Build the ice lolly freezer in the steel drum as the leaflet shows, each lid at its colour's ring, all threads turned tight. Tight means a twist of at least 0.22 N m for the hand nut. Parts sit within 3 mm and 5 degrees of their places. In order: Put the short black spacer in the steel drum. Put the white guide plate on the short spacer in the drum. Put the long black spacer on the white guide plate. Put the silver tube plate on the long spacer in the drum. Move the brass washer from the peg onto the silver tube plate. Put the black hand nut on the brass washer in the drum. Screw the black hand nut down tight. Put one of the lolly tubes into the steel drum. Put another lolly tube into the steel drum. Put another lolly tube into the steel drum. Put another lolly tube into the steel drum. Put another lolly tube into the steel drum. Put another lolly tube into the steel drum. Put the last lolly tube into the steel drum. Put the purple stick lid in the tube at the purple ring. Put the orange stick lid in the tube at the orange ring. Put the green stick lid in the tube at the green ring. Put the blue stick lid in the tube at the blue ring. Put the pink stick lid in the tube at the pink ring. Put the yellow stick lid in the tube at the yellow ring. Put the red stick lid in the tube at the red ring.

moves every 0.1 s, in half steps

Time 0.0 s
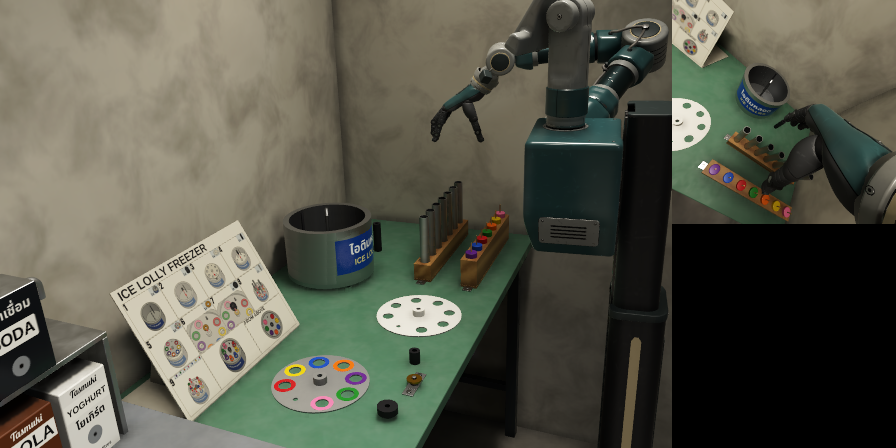C522 R573615677501600500406501535096t515488623i521606624m504606625r487607622l472604602e674561647

R500502498
hold
Ri501500500r500489501l500498501
Ri502500500m501500500r500458494l502476507
Ri502500500m502500500r502437467l506446496
Rm502500500r503450448l507439468
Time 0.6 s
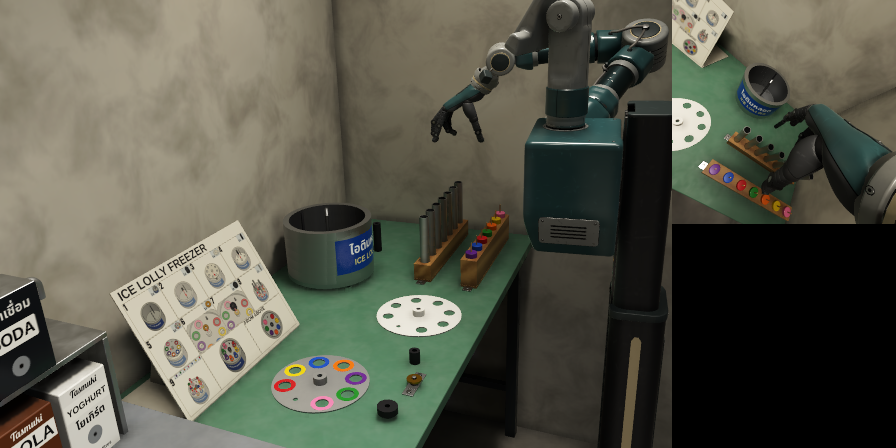C522 R573615677501600500406501535096t515488623i523605624m505606625r488550602l476562605e674562647

Rl505462455
Rl501489465
Rl500500486
Rr500501495l501500495
Rl501501497 B498498504
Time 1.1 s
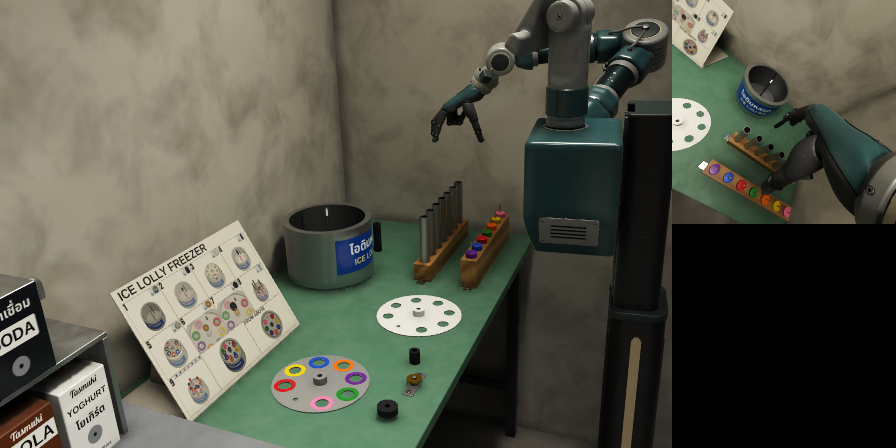C522 R573615677501600500406501535096t515488623i523606624m506606625r490540568l479538562e674562647

Rl500501497 B493493514
Rl500501499 B485485529
B478477544
B473470556
B469465565
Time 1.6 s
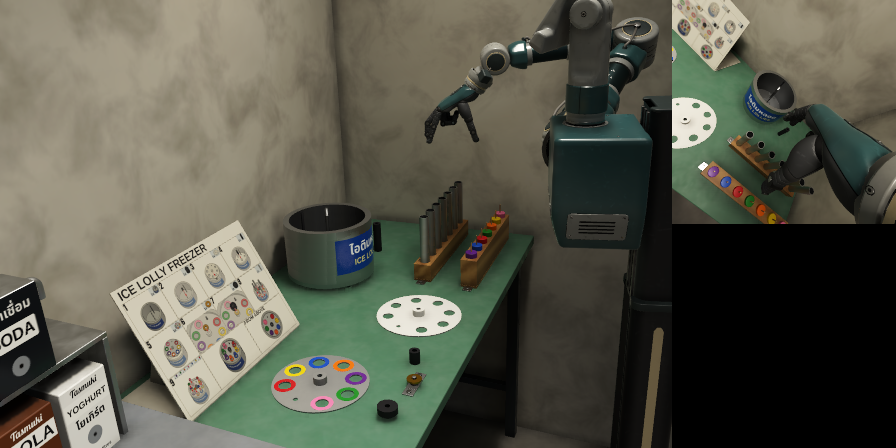C522 R569615677501600500402501521096t515488623i523606624m506606625r490541566l479539560e673562659

B467461571
B465460574
B465460574
B467462571
B470465566
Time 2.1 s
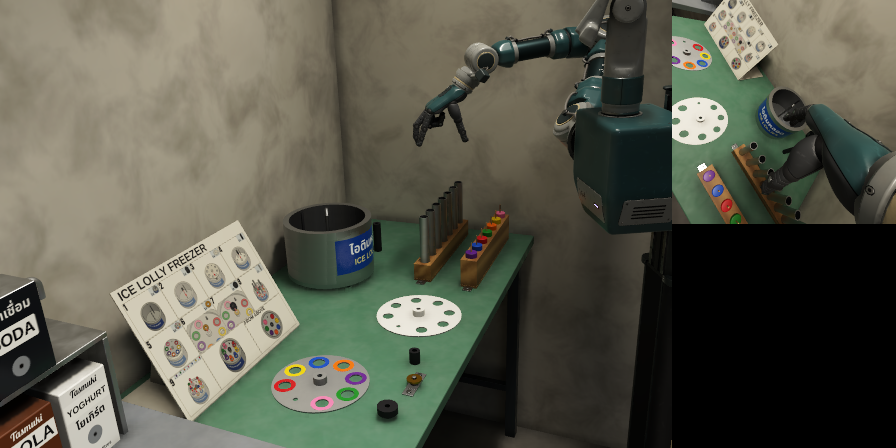C522 R561615674501600500400501494096t515488623i523606624m506606625r490541566l479539560e667562686

B474470557
B478476546
B484483532
B491491518
hold
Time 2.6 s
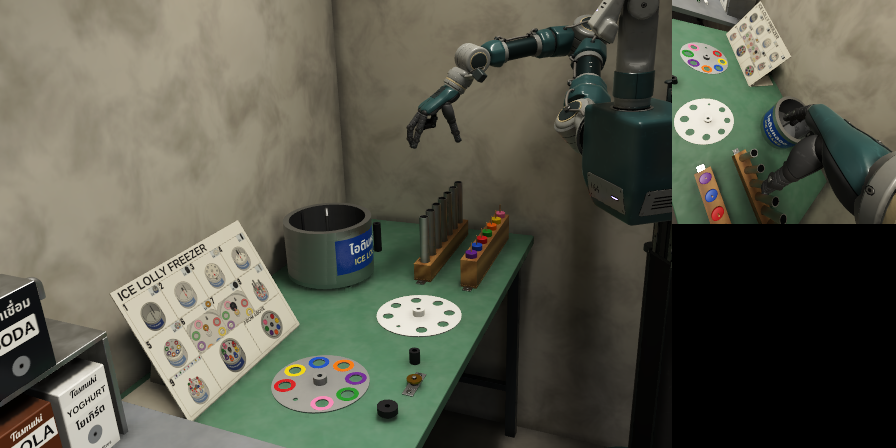C522 R558615673501600500402501481096t515488623i523606624m506606625r490541566l479539560e660561699

hold
hold
hold
hold
R500500498
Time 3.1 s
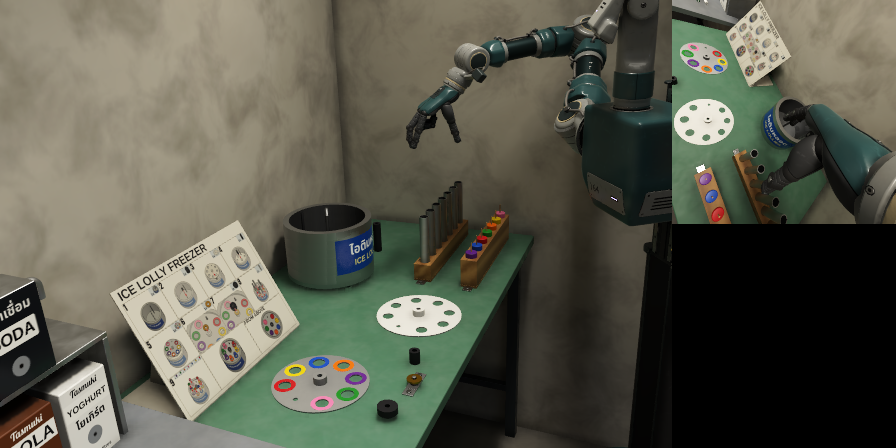C522 R558615672501600500402501481096t515488623i523606624m506606625r490541566l479539560e660562699

hold
hold
hold
R495506474t500505501i500492501m500495500
R489512449500496500500t500510501i500486501m500489500
R482530423500482500500t500511501i501486501m500488500
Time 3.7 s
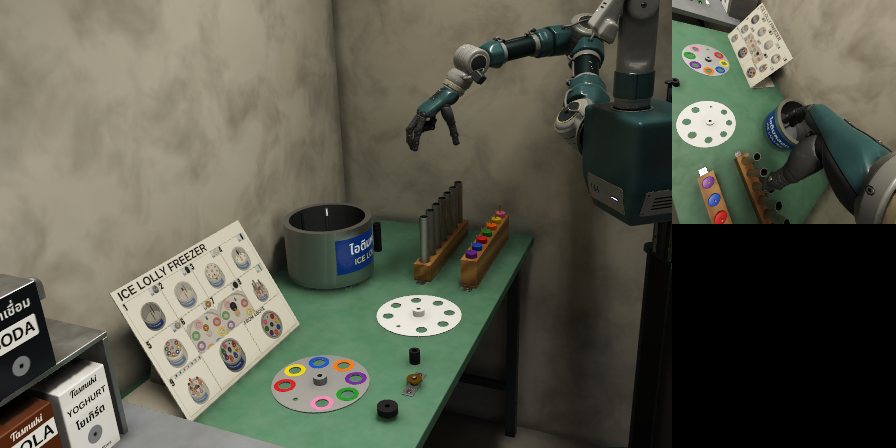C522 R557616669501600500402501481096t515491624i523600625m506603625r490541566l479539560e657560699

R477550405498468500500t500513500i501489500m500488500
R474566397496456498500t500512500i500489500m500488500
R476570399494448498500t500512500i500489500m500488500
R479568407494442498500t500513500i500489500m500488500e396584536
R479564417496442498500t500511500i500495500m500489500
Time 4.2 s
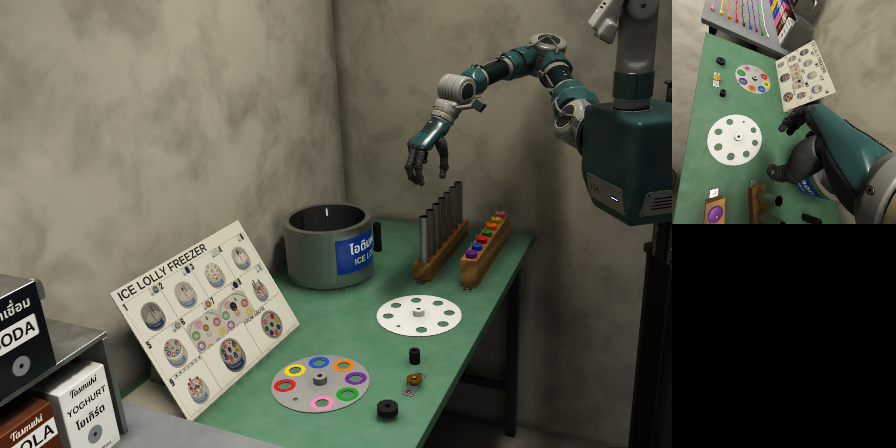C522 R550632642503600498419501442053t515512624i524579626m506581625r490541566l479539560e632574708

R484554431496450498500t500503500i500495500m500495500
R487544445498458500500t500502500m500496500
R489540451498462500500t500502500l500500499
R487548445498458496500t500501500
R484554435498448496500t500503500i500498500m500498500
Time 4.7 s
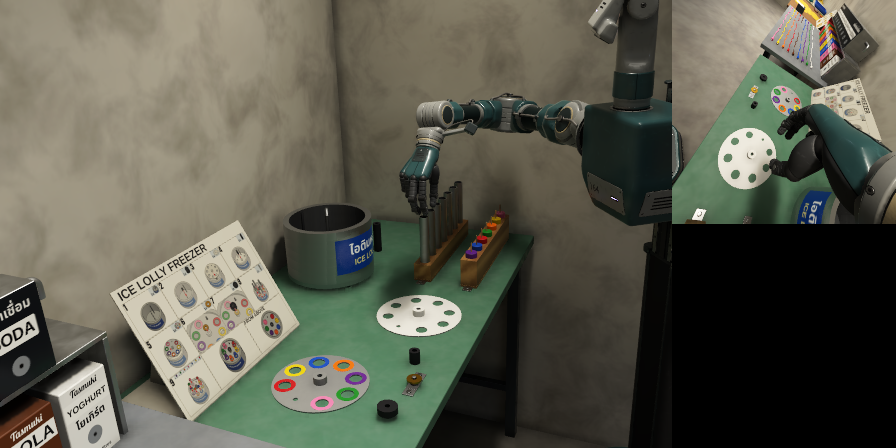C522 R547645627506600497449501414041t515518624i524574626m506574625r490540566l479539559e609615707

R484558427498442496500t500501500i500501500m501500500
R486558427498440496500t500501500i500501500m500501500
R486558429500442496500m500501500
R484560429500442496500
R484562427500442496500e429536418
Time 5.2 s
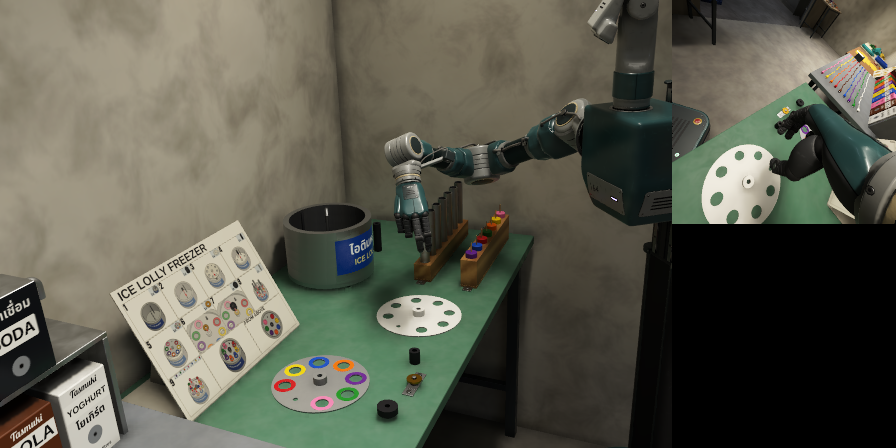C522 R542660609511599501501500400040t515519624i524574626m506574625r490540566l479539559e587639686

R486564425502442496500e431524414
R484566421502442498500
R483570417502442498500
R481578409502444496500
R481582403502446498500
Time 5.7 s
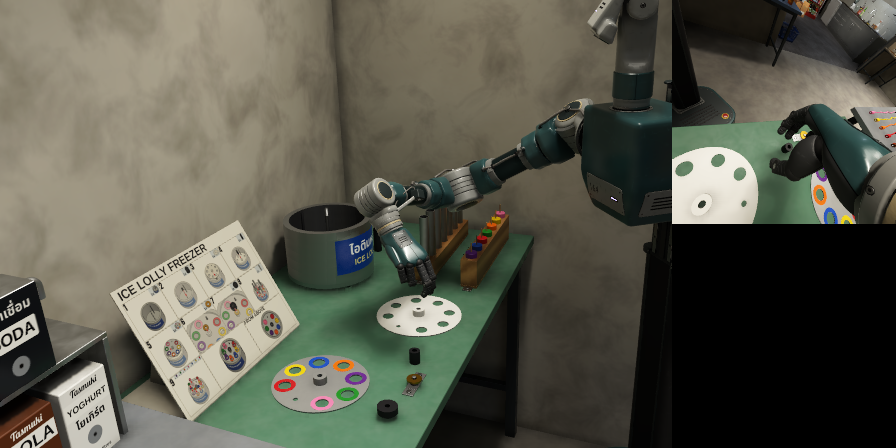C522 R538677590514599508548500412040t515519624i524574626m506574625r490540566l479539559e570646658

R481582407502458500500
R483576417502474500500
R489564443500488500500
R494550470
R499530490500500502500
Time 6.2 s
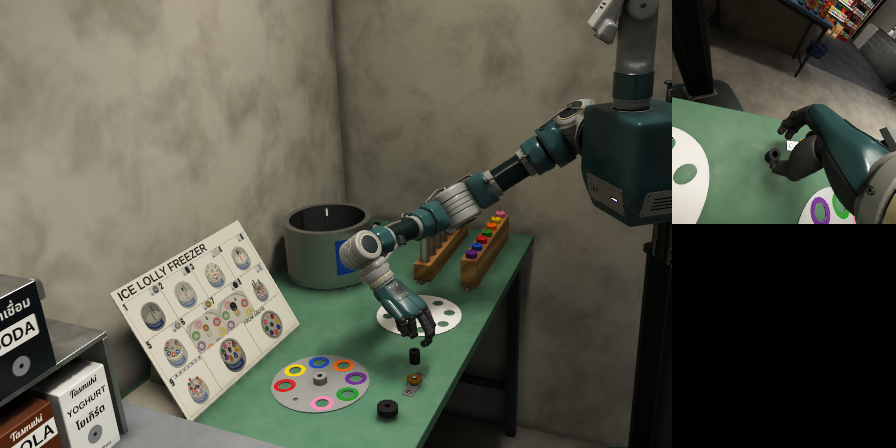C522 R533696570513598512570500429040t515519624i524574626m506574625r490540566l479539559e565648633

hold
hold
hold
R496518502
R492534502
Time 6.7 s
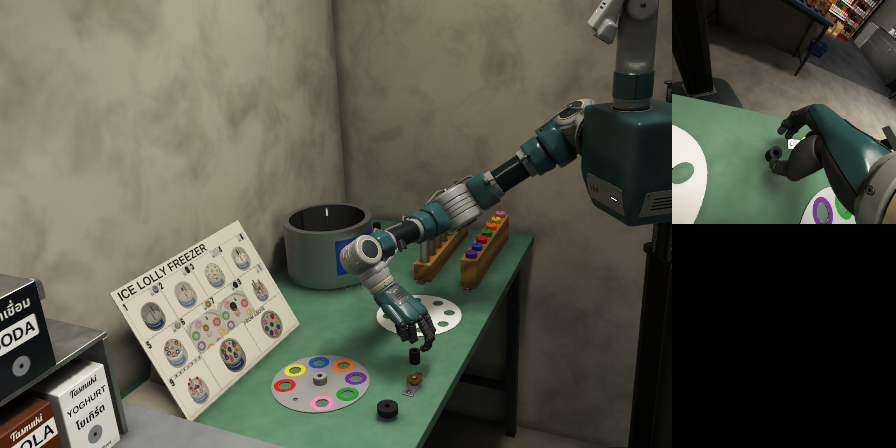C522 R532700570512598512570500429040t515519624i524574626m506574625r490540566l479539559e565648633

R494538502
R498530500
R500518500
hold
R502502500
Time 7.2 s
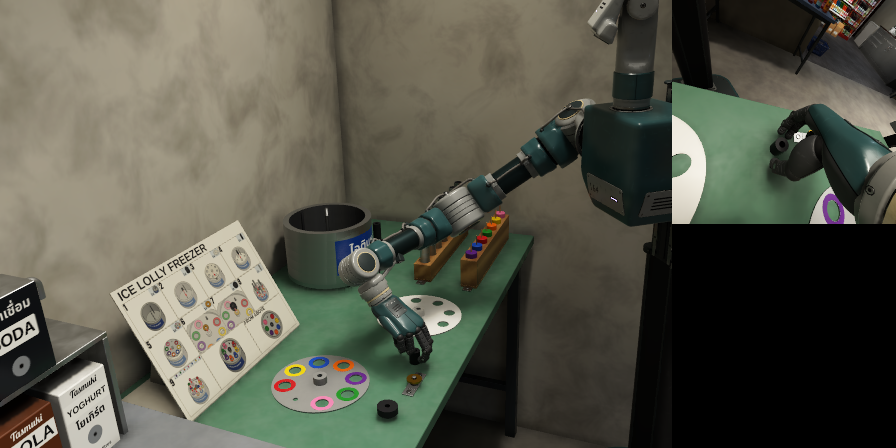C522 R531706570512598513570500429040t515519624i524574626m506574625r490540566l479539559e566649630

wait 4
R502502498
hold
hold
hold
Rt500508501i498497501m498496501
hold
Rt500509501i498497501m498496501
Rt501510500i499494500m499495500
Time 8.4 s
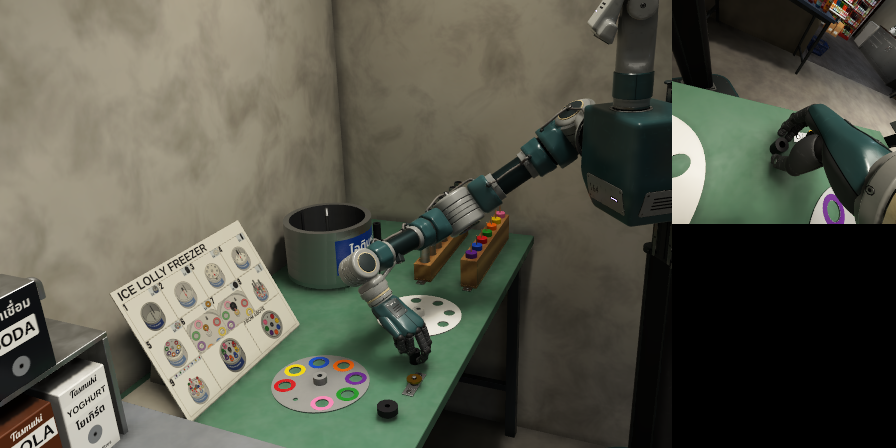C522 R531706570512598513570500429029t515527625i522572627m504570626r490540566l479539559e566649630

Rt501510499i499494499m500495499
Rt501507499i500493499m500494499
Rt501505499i500493498m500495499
Rt500506498i500492498
hold
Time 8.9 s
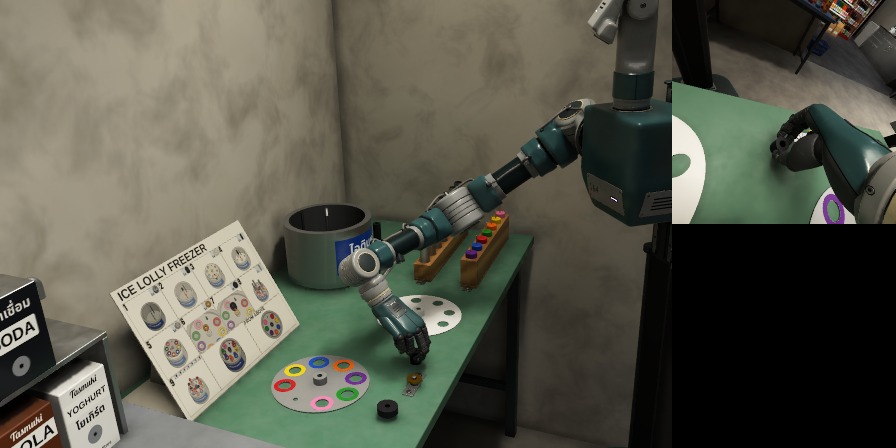C522 R531706570512598513570500429017t516533625i522566626m504563625r490540566l479539559e566649630

Rt500508498m500497500
Rt500511497m501497499
Rt500513497m501496499
R502496500
R500480504
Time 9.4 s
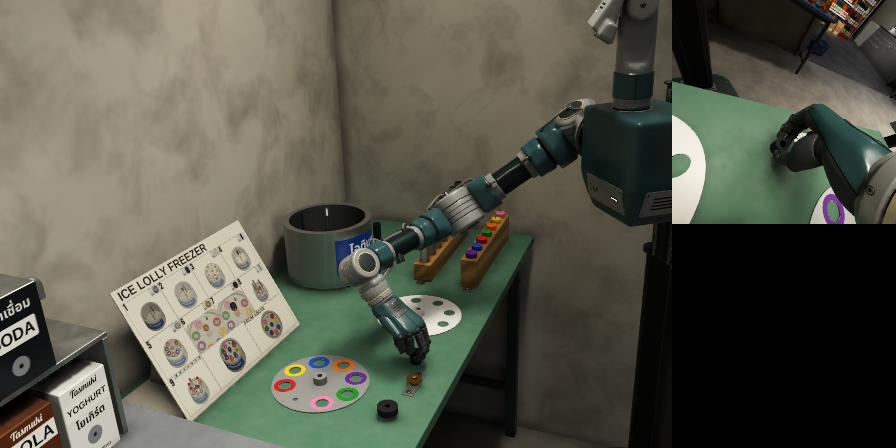C522 R531706570512598513570500429015t515534625i522566626m504563626r490540566l479539559e566649630

R497458512t499504499m499499499
R488442537500510500500t499505498m499498498
R477436561500524500500
R469436588500540500500m500497498e507482594
R465438600500550500500t501509498m500496499
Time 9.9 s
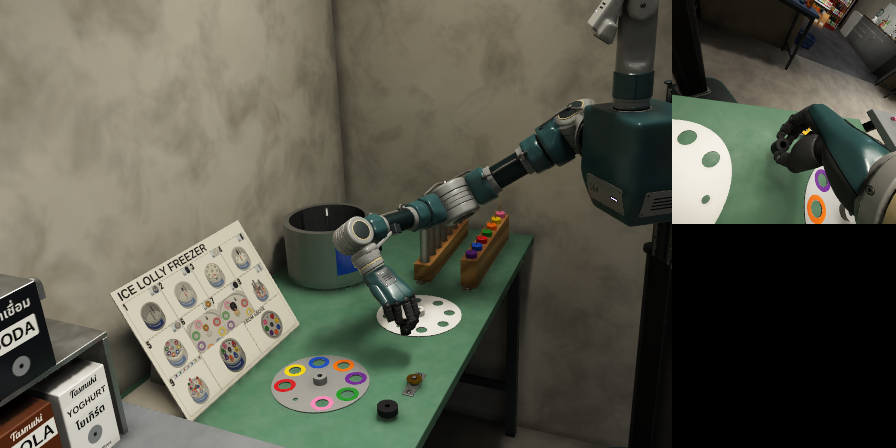C522 R527691582514598510557501418016t513532625i522565626m503563625r490540566l479539559e565646645

R465444600498556500500t501513497m501496500
R467452592498558498500
R469458586500560498500
R470462582500560500500
R472466578500558500500t500506498m500498498
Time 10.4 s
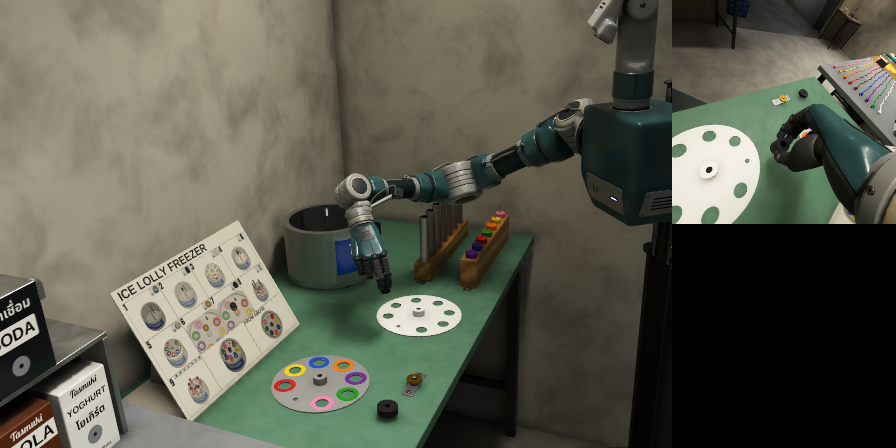C522 R518679605517598502513500401015t513534625i522566626m504563626r490540566l479539559e574642669

R472466576500558500500t501507498
R474468574500558500500m500497498e538478564
R476470575500558500500t502509498m500496499
R476470575500560500500t502511498m500495499
R476472573500560500500t502512497
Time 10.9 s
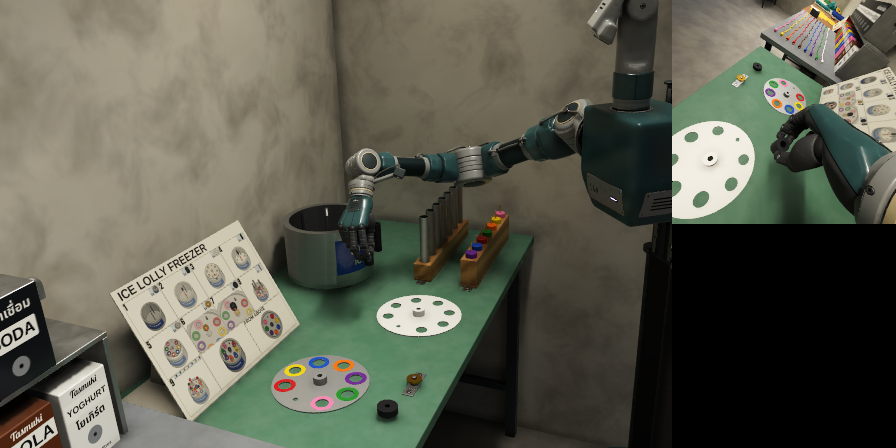C522 R510670625516598493459500409016t513533625i522565626m504563625r490540566l479539559e584637685

R474472574500558500500
R474472574500558500500
R474472576500558500500
R474472578500558500500
R474472582500560500500
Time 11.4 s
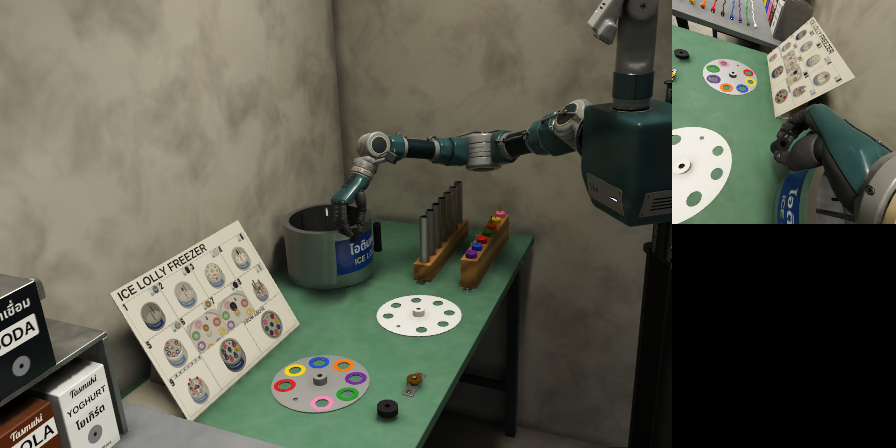C522 R502662647509598485415500448015t513534625i522566626m503563626r490540566l479539559e593630695

R473472586502560500500
R469472594502558500500
R465472600500558500500
R462474608500556500500
R460478612500548500500
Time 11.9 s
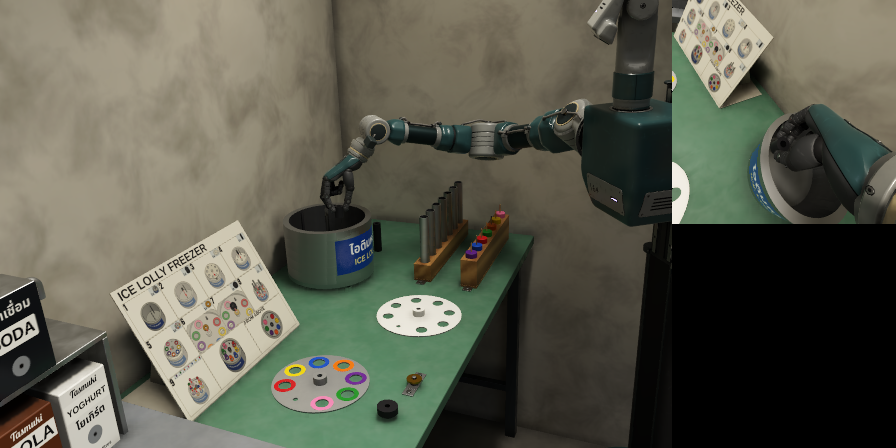C522 R494655670501598482400500494015t513534625i522566626m503563626r490540566l479539559e595624699

R464488602500534500500
R471498584502518500500
R481510555502506500500
R490518531
R497516512
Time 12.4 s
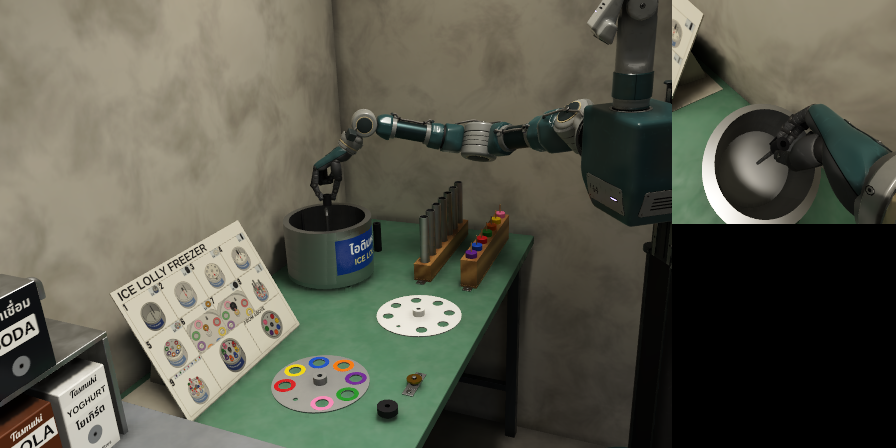C522 R485654693498598482401500516015t513534625i522566626m503563626r490540566l479539559e590624696

hold
hold
hold
hold
R500504498504502498500
R496506500506502494500
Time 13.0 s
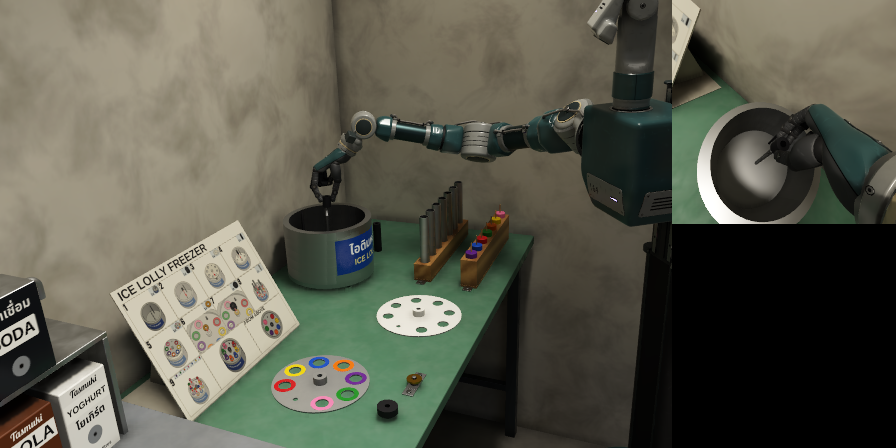C522 R484655694498599483401500516015t513534625i522566626m503563626r490540566l479539559e590624696

R496510498
R500512498
R504510498
hold
hold
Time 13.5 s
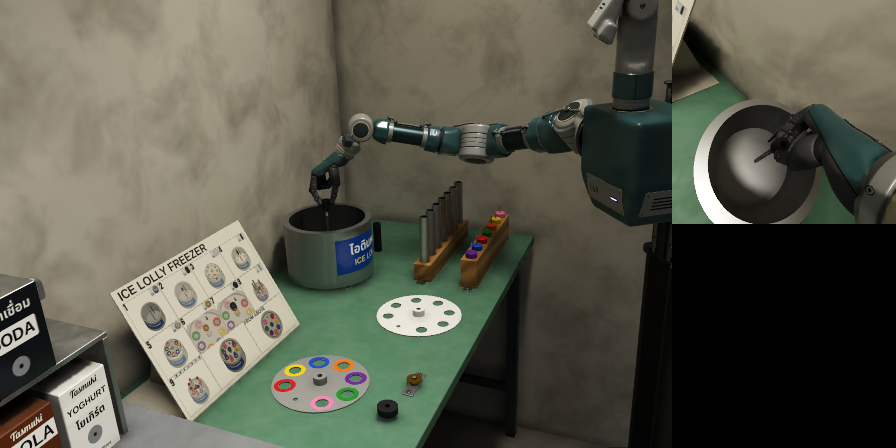C522 R484658694500599485401503517015t513534625i522566626m503563626r490540566l479539559e589625694

hold
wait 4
R504518500496498498500e500498500
R502538500492498494500
R500556500489498491500
R500566498489498491500t500505498m501499499
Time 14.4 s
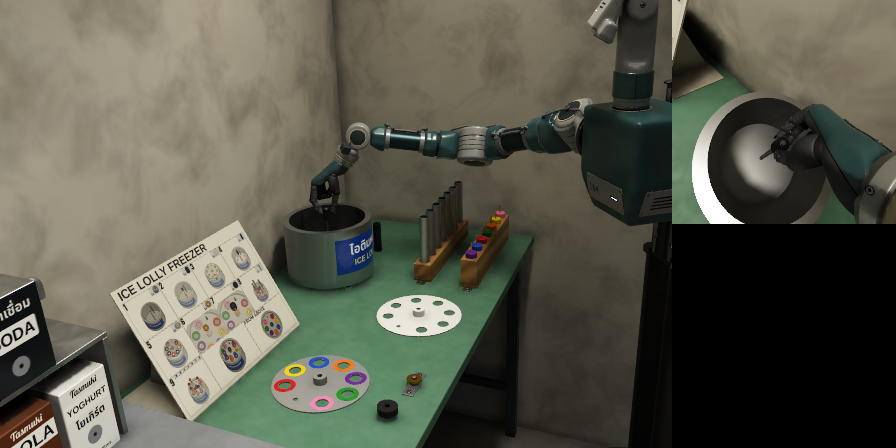C522 R484666694505598479401508515015t513534625i522566626m503563626r490540566l479539559e587626693

R502568498489498491500m501498499
R502568500489498491500m502496498
R502570498t502507498m501494499
R504574496t503510498m501495499
R506576496t503513497
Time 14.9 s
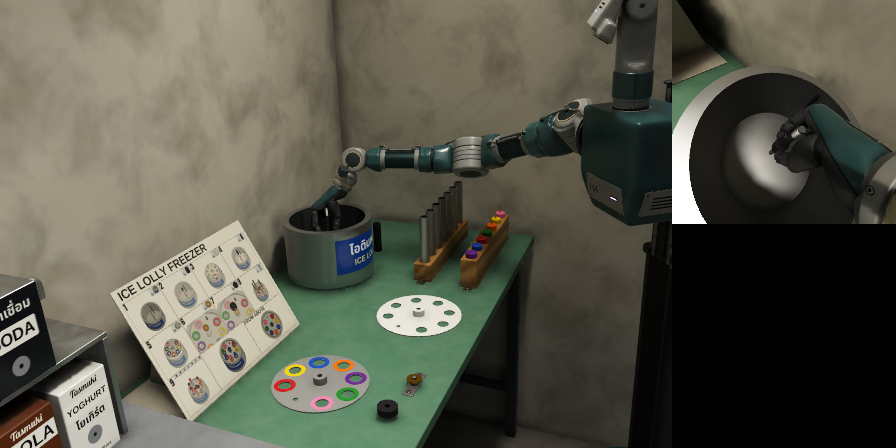C522 R484685694510596474402514513016t513534625i522565626m505565626r490540566l479539559e583632687

R506576498498500498500
R504568496
R504558496500500500500
R504542496t501503499
R504530496t502504498
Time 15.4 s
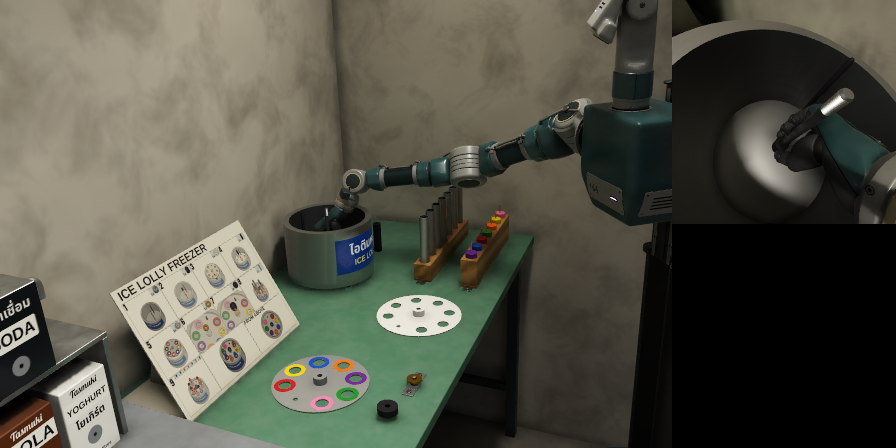C522 R484699695510596473402514513017t513534625i522566626m505565626r490540566l479539559e580637681

R504516496
Rt503507498
Rt504512497
Rt504513497
Rt503510498i499496499m500496499
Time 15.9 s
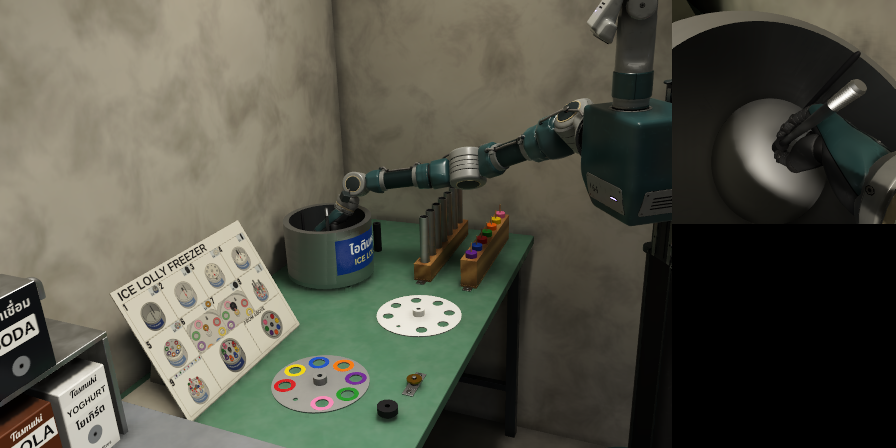C522 R484701695510596473402514513016t513534625i522566626m505565626r490540566l479539559e579637680

Rt501502500i500498500m500498500
R504498496t499498500i500499500m500500499
R504496496t500498500i500500499m500501500
R504490496t500497500i500501500m500502500
R504470498t500497500i500502500m500502500
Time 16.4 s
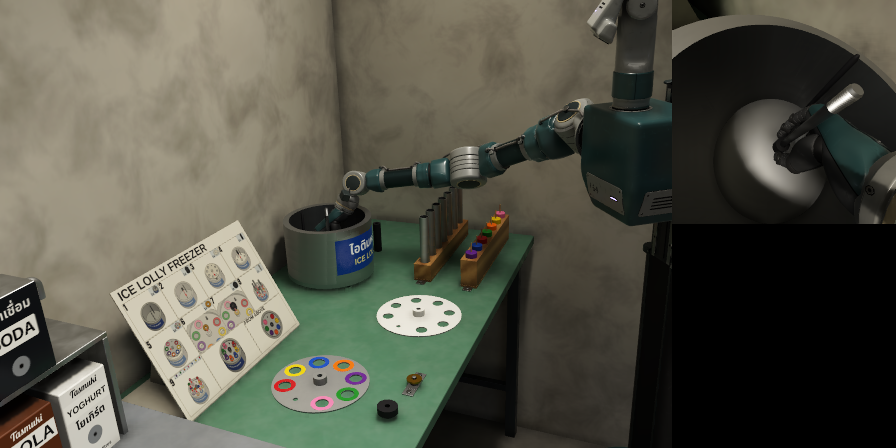C522 R484699694510596473402514513022t513531625i522568626m505568627r490540566l479539559e580637681

R502448500t500493499i500505500m500505499
R502428500t501488499i500510499m501510498
R502414498t502487499i501510499m501510499
R502408500t502491500i501505500m501505500
R502408500i501501500e503462522
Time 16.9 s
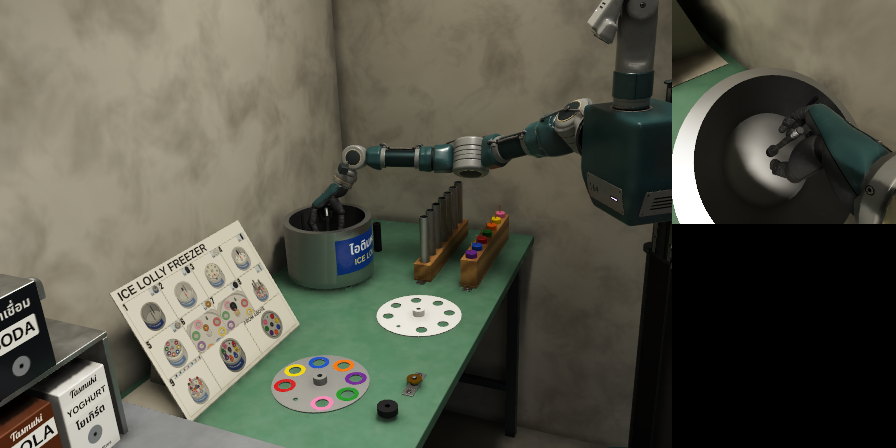C522 R484679694510596473402514513046t514517624i523578625m506578625r490540566l479539559e583632687

R502408498
R502410500
R504418498
R508428492500498500500
R521446475500496500500
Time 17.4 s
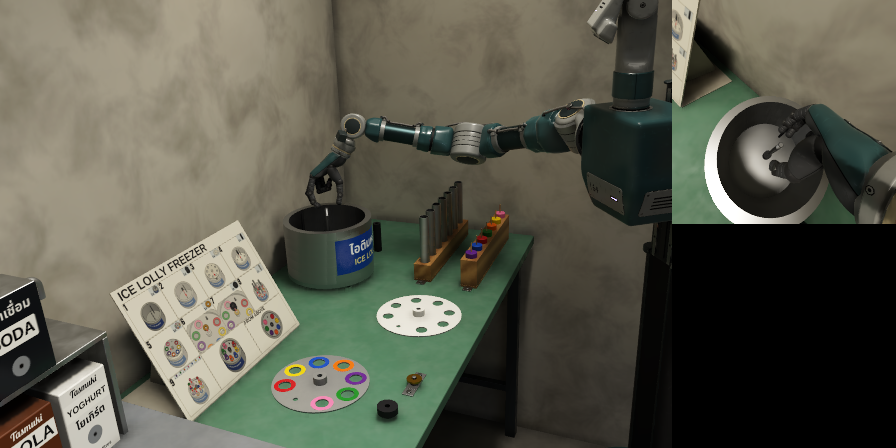C522 R484659694510596473402514513046t515516624i523577625m506578625r490540566l479539559e583623690

R537464452500492502500
R558488427502484504500
R573508410502478504500
R581526399502470504500e568492542
R580536397502464506500
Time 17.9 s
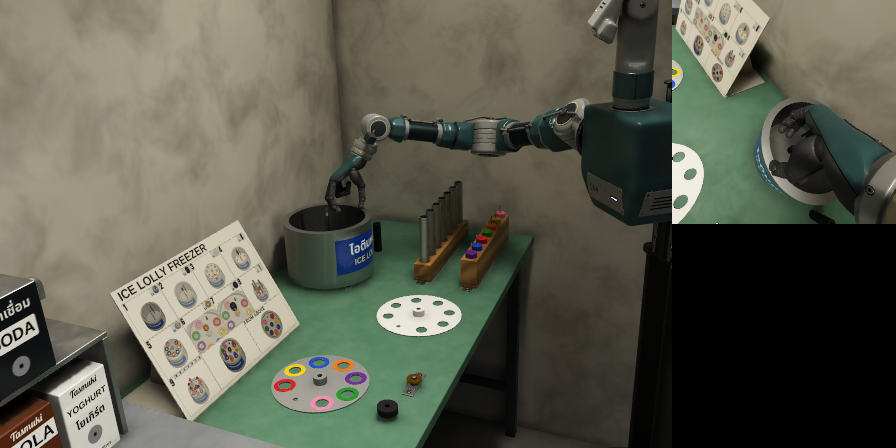C522 R502658672512597478401511494046t515516624i523577625m506578625r490540566l479539559e597623700

R579544400502458506500
R577550402500456506500
R575554402500456508500
R573558404500456508500
R573562406500456508500
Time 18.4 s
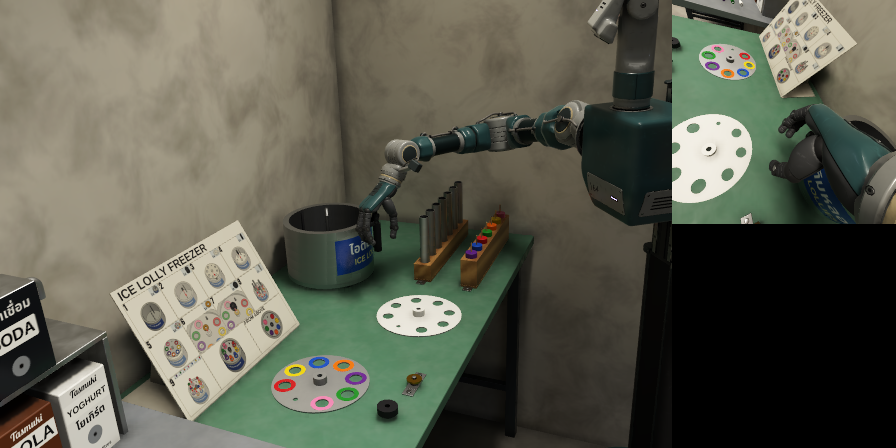C522 R520670649513598484409506459046t515516624i523577625m506578625r490540566l479539559e607621705

R571568406498458508500
R569572410498464506500
R565574416498470506500
R556578427498476504500
R545580441498484502500
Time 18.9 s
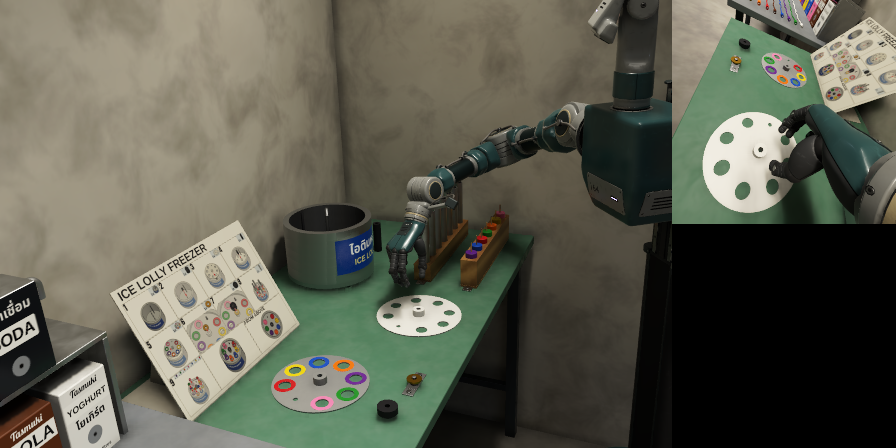C522 R538691625512598487427500432046t515516624i523577625m506578625r490540566l479539559e609630703

R528568464
R513550483
R504528496
R502510498
hold
hold
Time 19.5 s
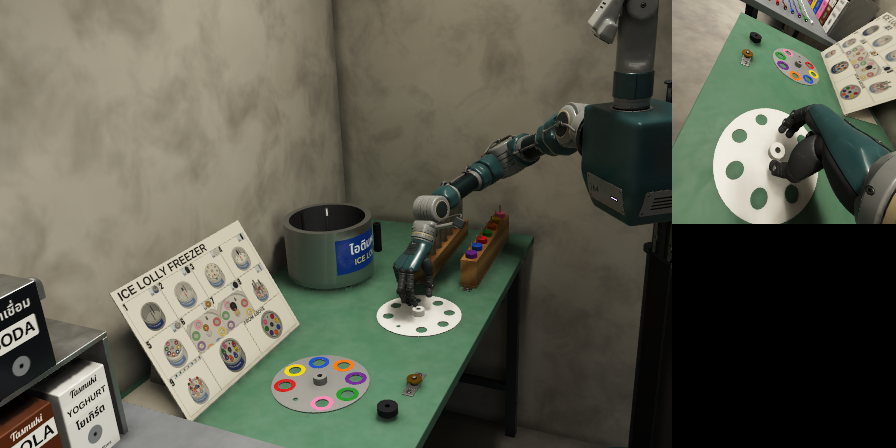C522 R541700622512598487428500431046t515516624i523577625m506578625r490540566l479539559e610637700

hold
hold
R500500500
R498502500
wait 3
R500518498
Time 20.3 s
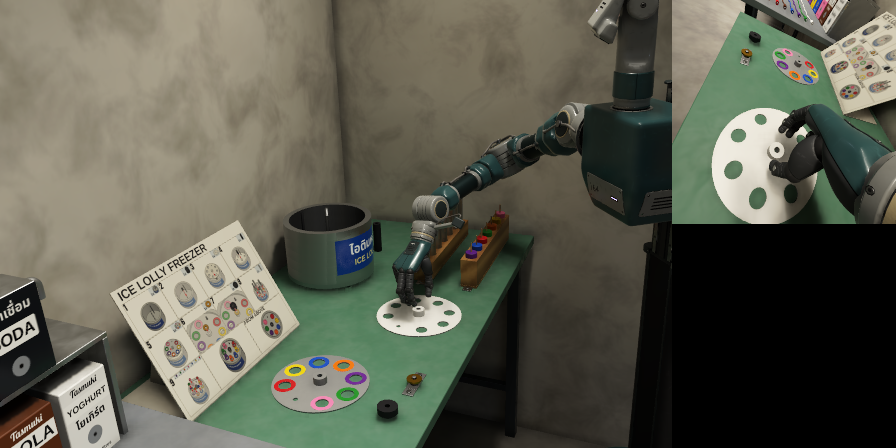C522 R541700622512598487428500431046t515516624i523577625m506578625r490540566l479539559e610637700

R498534498
R498540498502498500500
R500534500
hold
R502506498
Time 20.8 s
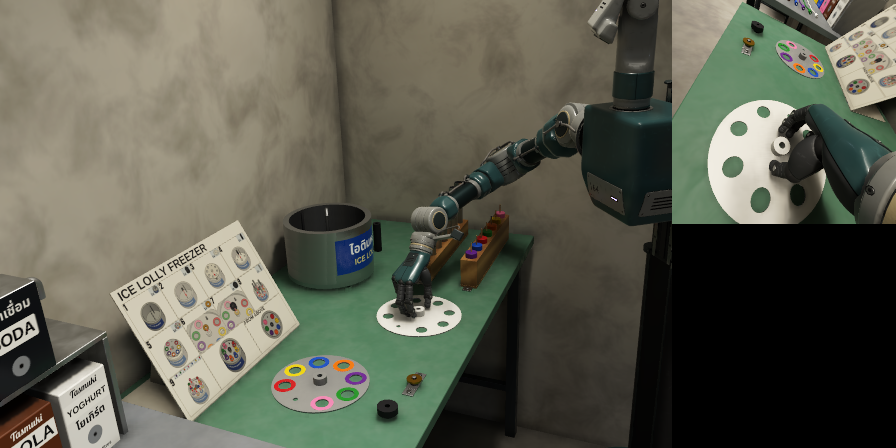C522 R540708622512598488429500430046t515516624i523577625m506578625r490540566l479539559e610641698

hold
hold
Rt501509500i498494500m498493500
Rt501512501i498496501m498495501
Rt501512501i499496501m498495501
Rt501509500i499495500m500494500
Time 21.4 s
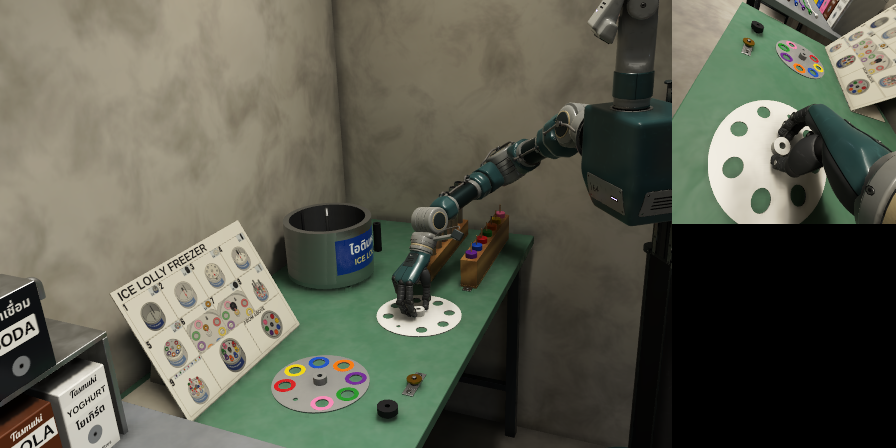C522 R540708622512599488429500430031t516527625i522573626m504573626r490540566l479539559e610641698

Ri500493500m500493500
Rt501505499i499493499m500493499
Rt501505499i500493499m500493499
Rt501508498i499492499m500492498
Rt500509498i500492499m501491497
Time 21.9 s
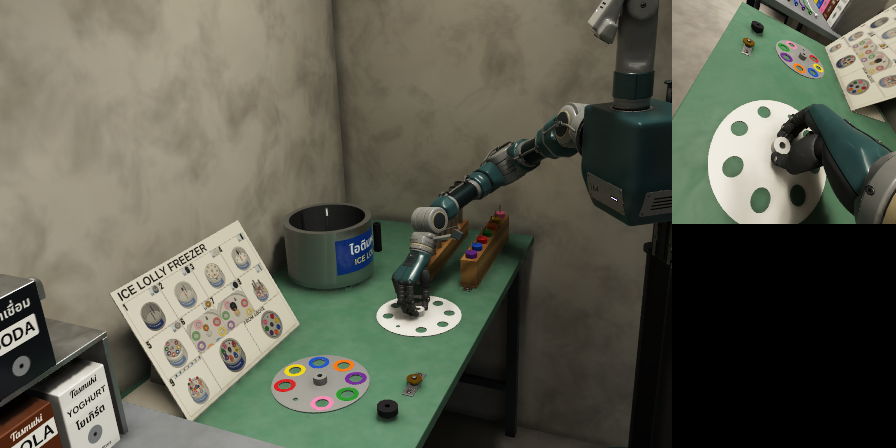C522 R540708622512599488429500430022t517529625i521567626m504566626r490540566l479539559e610641698

Rt499510498i499491498m501491497
Rt499512497i499491497m501491496
Rt499514497
R500498500
R500480500
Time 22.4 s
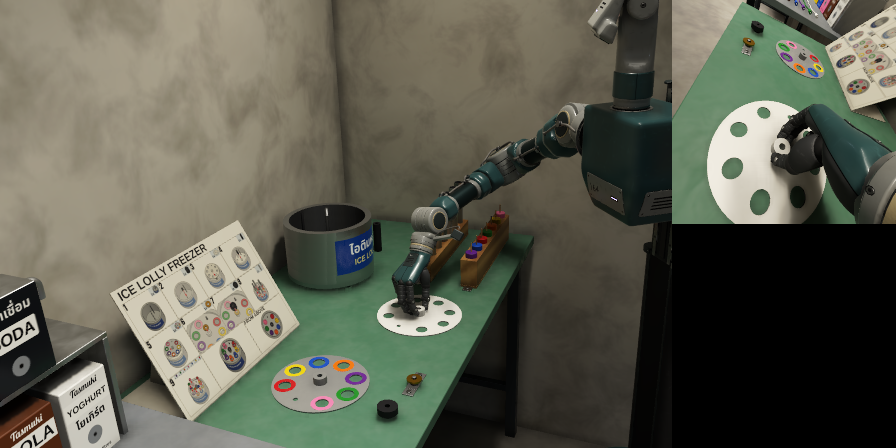C522 R540708622512599488429501430021t516528626i521564626m504564626r490540566l479539559e610641698

R500458500500502502500
R498430504498506500500
R495410510498512500500
R483394521500522500500
R474388533500528500500
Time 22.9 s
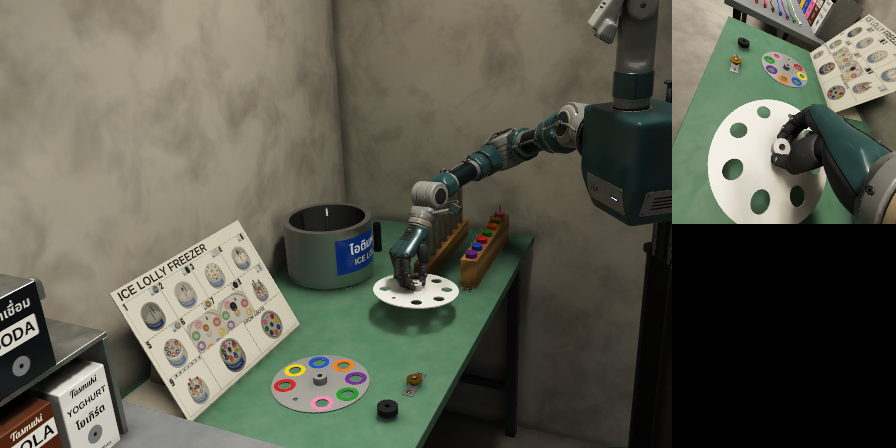C522 R539691624511598487424500435021t516527626i521564625m504564625r490540566l479539559e610631703

R465390548500534500500
R455398561500540500500
R448410571500544500500
R440422579500544500500
R435436586500546500500
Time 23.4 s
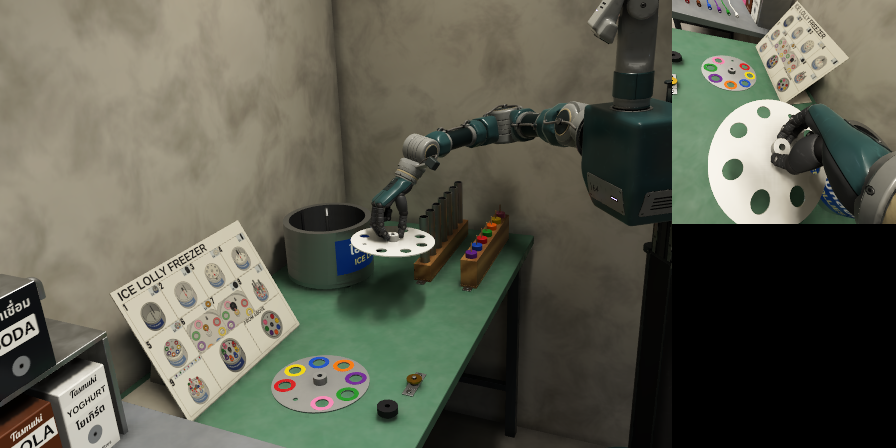C522 R525662642505598483405500469021t516527626i521564625m504564625r490540566l479539559e611615708

R431448592500548500500
R427458596500546500500
R425468596500544500500
R423478596500542500500
R423488598502538500500
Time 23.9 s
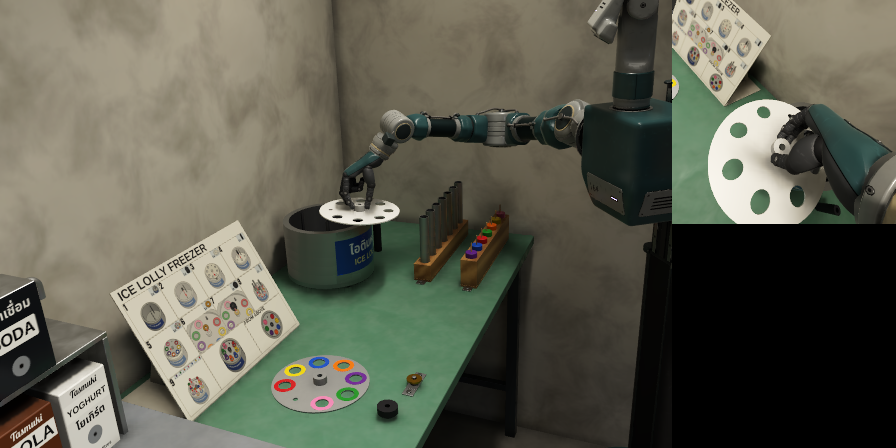C522 R504651668498598482401500511021t516527626i521564625m504564625r490540566l479539559e605620705

R425498596502532500500
R427504592502528500500
R436512580502518500500
R449518563502510500500
R468524540
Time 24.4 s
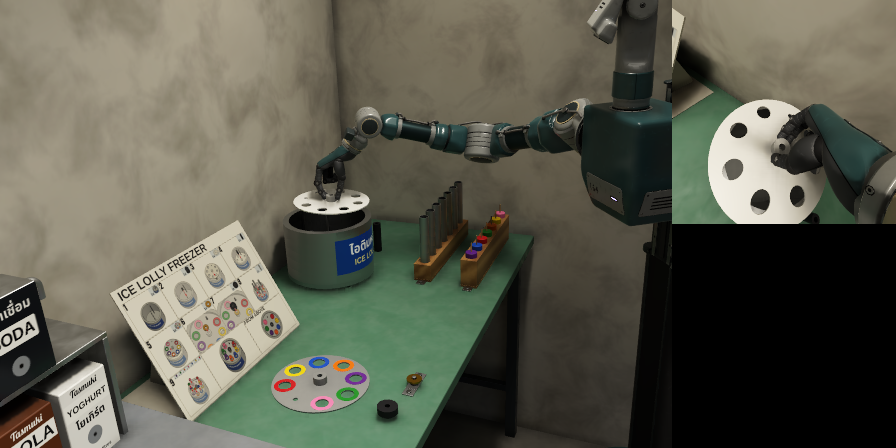C522 R486652691495598482405501532021t516527626i521564625m504564625r490540566l479539559e592626696

R483526521
R494518508
R500508500
R502500498502500502500
hold
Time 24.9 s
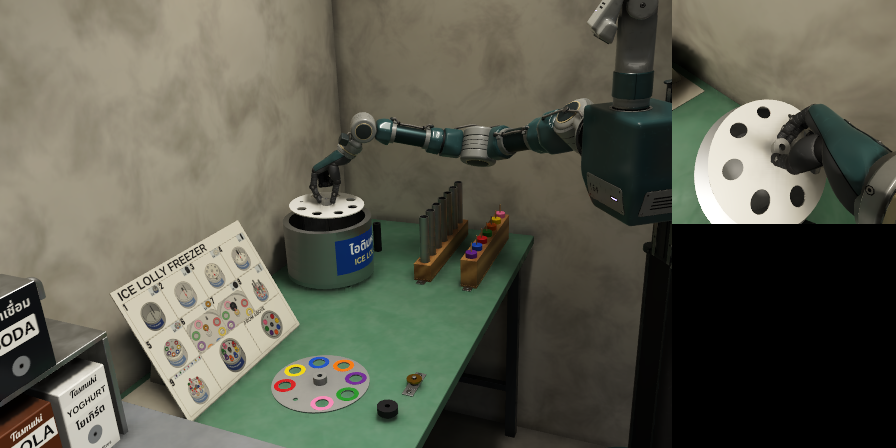C522 R483656694494598483405500533021t516527626i521564625m504564625r490540566l479539559e590627695

R502500498
R498504498498502496500
R496508496497504490500
R496510496498502492500
R500510496498500496500
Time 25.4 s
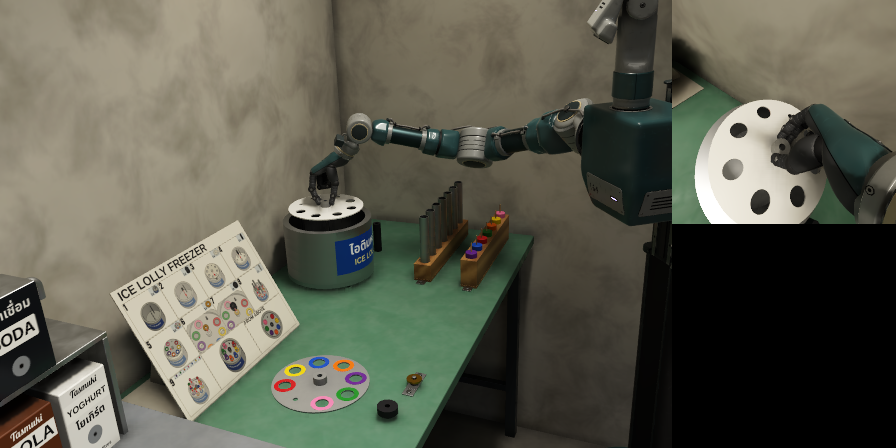C522 R482658694499598482406505534021t516527626i521564625m504564625r490540566l479539559e587627692

R502510500
R502510500
hold
R504502498
hold
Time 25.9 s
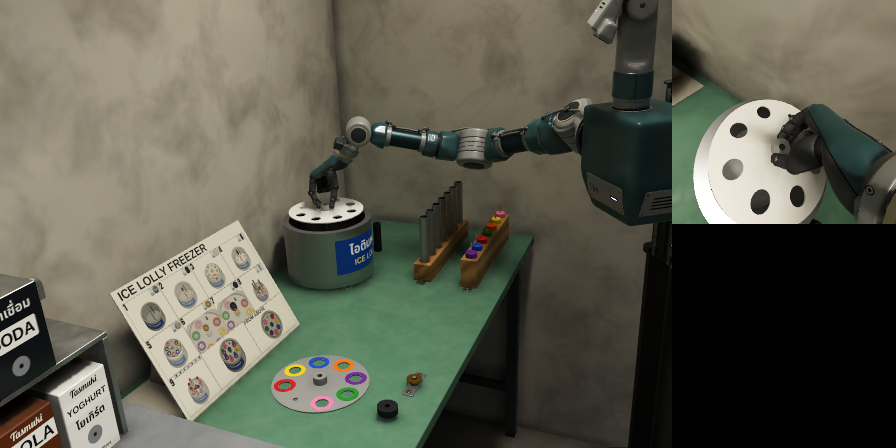C522 R482660694499598481406506534021t516527626i521564625m504564625r490540566l479539559e587628692

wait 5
R504498498
hold
hold
hold
R502510498
R502520498
R502532500498502500500
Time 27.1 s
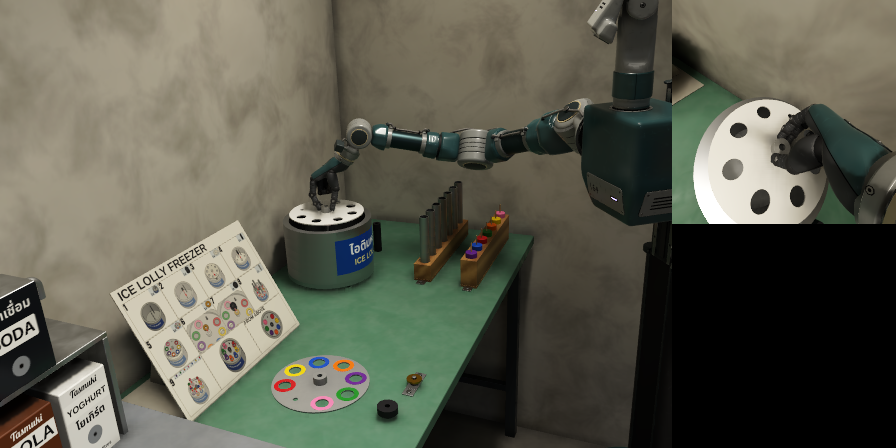C522 R483661694499598481406506534021t516527626i521564625m504564625r490540566l479539559e587628692

R502538500496502502500
R504548500492502502500
R504558500490502503500e510516499
R504564500490502505500
R504566500492502504500
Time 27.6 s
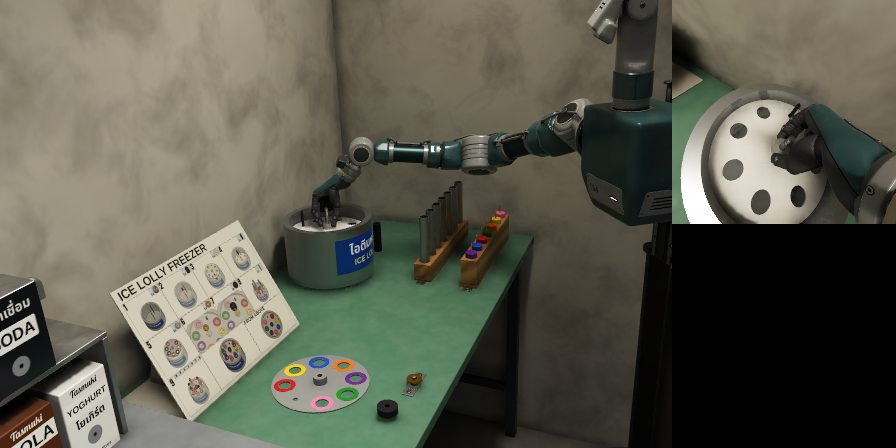C522 R483675694497597475407506535021t516527626i521564625m504564625r490540566l479539559e590633692

R502568498
R502568498
R502560498
R504550498
R502536498
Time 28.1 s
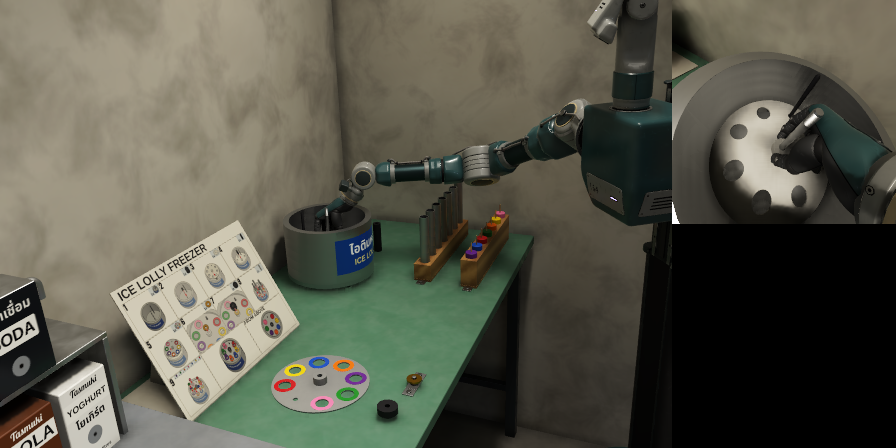C522 R483692694495596473407506536021t515527626i521564625m504564625r490540566l479539559e590639688

R502524498
R502512498
hold
Rt499510497i501499500m500500501
Rt499512496
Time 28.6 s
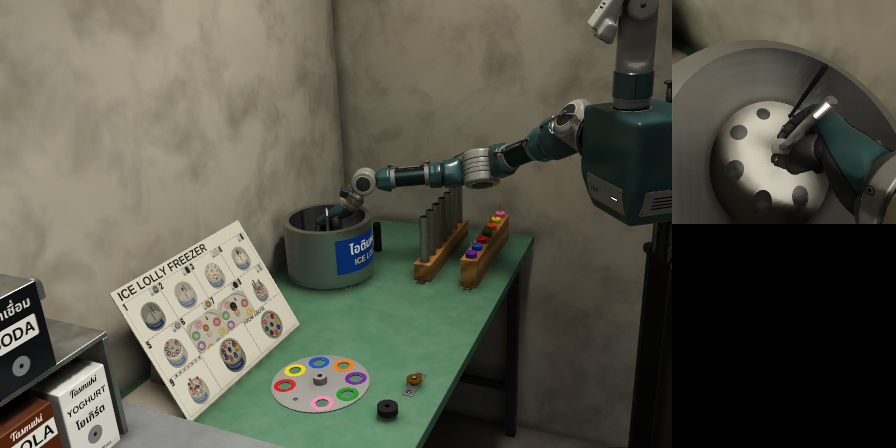C522 R482695694495596473407505536021t515527626i521564625m504564625r490540566l479539559e589640687

Rt499509497
Rt500503500i499499500m500499500
R502502498t500499501m500499499
R502500498t500498500i499500499m500500499
R504494498t500498500i499501500m500502500
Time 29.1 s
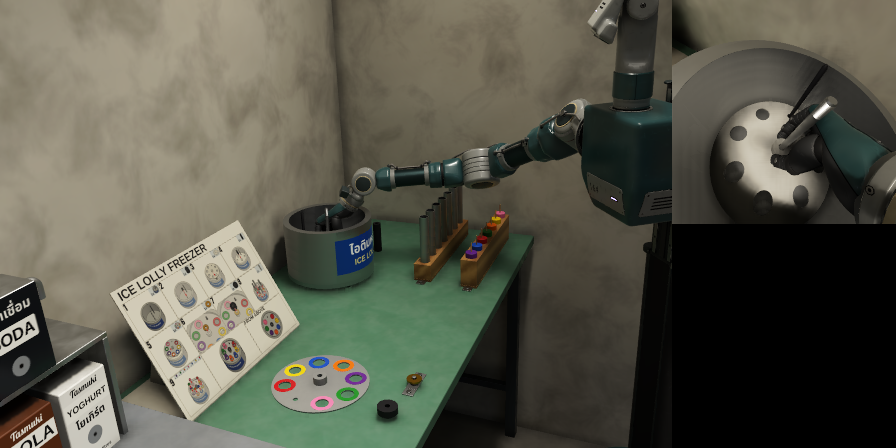C522 R482695694495596473407505536024t515525626i521565626m504565625r490540566l479539559e589640687

R504474498t500498500i500503500m500503500
R502450500t500494500i500506500m500506500
R502430500t500491499i502511500m501511500
R502418500t500492499i502510500m502510501
R502412498t500496499i502505500m502505500
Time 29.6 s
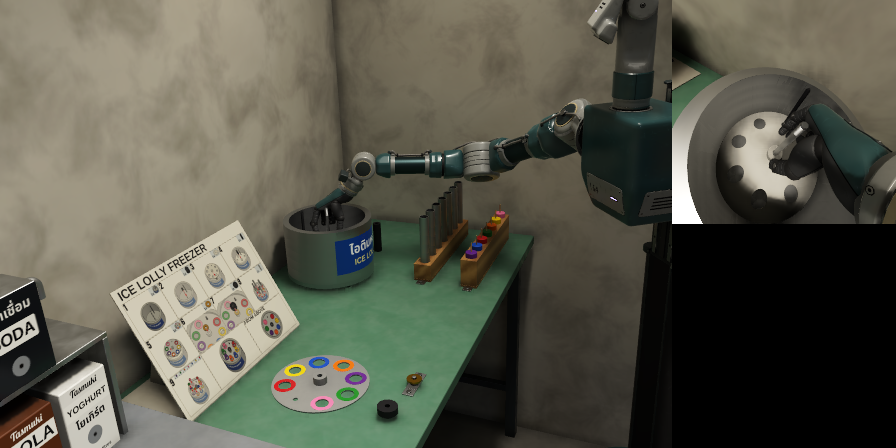C522 R483684694495596473407506536041t515518625i521574626m505574625r490540566l479539559e590636691

R502412498
R502414498i501500500
R504416500
R508424504
R517434513502504500500e509468518
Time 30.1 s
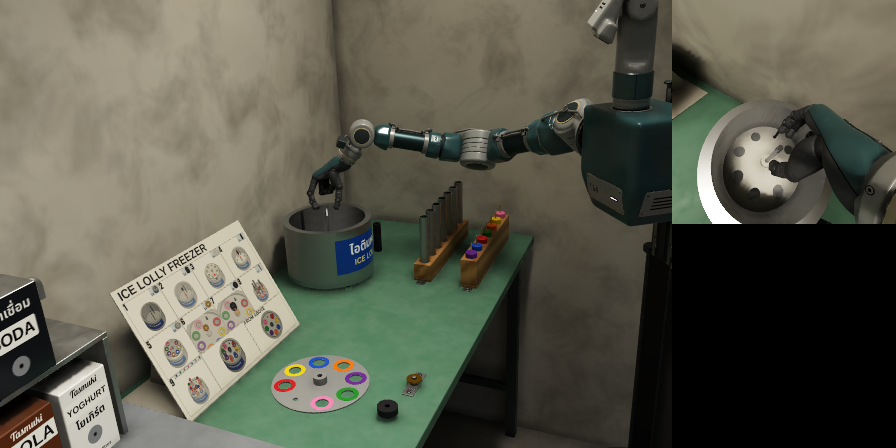C522 R483659694495596473407506536046t515516625i523577626m506577625r490540566l479539559e589628694

R538454532504514500500
R561478551508524498500
R578506566512534495500
R584526569516544493500
R580540568516550491500
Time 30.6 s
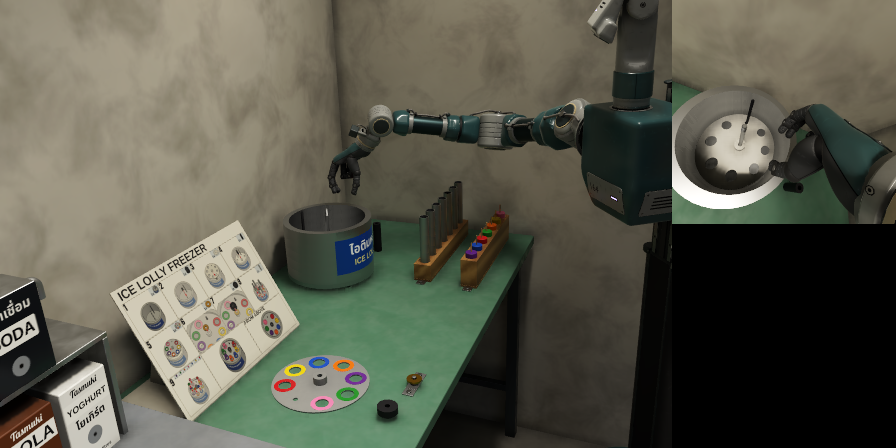C522 R499655709493598484419504559046t515516625i523577626m506577625r490540566l479539559e605618705

R576550562516550491500
R571566560515550489500
R567576558513548487500
R553584547509538489500
R538584532508528492500
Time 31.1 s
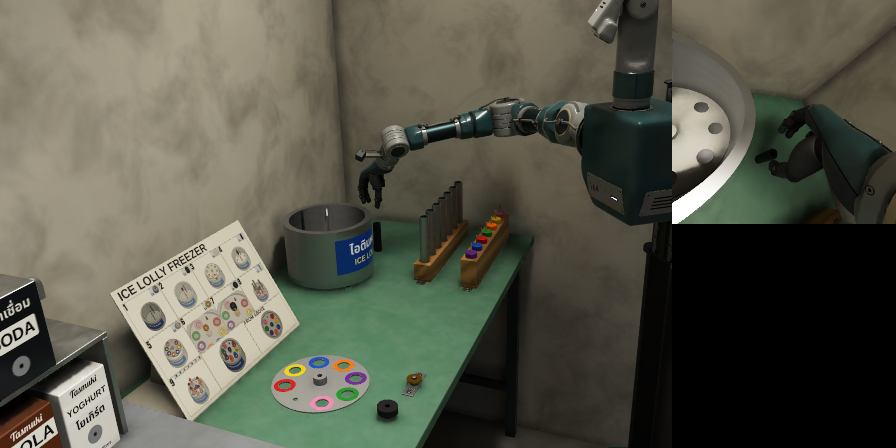C522 R516673725498600498451500587046t515516625i523577626m506577625r490540566l479539559e612612709

R521570515
R510550505
R504524500500500500500
R502508498
hold
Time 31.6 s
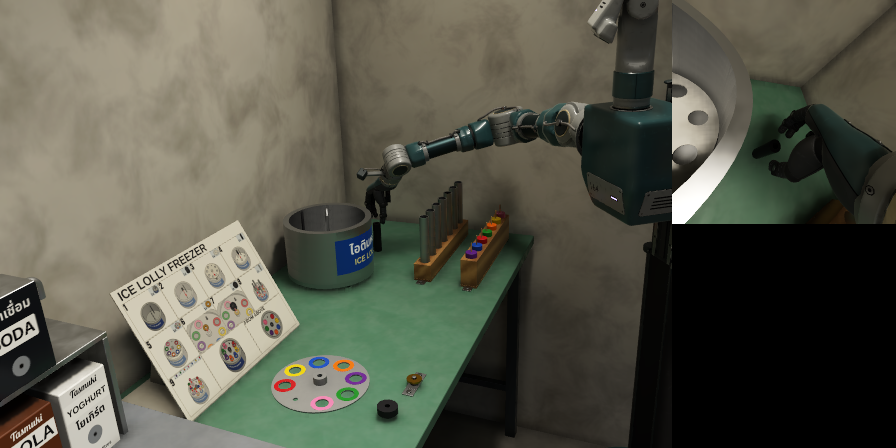C522 R519684727500600500457500590046t515516625i523577626m506577625r490540566l479539559e612617708

hold
R500516498t500502500i500498500
R498532498t500507499i500496499m500498499r500500499
R498536498t500503500i500497500m500498500r500499500e490522493
R500528498t500504499i500497499m500498500r500500499e494510496
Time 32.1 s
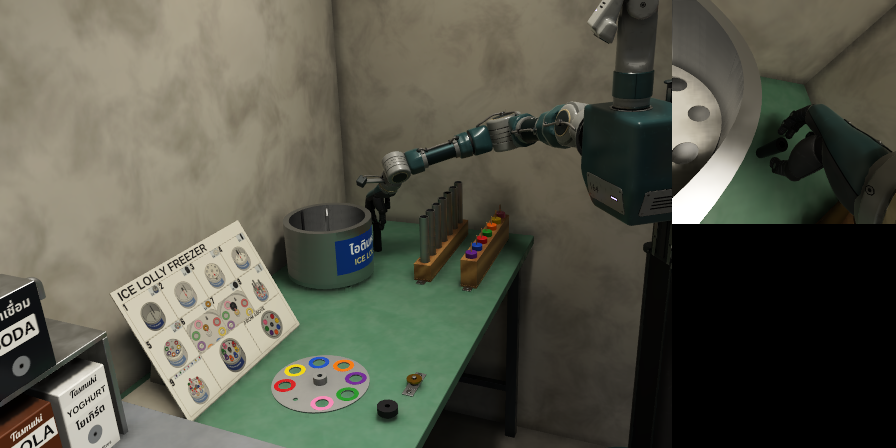C522 R518690727500600500457500590039t515520624i523574625m506575625r490540566l479539559e611621707

R502516498t500509499i500495500m500495500r500500498l500500498
Rt500499500i500501500m500499500r499500500l500500501
Rr500500501l500500501
hold
Rt501507501i498497501m498496501
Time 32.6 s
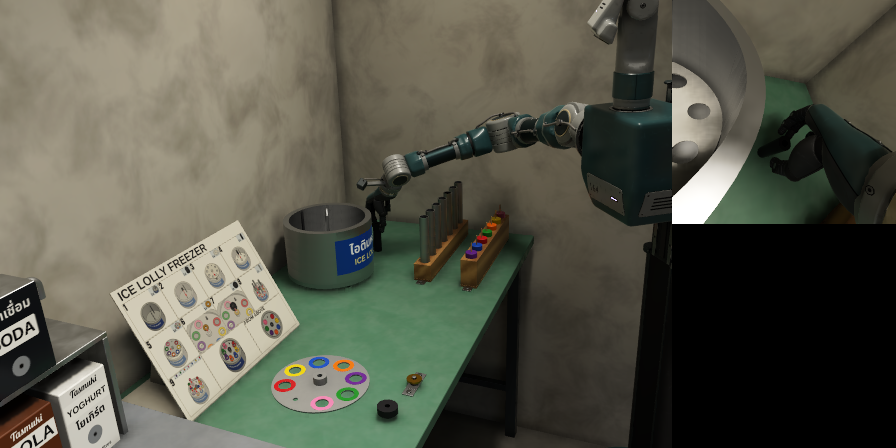C522 R519691727500600500457500590039t515520624i523574625m506574625r490540566l478539559e610621706

Rt500507501i498497501m498496501
Rt500507501i499497501
Rt501509500i500495500m499496501
Rt501510499i500495499m500496500
Ri499494499m500495500
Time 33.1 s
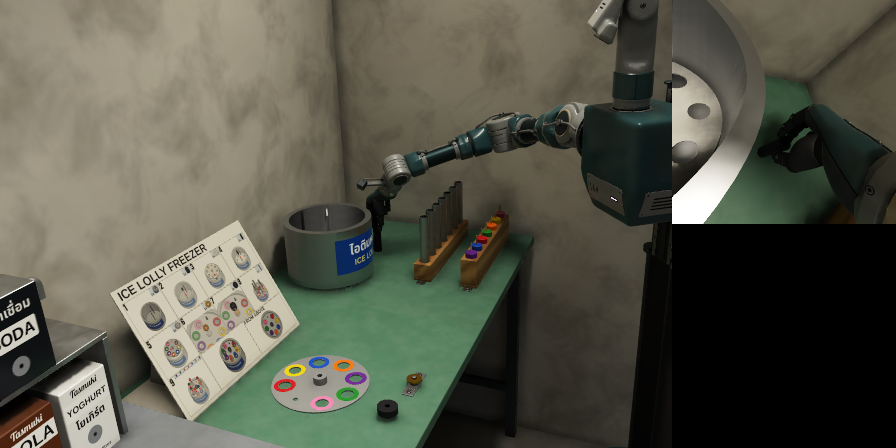C522 R519691727500600500456500590019t516533625i522568626m504567626r490540566l478539559e610621706

Ri499495499m500495499
Rt501508498
Rt500511497i500496500m500495499
Rt500513497m500494499
Rt500514496m500494498
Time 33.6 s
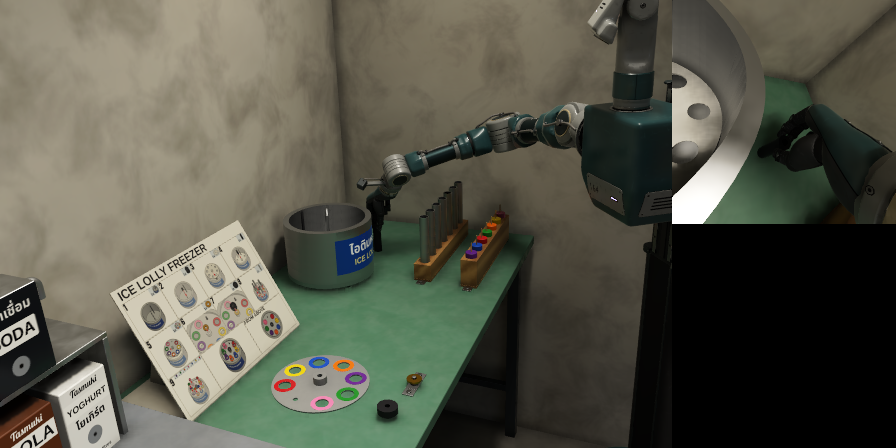C522 R519691727500600500456500590015t516535625i521568627m504564626r490540566l478539559e610621706

Rt499514496m501493497
Rt498512496
hold
hold
R502482498
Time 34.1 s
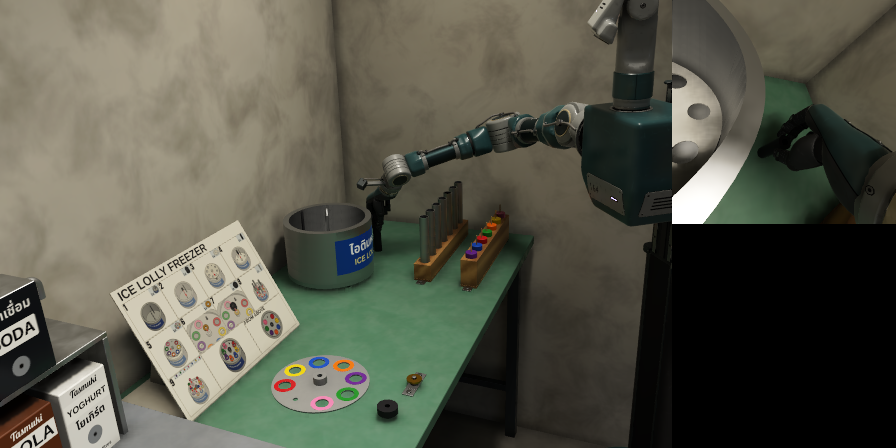C522 R519691727500600500457500590015t516536625i521568627m504564626r490540566l478539559e610621706

R502460498
R500434500500496500500
R500418498500490500500
R496400494500482500500
R491388488500476500500
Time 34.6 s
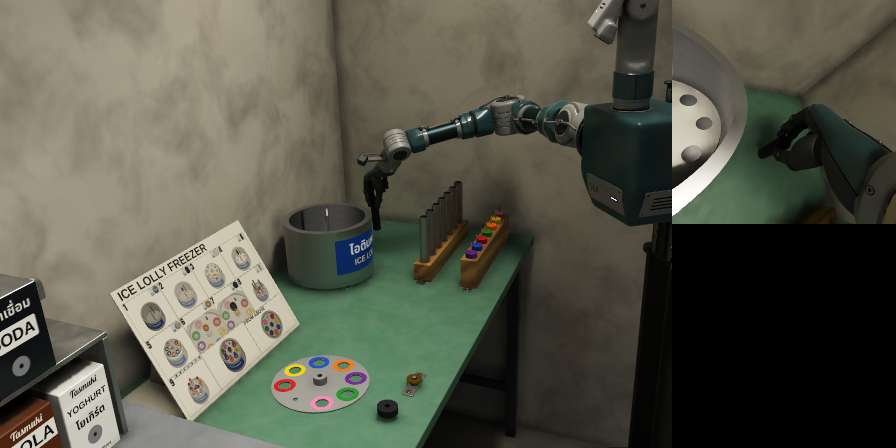C522 R518670727500600500448500586015t516536625i521568627m504564626r490540566l478539559e613610709

R483384479500472500500
R472388469500468500500
R458400456500466500500
R445414443500466500500
R432432432500468500500
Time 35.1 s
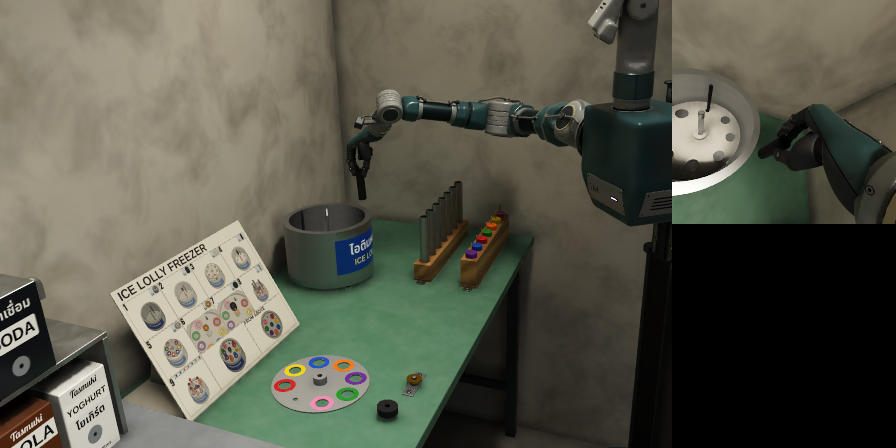C522 R507643716500600500425500567015t515536625i521568627m504564626r490540566l478539559e609612708

R426448422500468500500
R421466418500472500500
R424480422502478502500
R434492432502484502500
R449502445
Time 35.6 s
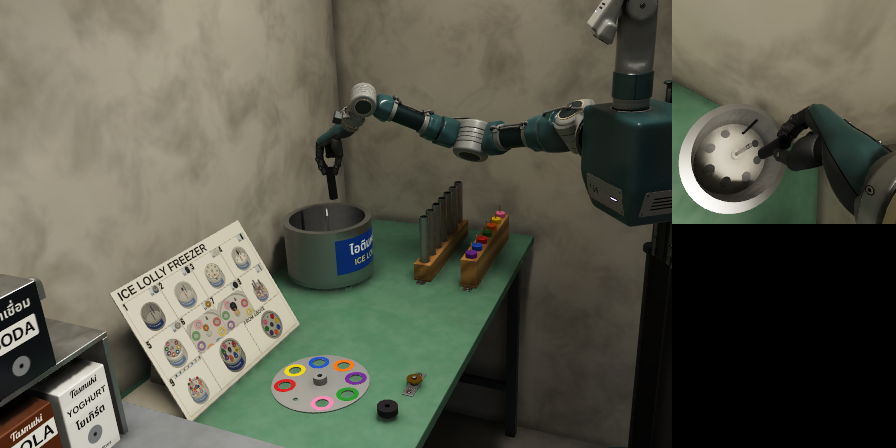C522 R489637698500600500414500550015t515536625i521568627m504564626r490540566l478539559e586622693

R468512464500496500500
R483518479
R496514492500500502500
hold
R502500498
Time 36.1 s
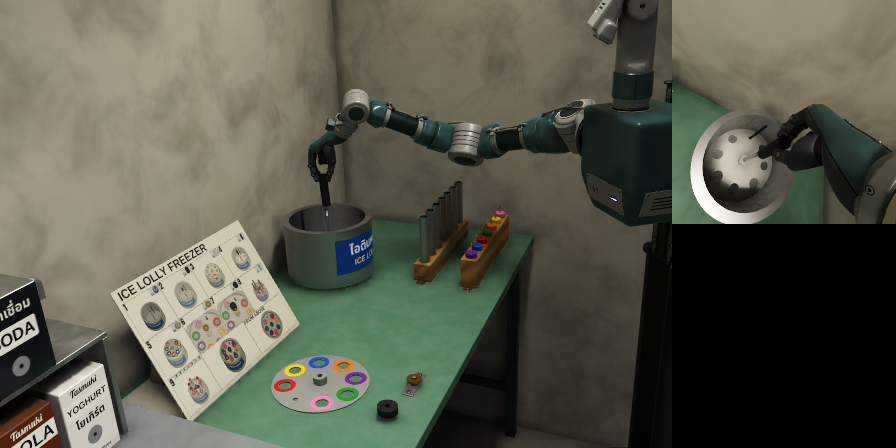C522 R483640693500600500413500549015t515536625i521568627m504564626r490540566l478539559e581623689

hold
hold
hold
R506502500498500506500
R508506502499500510500
R508510502498500508500
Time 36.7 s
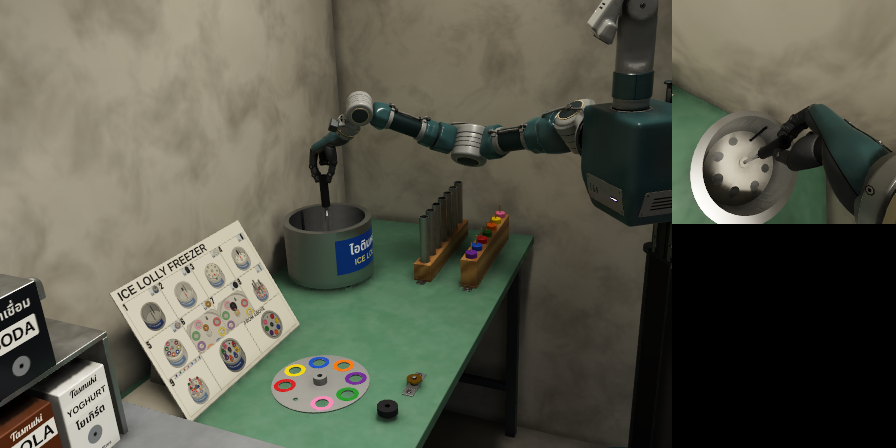C522 R484641693496600500413497549015t515536625i521568627m504564626r490540566l478539559e583624691

R506510500
R504512498500500502500
R502512498
hold
hold
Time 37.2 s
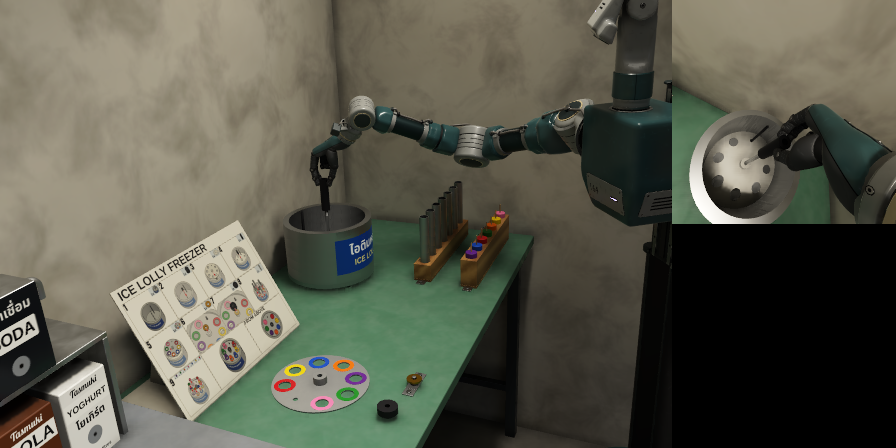C522 R484643693494600499413495549015t515536625i521568627m504564626r490540566l478539559e585626692

R504500498
hold
R504504500
R502522500
R502542498
R502560498
R502572498e516518503
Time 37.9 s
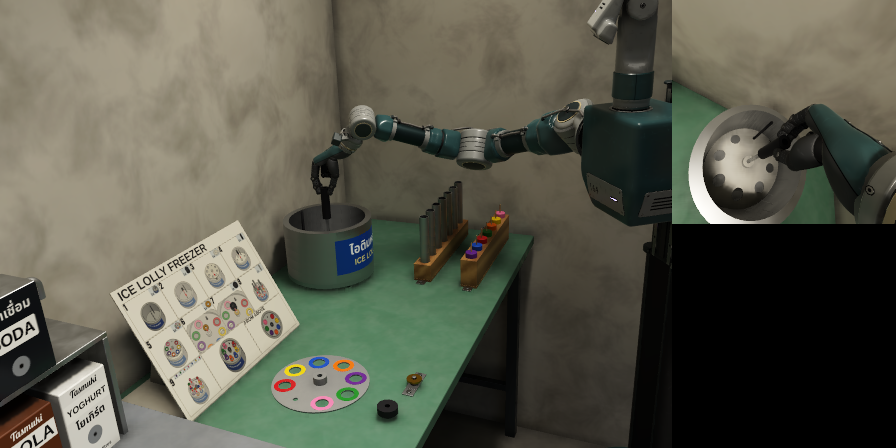C522 R484652693494600499413495549015t515536625i521568627m504564626r490540566l478539559e587629692

R502578498e516518503
R504576498
R504568500
R502558500
R502544498
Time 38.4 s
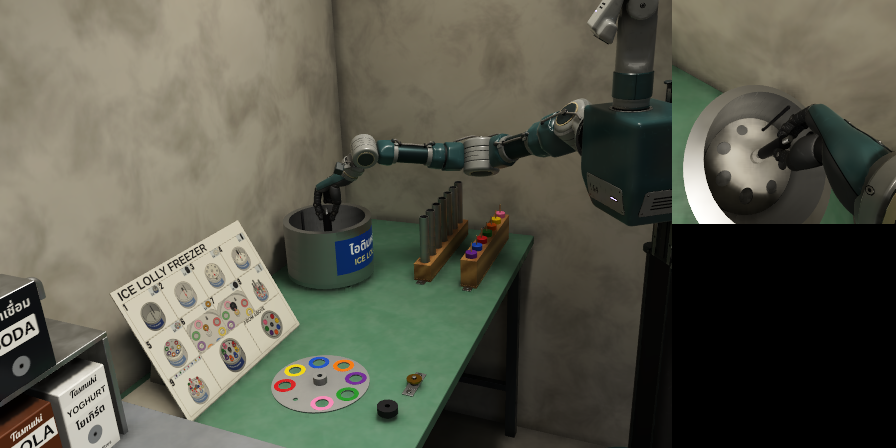C522 R484669693494600499413495549015t516536625i521568627m504564626r490540566l478539559e590634692

R502530498
R502514500
hold
hold
Rt498501499i500496499m500498499
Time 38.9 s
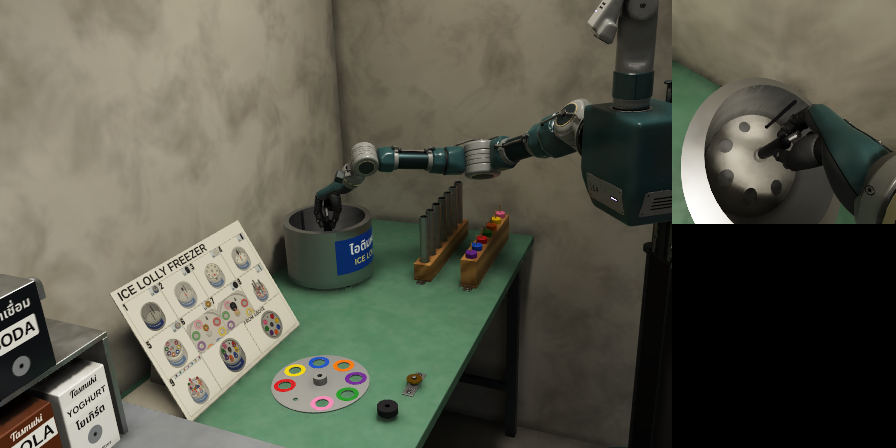C522 R484674693494600499413495549015t515536625i521568627m504564626r490540566l478539559e591635691

R502498498t499500500i500499500m500499500
R502494498t501500500i500501500m500501500
R502490498t501500500i500502500m500501500
R502470498t500499500i500503500m500502500
R502448498t500498500i499503500m500502500
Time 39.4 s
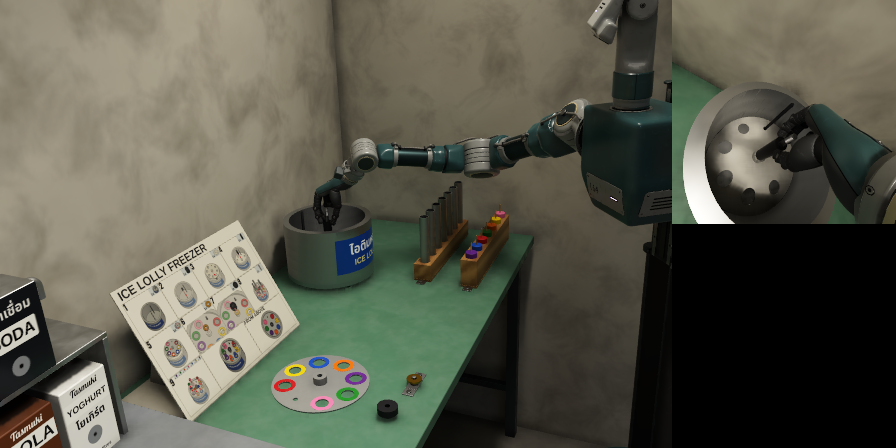C522 R484670693494600499413495549020t516533625i522571627m504567626r490540566l478539559e590634692

R502428500t500494500i500505500m500505500
R504418494t500488499i501507499m501509499
R503426476500498500500t500485499i502508499m501512499
R501442450500494500500i502504499m502507499
R499466414500486500500i501500500m501502500
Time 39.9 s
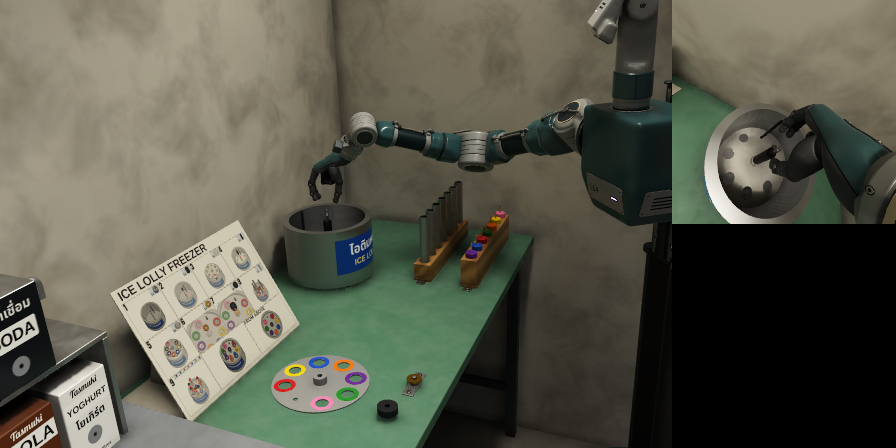C522 R484653688494600499412495547045t515519624i523579626m505578626r490540566l478539559e587630691

R500488386500478500500i501498500m501499500
R499508372500470498500
R501524370500464498500e478520471
R501534370500460498500e480520471
R501540372502456500500
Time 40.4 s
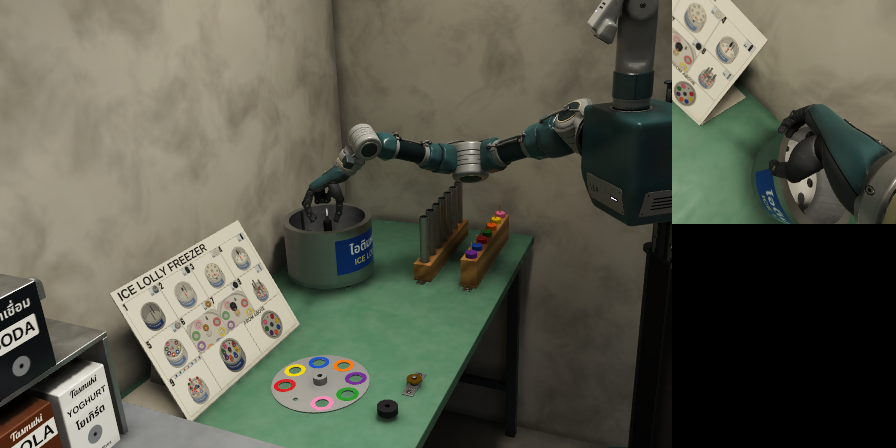C522 R484657653496600498401497517046t515516624i524577626m506578626r490540566l478539559e582634684

R499546372502452500500
R499548374500450498500
R499550376500448498500
R499552376502448500500
R499554376502448500500
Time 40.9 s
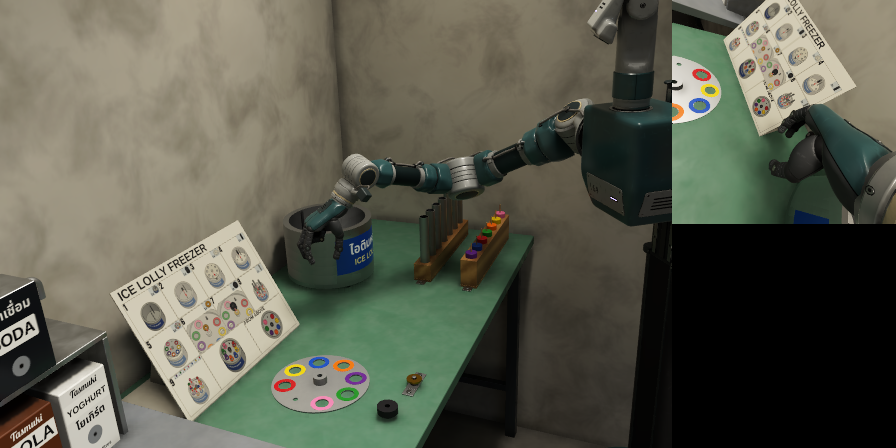C522 R483669623499600499403498475046t515516624i524577626m506578626r490540566l478539559e575641672

R501554376500448500500
R501554378500450500500
R501556378502452500500
R499554378502456500500
R501556378502460500500
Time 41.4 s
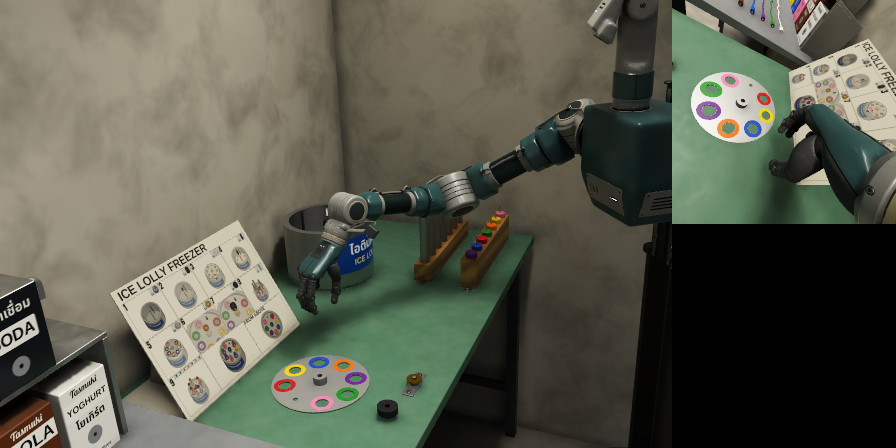C522 R483684590501600500424500435046t515516624i524577626m506578626r490540566l478539559e567645652

R501554376500464502500
R501552378500470502500
R502544386500480502500
R502540400500488502500
R502532428500494502500
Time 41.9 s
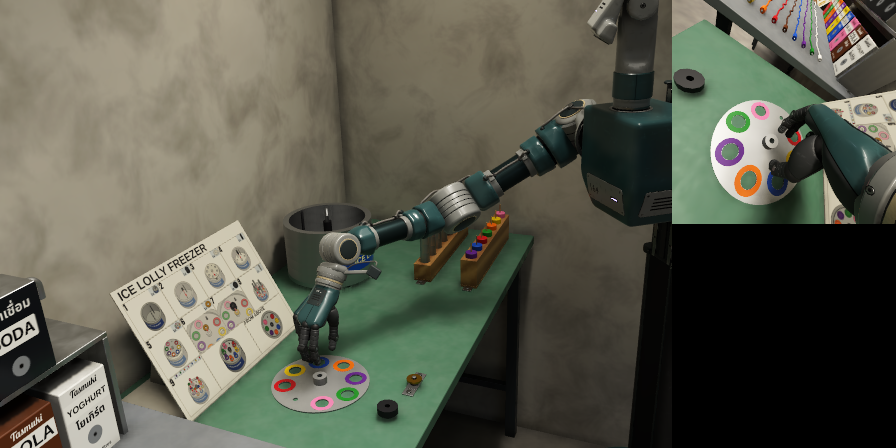C522 R483698557500600500442500418046t515516624i524577626m506578626r490540566l478539559e563644625

R502526458
R501514482
R502506494500500500500
hold
hold
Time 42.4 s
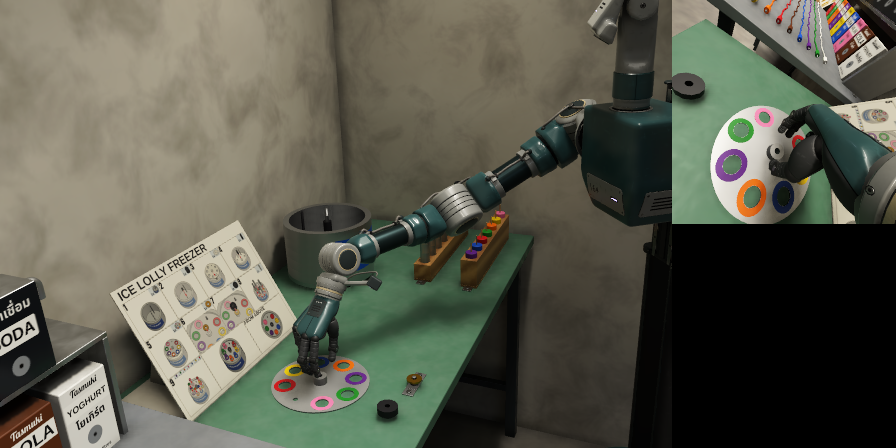C522 R482700554500600500443500418046t515516624i524577626m506578626r490540566l478539559e563643618

R496518504
R492534506
R492538504
R496530502
R500518500
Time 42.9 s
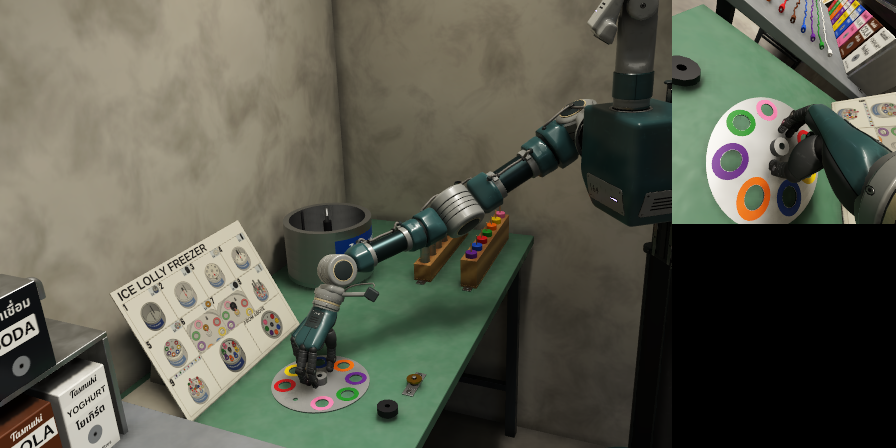C522 R480708555500600500443500418046t515516624i524577626m506578626r490540566l478539559e563642614

R502506500
hold
hold
Rt500507501i497494500m498493500
Rt501513501i498494500m497494501
Rt501514500i498494500m498494501
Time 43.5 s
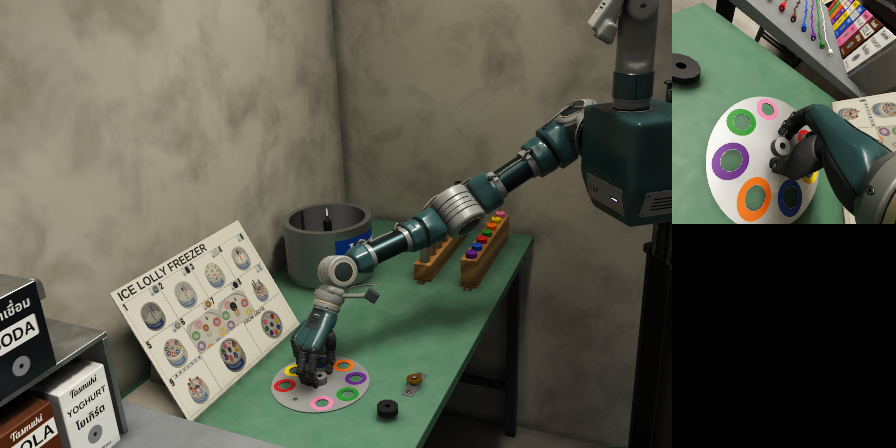C522 R480708555500600500443500418035t516522625i522573626m504573626r490540566l478539559e563642613

Rt501510500i499493500m500493500
Rt501506499i499493500m500492499
Rt501509498i500493499m500494499
Rt501510497i500491498m500492498
Rt500512497m501491497
Rt500514496m501490496
Rt499516496m501490496
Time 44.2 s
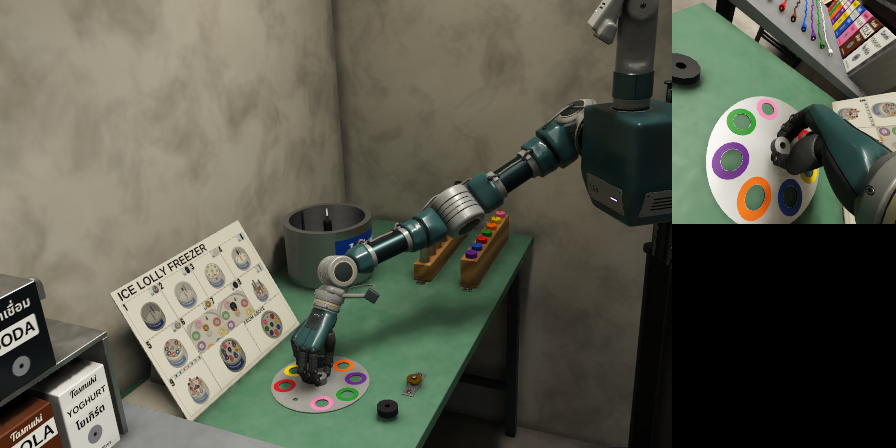C522 R480708555500600500443500418022t517529625i521567626m504566626r490540566l478539559e563642613

Rt499518496
Rt499519495m500490496
R502496500
R502478502
R500456508
R502432528500504500500e493498560
R503418552500510500500
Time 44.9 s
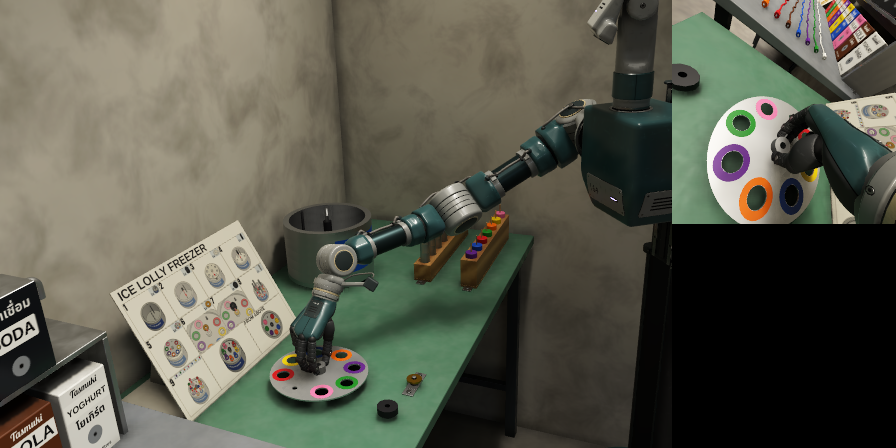C522 R480700557500600500442500419021t516530625i521567626m504566626r490540566l478539559e562643620

R502414580500518500500
R504420600500524500500
R504426612500528500500
R504432616500530500500
R505436618498534500500
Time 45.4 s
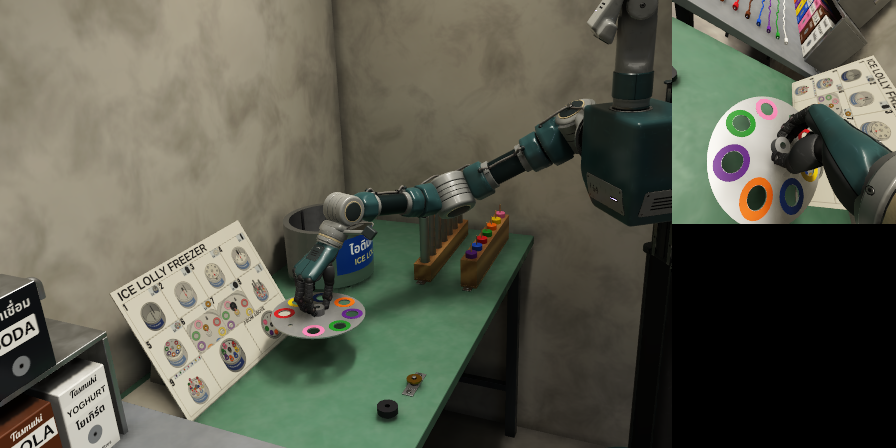C522 R481681581499600500427500431021t516530625i521567626m504566626r490540566l478539559e564643647

R505442620500538500500
R505446622500540498500e523478581
R505450622500540498500
R503450624500542500500
R505454624500542500500
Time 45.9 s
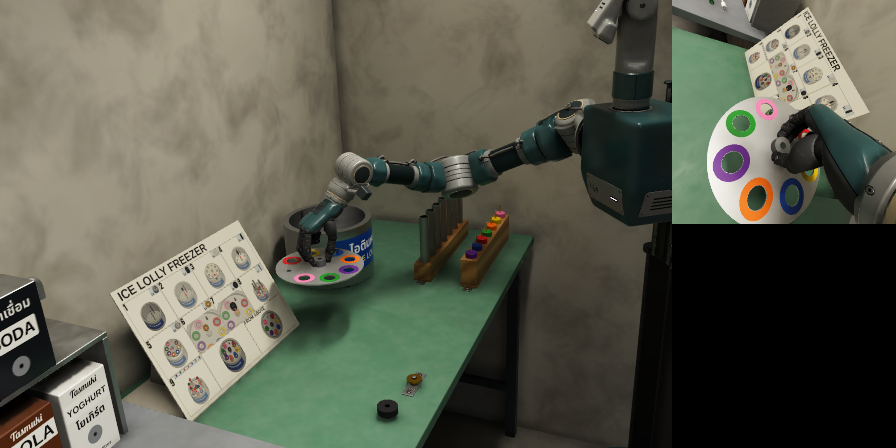C522 R482665617500600500406500465021t516530625i521567626m504566626r490540566l478539559e571638669

R505456626500542500500
R505460626502540500500
R505462628502538500500
R507466628500536500500
R505470630500534500500
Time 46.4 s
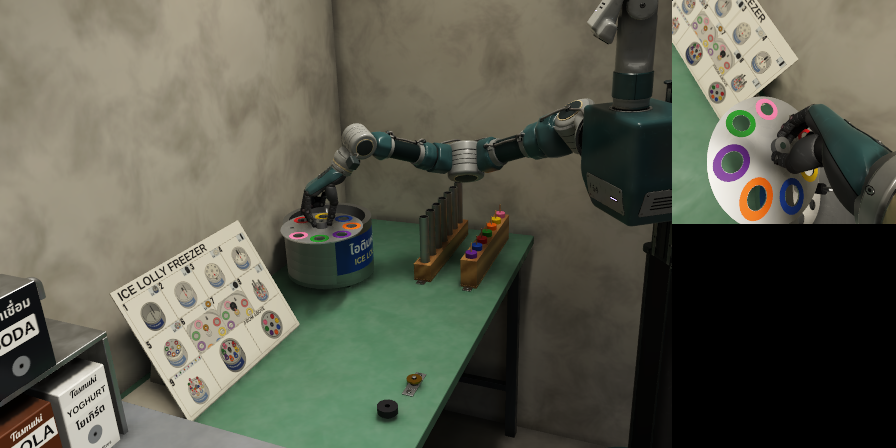C522 R482656648500600500400500498021t516530625i521567626m504566626r490540566l478539559e579632683

R505476630500530498500
R505482630500526500500e526470537
R507490626502522500500
R506502612502516500500
R505514590
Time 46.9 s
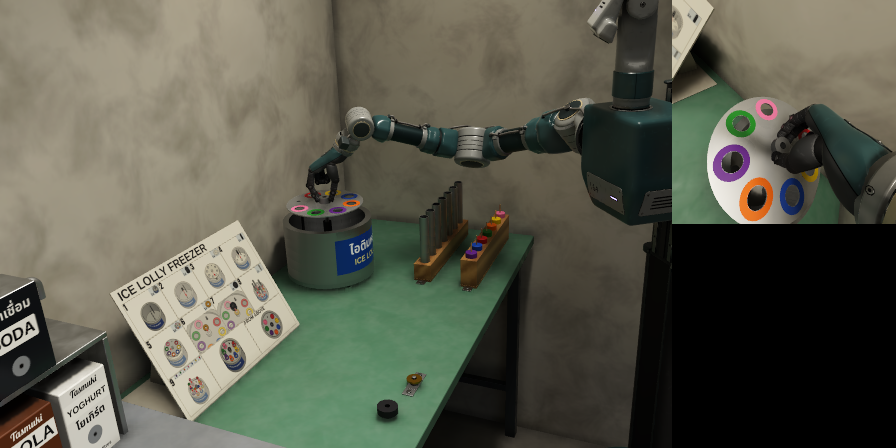C522 R483651682500600500403500523021t516530625i521567626m504566626r490540566l478539559e586626692

R503524558
R504526530502502500500
R502518508
hold
R502498498500500502500
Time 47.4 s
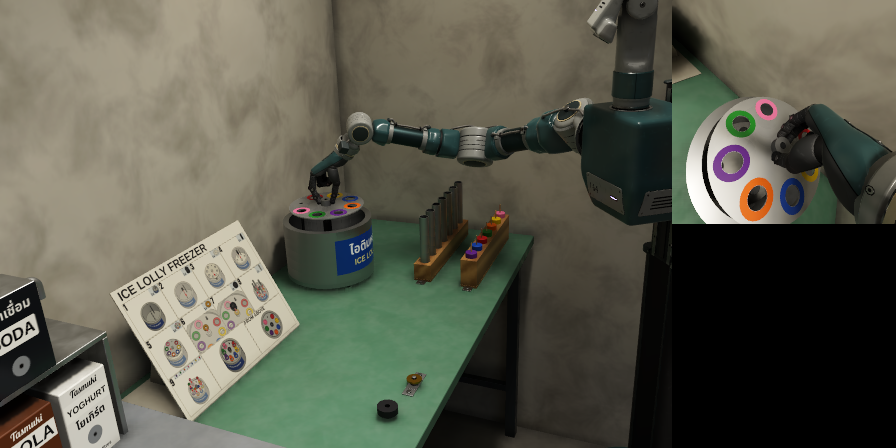C522 R483656694501600500403501525021t516530625i521567626m504566626r490540566l478539559e587626693

hold
hold
R502502496498502500500
R500508494498506498500
R502514494
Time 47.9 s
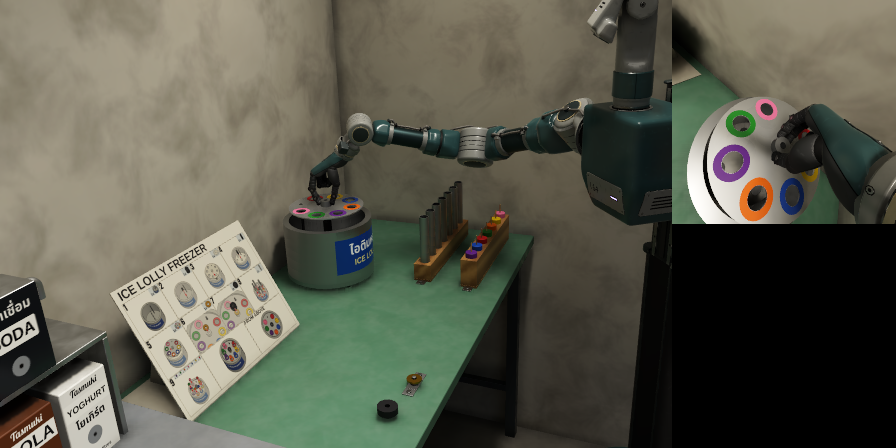C522 R483657693501600499404501527021t516530625i521567626m504566626r490540566l478539559e587627692

R502514498500502500500
hold
hold
hold
R504510498
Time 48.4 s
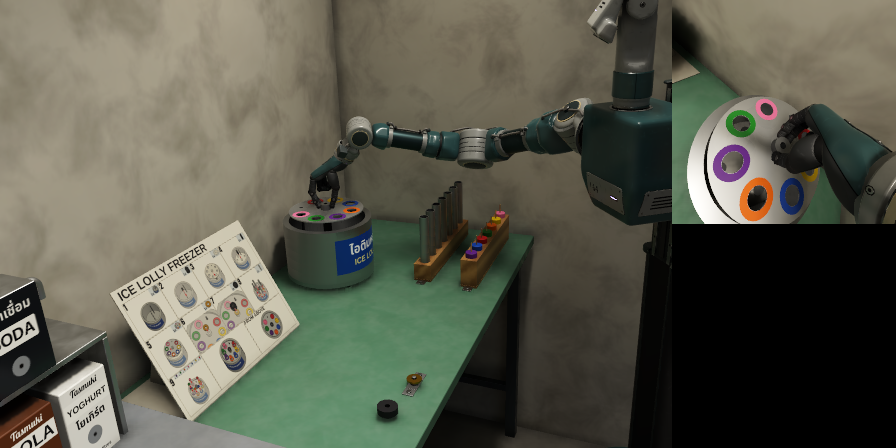C522 R483659693501600499404501528021t516530625i521567626m504566626r490540566l478539559e587628692

R504522498
R502526498
R502524498
R502524498500498500500
R502522498
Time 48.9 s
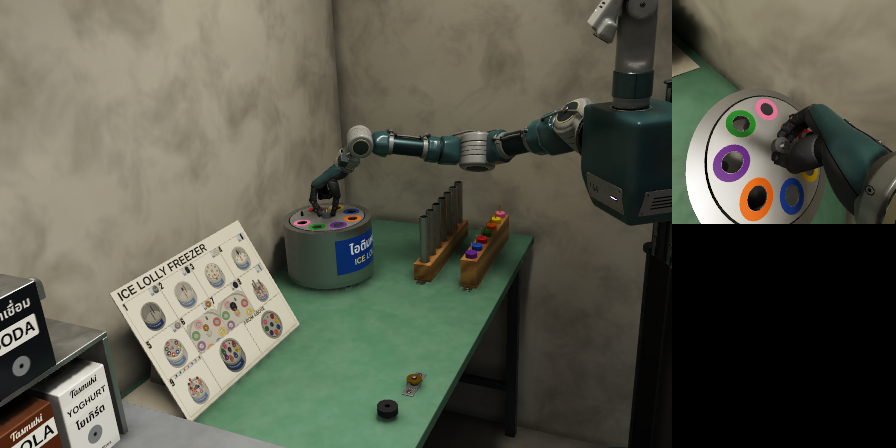C522 R483666693501600499404501527021t516530625i521567626m504566626r490540566l478539559e588630692

R502512498
hold
hold
Rt499502499i500496499m500499499
R502498498t501500500i500500501m500499500
R502494498t500499500i500501500m500501500
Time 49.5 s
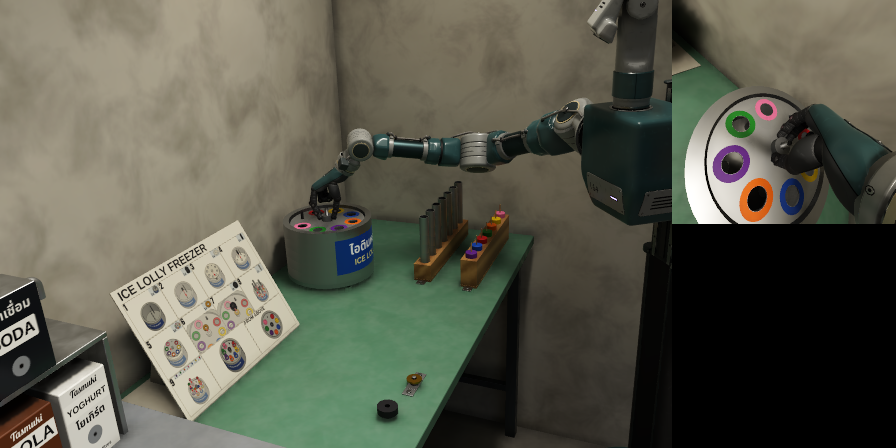C522 R483668693501600499404501527023t516528626i522567626m503567626r490540566l478539559e588630692

R502490498t500499500i500502500m500501500
R502472498i500503500m500502500
R504454498t500498500i500503500m500503500
R506440492t500492499i500507499m501508499
R509440479500498500500t499488499i501510499m502511499
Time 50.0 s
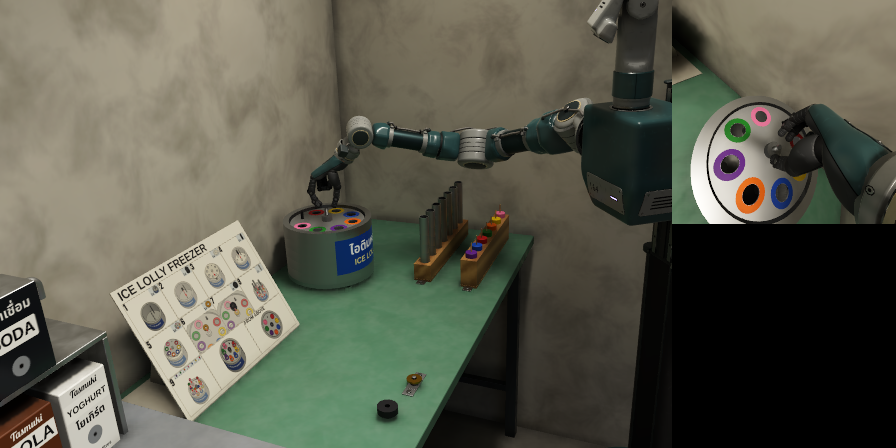C522 R484657692501600499404501527035t516523625i522573626m504573626r490540566l478539559e587628692

R519450449500494500500t499491499i502507499m502507499
R530466418500488500500i502502500m502502500
R536486396500480500500e513500509
R540504386500474500500
R542520382500468500500
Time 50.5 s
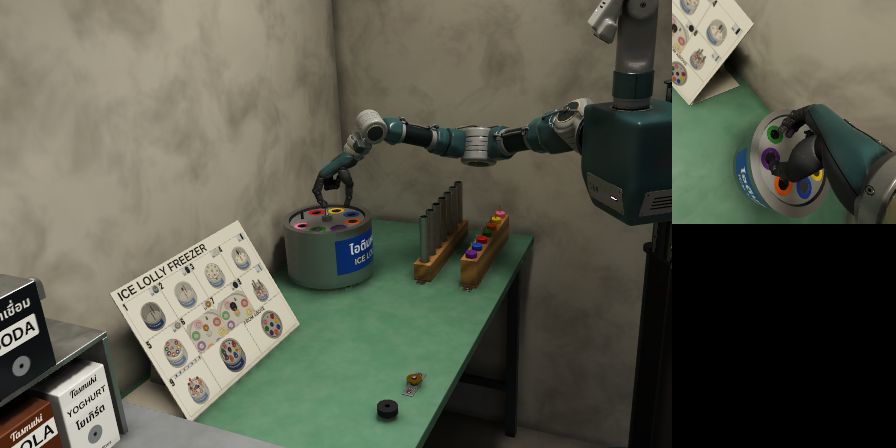C522 R491652671501600499401501513046t515516624i524577626m506577625r490540566l478539559e590627694

R542528382500464500500
R540532382500460500500
R540536382500458500500
R540540384500456500500
R540542386498454500500
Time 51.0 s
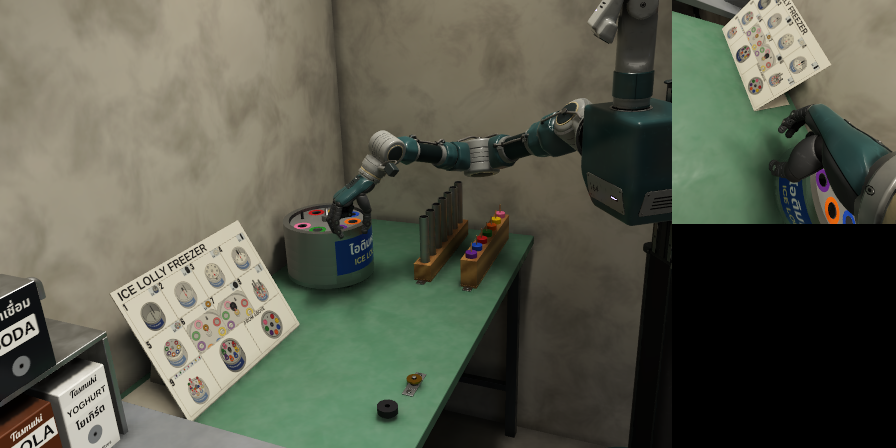C522 R502662637501600500404501472046t515516624i524577626m506577625r490540566l478539559e590634691

R538546386500452500500
R538546386500452500500
R538546386500452500500
R540548388498454500500
R538548388500454502500
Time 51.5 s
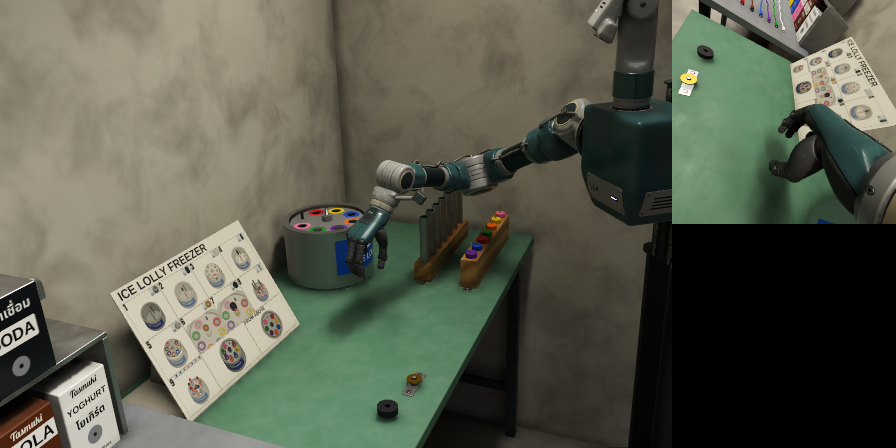C522 R511673610501600500422501437046t515516624i524577626m506577625r490540566l478539559e585643682

R538548388500454502500
R538548388500456500500
R540550388500460500500
R540550388498464502500
R540548388498466502500
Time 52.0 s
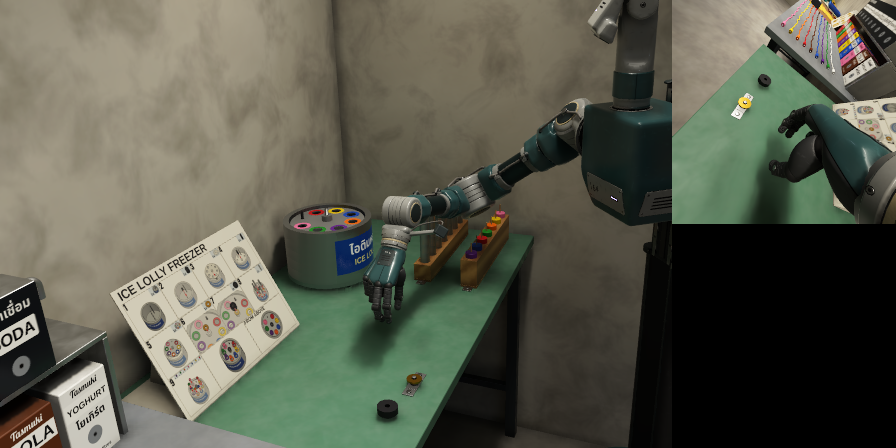C522 R521686580500600500452500412046t515516624i524577626m506577625r490540566l478539559e579652666

R538548388500470500500
R538544388500476500500
R536538398500484500500
R531534412500492500500
R523528439
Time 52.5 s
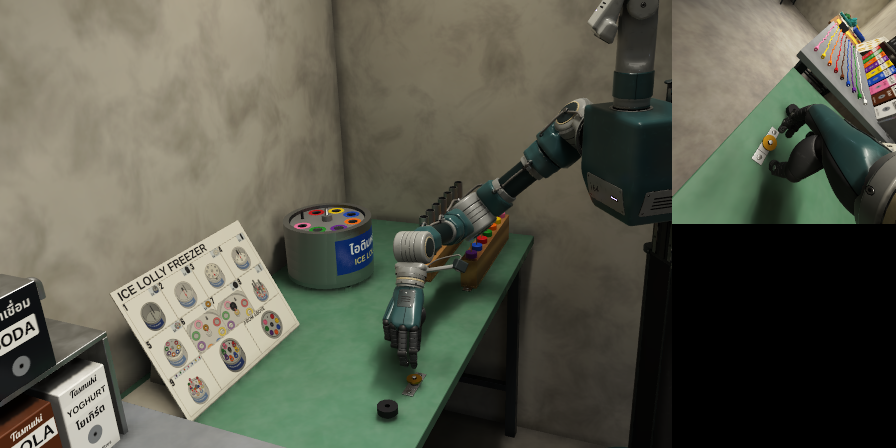C522 R531698551501600501470501405046t515516624i524577626m506577625r490540566l478539559e576658646

R514524463
R507514484498500502500
hold
hold
hold
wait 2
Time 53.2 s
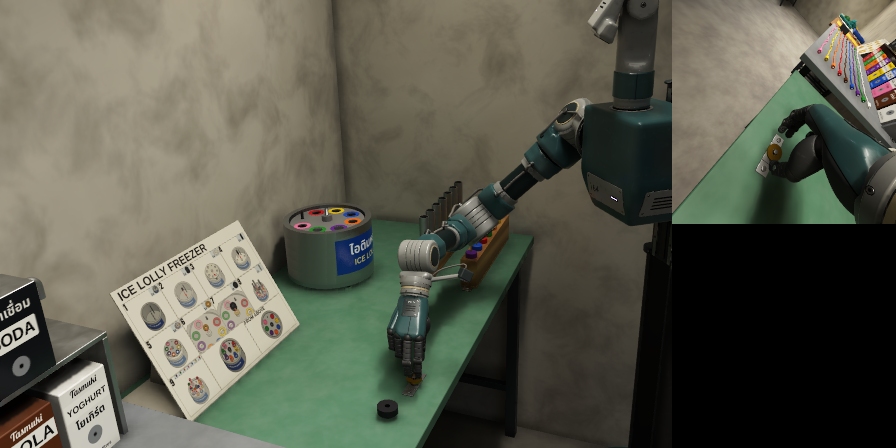C522 R532700548500600500470500405046t515516624i524577626m506577625r490540566l478539559e577660642

R502502500
hold
R500502500
hold
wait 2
R498518502
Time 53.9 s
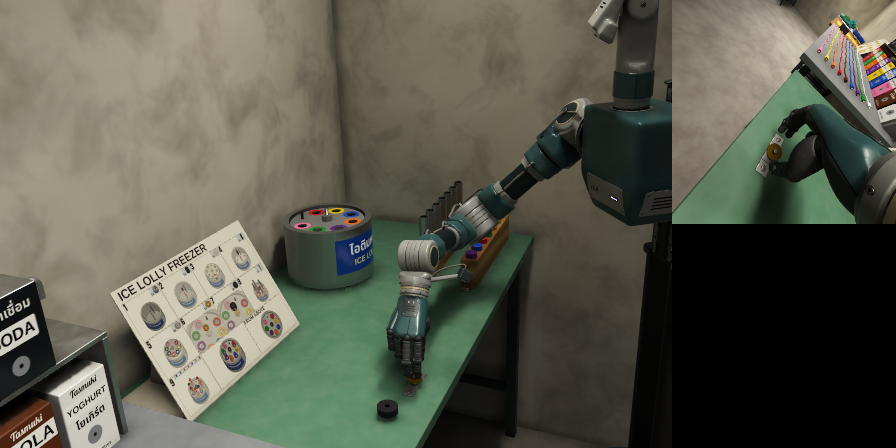C522 R532701548500600500470500405046t515516624i524577626m506577625r490540566l478539559e577660642

R492536504
R494542504
R498534502
R502520500
hold
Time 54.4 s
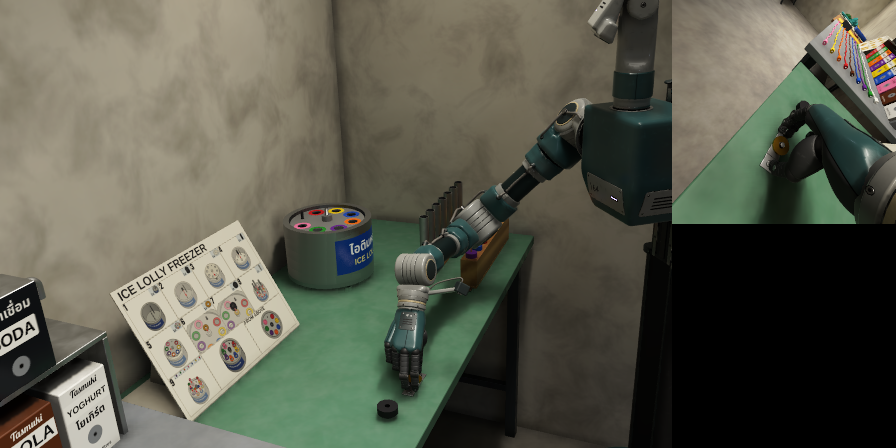C522 R530708549500600500470500405046t515516624i524577626m506577625r490540566l478539559e578662642

R502502498
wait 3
Rt500508500i498497500m498497501
hold
Ri498497500
Rt500507500i499496500
R502502498500500500500
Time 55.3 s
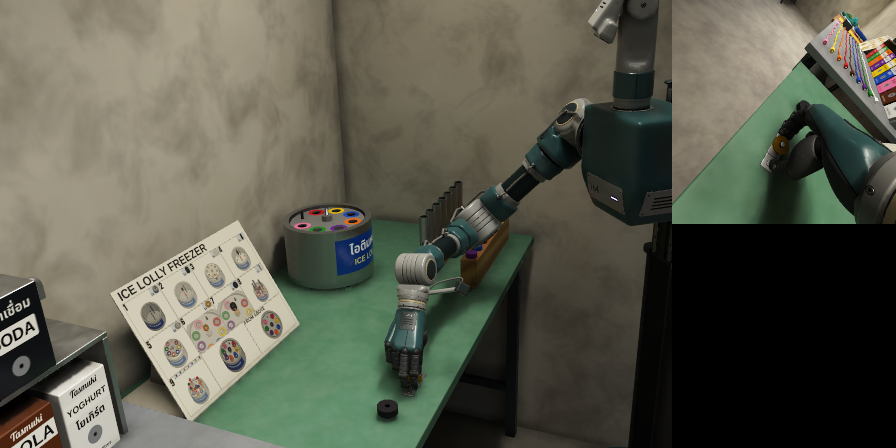C522 R530708549500600500470500405041t515518625i522574626m504574626r490540566l478539559e578662642

Ri500496500
Ri500496500
Ri500496500
Ri500496500
Ri499495499
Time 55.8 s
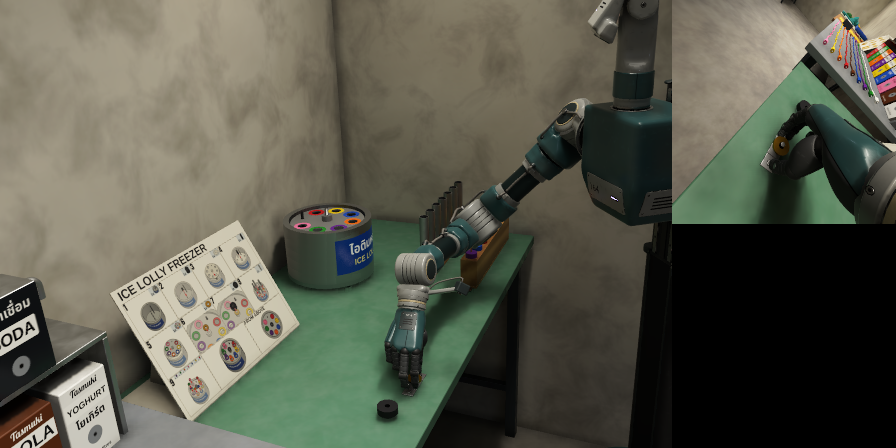C522 R530708549500600500470500405038t515518625i521569626m504574626r490540566l478539559e578662642

Ri499494499
Ri499494498
R500500498i500494498
R500486498i500494498
R498472504i500495499e487486511
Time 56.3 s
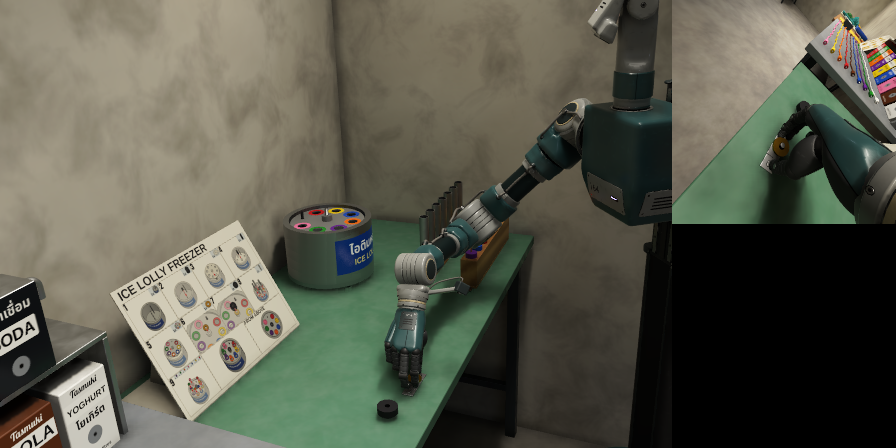C522 R530708549500600500470500405038t515517626i521567625m504574626r490540566l478539559e578662642

R493470526e489484527
R487476553500502500500i500500501
R476472577500508500500i500503501
R469466598500514500500
R466458610500522500500i500502500
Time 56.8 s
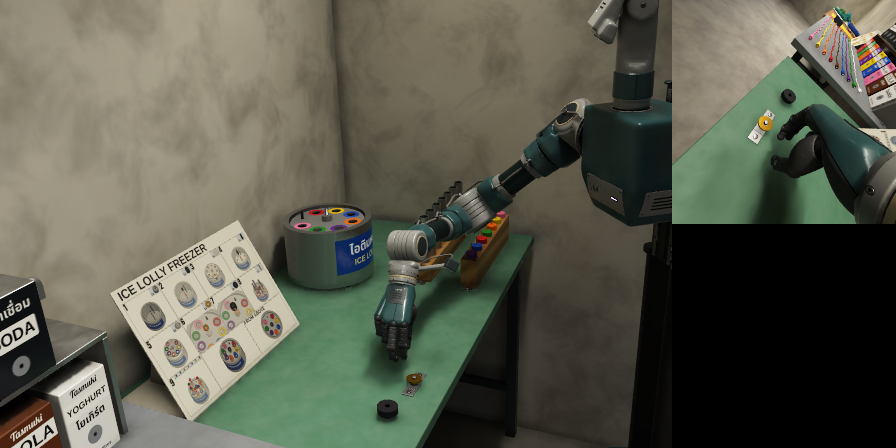C522 R526700562500600500466500406030t515524625i521564625m504574626r490540566l478539559e578657655

R464454616500528500500i500501500
R464452618500532500500
R464452618500534498500
R464450618500538498500
R464450618502540500500
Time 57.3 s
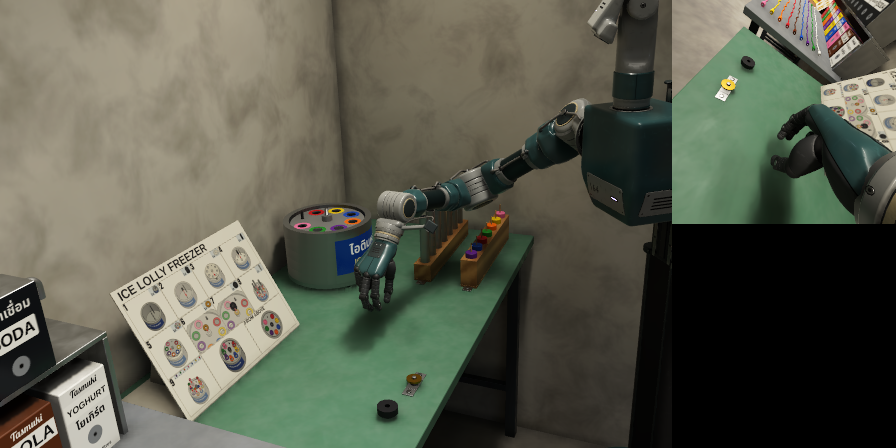C522 R516687593500600499442500419031t515524625i521566625m504574626r490540566l478539559e584649675

R464450616502542500500
R464450616500544500500
R464450616500544500500
R464450618502544500500
R464450618502544500500e516456539
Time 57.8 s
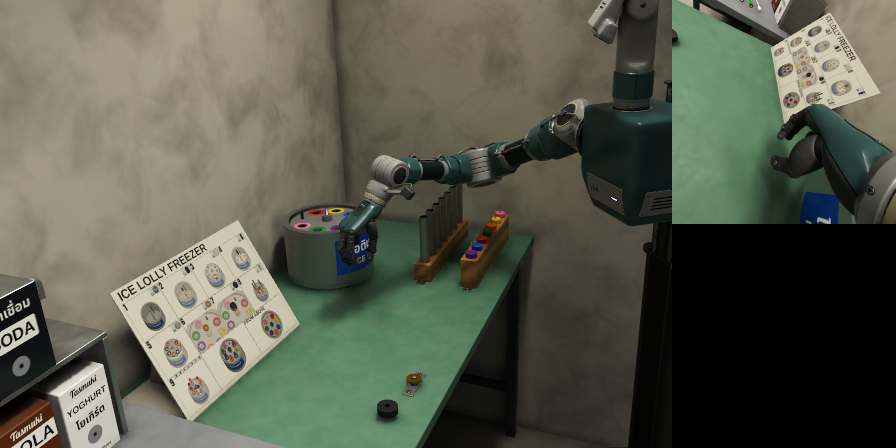C522 R506673625500600500415500448031t515524625i521566625m504574626r490540566l478539559e590639689

R464452618500542500500
R464454618500540500500
R462458618500538500500
R463460620502536500500
R465464622502532500500
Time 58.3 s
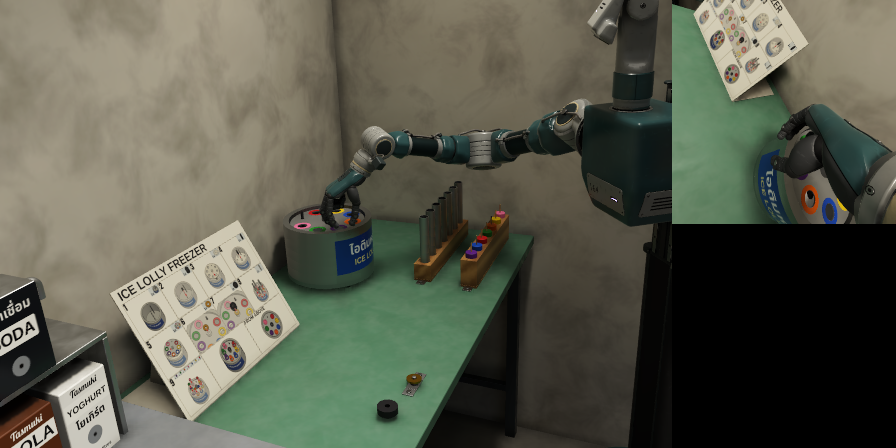C522 R494660660500600500401500486031t515524625i521566625m504574626r490540566l478539559e592629695

R465470620502528500500
R464478618500522500500
R468492604502514502500
R475506586502508502500
R485520553
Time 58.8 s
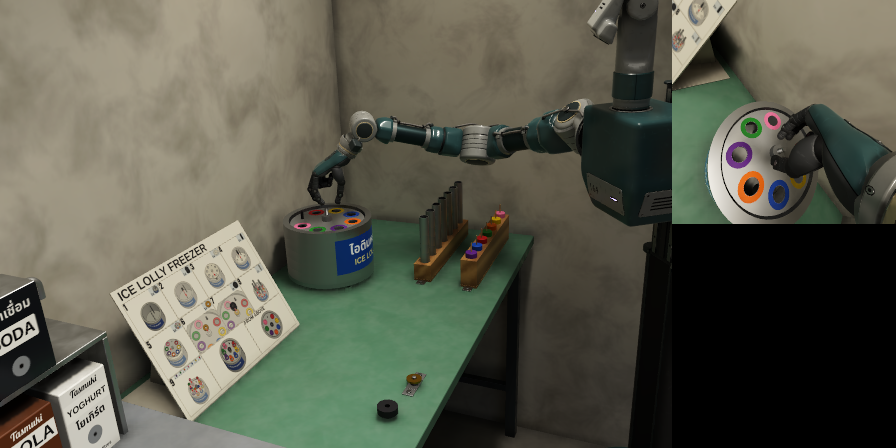C522 R485655690500600500400500504031t515524625i521566625m504574626r490540566l478539559e589626694

R491526527
R498518508
hold
hold
R502500498
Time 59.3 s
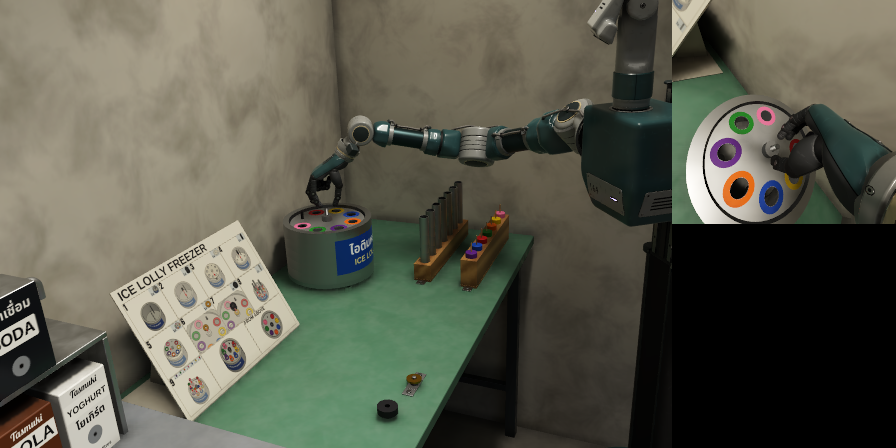C522 R484659694500600500400500504031t515524625i521566625m504574626r490540566l478539559e588627694

R502498498t500498499i503506500m502497499
R504486492t500493499i503511500m502503499
R507474484t500493500i502510500
R516478459
R524490433
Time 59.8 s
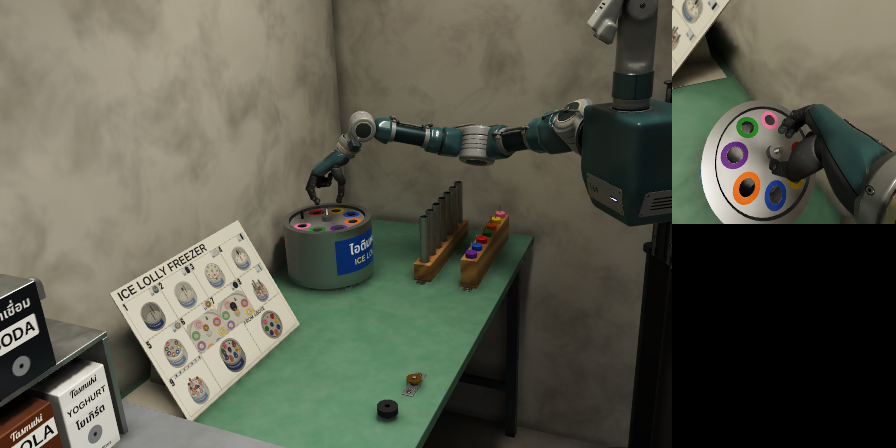C522 R485655688500600500400500504045t515517625i523577625m506577625r490540566l478539559e589626694

R533504406t500499500e517504509
R536514388e514508505
R539524380500498500500
R539528380
R539530380
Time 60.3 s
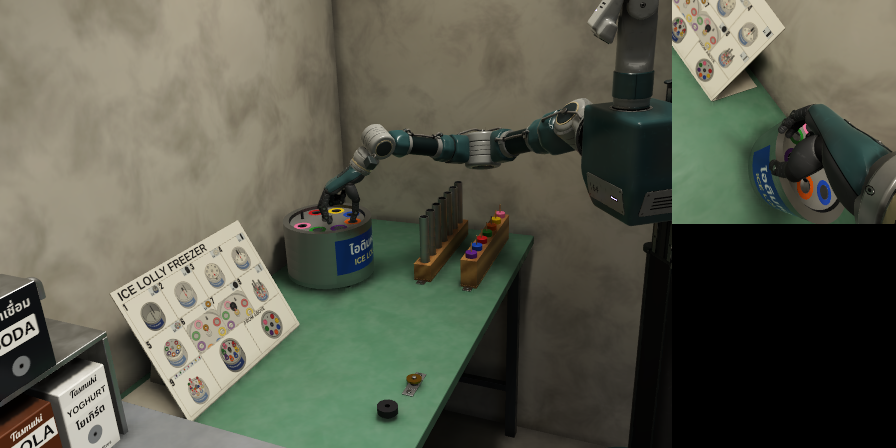C522 R495660658500600501400500504045t515517624i523577625m506577625r490540566l478539559e592630695

R539532380498498500500
R540534382498496500500
R540538384
R538538384500498498500
R538538382500498498500
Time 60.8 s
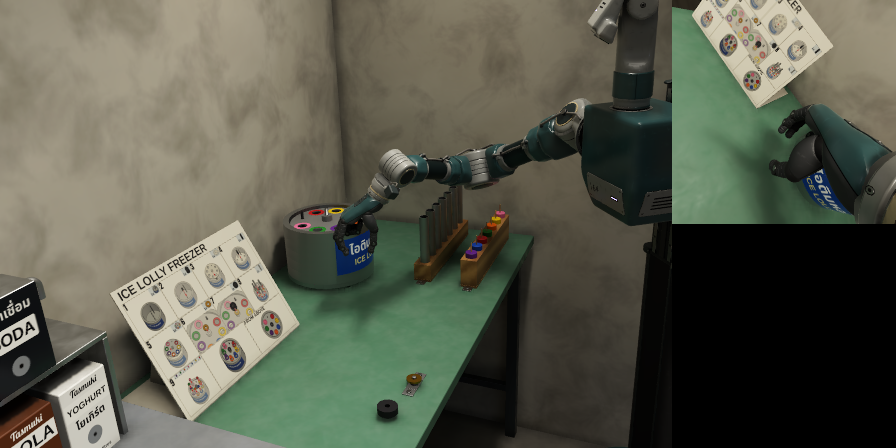C522 R505670627500600500400500502045t515517624i523577625m506577625r490540566l478539559e587640685

R538538382500496500500
R540540382e475540439
R540540384
R538540384500498500500
R538542384
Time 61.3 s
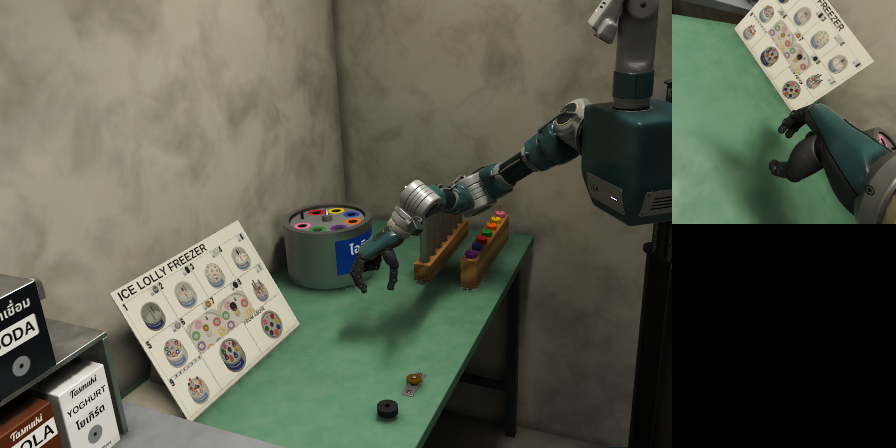C522 R515681596500600500400500499045t515517624i523577625m506577625r490540566l478539559e581652668

R540542384500498500500
R540542384500496500500
R540542384e489530412
R538542384e491524410
R538540386e497522408
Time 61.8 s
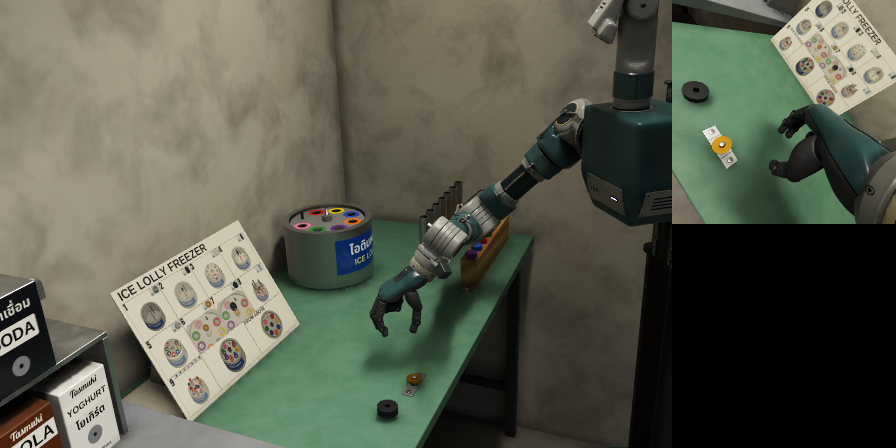C522 R524691568500600500400500497045t515517624i523577625m506577625r490540566l478539559e578661644

R534538396e503520416
R531534414e506514428
R521532443
R512528467
R505518488
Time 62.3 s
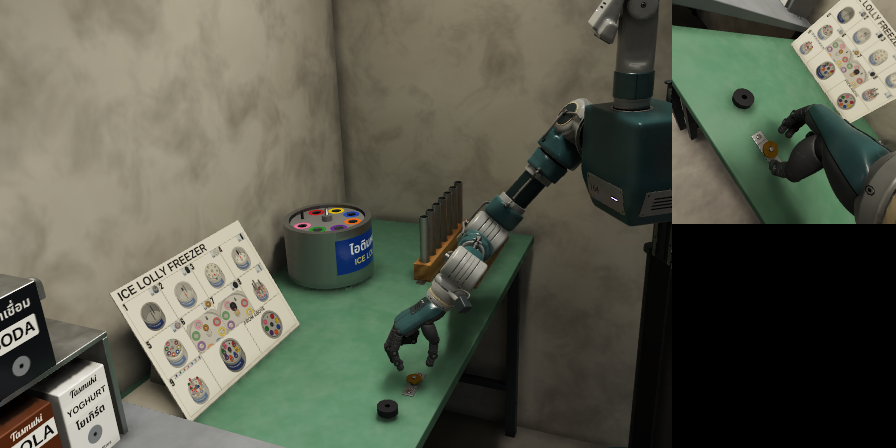C522 R531700549500600500400500497045t515517624i523577625m506577625r490540566l478539559e580665628

hold
hold
R502520500500498500500
R504538498
R504542498
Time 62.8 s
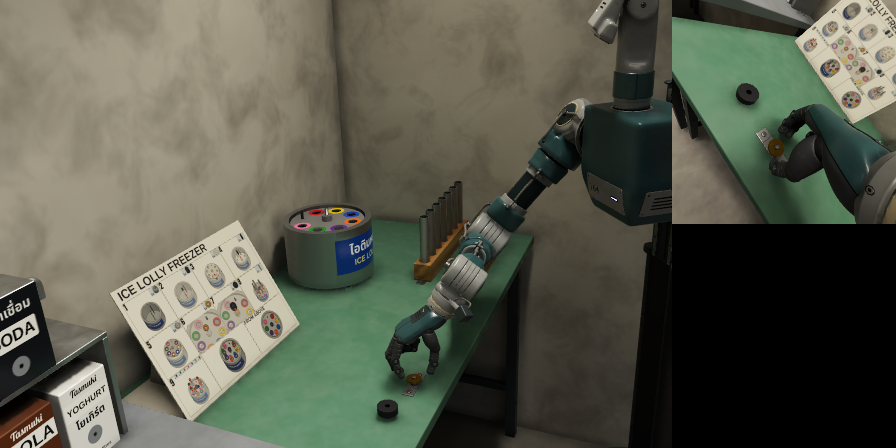C522 R531705548500600500400500497045t515517624i523577625m506577625r490540566l478539559e581666628

R504532498
R502520500
hold
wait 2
Rt501509500i498497500m498497501
Rt501508501
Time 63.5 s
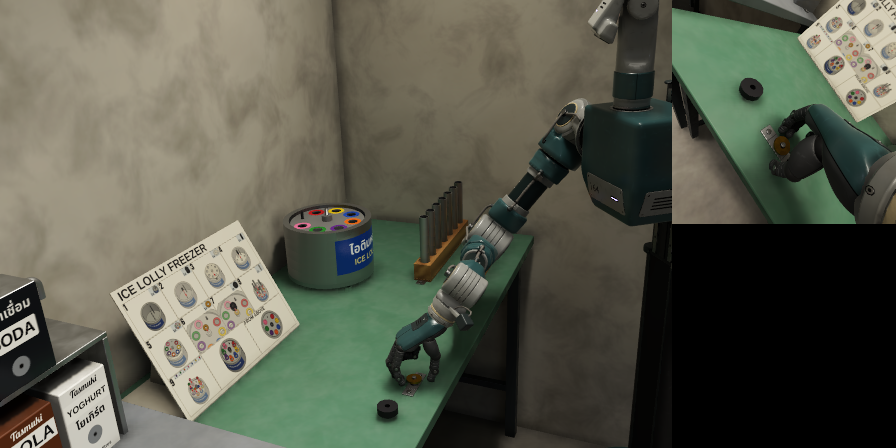C522 R531708548500600500400500497043t515518625i523576625m506576626r490540566l478539559e582667628

Rt501508501m498497501
Rt501509500i499497501m499496500
Rt501510499m500495499
Ri500496500m500495499
Rt500506499i500495499m500495499
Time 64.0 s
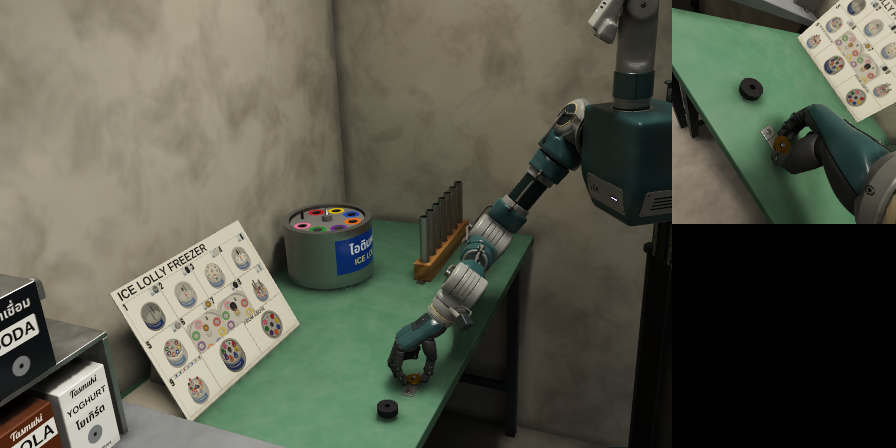C522 R531708548500600500400500497026t517530625i521572626m504571626r490540566l478539559e582667628

Rt500509498i500494499
Rt500510498i500494499
Rt499512497
Rt499512497
Rt498512497i499495499
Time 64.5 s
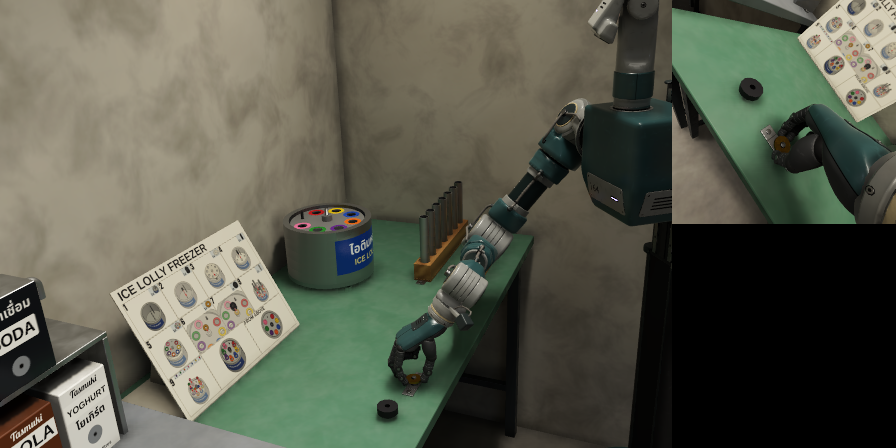C522 R531708548500600500400500497024t516532625i522570626m503571626r490540566l478539559e582667628

R502498500
R502484500
R500466502
R495452516
R490442537e480482533
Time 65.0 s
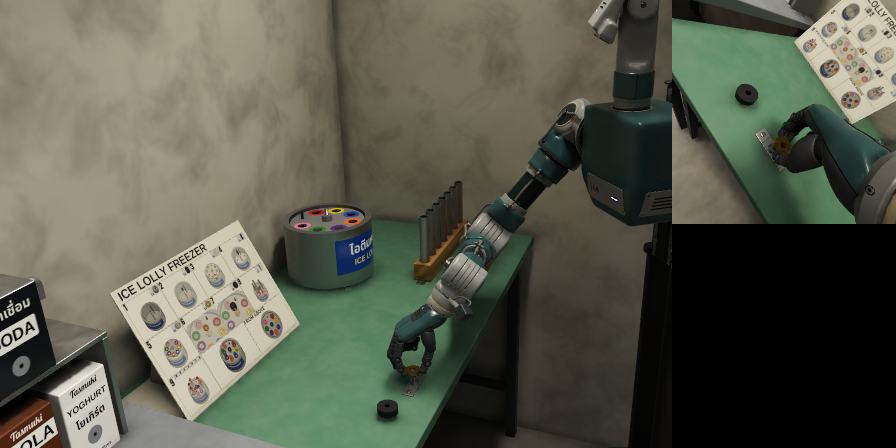C522 R530702550500600500400500497024t515532625i521570626m503572627r490540566l478539559e581666629

R482438567e479478557
R473438592500502500500e486476577
R468444608e493474589
R464448614500502500500e497472592
R462452618e503468594
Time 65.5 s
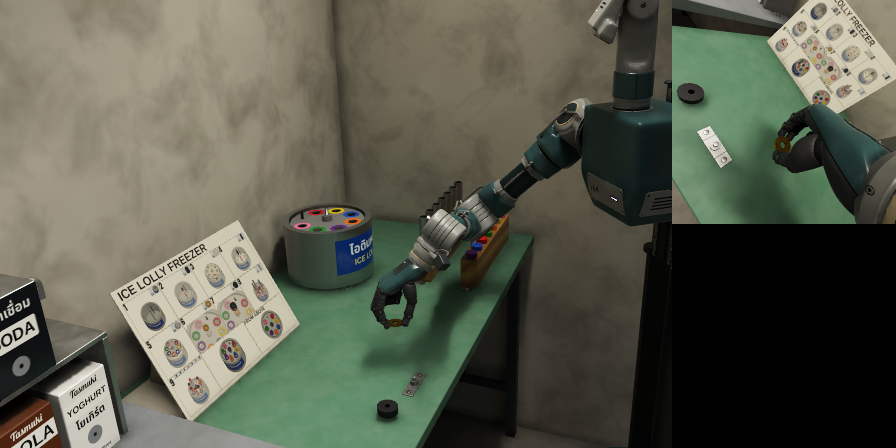C522 R523686574500600500400500498024t515532625i521570626m503572627r490540566l478539559e578659649

R463452620500502500500e509464592
R463454620e513460589
R463458620502502500500e517458585
R463460620502504500500e521456581
R465462620
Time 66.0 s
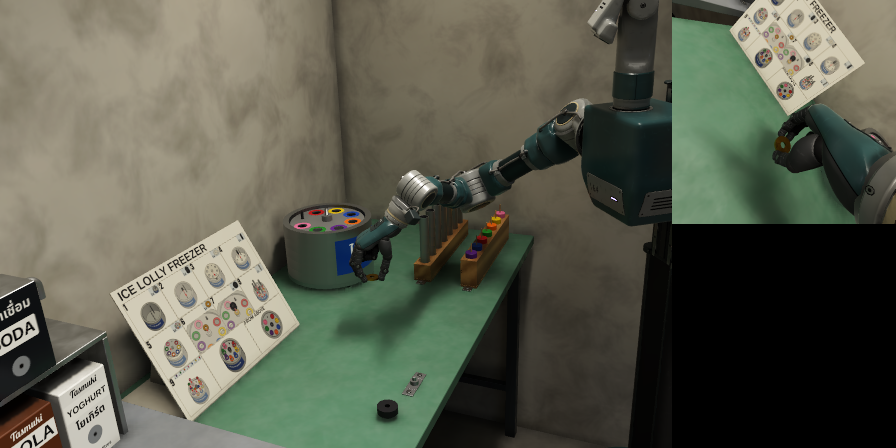C522 R512674606500600500400500500024t515532625i521570626m503572627r490540566l478539559e581649672

R465462620500502500500
R463464620500502500500
R461466622
R463468622500504502500
R463468622
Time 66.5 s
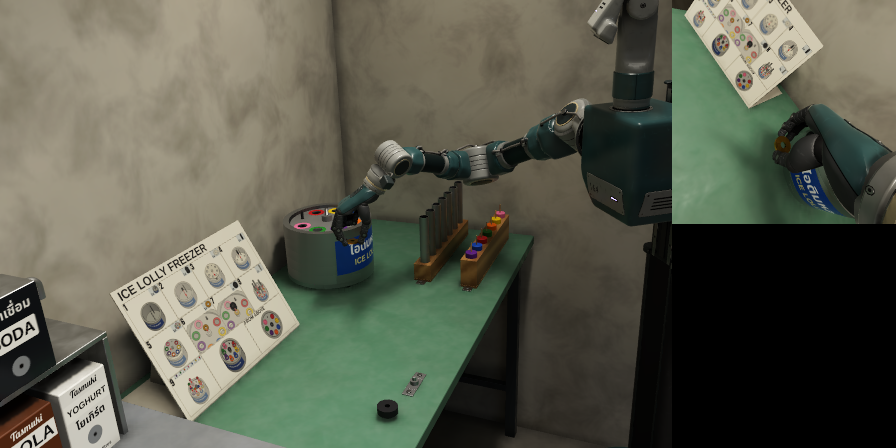C522 R501664639500600500400500502024t515532625i521570626m503572627r490540566l478539559e589637689

R463470622
R461472624500502500500e514460529
R463476624
R463480622502502500500
R464486618502502502500
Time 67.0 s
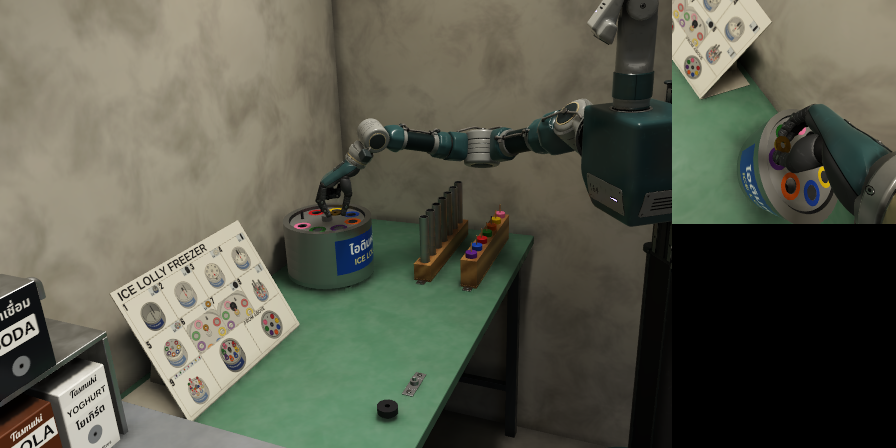C522 R491657669500600500400500504024t515532625i521570626m503572627r490540566l478539559e591628695

R468494604
R475502586
R483512557
R492518533
R499514514
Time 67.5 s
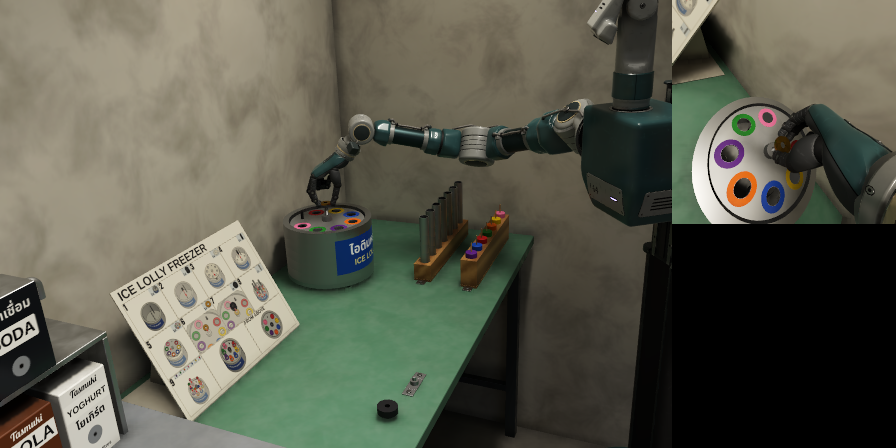C522 R484658692500600500400500504024t515532625i521570626m503572627r490540566l478539559e588627694

hold
hold
hold
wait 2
R504498496
hold
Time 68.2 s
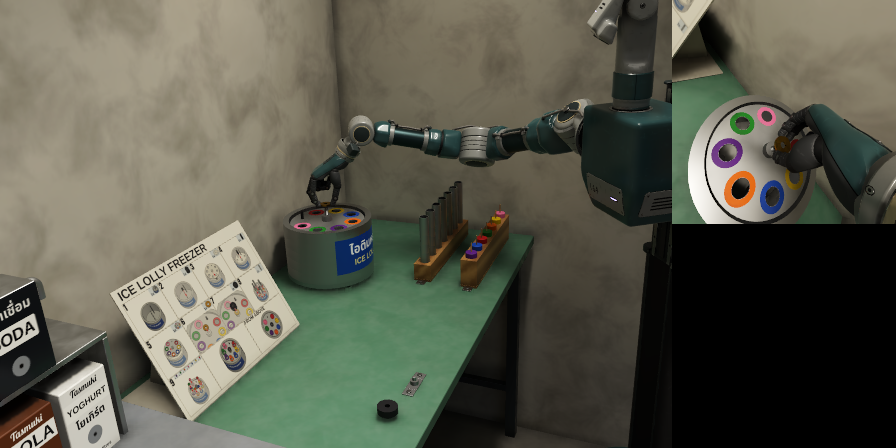C522 R484659693500600500400500504024t515532625i521570626m503572627r490540566l478539559e589627694

hold
hold
R504508498500500498500
R504514496
R504516496
R504514496
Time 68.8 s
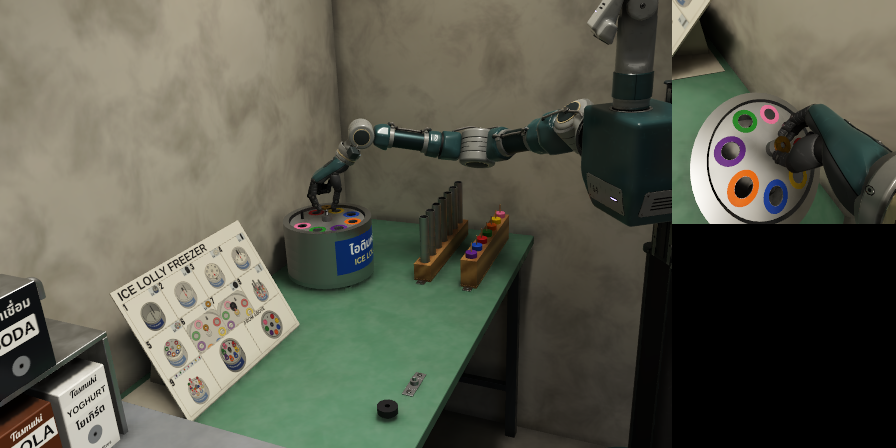C522 R484661693501600500400501504024t515532625i521570626m503572627r490540566l478539559e589628694

hold
R502502498
hold
hold
R502506498
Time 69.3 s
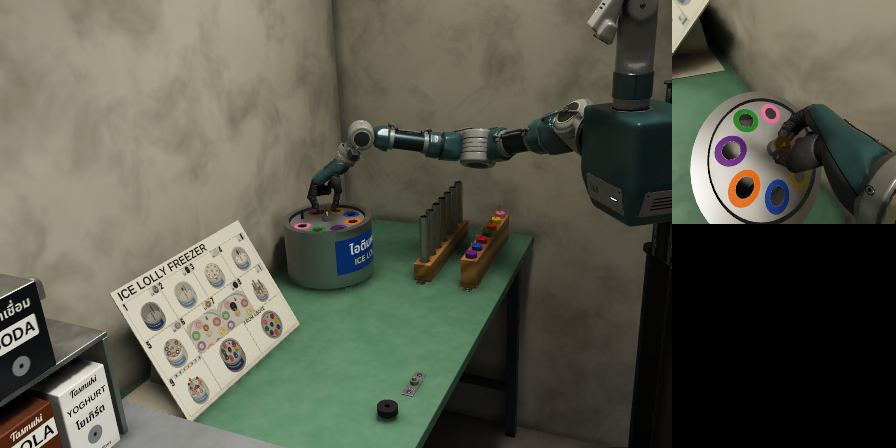C522 R484662693501600500400501504024t515532625i521570626m503572627r490540566l478539559e589628694

R502514498
R504518498
R504516498
R502508498
R502504498
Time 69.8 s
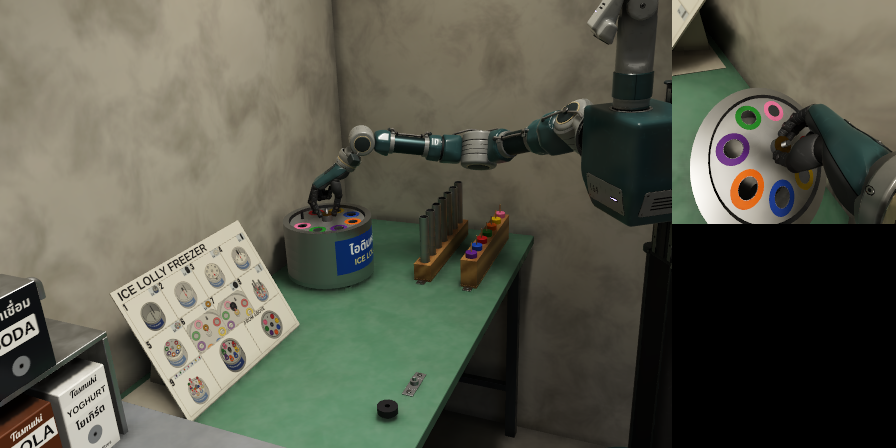C522 R484666693501600500400501504024t515533625i521570626m503572627r490540566l478539559e589629693

hold
hold
R502498500t499501499i500497500m500496499
R502496500t500501500i500499500m500499500
R502494498t501500500i500501500m500501500
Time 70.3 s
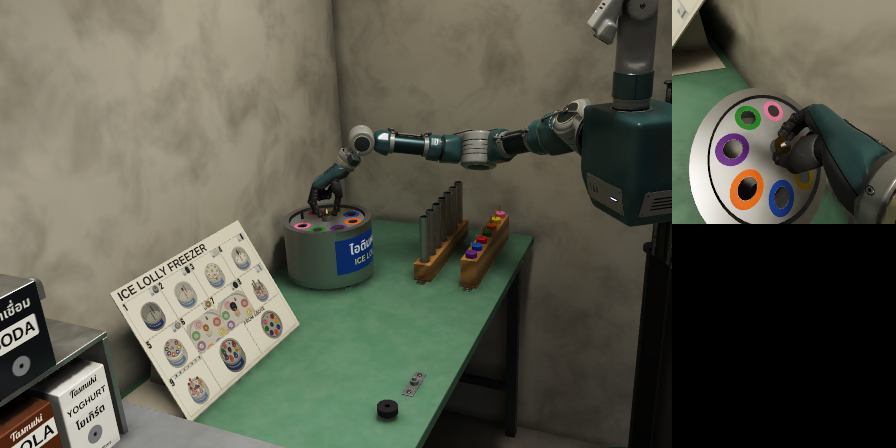C522 R484665693501600500400501504026t514531625i521570626m503572627r490540566l478539559e589629693

R504490498t501500500i500502500m500502500
R504474498t500499500i500502500m500502500
R504458496t500498500i500503500m500503500
R505460484t500489499i501507499m501506499
R508472465t500484499i501511499m502510499
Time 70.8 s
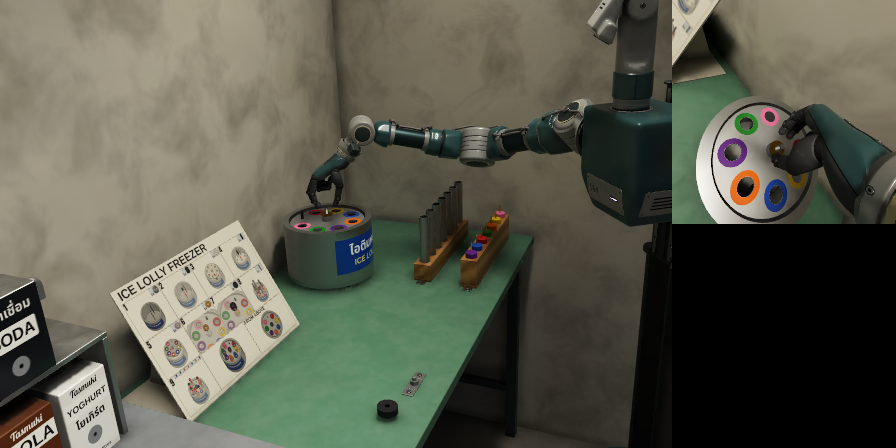C522 R485658691500600500400500504037t515525625i522577625m504578626r490540566l478539559e589627694

R513486437500496500500t500484499i502511500m502510499
R519498409500492500500i501506500m502505499
R524510389500488500500i501501500m501500500
R525518378500484500500i501497500m501497500e500516492
R523522377500480500500e493518486
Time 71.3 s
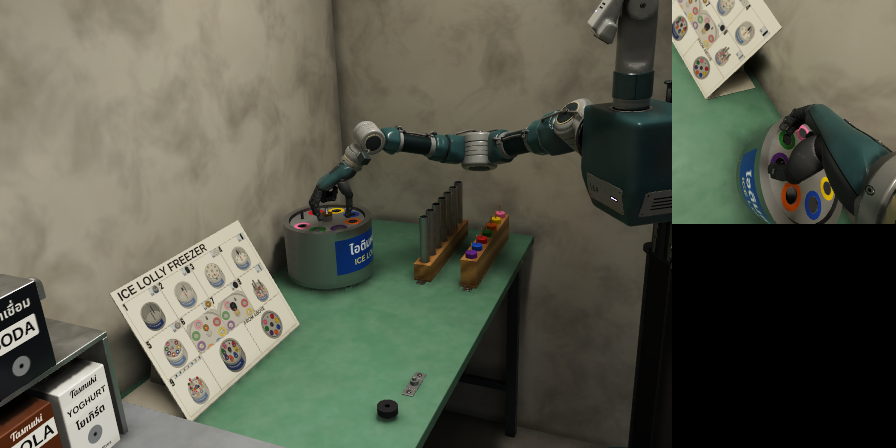C522 R490659664500600501400500494056t515512624i524583625m506583626r490540566l478539559e589630693

R525526376500478500500i500498500e489524481
R525528376498476500500e485528475
R525530376498472500500
R523532377500470500500
R523532377500470500500
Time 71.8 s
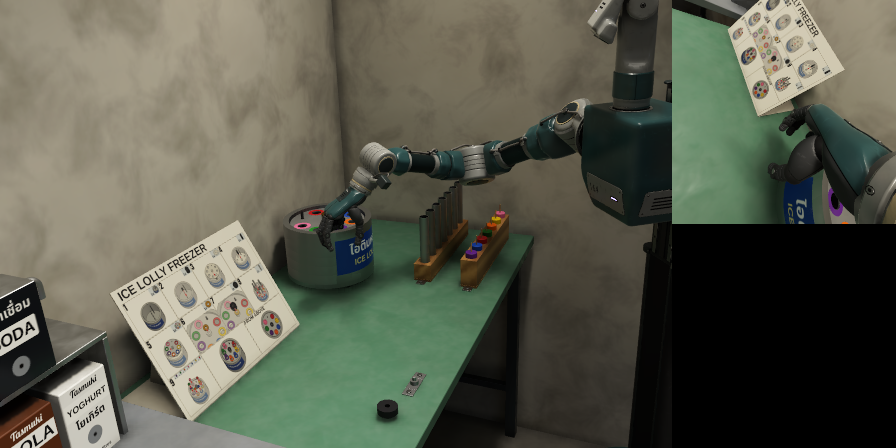C522 R496667631500600501405501470055t515512624i524582625m506582626r490540566l478539559e585637686

R525532376500470500500
R525534378500468500500
R525534378498468500500
R523536379498468500500
R525536378500468502500
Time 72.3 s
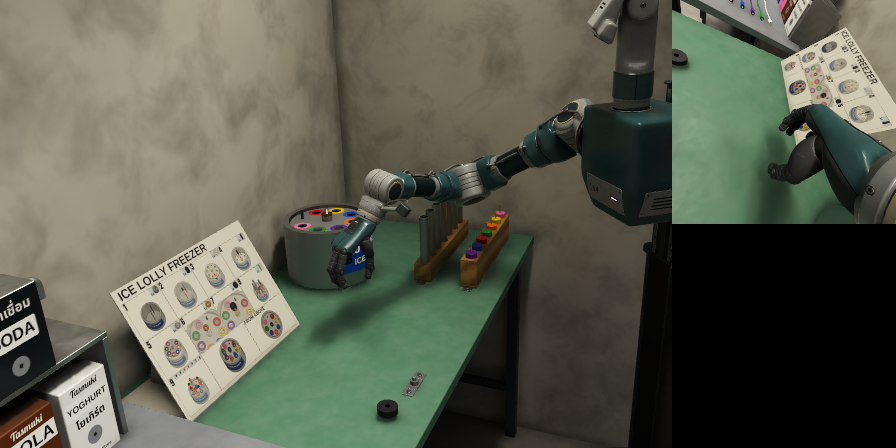C522 R502677599501600500418501443055t515512624i524582625m506582626r490540566l478539559e578646672

R525536380500468502500
R525534378500470500500
R523536379500470500500
R525536378500472500500
R525536380498474500500
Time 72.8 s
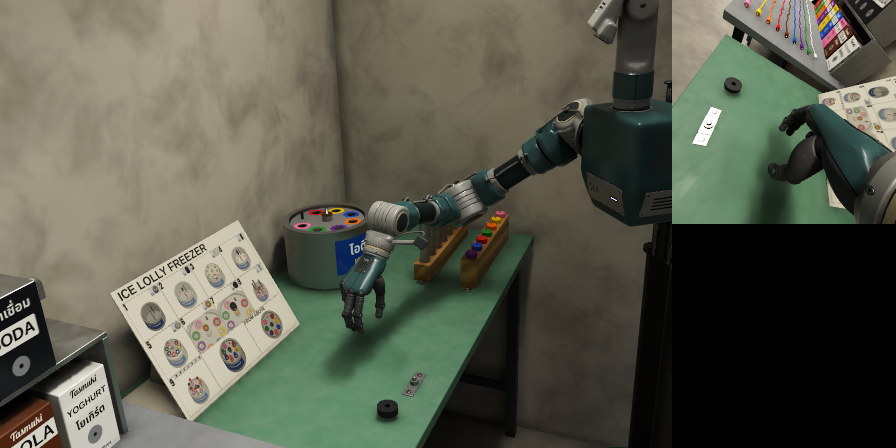C522 R509686567501600501436501423055t515512624i524582625m506582626r490540566l478539559e572652652

R525534378498476502500
R525534378500478502500
R525534378500480500500e487500409
R525532380500484500500e491496406
R524528391498490502500e497498410
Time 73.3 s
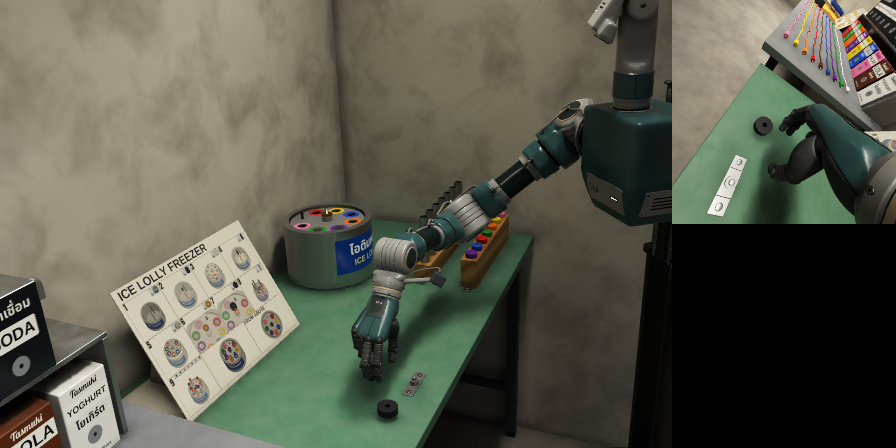C522 R515695535501600501451501413055t515512624i524582625m506582626r490540566l478539559e569653628

R521524405498496502500
R514522433
R510520459500500500500
R505512484
hold
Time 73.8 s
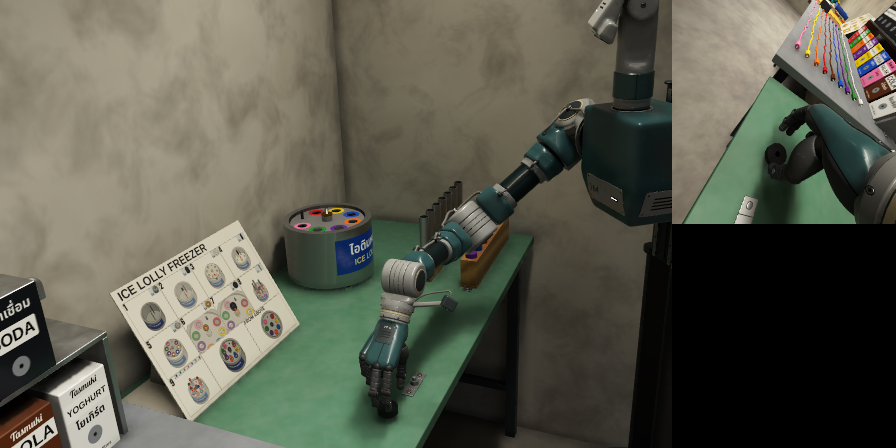C522 R517699522500600500452500412055t515512624i524582625m506582626r490540566l478539559e570653614

hold
R502502502
hold
R500502502
R500502502
hold
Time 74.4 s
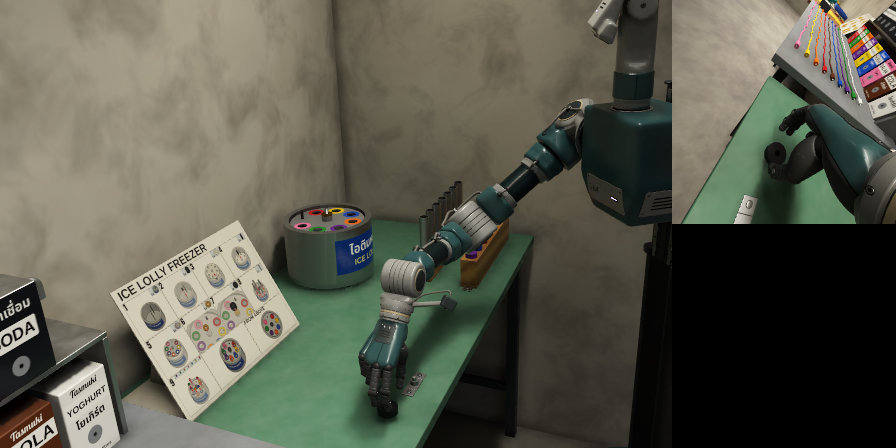C522 R517700523500600500452500412055t515512624i524582625m506582626r490540566l478539559e570653614

hold
R496520506
R491538513
R493542512
R496534506
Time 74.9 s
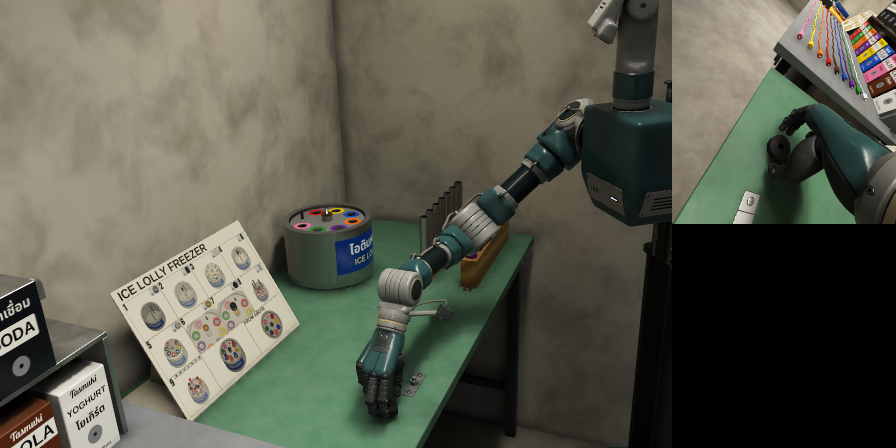C522 R515706525500600500452500412055t515512624i524582625m506582626r490540566l478539559e571654614

R500520502
hold
R502502498
hold
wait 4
R502498498
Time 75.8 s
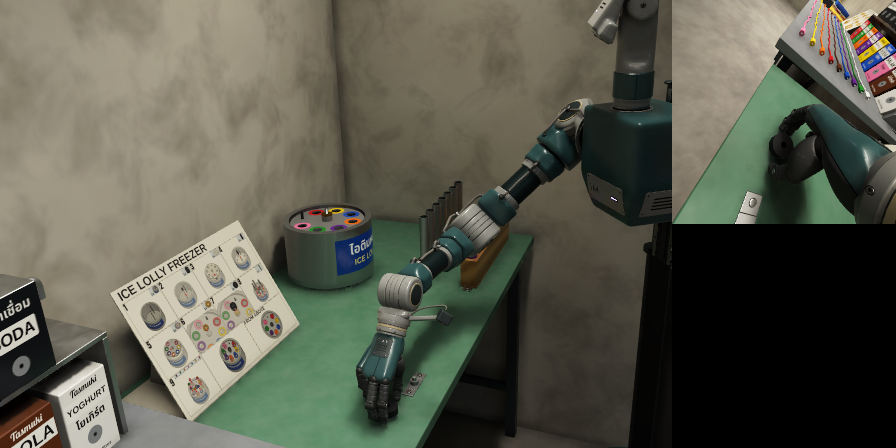C522 R515708525500600500452500412055t515512624i524582625m506582626r490540566l478539559e571655614

hold
hold
hold
Rt502516500i498492500m498492500
Rt502516501
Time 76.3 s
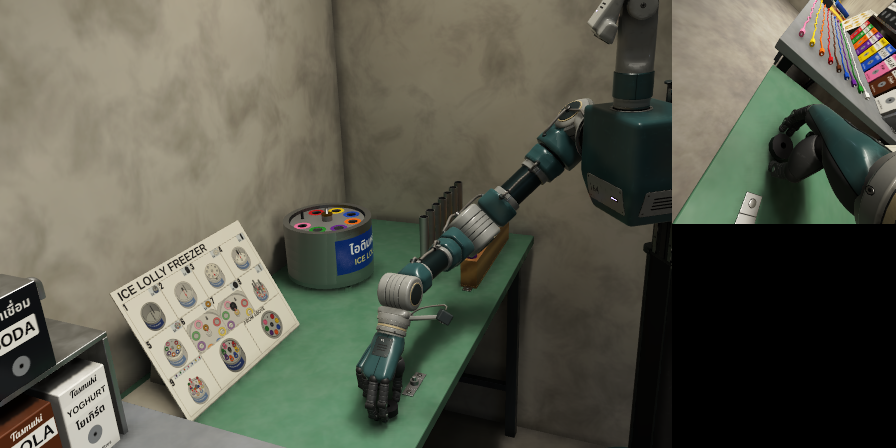C522 R515708525500600500452500412050t515515624i523580626m506581626r490540566l478539559e571655614

Rt502516500i498492500m498492500
Ri499495500m499492500
Rt501514498i499493499m499492499
Rt501520496i499491499m500491499
Rt501523495m500490498
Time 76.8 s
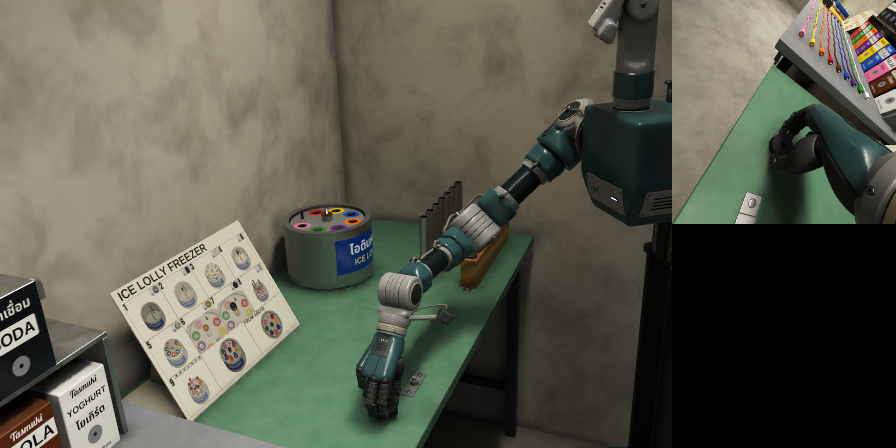C522 R515708525500600500452500412033t518526626i521575626m503574627r490540566l478539559e571655614

Rt500523495
Rt499523495
Rt498521495
hold
hold
R499494514
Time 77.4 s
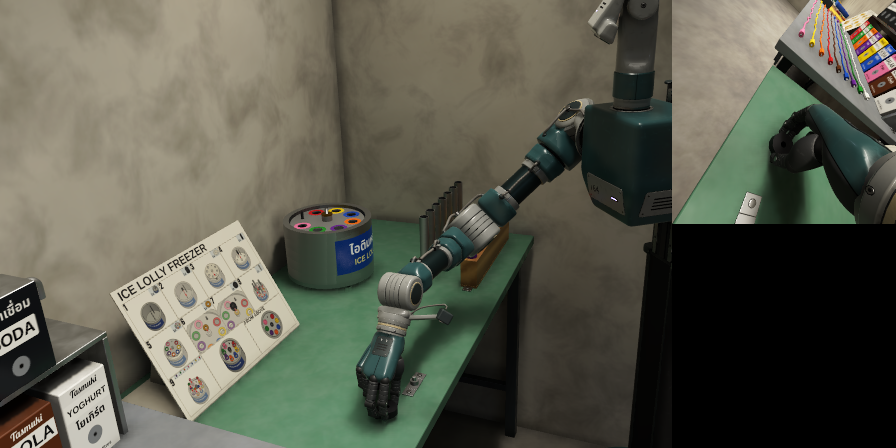C522 R515708525500600500452500412033t517527626i520576626m502575627r490540566l478539559e571655614

R496484530
R491476555
R486474577500502500500
R482468601500506500500
R480462615500508500500e500492600
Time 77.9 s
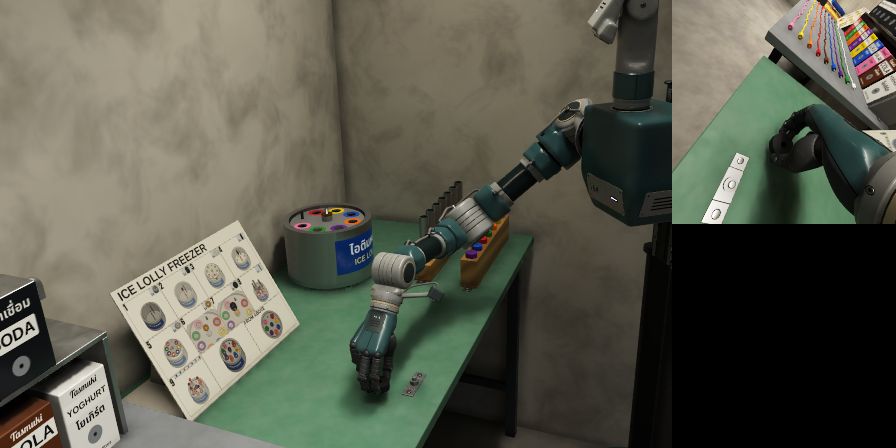C522 R513702538500600500451500413033t517527626i520576626m502575627r490540566l478539559e570655629

R479458621500510500500e502486604
R479458623500512500500
R481458621500512500500
R481456621500514498500
R479456621500514498500
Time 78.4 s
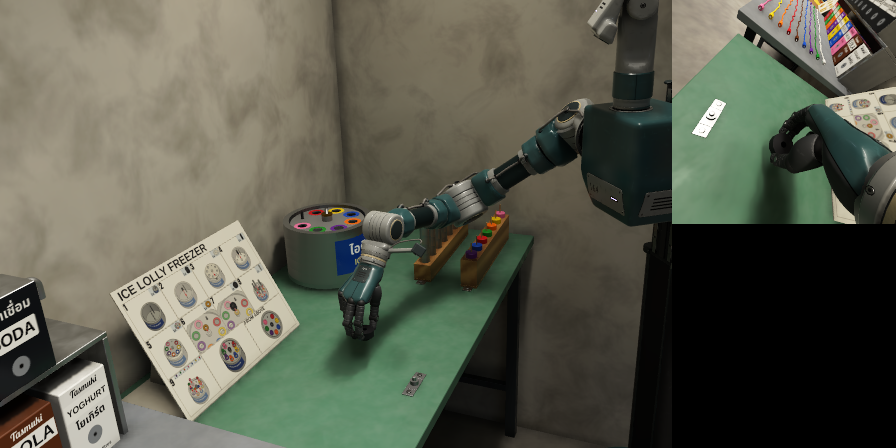C522 R507691571499600500442500418033t517527626i520576626m502575627r490540566l478539559e573651655

R479454621500516500500
R479454621502516500500
R481454621502516500500
R481454621500516500500
R481456619500518500500
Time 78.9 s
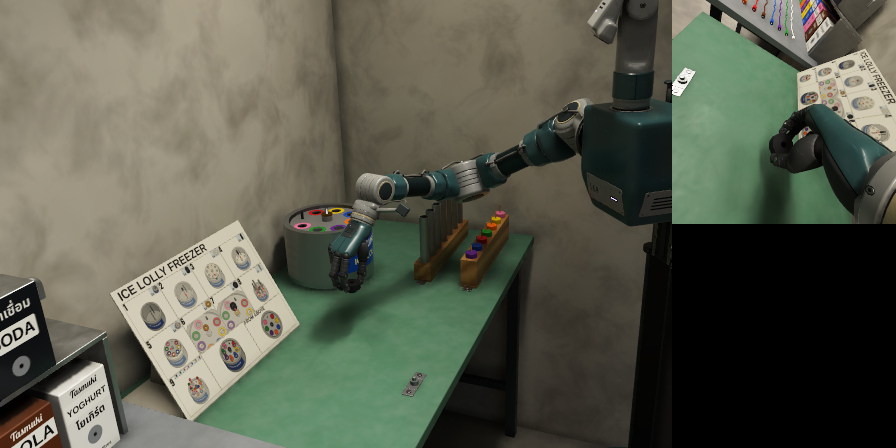C522 R500677607500600500430500429033t517527626i520576626m502575627r490540566l478539559e579643675

R479456619500518500500
R479456621500516500500e523460551
R481456623502516500500e521456547
R481456621502516500500
R481458621500514500500
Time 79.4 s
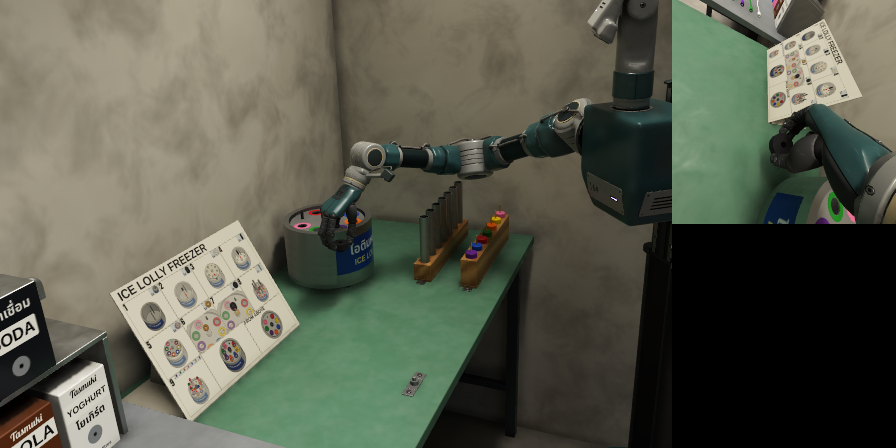C522 R494665640500600500419500441033t517527626i520576626m502575627r490540566l478539559e585633688

R479460621500514500500
R479462623502512500500
R481464623502512500500
R481470623500510500500
R481474619500508500500
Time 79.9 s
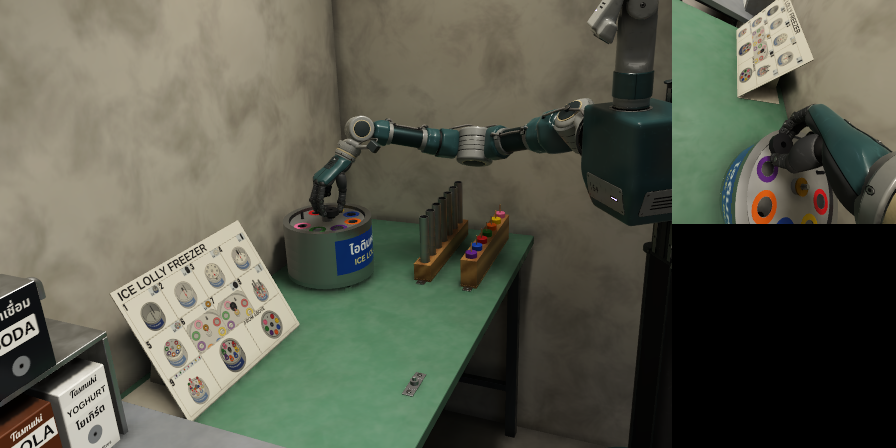C522 R488655673500600500413500450033t517527626i520576626m502575627r490540566l478539559e586625692

R482484605
R487494585502502500500
R491508557
R496516532
R501514512
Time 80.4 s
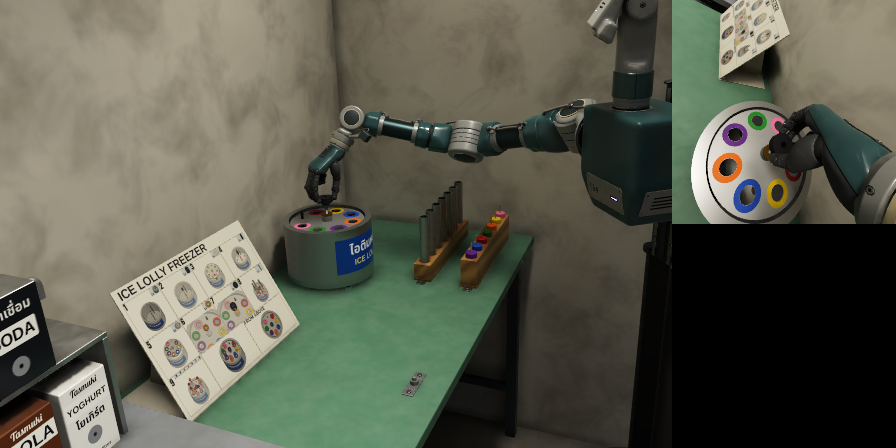C522 R484654693500600500412500452033t516527626i520576626m502575627r490540566l478539559e581622690

hold
hold
hold
R502506498
R502512498
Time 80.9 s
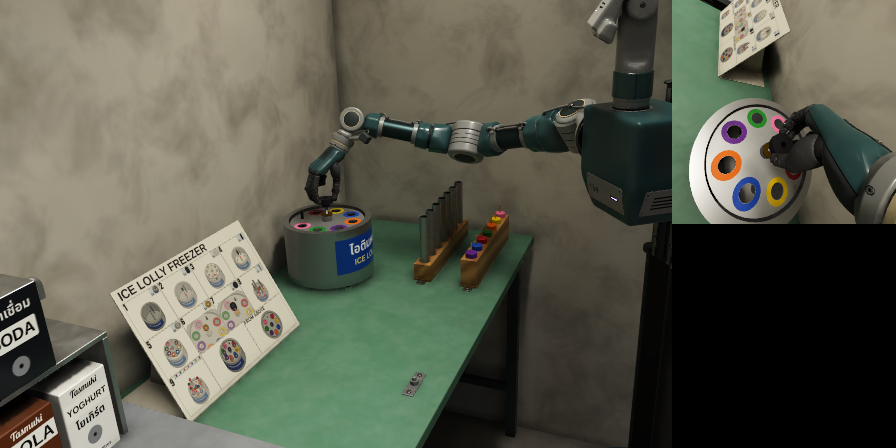C522 R484656694500600500412500452033t516527626i520576626m502575627r490540566l478539559e581622690

R502516498
R502514498
R504508498
hold
hold
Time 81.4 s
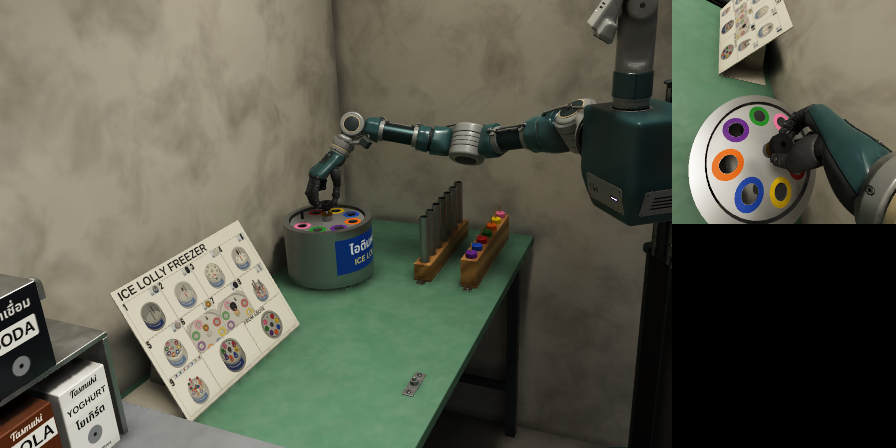C522 R484658694500600500412500452033t516527626i520576626m502575627r490540566l478539559e582623690

hold
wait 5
R504502498
R504506498
R504508498
R502506498500504500500
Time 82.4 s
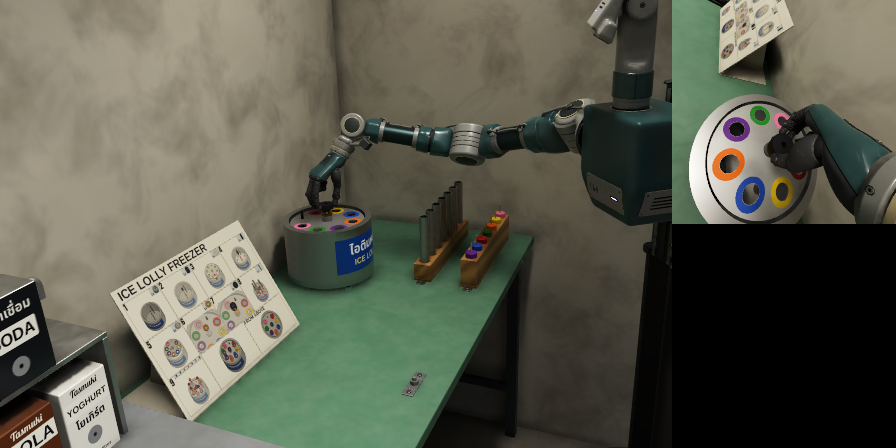C522 R484660694500600500412500452033t516527626i520576626m502575627r490540566l478539559e582624690

R502504498500530500500
R504500498500558500500
R504502496500578500500e537520520
R504502496500588500500e518542497
R502502496500598500500e494556472
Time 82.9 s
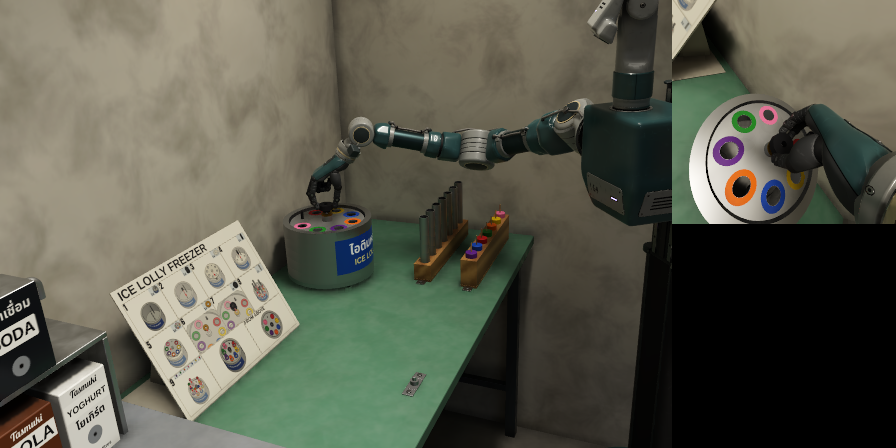C522 R484660693500600500401500512033t515528626i521576626m502576627r490540566l478539559e588629693

R502502496500608500500
R502502498500614498500
R500502498500618498500
R500502498500620498500
R500502498500620498500
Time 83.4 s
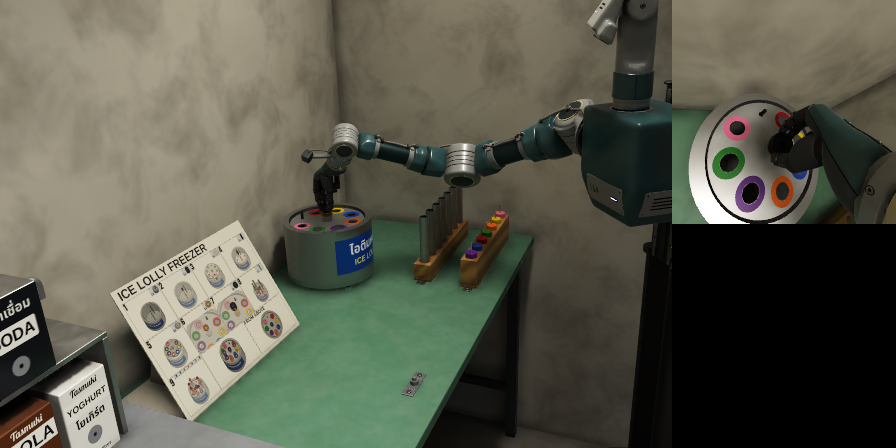C522 R483660693499600499461501592033t516528626i521576626m502575627r490540566l478539559e576634678

R502502498502610498500
R502502496502592496500
R504500498500564498500
R506500498500530498500
hold
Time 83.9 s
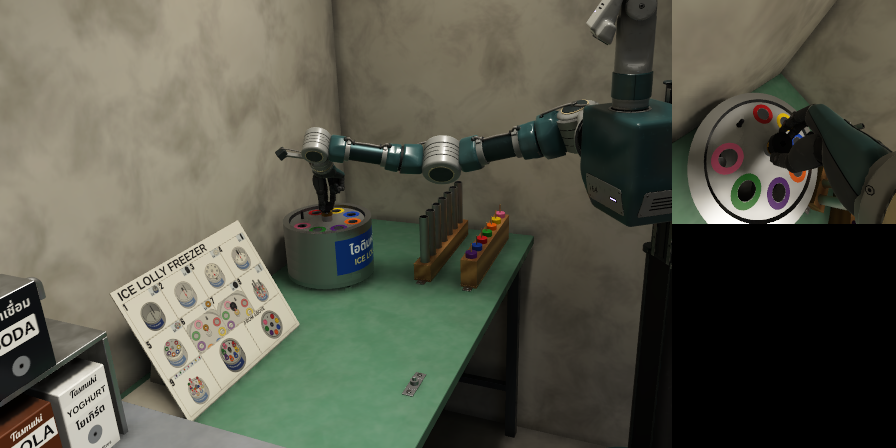C522 R482660693499600500520500598032t517528626i521576626m502574627r490540566l478539559e560624660

hold
R506502498500500500500t497503498i499492499m501492498
Rt499501499i500497499m500497499
Rt500501500i500501500m500501500
R504500496t500501500i500503500m500503500
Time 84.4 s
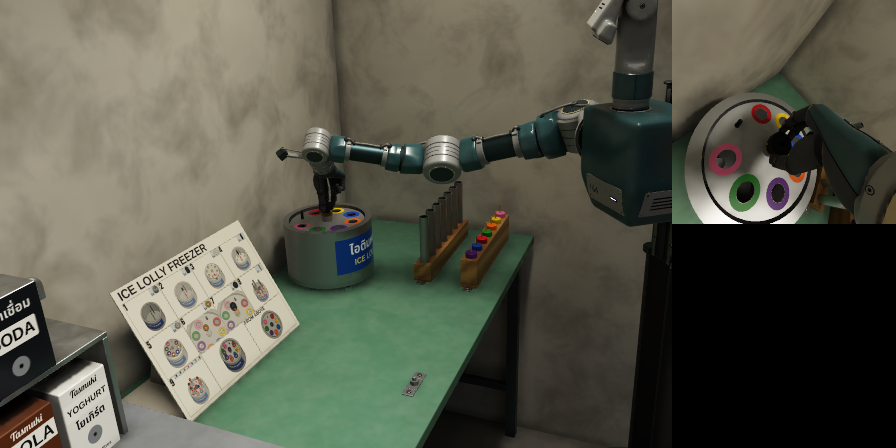C522 R483660693500600500521500598034t518525626i522576626m502573627r490540566l478539559e560624660

Rt499500500i500503500m500504500
Rt500499500i500503500m500504500
Rt500495500i500504500m500505500
Rt499487498i501508499m501508499
Rt498485498i501511499m502511499
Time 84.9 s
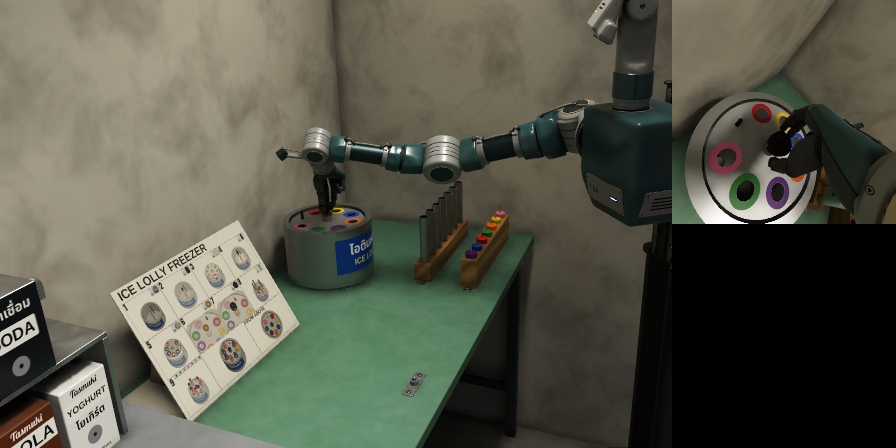C522 R483660693500600500520500598046t517520626i522583626m503581627r490540566l478539559e560624660

Rt498489499i502507500m503506499
Rt499496499i501501500m503501499
Ri501497500m502497500
Ri500496500m501496500
Rt499500500i500496500
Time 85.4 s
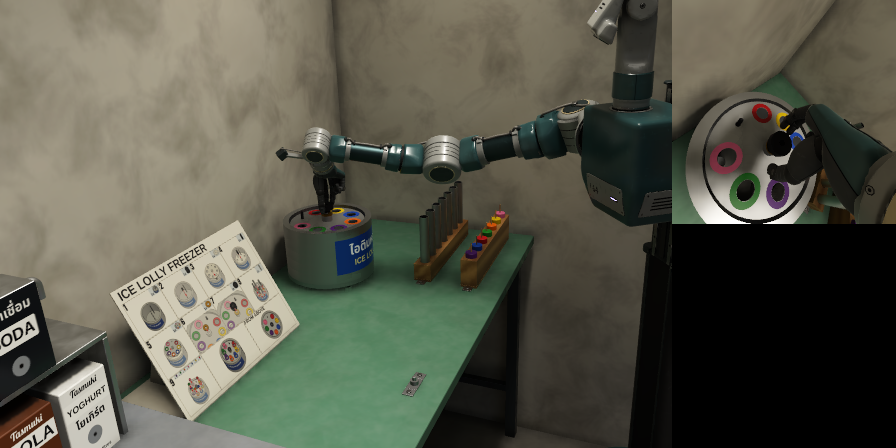C522 R483660693500600500520500598059t516511624i523586626m506584626r490540566l478539559e560624660

R502500498500498500500i500496500
R502500502500476500500
R504500506500448500500
R504502508500422502500
R504500504500402502500
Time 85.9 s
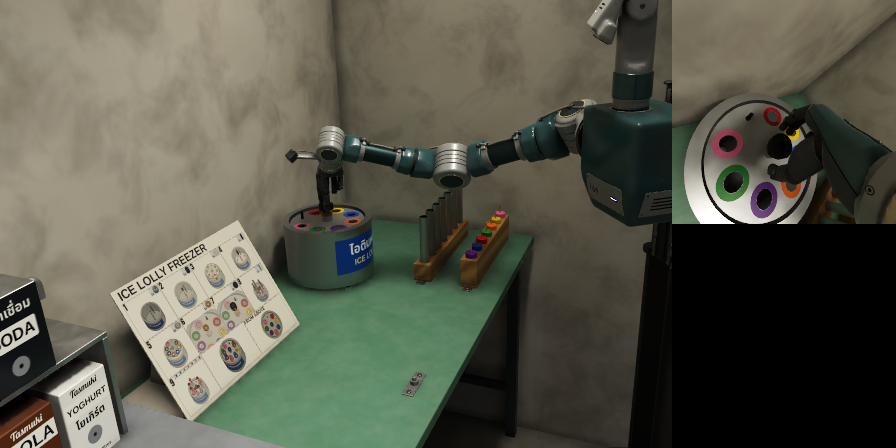C522 R483660694500600500476500597057t515510624i523583626m506583626r490540566l478539559e568632669

R504500500500392502500e577524586
R504498500500392502500
R504498500500392502500
R502500498498392500500
R502498500498396502500
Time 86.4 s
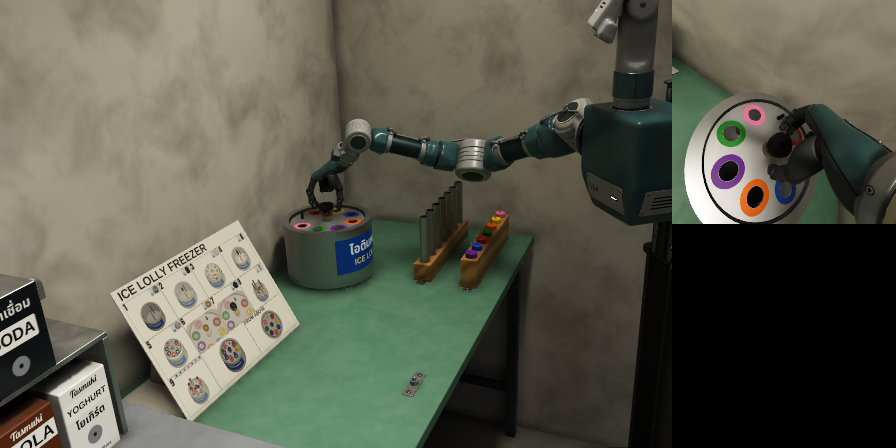C522 R483660694501600500406501533057t515510624i523583626m506583626r490540566l478539559e585634687

R500498500498402502500e513476523
R498500500498412502500
R492500498498424502500
R486500493498448502500
R483500491500476502500
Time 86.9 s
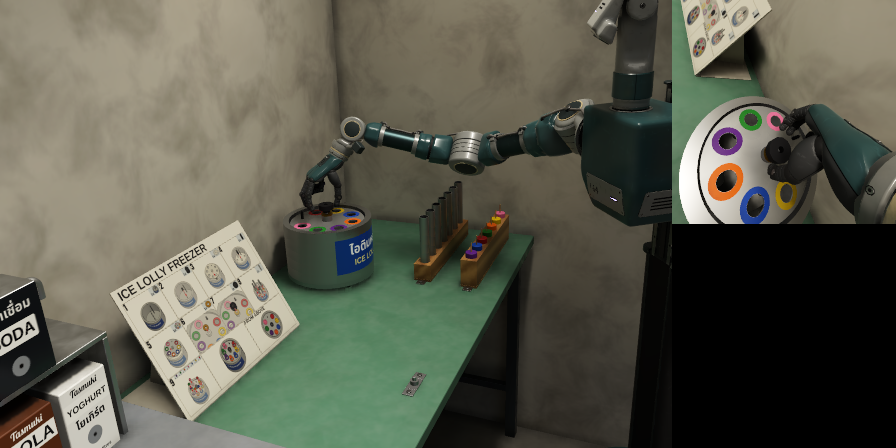C522 R481660693500600500405500469058t515510624i523583626m506583626r490540566l478539559e581629687

R488500493
hold
Rt500503500
Rt500505500
hold
R499500486t500506500
R494500464t500507500
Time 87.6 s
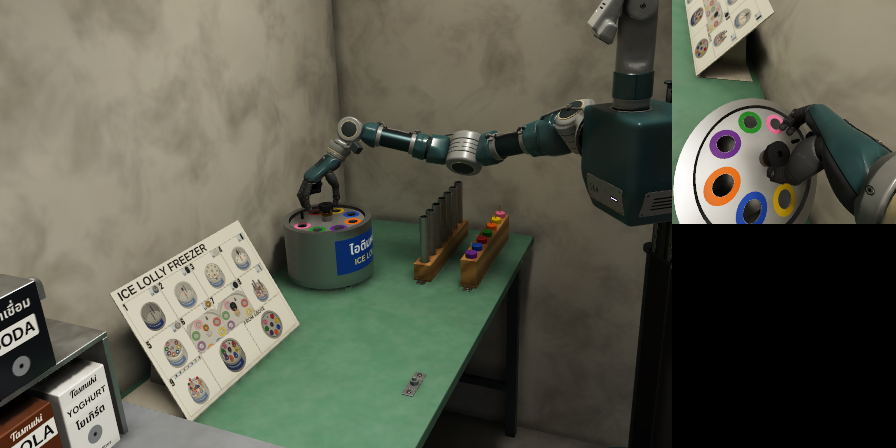C522 R480660692500600500405500468061t514507624i523583626m506583626r490540566l478539559e579628685

R482502457
R462502466t502510501
R451500489t500512500
R455500515t497512500
R474500537t495507500
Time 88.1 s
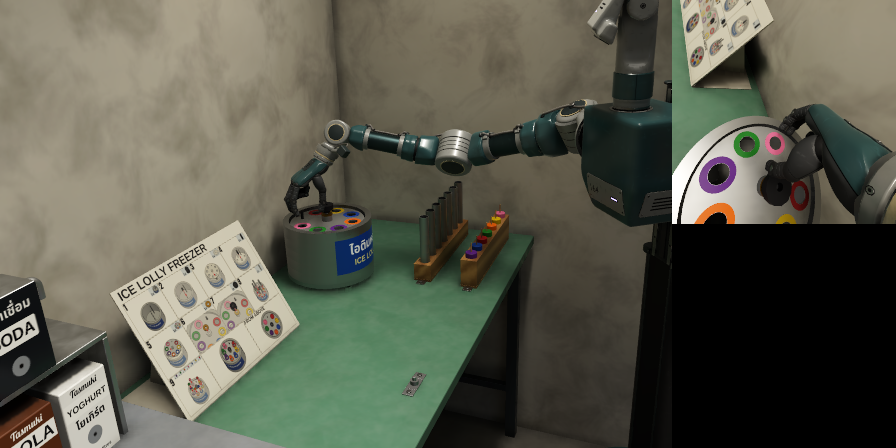C522 R471660686500600500405500468054t520514625i523583626m506583626r490540566l478539559e570624676

R499500546t495501500
R522500541t496498500
R542502532t496493500
R551504511t498489500
R551504483t502485501
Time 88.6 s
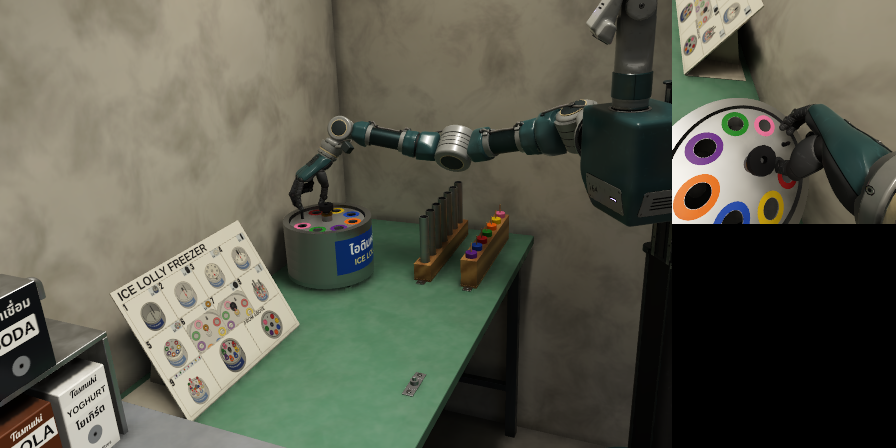C522 R475660697499600500405500468047t509521623i523583626m506583626r490540566l478539559e574624681

R536502458t505486501
R513500445t508491501
R485500451t509496500
R464502464t507502500
R455500486t505507500
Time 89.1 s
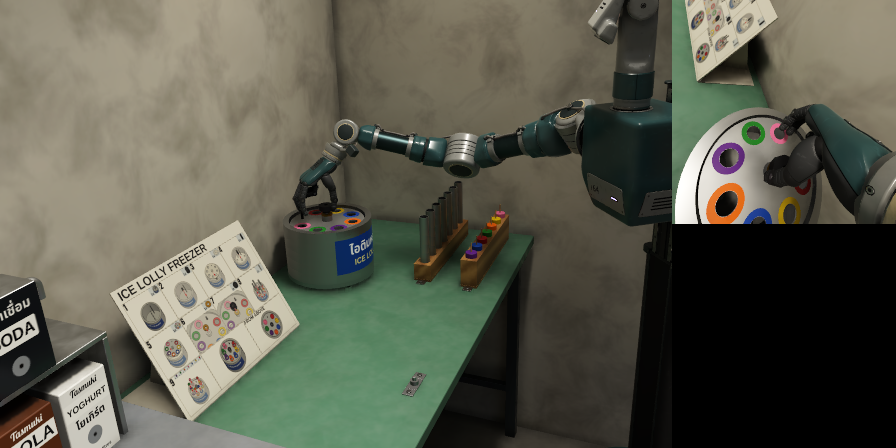C522 R476661687500600500405500468067t519501624i523583626m506583626r490540566l478539559e576628681

R455500513t499509500
R472500534t495510501
R497502546t493506501
R525502547t491502500
R544504538t489495500
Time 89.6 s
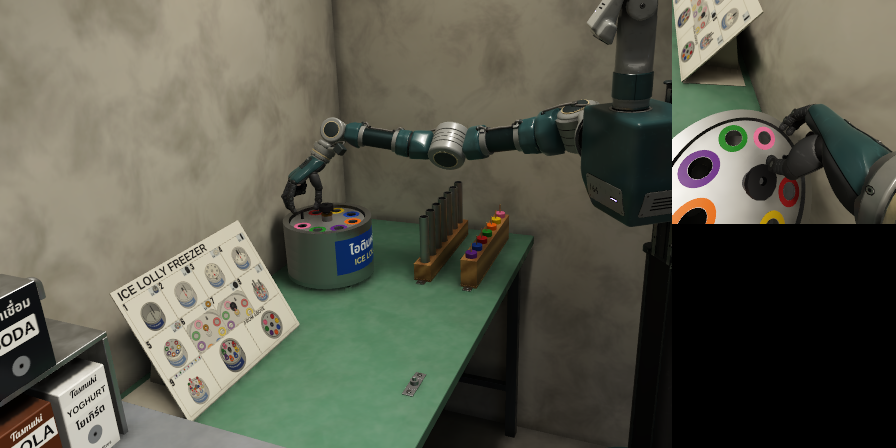C522 R469660692500600499405499468048t522520624i523583626m506583626r490540566l478539559e568620675

R555506515t490487500
R555506485t496481501
R536504460t503483501
R511502447t506489501e519516511
R483502453t506495501
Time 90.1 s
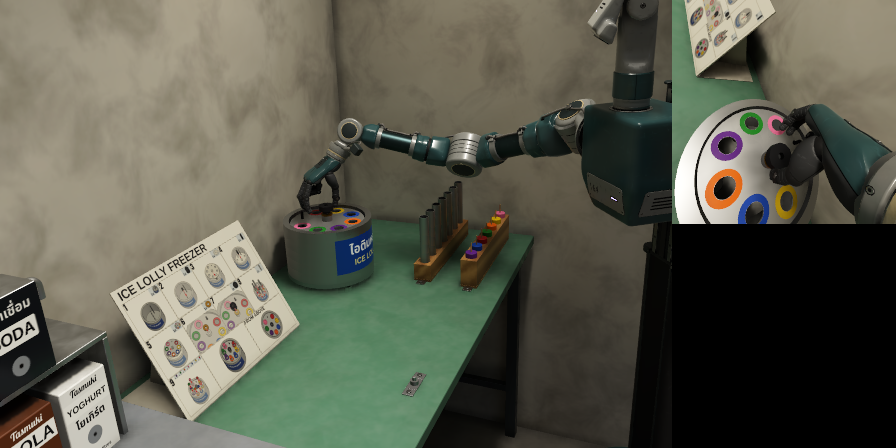C522 R479661690500600500405500468065t510503624i523583626m506583626r490540566l478539559e579629685

R464500468t506501501
R455500488t505507501
R455500515t501512501
R472500538t496514500
R497502552t492511500
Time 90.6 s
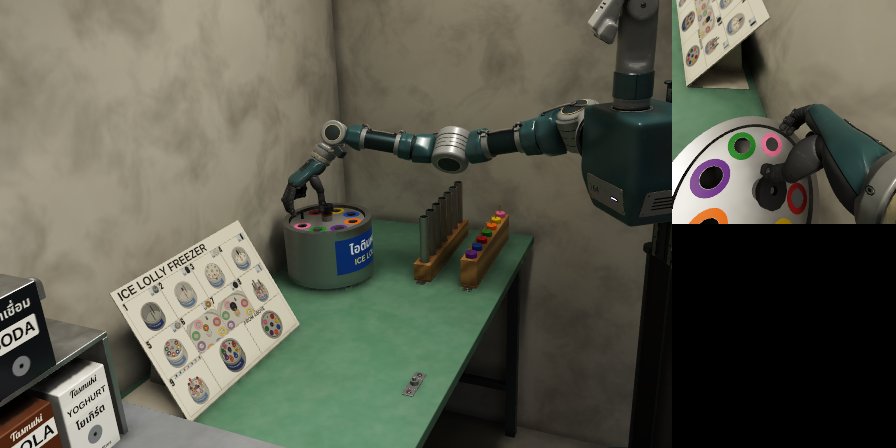C522 R468661688500600499405500468058t524510625i523583626m506583626r490540566l478539559e568621675

R523502551t490504499
R544504538t489496500
R555506515t492489500
R555506487t498483501
R539502474t503484501
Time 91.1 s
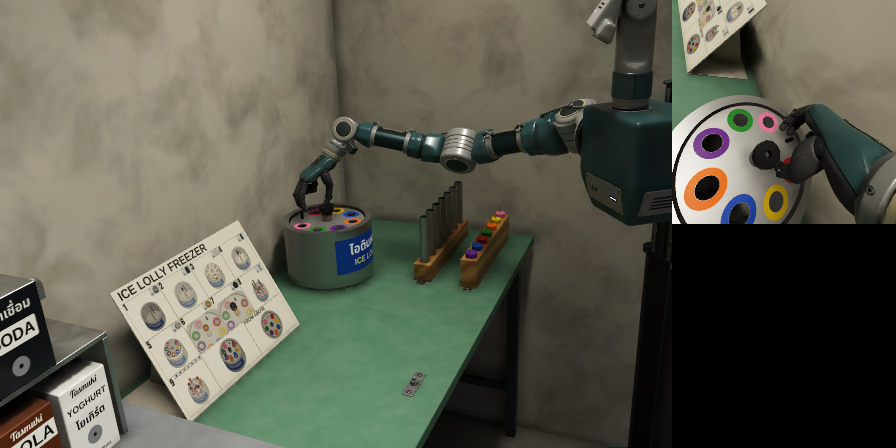C522 R478661696500600500405500468053t506515623i523583626m506583626r490540566l478539559e577627684

R519500481t507490501
Rt507496501
Rt504502501
Rt502505501
Rt501505500
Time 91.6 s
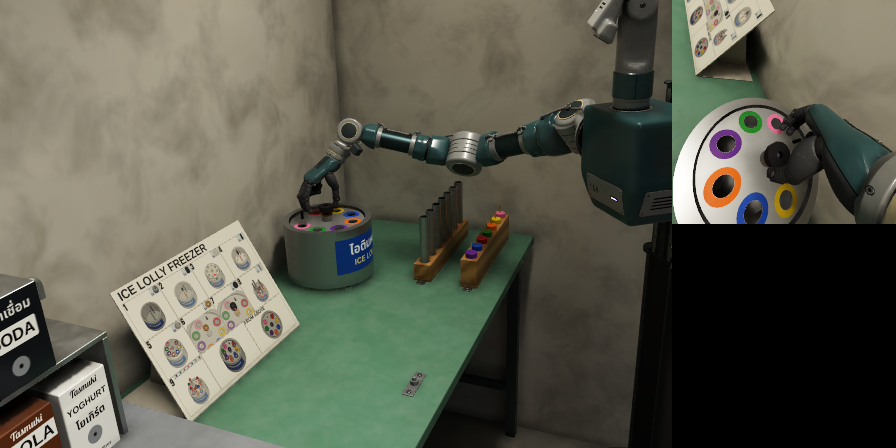C522 R479661693500600500405500468061t514507624i523583626m506583626r490540566l478539559e579629685

R502500494
R497500476t501504500
R490500459t501505500
R474502459t502507500
R457500474t501509500
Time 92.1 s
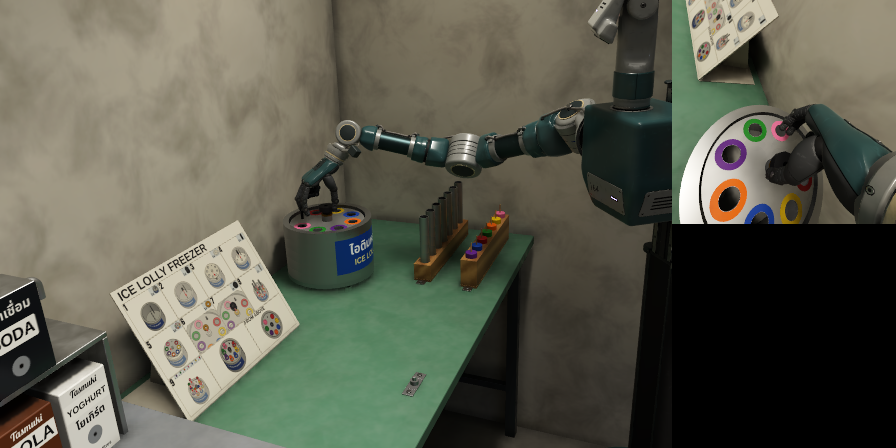C522 R478661688500600500405500468063t515505624i523583626m506583626r490540566l478539559e577629683

R452500503t499511500
R461500526t495510500
R486502543
R509502548t493500500
R532502542t494496500
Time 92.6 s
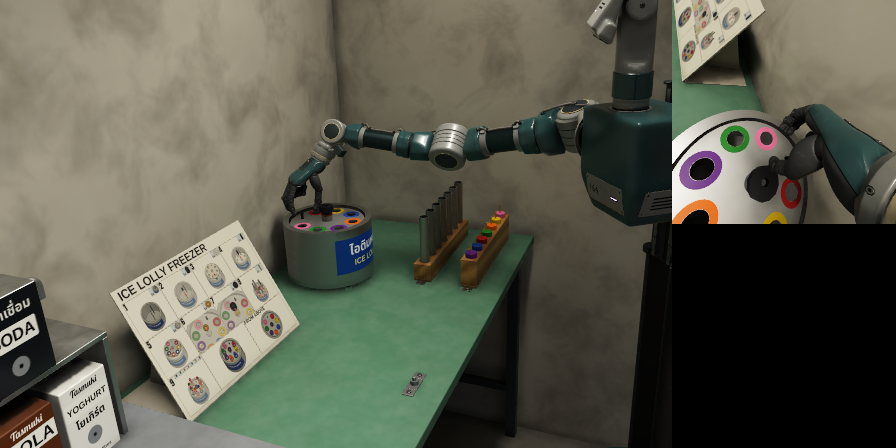C522 R469661691500600499405500468047t518521624i523583626m506583626r490540566l478539559e567620675

R547504525t495491500
R554504497t499487500
R547502475t503486501
R529502474t506489501
Rt507494501
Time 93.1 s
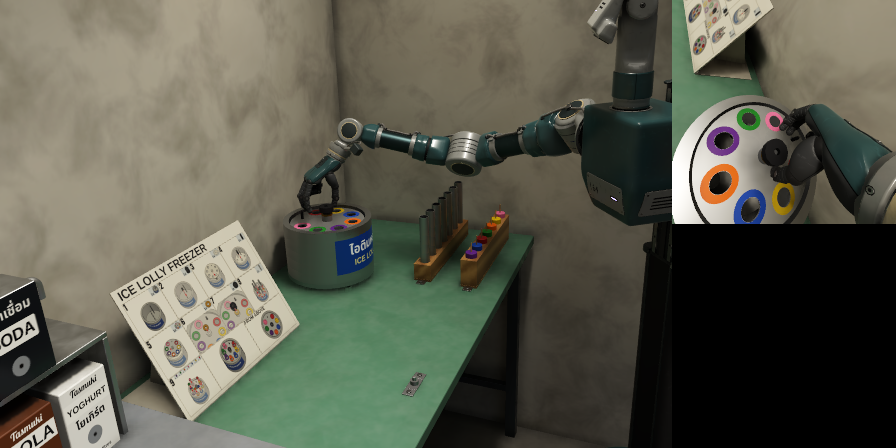C522 R480661694500600500405500468060t511508624i523583626m506583626r490540566l478539559e579629685

Rt504500500
Rt502503500
R502498498t500504500
Rt500504500
R502498498t500504500e498504504
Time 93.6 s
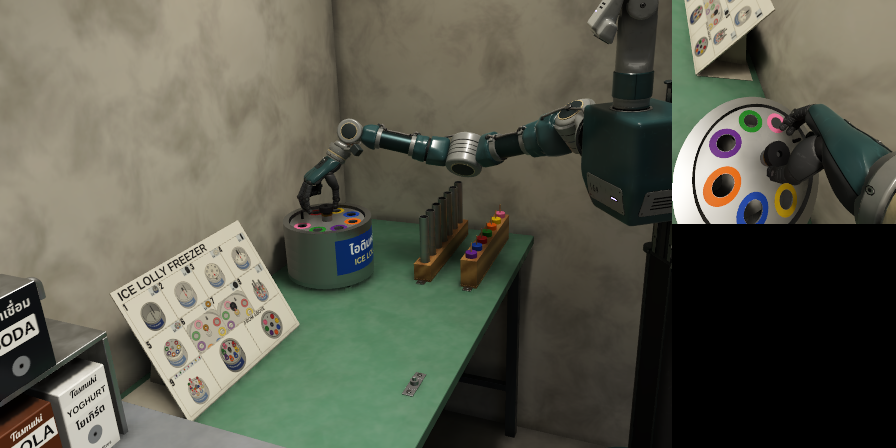C522 R479661693500600500405500468060t515508624i523583626m506583626r490540566l478539559e579629685

Rt500505500e496512504
Re494518502
Rt500505500e494520500
Re492520500
Rt500506500e492518498
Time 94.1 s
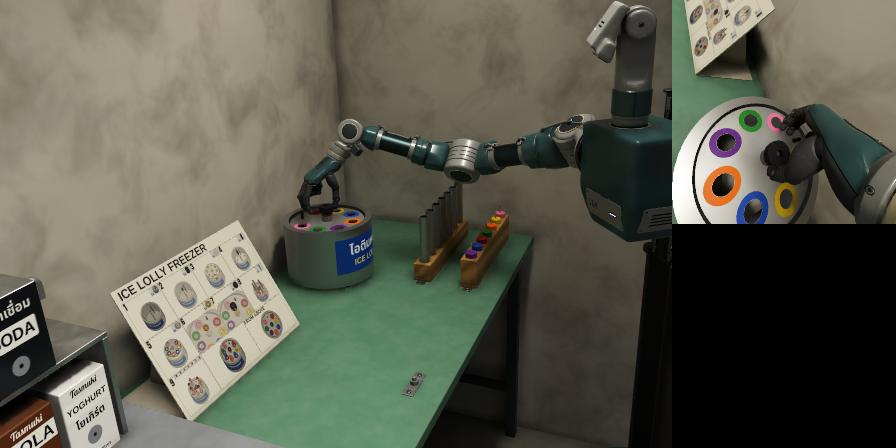C522 R480662693500600500405500468059t515509624i523583626m506583626r490540566l478539559e578634686

Re494514498
R502500496t500506500
R502500498
Rt500507500
hold
hold
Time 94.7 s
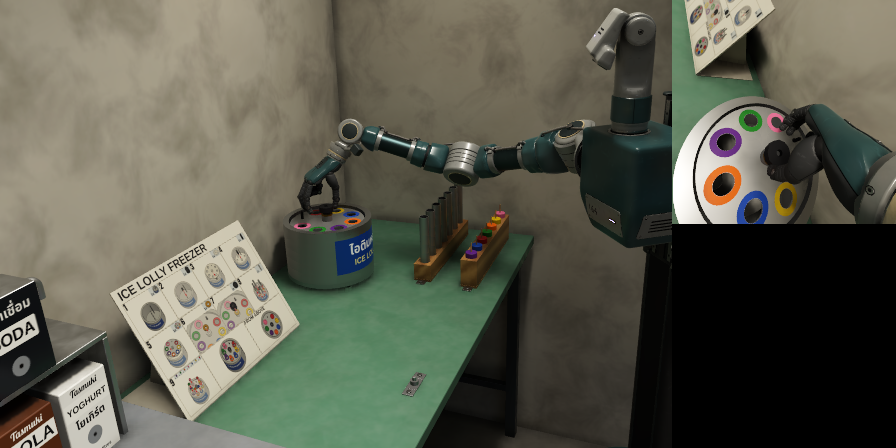C522 R480661693500600500405500468058t515510624i523583626m506583626r490540566l478539559e578636686

R502500466
R498502436
R471502438500500500500t502508500
R444502463
R440500495t500498500
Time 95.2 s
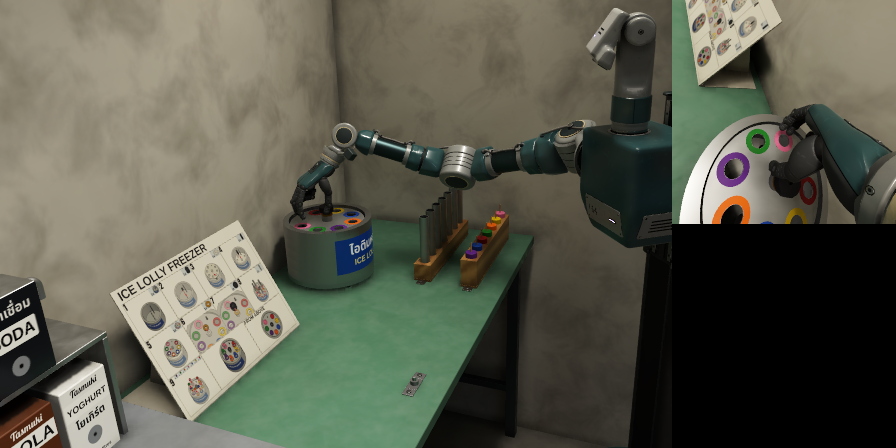C522 R473662683500600500405500468052t515516624i523583626m506583626r490540566l478539559e573636680

R451500523t500495500
R468500540
R491500549
R509498556
R520500541t500499500
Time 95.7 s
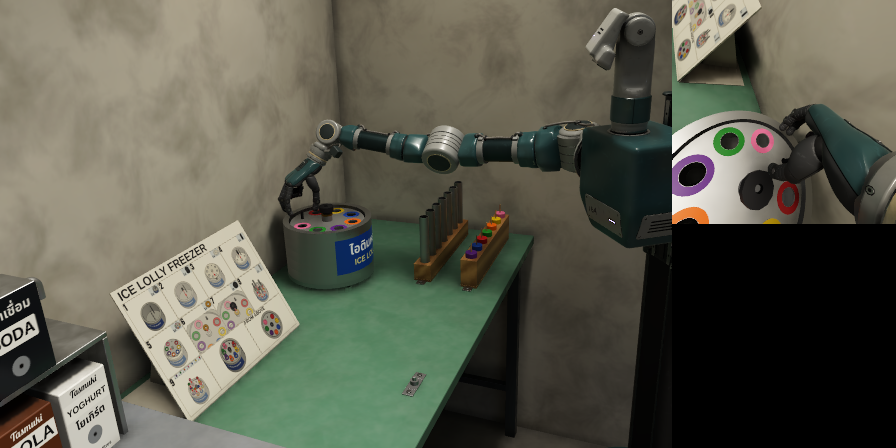C522 R467662694500600499405500468056t515511624i523583626m506583626r490540566l478539559e562619670

R527500517
R534504504
R536500498
R536500492
R539500480t505495500
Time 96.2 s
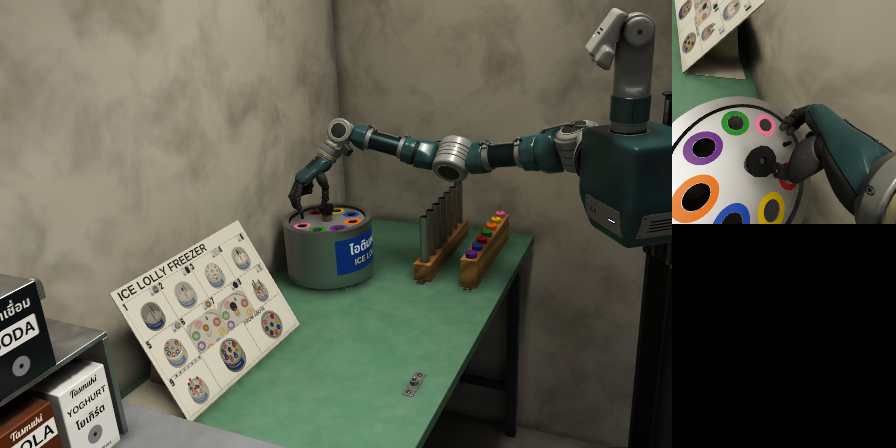C522 R474662696500600501405500468053t509515624i523583626m506583626r490540566l478539559e571631680

R540500470t508494501
R527500472t512494501
R511500481t514498501
Rt508502500
Rt505504500
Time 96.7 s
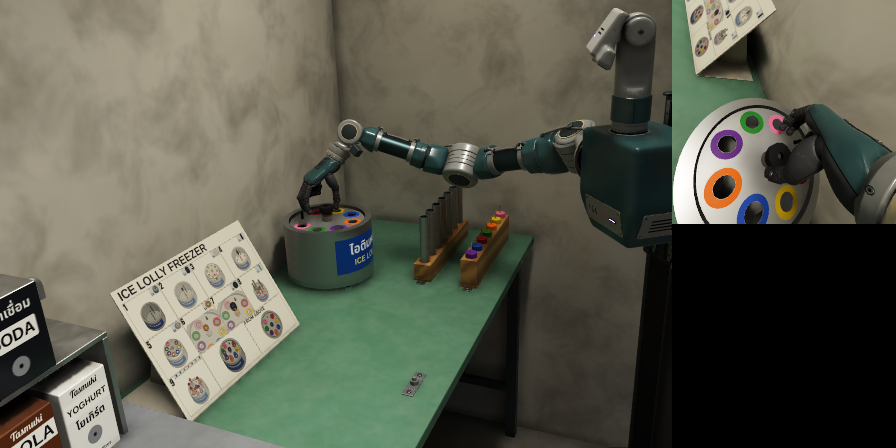C522 R479662692500600500405500468062t519506624i523583626m506583626r490540566l478539559e577636685

Rt502505500
Rt500505500
R500500498t498506500
R500500500t497506500
Rt496507500
Rt495508500
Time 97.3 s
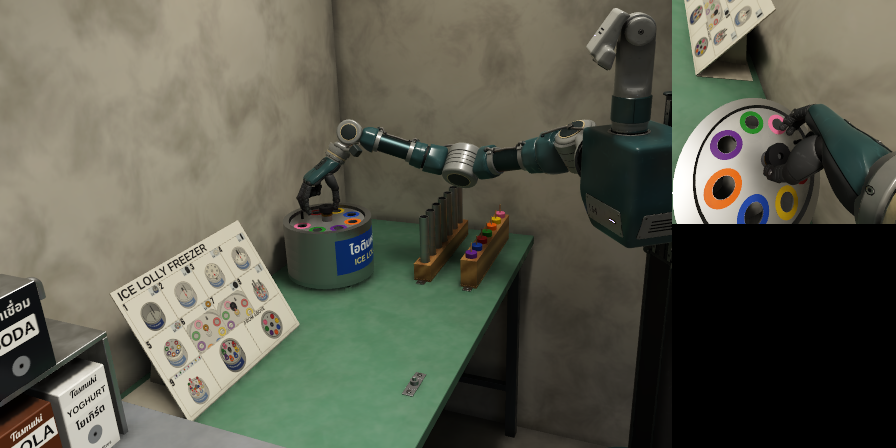C522 R479662692500600500405500468061t520507624i523583626m506583626r490540566l478539559e577636685

Rt495508500
Rt494506500m500499500
R506500502500502500500t495502500i500494500m500494500
R514500505t496501500i500489500m500488500
R521500509500504500500i500488500m500488500
R520500507i500488500m500487500
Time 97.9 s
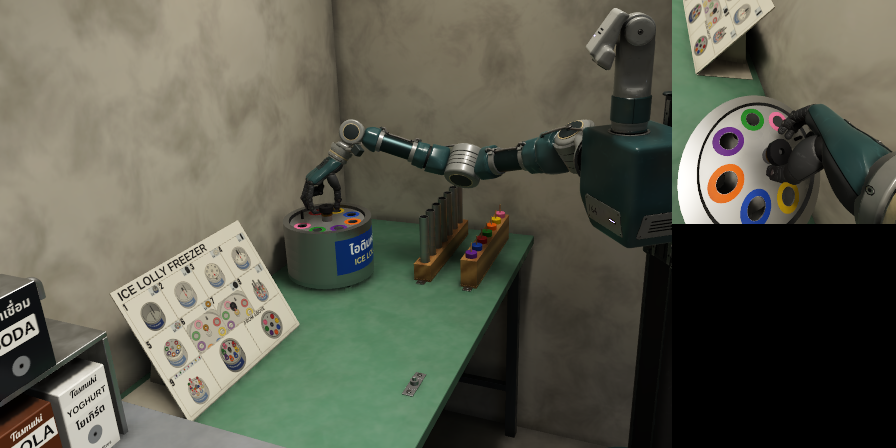C522 R481662693500600500405500470049t515508624i524573626m506572626r490540566l478539559e579637687

R516500503500504502500i500487500m500488500
Rt500508499i500498499m500498498r500500499
R506502500502504498500t501523497i499493497m499491495r500500497l500500498
R506502500500504498500t503538491i498485494m499484491l501500497
R506498500500514500500t504540487i497480493m499479491r500500497
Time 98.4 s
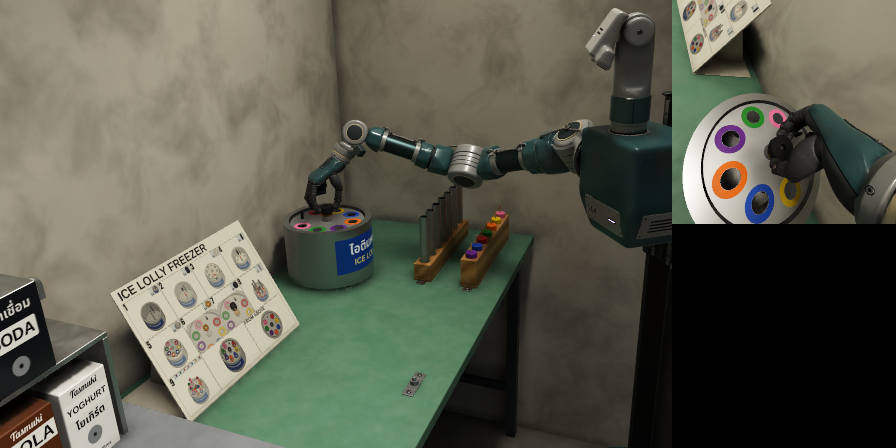C522 R482662693500600500404500473033t516520623i524567625m506569625r490540564l479539558e581638688

R506498502500532500500m499479490r500500497l501501497
R504498502500556500500t504540485i496475491m499473489r500500497
R504498502500582498500r500500497l500500498
R504498502502598498500t506539484r500500497l500500498
R506500502502604500500t509540484m497472487l500500498
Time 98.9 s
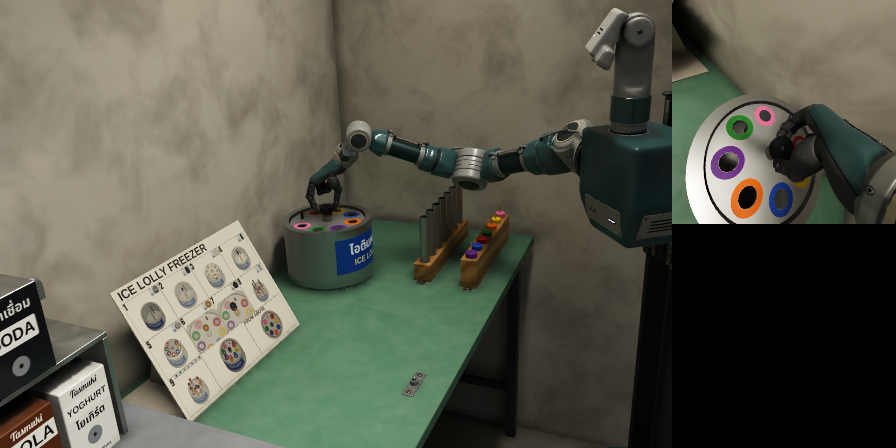C522 R482662693500600499404501528031t510522623i523566625m509569626r490540559l479540554e583641689

R506500504502594500500
R508498504500578498500t514539484m496471486r500501498l500501498
R510498503500554498500
R510498501502528498500t517539484m495470486
Rt518539484i497479492r499501499l500501499
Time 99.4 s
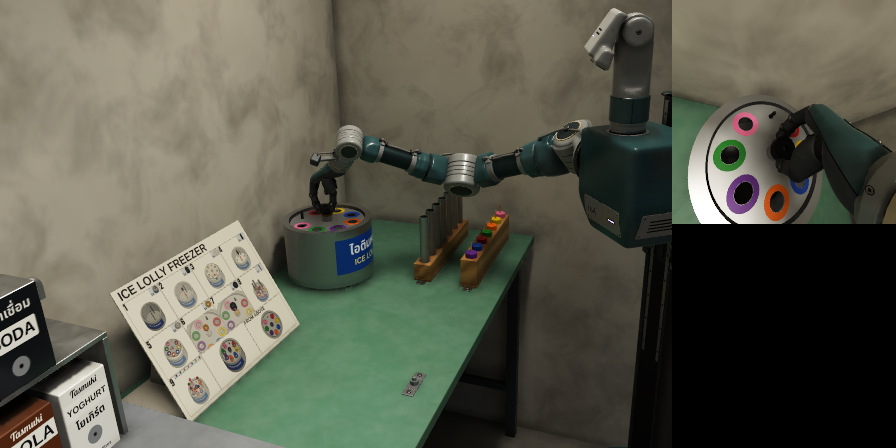C522 R481662693499600500434499575029t507523623i524564625m512570626r491541557l478541551e577642682

hold
Rt518538485i496480492
R510498503t509519496i497490497m496485495
Rt499500500i499500500m499500500r501500500l500499500
R510496503t499499500i499501500
R510494503t499498500i499501500m500500499
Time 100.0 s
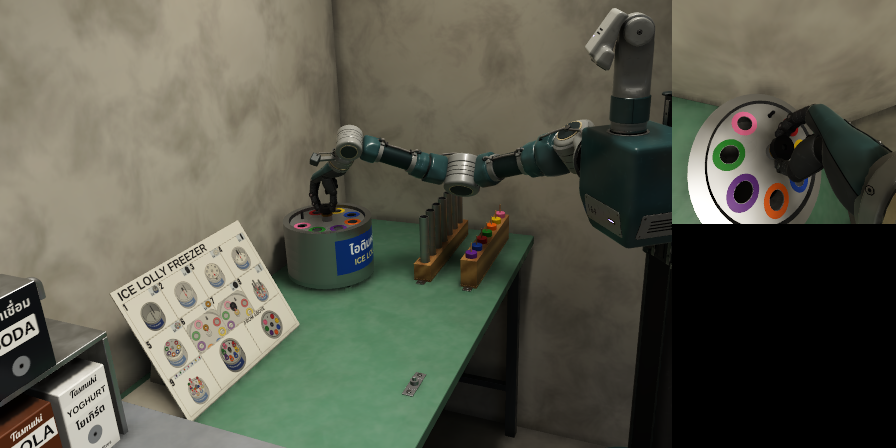C522 R482662693500600500435500576033t508522623i527567626m511573627r491542556l478541551e577642682

R508484504t499498499i498500499m500500499
R506470504t499496499i498501499m500501499
R506470502t503493500i498507499m499506499r499499504l501499502
Rt505492501i498512499m497508499l501499505
R500498498500500500500t506495501i499510500m496506499r499499507
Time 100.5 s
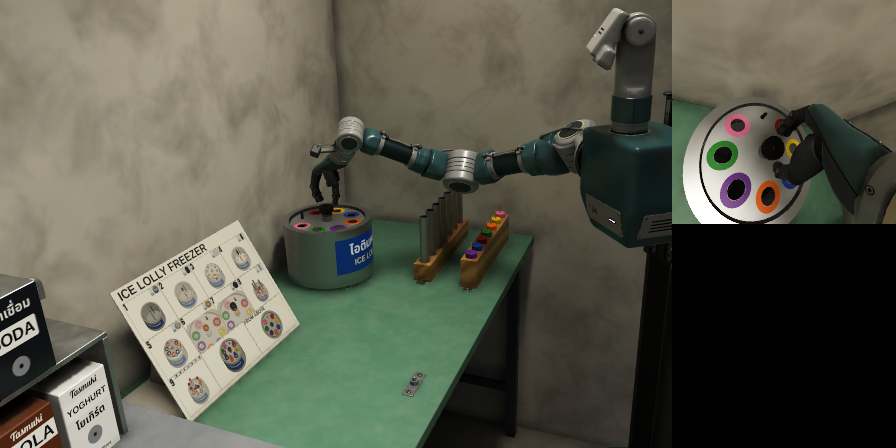C522 R483657694500600500436500577047t510515623i525576625m510579625r490541559l479540553e576640682

R500502498t504498501m497502500
Rt503500501m498500500r500500504l500500502
Rl500500502
Rr500500502
R502498496l500500502
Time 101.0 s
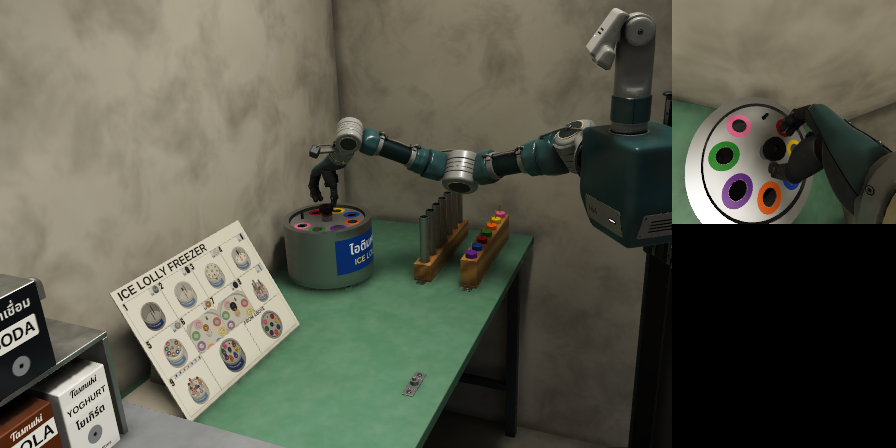C522 R483657694500600500436500577053t515513624i524581625m507581625r490540565l478540558e576640682

hold
R502500496
Rl501500501
hold
B501501499
B503503494
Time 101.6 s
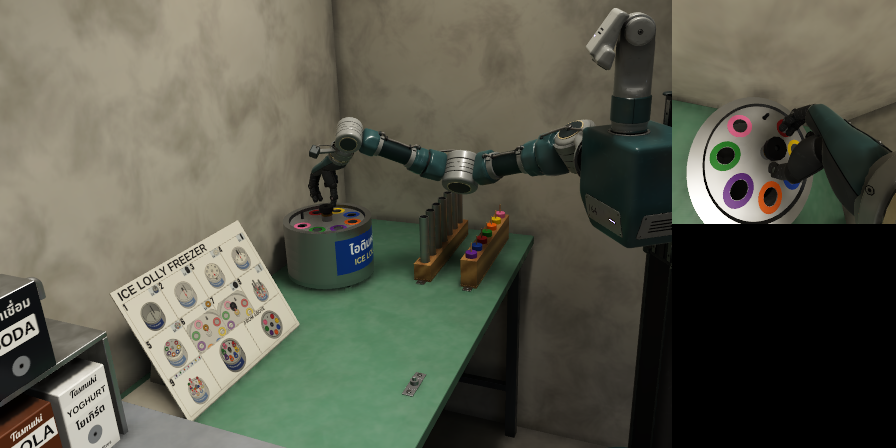C522 R483657693500600500436500577053t515513624i524581625m507581625r490540566l479540559e576640681

B506507485
B510512473
B515518463
B520522454
B524526446
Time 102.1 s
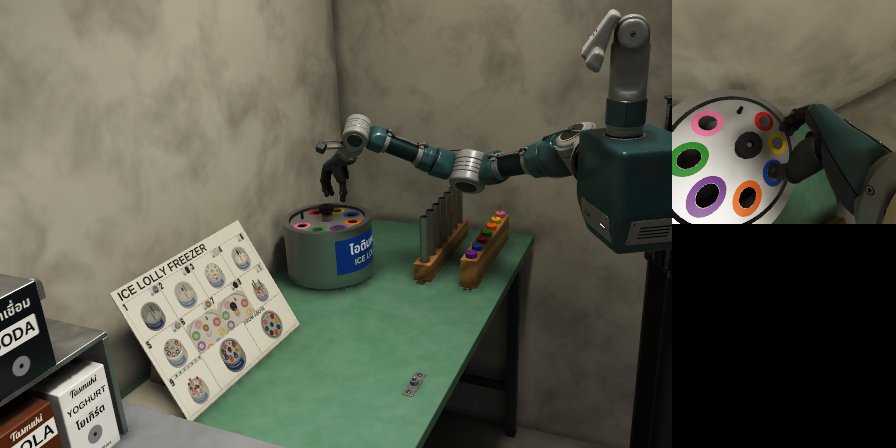C522 R490657703500600500444500583053t515513624i524581625m507581625r490540566l479540559e581640681

B527528438
B529531431
B531533426
B533535423
B535536420
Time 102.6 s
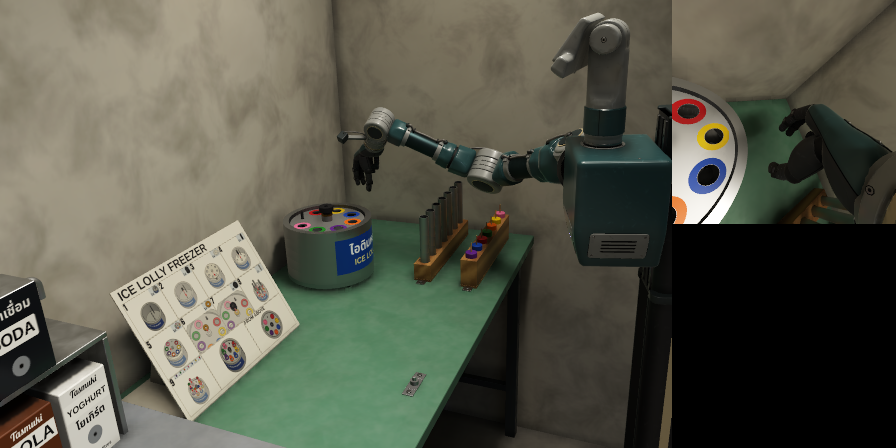C522 R514657726500600500470500595053t515513624i524581625m507581625r490540566l479540559e593640680

B535536419
B535536419
B534535422
B533534425
B530532429
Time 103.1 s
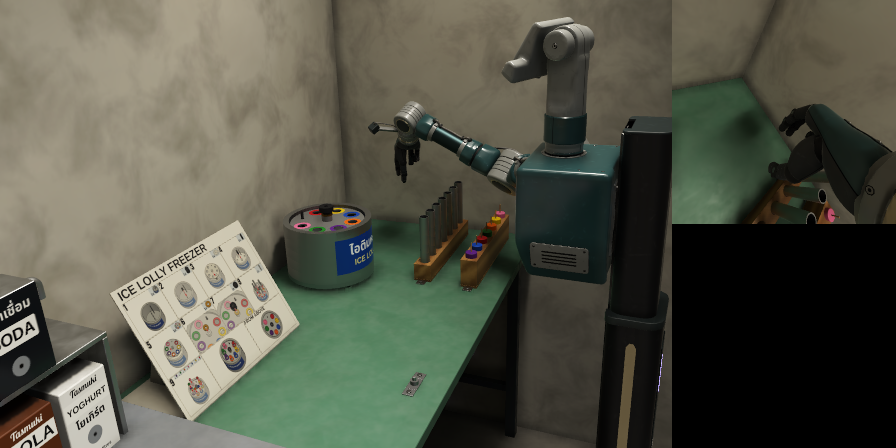C522 R543657741500600500499500600053t515513624i524581625m507581625r490540566l479540559e606640674

B527529434
B524526442
B521523450
B518520459
B513515468
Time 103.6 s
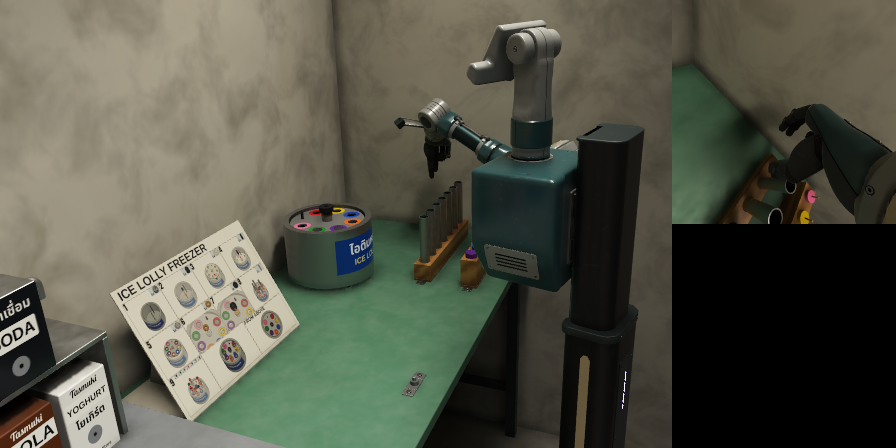C522 R565657746500600500518500598053t515513624i524581625m507581625r490540566l479540559e614640667

B509510478
B504505489
hold
hold
B500500500
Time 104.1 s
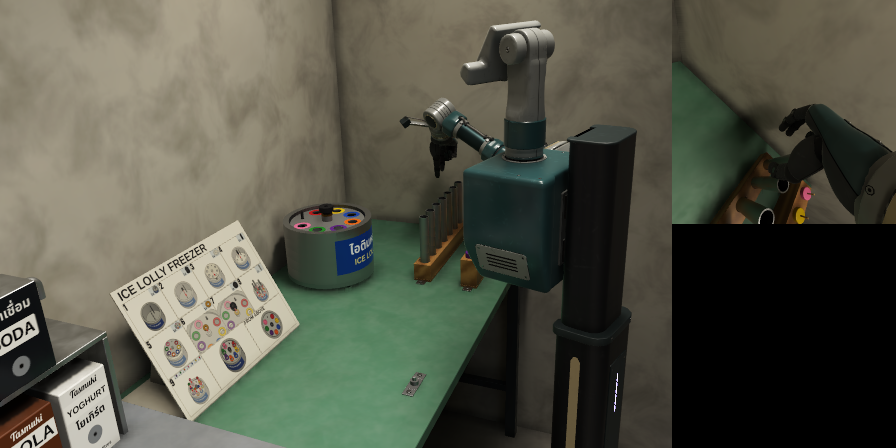C522 R568657747500600500521500598053t515513624i524581625m507581625r490540566l479540559e616640666

Re514484503
R498498498e524468507
Re528462506
Re524462507
Re524462505
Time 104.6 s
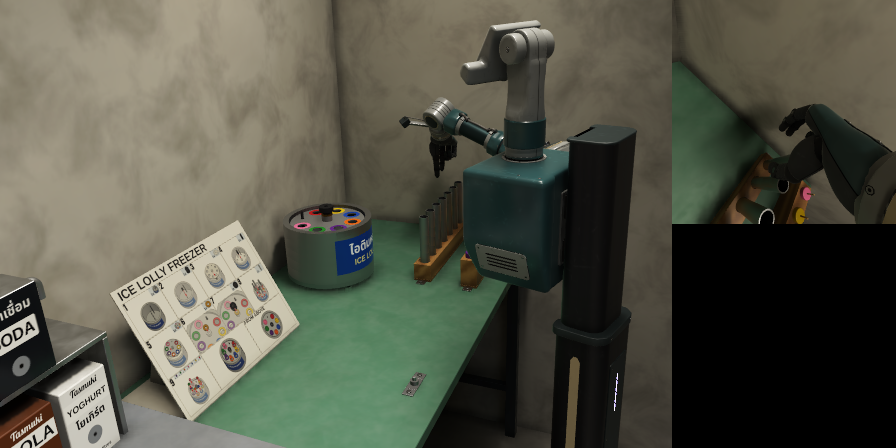C522 R568657747500600500521500598053t515513624i524581625m507581625r490540566l479540559e621633668

R500498496e520462505
Re518464503
R500498498e514464503
R500498498e512468501
R500498498e510466501
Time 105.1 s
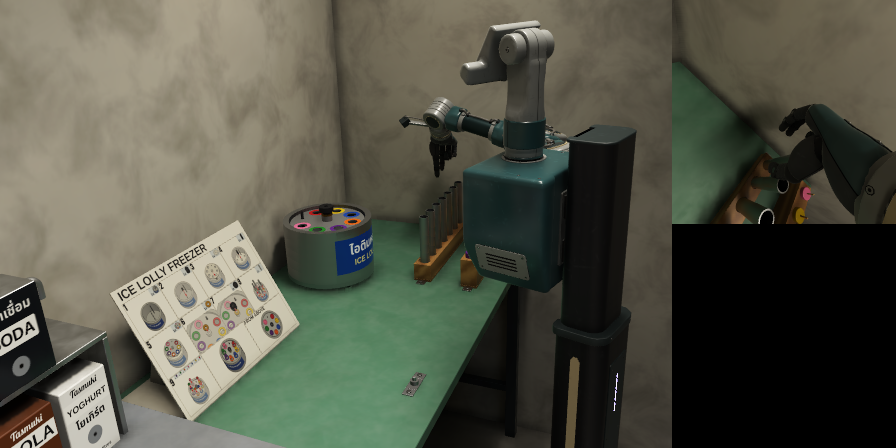C522 R568657747500600500522500598053t515513624i524581625m507581625r490540566l479540559e625623669

Re508466502
R500498498502500500500e510468499
Re508470500
R500498496e506466502
Re502476502
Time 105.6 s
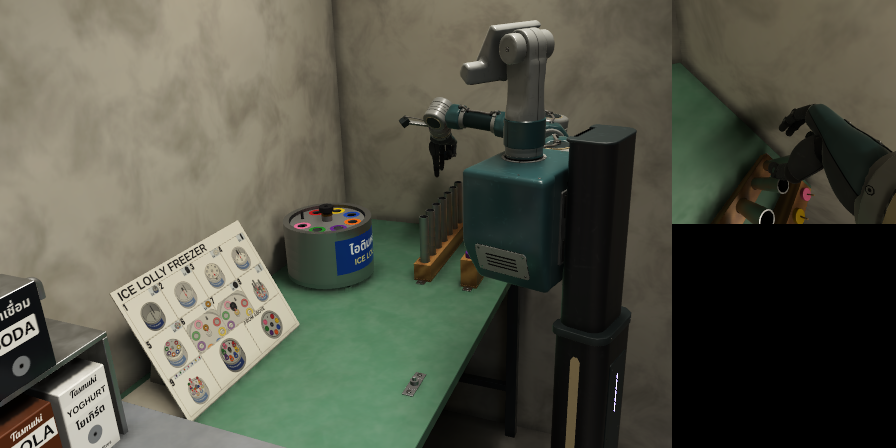C522 R568657747500600500522500598053t515513624i524581625m507581625r490540566l479540559e627614669

hold
hold
hold
R495494474500494500500t500505500i500495500m500496500
R489490449500488500500m500495500
R484490423500472500500t500505500i500495500m500495500
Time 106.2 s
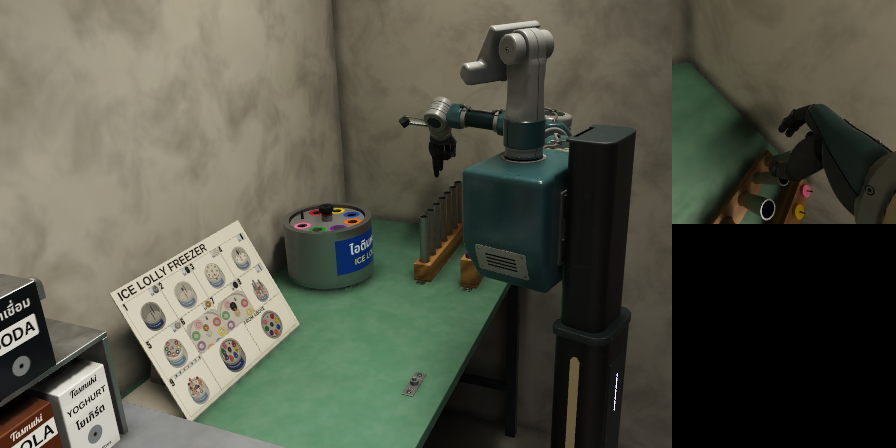C522 R567656744500600500519500598048t515515624i524578625m507579625r490540566l479540559e630613668

R479496407500456500500i500499500m500499500
R479498405500446500500t501510499i499495500m499496499r500500498l500500499
R479500413500442500500t500502500i500499500m500499500r501500500l500499500
R481502419500440500500t501510498i499495499m500494499r500500499l500500499
R482502423500438500500t500496500i500501500m500500501r500500501l500500501
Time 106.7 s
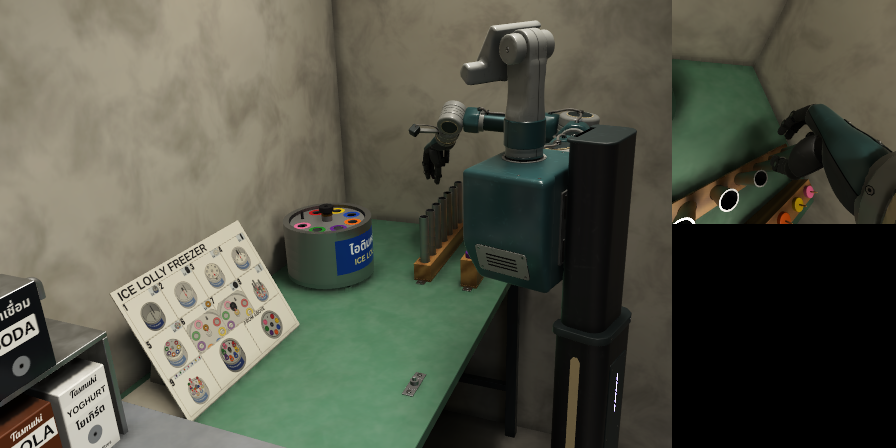C522 R562655719500600501471499596034t515524624i523573625m506573625r490540565l479539559e645613663

R482504425500438500500
R482504427498440500500
R484504427498440500500m500501500
R482504425500440500500
R481506419500440500500
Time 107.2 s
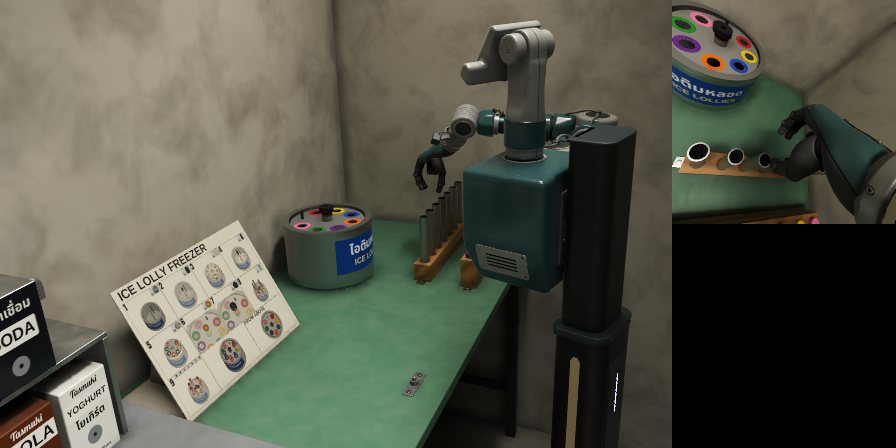C522 R557656700500600500424500565039t515520624i523574625m506574625r490540566l479539560e654613658

R479508411500442500500
R479510405500448500500
R477512405500456500500
R482516425498474500500
R487518453
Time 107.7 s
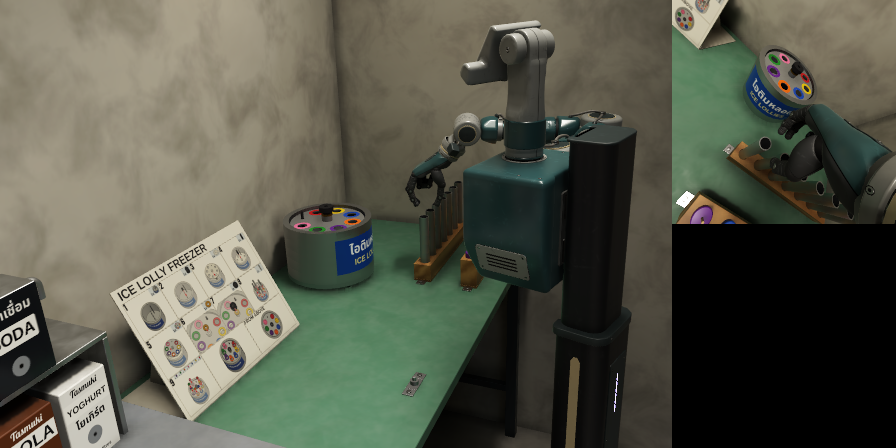C522 R552659677500600500404500528039t515520624i523574625m506574625r490540566l479539560e656614657

R495512478
R497506490500500500500
hold
hold
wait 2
R502500500
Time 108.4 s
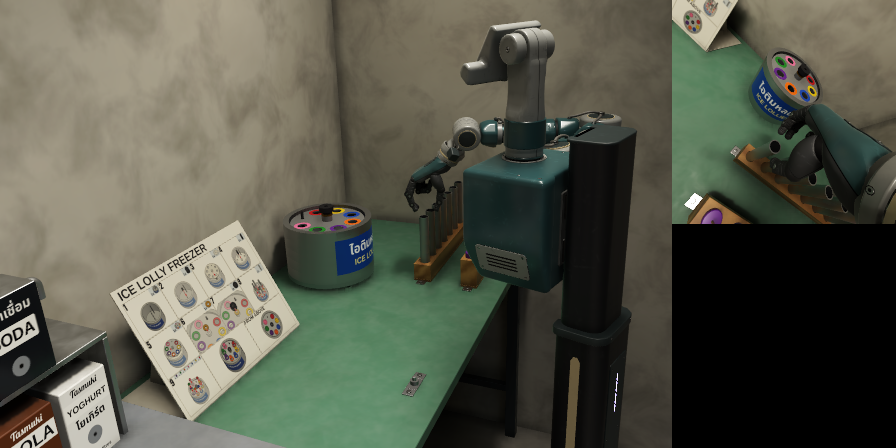C522 R551660674500600500404500528039t515520624i523574625m506574625r490540566l479539560e655614657

hold
hold
R500502498
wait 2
R498520498
R494540498
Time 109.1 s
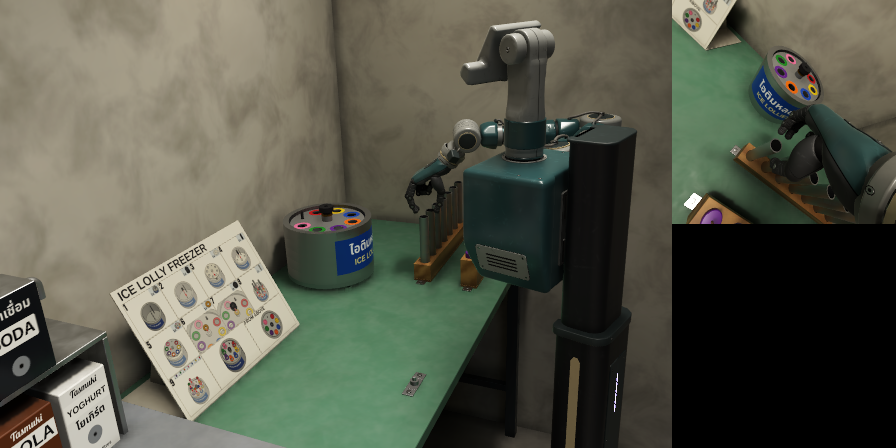C522 R551663675500600500404500528039t515520624i523574625m506574625r490540566l479539560e656614657

R494546498
R498538498
R500522498
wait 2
R500500496
Rt501506501i498495501m498493500
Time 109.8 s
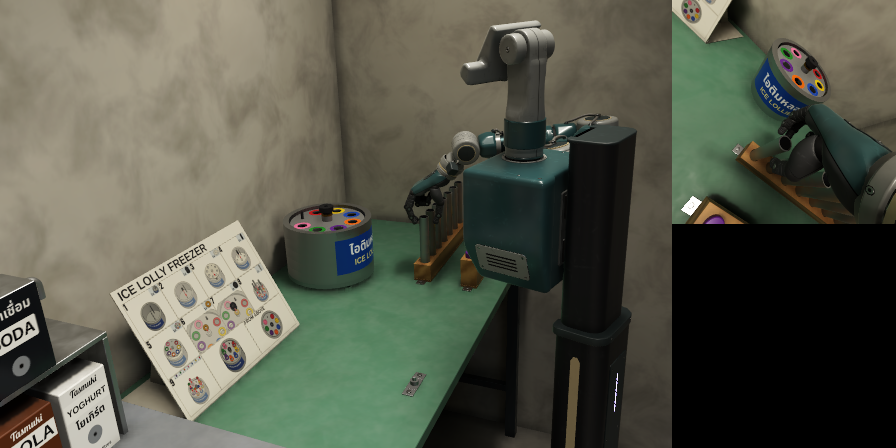C522 R551670675500600500404500528039t515520624i523574625m506574625r490540566l479539560e655615658

Rt500510502m498494501
Rt500510501i498495500m498494500
Rt501513499i499494499m499494499
Rt501510499
Rt501510499i500496500m500496500
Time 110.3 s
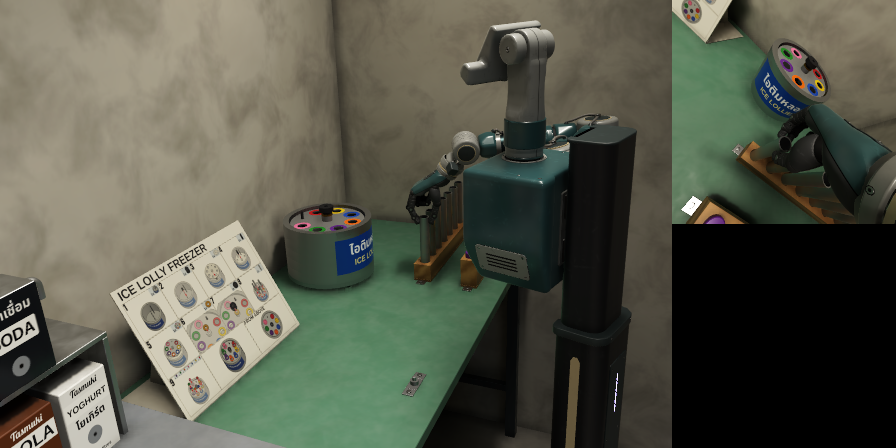C522 R551670675500600500404500528020t516532625i521567625m504566625r490540566l479539560e655615658

Rt501516496i500494499m501494499
Rt501519495i500493500m501493499
Rt500519495i500492499m501491498
Rt499520494i499490498m501490496
Rt498518495
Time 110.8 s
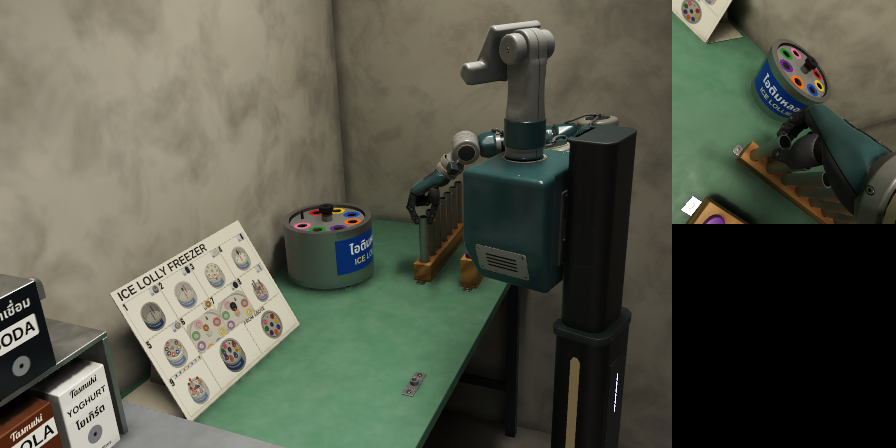C522 R551669675500600500404500528018t516535626i522569627m504566627r490540566l479539560e655615658

Rt497515495
hold
R500498498
R500482498
R500458498
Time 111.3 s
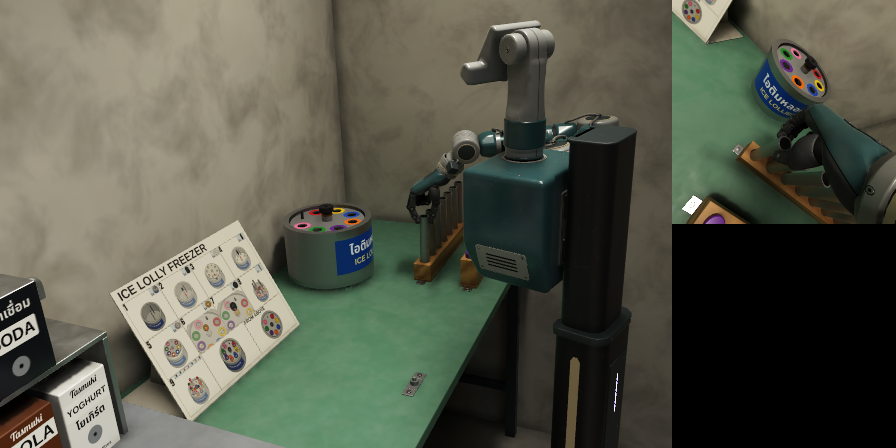C522 R551668675500600500404500528018t513533626i521567626m504566626r490540566l479539560e655615658

R498432498
R496414496500502500500
R484406497500508500500
R470406498500514500500
R448408497500522500500
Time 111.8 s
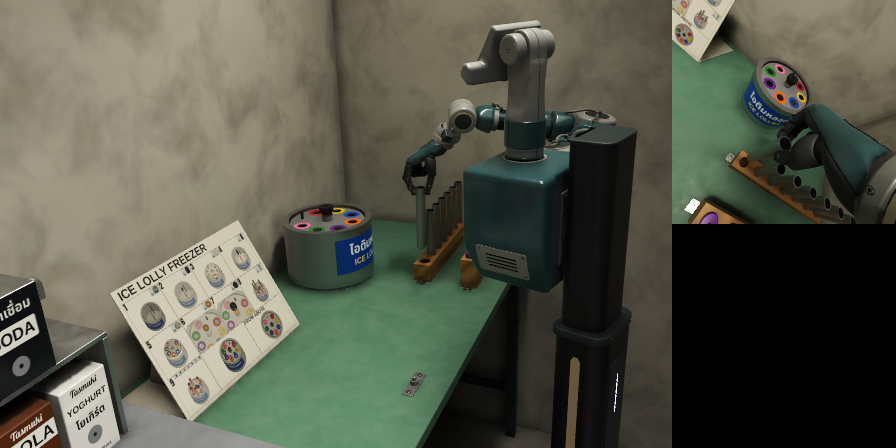C522 R547646675500600500406500533018t513533626i521566626m504566626r490540566l479539560e651613660

R430410496500528500500
R412418497500532500500e396450538
R398426496500536500500e384440532
R388434496502536500500e369446523
R384450494500536500500e362458512
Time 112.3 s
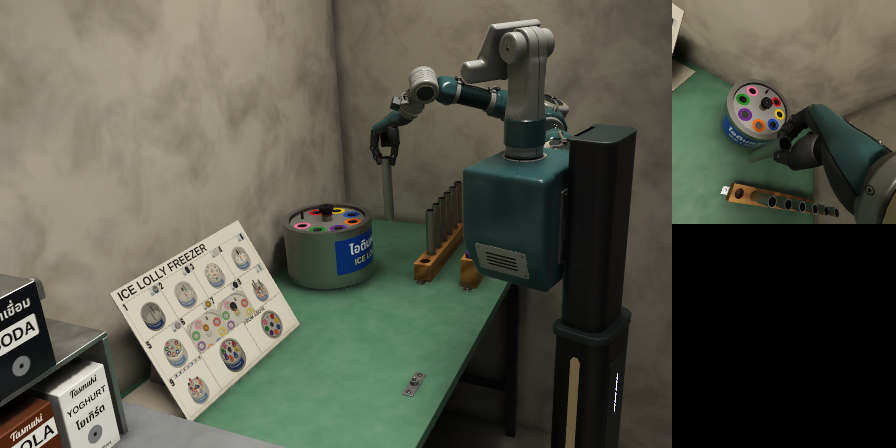C522 R523625675500600500420500560018t513533626i521566626m504566626r490540566l479539560e621602669

R384462496500532500500e368462499
R390474496502526500500e377466489
R406490495502518502500
R426504496502510502500
R454522499
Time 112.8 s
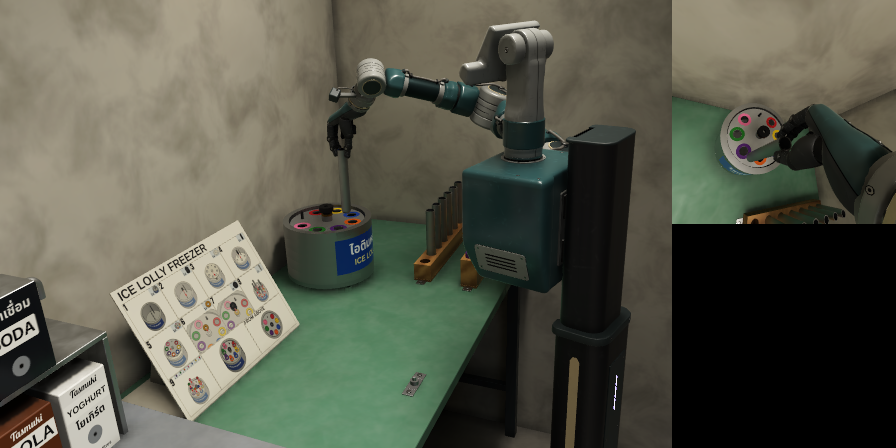C522 R498619674500600500434500575018t513533626i521566626m504566626r490540566l479539560e592595667

R474532497
R490536497
R498534496
R502522498
hold
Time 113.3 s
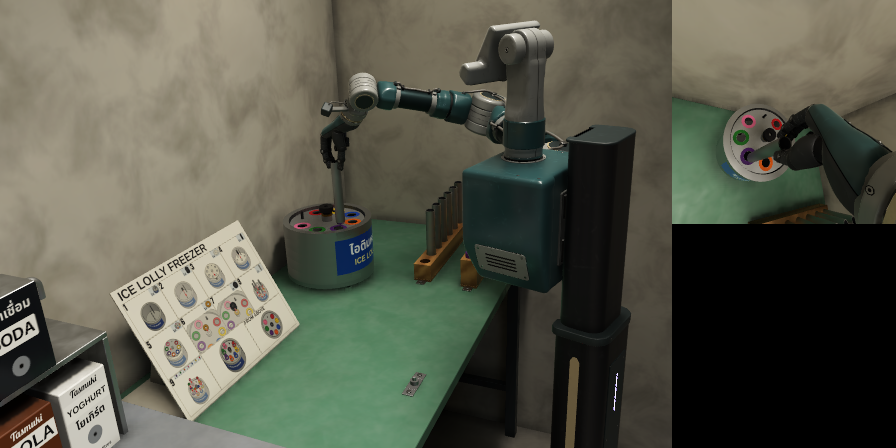C522 R493627675500600500434500575018t513533626i521566626m504566626r490540566l479539560e589599667

hold
R500500496
hold
hold
R494502498498500502500
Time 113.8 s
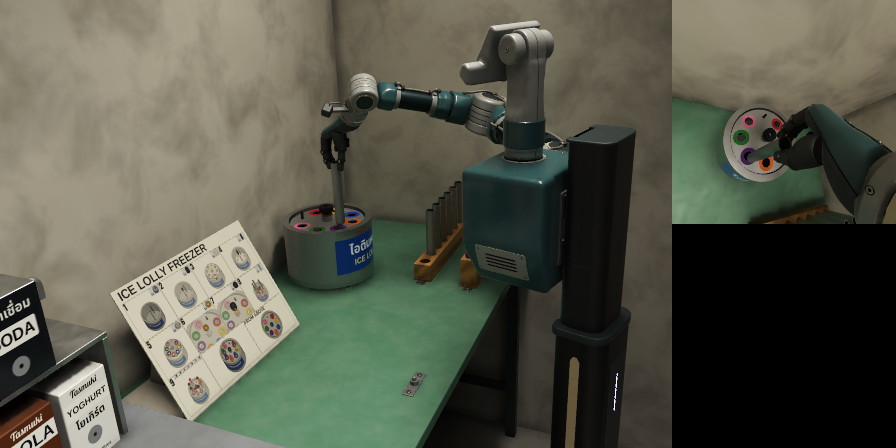C522 R493628675500600500434500575018t513533626i521566626m504566626r490540566l479539560e589599667

R490506501496500502500
R492506498
hold
R500500498
hold
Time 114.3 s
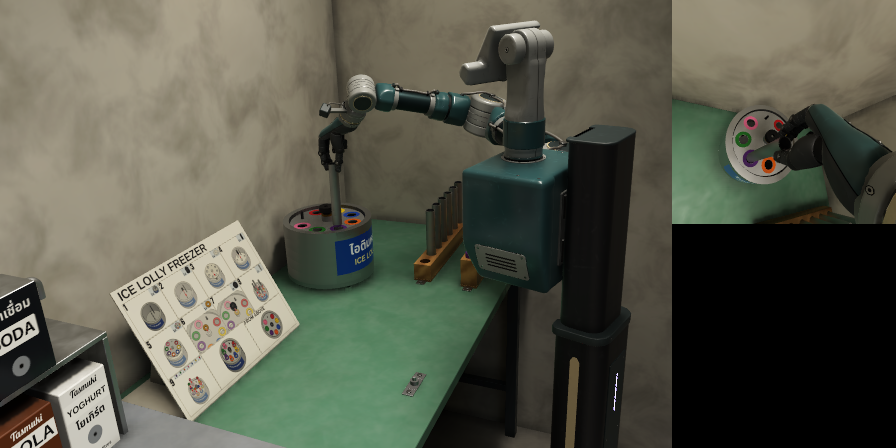C522 R491628675499600498434501575018t513533626i521566626m504566626r490540566l479539560e588600667

hold
hold
R502504498500500502500
R502508498
R502512498
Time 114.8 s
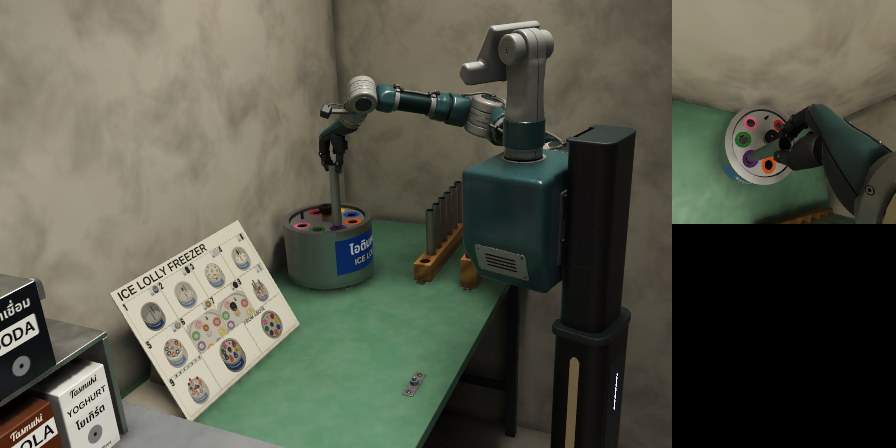C522 R492629675498600498434500575018t513533626i521566626m504566626r490540566l479539560e589600667

R500512498
R500514498
R500512496
R500508496
hold
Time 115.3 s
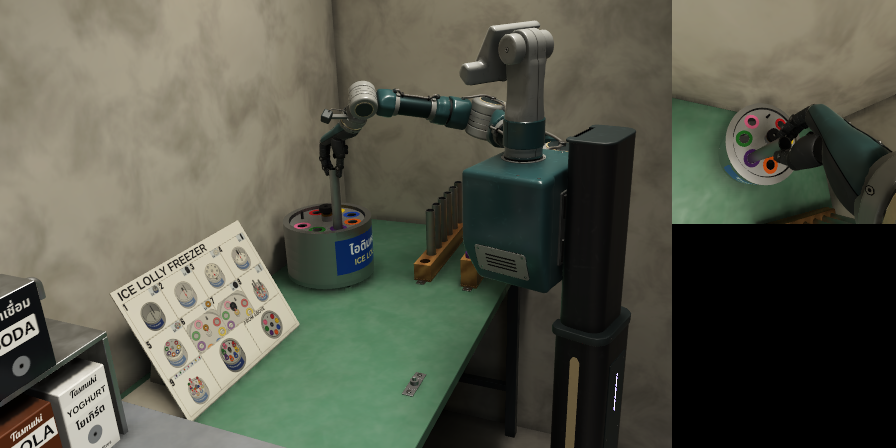C522 R492632675498600498434500575018t513533626i521566626m504566626r490540566l479539560e589602667

hold
hold
R502530496
R500562498e506522504
R500588498e510534505
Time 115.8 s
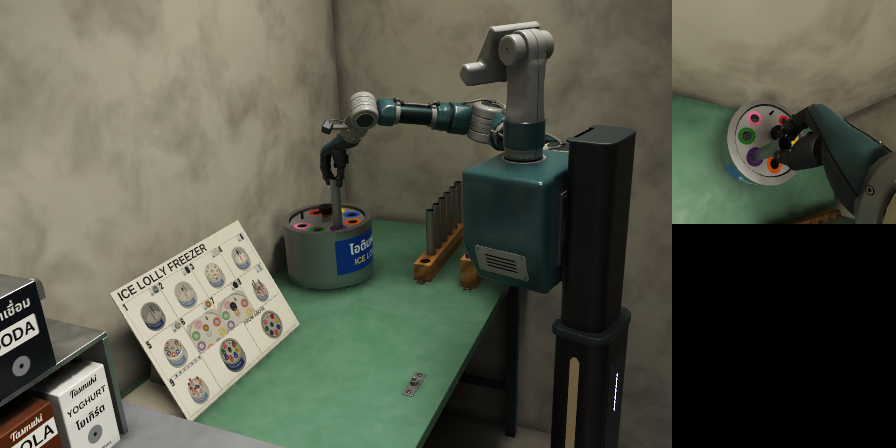C522 R492639675498600498434500575018t513533626i521566626m504566626r490540566l479539560e590604668

R500594498e510542505
R500586498e506540504
R500570498e504530502
R500556496e500520500
R500552496
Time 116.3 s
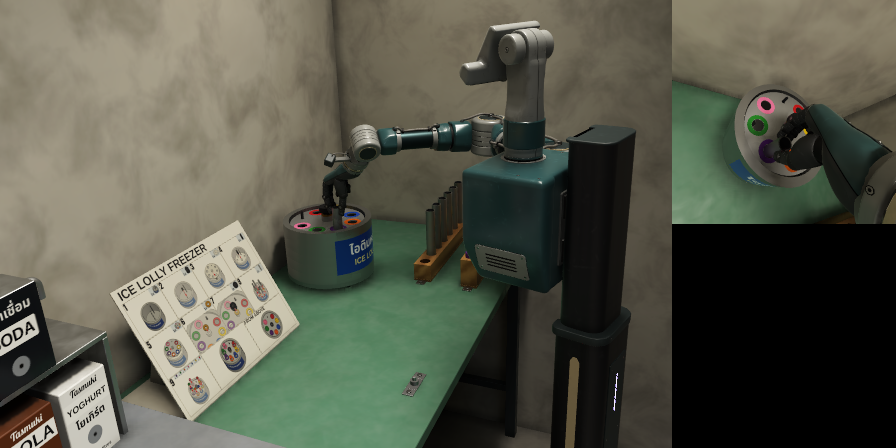C522 R492661675498600498434500575018t513533626i521566626m504566626r490540566l479539560e591613669

R500542496
R500530498
R502516498
R502506498
hold
hold
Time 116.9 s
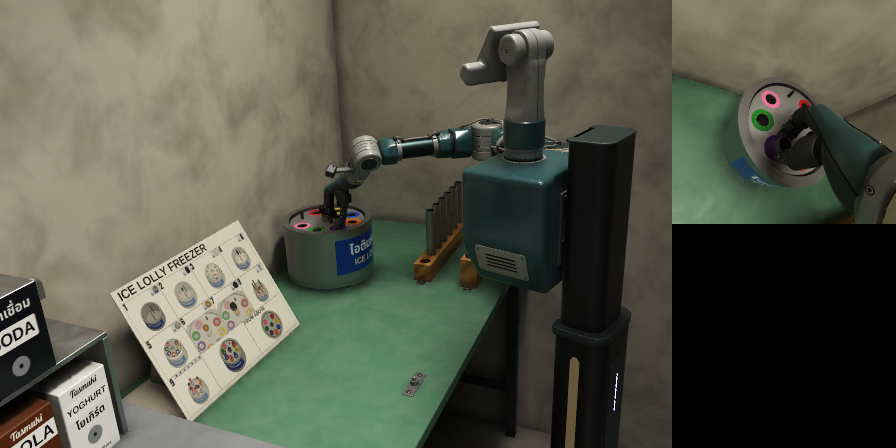C522 R492666675498600498434500575018t513533626i521566626m504566626r490540566l479539560e592616669

Rt499505498i499494498m500498499
R500498498t500502500i500498500m500499500
R500496498t501500500i500501500m500501500
R500490496t501500500i500502500m500501500
R500472496t500499500i500503500m500502500
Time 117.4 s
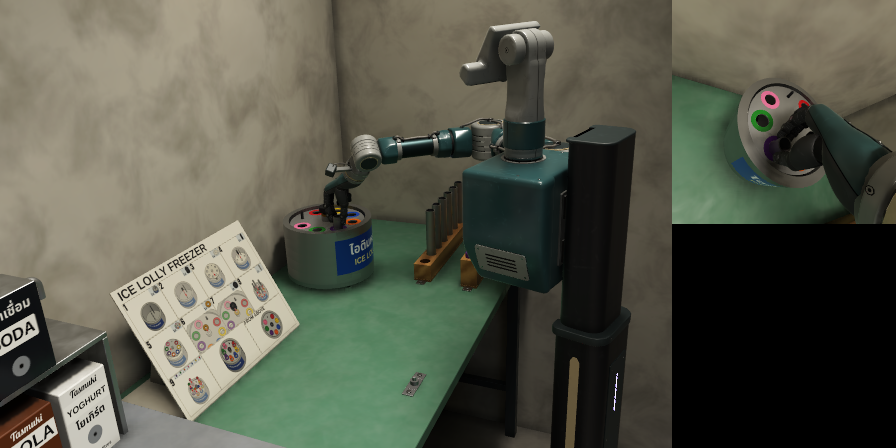C522 R492665675498600498434500575022t513530626i521568626m504567627r490540566l479539560e592616669

R504452498t500498500i500503500m500502500
R524444501500498500500t500495499i500505500m500505500
R552448507500494500500t501489498i501508499m501509499
R589458515500486500500t502489498i501508499m502509499
R615472518502476500500t502493499i502504499m502505499
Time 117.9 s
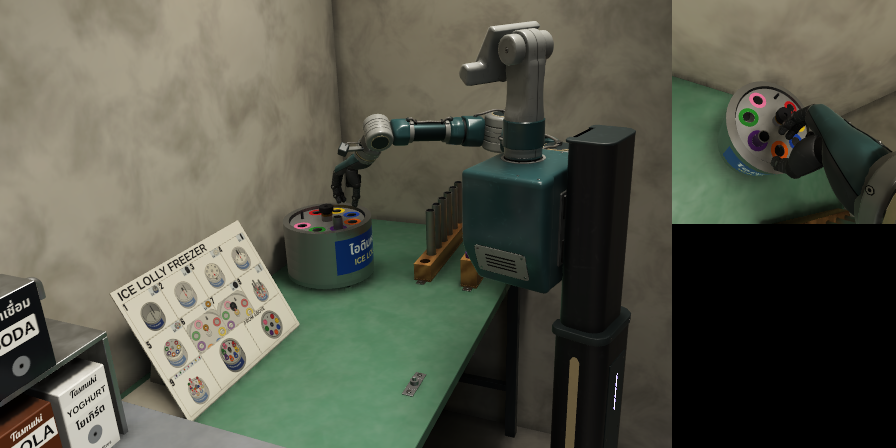C522 R502652677498600498430500572040t514521625i522576626m505576626r490540566l479539560e603611670

R629486519502470498500t501498500i501499500m501500500
R631500521502468498500i501497500m500497500e643498482
R631512521502466498500m500497500
R629520521502468498500
R625534519500472498500i500499500
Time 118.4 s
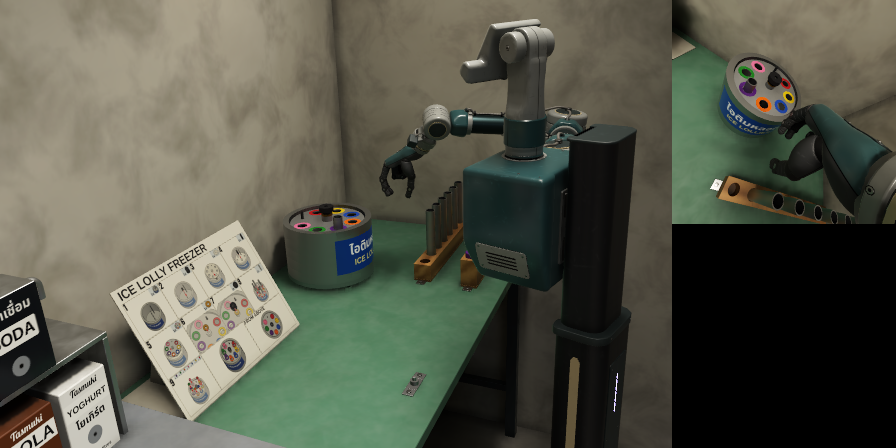C522 R537653683499600500413499549041t515519625i524575625m506575626r490540566l479539560e641612665

R613542518500478498500
R581554512500486498500
R546560505
R518558501
R506548500502498500500
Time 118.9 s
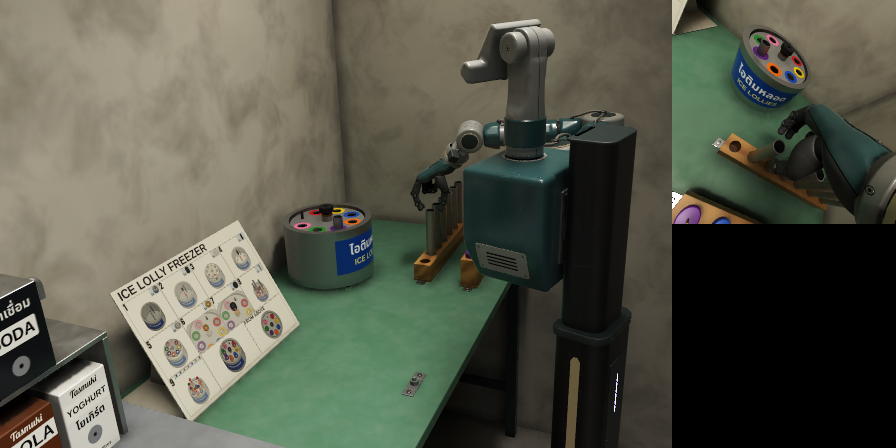C522 R556666686500600500408500539040t515519625i523574625m506575626r490540566l479539560e657613656

R500528498
R500512498
hold
hold
Rt501509500i498494500m498493500
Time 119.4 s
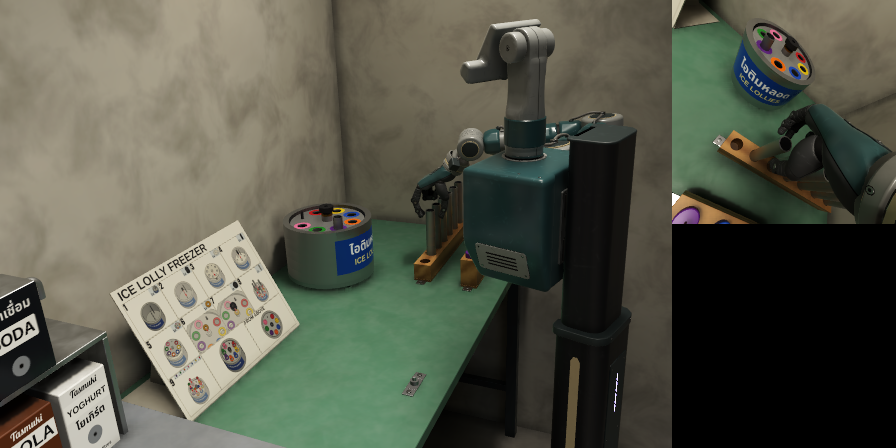C522 R556670686500600500407500538040t515519625i523574625m506574626r490540566l479539560e657614656

Rt501512501i498495501m498494501
Rt501512500i498494500m498494500
Rt501512499i499495499m500494499
Ri500496499m500495499
Rt501513498i500494500m500495500
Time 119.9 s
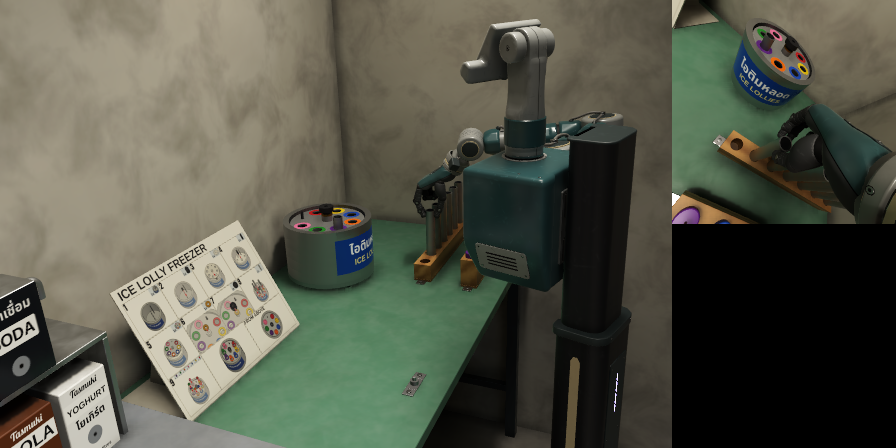C522 R556670686500600500408500538020t516532625i521568626m504566626r490540566l479539560e657614656

Rt501518496m500493499
R500500498t501520494i499493499m500492498
Rt500520494i499490497m501490496
Rt499519494i498489497
Rt498519494
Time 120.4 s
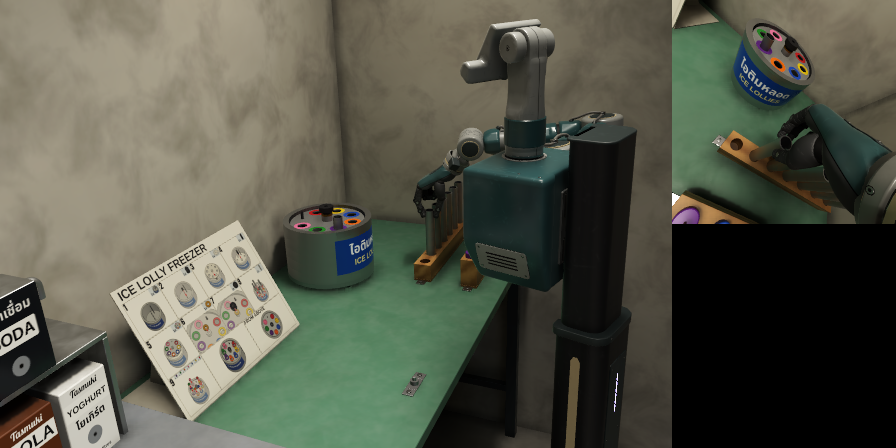C522 R556670686500600500407500538018t516534626i521568626m504566627r490540566l479539560e657614656

hold
R500498498
R500480498
R500458498
R498434496
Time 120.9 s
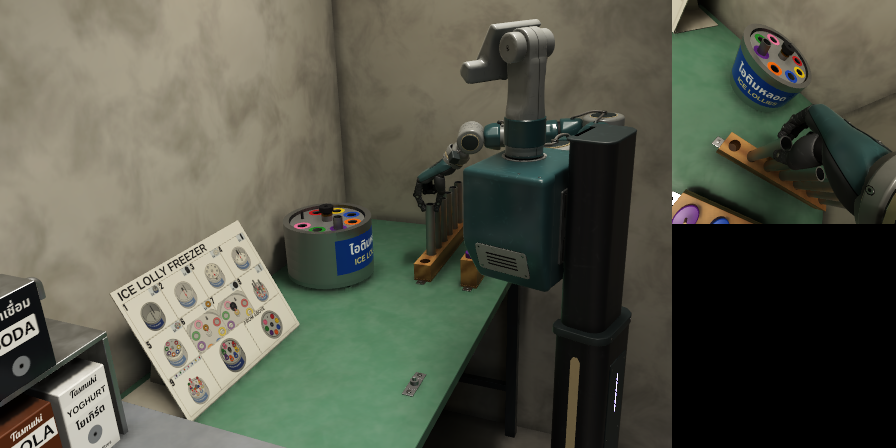C522 R556664686500600500408500538018t514534626i520567626m504567627r490540566l479539560e657613656

R496416496500502500500
R486406497500508500500
R474406497500514500500
R454410497500522500500
R436414496500528500500
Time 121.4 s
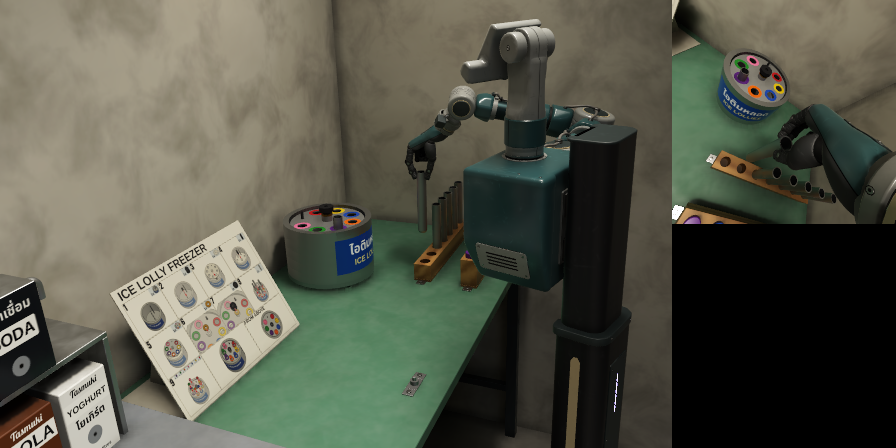C522 R550642686500600500412500547018t514534626i520567626m504567627r490540566l479539560e651611660

R416418495500532500500e404466541
R402426495500536500500
R392434496500538500500
R386450494500536500500
R388464494500530500500
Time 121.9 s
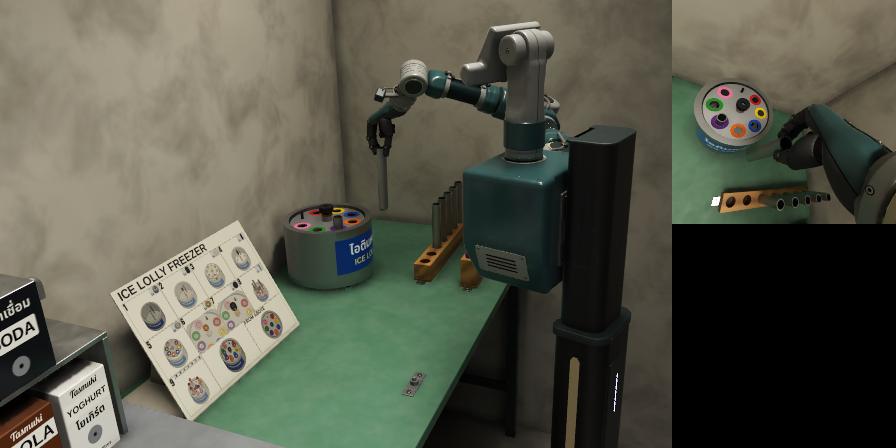C522 R524623686500600500431500573018t514534626i520567626m504567627r490540566l479539560e619601669

R393476494500524500500
R411492493500518500500
R430506494502510500500
R456520496502504502500
R476530497
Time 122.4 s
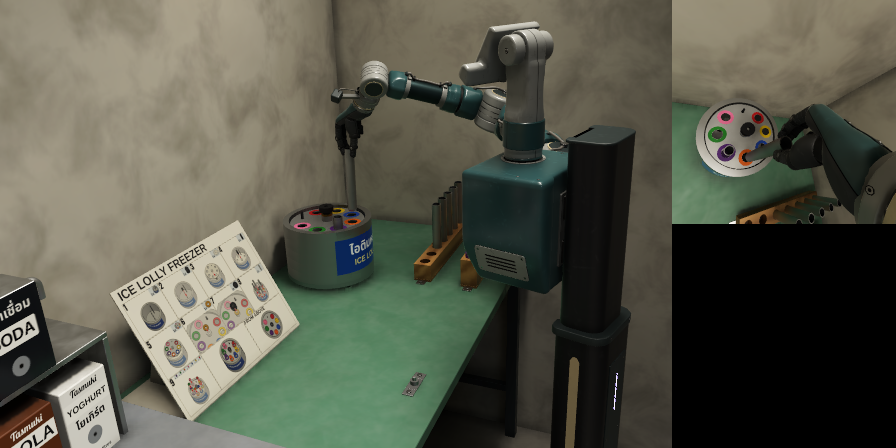C522 R502623686500600500442500582018t514534626i520567626m504567627r490540566l479539560e596598668

R492536498e500508502
R498534496
R502520496
hold
R500502496
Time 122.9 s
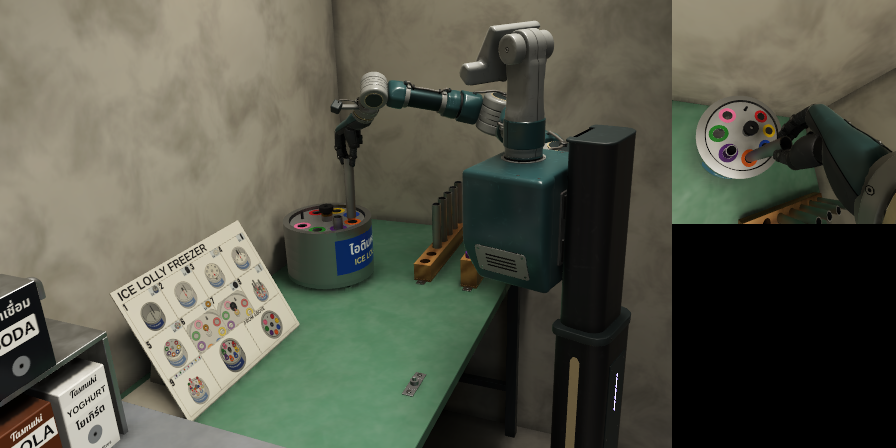C522 R501628686500600500442500582018t514534626i520567626m504567627r490540566l479539560e597600669

hold
hold
hold
R500502498502500498500
R498504498502500496500
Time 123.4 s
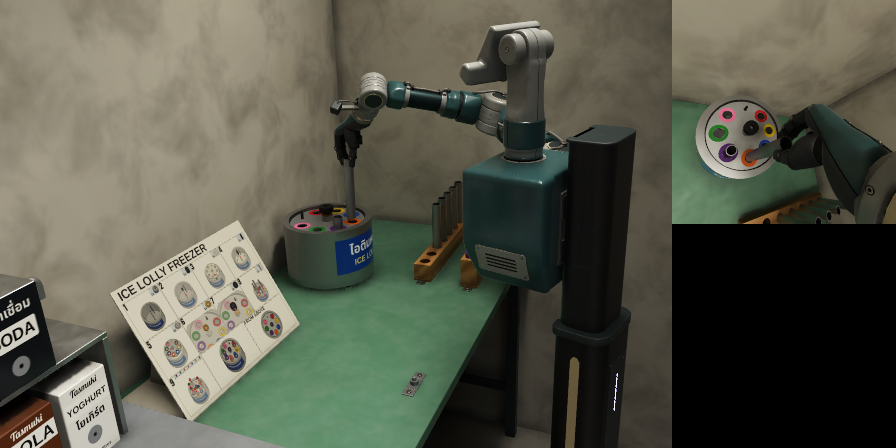C522 R501629686501600500442500582018t514534626i520567626m504567627r490540566l479539560e596600668

R498506498
R500506498
R502508498
R500510496
R500514496
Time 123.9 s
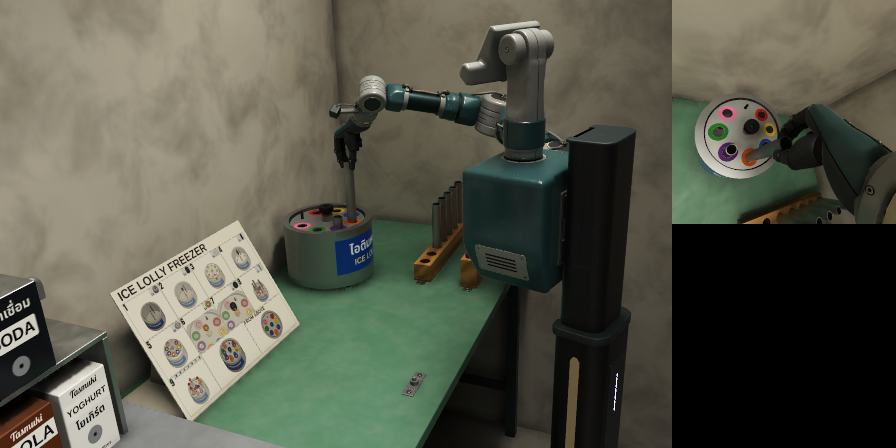C522 R501631686502600501442500582018t514534626i520567626m504567627r490540566l479539560e596601669

R500514496
hold
hold
hold
hold
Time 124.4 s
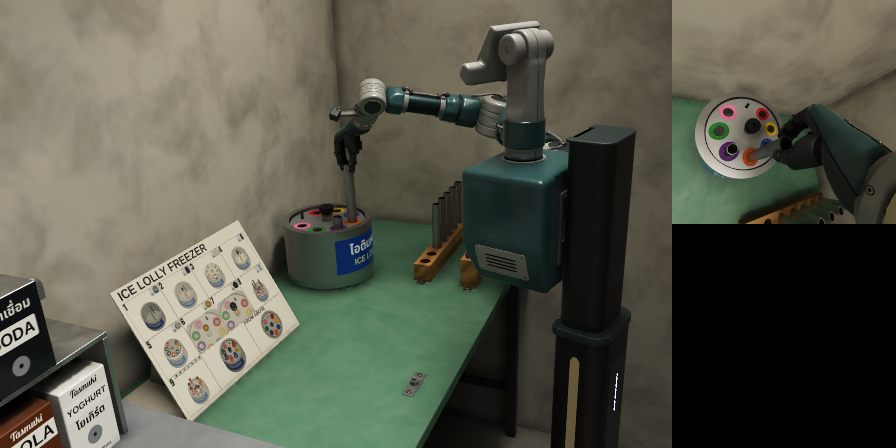C522 R501633686502600501442500582018t514534626i520567626m504567627r490540566l479539560e596601669

hold
R500530498
R500562498
R500590498
R500594496e506534504
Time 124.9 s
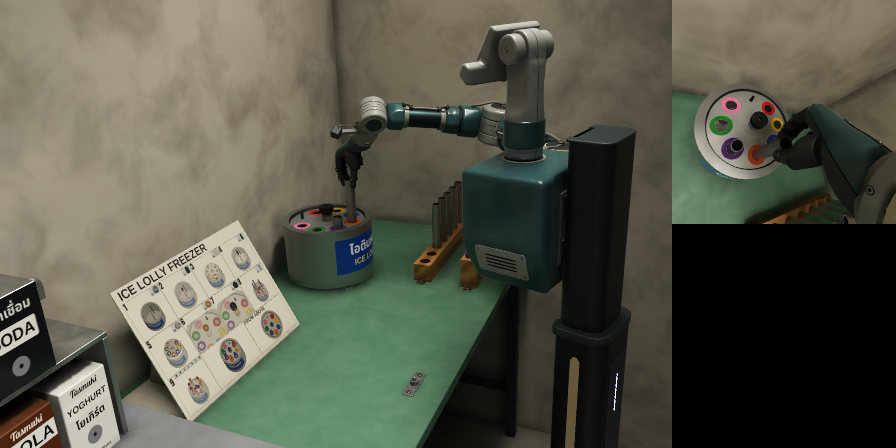C522 R501647686502600500442501582018t514534626i520567626m504567627r490540566l479539560e597607669

R500586496
R500568498
R502558496
R502550496
R500540498
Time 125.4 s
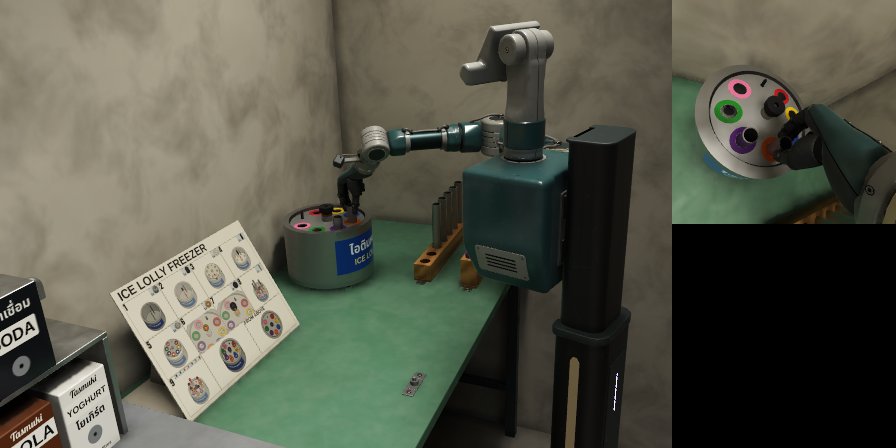C522 R501662685502600501442501582018t514534626i520567626m504567627r490540566l479539560e598614670

R500530498
R500518496
hold
hold
hold
Rt498504498i501498499m500498499
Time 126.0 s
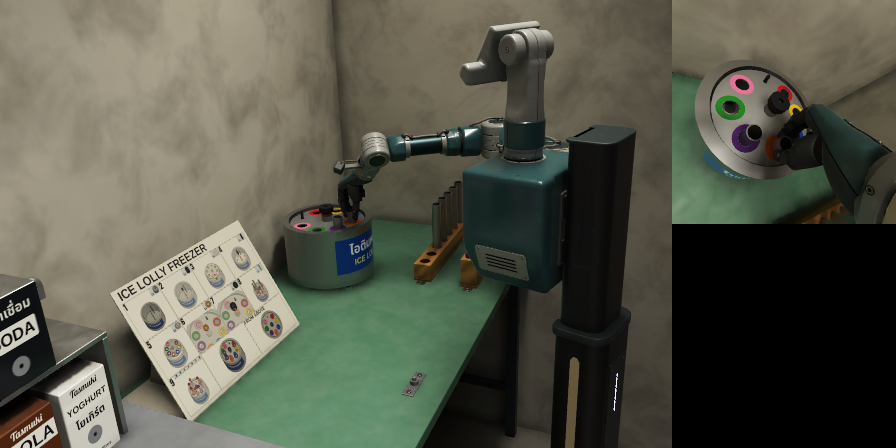C522 R501666685502600501442500582018t514534626i520567626m504567627r490540566l479539560e598616670

R500498498t500501500i500499500m500499500
R500496498t501500500i500501500m500501500
R500490498t501500500i499501500m500501500
R502472498t500499500i499502500m500502500
R504454498t500498500i499502500m500502500
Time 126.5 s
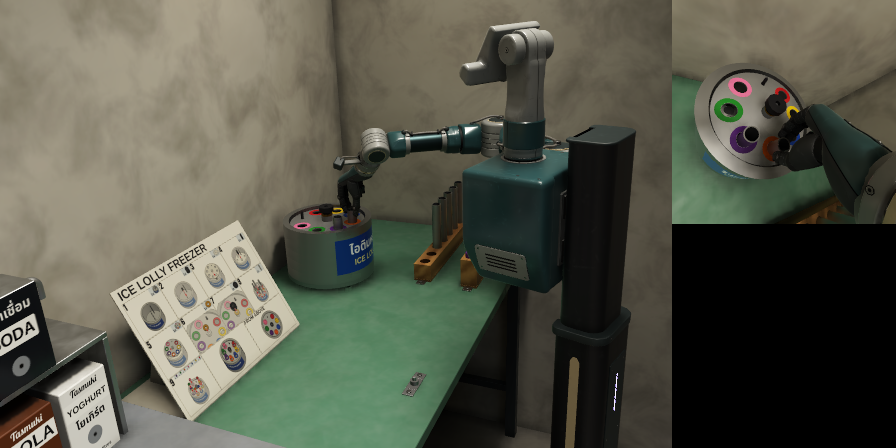C522 R501664686502600500442501582023t514531626i520569626m503569627r490540566l479539560e598615670

R520444501502498500500t500493499i500505500m500505500
R542446506500494500500t501487498i502509499m501509499e544472504
R579454514500486500500i503508499m502508498
R607468520500476500500t500494499i503503499m502503499
R624486525500470500500i502499500m502499500
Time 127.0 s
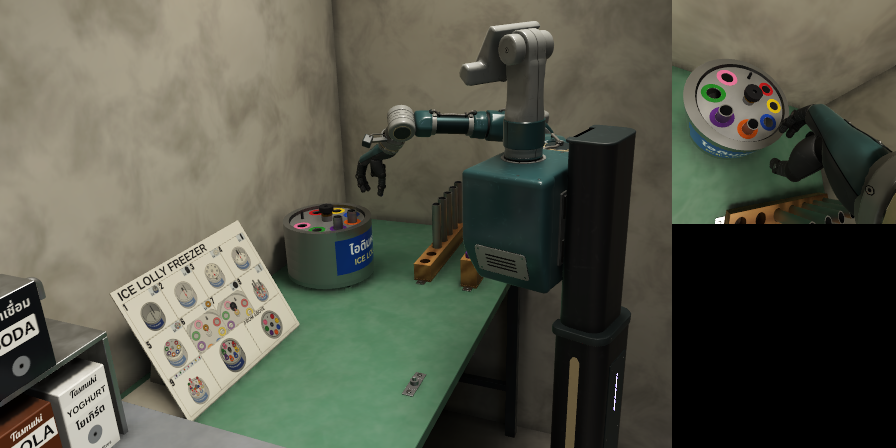C522 R520651689501600501432500573044t515519624i523578625m505578625r490540566l479539560e615610670

R628498525498466500500i501496500m501496500
R627512523498464500500
R625520523500466500500
R619534523500470500500
R607544520500476500500
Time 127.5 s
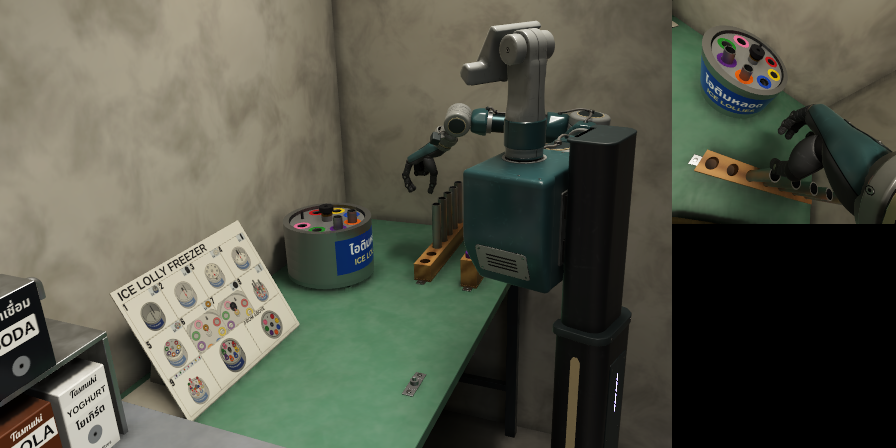C522 R553656696500600500414500550040t515519624i524574625m506574625r490540566l479539560e650613661

R577554514500486500500
R544560508500494500500
R516558503
R504548500
R498526498
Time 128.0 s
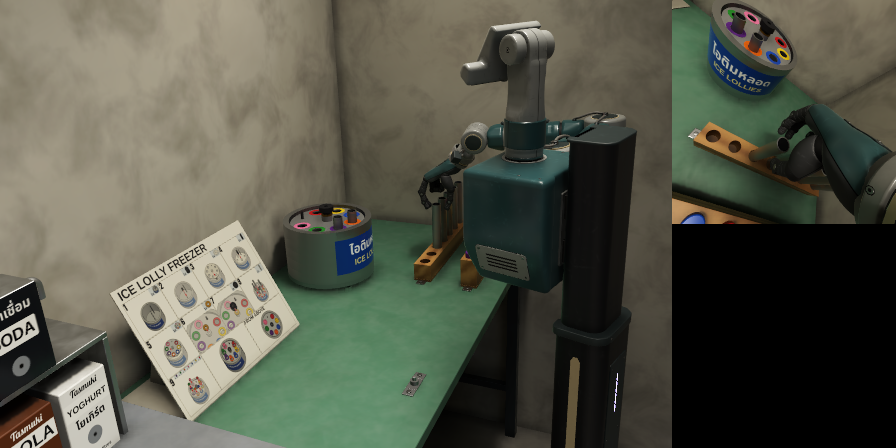C522 R562669698500600500411500546040t515519624i524574625m506574625r490540566l479539560e658614655

R500510496
hold
hold
Rt501507500i498494500m498493500
Rt501511501i498495501m498494501
Rt501511501i498495501m498494501
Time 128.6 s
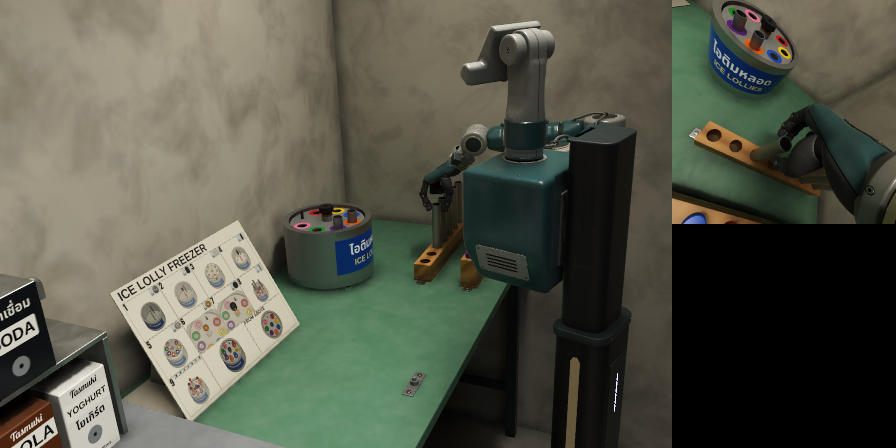C522 R562670698500600500411500547028t515527625i522570626m504569626r490540566l479539560e658614655

Rt501512500i499494500m499494500
Rt501509499
Rt501510499i500496499m500496499
Rt501516496i500494498m501495498
Rt501520495i500493498m501493497
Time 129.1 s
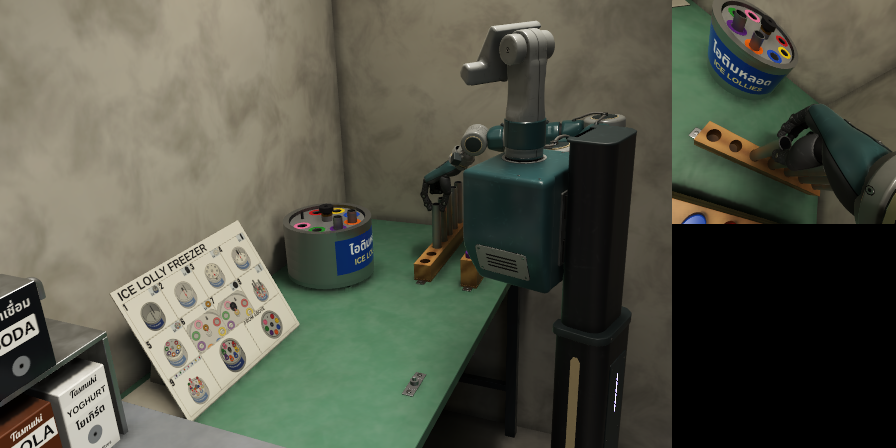C522 R562670698500600500411500547018t517534626i522568626m504566626r490540566l479539560e658614656

Rt500520494i499491497m501492496
Rt500520494i499489497m501490496
Rt498519494i498490497
Rt497519494
R500498498
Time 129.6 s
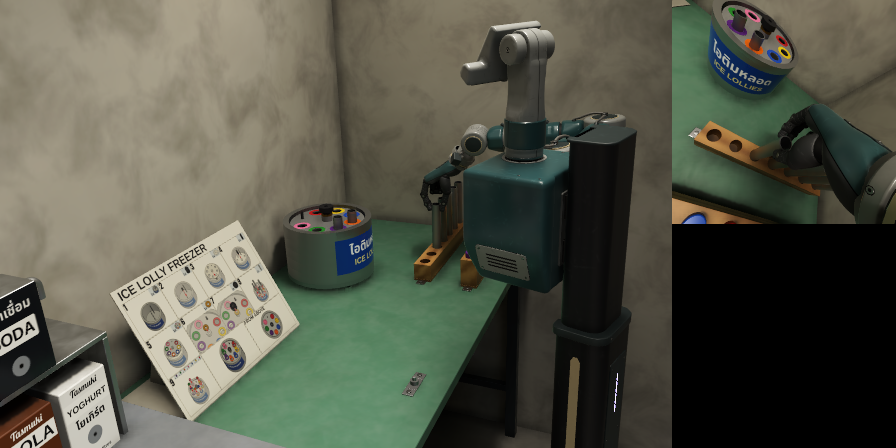C522 R562670698500600500411500547018t515534626i521568626m504567626r490540566l479539560e658614656

R500480498
R500458498
R500436498
R496422496
R486416493
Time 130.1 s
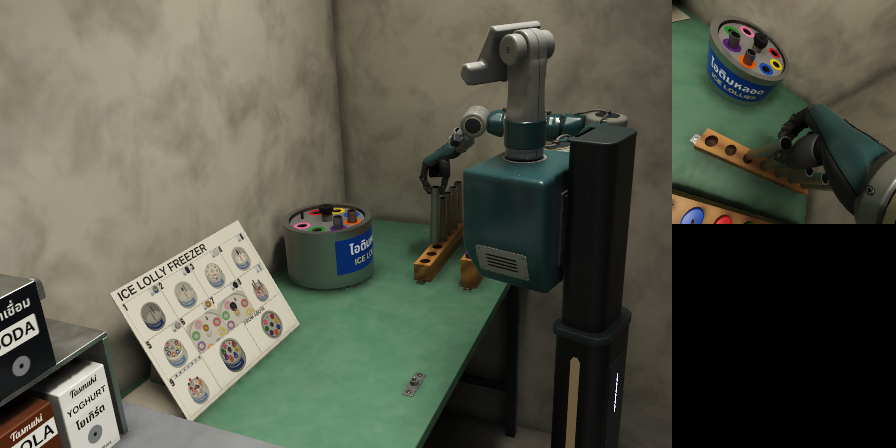C522 R561655698500600500411500547018t513534626i520567625m504567626r490540566l479539560e658613656

R471418490500502500500
R451416485500506500500
R431414478500508500500
R414418473500510500500
R404424469500512500500e408460537
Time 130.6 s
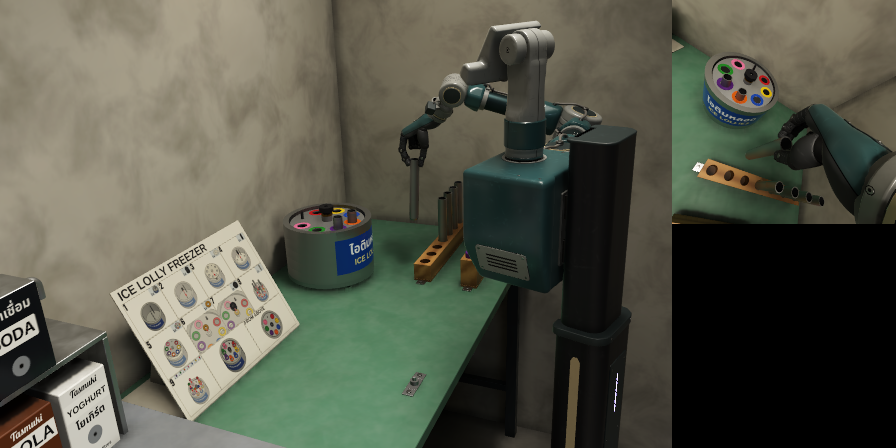C522 R544633693500600500415500552018t513534626i520567625m504567626r490540566l479539560e644611664

R398430468500514500500e402450531
R396434466500514500500
R392446464500514500500
R388452464500514500500
R386458462500514500500
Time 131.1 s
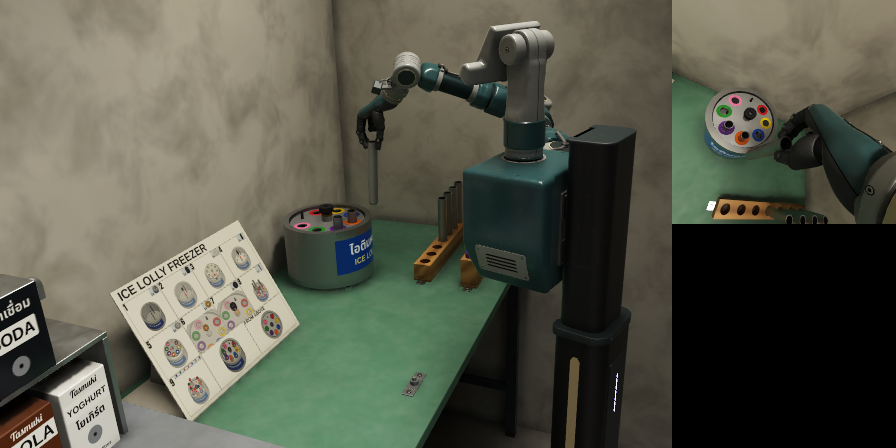C522 R515617685501600499422501563018t513534626i520567625m504567626r490540566l479539560e614599669

R384464462500514502500e383458488
R384476462502512502500
R388488464502510500500
R400504467500508500500
R416518473500506502500
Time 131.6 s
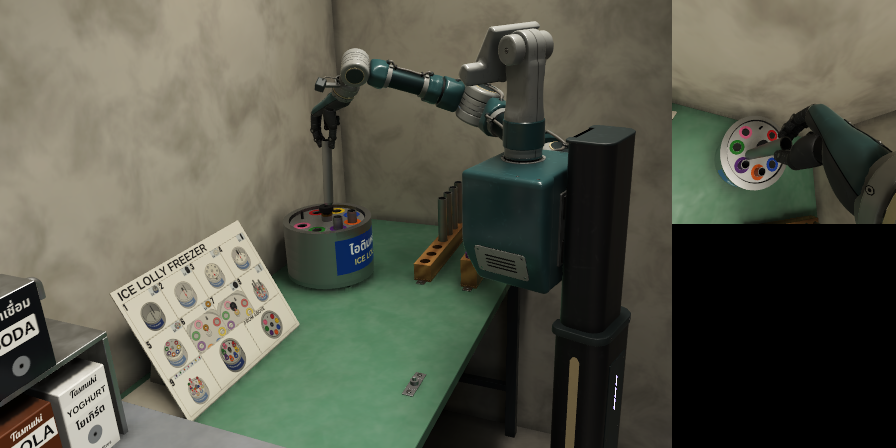C522 R486614676501600499429501570018t513534626i520567625m504567626r490540566l479539560e584592664

R439530479502504502500
R457538484
R475544489
R488550495
R496546496e502516506
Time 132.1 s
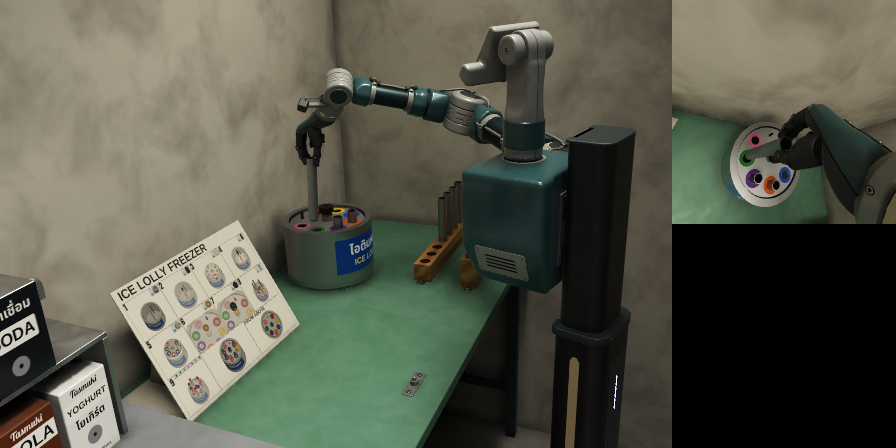C522 R477624674500600500430500571018t513534626i520567625m504567626r490540566l479539560e575596661

R500538496
R502520496500502500500
hold
R500500498
hold
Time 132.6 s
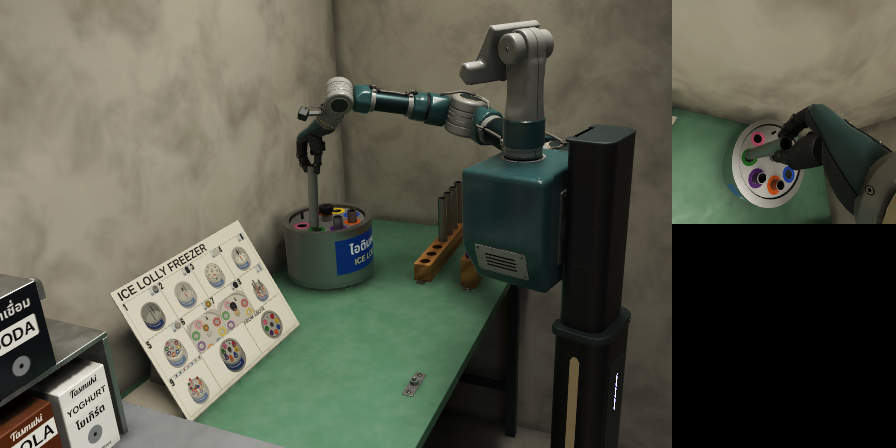C522 R477629674500600500430500572018t513534626i520567625m504567626r490540566l479539560e576597662

hold
R498500498500500496500
R496502500500500492500
R496504500
R500506498
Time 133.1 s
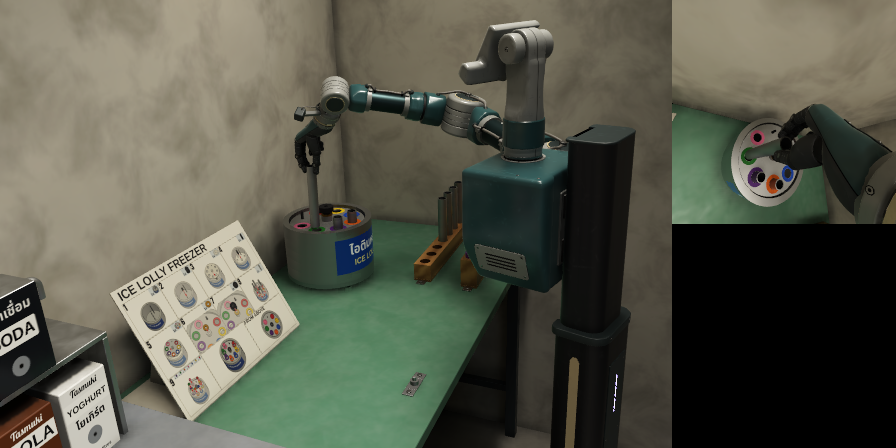C522 R477629675504600500430503572018t513534626i520567625m504567626r490540566l479539560e574597661

R502508498
R502510498
R500512498
R500512498
R500508498
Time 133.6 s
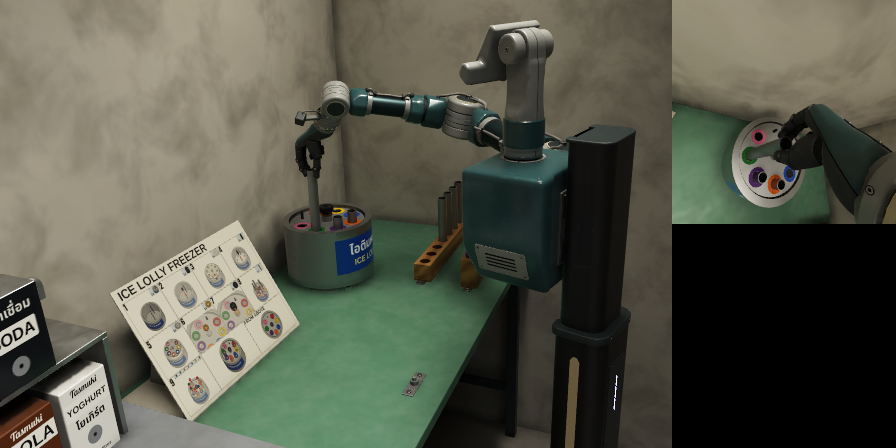C522 R477632675504600500430503572018t513534626i520567625m504567626r490540566l479539560e574598661

hold
hold
hold
R500530496
R500562496
R500590498
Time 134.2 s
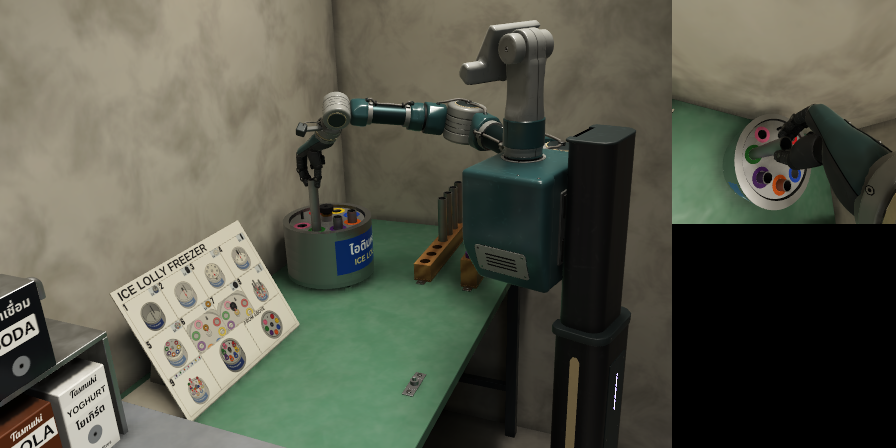C522 R477641675504600500430503572018t513534626i520567625m504567626r490540566l479539560e574602662

R500594498e508542508
R502584496e508534506
R502568496e506530504
R500558496e500528502
R500550496e500524502
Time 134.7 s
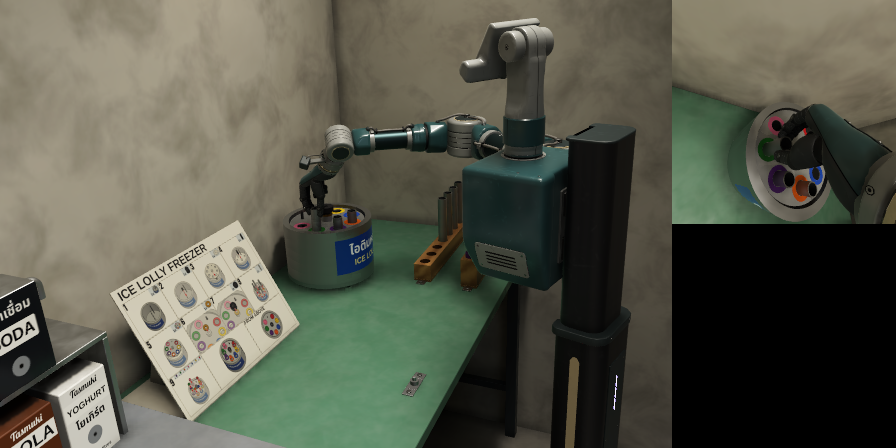C522 R477660675504600500430503572018t513534626i520567625m504567626r490540566l479539560e576611663

R500542496e500516500
R500532498
R500514498
hold
hold
hold
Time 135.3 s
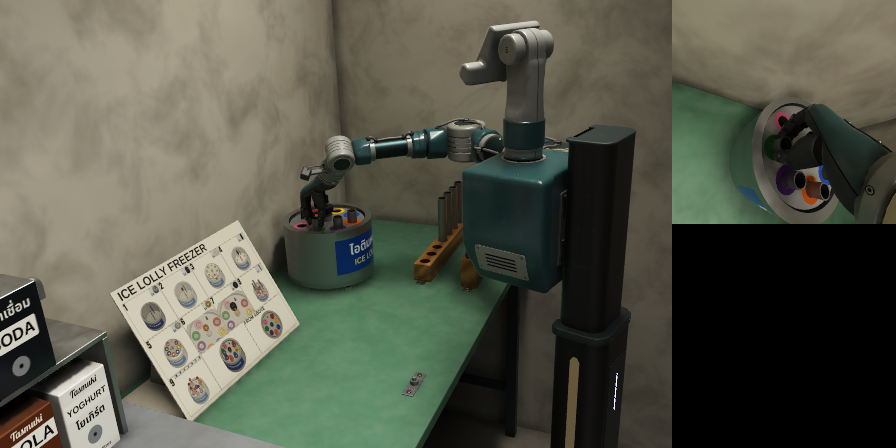C522 R477666675504600500430503572018t513534626i520567625m504567626r490540566l479539560e576614663

hold
Rt499505498i501498500m500497499
Rt499502499i500499500m500498500
R500498498t500501500i499500500m500499500
R500496498t501500500i499501500m500501500
R500490496t501500500i500502500
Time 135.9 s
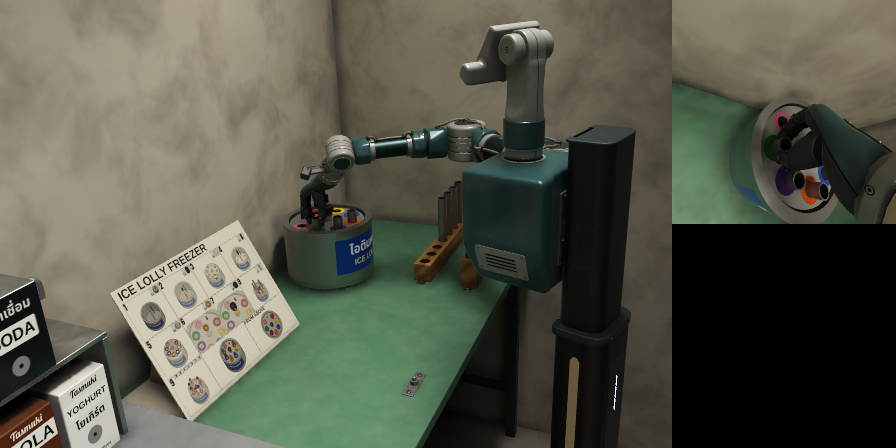C522 R477665675504600500430503572022t512531626i520568626m504568627r490540566l479539560e576614663

R500474496t500499500i500502500m500502500
R504458498t500497500i500503500m500503500
R516452503t501489499i501509500m501508499
R537456510500498500500t502487499i502511500m501509499
R565462524500496500500t502491499i503507500m502505499
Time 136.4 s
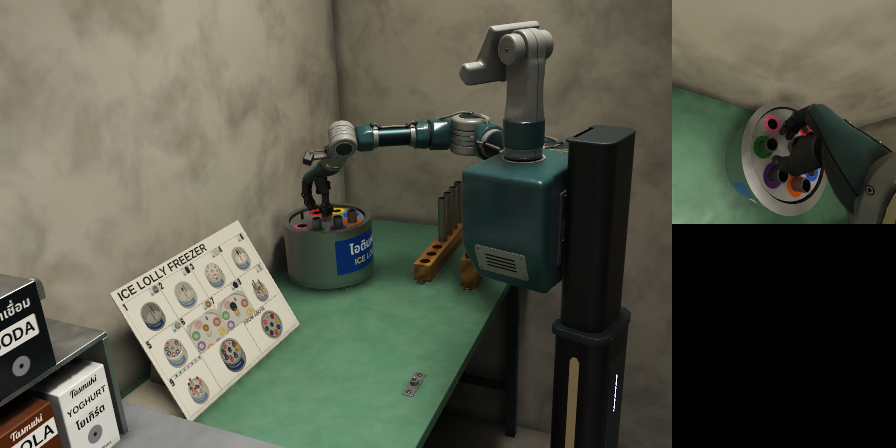C522 R481655676504600500430503571039t514522625i521577626m505576626r490540566l479539560e579610665

R592470535500494500500i502501500m501500500e594486527
R608478542500492502500i501498500m501497500e616494526
R616486542500490502500t500501500i501496500e619498517
R617496544500490500500i501496500
R617500544500488500500i500496500
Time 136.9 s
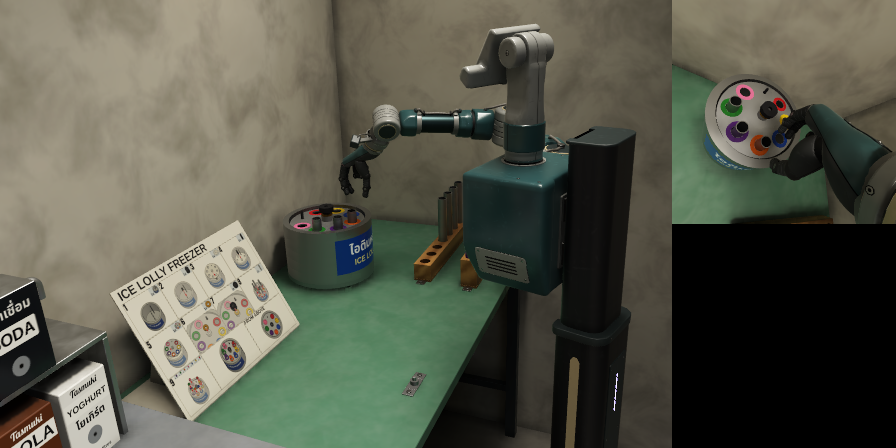C522 R506651686502600500425502567042t515519625i524577626m506575626r490540566l479539560e609609670

R617502544500488502500
R619508544500488502500e613508484
R617510544500488500500
R617514544500488500500
R617522544498490500500
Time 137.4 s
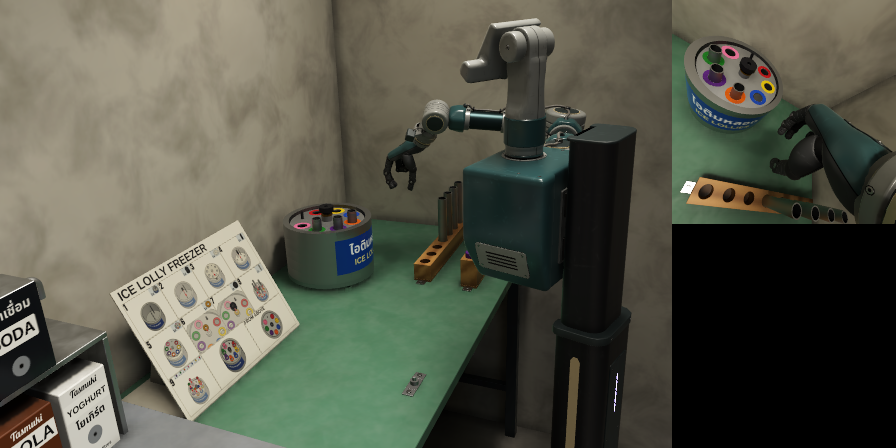C522 R540652699501600500418500557040t515520625i523574626m506575626r490540566l479539560e639612665

R615526544500492500500
R604532540500492500500
R590538533
R561546523500498500500
R535550510
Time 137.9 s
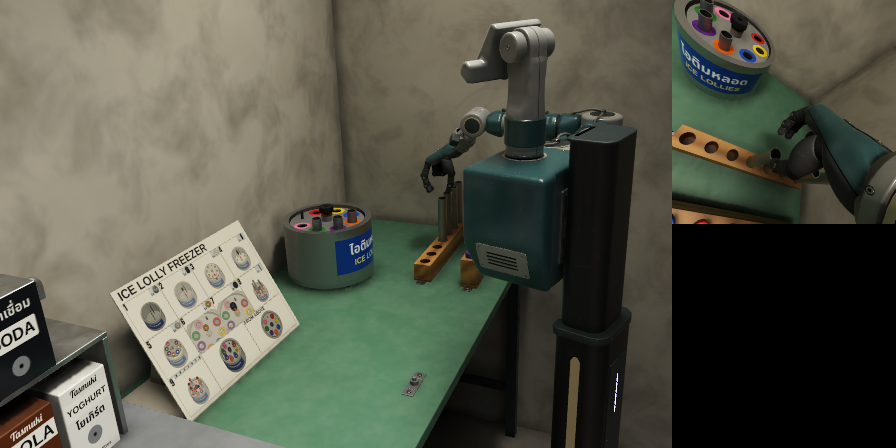C522 R564660709500600500415500553040t515520625i523574626m506575626r490540566l479539560e657613657

R512548503
R504542500
R498526498
hold
hold
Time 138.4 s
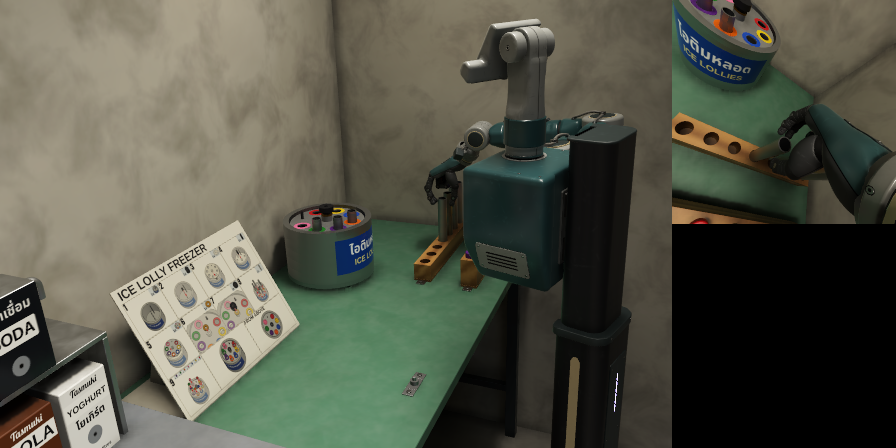C522 R567670710500600500415500552040t515520625i523574626m506575626r490540566l479539560e657614656

hold
Rt501513500i498494500m498494500
hold
Rt502513500i498493500m498493500
Rt501509500i499495500m499493500
Rt501511498i500495499
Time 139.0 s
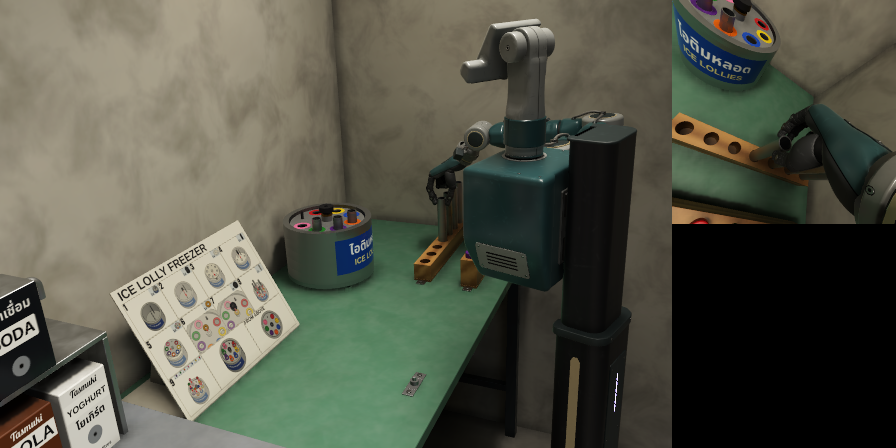C522 R567670710500600500415500552020t516532626i521568626m504567626r490540566l479539560e657614656

Rt502516496i500492498m500495499
Rt501516496i500490498m501493498
Rt501518495i499489497m501491496
Rt500518495m501490496
Rt499517495m501490496
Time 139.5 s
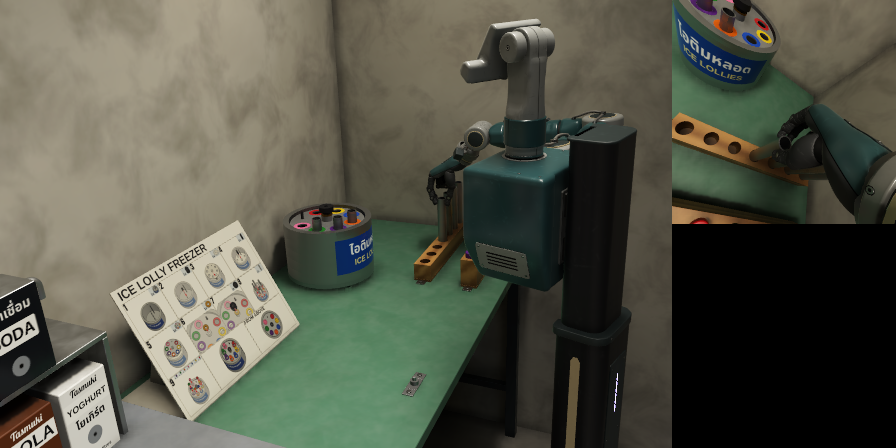C522 R567670710500600500415500552018t516533626i521567626m504565626r490540566l479539560e657614656

hold
hold
R500482498
R500458498
R500434496
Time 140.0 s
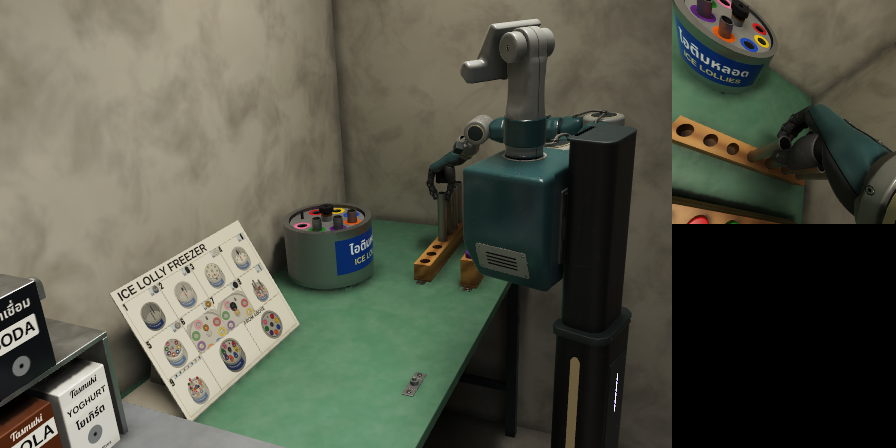C522 R567666710500600500415500552018t515533626i521567626m505565626r490540566l479539560e657613656

R498420496
R488412497500504500500
R474414493500508500500
R455416490500512500500
R437418487500516500500
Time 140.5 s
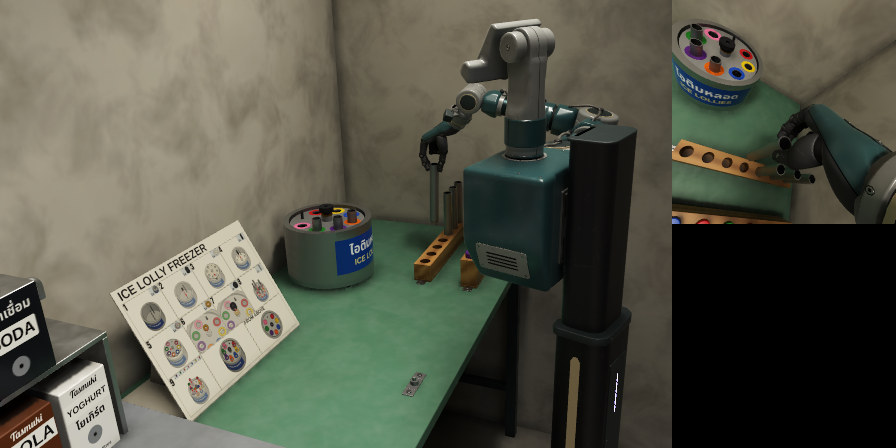C522 R560641709500600500418500558018t515533626i521566626m505565626r490540566l479539560e653611659

R417422487500522500500
R403428483500526500500e410466537
R393438480500526500500e400456534
R391444480502526500500
R385458480502526500500
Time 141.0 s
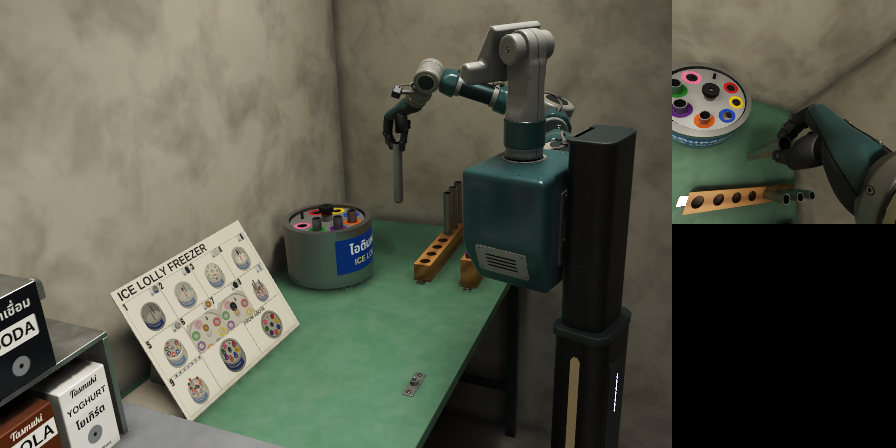C522 R533624705500600500434500575018t515533626i521566626m505565626r490540566l479539560e628603668

R383466480500526502500
R387476480500522500500
R395486480500516500500
R411496483502510500500
R431508486502506500500e435490490
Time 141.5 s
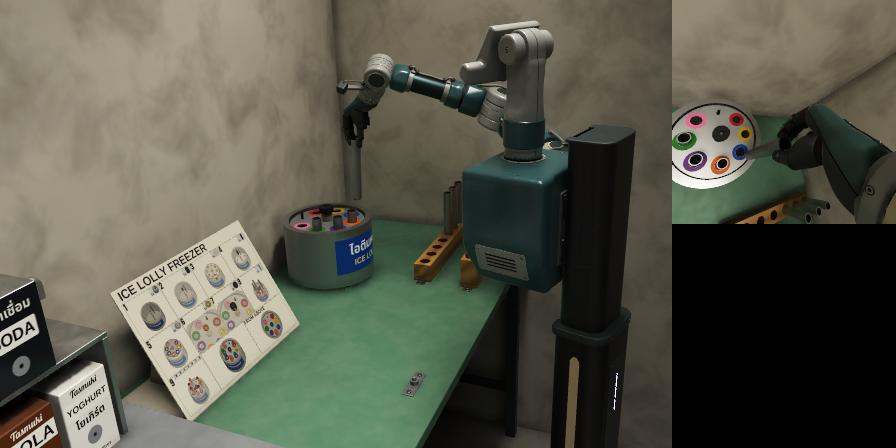C522 R505620701501600500447501585018t515533626i521566626m505565626r490540566l479539560e598597668

R457520490e464500494
R478530493e486508499
R492536496500500502500
R498534498
R502520498
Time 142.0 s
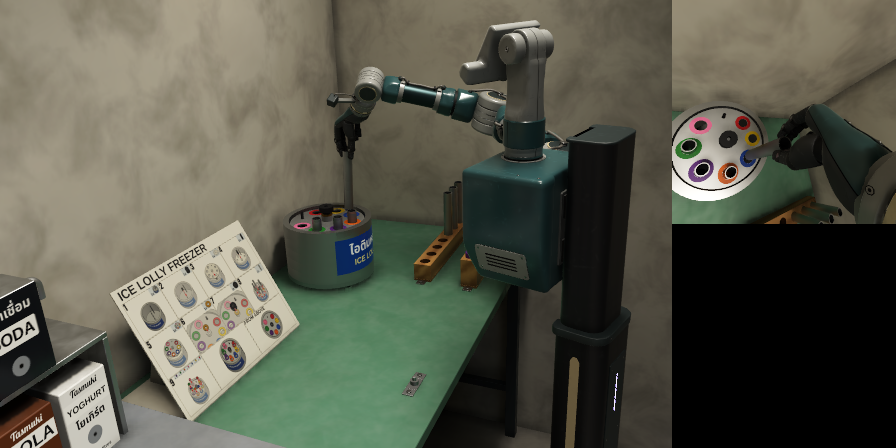C522 R501628701500600500447500585018t515533626i521566626m505565626r490540566l479539560e594599668

hold
hold
hold
hold
hold
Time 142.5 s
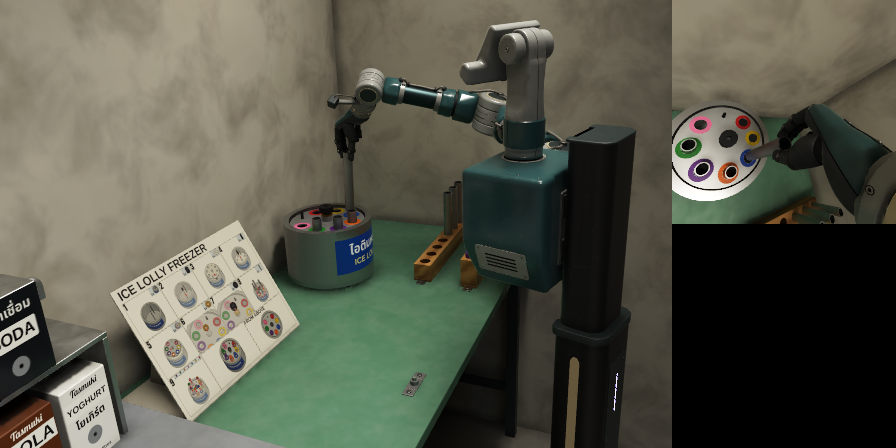C522 R501628701500600500447500585018t515533626i521566626m505565626r490540566l479539560e594600668

hold
R500498496
hold
hold
hold
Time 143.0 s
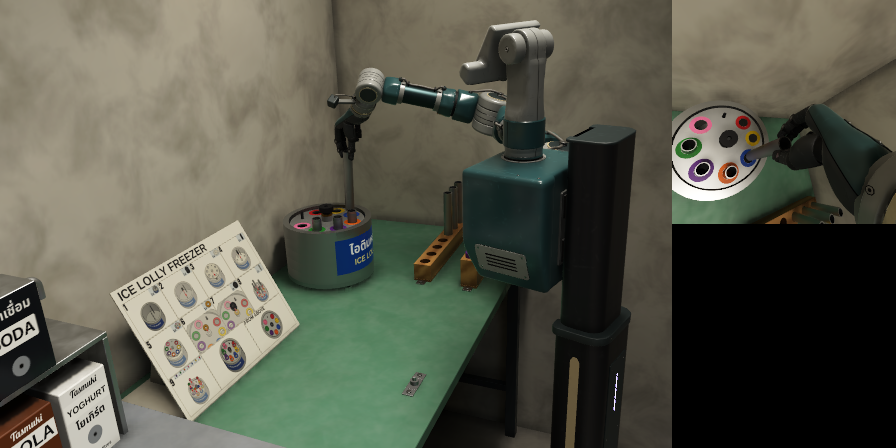C522 R501628701500600500447500585018t515533626i521566626m505565626r490540566l479539560e594599668

R500502496498500496500
R498504496498500494500
R496508496
R498510498
R500512498
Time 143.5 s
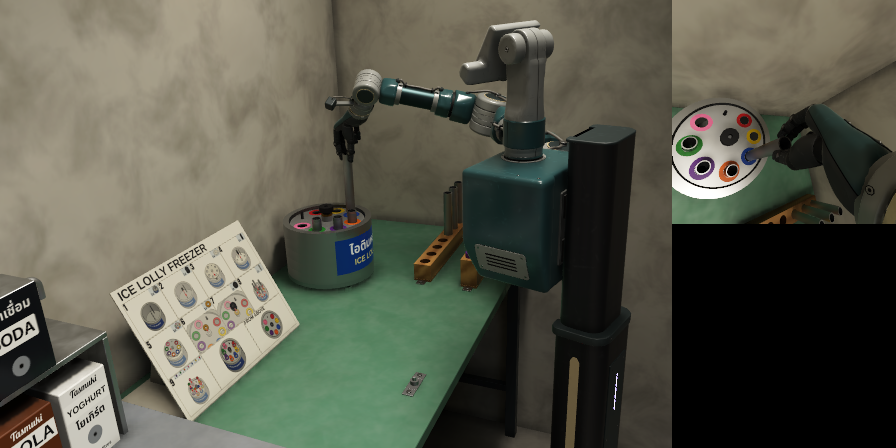C522 R500630701502600499447502585018t515533626i521566626m505565626r490540566l479539560e592600668

R502510498
R500512496
R500512496
R500508496
hold
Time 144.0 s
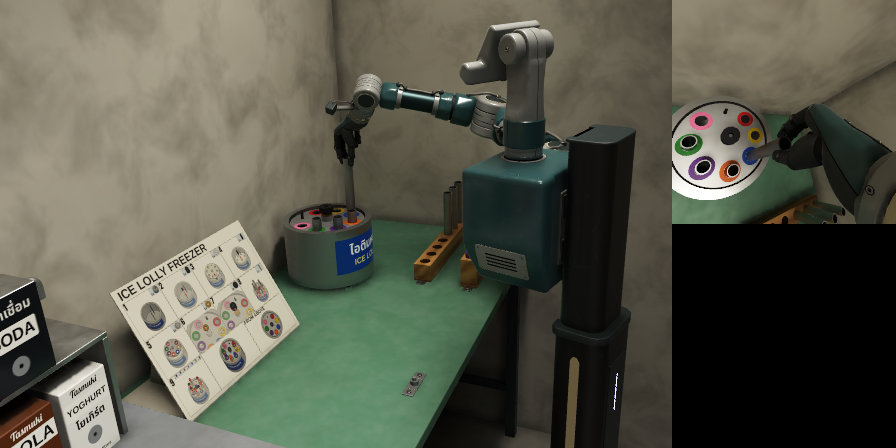C522 R501632700502600499447502585018t515533626i521566626m505565626r490540566l479539560e593601668

hold
R500530498
R500562498
R502588498e512532505
R502594498
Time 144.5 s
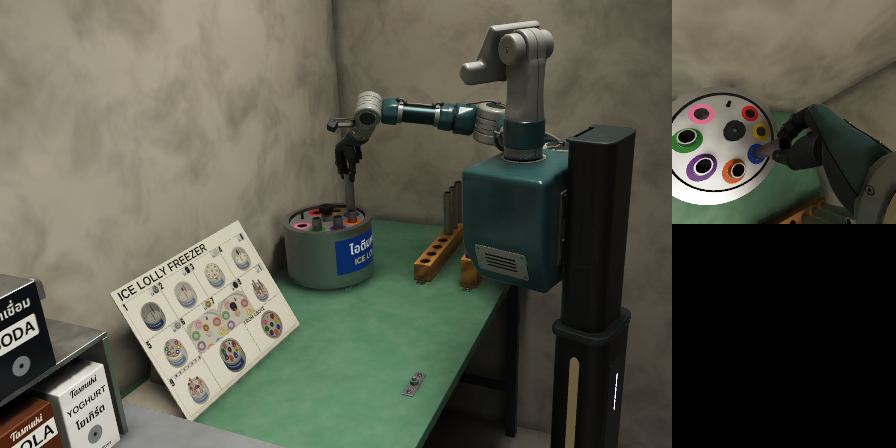C522 R501646701503600499447502585018t515533626i521566626m505565626r490540566l479539560e594606669

R500586496
R500570496
R500556496
R502550498
R500540498
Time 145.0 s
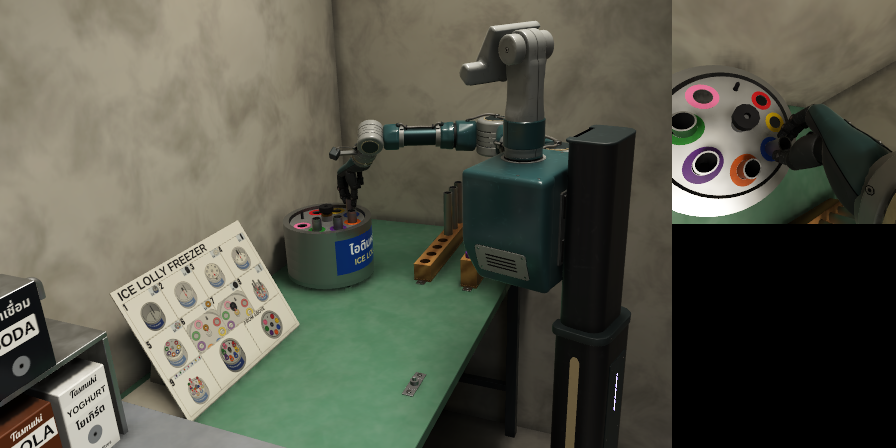C522 R501663700503600499447503585018t515533626i521566626m505565626r490540566l479539560e595614669

R500530498
R500518496
hold
hold
hold
R500498498t499503499i500499500m500499500
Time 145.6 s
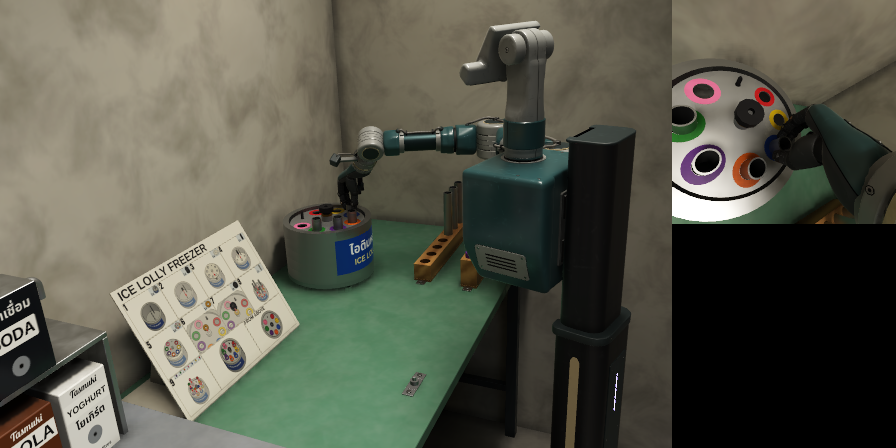C522 R501666700502600499447502585018t515533626i521566626m505565626r490540566l479539560e595616669

R500496498t499500500i500499500m500499500
R500494498t500499500i500501500m500501500
R500490496t500499500i500502500m500501500
R502474496t501499500i500503500m500502500e502482502
R506458498t500498500i499503500m500503500
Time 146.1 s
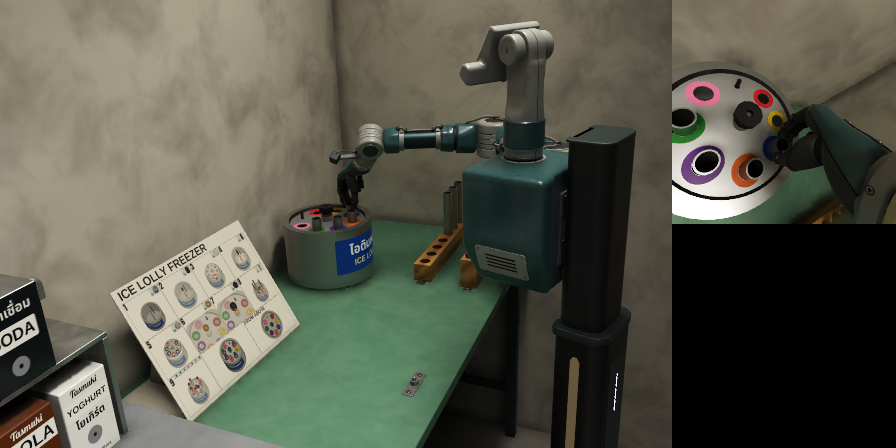C522 R501663700502600499447502585023t515530626i521569626m504567626r490540566l479539560e595614669

R524450505500498500500t500491498i500507499m500508499
R549452513500496500500t500488498i501511499m501511499
R583460523500490500500t500491498i502507499m501507499
R608470528500484500500t500496499i502502500m501502500
R620484533500480502500i502497500m501497500e618500495
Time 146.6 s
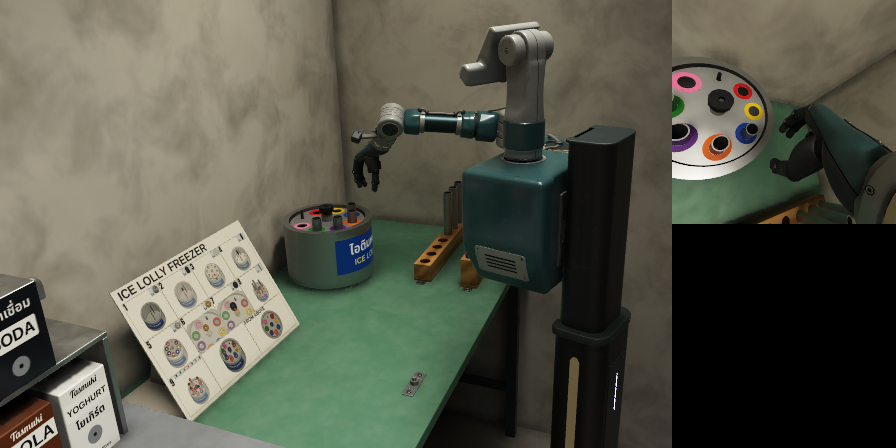C522 R517652705502600499442502581044t515519624i523579625m505577625r490540566l479539560e612611671

R622492533500476502500i501496500e621500485
R624502533500476500500
R624508533502476500500i500498500
R622516533502476502500t500501500
R620520533500478502500
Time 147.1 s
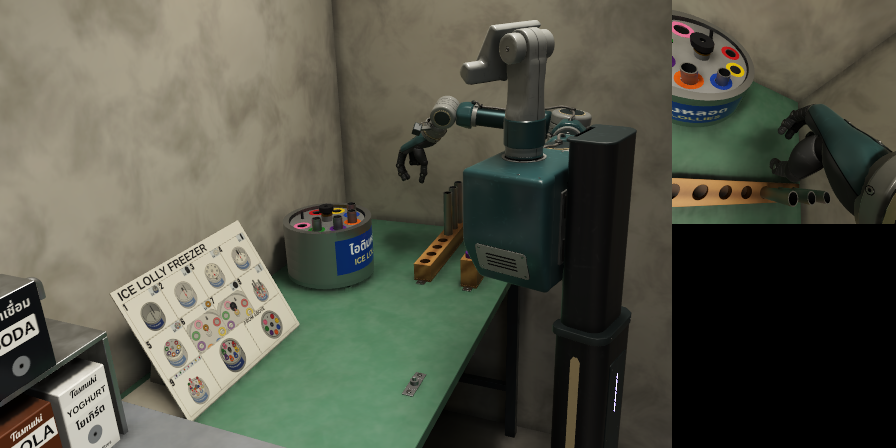C522 R550652715500600500425500566040t515519624i524574625m506575625r490540566l479539560e642612664

R614532532500482500500
R602540528500486500500
R571550518500492500500
R539554510
R514554503
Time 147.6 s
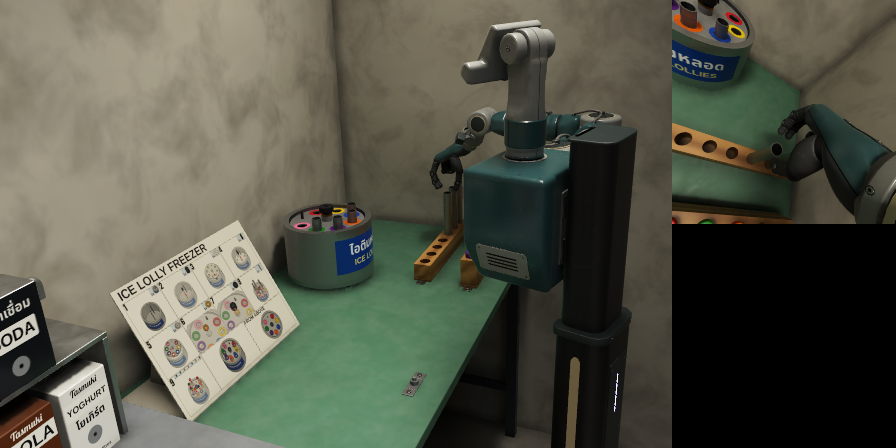C522 R572663721500600500419500558040t515520624i524574625m506575625r490540566l479539560e656614657

R504546500
R500526498
R498508496
hold
hold
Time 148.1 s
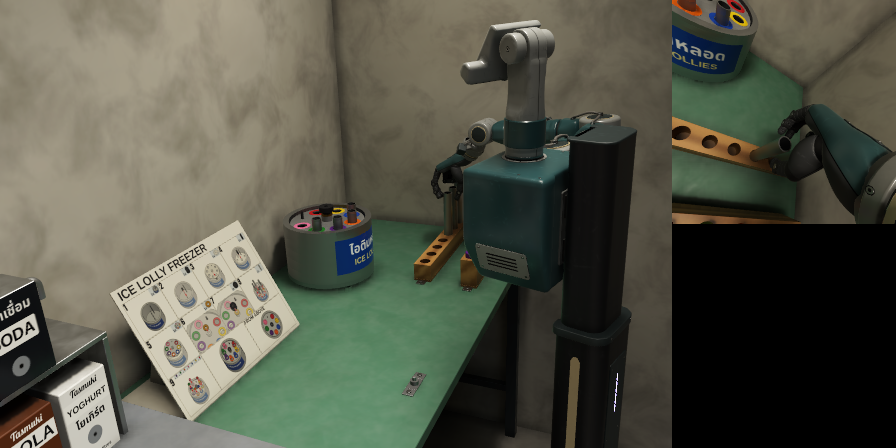C522 R573670722500600500419500558040t515520624i524574625m506575625r490540566l479539560e656614657

Rt501506500i497495500m498493500
R500500498t501510501i498495501m498494501
Rt501510501i498495501m498494501
Rt501511500i499494500m499494500
Rt501510499m500495499
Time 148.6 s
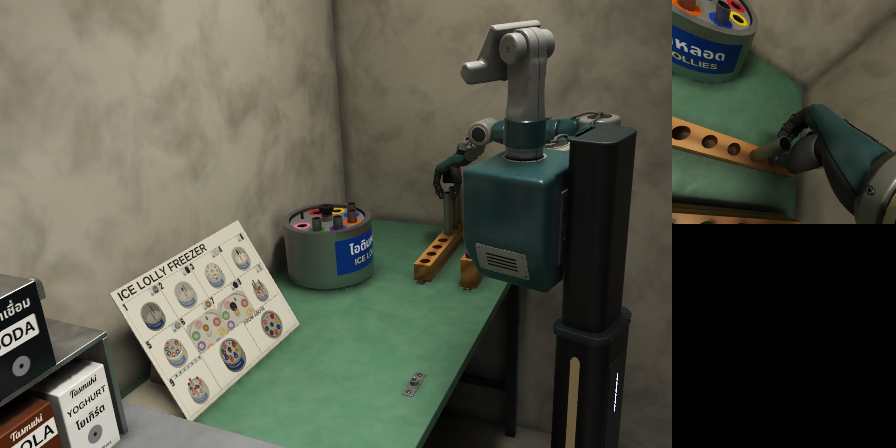C522 R573670722500600500419500558021t516531625i521568626m504566626r490540566l479539560e656614657

Rt501510499i500496499
Rt501516497i500493499m501496499
Rt500518496i500491498m501494498
Rt500520494i500490498m501491497
Rt499520494m500490496
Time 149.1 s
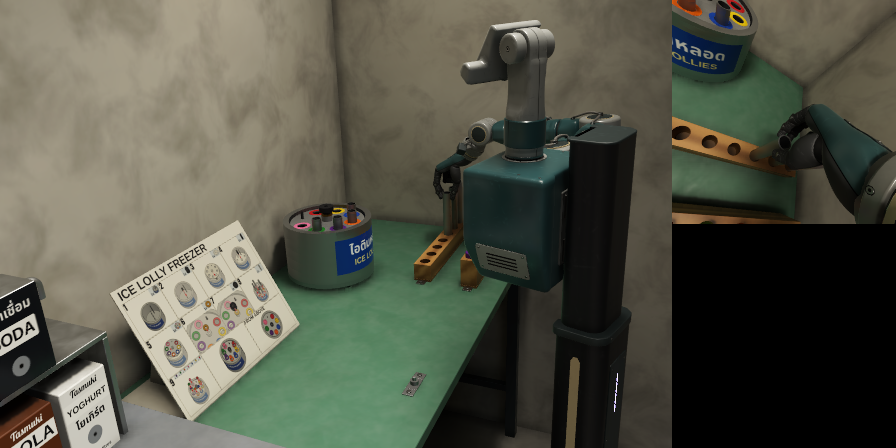C522 R573670722500600500419500558018t516534626i522568626m504566626r490540566l479539560e656614657

Rt498518494
Rt497518494i499489497m500490496
hold
hold
hold
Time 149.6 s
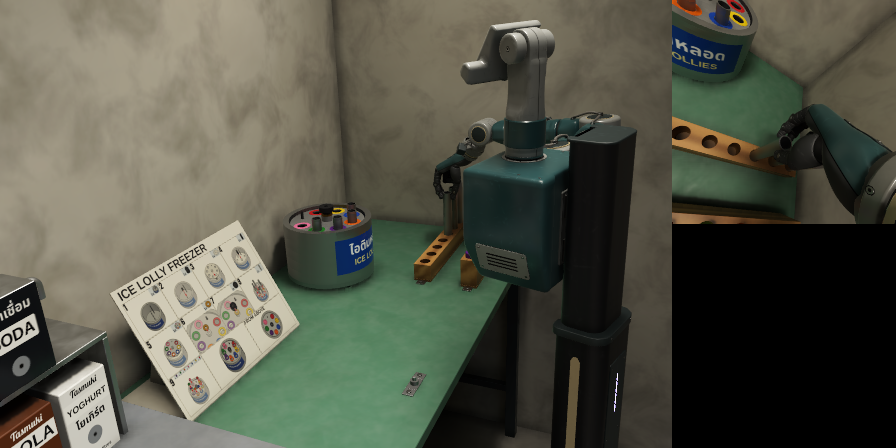C522 R573670722500600500419500558017t513534626i522567626m503566626r490540566l479539560e656614657

R498502498
hold
hold
hold
R500480496
R500456496
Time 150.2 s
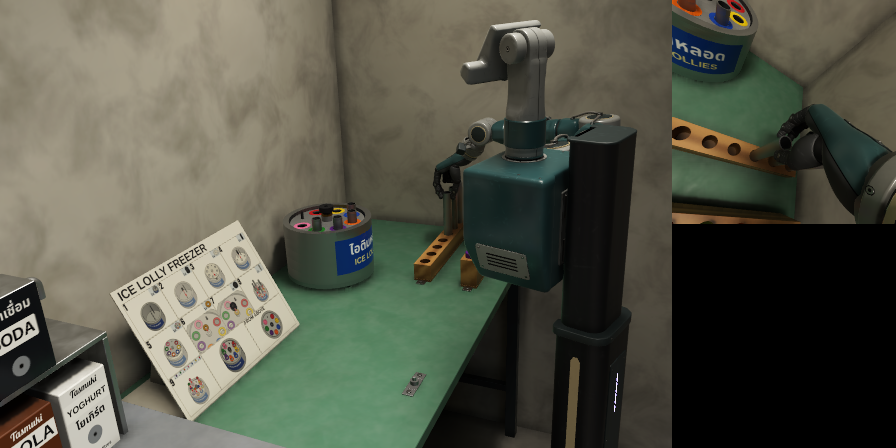C522 R573668722500600500419500558018t513534626i522567626m503566626r490540566l479539560e656614657

R500432496
R496422496
R484420493
R467422486
R443420477500502500500
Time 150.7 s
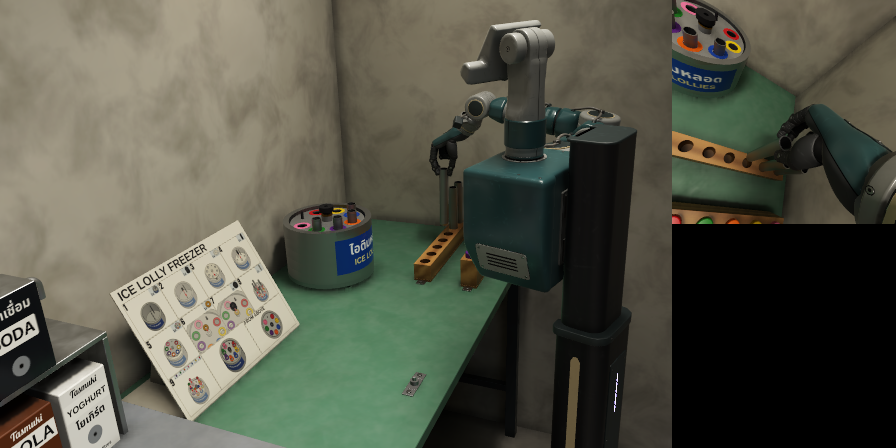C522 R570651721500600500419500558018t512534626i522567626m503566626r490540566l479539560e653613659

R422418468500504500500
R406422463500506500500e434474530
R398428460500506500500e428468530
R391436456502506500500e417466529
R387444456500506500500e409470525
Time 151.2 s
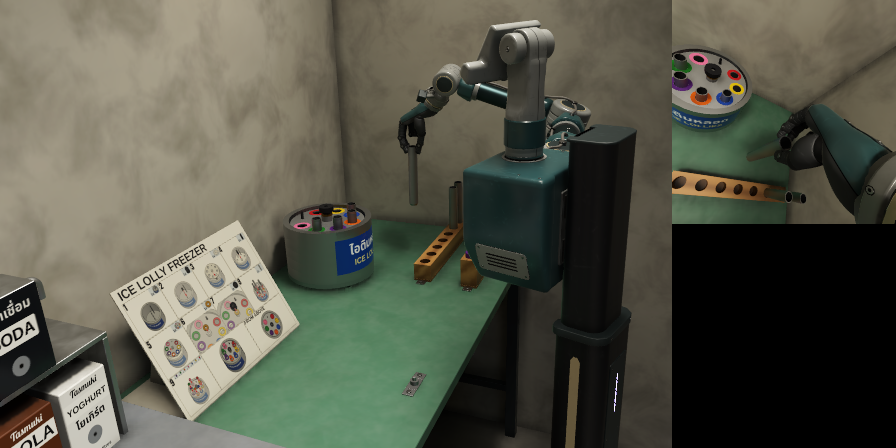C522 R544629711500600500422500562018t512534626i522567626m503566626r490540566l479539560e635606666

R385448456500508500500
R385452454500508500500
R383458452500508500500
R381462452502506500500
R379470453502506500500e389464488
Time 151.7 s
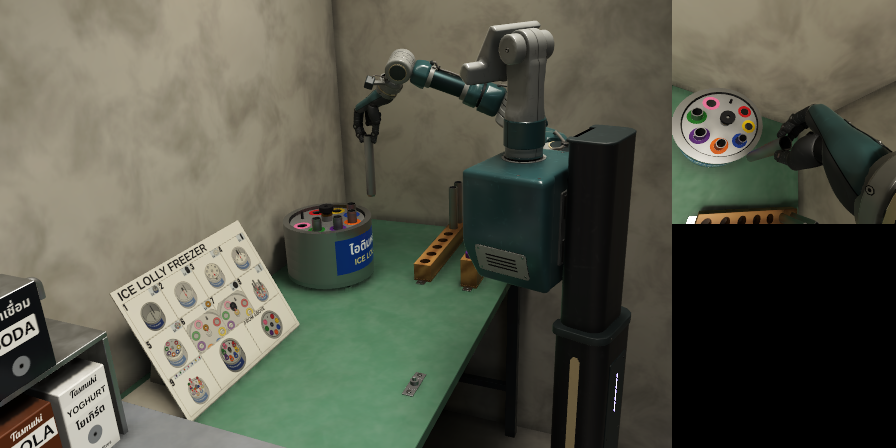C522 R513617700500600500426500567018t512534626i522567626m503566626r490540566l479539560e606598669

R379476453500506502500
R379482453500506502500
R379492453500506500500
R385504454502506500500
R400518459
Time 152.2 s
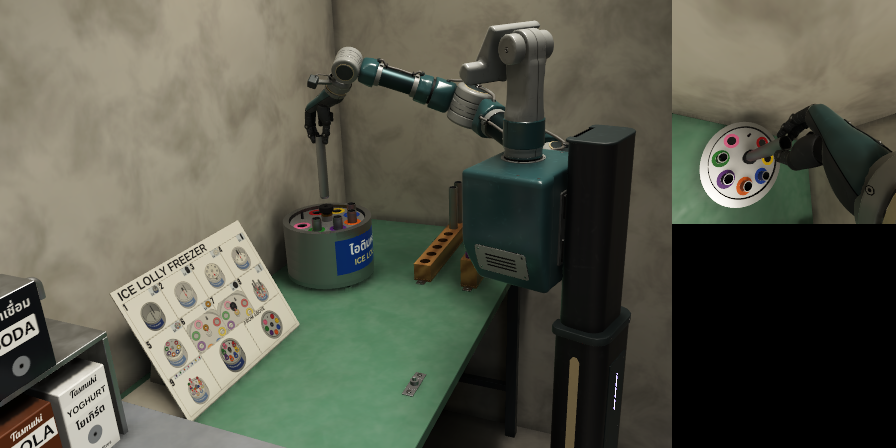C522 R481613688501600500430501571017t512534626i522567626m503566626r490540566l479539560e575592660

R422530468
R445538477500502502500e453506475
R469544486e477516491
R485544491e492522502
R496546496e502522508
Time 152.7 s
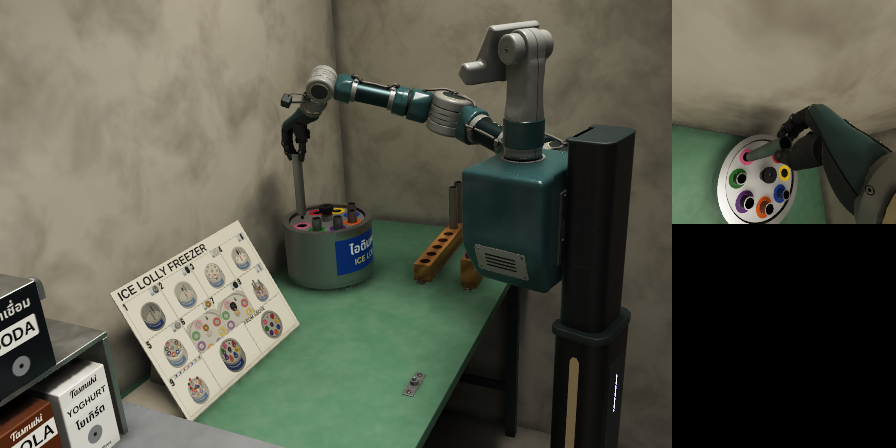C522 R467623683500600500431500572017t512534626i522567626m503566626r490540566l479539560e564595655

R500540498
R502522498
R500508496
R500500496
hold
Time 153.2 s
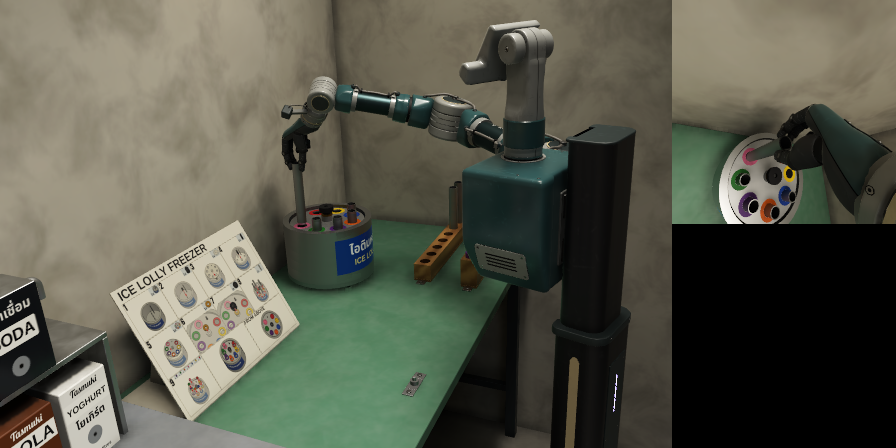C522 R467629683500600500431500572017t512534626i522567626m503566626r490540566l479539560e565598656

hold
hold
R502498498
hold
hold
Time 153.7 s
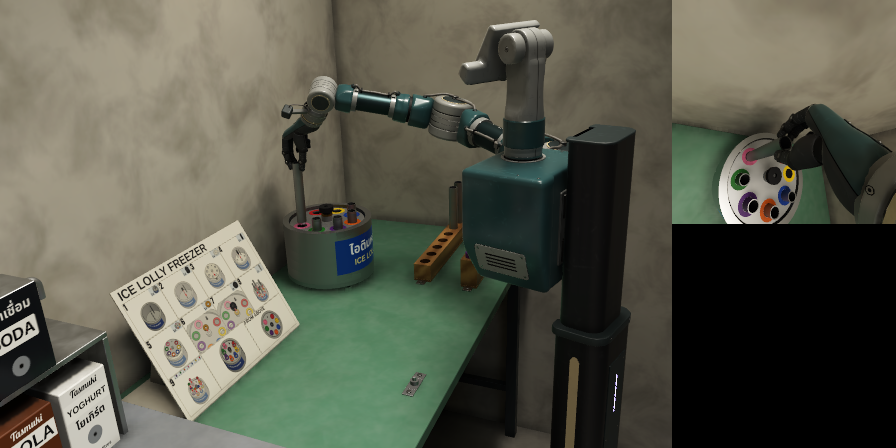C522 R467629684500600500431500572017t512534626i522567626m503566626r490540566l479539560e565597656

hold
R498500500500500498500
R496500504
R496502502
R500504500
R500508498
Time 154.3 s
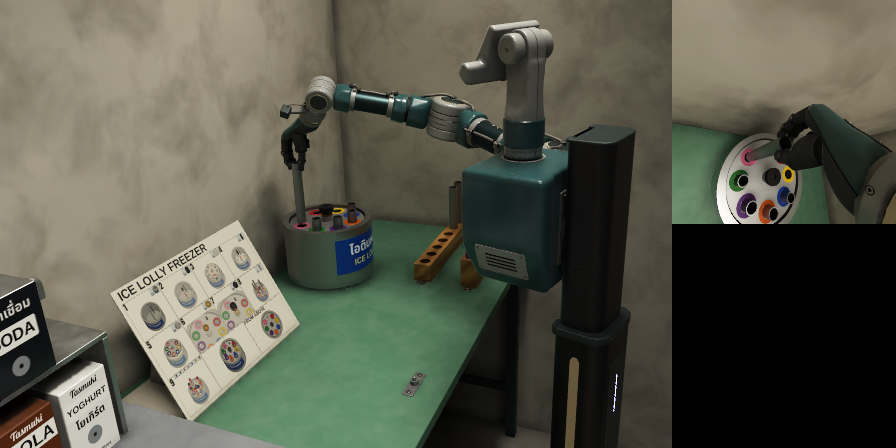C522 R466629685501600500431501572017t512534626i522567626m503566626r490540566l479539560e564598655

R500510498
R500514496
R502514496
hold
hold
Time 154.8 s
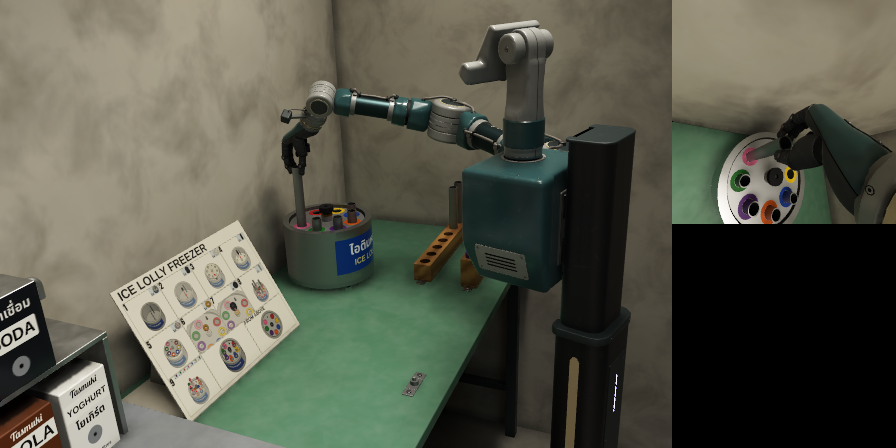C522 R467632685501600500431501572017t512534626i522567626m503566626r490540566l479539560e564599656

hold
R500530498
R500562498
R500590498
R500594496e506542508
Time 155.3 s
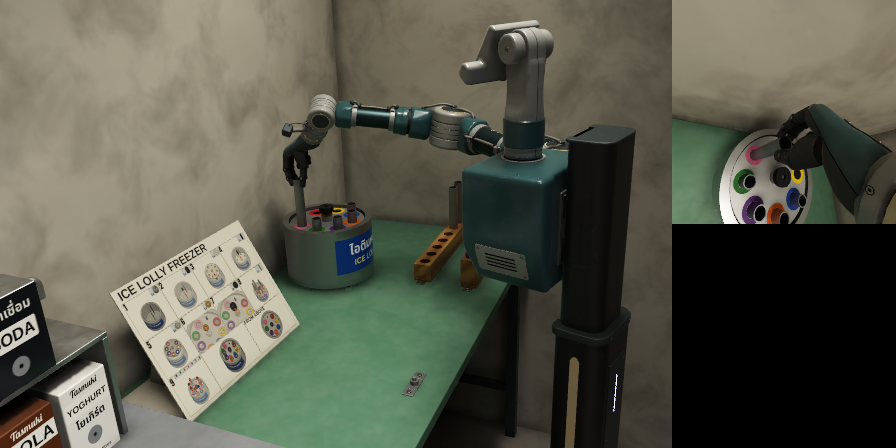C522 R467640685501600500431501572017t512534626i522567626m503566626r490540566l479539560e565605658

R502586496e502532506
R502568498e500530504
R502556498500500500500
R500550498
R500542498
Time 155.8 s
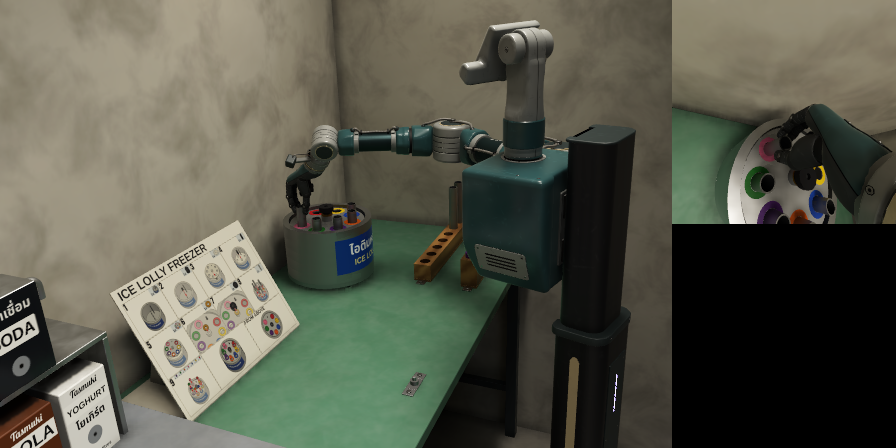C522 R467661685501600500431501572017t512534626i522567626m503566626r490540566l479539560e566613659

R500530496
R502516496
hold
hold
hold
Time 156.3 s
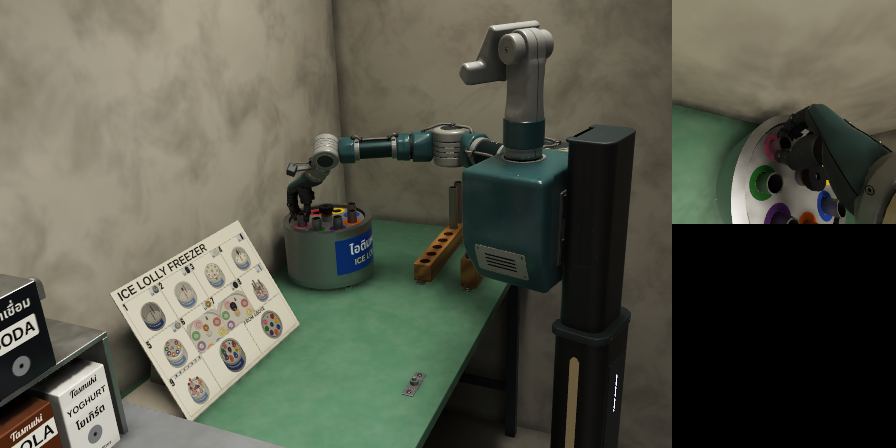C522 R467666685501600500431501572017t512534626i522567626m503566626r490540566l479539560e566615659

Rt499504499i499498500m501498500
R500498498t500501500i500499500m500499500
R500494498t500500499i500501500m500500499
R500490496t501500500m500501500
R500472496t500499500i500502500m500502500
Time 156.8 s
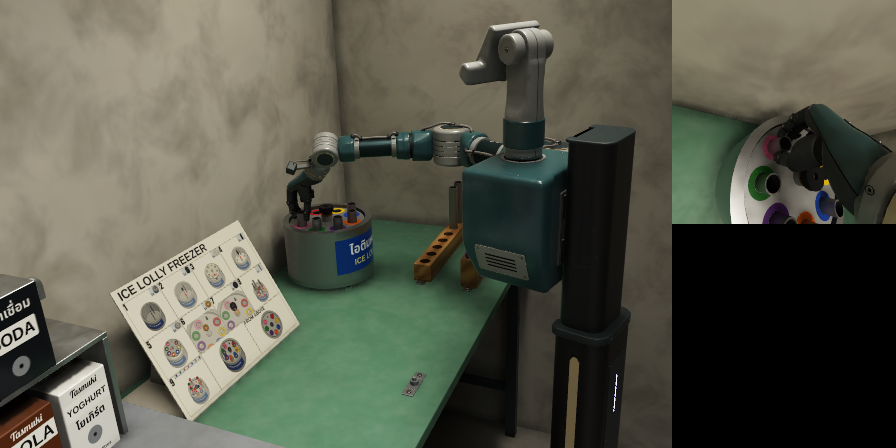C522 R467664685501600500431501572022t513531626i522569626m503568627r490540566l479539560e566615659

R504452498t500498500i500502500m500502500
R524436507t500495499i500505499m500505499
R551434519t501488498i501509499m501509499e545464524
R584446535500498500500t502488499i501509500m502509500e578468536
R607460546500496500500t502492499i501504500m502504499
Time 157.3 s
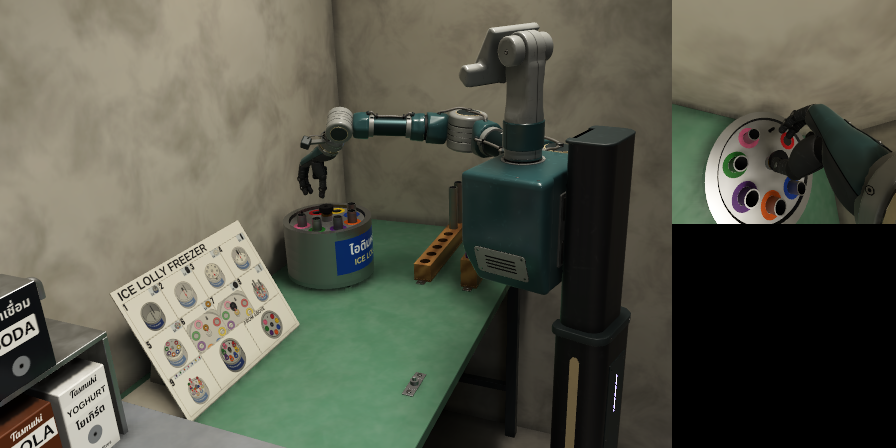C522 R480649690501600500430501572043t514520625i523579626m505578626r490540566l479539560e576608663

R621474551500496500500t501498500i501499500m502499500
R623484551500494500500t501500500i501496500m501496500
R623496551i501496500
R623502551500494500500e615504510
R623506551500494500500i500499500
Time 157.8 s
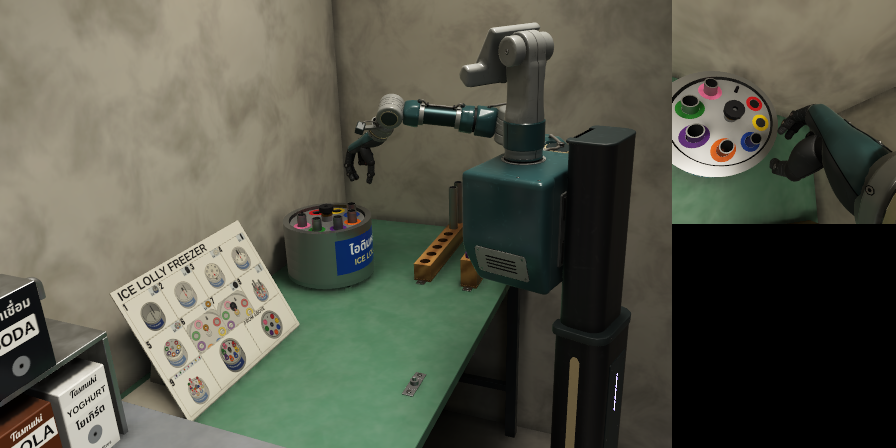C522 R513646705500600500427500568040t515519624i524574626m506574626r490540566l479539560e608609670

R623508551500494500500
R621514551500494498500
R621516551500494498500
R621520549500496500500e591506477
R623522549500496500500
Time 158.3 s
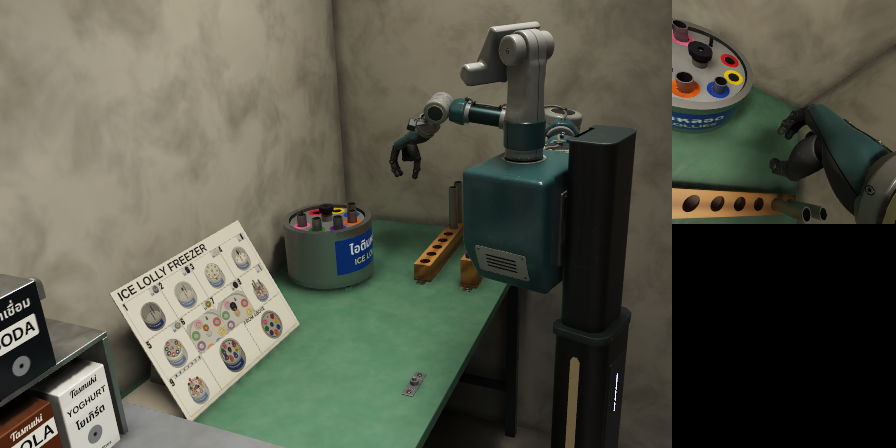C522 R545650719500600500424500565040t515519624i524574626m506574626r490540566l479539560e634612667

R621528549500496500500
R619532551500496500500
R613536548500496500500
R600540541
R570546528
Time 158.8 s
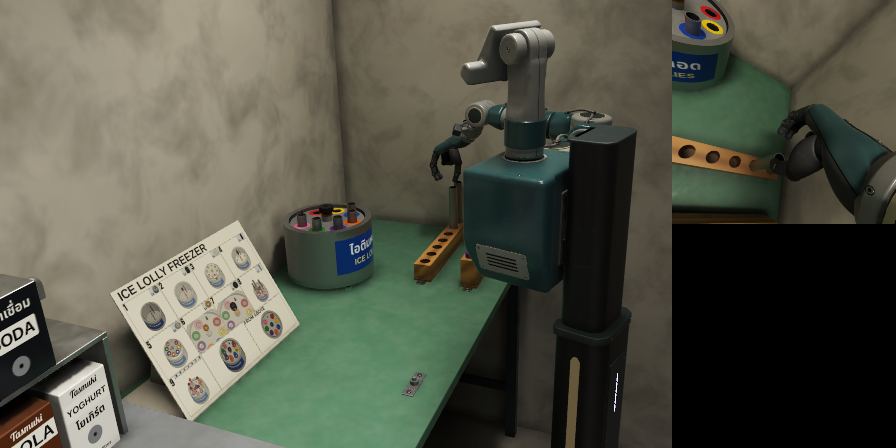C522 R573658731500600500422500562040t515519624i524574626m506574626r490540566l479539560e651614660

R541548516
R516548505
R506544500
R500528498
hold
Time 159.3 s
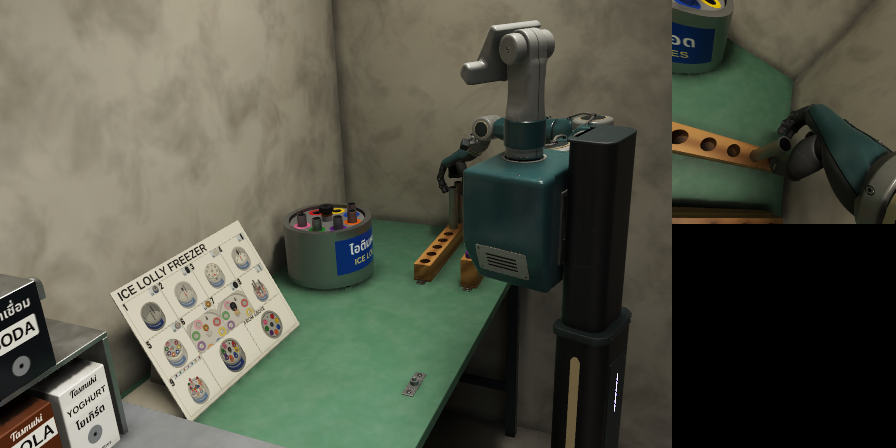C522 R578670733500600500422500562040t515519624i524574626m506574626r490540566l479539560e652615659

hold
hold
Rt501513500i497494500m498494500
Rt501511501
Rt501512500i498494500m498493500
Rt501510500i500495500m499494500
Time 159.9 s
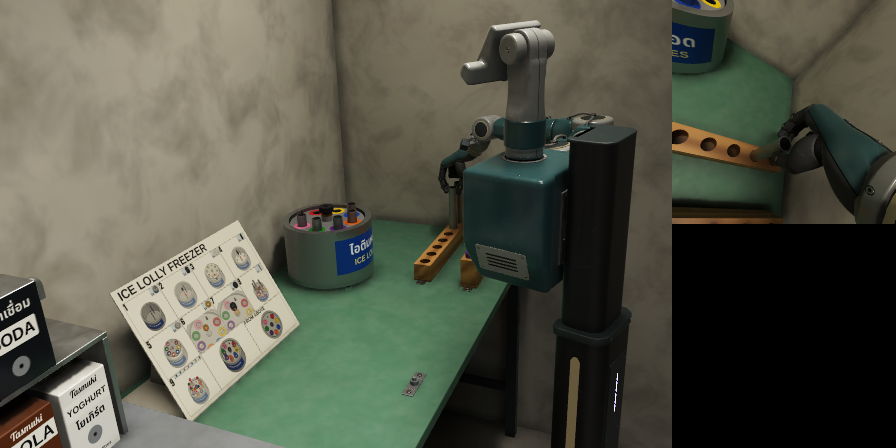C522 R578670733500600500422500562022t516531625i521568626m504567626r490540566l479539560e652615659

Ri500496500
Rt501514497i500494499m500495499
Rt501519495i499491498m501492498
Rt501520494i499490497m501490496
Rt500521494
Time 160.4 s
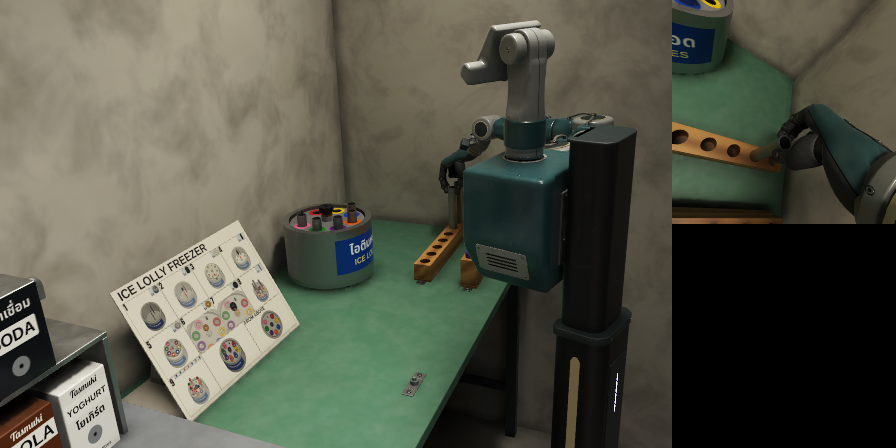C522 R578669733500600500422500562018t517534626i521568626m504566626r490540566l479539560e652615659

Rt499520494m501490496
Rt498520494
R500502498
hold
hold
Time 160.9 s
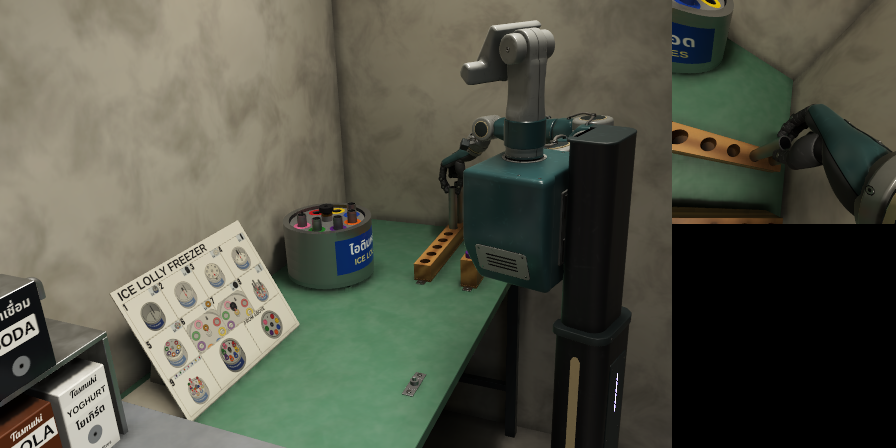C522 R578669733500600500422500562018t515534626i521567626m504566626r490540566l479539560e652615659

R500480496
R500456496
R498430498
R496418496
R484414493500502500500
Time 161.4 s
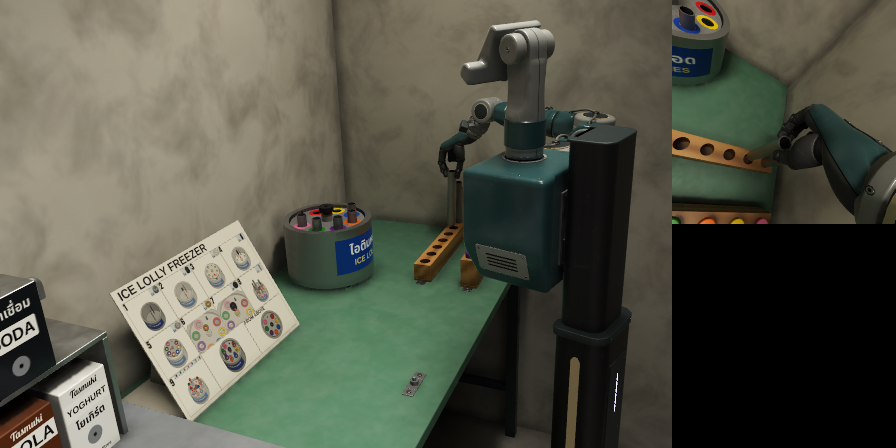C522 R577655733500600500422500562018t515533626i521567626m504566626r490540566l479539560e652614659

R469418488500504500500
R445420483500506500500
R423422478500510500500
R402428473500512500500e437472526
R392436468500514500500e429466526
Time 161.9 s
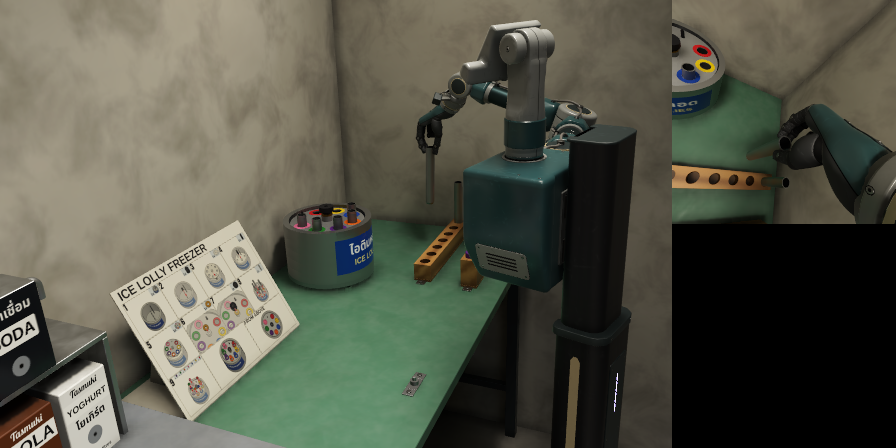C522 R561636729500600500426500568018t515533626i521567626m504566626r490540566l479539560e641610665

R386442466502516500500e419466525
R382452464500516500500
R380458465500516500500
R378464465500516500500
R376472465502516500500
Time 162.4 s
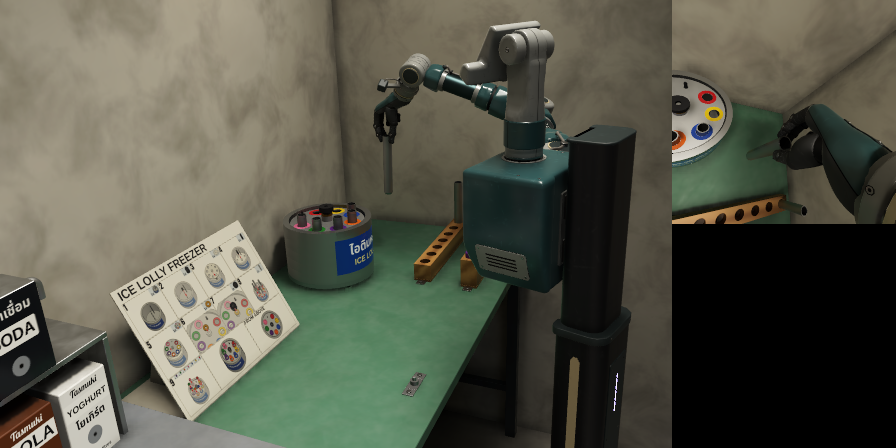C522 R526623720500600499438501579018t515533626i521567626m504566626r490540566l479539560e616602670

R376478465502516500500
R378484465500514500500
R384490464500510502500e389476480
R400500469502506502500e407482477
R420508474502504500500e425490476
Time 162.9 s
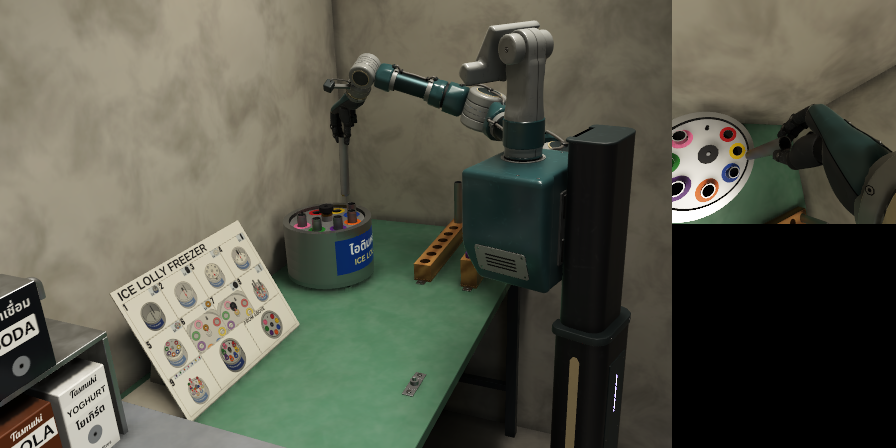C522 R498620712500600500446500584018t515533626i521567626m504566626r490540566l479539560e587596666

R447520483
R469528490
R488534495
R496534496
R500522496
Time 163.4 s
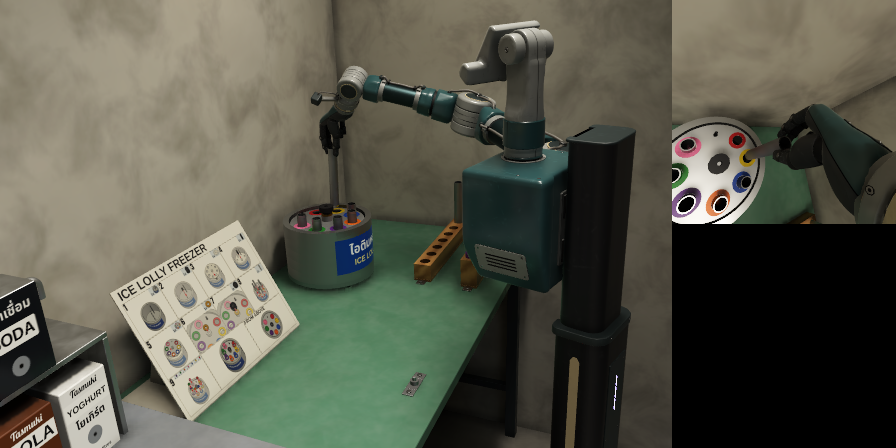C522 R490628711501600500447500585018t515533626i521567626m504566626r490540566l479539560e580598664

hold
hold
hold
R500502498498500500500
R498504498496500498500
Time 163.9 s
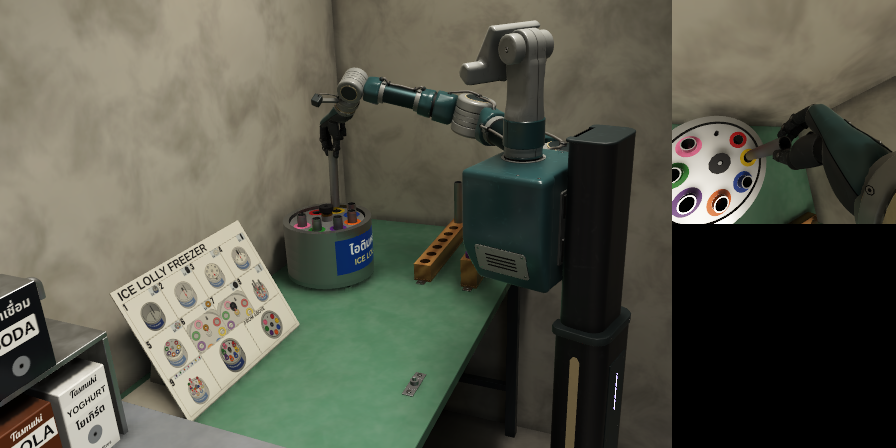C522 R490628711500600499447501585018t515533626i521567626m504566626r490540566l479539560e580599664

R496506496
R498506496
R502508498
R502510498
R500514496
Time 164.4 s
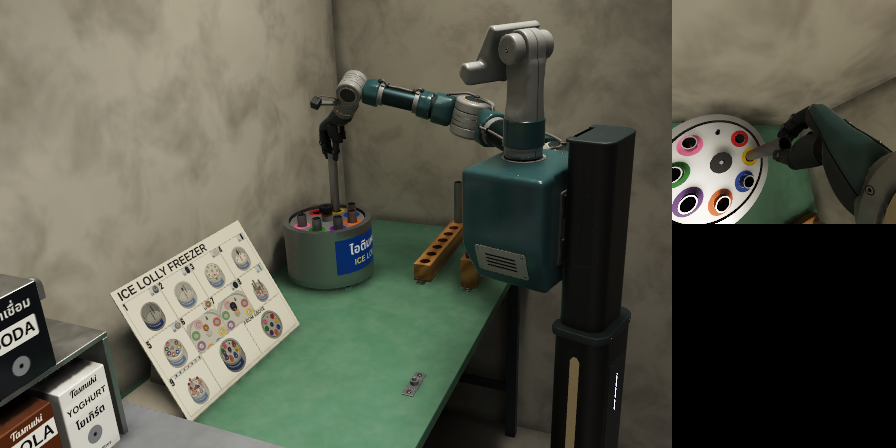C522 R490631710501600498447502585018t515533626i521567626m504566626r490540566l479539560e579600664

R500514496
hold
hold
R500500496
hold
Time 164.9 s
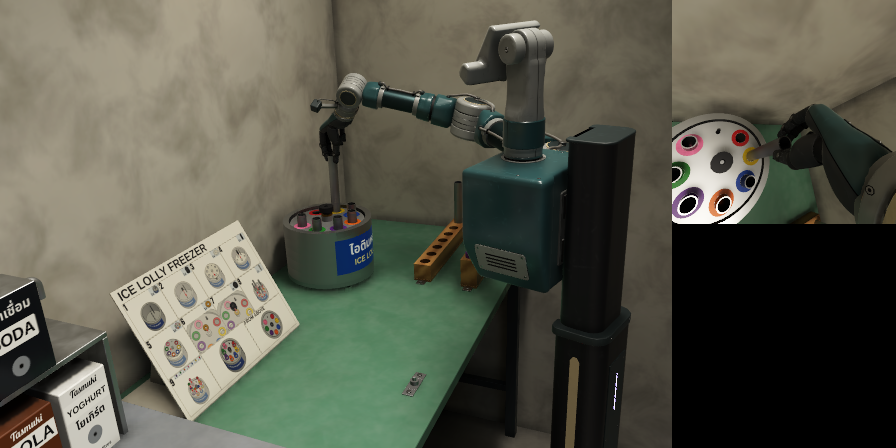C522 R490632710501600498447502585018t515533626i521567626m504566626r490540566l479539560e579601664

hold
hold
R500530498
R500562498
R502588498
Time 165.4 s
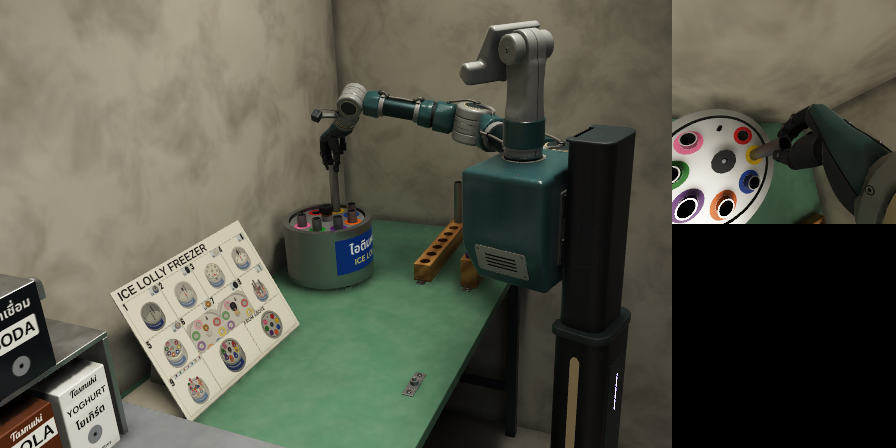C522 R490641711501600498447502585018t515533626i521567626m504566626r490540566l479539560e580604665

R502594498e512538507
R502584496
R500568496
R500556496
R500550498
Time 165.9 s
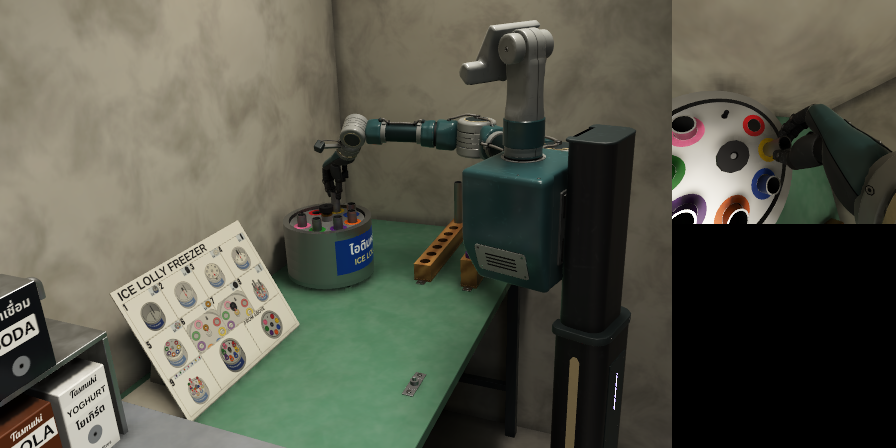C522 R490660710501600498447502585018t515533626i521567626m504566626r490540566l479539560e582613666

R502542498
R502532498
hold
R500504498
hold
R500500496
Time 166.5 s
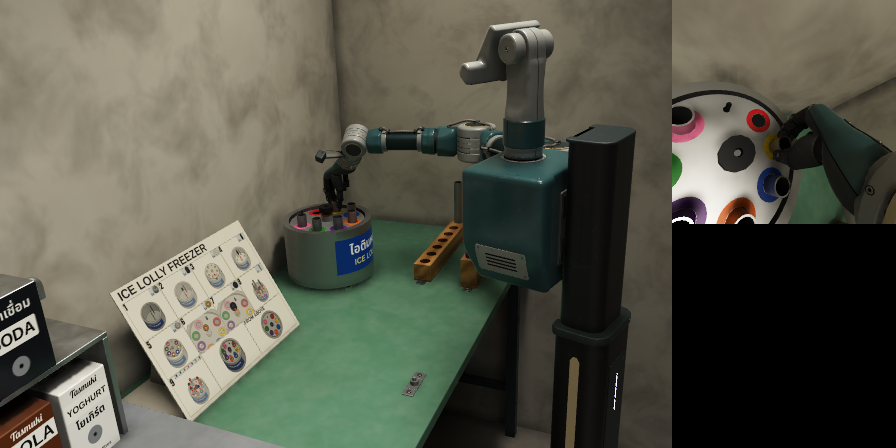C522 R490666710501600498447502585018t515533626i521567626m504566626r490540566l479539560e582616666

Rt498504499i500498500m501492498
Rt499501499i500499500m500497499
R500498498t500500499i500501500m500501500
R500496498t501500500m500502500
R500490498t501500500i500502500m500502500
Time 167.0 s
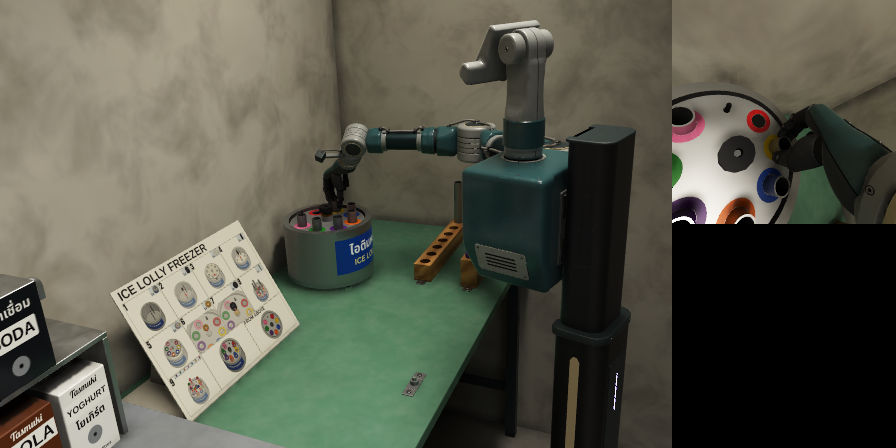C522 R490665710501600498447502585022t515531626i521569626m504568627r490540566l479539560e582616666

R502472496t500499500i499503500m500502500
R504452498t500495499i500505500m500505500
R520440505t500488498i501510499m501509499
R543438514500498500500t500488499i502509500m502509499e539466510
R576450526500494500500t500493499i502505500m502504499
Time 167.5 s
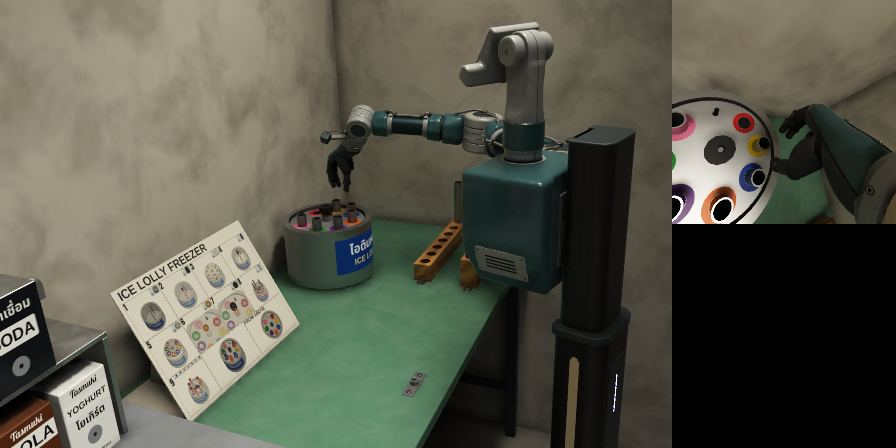C522 R496652713501600499446502584043t515520625i522579626m505577626r490540566l479539560e587610667

R602464534500492500500i501500500m501499500
R616484540500490500500i501497500m501497500
R618498542500488500500i501496500
R618510542500486500500i501496500e602510502
R618514540500486500500i500497500e598504495
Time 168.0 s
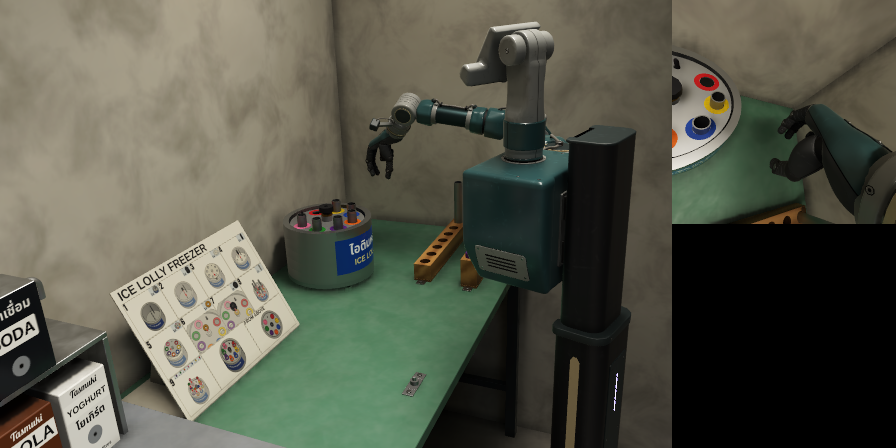C522 R527650724501600499437502578041t515519624i524575626m507575626r490540566l479539560e614611670

R618518542502486500500
R618524542502486500500
R616524542500488502500t500501500
R616528540500488502500
R616530540500488500500
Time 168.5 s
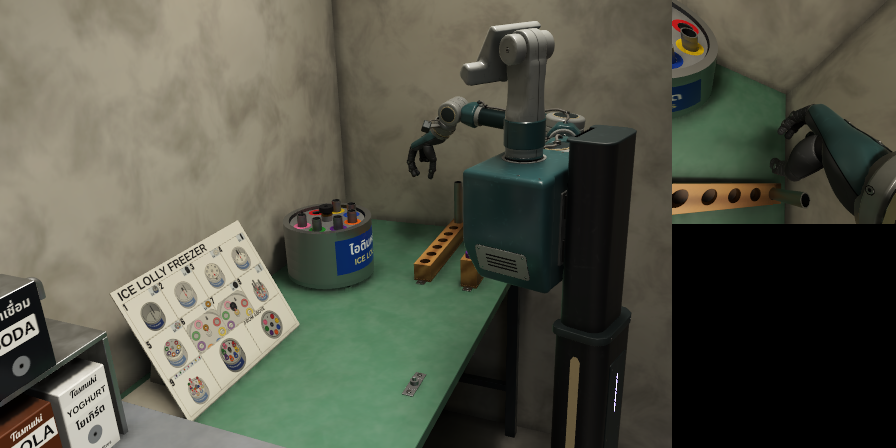C522 R559657736500600500428500570040t515520624i524574626m507575626r490540566l479539560e636614666

R614530540500490500500
R606528538502494500500
R594526533502496500500
R567526522
R541528512
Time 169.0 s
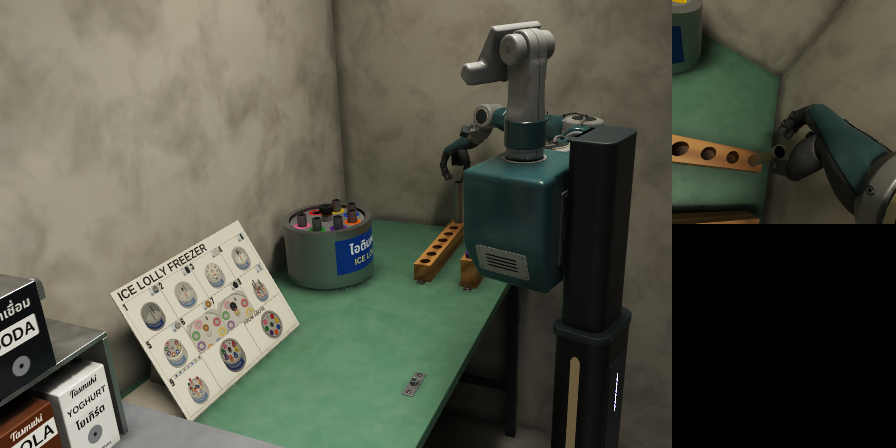C522 R582664745500600500425500566039t515520624i524574626m507575626r490540566l479539560e647616662

R518534503
R506538500e500502500
R500526498e496496504
Re496500502
hold
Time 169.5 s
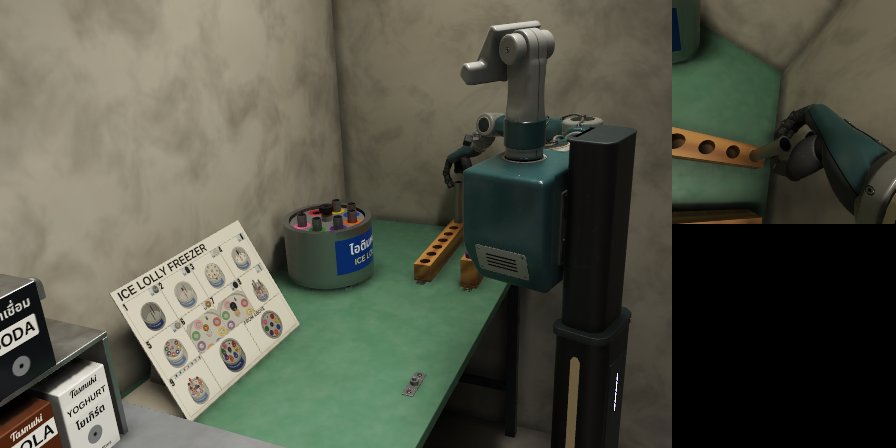C522 R584670745500600500425500566039t515520624i524574626m507575626r490540566l479539560e647616662

hold
Rt501508500i497493500m497493500
Rt501511501i498494500m497494501
Rt501511501i498494500m498494500
Rt501512500i500496500m500494500
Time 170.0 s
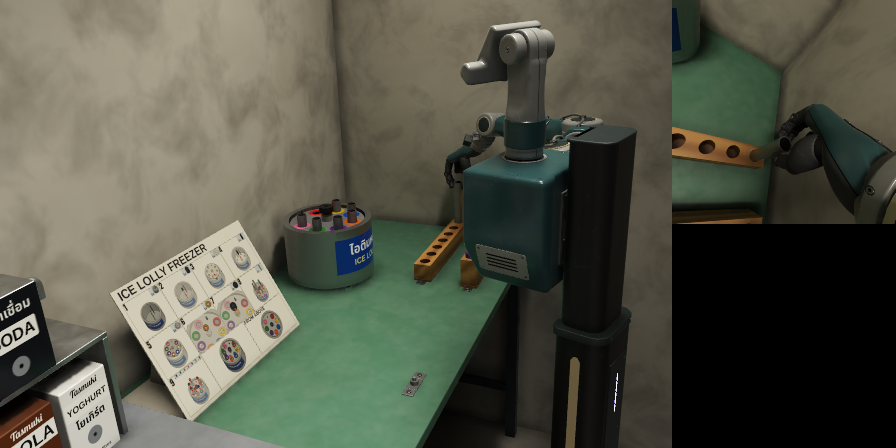C522 R584670745500600500425500566024t516529625i521568626m504568626r490540566l479539560e647617662

Rm500495499
Rt501515497i500494499
Rt501519495i499491498m500495498
Rt501520494i499489497m501492497
Rt500520494i498489497m501490496
Rt499519494
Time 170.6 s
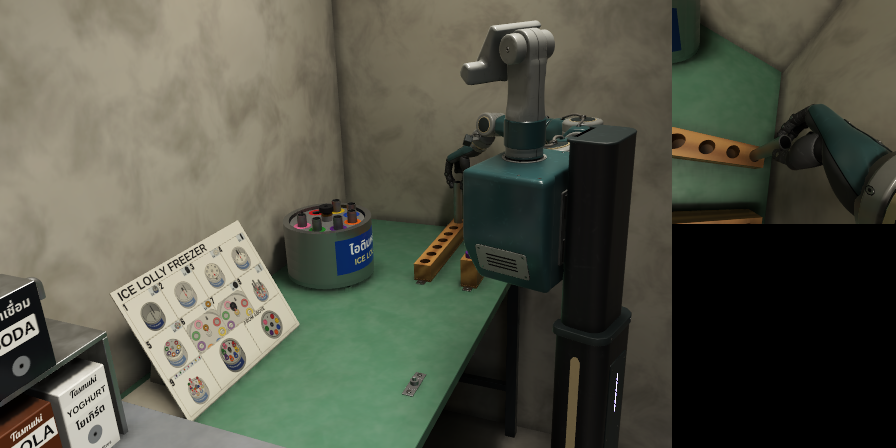C522 R584670745500600500425500566018t516534626i521568626m504566626r490540566l479539560e647617662

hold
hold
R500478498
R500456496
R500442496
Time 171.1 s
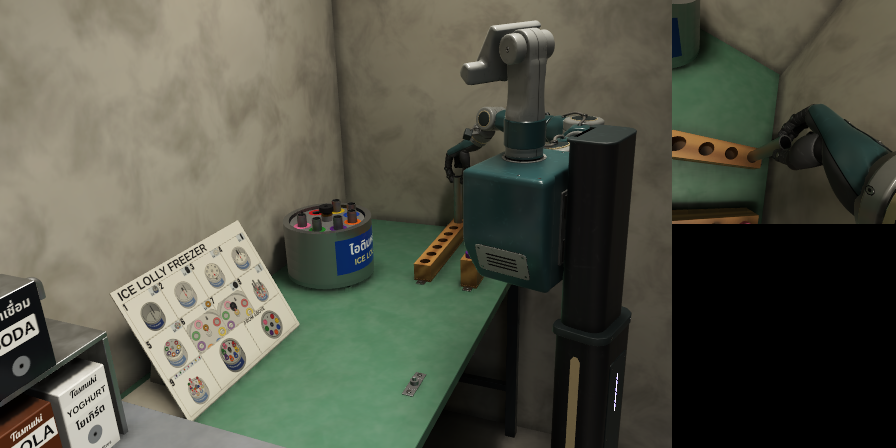C522 R584664745500600500425500566018t515534626i520568626m504566626r490540566l479539560e647616662

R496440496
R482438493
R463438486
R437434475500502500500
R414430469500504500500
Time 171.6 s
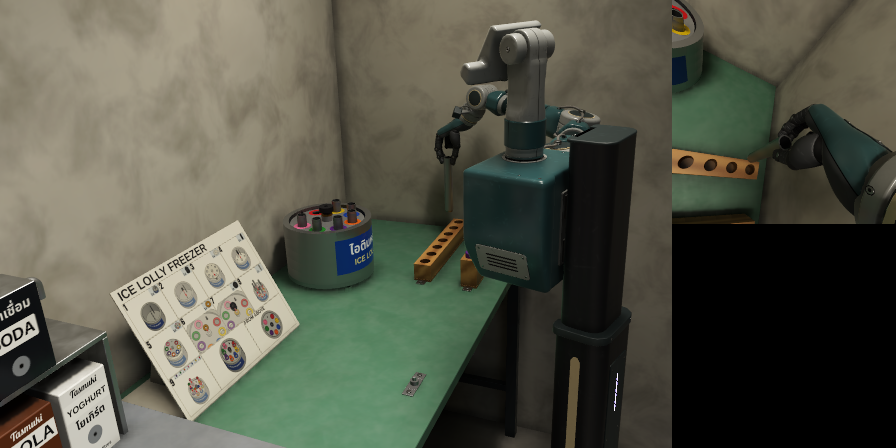C522 R574647742500600500426500567018t515534626i520568626m504566626r490540566l479539560e644613664

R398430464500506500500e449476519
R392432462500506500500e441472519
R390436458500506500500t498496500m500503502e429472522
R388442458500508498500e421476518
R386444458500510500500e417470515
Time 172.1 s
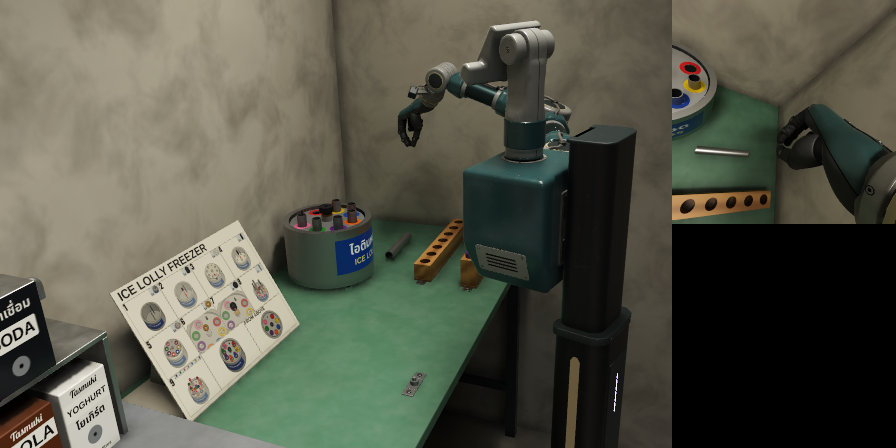C522 R544630732500600500430500572005t513540623i520558623m504562625r490540566l479539560e627606669

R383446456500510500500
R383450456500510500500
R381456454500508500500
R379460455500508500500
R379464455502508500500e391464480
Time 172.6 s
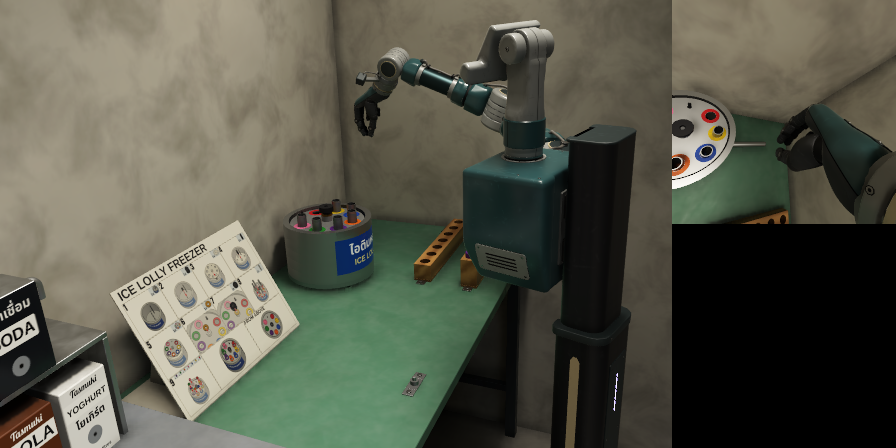C522 R512618721500600499437501578007t512538624i520558623m504563625r490540566l479539560e600598669

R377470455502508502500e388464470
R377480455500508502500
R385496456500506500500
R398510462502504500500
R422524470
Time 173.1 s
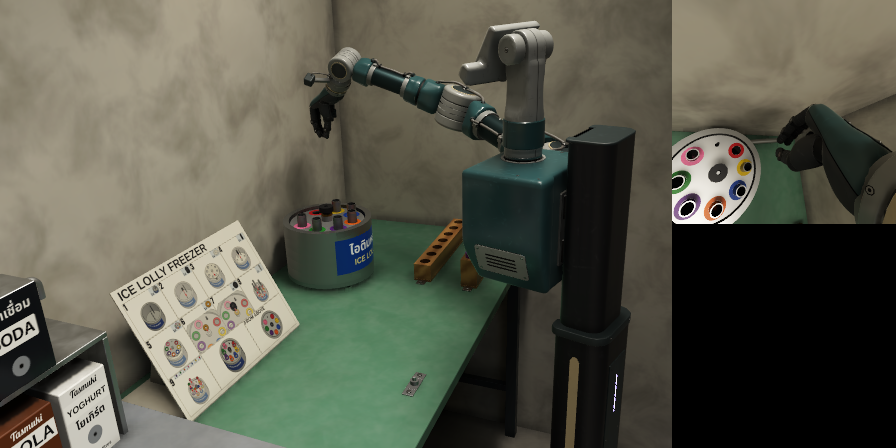C522 R484615712500600500441500581007t512538624i520558623m504563625r490540566l479539560e570592658

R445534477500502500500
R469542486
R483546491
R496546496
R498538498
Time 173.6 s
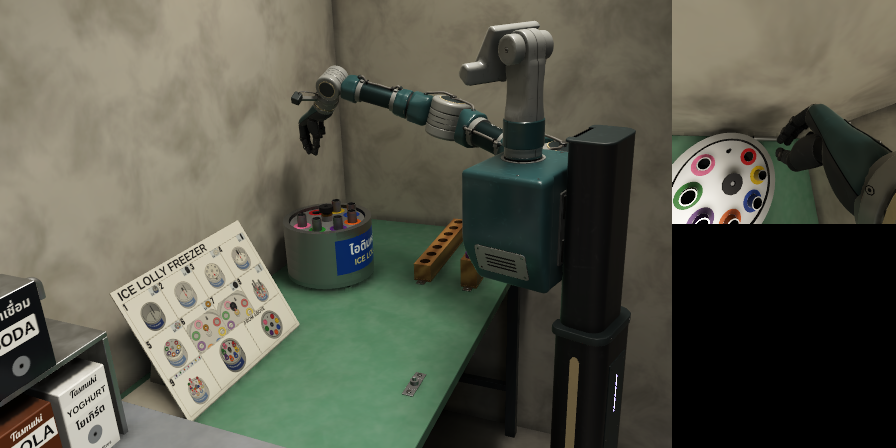C522 R476627709500600500442501581007t512538624i520558623m504563625r490540566l479539560e563597655

R500524496
hold
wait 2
Rt500499501i500502501m500500499
Rt500488503i499514504m500493494
Rt501471503i498531504m501482476
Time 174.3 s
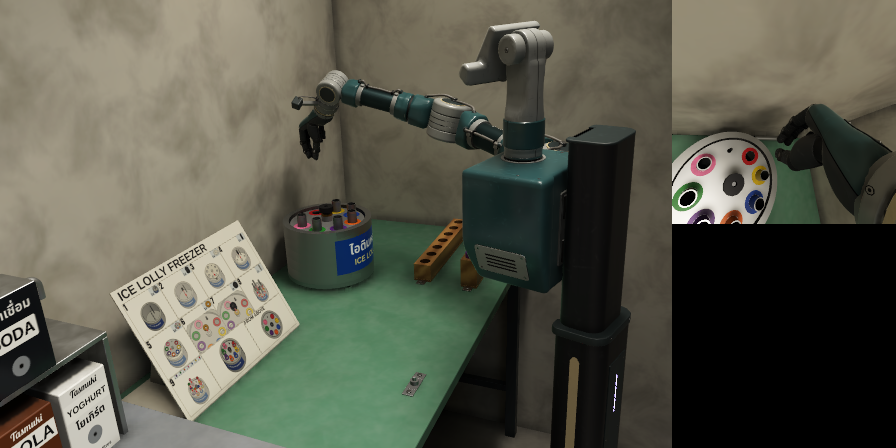C522 R476629709500600500442500581011t512535625i519562625m504561623r490540566l479539560e564598656

Rt502458499i496539500m502481460
Rt503462496i497533496m502490460
Ri498518496m501498478
Rm500499492
Rm500501496
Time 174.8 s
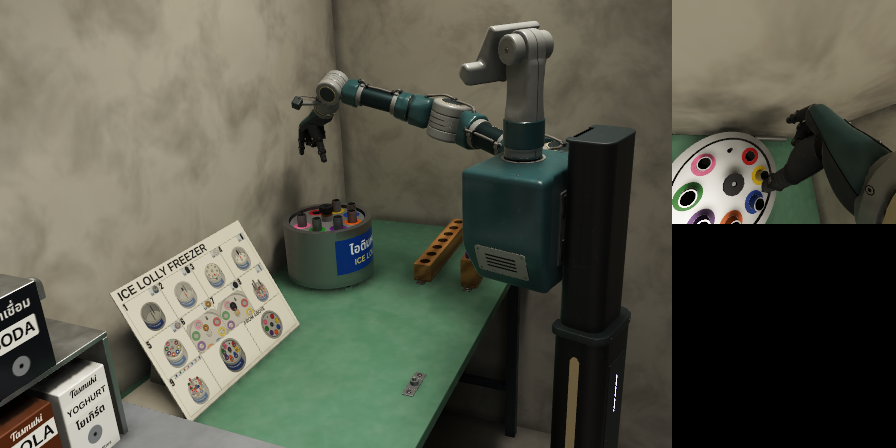C522 R476629709500600500442500581069t515490623i516605624m506543578r490540566l479539560e564598656

hold
R502500498
B500499501
R504500498 B500498502
R506500498500502500500 B501496504
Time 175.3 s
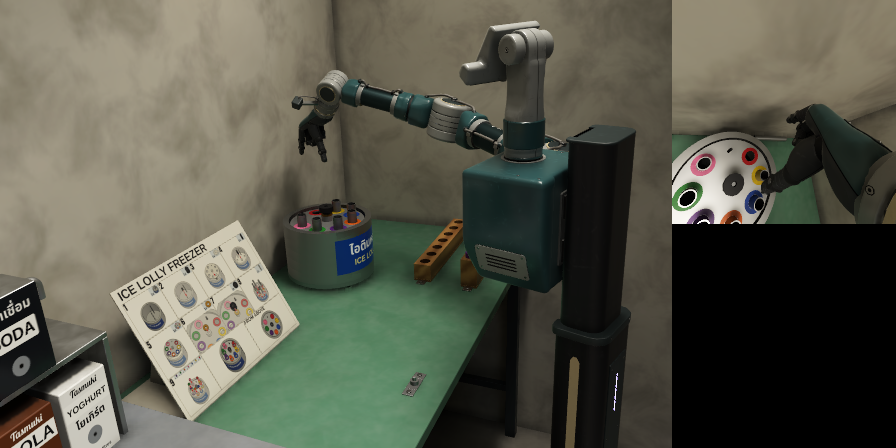C522 R476628709500600500441500581072t515488623i516606624m506544575r490540566l479539560e564598656

R510500499 B501495506
R510502499502504500500 B501493507
R512500497e516494507 B500492508
R514500497500504500500 B501491510
R516498499500504500500 B501490511
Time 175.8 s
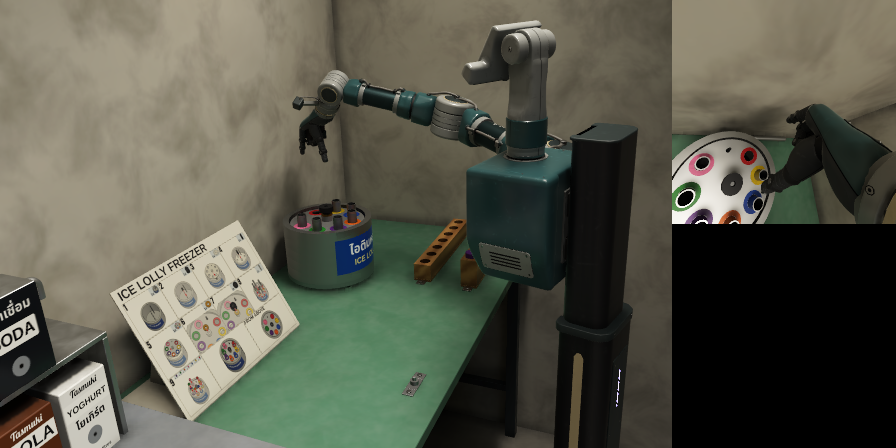C522 R477628709500600500442500581072t515488623i516606624m506544575r490540566l479539560e567598660

R514500499500506500500 B501489512
R518500501500506500500 B501488513
R520500501500506500500 B501487515
R520502501500506500500 B502487516
R520500499500506500500 B502486516
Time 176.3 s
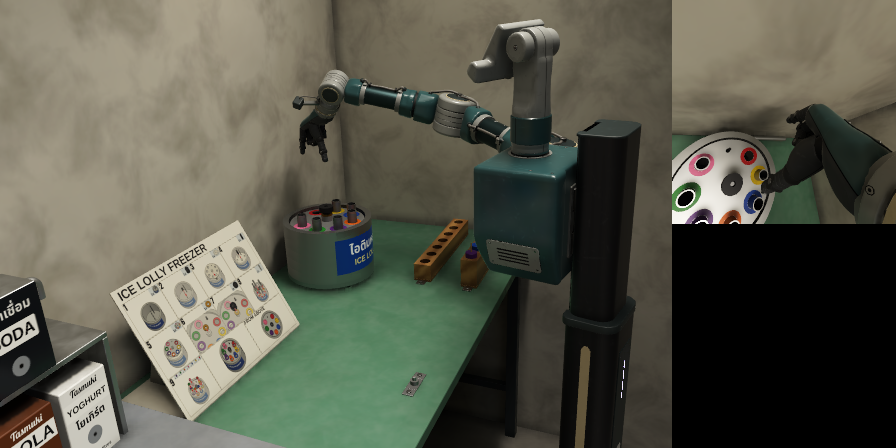C522 R476629709500600500442500581072t515488623i516606624m506544575r490540566l479539560e569598667

R522500499500506500500 B502485516
R522500501500508500500 B501484518
R524500503500508500500 B501484518
R524500501500508500500 B502483519
R526500501500508500500 B502483519
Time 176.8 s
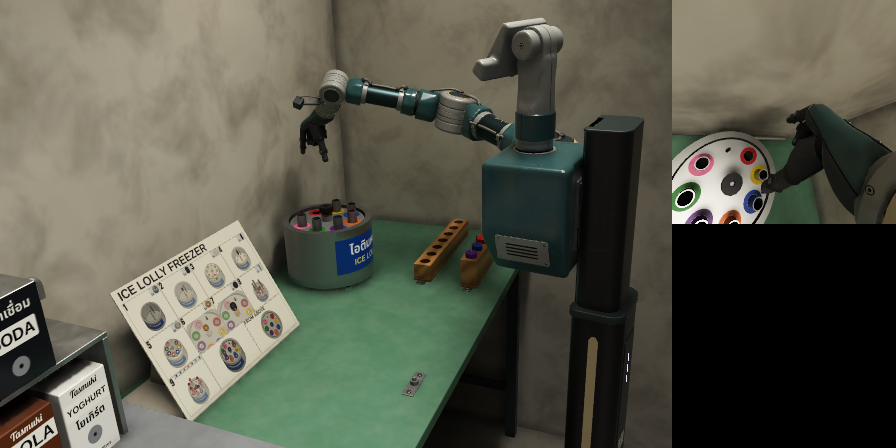C522 R477629709500600500442500582072t515488623i516606624m506544575r490540566l479539560e571598676

R524500501500508500500 B502483519
R524500501500508500500 B502483519
R524498501500506500500 B502483519
R524500503500506500500 B502483519
R526500501500508500500 B502483518
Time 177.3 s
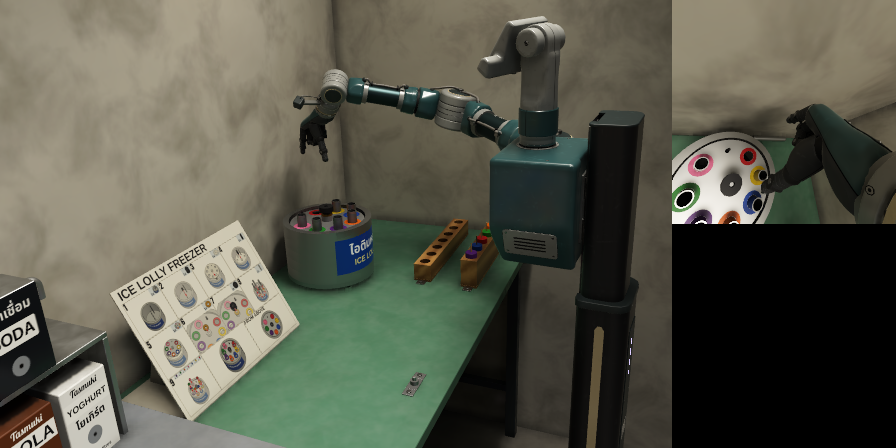C522 R477629710500600500442500581072t515488623i516606624m506544575r490540566l479539560e572598685

R524500501500508500500 B502484518
R522500501500508500500 B501484518
R522500499500506500500 B501485518
R522500499500506500500 B502485517
R522500501500506500500 B502486515
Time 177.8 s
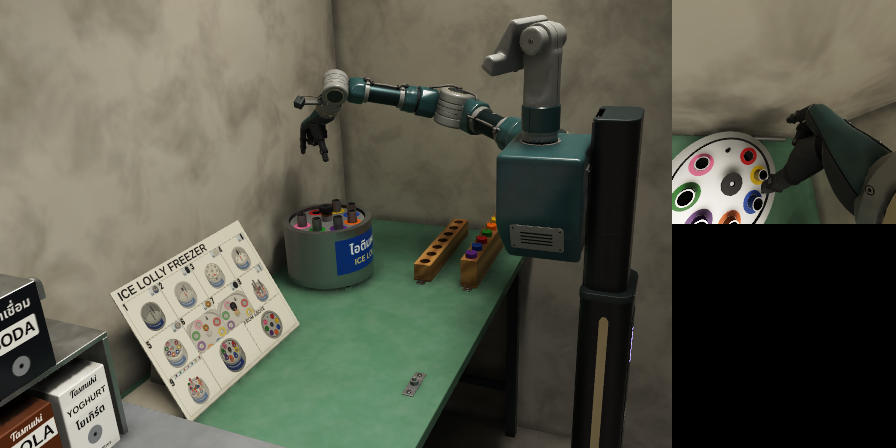C522 R477629710500600500442500581072t515488623i516606624m506544575r490540566l479539560e573599693

R520500501500506498500 B501487514
R518500499500506500500 B501488514
R516498499500506500500e512492505 B501489513
R516500501500504500500 B501489512
R514500499500504500500 B501490510
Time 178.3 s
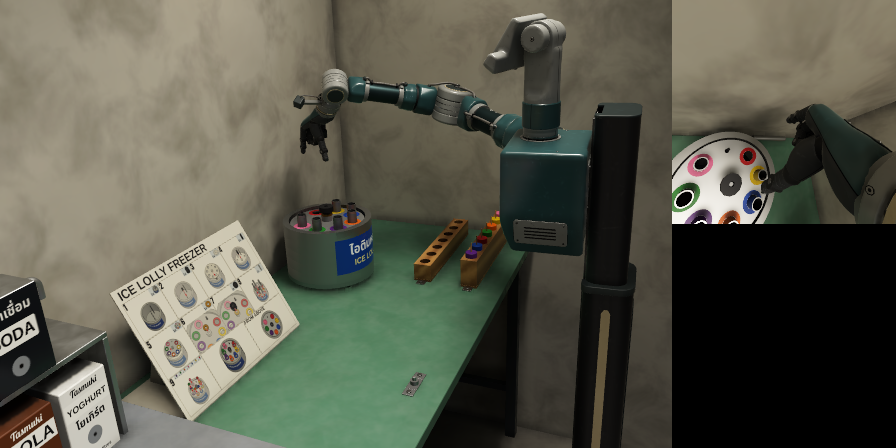C522 R477628710500600500442500582072t515488623i516606624m506544575r490540566l479539560e572598699

R514502499500504500500 B501492509
R510502499 B501494507
R508500498500502500500 B501495506
R506500498 B500496505
R506500498502502500500 B500497504
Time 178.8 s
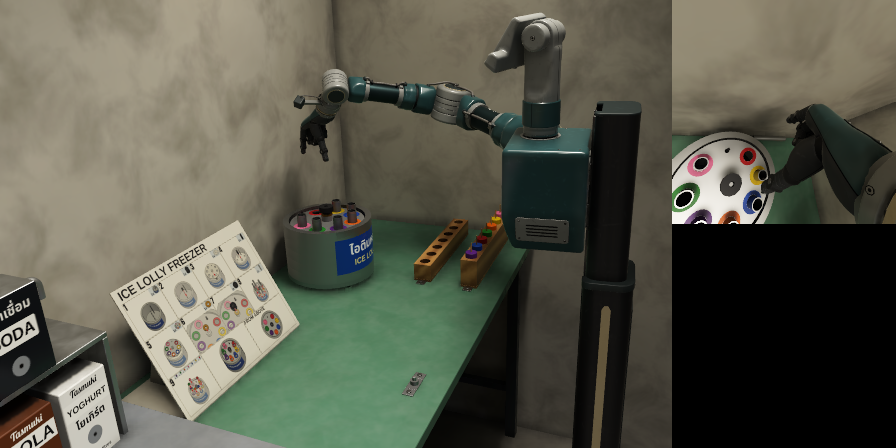C522 R477629710500600499442500582072t515488623i516606624m506544575r490540566l479539560e572598702

hold
hold
hold
hold
hold
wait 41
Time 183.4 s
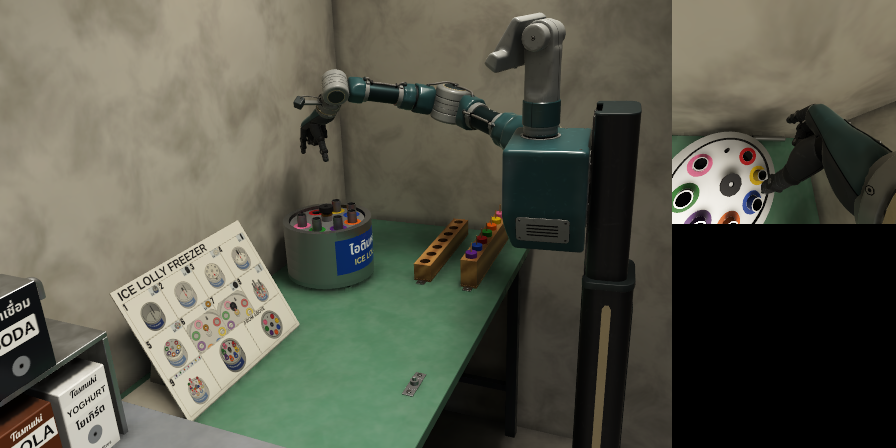C522 R477629710500600500442500582072t515488623i516606624m506544575r490540566l479539560e572598703

R511508517502494502500
R520516541502486502500
R532524566502480504500
R536530580502474504500
R541534590504472504500
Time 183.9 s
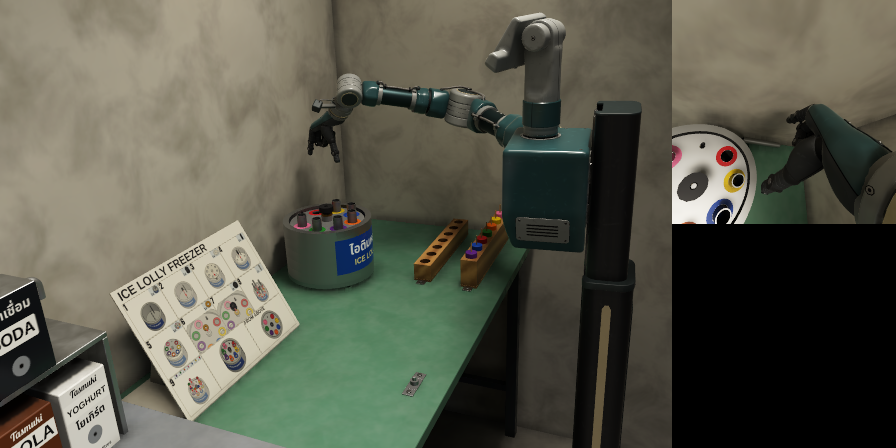C522 R482633723498600502431497573072t515488623i516606624m506544575r490540566l479539560e582603709

R543534592504472506500e568524526
R543536592504470506500e563518521
R543538592504470506500
R539544590504472504500
R535552582504474504500
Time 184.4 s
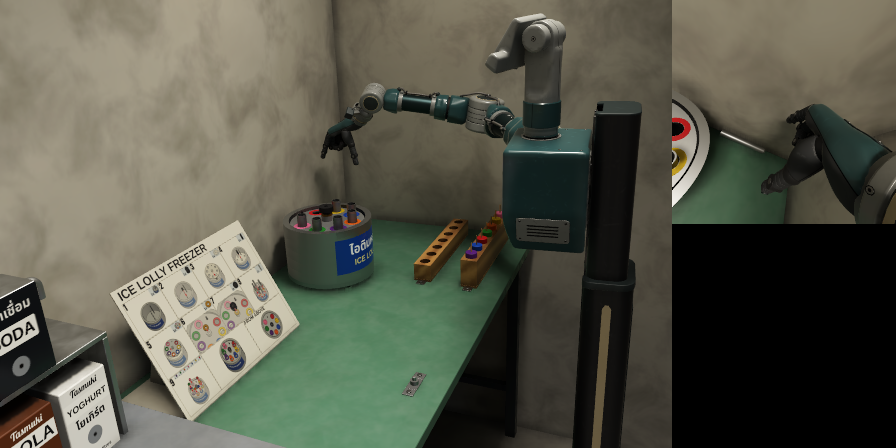C522 R493644748493600504415492552072t515488623i516606624m506544575r490540566l479539560e596609714

R524568563504480504500
R512584541504488504500
R499594520502494504500
R492596508502498504500
R488596501e484530495
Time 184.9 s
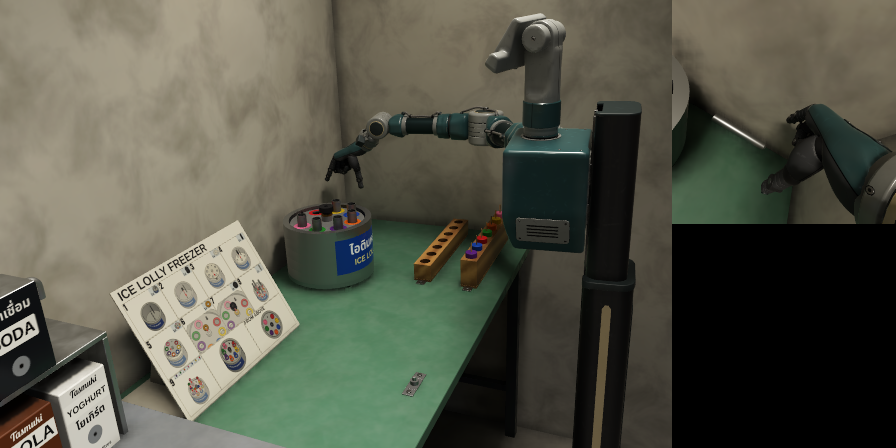C522 R495668759489599505410488542072t515488623i516606624m506544575r490540566l479539560e597618714

R488596499502500502500e480530493
R488596501e475536489
R488594501500500502500e473544485
R492582500e475540485
R496570498e477532487
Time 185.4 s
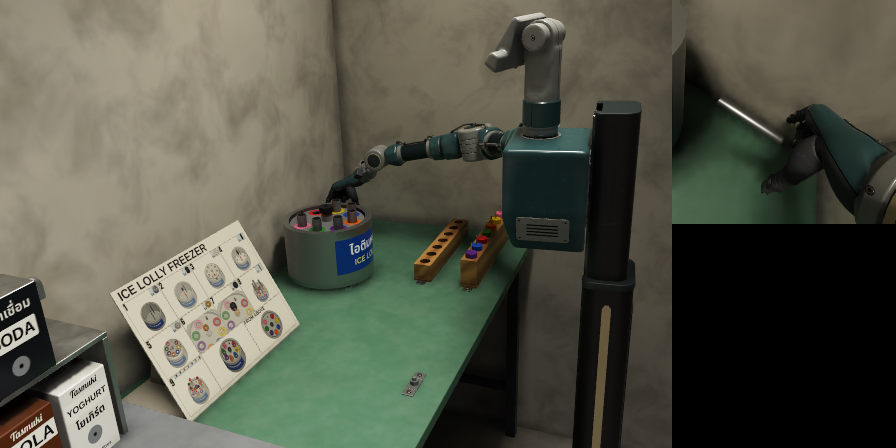C522 R492692760488599505410487542072t515488623i516606624m506544575r490540566l479539560e591628711

R498554498502500502500e487524489
R500540498
R502522498
hold
hold
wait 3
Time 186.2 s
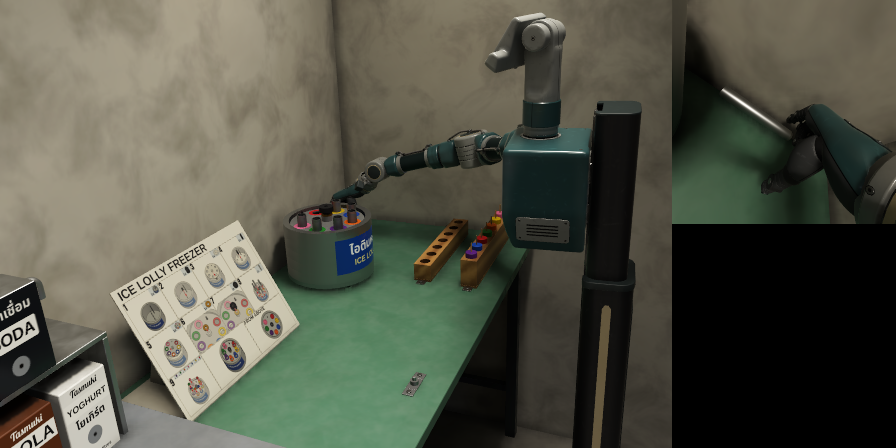C522 R491699760487599506410486542072t515488623i516606624m506544575r490540566l479539560e588632709

R500498496
hold
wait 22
R498512500
R494522502
R492526502
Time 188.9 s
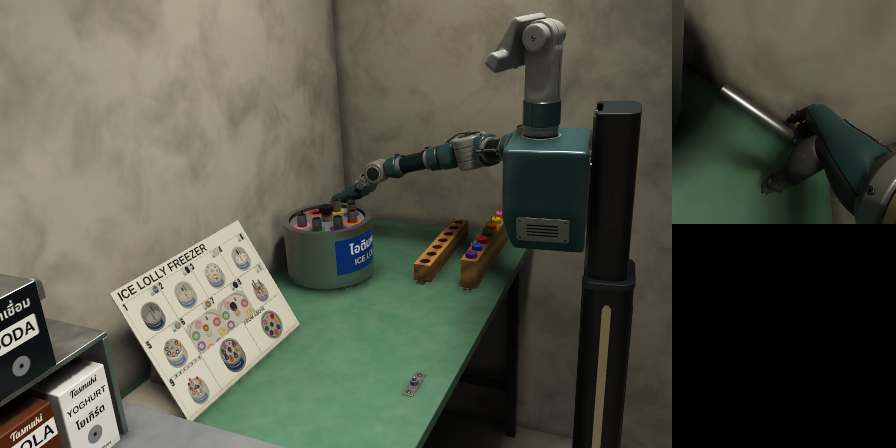C522 R491701760487599506410486542072t515488623i516606624m506544575r490540566l479539560e586634708

R494520504
R498518500
R500514498
R500512498
R500510498500500500500
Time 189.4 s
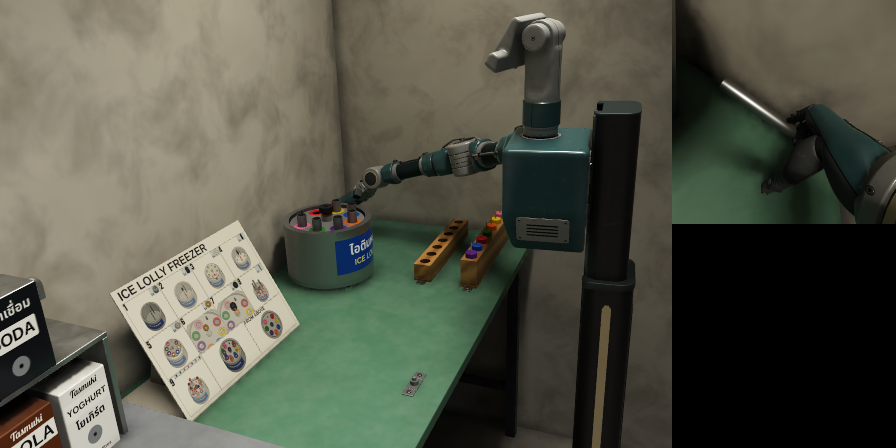C522 R489706761487599506410486542072t515488623i516606624m506544575r490540566l479539560e582637706

R504506498
R506502496
R510500493
R514500493
R516500491
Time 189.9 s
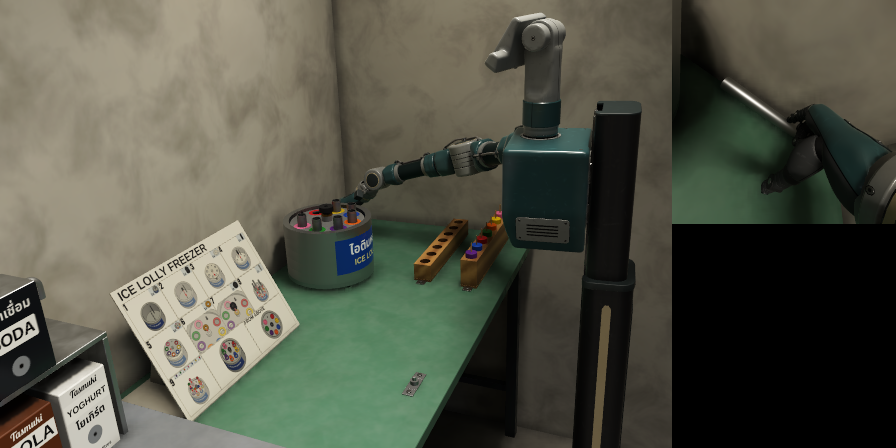C522 R491706761487599506410486542072t515488623i516607623m506544575r490540566l479539560e585637707

R515502489
R516502491i499498500
R516502491
R516502491
R514500491
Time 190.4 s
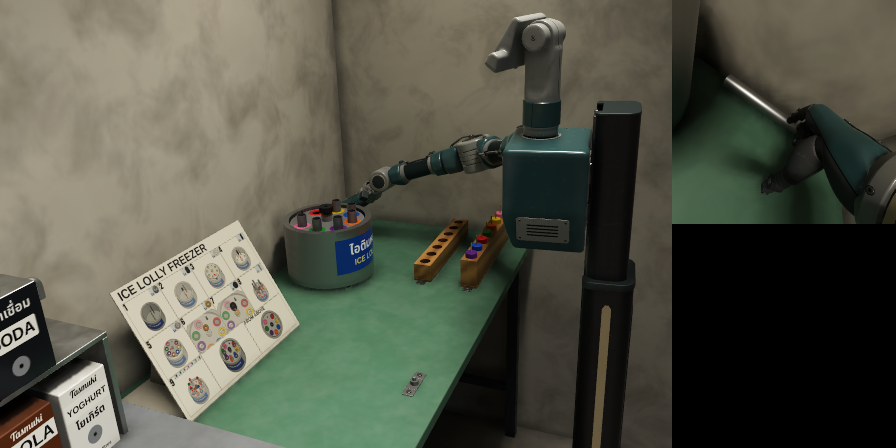C522 R495707759487599506410486542072t515488623i515605623m506544575r490540566l479539560e591636709

R514500491i500499501
R512500491
R510500493i501500500
R508498494
R506492494
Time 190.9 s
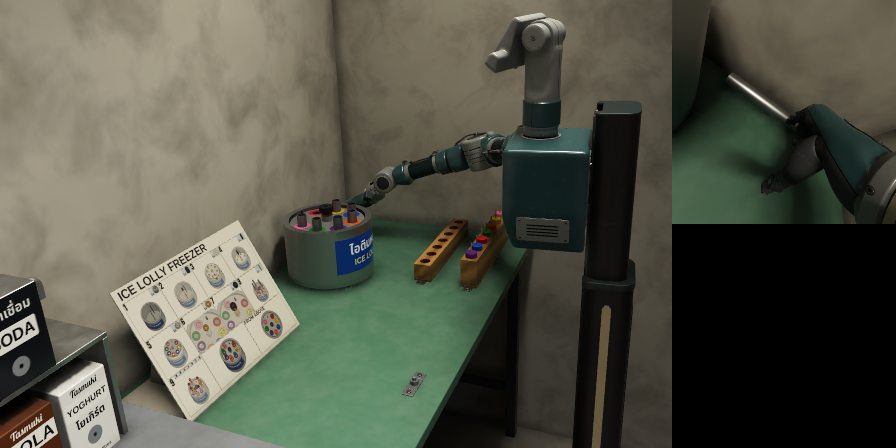C522 R497707758487599506410486542071t515488623i515603625m506544575r490540566l479539560e594635710

R504486496
R502482498500500498500
R496480500498500496500e492484500
R486482505498500494500
R476486509498500494500
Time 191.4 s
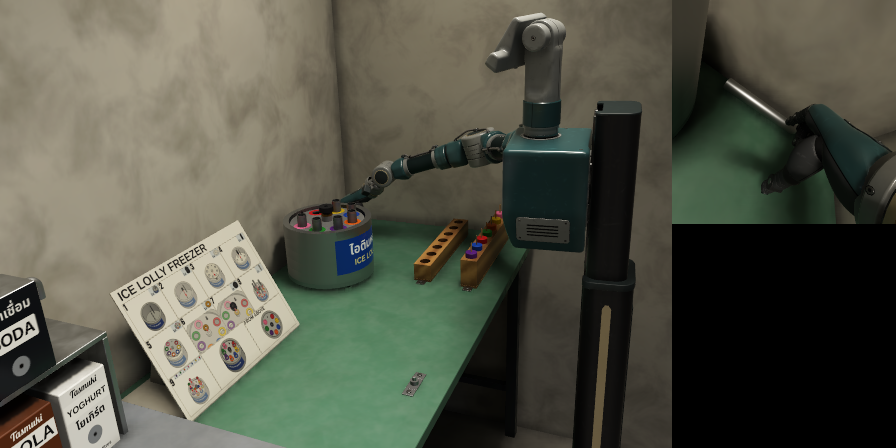C522 R497703758489599505410488542069t515488623i516601625m506544575r490540566l479539560e593632711

R471492512498500494500
R471496512498500494500
R476500507498500496500
R486502503
R496502500500500498500
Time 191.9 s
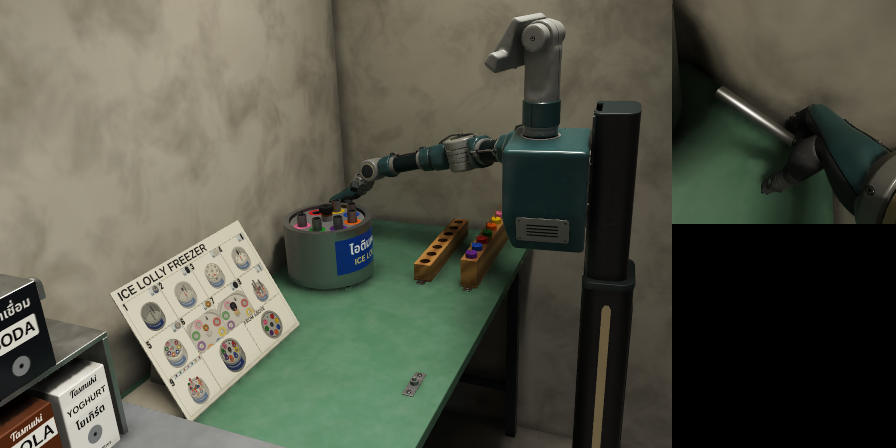C522 R490702761494600502409494542070t515488623i516601625m506544575r490540566l479539560e581634706

R500500500
hold
hold
hold
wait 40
R496502498502500502500
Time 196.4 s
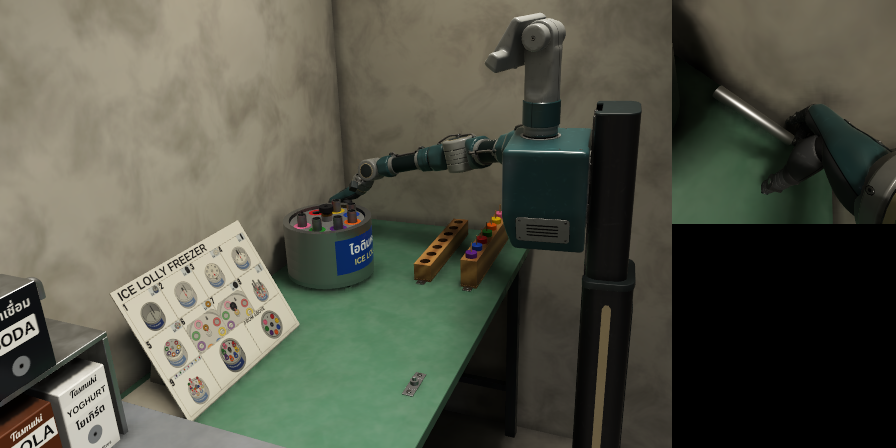C522 R490702761495600502409494542070t515488623i516602625m506544575r490540566l479539560e579634705

R492506500
R494512500
R498518498
R502520498
R502518496
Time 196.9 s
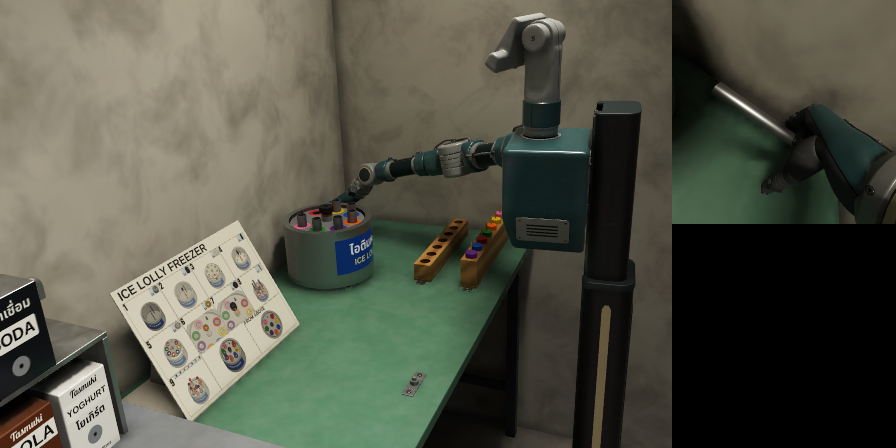C522 R489705762494600503410493542070t515488623i516602625m506544575r490540566l479539560e576636703

R500516496
R500514498
hold
R502502498
hold
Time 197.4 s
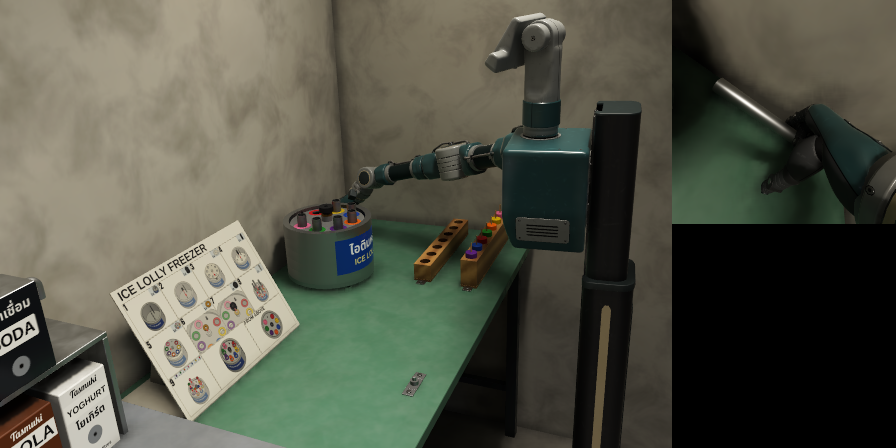C522 R489708762494600503409493542070t515488623i516602625m506544575r490540566l479539560e574638701

hold
Rt499506501i499499500
R504498496t499513501i499493500
Rt500517501i500489500
R504500496500500498500t500514501
Rt500513500i500491499
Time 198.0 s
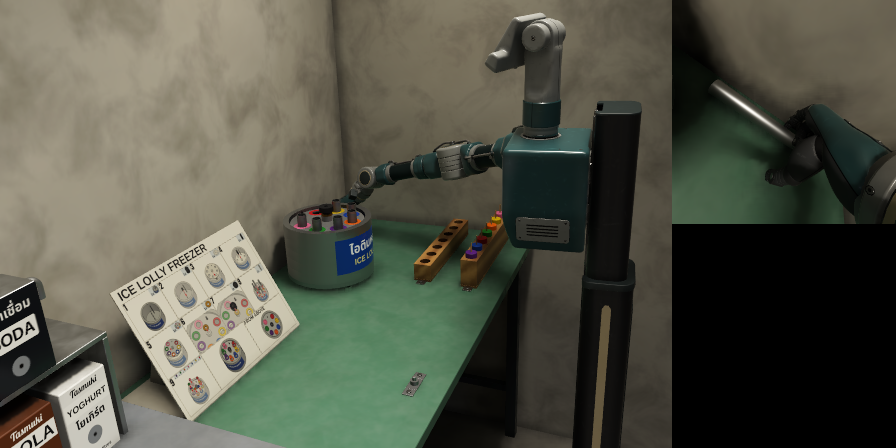C522 R489708762494600503409494542048t515504624i515591625m506544575r490540566l479539560e574638701

R502498496t500513500i500488500
R504498496498500500500t500512500i500487500
Rt500510500i500487500
R504500496500500498500t500509500i500488500
Rt500508500i500488500
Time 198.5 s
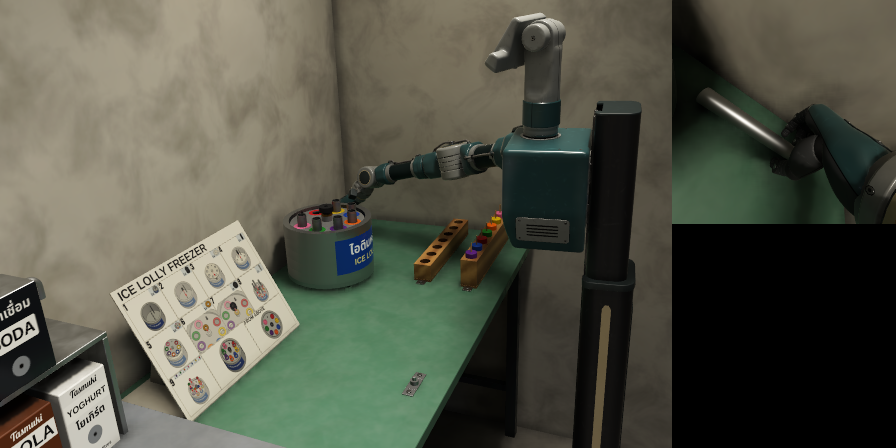C522 R489708761495600502409495542021t515521624i515572625m506544574r490540566l479539560e575638701

R504498498t500509500i500489500
R504498496t500509500i500495500
Rt500499500i500497500
R504500496500500498500t501503498i501494498m500500499r500500499l500500499
Rt501509497i502488496m500500497r500500497l500500497
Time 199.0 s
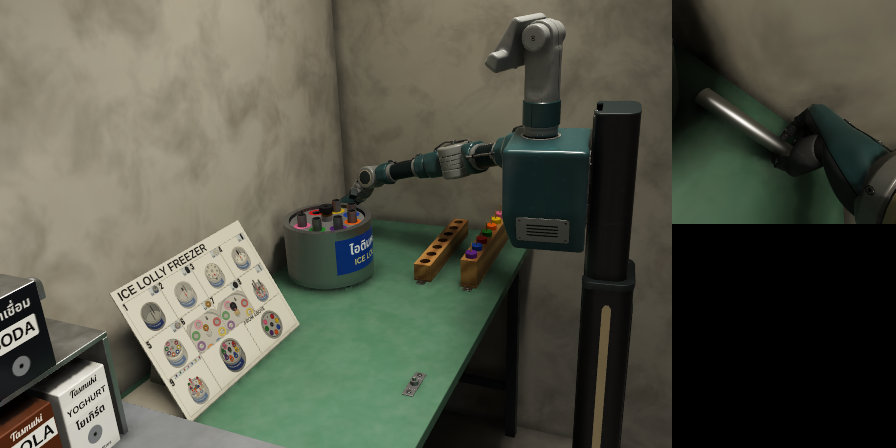C522 R490708761496600502409496542013t515526625i515564626m506544574r490540566l479539560e575637702

R504500496t501514496i502486496l501500497
R504498496t501514496i502488496m500500497r500500497
R504498498498500498500t501515496m500500497r500500497l501501498
R504498498i502488496m500500497l501500498
Rm500500497r500500497l500500498
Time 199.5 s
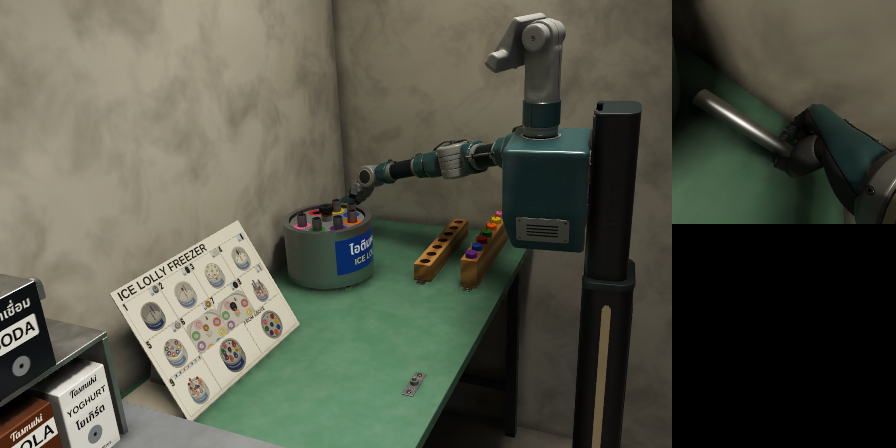C522 R490708761498600501409497542011t515528624i516563625m507544569r490540561l479540555e575637702

R504500496m500500497r500500497l500500498
R504500496
R504498496500500498500m500500497r500501498l500501498
R504498498
Rm500500497r500501498l500501498
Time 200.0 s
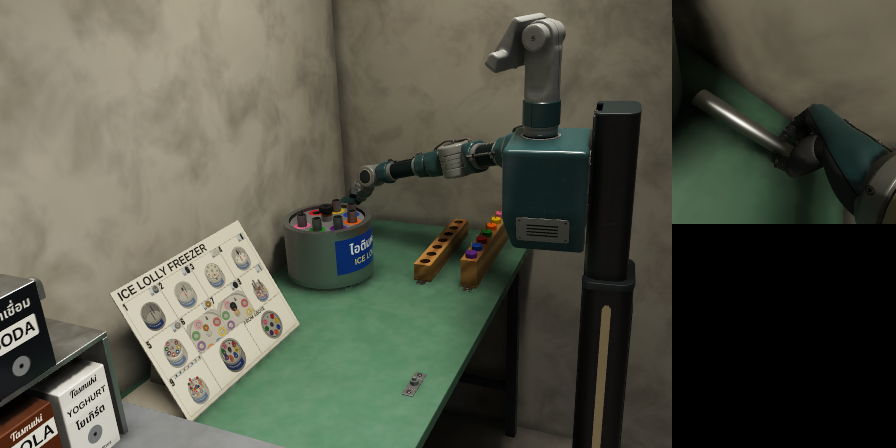C522 R491708760499600501409498542011t515528624i516563625m507544565r490541558l479541553e576637702

hold
hold
R518498505m500501499r499502499l500501499
R535498514
R547498519500500498500
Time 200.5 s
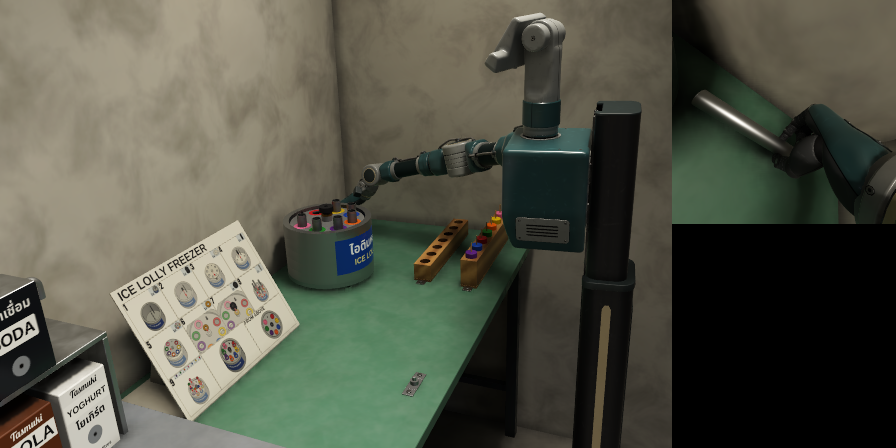C522 R496708763499600501409498542011t515528624i516563625m507545563r490543556l478542551e579637704

R549498517
R553498513
R556498507
R558498495e568480526
R559498485
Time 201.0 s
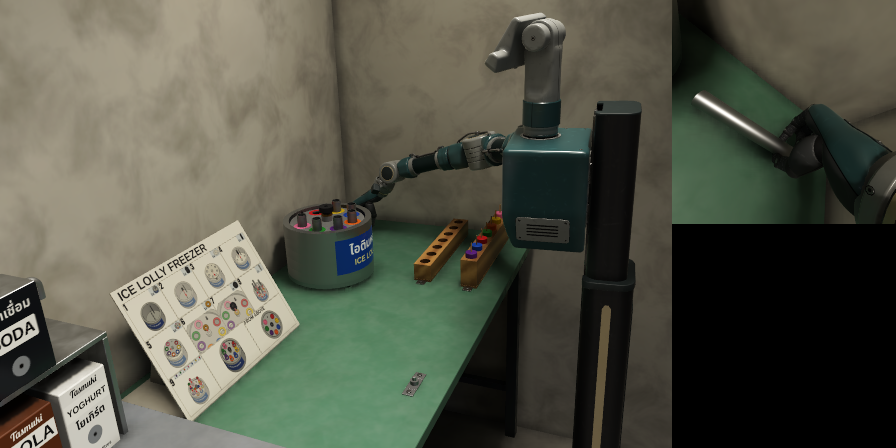C522 R510708765500600501409499542011t515528624i516563625m507545563r490543556l478542551e594634710

R561498475
R560500471
R558502471
R556504471t502512497i501487496
R552504469
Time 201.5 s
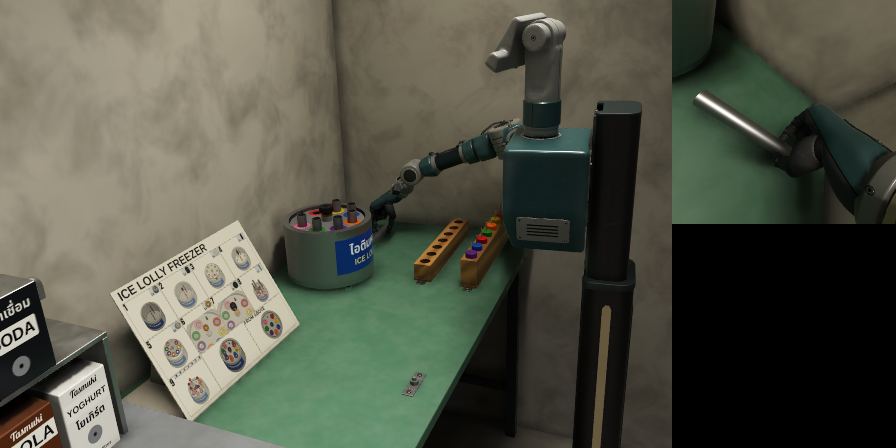C522 R525707758499600501409499542010t515529624i515563625m507545563r490543556l478542551e614628714

R548504467
R540506470
R533506474
R519506483
R510506491
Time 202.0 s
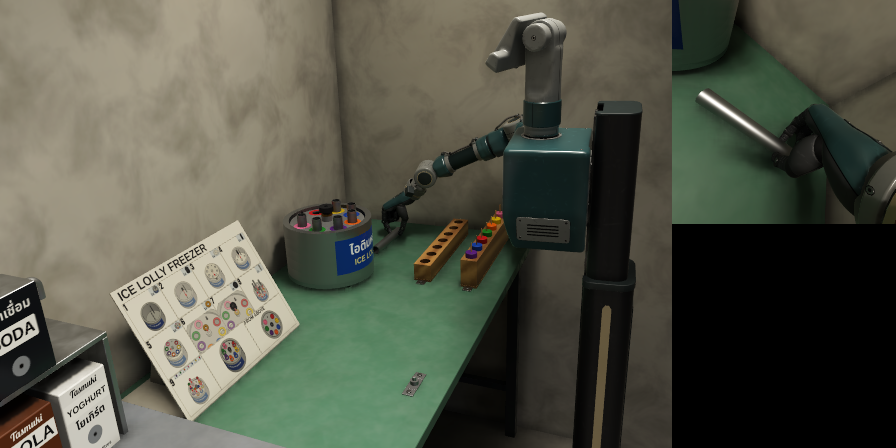C522 R534707752499600501409499542010t516529624i515563625m507545563r490543556l478542551e624624714

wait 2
Rt500509498i501490497
Rt500503499i500497499
Rt500499500i500501500
Rt500499500i500501500
Rt500498500i500501500
Rt500498500i500502500
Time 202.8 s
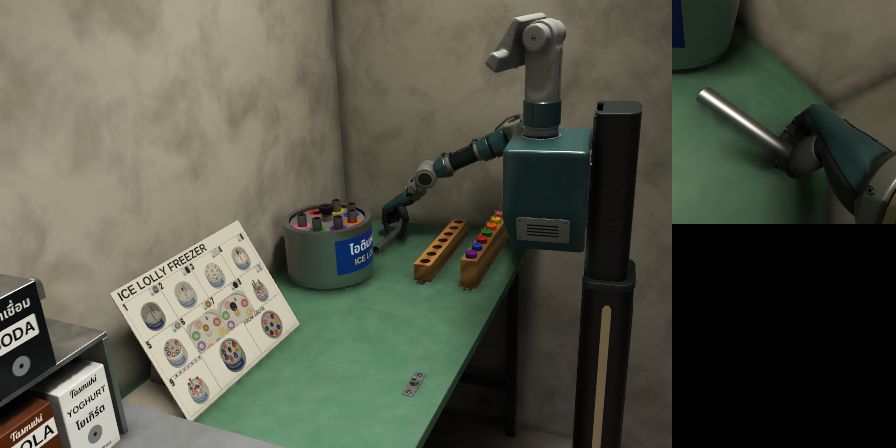C522 R534708752500600500409500542013t516527624i515565625m507545563r490543556l478542551e624624714

Rt500494500i500506500m500499502r500499501l500499501
Rt500489500i500511500m500499505r500497503
Rt500491500i500510500m500498507r500498506l501498505
Rm500499507l501499503
Rm500500506r500500503l501499506
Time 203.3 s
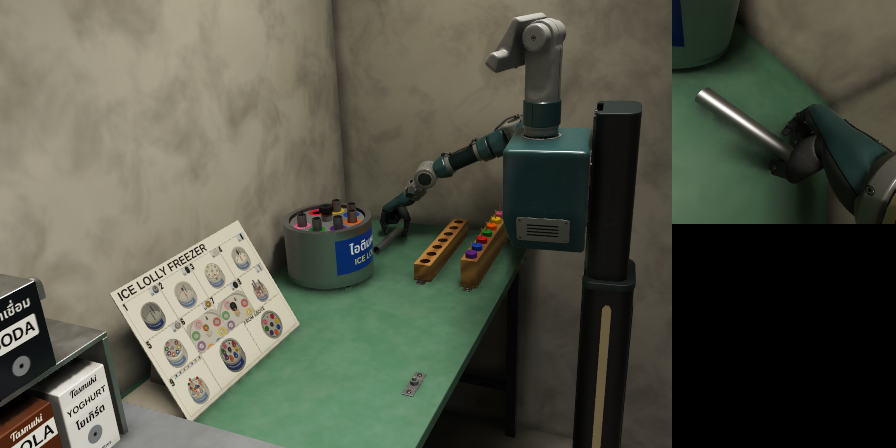C522 R534708752500600500409500542028t516517624i515576625m507543569r490540560l478540554e624624714

Rr500500502
Rm499500502r500500502l500499504
R500498498r500500502
R500492498m500500501r500500502
R500478498500504500500r500500502
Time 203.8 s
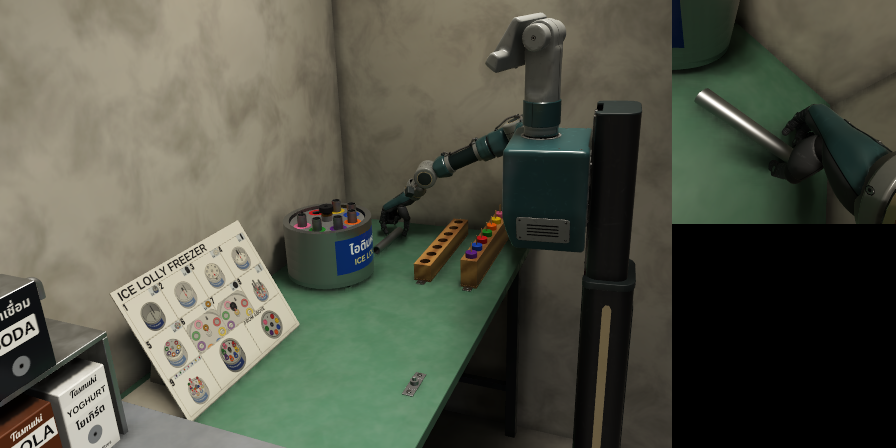C522 R534707752500600500409500542030t516516624i515578625m506543574r490540564l478539559e624624714

R500464496500508500500
R495464484500508500500
R488472471500506500500
R477486453
R469496440
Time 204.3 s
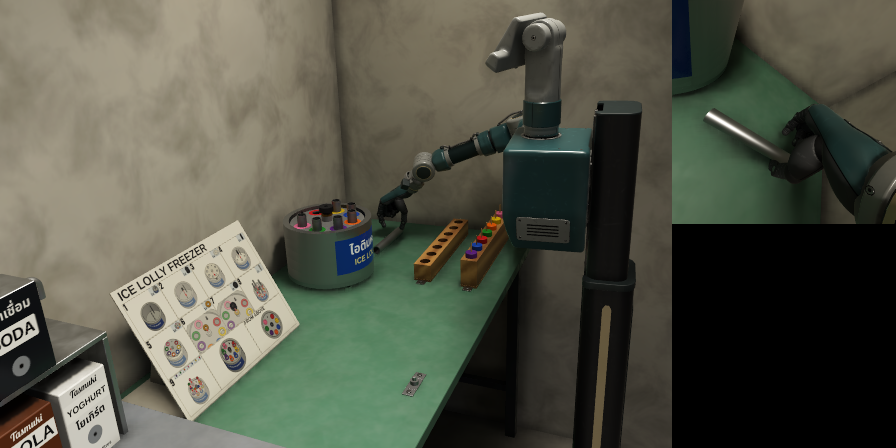C522 R531700747500600500412500547030t516516624i515578625m506543574r490540566l478539559e626622714

R464502430
R466504428
R466504430e478506501
R466502432e474508501
R473502445e478506501
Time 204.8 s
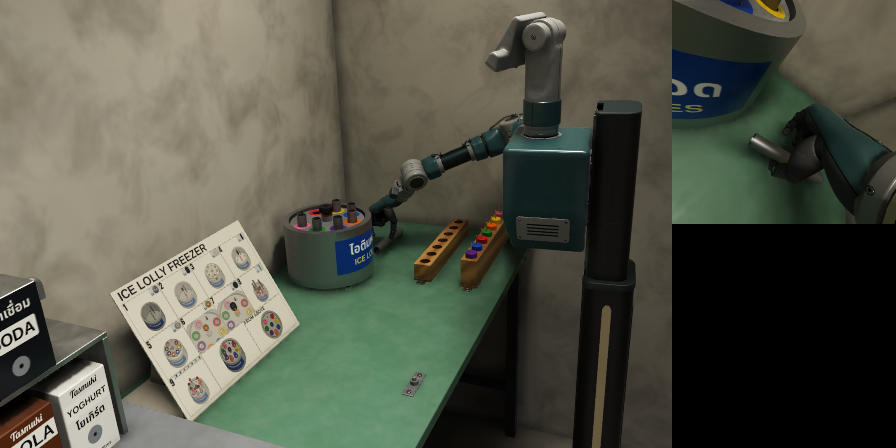C522 R522701729500600500412500547030t516516624i515578625m506543574r490540566l478539559e621624715

R482502461
R491500478
hold
hold
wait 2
R502502498
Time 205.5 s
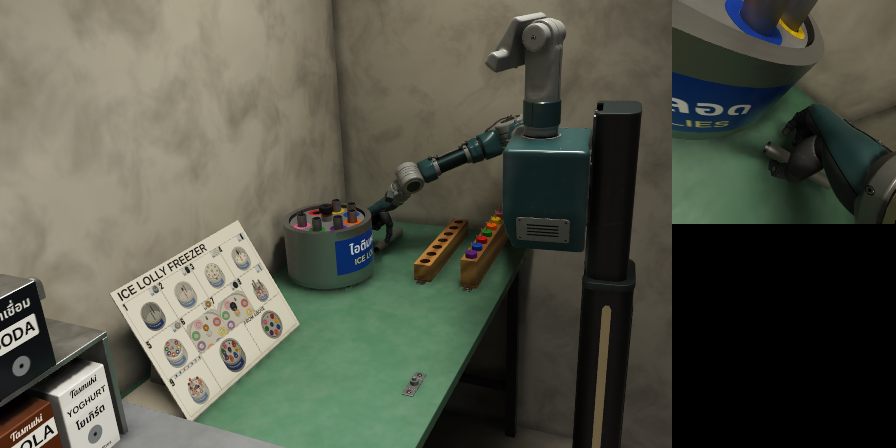C522 R519701724500600500412500547030t516516624i515578625m506543574r490540566l478539559e618625715

hold
R502502498
hold
hold
R502514500
R504526500
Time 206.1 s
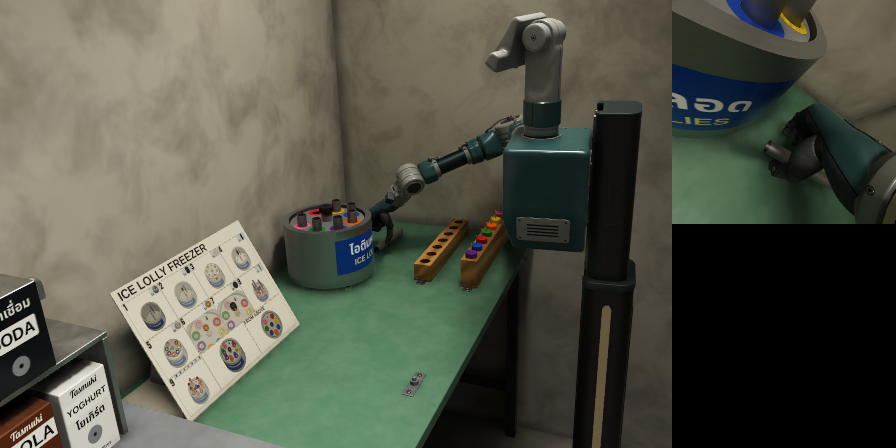C522 R519703724500600500412500547030t516516624i515578625m506543574r490540566l478539559e618625715

R504528500
R502524500
R502520498
R502518498
R500510498
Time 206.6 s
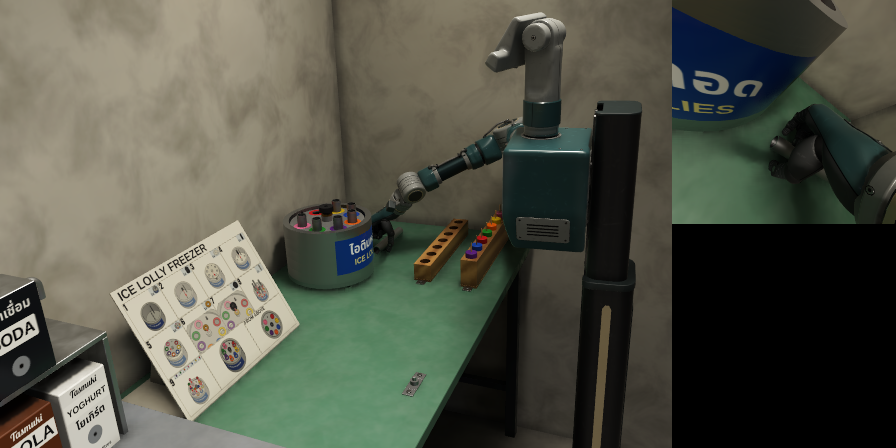C522 R520709724500600500412500547030t516516624i515578625m506543574r490540566l478539559e617627714

R500504498
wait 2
Rt499505500i500495500
Rt499511500i500489500
Rt499511500i500488500
Rt500510500i500489500
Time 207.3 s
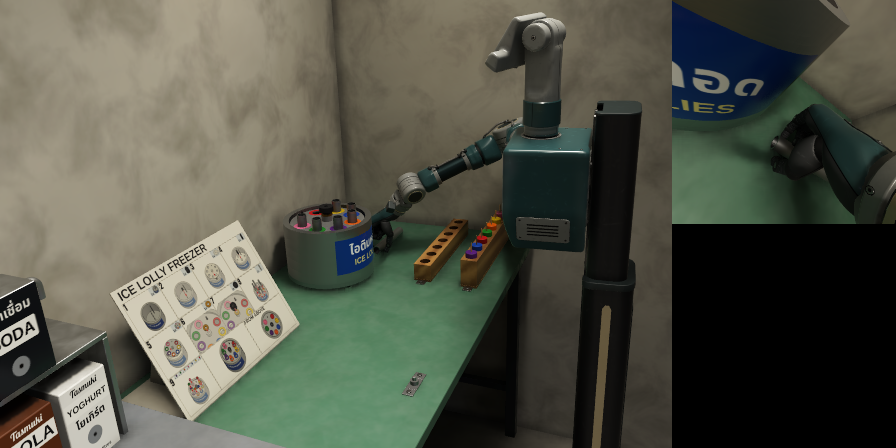C522 R520709724500600500412500547016t515525624i515568625m506543574r490540566l478539559e617628714

Rt500507500i500495500
Rt500497500i500499500
Rt501501499i501495498m500500499
Rt501506498i502491497m500500497r500500497l501500497
Ri501493498
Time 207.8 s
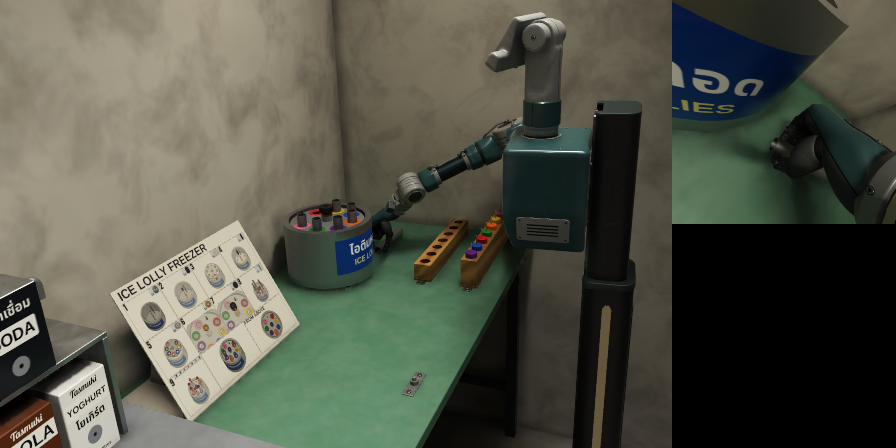C522 R520709724500600500412500547012t515526624i516563625m507543573r490540565l478539559e617628714

Rt501508499m500500497r500500497
Rm500500497r500500497l501501497
Rm500500497
Ri501493498m500500497r500500497
Rt500507498m500500497r500501497l500500498
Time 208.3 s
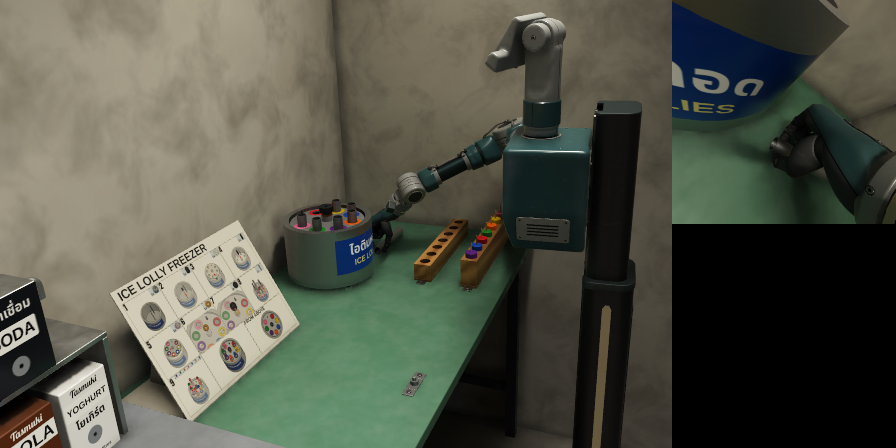C522 R520709724500600500412500547011t515527624i515563625m507544569r490540561l479540555e617628714

hold
R502490500m500500497r500501498l500500498
R504470504
R504452506
R506446508i501493499m500501498r500501499l500501499
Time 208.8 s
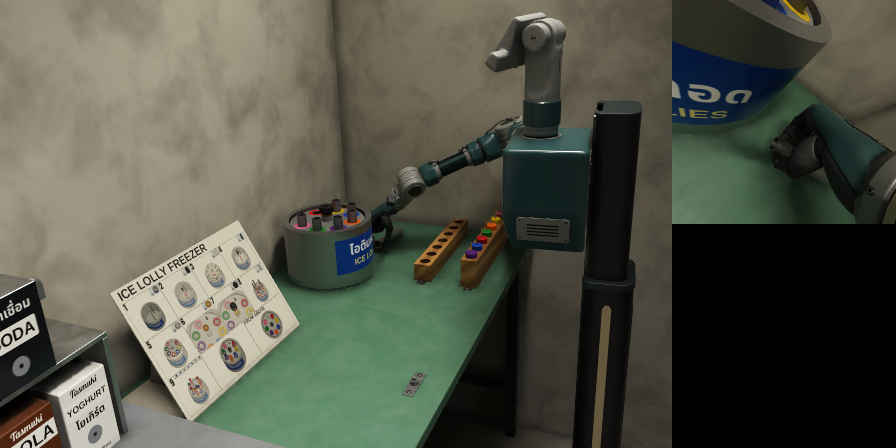C522 R520703725500600500412500547011t515527624i516563625m507544564r490541557l479540552e619626715

R507446510500498500500
R509446514
R511450515r499501499l500501499
R513450519
R515452523
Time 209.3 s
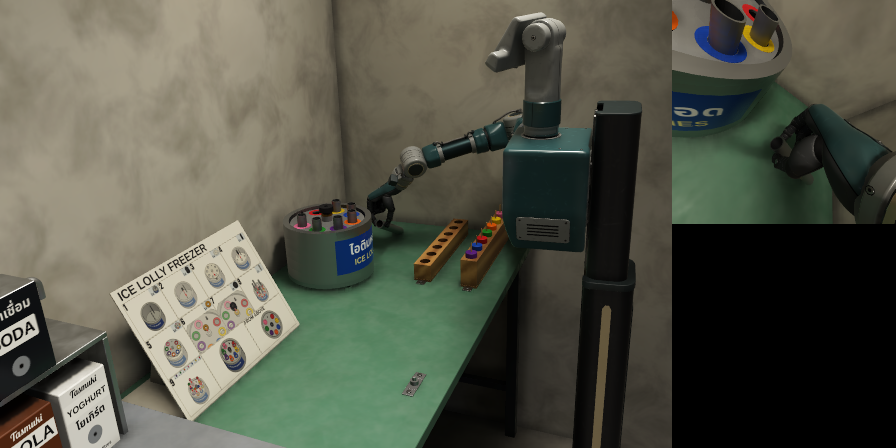C522 R522689729500600500411500546012t515527624i516564626m507545563r490542556l478542551e624621715

R515454525
R518458529
R520460531
R520464535
R520466537
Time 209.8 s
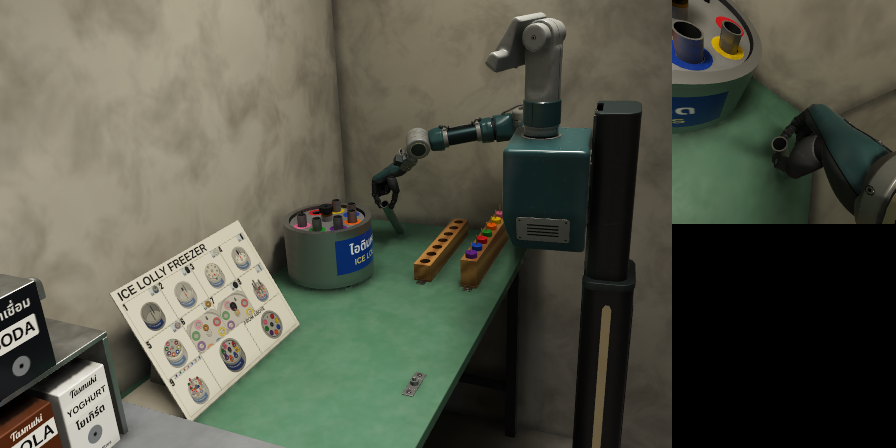C522 R527678738500600500411500546012t515527624i516564626m507545563r490542556l478542551e629617714

R522468539
R524472539
R524476541
R524476543
R522472539
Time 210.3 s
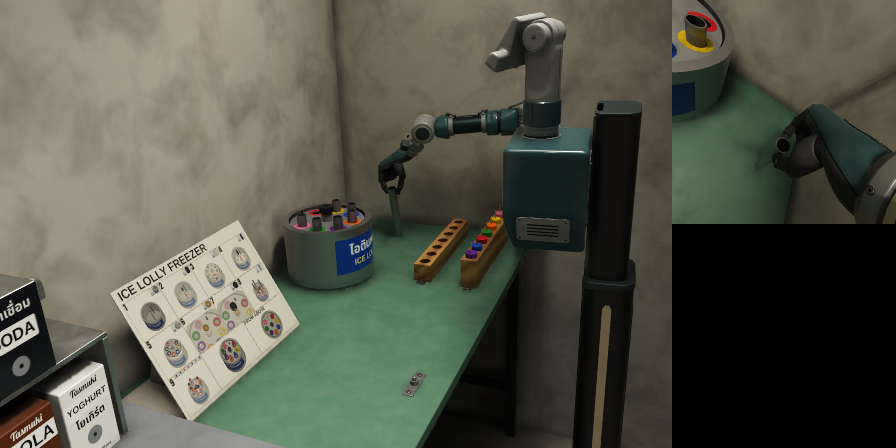C522 R533671749500600500411500546012t515527624i516564626m507545563r490542556l478542551e633616714

R520466535
R520460531
R518456527
R513456521t502507499r500501500
R511458517
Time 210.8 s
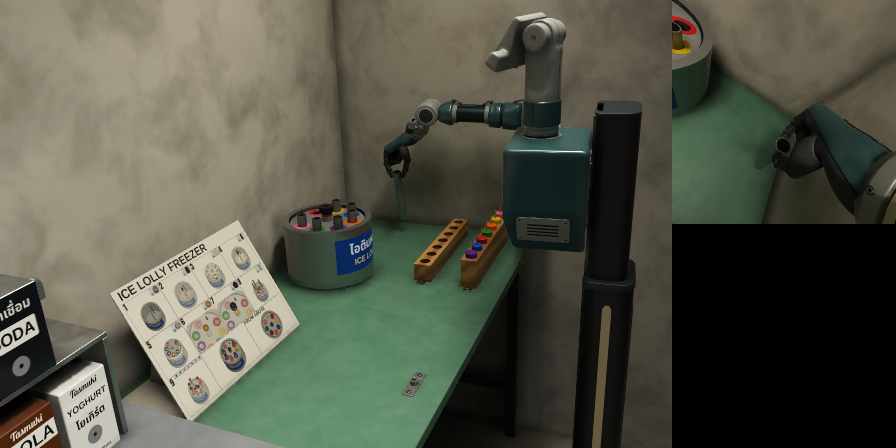C522 R537660758500600500411500546012t515527624i516564626m507545563r490543556l478542551e634614713

R509468512
hold
hold
hold
hold
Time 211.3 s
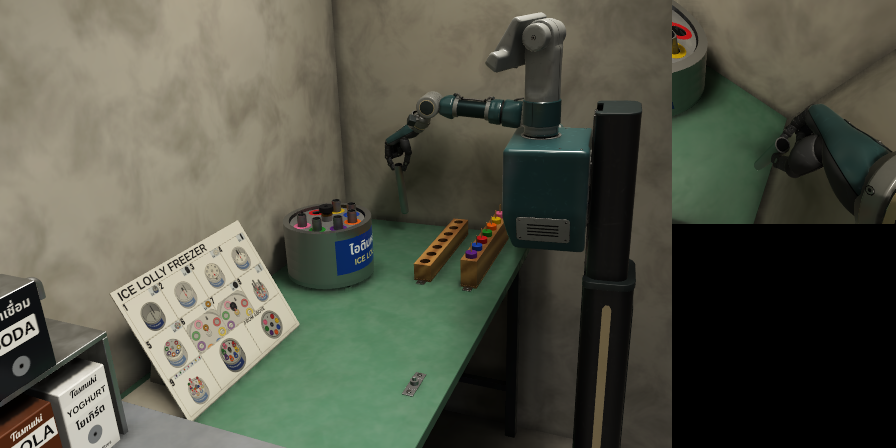C522 R538656759500600500411500546012t516527624i516564626m507545563r490543556l478542551e634614714

R500480498
R500462498
R500448496
R496444492
R485440485500502500500
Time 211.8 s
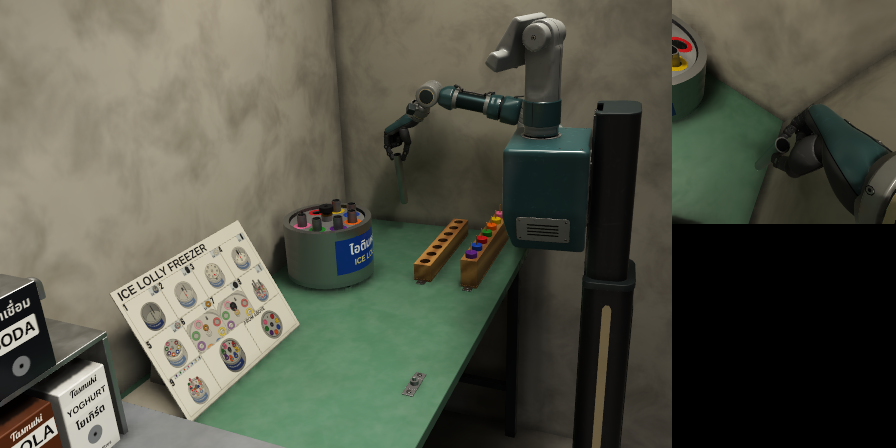C522 R538648759500600500411500546012t516527624i516564626m507545563r490543556l478542551e632613714

R471440476498502500500
R454440462496502502500
R437438449494504504500t500507498
R424442438492506504500
R416444433490506507500
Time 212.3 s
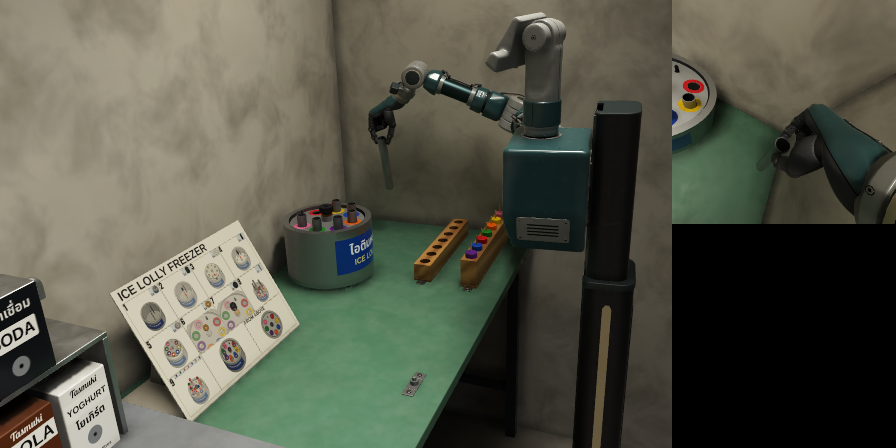C522 R524630749497600496413500549012t516527624i516564626m507545563r490543556l478542551e619613716

R410452429488506509500
R408456427488506509500
R406464425490506507500
R406470425490506509500e429466488
R408478425490506509500e437464485
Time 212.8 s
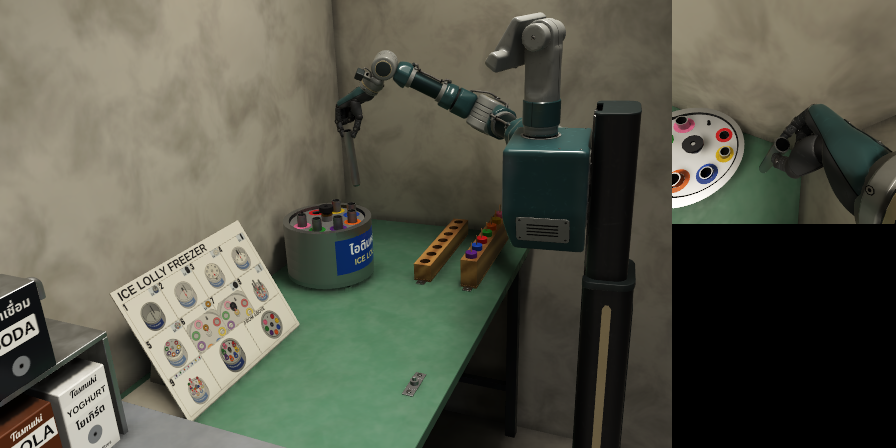C522 R498620729490598486416499554012t516527624i516564626m507545563r490543556l478542551e597609714

R412484429492506506500
R418500434494504504500
R431508446496504504500
R452518459
R466524470
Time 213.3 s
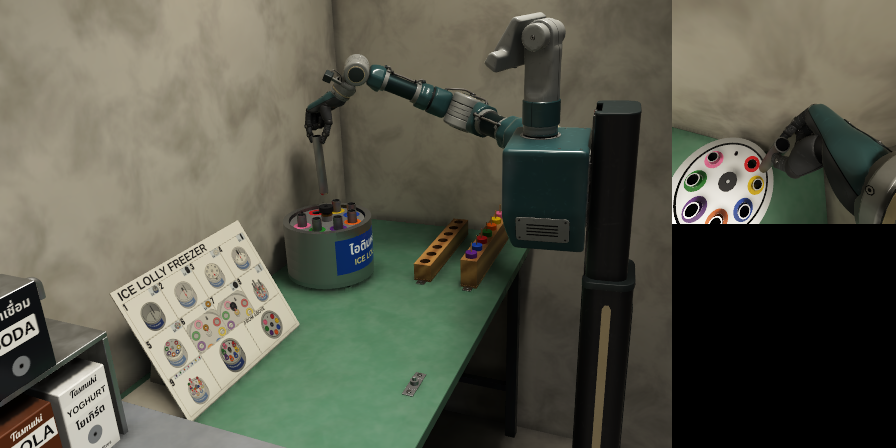C522 R478620714485597481418499558012t516527624i516564626m507545563r490543556l478542551e582606709

R481532481500500502500
R491536490
R498536494
R500532496
R502520498
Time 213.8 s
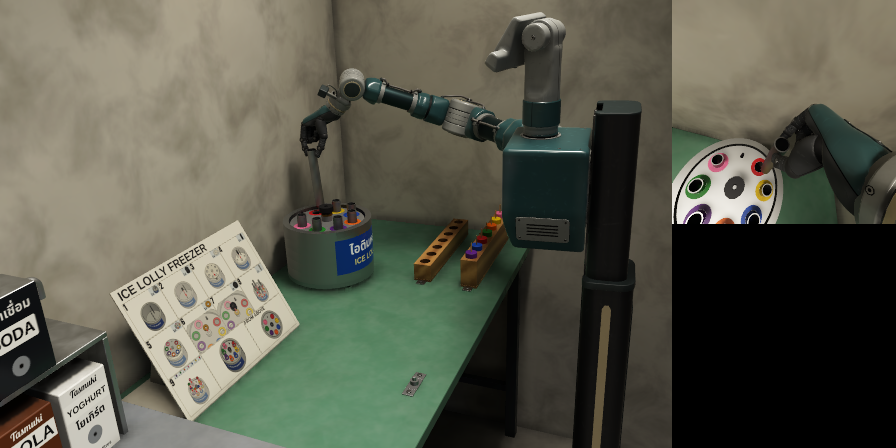C522 R475628712485597481418498557012t516527624i516564626m507545563r490543556l478542551e581610709

hold
hold
hold
R500500498496500504500
R498500498492500506500
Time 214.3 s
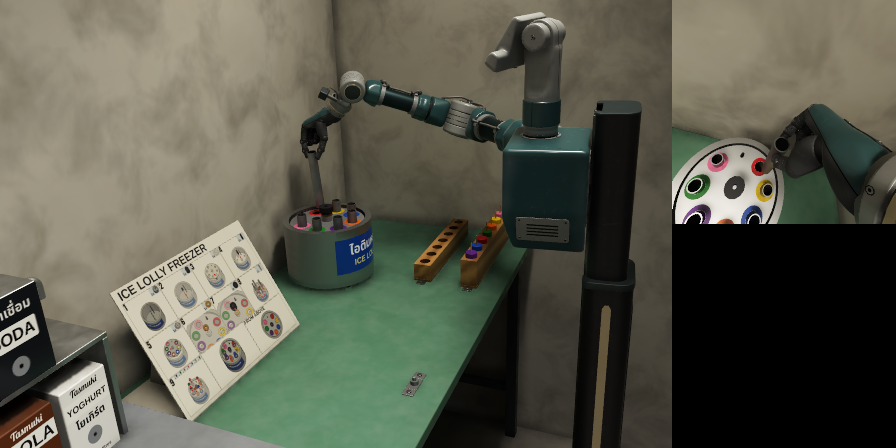C522 R475629712484597480418498558012t516527624i516564626m507545563r490543556l478542551e581611709

hold
R500500496
hold
Rt499507499
hold
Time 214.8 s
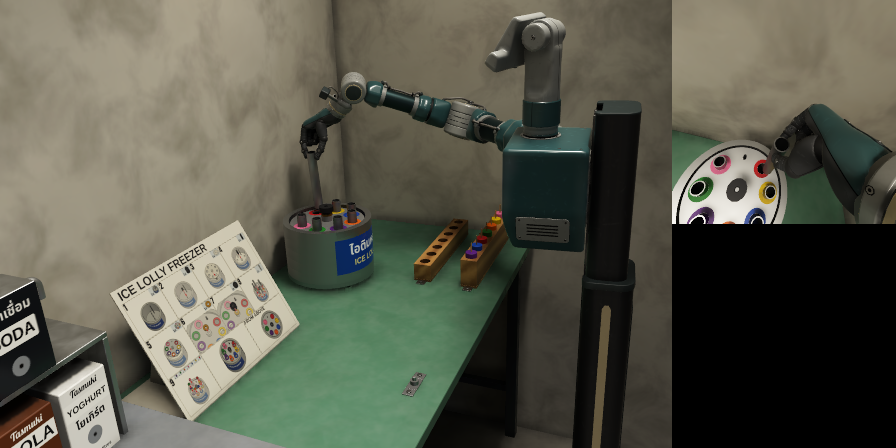C522 R475629712482596478418498558012t515527624i516564626m507545563r490543556l478542551e582612709

hold
R502500498
R502500498498500500500
R502500498494500502500
R502498500490500507500
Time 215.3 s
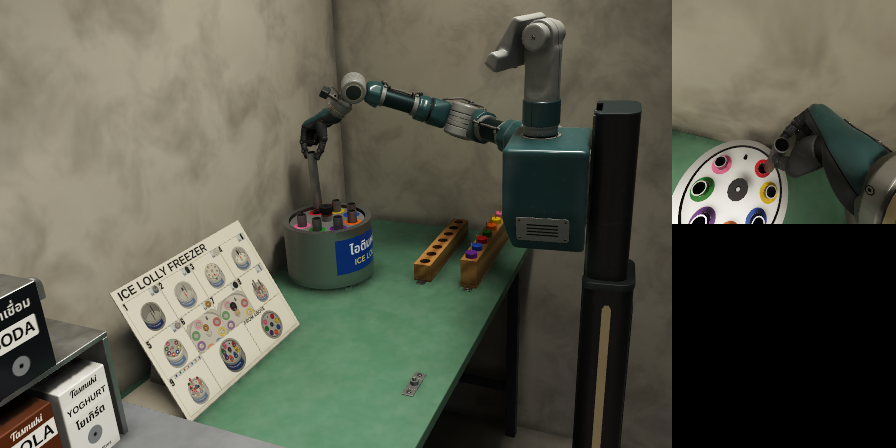C522 R475629712481595476418499558012t514527624i516564626m507545563r490543556l478542551e582612709

R502500500492500504500
hold
Rt502507498
hold
hold
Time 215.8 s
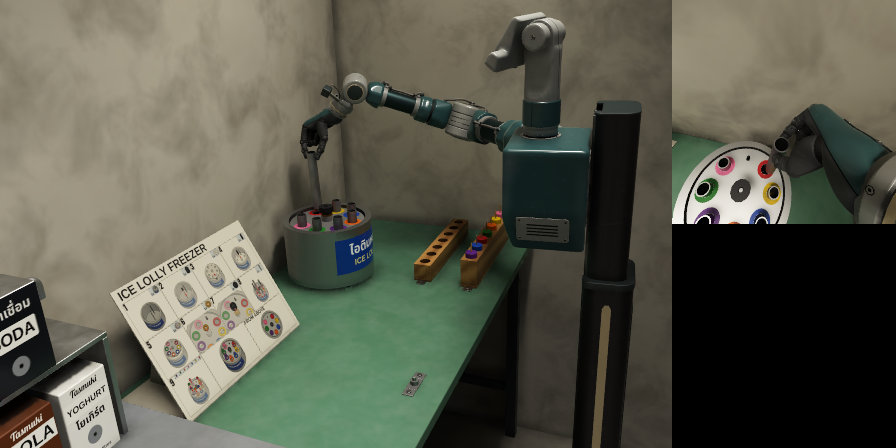C522 R475629712480594473418499558012t515527624i516564626m507545563r490543556l478542551e583613710

R500502498496500500500
R500504498492500500500
R500506496
R502506496
R502508496
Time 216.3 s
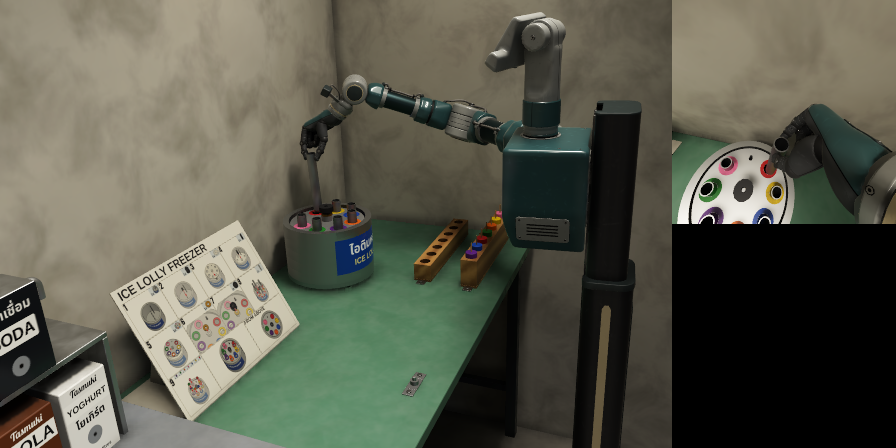C522 R474630712480593469418501558012t515527624i516564626m507545563r490543556l478542551e583613710

R502510498
R502514498
R502514498
Re504498502
R500510498
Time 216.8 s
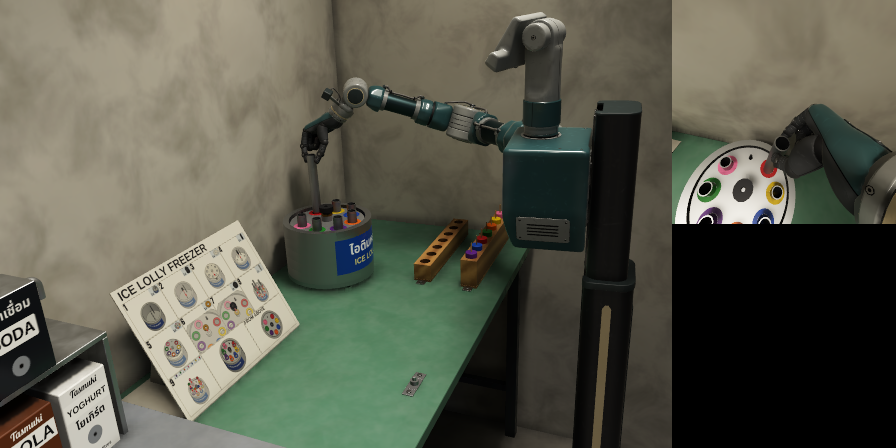C522 R475632712479593469418501558011t516528624i516564626m507545563r490543556l478542551e583614710

hold
hold
R502500496
R502492496
R502484496
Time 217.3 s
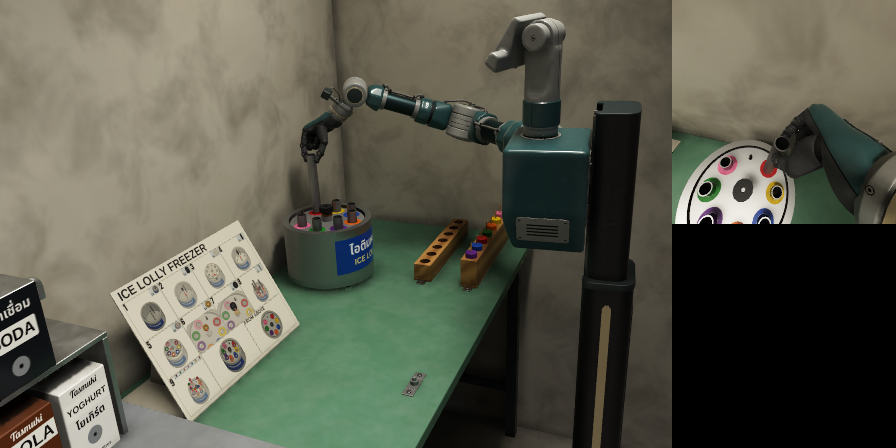C522 R474632712480593469418501558012t516528624i516564626m507545563r490543556l478542551e583613710

R502480498
hold
hold
R502500496
hold
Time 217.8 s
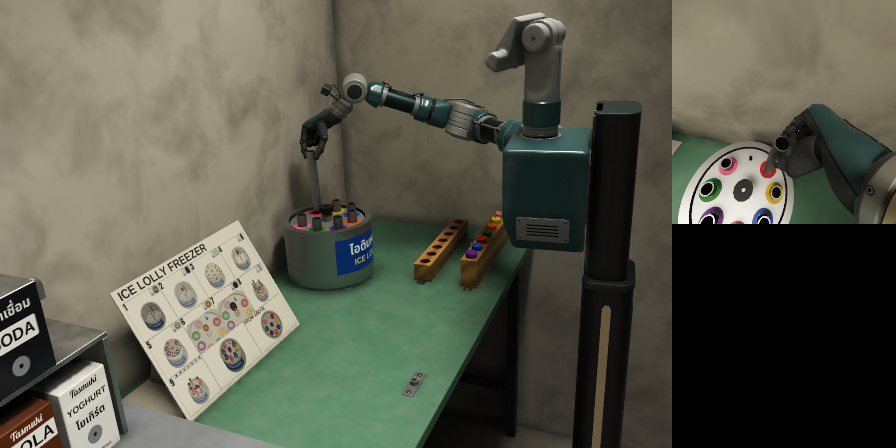C522 R475629712480593469418501558012t516528624i516564626m507545563r490543556l478542551e583612710

hold
hold
R502502498502500502500
R504504498504500506500
R504508498
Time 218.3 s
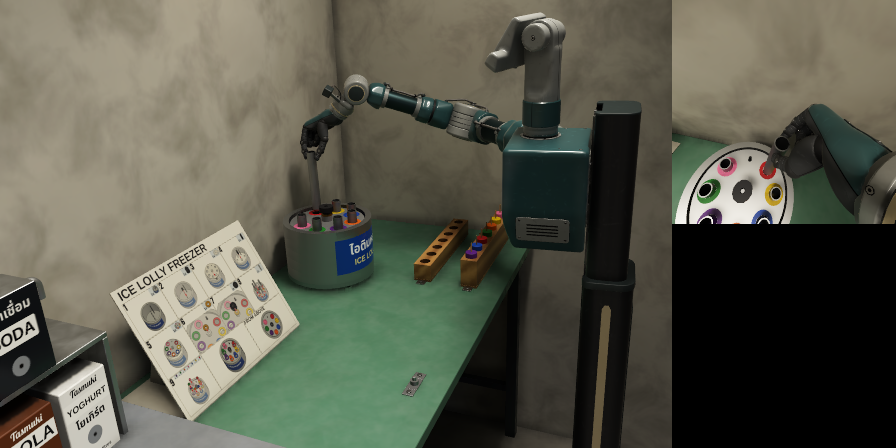C522 R475630712478593471418499558012t516528624i516564626m507545563r490543556l478542551e584613710

R502510498
R500512496
R502512496t499506499
R502512498
R502512498
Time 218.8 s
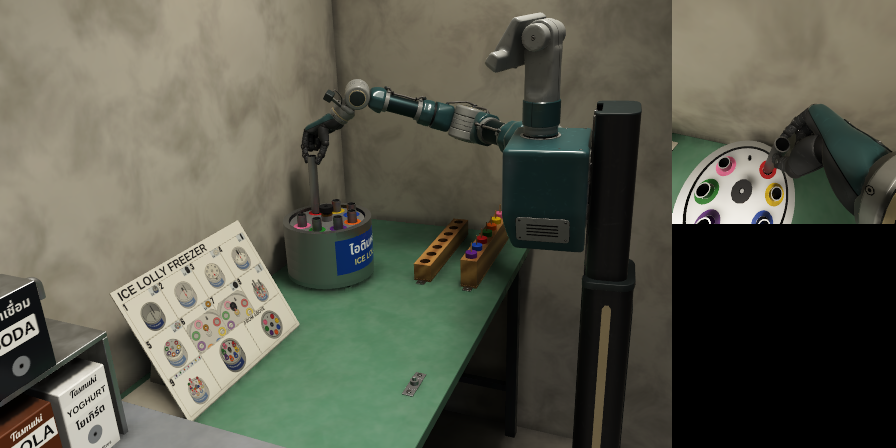C522 R475633712477593471418498558012t514527624i516563626m507545563r490543556l478542551e585614710

Rt501509498i501491497
hold
hold
hold
R500530498
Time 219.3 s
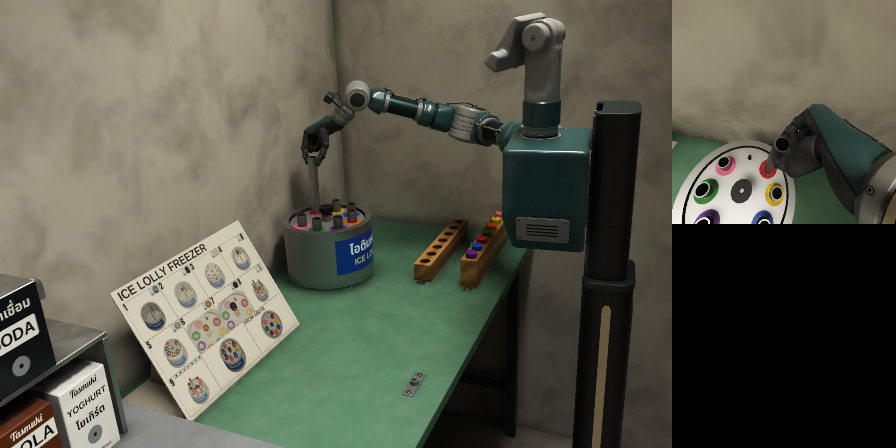C522 R475634712477593471418498558012t515527624i515563625m507545563r490543556l478542551e585615710

R500562498
R502590498
R502594498e516528503
R502586496
R502568496
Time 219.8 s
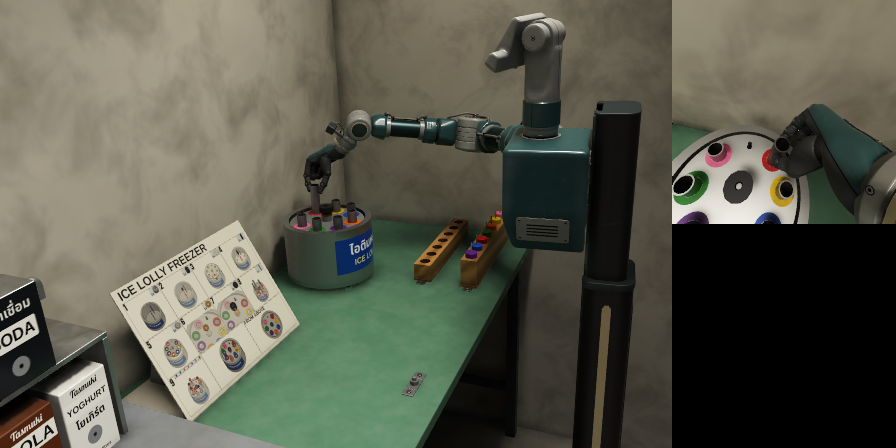C522 R475656712477593471418498558012t515527624i515563625m507545563r490543556l478542551e588622711

R502558498
R502550498
R502542498
R500530498
R502516498
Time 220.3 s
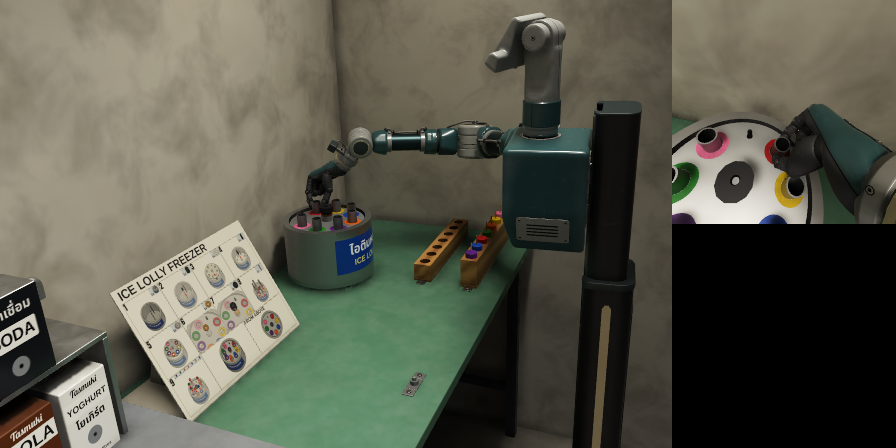C522 R475667712477593471418498558012t515527624i515563625m507545563r490543556l478542551e589627711

hold
R502502498
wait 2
Rt501507499i501493499
R500500498t500503500i500497500
R500498498t500499500i500501500
R502494498t500499500
R502480496t500498499i500502499
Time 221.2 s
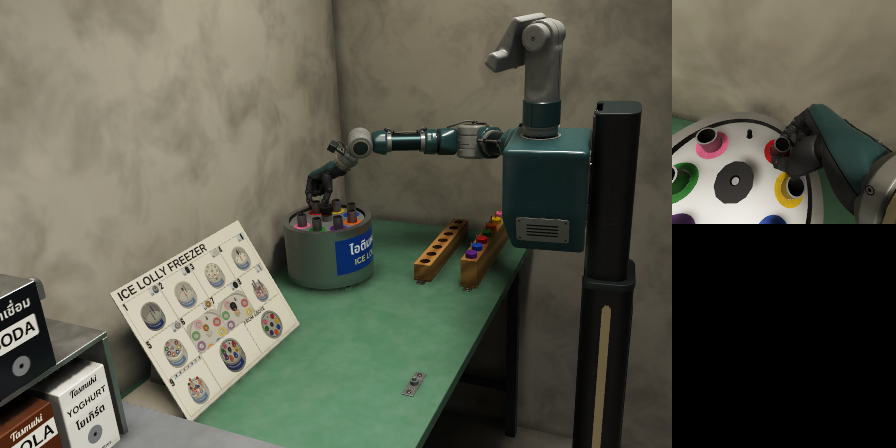C522 R475667712478593471418498558014t515526624i515565625m507545563r490543556l478542551e589627711

R500462496t500498500i500502500
R500448496506500496500t500495500i500506500m500500501r500499501l500500501
R500444496513500489500t500493500i500509500m500499505r500498503l500499504
R498444494519500485500t500495500m500498507r500499503l501497504
R498450494521500483500m500499507r500498506l500499504
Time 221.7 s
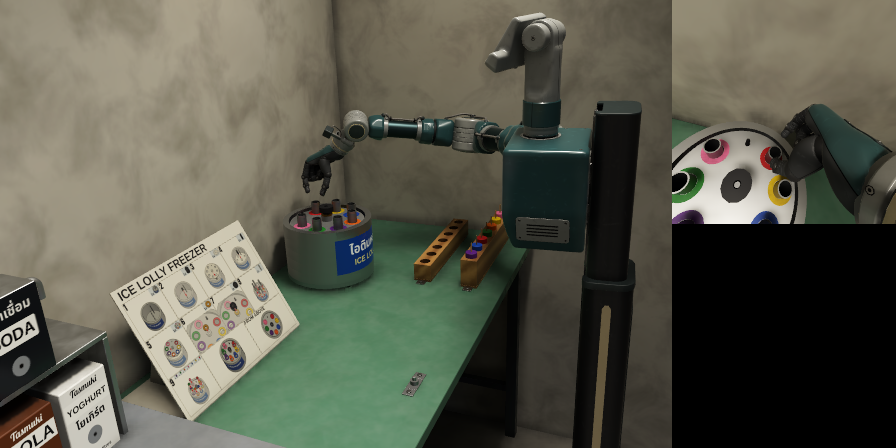C522 R475656712482596477418499558023t515520624i515572625m507544566r490542558l478541553e585621710

R500462494517498485500m499500506r500499505l500500502
R502474496513500487500r500500504l501500502
R500486496508500494500m500501503r500500502l501500502
Rr500500502e494488498
R502500498m500500501l500500502
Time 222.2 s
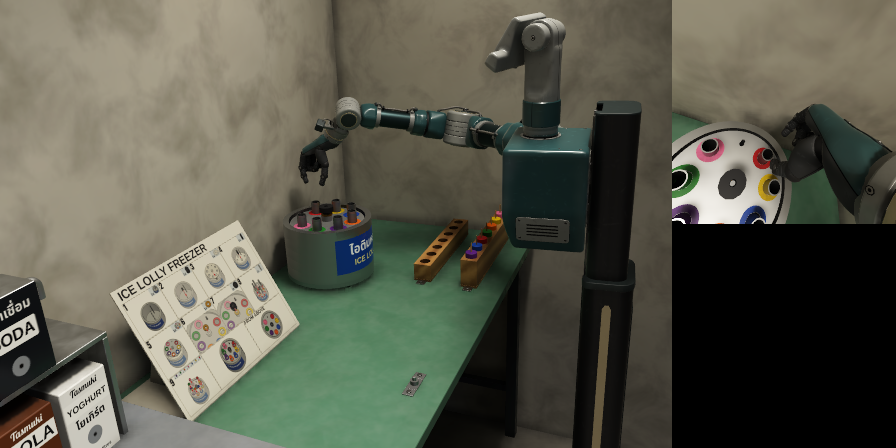C522 R475648712492599488418500557026t515518624i515575625m506544574r490541564l478540557e580616708

Rr500500502
hold
Rl501500501
B500502497
B499509486
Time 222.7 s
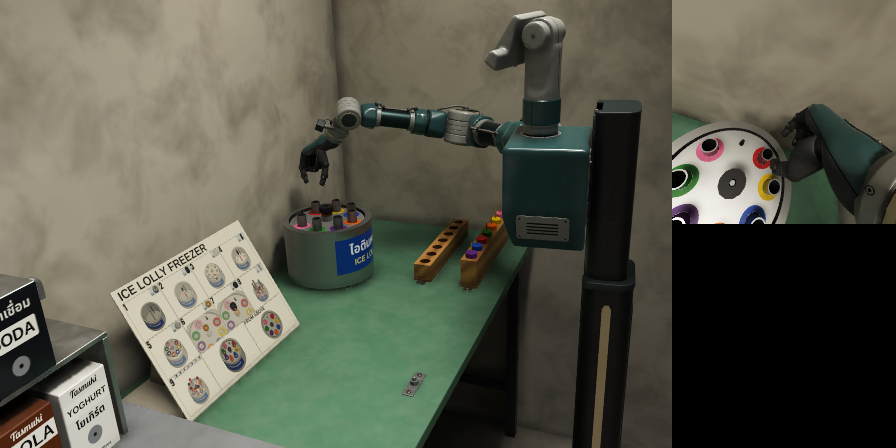C522 R475648712492599488418500557026t515518624i515575625m506543574r490541566l479540559e581616708

B497520470
B496531454
B496540443
B496545435
B497548430
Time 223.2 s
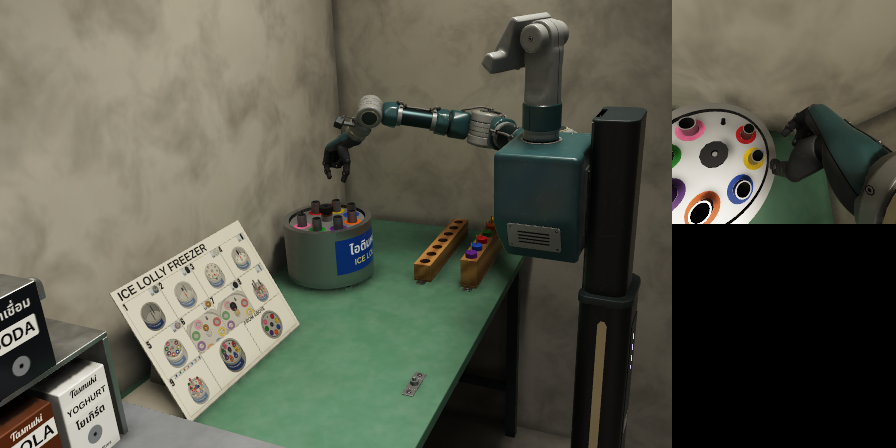C522 R494648718490599490429500570026t515518624i515575625m506543574r490541566l479540559e597616696

B497549428
B497547430
B496543436
B497536446
B497528458
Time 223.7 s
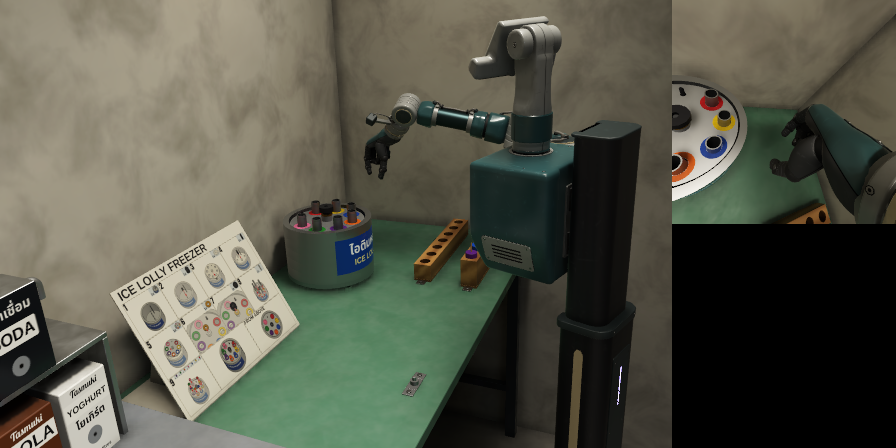C522 R522648720488599493448500586026t515518624i515575625m506543574r490541566l479540559e617616674

B498518473
B499507488
hold
hold
hold
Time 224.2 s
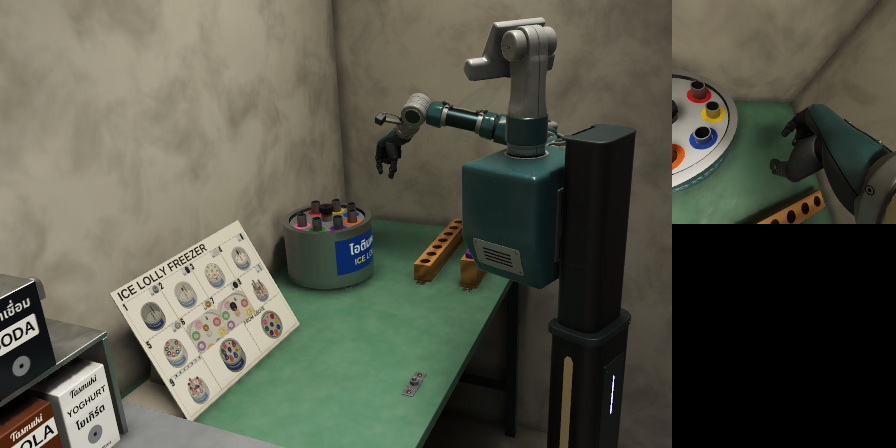C522 R527649721488599493453500588026t515518624i515575625m506543574r490541566l479540559e620616670

hold
hold
hold
hold
Rt500497501i500504501m500500503
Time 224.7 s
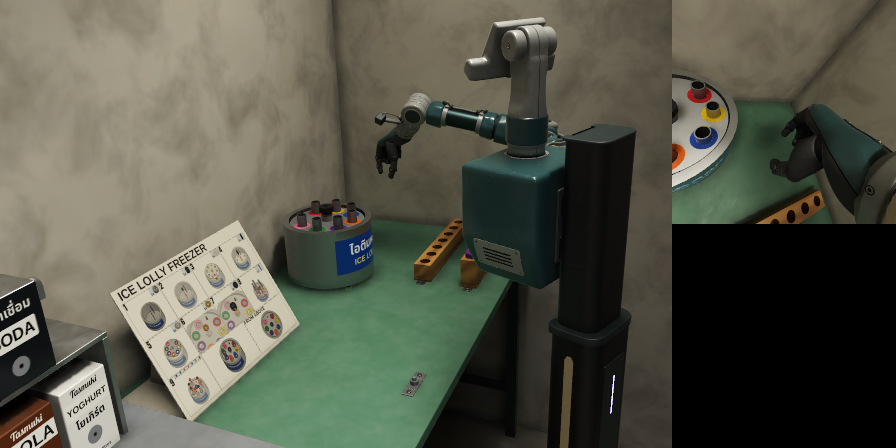C522 R527648720488599493453500588026t515518624i515575625m506543574r490541566l479540559e620616670

Rt500489502i501512502m499502519
Rt500478501i504523501m498522541
Rt500475498i505522499m498547545
Rt501481497i504516497m500559529
Ri505508498m502537509
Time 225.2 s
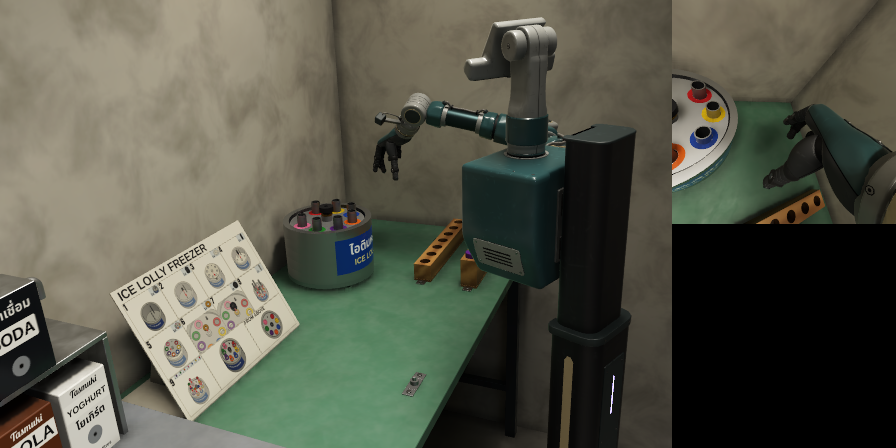C522 R527648720488599493453500588087t515492624i520600626m504586625r490541566l479540559e620616670

Rm502520500
hold
R502500496t500502501i501498501m500497500
R513498481500498500500t500507501i500491501m500489500
R530498464500494500500t500511501i500489501m500488500
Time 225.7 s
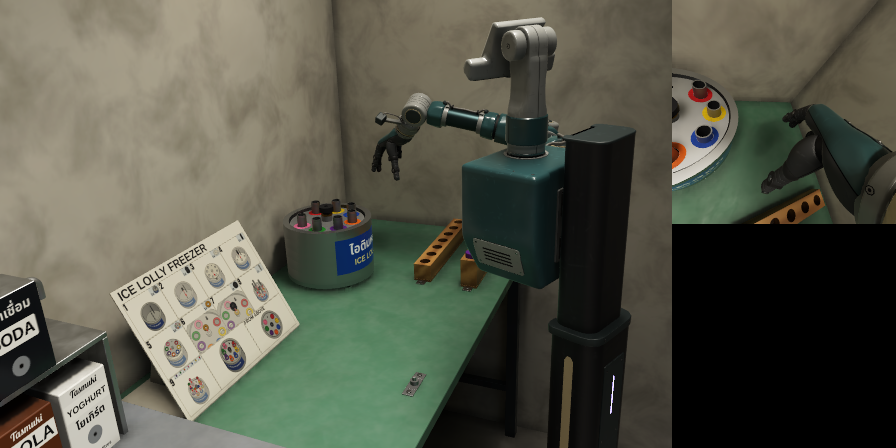C522 R528648719488599493452500588095t515490624i524601626m506599625r490541567l479540559e621616670

R551504441502482498500t500513501i500489500m500488500
R566514424504468496500i500490500m500488500
R571524416504456496500i500490500m500488500
R569528416504448496500t499504499i500490500m500488500
R566530420504442496500t499508500i500490500m500495500
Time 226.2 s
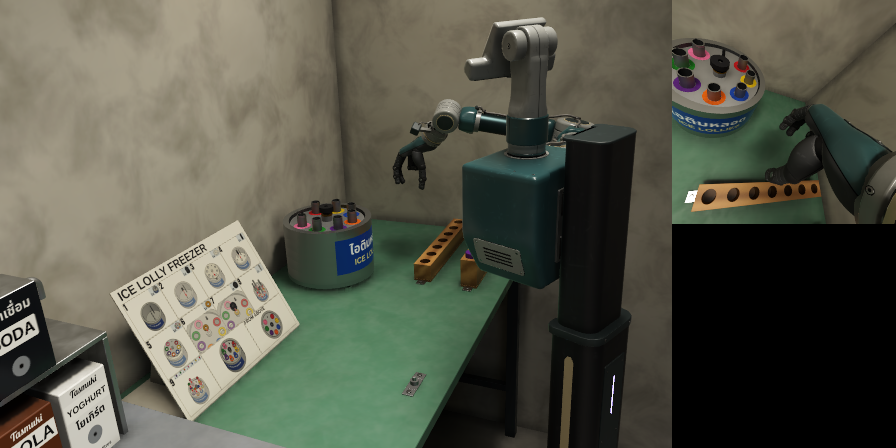C522 R545652701493600493428499569063t515504625i523583626m506580626r490541567l479540559e644618664

R562530426504442496500t500510500i500496500m500495500
R558532429504442496500t500508500i500495500
R558534431504442496500t500508500
R558534431504442498500t500501499i500495499m500497499r500500499
R560536429506444500500i500499500m501500500
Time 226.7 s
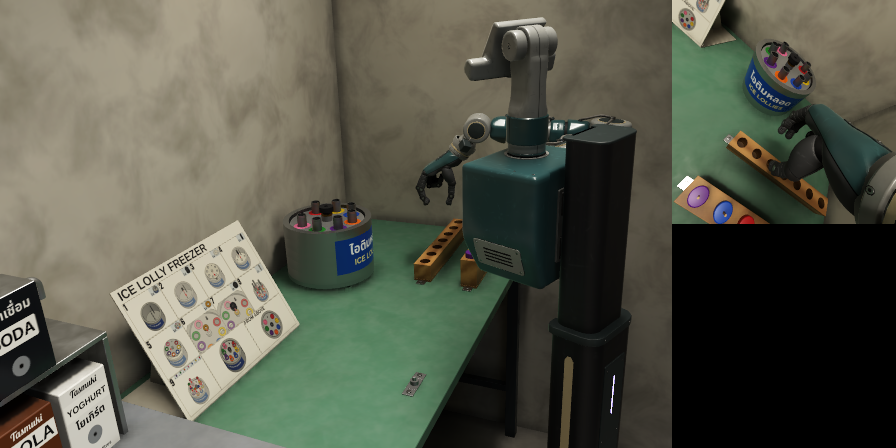C522 R561661682499600495403500523044t515516625i523575626m506575625r490541566l479540559e663617655

R566542422506444500500t500501500
R570550418506444500500t500507500i500498500m500498500
R566556422504454500500t500502500i500500499m500501500
R558558431502468500500t500502500i500501500m500501500
R540552454500482500500
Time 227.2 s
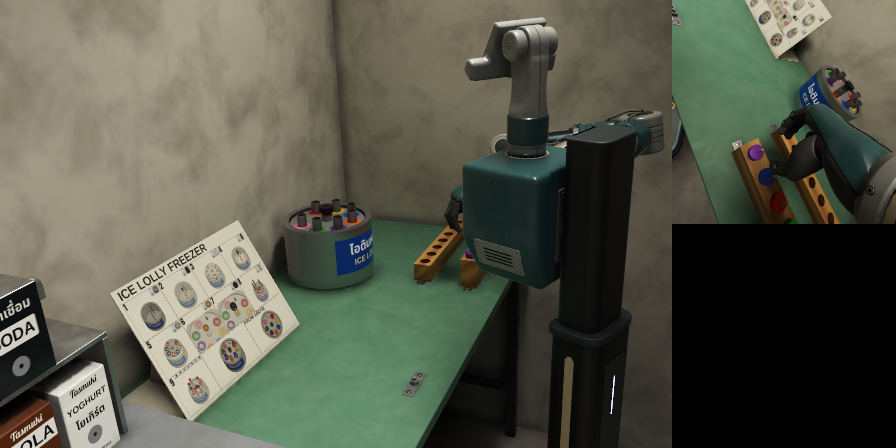C522 R579673663500600500402500480041t515518624i524574625m506575625r490541566l479540559e677611643

R521546475
R505530490
hold
hold
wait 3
R498502500
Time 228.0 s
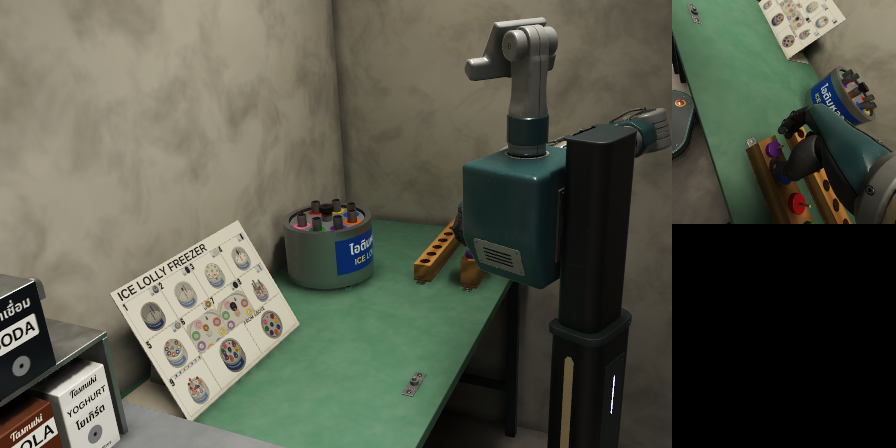C522 R581679659500600500403500477042t515519625i524576626m507575625r490541566l479540559e678610642

hold
hold
hold
R494520502
R488538505
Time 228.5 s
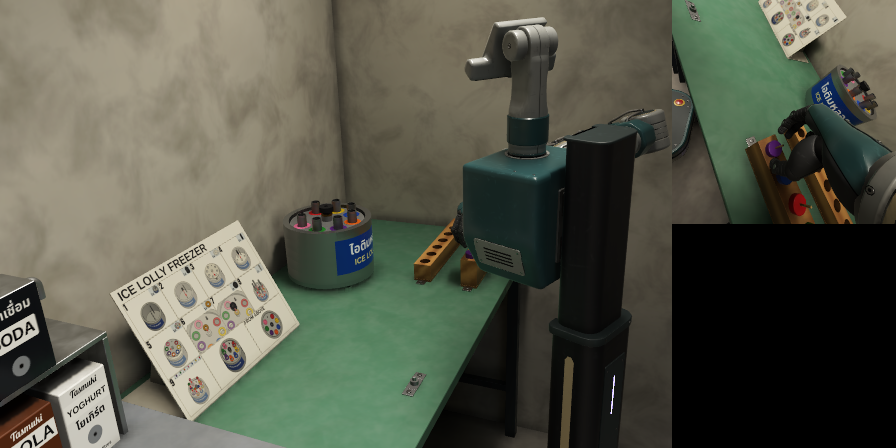C522 R580682660500600500403500477042t515519625i524576626m507575625r490541566l479540559e677611643

R490546505
R496538502502500500500
R500524498
hold
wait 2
Rt501508500i498497500m498497501
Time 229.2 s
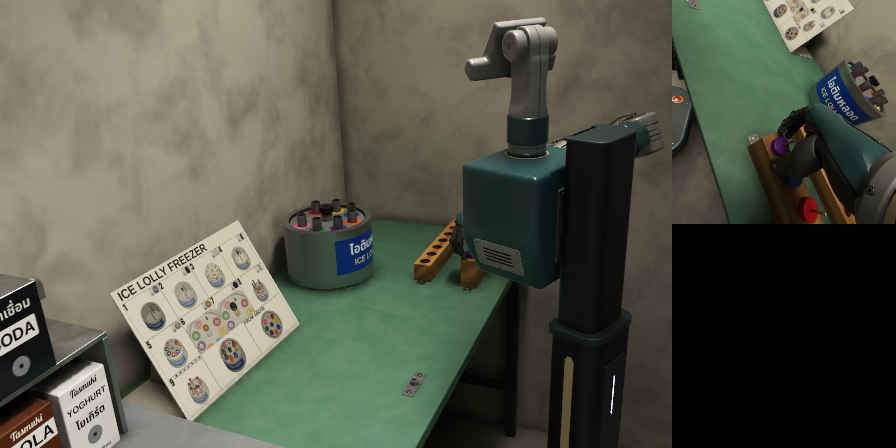C522 R580689661500600500403500477042t515519625i524576626m507575625r490541566l479540559e675613645

hold
Rt501508500i498496500m498497500
Rt501508500i499496500m499496500
Rt501508500i500496500m499496500
Ri500496500m500496500
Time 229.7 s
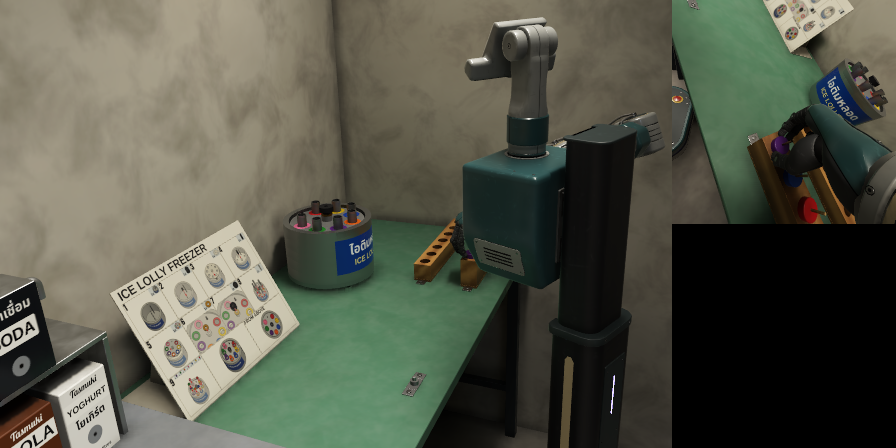C522 R580689661500600500403500477025t517530625i521570626m504570626r490541566l479540559e675613645

Rt500508498i500495499m500495499
Rt500510498i499494499m500494499
Rt500511498i499494499
Rt499512497i499494499
hold
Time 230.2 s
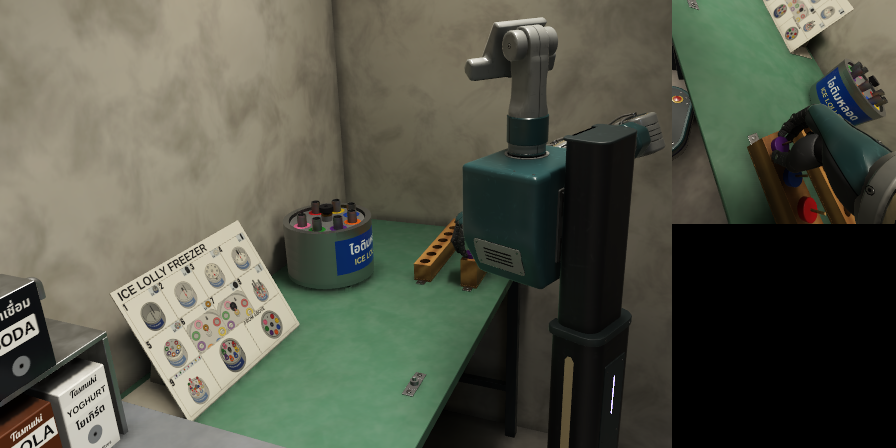C522 R580688661500600500403500477022t516532625i521569626m503568627r490541566l479540559e675613645

Rt498510498i500493499
R498498498
R498478498
R498452498
R500422498
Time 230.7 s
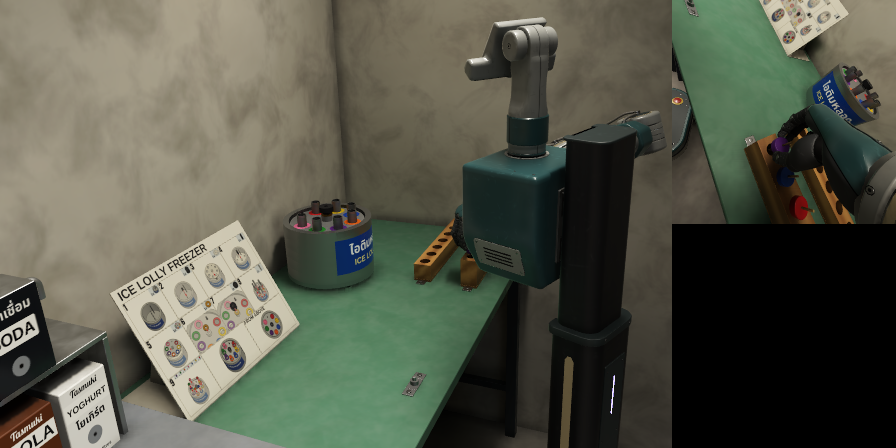C522 R580681661500600500403500477022t514531626i521568626m503568627r490541566l479540559e676612644

R498408498
R488414501500502500500
R472428502500506498500
R442436507500514498500
R412440511500524500500e441526557
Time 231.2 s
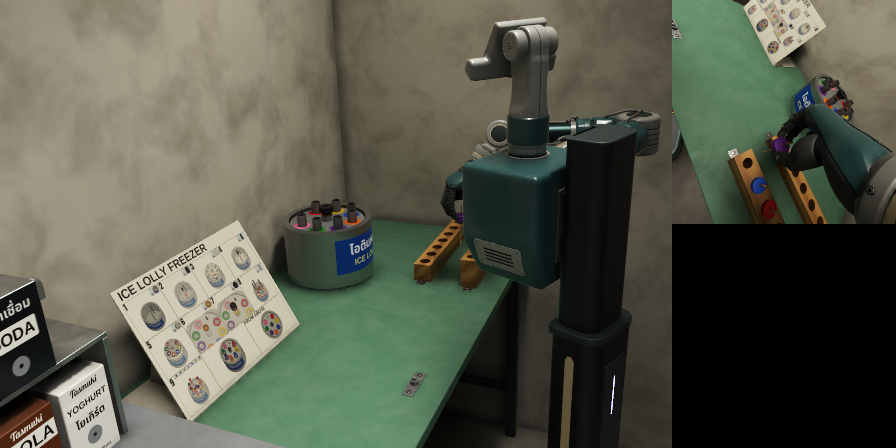C522 R571660662501600500401501484022t514531626i521568626m503568627r490541566l479540559e674612646

R391444516500534502500e418524569
R381448517500542500500e402518572
R377450517500548500500
R375452517500552500500
R375456515500554502500
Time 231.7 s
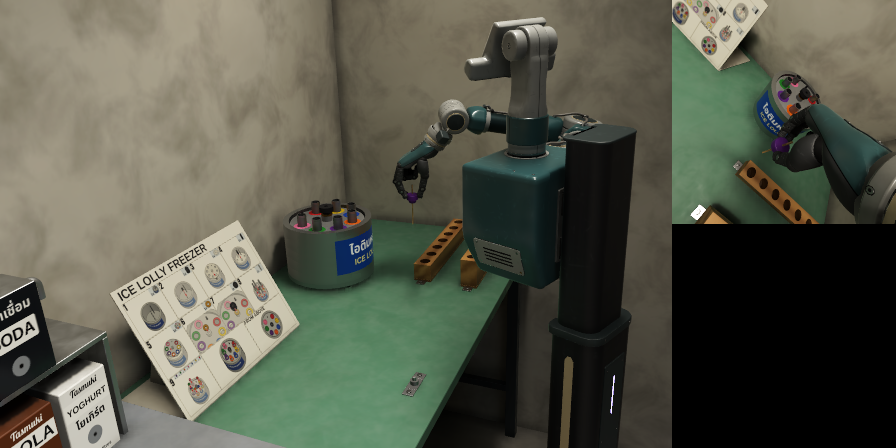C522 R539647668501600500403501525022t514531626i521568626m503568627r490541566l479540559e646616664

R375460515500554502500
R375462517500550500500
R375464517500546500500e355472514
R377466515502540500500
R385470514502532500500
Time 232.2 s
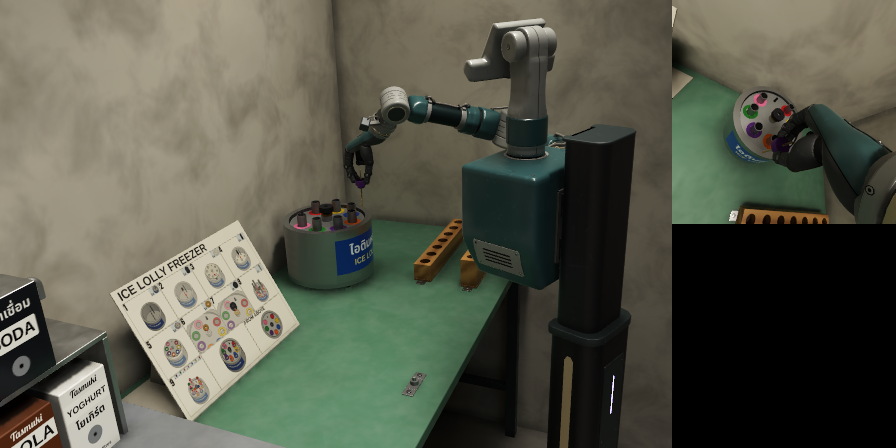C522 R506636673501600500422501562022t514531626i521568626m503568627r490541566l479540559e607611670

R403480513500518500500
R426494510500508500500
R460524506
R484554501
R498580500
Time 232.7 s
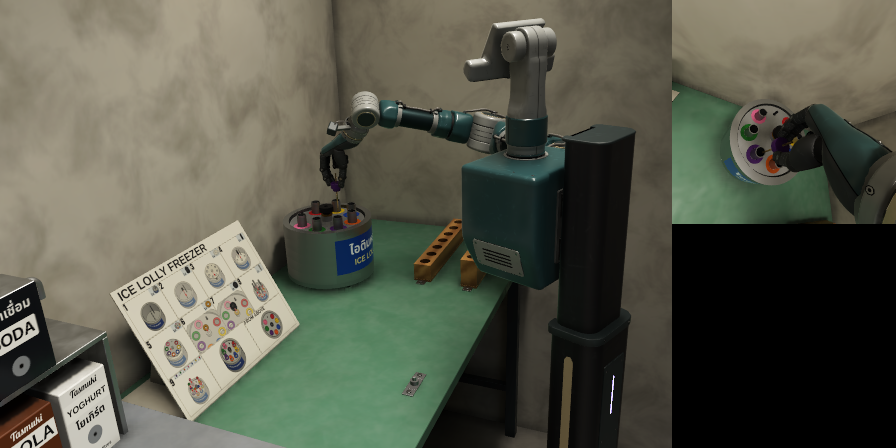C522 R492639675501600500426501567022t514531626i521568626m503568627r490541566l479540559e590611666

R500590498e514538503
R502578498
R502556498
R500530498
R500510498
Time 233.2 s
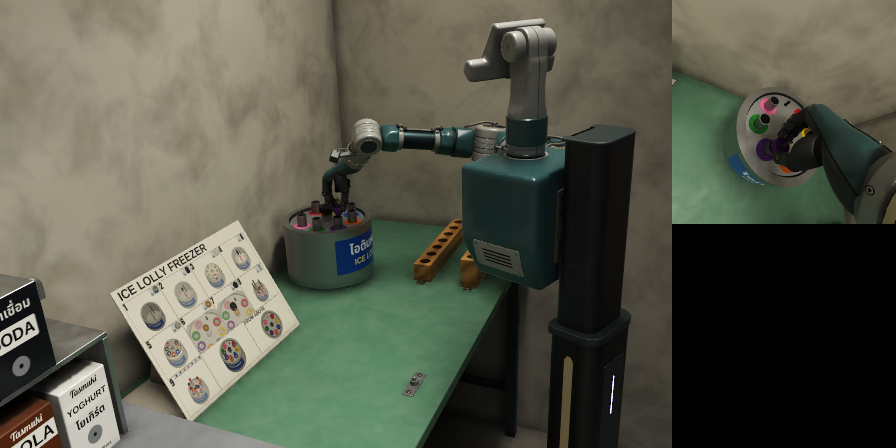C522 R493656675501600500426501567022t514531626i521568626m503568627r490541566l479540559e592619667

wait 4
R500500496
hold
hold
R496504496
R492508496
R494514498
R498514498
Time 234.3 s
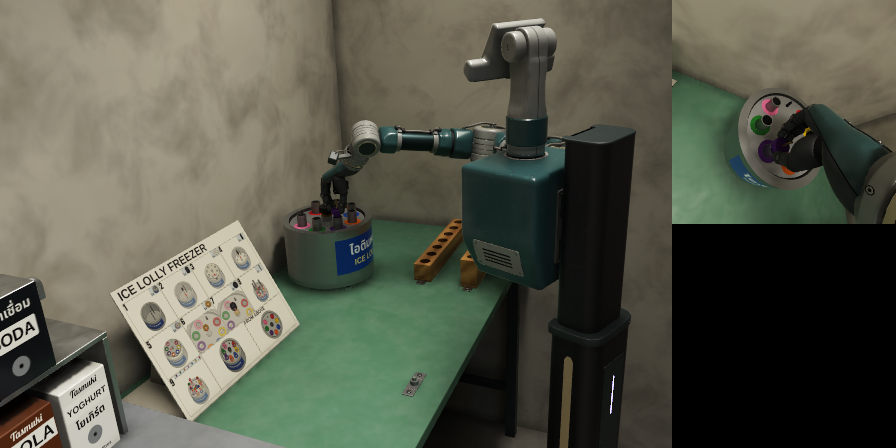C522 R491658675501600500426501567022t514531626i521568626m503568627r490541566l479540559e591619666

R502514498
R502512498
hold
R500502498
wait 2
Rt500501499i500499499m500498499
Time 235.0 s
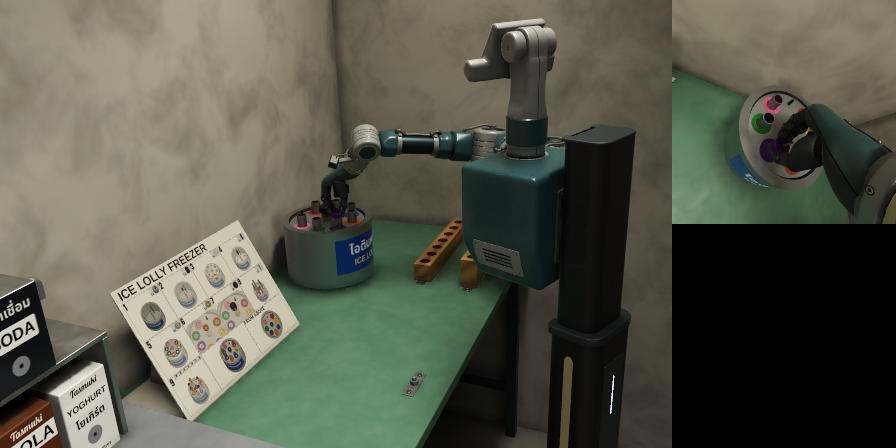C522 R492660675501600500426501567022t514531626i521568626m503568627r490541566l479540559e592620666

R500498496t500501500i500499500m500499500
R500496496t500499500i500501500m500501500
R500490496t500499500i500502500m500502500
R500474498t500499500i500503500m500503500
R502454498t500498500i499503500m500503500
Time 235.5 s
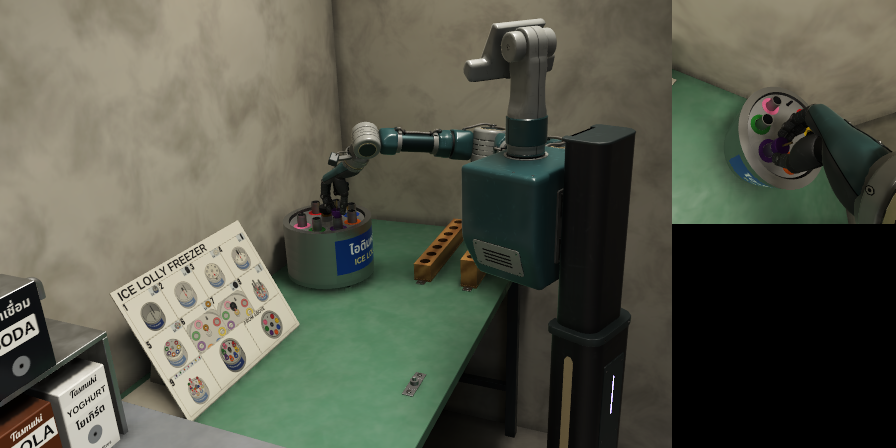C522 R492658675501600500426501567026t514529626i521570626m503570627r490541566l479540559e592619666

R510438499t501490499i500507500m501507499
R524434503t501488499i502508500m502508499
R555442515500498500500t501492499i502504499m502504499e551470513
R587460523500496500500i502500499m502500499
R610478532500494500500i501497500m501497500
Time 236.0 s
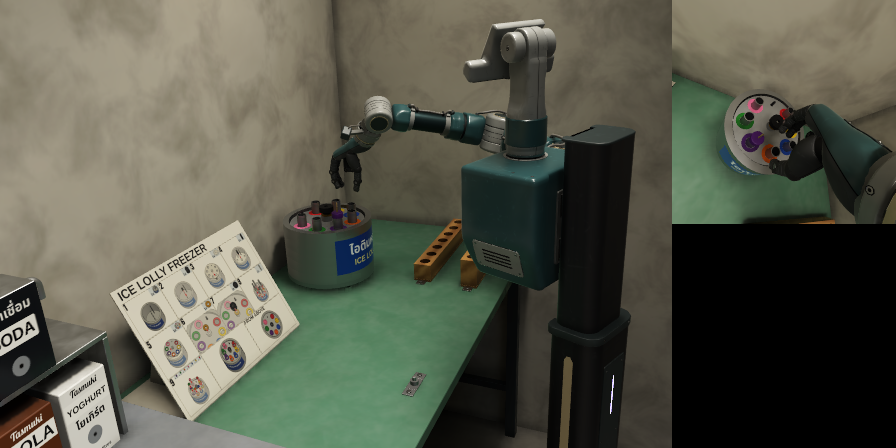C522 R503642678501600500425501566044t515518625i523577625m506578625r490541566l479540559e602613669

R618496534500492500500i501498500
R620512533500490500500
R620520533500488500500e627508487
R620528533500488500500
R618532532500488500500
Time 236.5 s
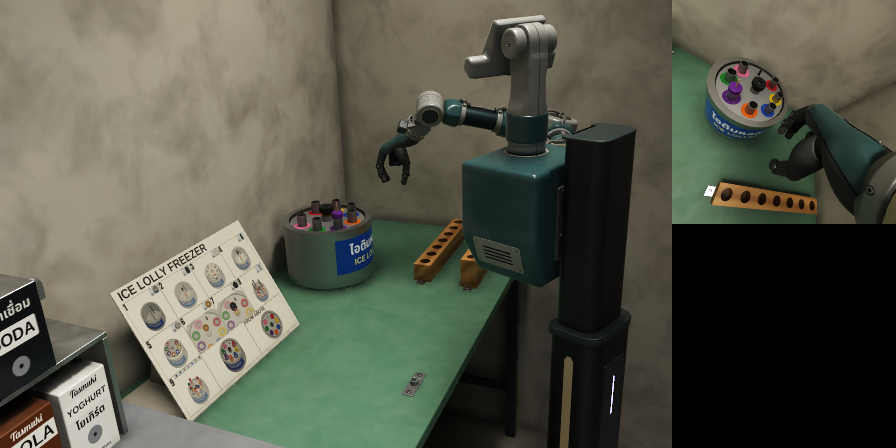C522 R535644688500600500419500559042t515518625i524575625m506575626r490541566l479540559e635615667

R618538532500488498500
R616538532500486500500
R614544532500486500500
R614546532500488500500
R612550532500490500500
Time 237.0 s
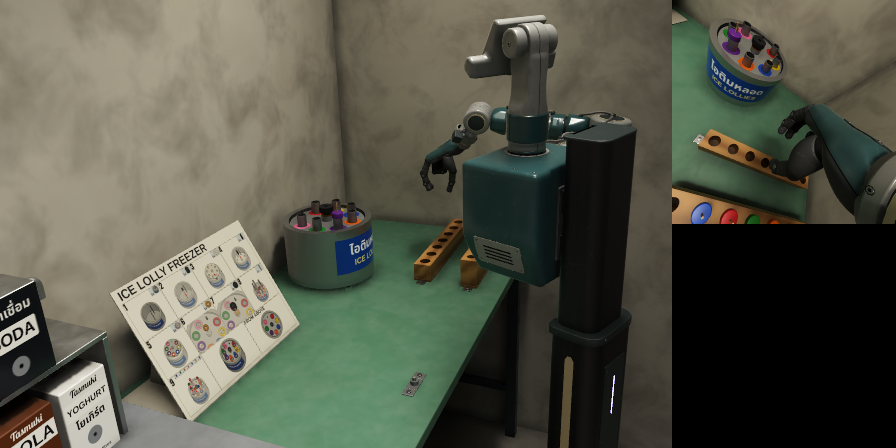C522 R566655697500600500413500548042t515518625i524575625m506575626r490541566l479540559e663615655

R612554532500490500500
R610558530500490498500
R606562528500490498500e544490460
R596570527500492500500e530494470
R581576524e519496481
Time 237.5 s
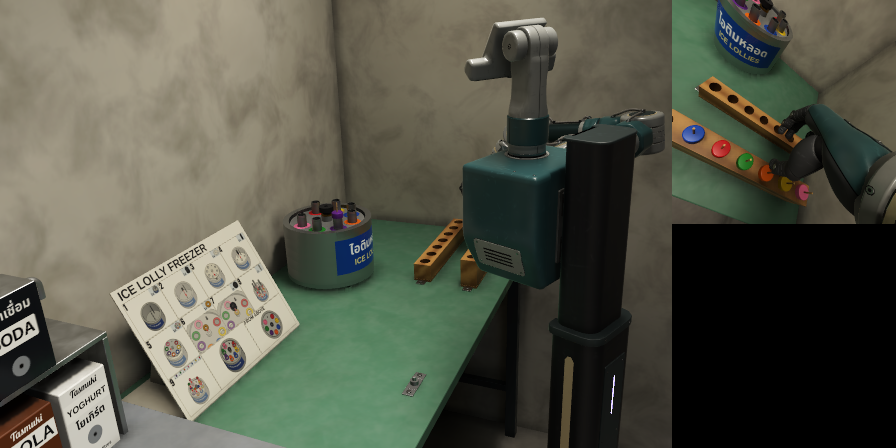C522 R595671705500600500409500541042t515518625i524575625m506575626r490541566l479540559e677611643

R551574515502498500500
R522570505
R504558500
R500546498
R500528498
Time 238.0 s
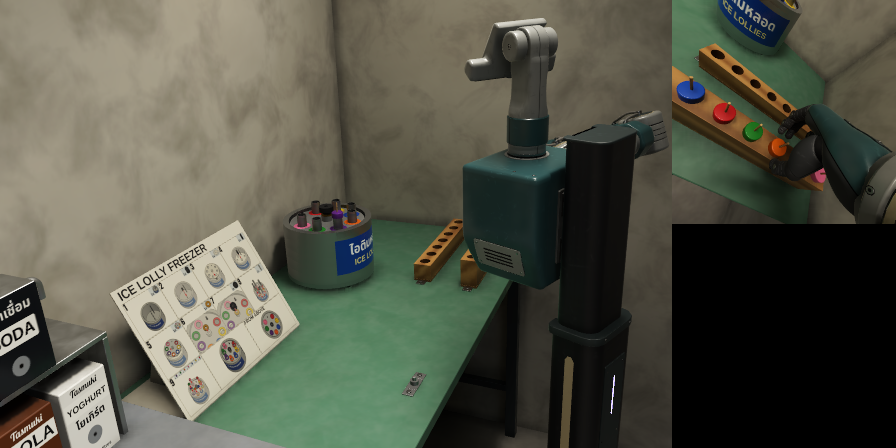C522 R602688707500600500408500540042t515518625i524575625m506575626r490541566l479540559e676612644

R500510498
hold
hold
Rt501509500i498497500m498496500
hold
Rt501509500m498496500
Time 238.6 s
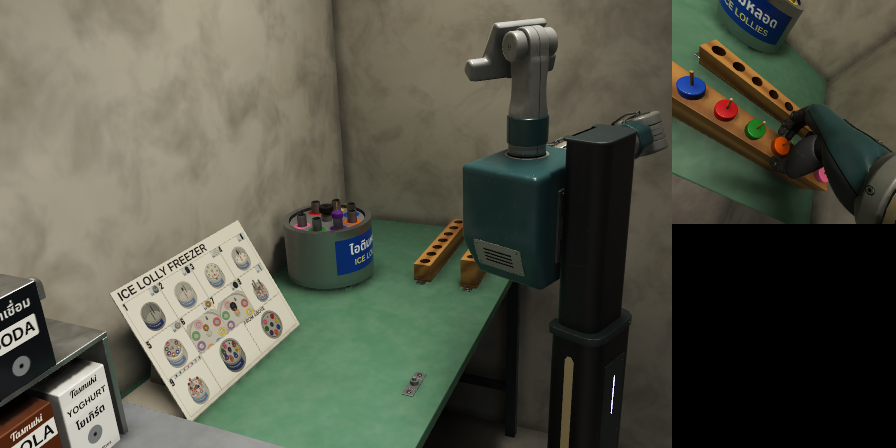C522 R602689707500600500408500540036t516522625i523574625m505573626r490541566l479540559e676612644

Rt501509499i499497500m499496500
Rt501508499m500496500
Rt500507499i500497500m500496499
R498500498t500510498i500497500m501495499
Rt500511498
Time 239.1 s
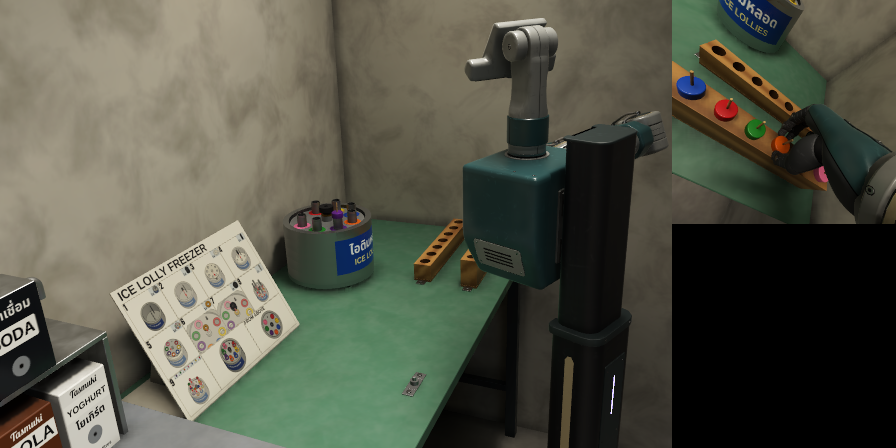C522 R602689707500600500408500540024t517531625i521571626m504569626r490541566l479540559e676612644

Rt500512497
Rt499512497i499497500
Rt498512497m500495499
Rt498512497
R498498498
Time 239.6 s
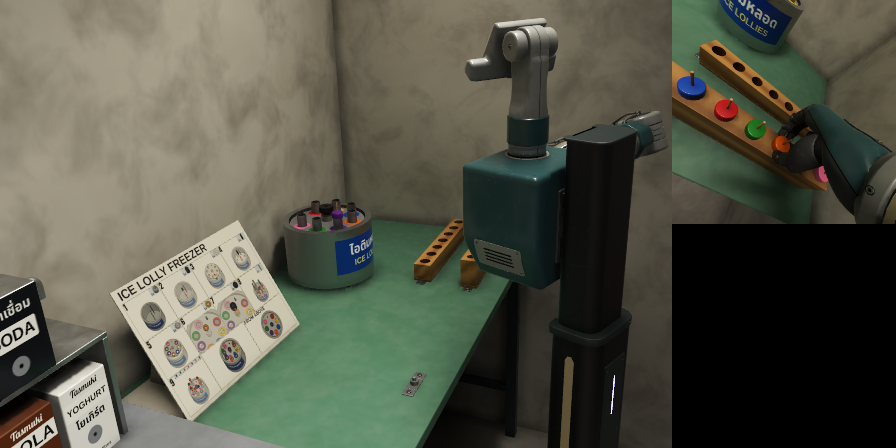C522 R602689707500600500408500540022t516533625i521570626m504569626r490541566l479540559e676612644

R498478498
R498450498
R500422498
R500410498
R490416497
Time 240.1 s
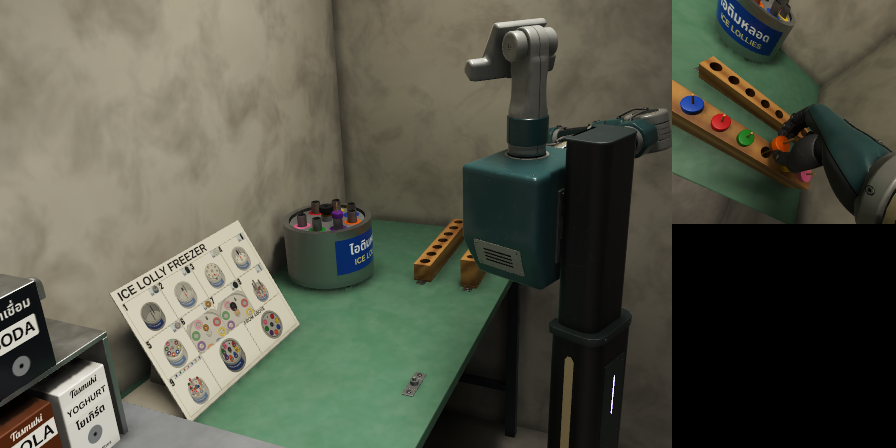C522 R602674707500600501408499540022t515533625i521571626m504570627r490540566l479540559e678610641

R473430491
R443440485500504500500
R415444481500510500500
R391448476500512500500
R380452473500514500500e441520557
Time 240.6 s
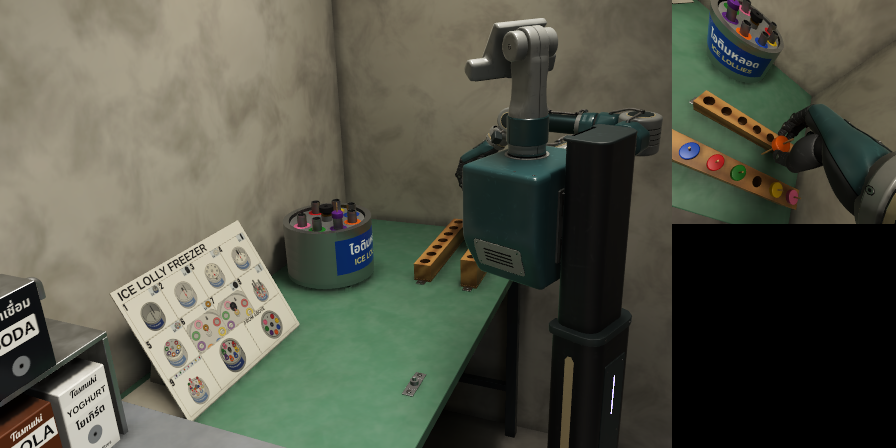C522 R585658704500600501411500545022t515533625i521571626m504570627r490540566l479540559e673613647

R376456471500518500500e427516560
R376458471500520500500e417510561
R374462471500520500500
R374460471500520500500
R374464471500520500500
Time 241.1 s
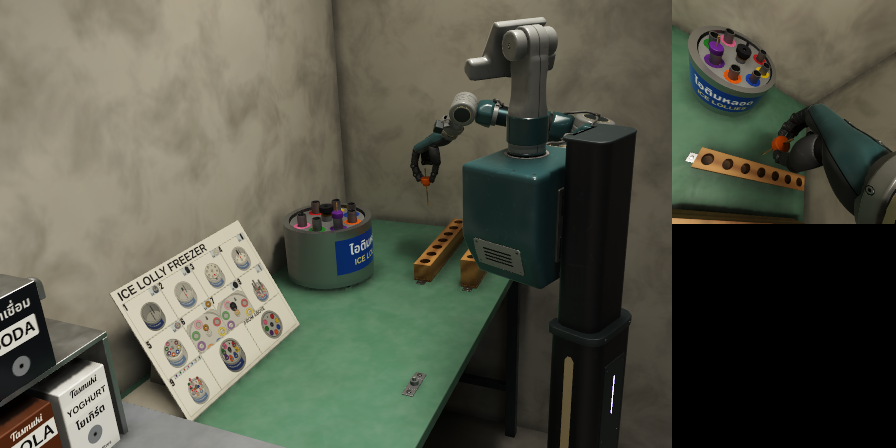C522 R555647698501600500419500558022t515533625i521571626m504570627r490540566l479540559e649616663

R374466471500520500500
R374468469500518500500e374488531
R374468469500516500500
R378470469500514500500
R384474470500510500500
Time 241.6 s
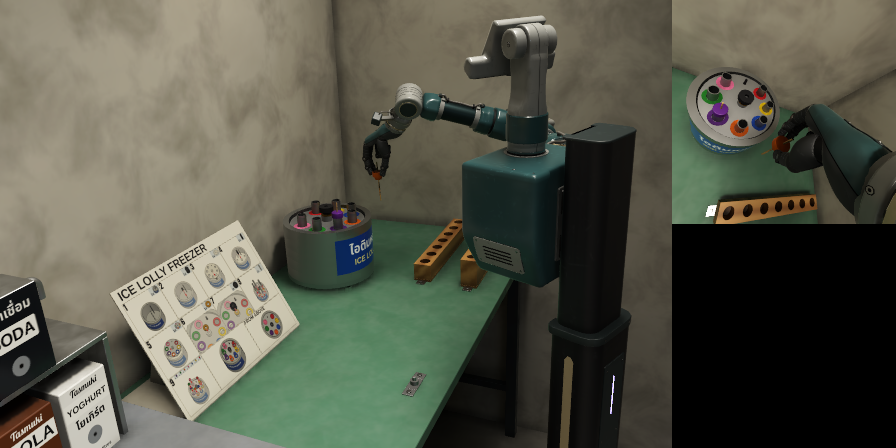C522 R518638690501600500431501572022t515533625i521571626m504570627r490540566l479540559e614613670

R402480475
R425492480502502502500
R459522488e466502496
R486552495e498514500
R500578498
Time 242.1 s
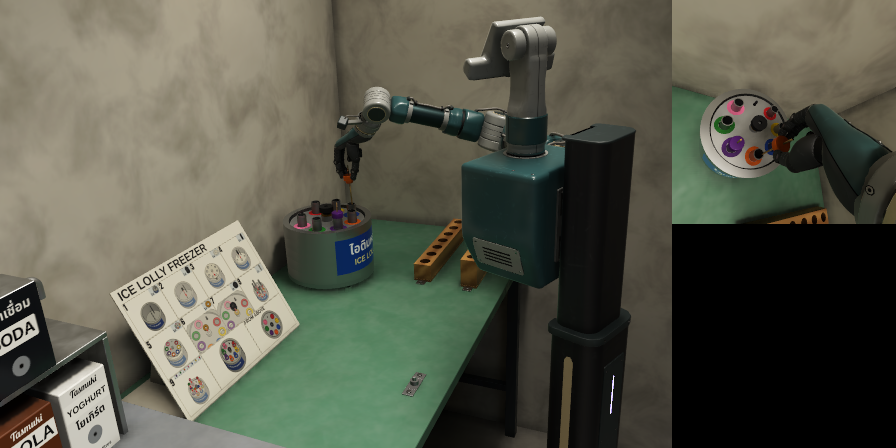C522 R501638686501600500432501574022t515533625i521571626m504570627r490541566l479540559e598612668

R500588498
R500576498500500500500
R500554496
R500528496
hold
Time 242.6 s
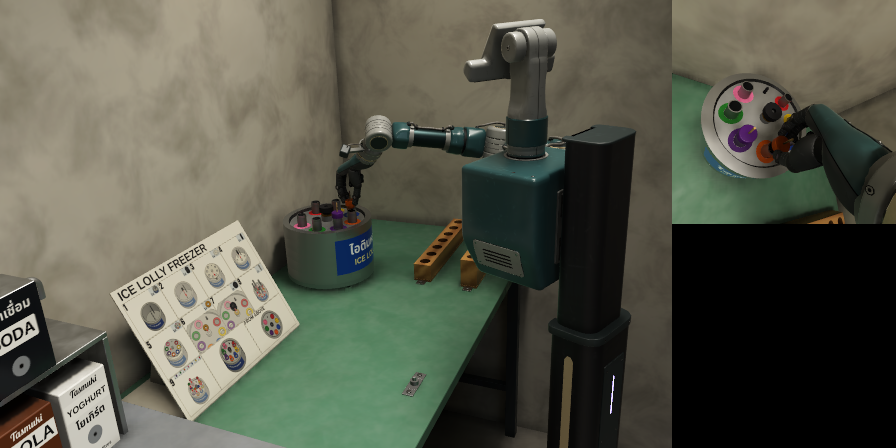C522 R501657686501600500432501574022t515533625i521571626m504570627r490541566l479540559e600620668

R502502498
hold
hold
R500504496
R500510494
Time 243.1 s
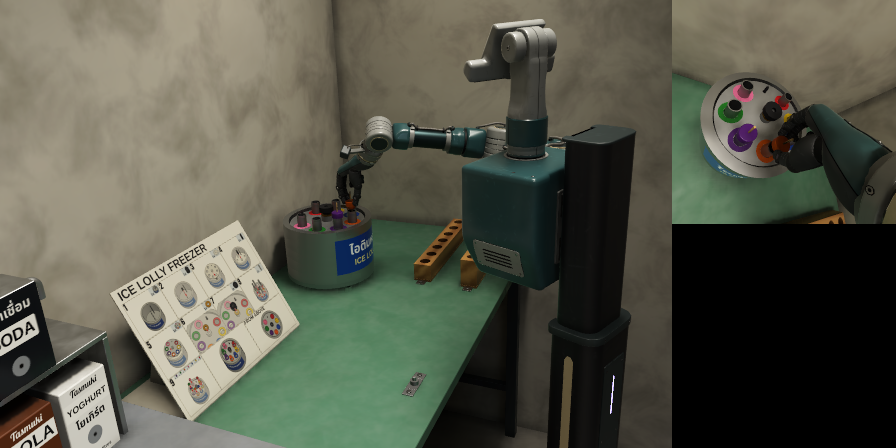C522 R502657686501600500432501574022t515533625i521571626m504570627r490541566l479540559e600621668

R502514494
R500514496
R500514496
R500512496
hold
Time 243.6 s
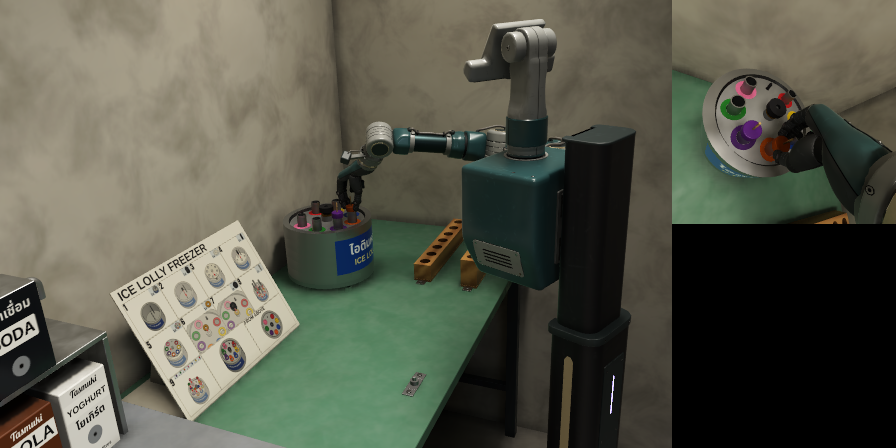C522 R502660686501600500432501574022t515533625i521571626m504570627r490541566l479540559e601622668

hold
hold
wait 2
R500504498
hold
hold
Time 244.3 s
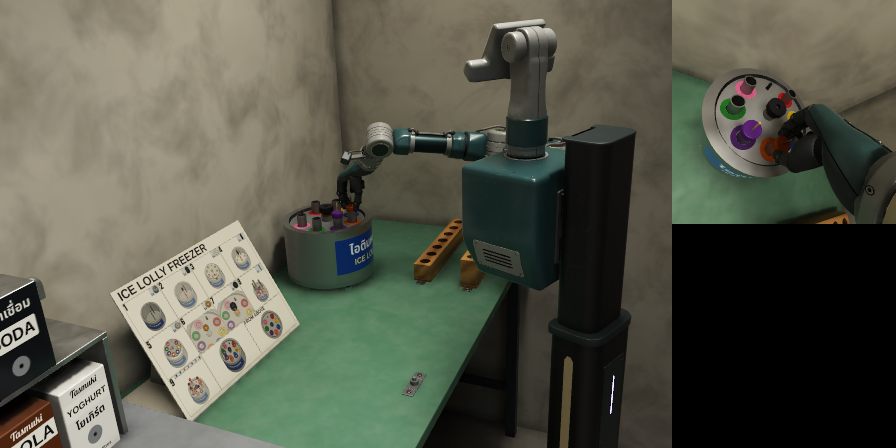C522 R502661686501600500432500574022t515533625i521571626m504570627r490541566l479540559e601622668

R500502496t499501500i500497500m500495499
R500500496i500499500m500498500
R500498496t500500499i500501500m500501500
R500492498t500500499i500502500m500502500
R500472498t500499500i500503500m500502500
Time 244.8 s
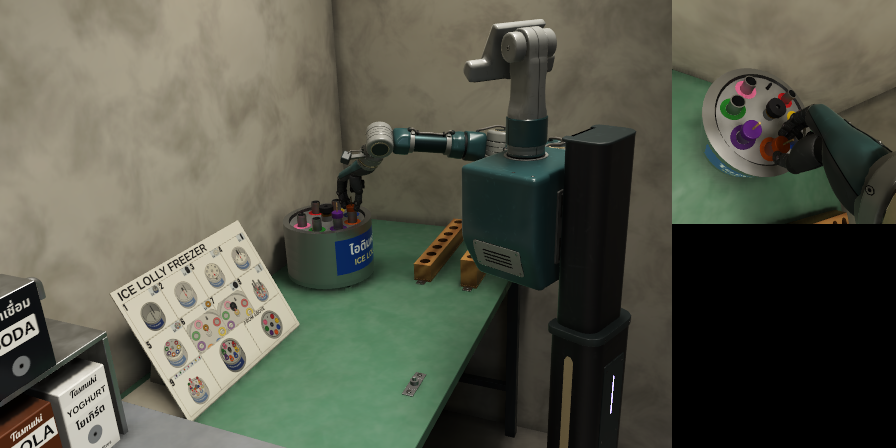C522 R502660686501600500432501574025t515531625i521572626m504571627r490541566l479540559e601622668

R502448498t500498500i499503500m500502500
R514432497t500494500i500505499m500505499e506464504
R532428500500498500500t500488500i501507499m501507499e526460507
R568442504500496500500i502503500m502504499
R601464508500492500500i502499499m502500499
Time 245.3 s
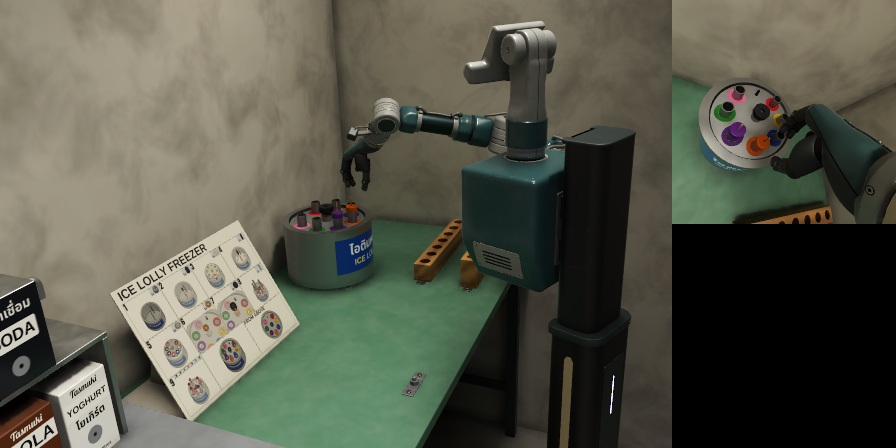C522 R509645686501600500431501573043t515521625i522579626m505578626r490541566l479540559e607615670

R623486511500488500500t500498499i502496499m502498499
R631510511500486500500i501497500m501498500
R633526513500484500500e641508474
R631534511500482500500m500499500e638500462
R627542511500482500500
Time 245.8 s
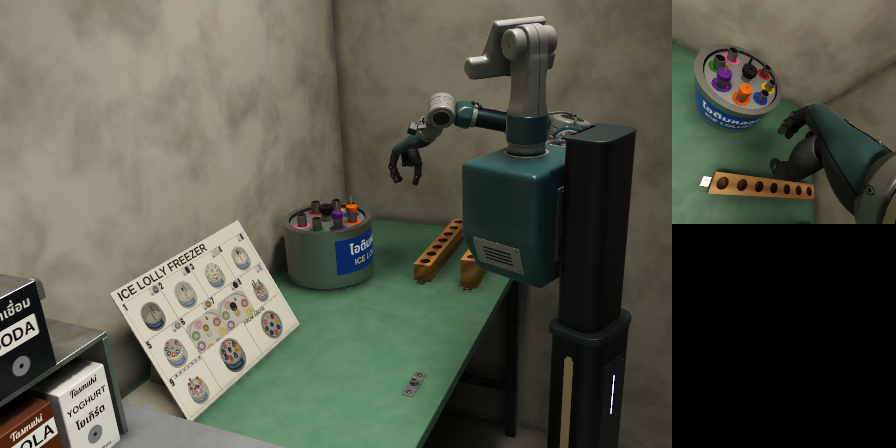C522 R543646690500600501422499563042t515519624i523575626m506575626r490541566l479540559e643616665

R625552511500482498500
R623552511500482498500
R623558509498482500500
R619564509498484500500
R615570512500486500500
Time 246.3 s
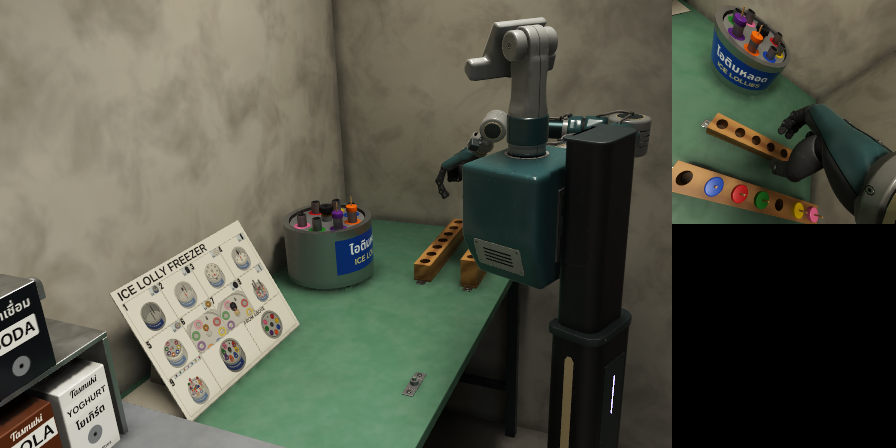C522 R576661693500600500413500550041t515519624i523575626m506575625r490540566l479540559e672613648

R605578510500488500500
R593584509500490500500
R560584505
R530578502
R508566500
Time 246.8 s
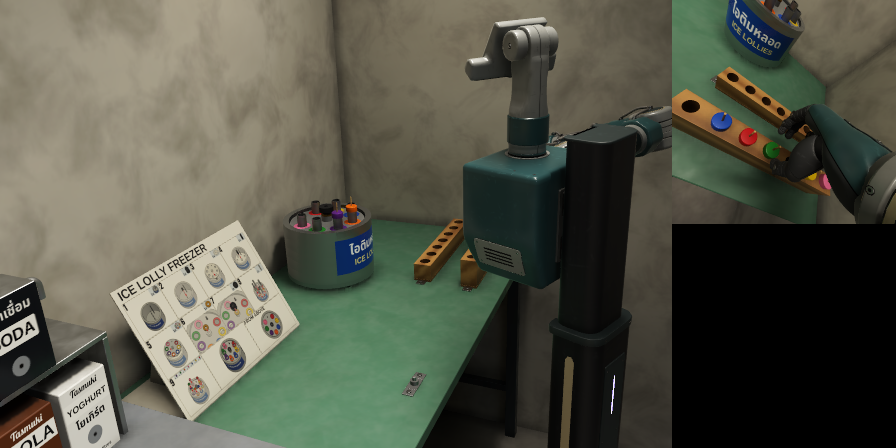C522 R596682695499600500410500544041t515519624i523575626m506575625r490540566l479540559e680609639

R500552498
R500530498
hold
hold
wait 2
R498500498
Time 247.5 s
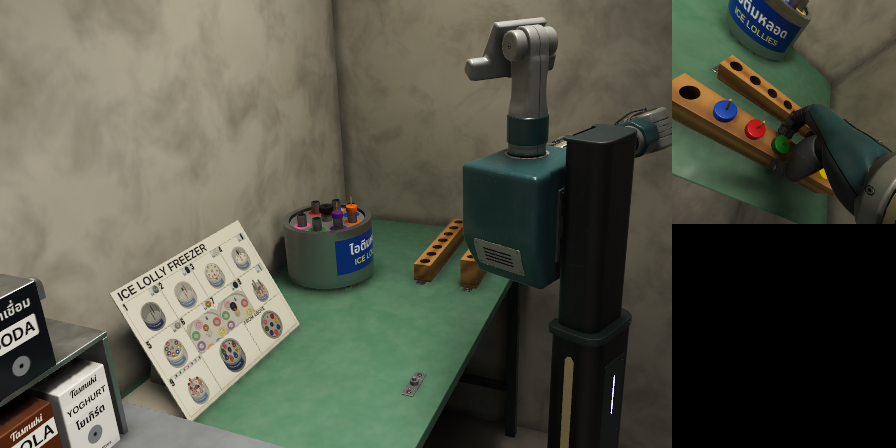C522 R597689695500600500410500544041t515519624i523575626m506575625r490540566l479540559e679610641

R496498498
hold
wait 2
Rt501507501i498496500m498497501
hold
Rt501507500m498497500
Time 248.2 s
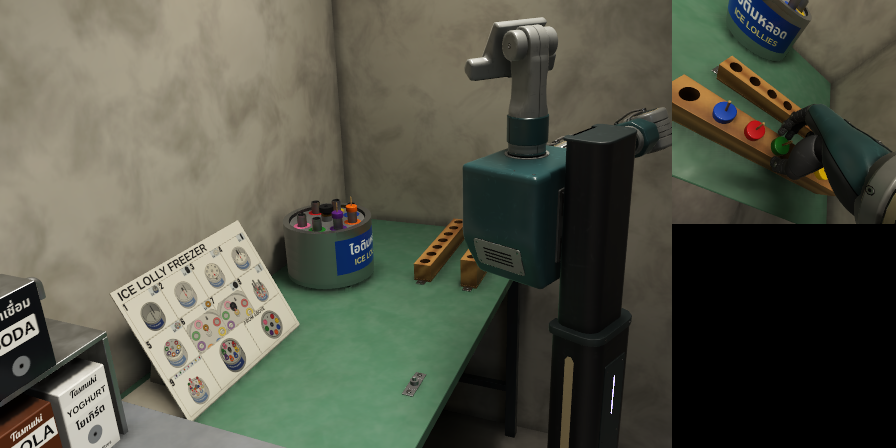C522 R596689695500600500410500544034t515523625i522572626m505573626r490540566l479540559e679610641

Rt501509500i499496500m499495500
Rt501509500i500496500
Rt501507500i500496500m500496500
Rt501509498i500495499m500495499
Ri500494498m500494498
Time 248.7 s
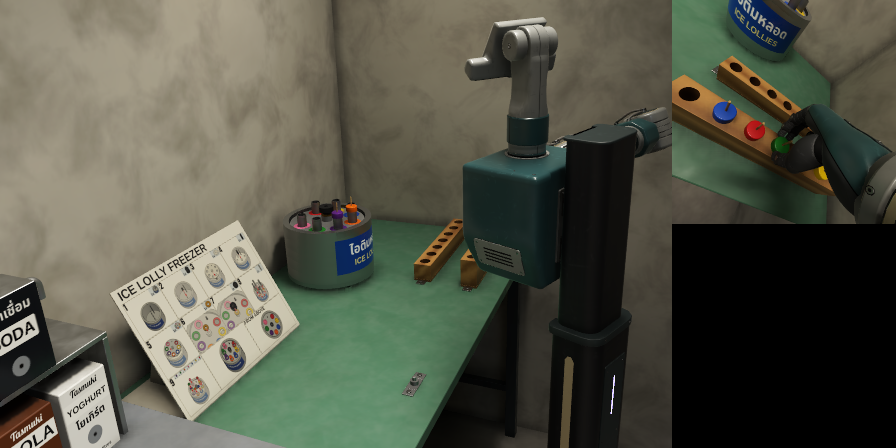C522 R596689695500600500410500544023t516531625i521569626m504569626r490540566l479540559e679610641

Rt500510498i500494499
Rt500511498
Rt499512497i499495499
Rt498511497i499494498
R500498498
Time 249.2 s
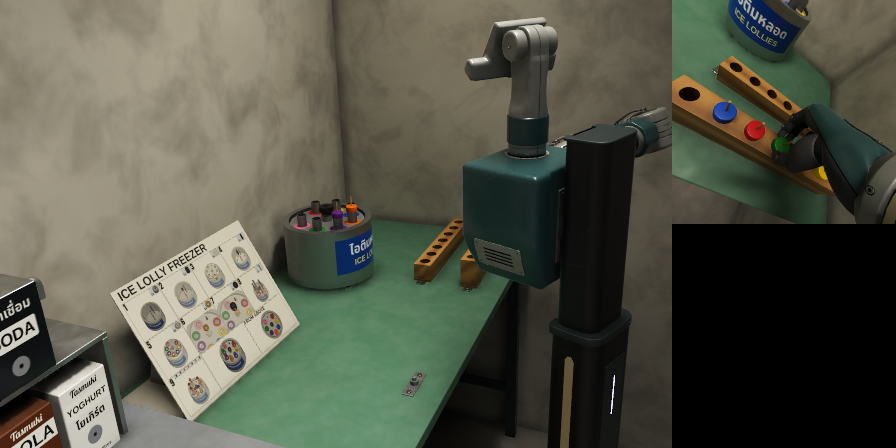C522 R596689695500600500410500544022t516532625i521569626m503568626r490540566l479540559e679610641

R500476498
R500448498
R498418498
R496398498e513496485
R482392495
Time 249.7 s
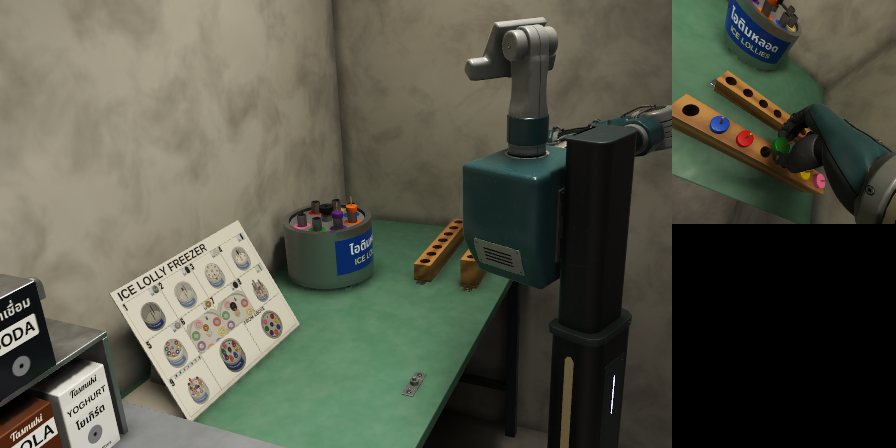C522 R596673695500600500410500543021t515532625i521568625m503568626r490540566l479540559e681608638

R462398492500502500500
R431408486
R407414481500504500500
R391422478500506500500
R385430476500508500500
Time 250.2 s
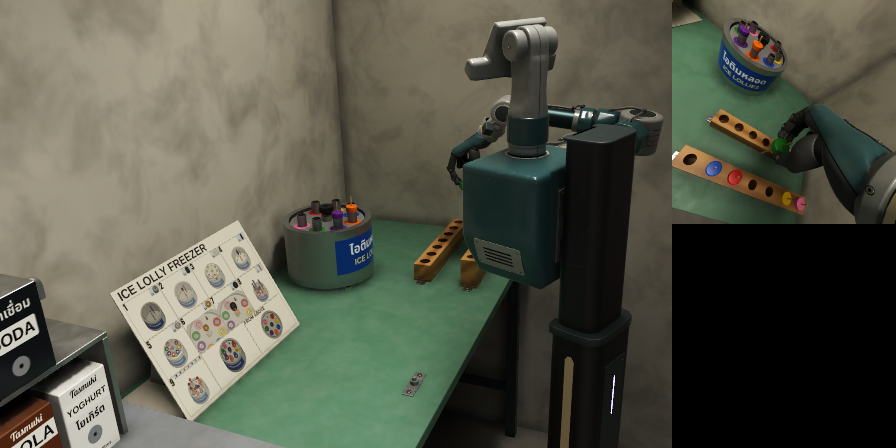C522 R577648692500600500411500546021t515532625i521567625m503568626r490540566l479540559e672612648

R381440477500508500500
R377446477500508500500
R374450475500508500500e377498565
R374454475500510500500e377488553
R372460473502510500500e370484543
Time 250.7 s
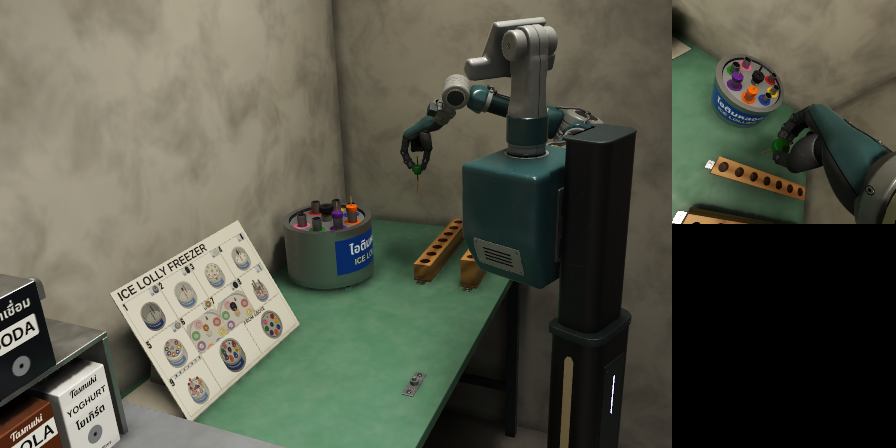C522 R544633686500600500415501553021t515532625i521567625m503568626r490540566l479540559e642613666

R370466473502508500500
R370470473500508500500
R370474473500508500500
R368482471502508500500
R368488471502506500500
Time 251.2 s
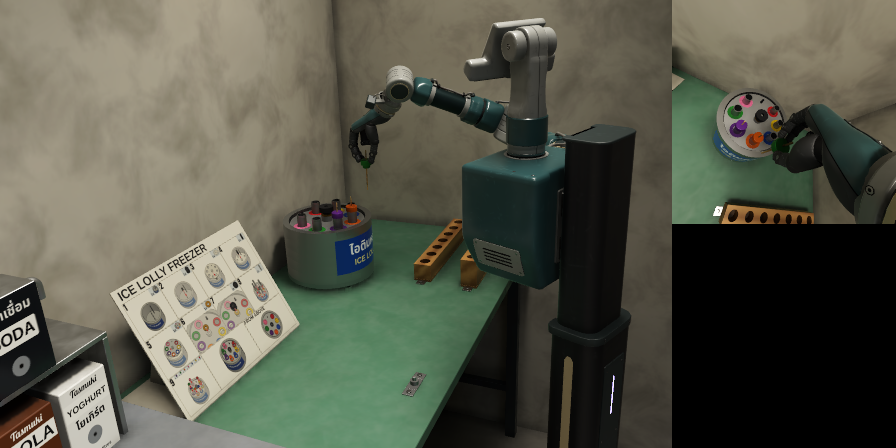C522 R509626680501600500420501560021t515532625i521567625m503568626r490540566l479540559e605608669

R368502473500506500500e376480473
R374516475500506502500e384484466
R395534480
R423550482
R457568490
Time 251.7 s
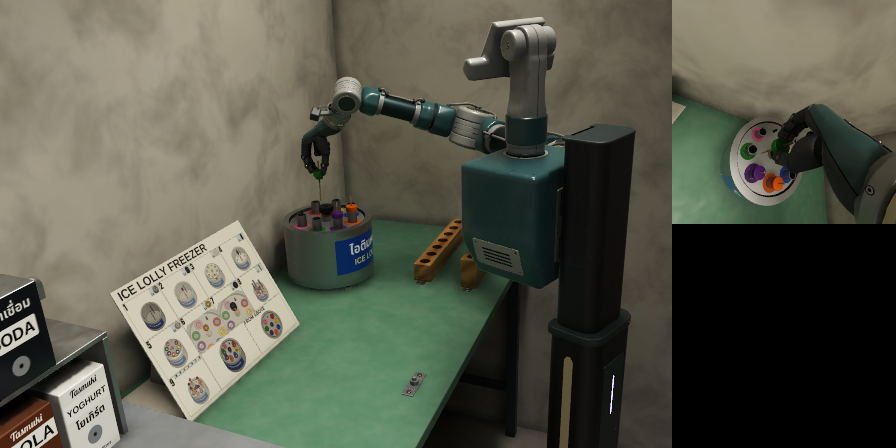C522 R480631675501600500422501563021t515532625i521567625m503568626r490540566l479540559e578607661

R484578497
R498592500
R500594500
R500580498e506536502
R502558496e506524502
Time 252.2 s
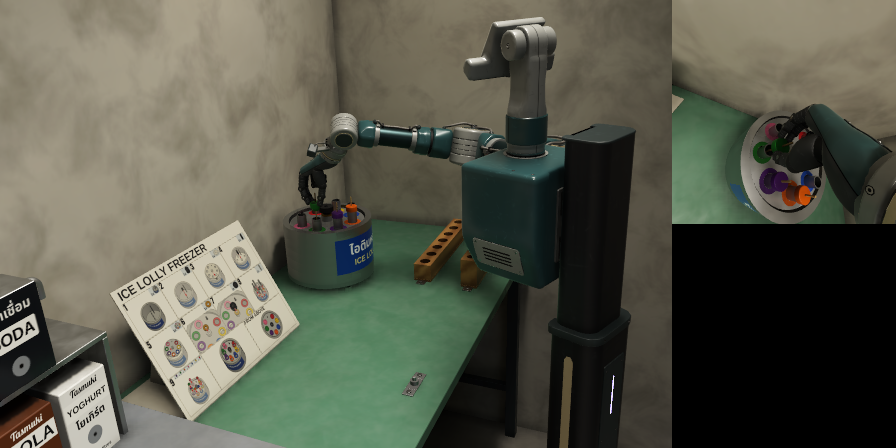C522 R477653675501600500422501563021t515532625i521567625m503568626r490540566l479540559e578618661

R502530496e504508502
Re500506500
hold
hold
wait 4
R502502496
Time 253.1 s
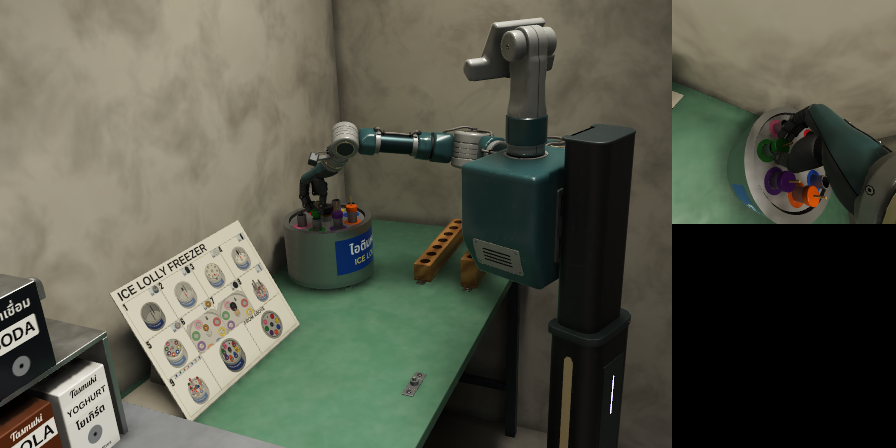C522 R478657674501600500422501563021t515532625i521567625m503568626r490540566l479540559e579620662

hold
hold
hold
R498500498
R496502498
R496506498
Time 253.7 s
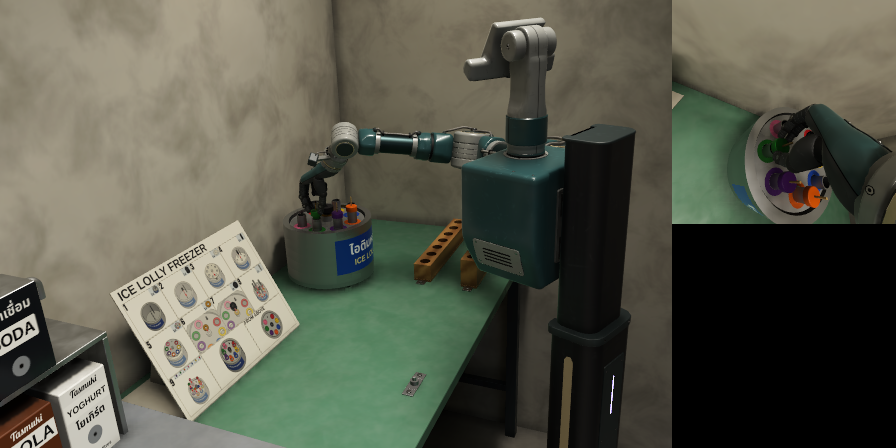C522 R477657674501600500422501563021t515532625i521567625m503568626r490540566l479540559e579620661

R498512498
R500514498
R502512498
hold
R500502496
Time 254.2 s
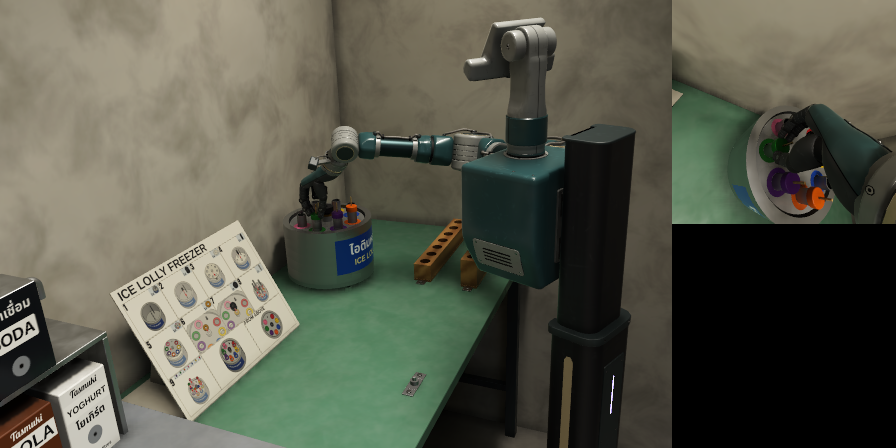C522 R477660675501600500422500563021t515532625i521567625m503568626r490540566l479540559e579621661

hold
hold
R500500498t499502499i500499500m500496499
R500498498t500501500m500499500
R500496498t501500500i500501500m500501500
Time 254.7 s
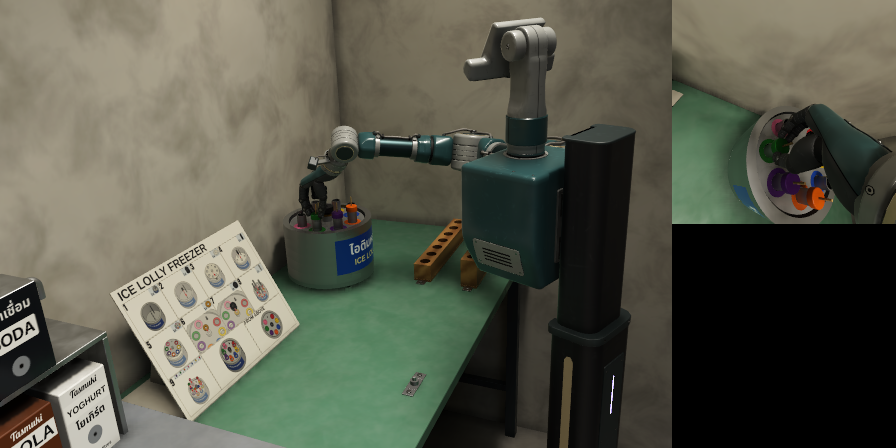C522 R477660674501600500422501563023t514530625i521568625m503569626r490540566l479540559e578621661

R502490498t501500500m500502500
R502472498t500499500i500502500m500502500
R502452496t500498500i500503500m500502500
R512436495t500493499i500506500m500505499
R530430496t500488499i501509500m502508499e519464511
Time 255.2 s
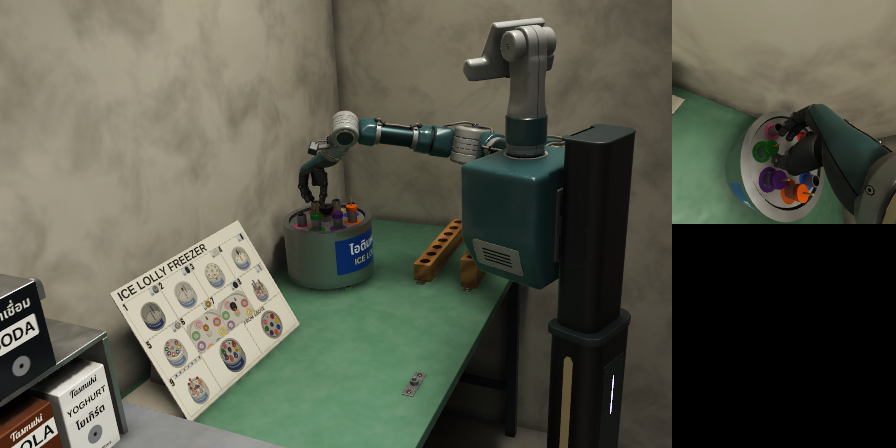C522 R479648674501600500422500562033t515525625i521573625m503574626r490540566l479540559e579617662

R568442498500496500500t500491499i502506500m502505499e555472525
R600462496500490500500i502502500m502500500e592490533
R624486497500486500500i501498500m502498500e620506533
R630502495500484500500e630512525
R634520495500480498500i501498500e639516514
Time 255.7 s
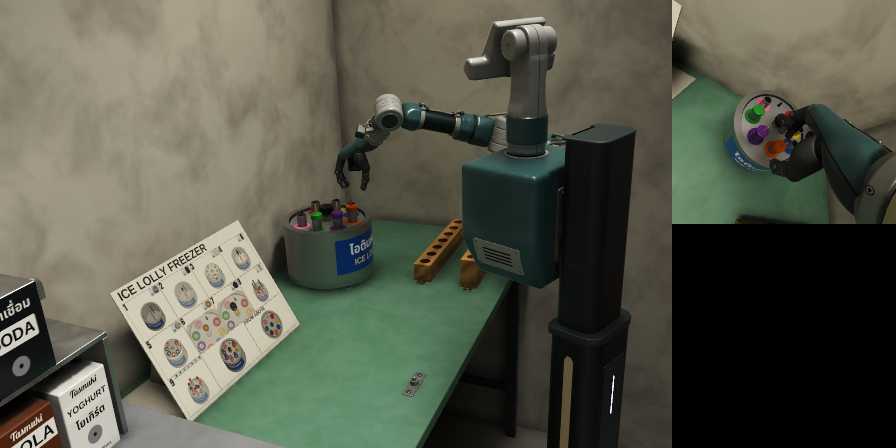C522 R508642674500600501416500554042t515518624i523576625m506576625r490540566l479540559e604615669

R632528495500478498500
R630538495498478498500
R628542495498478500500
R628546495500476500500
R628550495500476498500
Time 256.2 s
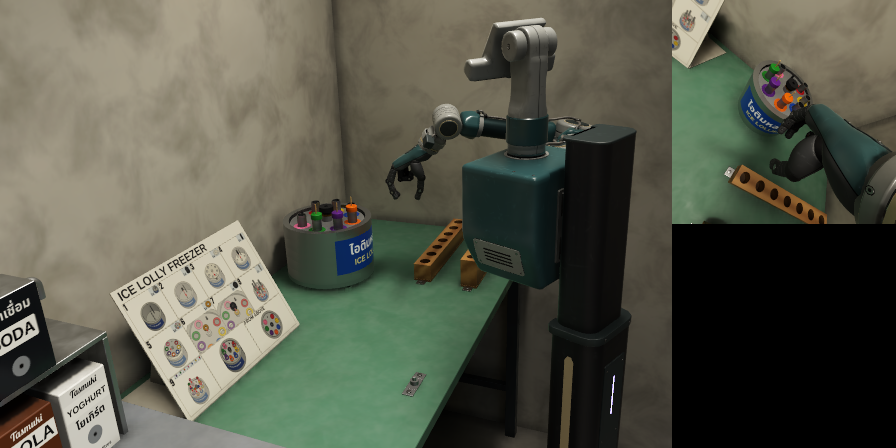C522 R542652673500600501406500535042t515518624i524575625m506576625r490540566l479540559e642619665

R624552497500478498500
R620556497500480500500
R618562495500480500500
R616568494498482498500
R608574496498486498500
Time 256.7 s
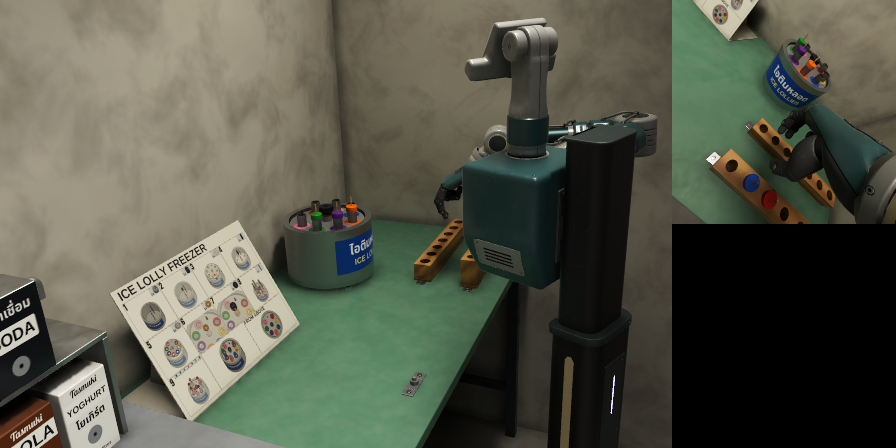C522 R574668672500600500402500518042t515518624i524575625m506576625r490540566l479540559e673613647

R592580497500490500500
R560580499
R530576498
R510564499
R502550498
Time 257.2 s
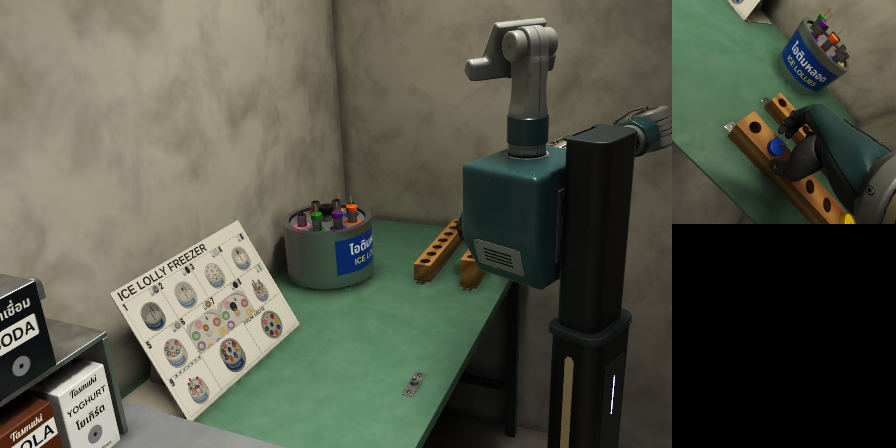C522 R586687672500600500401500515042t515518624i524575625m506576625r490540566l479540559e679609640

R498528498
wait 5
R498500498
hold
hold
hold
Rt501508501i498497501m498497501
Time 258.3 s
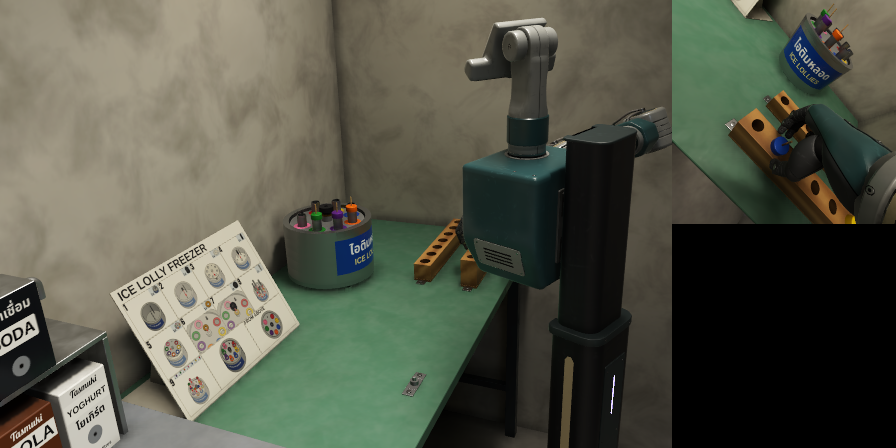C522 R585689672500600500401500515042t515519624i524575625m506575625r490540566l479540559e678610641

hold
Rt501508500i498497500m498497501
Rt501510499i499495499m499496500
Ri499495499m499495499
Rm500495500
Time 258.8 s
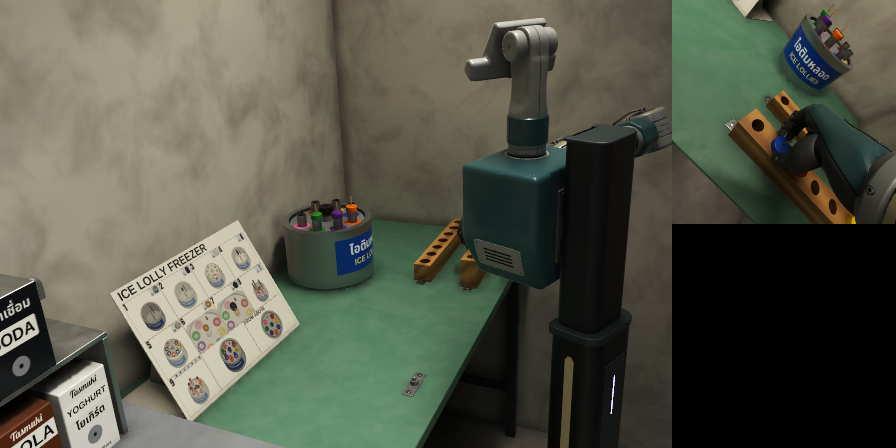C522 R585689672500600500401500515025t516530625i522570626m504570626r490540566l479540559e678610641

Rt501509498i499497500m500495499
Rt501512497m501495499
Rt500512497m501494498
Rt499512497i500496500
Rt499512497
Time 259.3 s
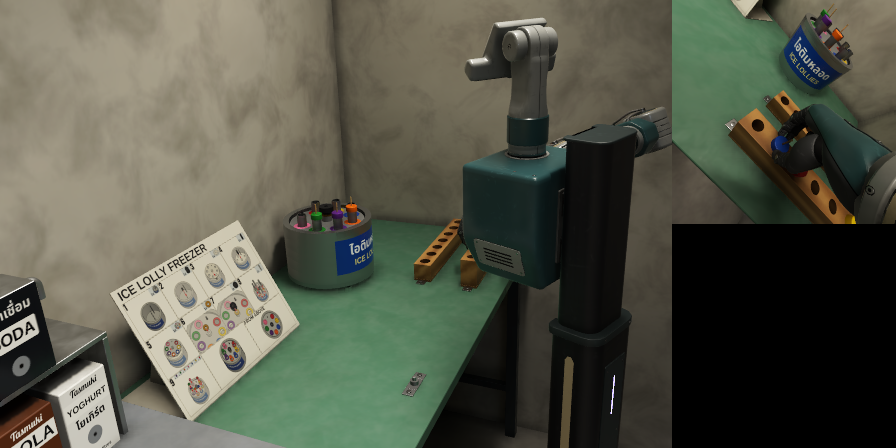C522 R585689672500600500401500515022t517532625i521570626m504569626r490540566l479540559e678610641

Rt498512497i500494499
hold
hold
R498504498
hold
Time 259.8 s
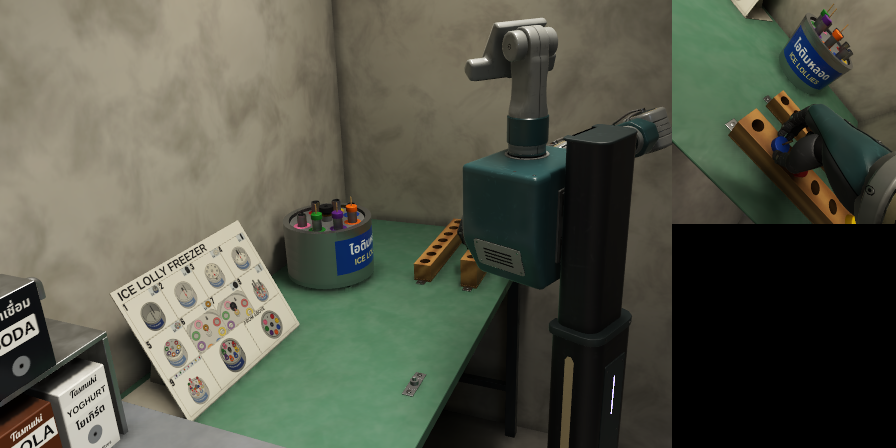C522 R585689672500600500401500515022t515532625i521569626m504569626r490540566l479540559e678610641

hold
R500478498
R500450498
R500422498
R498408498
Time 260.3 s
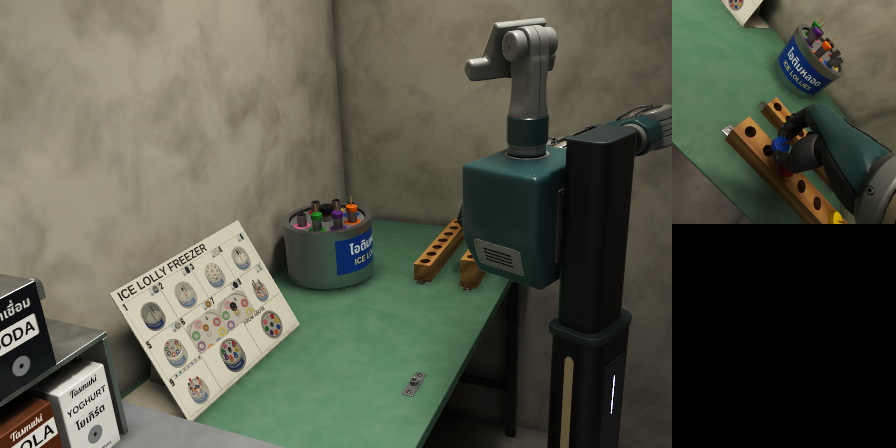C522 R585676672500600500401500515021t515532625i521569626m504569626r490540566l479540559e680608639

R488414503
R472428508500504500500
R443436517500512500500
R413438527500520500500
R392444534500526500500e414544583
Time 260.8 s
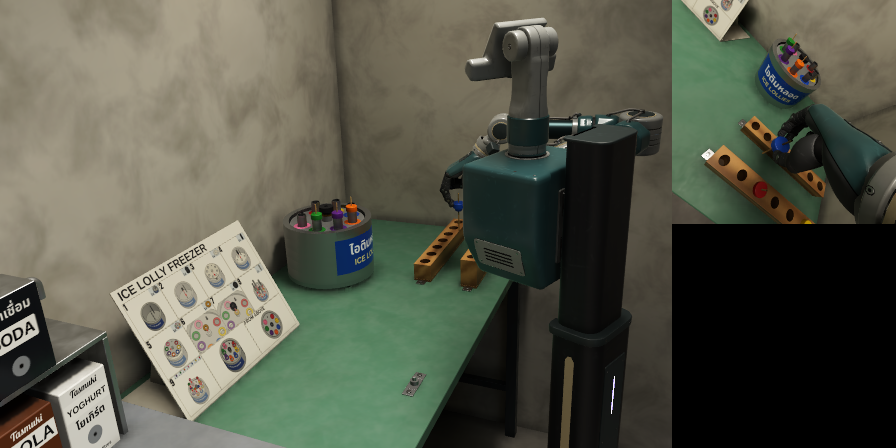C522 R571658677500600500403500525021t515532625i521569626m504569626r490540566l479540559e675612645

R384448536500532500500e398536584
R382452537500536500500e382524579
R380454537500540500500
R378458537502540500500
R378460537502540500500
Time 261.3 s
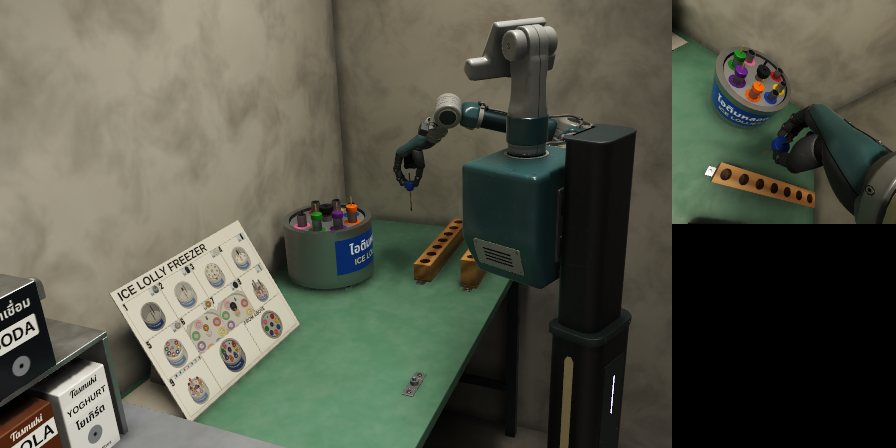C522 R542646687501600500415501553021t515532625i521569626m504569626r490540566l479540559e642618665

R380462537500538500500
R380464537500536500500e359480520
R382466537502530500500e362474508
R386470534502524500500e370470497
R405482529502514500500
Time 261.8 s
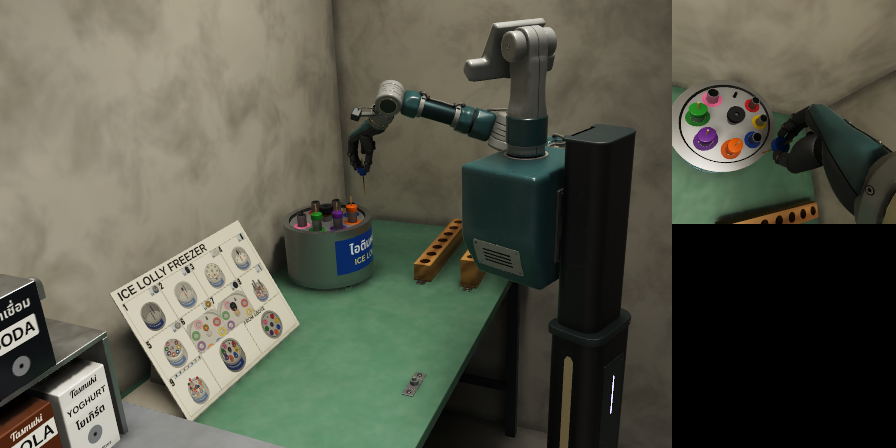C522 R511636697501600499435501576021t515532625i521569626m504569626r490540566l479540559e605613669

R429492522502506500500
R461522514
R484552505
R498578502
R502590498
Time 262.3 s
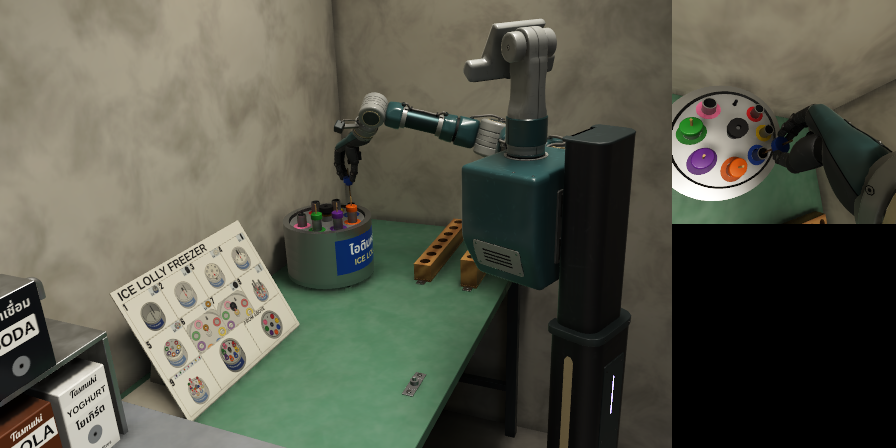C522 R501647701501600500437501578021t515532625i521569626m504569626r490540566l479540559e595616667

R500580498
R500556496
R500528496
hold
R500502498
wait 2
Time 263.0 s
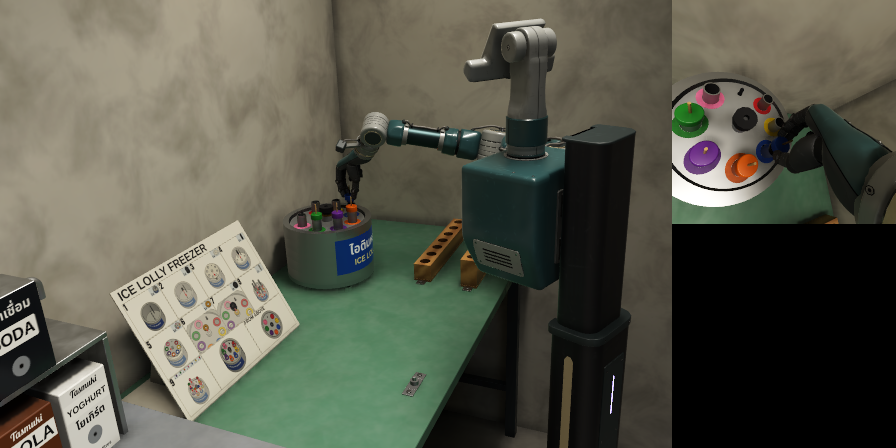C522 R501657701501600500437501578021t515532625i521569626m504569626r490540566l479540559e596622667

R502502496e502496500
R504506494500502500500e502494502
R502512494
R500514496
R500512498
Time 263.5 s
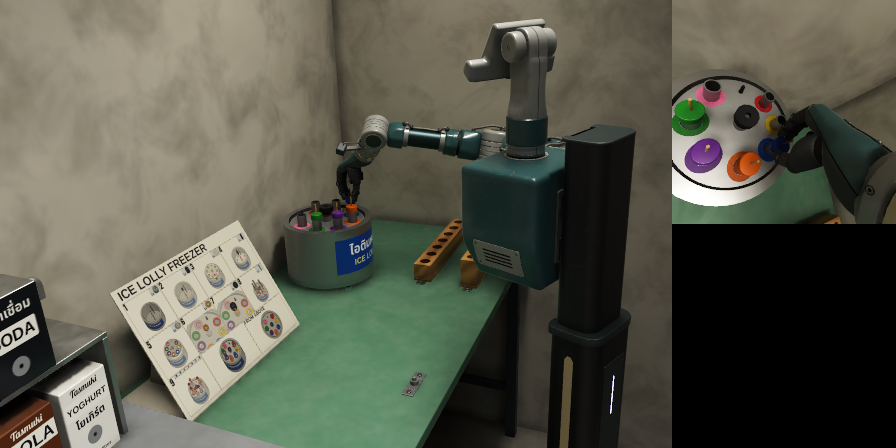C522 R501659700501600500438501578021t515532625i521569626m504569626r490540566l479540559e597622668

R502510498
R502506498
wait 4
R500500496
R500498496
hold
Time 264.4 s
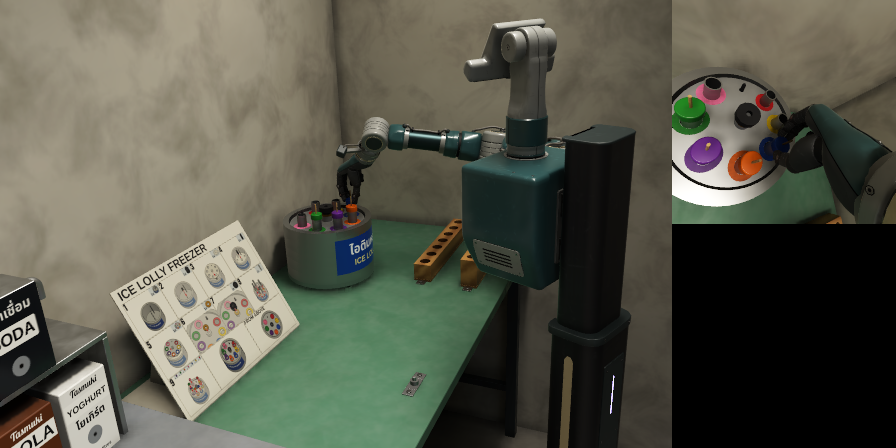C522 R501660700501600500438501578021t515532625i521569626m504569626r490540566l479540559e597623667

hold
hold
Rt499501500i500498500m500498500
R500498496t501500500i500499500m500499500
R500496496t500499500i500501500m500501500
R500490496t500499500i500502500m500502500
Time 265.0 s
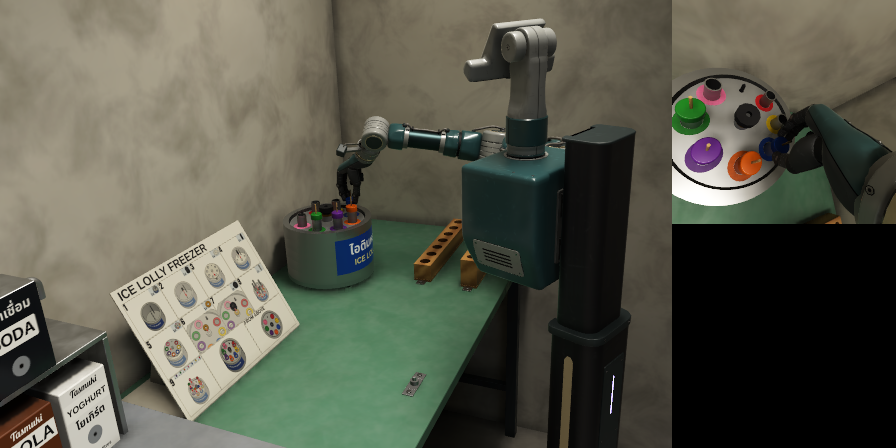C522 R501659700501600500438501578025t515530625i521570626m504570627r490540566l479540559e597622668

R500472496t500499500i500503500m500502500
R502454498t500498500i499503500m500503500
R510448499t500490499i500507499m501507499
R522452505t500489499i501506499
R555462513500498500500i502502499m501503499
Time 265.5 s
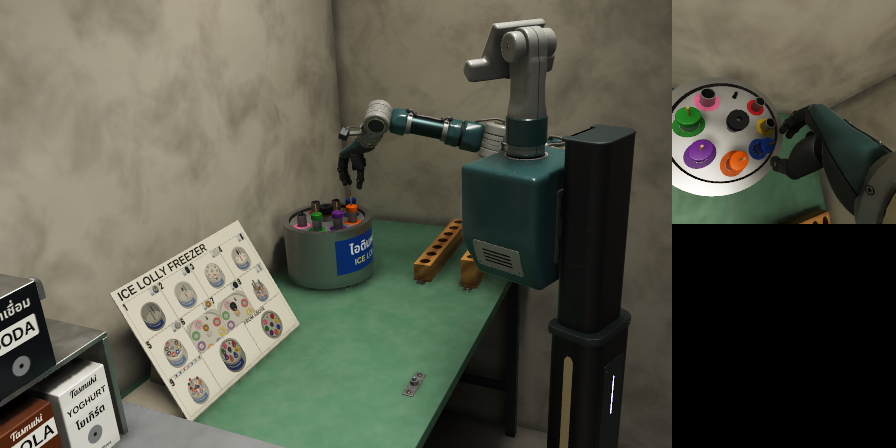C522 R504648701501600500437501578042t515521625i522578625m505577626r490540566l479540559e598618668

R585474521500496500500i502498500m501499500
R610490528500496500500m501498500e601496508
R620502531500496500500e616500500
R624512531500494500500e618506491
R624520531500492500500e615506484
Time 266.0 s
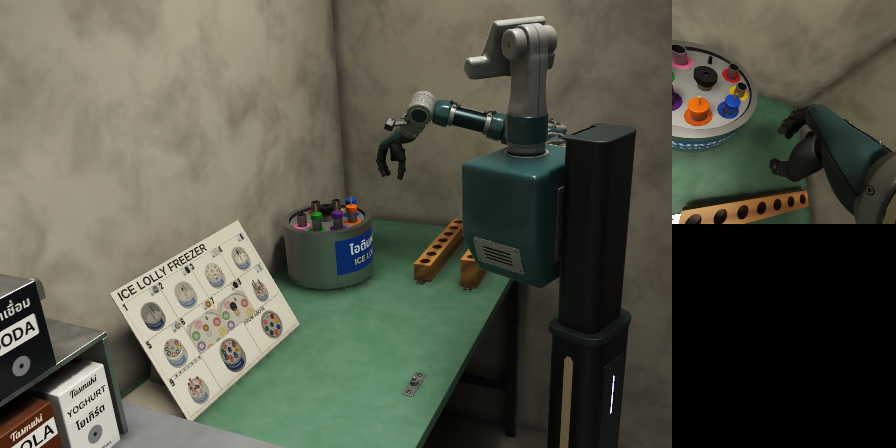C522 R535647709500600500434500575042t515518624i523575626m506576626r490540566l479540559e625618669

R624526531500492500500
R622528533500492500500
R622532531500492498500
R620534531500492500500
R620538529500492500500
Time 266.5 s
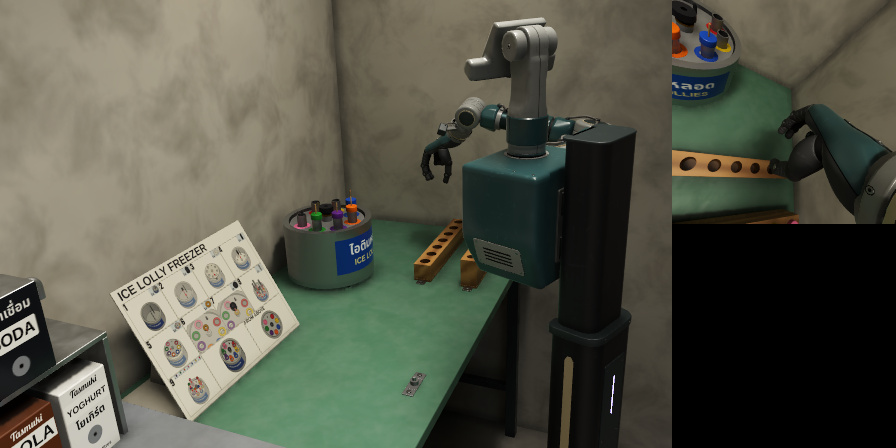C522 R564654718500600500429500570042t515518624i523575626m506576626r490540566l479540559e652619661

R620542531500492500500
R618546532500492500500
R616550530500492500500
R614556528500494500500
R608560528500496500500
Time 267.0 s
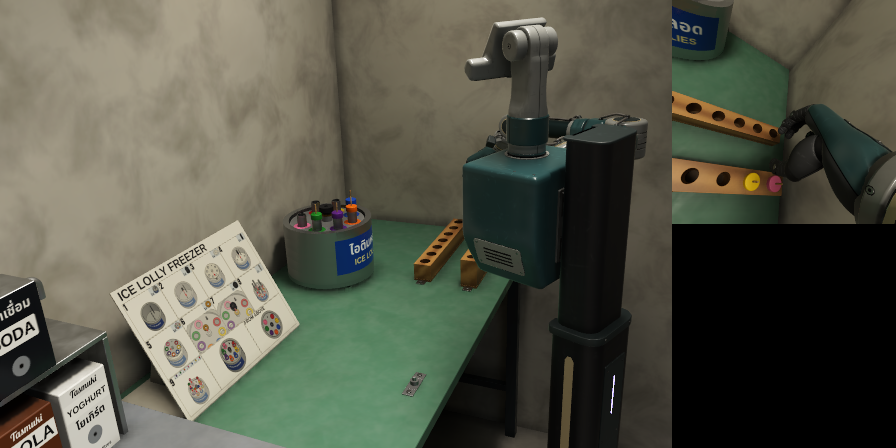C522 R599668727500600500424500565042t515518624i523575626m506576626r490540566l479540559e669616651

R593564523500496500500
R575566518
R547562509
R522556503
R504552498
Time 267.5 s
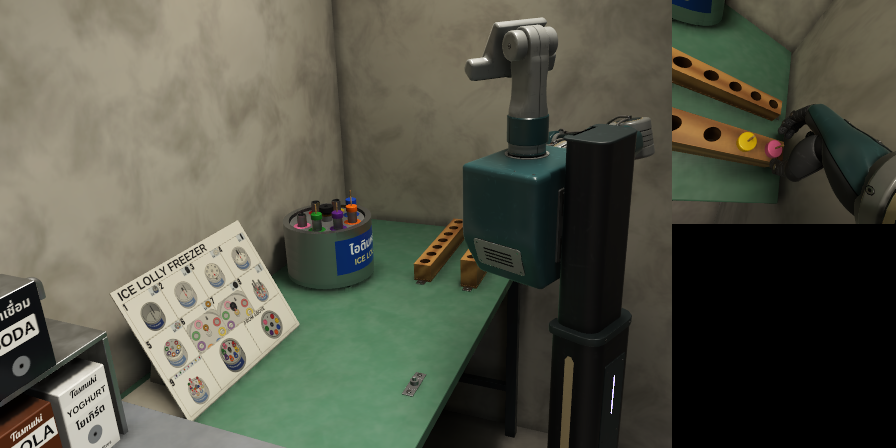C522 R613684731500600500423500564042t515518624i523575626m506576626r490540566l479540559e671616648

R500544498
R498526498
hold
hold
R500500496
Rt501508500i498496500m498495500
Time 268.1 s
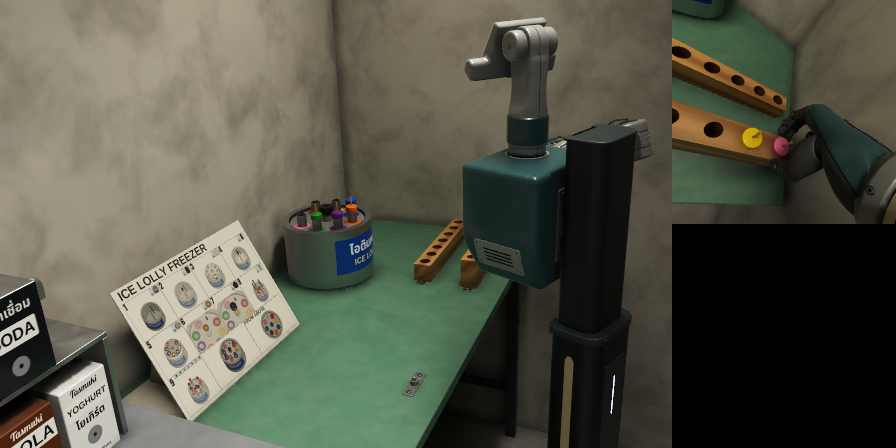C522 R613689731500600500423500564042t515518624i523575626m506576626r490540566l479540559e670617649

Ri498497500m498496500
Rt500508500i498497500m498496500
Rt501508500i499496500m499496500
Rt501508500m500496500
Ri500496500m500496500
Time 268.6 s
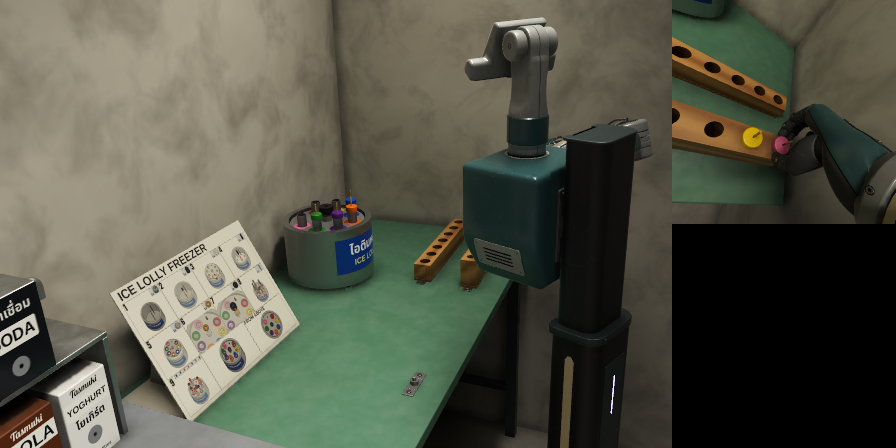C522 R613689731500600500423500564025t516529625i521570626m504569626r490540566l479540559e670617649

Rt501510499i500496500m500495500
Rt501512498i500495500m500495499
Rt500512497i500494499m501494498
Rt499511498m501494498
Ri500493499
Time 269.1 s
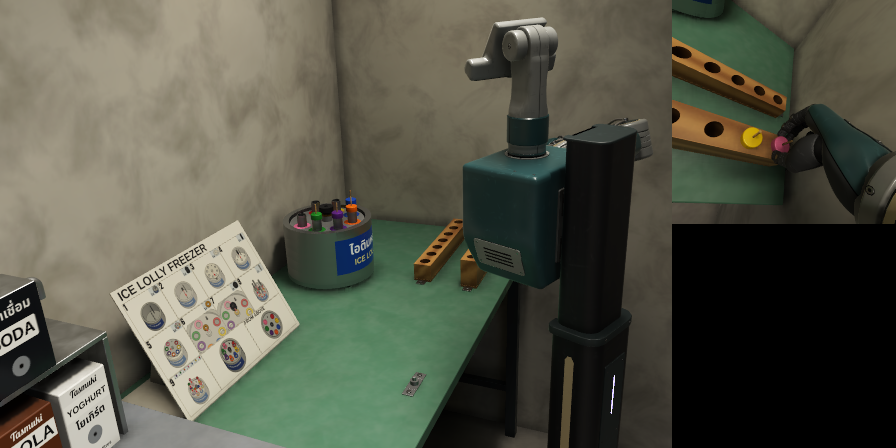C522 R613689731500600500423500564022t516531625i521569626m504568626r490540566l479540559e670617649

Rt498510498m500494498
hold
R500498498
R500478498
R500452498
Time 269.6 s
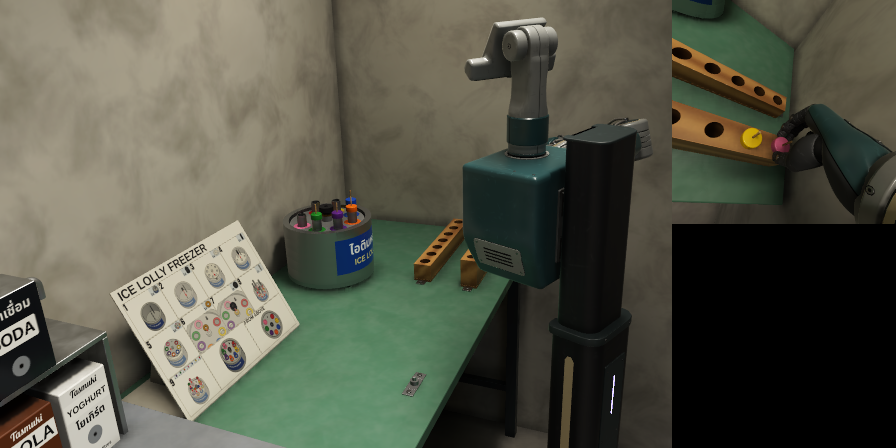C522 R613688731500600500423500564022t515531626i521568627m504568626r490540566l479540559e671617649

R500424498
R498408498
R492404496
R482406493
R463400488
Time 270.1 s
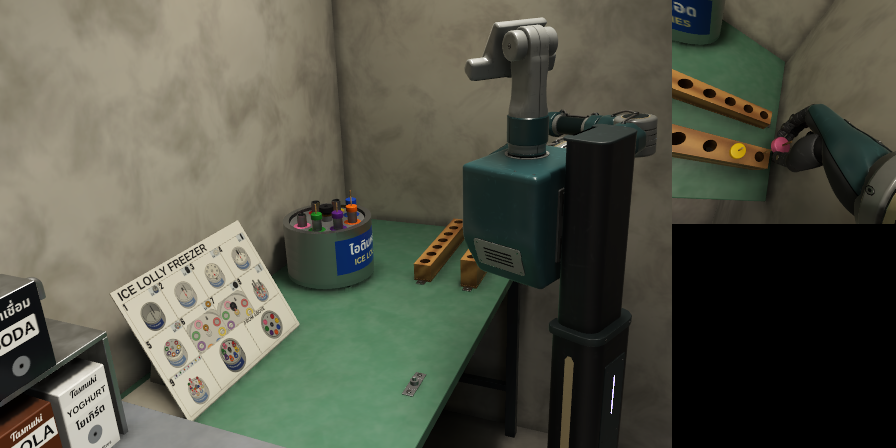C522 R611664730500600500423500564022t514531626i521568627m504568626r490540566l479540559e673613647

R445394481
R422398474e471502528
R408410469e460502534
R396424466e450504541
R390438462e440506543
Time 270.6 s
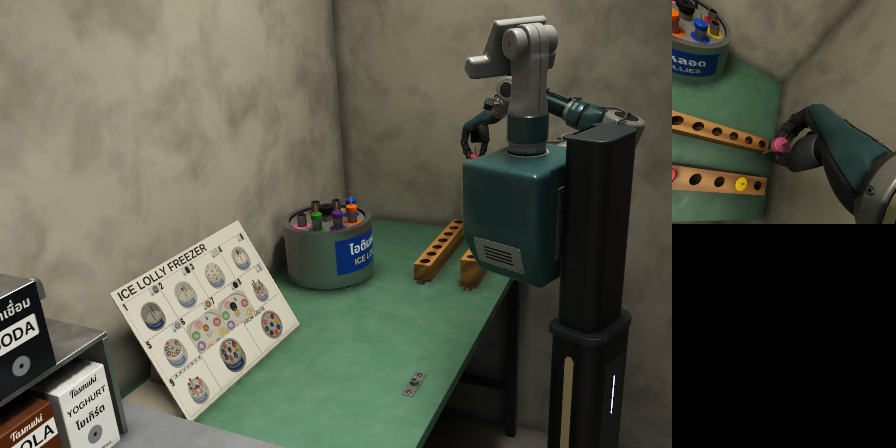C522 R590639724500600500423500564022t514531626i521568627m504568626r490540566l479540559e664614654

R384450460e432502544
R380462459e424496544
R375472457
R375480457
R373484455
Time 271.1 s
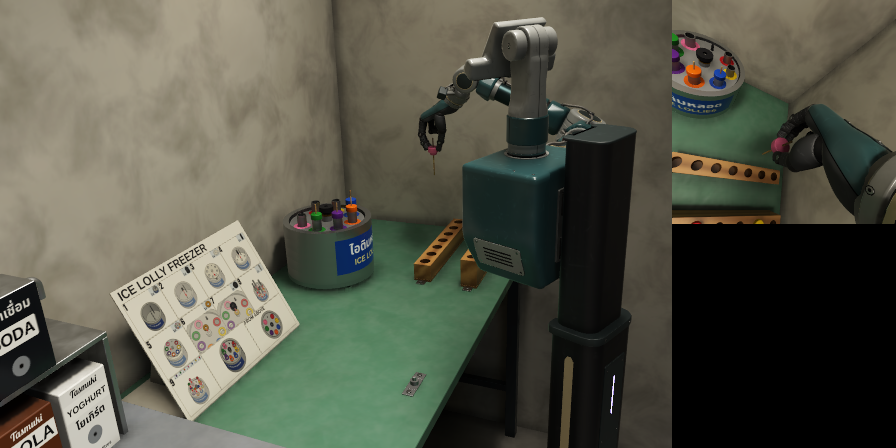C522 R558629714500600500423500564021t514531626i522567626m504568626r490540566l479540559e644614665

R373490455
R373496455
R375500455500500498500e399490516
R373502455e394488510
R373506455e390492502
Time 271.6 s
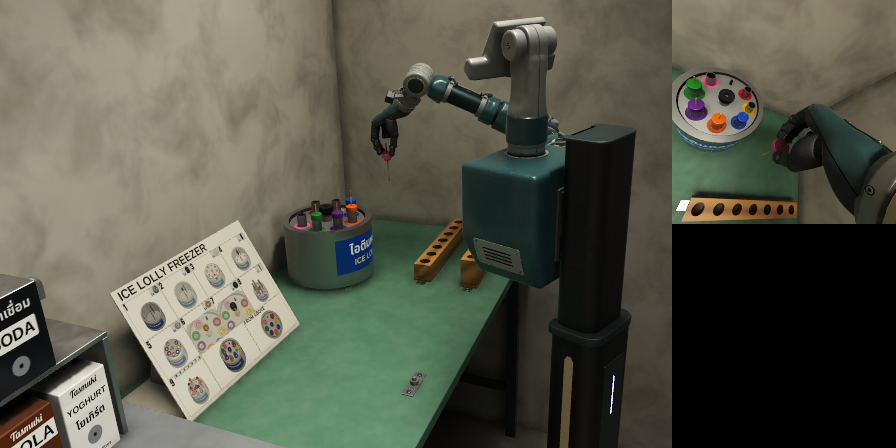C522 R528628704501600500423501564021t514531626i522566626m504568626r490540566l479540559e616612670

R375510457e392494494
R375510457t498497499i500503500m500495498
R375514455i500503500m501494498
R375518455t498496499m501494498
R377516457m501494498
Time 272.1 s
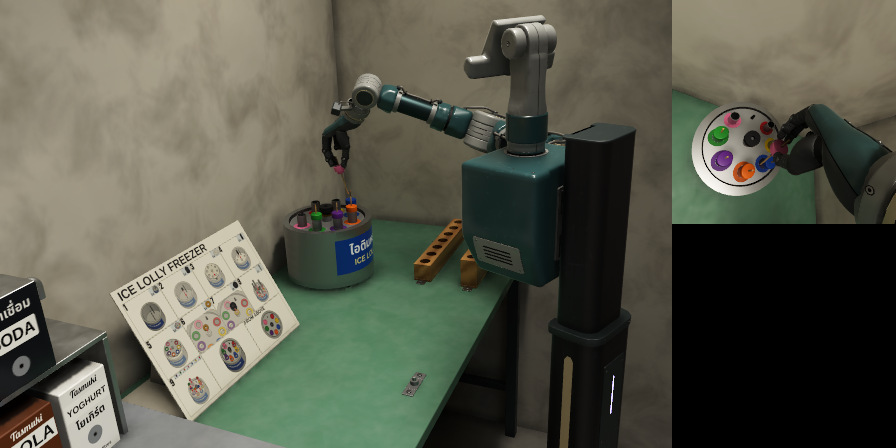C522 R491631692502600500423501564021t513529625i521566626m504565626r490540566l479540559e586610665

R383516456t500505499e395484452
R400516463t502511498m499496498
R424518472
R457532484t501506500m499500500
R484554493t501507499m501498499
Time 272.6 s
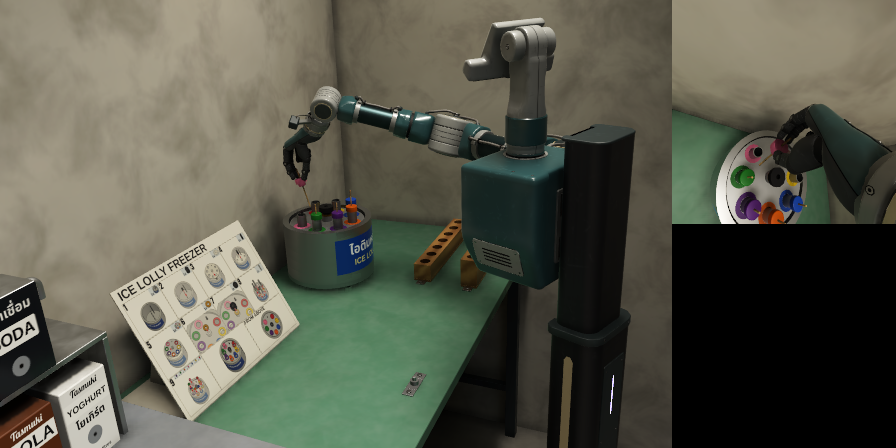C522 R467637683501600500423501564019t514533624i521566626m503567626r490540566l479540559e565609653

R498576500t501509499m502496499
R500586500t501509498m502494498
R502576498m501494498
R502556496t499503499
R502532498
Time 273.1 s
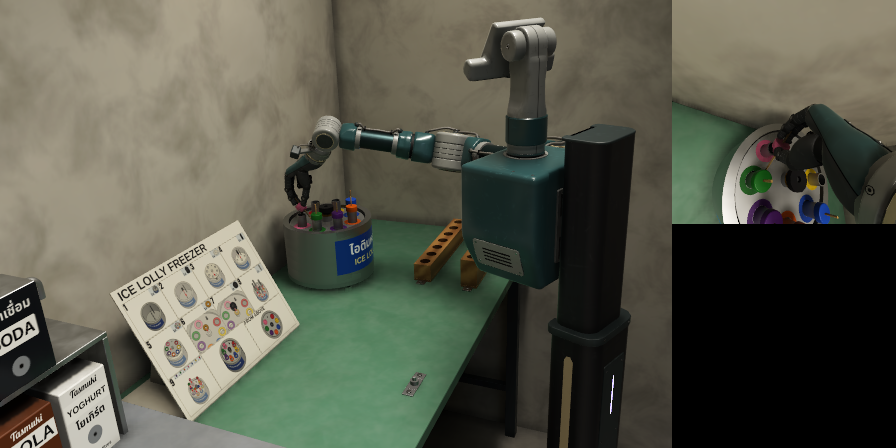C522 R467654684501600500423501564014t516538624i521566626m505568626r490540566l479540559e566619654

Rt497494500
hold
Rt497494500i499501499
Rt498496500i499502500
R500500496t499500500i500501500m500498499
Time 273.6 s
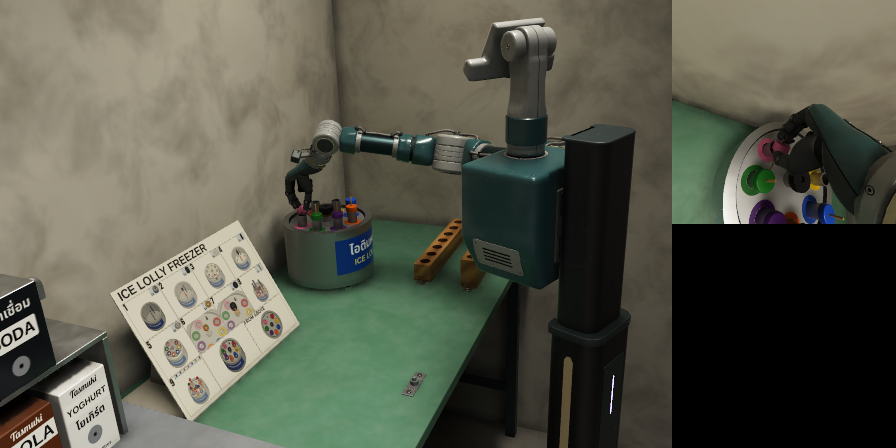C522 R467657684501600500423501564020t514531624i521565625m505566626r490540566l479540559e566620654

R498500496t501503500i501500501m500501500
R496500496t501502500i501501500m500502500
R494500496t501501500i500502500m500503500
R496500496t500499500i500503500m500503500
R496500496t500497500i499505500m500504500
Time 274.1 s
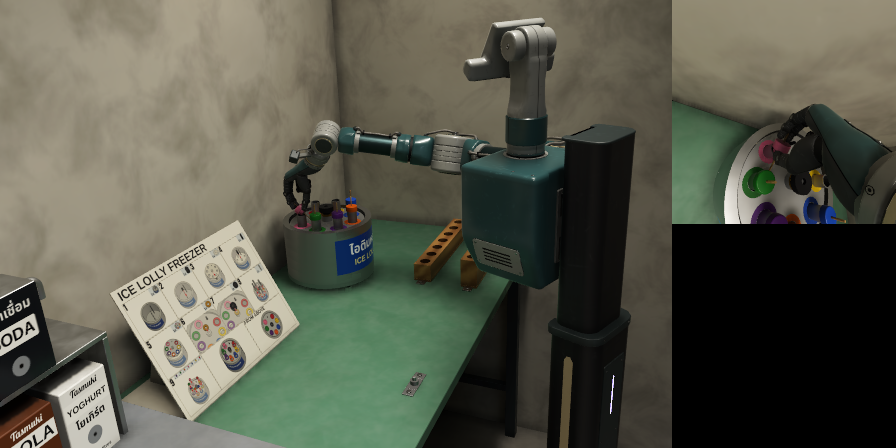C522 R466657683501600500423501564022t515532624i522567625m505570626r490540566l479540559e565620654

R496500496t500488500i500511500m501509499
R496500496t501484500i501517500m501514499
R498500496i503516500m502513499
Ri503511499m502508499
Rt500497500i501501500m501500500
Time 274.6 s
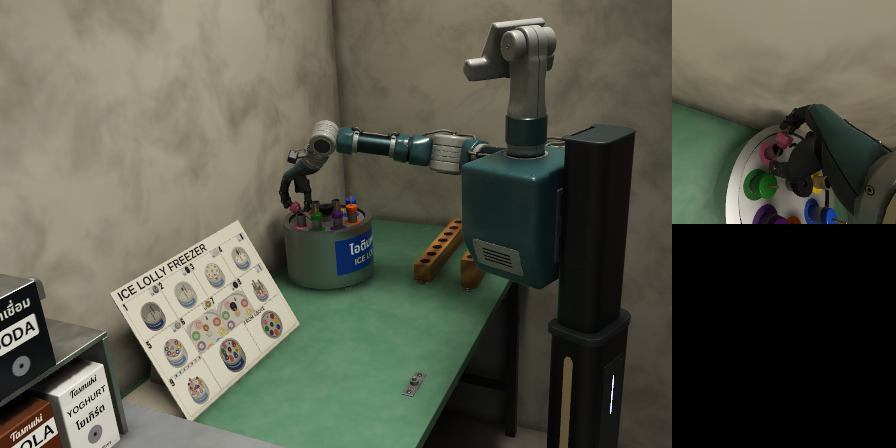C522 R465657683501600500423501564054t515516624i523585625m506585625r490540566l479540559e564619653

R500500498i500495500m500496500
hold
Rm500497500
hold
hold
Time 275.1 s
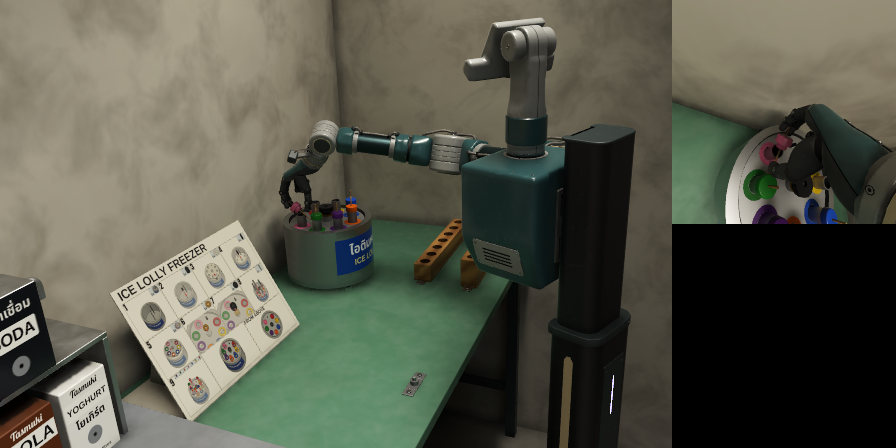C522 R465657683501600500423501564053t515514624i524582625m507582625r490540566l479540559e564619653

hold
hold
R502498496
R502494496
R504490498
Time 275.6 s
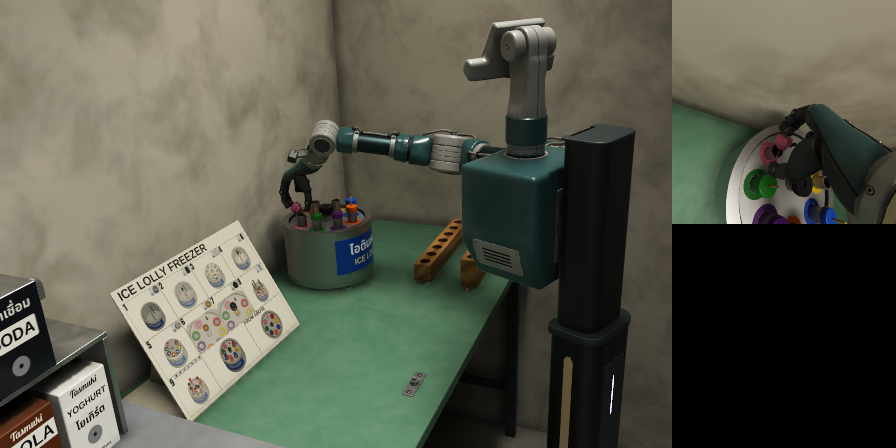C522 R465656683501600500423501564052t515514624i524582625m507582625r490540566l479540559e564619653

R506488498
R506488496e502490504
R506488496e502488504
R506486498e506490504
R508486498
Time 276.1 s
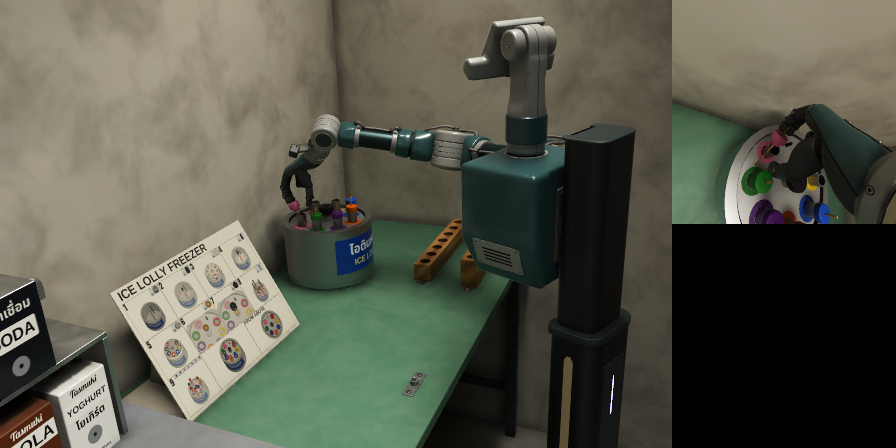C522 R466653683501600500423501564052t515514624i524582625m507581625r490540566l479540559e566617654

R506488496i500499500m500499500
R504488496m500498500
R502494496
Ri500498500
hold
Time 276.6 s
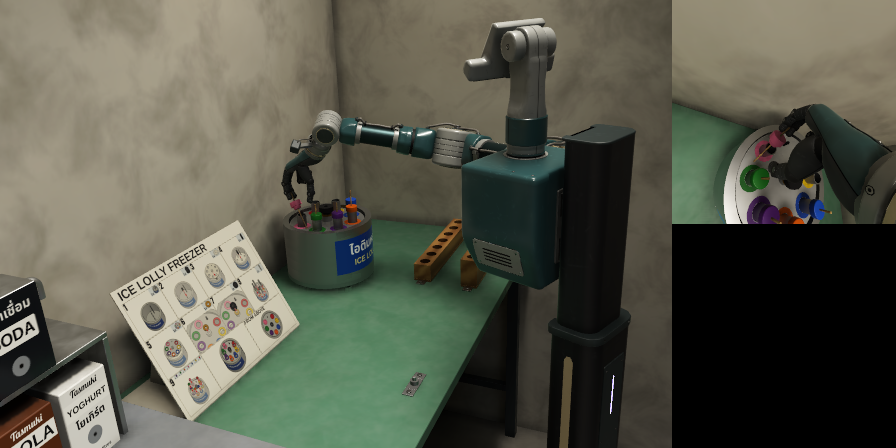C522 R467650683501600500423501564051t515514624i524581625m507580625r490540566l479540559e567616655

Ri500499500
R502500498
hold
Rt500503500i500497500m500497500
R500498496t500509500i500491500m500491500
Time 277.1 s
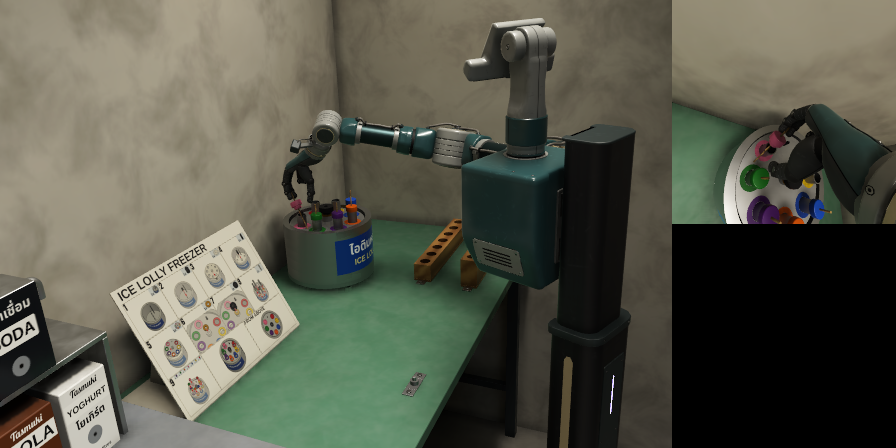C522 R467650683501600500423501564049t515515624i524579625m507579625r490540566l479540559e567616655

Rt500512500i500488500m500488500
R500496496t500502500i500499500m500499500
R500496496t500506499i499498500m500498499r500500499l500500499
R498496496t500503500i500497500m500497500r500500501l500499500
R498498496t500502500i500498500m500498500r500500501
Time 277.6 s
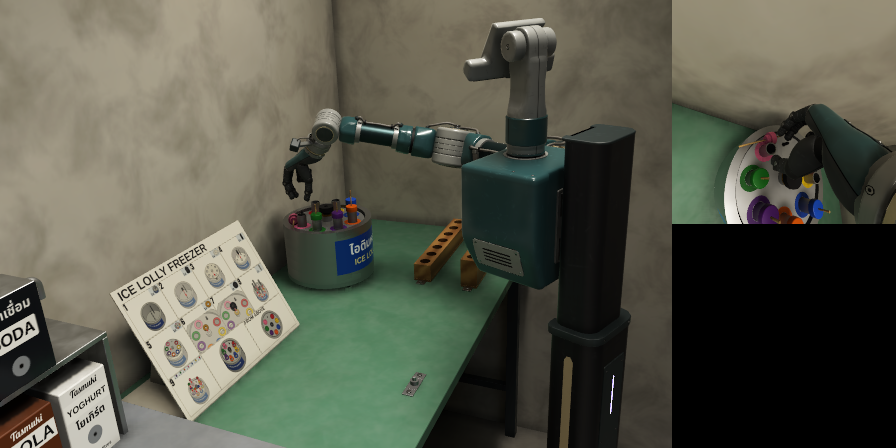C522 R467649682501600500423501564030t515525624i523570625m507570625r490540565l479539559e566615655

R500498496t500505499i500497499m500497499r500500499l500500499
R500498496t500499500i500499500m499500500r500499500l500500501
R500498496t500504499i500498500m500498500r500500499l500501500
R500498496t500499501i500500501m500499501r500500501l500500501
R500498496t500502500
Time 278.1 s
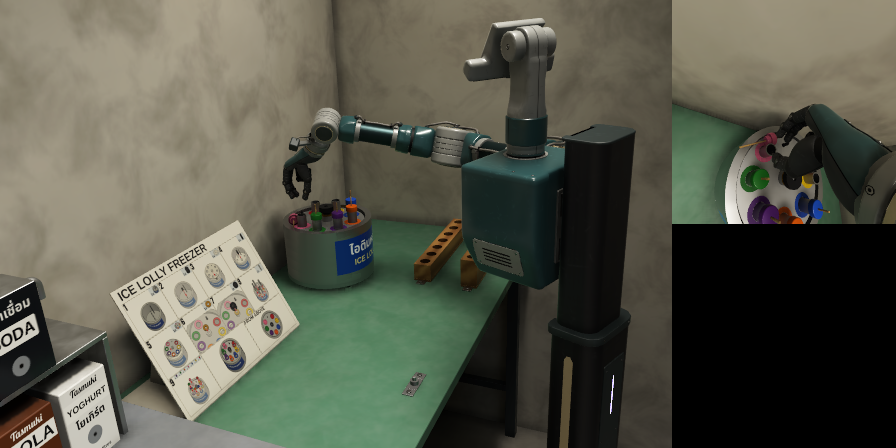C522 R467649682501600500423501564024t515528624i524567625m506567625r490540566l478539559e566615655

Rt500506499i500497499m500498499r500500498l500500499
Rt500499500i500499500m500499500r500501500l501500500
Rr500500501
Rm500501501r500500501
R504502500 B500499502
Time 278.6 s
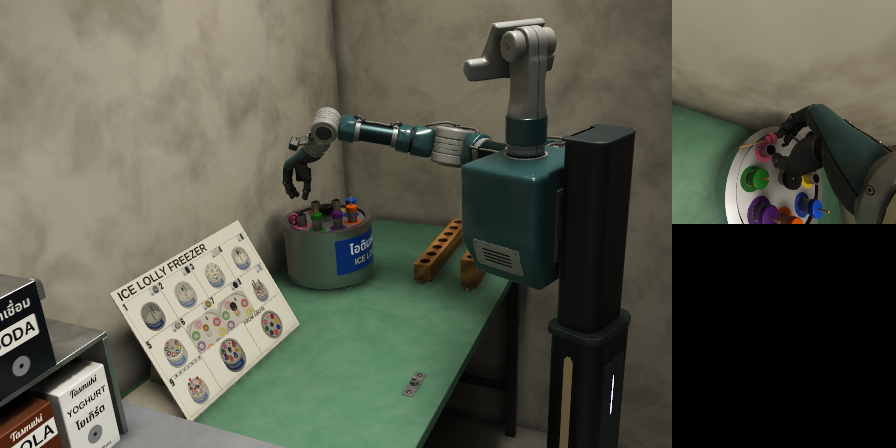C522 R467648682501600500423501564024t515527624i524567626m506567625r490540566l479539560e566615654

R508502504 B500499504
R513500509500502500500 B500500506
R515500513500504500500 B500500507
R519500515500504500500 B500500510
R525500519500504500500 B500500512
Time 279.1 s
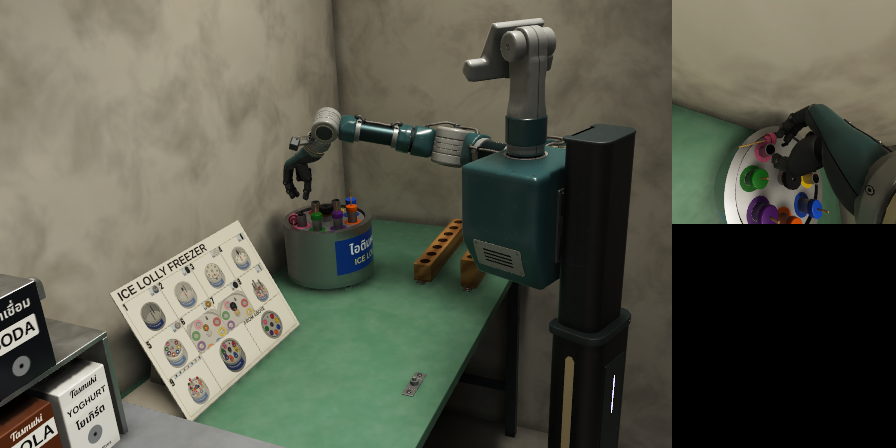C522 R467648682501600500423501564025t515527624i524567626m506567625r490540566l479539560e566615656

R527500523500506500500 B500500514
R530502526500508500500 B500500516
R533502526500506500500 B500500517
R538500530500508500500 B500500519
R540500534500508500500 B500500520
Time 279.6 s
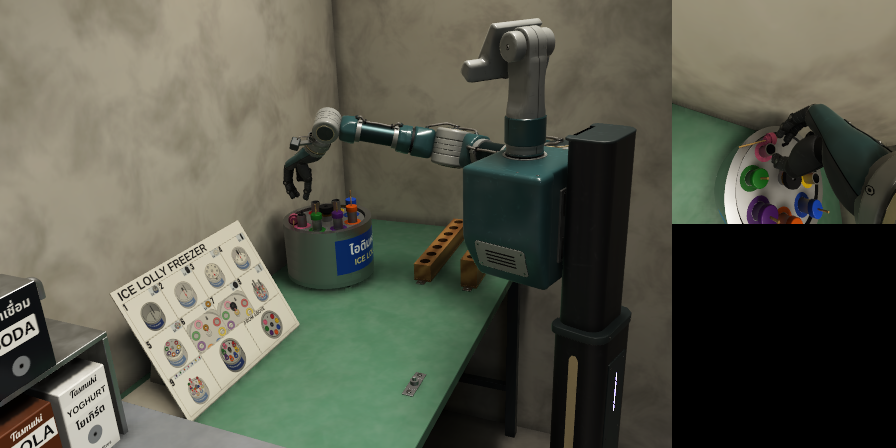C522 R467649682501600500423501564025t515527624i524567626m506567625r490540566l479539560e567617659

R542500536500508500500e533498520 B500500521
R544500538500508498500e537494520 B500500522
R546500538500510500500 B500500523
R546500538500510500500 B500500524
R546500540500510500500 B500500524
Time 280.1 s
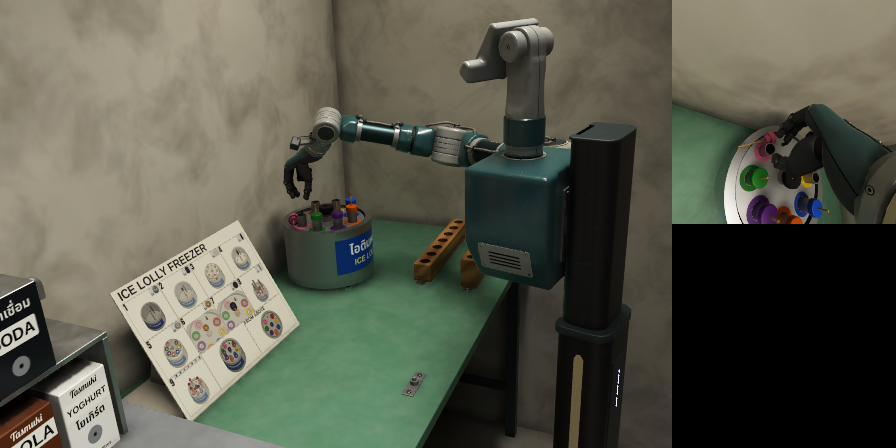C522 R467648682501600500423501564025t515527624i524567626m506567625r490540566l479539560e567617662

R546500540502510500500 B500500524
R548502539502510500500 B500500524
R548500539500510500500 B500500524
R546500538500510500500 B500500524
R544500538500508498500 B500500523
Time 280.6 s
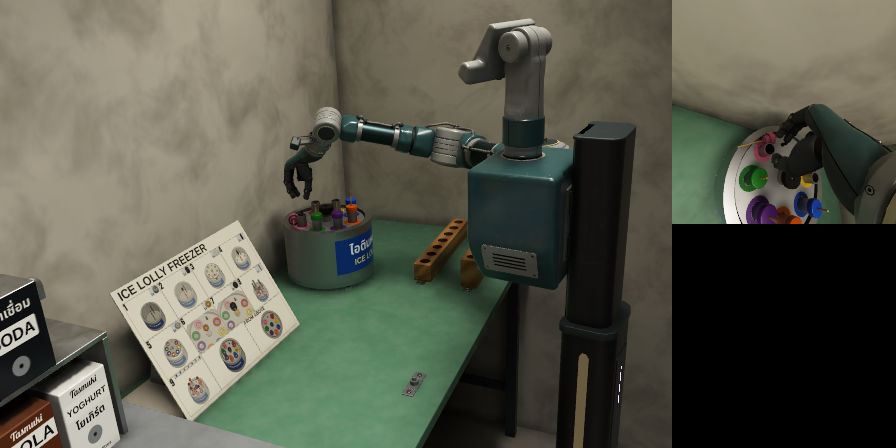C522 R467648682501600500423501564025t515527624i524567626m506567625r490540566l479539560e567618665

R542500536500508498500e537492516 B500500522
R542500536500508500500e535496516 B500500521
R540500532500508500500e533502514 B500500520
R538502530500508500500e529504512 B500500519
R533500526500508500500e531498512 B500500517
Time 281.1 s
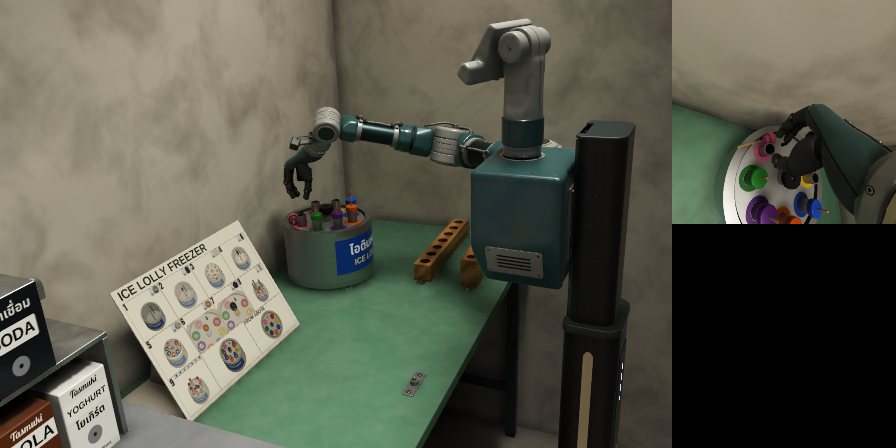C522 R467649682501600500423501564025t515527624i524567626m506567625r490540566l479539560e567618667

R529500524500506500500 B500500516
R527500521500504500500 B500500514
R523500517500504500500 B500500512
R519500513500504500500 B500500509
R515500511 B500500507
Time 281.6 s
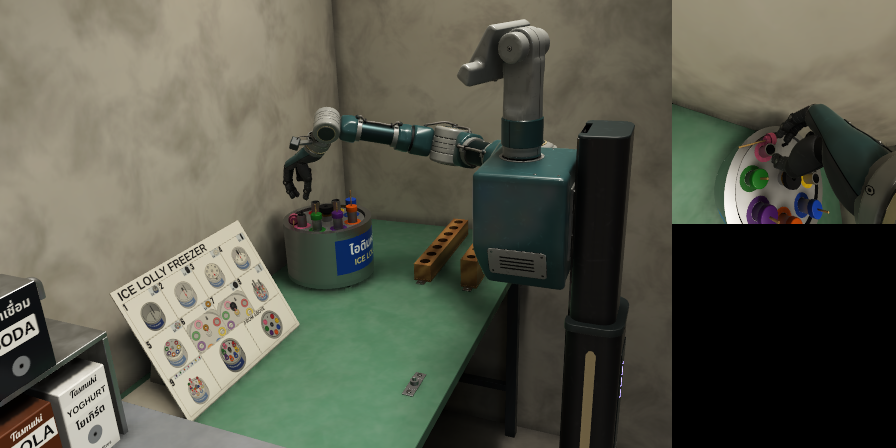C522 R467648682501600500423501564025t515527624i524567626m506567625r490540566l479539560e567618668

R510500507500502500500 B500500505
R506502504 B500500503
hold
R502500498
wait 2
Ri500501500
Rt500494502i500508502m499495497
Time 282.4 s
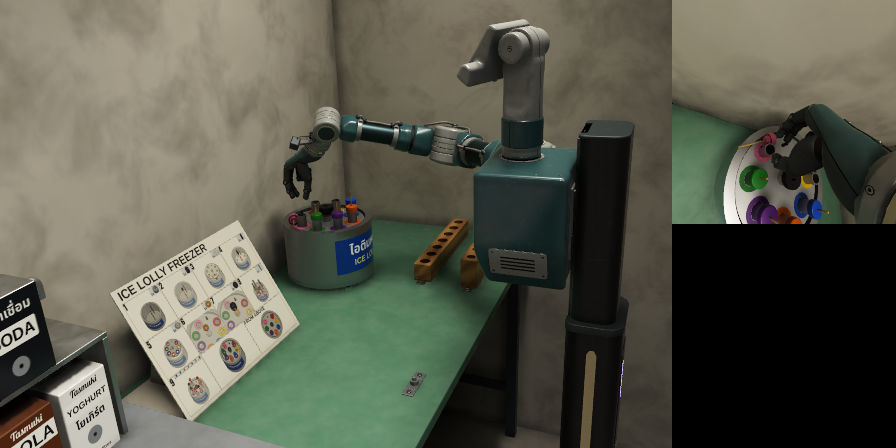C522 R467649682501600499423501564025t515527624i524567626m506567625r490540566l479539560e567618668

Rt500484502i497521502m499482482
Rt500472501i496530500m499479467
Rt500471498i495528497m500484459
Rt500479497i494518496m501495469
Rt500487497m501499484
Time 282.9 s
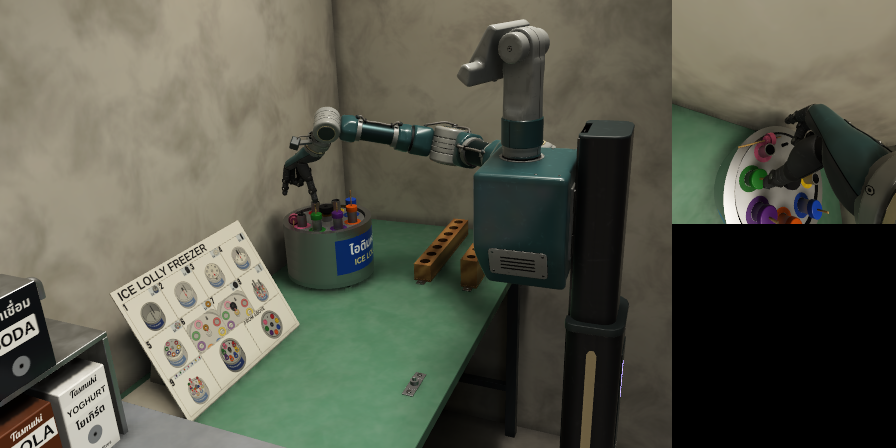C522 R467649682501600499423501564067t515492624i517604624m506544578r490540566l479539560e567618668

Rm501500494
hold
Rm500500499
Rt500503501i499492502
R500500502498494502500t500509502i499486502
R498500506498488506500t500511501i500484501
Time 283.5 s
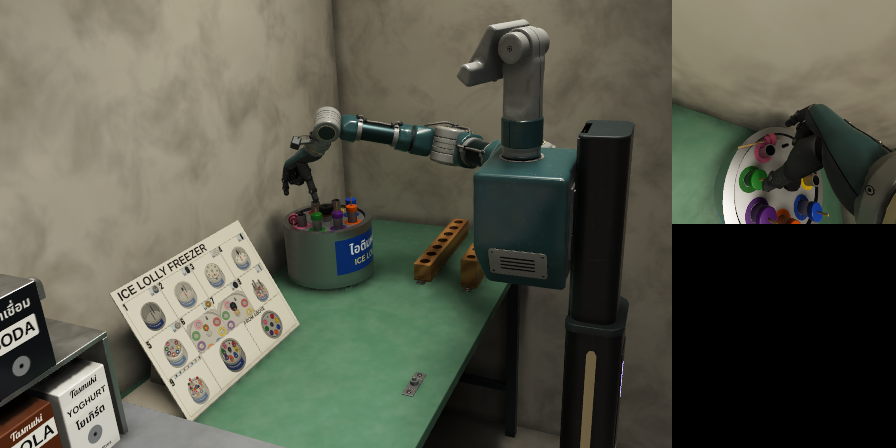C522 R467648683500600499421501561060t515494625i515594626m506544575r490540566l479539560e567618669

R497502512496484508500t500512501i500489500
R495502514495478510500t500510500i500490500
R495502516493474510500t500510500i500488500
R495504518493474510500t500510500
R495504516493474512500t500510500i500496500
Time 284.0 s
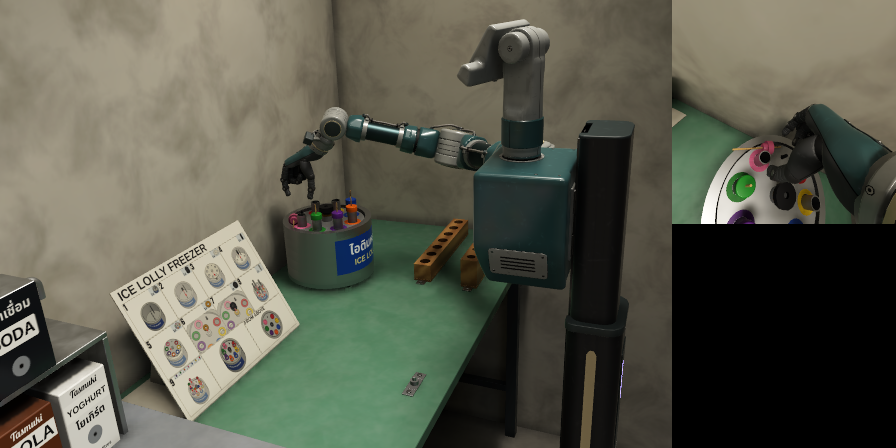C522 R465649687493599493411497545037t515508625i515578626m506544575r490540566l479539560e570620670

R495508514493472512500t500499500i500499500
R497512514493472512500t500501499i500494499m500500499r500500499l500500499
R495514512493474510500i500499500r499500500l499500500
R497518510491474511500t500504500r500500501l500500501
R496520508491472511500t500501500i500501500m500500501r500500501l500500501
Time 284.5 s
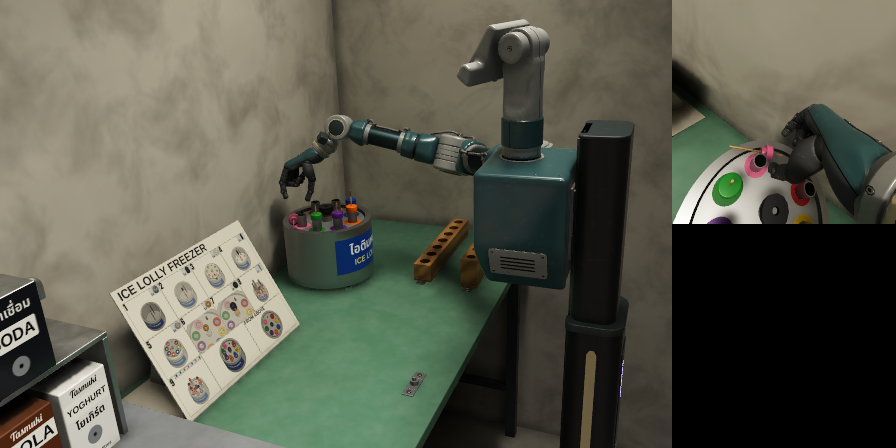C522 R463653691485597481403489520031t515513624i515576626m506544574r490540566l479539560e569624669

R498522508490472509500t500506500i500495499m500500499r500500499l501500499
R498524504490474509500t500503500i500501500m500500501r500500499l500500499
R498524504492476508500t500504500i500498500m500501500
R500520504492478506500t500501500i500503500m500500501r500500501
R500514502494482504500i500502500
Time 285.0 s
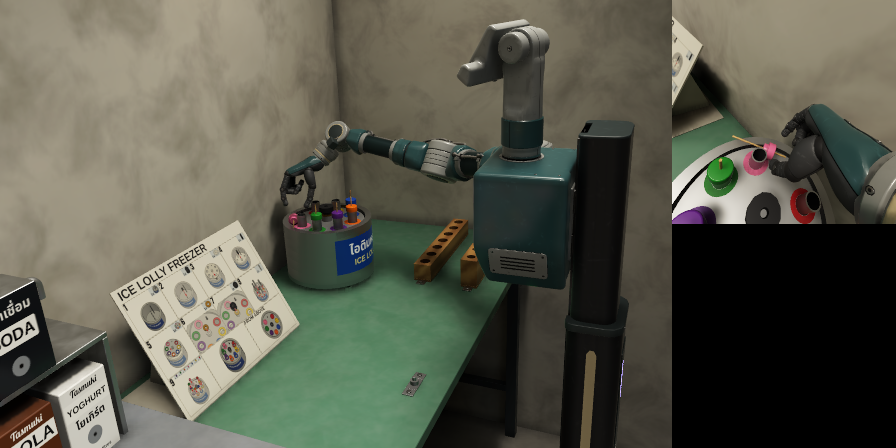C522 R462658693484594469401483499027t515517624i515575625m506544574r490540566l478539559e561627665

R500510500496488502500
hold
hold
R502500496
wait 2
R498510496
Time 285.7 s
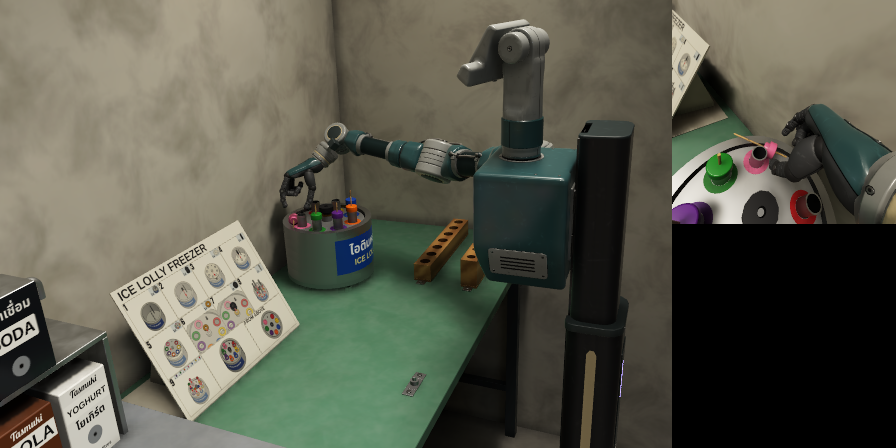C522 R462659693485593468402482496027t515517624i515577625m506544575r490540566l478539559e558626663

R496520494502498498500
R496526492
R498524492
R498522494500500498500
R498518492
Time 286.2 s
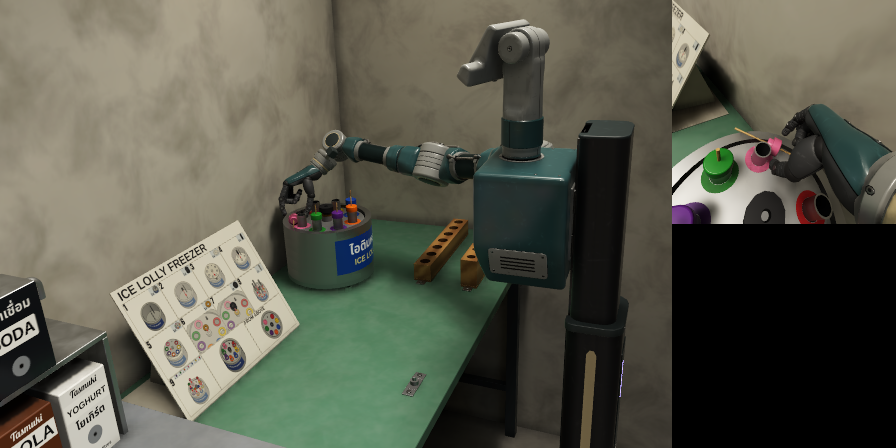C522 R461665692486594468401484495027t515517624i515577625m506544575r490540566l478539559e555628661

R497514490
R502512492
R502508494
hold
hold
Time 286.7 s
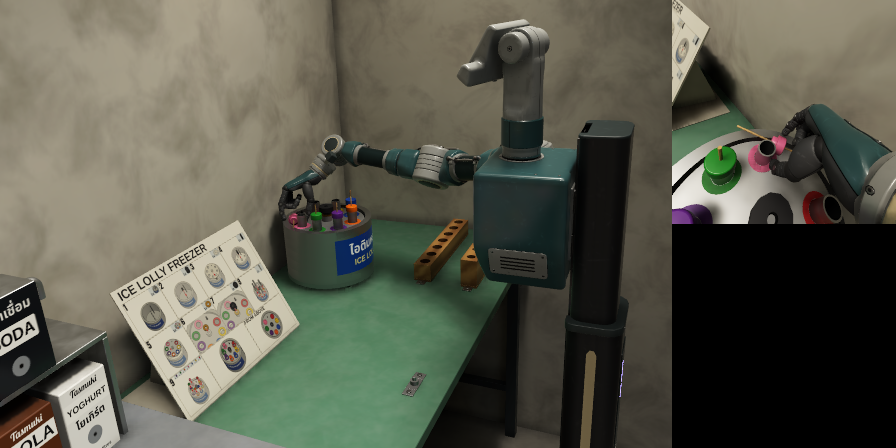C522 R461667691487594468401484495028t515517624i515577625m506544575r490540566l478539559e555629661

hold
Rt500505500i500495500
Rt500511500i500489500
Rt500512500i500488500
Rt500502500i500497500
Rt500504499i500496499m500500499r500500499
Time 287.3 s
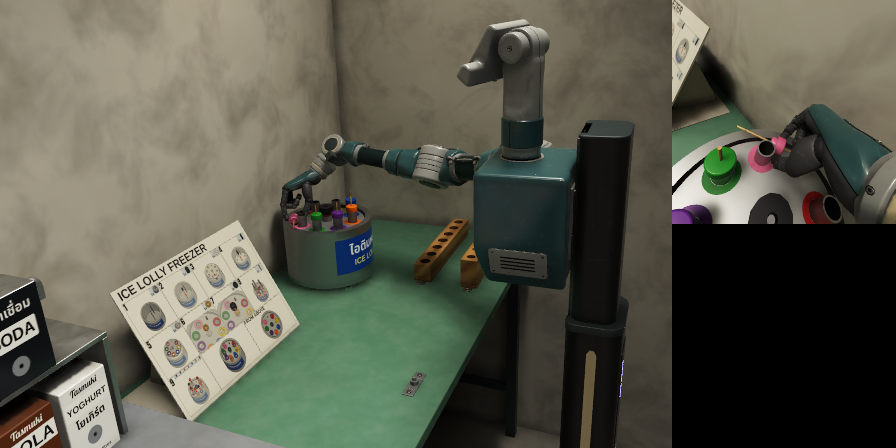C522 R461667691487594468401484495015t515525625i515568626m506543574r490540566l478539559e555629661

Rt500508498i501491498m500500497r500500497l501500498
Rt501511497i502490497
Rm500500497r500500497l501501497
Rt501511497i501489497m500500497r500500497
Rm500500497r500500497l501500498
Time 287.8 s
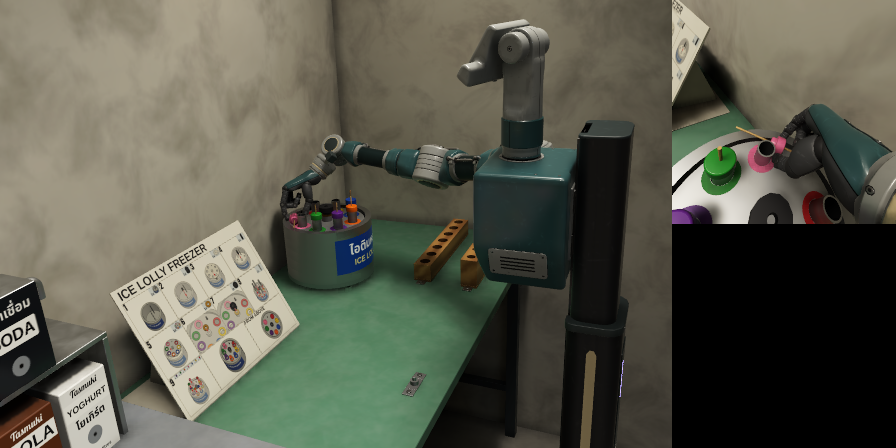C522 R461667691487594468401484495012t515528624i516566625m506544570r490540562l479540556e555629661

Rm500500497r500500497l500500498
hold
Rm500500497r500501497l500500498
hold
Rm500500497r500501498l500501498
hold
Rm500501498r500501498
R500500498
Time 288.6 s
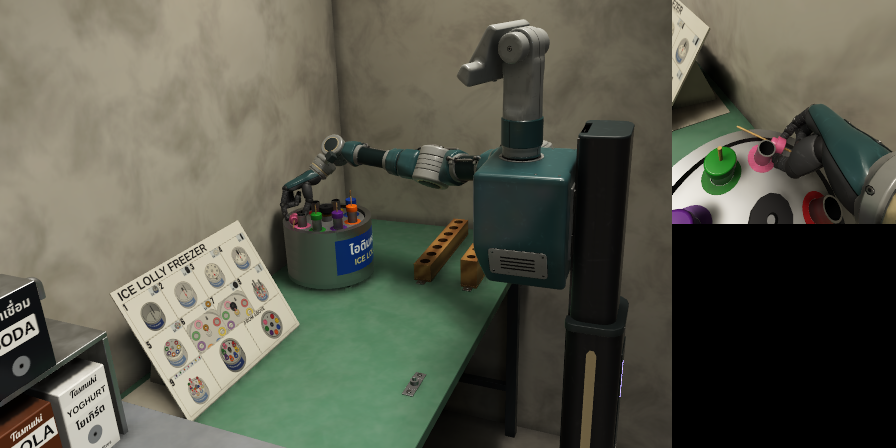C522 R461667691487594468401484495013t515528624i515566625m506544564r490541557l478541552e555629661

R500500502m500501499r499501499l500501499
R500500504
R502498504
R502500504
hold
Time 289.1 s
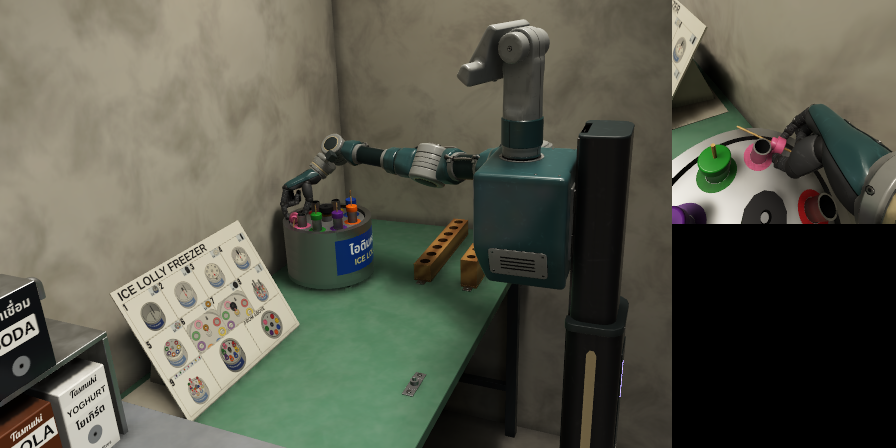C522 R461667693487594468401484495013t515528624i515566625m506545563r490542556l478542551e553628660

hold
hold
Rt501508498i501492498r500501500
Rt500503500i500497500
Rt500499500i500501500r500499500
Rt500499500i500501500r500499500
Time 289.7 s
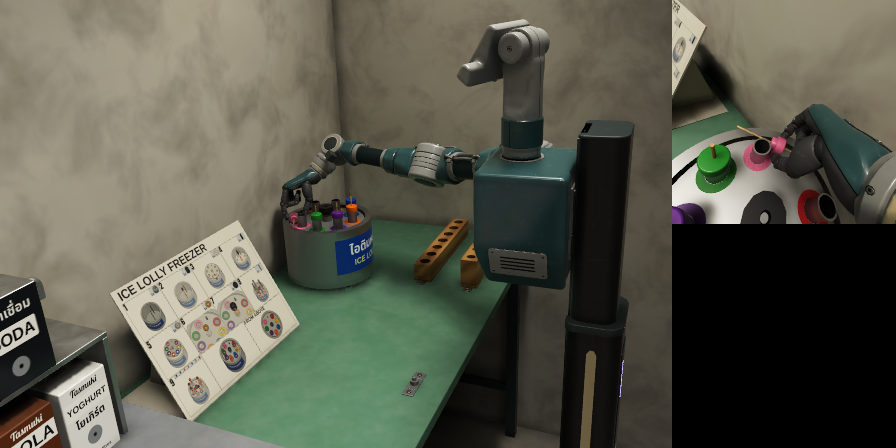C522 R461667693487594468401484495015t515526624i515567625m506545563r490542556l478542551e553628660

Rt500498500i500502500
Rt500498500i500502500
Rt500496500i500504500
Rm500500501r500500501l500500501
Rt500497500i500503500m500499505r500500503l500498504
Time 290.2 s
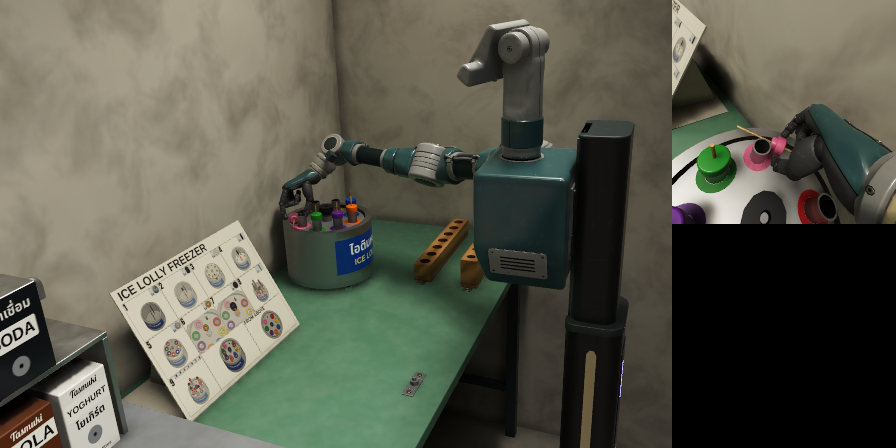C522 R461667693487594468401484495021t515522624i515572625m506545563r490541556l478542551e553628660

Rt500498500m500498507r500499503l500499503
Rt500498500i500501500m500499507r500499506l501498505
Rm500500506r500499505l500500503
Ri500501500r500500504l500500503
R502500494500498500500r500500502l501500502
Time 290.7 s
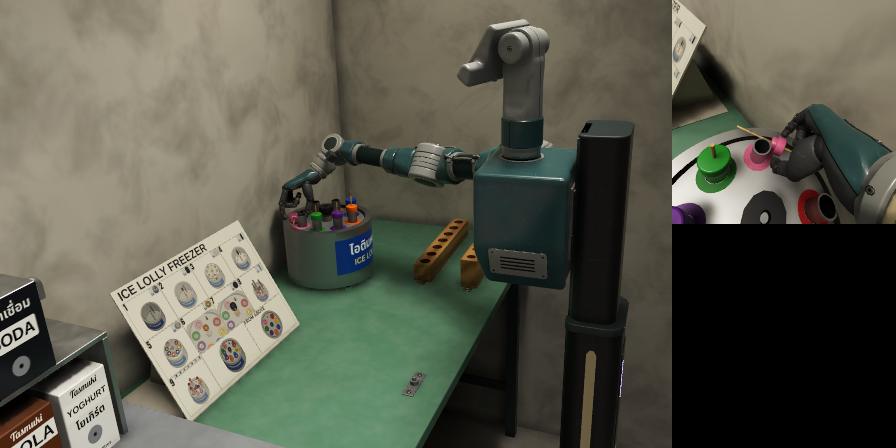C522 R461667693487594468401484495024t515520624i515574625m507543573r490540564l478540557e553628660

R501500490m500500501r500500502
R502500492502498500500r500500502
Rl500500501
R502500498500500500500
Rl500499501
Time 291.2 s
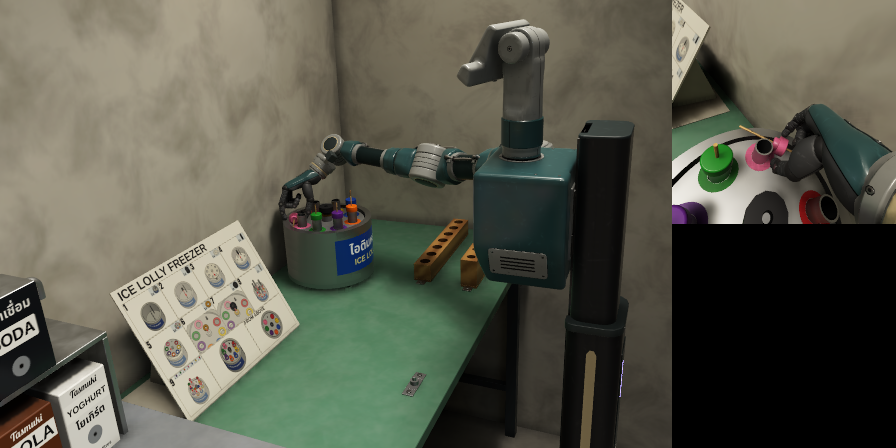C522 R461667692487594468401484494024t515520624i515574625m507543574r490540566l478540559e553628660

R500500496
Rt500502500i500498500
Rt500508500i500492500
Rt501511500i501488500
Rt501503500i501497500
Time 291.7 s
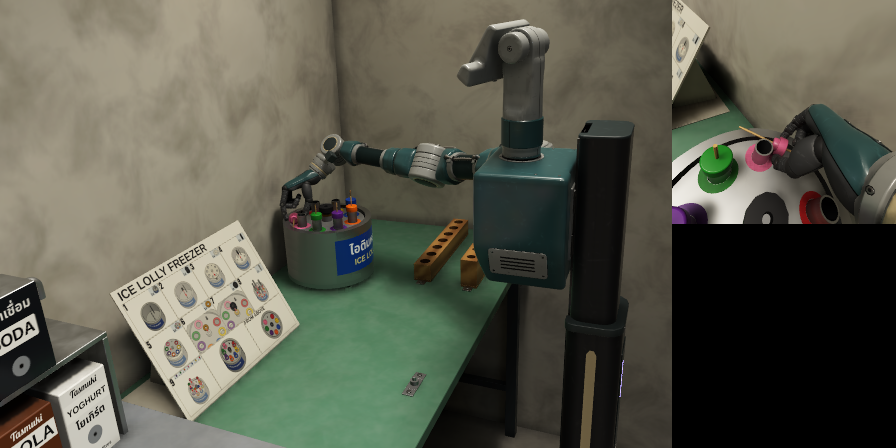C522 R461667692487594468401484494014t515526624i515568626m507543574r490540566l478539560e553628660

Rt501506498i501494498m500500498r500500498l501501498
Rt501511497i502490497m500500497r500500497
Ri501489497m500500497l501500497
Rt500511498m500500497r500500497l501500497
Ri501489497m500500497r500500497
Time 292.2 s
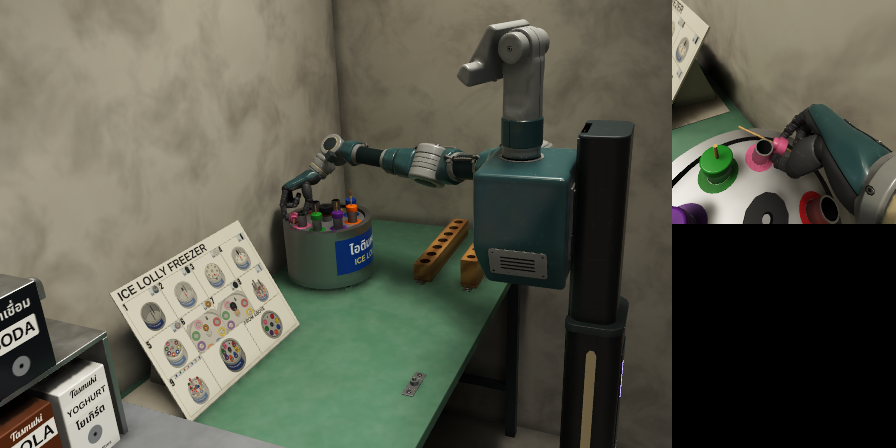C522 R460667692487594468401484494013t515527624i515567625m507543570r490540562l479539556e553628660

Rt501511497m500500497r500500497l500500498
Rm500500497r500500497l500500498
hold
Rm500500497r500501497l500501498
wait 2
Rm500501498r500501499l500501499
hold
R502500496
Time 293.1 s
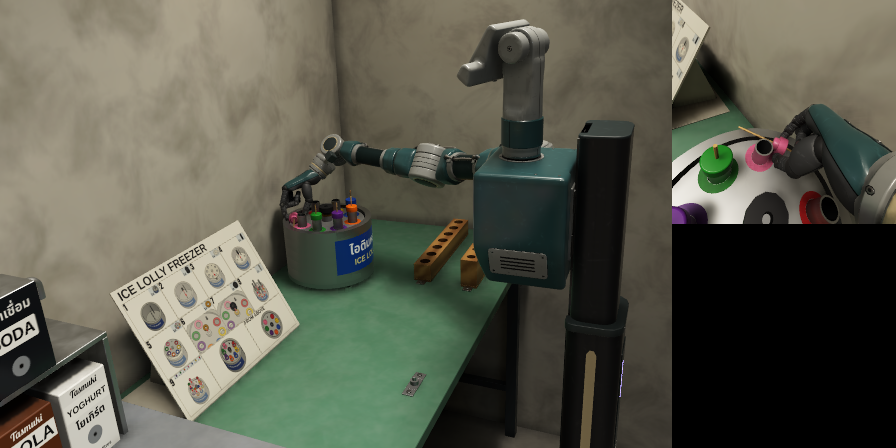C522 R461668692487594468401484494013t515528624i515567625m507544563r490541557l478541552e553628660

Rr499501499l500501499
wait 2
R502490498
R502480500
R502468500
R502460500
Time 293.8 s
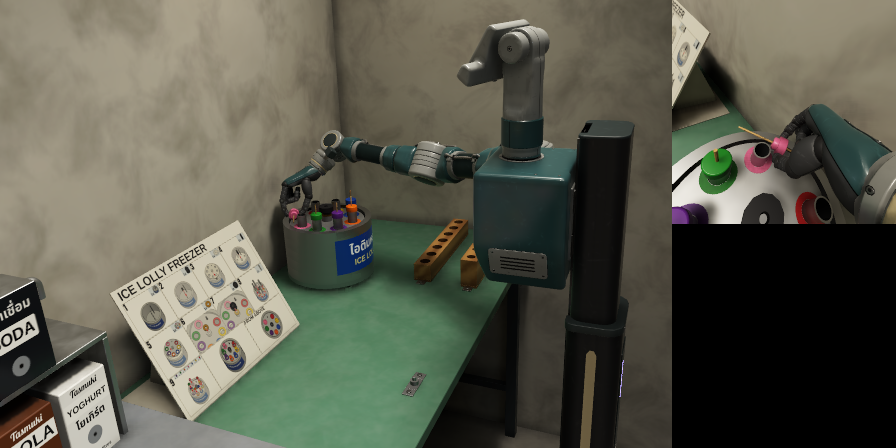C522 R461664692487594468401484494013t515528624i515567625m507544563r490542556l478542551e553626660

R502458500
R502462500
R502476498
hold
hold
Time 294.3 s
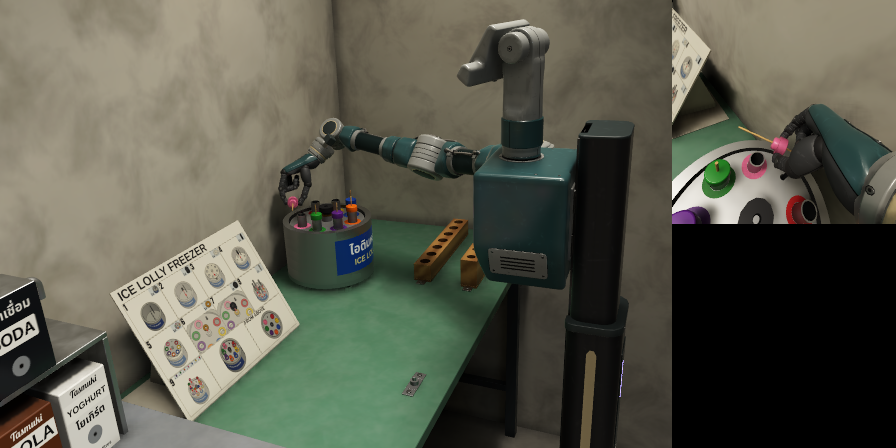C522 R461656692487594468401484494013t515528624i515567625m507544563r490542556l478542551e553623661

hold
R502494498508502500500
R506486496514504497500e529500518
R510478495522506497500e543496526
R510474493530508496500
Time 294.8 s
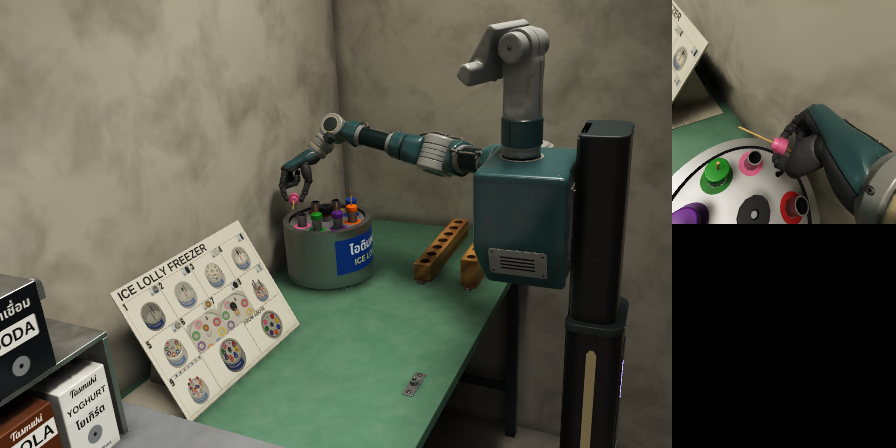C522 R462653693488597480401487495013t515528624i515567625m507544563r490542556l478542551e559623664

R510472493534508494500
R510474493536508494500
R508478494536510494500
R508482494536510494500
R508486492538510494500t502511498m500501500r500501500
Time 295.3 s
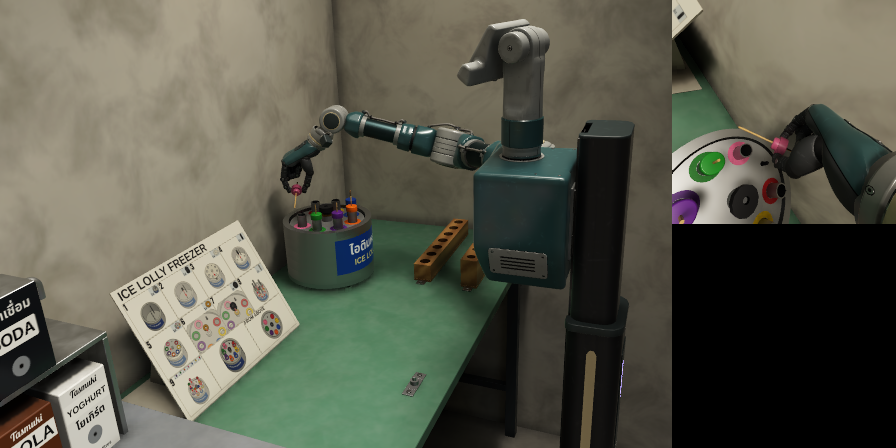C522 R464647693494599514400494500013t515528624i515567625m507545563r490542556l478542551e567620669

R508490494538510494500
R506494492536510494500
R506494494536510494500
R506494494538510494500
R506496494538510492500
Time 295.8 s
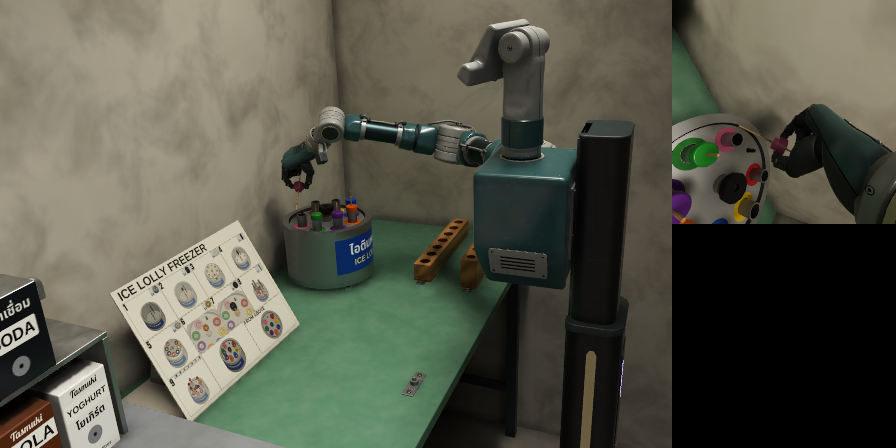C522 R466645693502589546400498508013t516528624i515567625m507545563r490543556l478542551e569617670

R504498492536510492500
R504498494536510494500e490494497
R506498494534508494500
R506496494530508494500
R504498494524506495500
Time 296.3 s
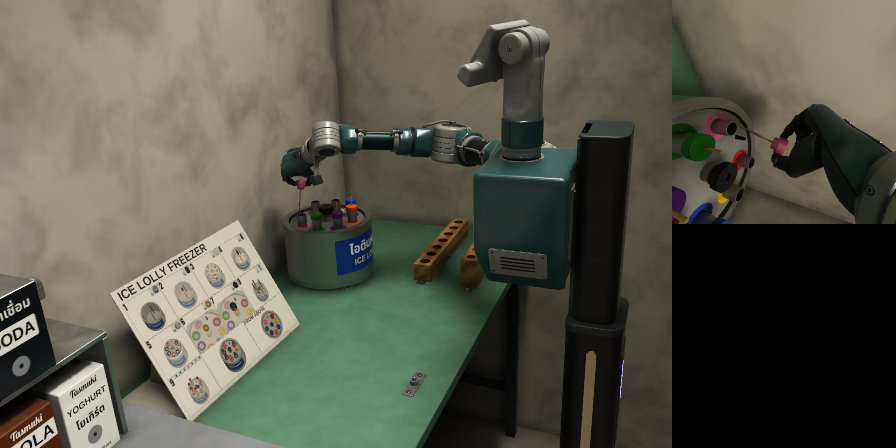C522 R467644693511571570401500516013t516528624i515567625m507545563r490543556l478542551e567617669

R502500496516504497500
R502500498508502500500
hold
hold
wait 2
R504508500
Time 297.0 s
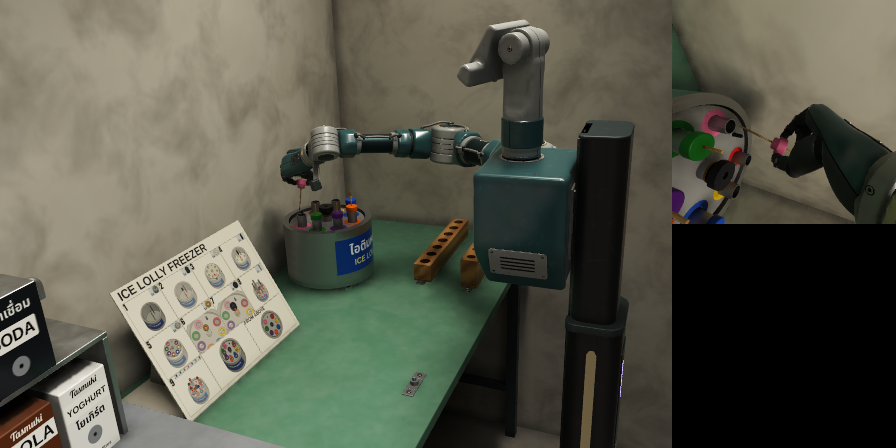C522 R467644693512567573401500517013t516528624i515567625m507545563r490543556l478542551e566617668

R506516500
R506520498
R504520496
R502520494
R502520492
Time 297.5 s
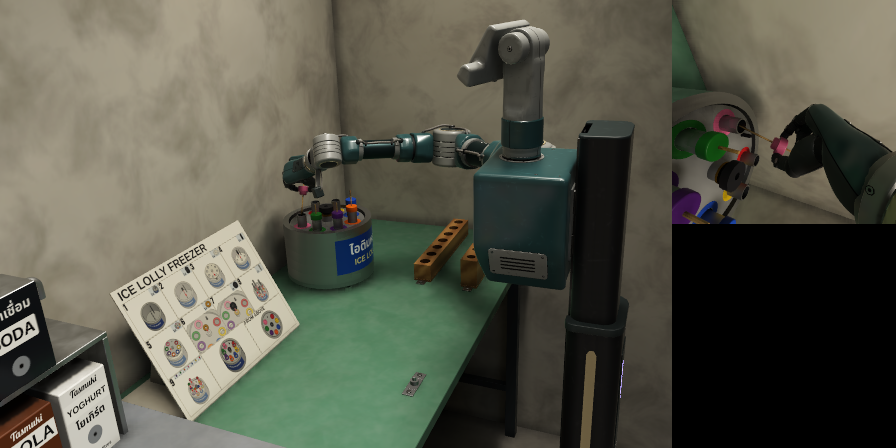C522 R468649693512567573401500517013t516528624i515567625m507545563r490543556l478542551e567619669

R499520490
R499518490498500500500
R499510490492500500500
R499500490488500503500
R499494490482500503500
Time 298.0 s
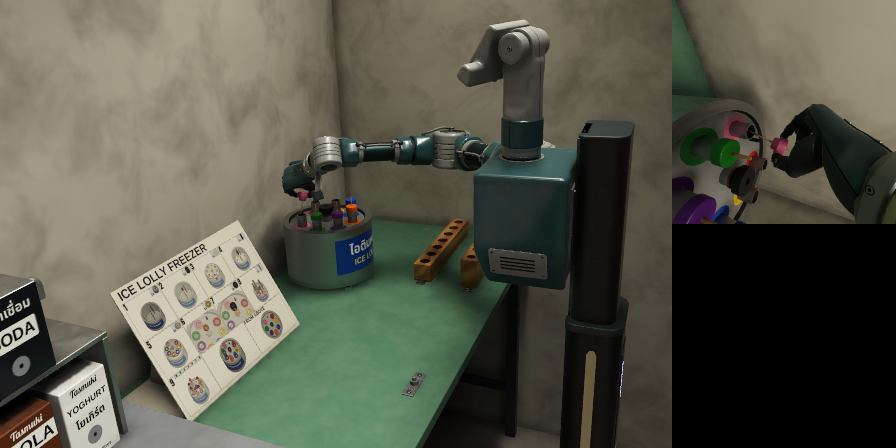C522 R468652691512572569401500517013t516528624i515567625m507545563r490543556l478542551e567620668

R499492490474500503500e502490502
R499490490472500506500e506486504
R499490488472500506500
R499490488470500506500
R499492490470500506500
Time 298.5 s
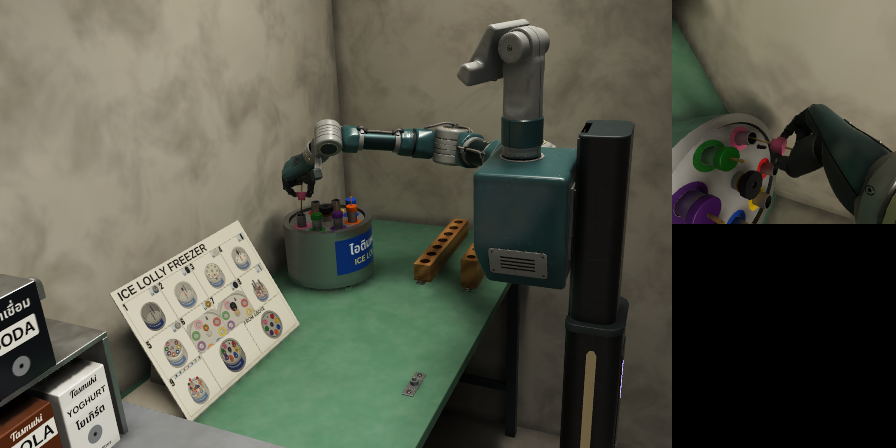C522 R467650688508588548401500517013t516528624i515567625m507545563r490543556l478542551e568618669

R499494490470500506500t500512497
R499494490472500506500
R499494490472500506500
R499496490470500506500
R499496490470500504500
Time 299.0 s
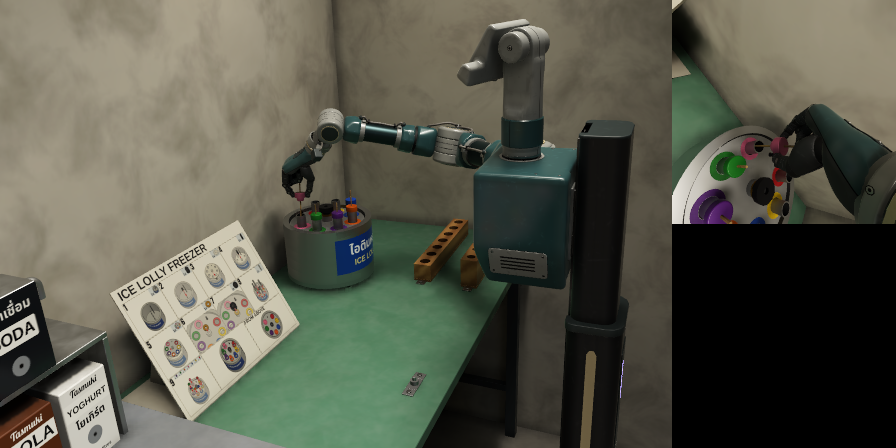C522 R467649685504597523402500517013t515528624i515567625m507545563r490543556l478542551e569619669

R499498490472500504500
R499498490474500505500
R500500492476500505500
R500498494482500503500
R500498494488500503500
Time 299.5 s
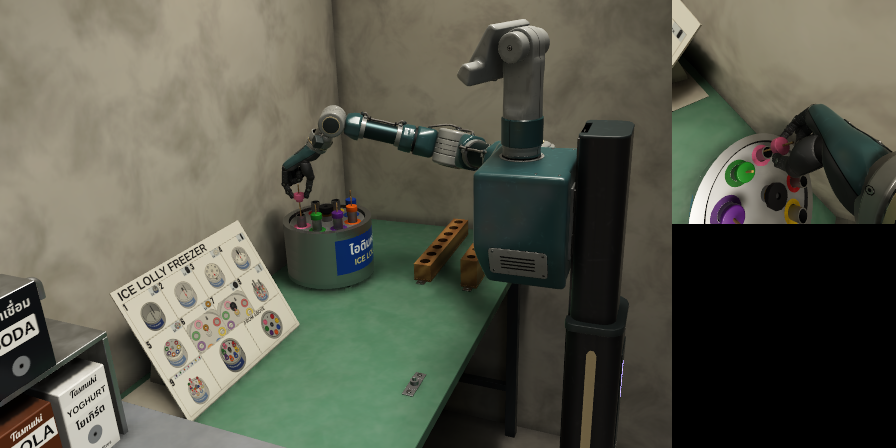C522 R466649683500600502402500518013t514528624i515567625m507545563r490543556l478542551e569620669

R502500494494500502500
Rt502511497i501490498
hold
R500500498
R500502498
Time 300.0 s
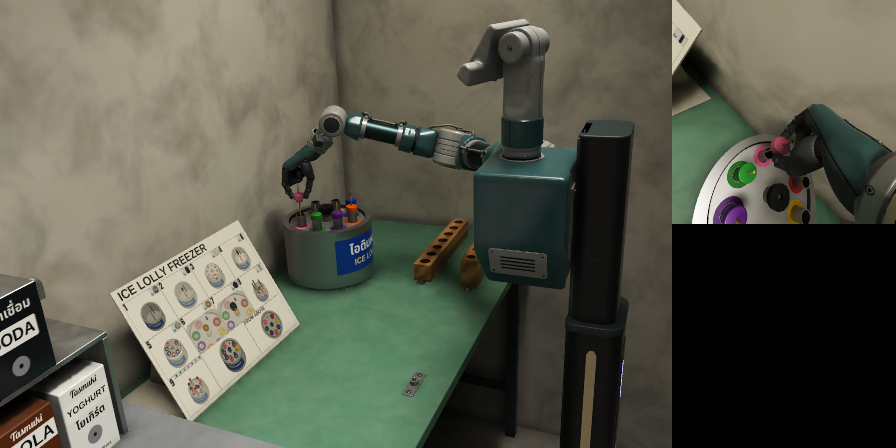C522 R466649682500600500402500518013t515529624i515567625m507545563r490543556l478542551e569620669

R502510502
R502520506
R502528508
R500530504
R500530502
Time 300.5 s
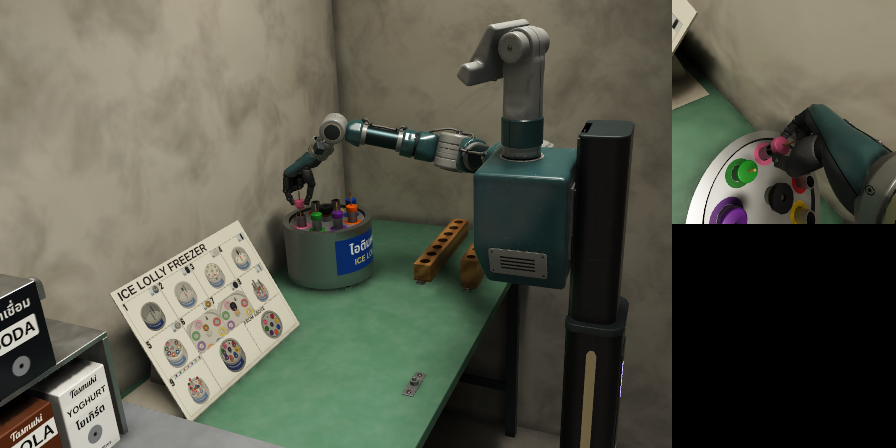C522 R466654684500600500402500518013t515529624i515567625m507545563r490543556l478542551e569623669

R502530498
R502520498
hold
hold
hold
R502500494508500498500
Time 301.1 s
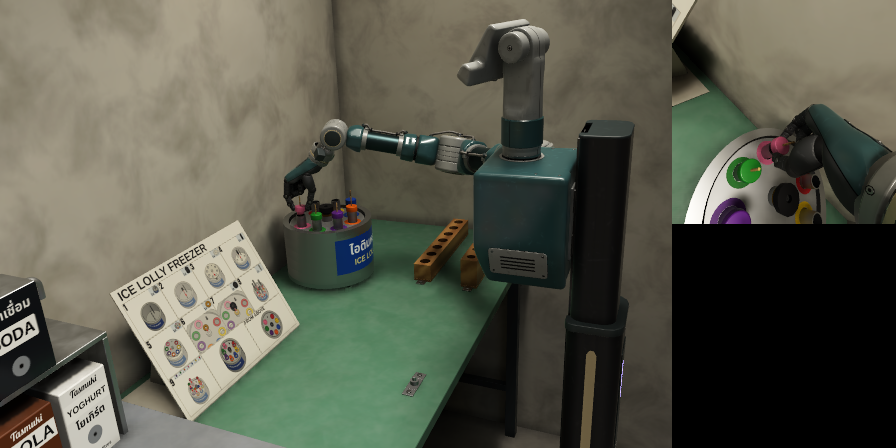C522 R466658685500600500402500518013t515529624i515567625m507545563r490543556l478542551e570624669

R501502490516500495500e498486502
R500502492514500495500e496490500
R502502496
R502506498
R502508498
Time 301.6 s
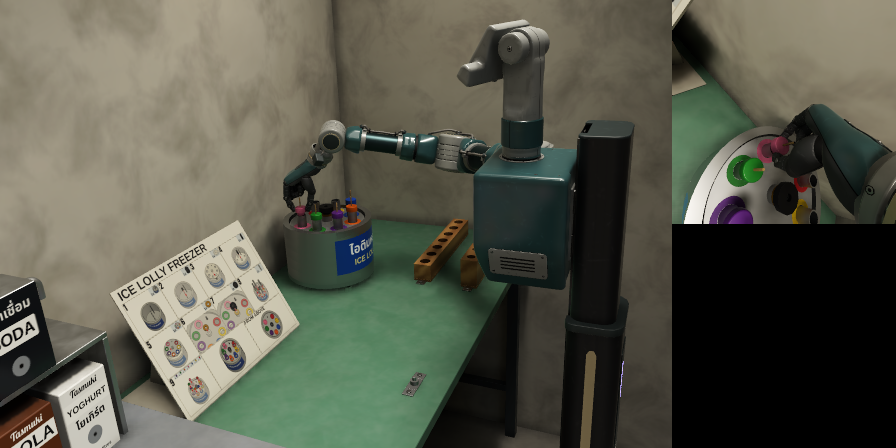C522 R467659684503600508402501518013t515529624i515567625m507545563r490543556l478542551e570623669

R500508498
R500510498
R502512498
R504512500
hold
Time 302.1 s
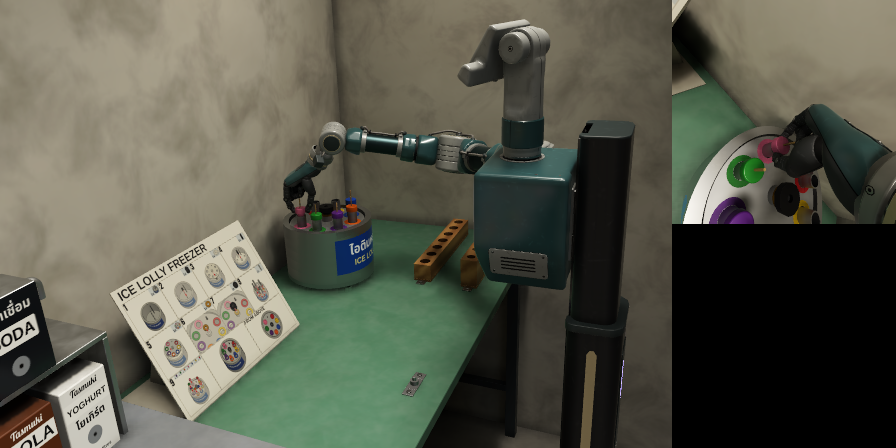C522 R466660684502600508402500518012t515529624i515567625m507545563r490543556l478542551e570624669

R502512500
hold
hold
R504504498
R504498498
R504498496506500500500
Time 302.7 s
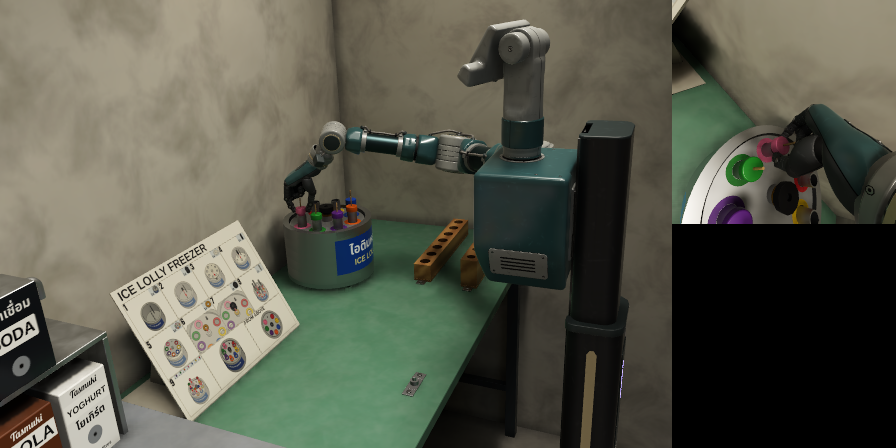C522 R467659684502600508402501518012t515529624i515567625m507545563r490543556l478542551e570624669

R504496492510500501500
R504496494508500502500
R502498496
hold
hold
R502502496
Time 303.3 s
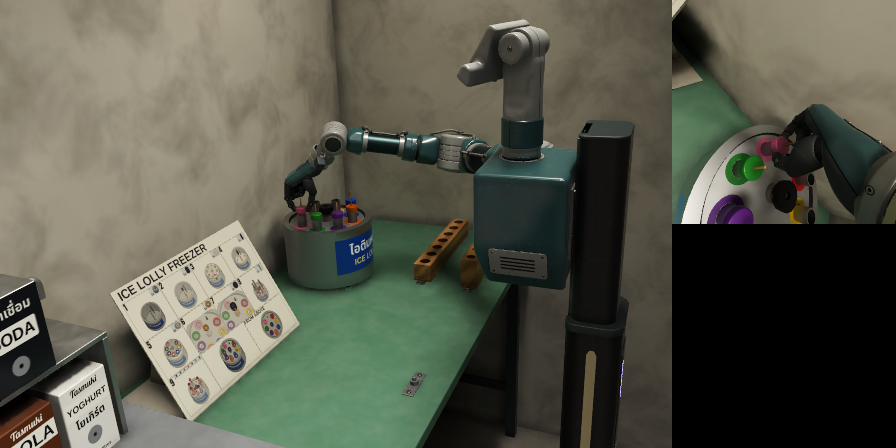C522 R467659684502599513402499518012t515529624i515567625m507545563r490543556l478542551e571623670

R502506498
R500508498
R500506498
hold
R502506498
hold
Ri502488497
hold
R502502498
R502498498
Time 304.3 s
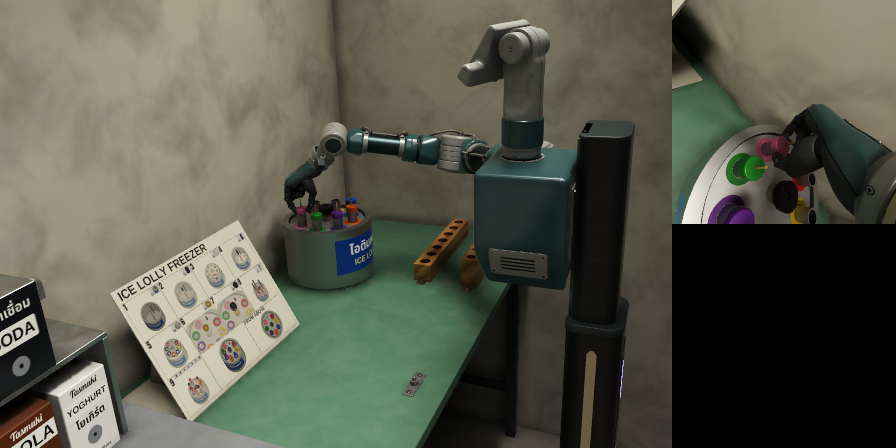C522 R467659684502599513402499518012t515529624i515567625m507545563r490543556l478542551e571624669

R500498500
R500498502
R500500500
R502502498
R502504498
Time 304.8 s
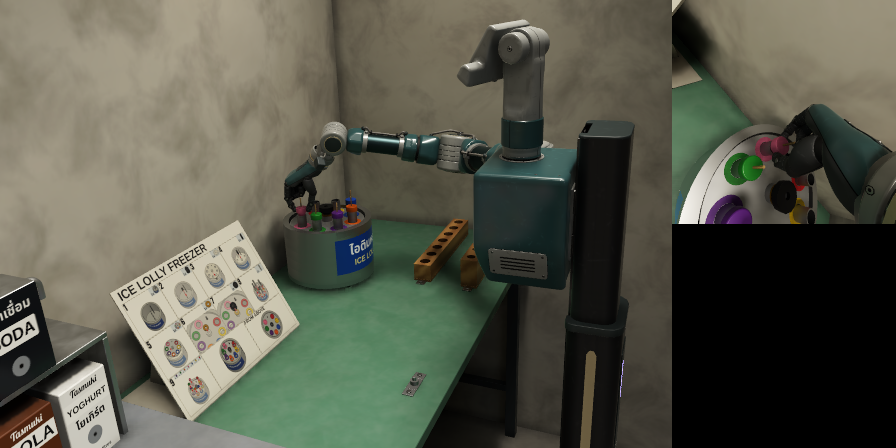C522 R467659685502599513402499518012t515529624i515567625m507545563r490543556l478542551e571624669

R502506498
R500508498
hold
hold
hold
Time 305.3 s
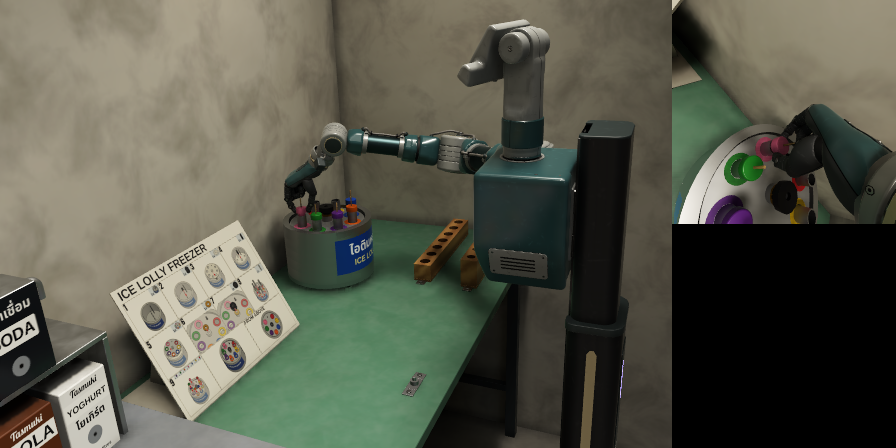C522 R467660685501599513402499518012t515529624i515567625m507545563r490543556l478542551e571624669

R502504496
R502498496
hold
R500496498
R500498500
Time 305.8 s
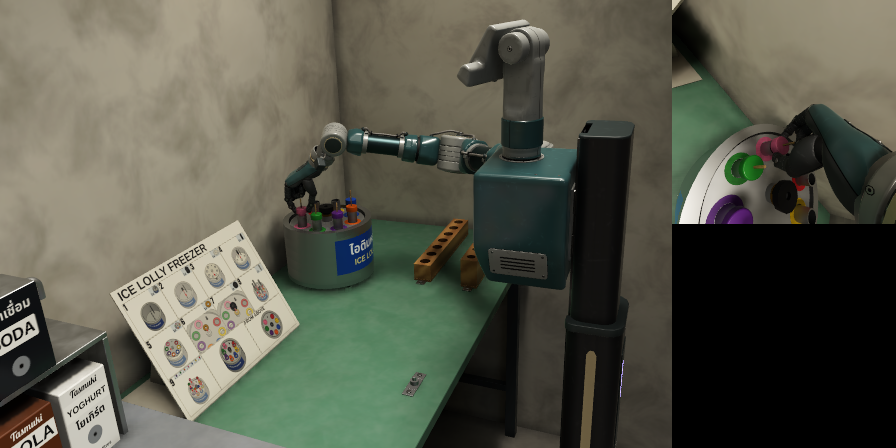C522 R467660685502599513402499518012t515529624i515567625m507545563r490543556l478542551e571624669

R500500500
R500500498506500502500
R502502494512500503500
R504504492514500505500
R504504494514500505500
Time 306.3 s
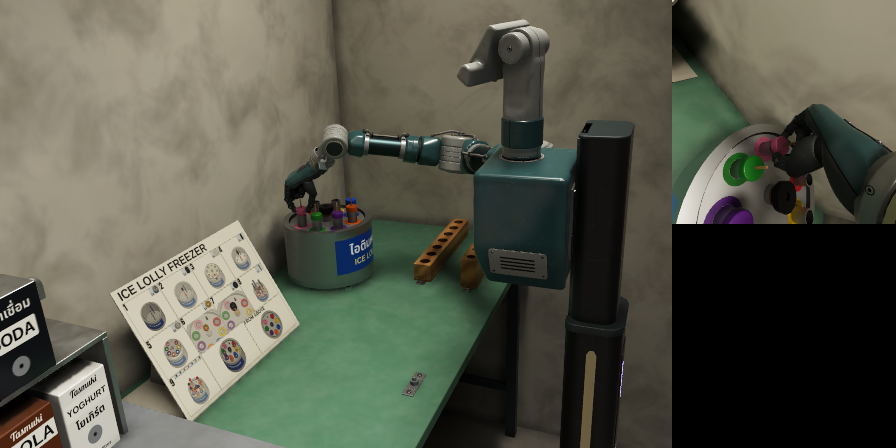C522 R467660685499598520402496517012t515529624i515567625m507545563r490543556l478542551e572624670

R502504496
R500504496
R500504496
R502504496
hold
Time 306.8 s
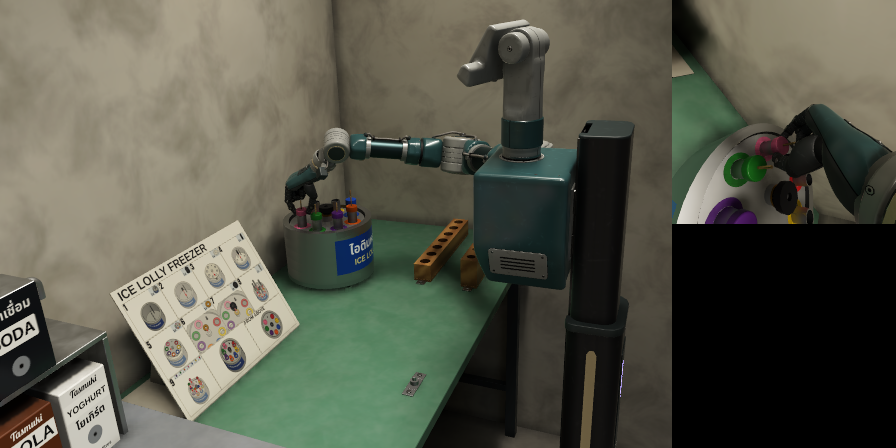C522 R467661684498597523402494517012t515529624i515567625m507545563r490543556l478542551e573625670

hold
R500500498
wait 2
R500502498
hold
R500504498
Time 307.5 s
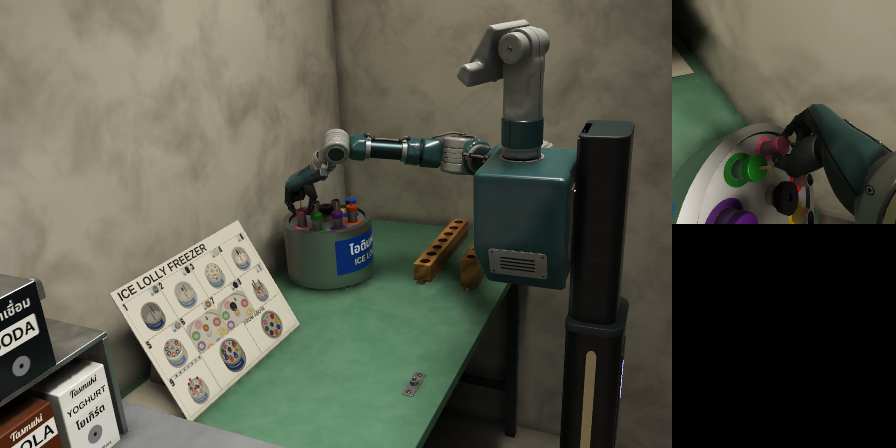C522 R467661685498597523402494517012t515529624i515567625m507545563r490543556l478542551e573625670

R500504498
hold
R502502498
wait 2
Rt500505499i501494499
Rt501500500i500499500
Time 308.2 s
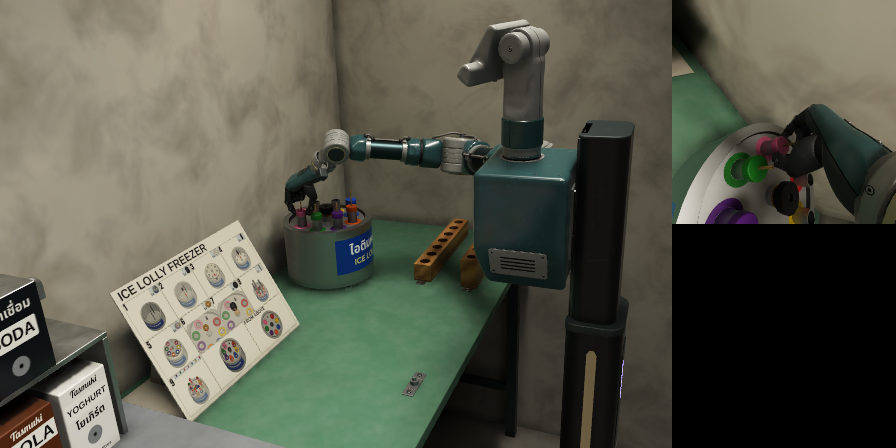C522 R467662685498597523402494517013t515528624i515568625m507545563r490543556l478542551e573625670

Rt500499500i500501500
Rt500498500i500501500
Rt500498500i500502500
Rt500498500i500502500
Rt500492500i500507500m500499504r500498503l501498502
Ri500506500m500500505r500497504l500499503
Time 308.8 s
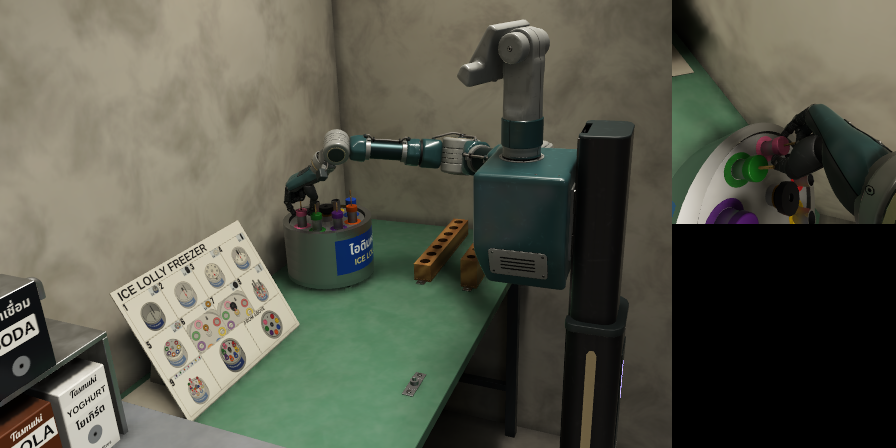C522 R467662685498597523402494517020t515524624i515572626m507545563r490542557l478542551e573625670

Ri500504500m500499507r500497504l501498506
Rm499497509r500499505l500499504
Rm499498509r500500504
Rm499500509r500501503l500500502
Rm500502508r500500502
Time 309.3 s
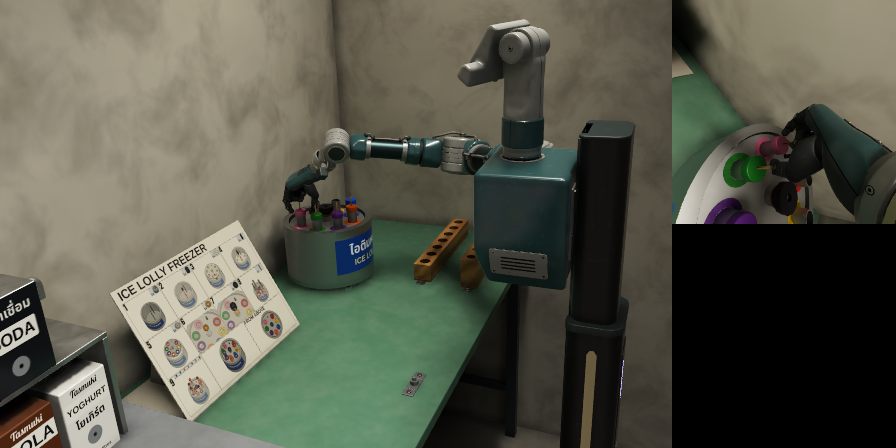C522 R467661685498597523402494517026t515518624i515576626m506542573r490540564l478540557e573625670

Rr500500502l501500502
R502508498m500502506
R500506498m500502505
R500500500498502498500l500499501
R500486500490504497500
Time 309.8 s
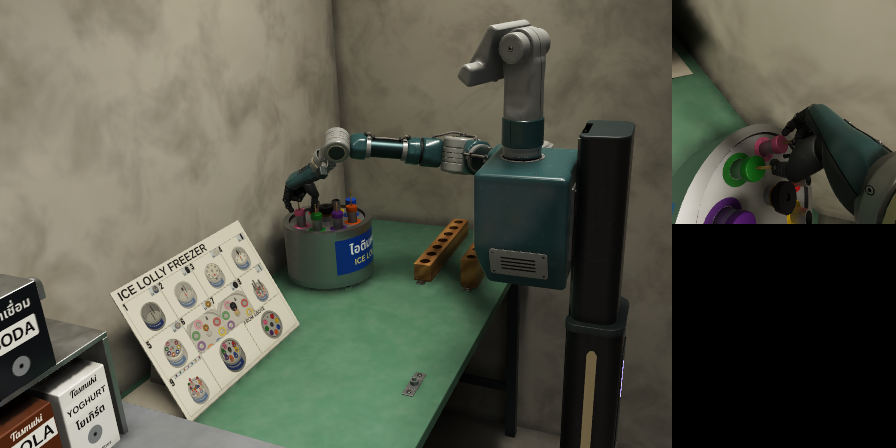C522 R467660685498597523402494518027t515518624i515576626m506543578r490540566l479539559e573625670

R500472500484508497500m500502501
R502458500480512497500m500501498
R508454500480516499500m500501497e492476500
R514458499480520501500m500499498e502474504
R516468501484520503500m500499498e504486504
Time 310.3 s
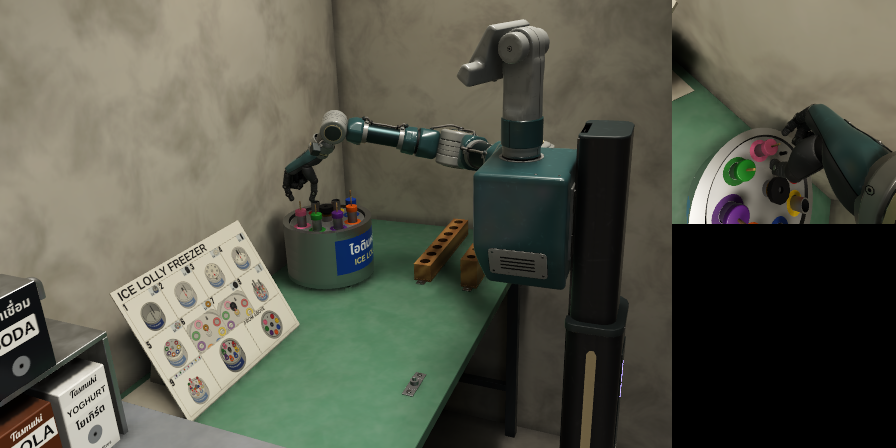C522 R468652685501600508404499528028t515518624i515576626m506545577r490540566l478539560e571620670

R514478499490516503500m500499498e508494504
R510488497494512502500
R504494498m500499499
hold
hold
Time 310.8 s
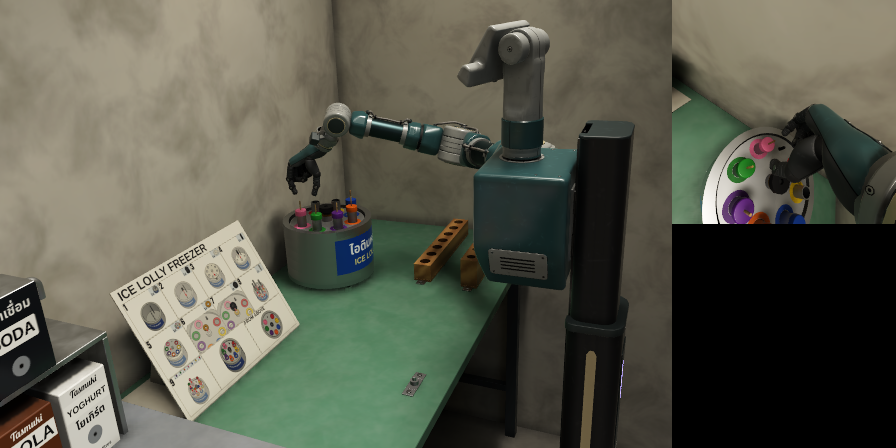C522 R470647685500600500408500539027t515518624i515576626m506544575r490540566l478539560e572619670

hold
Rt500499500i500501500
Rt500492501i501509501m499501511
Rt500482501i504519501m498512532
Rt500475500i506522500m499542547
Rt500478498i506516498m500554537
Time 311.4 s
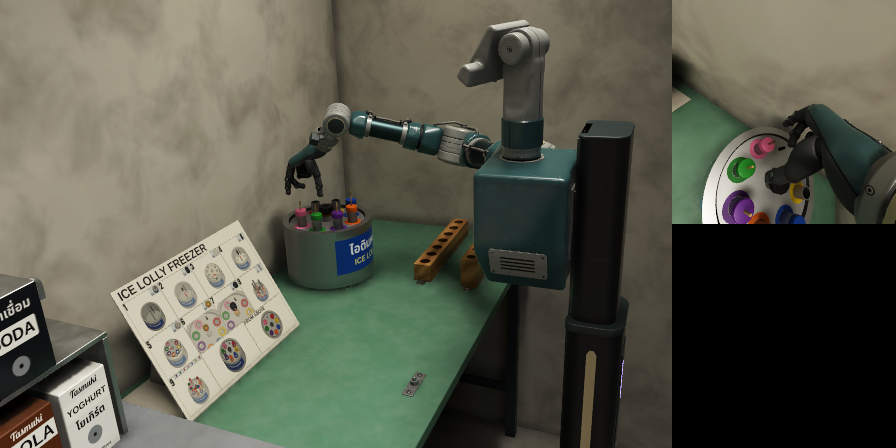C522 R470647685500600500408500539060t515501625i519595627m504556609r490540566l478539560e572619670

Ri505511497m502548516
Rm502527502
hold
hold
R520486501t500508502i501499500m500496500
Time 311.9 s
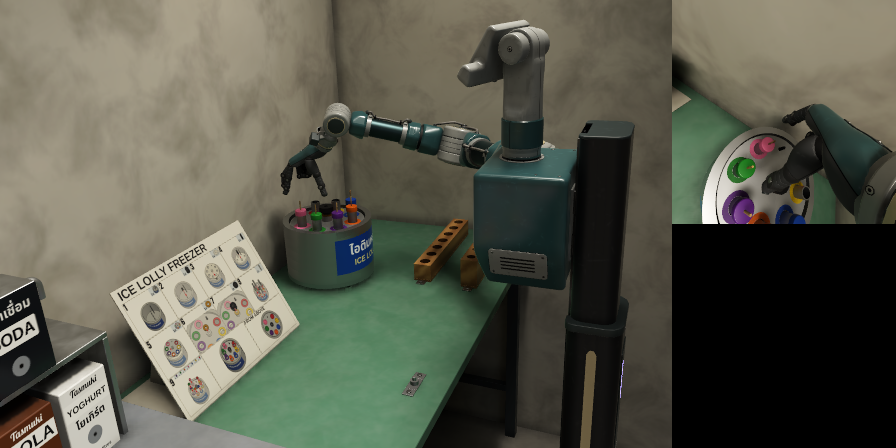C522 R470647685500600500408500539096t515488623i523601626m506606625r490540566l478539560e572619670

R542472508t500514502i500493500m500489500
R577472518t500515501i500492499m500489500
R604486524500502500500t500510500m500489500
R622500529t500508499i500493499m500488500
R628510529500504500500t500510500i500489500m500488500
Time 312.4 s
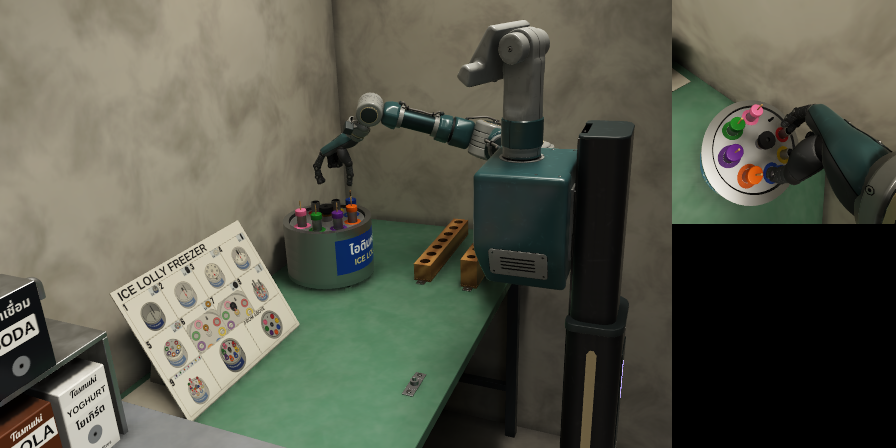C522 R495643691499600501408499540066t515507624i523589625m506587626r490540566l478539560e593618674

R630516529t500512500i500487500m500488500
R630520529500504498500t500510500i500488500m500490500
R630526529498506498500t500503499i500499500m500498499l501500499
R628530529498506500500t500498500i500499500m500498500l501500500
R628530529500504500500t500498500i500499500m500499500
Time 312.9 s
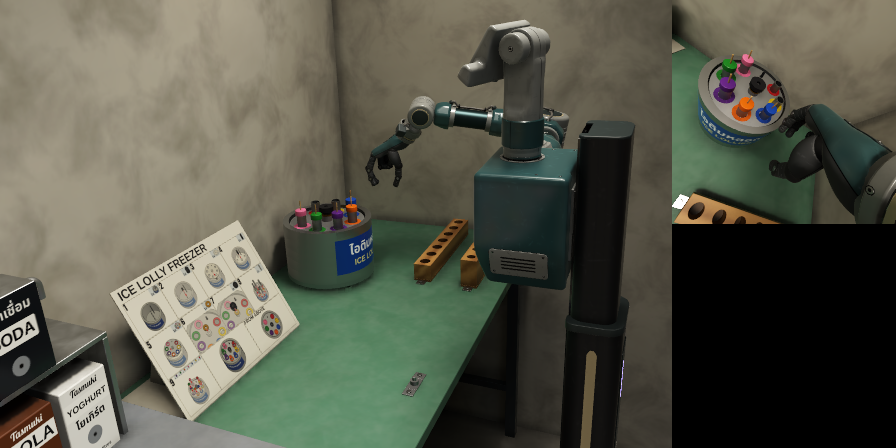C522 R526649699500600500410500544047t515516624i523579625m506578625r490540566l479539559e627613670

R628532529500504498500t501505500i500495500m500496500r500500499l500500499
R626534529500506498500t500502500i500498500m500498500r500500501l500501500e593462447
R626536531500506500500t500504500i500499500m500498500r500501500
R624538529500506500500t499500500m500500501r500500501l500500501
R626540529m500501500
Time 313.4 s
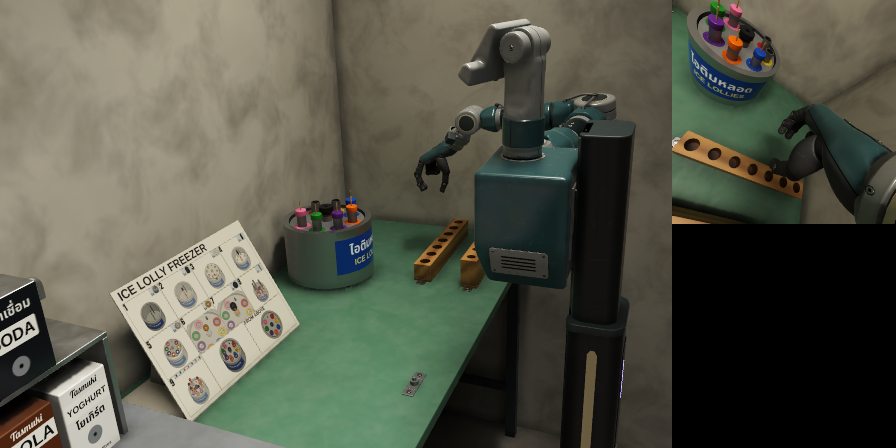C522 R560658707500600500413500548041t515519624i523575625m506575626r490540566l479539560e652602655

R624542529500504498500t500499500m500501500
R624542531500506500500e545498453
R624544531e542516458
R622544529500502500500
R610548526500502498500
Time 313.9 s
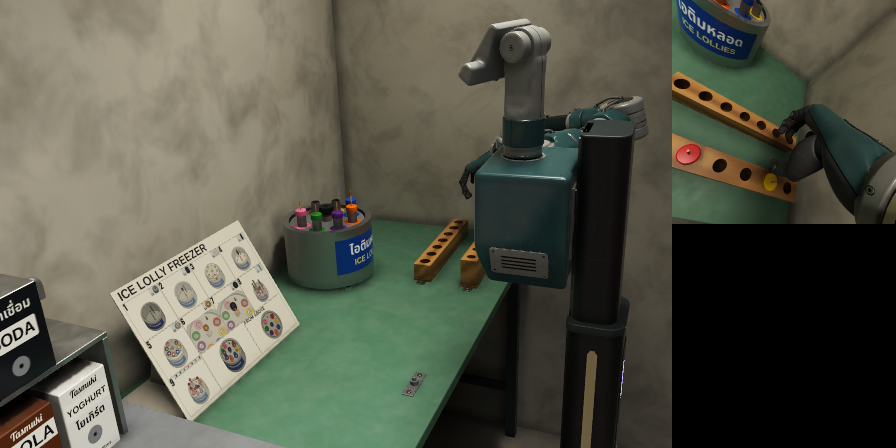C522 R596670716499600500415499552042t515518624i523575625m506576626r490540566l479539560e664603643

R595548523
R563546515
R534538506
R512524501
hold
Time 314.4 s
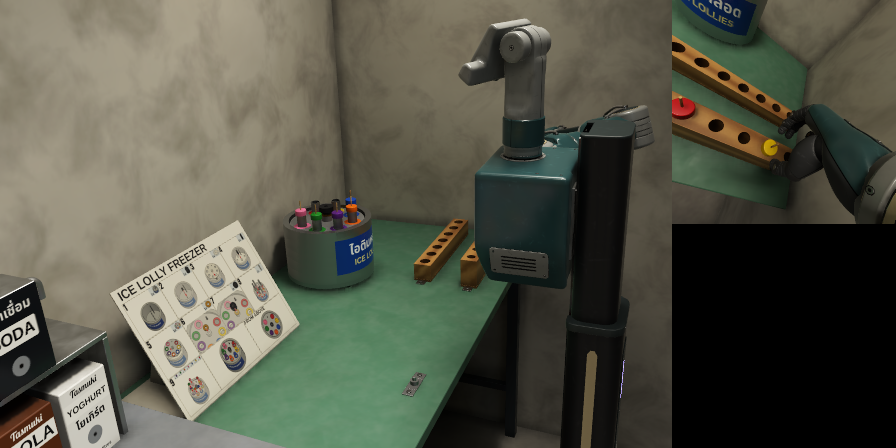C522 R608679719500600500415500552042t515518624i523575625m506576626r490540566l479539560e667607640

hold
hold
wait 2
R496500500
R494500500
hold
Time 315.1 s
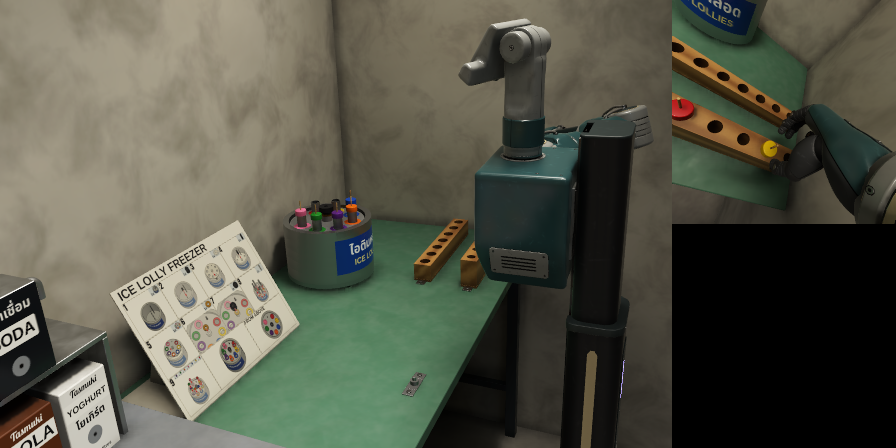C522 R608679719500600500415500552042t515518624i523575625m506576626r490540566l479539560e666607641

hold
hold
R498522496
R498540494
R498546496
R498538498
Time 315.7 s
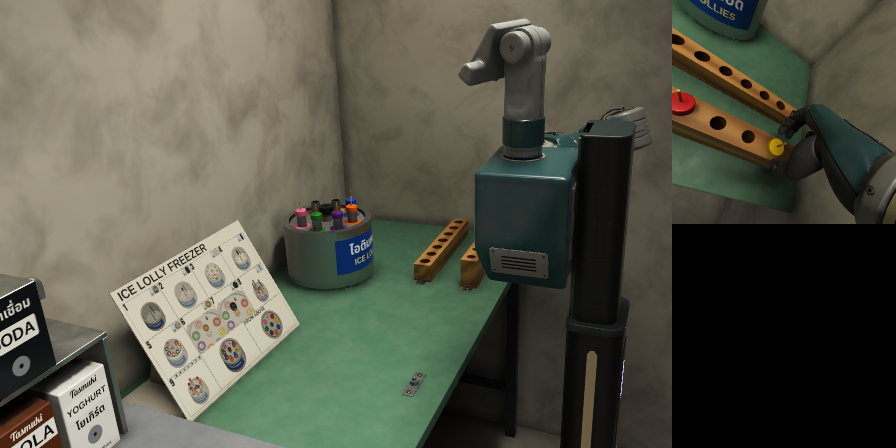C522 R608686719500600500415500552042t515518624i523575625m506576626r490540566l479539560e666609642

R498524498
hold
hold
hold
Rt501508501i498497501m498497501
hold
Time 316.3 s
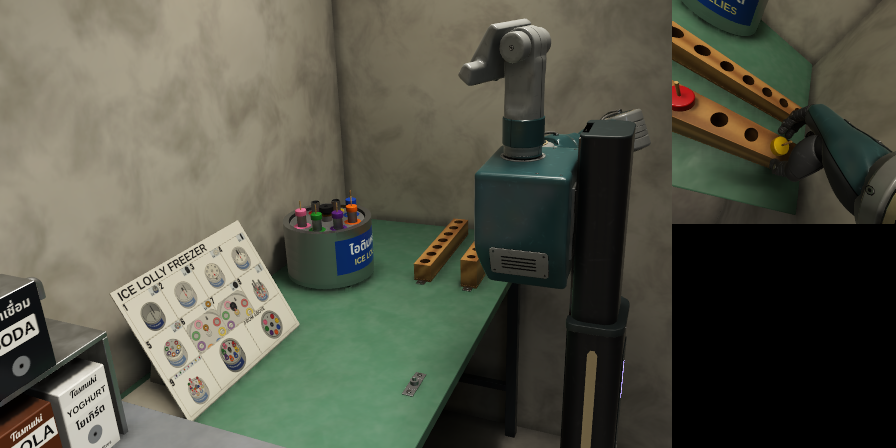C522 R607689719500600500415500552040t515520625i523575626m506575626r490540566l479539560e665610643

Rt501508500i498496500m498496500
Rt501510499i499494499m499495499
Ri500494499m500495499
Rm500496500
Rt501510498i500496500m500496500
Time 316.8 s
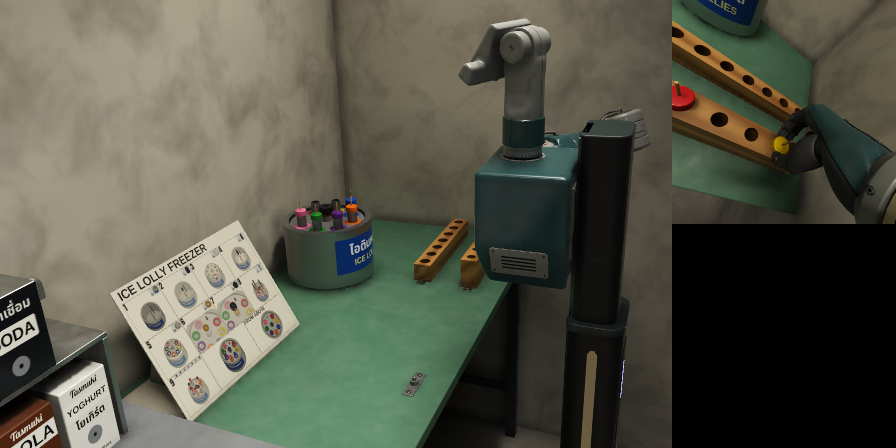C522 R608689719500600500415500552024t516530625i521569626m504569626r490540566l479539560e665610643

Rt501512498i500496500m500496500
Ri500495499m500495499
Rt500512497i499494498
Rt499511498m500494498
Rt498510498m500494498
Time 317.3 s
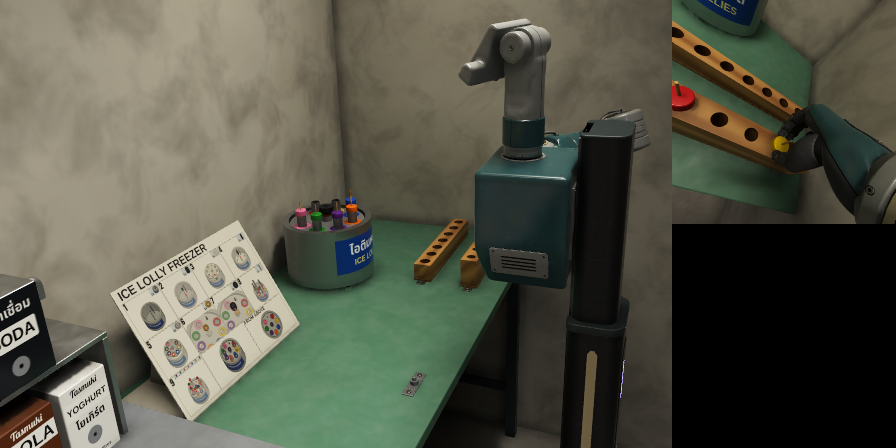C522 R608689719500600500415500552022t516532625i521570626m504568626r490540566l479539560e665610643

R500498498
R500478498
R500452498
R498424498
R496410496
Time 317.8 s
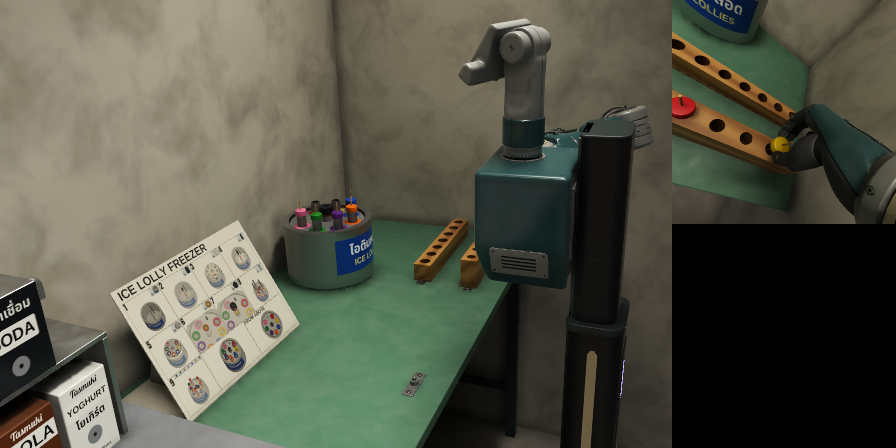C522 R608679719500600500415500552022t515532626i521569625m503568626r490540566l479539560e667607641

R488418497
R474434495500502500500
R442444495500504500500
R409446491500506500500
R385452490500508500500
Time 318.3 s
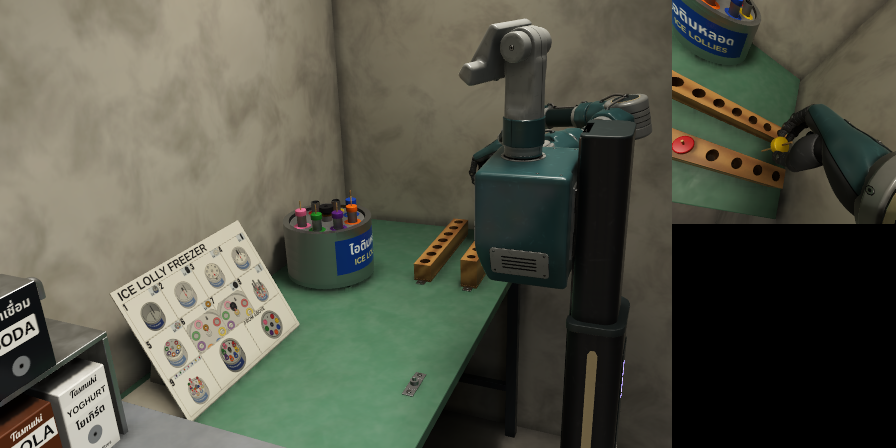C522 R596660718500600500416500554022t515532626i521569625m503568626r490540566l479539560e665600642

R375456489500512500500
R371460489500514502500
R371462489500516502500
R371464489500516502500
R371466487500516500500
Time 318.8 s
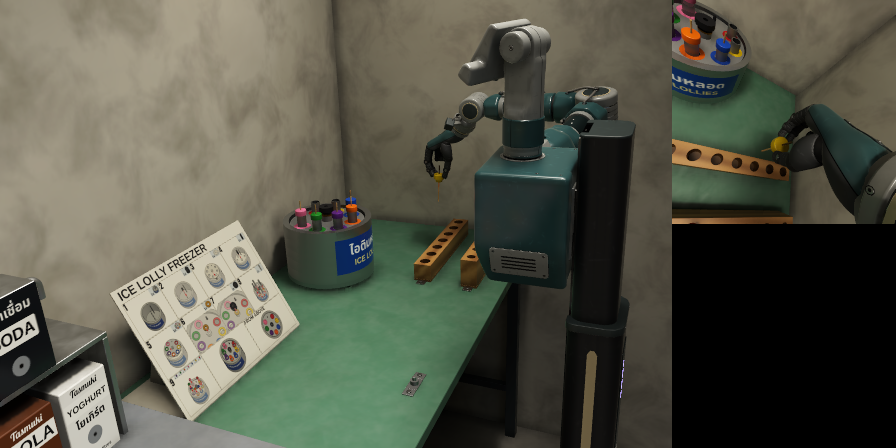C522 R562649716500600500423500564022t515532626i521569625m503568626r490540566l479539560e650599656

R369466487500516500500
R369468489500518500500
R371470489500518500500
R371470489502516500500
R369468487502514500500e356546534
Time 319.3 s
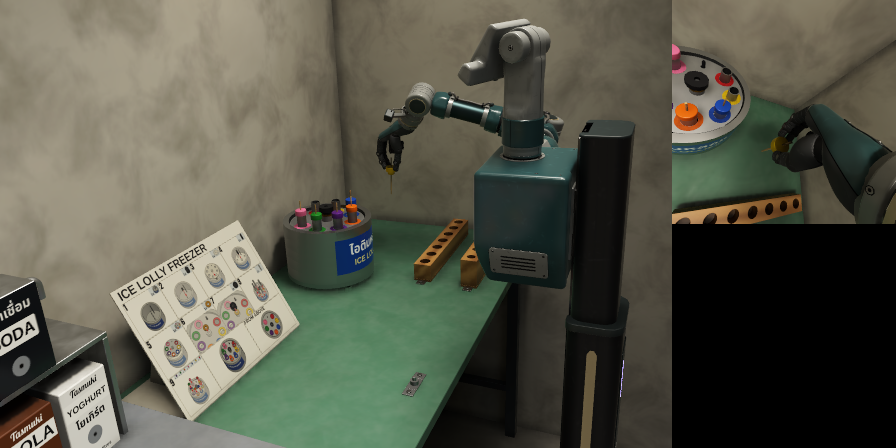C522 R528641713501600500434501575022t515532626i521569625m503568626r490540566l479539560e619616672

R369470487500512500500e351526520
R373472487502510500500
R379478487502508500500
R399484488
R423494490
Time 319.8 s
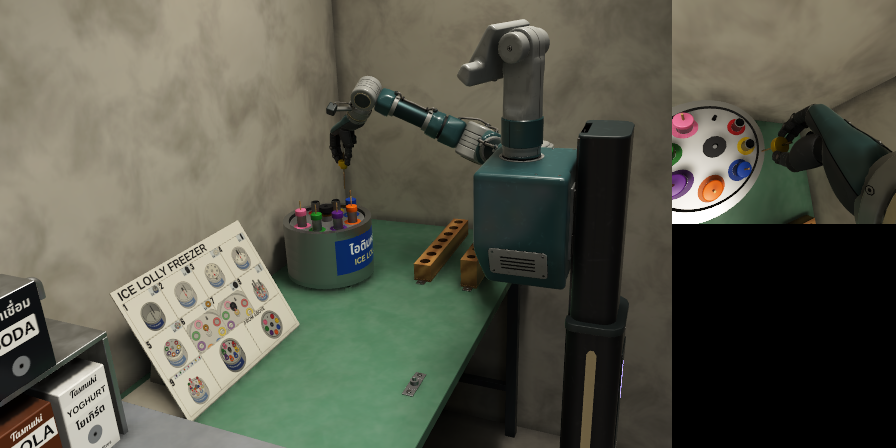C522 R495634711501600500441501580022t515532626i521569625m503568626r490540566l479539560e583619673

R458512494
R484526497
R500522498
R502508498
hold
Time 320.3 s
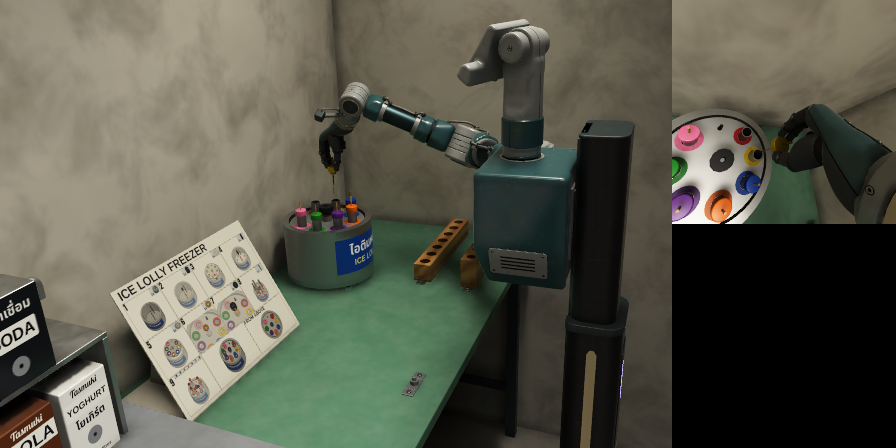C522 R489638711501600501441500580022t515532626i521569625m503568626r490540566l479539560e578620672

hold
hold
hold
R504500496
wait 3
R502520496
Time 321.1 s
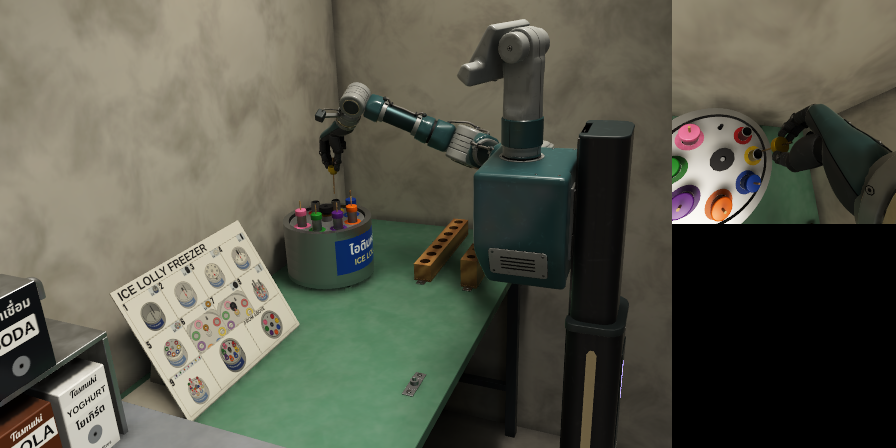C522 R490638710501600501441500580022t515532626i521569625m503568626r490540566l479539560e579620672

R502542496500502500500
R502564496
R502572496
R502566498
R502550498
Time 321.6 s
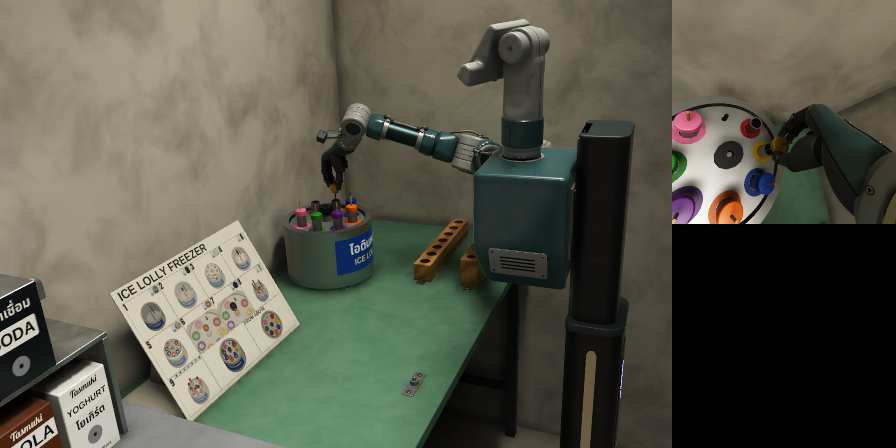C522 R490653710501600500441500581022t515532626i521569625m503568626r490540566l479539560e582627672

R502528498
hold
hold
hold
R498502496
R498506496
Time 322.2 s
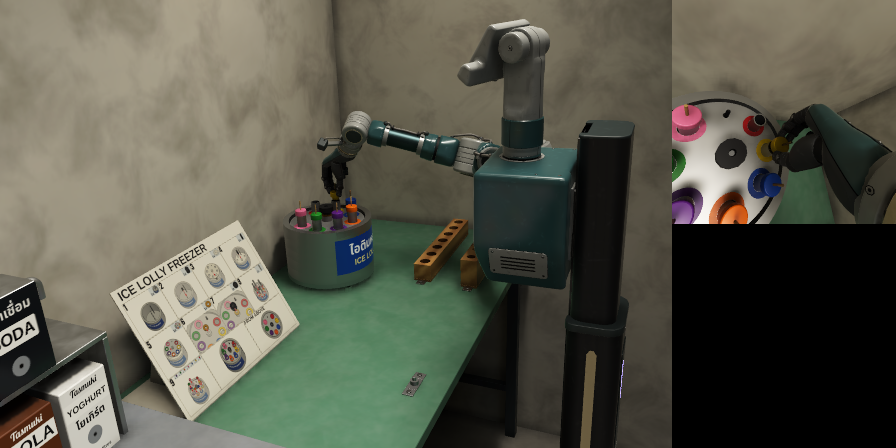C522 R490657710501600500441500581022t515532626i521569625m503568626r490540566l479539560e583628672

R498512496
R500514498
R502512498
R502510498
hold
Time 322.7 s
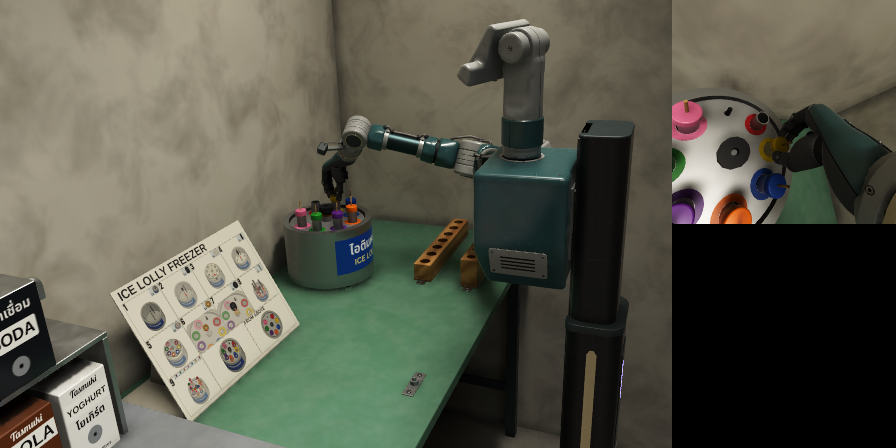C522 R490660710501600501441500581022t515532626i521569625m503568626r490540566l479539560e583629672

hold
hold
Rt499501499i500498500m500498499
R500498498t501500500i500499500m500499500
R500496498t500499500i500501500m500501500
R502490496t500499500i500502500m500502500
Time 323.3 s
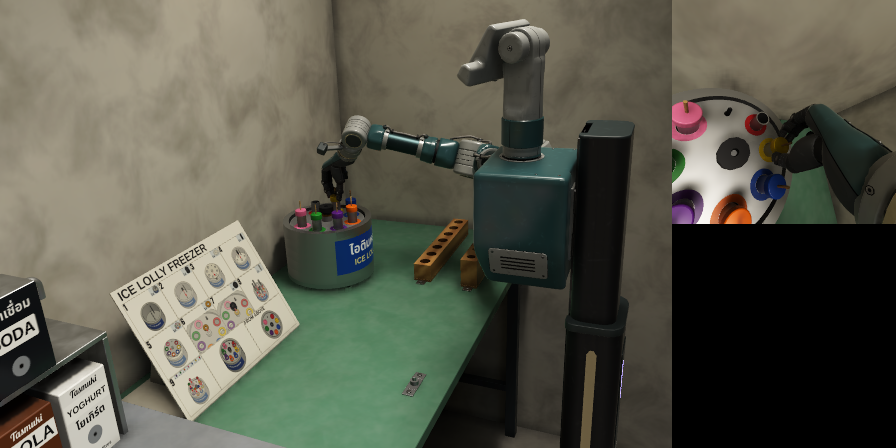C522 R489660710501600500441500581025t515529626i521569626m503568626r490540566l479539560e582629672

R502472496t500499500i500503500m500503500e498482504
R504450498t500498500i500503500m500503500
R514434495500498500500t500490499i501508500m501507500
R528432490t500489499i502509500m502507500
R561442483500494500500t500492499i502505500m502504499
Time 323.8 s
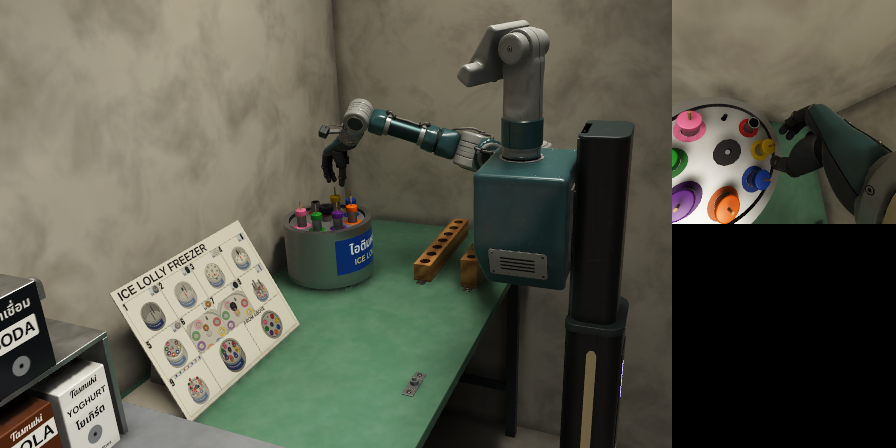C522 R492647709501600500440500580041t515521625i522578626m504576626r490540566l479539560e584624673

R593460475500490500500i502500500m502499499
R616482470500486500500i501497499
R624502465500482500500i501496500
R626518463500480500500
R626528463498478500500i500498500
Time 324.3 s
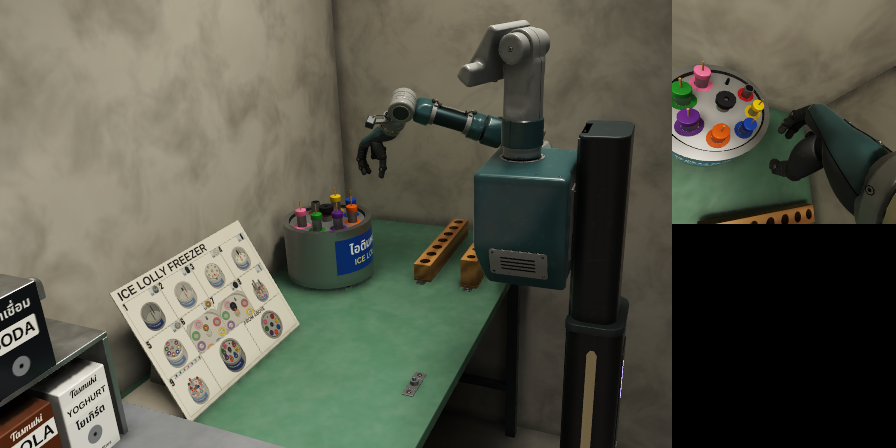C522 R521643702501600501430500572042t515518625i524576626m506575625r490540566l479539560e617618673

R624534465498476500500
R624540465498474500500e640406428
R622546465500474500500e618416419
R620550467500476500500e601432414
R618554467498476500500e583446415
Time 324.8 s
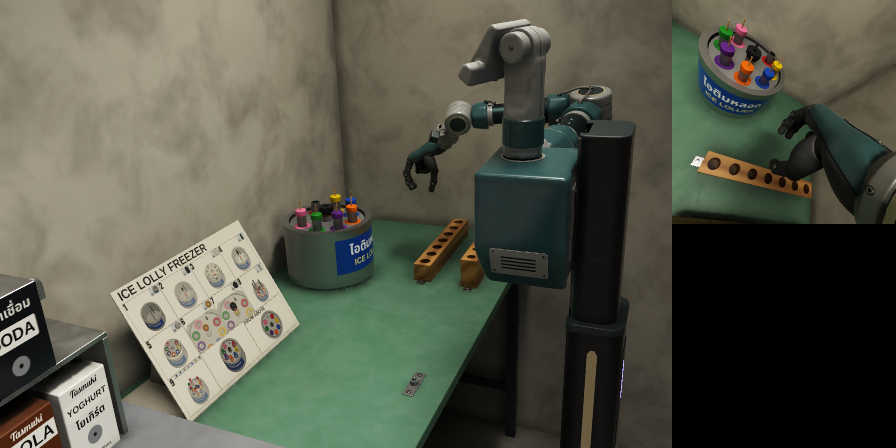C522 R554654693500600501416500554042t515518625i524575625m506575625r490540566l479539560e652596654

R614556470498478500500e574466418
R612560470500480500500
R609568470500482498500
R601574472500486498500
R585580477500490500500
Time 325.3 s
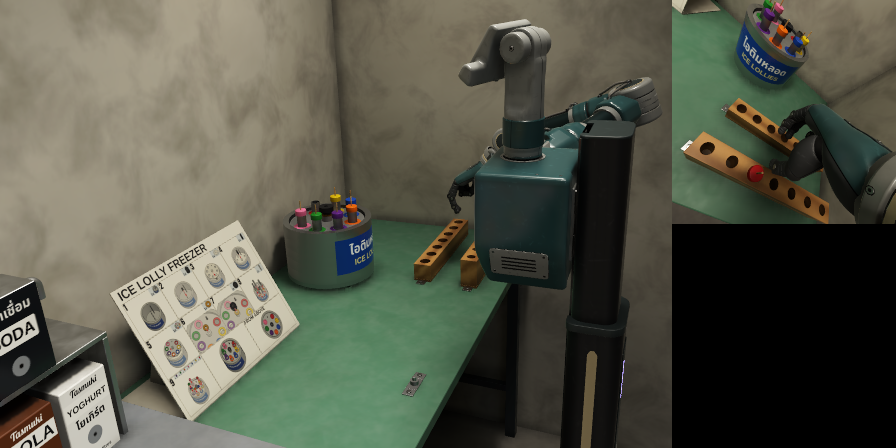C522 R583670686500600500408500540042t515518625i524575625m506575625r490540566l479539560e668592634

R555580485500494500500
R526574493500496498500
R508562498
R500550498
R498528498
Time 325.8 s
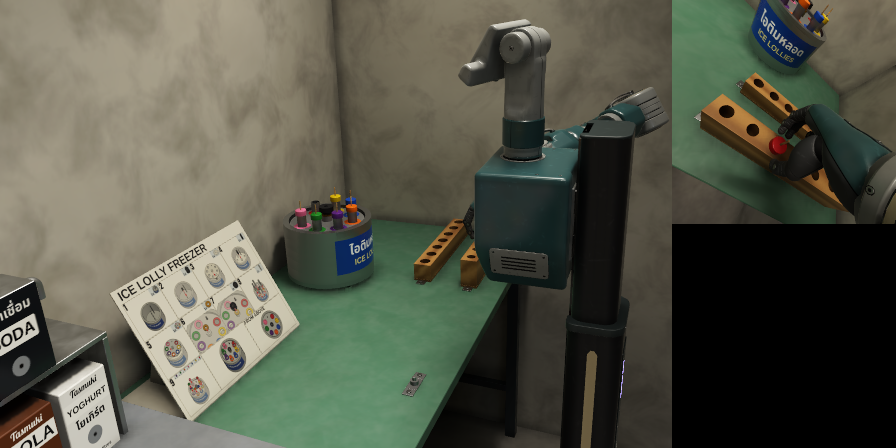C522 R591688684500600500407500537042t515518625i524575625m506575625r490540566l479539560e669597635

hold
hold
R500500498
Rt501509499i498497500m498496500
Rt501509500m498497501
Rt500508500m498497501
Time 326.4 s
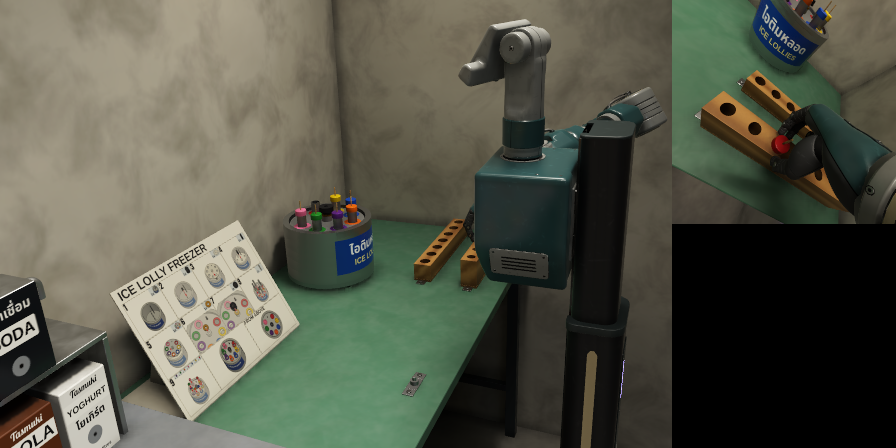C522 R591689684500600500407500537033t516524624i522573625m505573626r490540566l479539560e669598635

Rt501507500i499497500m499496500
Rt501508500m500495500
Ri500497501m500495500
Rt501507499i500497500m500495499
Rt501510498i500497500m500495498
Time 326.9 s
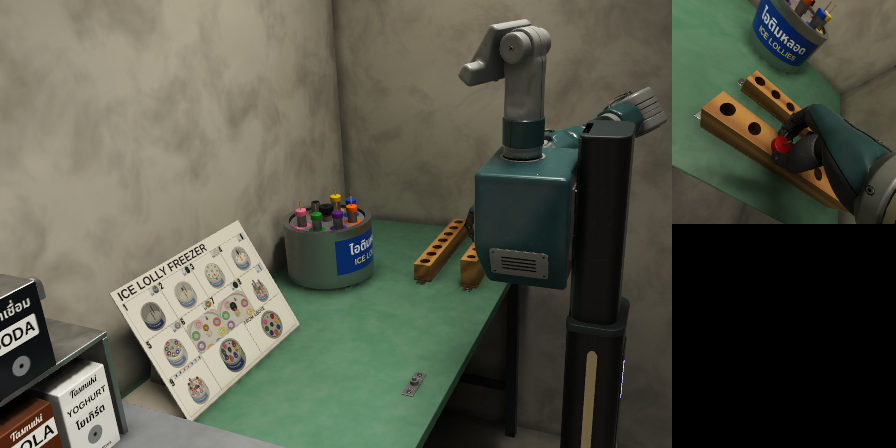C522 R591689684500600500407500537024t517531625i521570626m504569627r490540566l479539560e669597635

Rt500511498i500496500
Rt499512498
Rt499511497i499494499
Rt498508498
hold
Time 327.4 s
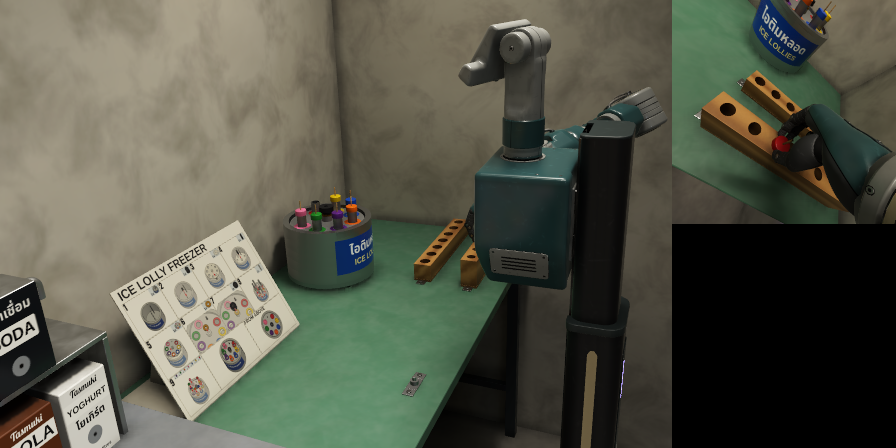C522 R591689684500600500407500537022t516533625i521570626m503569626r490540566l479539560e669597635

hold
hold
R498504500
R496504500
hold
hold
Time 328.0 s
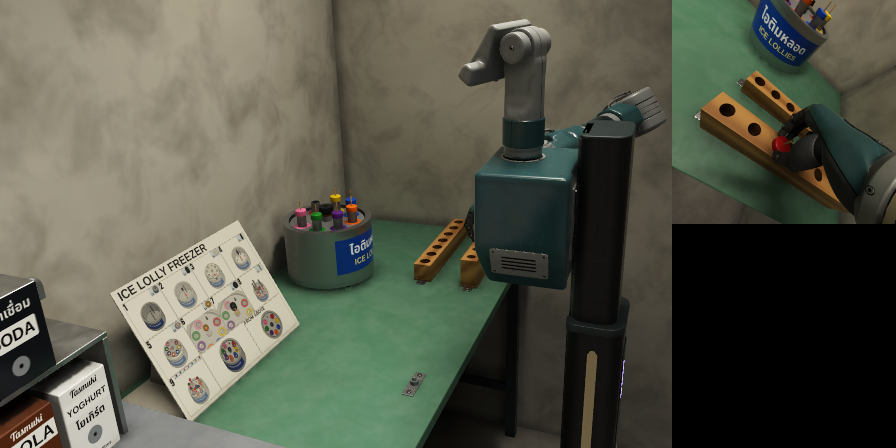C522 R591689684500600500407500537022t515532625i521570626m503569626r490540566l479539560e669597636

hold
R500482500
R500454498
R500422498
R496402498
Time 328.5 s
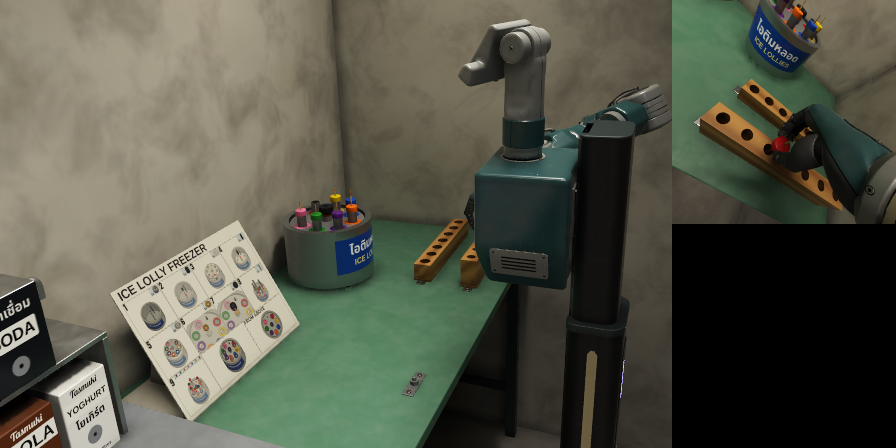C522 R591677684500600500407500537022t515532625i521569626m503569626r490540566l479539560e671595631

R486388501500502500500
R474384503500504500500
R452392509498506500500e489478511
R429402514498510500500e472478538
R409418519500512500500
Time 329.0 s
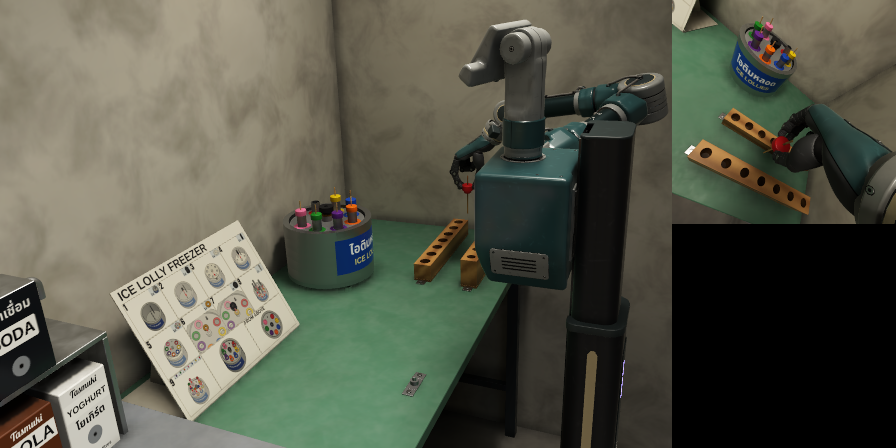C522 R579648687500600500409500542022t515532625i521569626m503569626r490540566l479539560e669588631

R399430520500514500500
R391440520500516502500
R387448522500516502500
R383458523500518500500
R385466522500518500500
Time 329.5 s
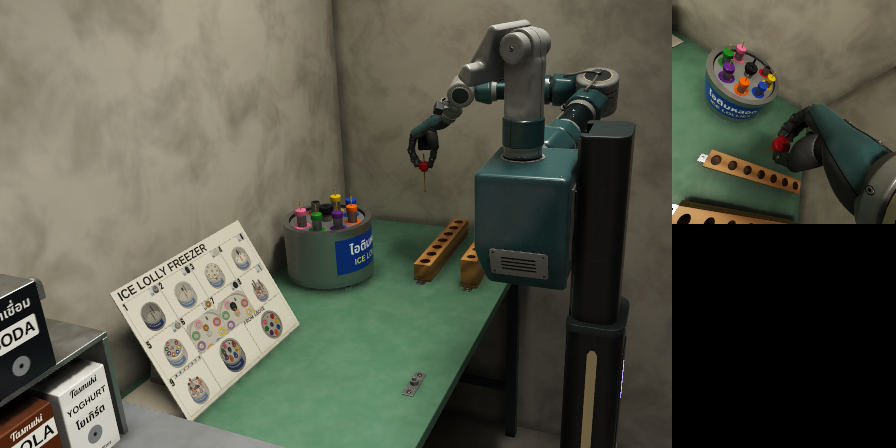C522 R550634693501600500416501555022t515532625i521569626m503569626r490540566l479539560e650587652

R405474519500514502500
R431482514502510502500
R445486511502510502500
R447490511500510502500e405640551
R435492514500510500500e370640541
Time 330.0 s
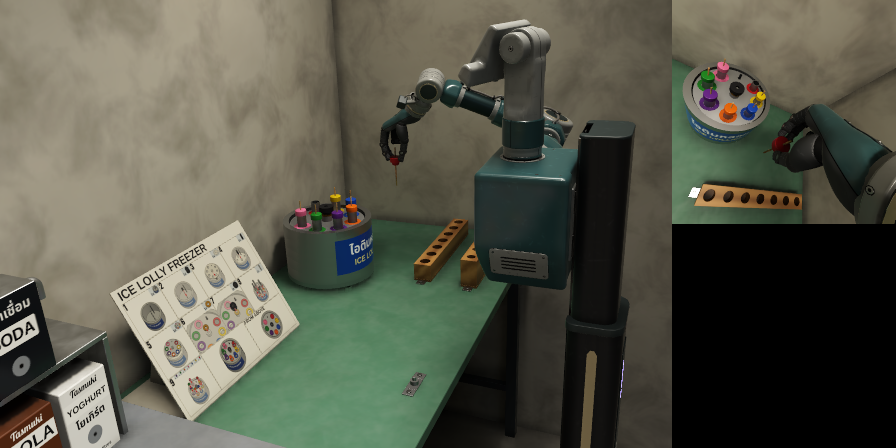C522 R532630698500600499422501563022t515532625i521569626m503569626r490540566l479539560e628613670

R415488515502510500500
R399486514502512498500
R389488518502514498500
R379492521502514500500
R377498523502512500500
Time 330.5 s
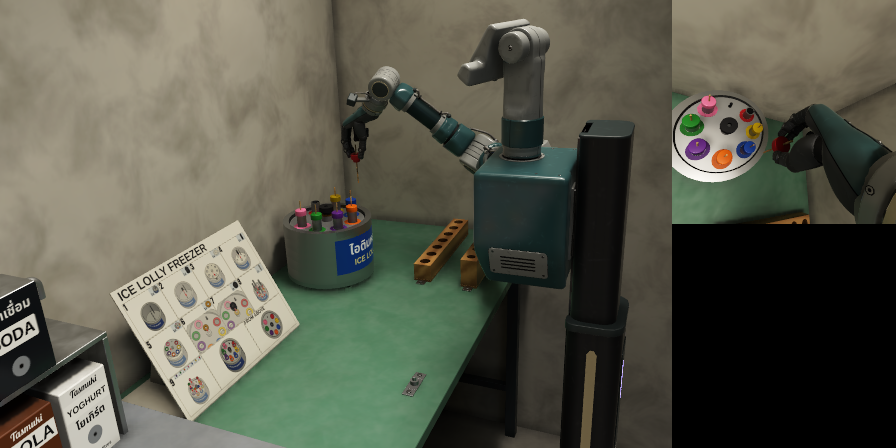C522 R507628703501600499430502572022t515532625i521569626m503569626r490540566l479539560e588628673

R377504523504510500500
R383512523504508500500
R393520520504506502500
R419528517504504502500
R447532511
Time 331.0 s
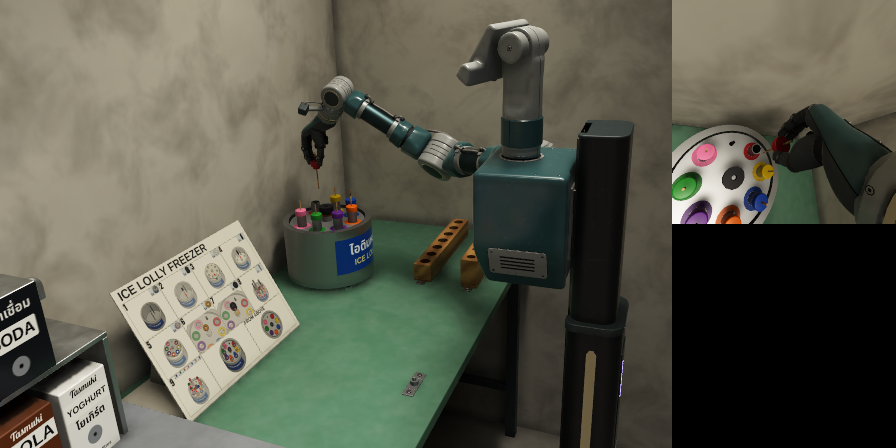C522 R476634709502600499436502577022t515532625i521569626m503569626r490540566l479539560e561624665

R476536507
R494532502
R502520500
hold
hold
hold
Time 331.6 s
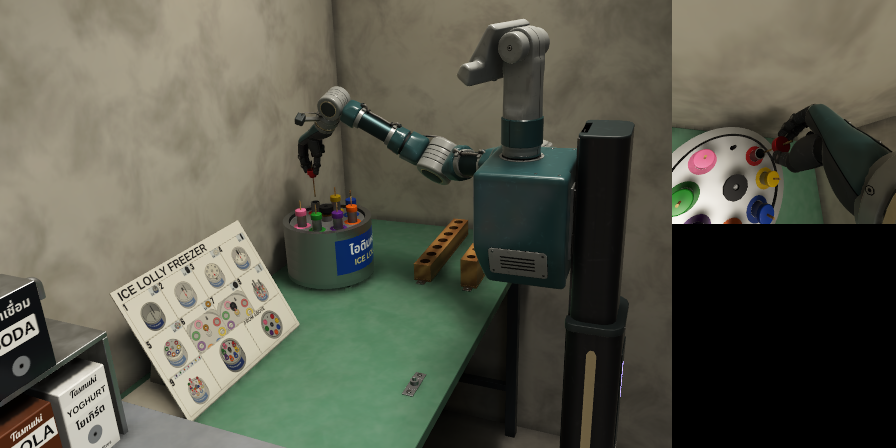C522 R475639710501600500436500577022t515532625i521569626m503569626r490540566l479539560e560626664

hold
hold
R502498496
hold
R502498496
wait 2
R502520498
R502542498
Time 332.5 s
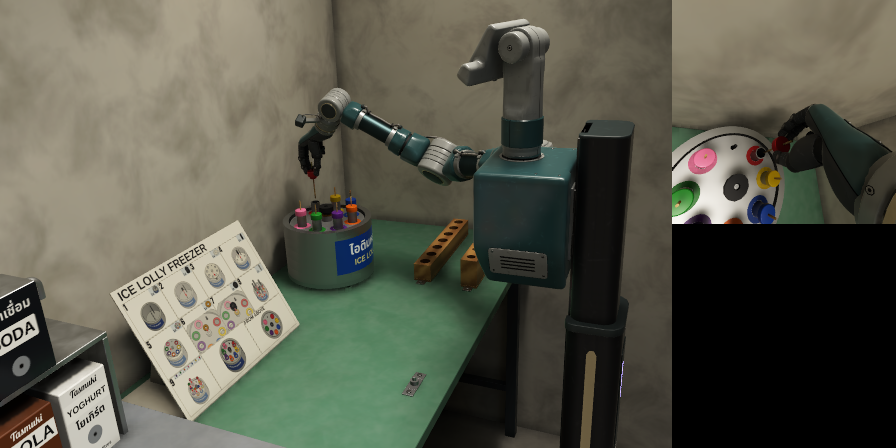C522 R475640709501600500436500577022t515532625i521569626m503569626r490540566l479539560e560627664

R502562500
R500568498
R500562498
R502546496
R502524496
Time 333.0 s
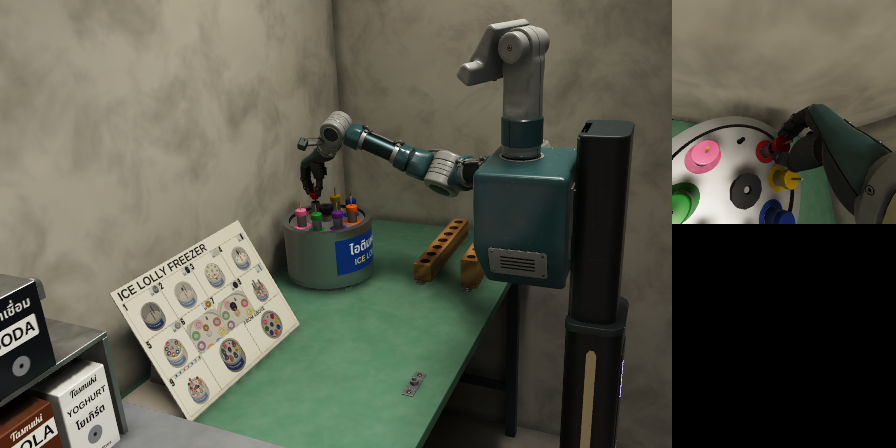C522 R475656709501600500436501577022t515532625i521569626m503569626r490540566l479539560e563635664

hold
hold
hold
R500504496
R498508496
R500512496
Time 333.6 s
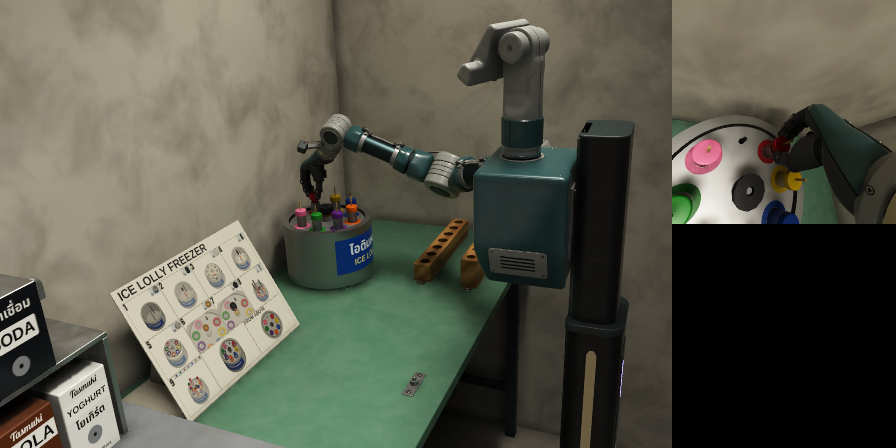C522 R474658709501600500436500577022t515532625i521569626m503569626r490540566l479539560e563636663

R502512498
R502512498
R500510498
hold
hold
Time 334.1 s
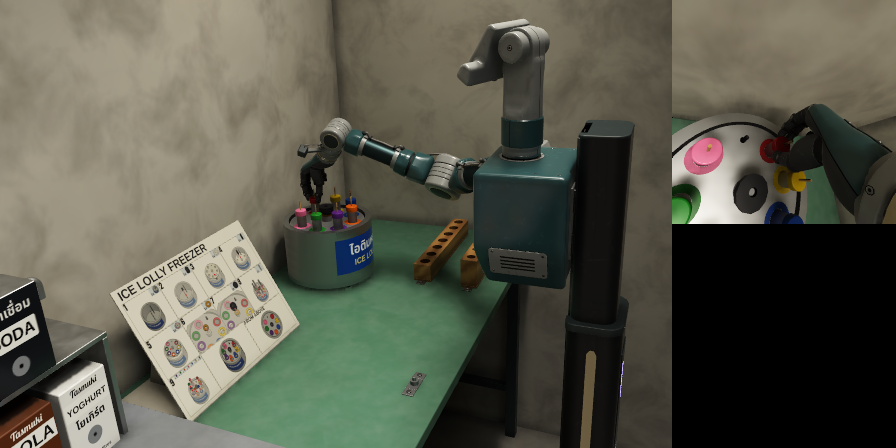C522 R474660709501600500436500577022t515532625i521569626m503569626r490540566l479539560e564637663

hold
Rt500501499i500497499m500498499
R502498496t500501500i500499500m500499500
R502496496t500499500i500501500m500501500
R502490498i500503500m500502500
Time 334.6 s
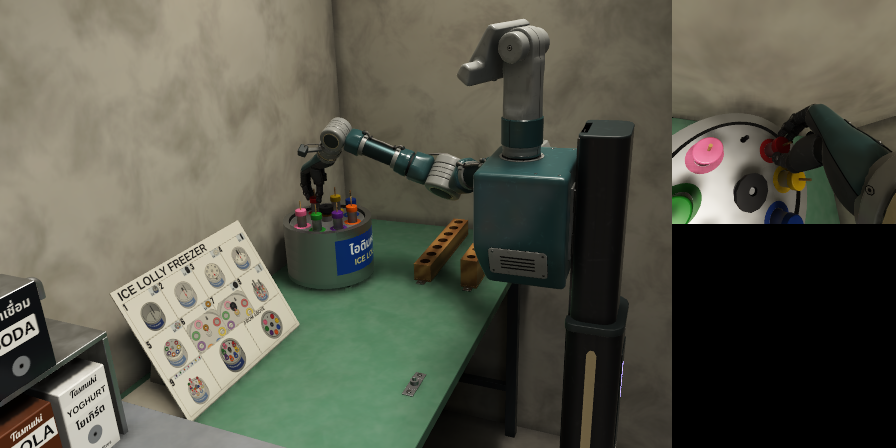C522 R475660709501600500436500576025t515530626i521570626m503570626r490540566l479539560e564637663

R500474498t500499500i500503500m500503500
R502454498t500498500i499503500m500503500
R502430496t500489499i500507500m501508500
R506410496t500485499i502511500m502512500
R524404491t500482499i503514499m502515499
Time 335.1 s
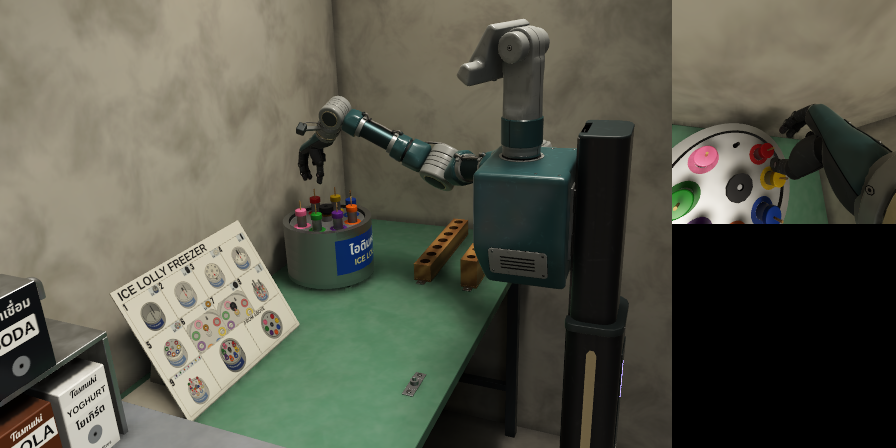C522 R475643709501600500436500577048t514518625i522581626m505581626r490540566l479539560e561631664

R545412485t500483499i502516499m502516499
R573428480t501483499i501517499m501517499
R595446473t501483500i500514500m501517500
R608456468498500500500t500483499i500509500
R608460468i500506499m500506500e588498525
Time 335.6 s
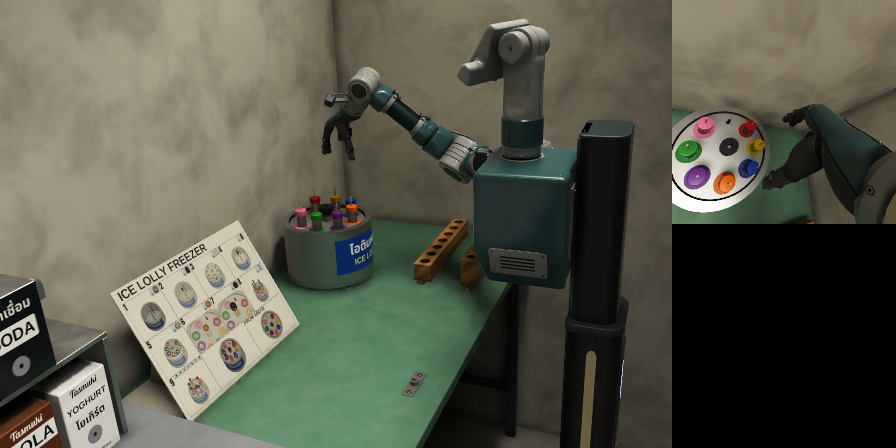C522 R497626703500600500436500577096t515491624i523603625m506605626r490540566l479539560e574628670

R601466470
R589472473
R565478478
R543484484e538488506
R524494491e526486505
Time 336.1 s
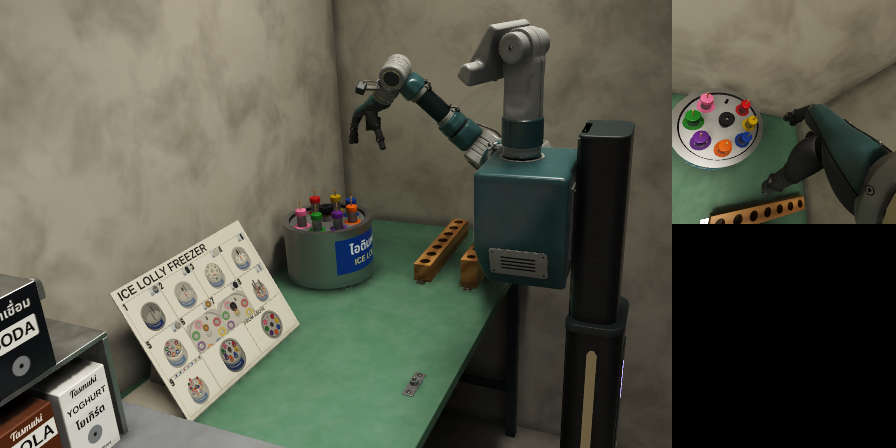C522 R515620698501600500436500576096t515488623i523606624m506606626r490540566l479539560e591626673

Re510496501
hold
hold
hold
hold
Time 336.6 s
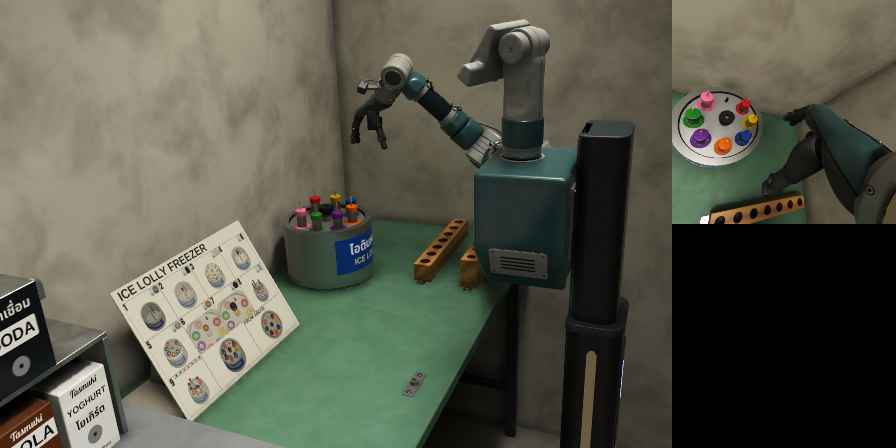C522 R516620698501600500436501576096t515488623i523606624m506606626r490540566l479539560e592626674

hold
hold
hold
hold
hold
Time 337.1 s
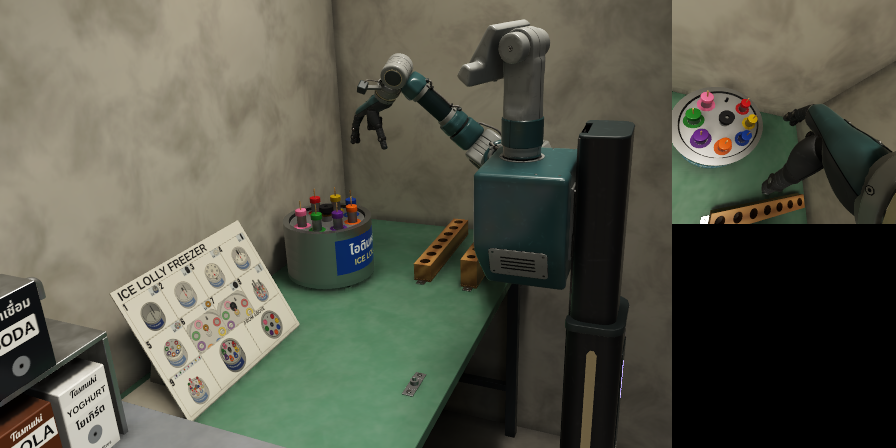C522 R516620698501600500436501576096t515488623i523606624m506606626r490540566l479539560e592626674

done
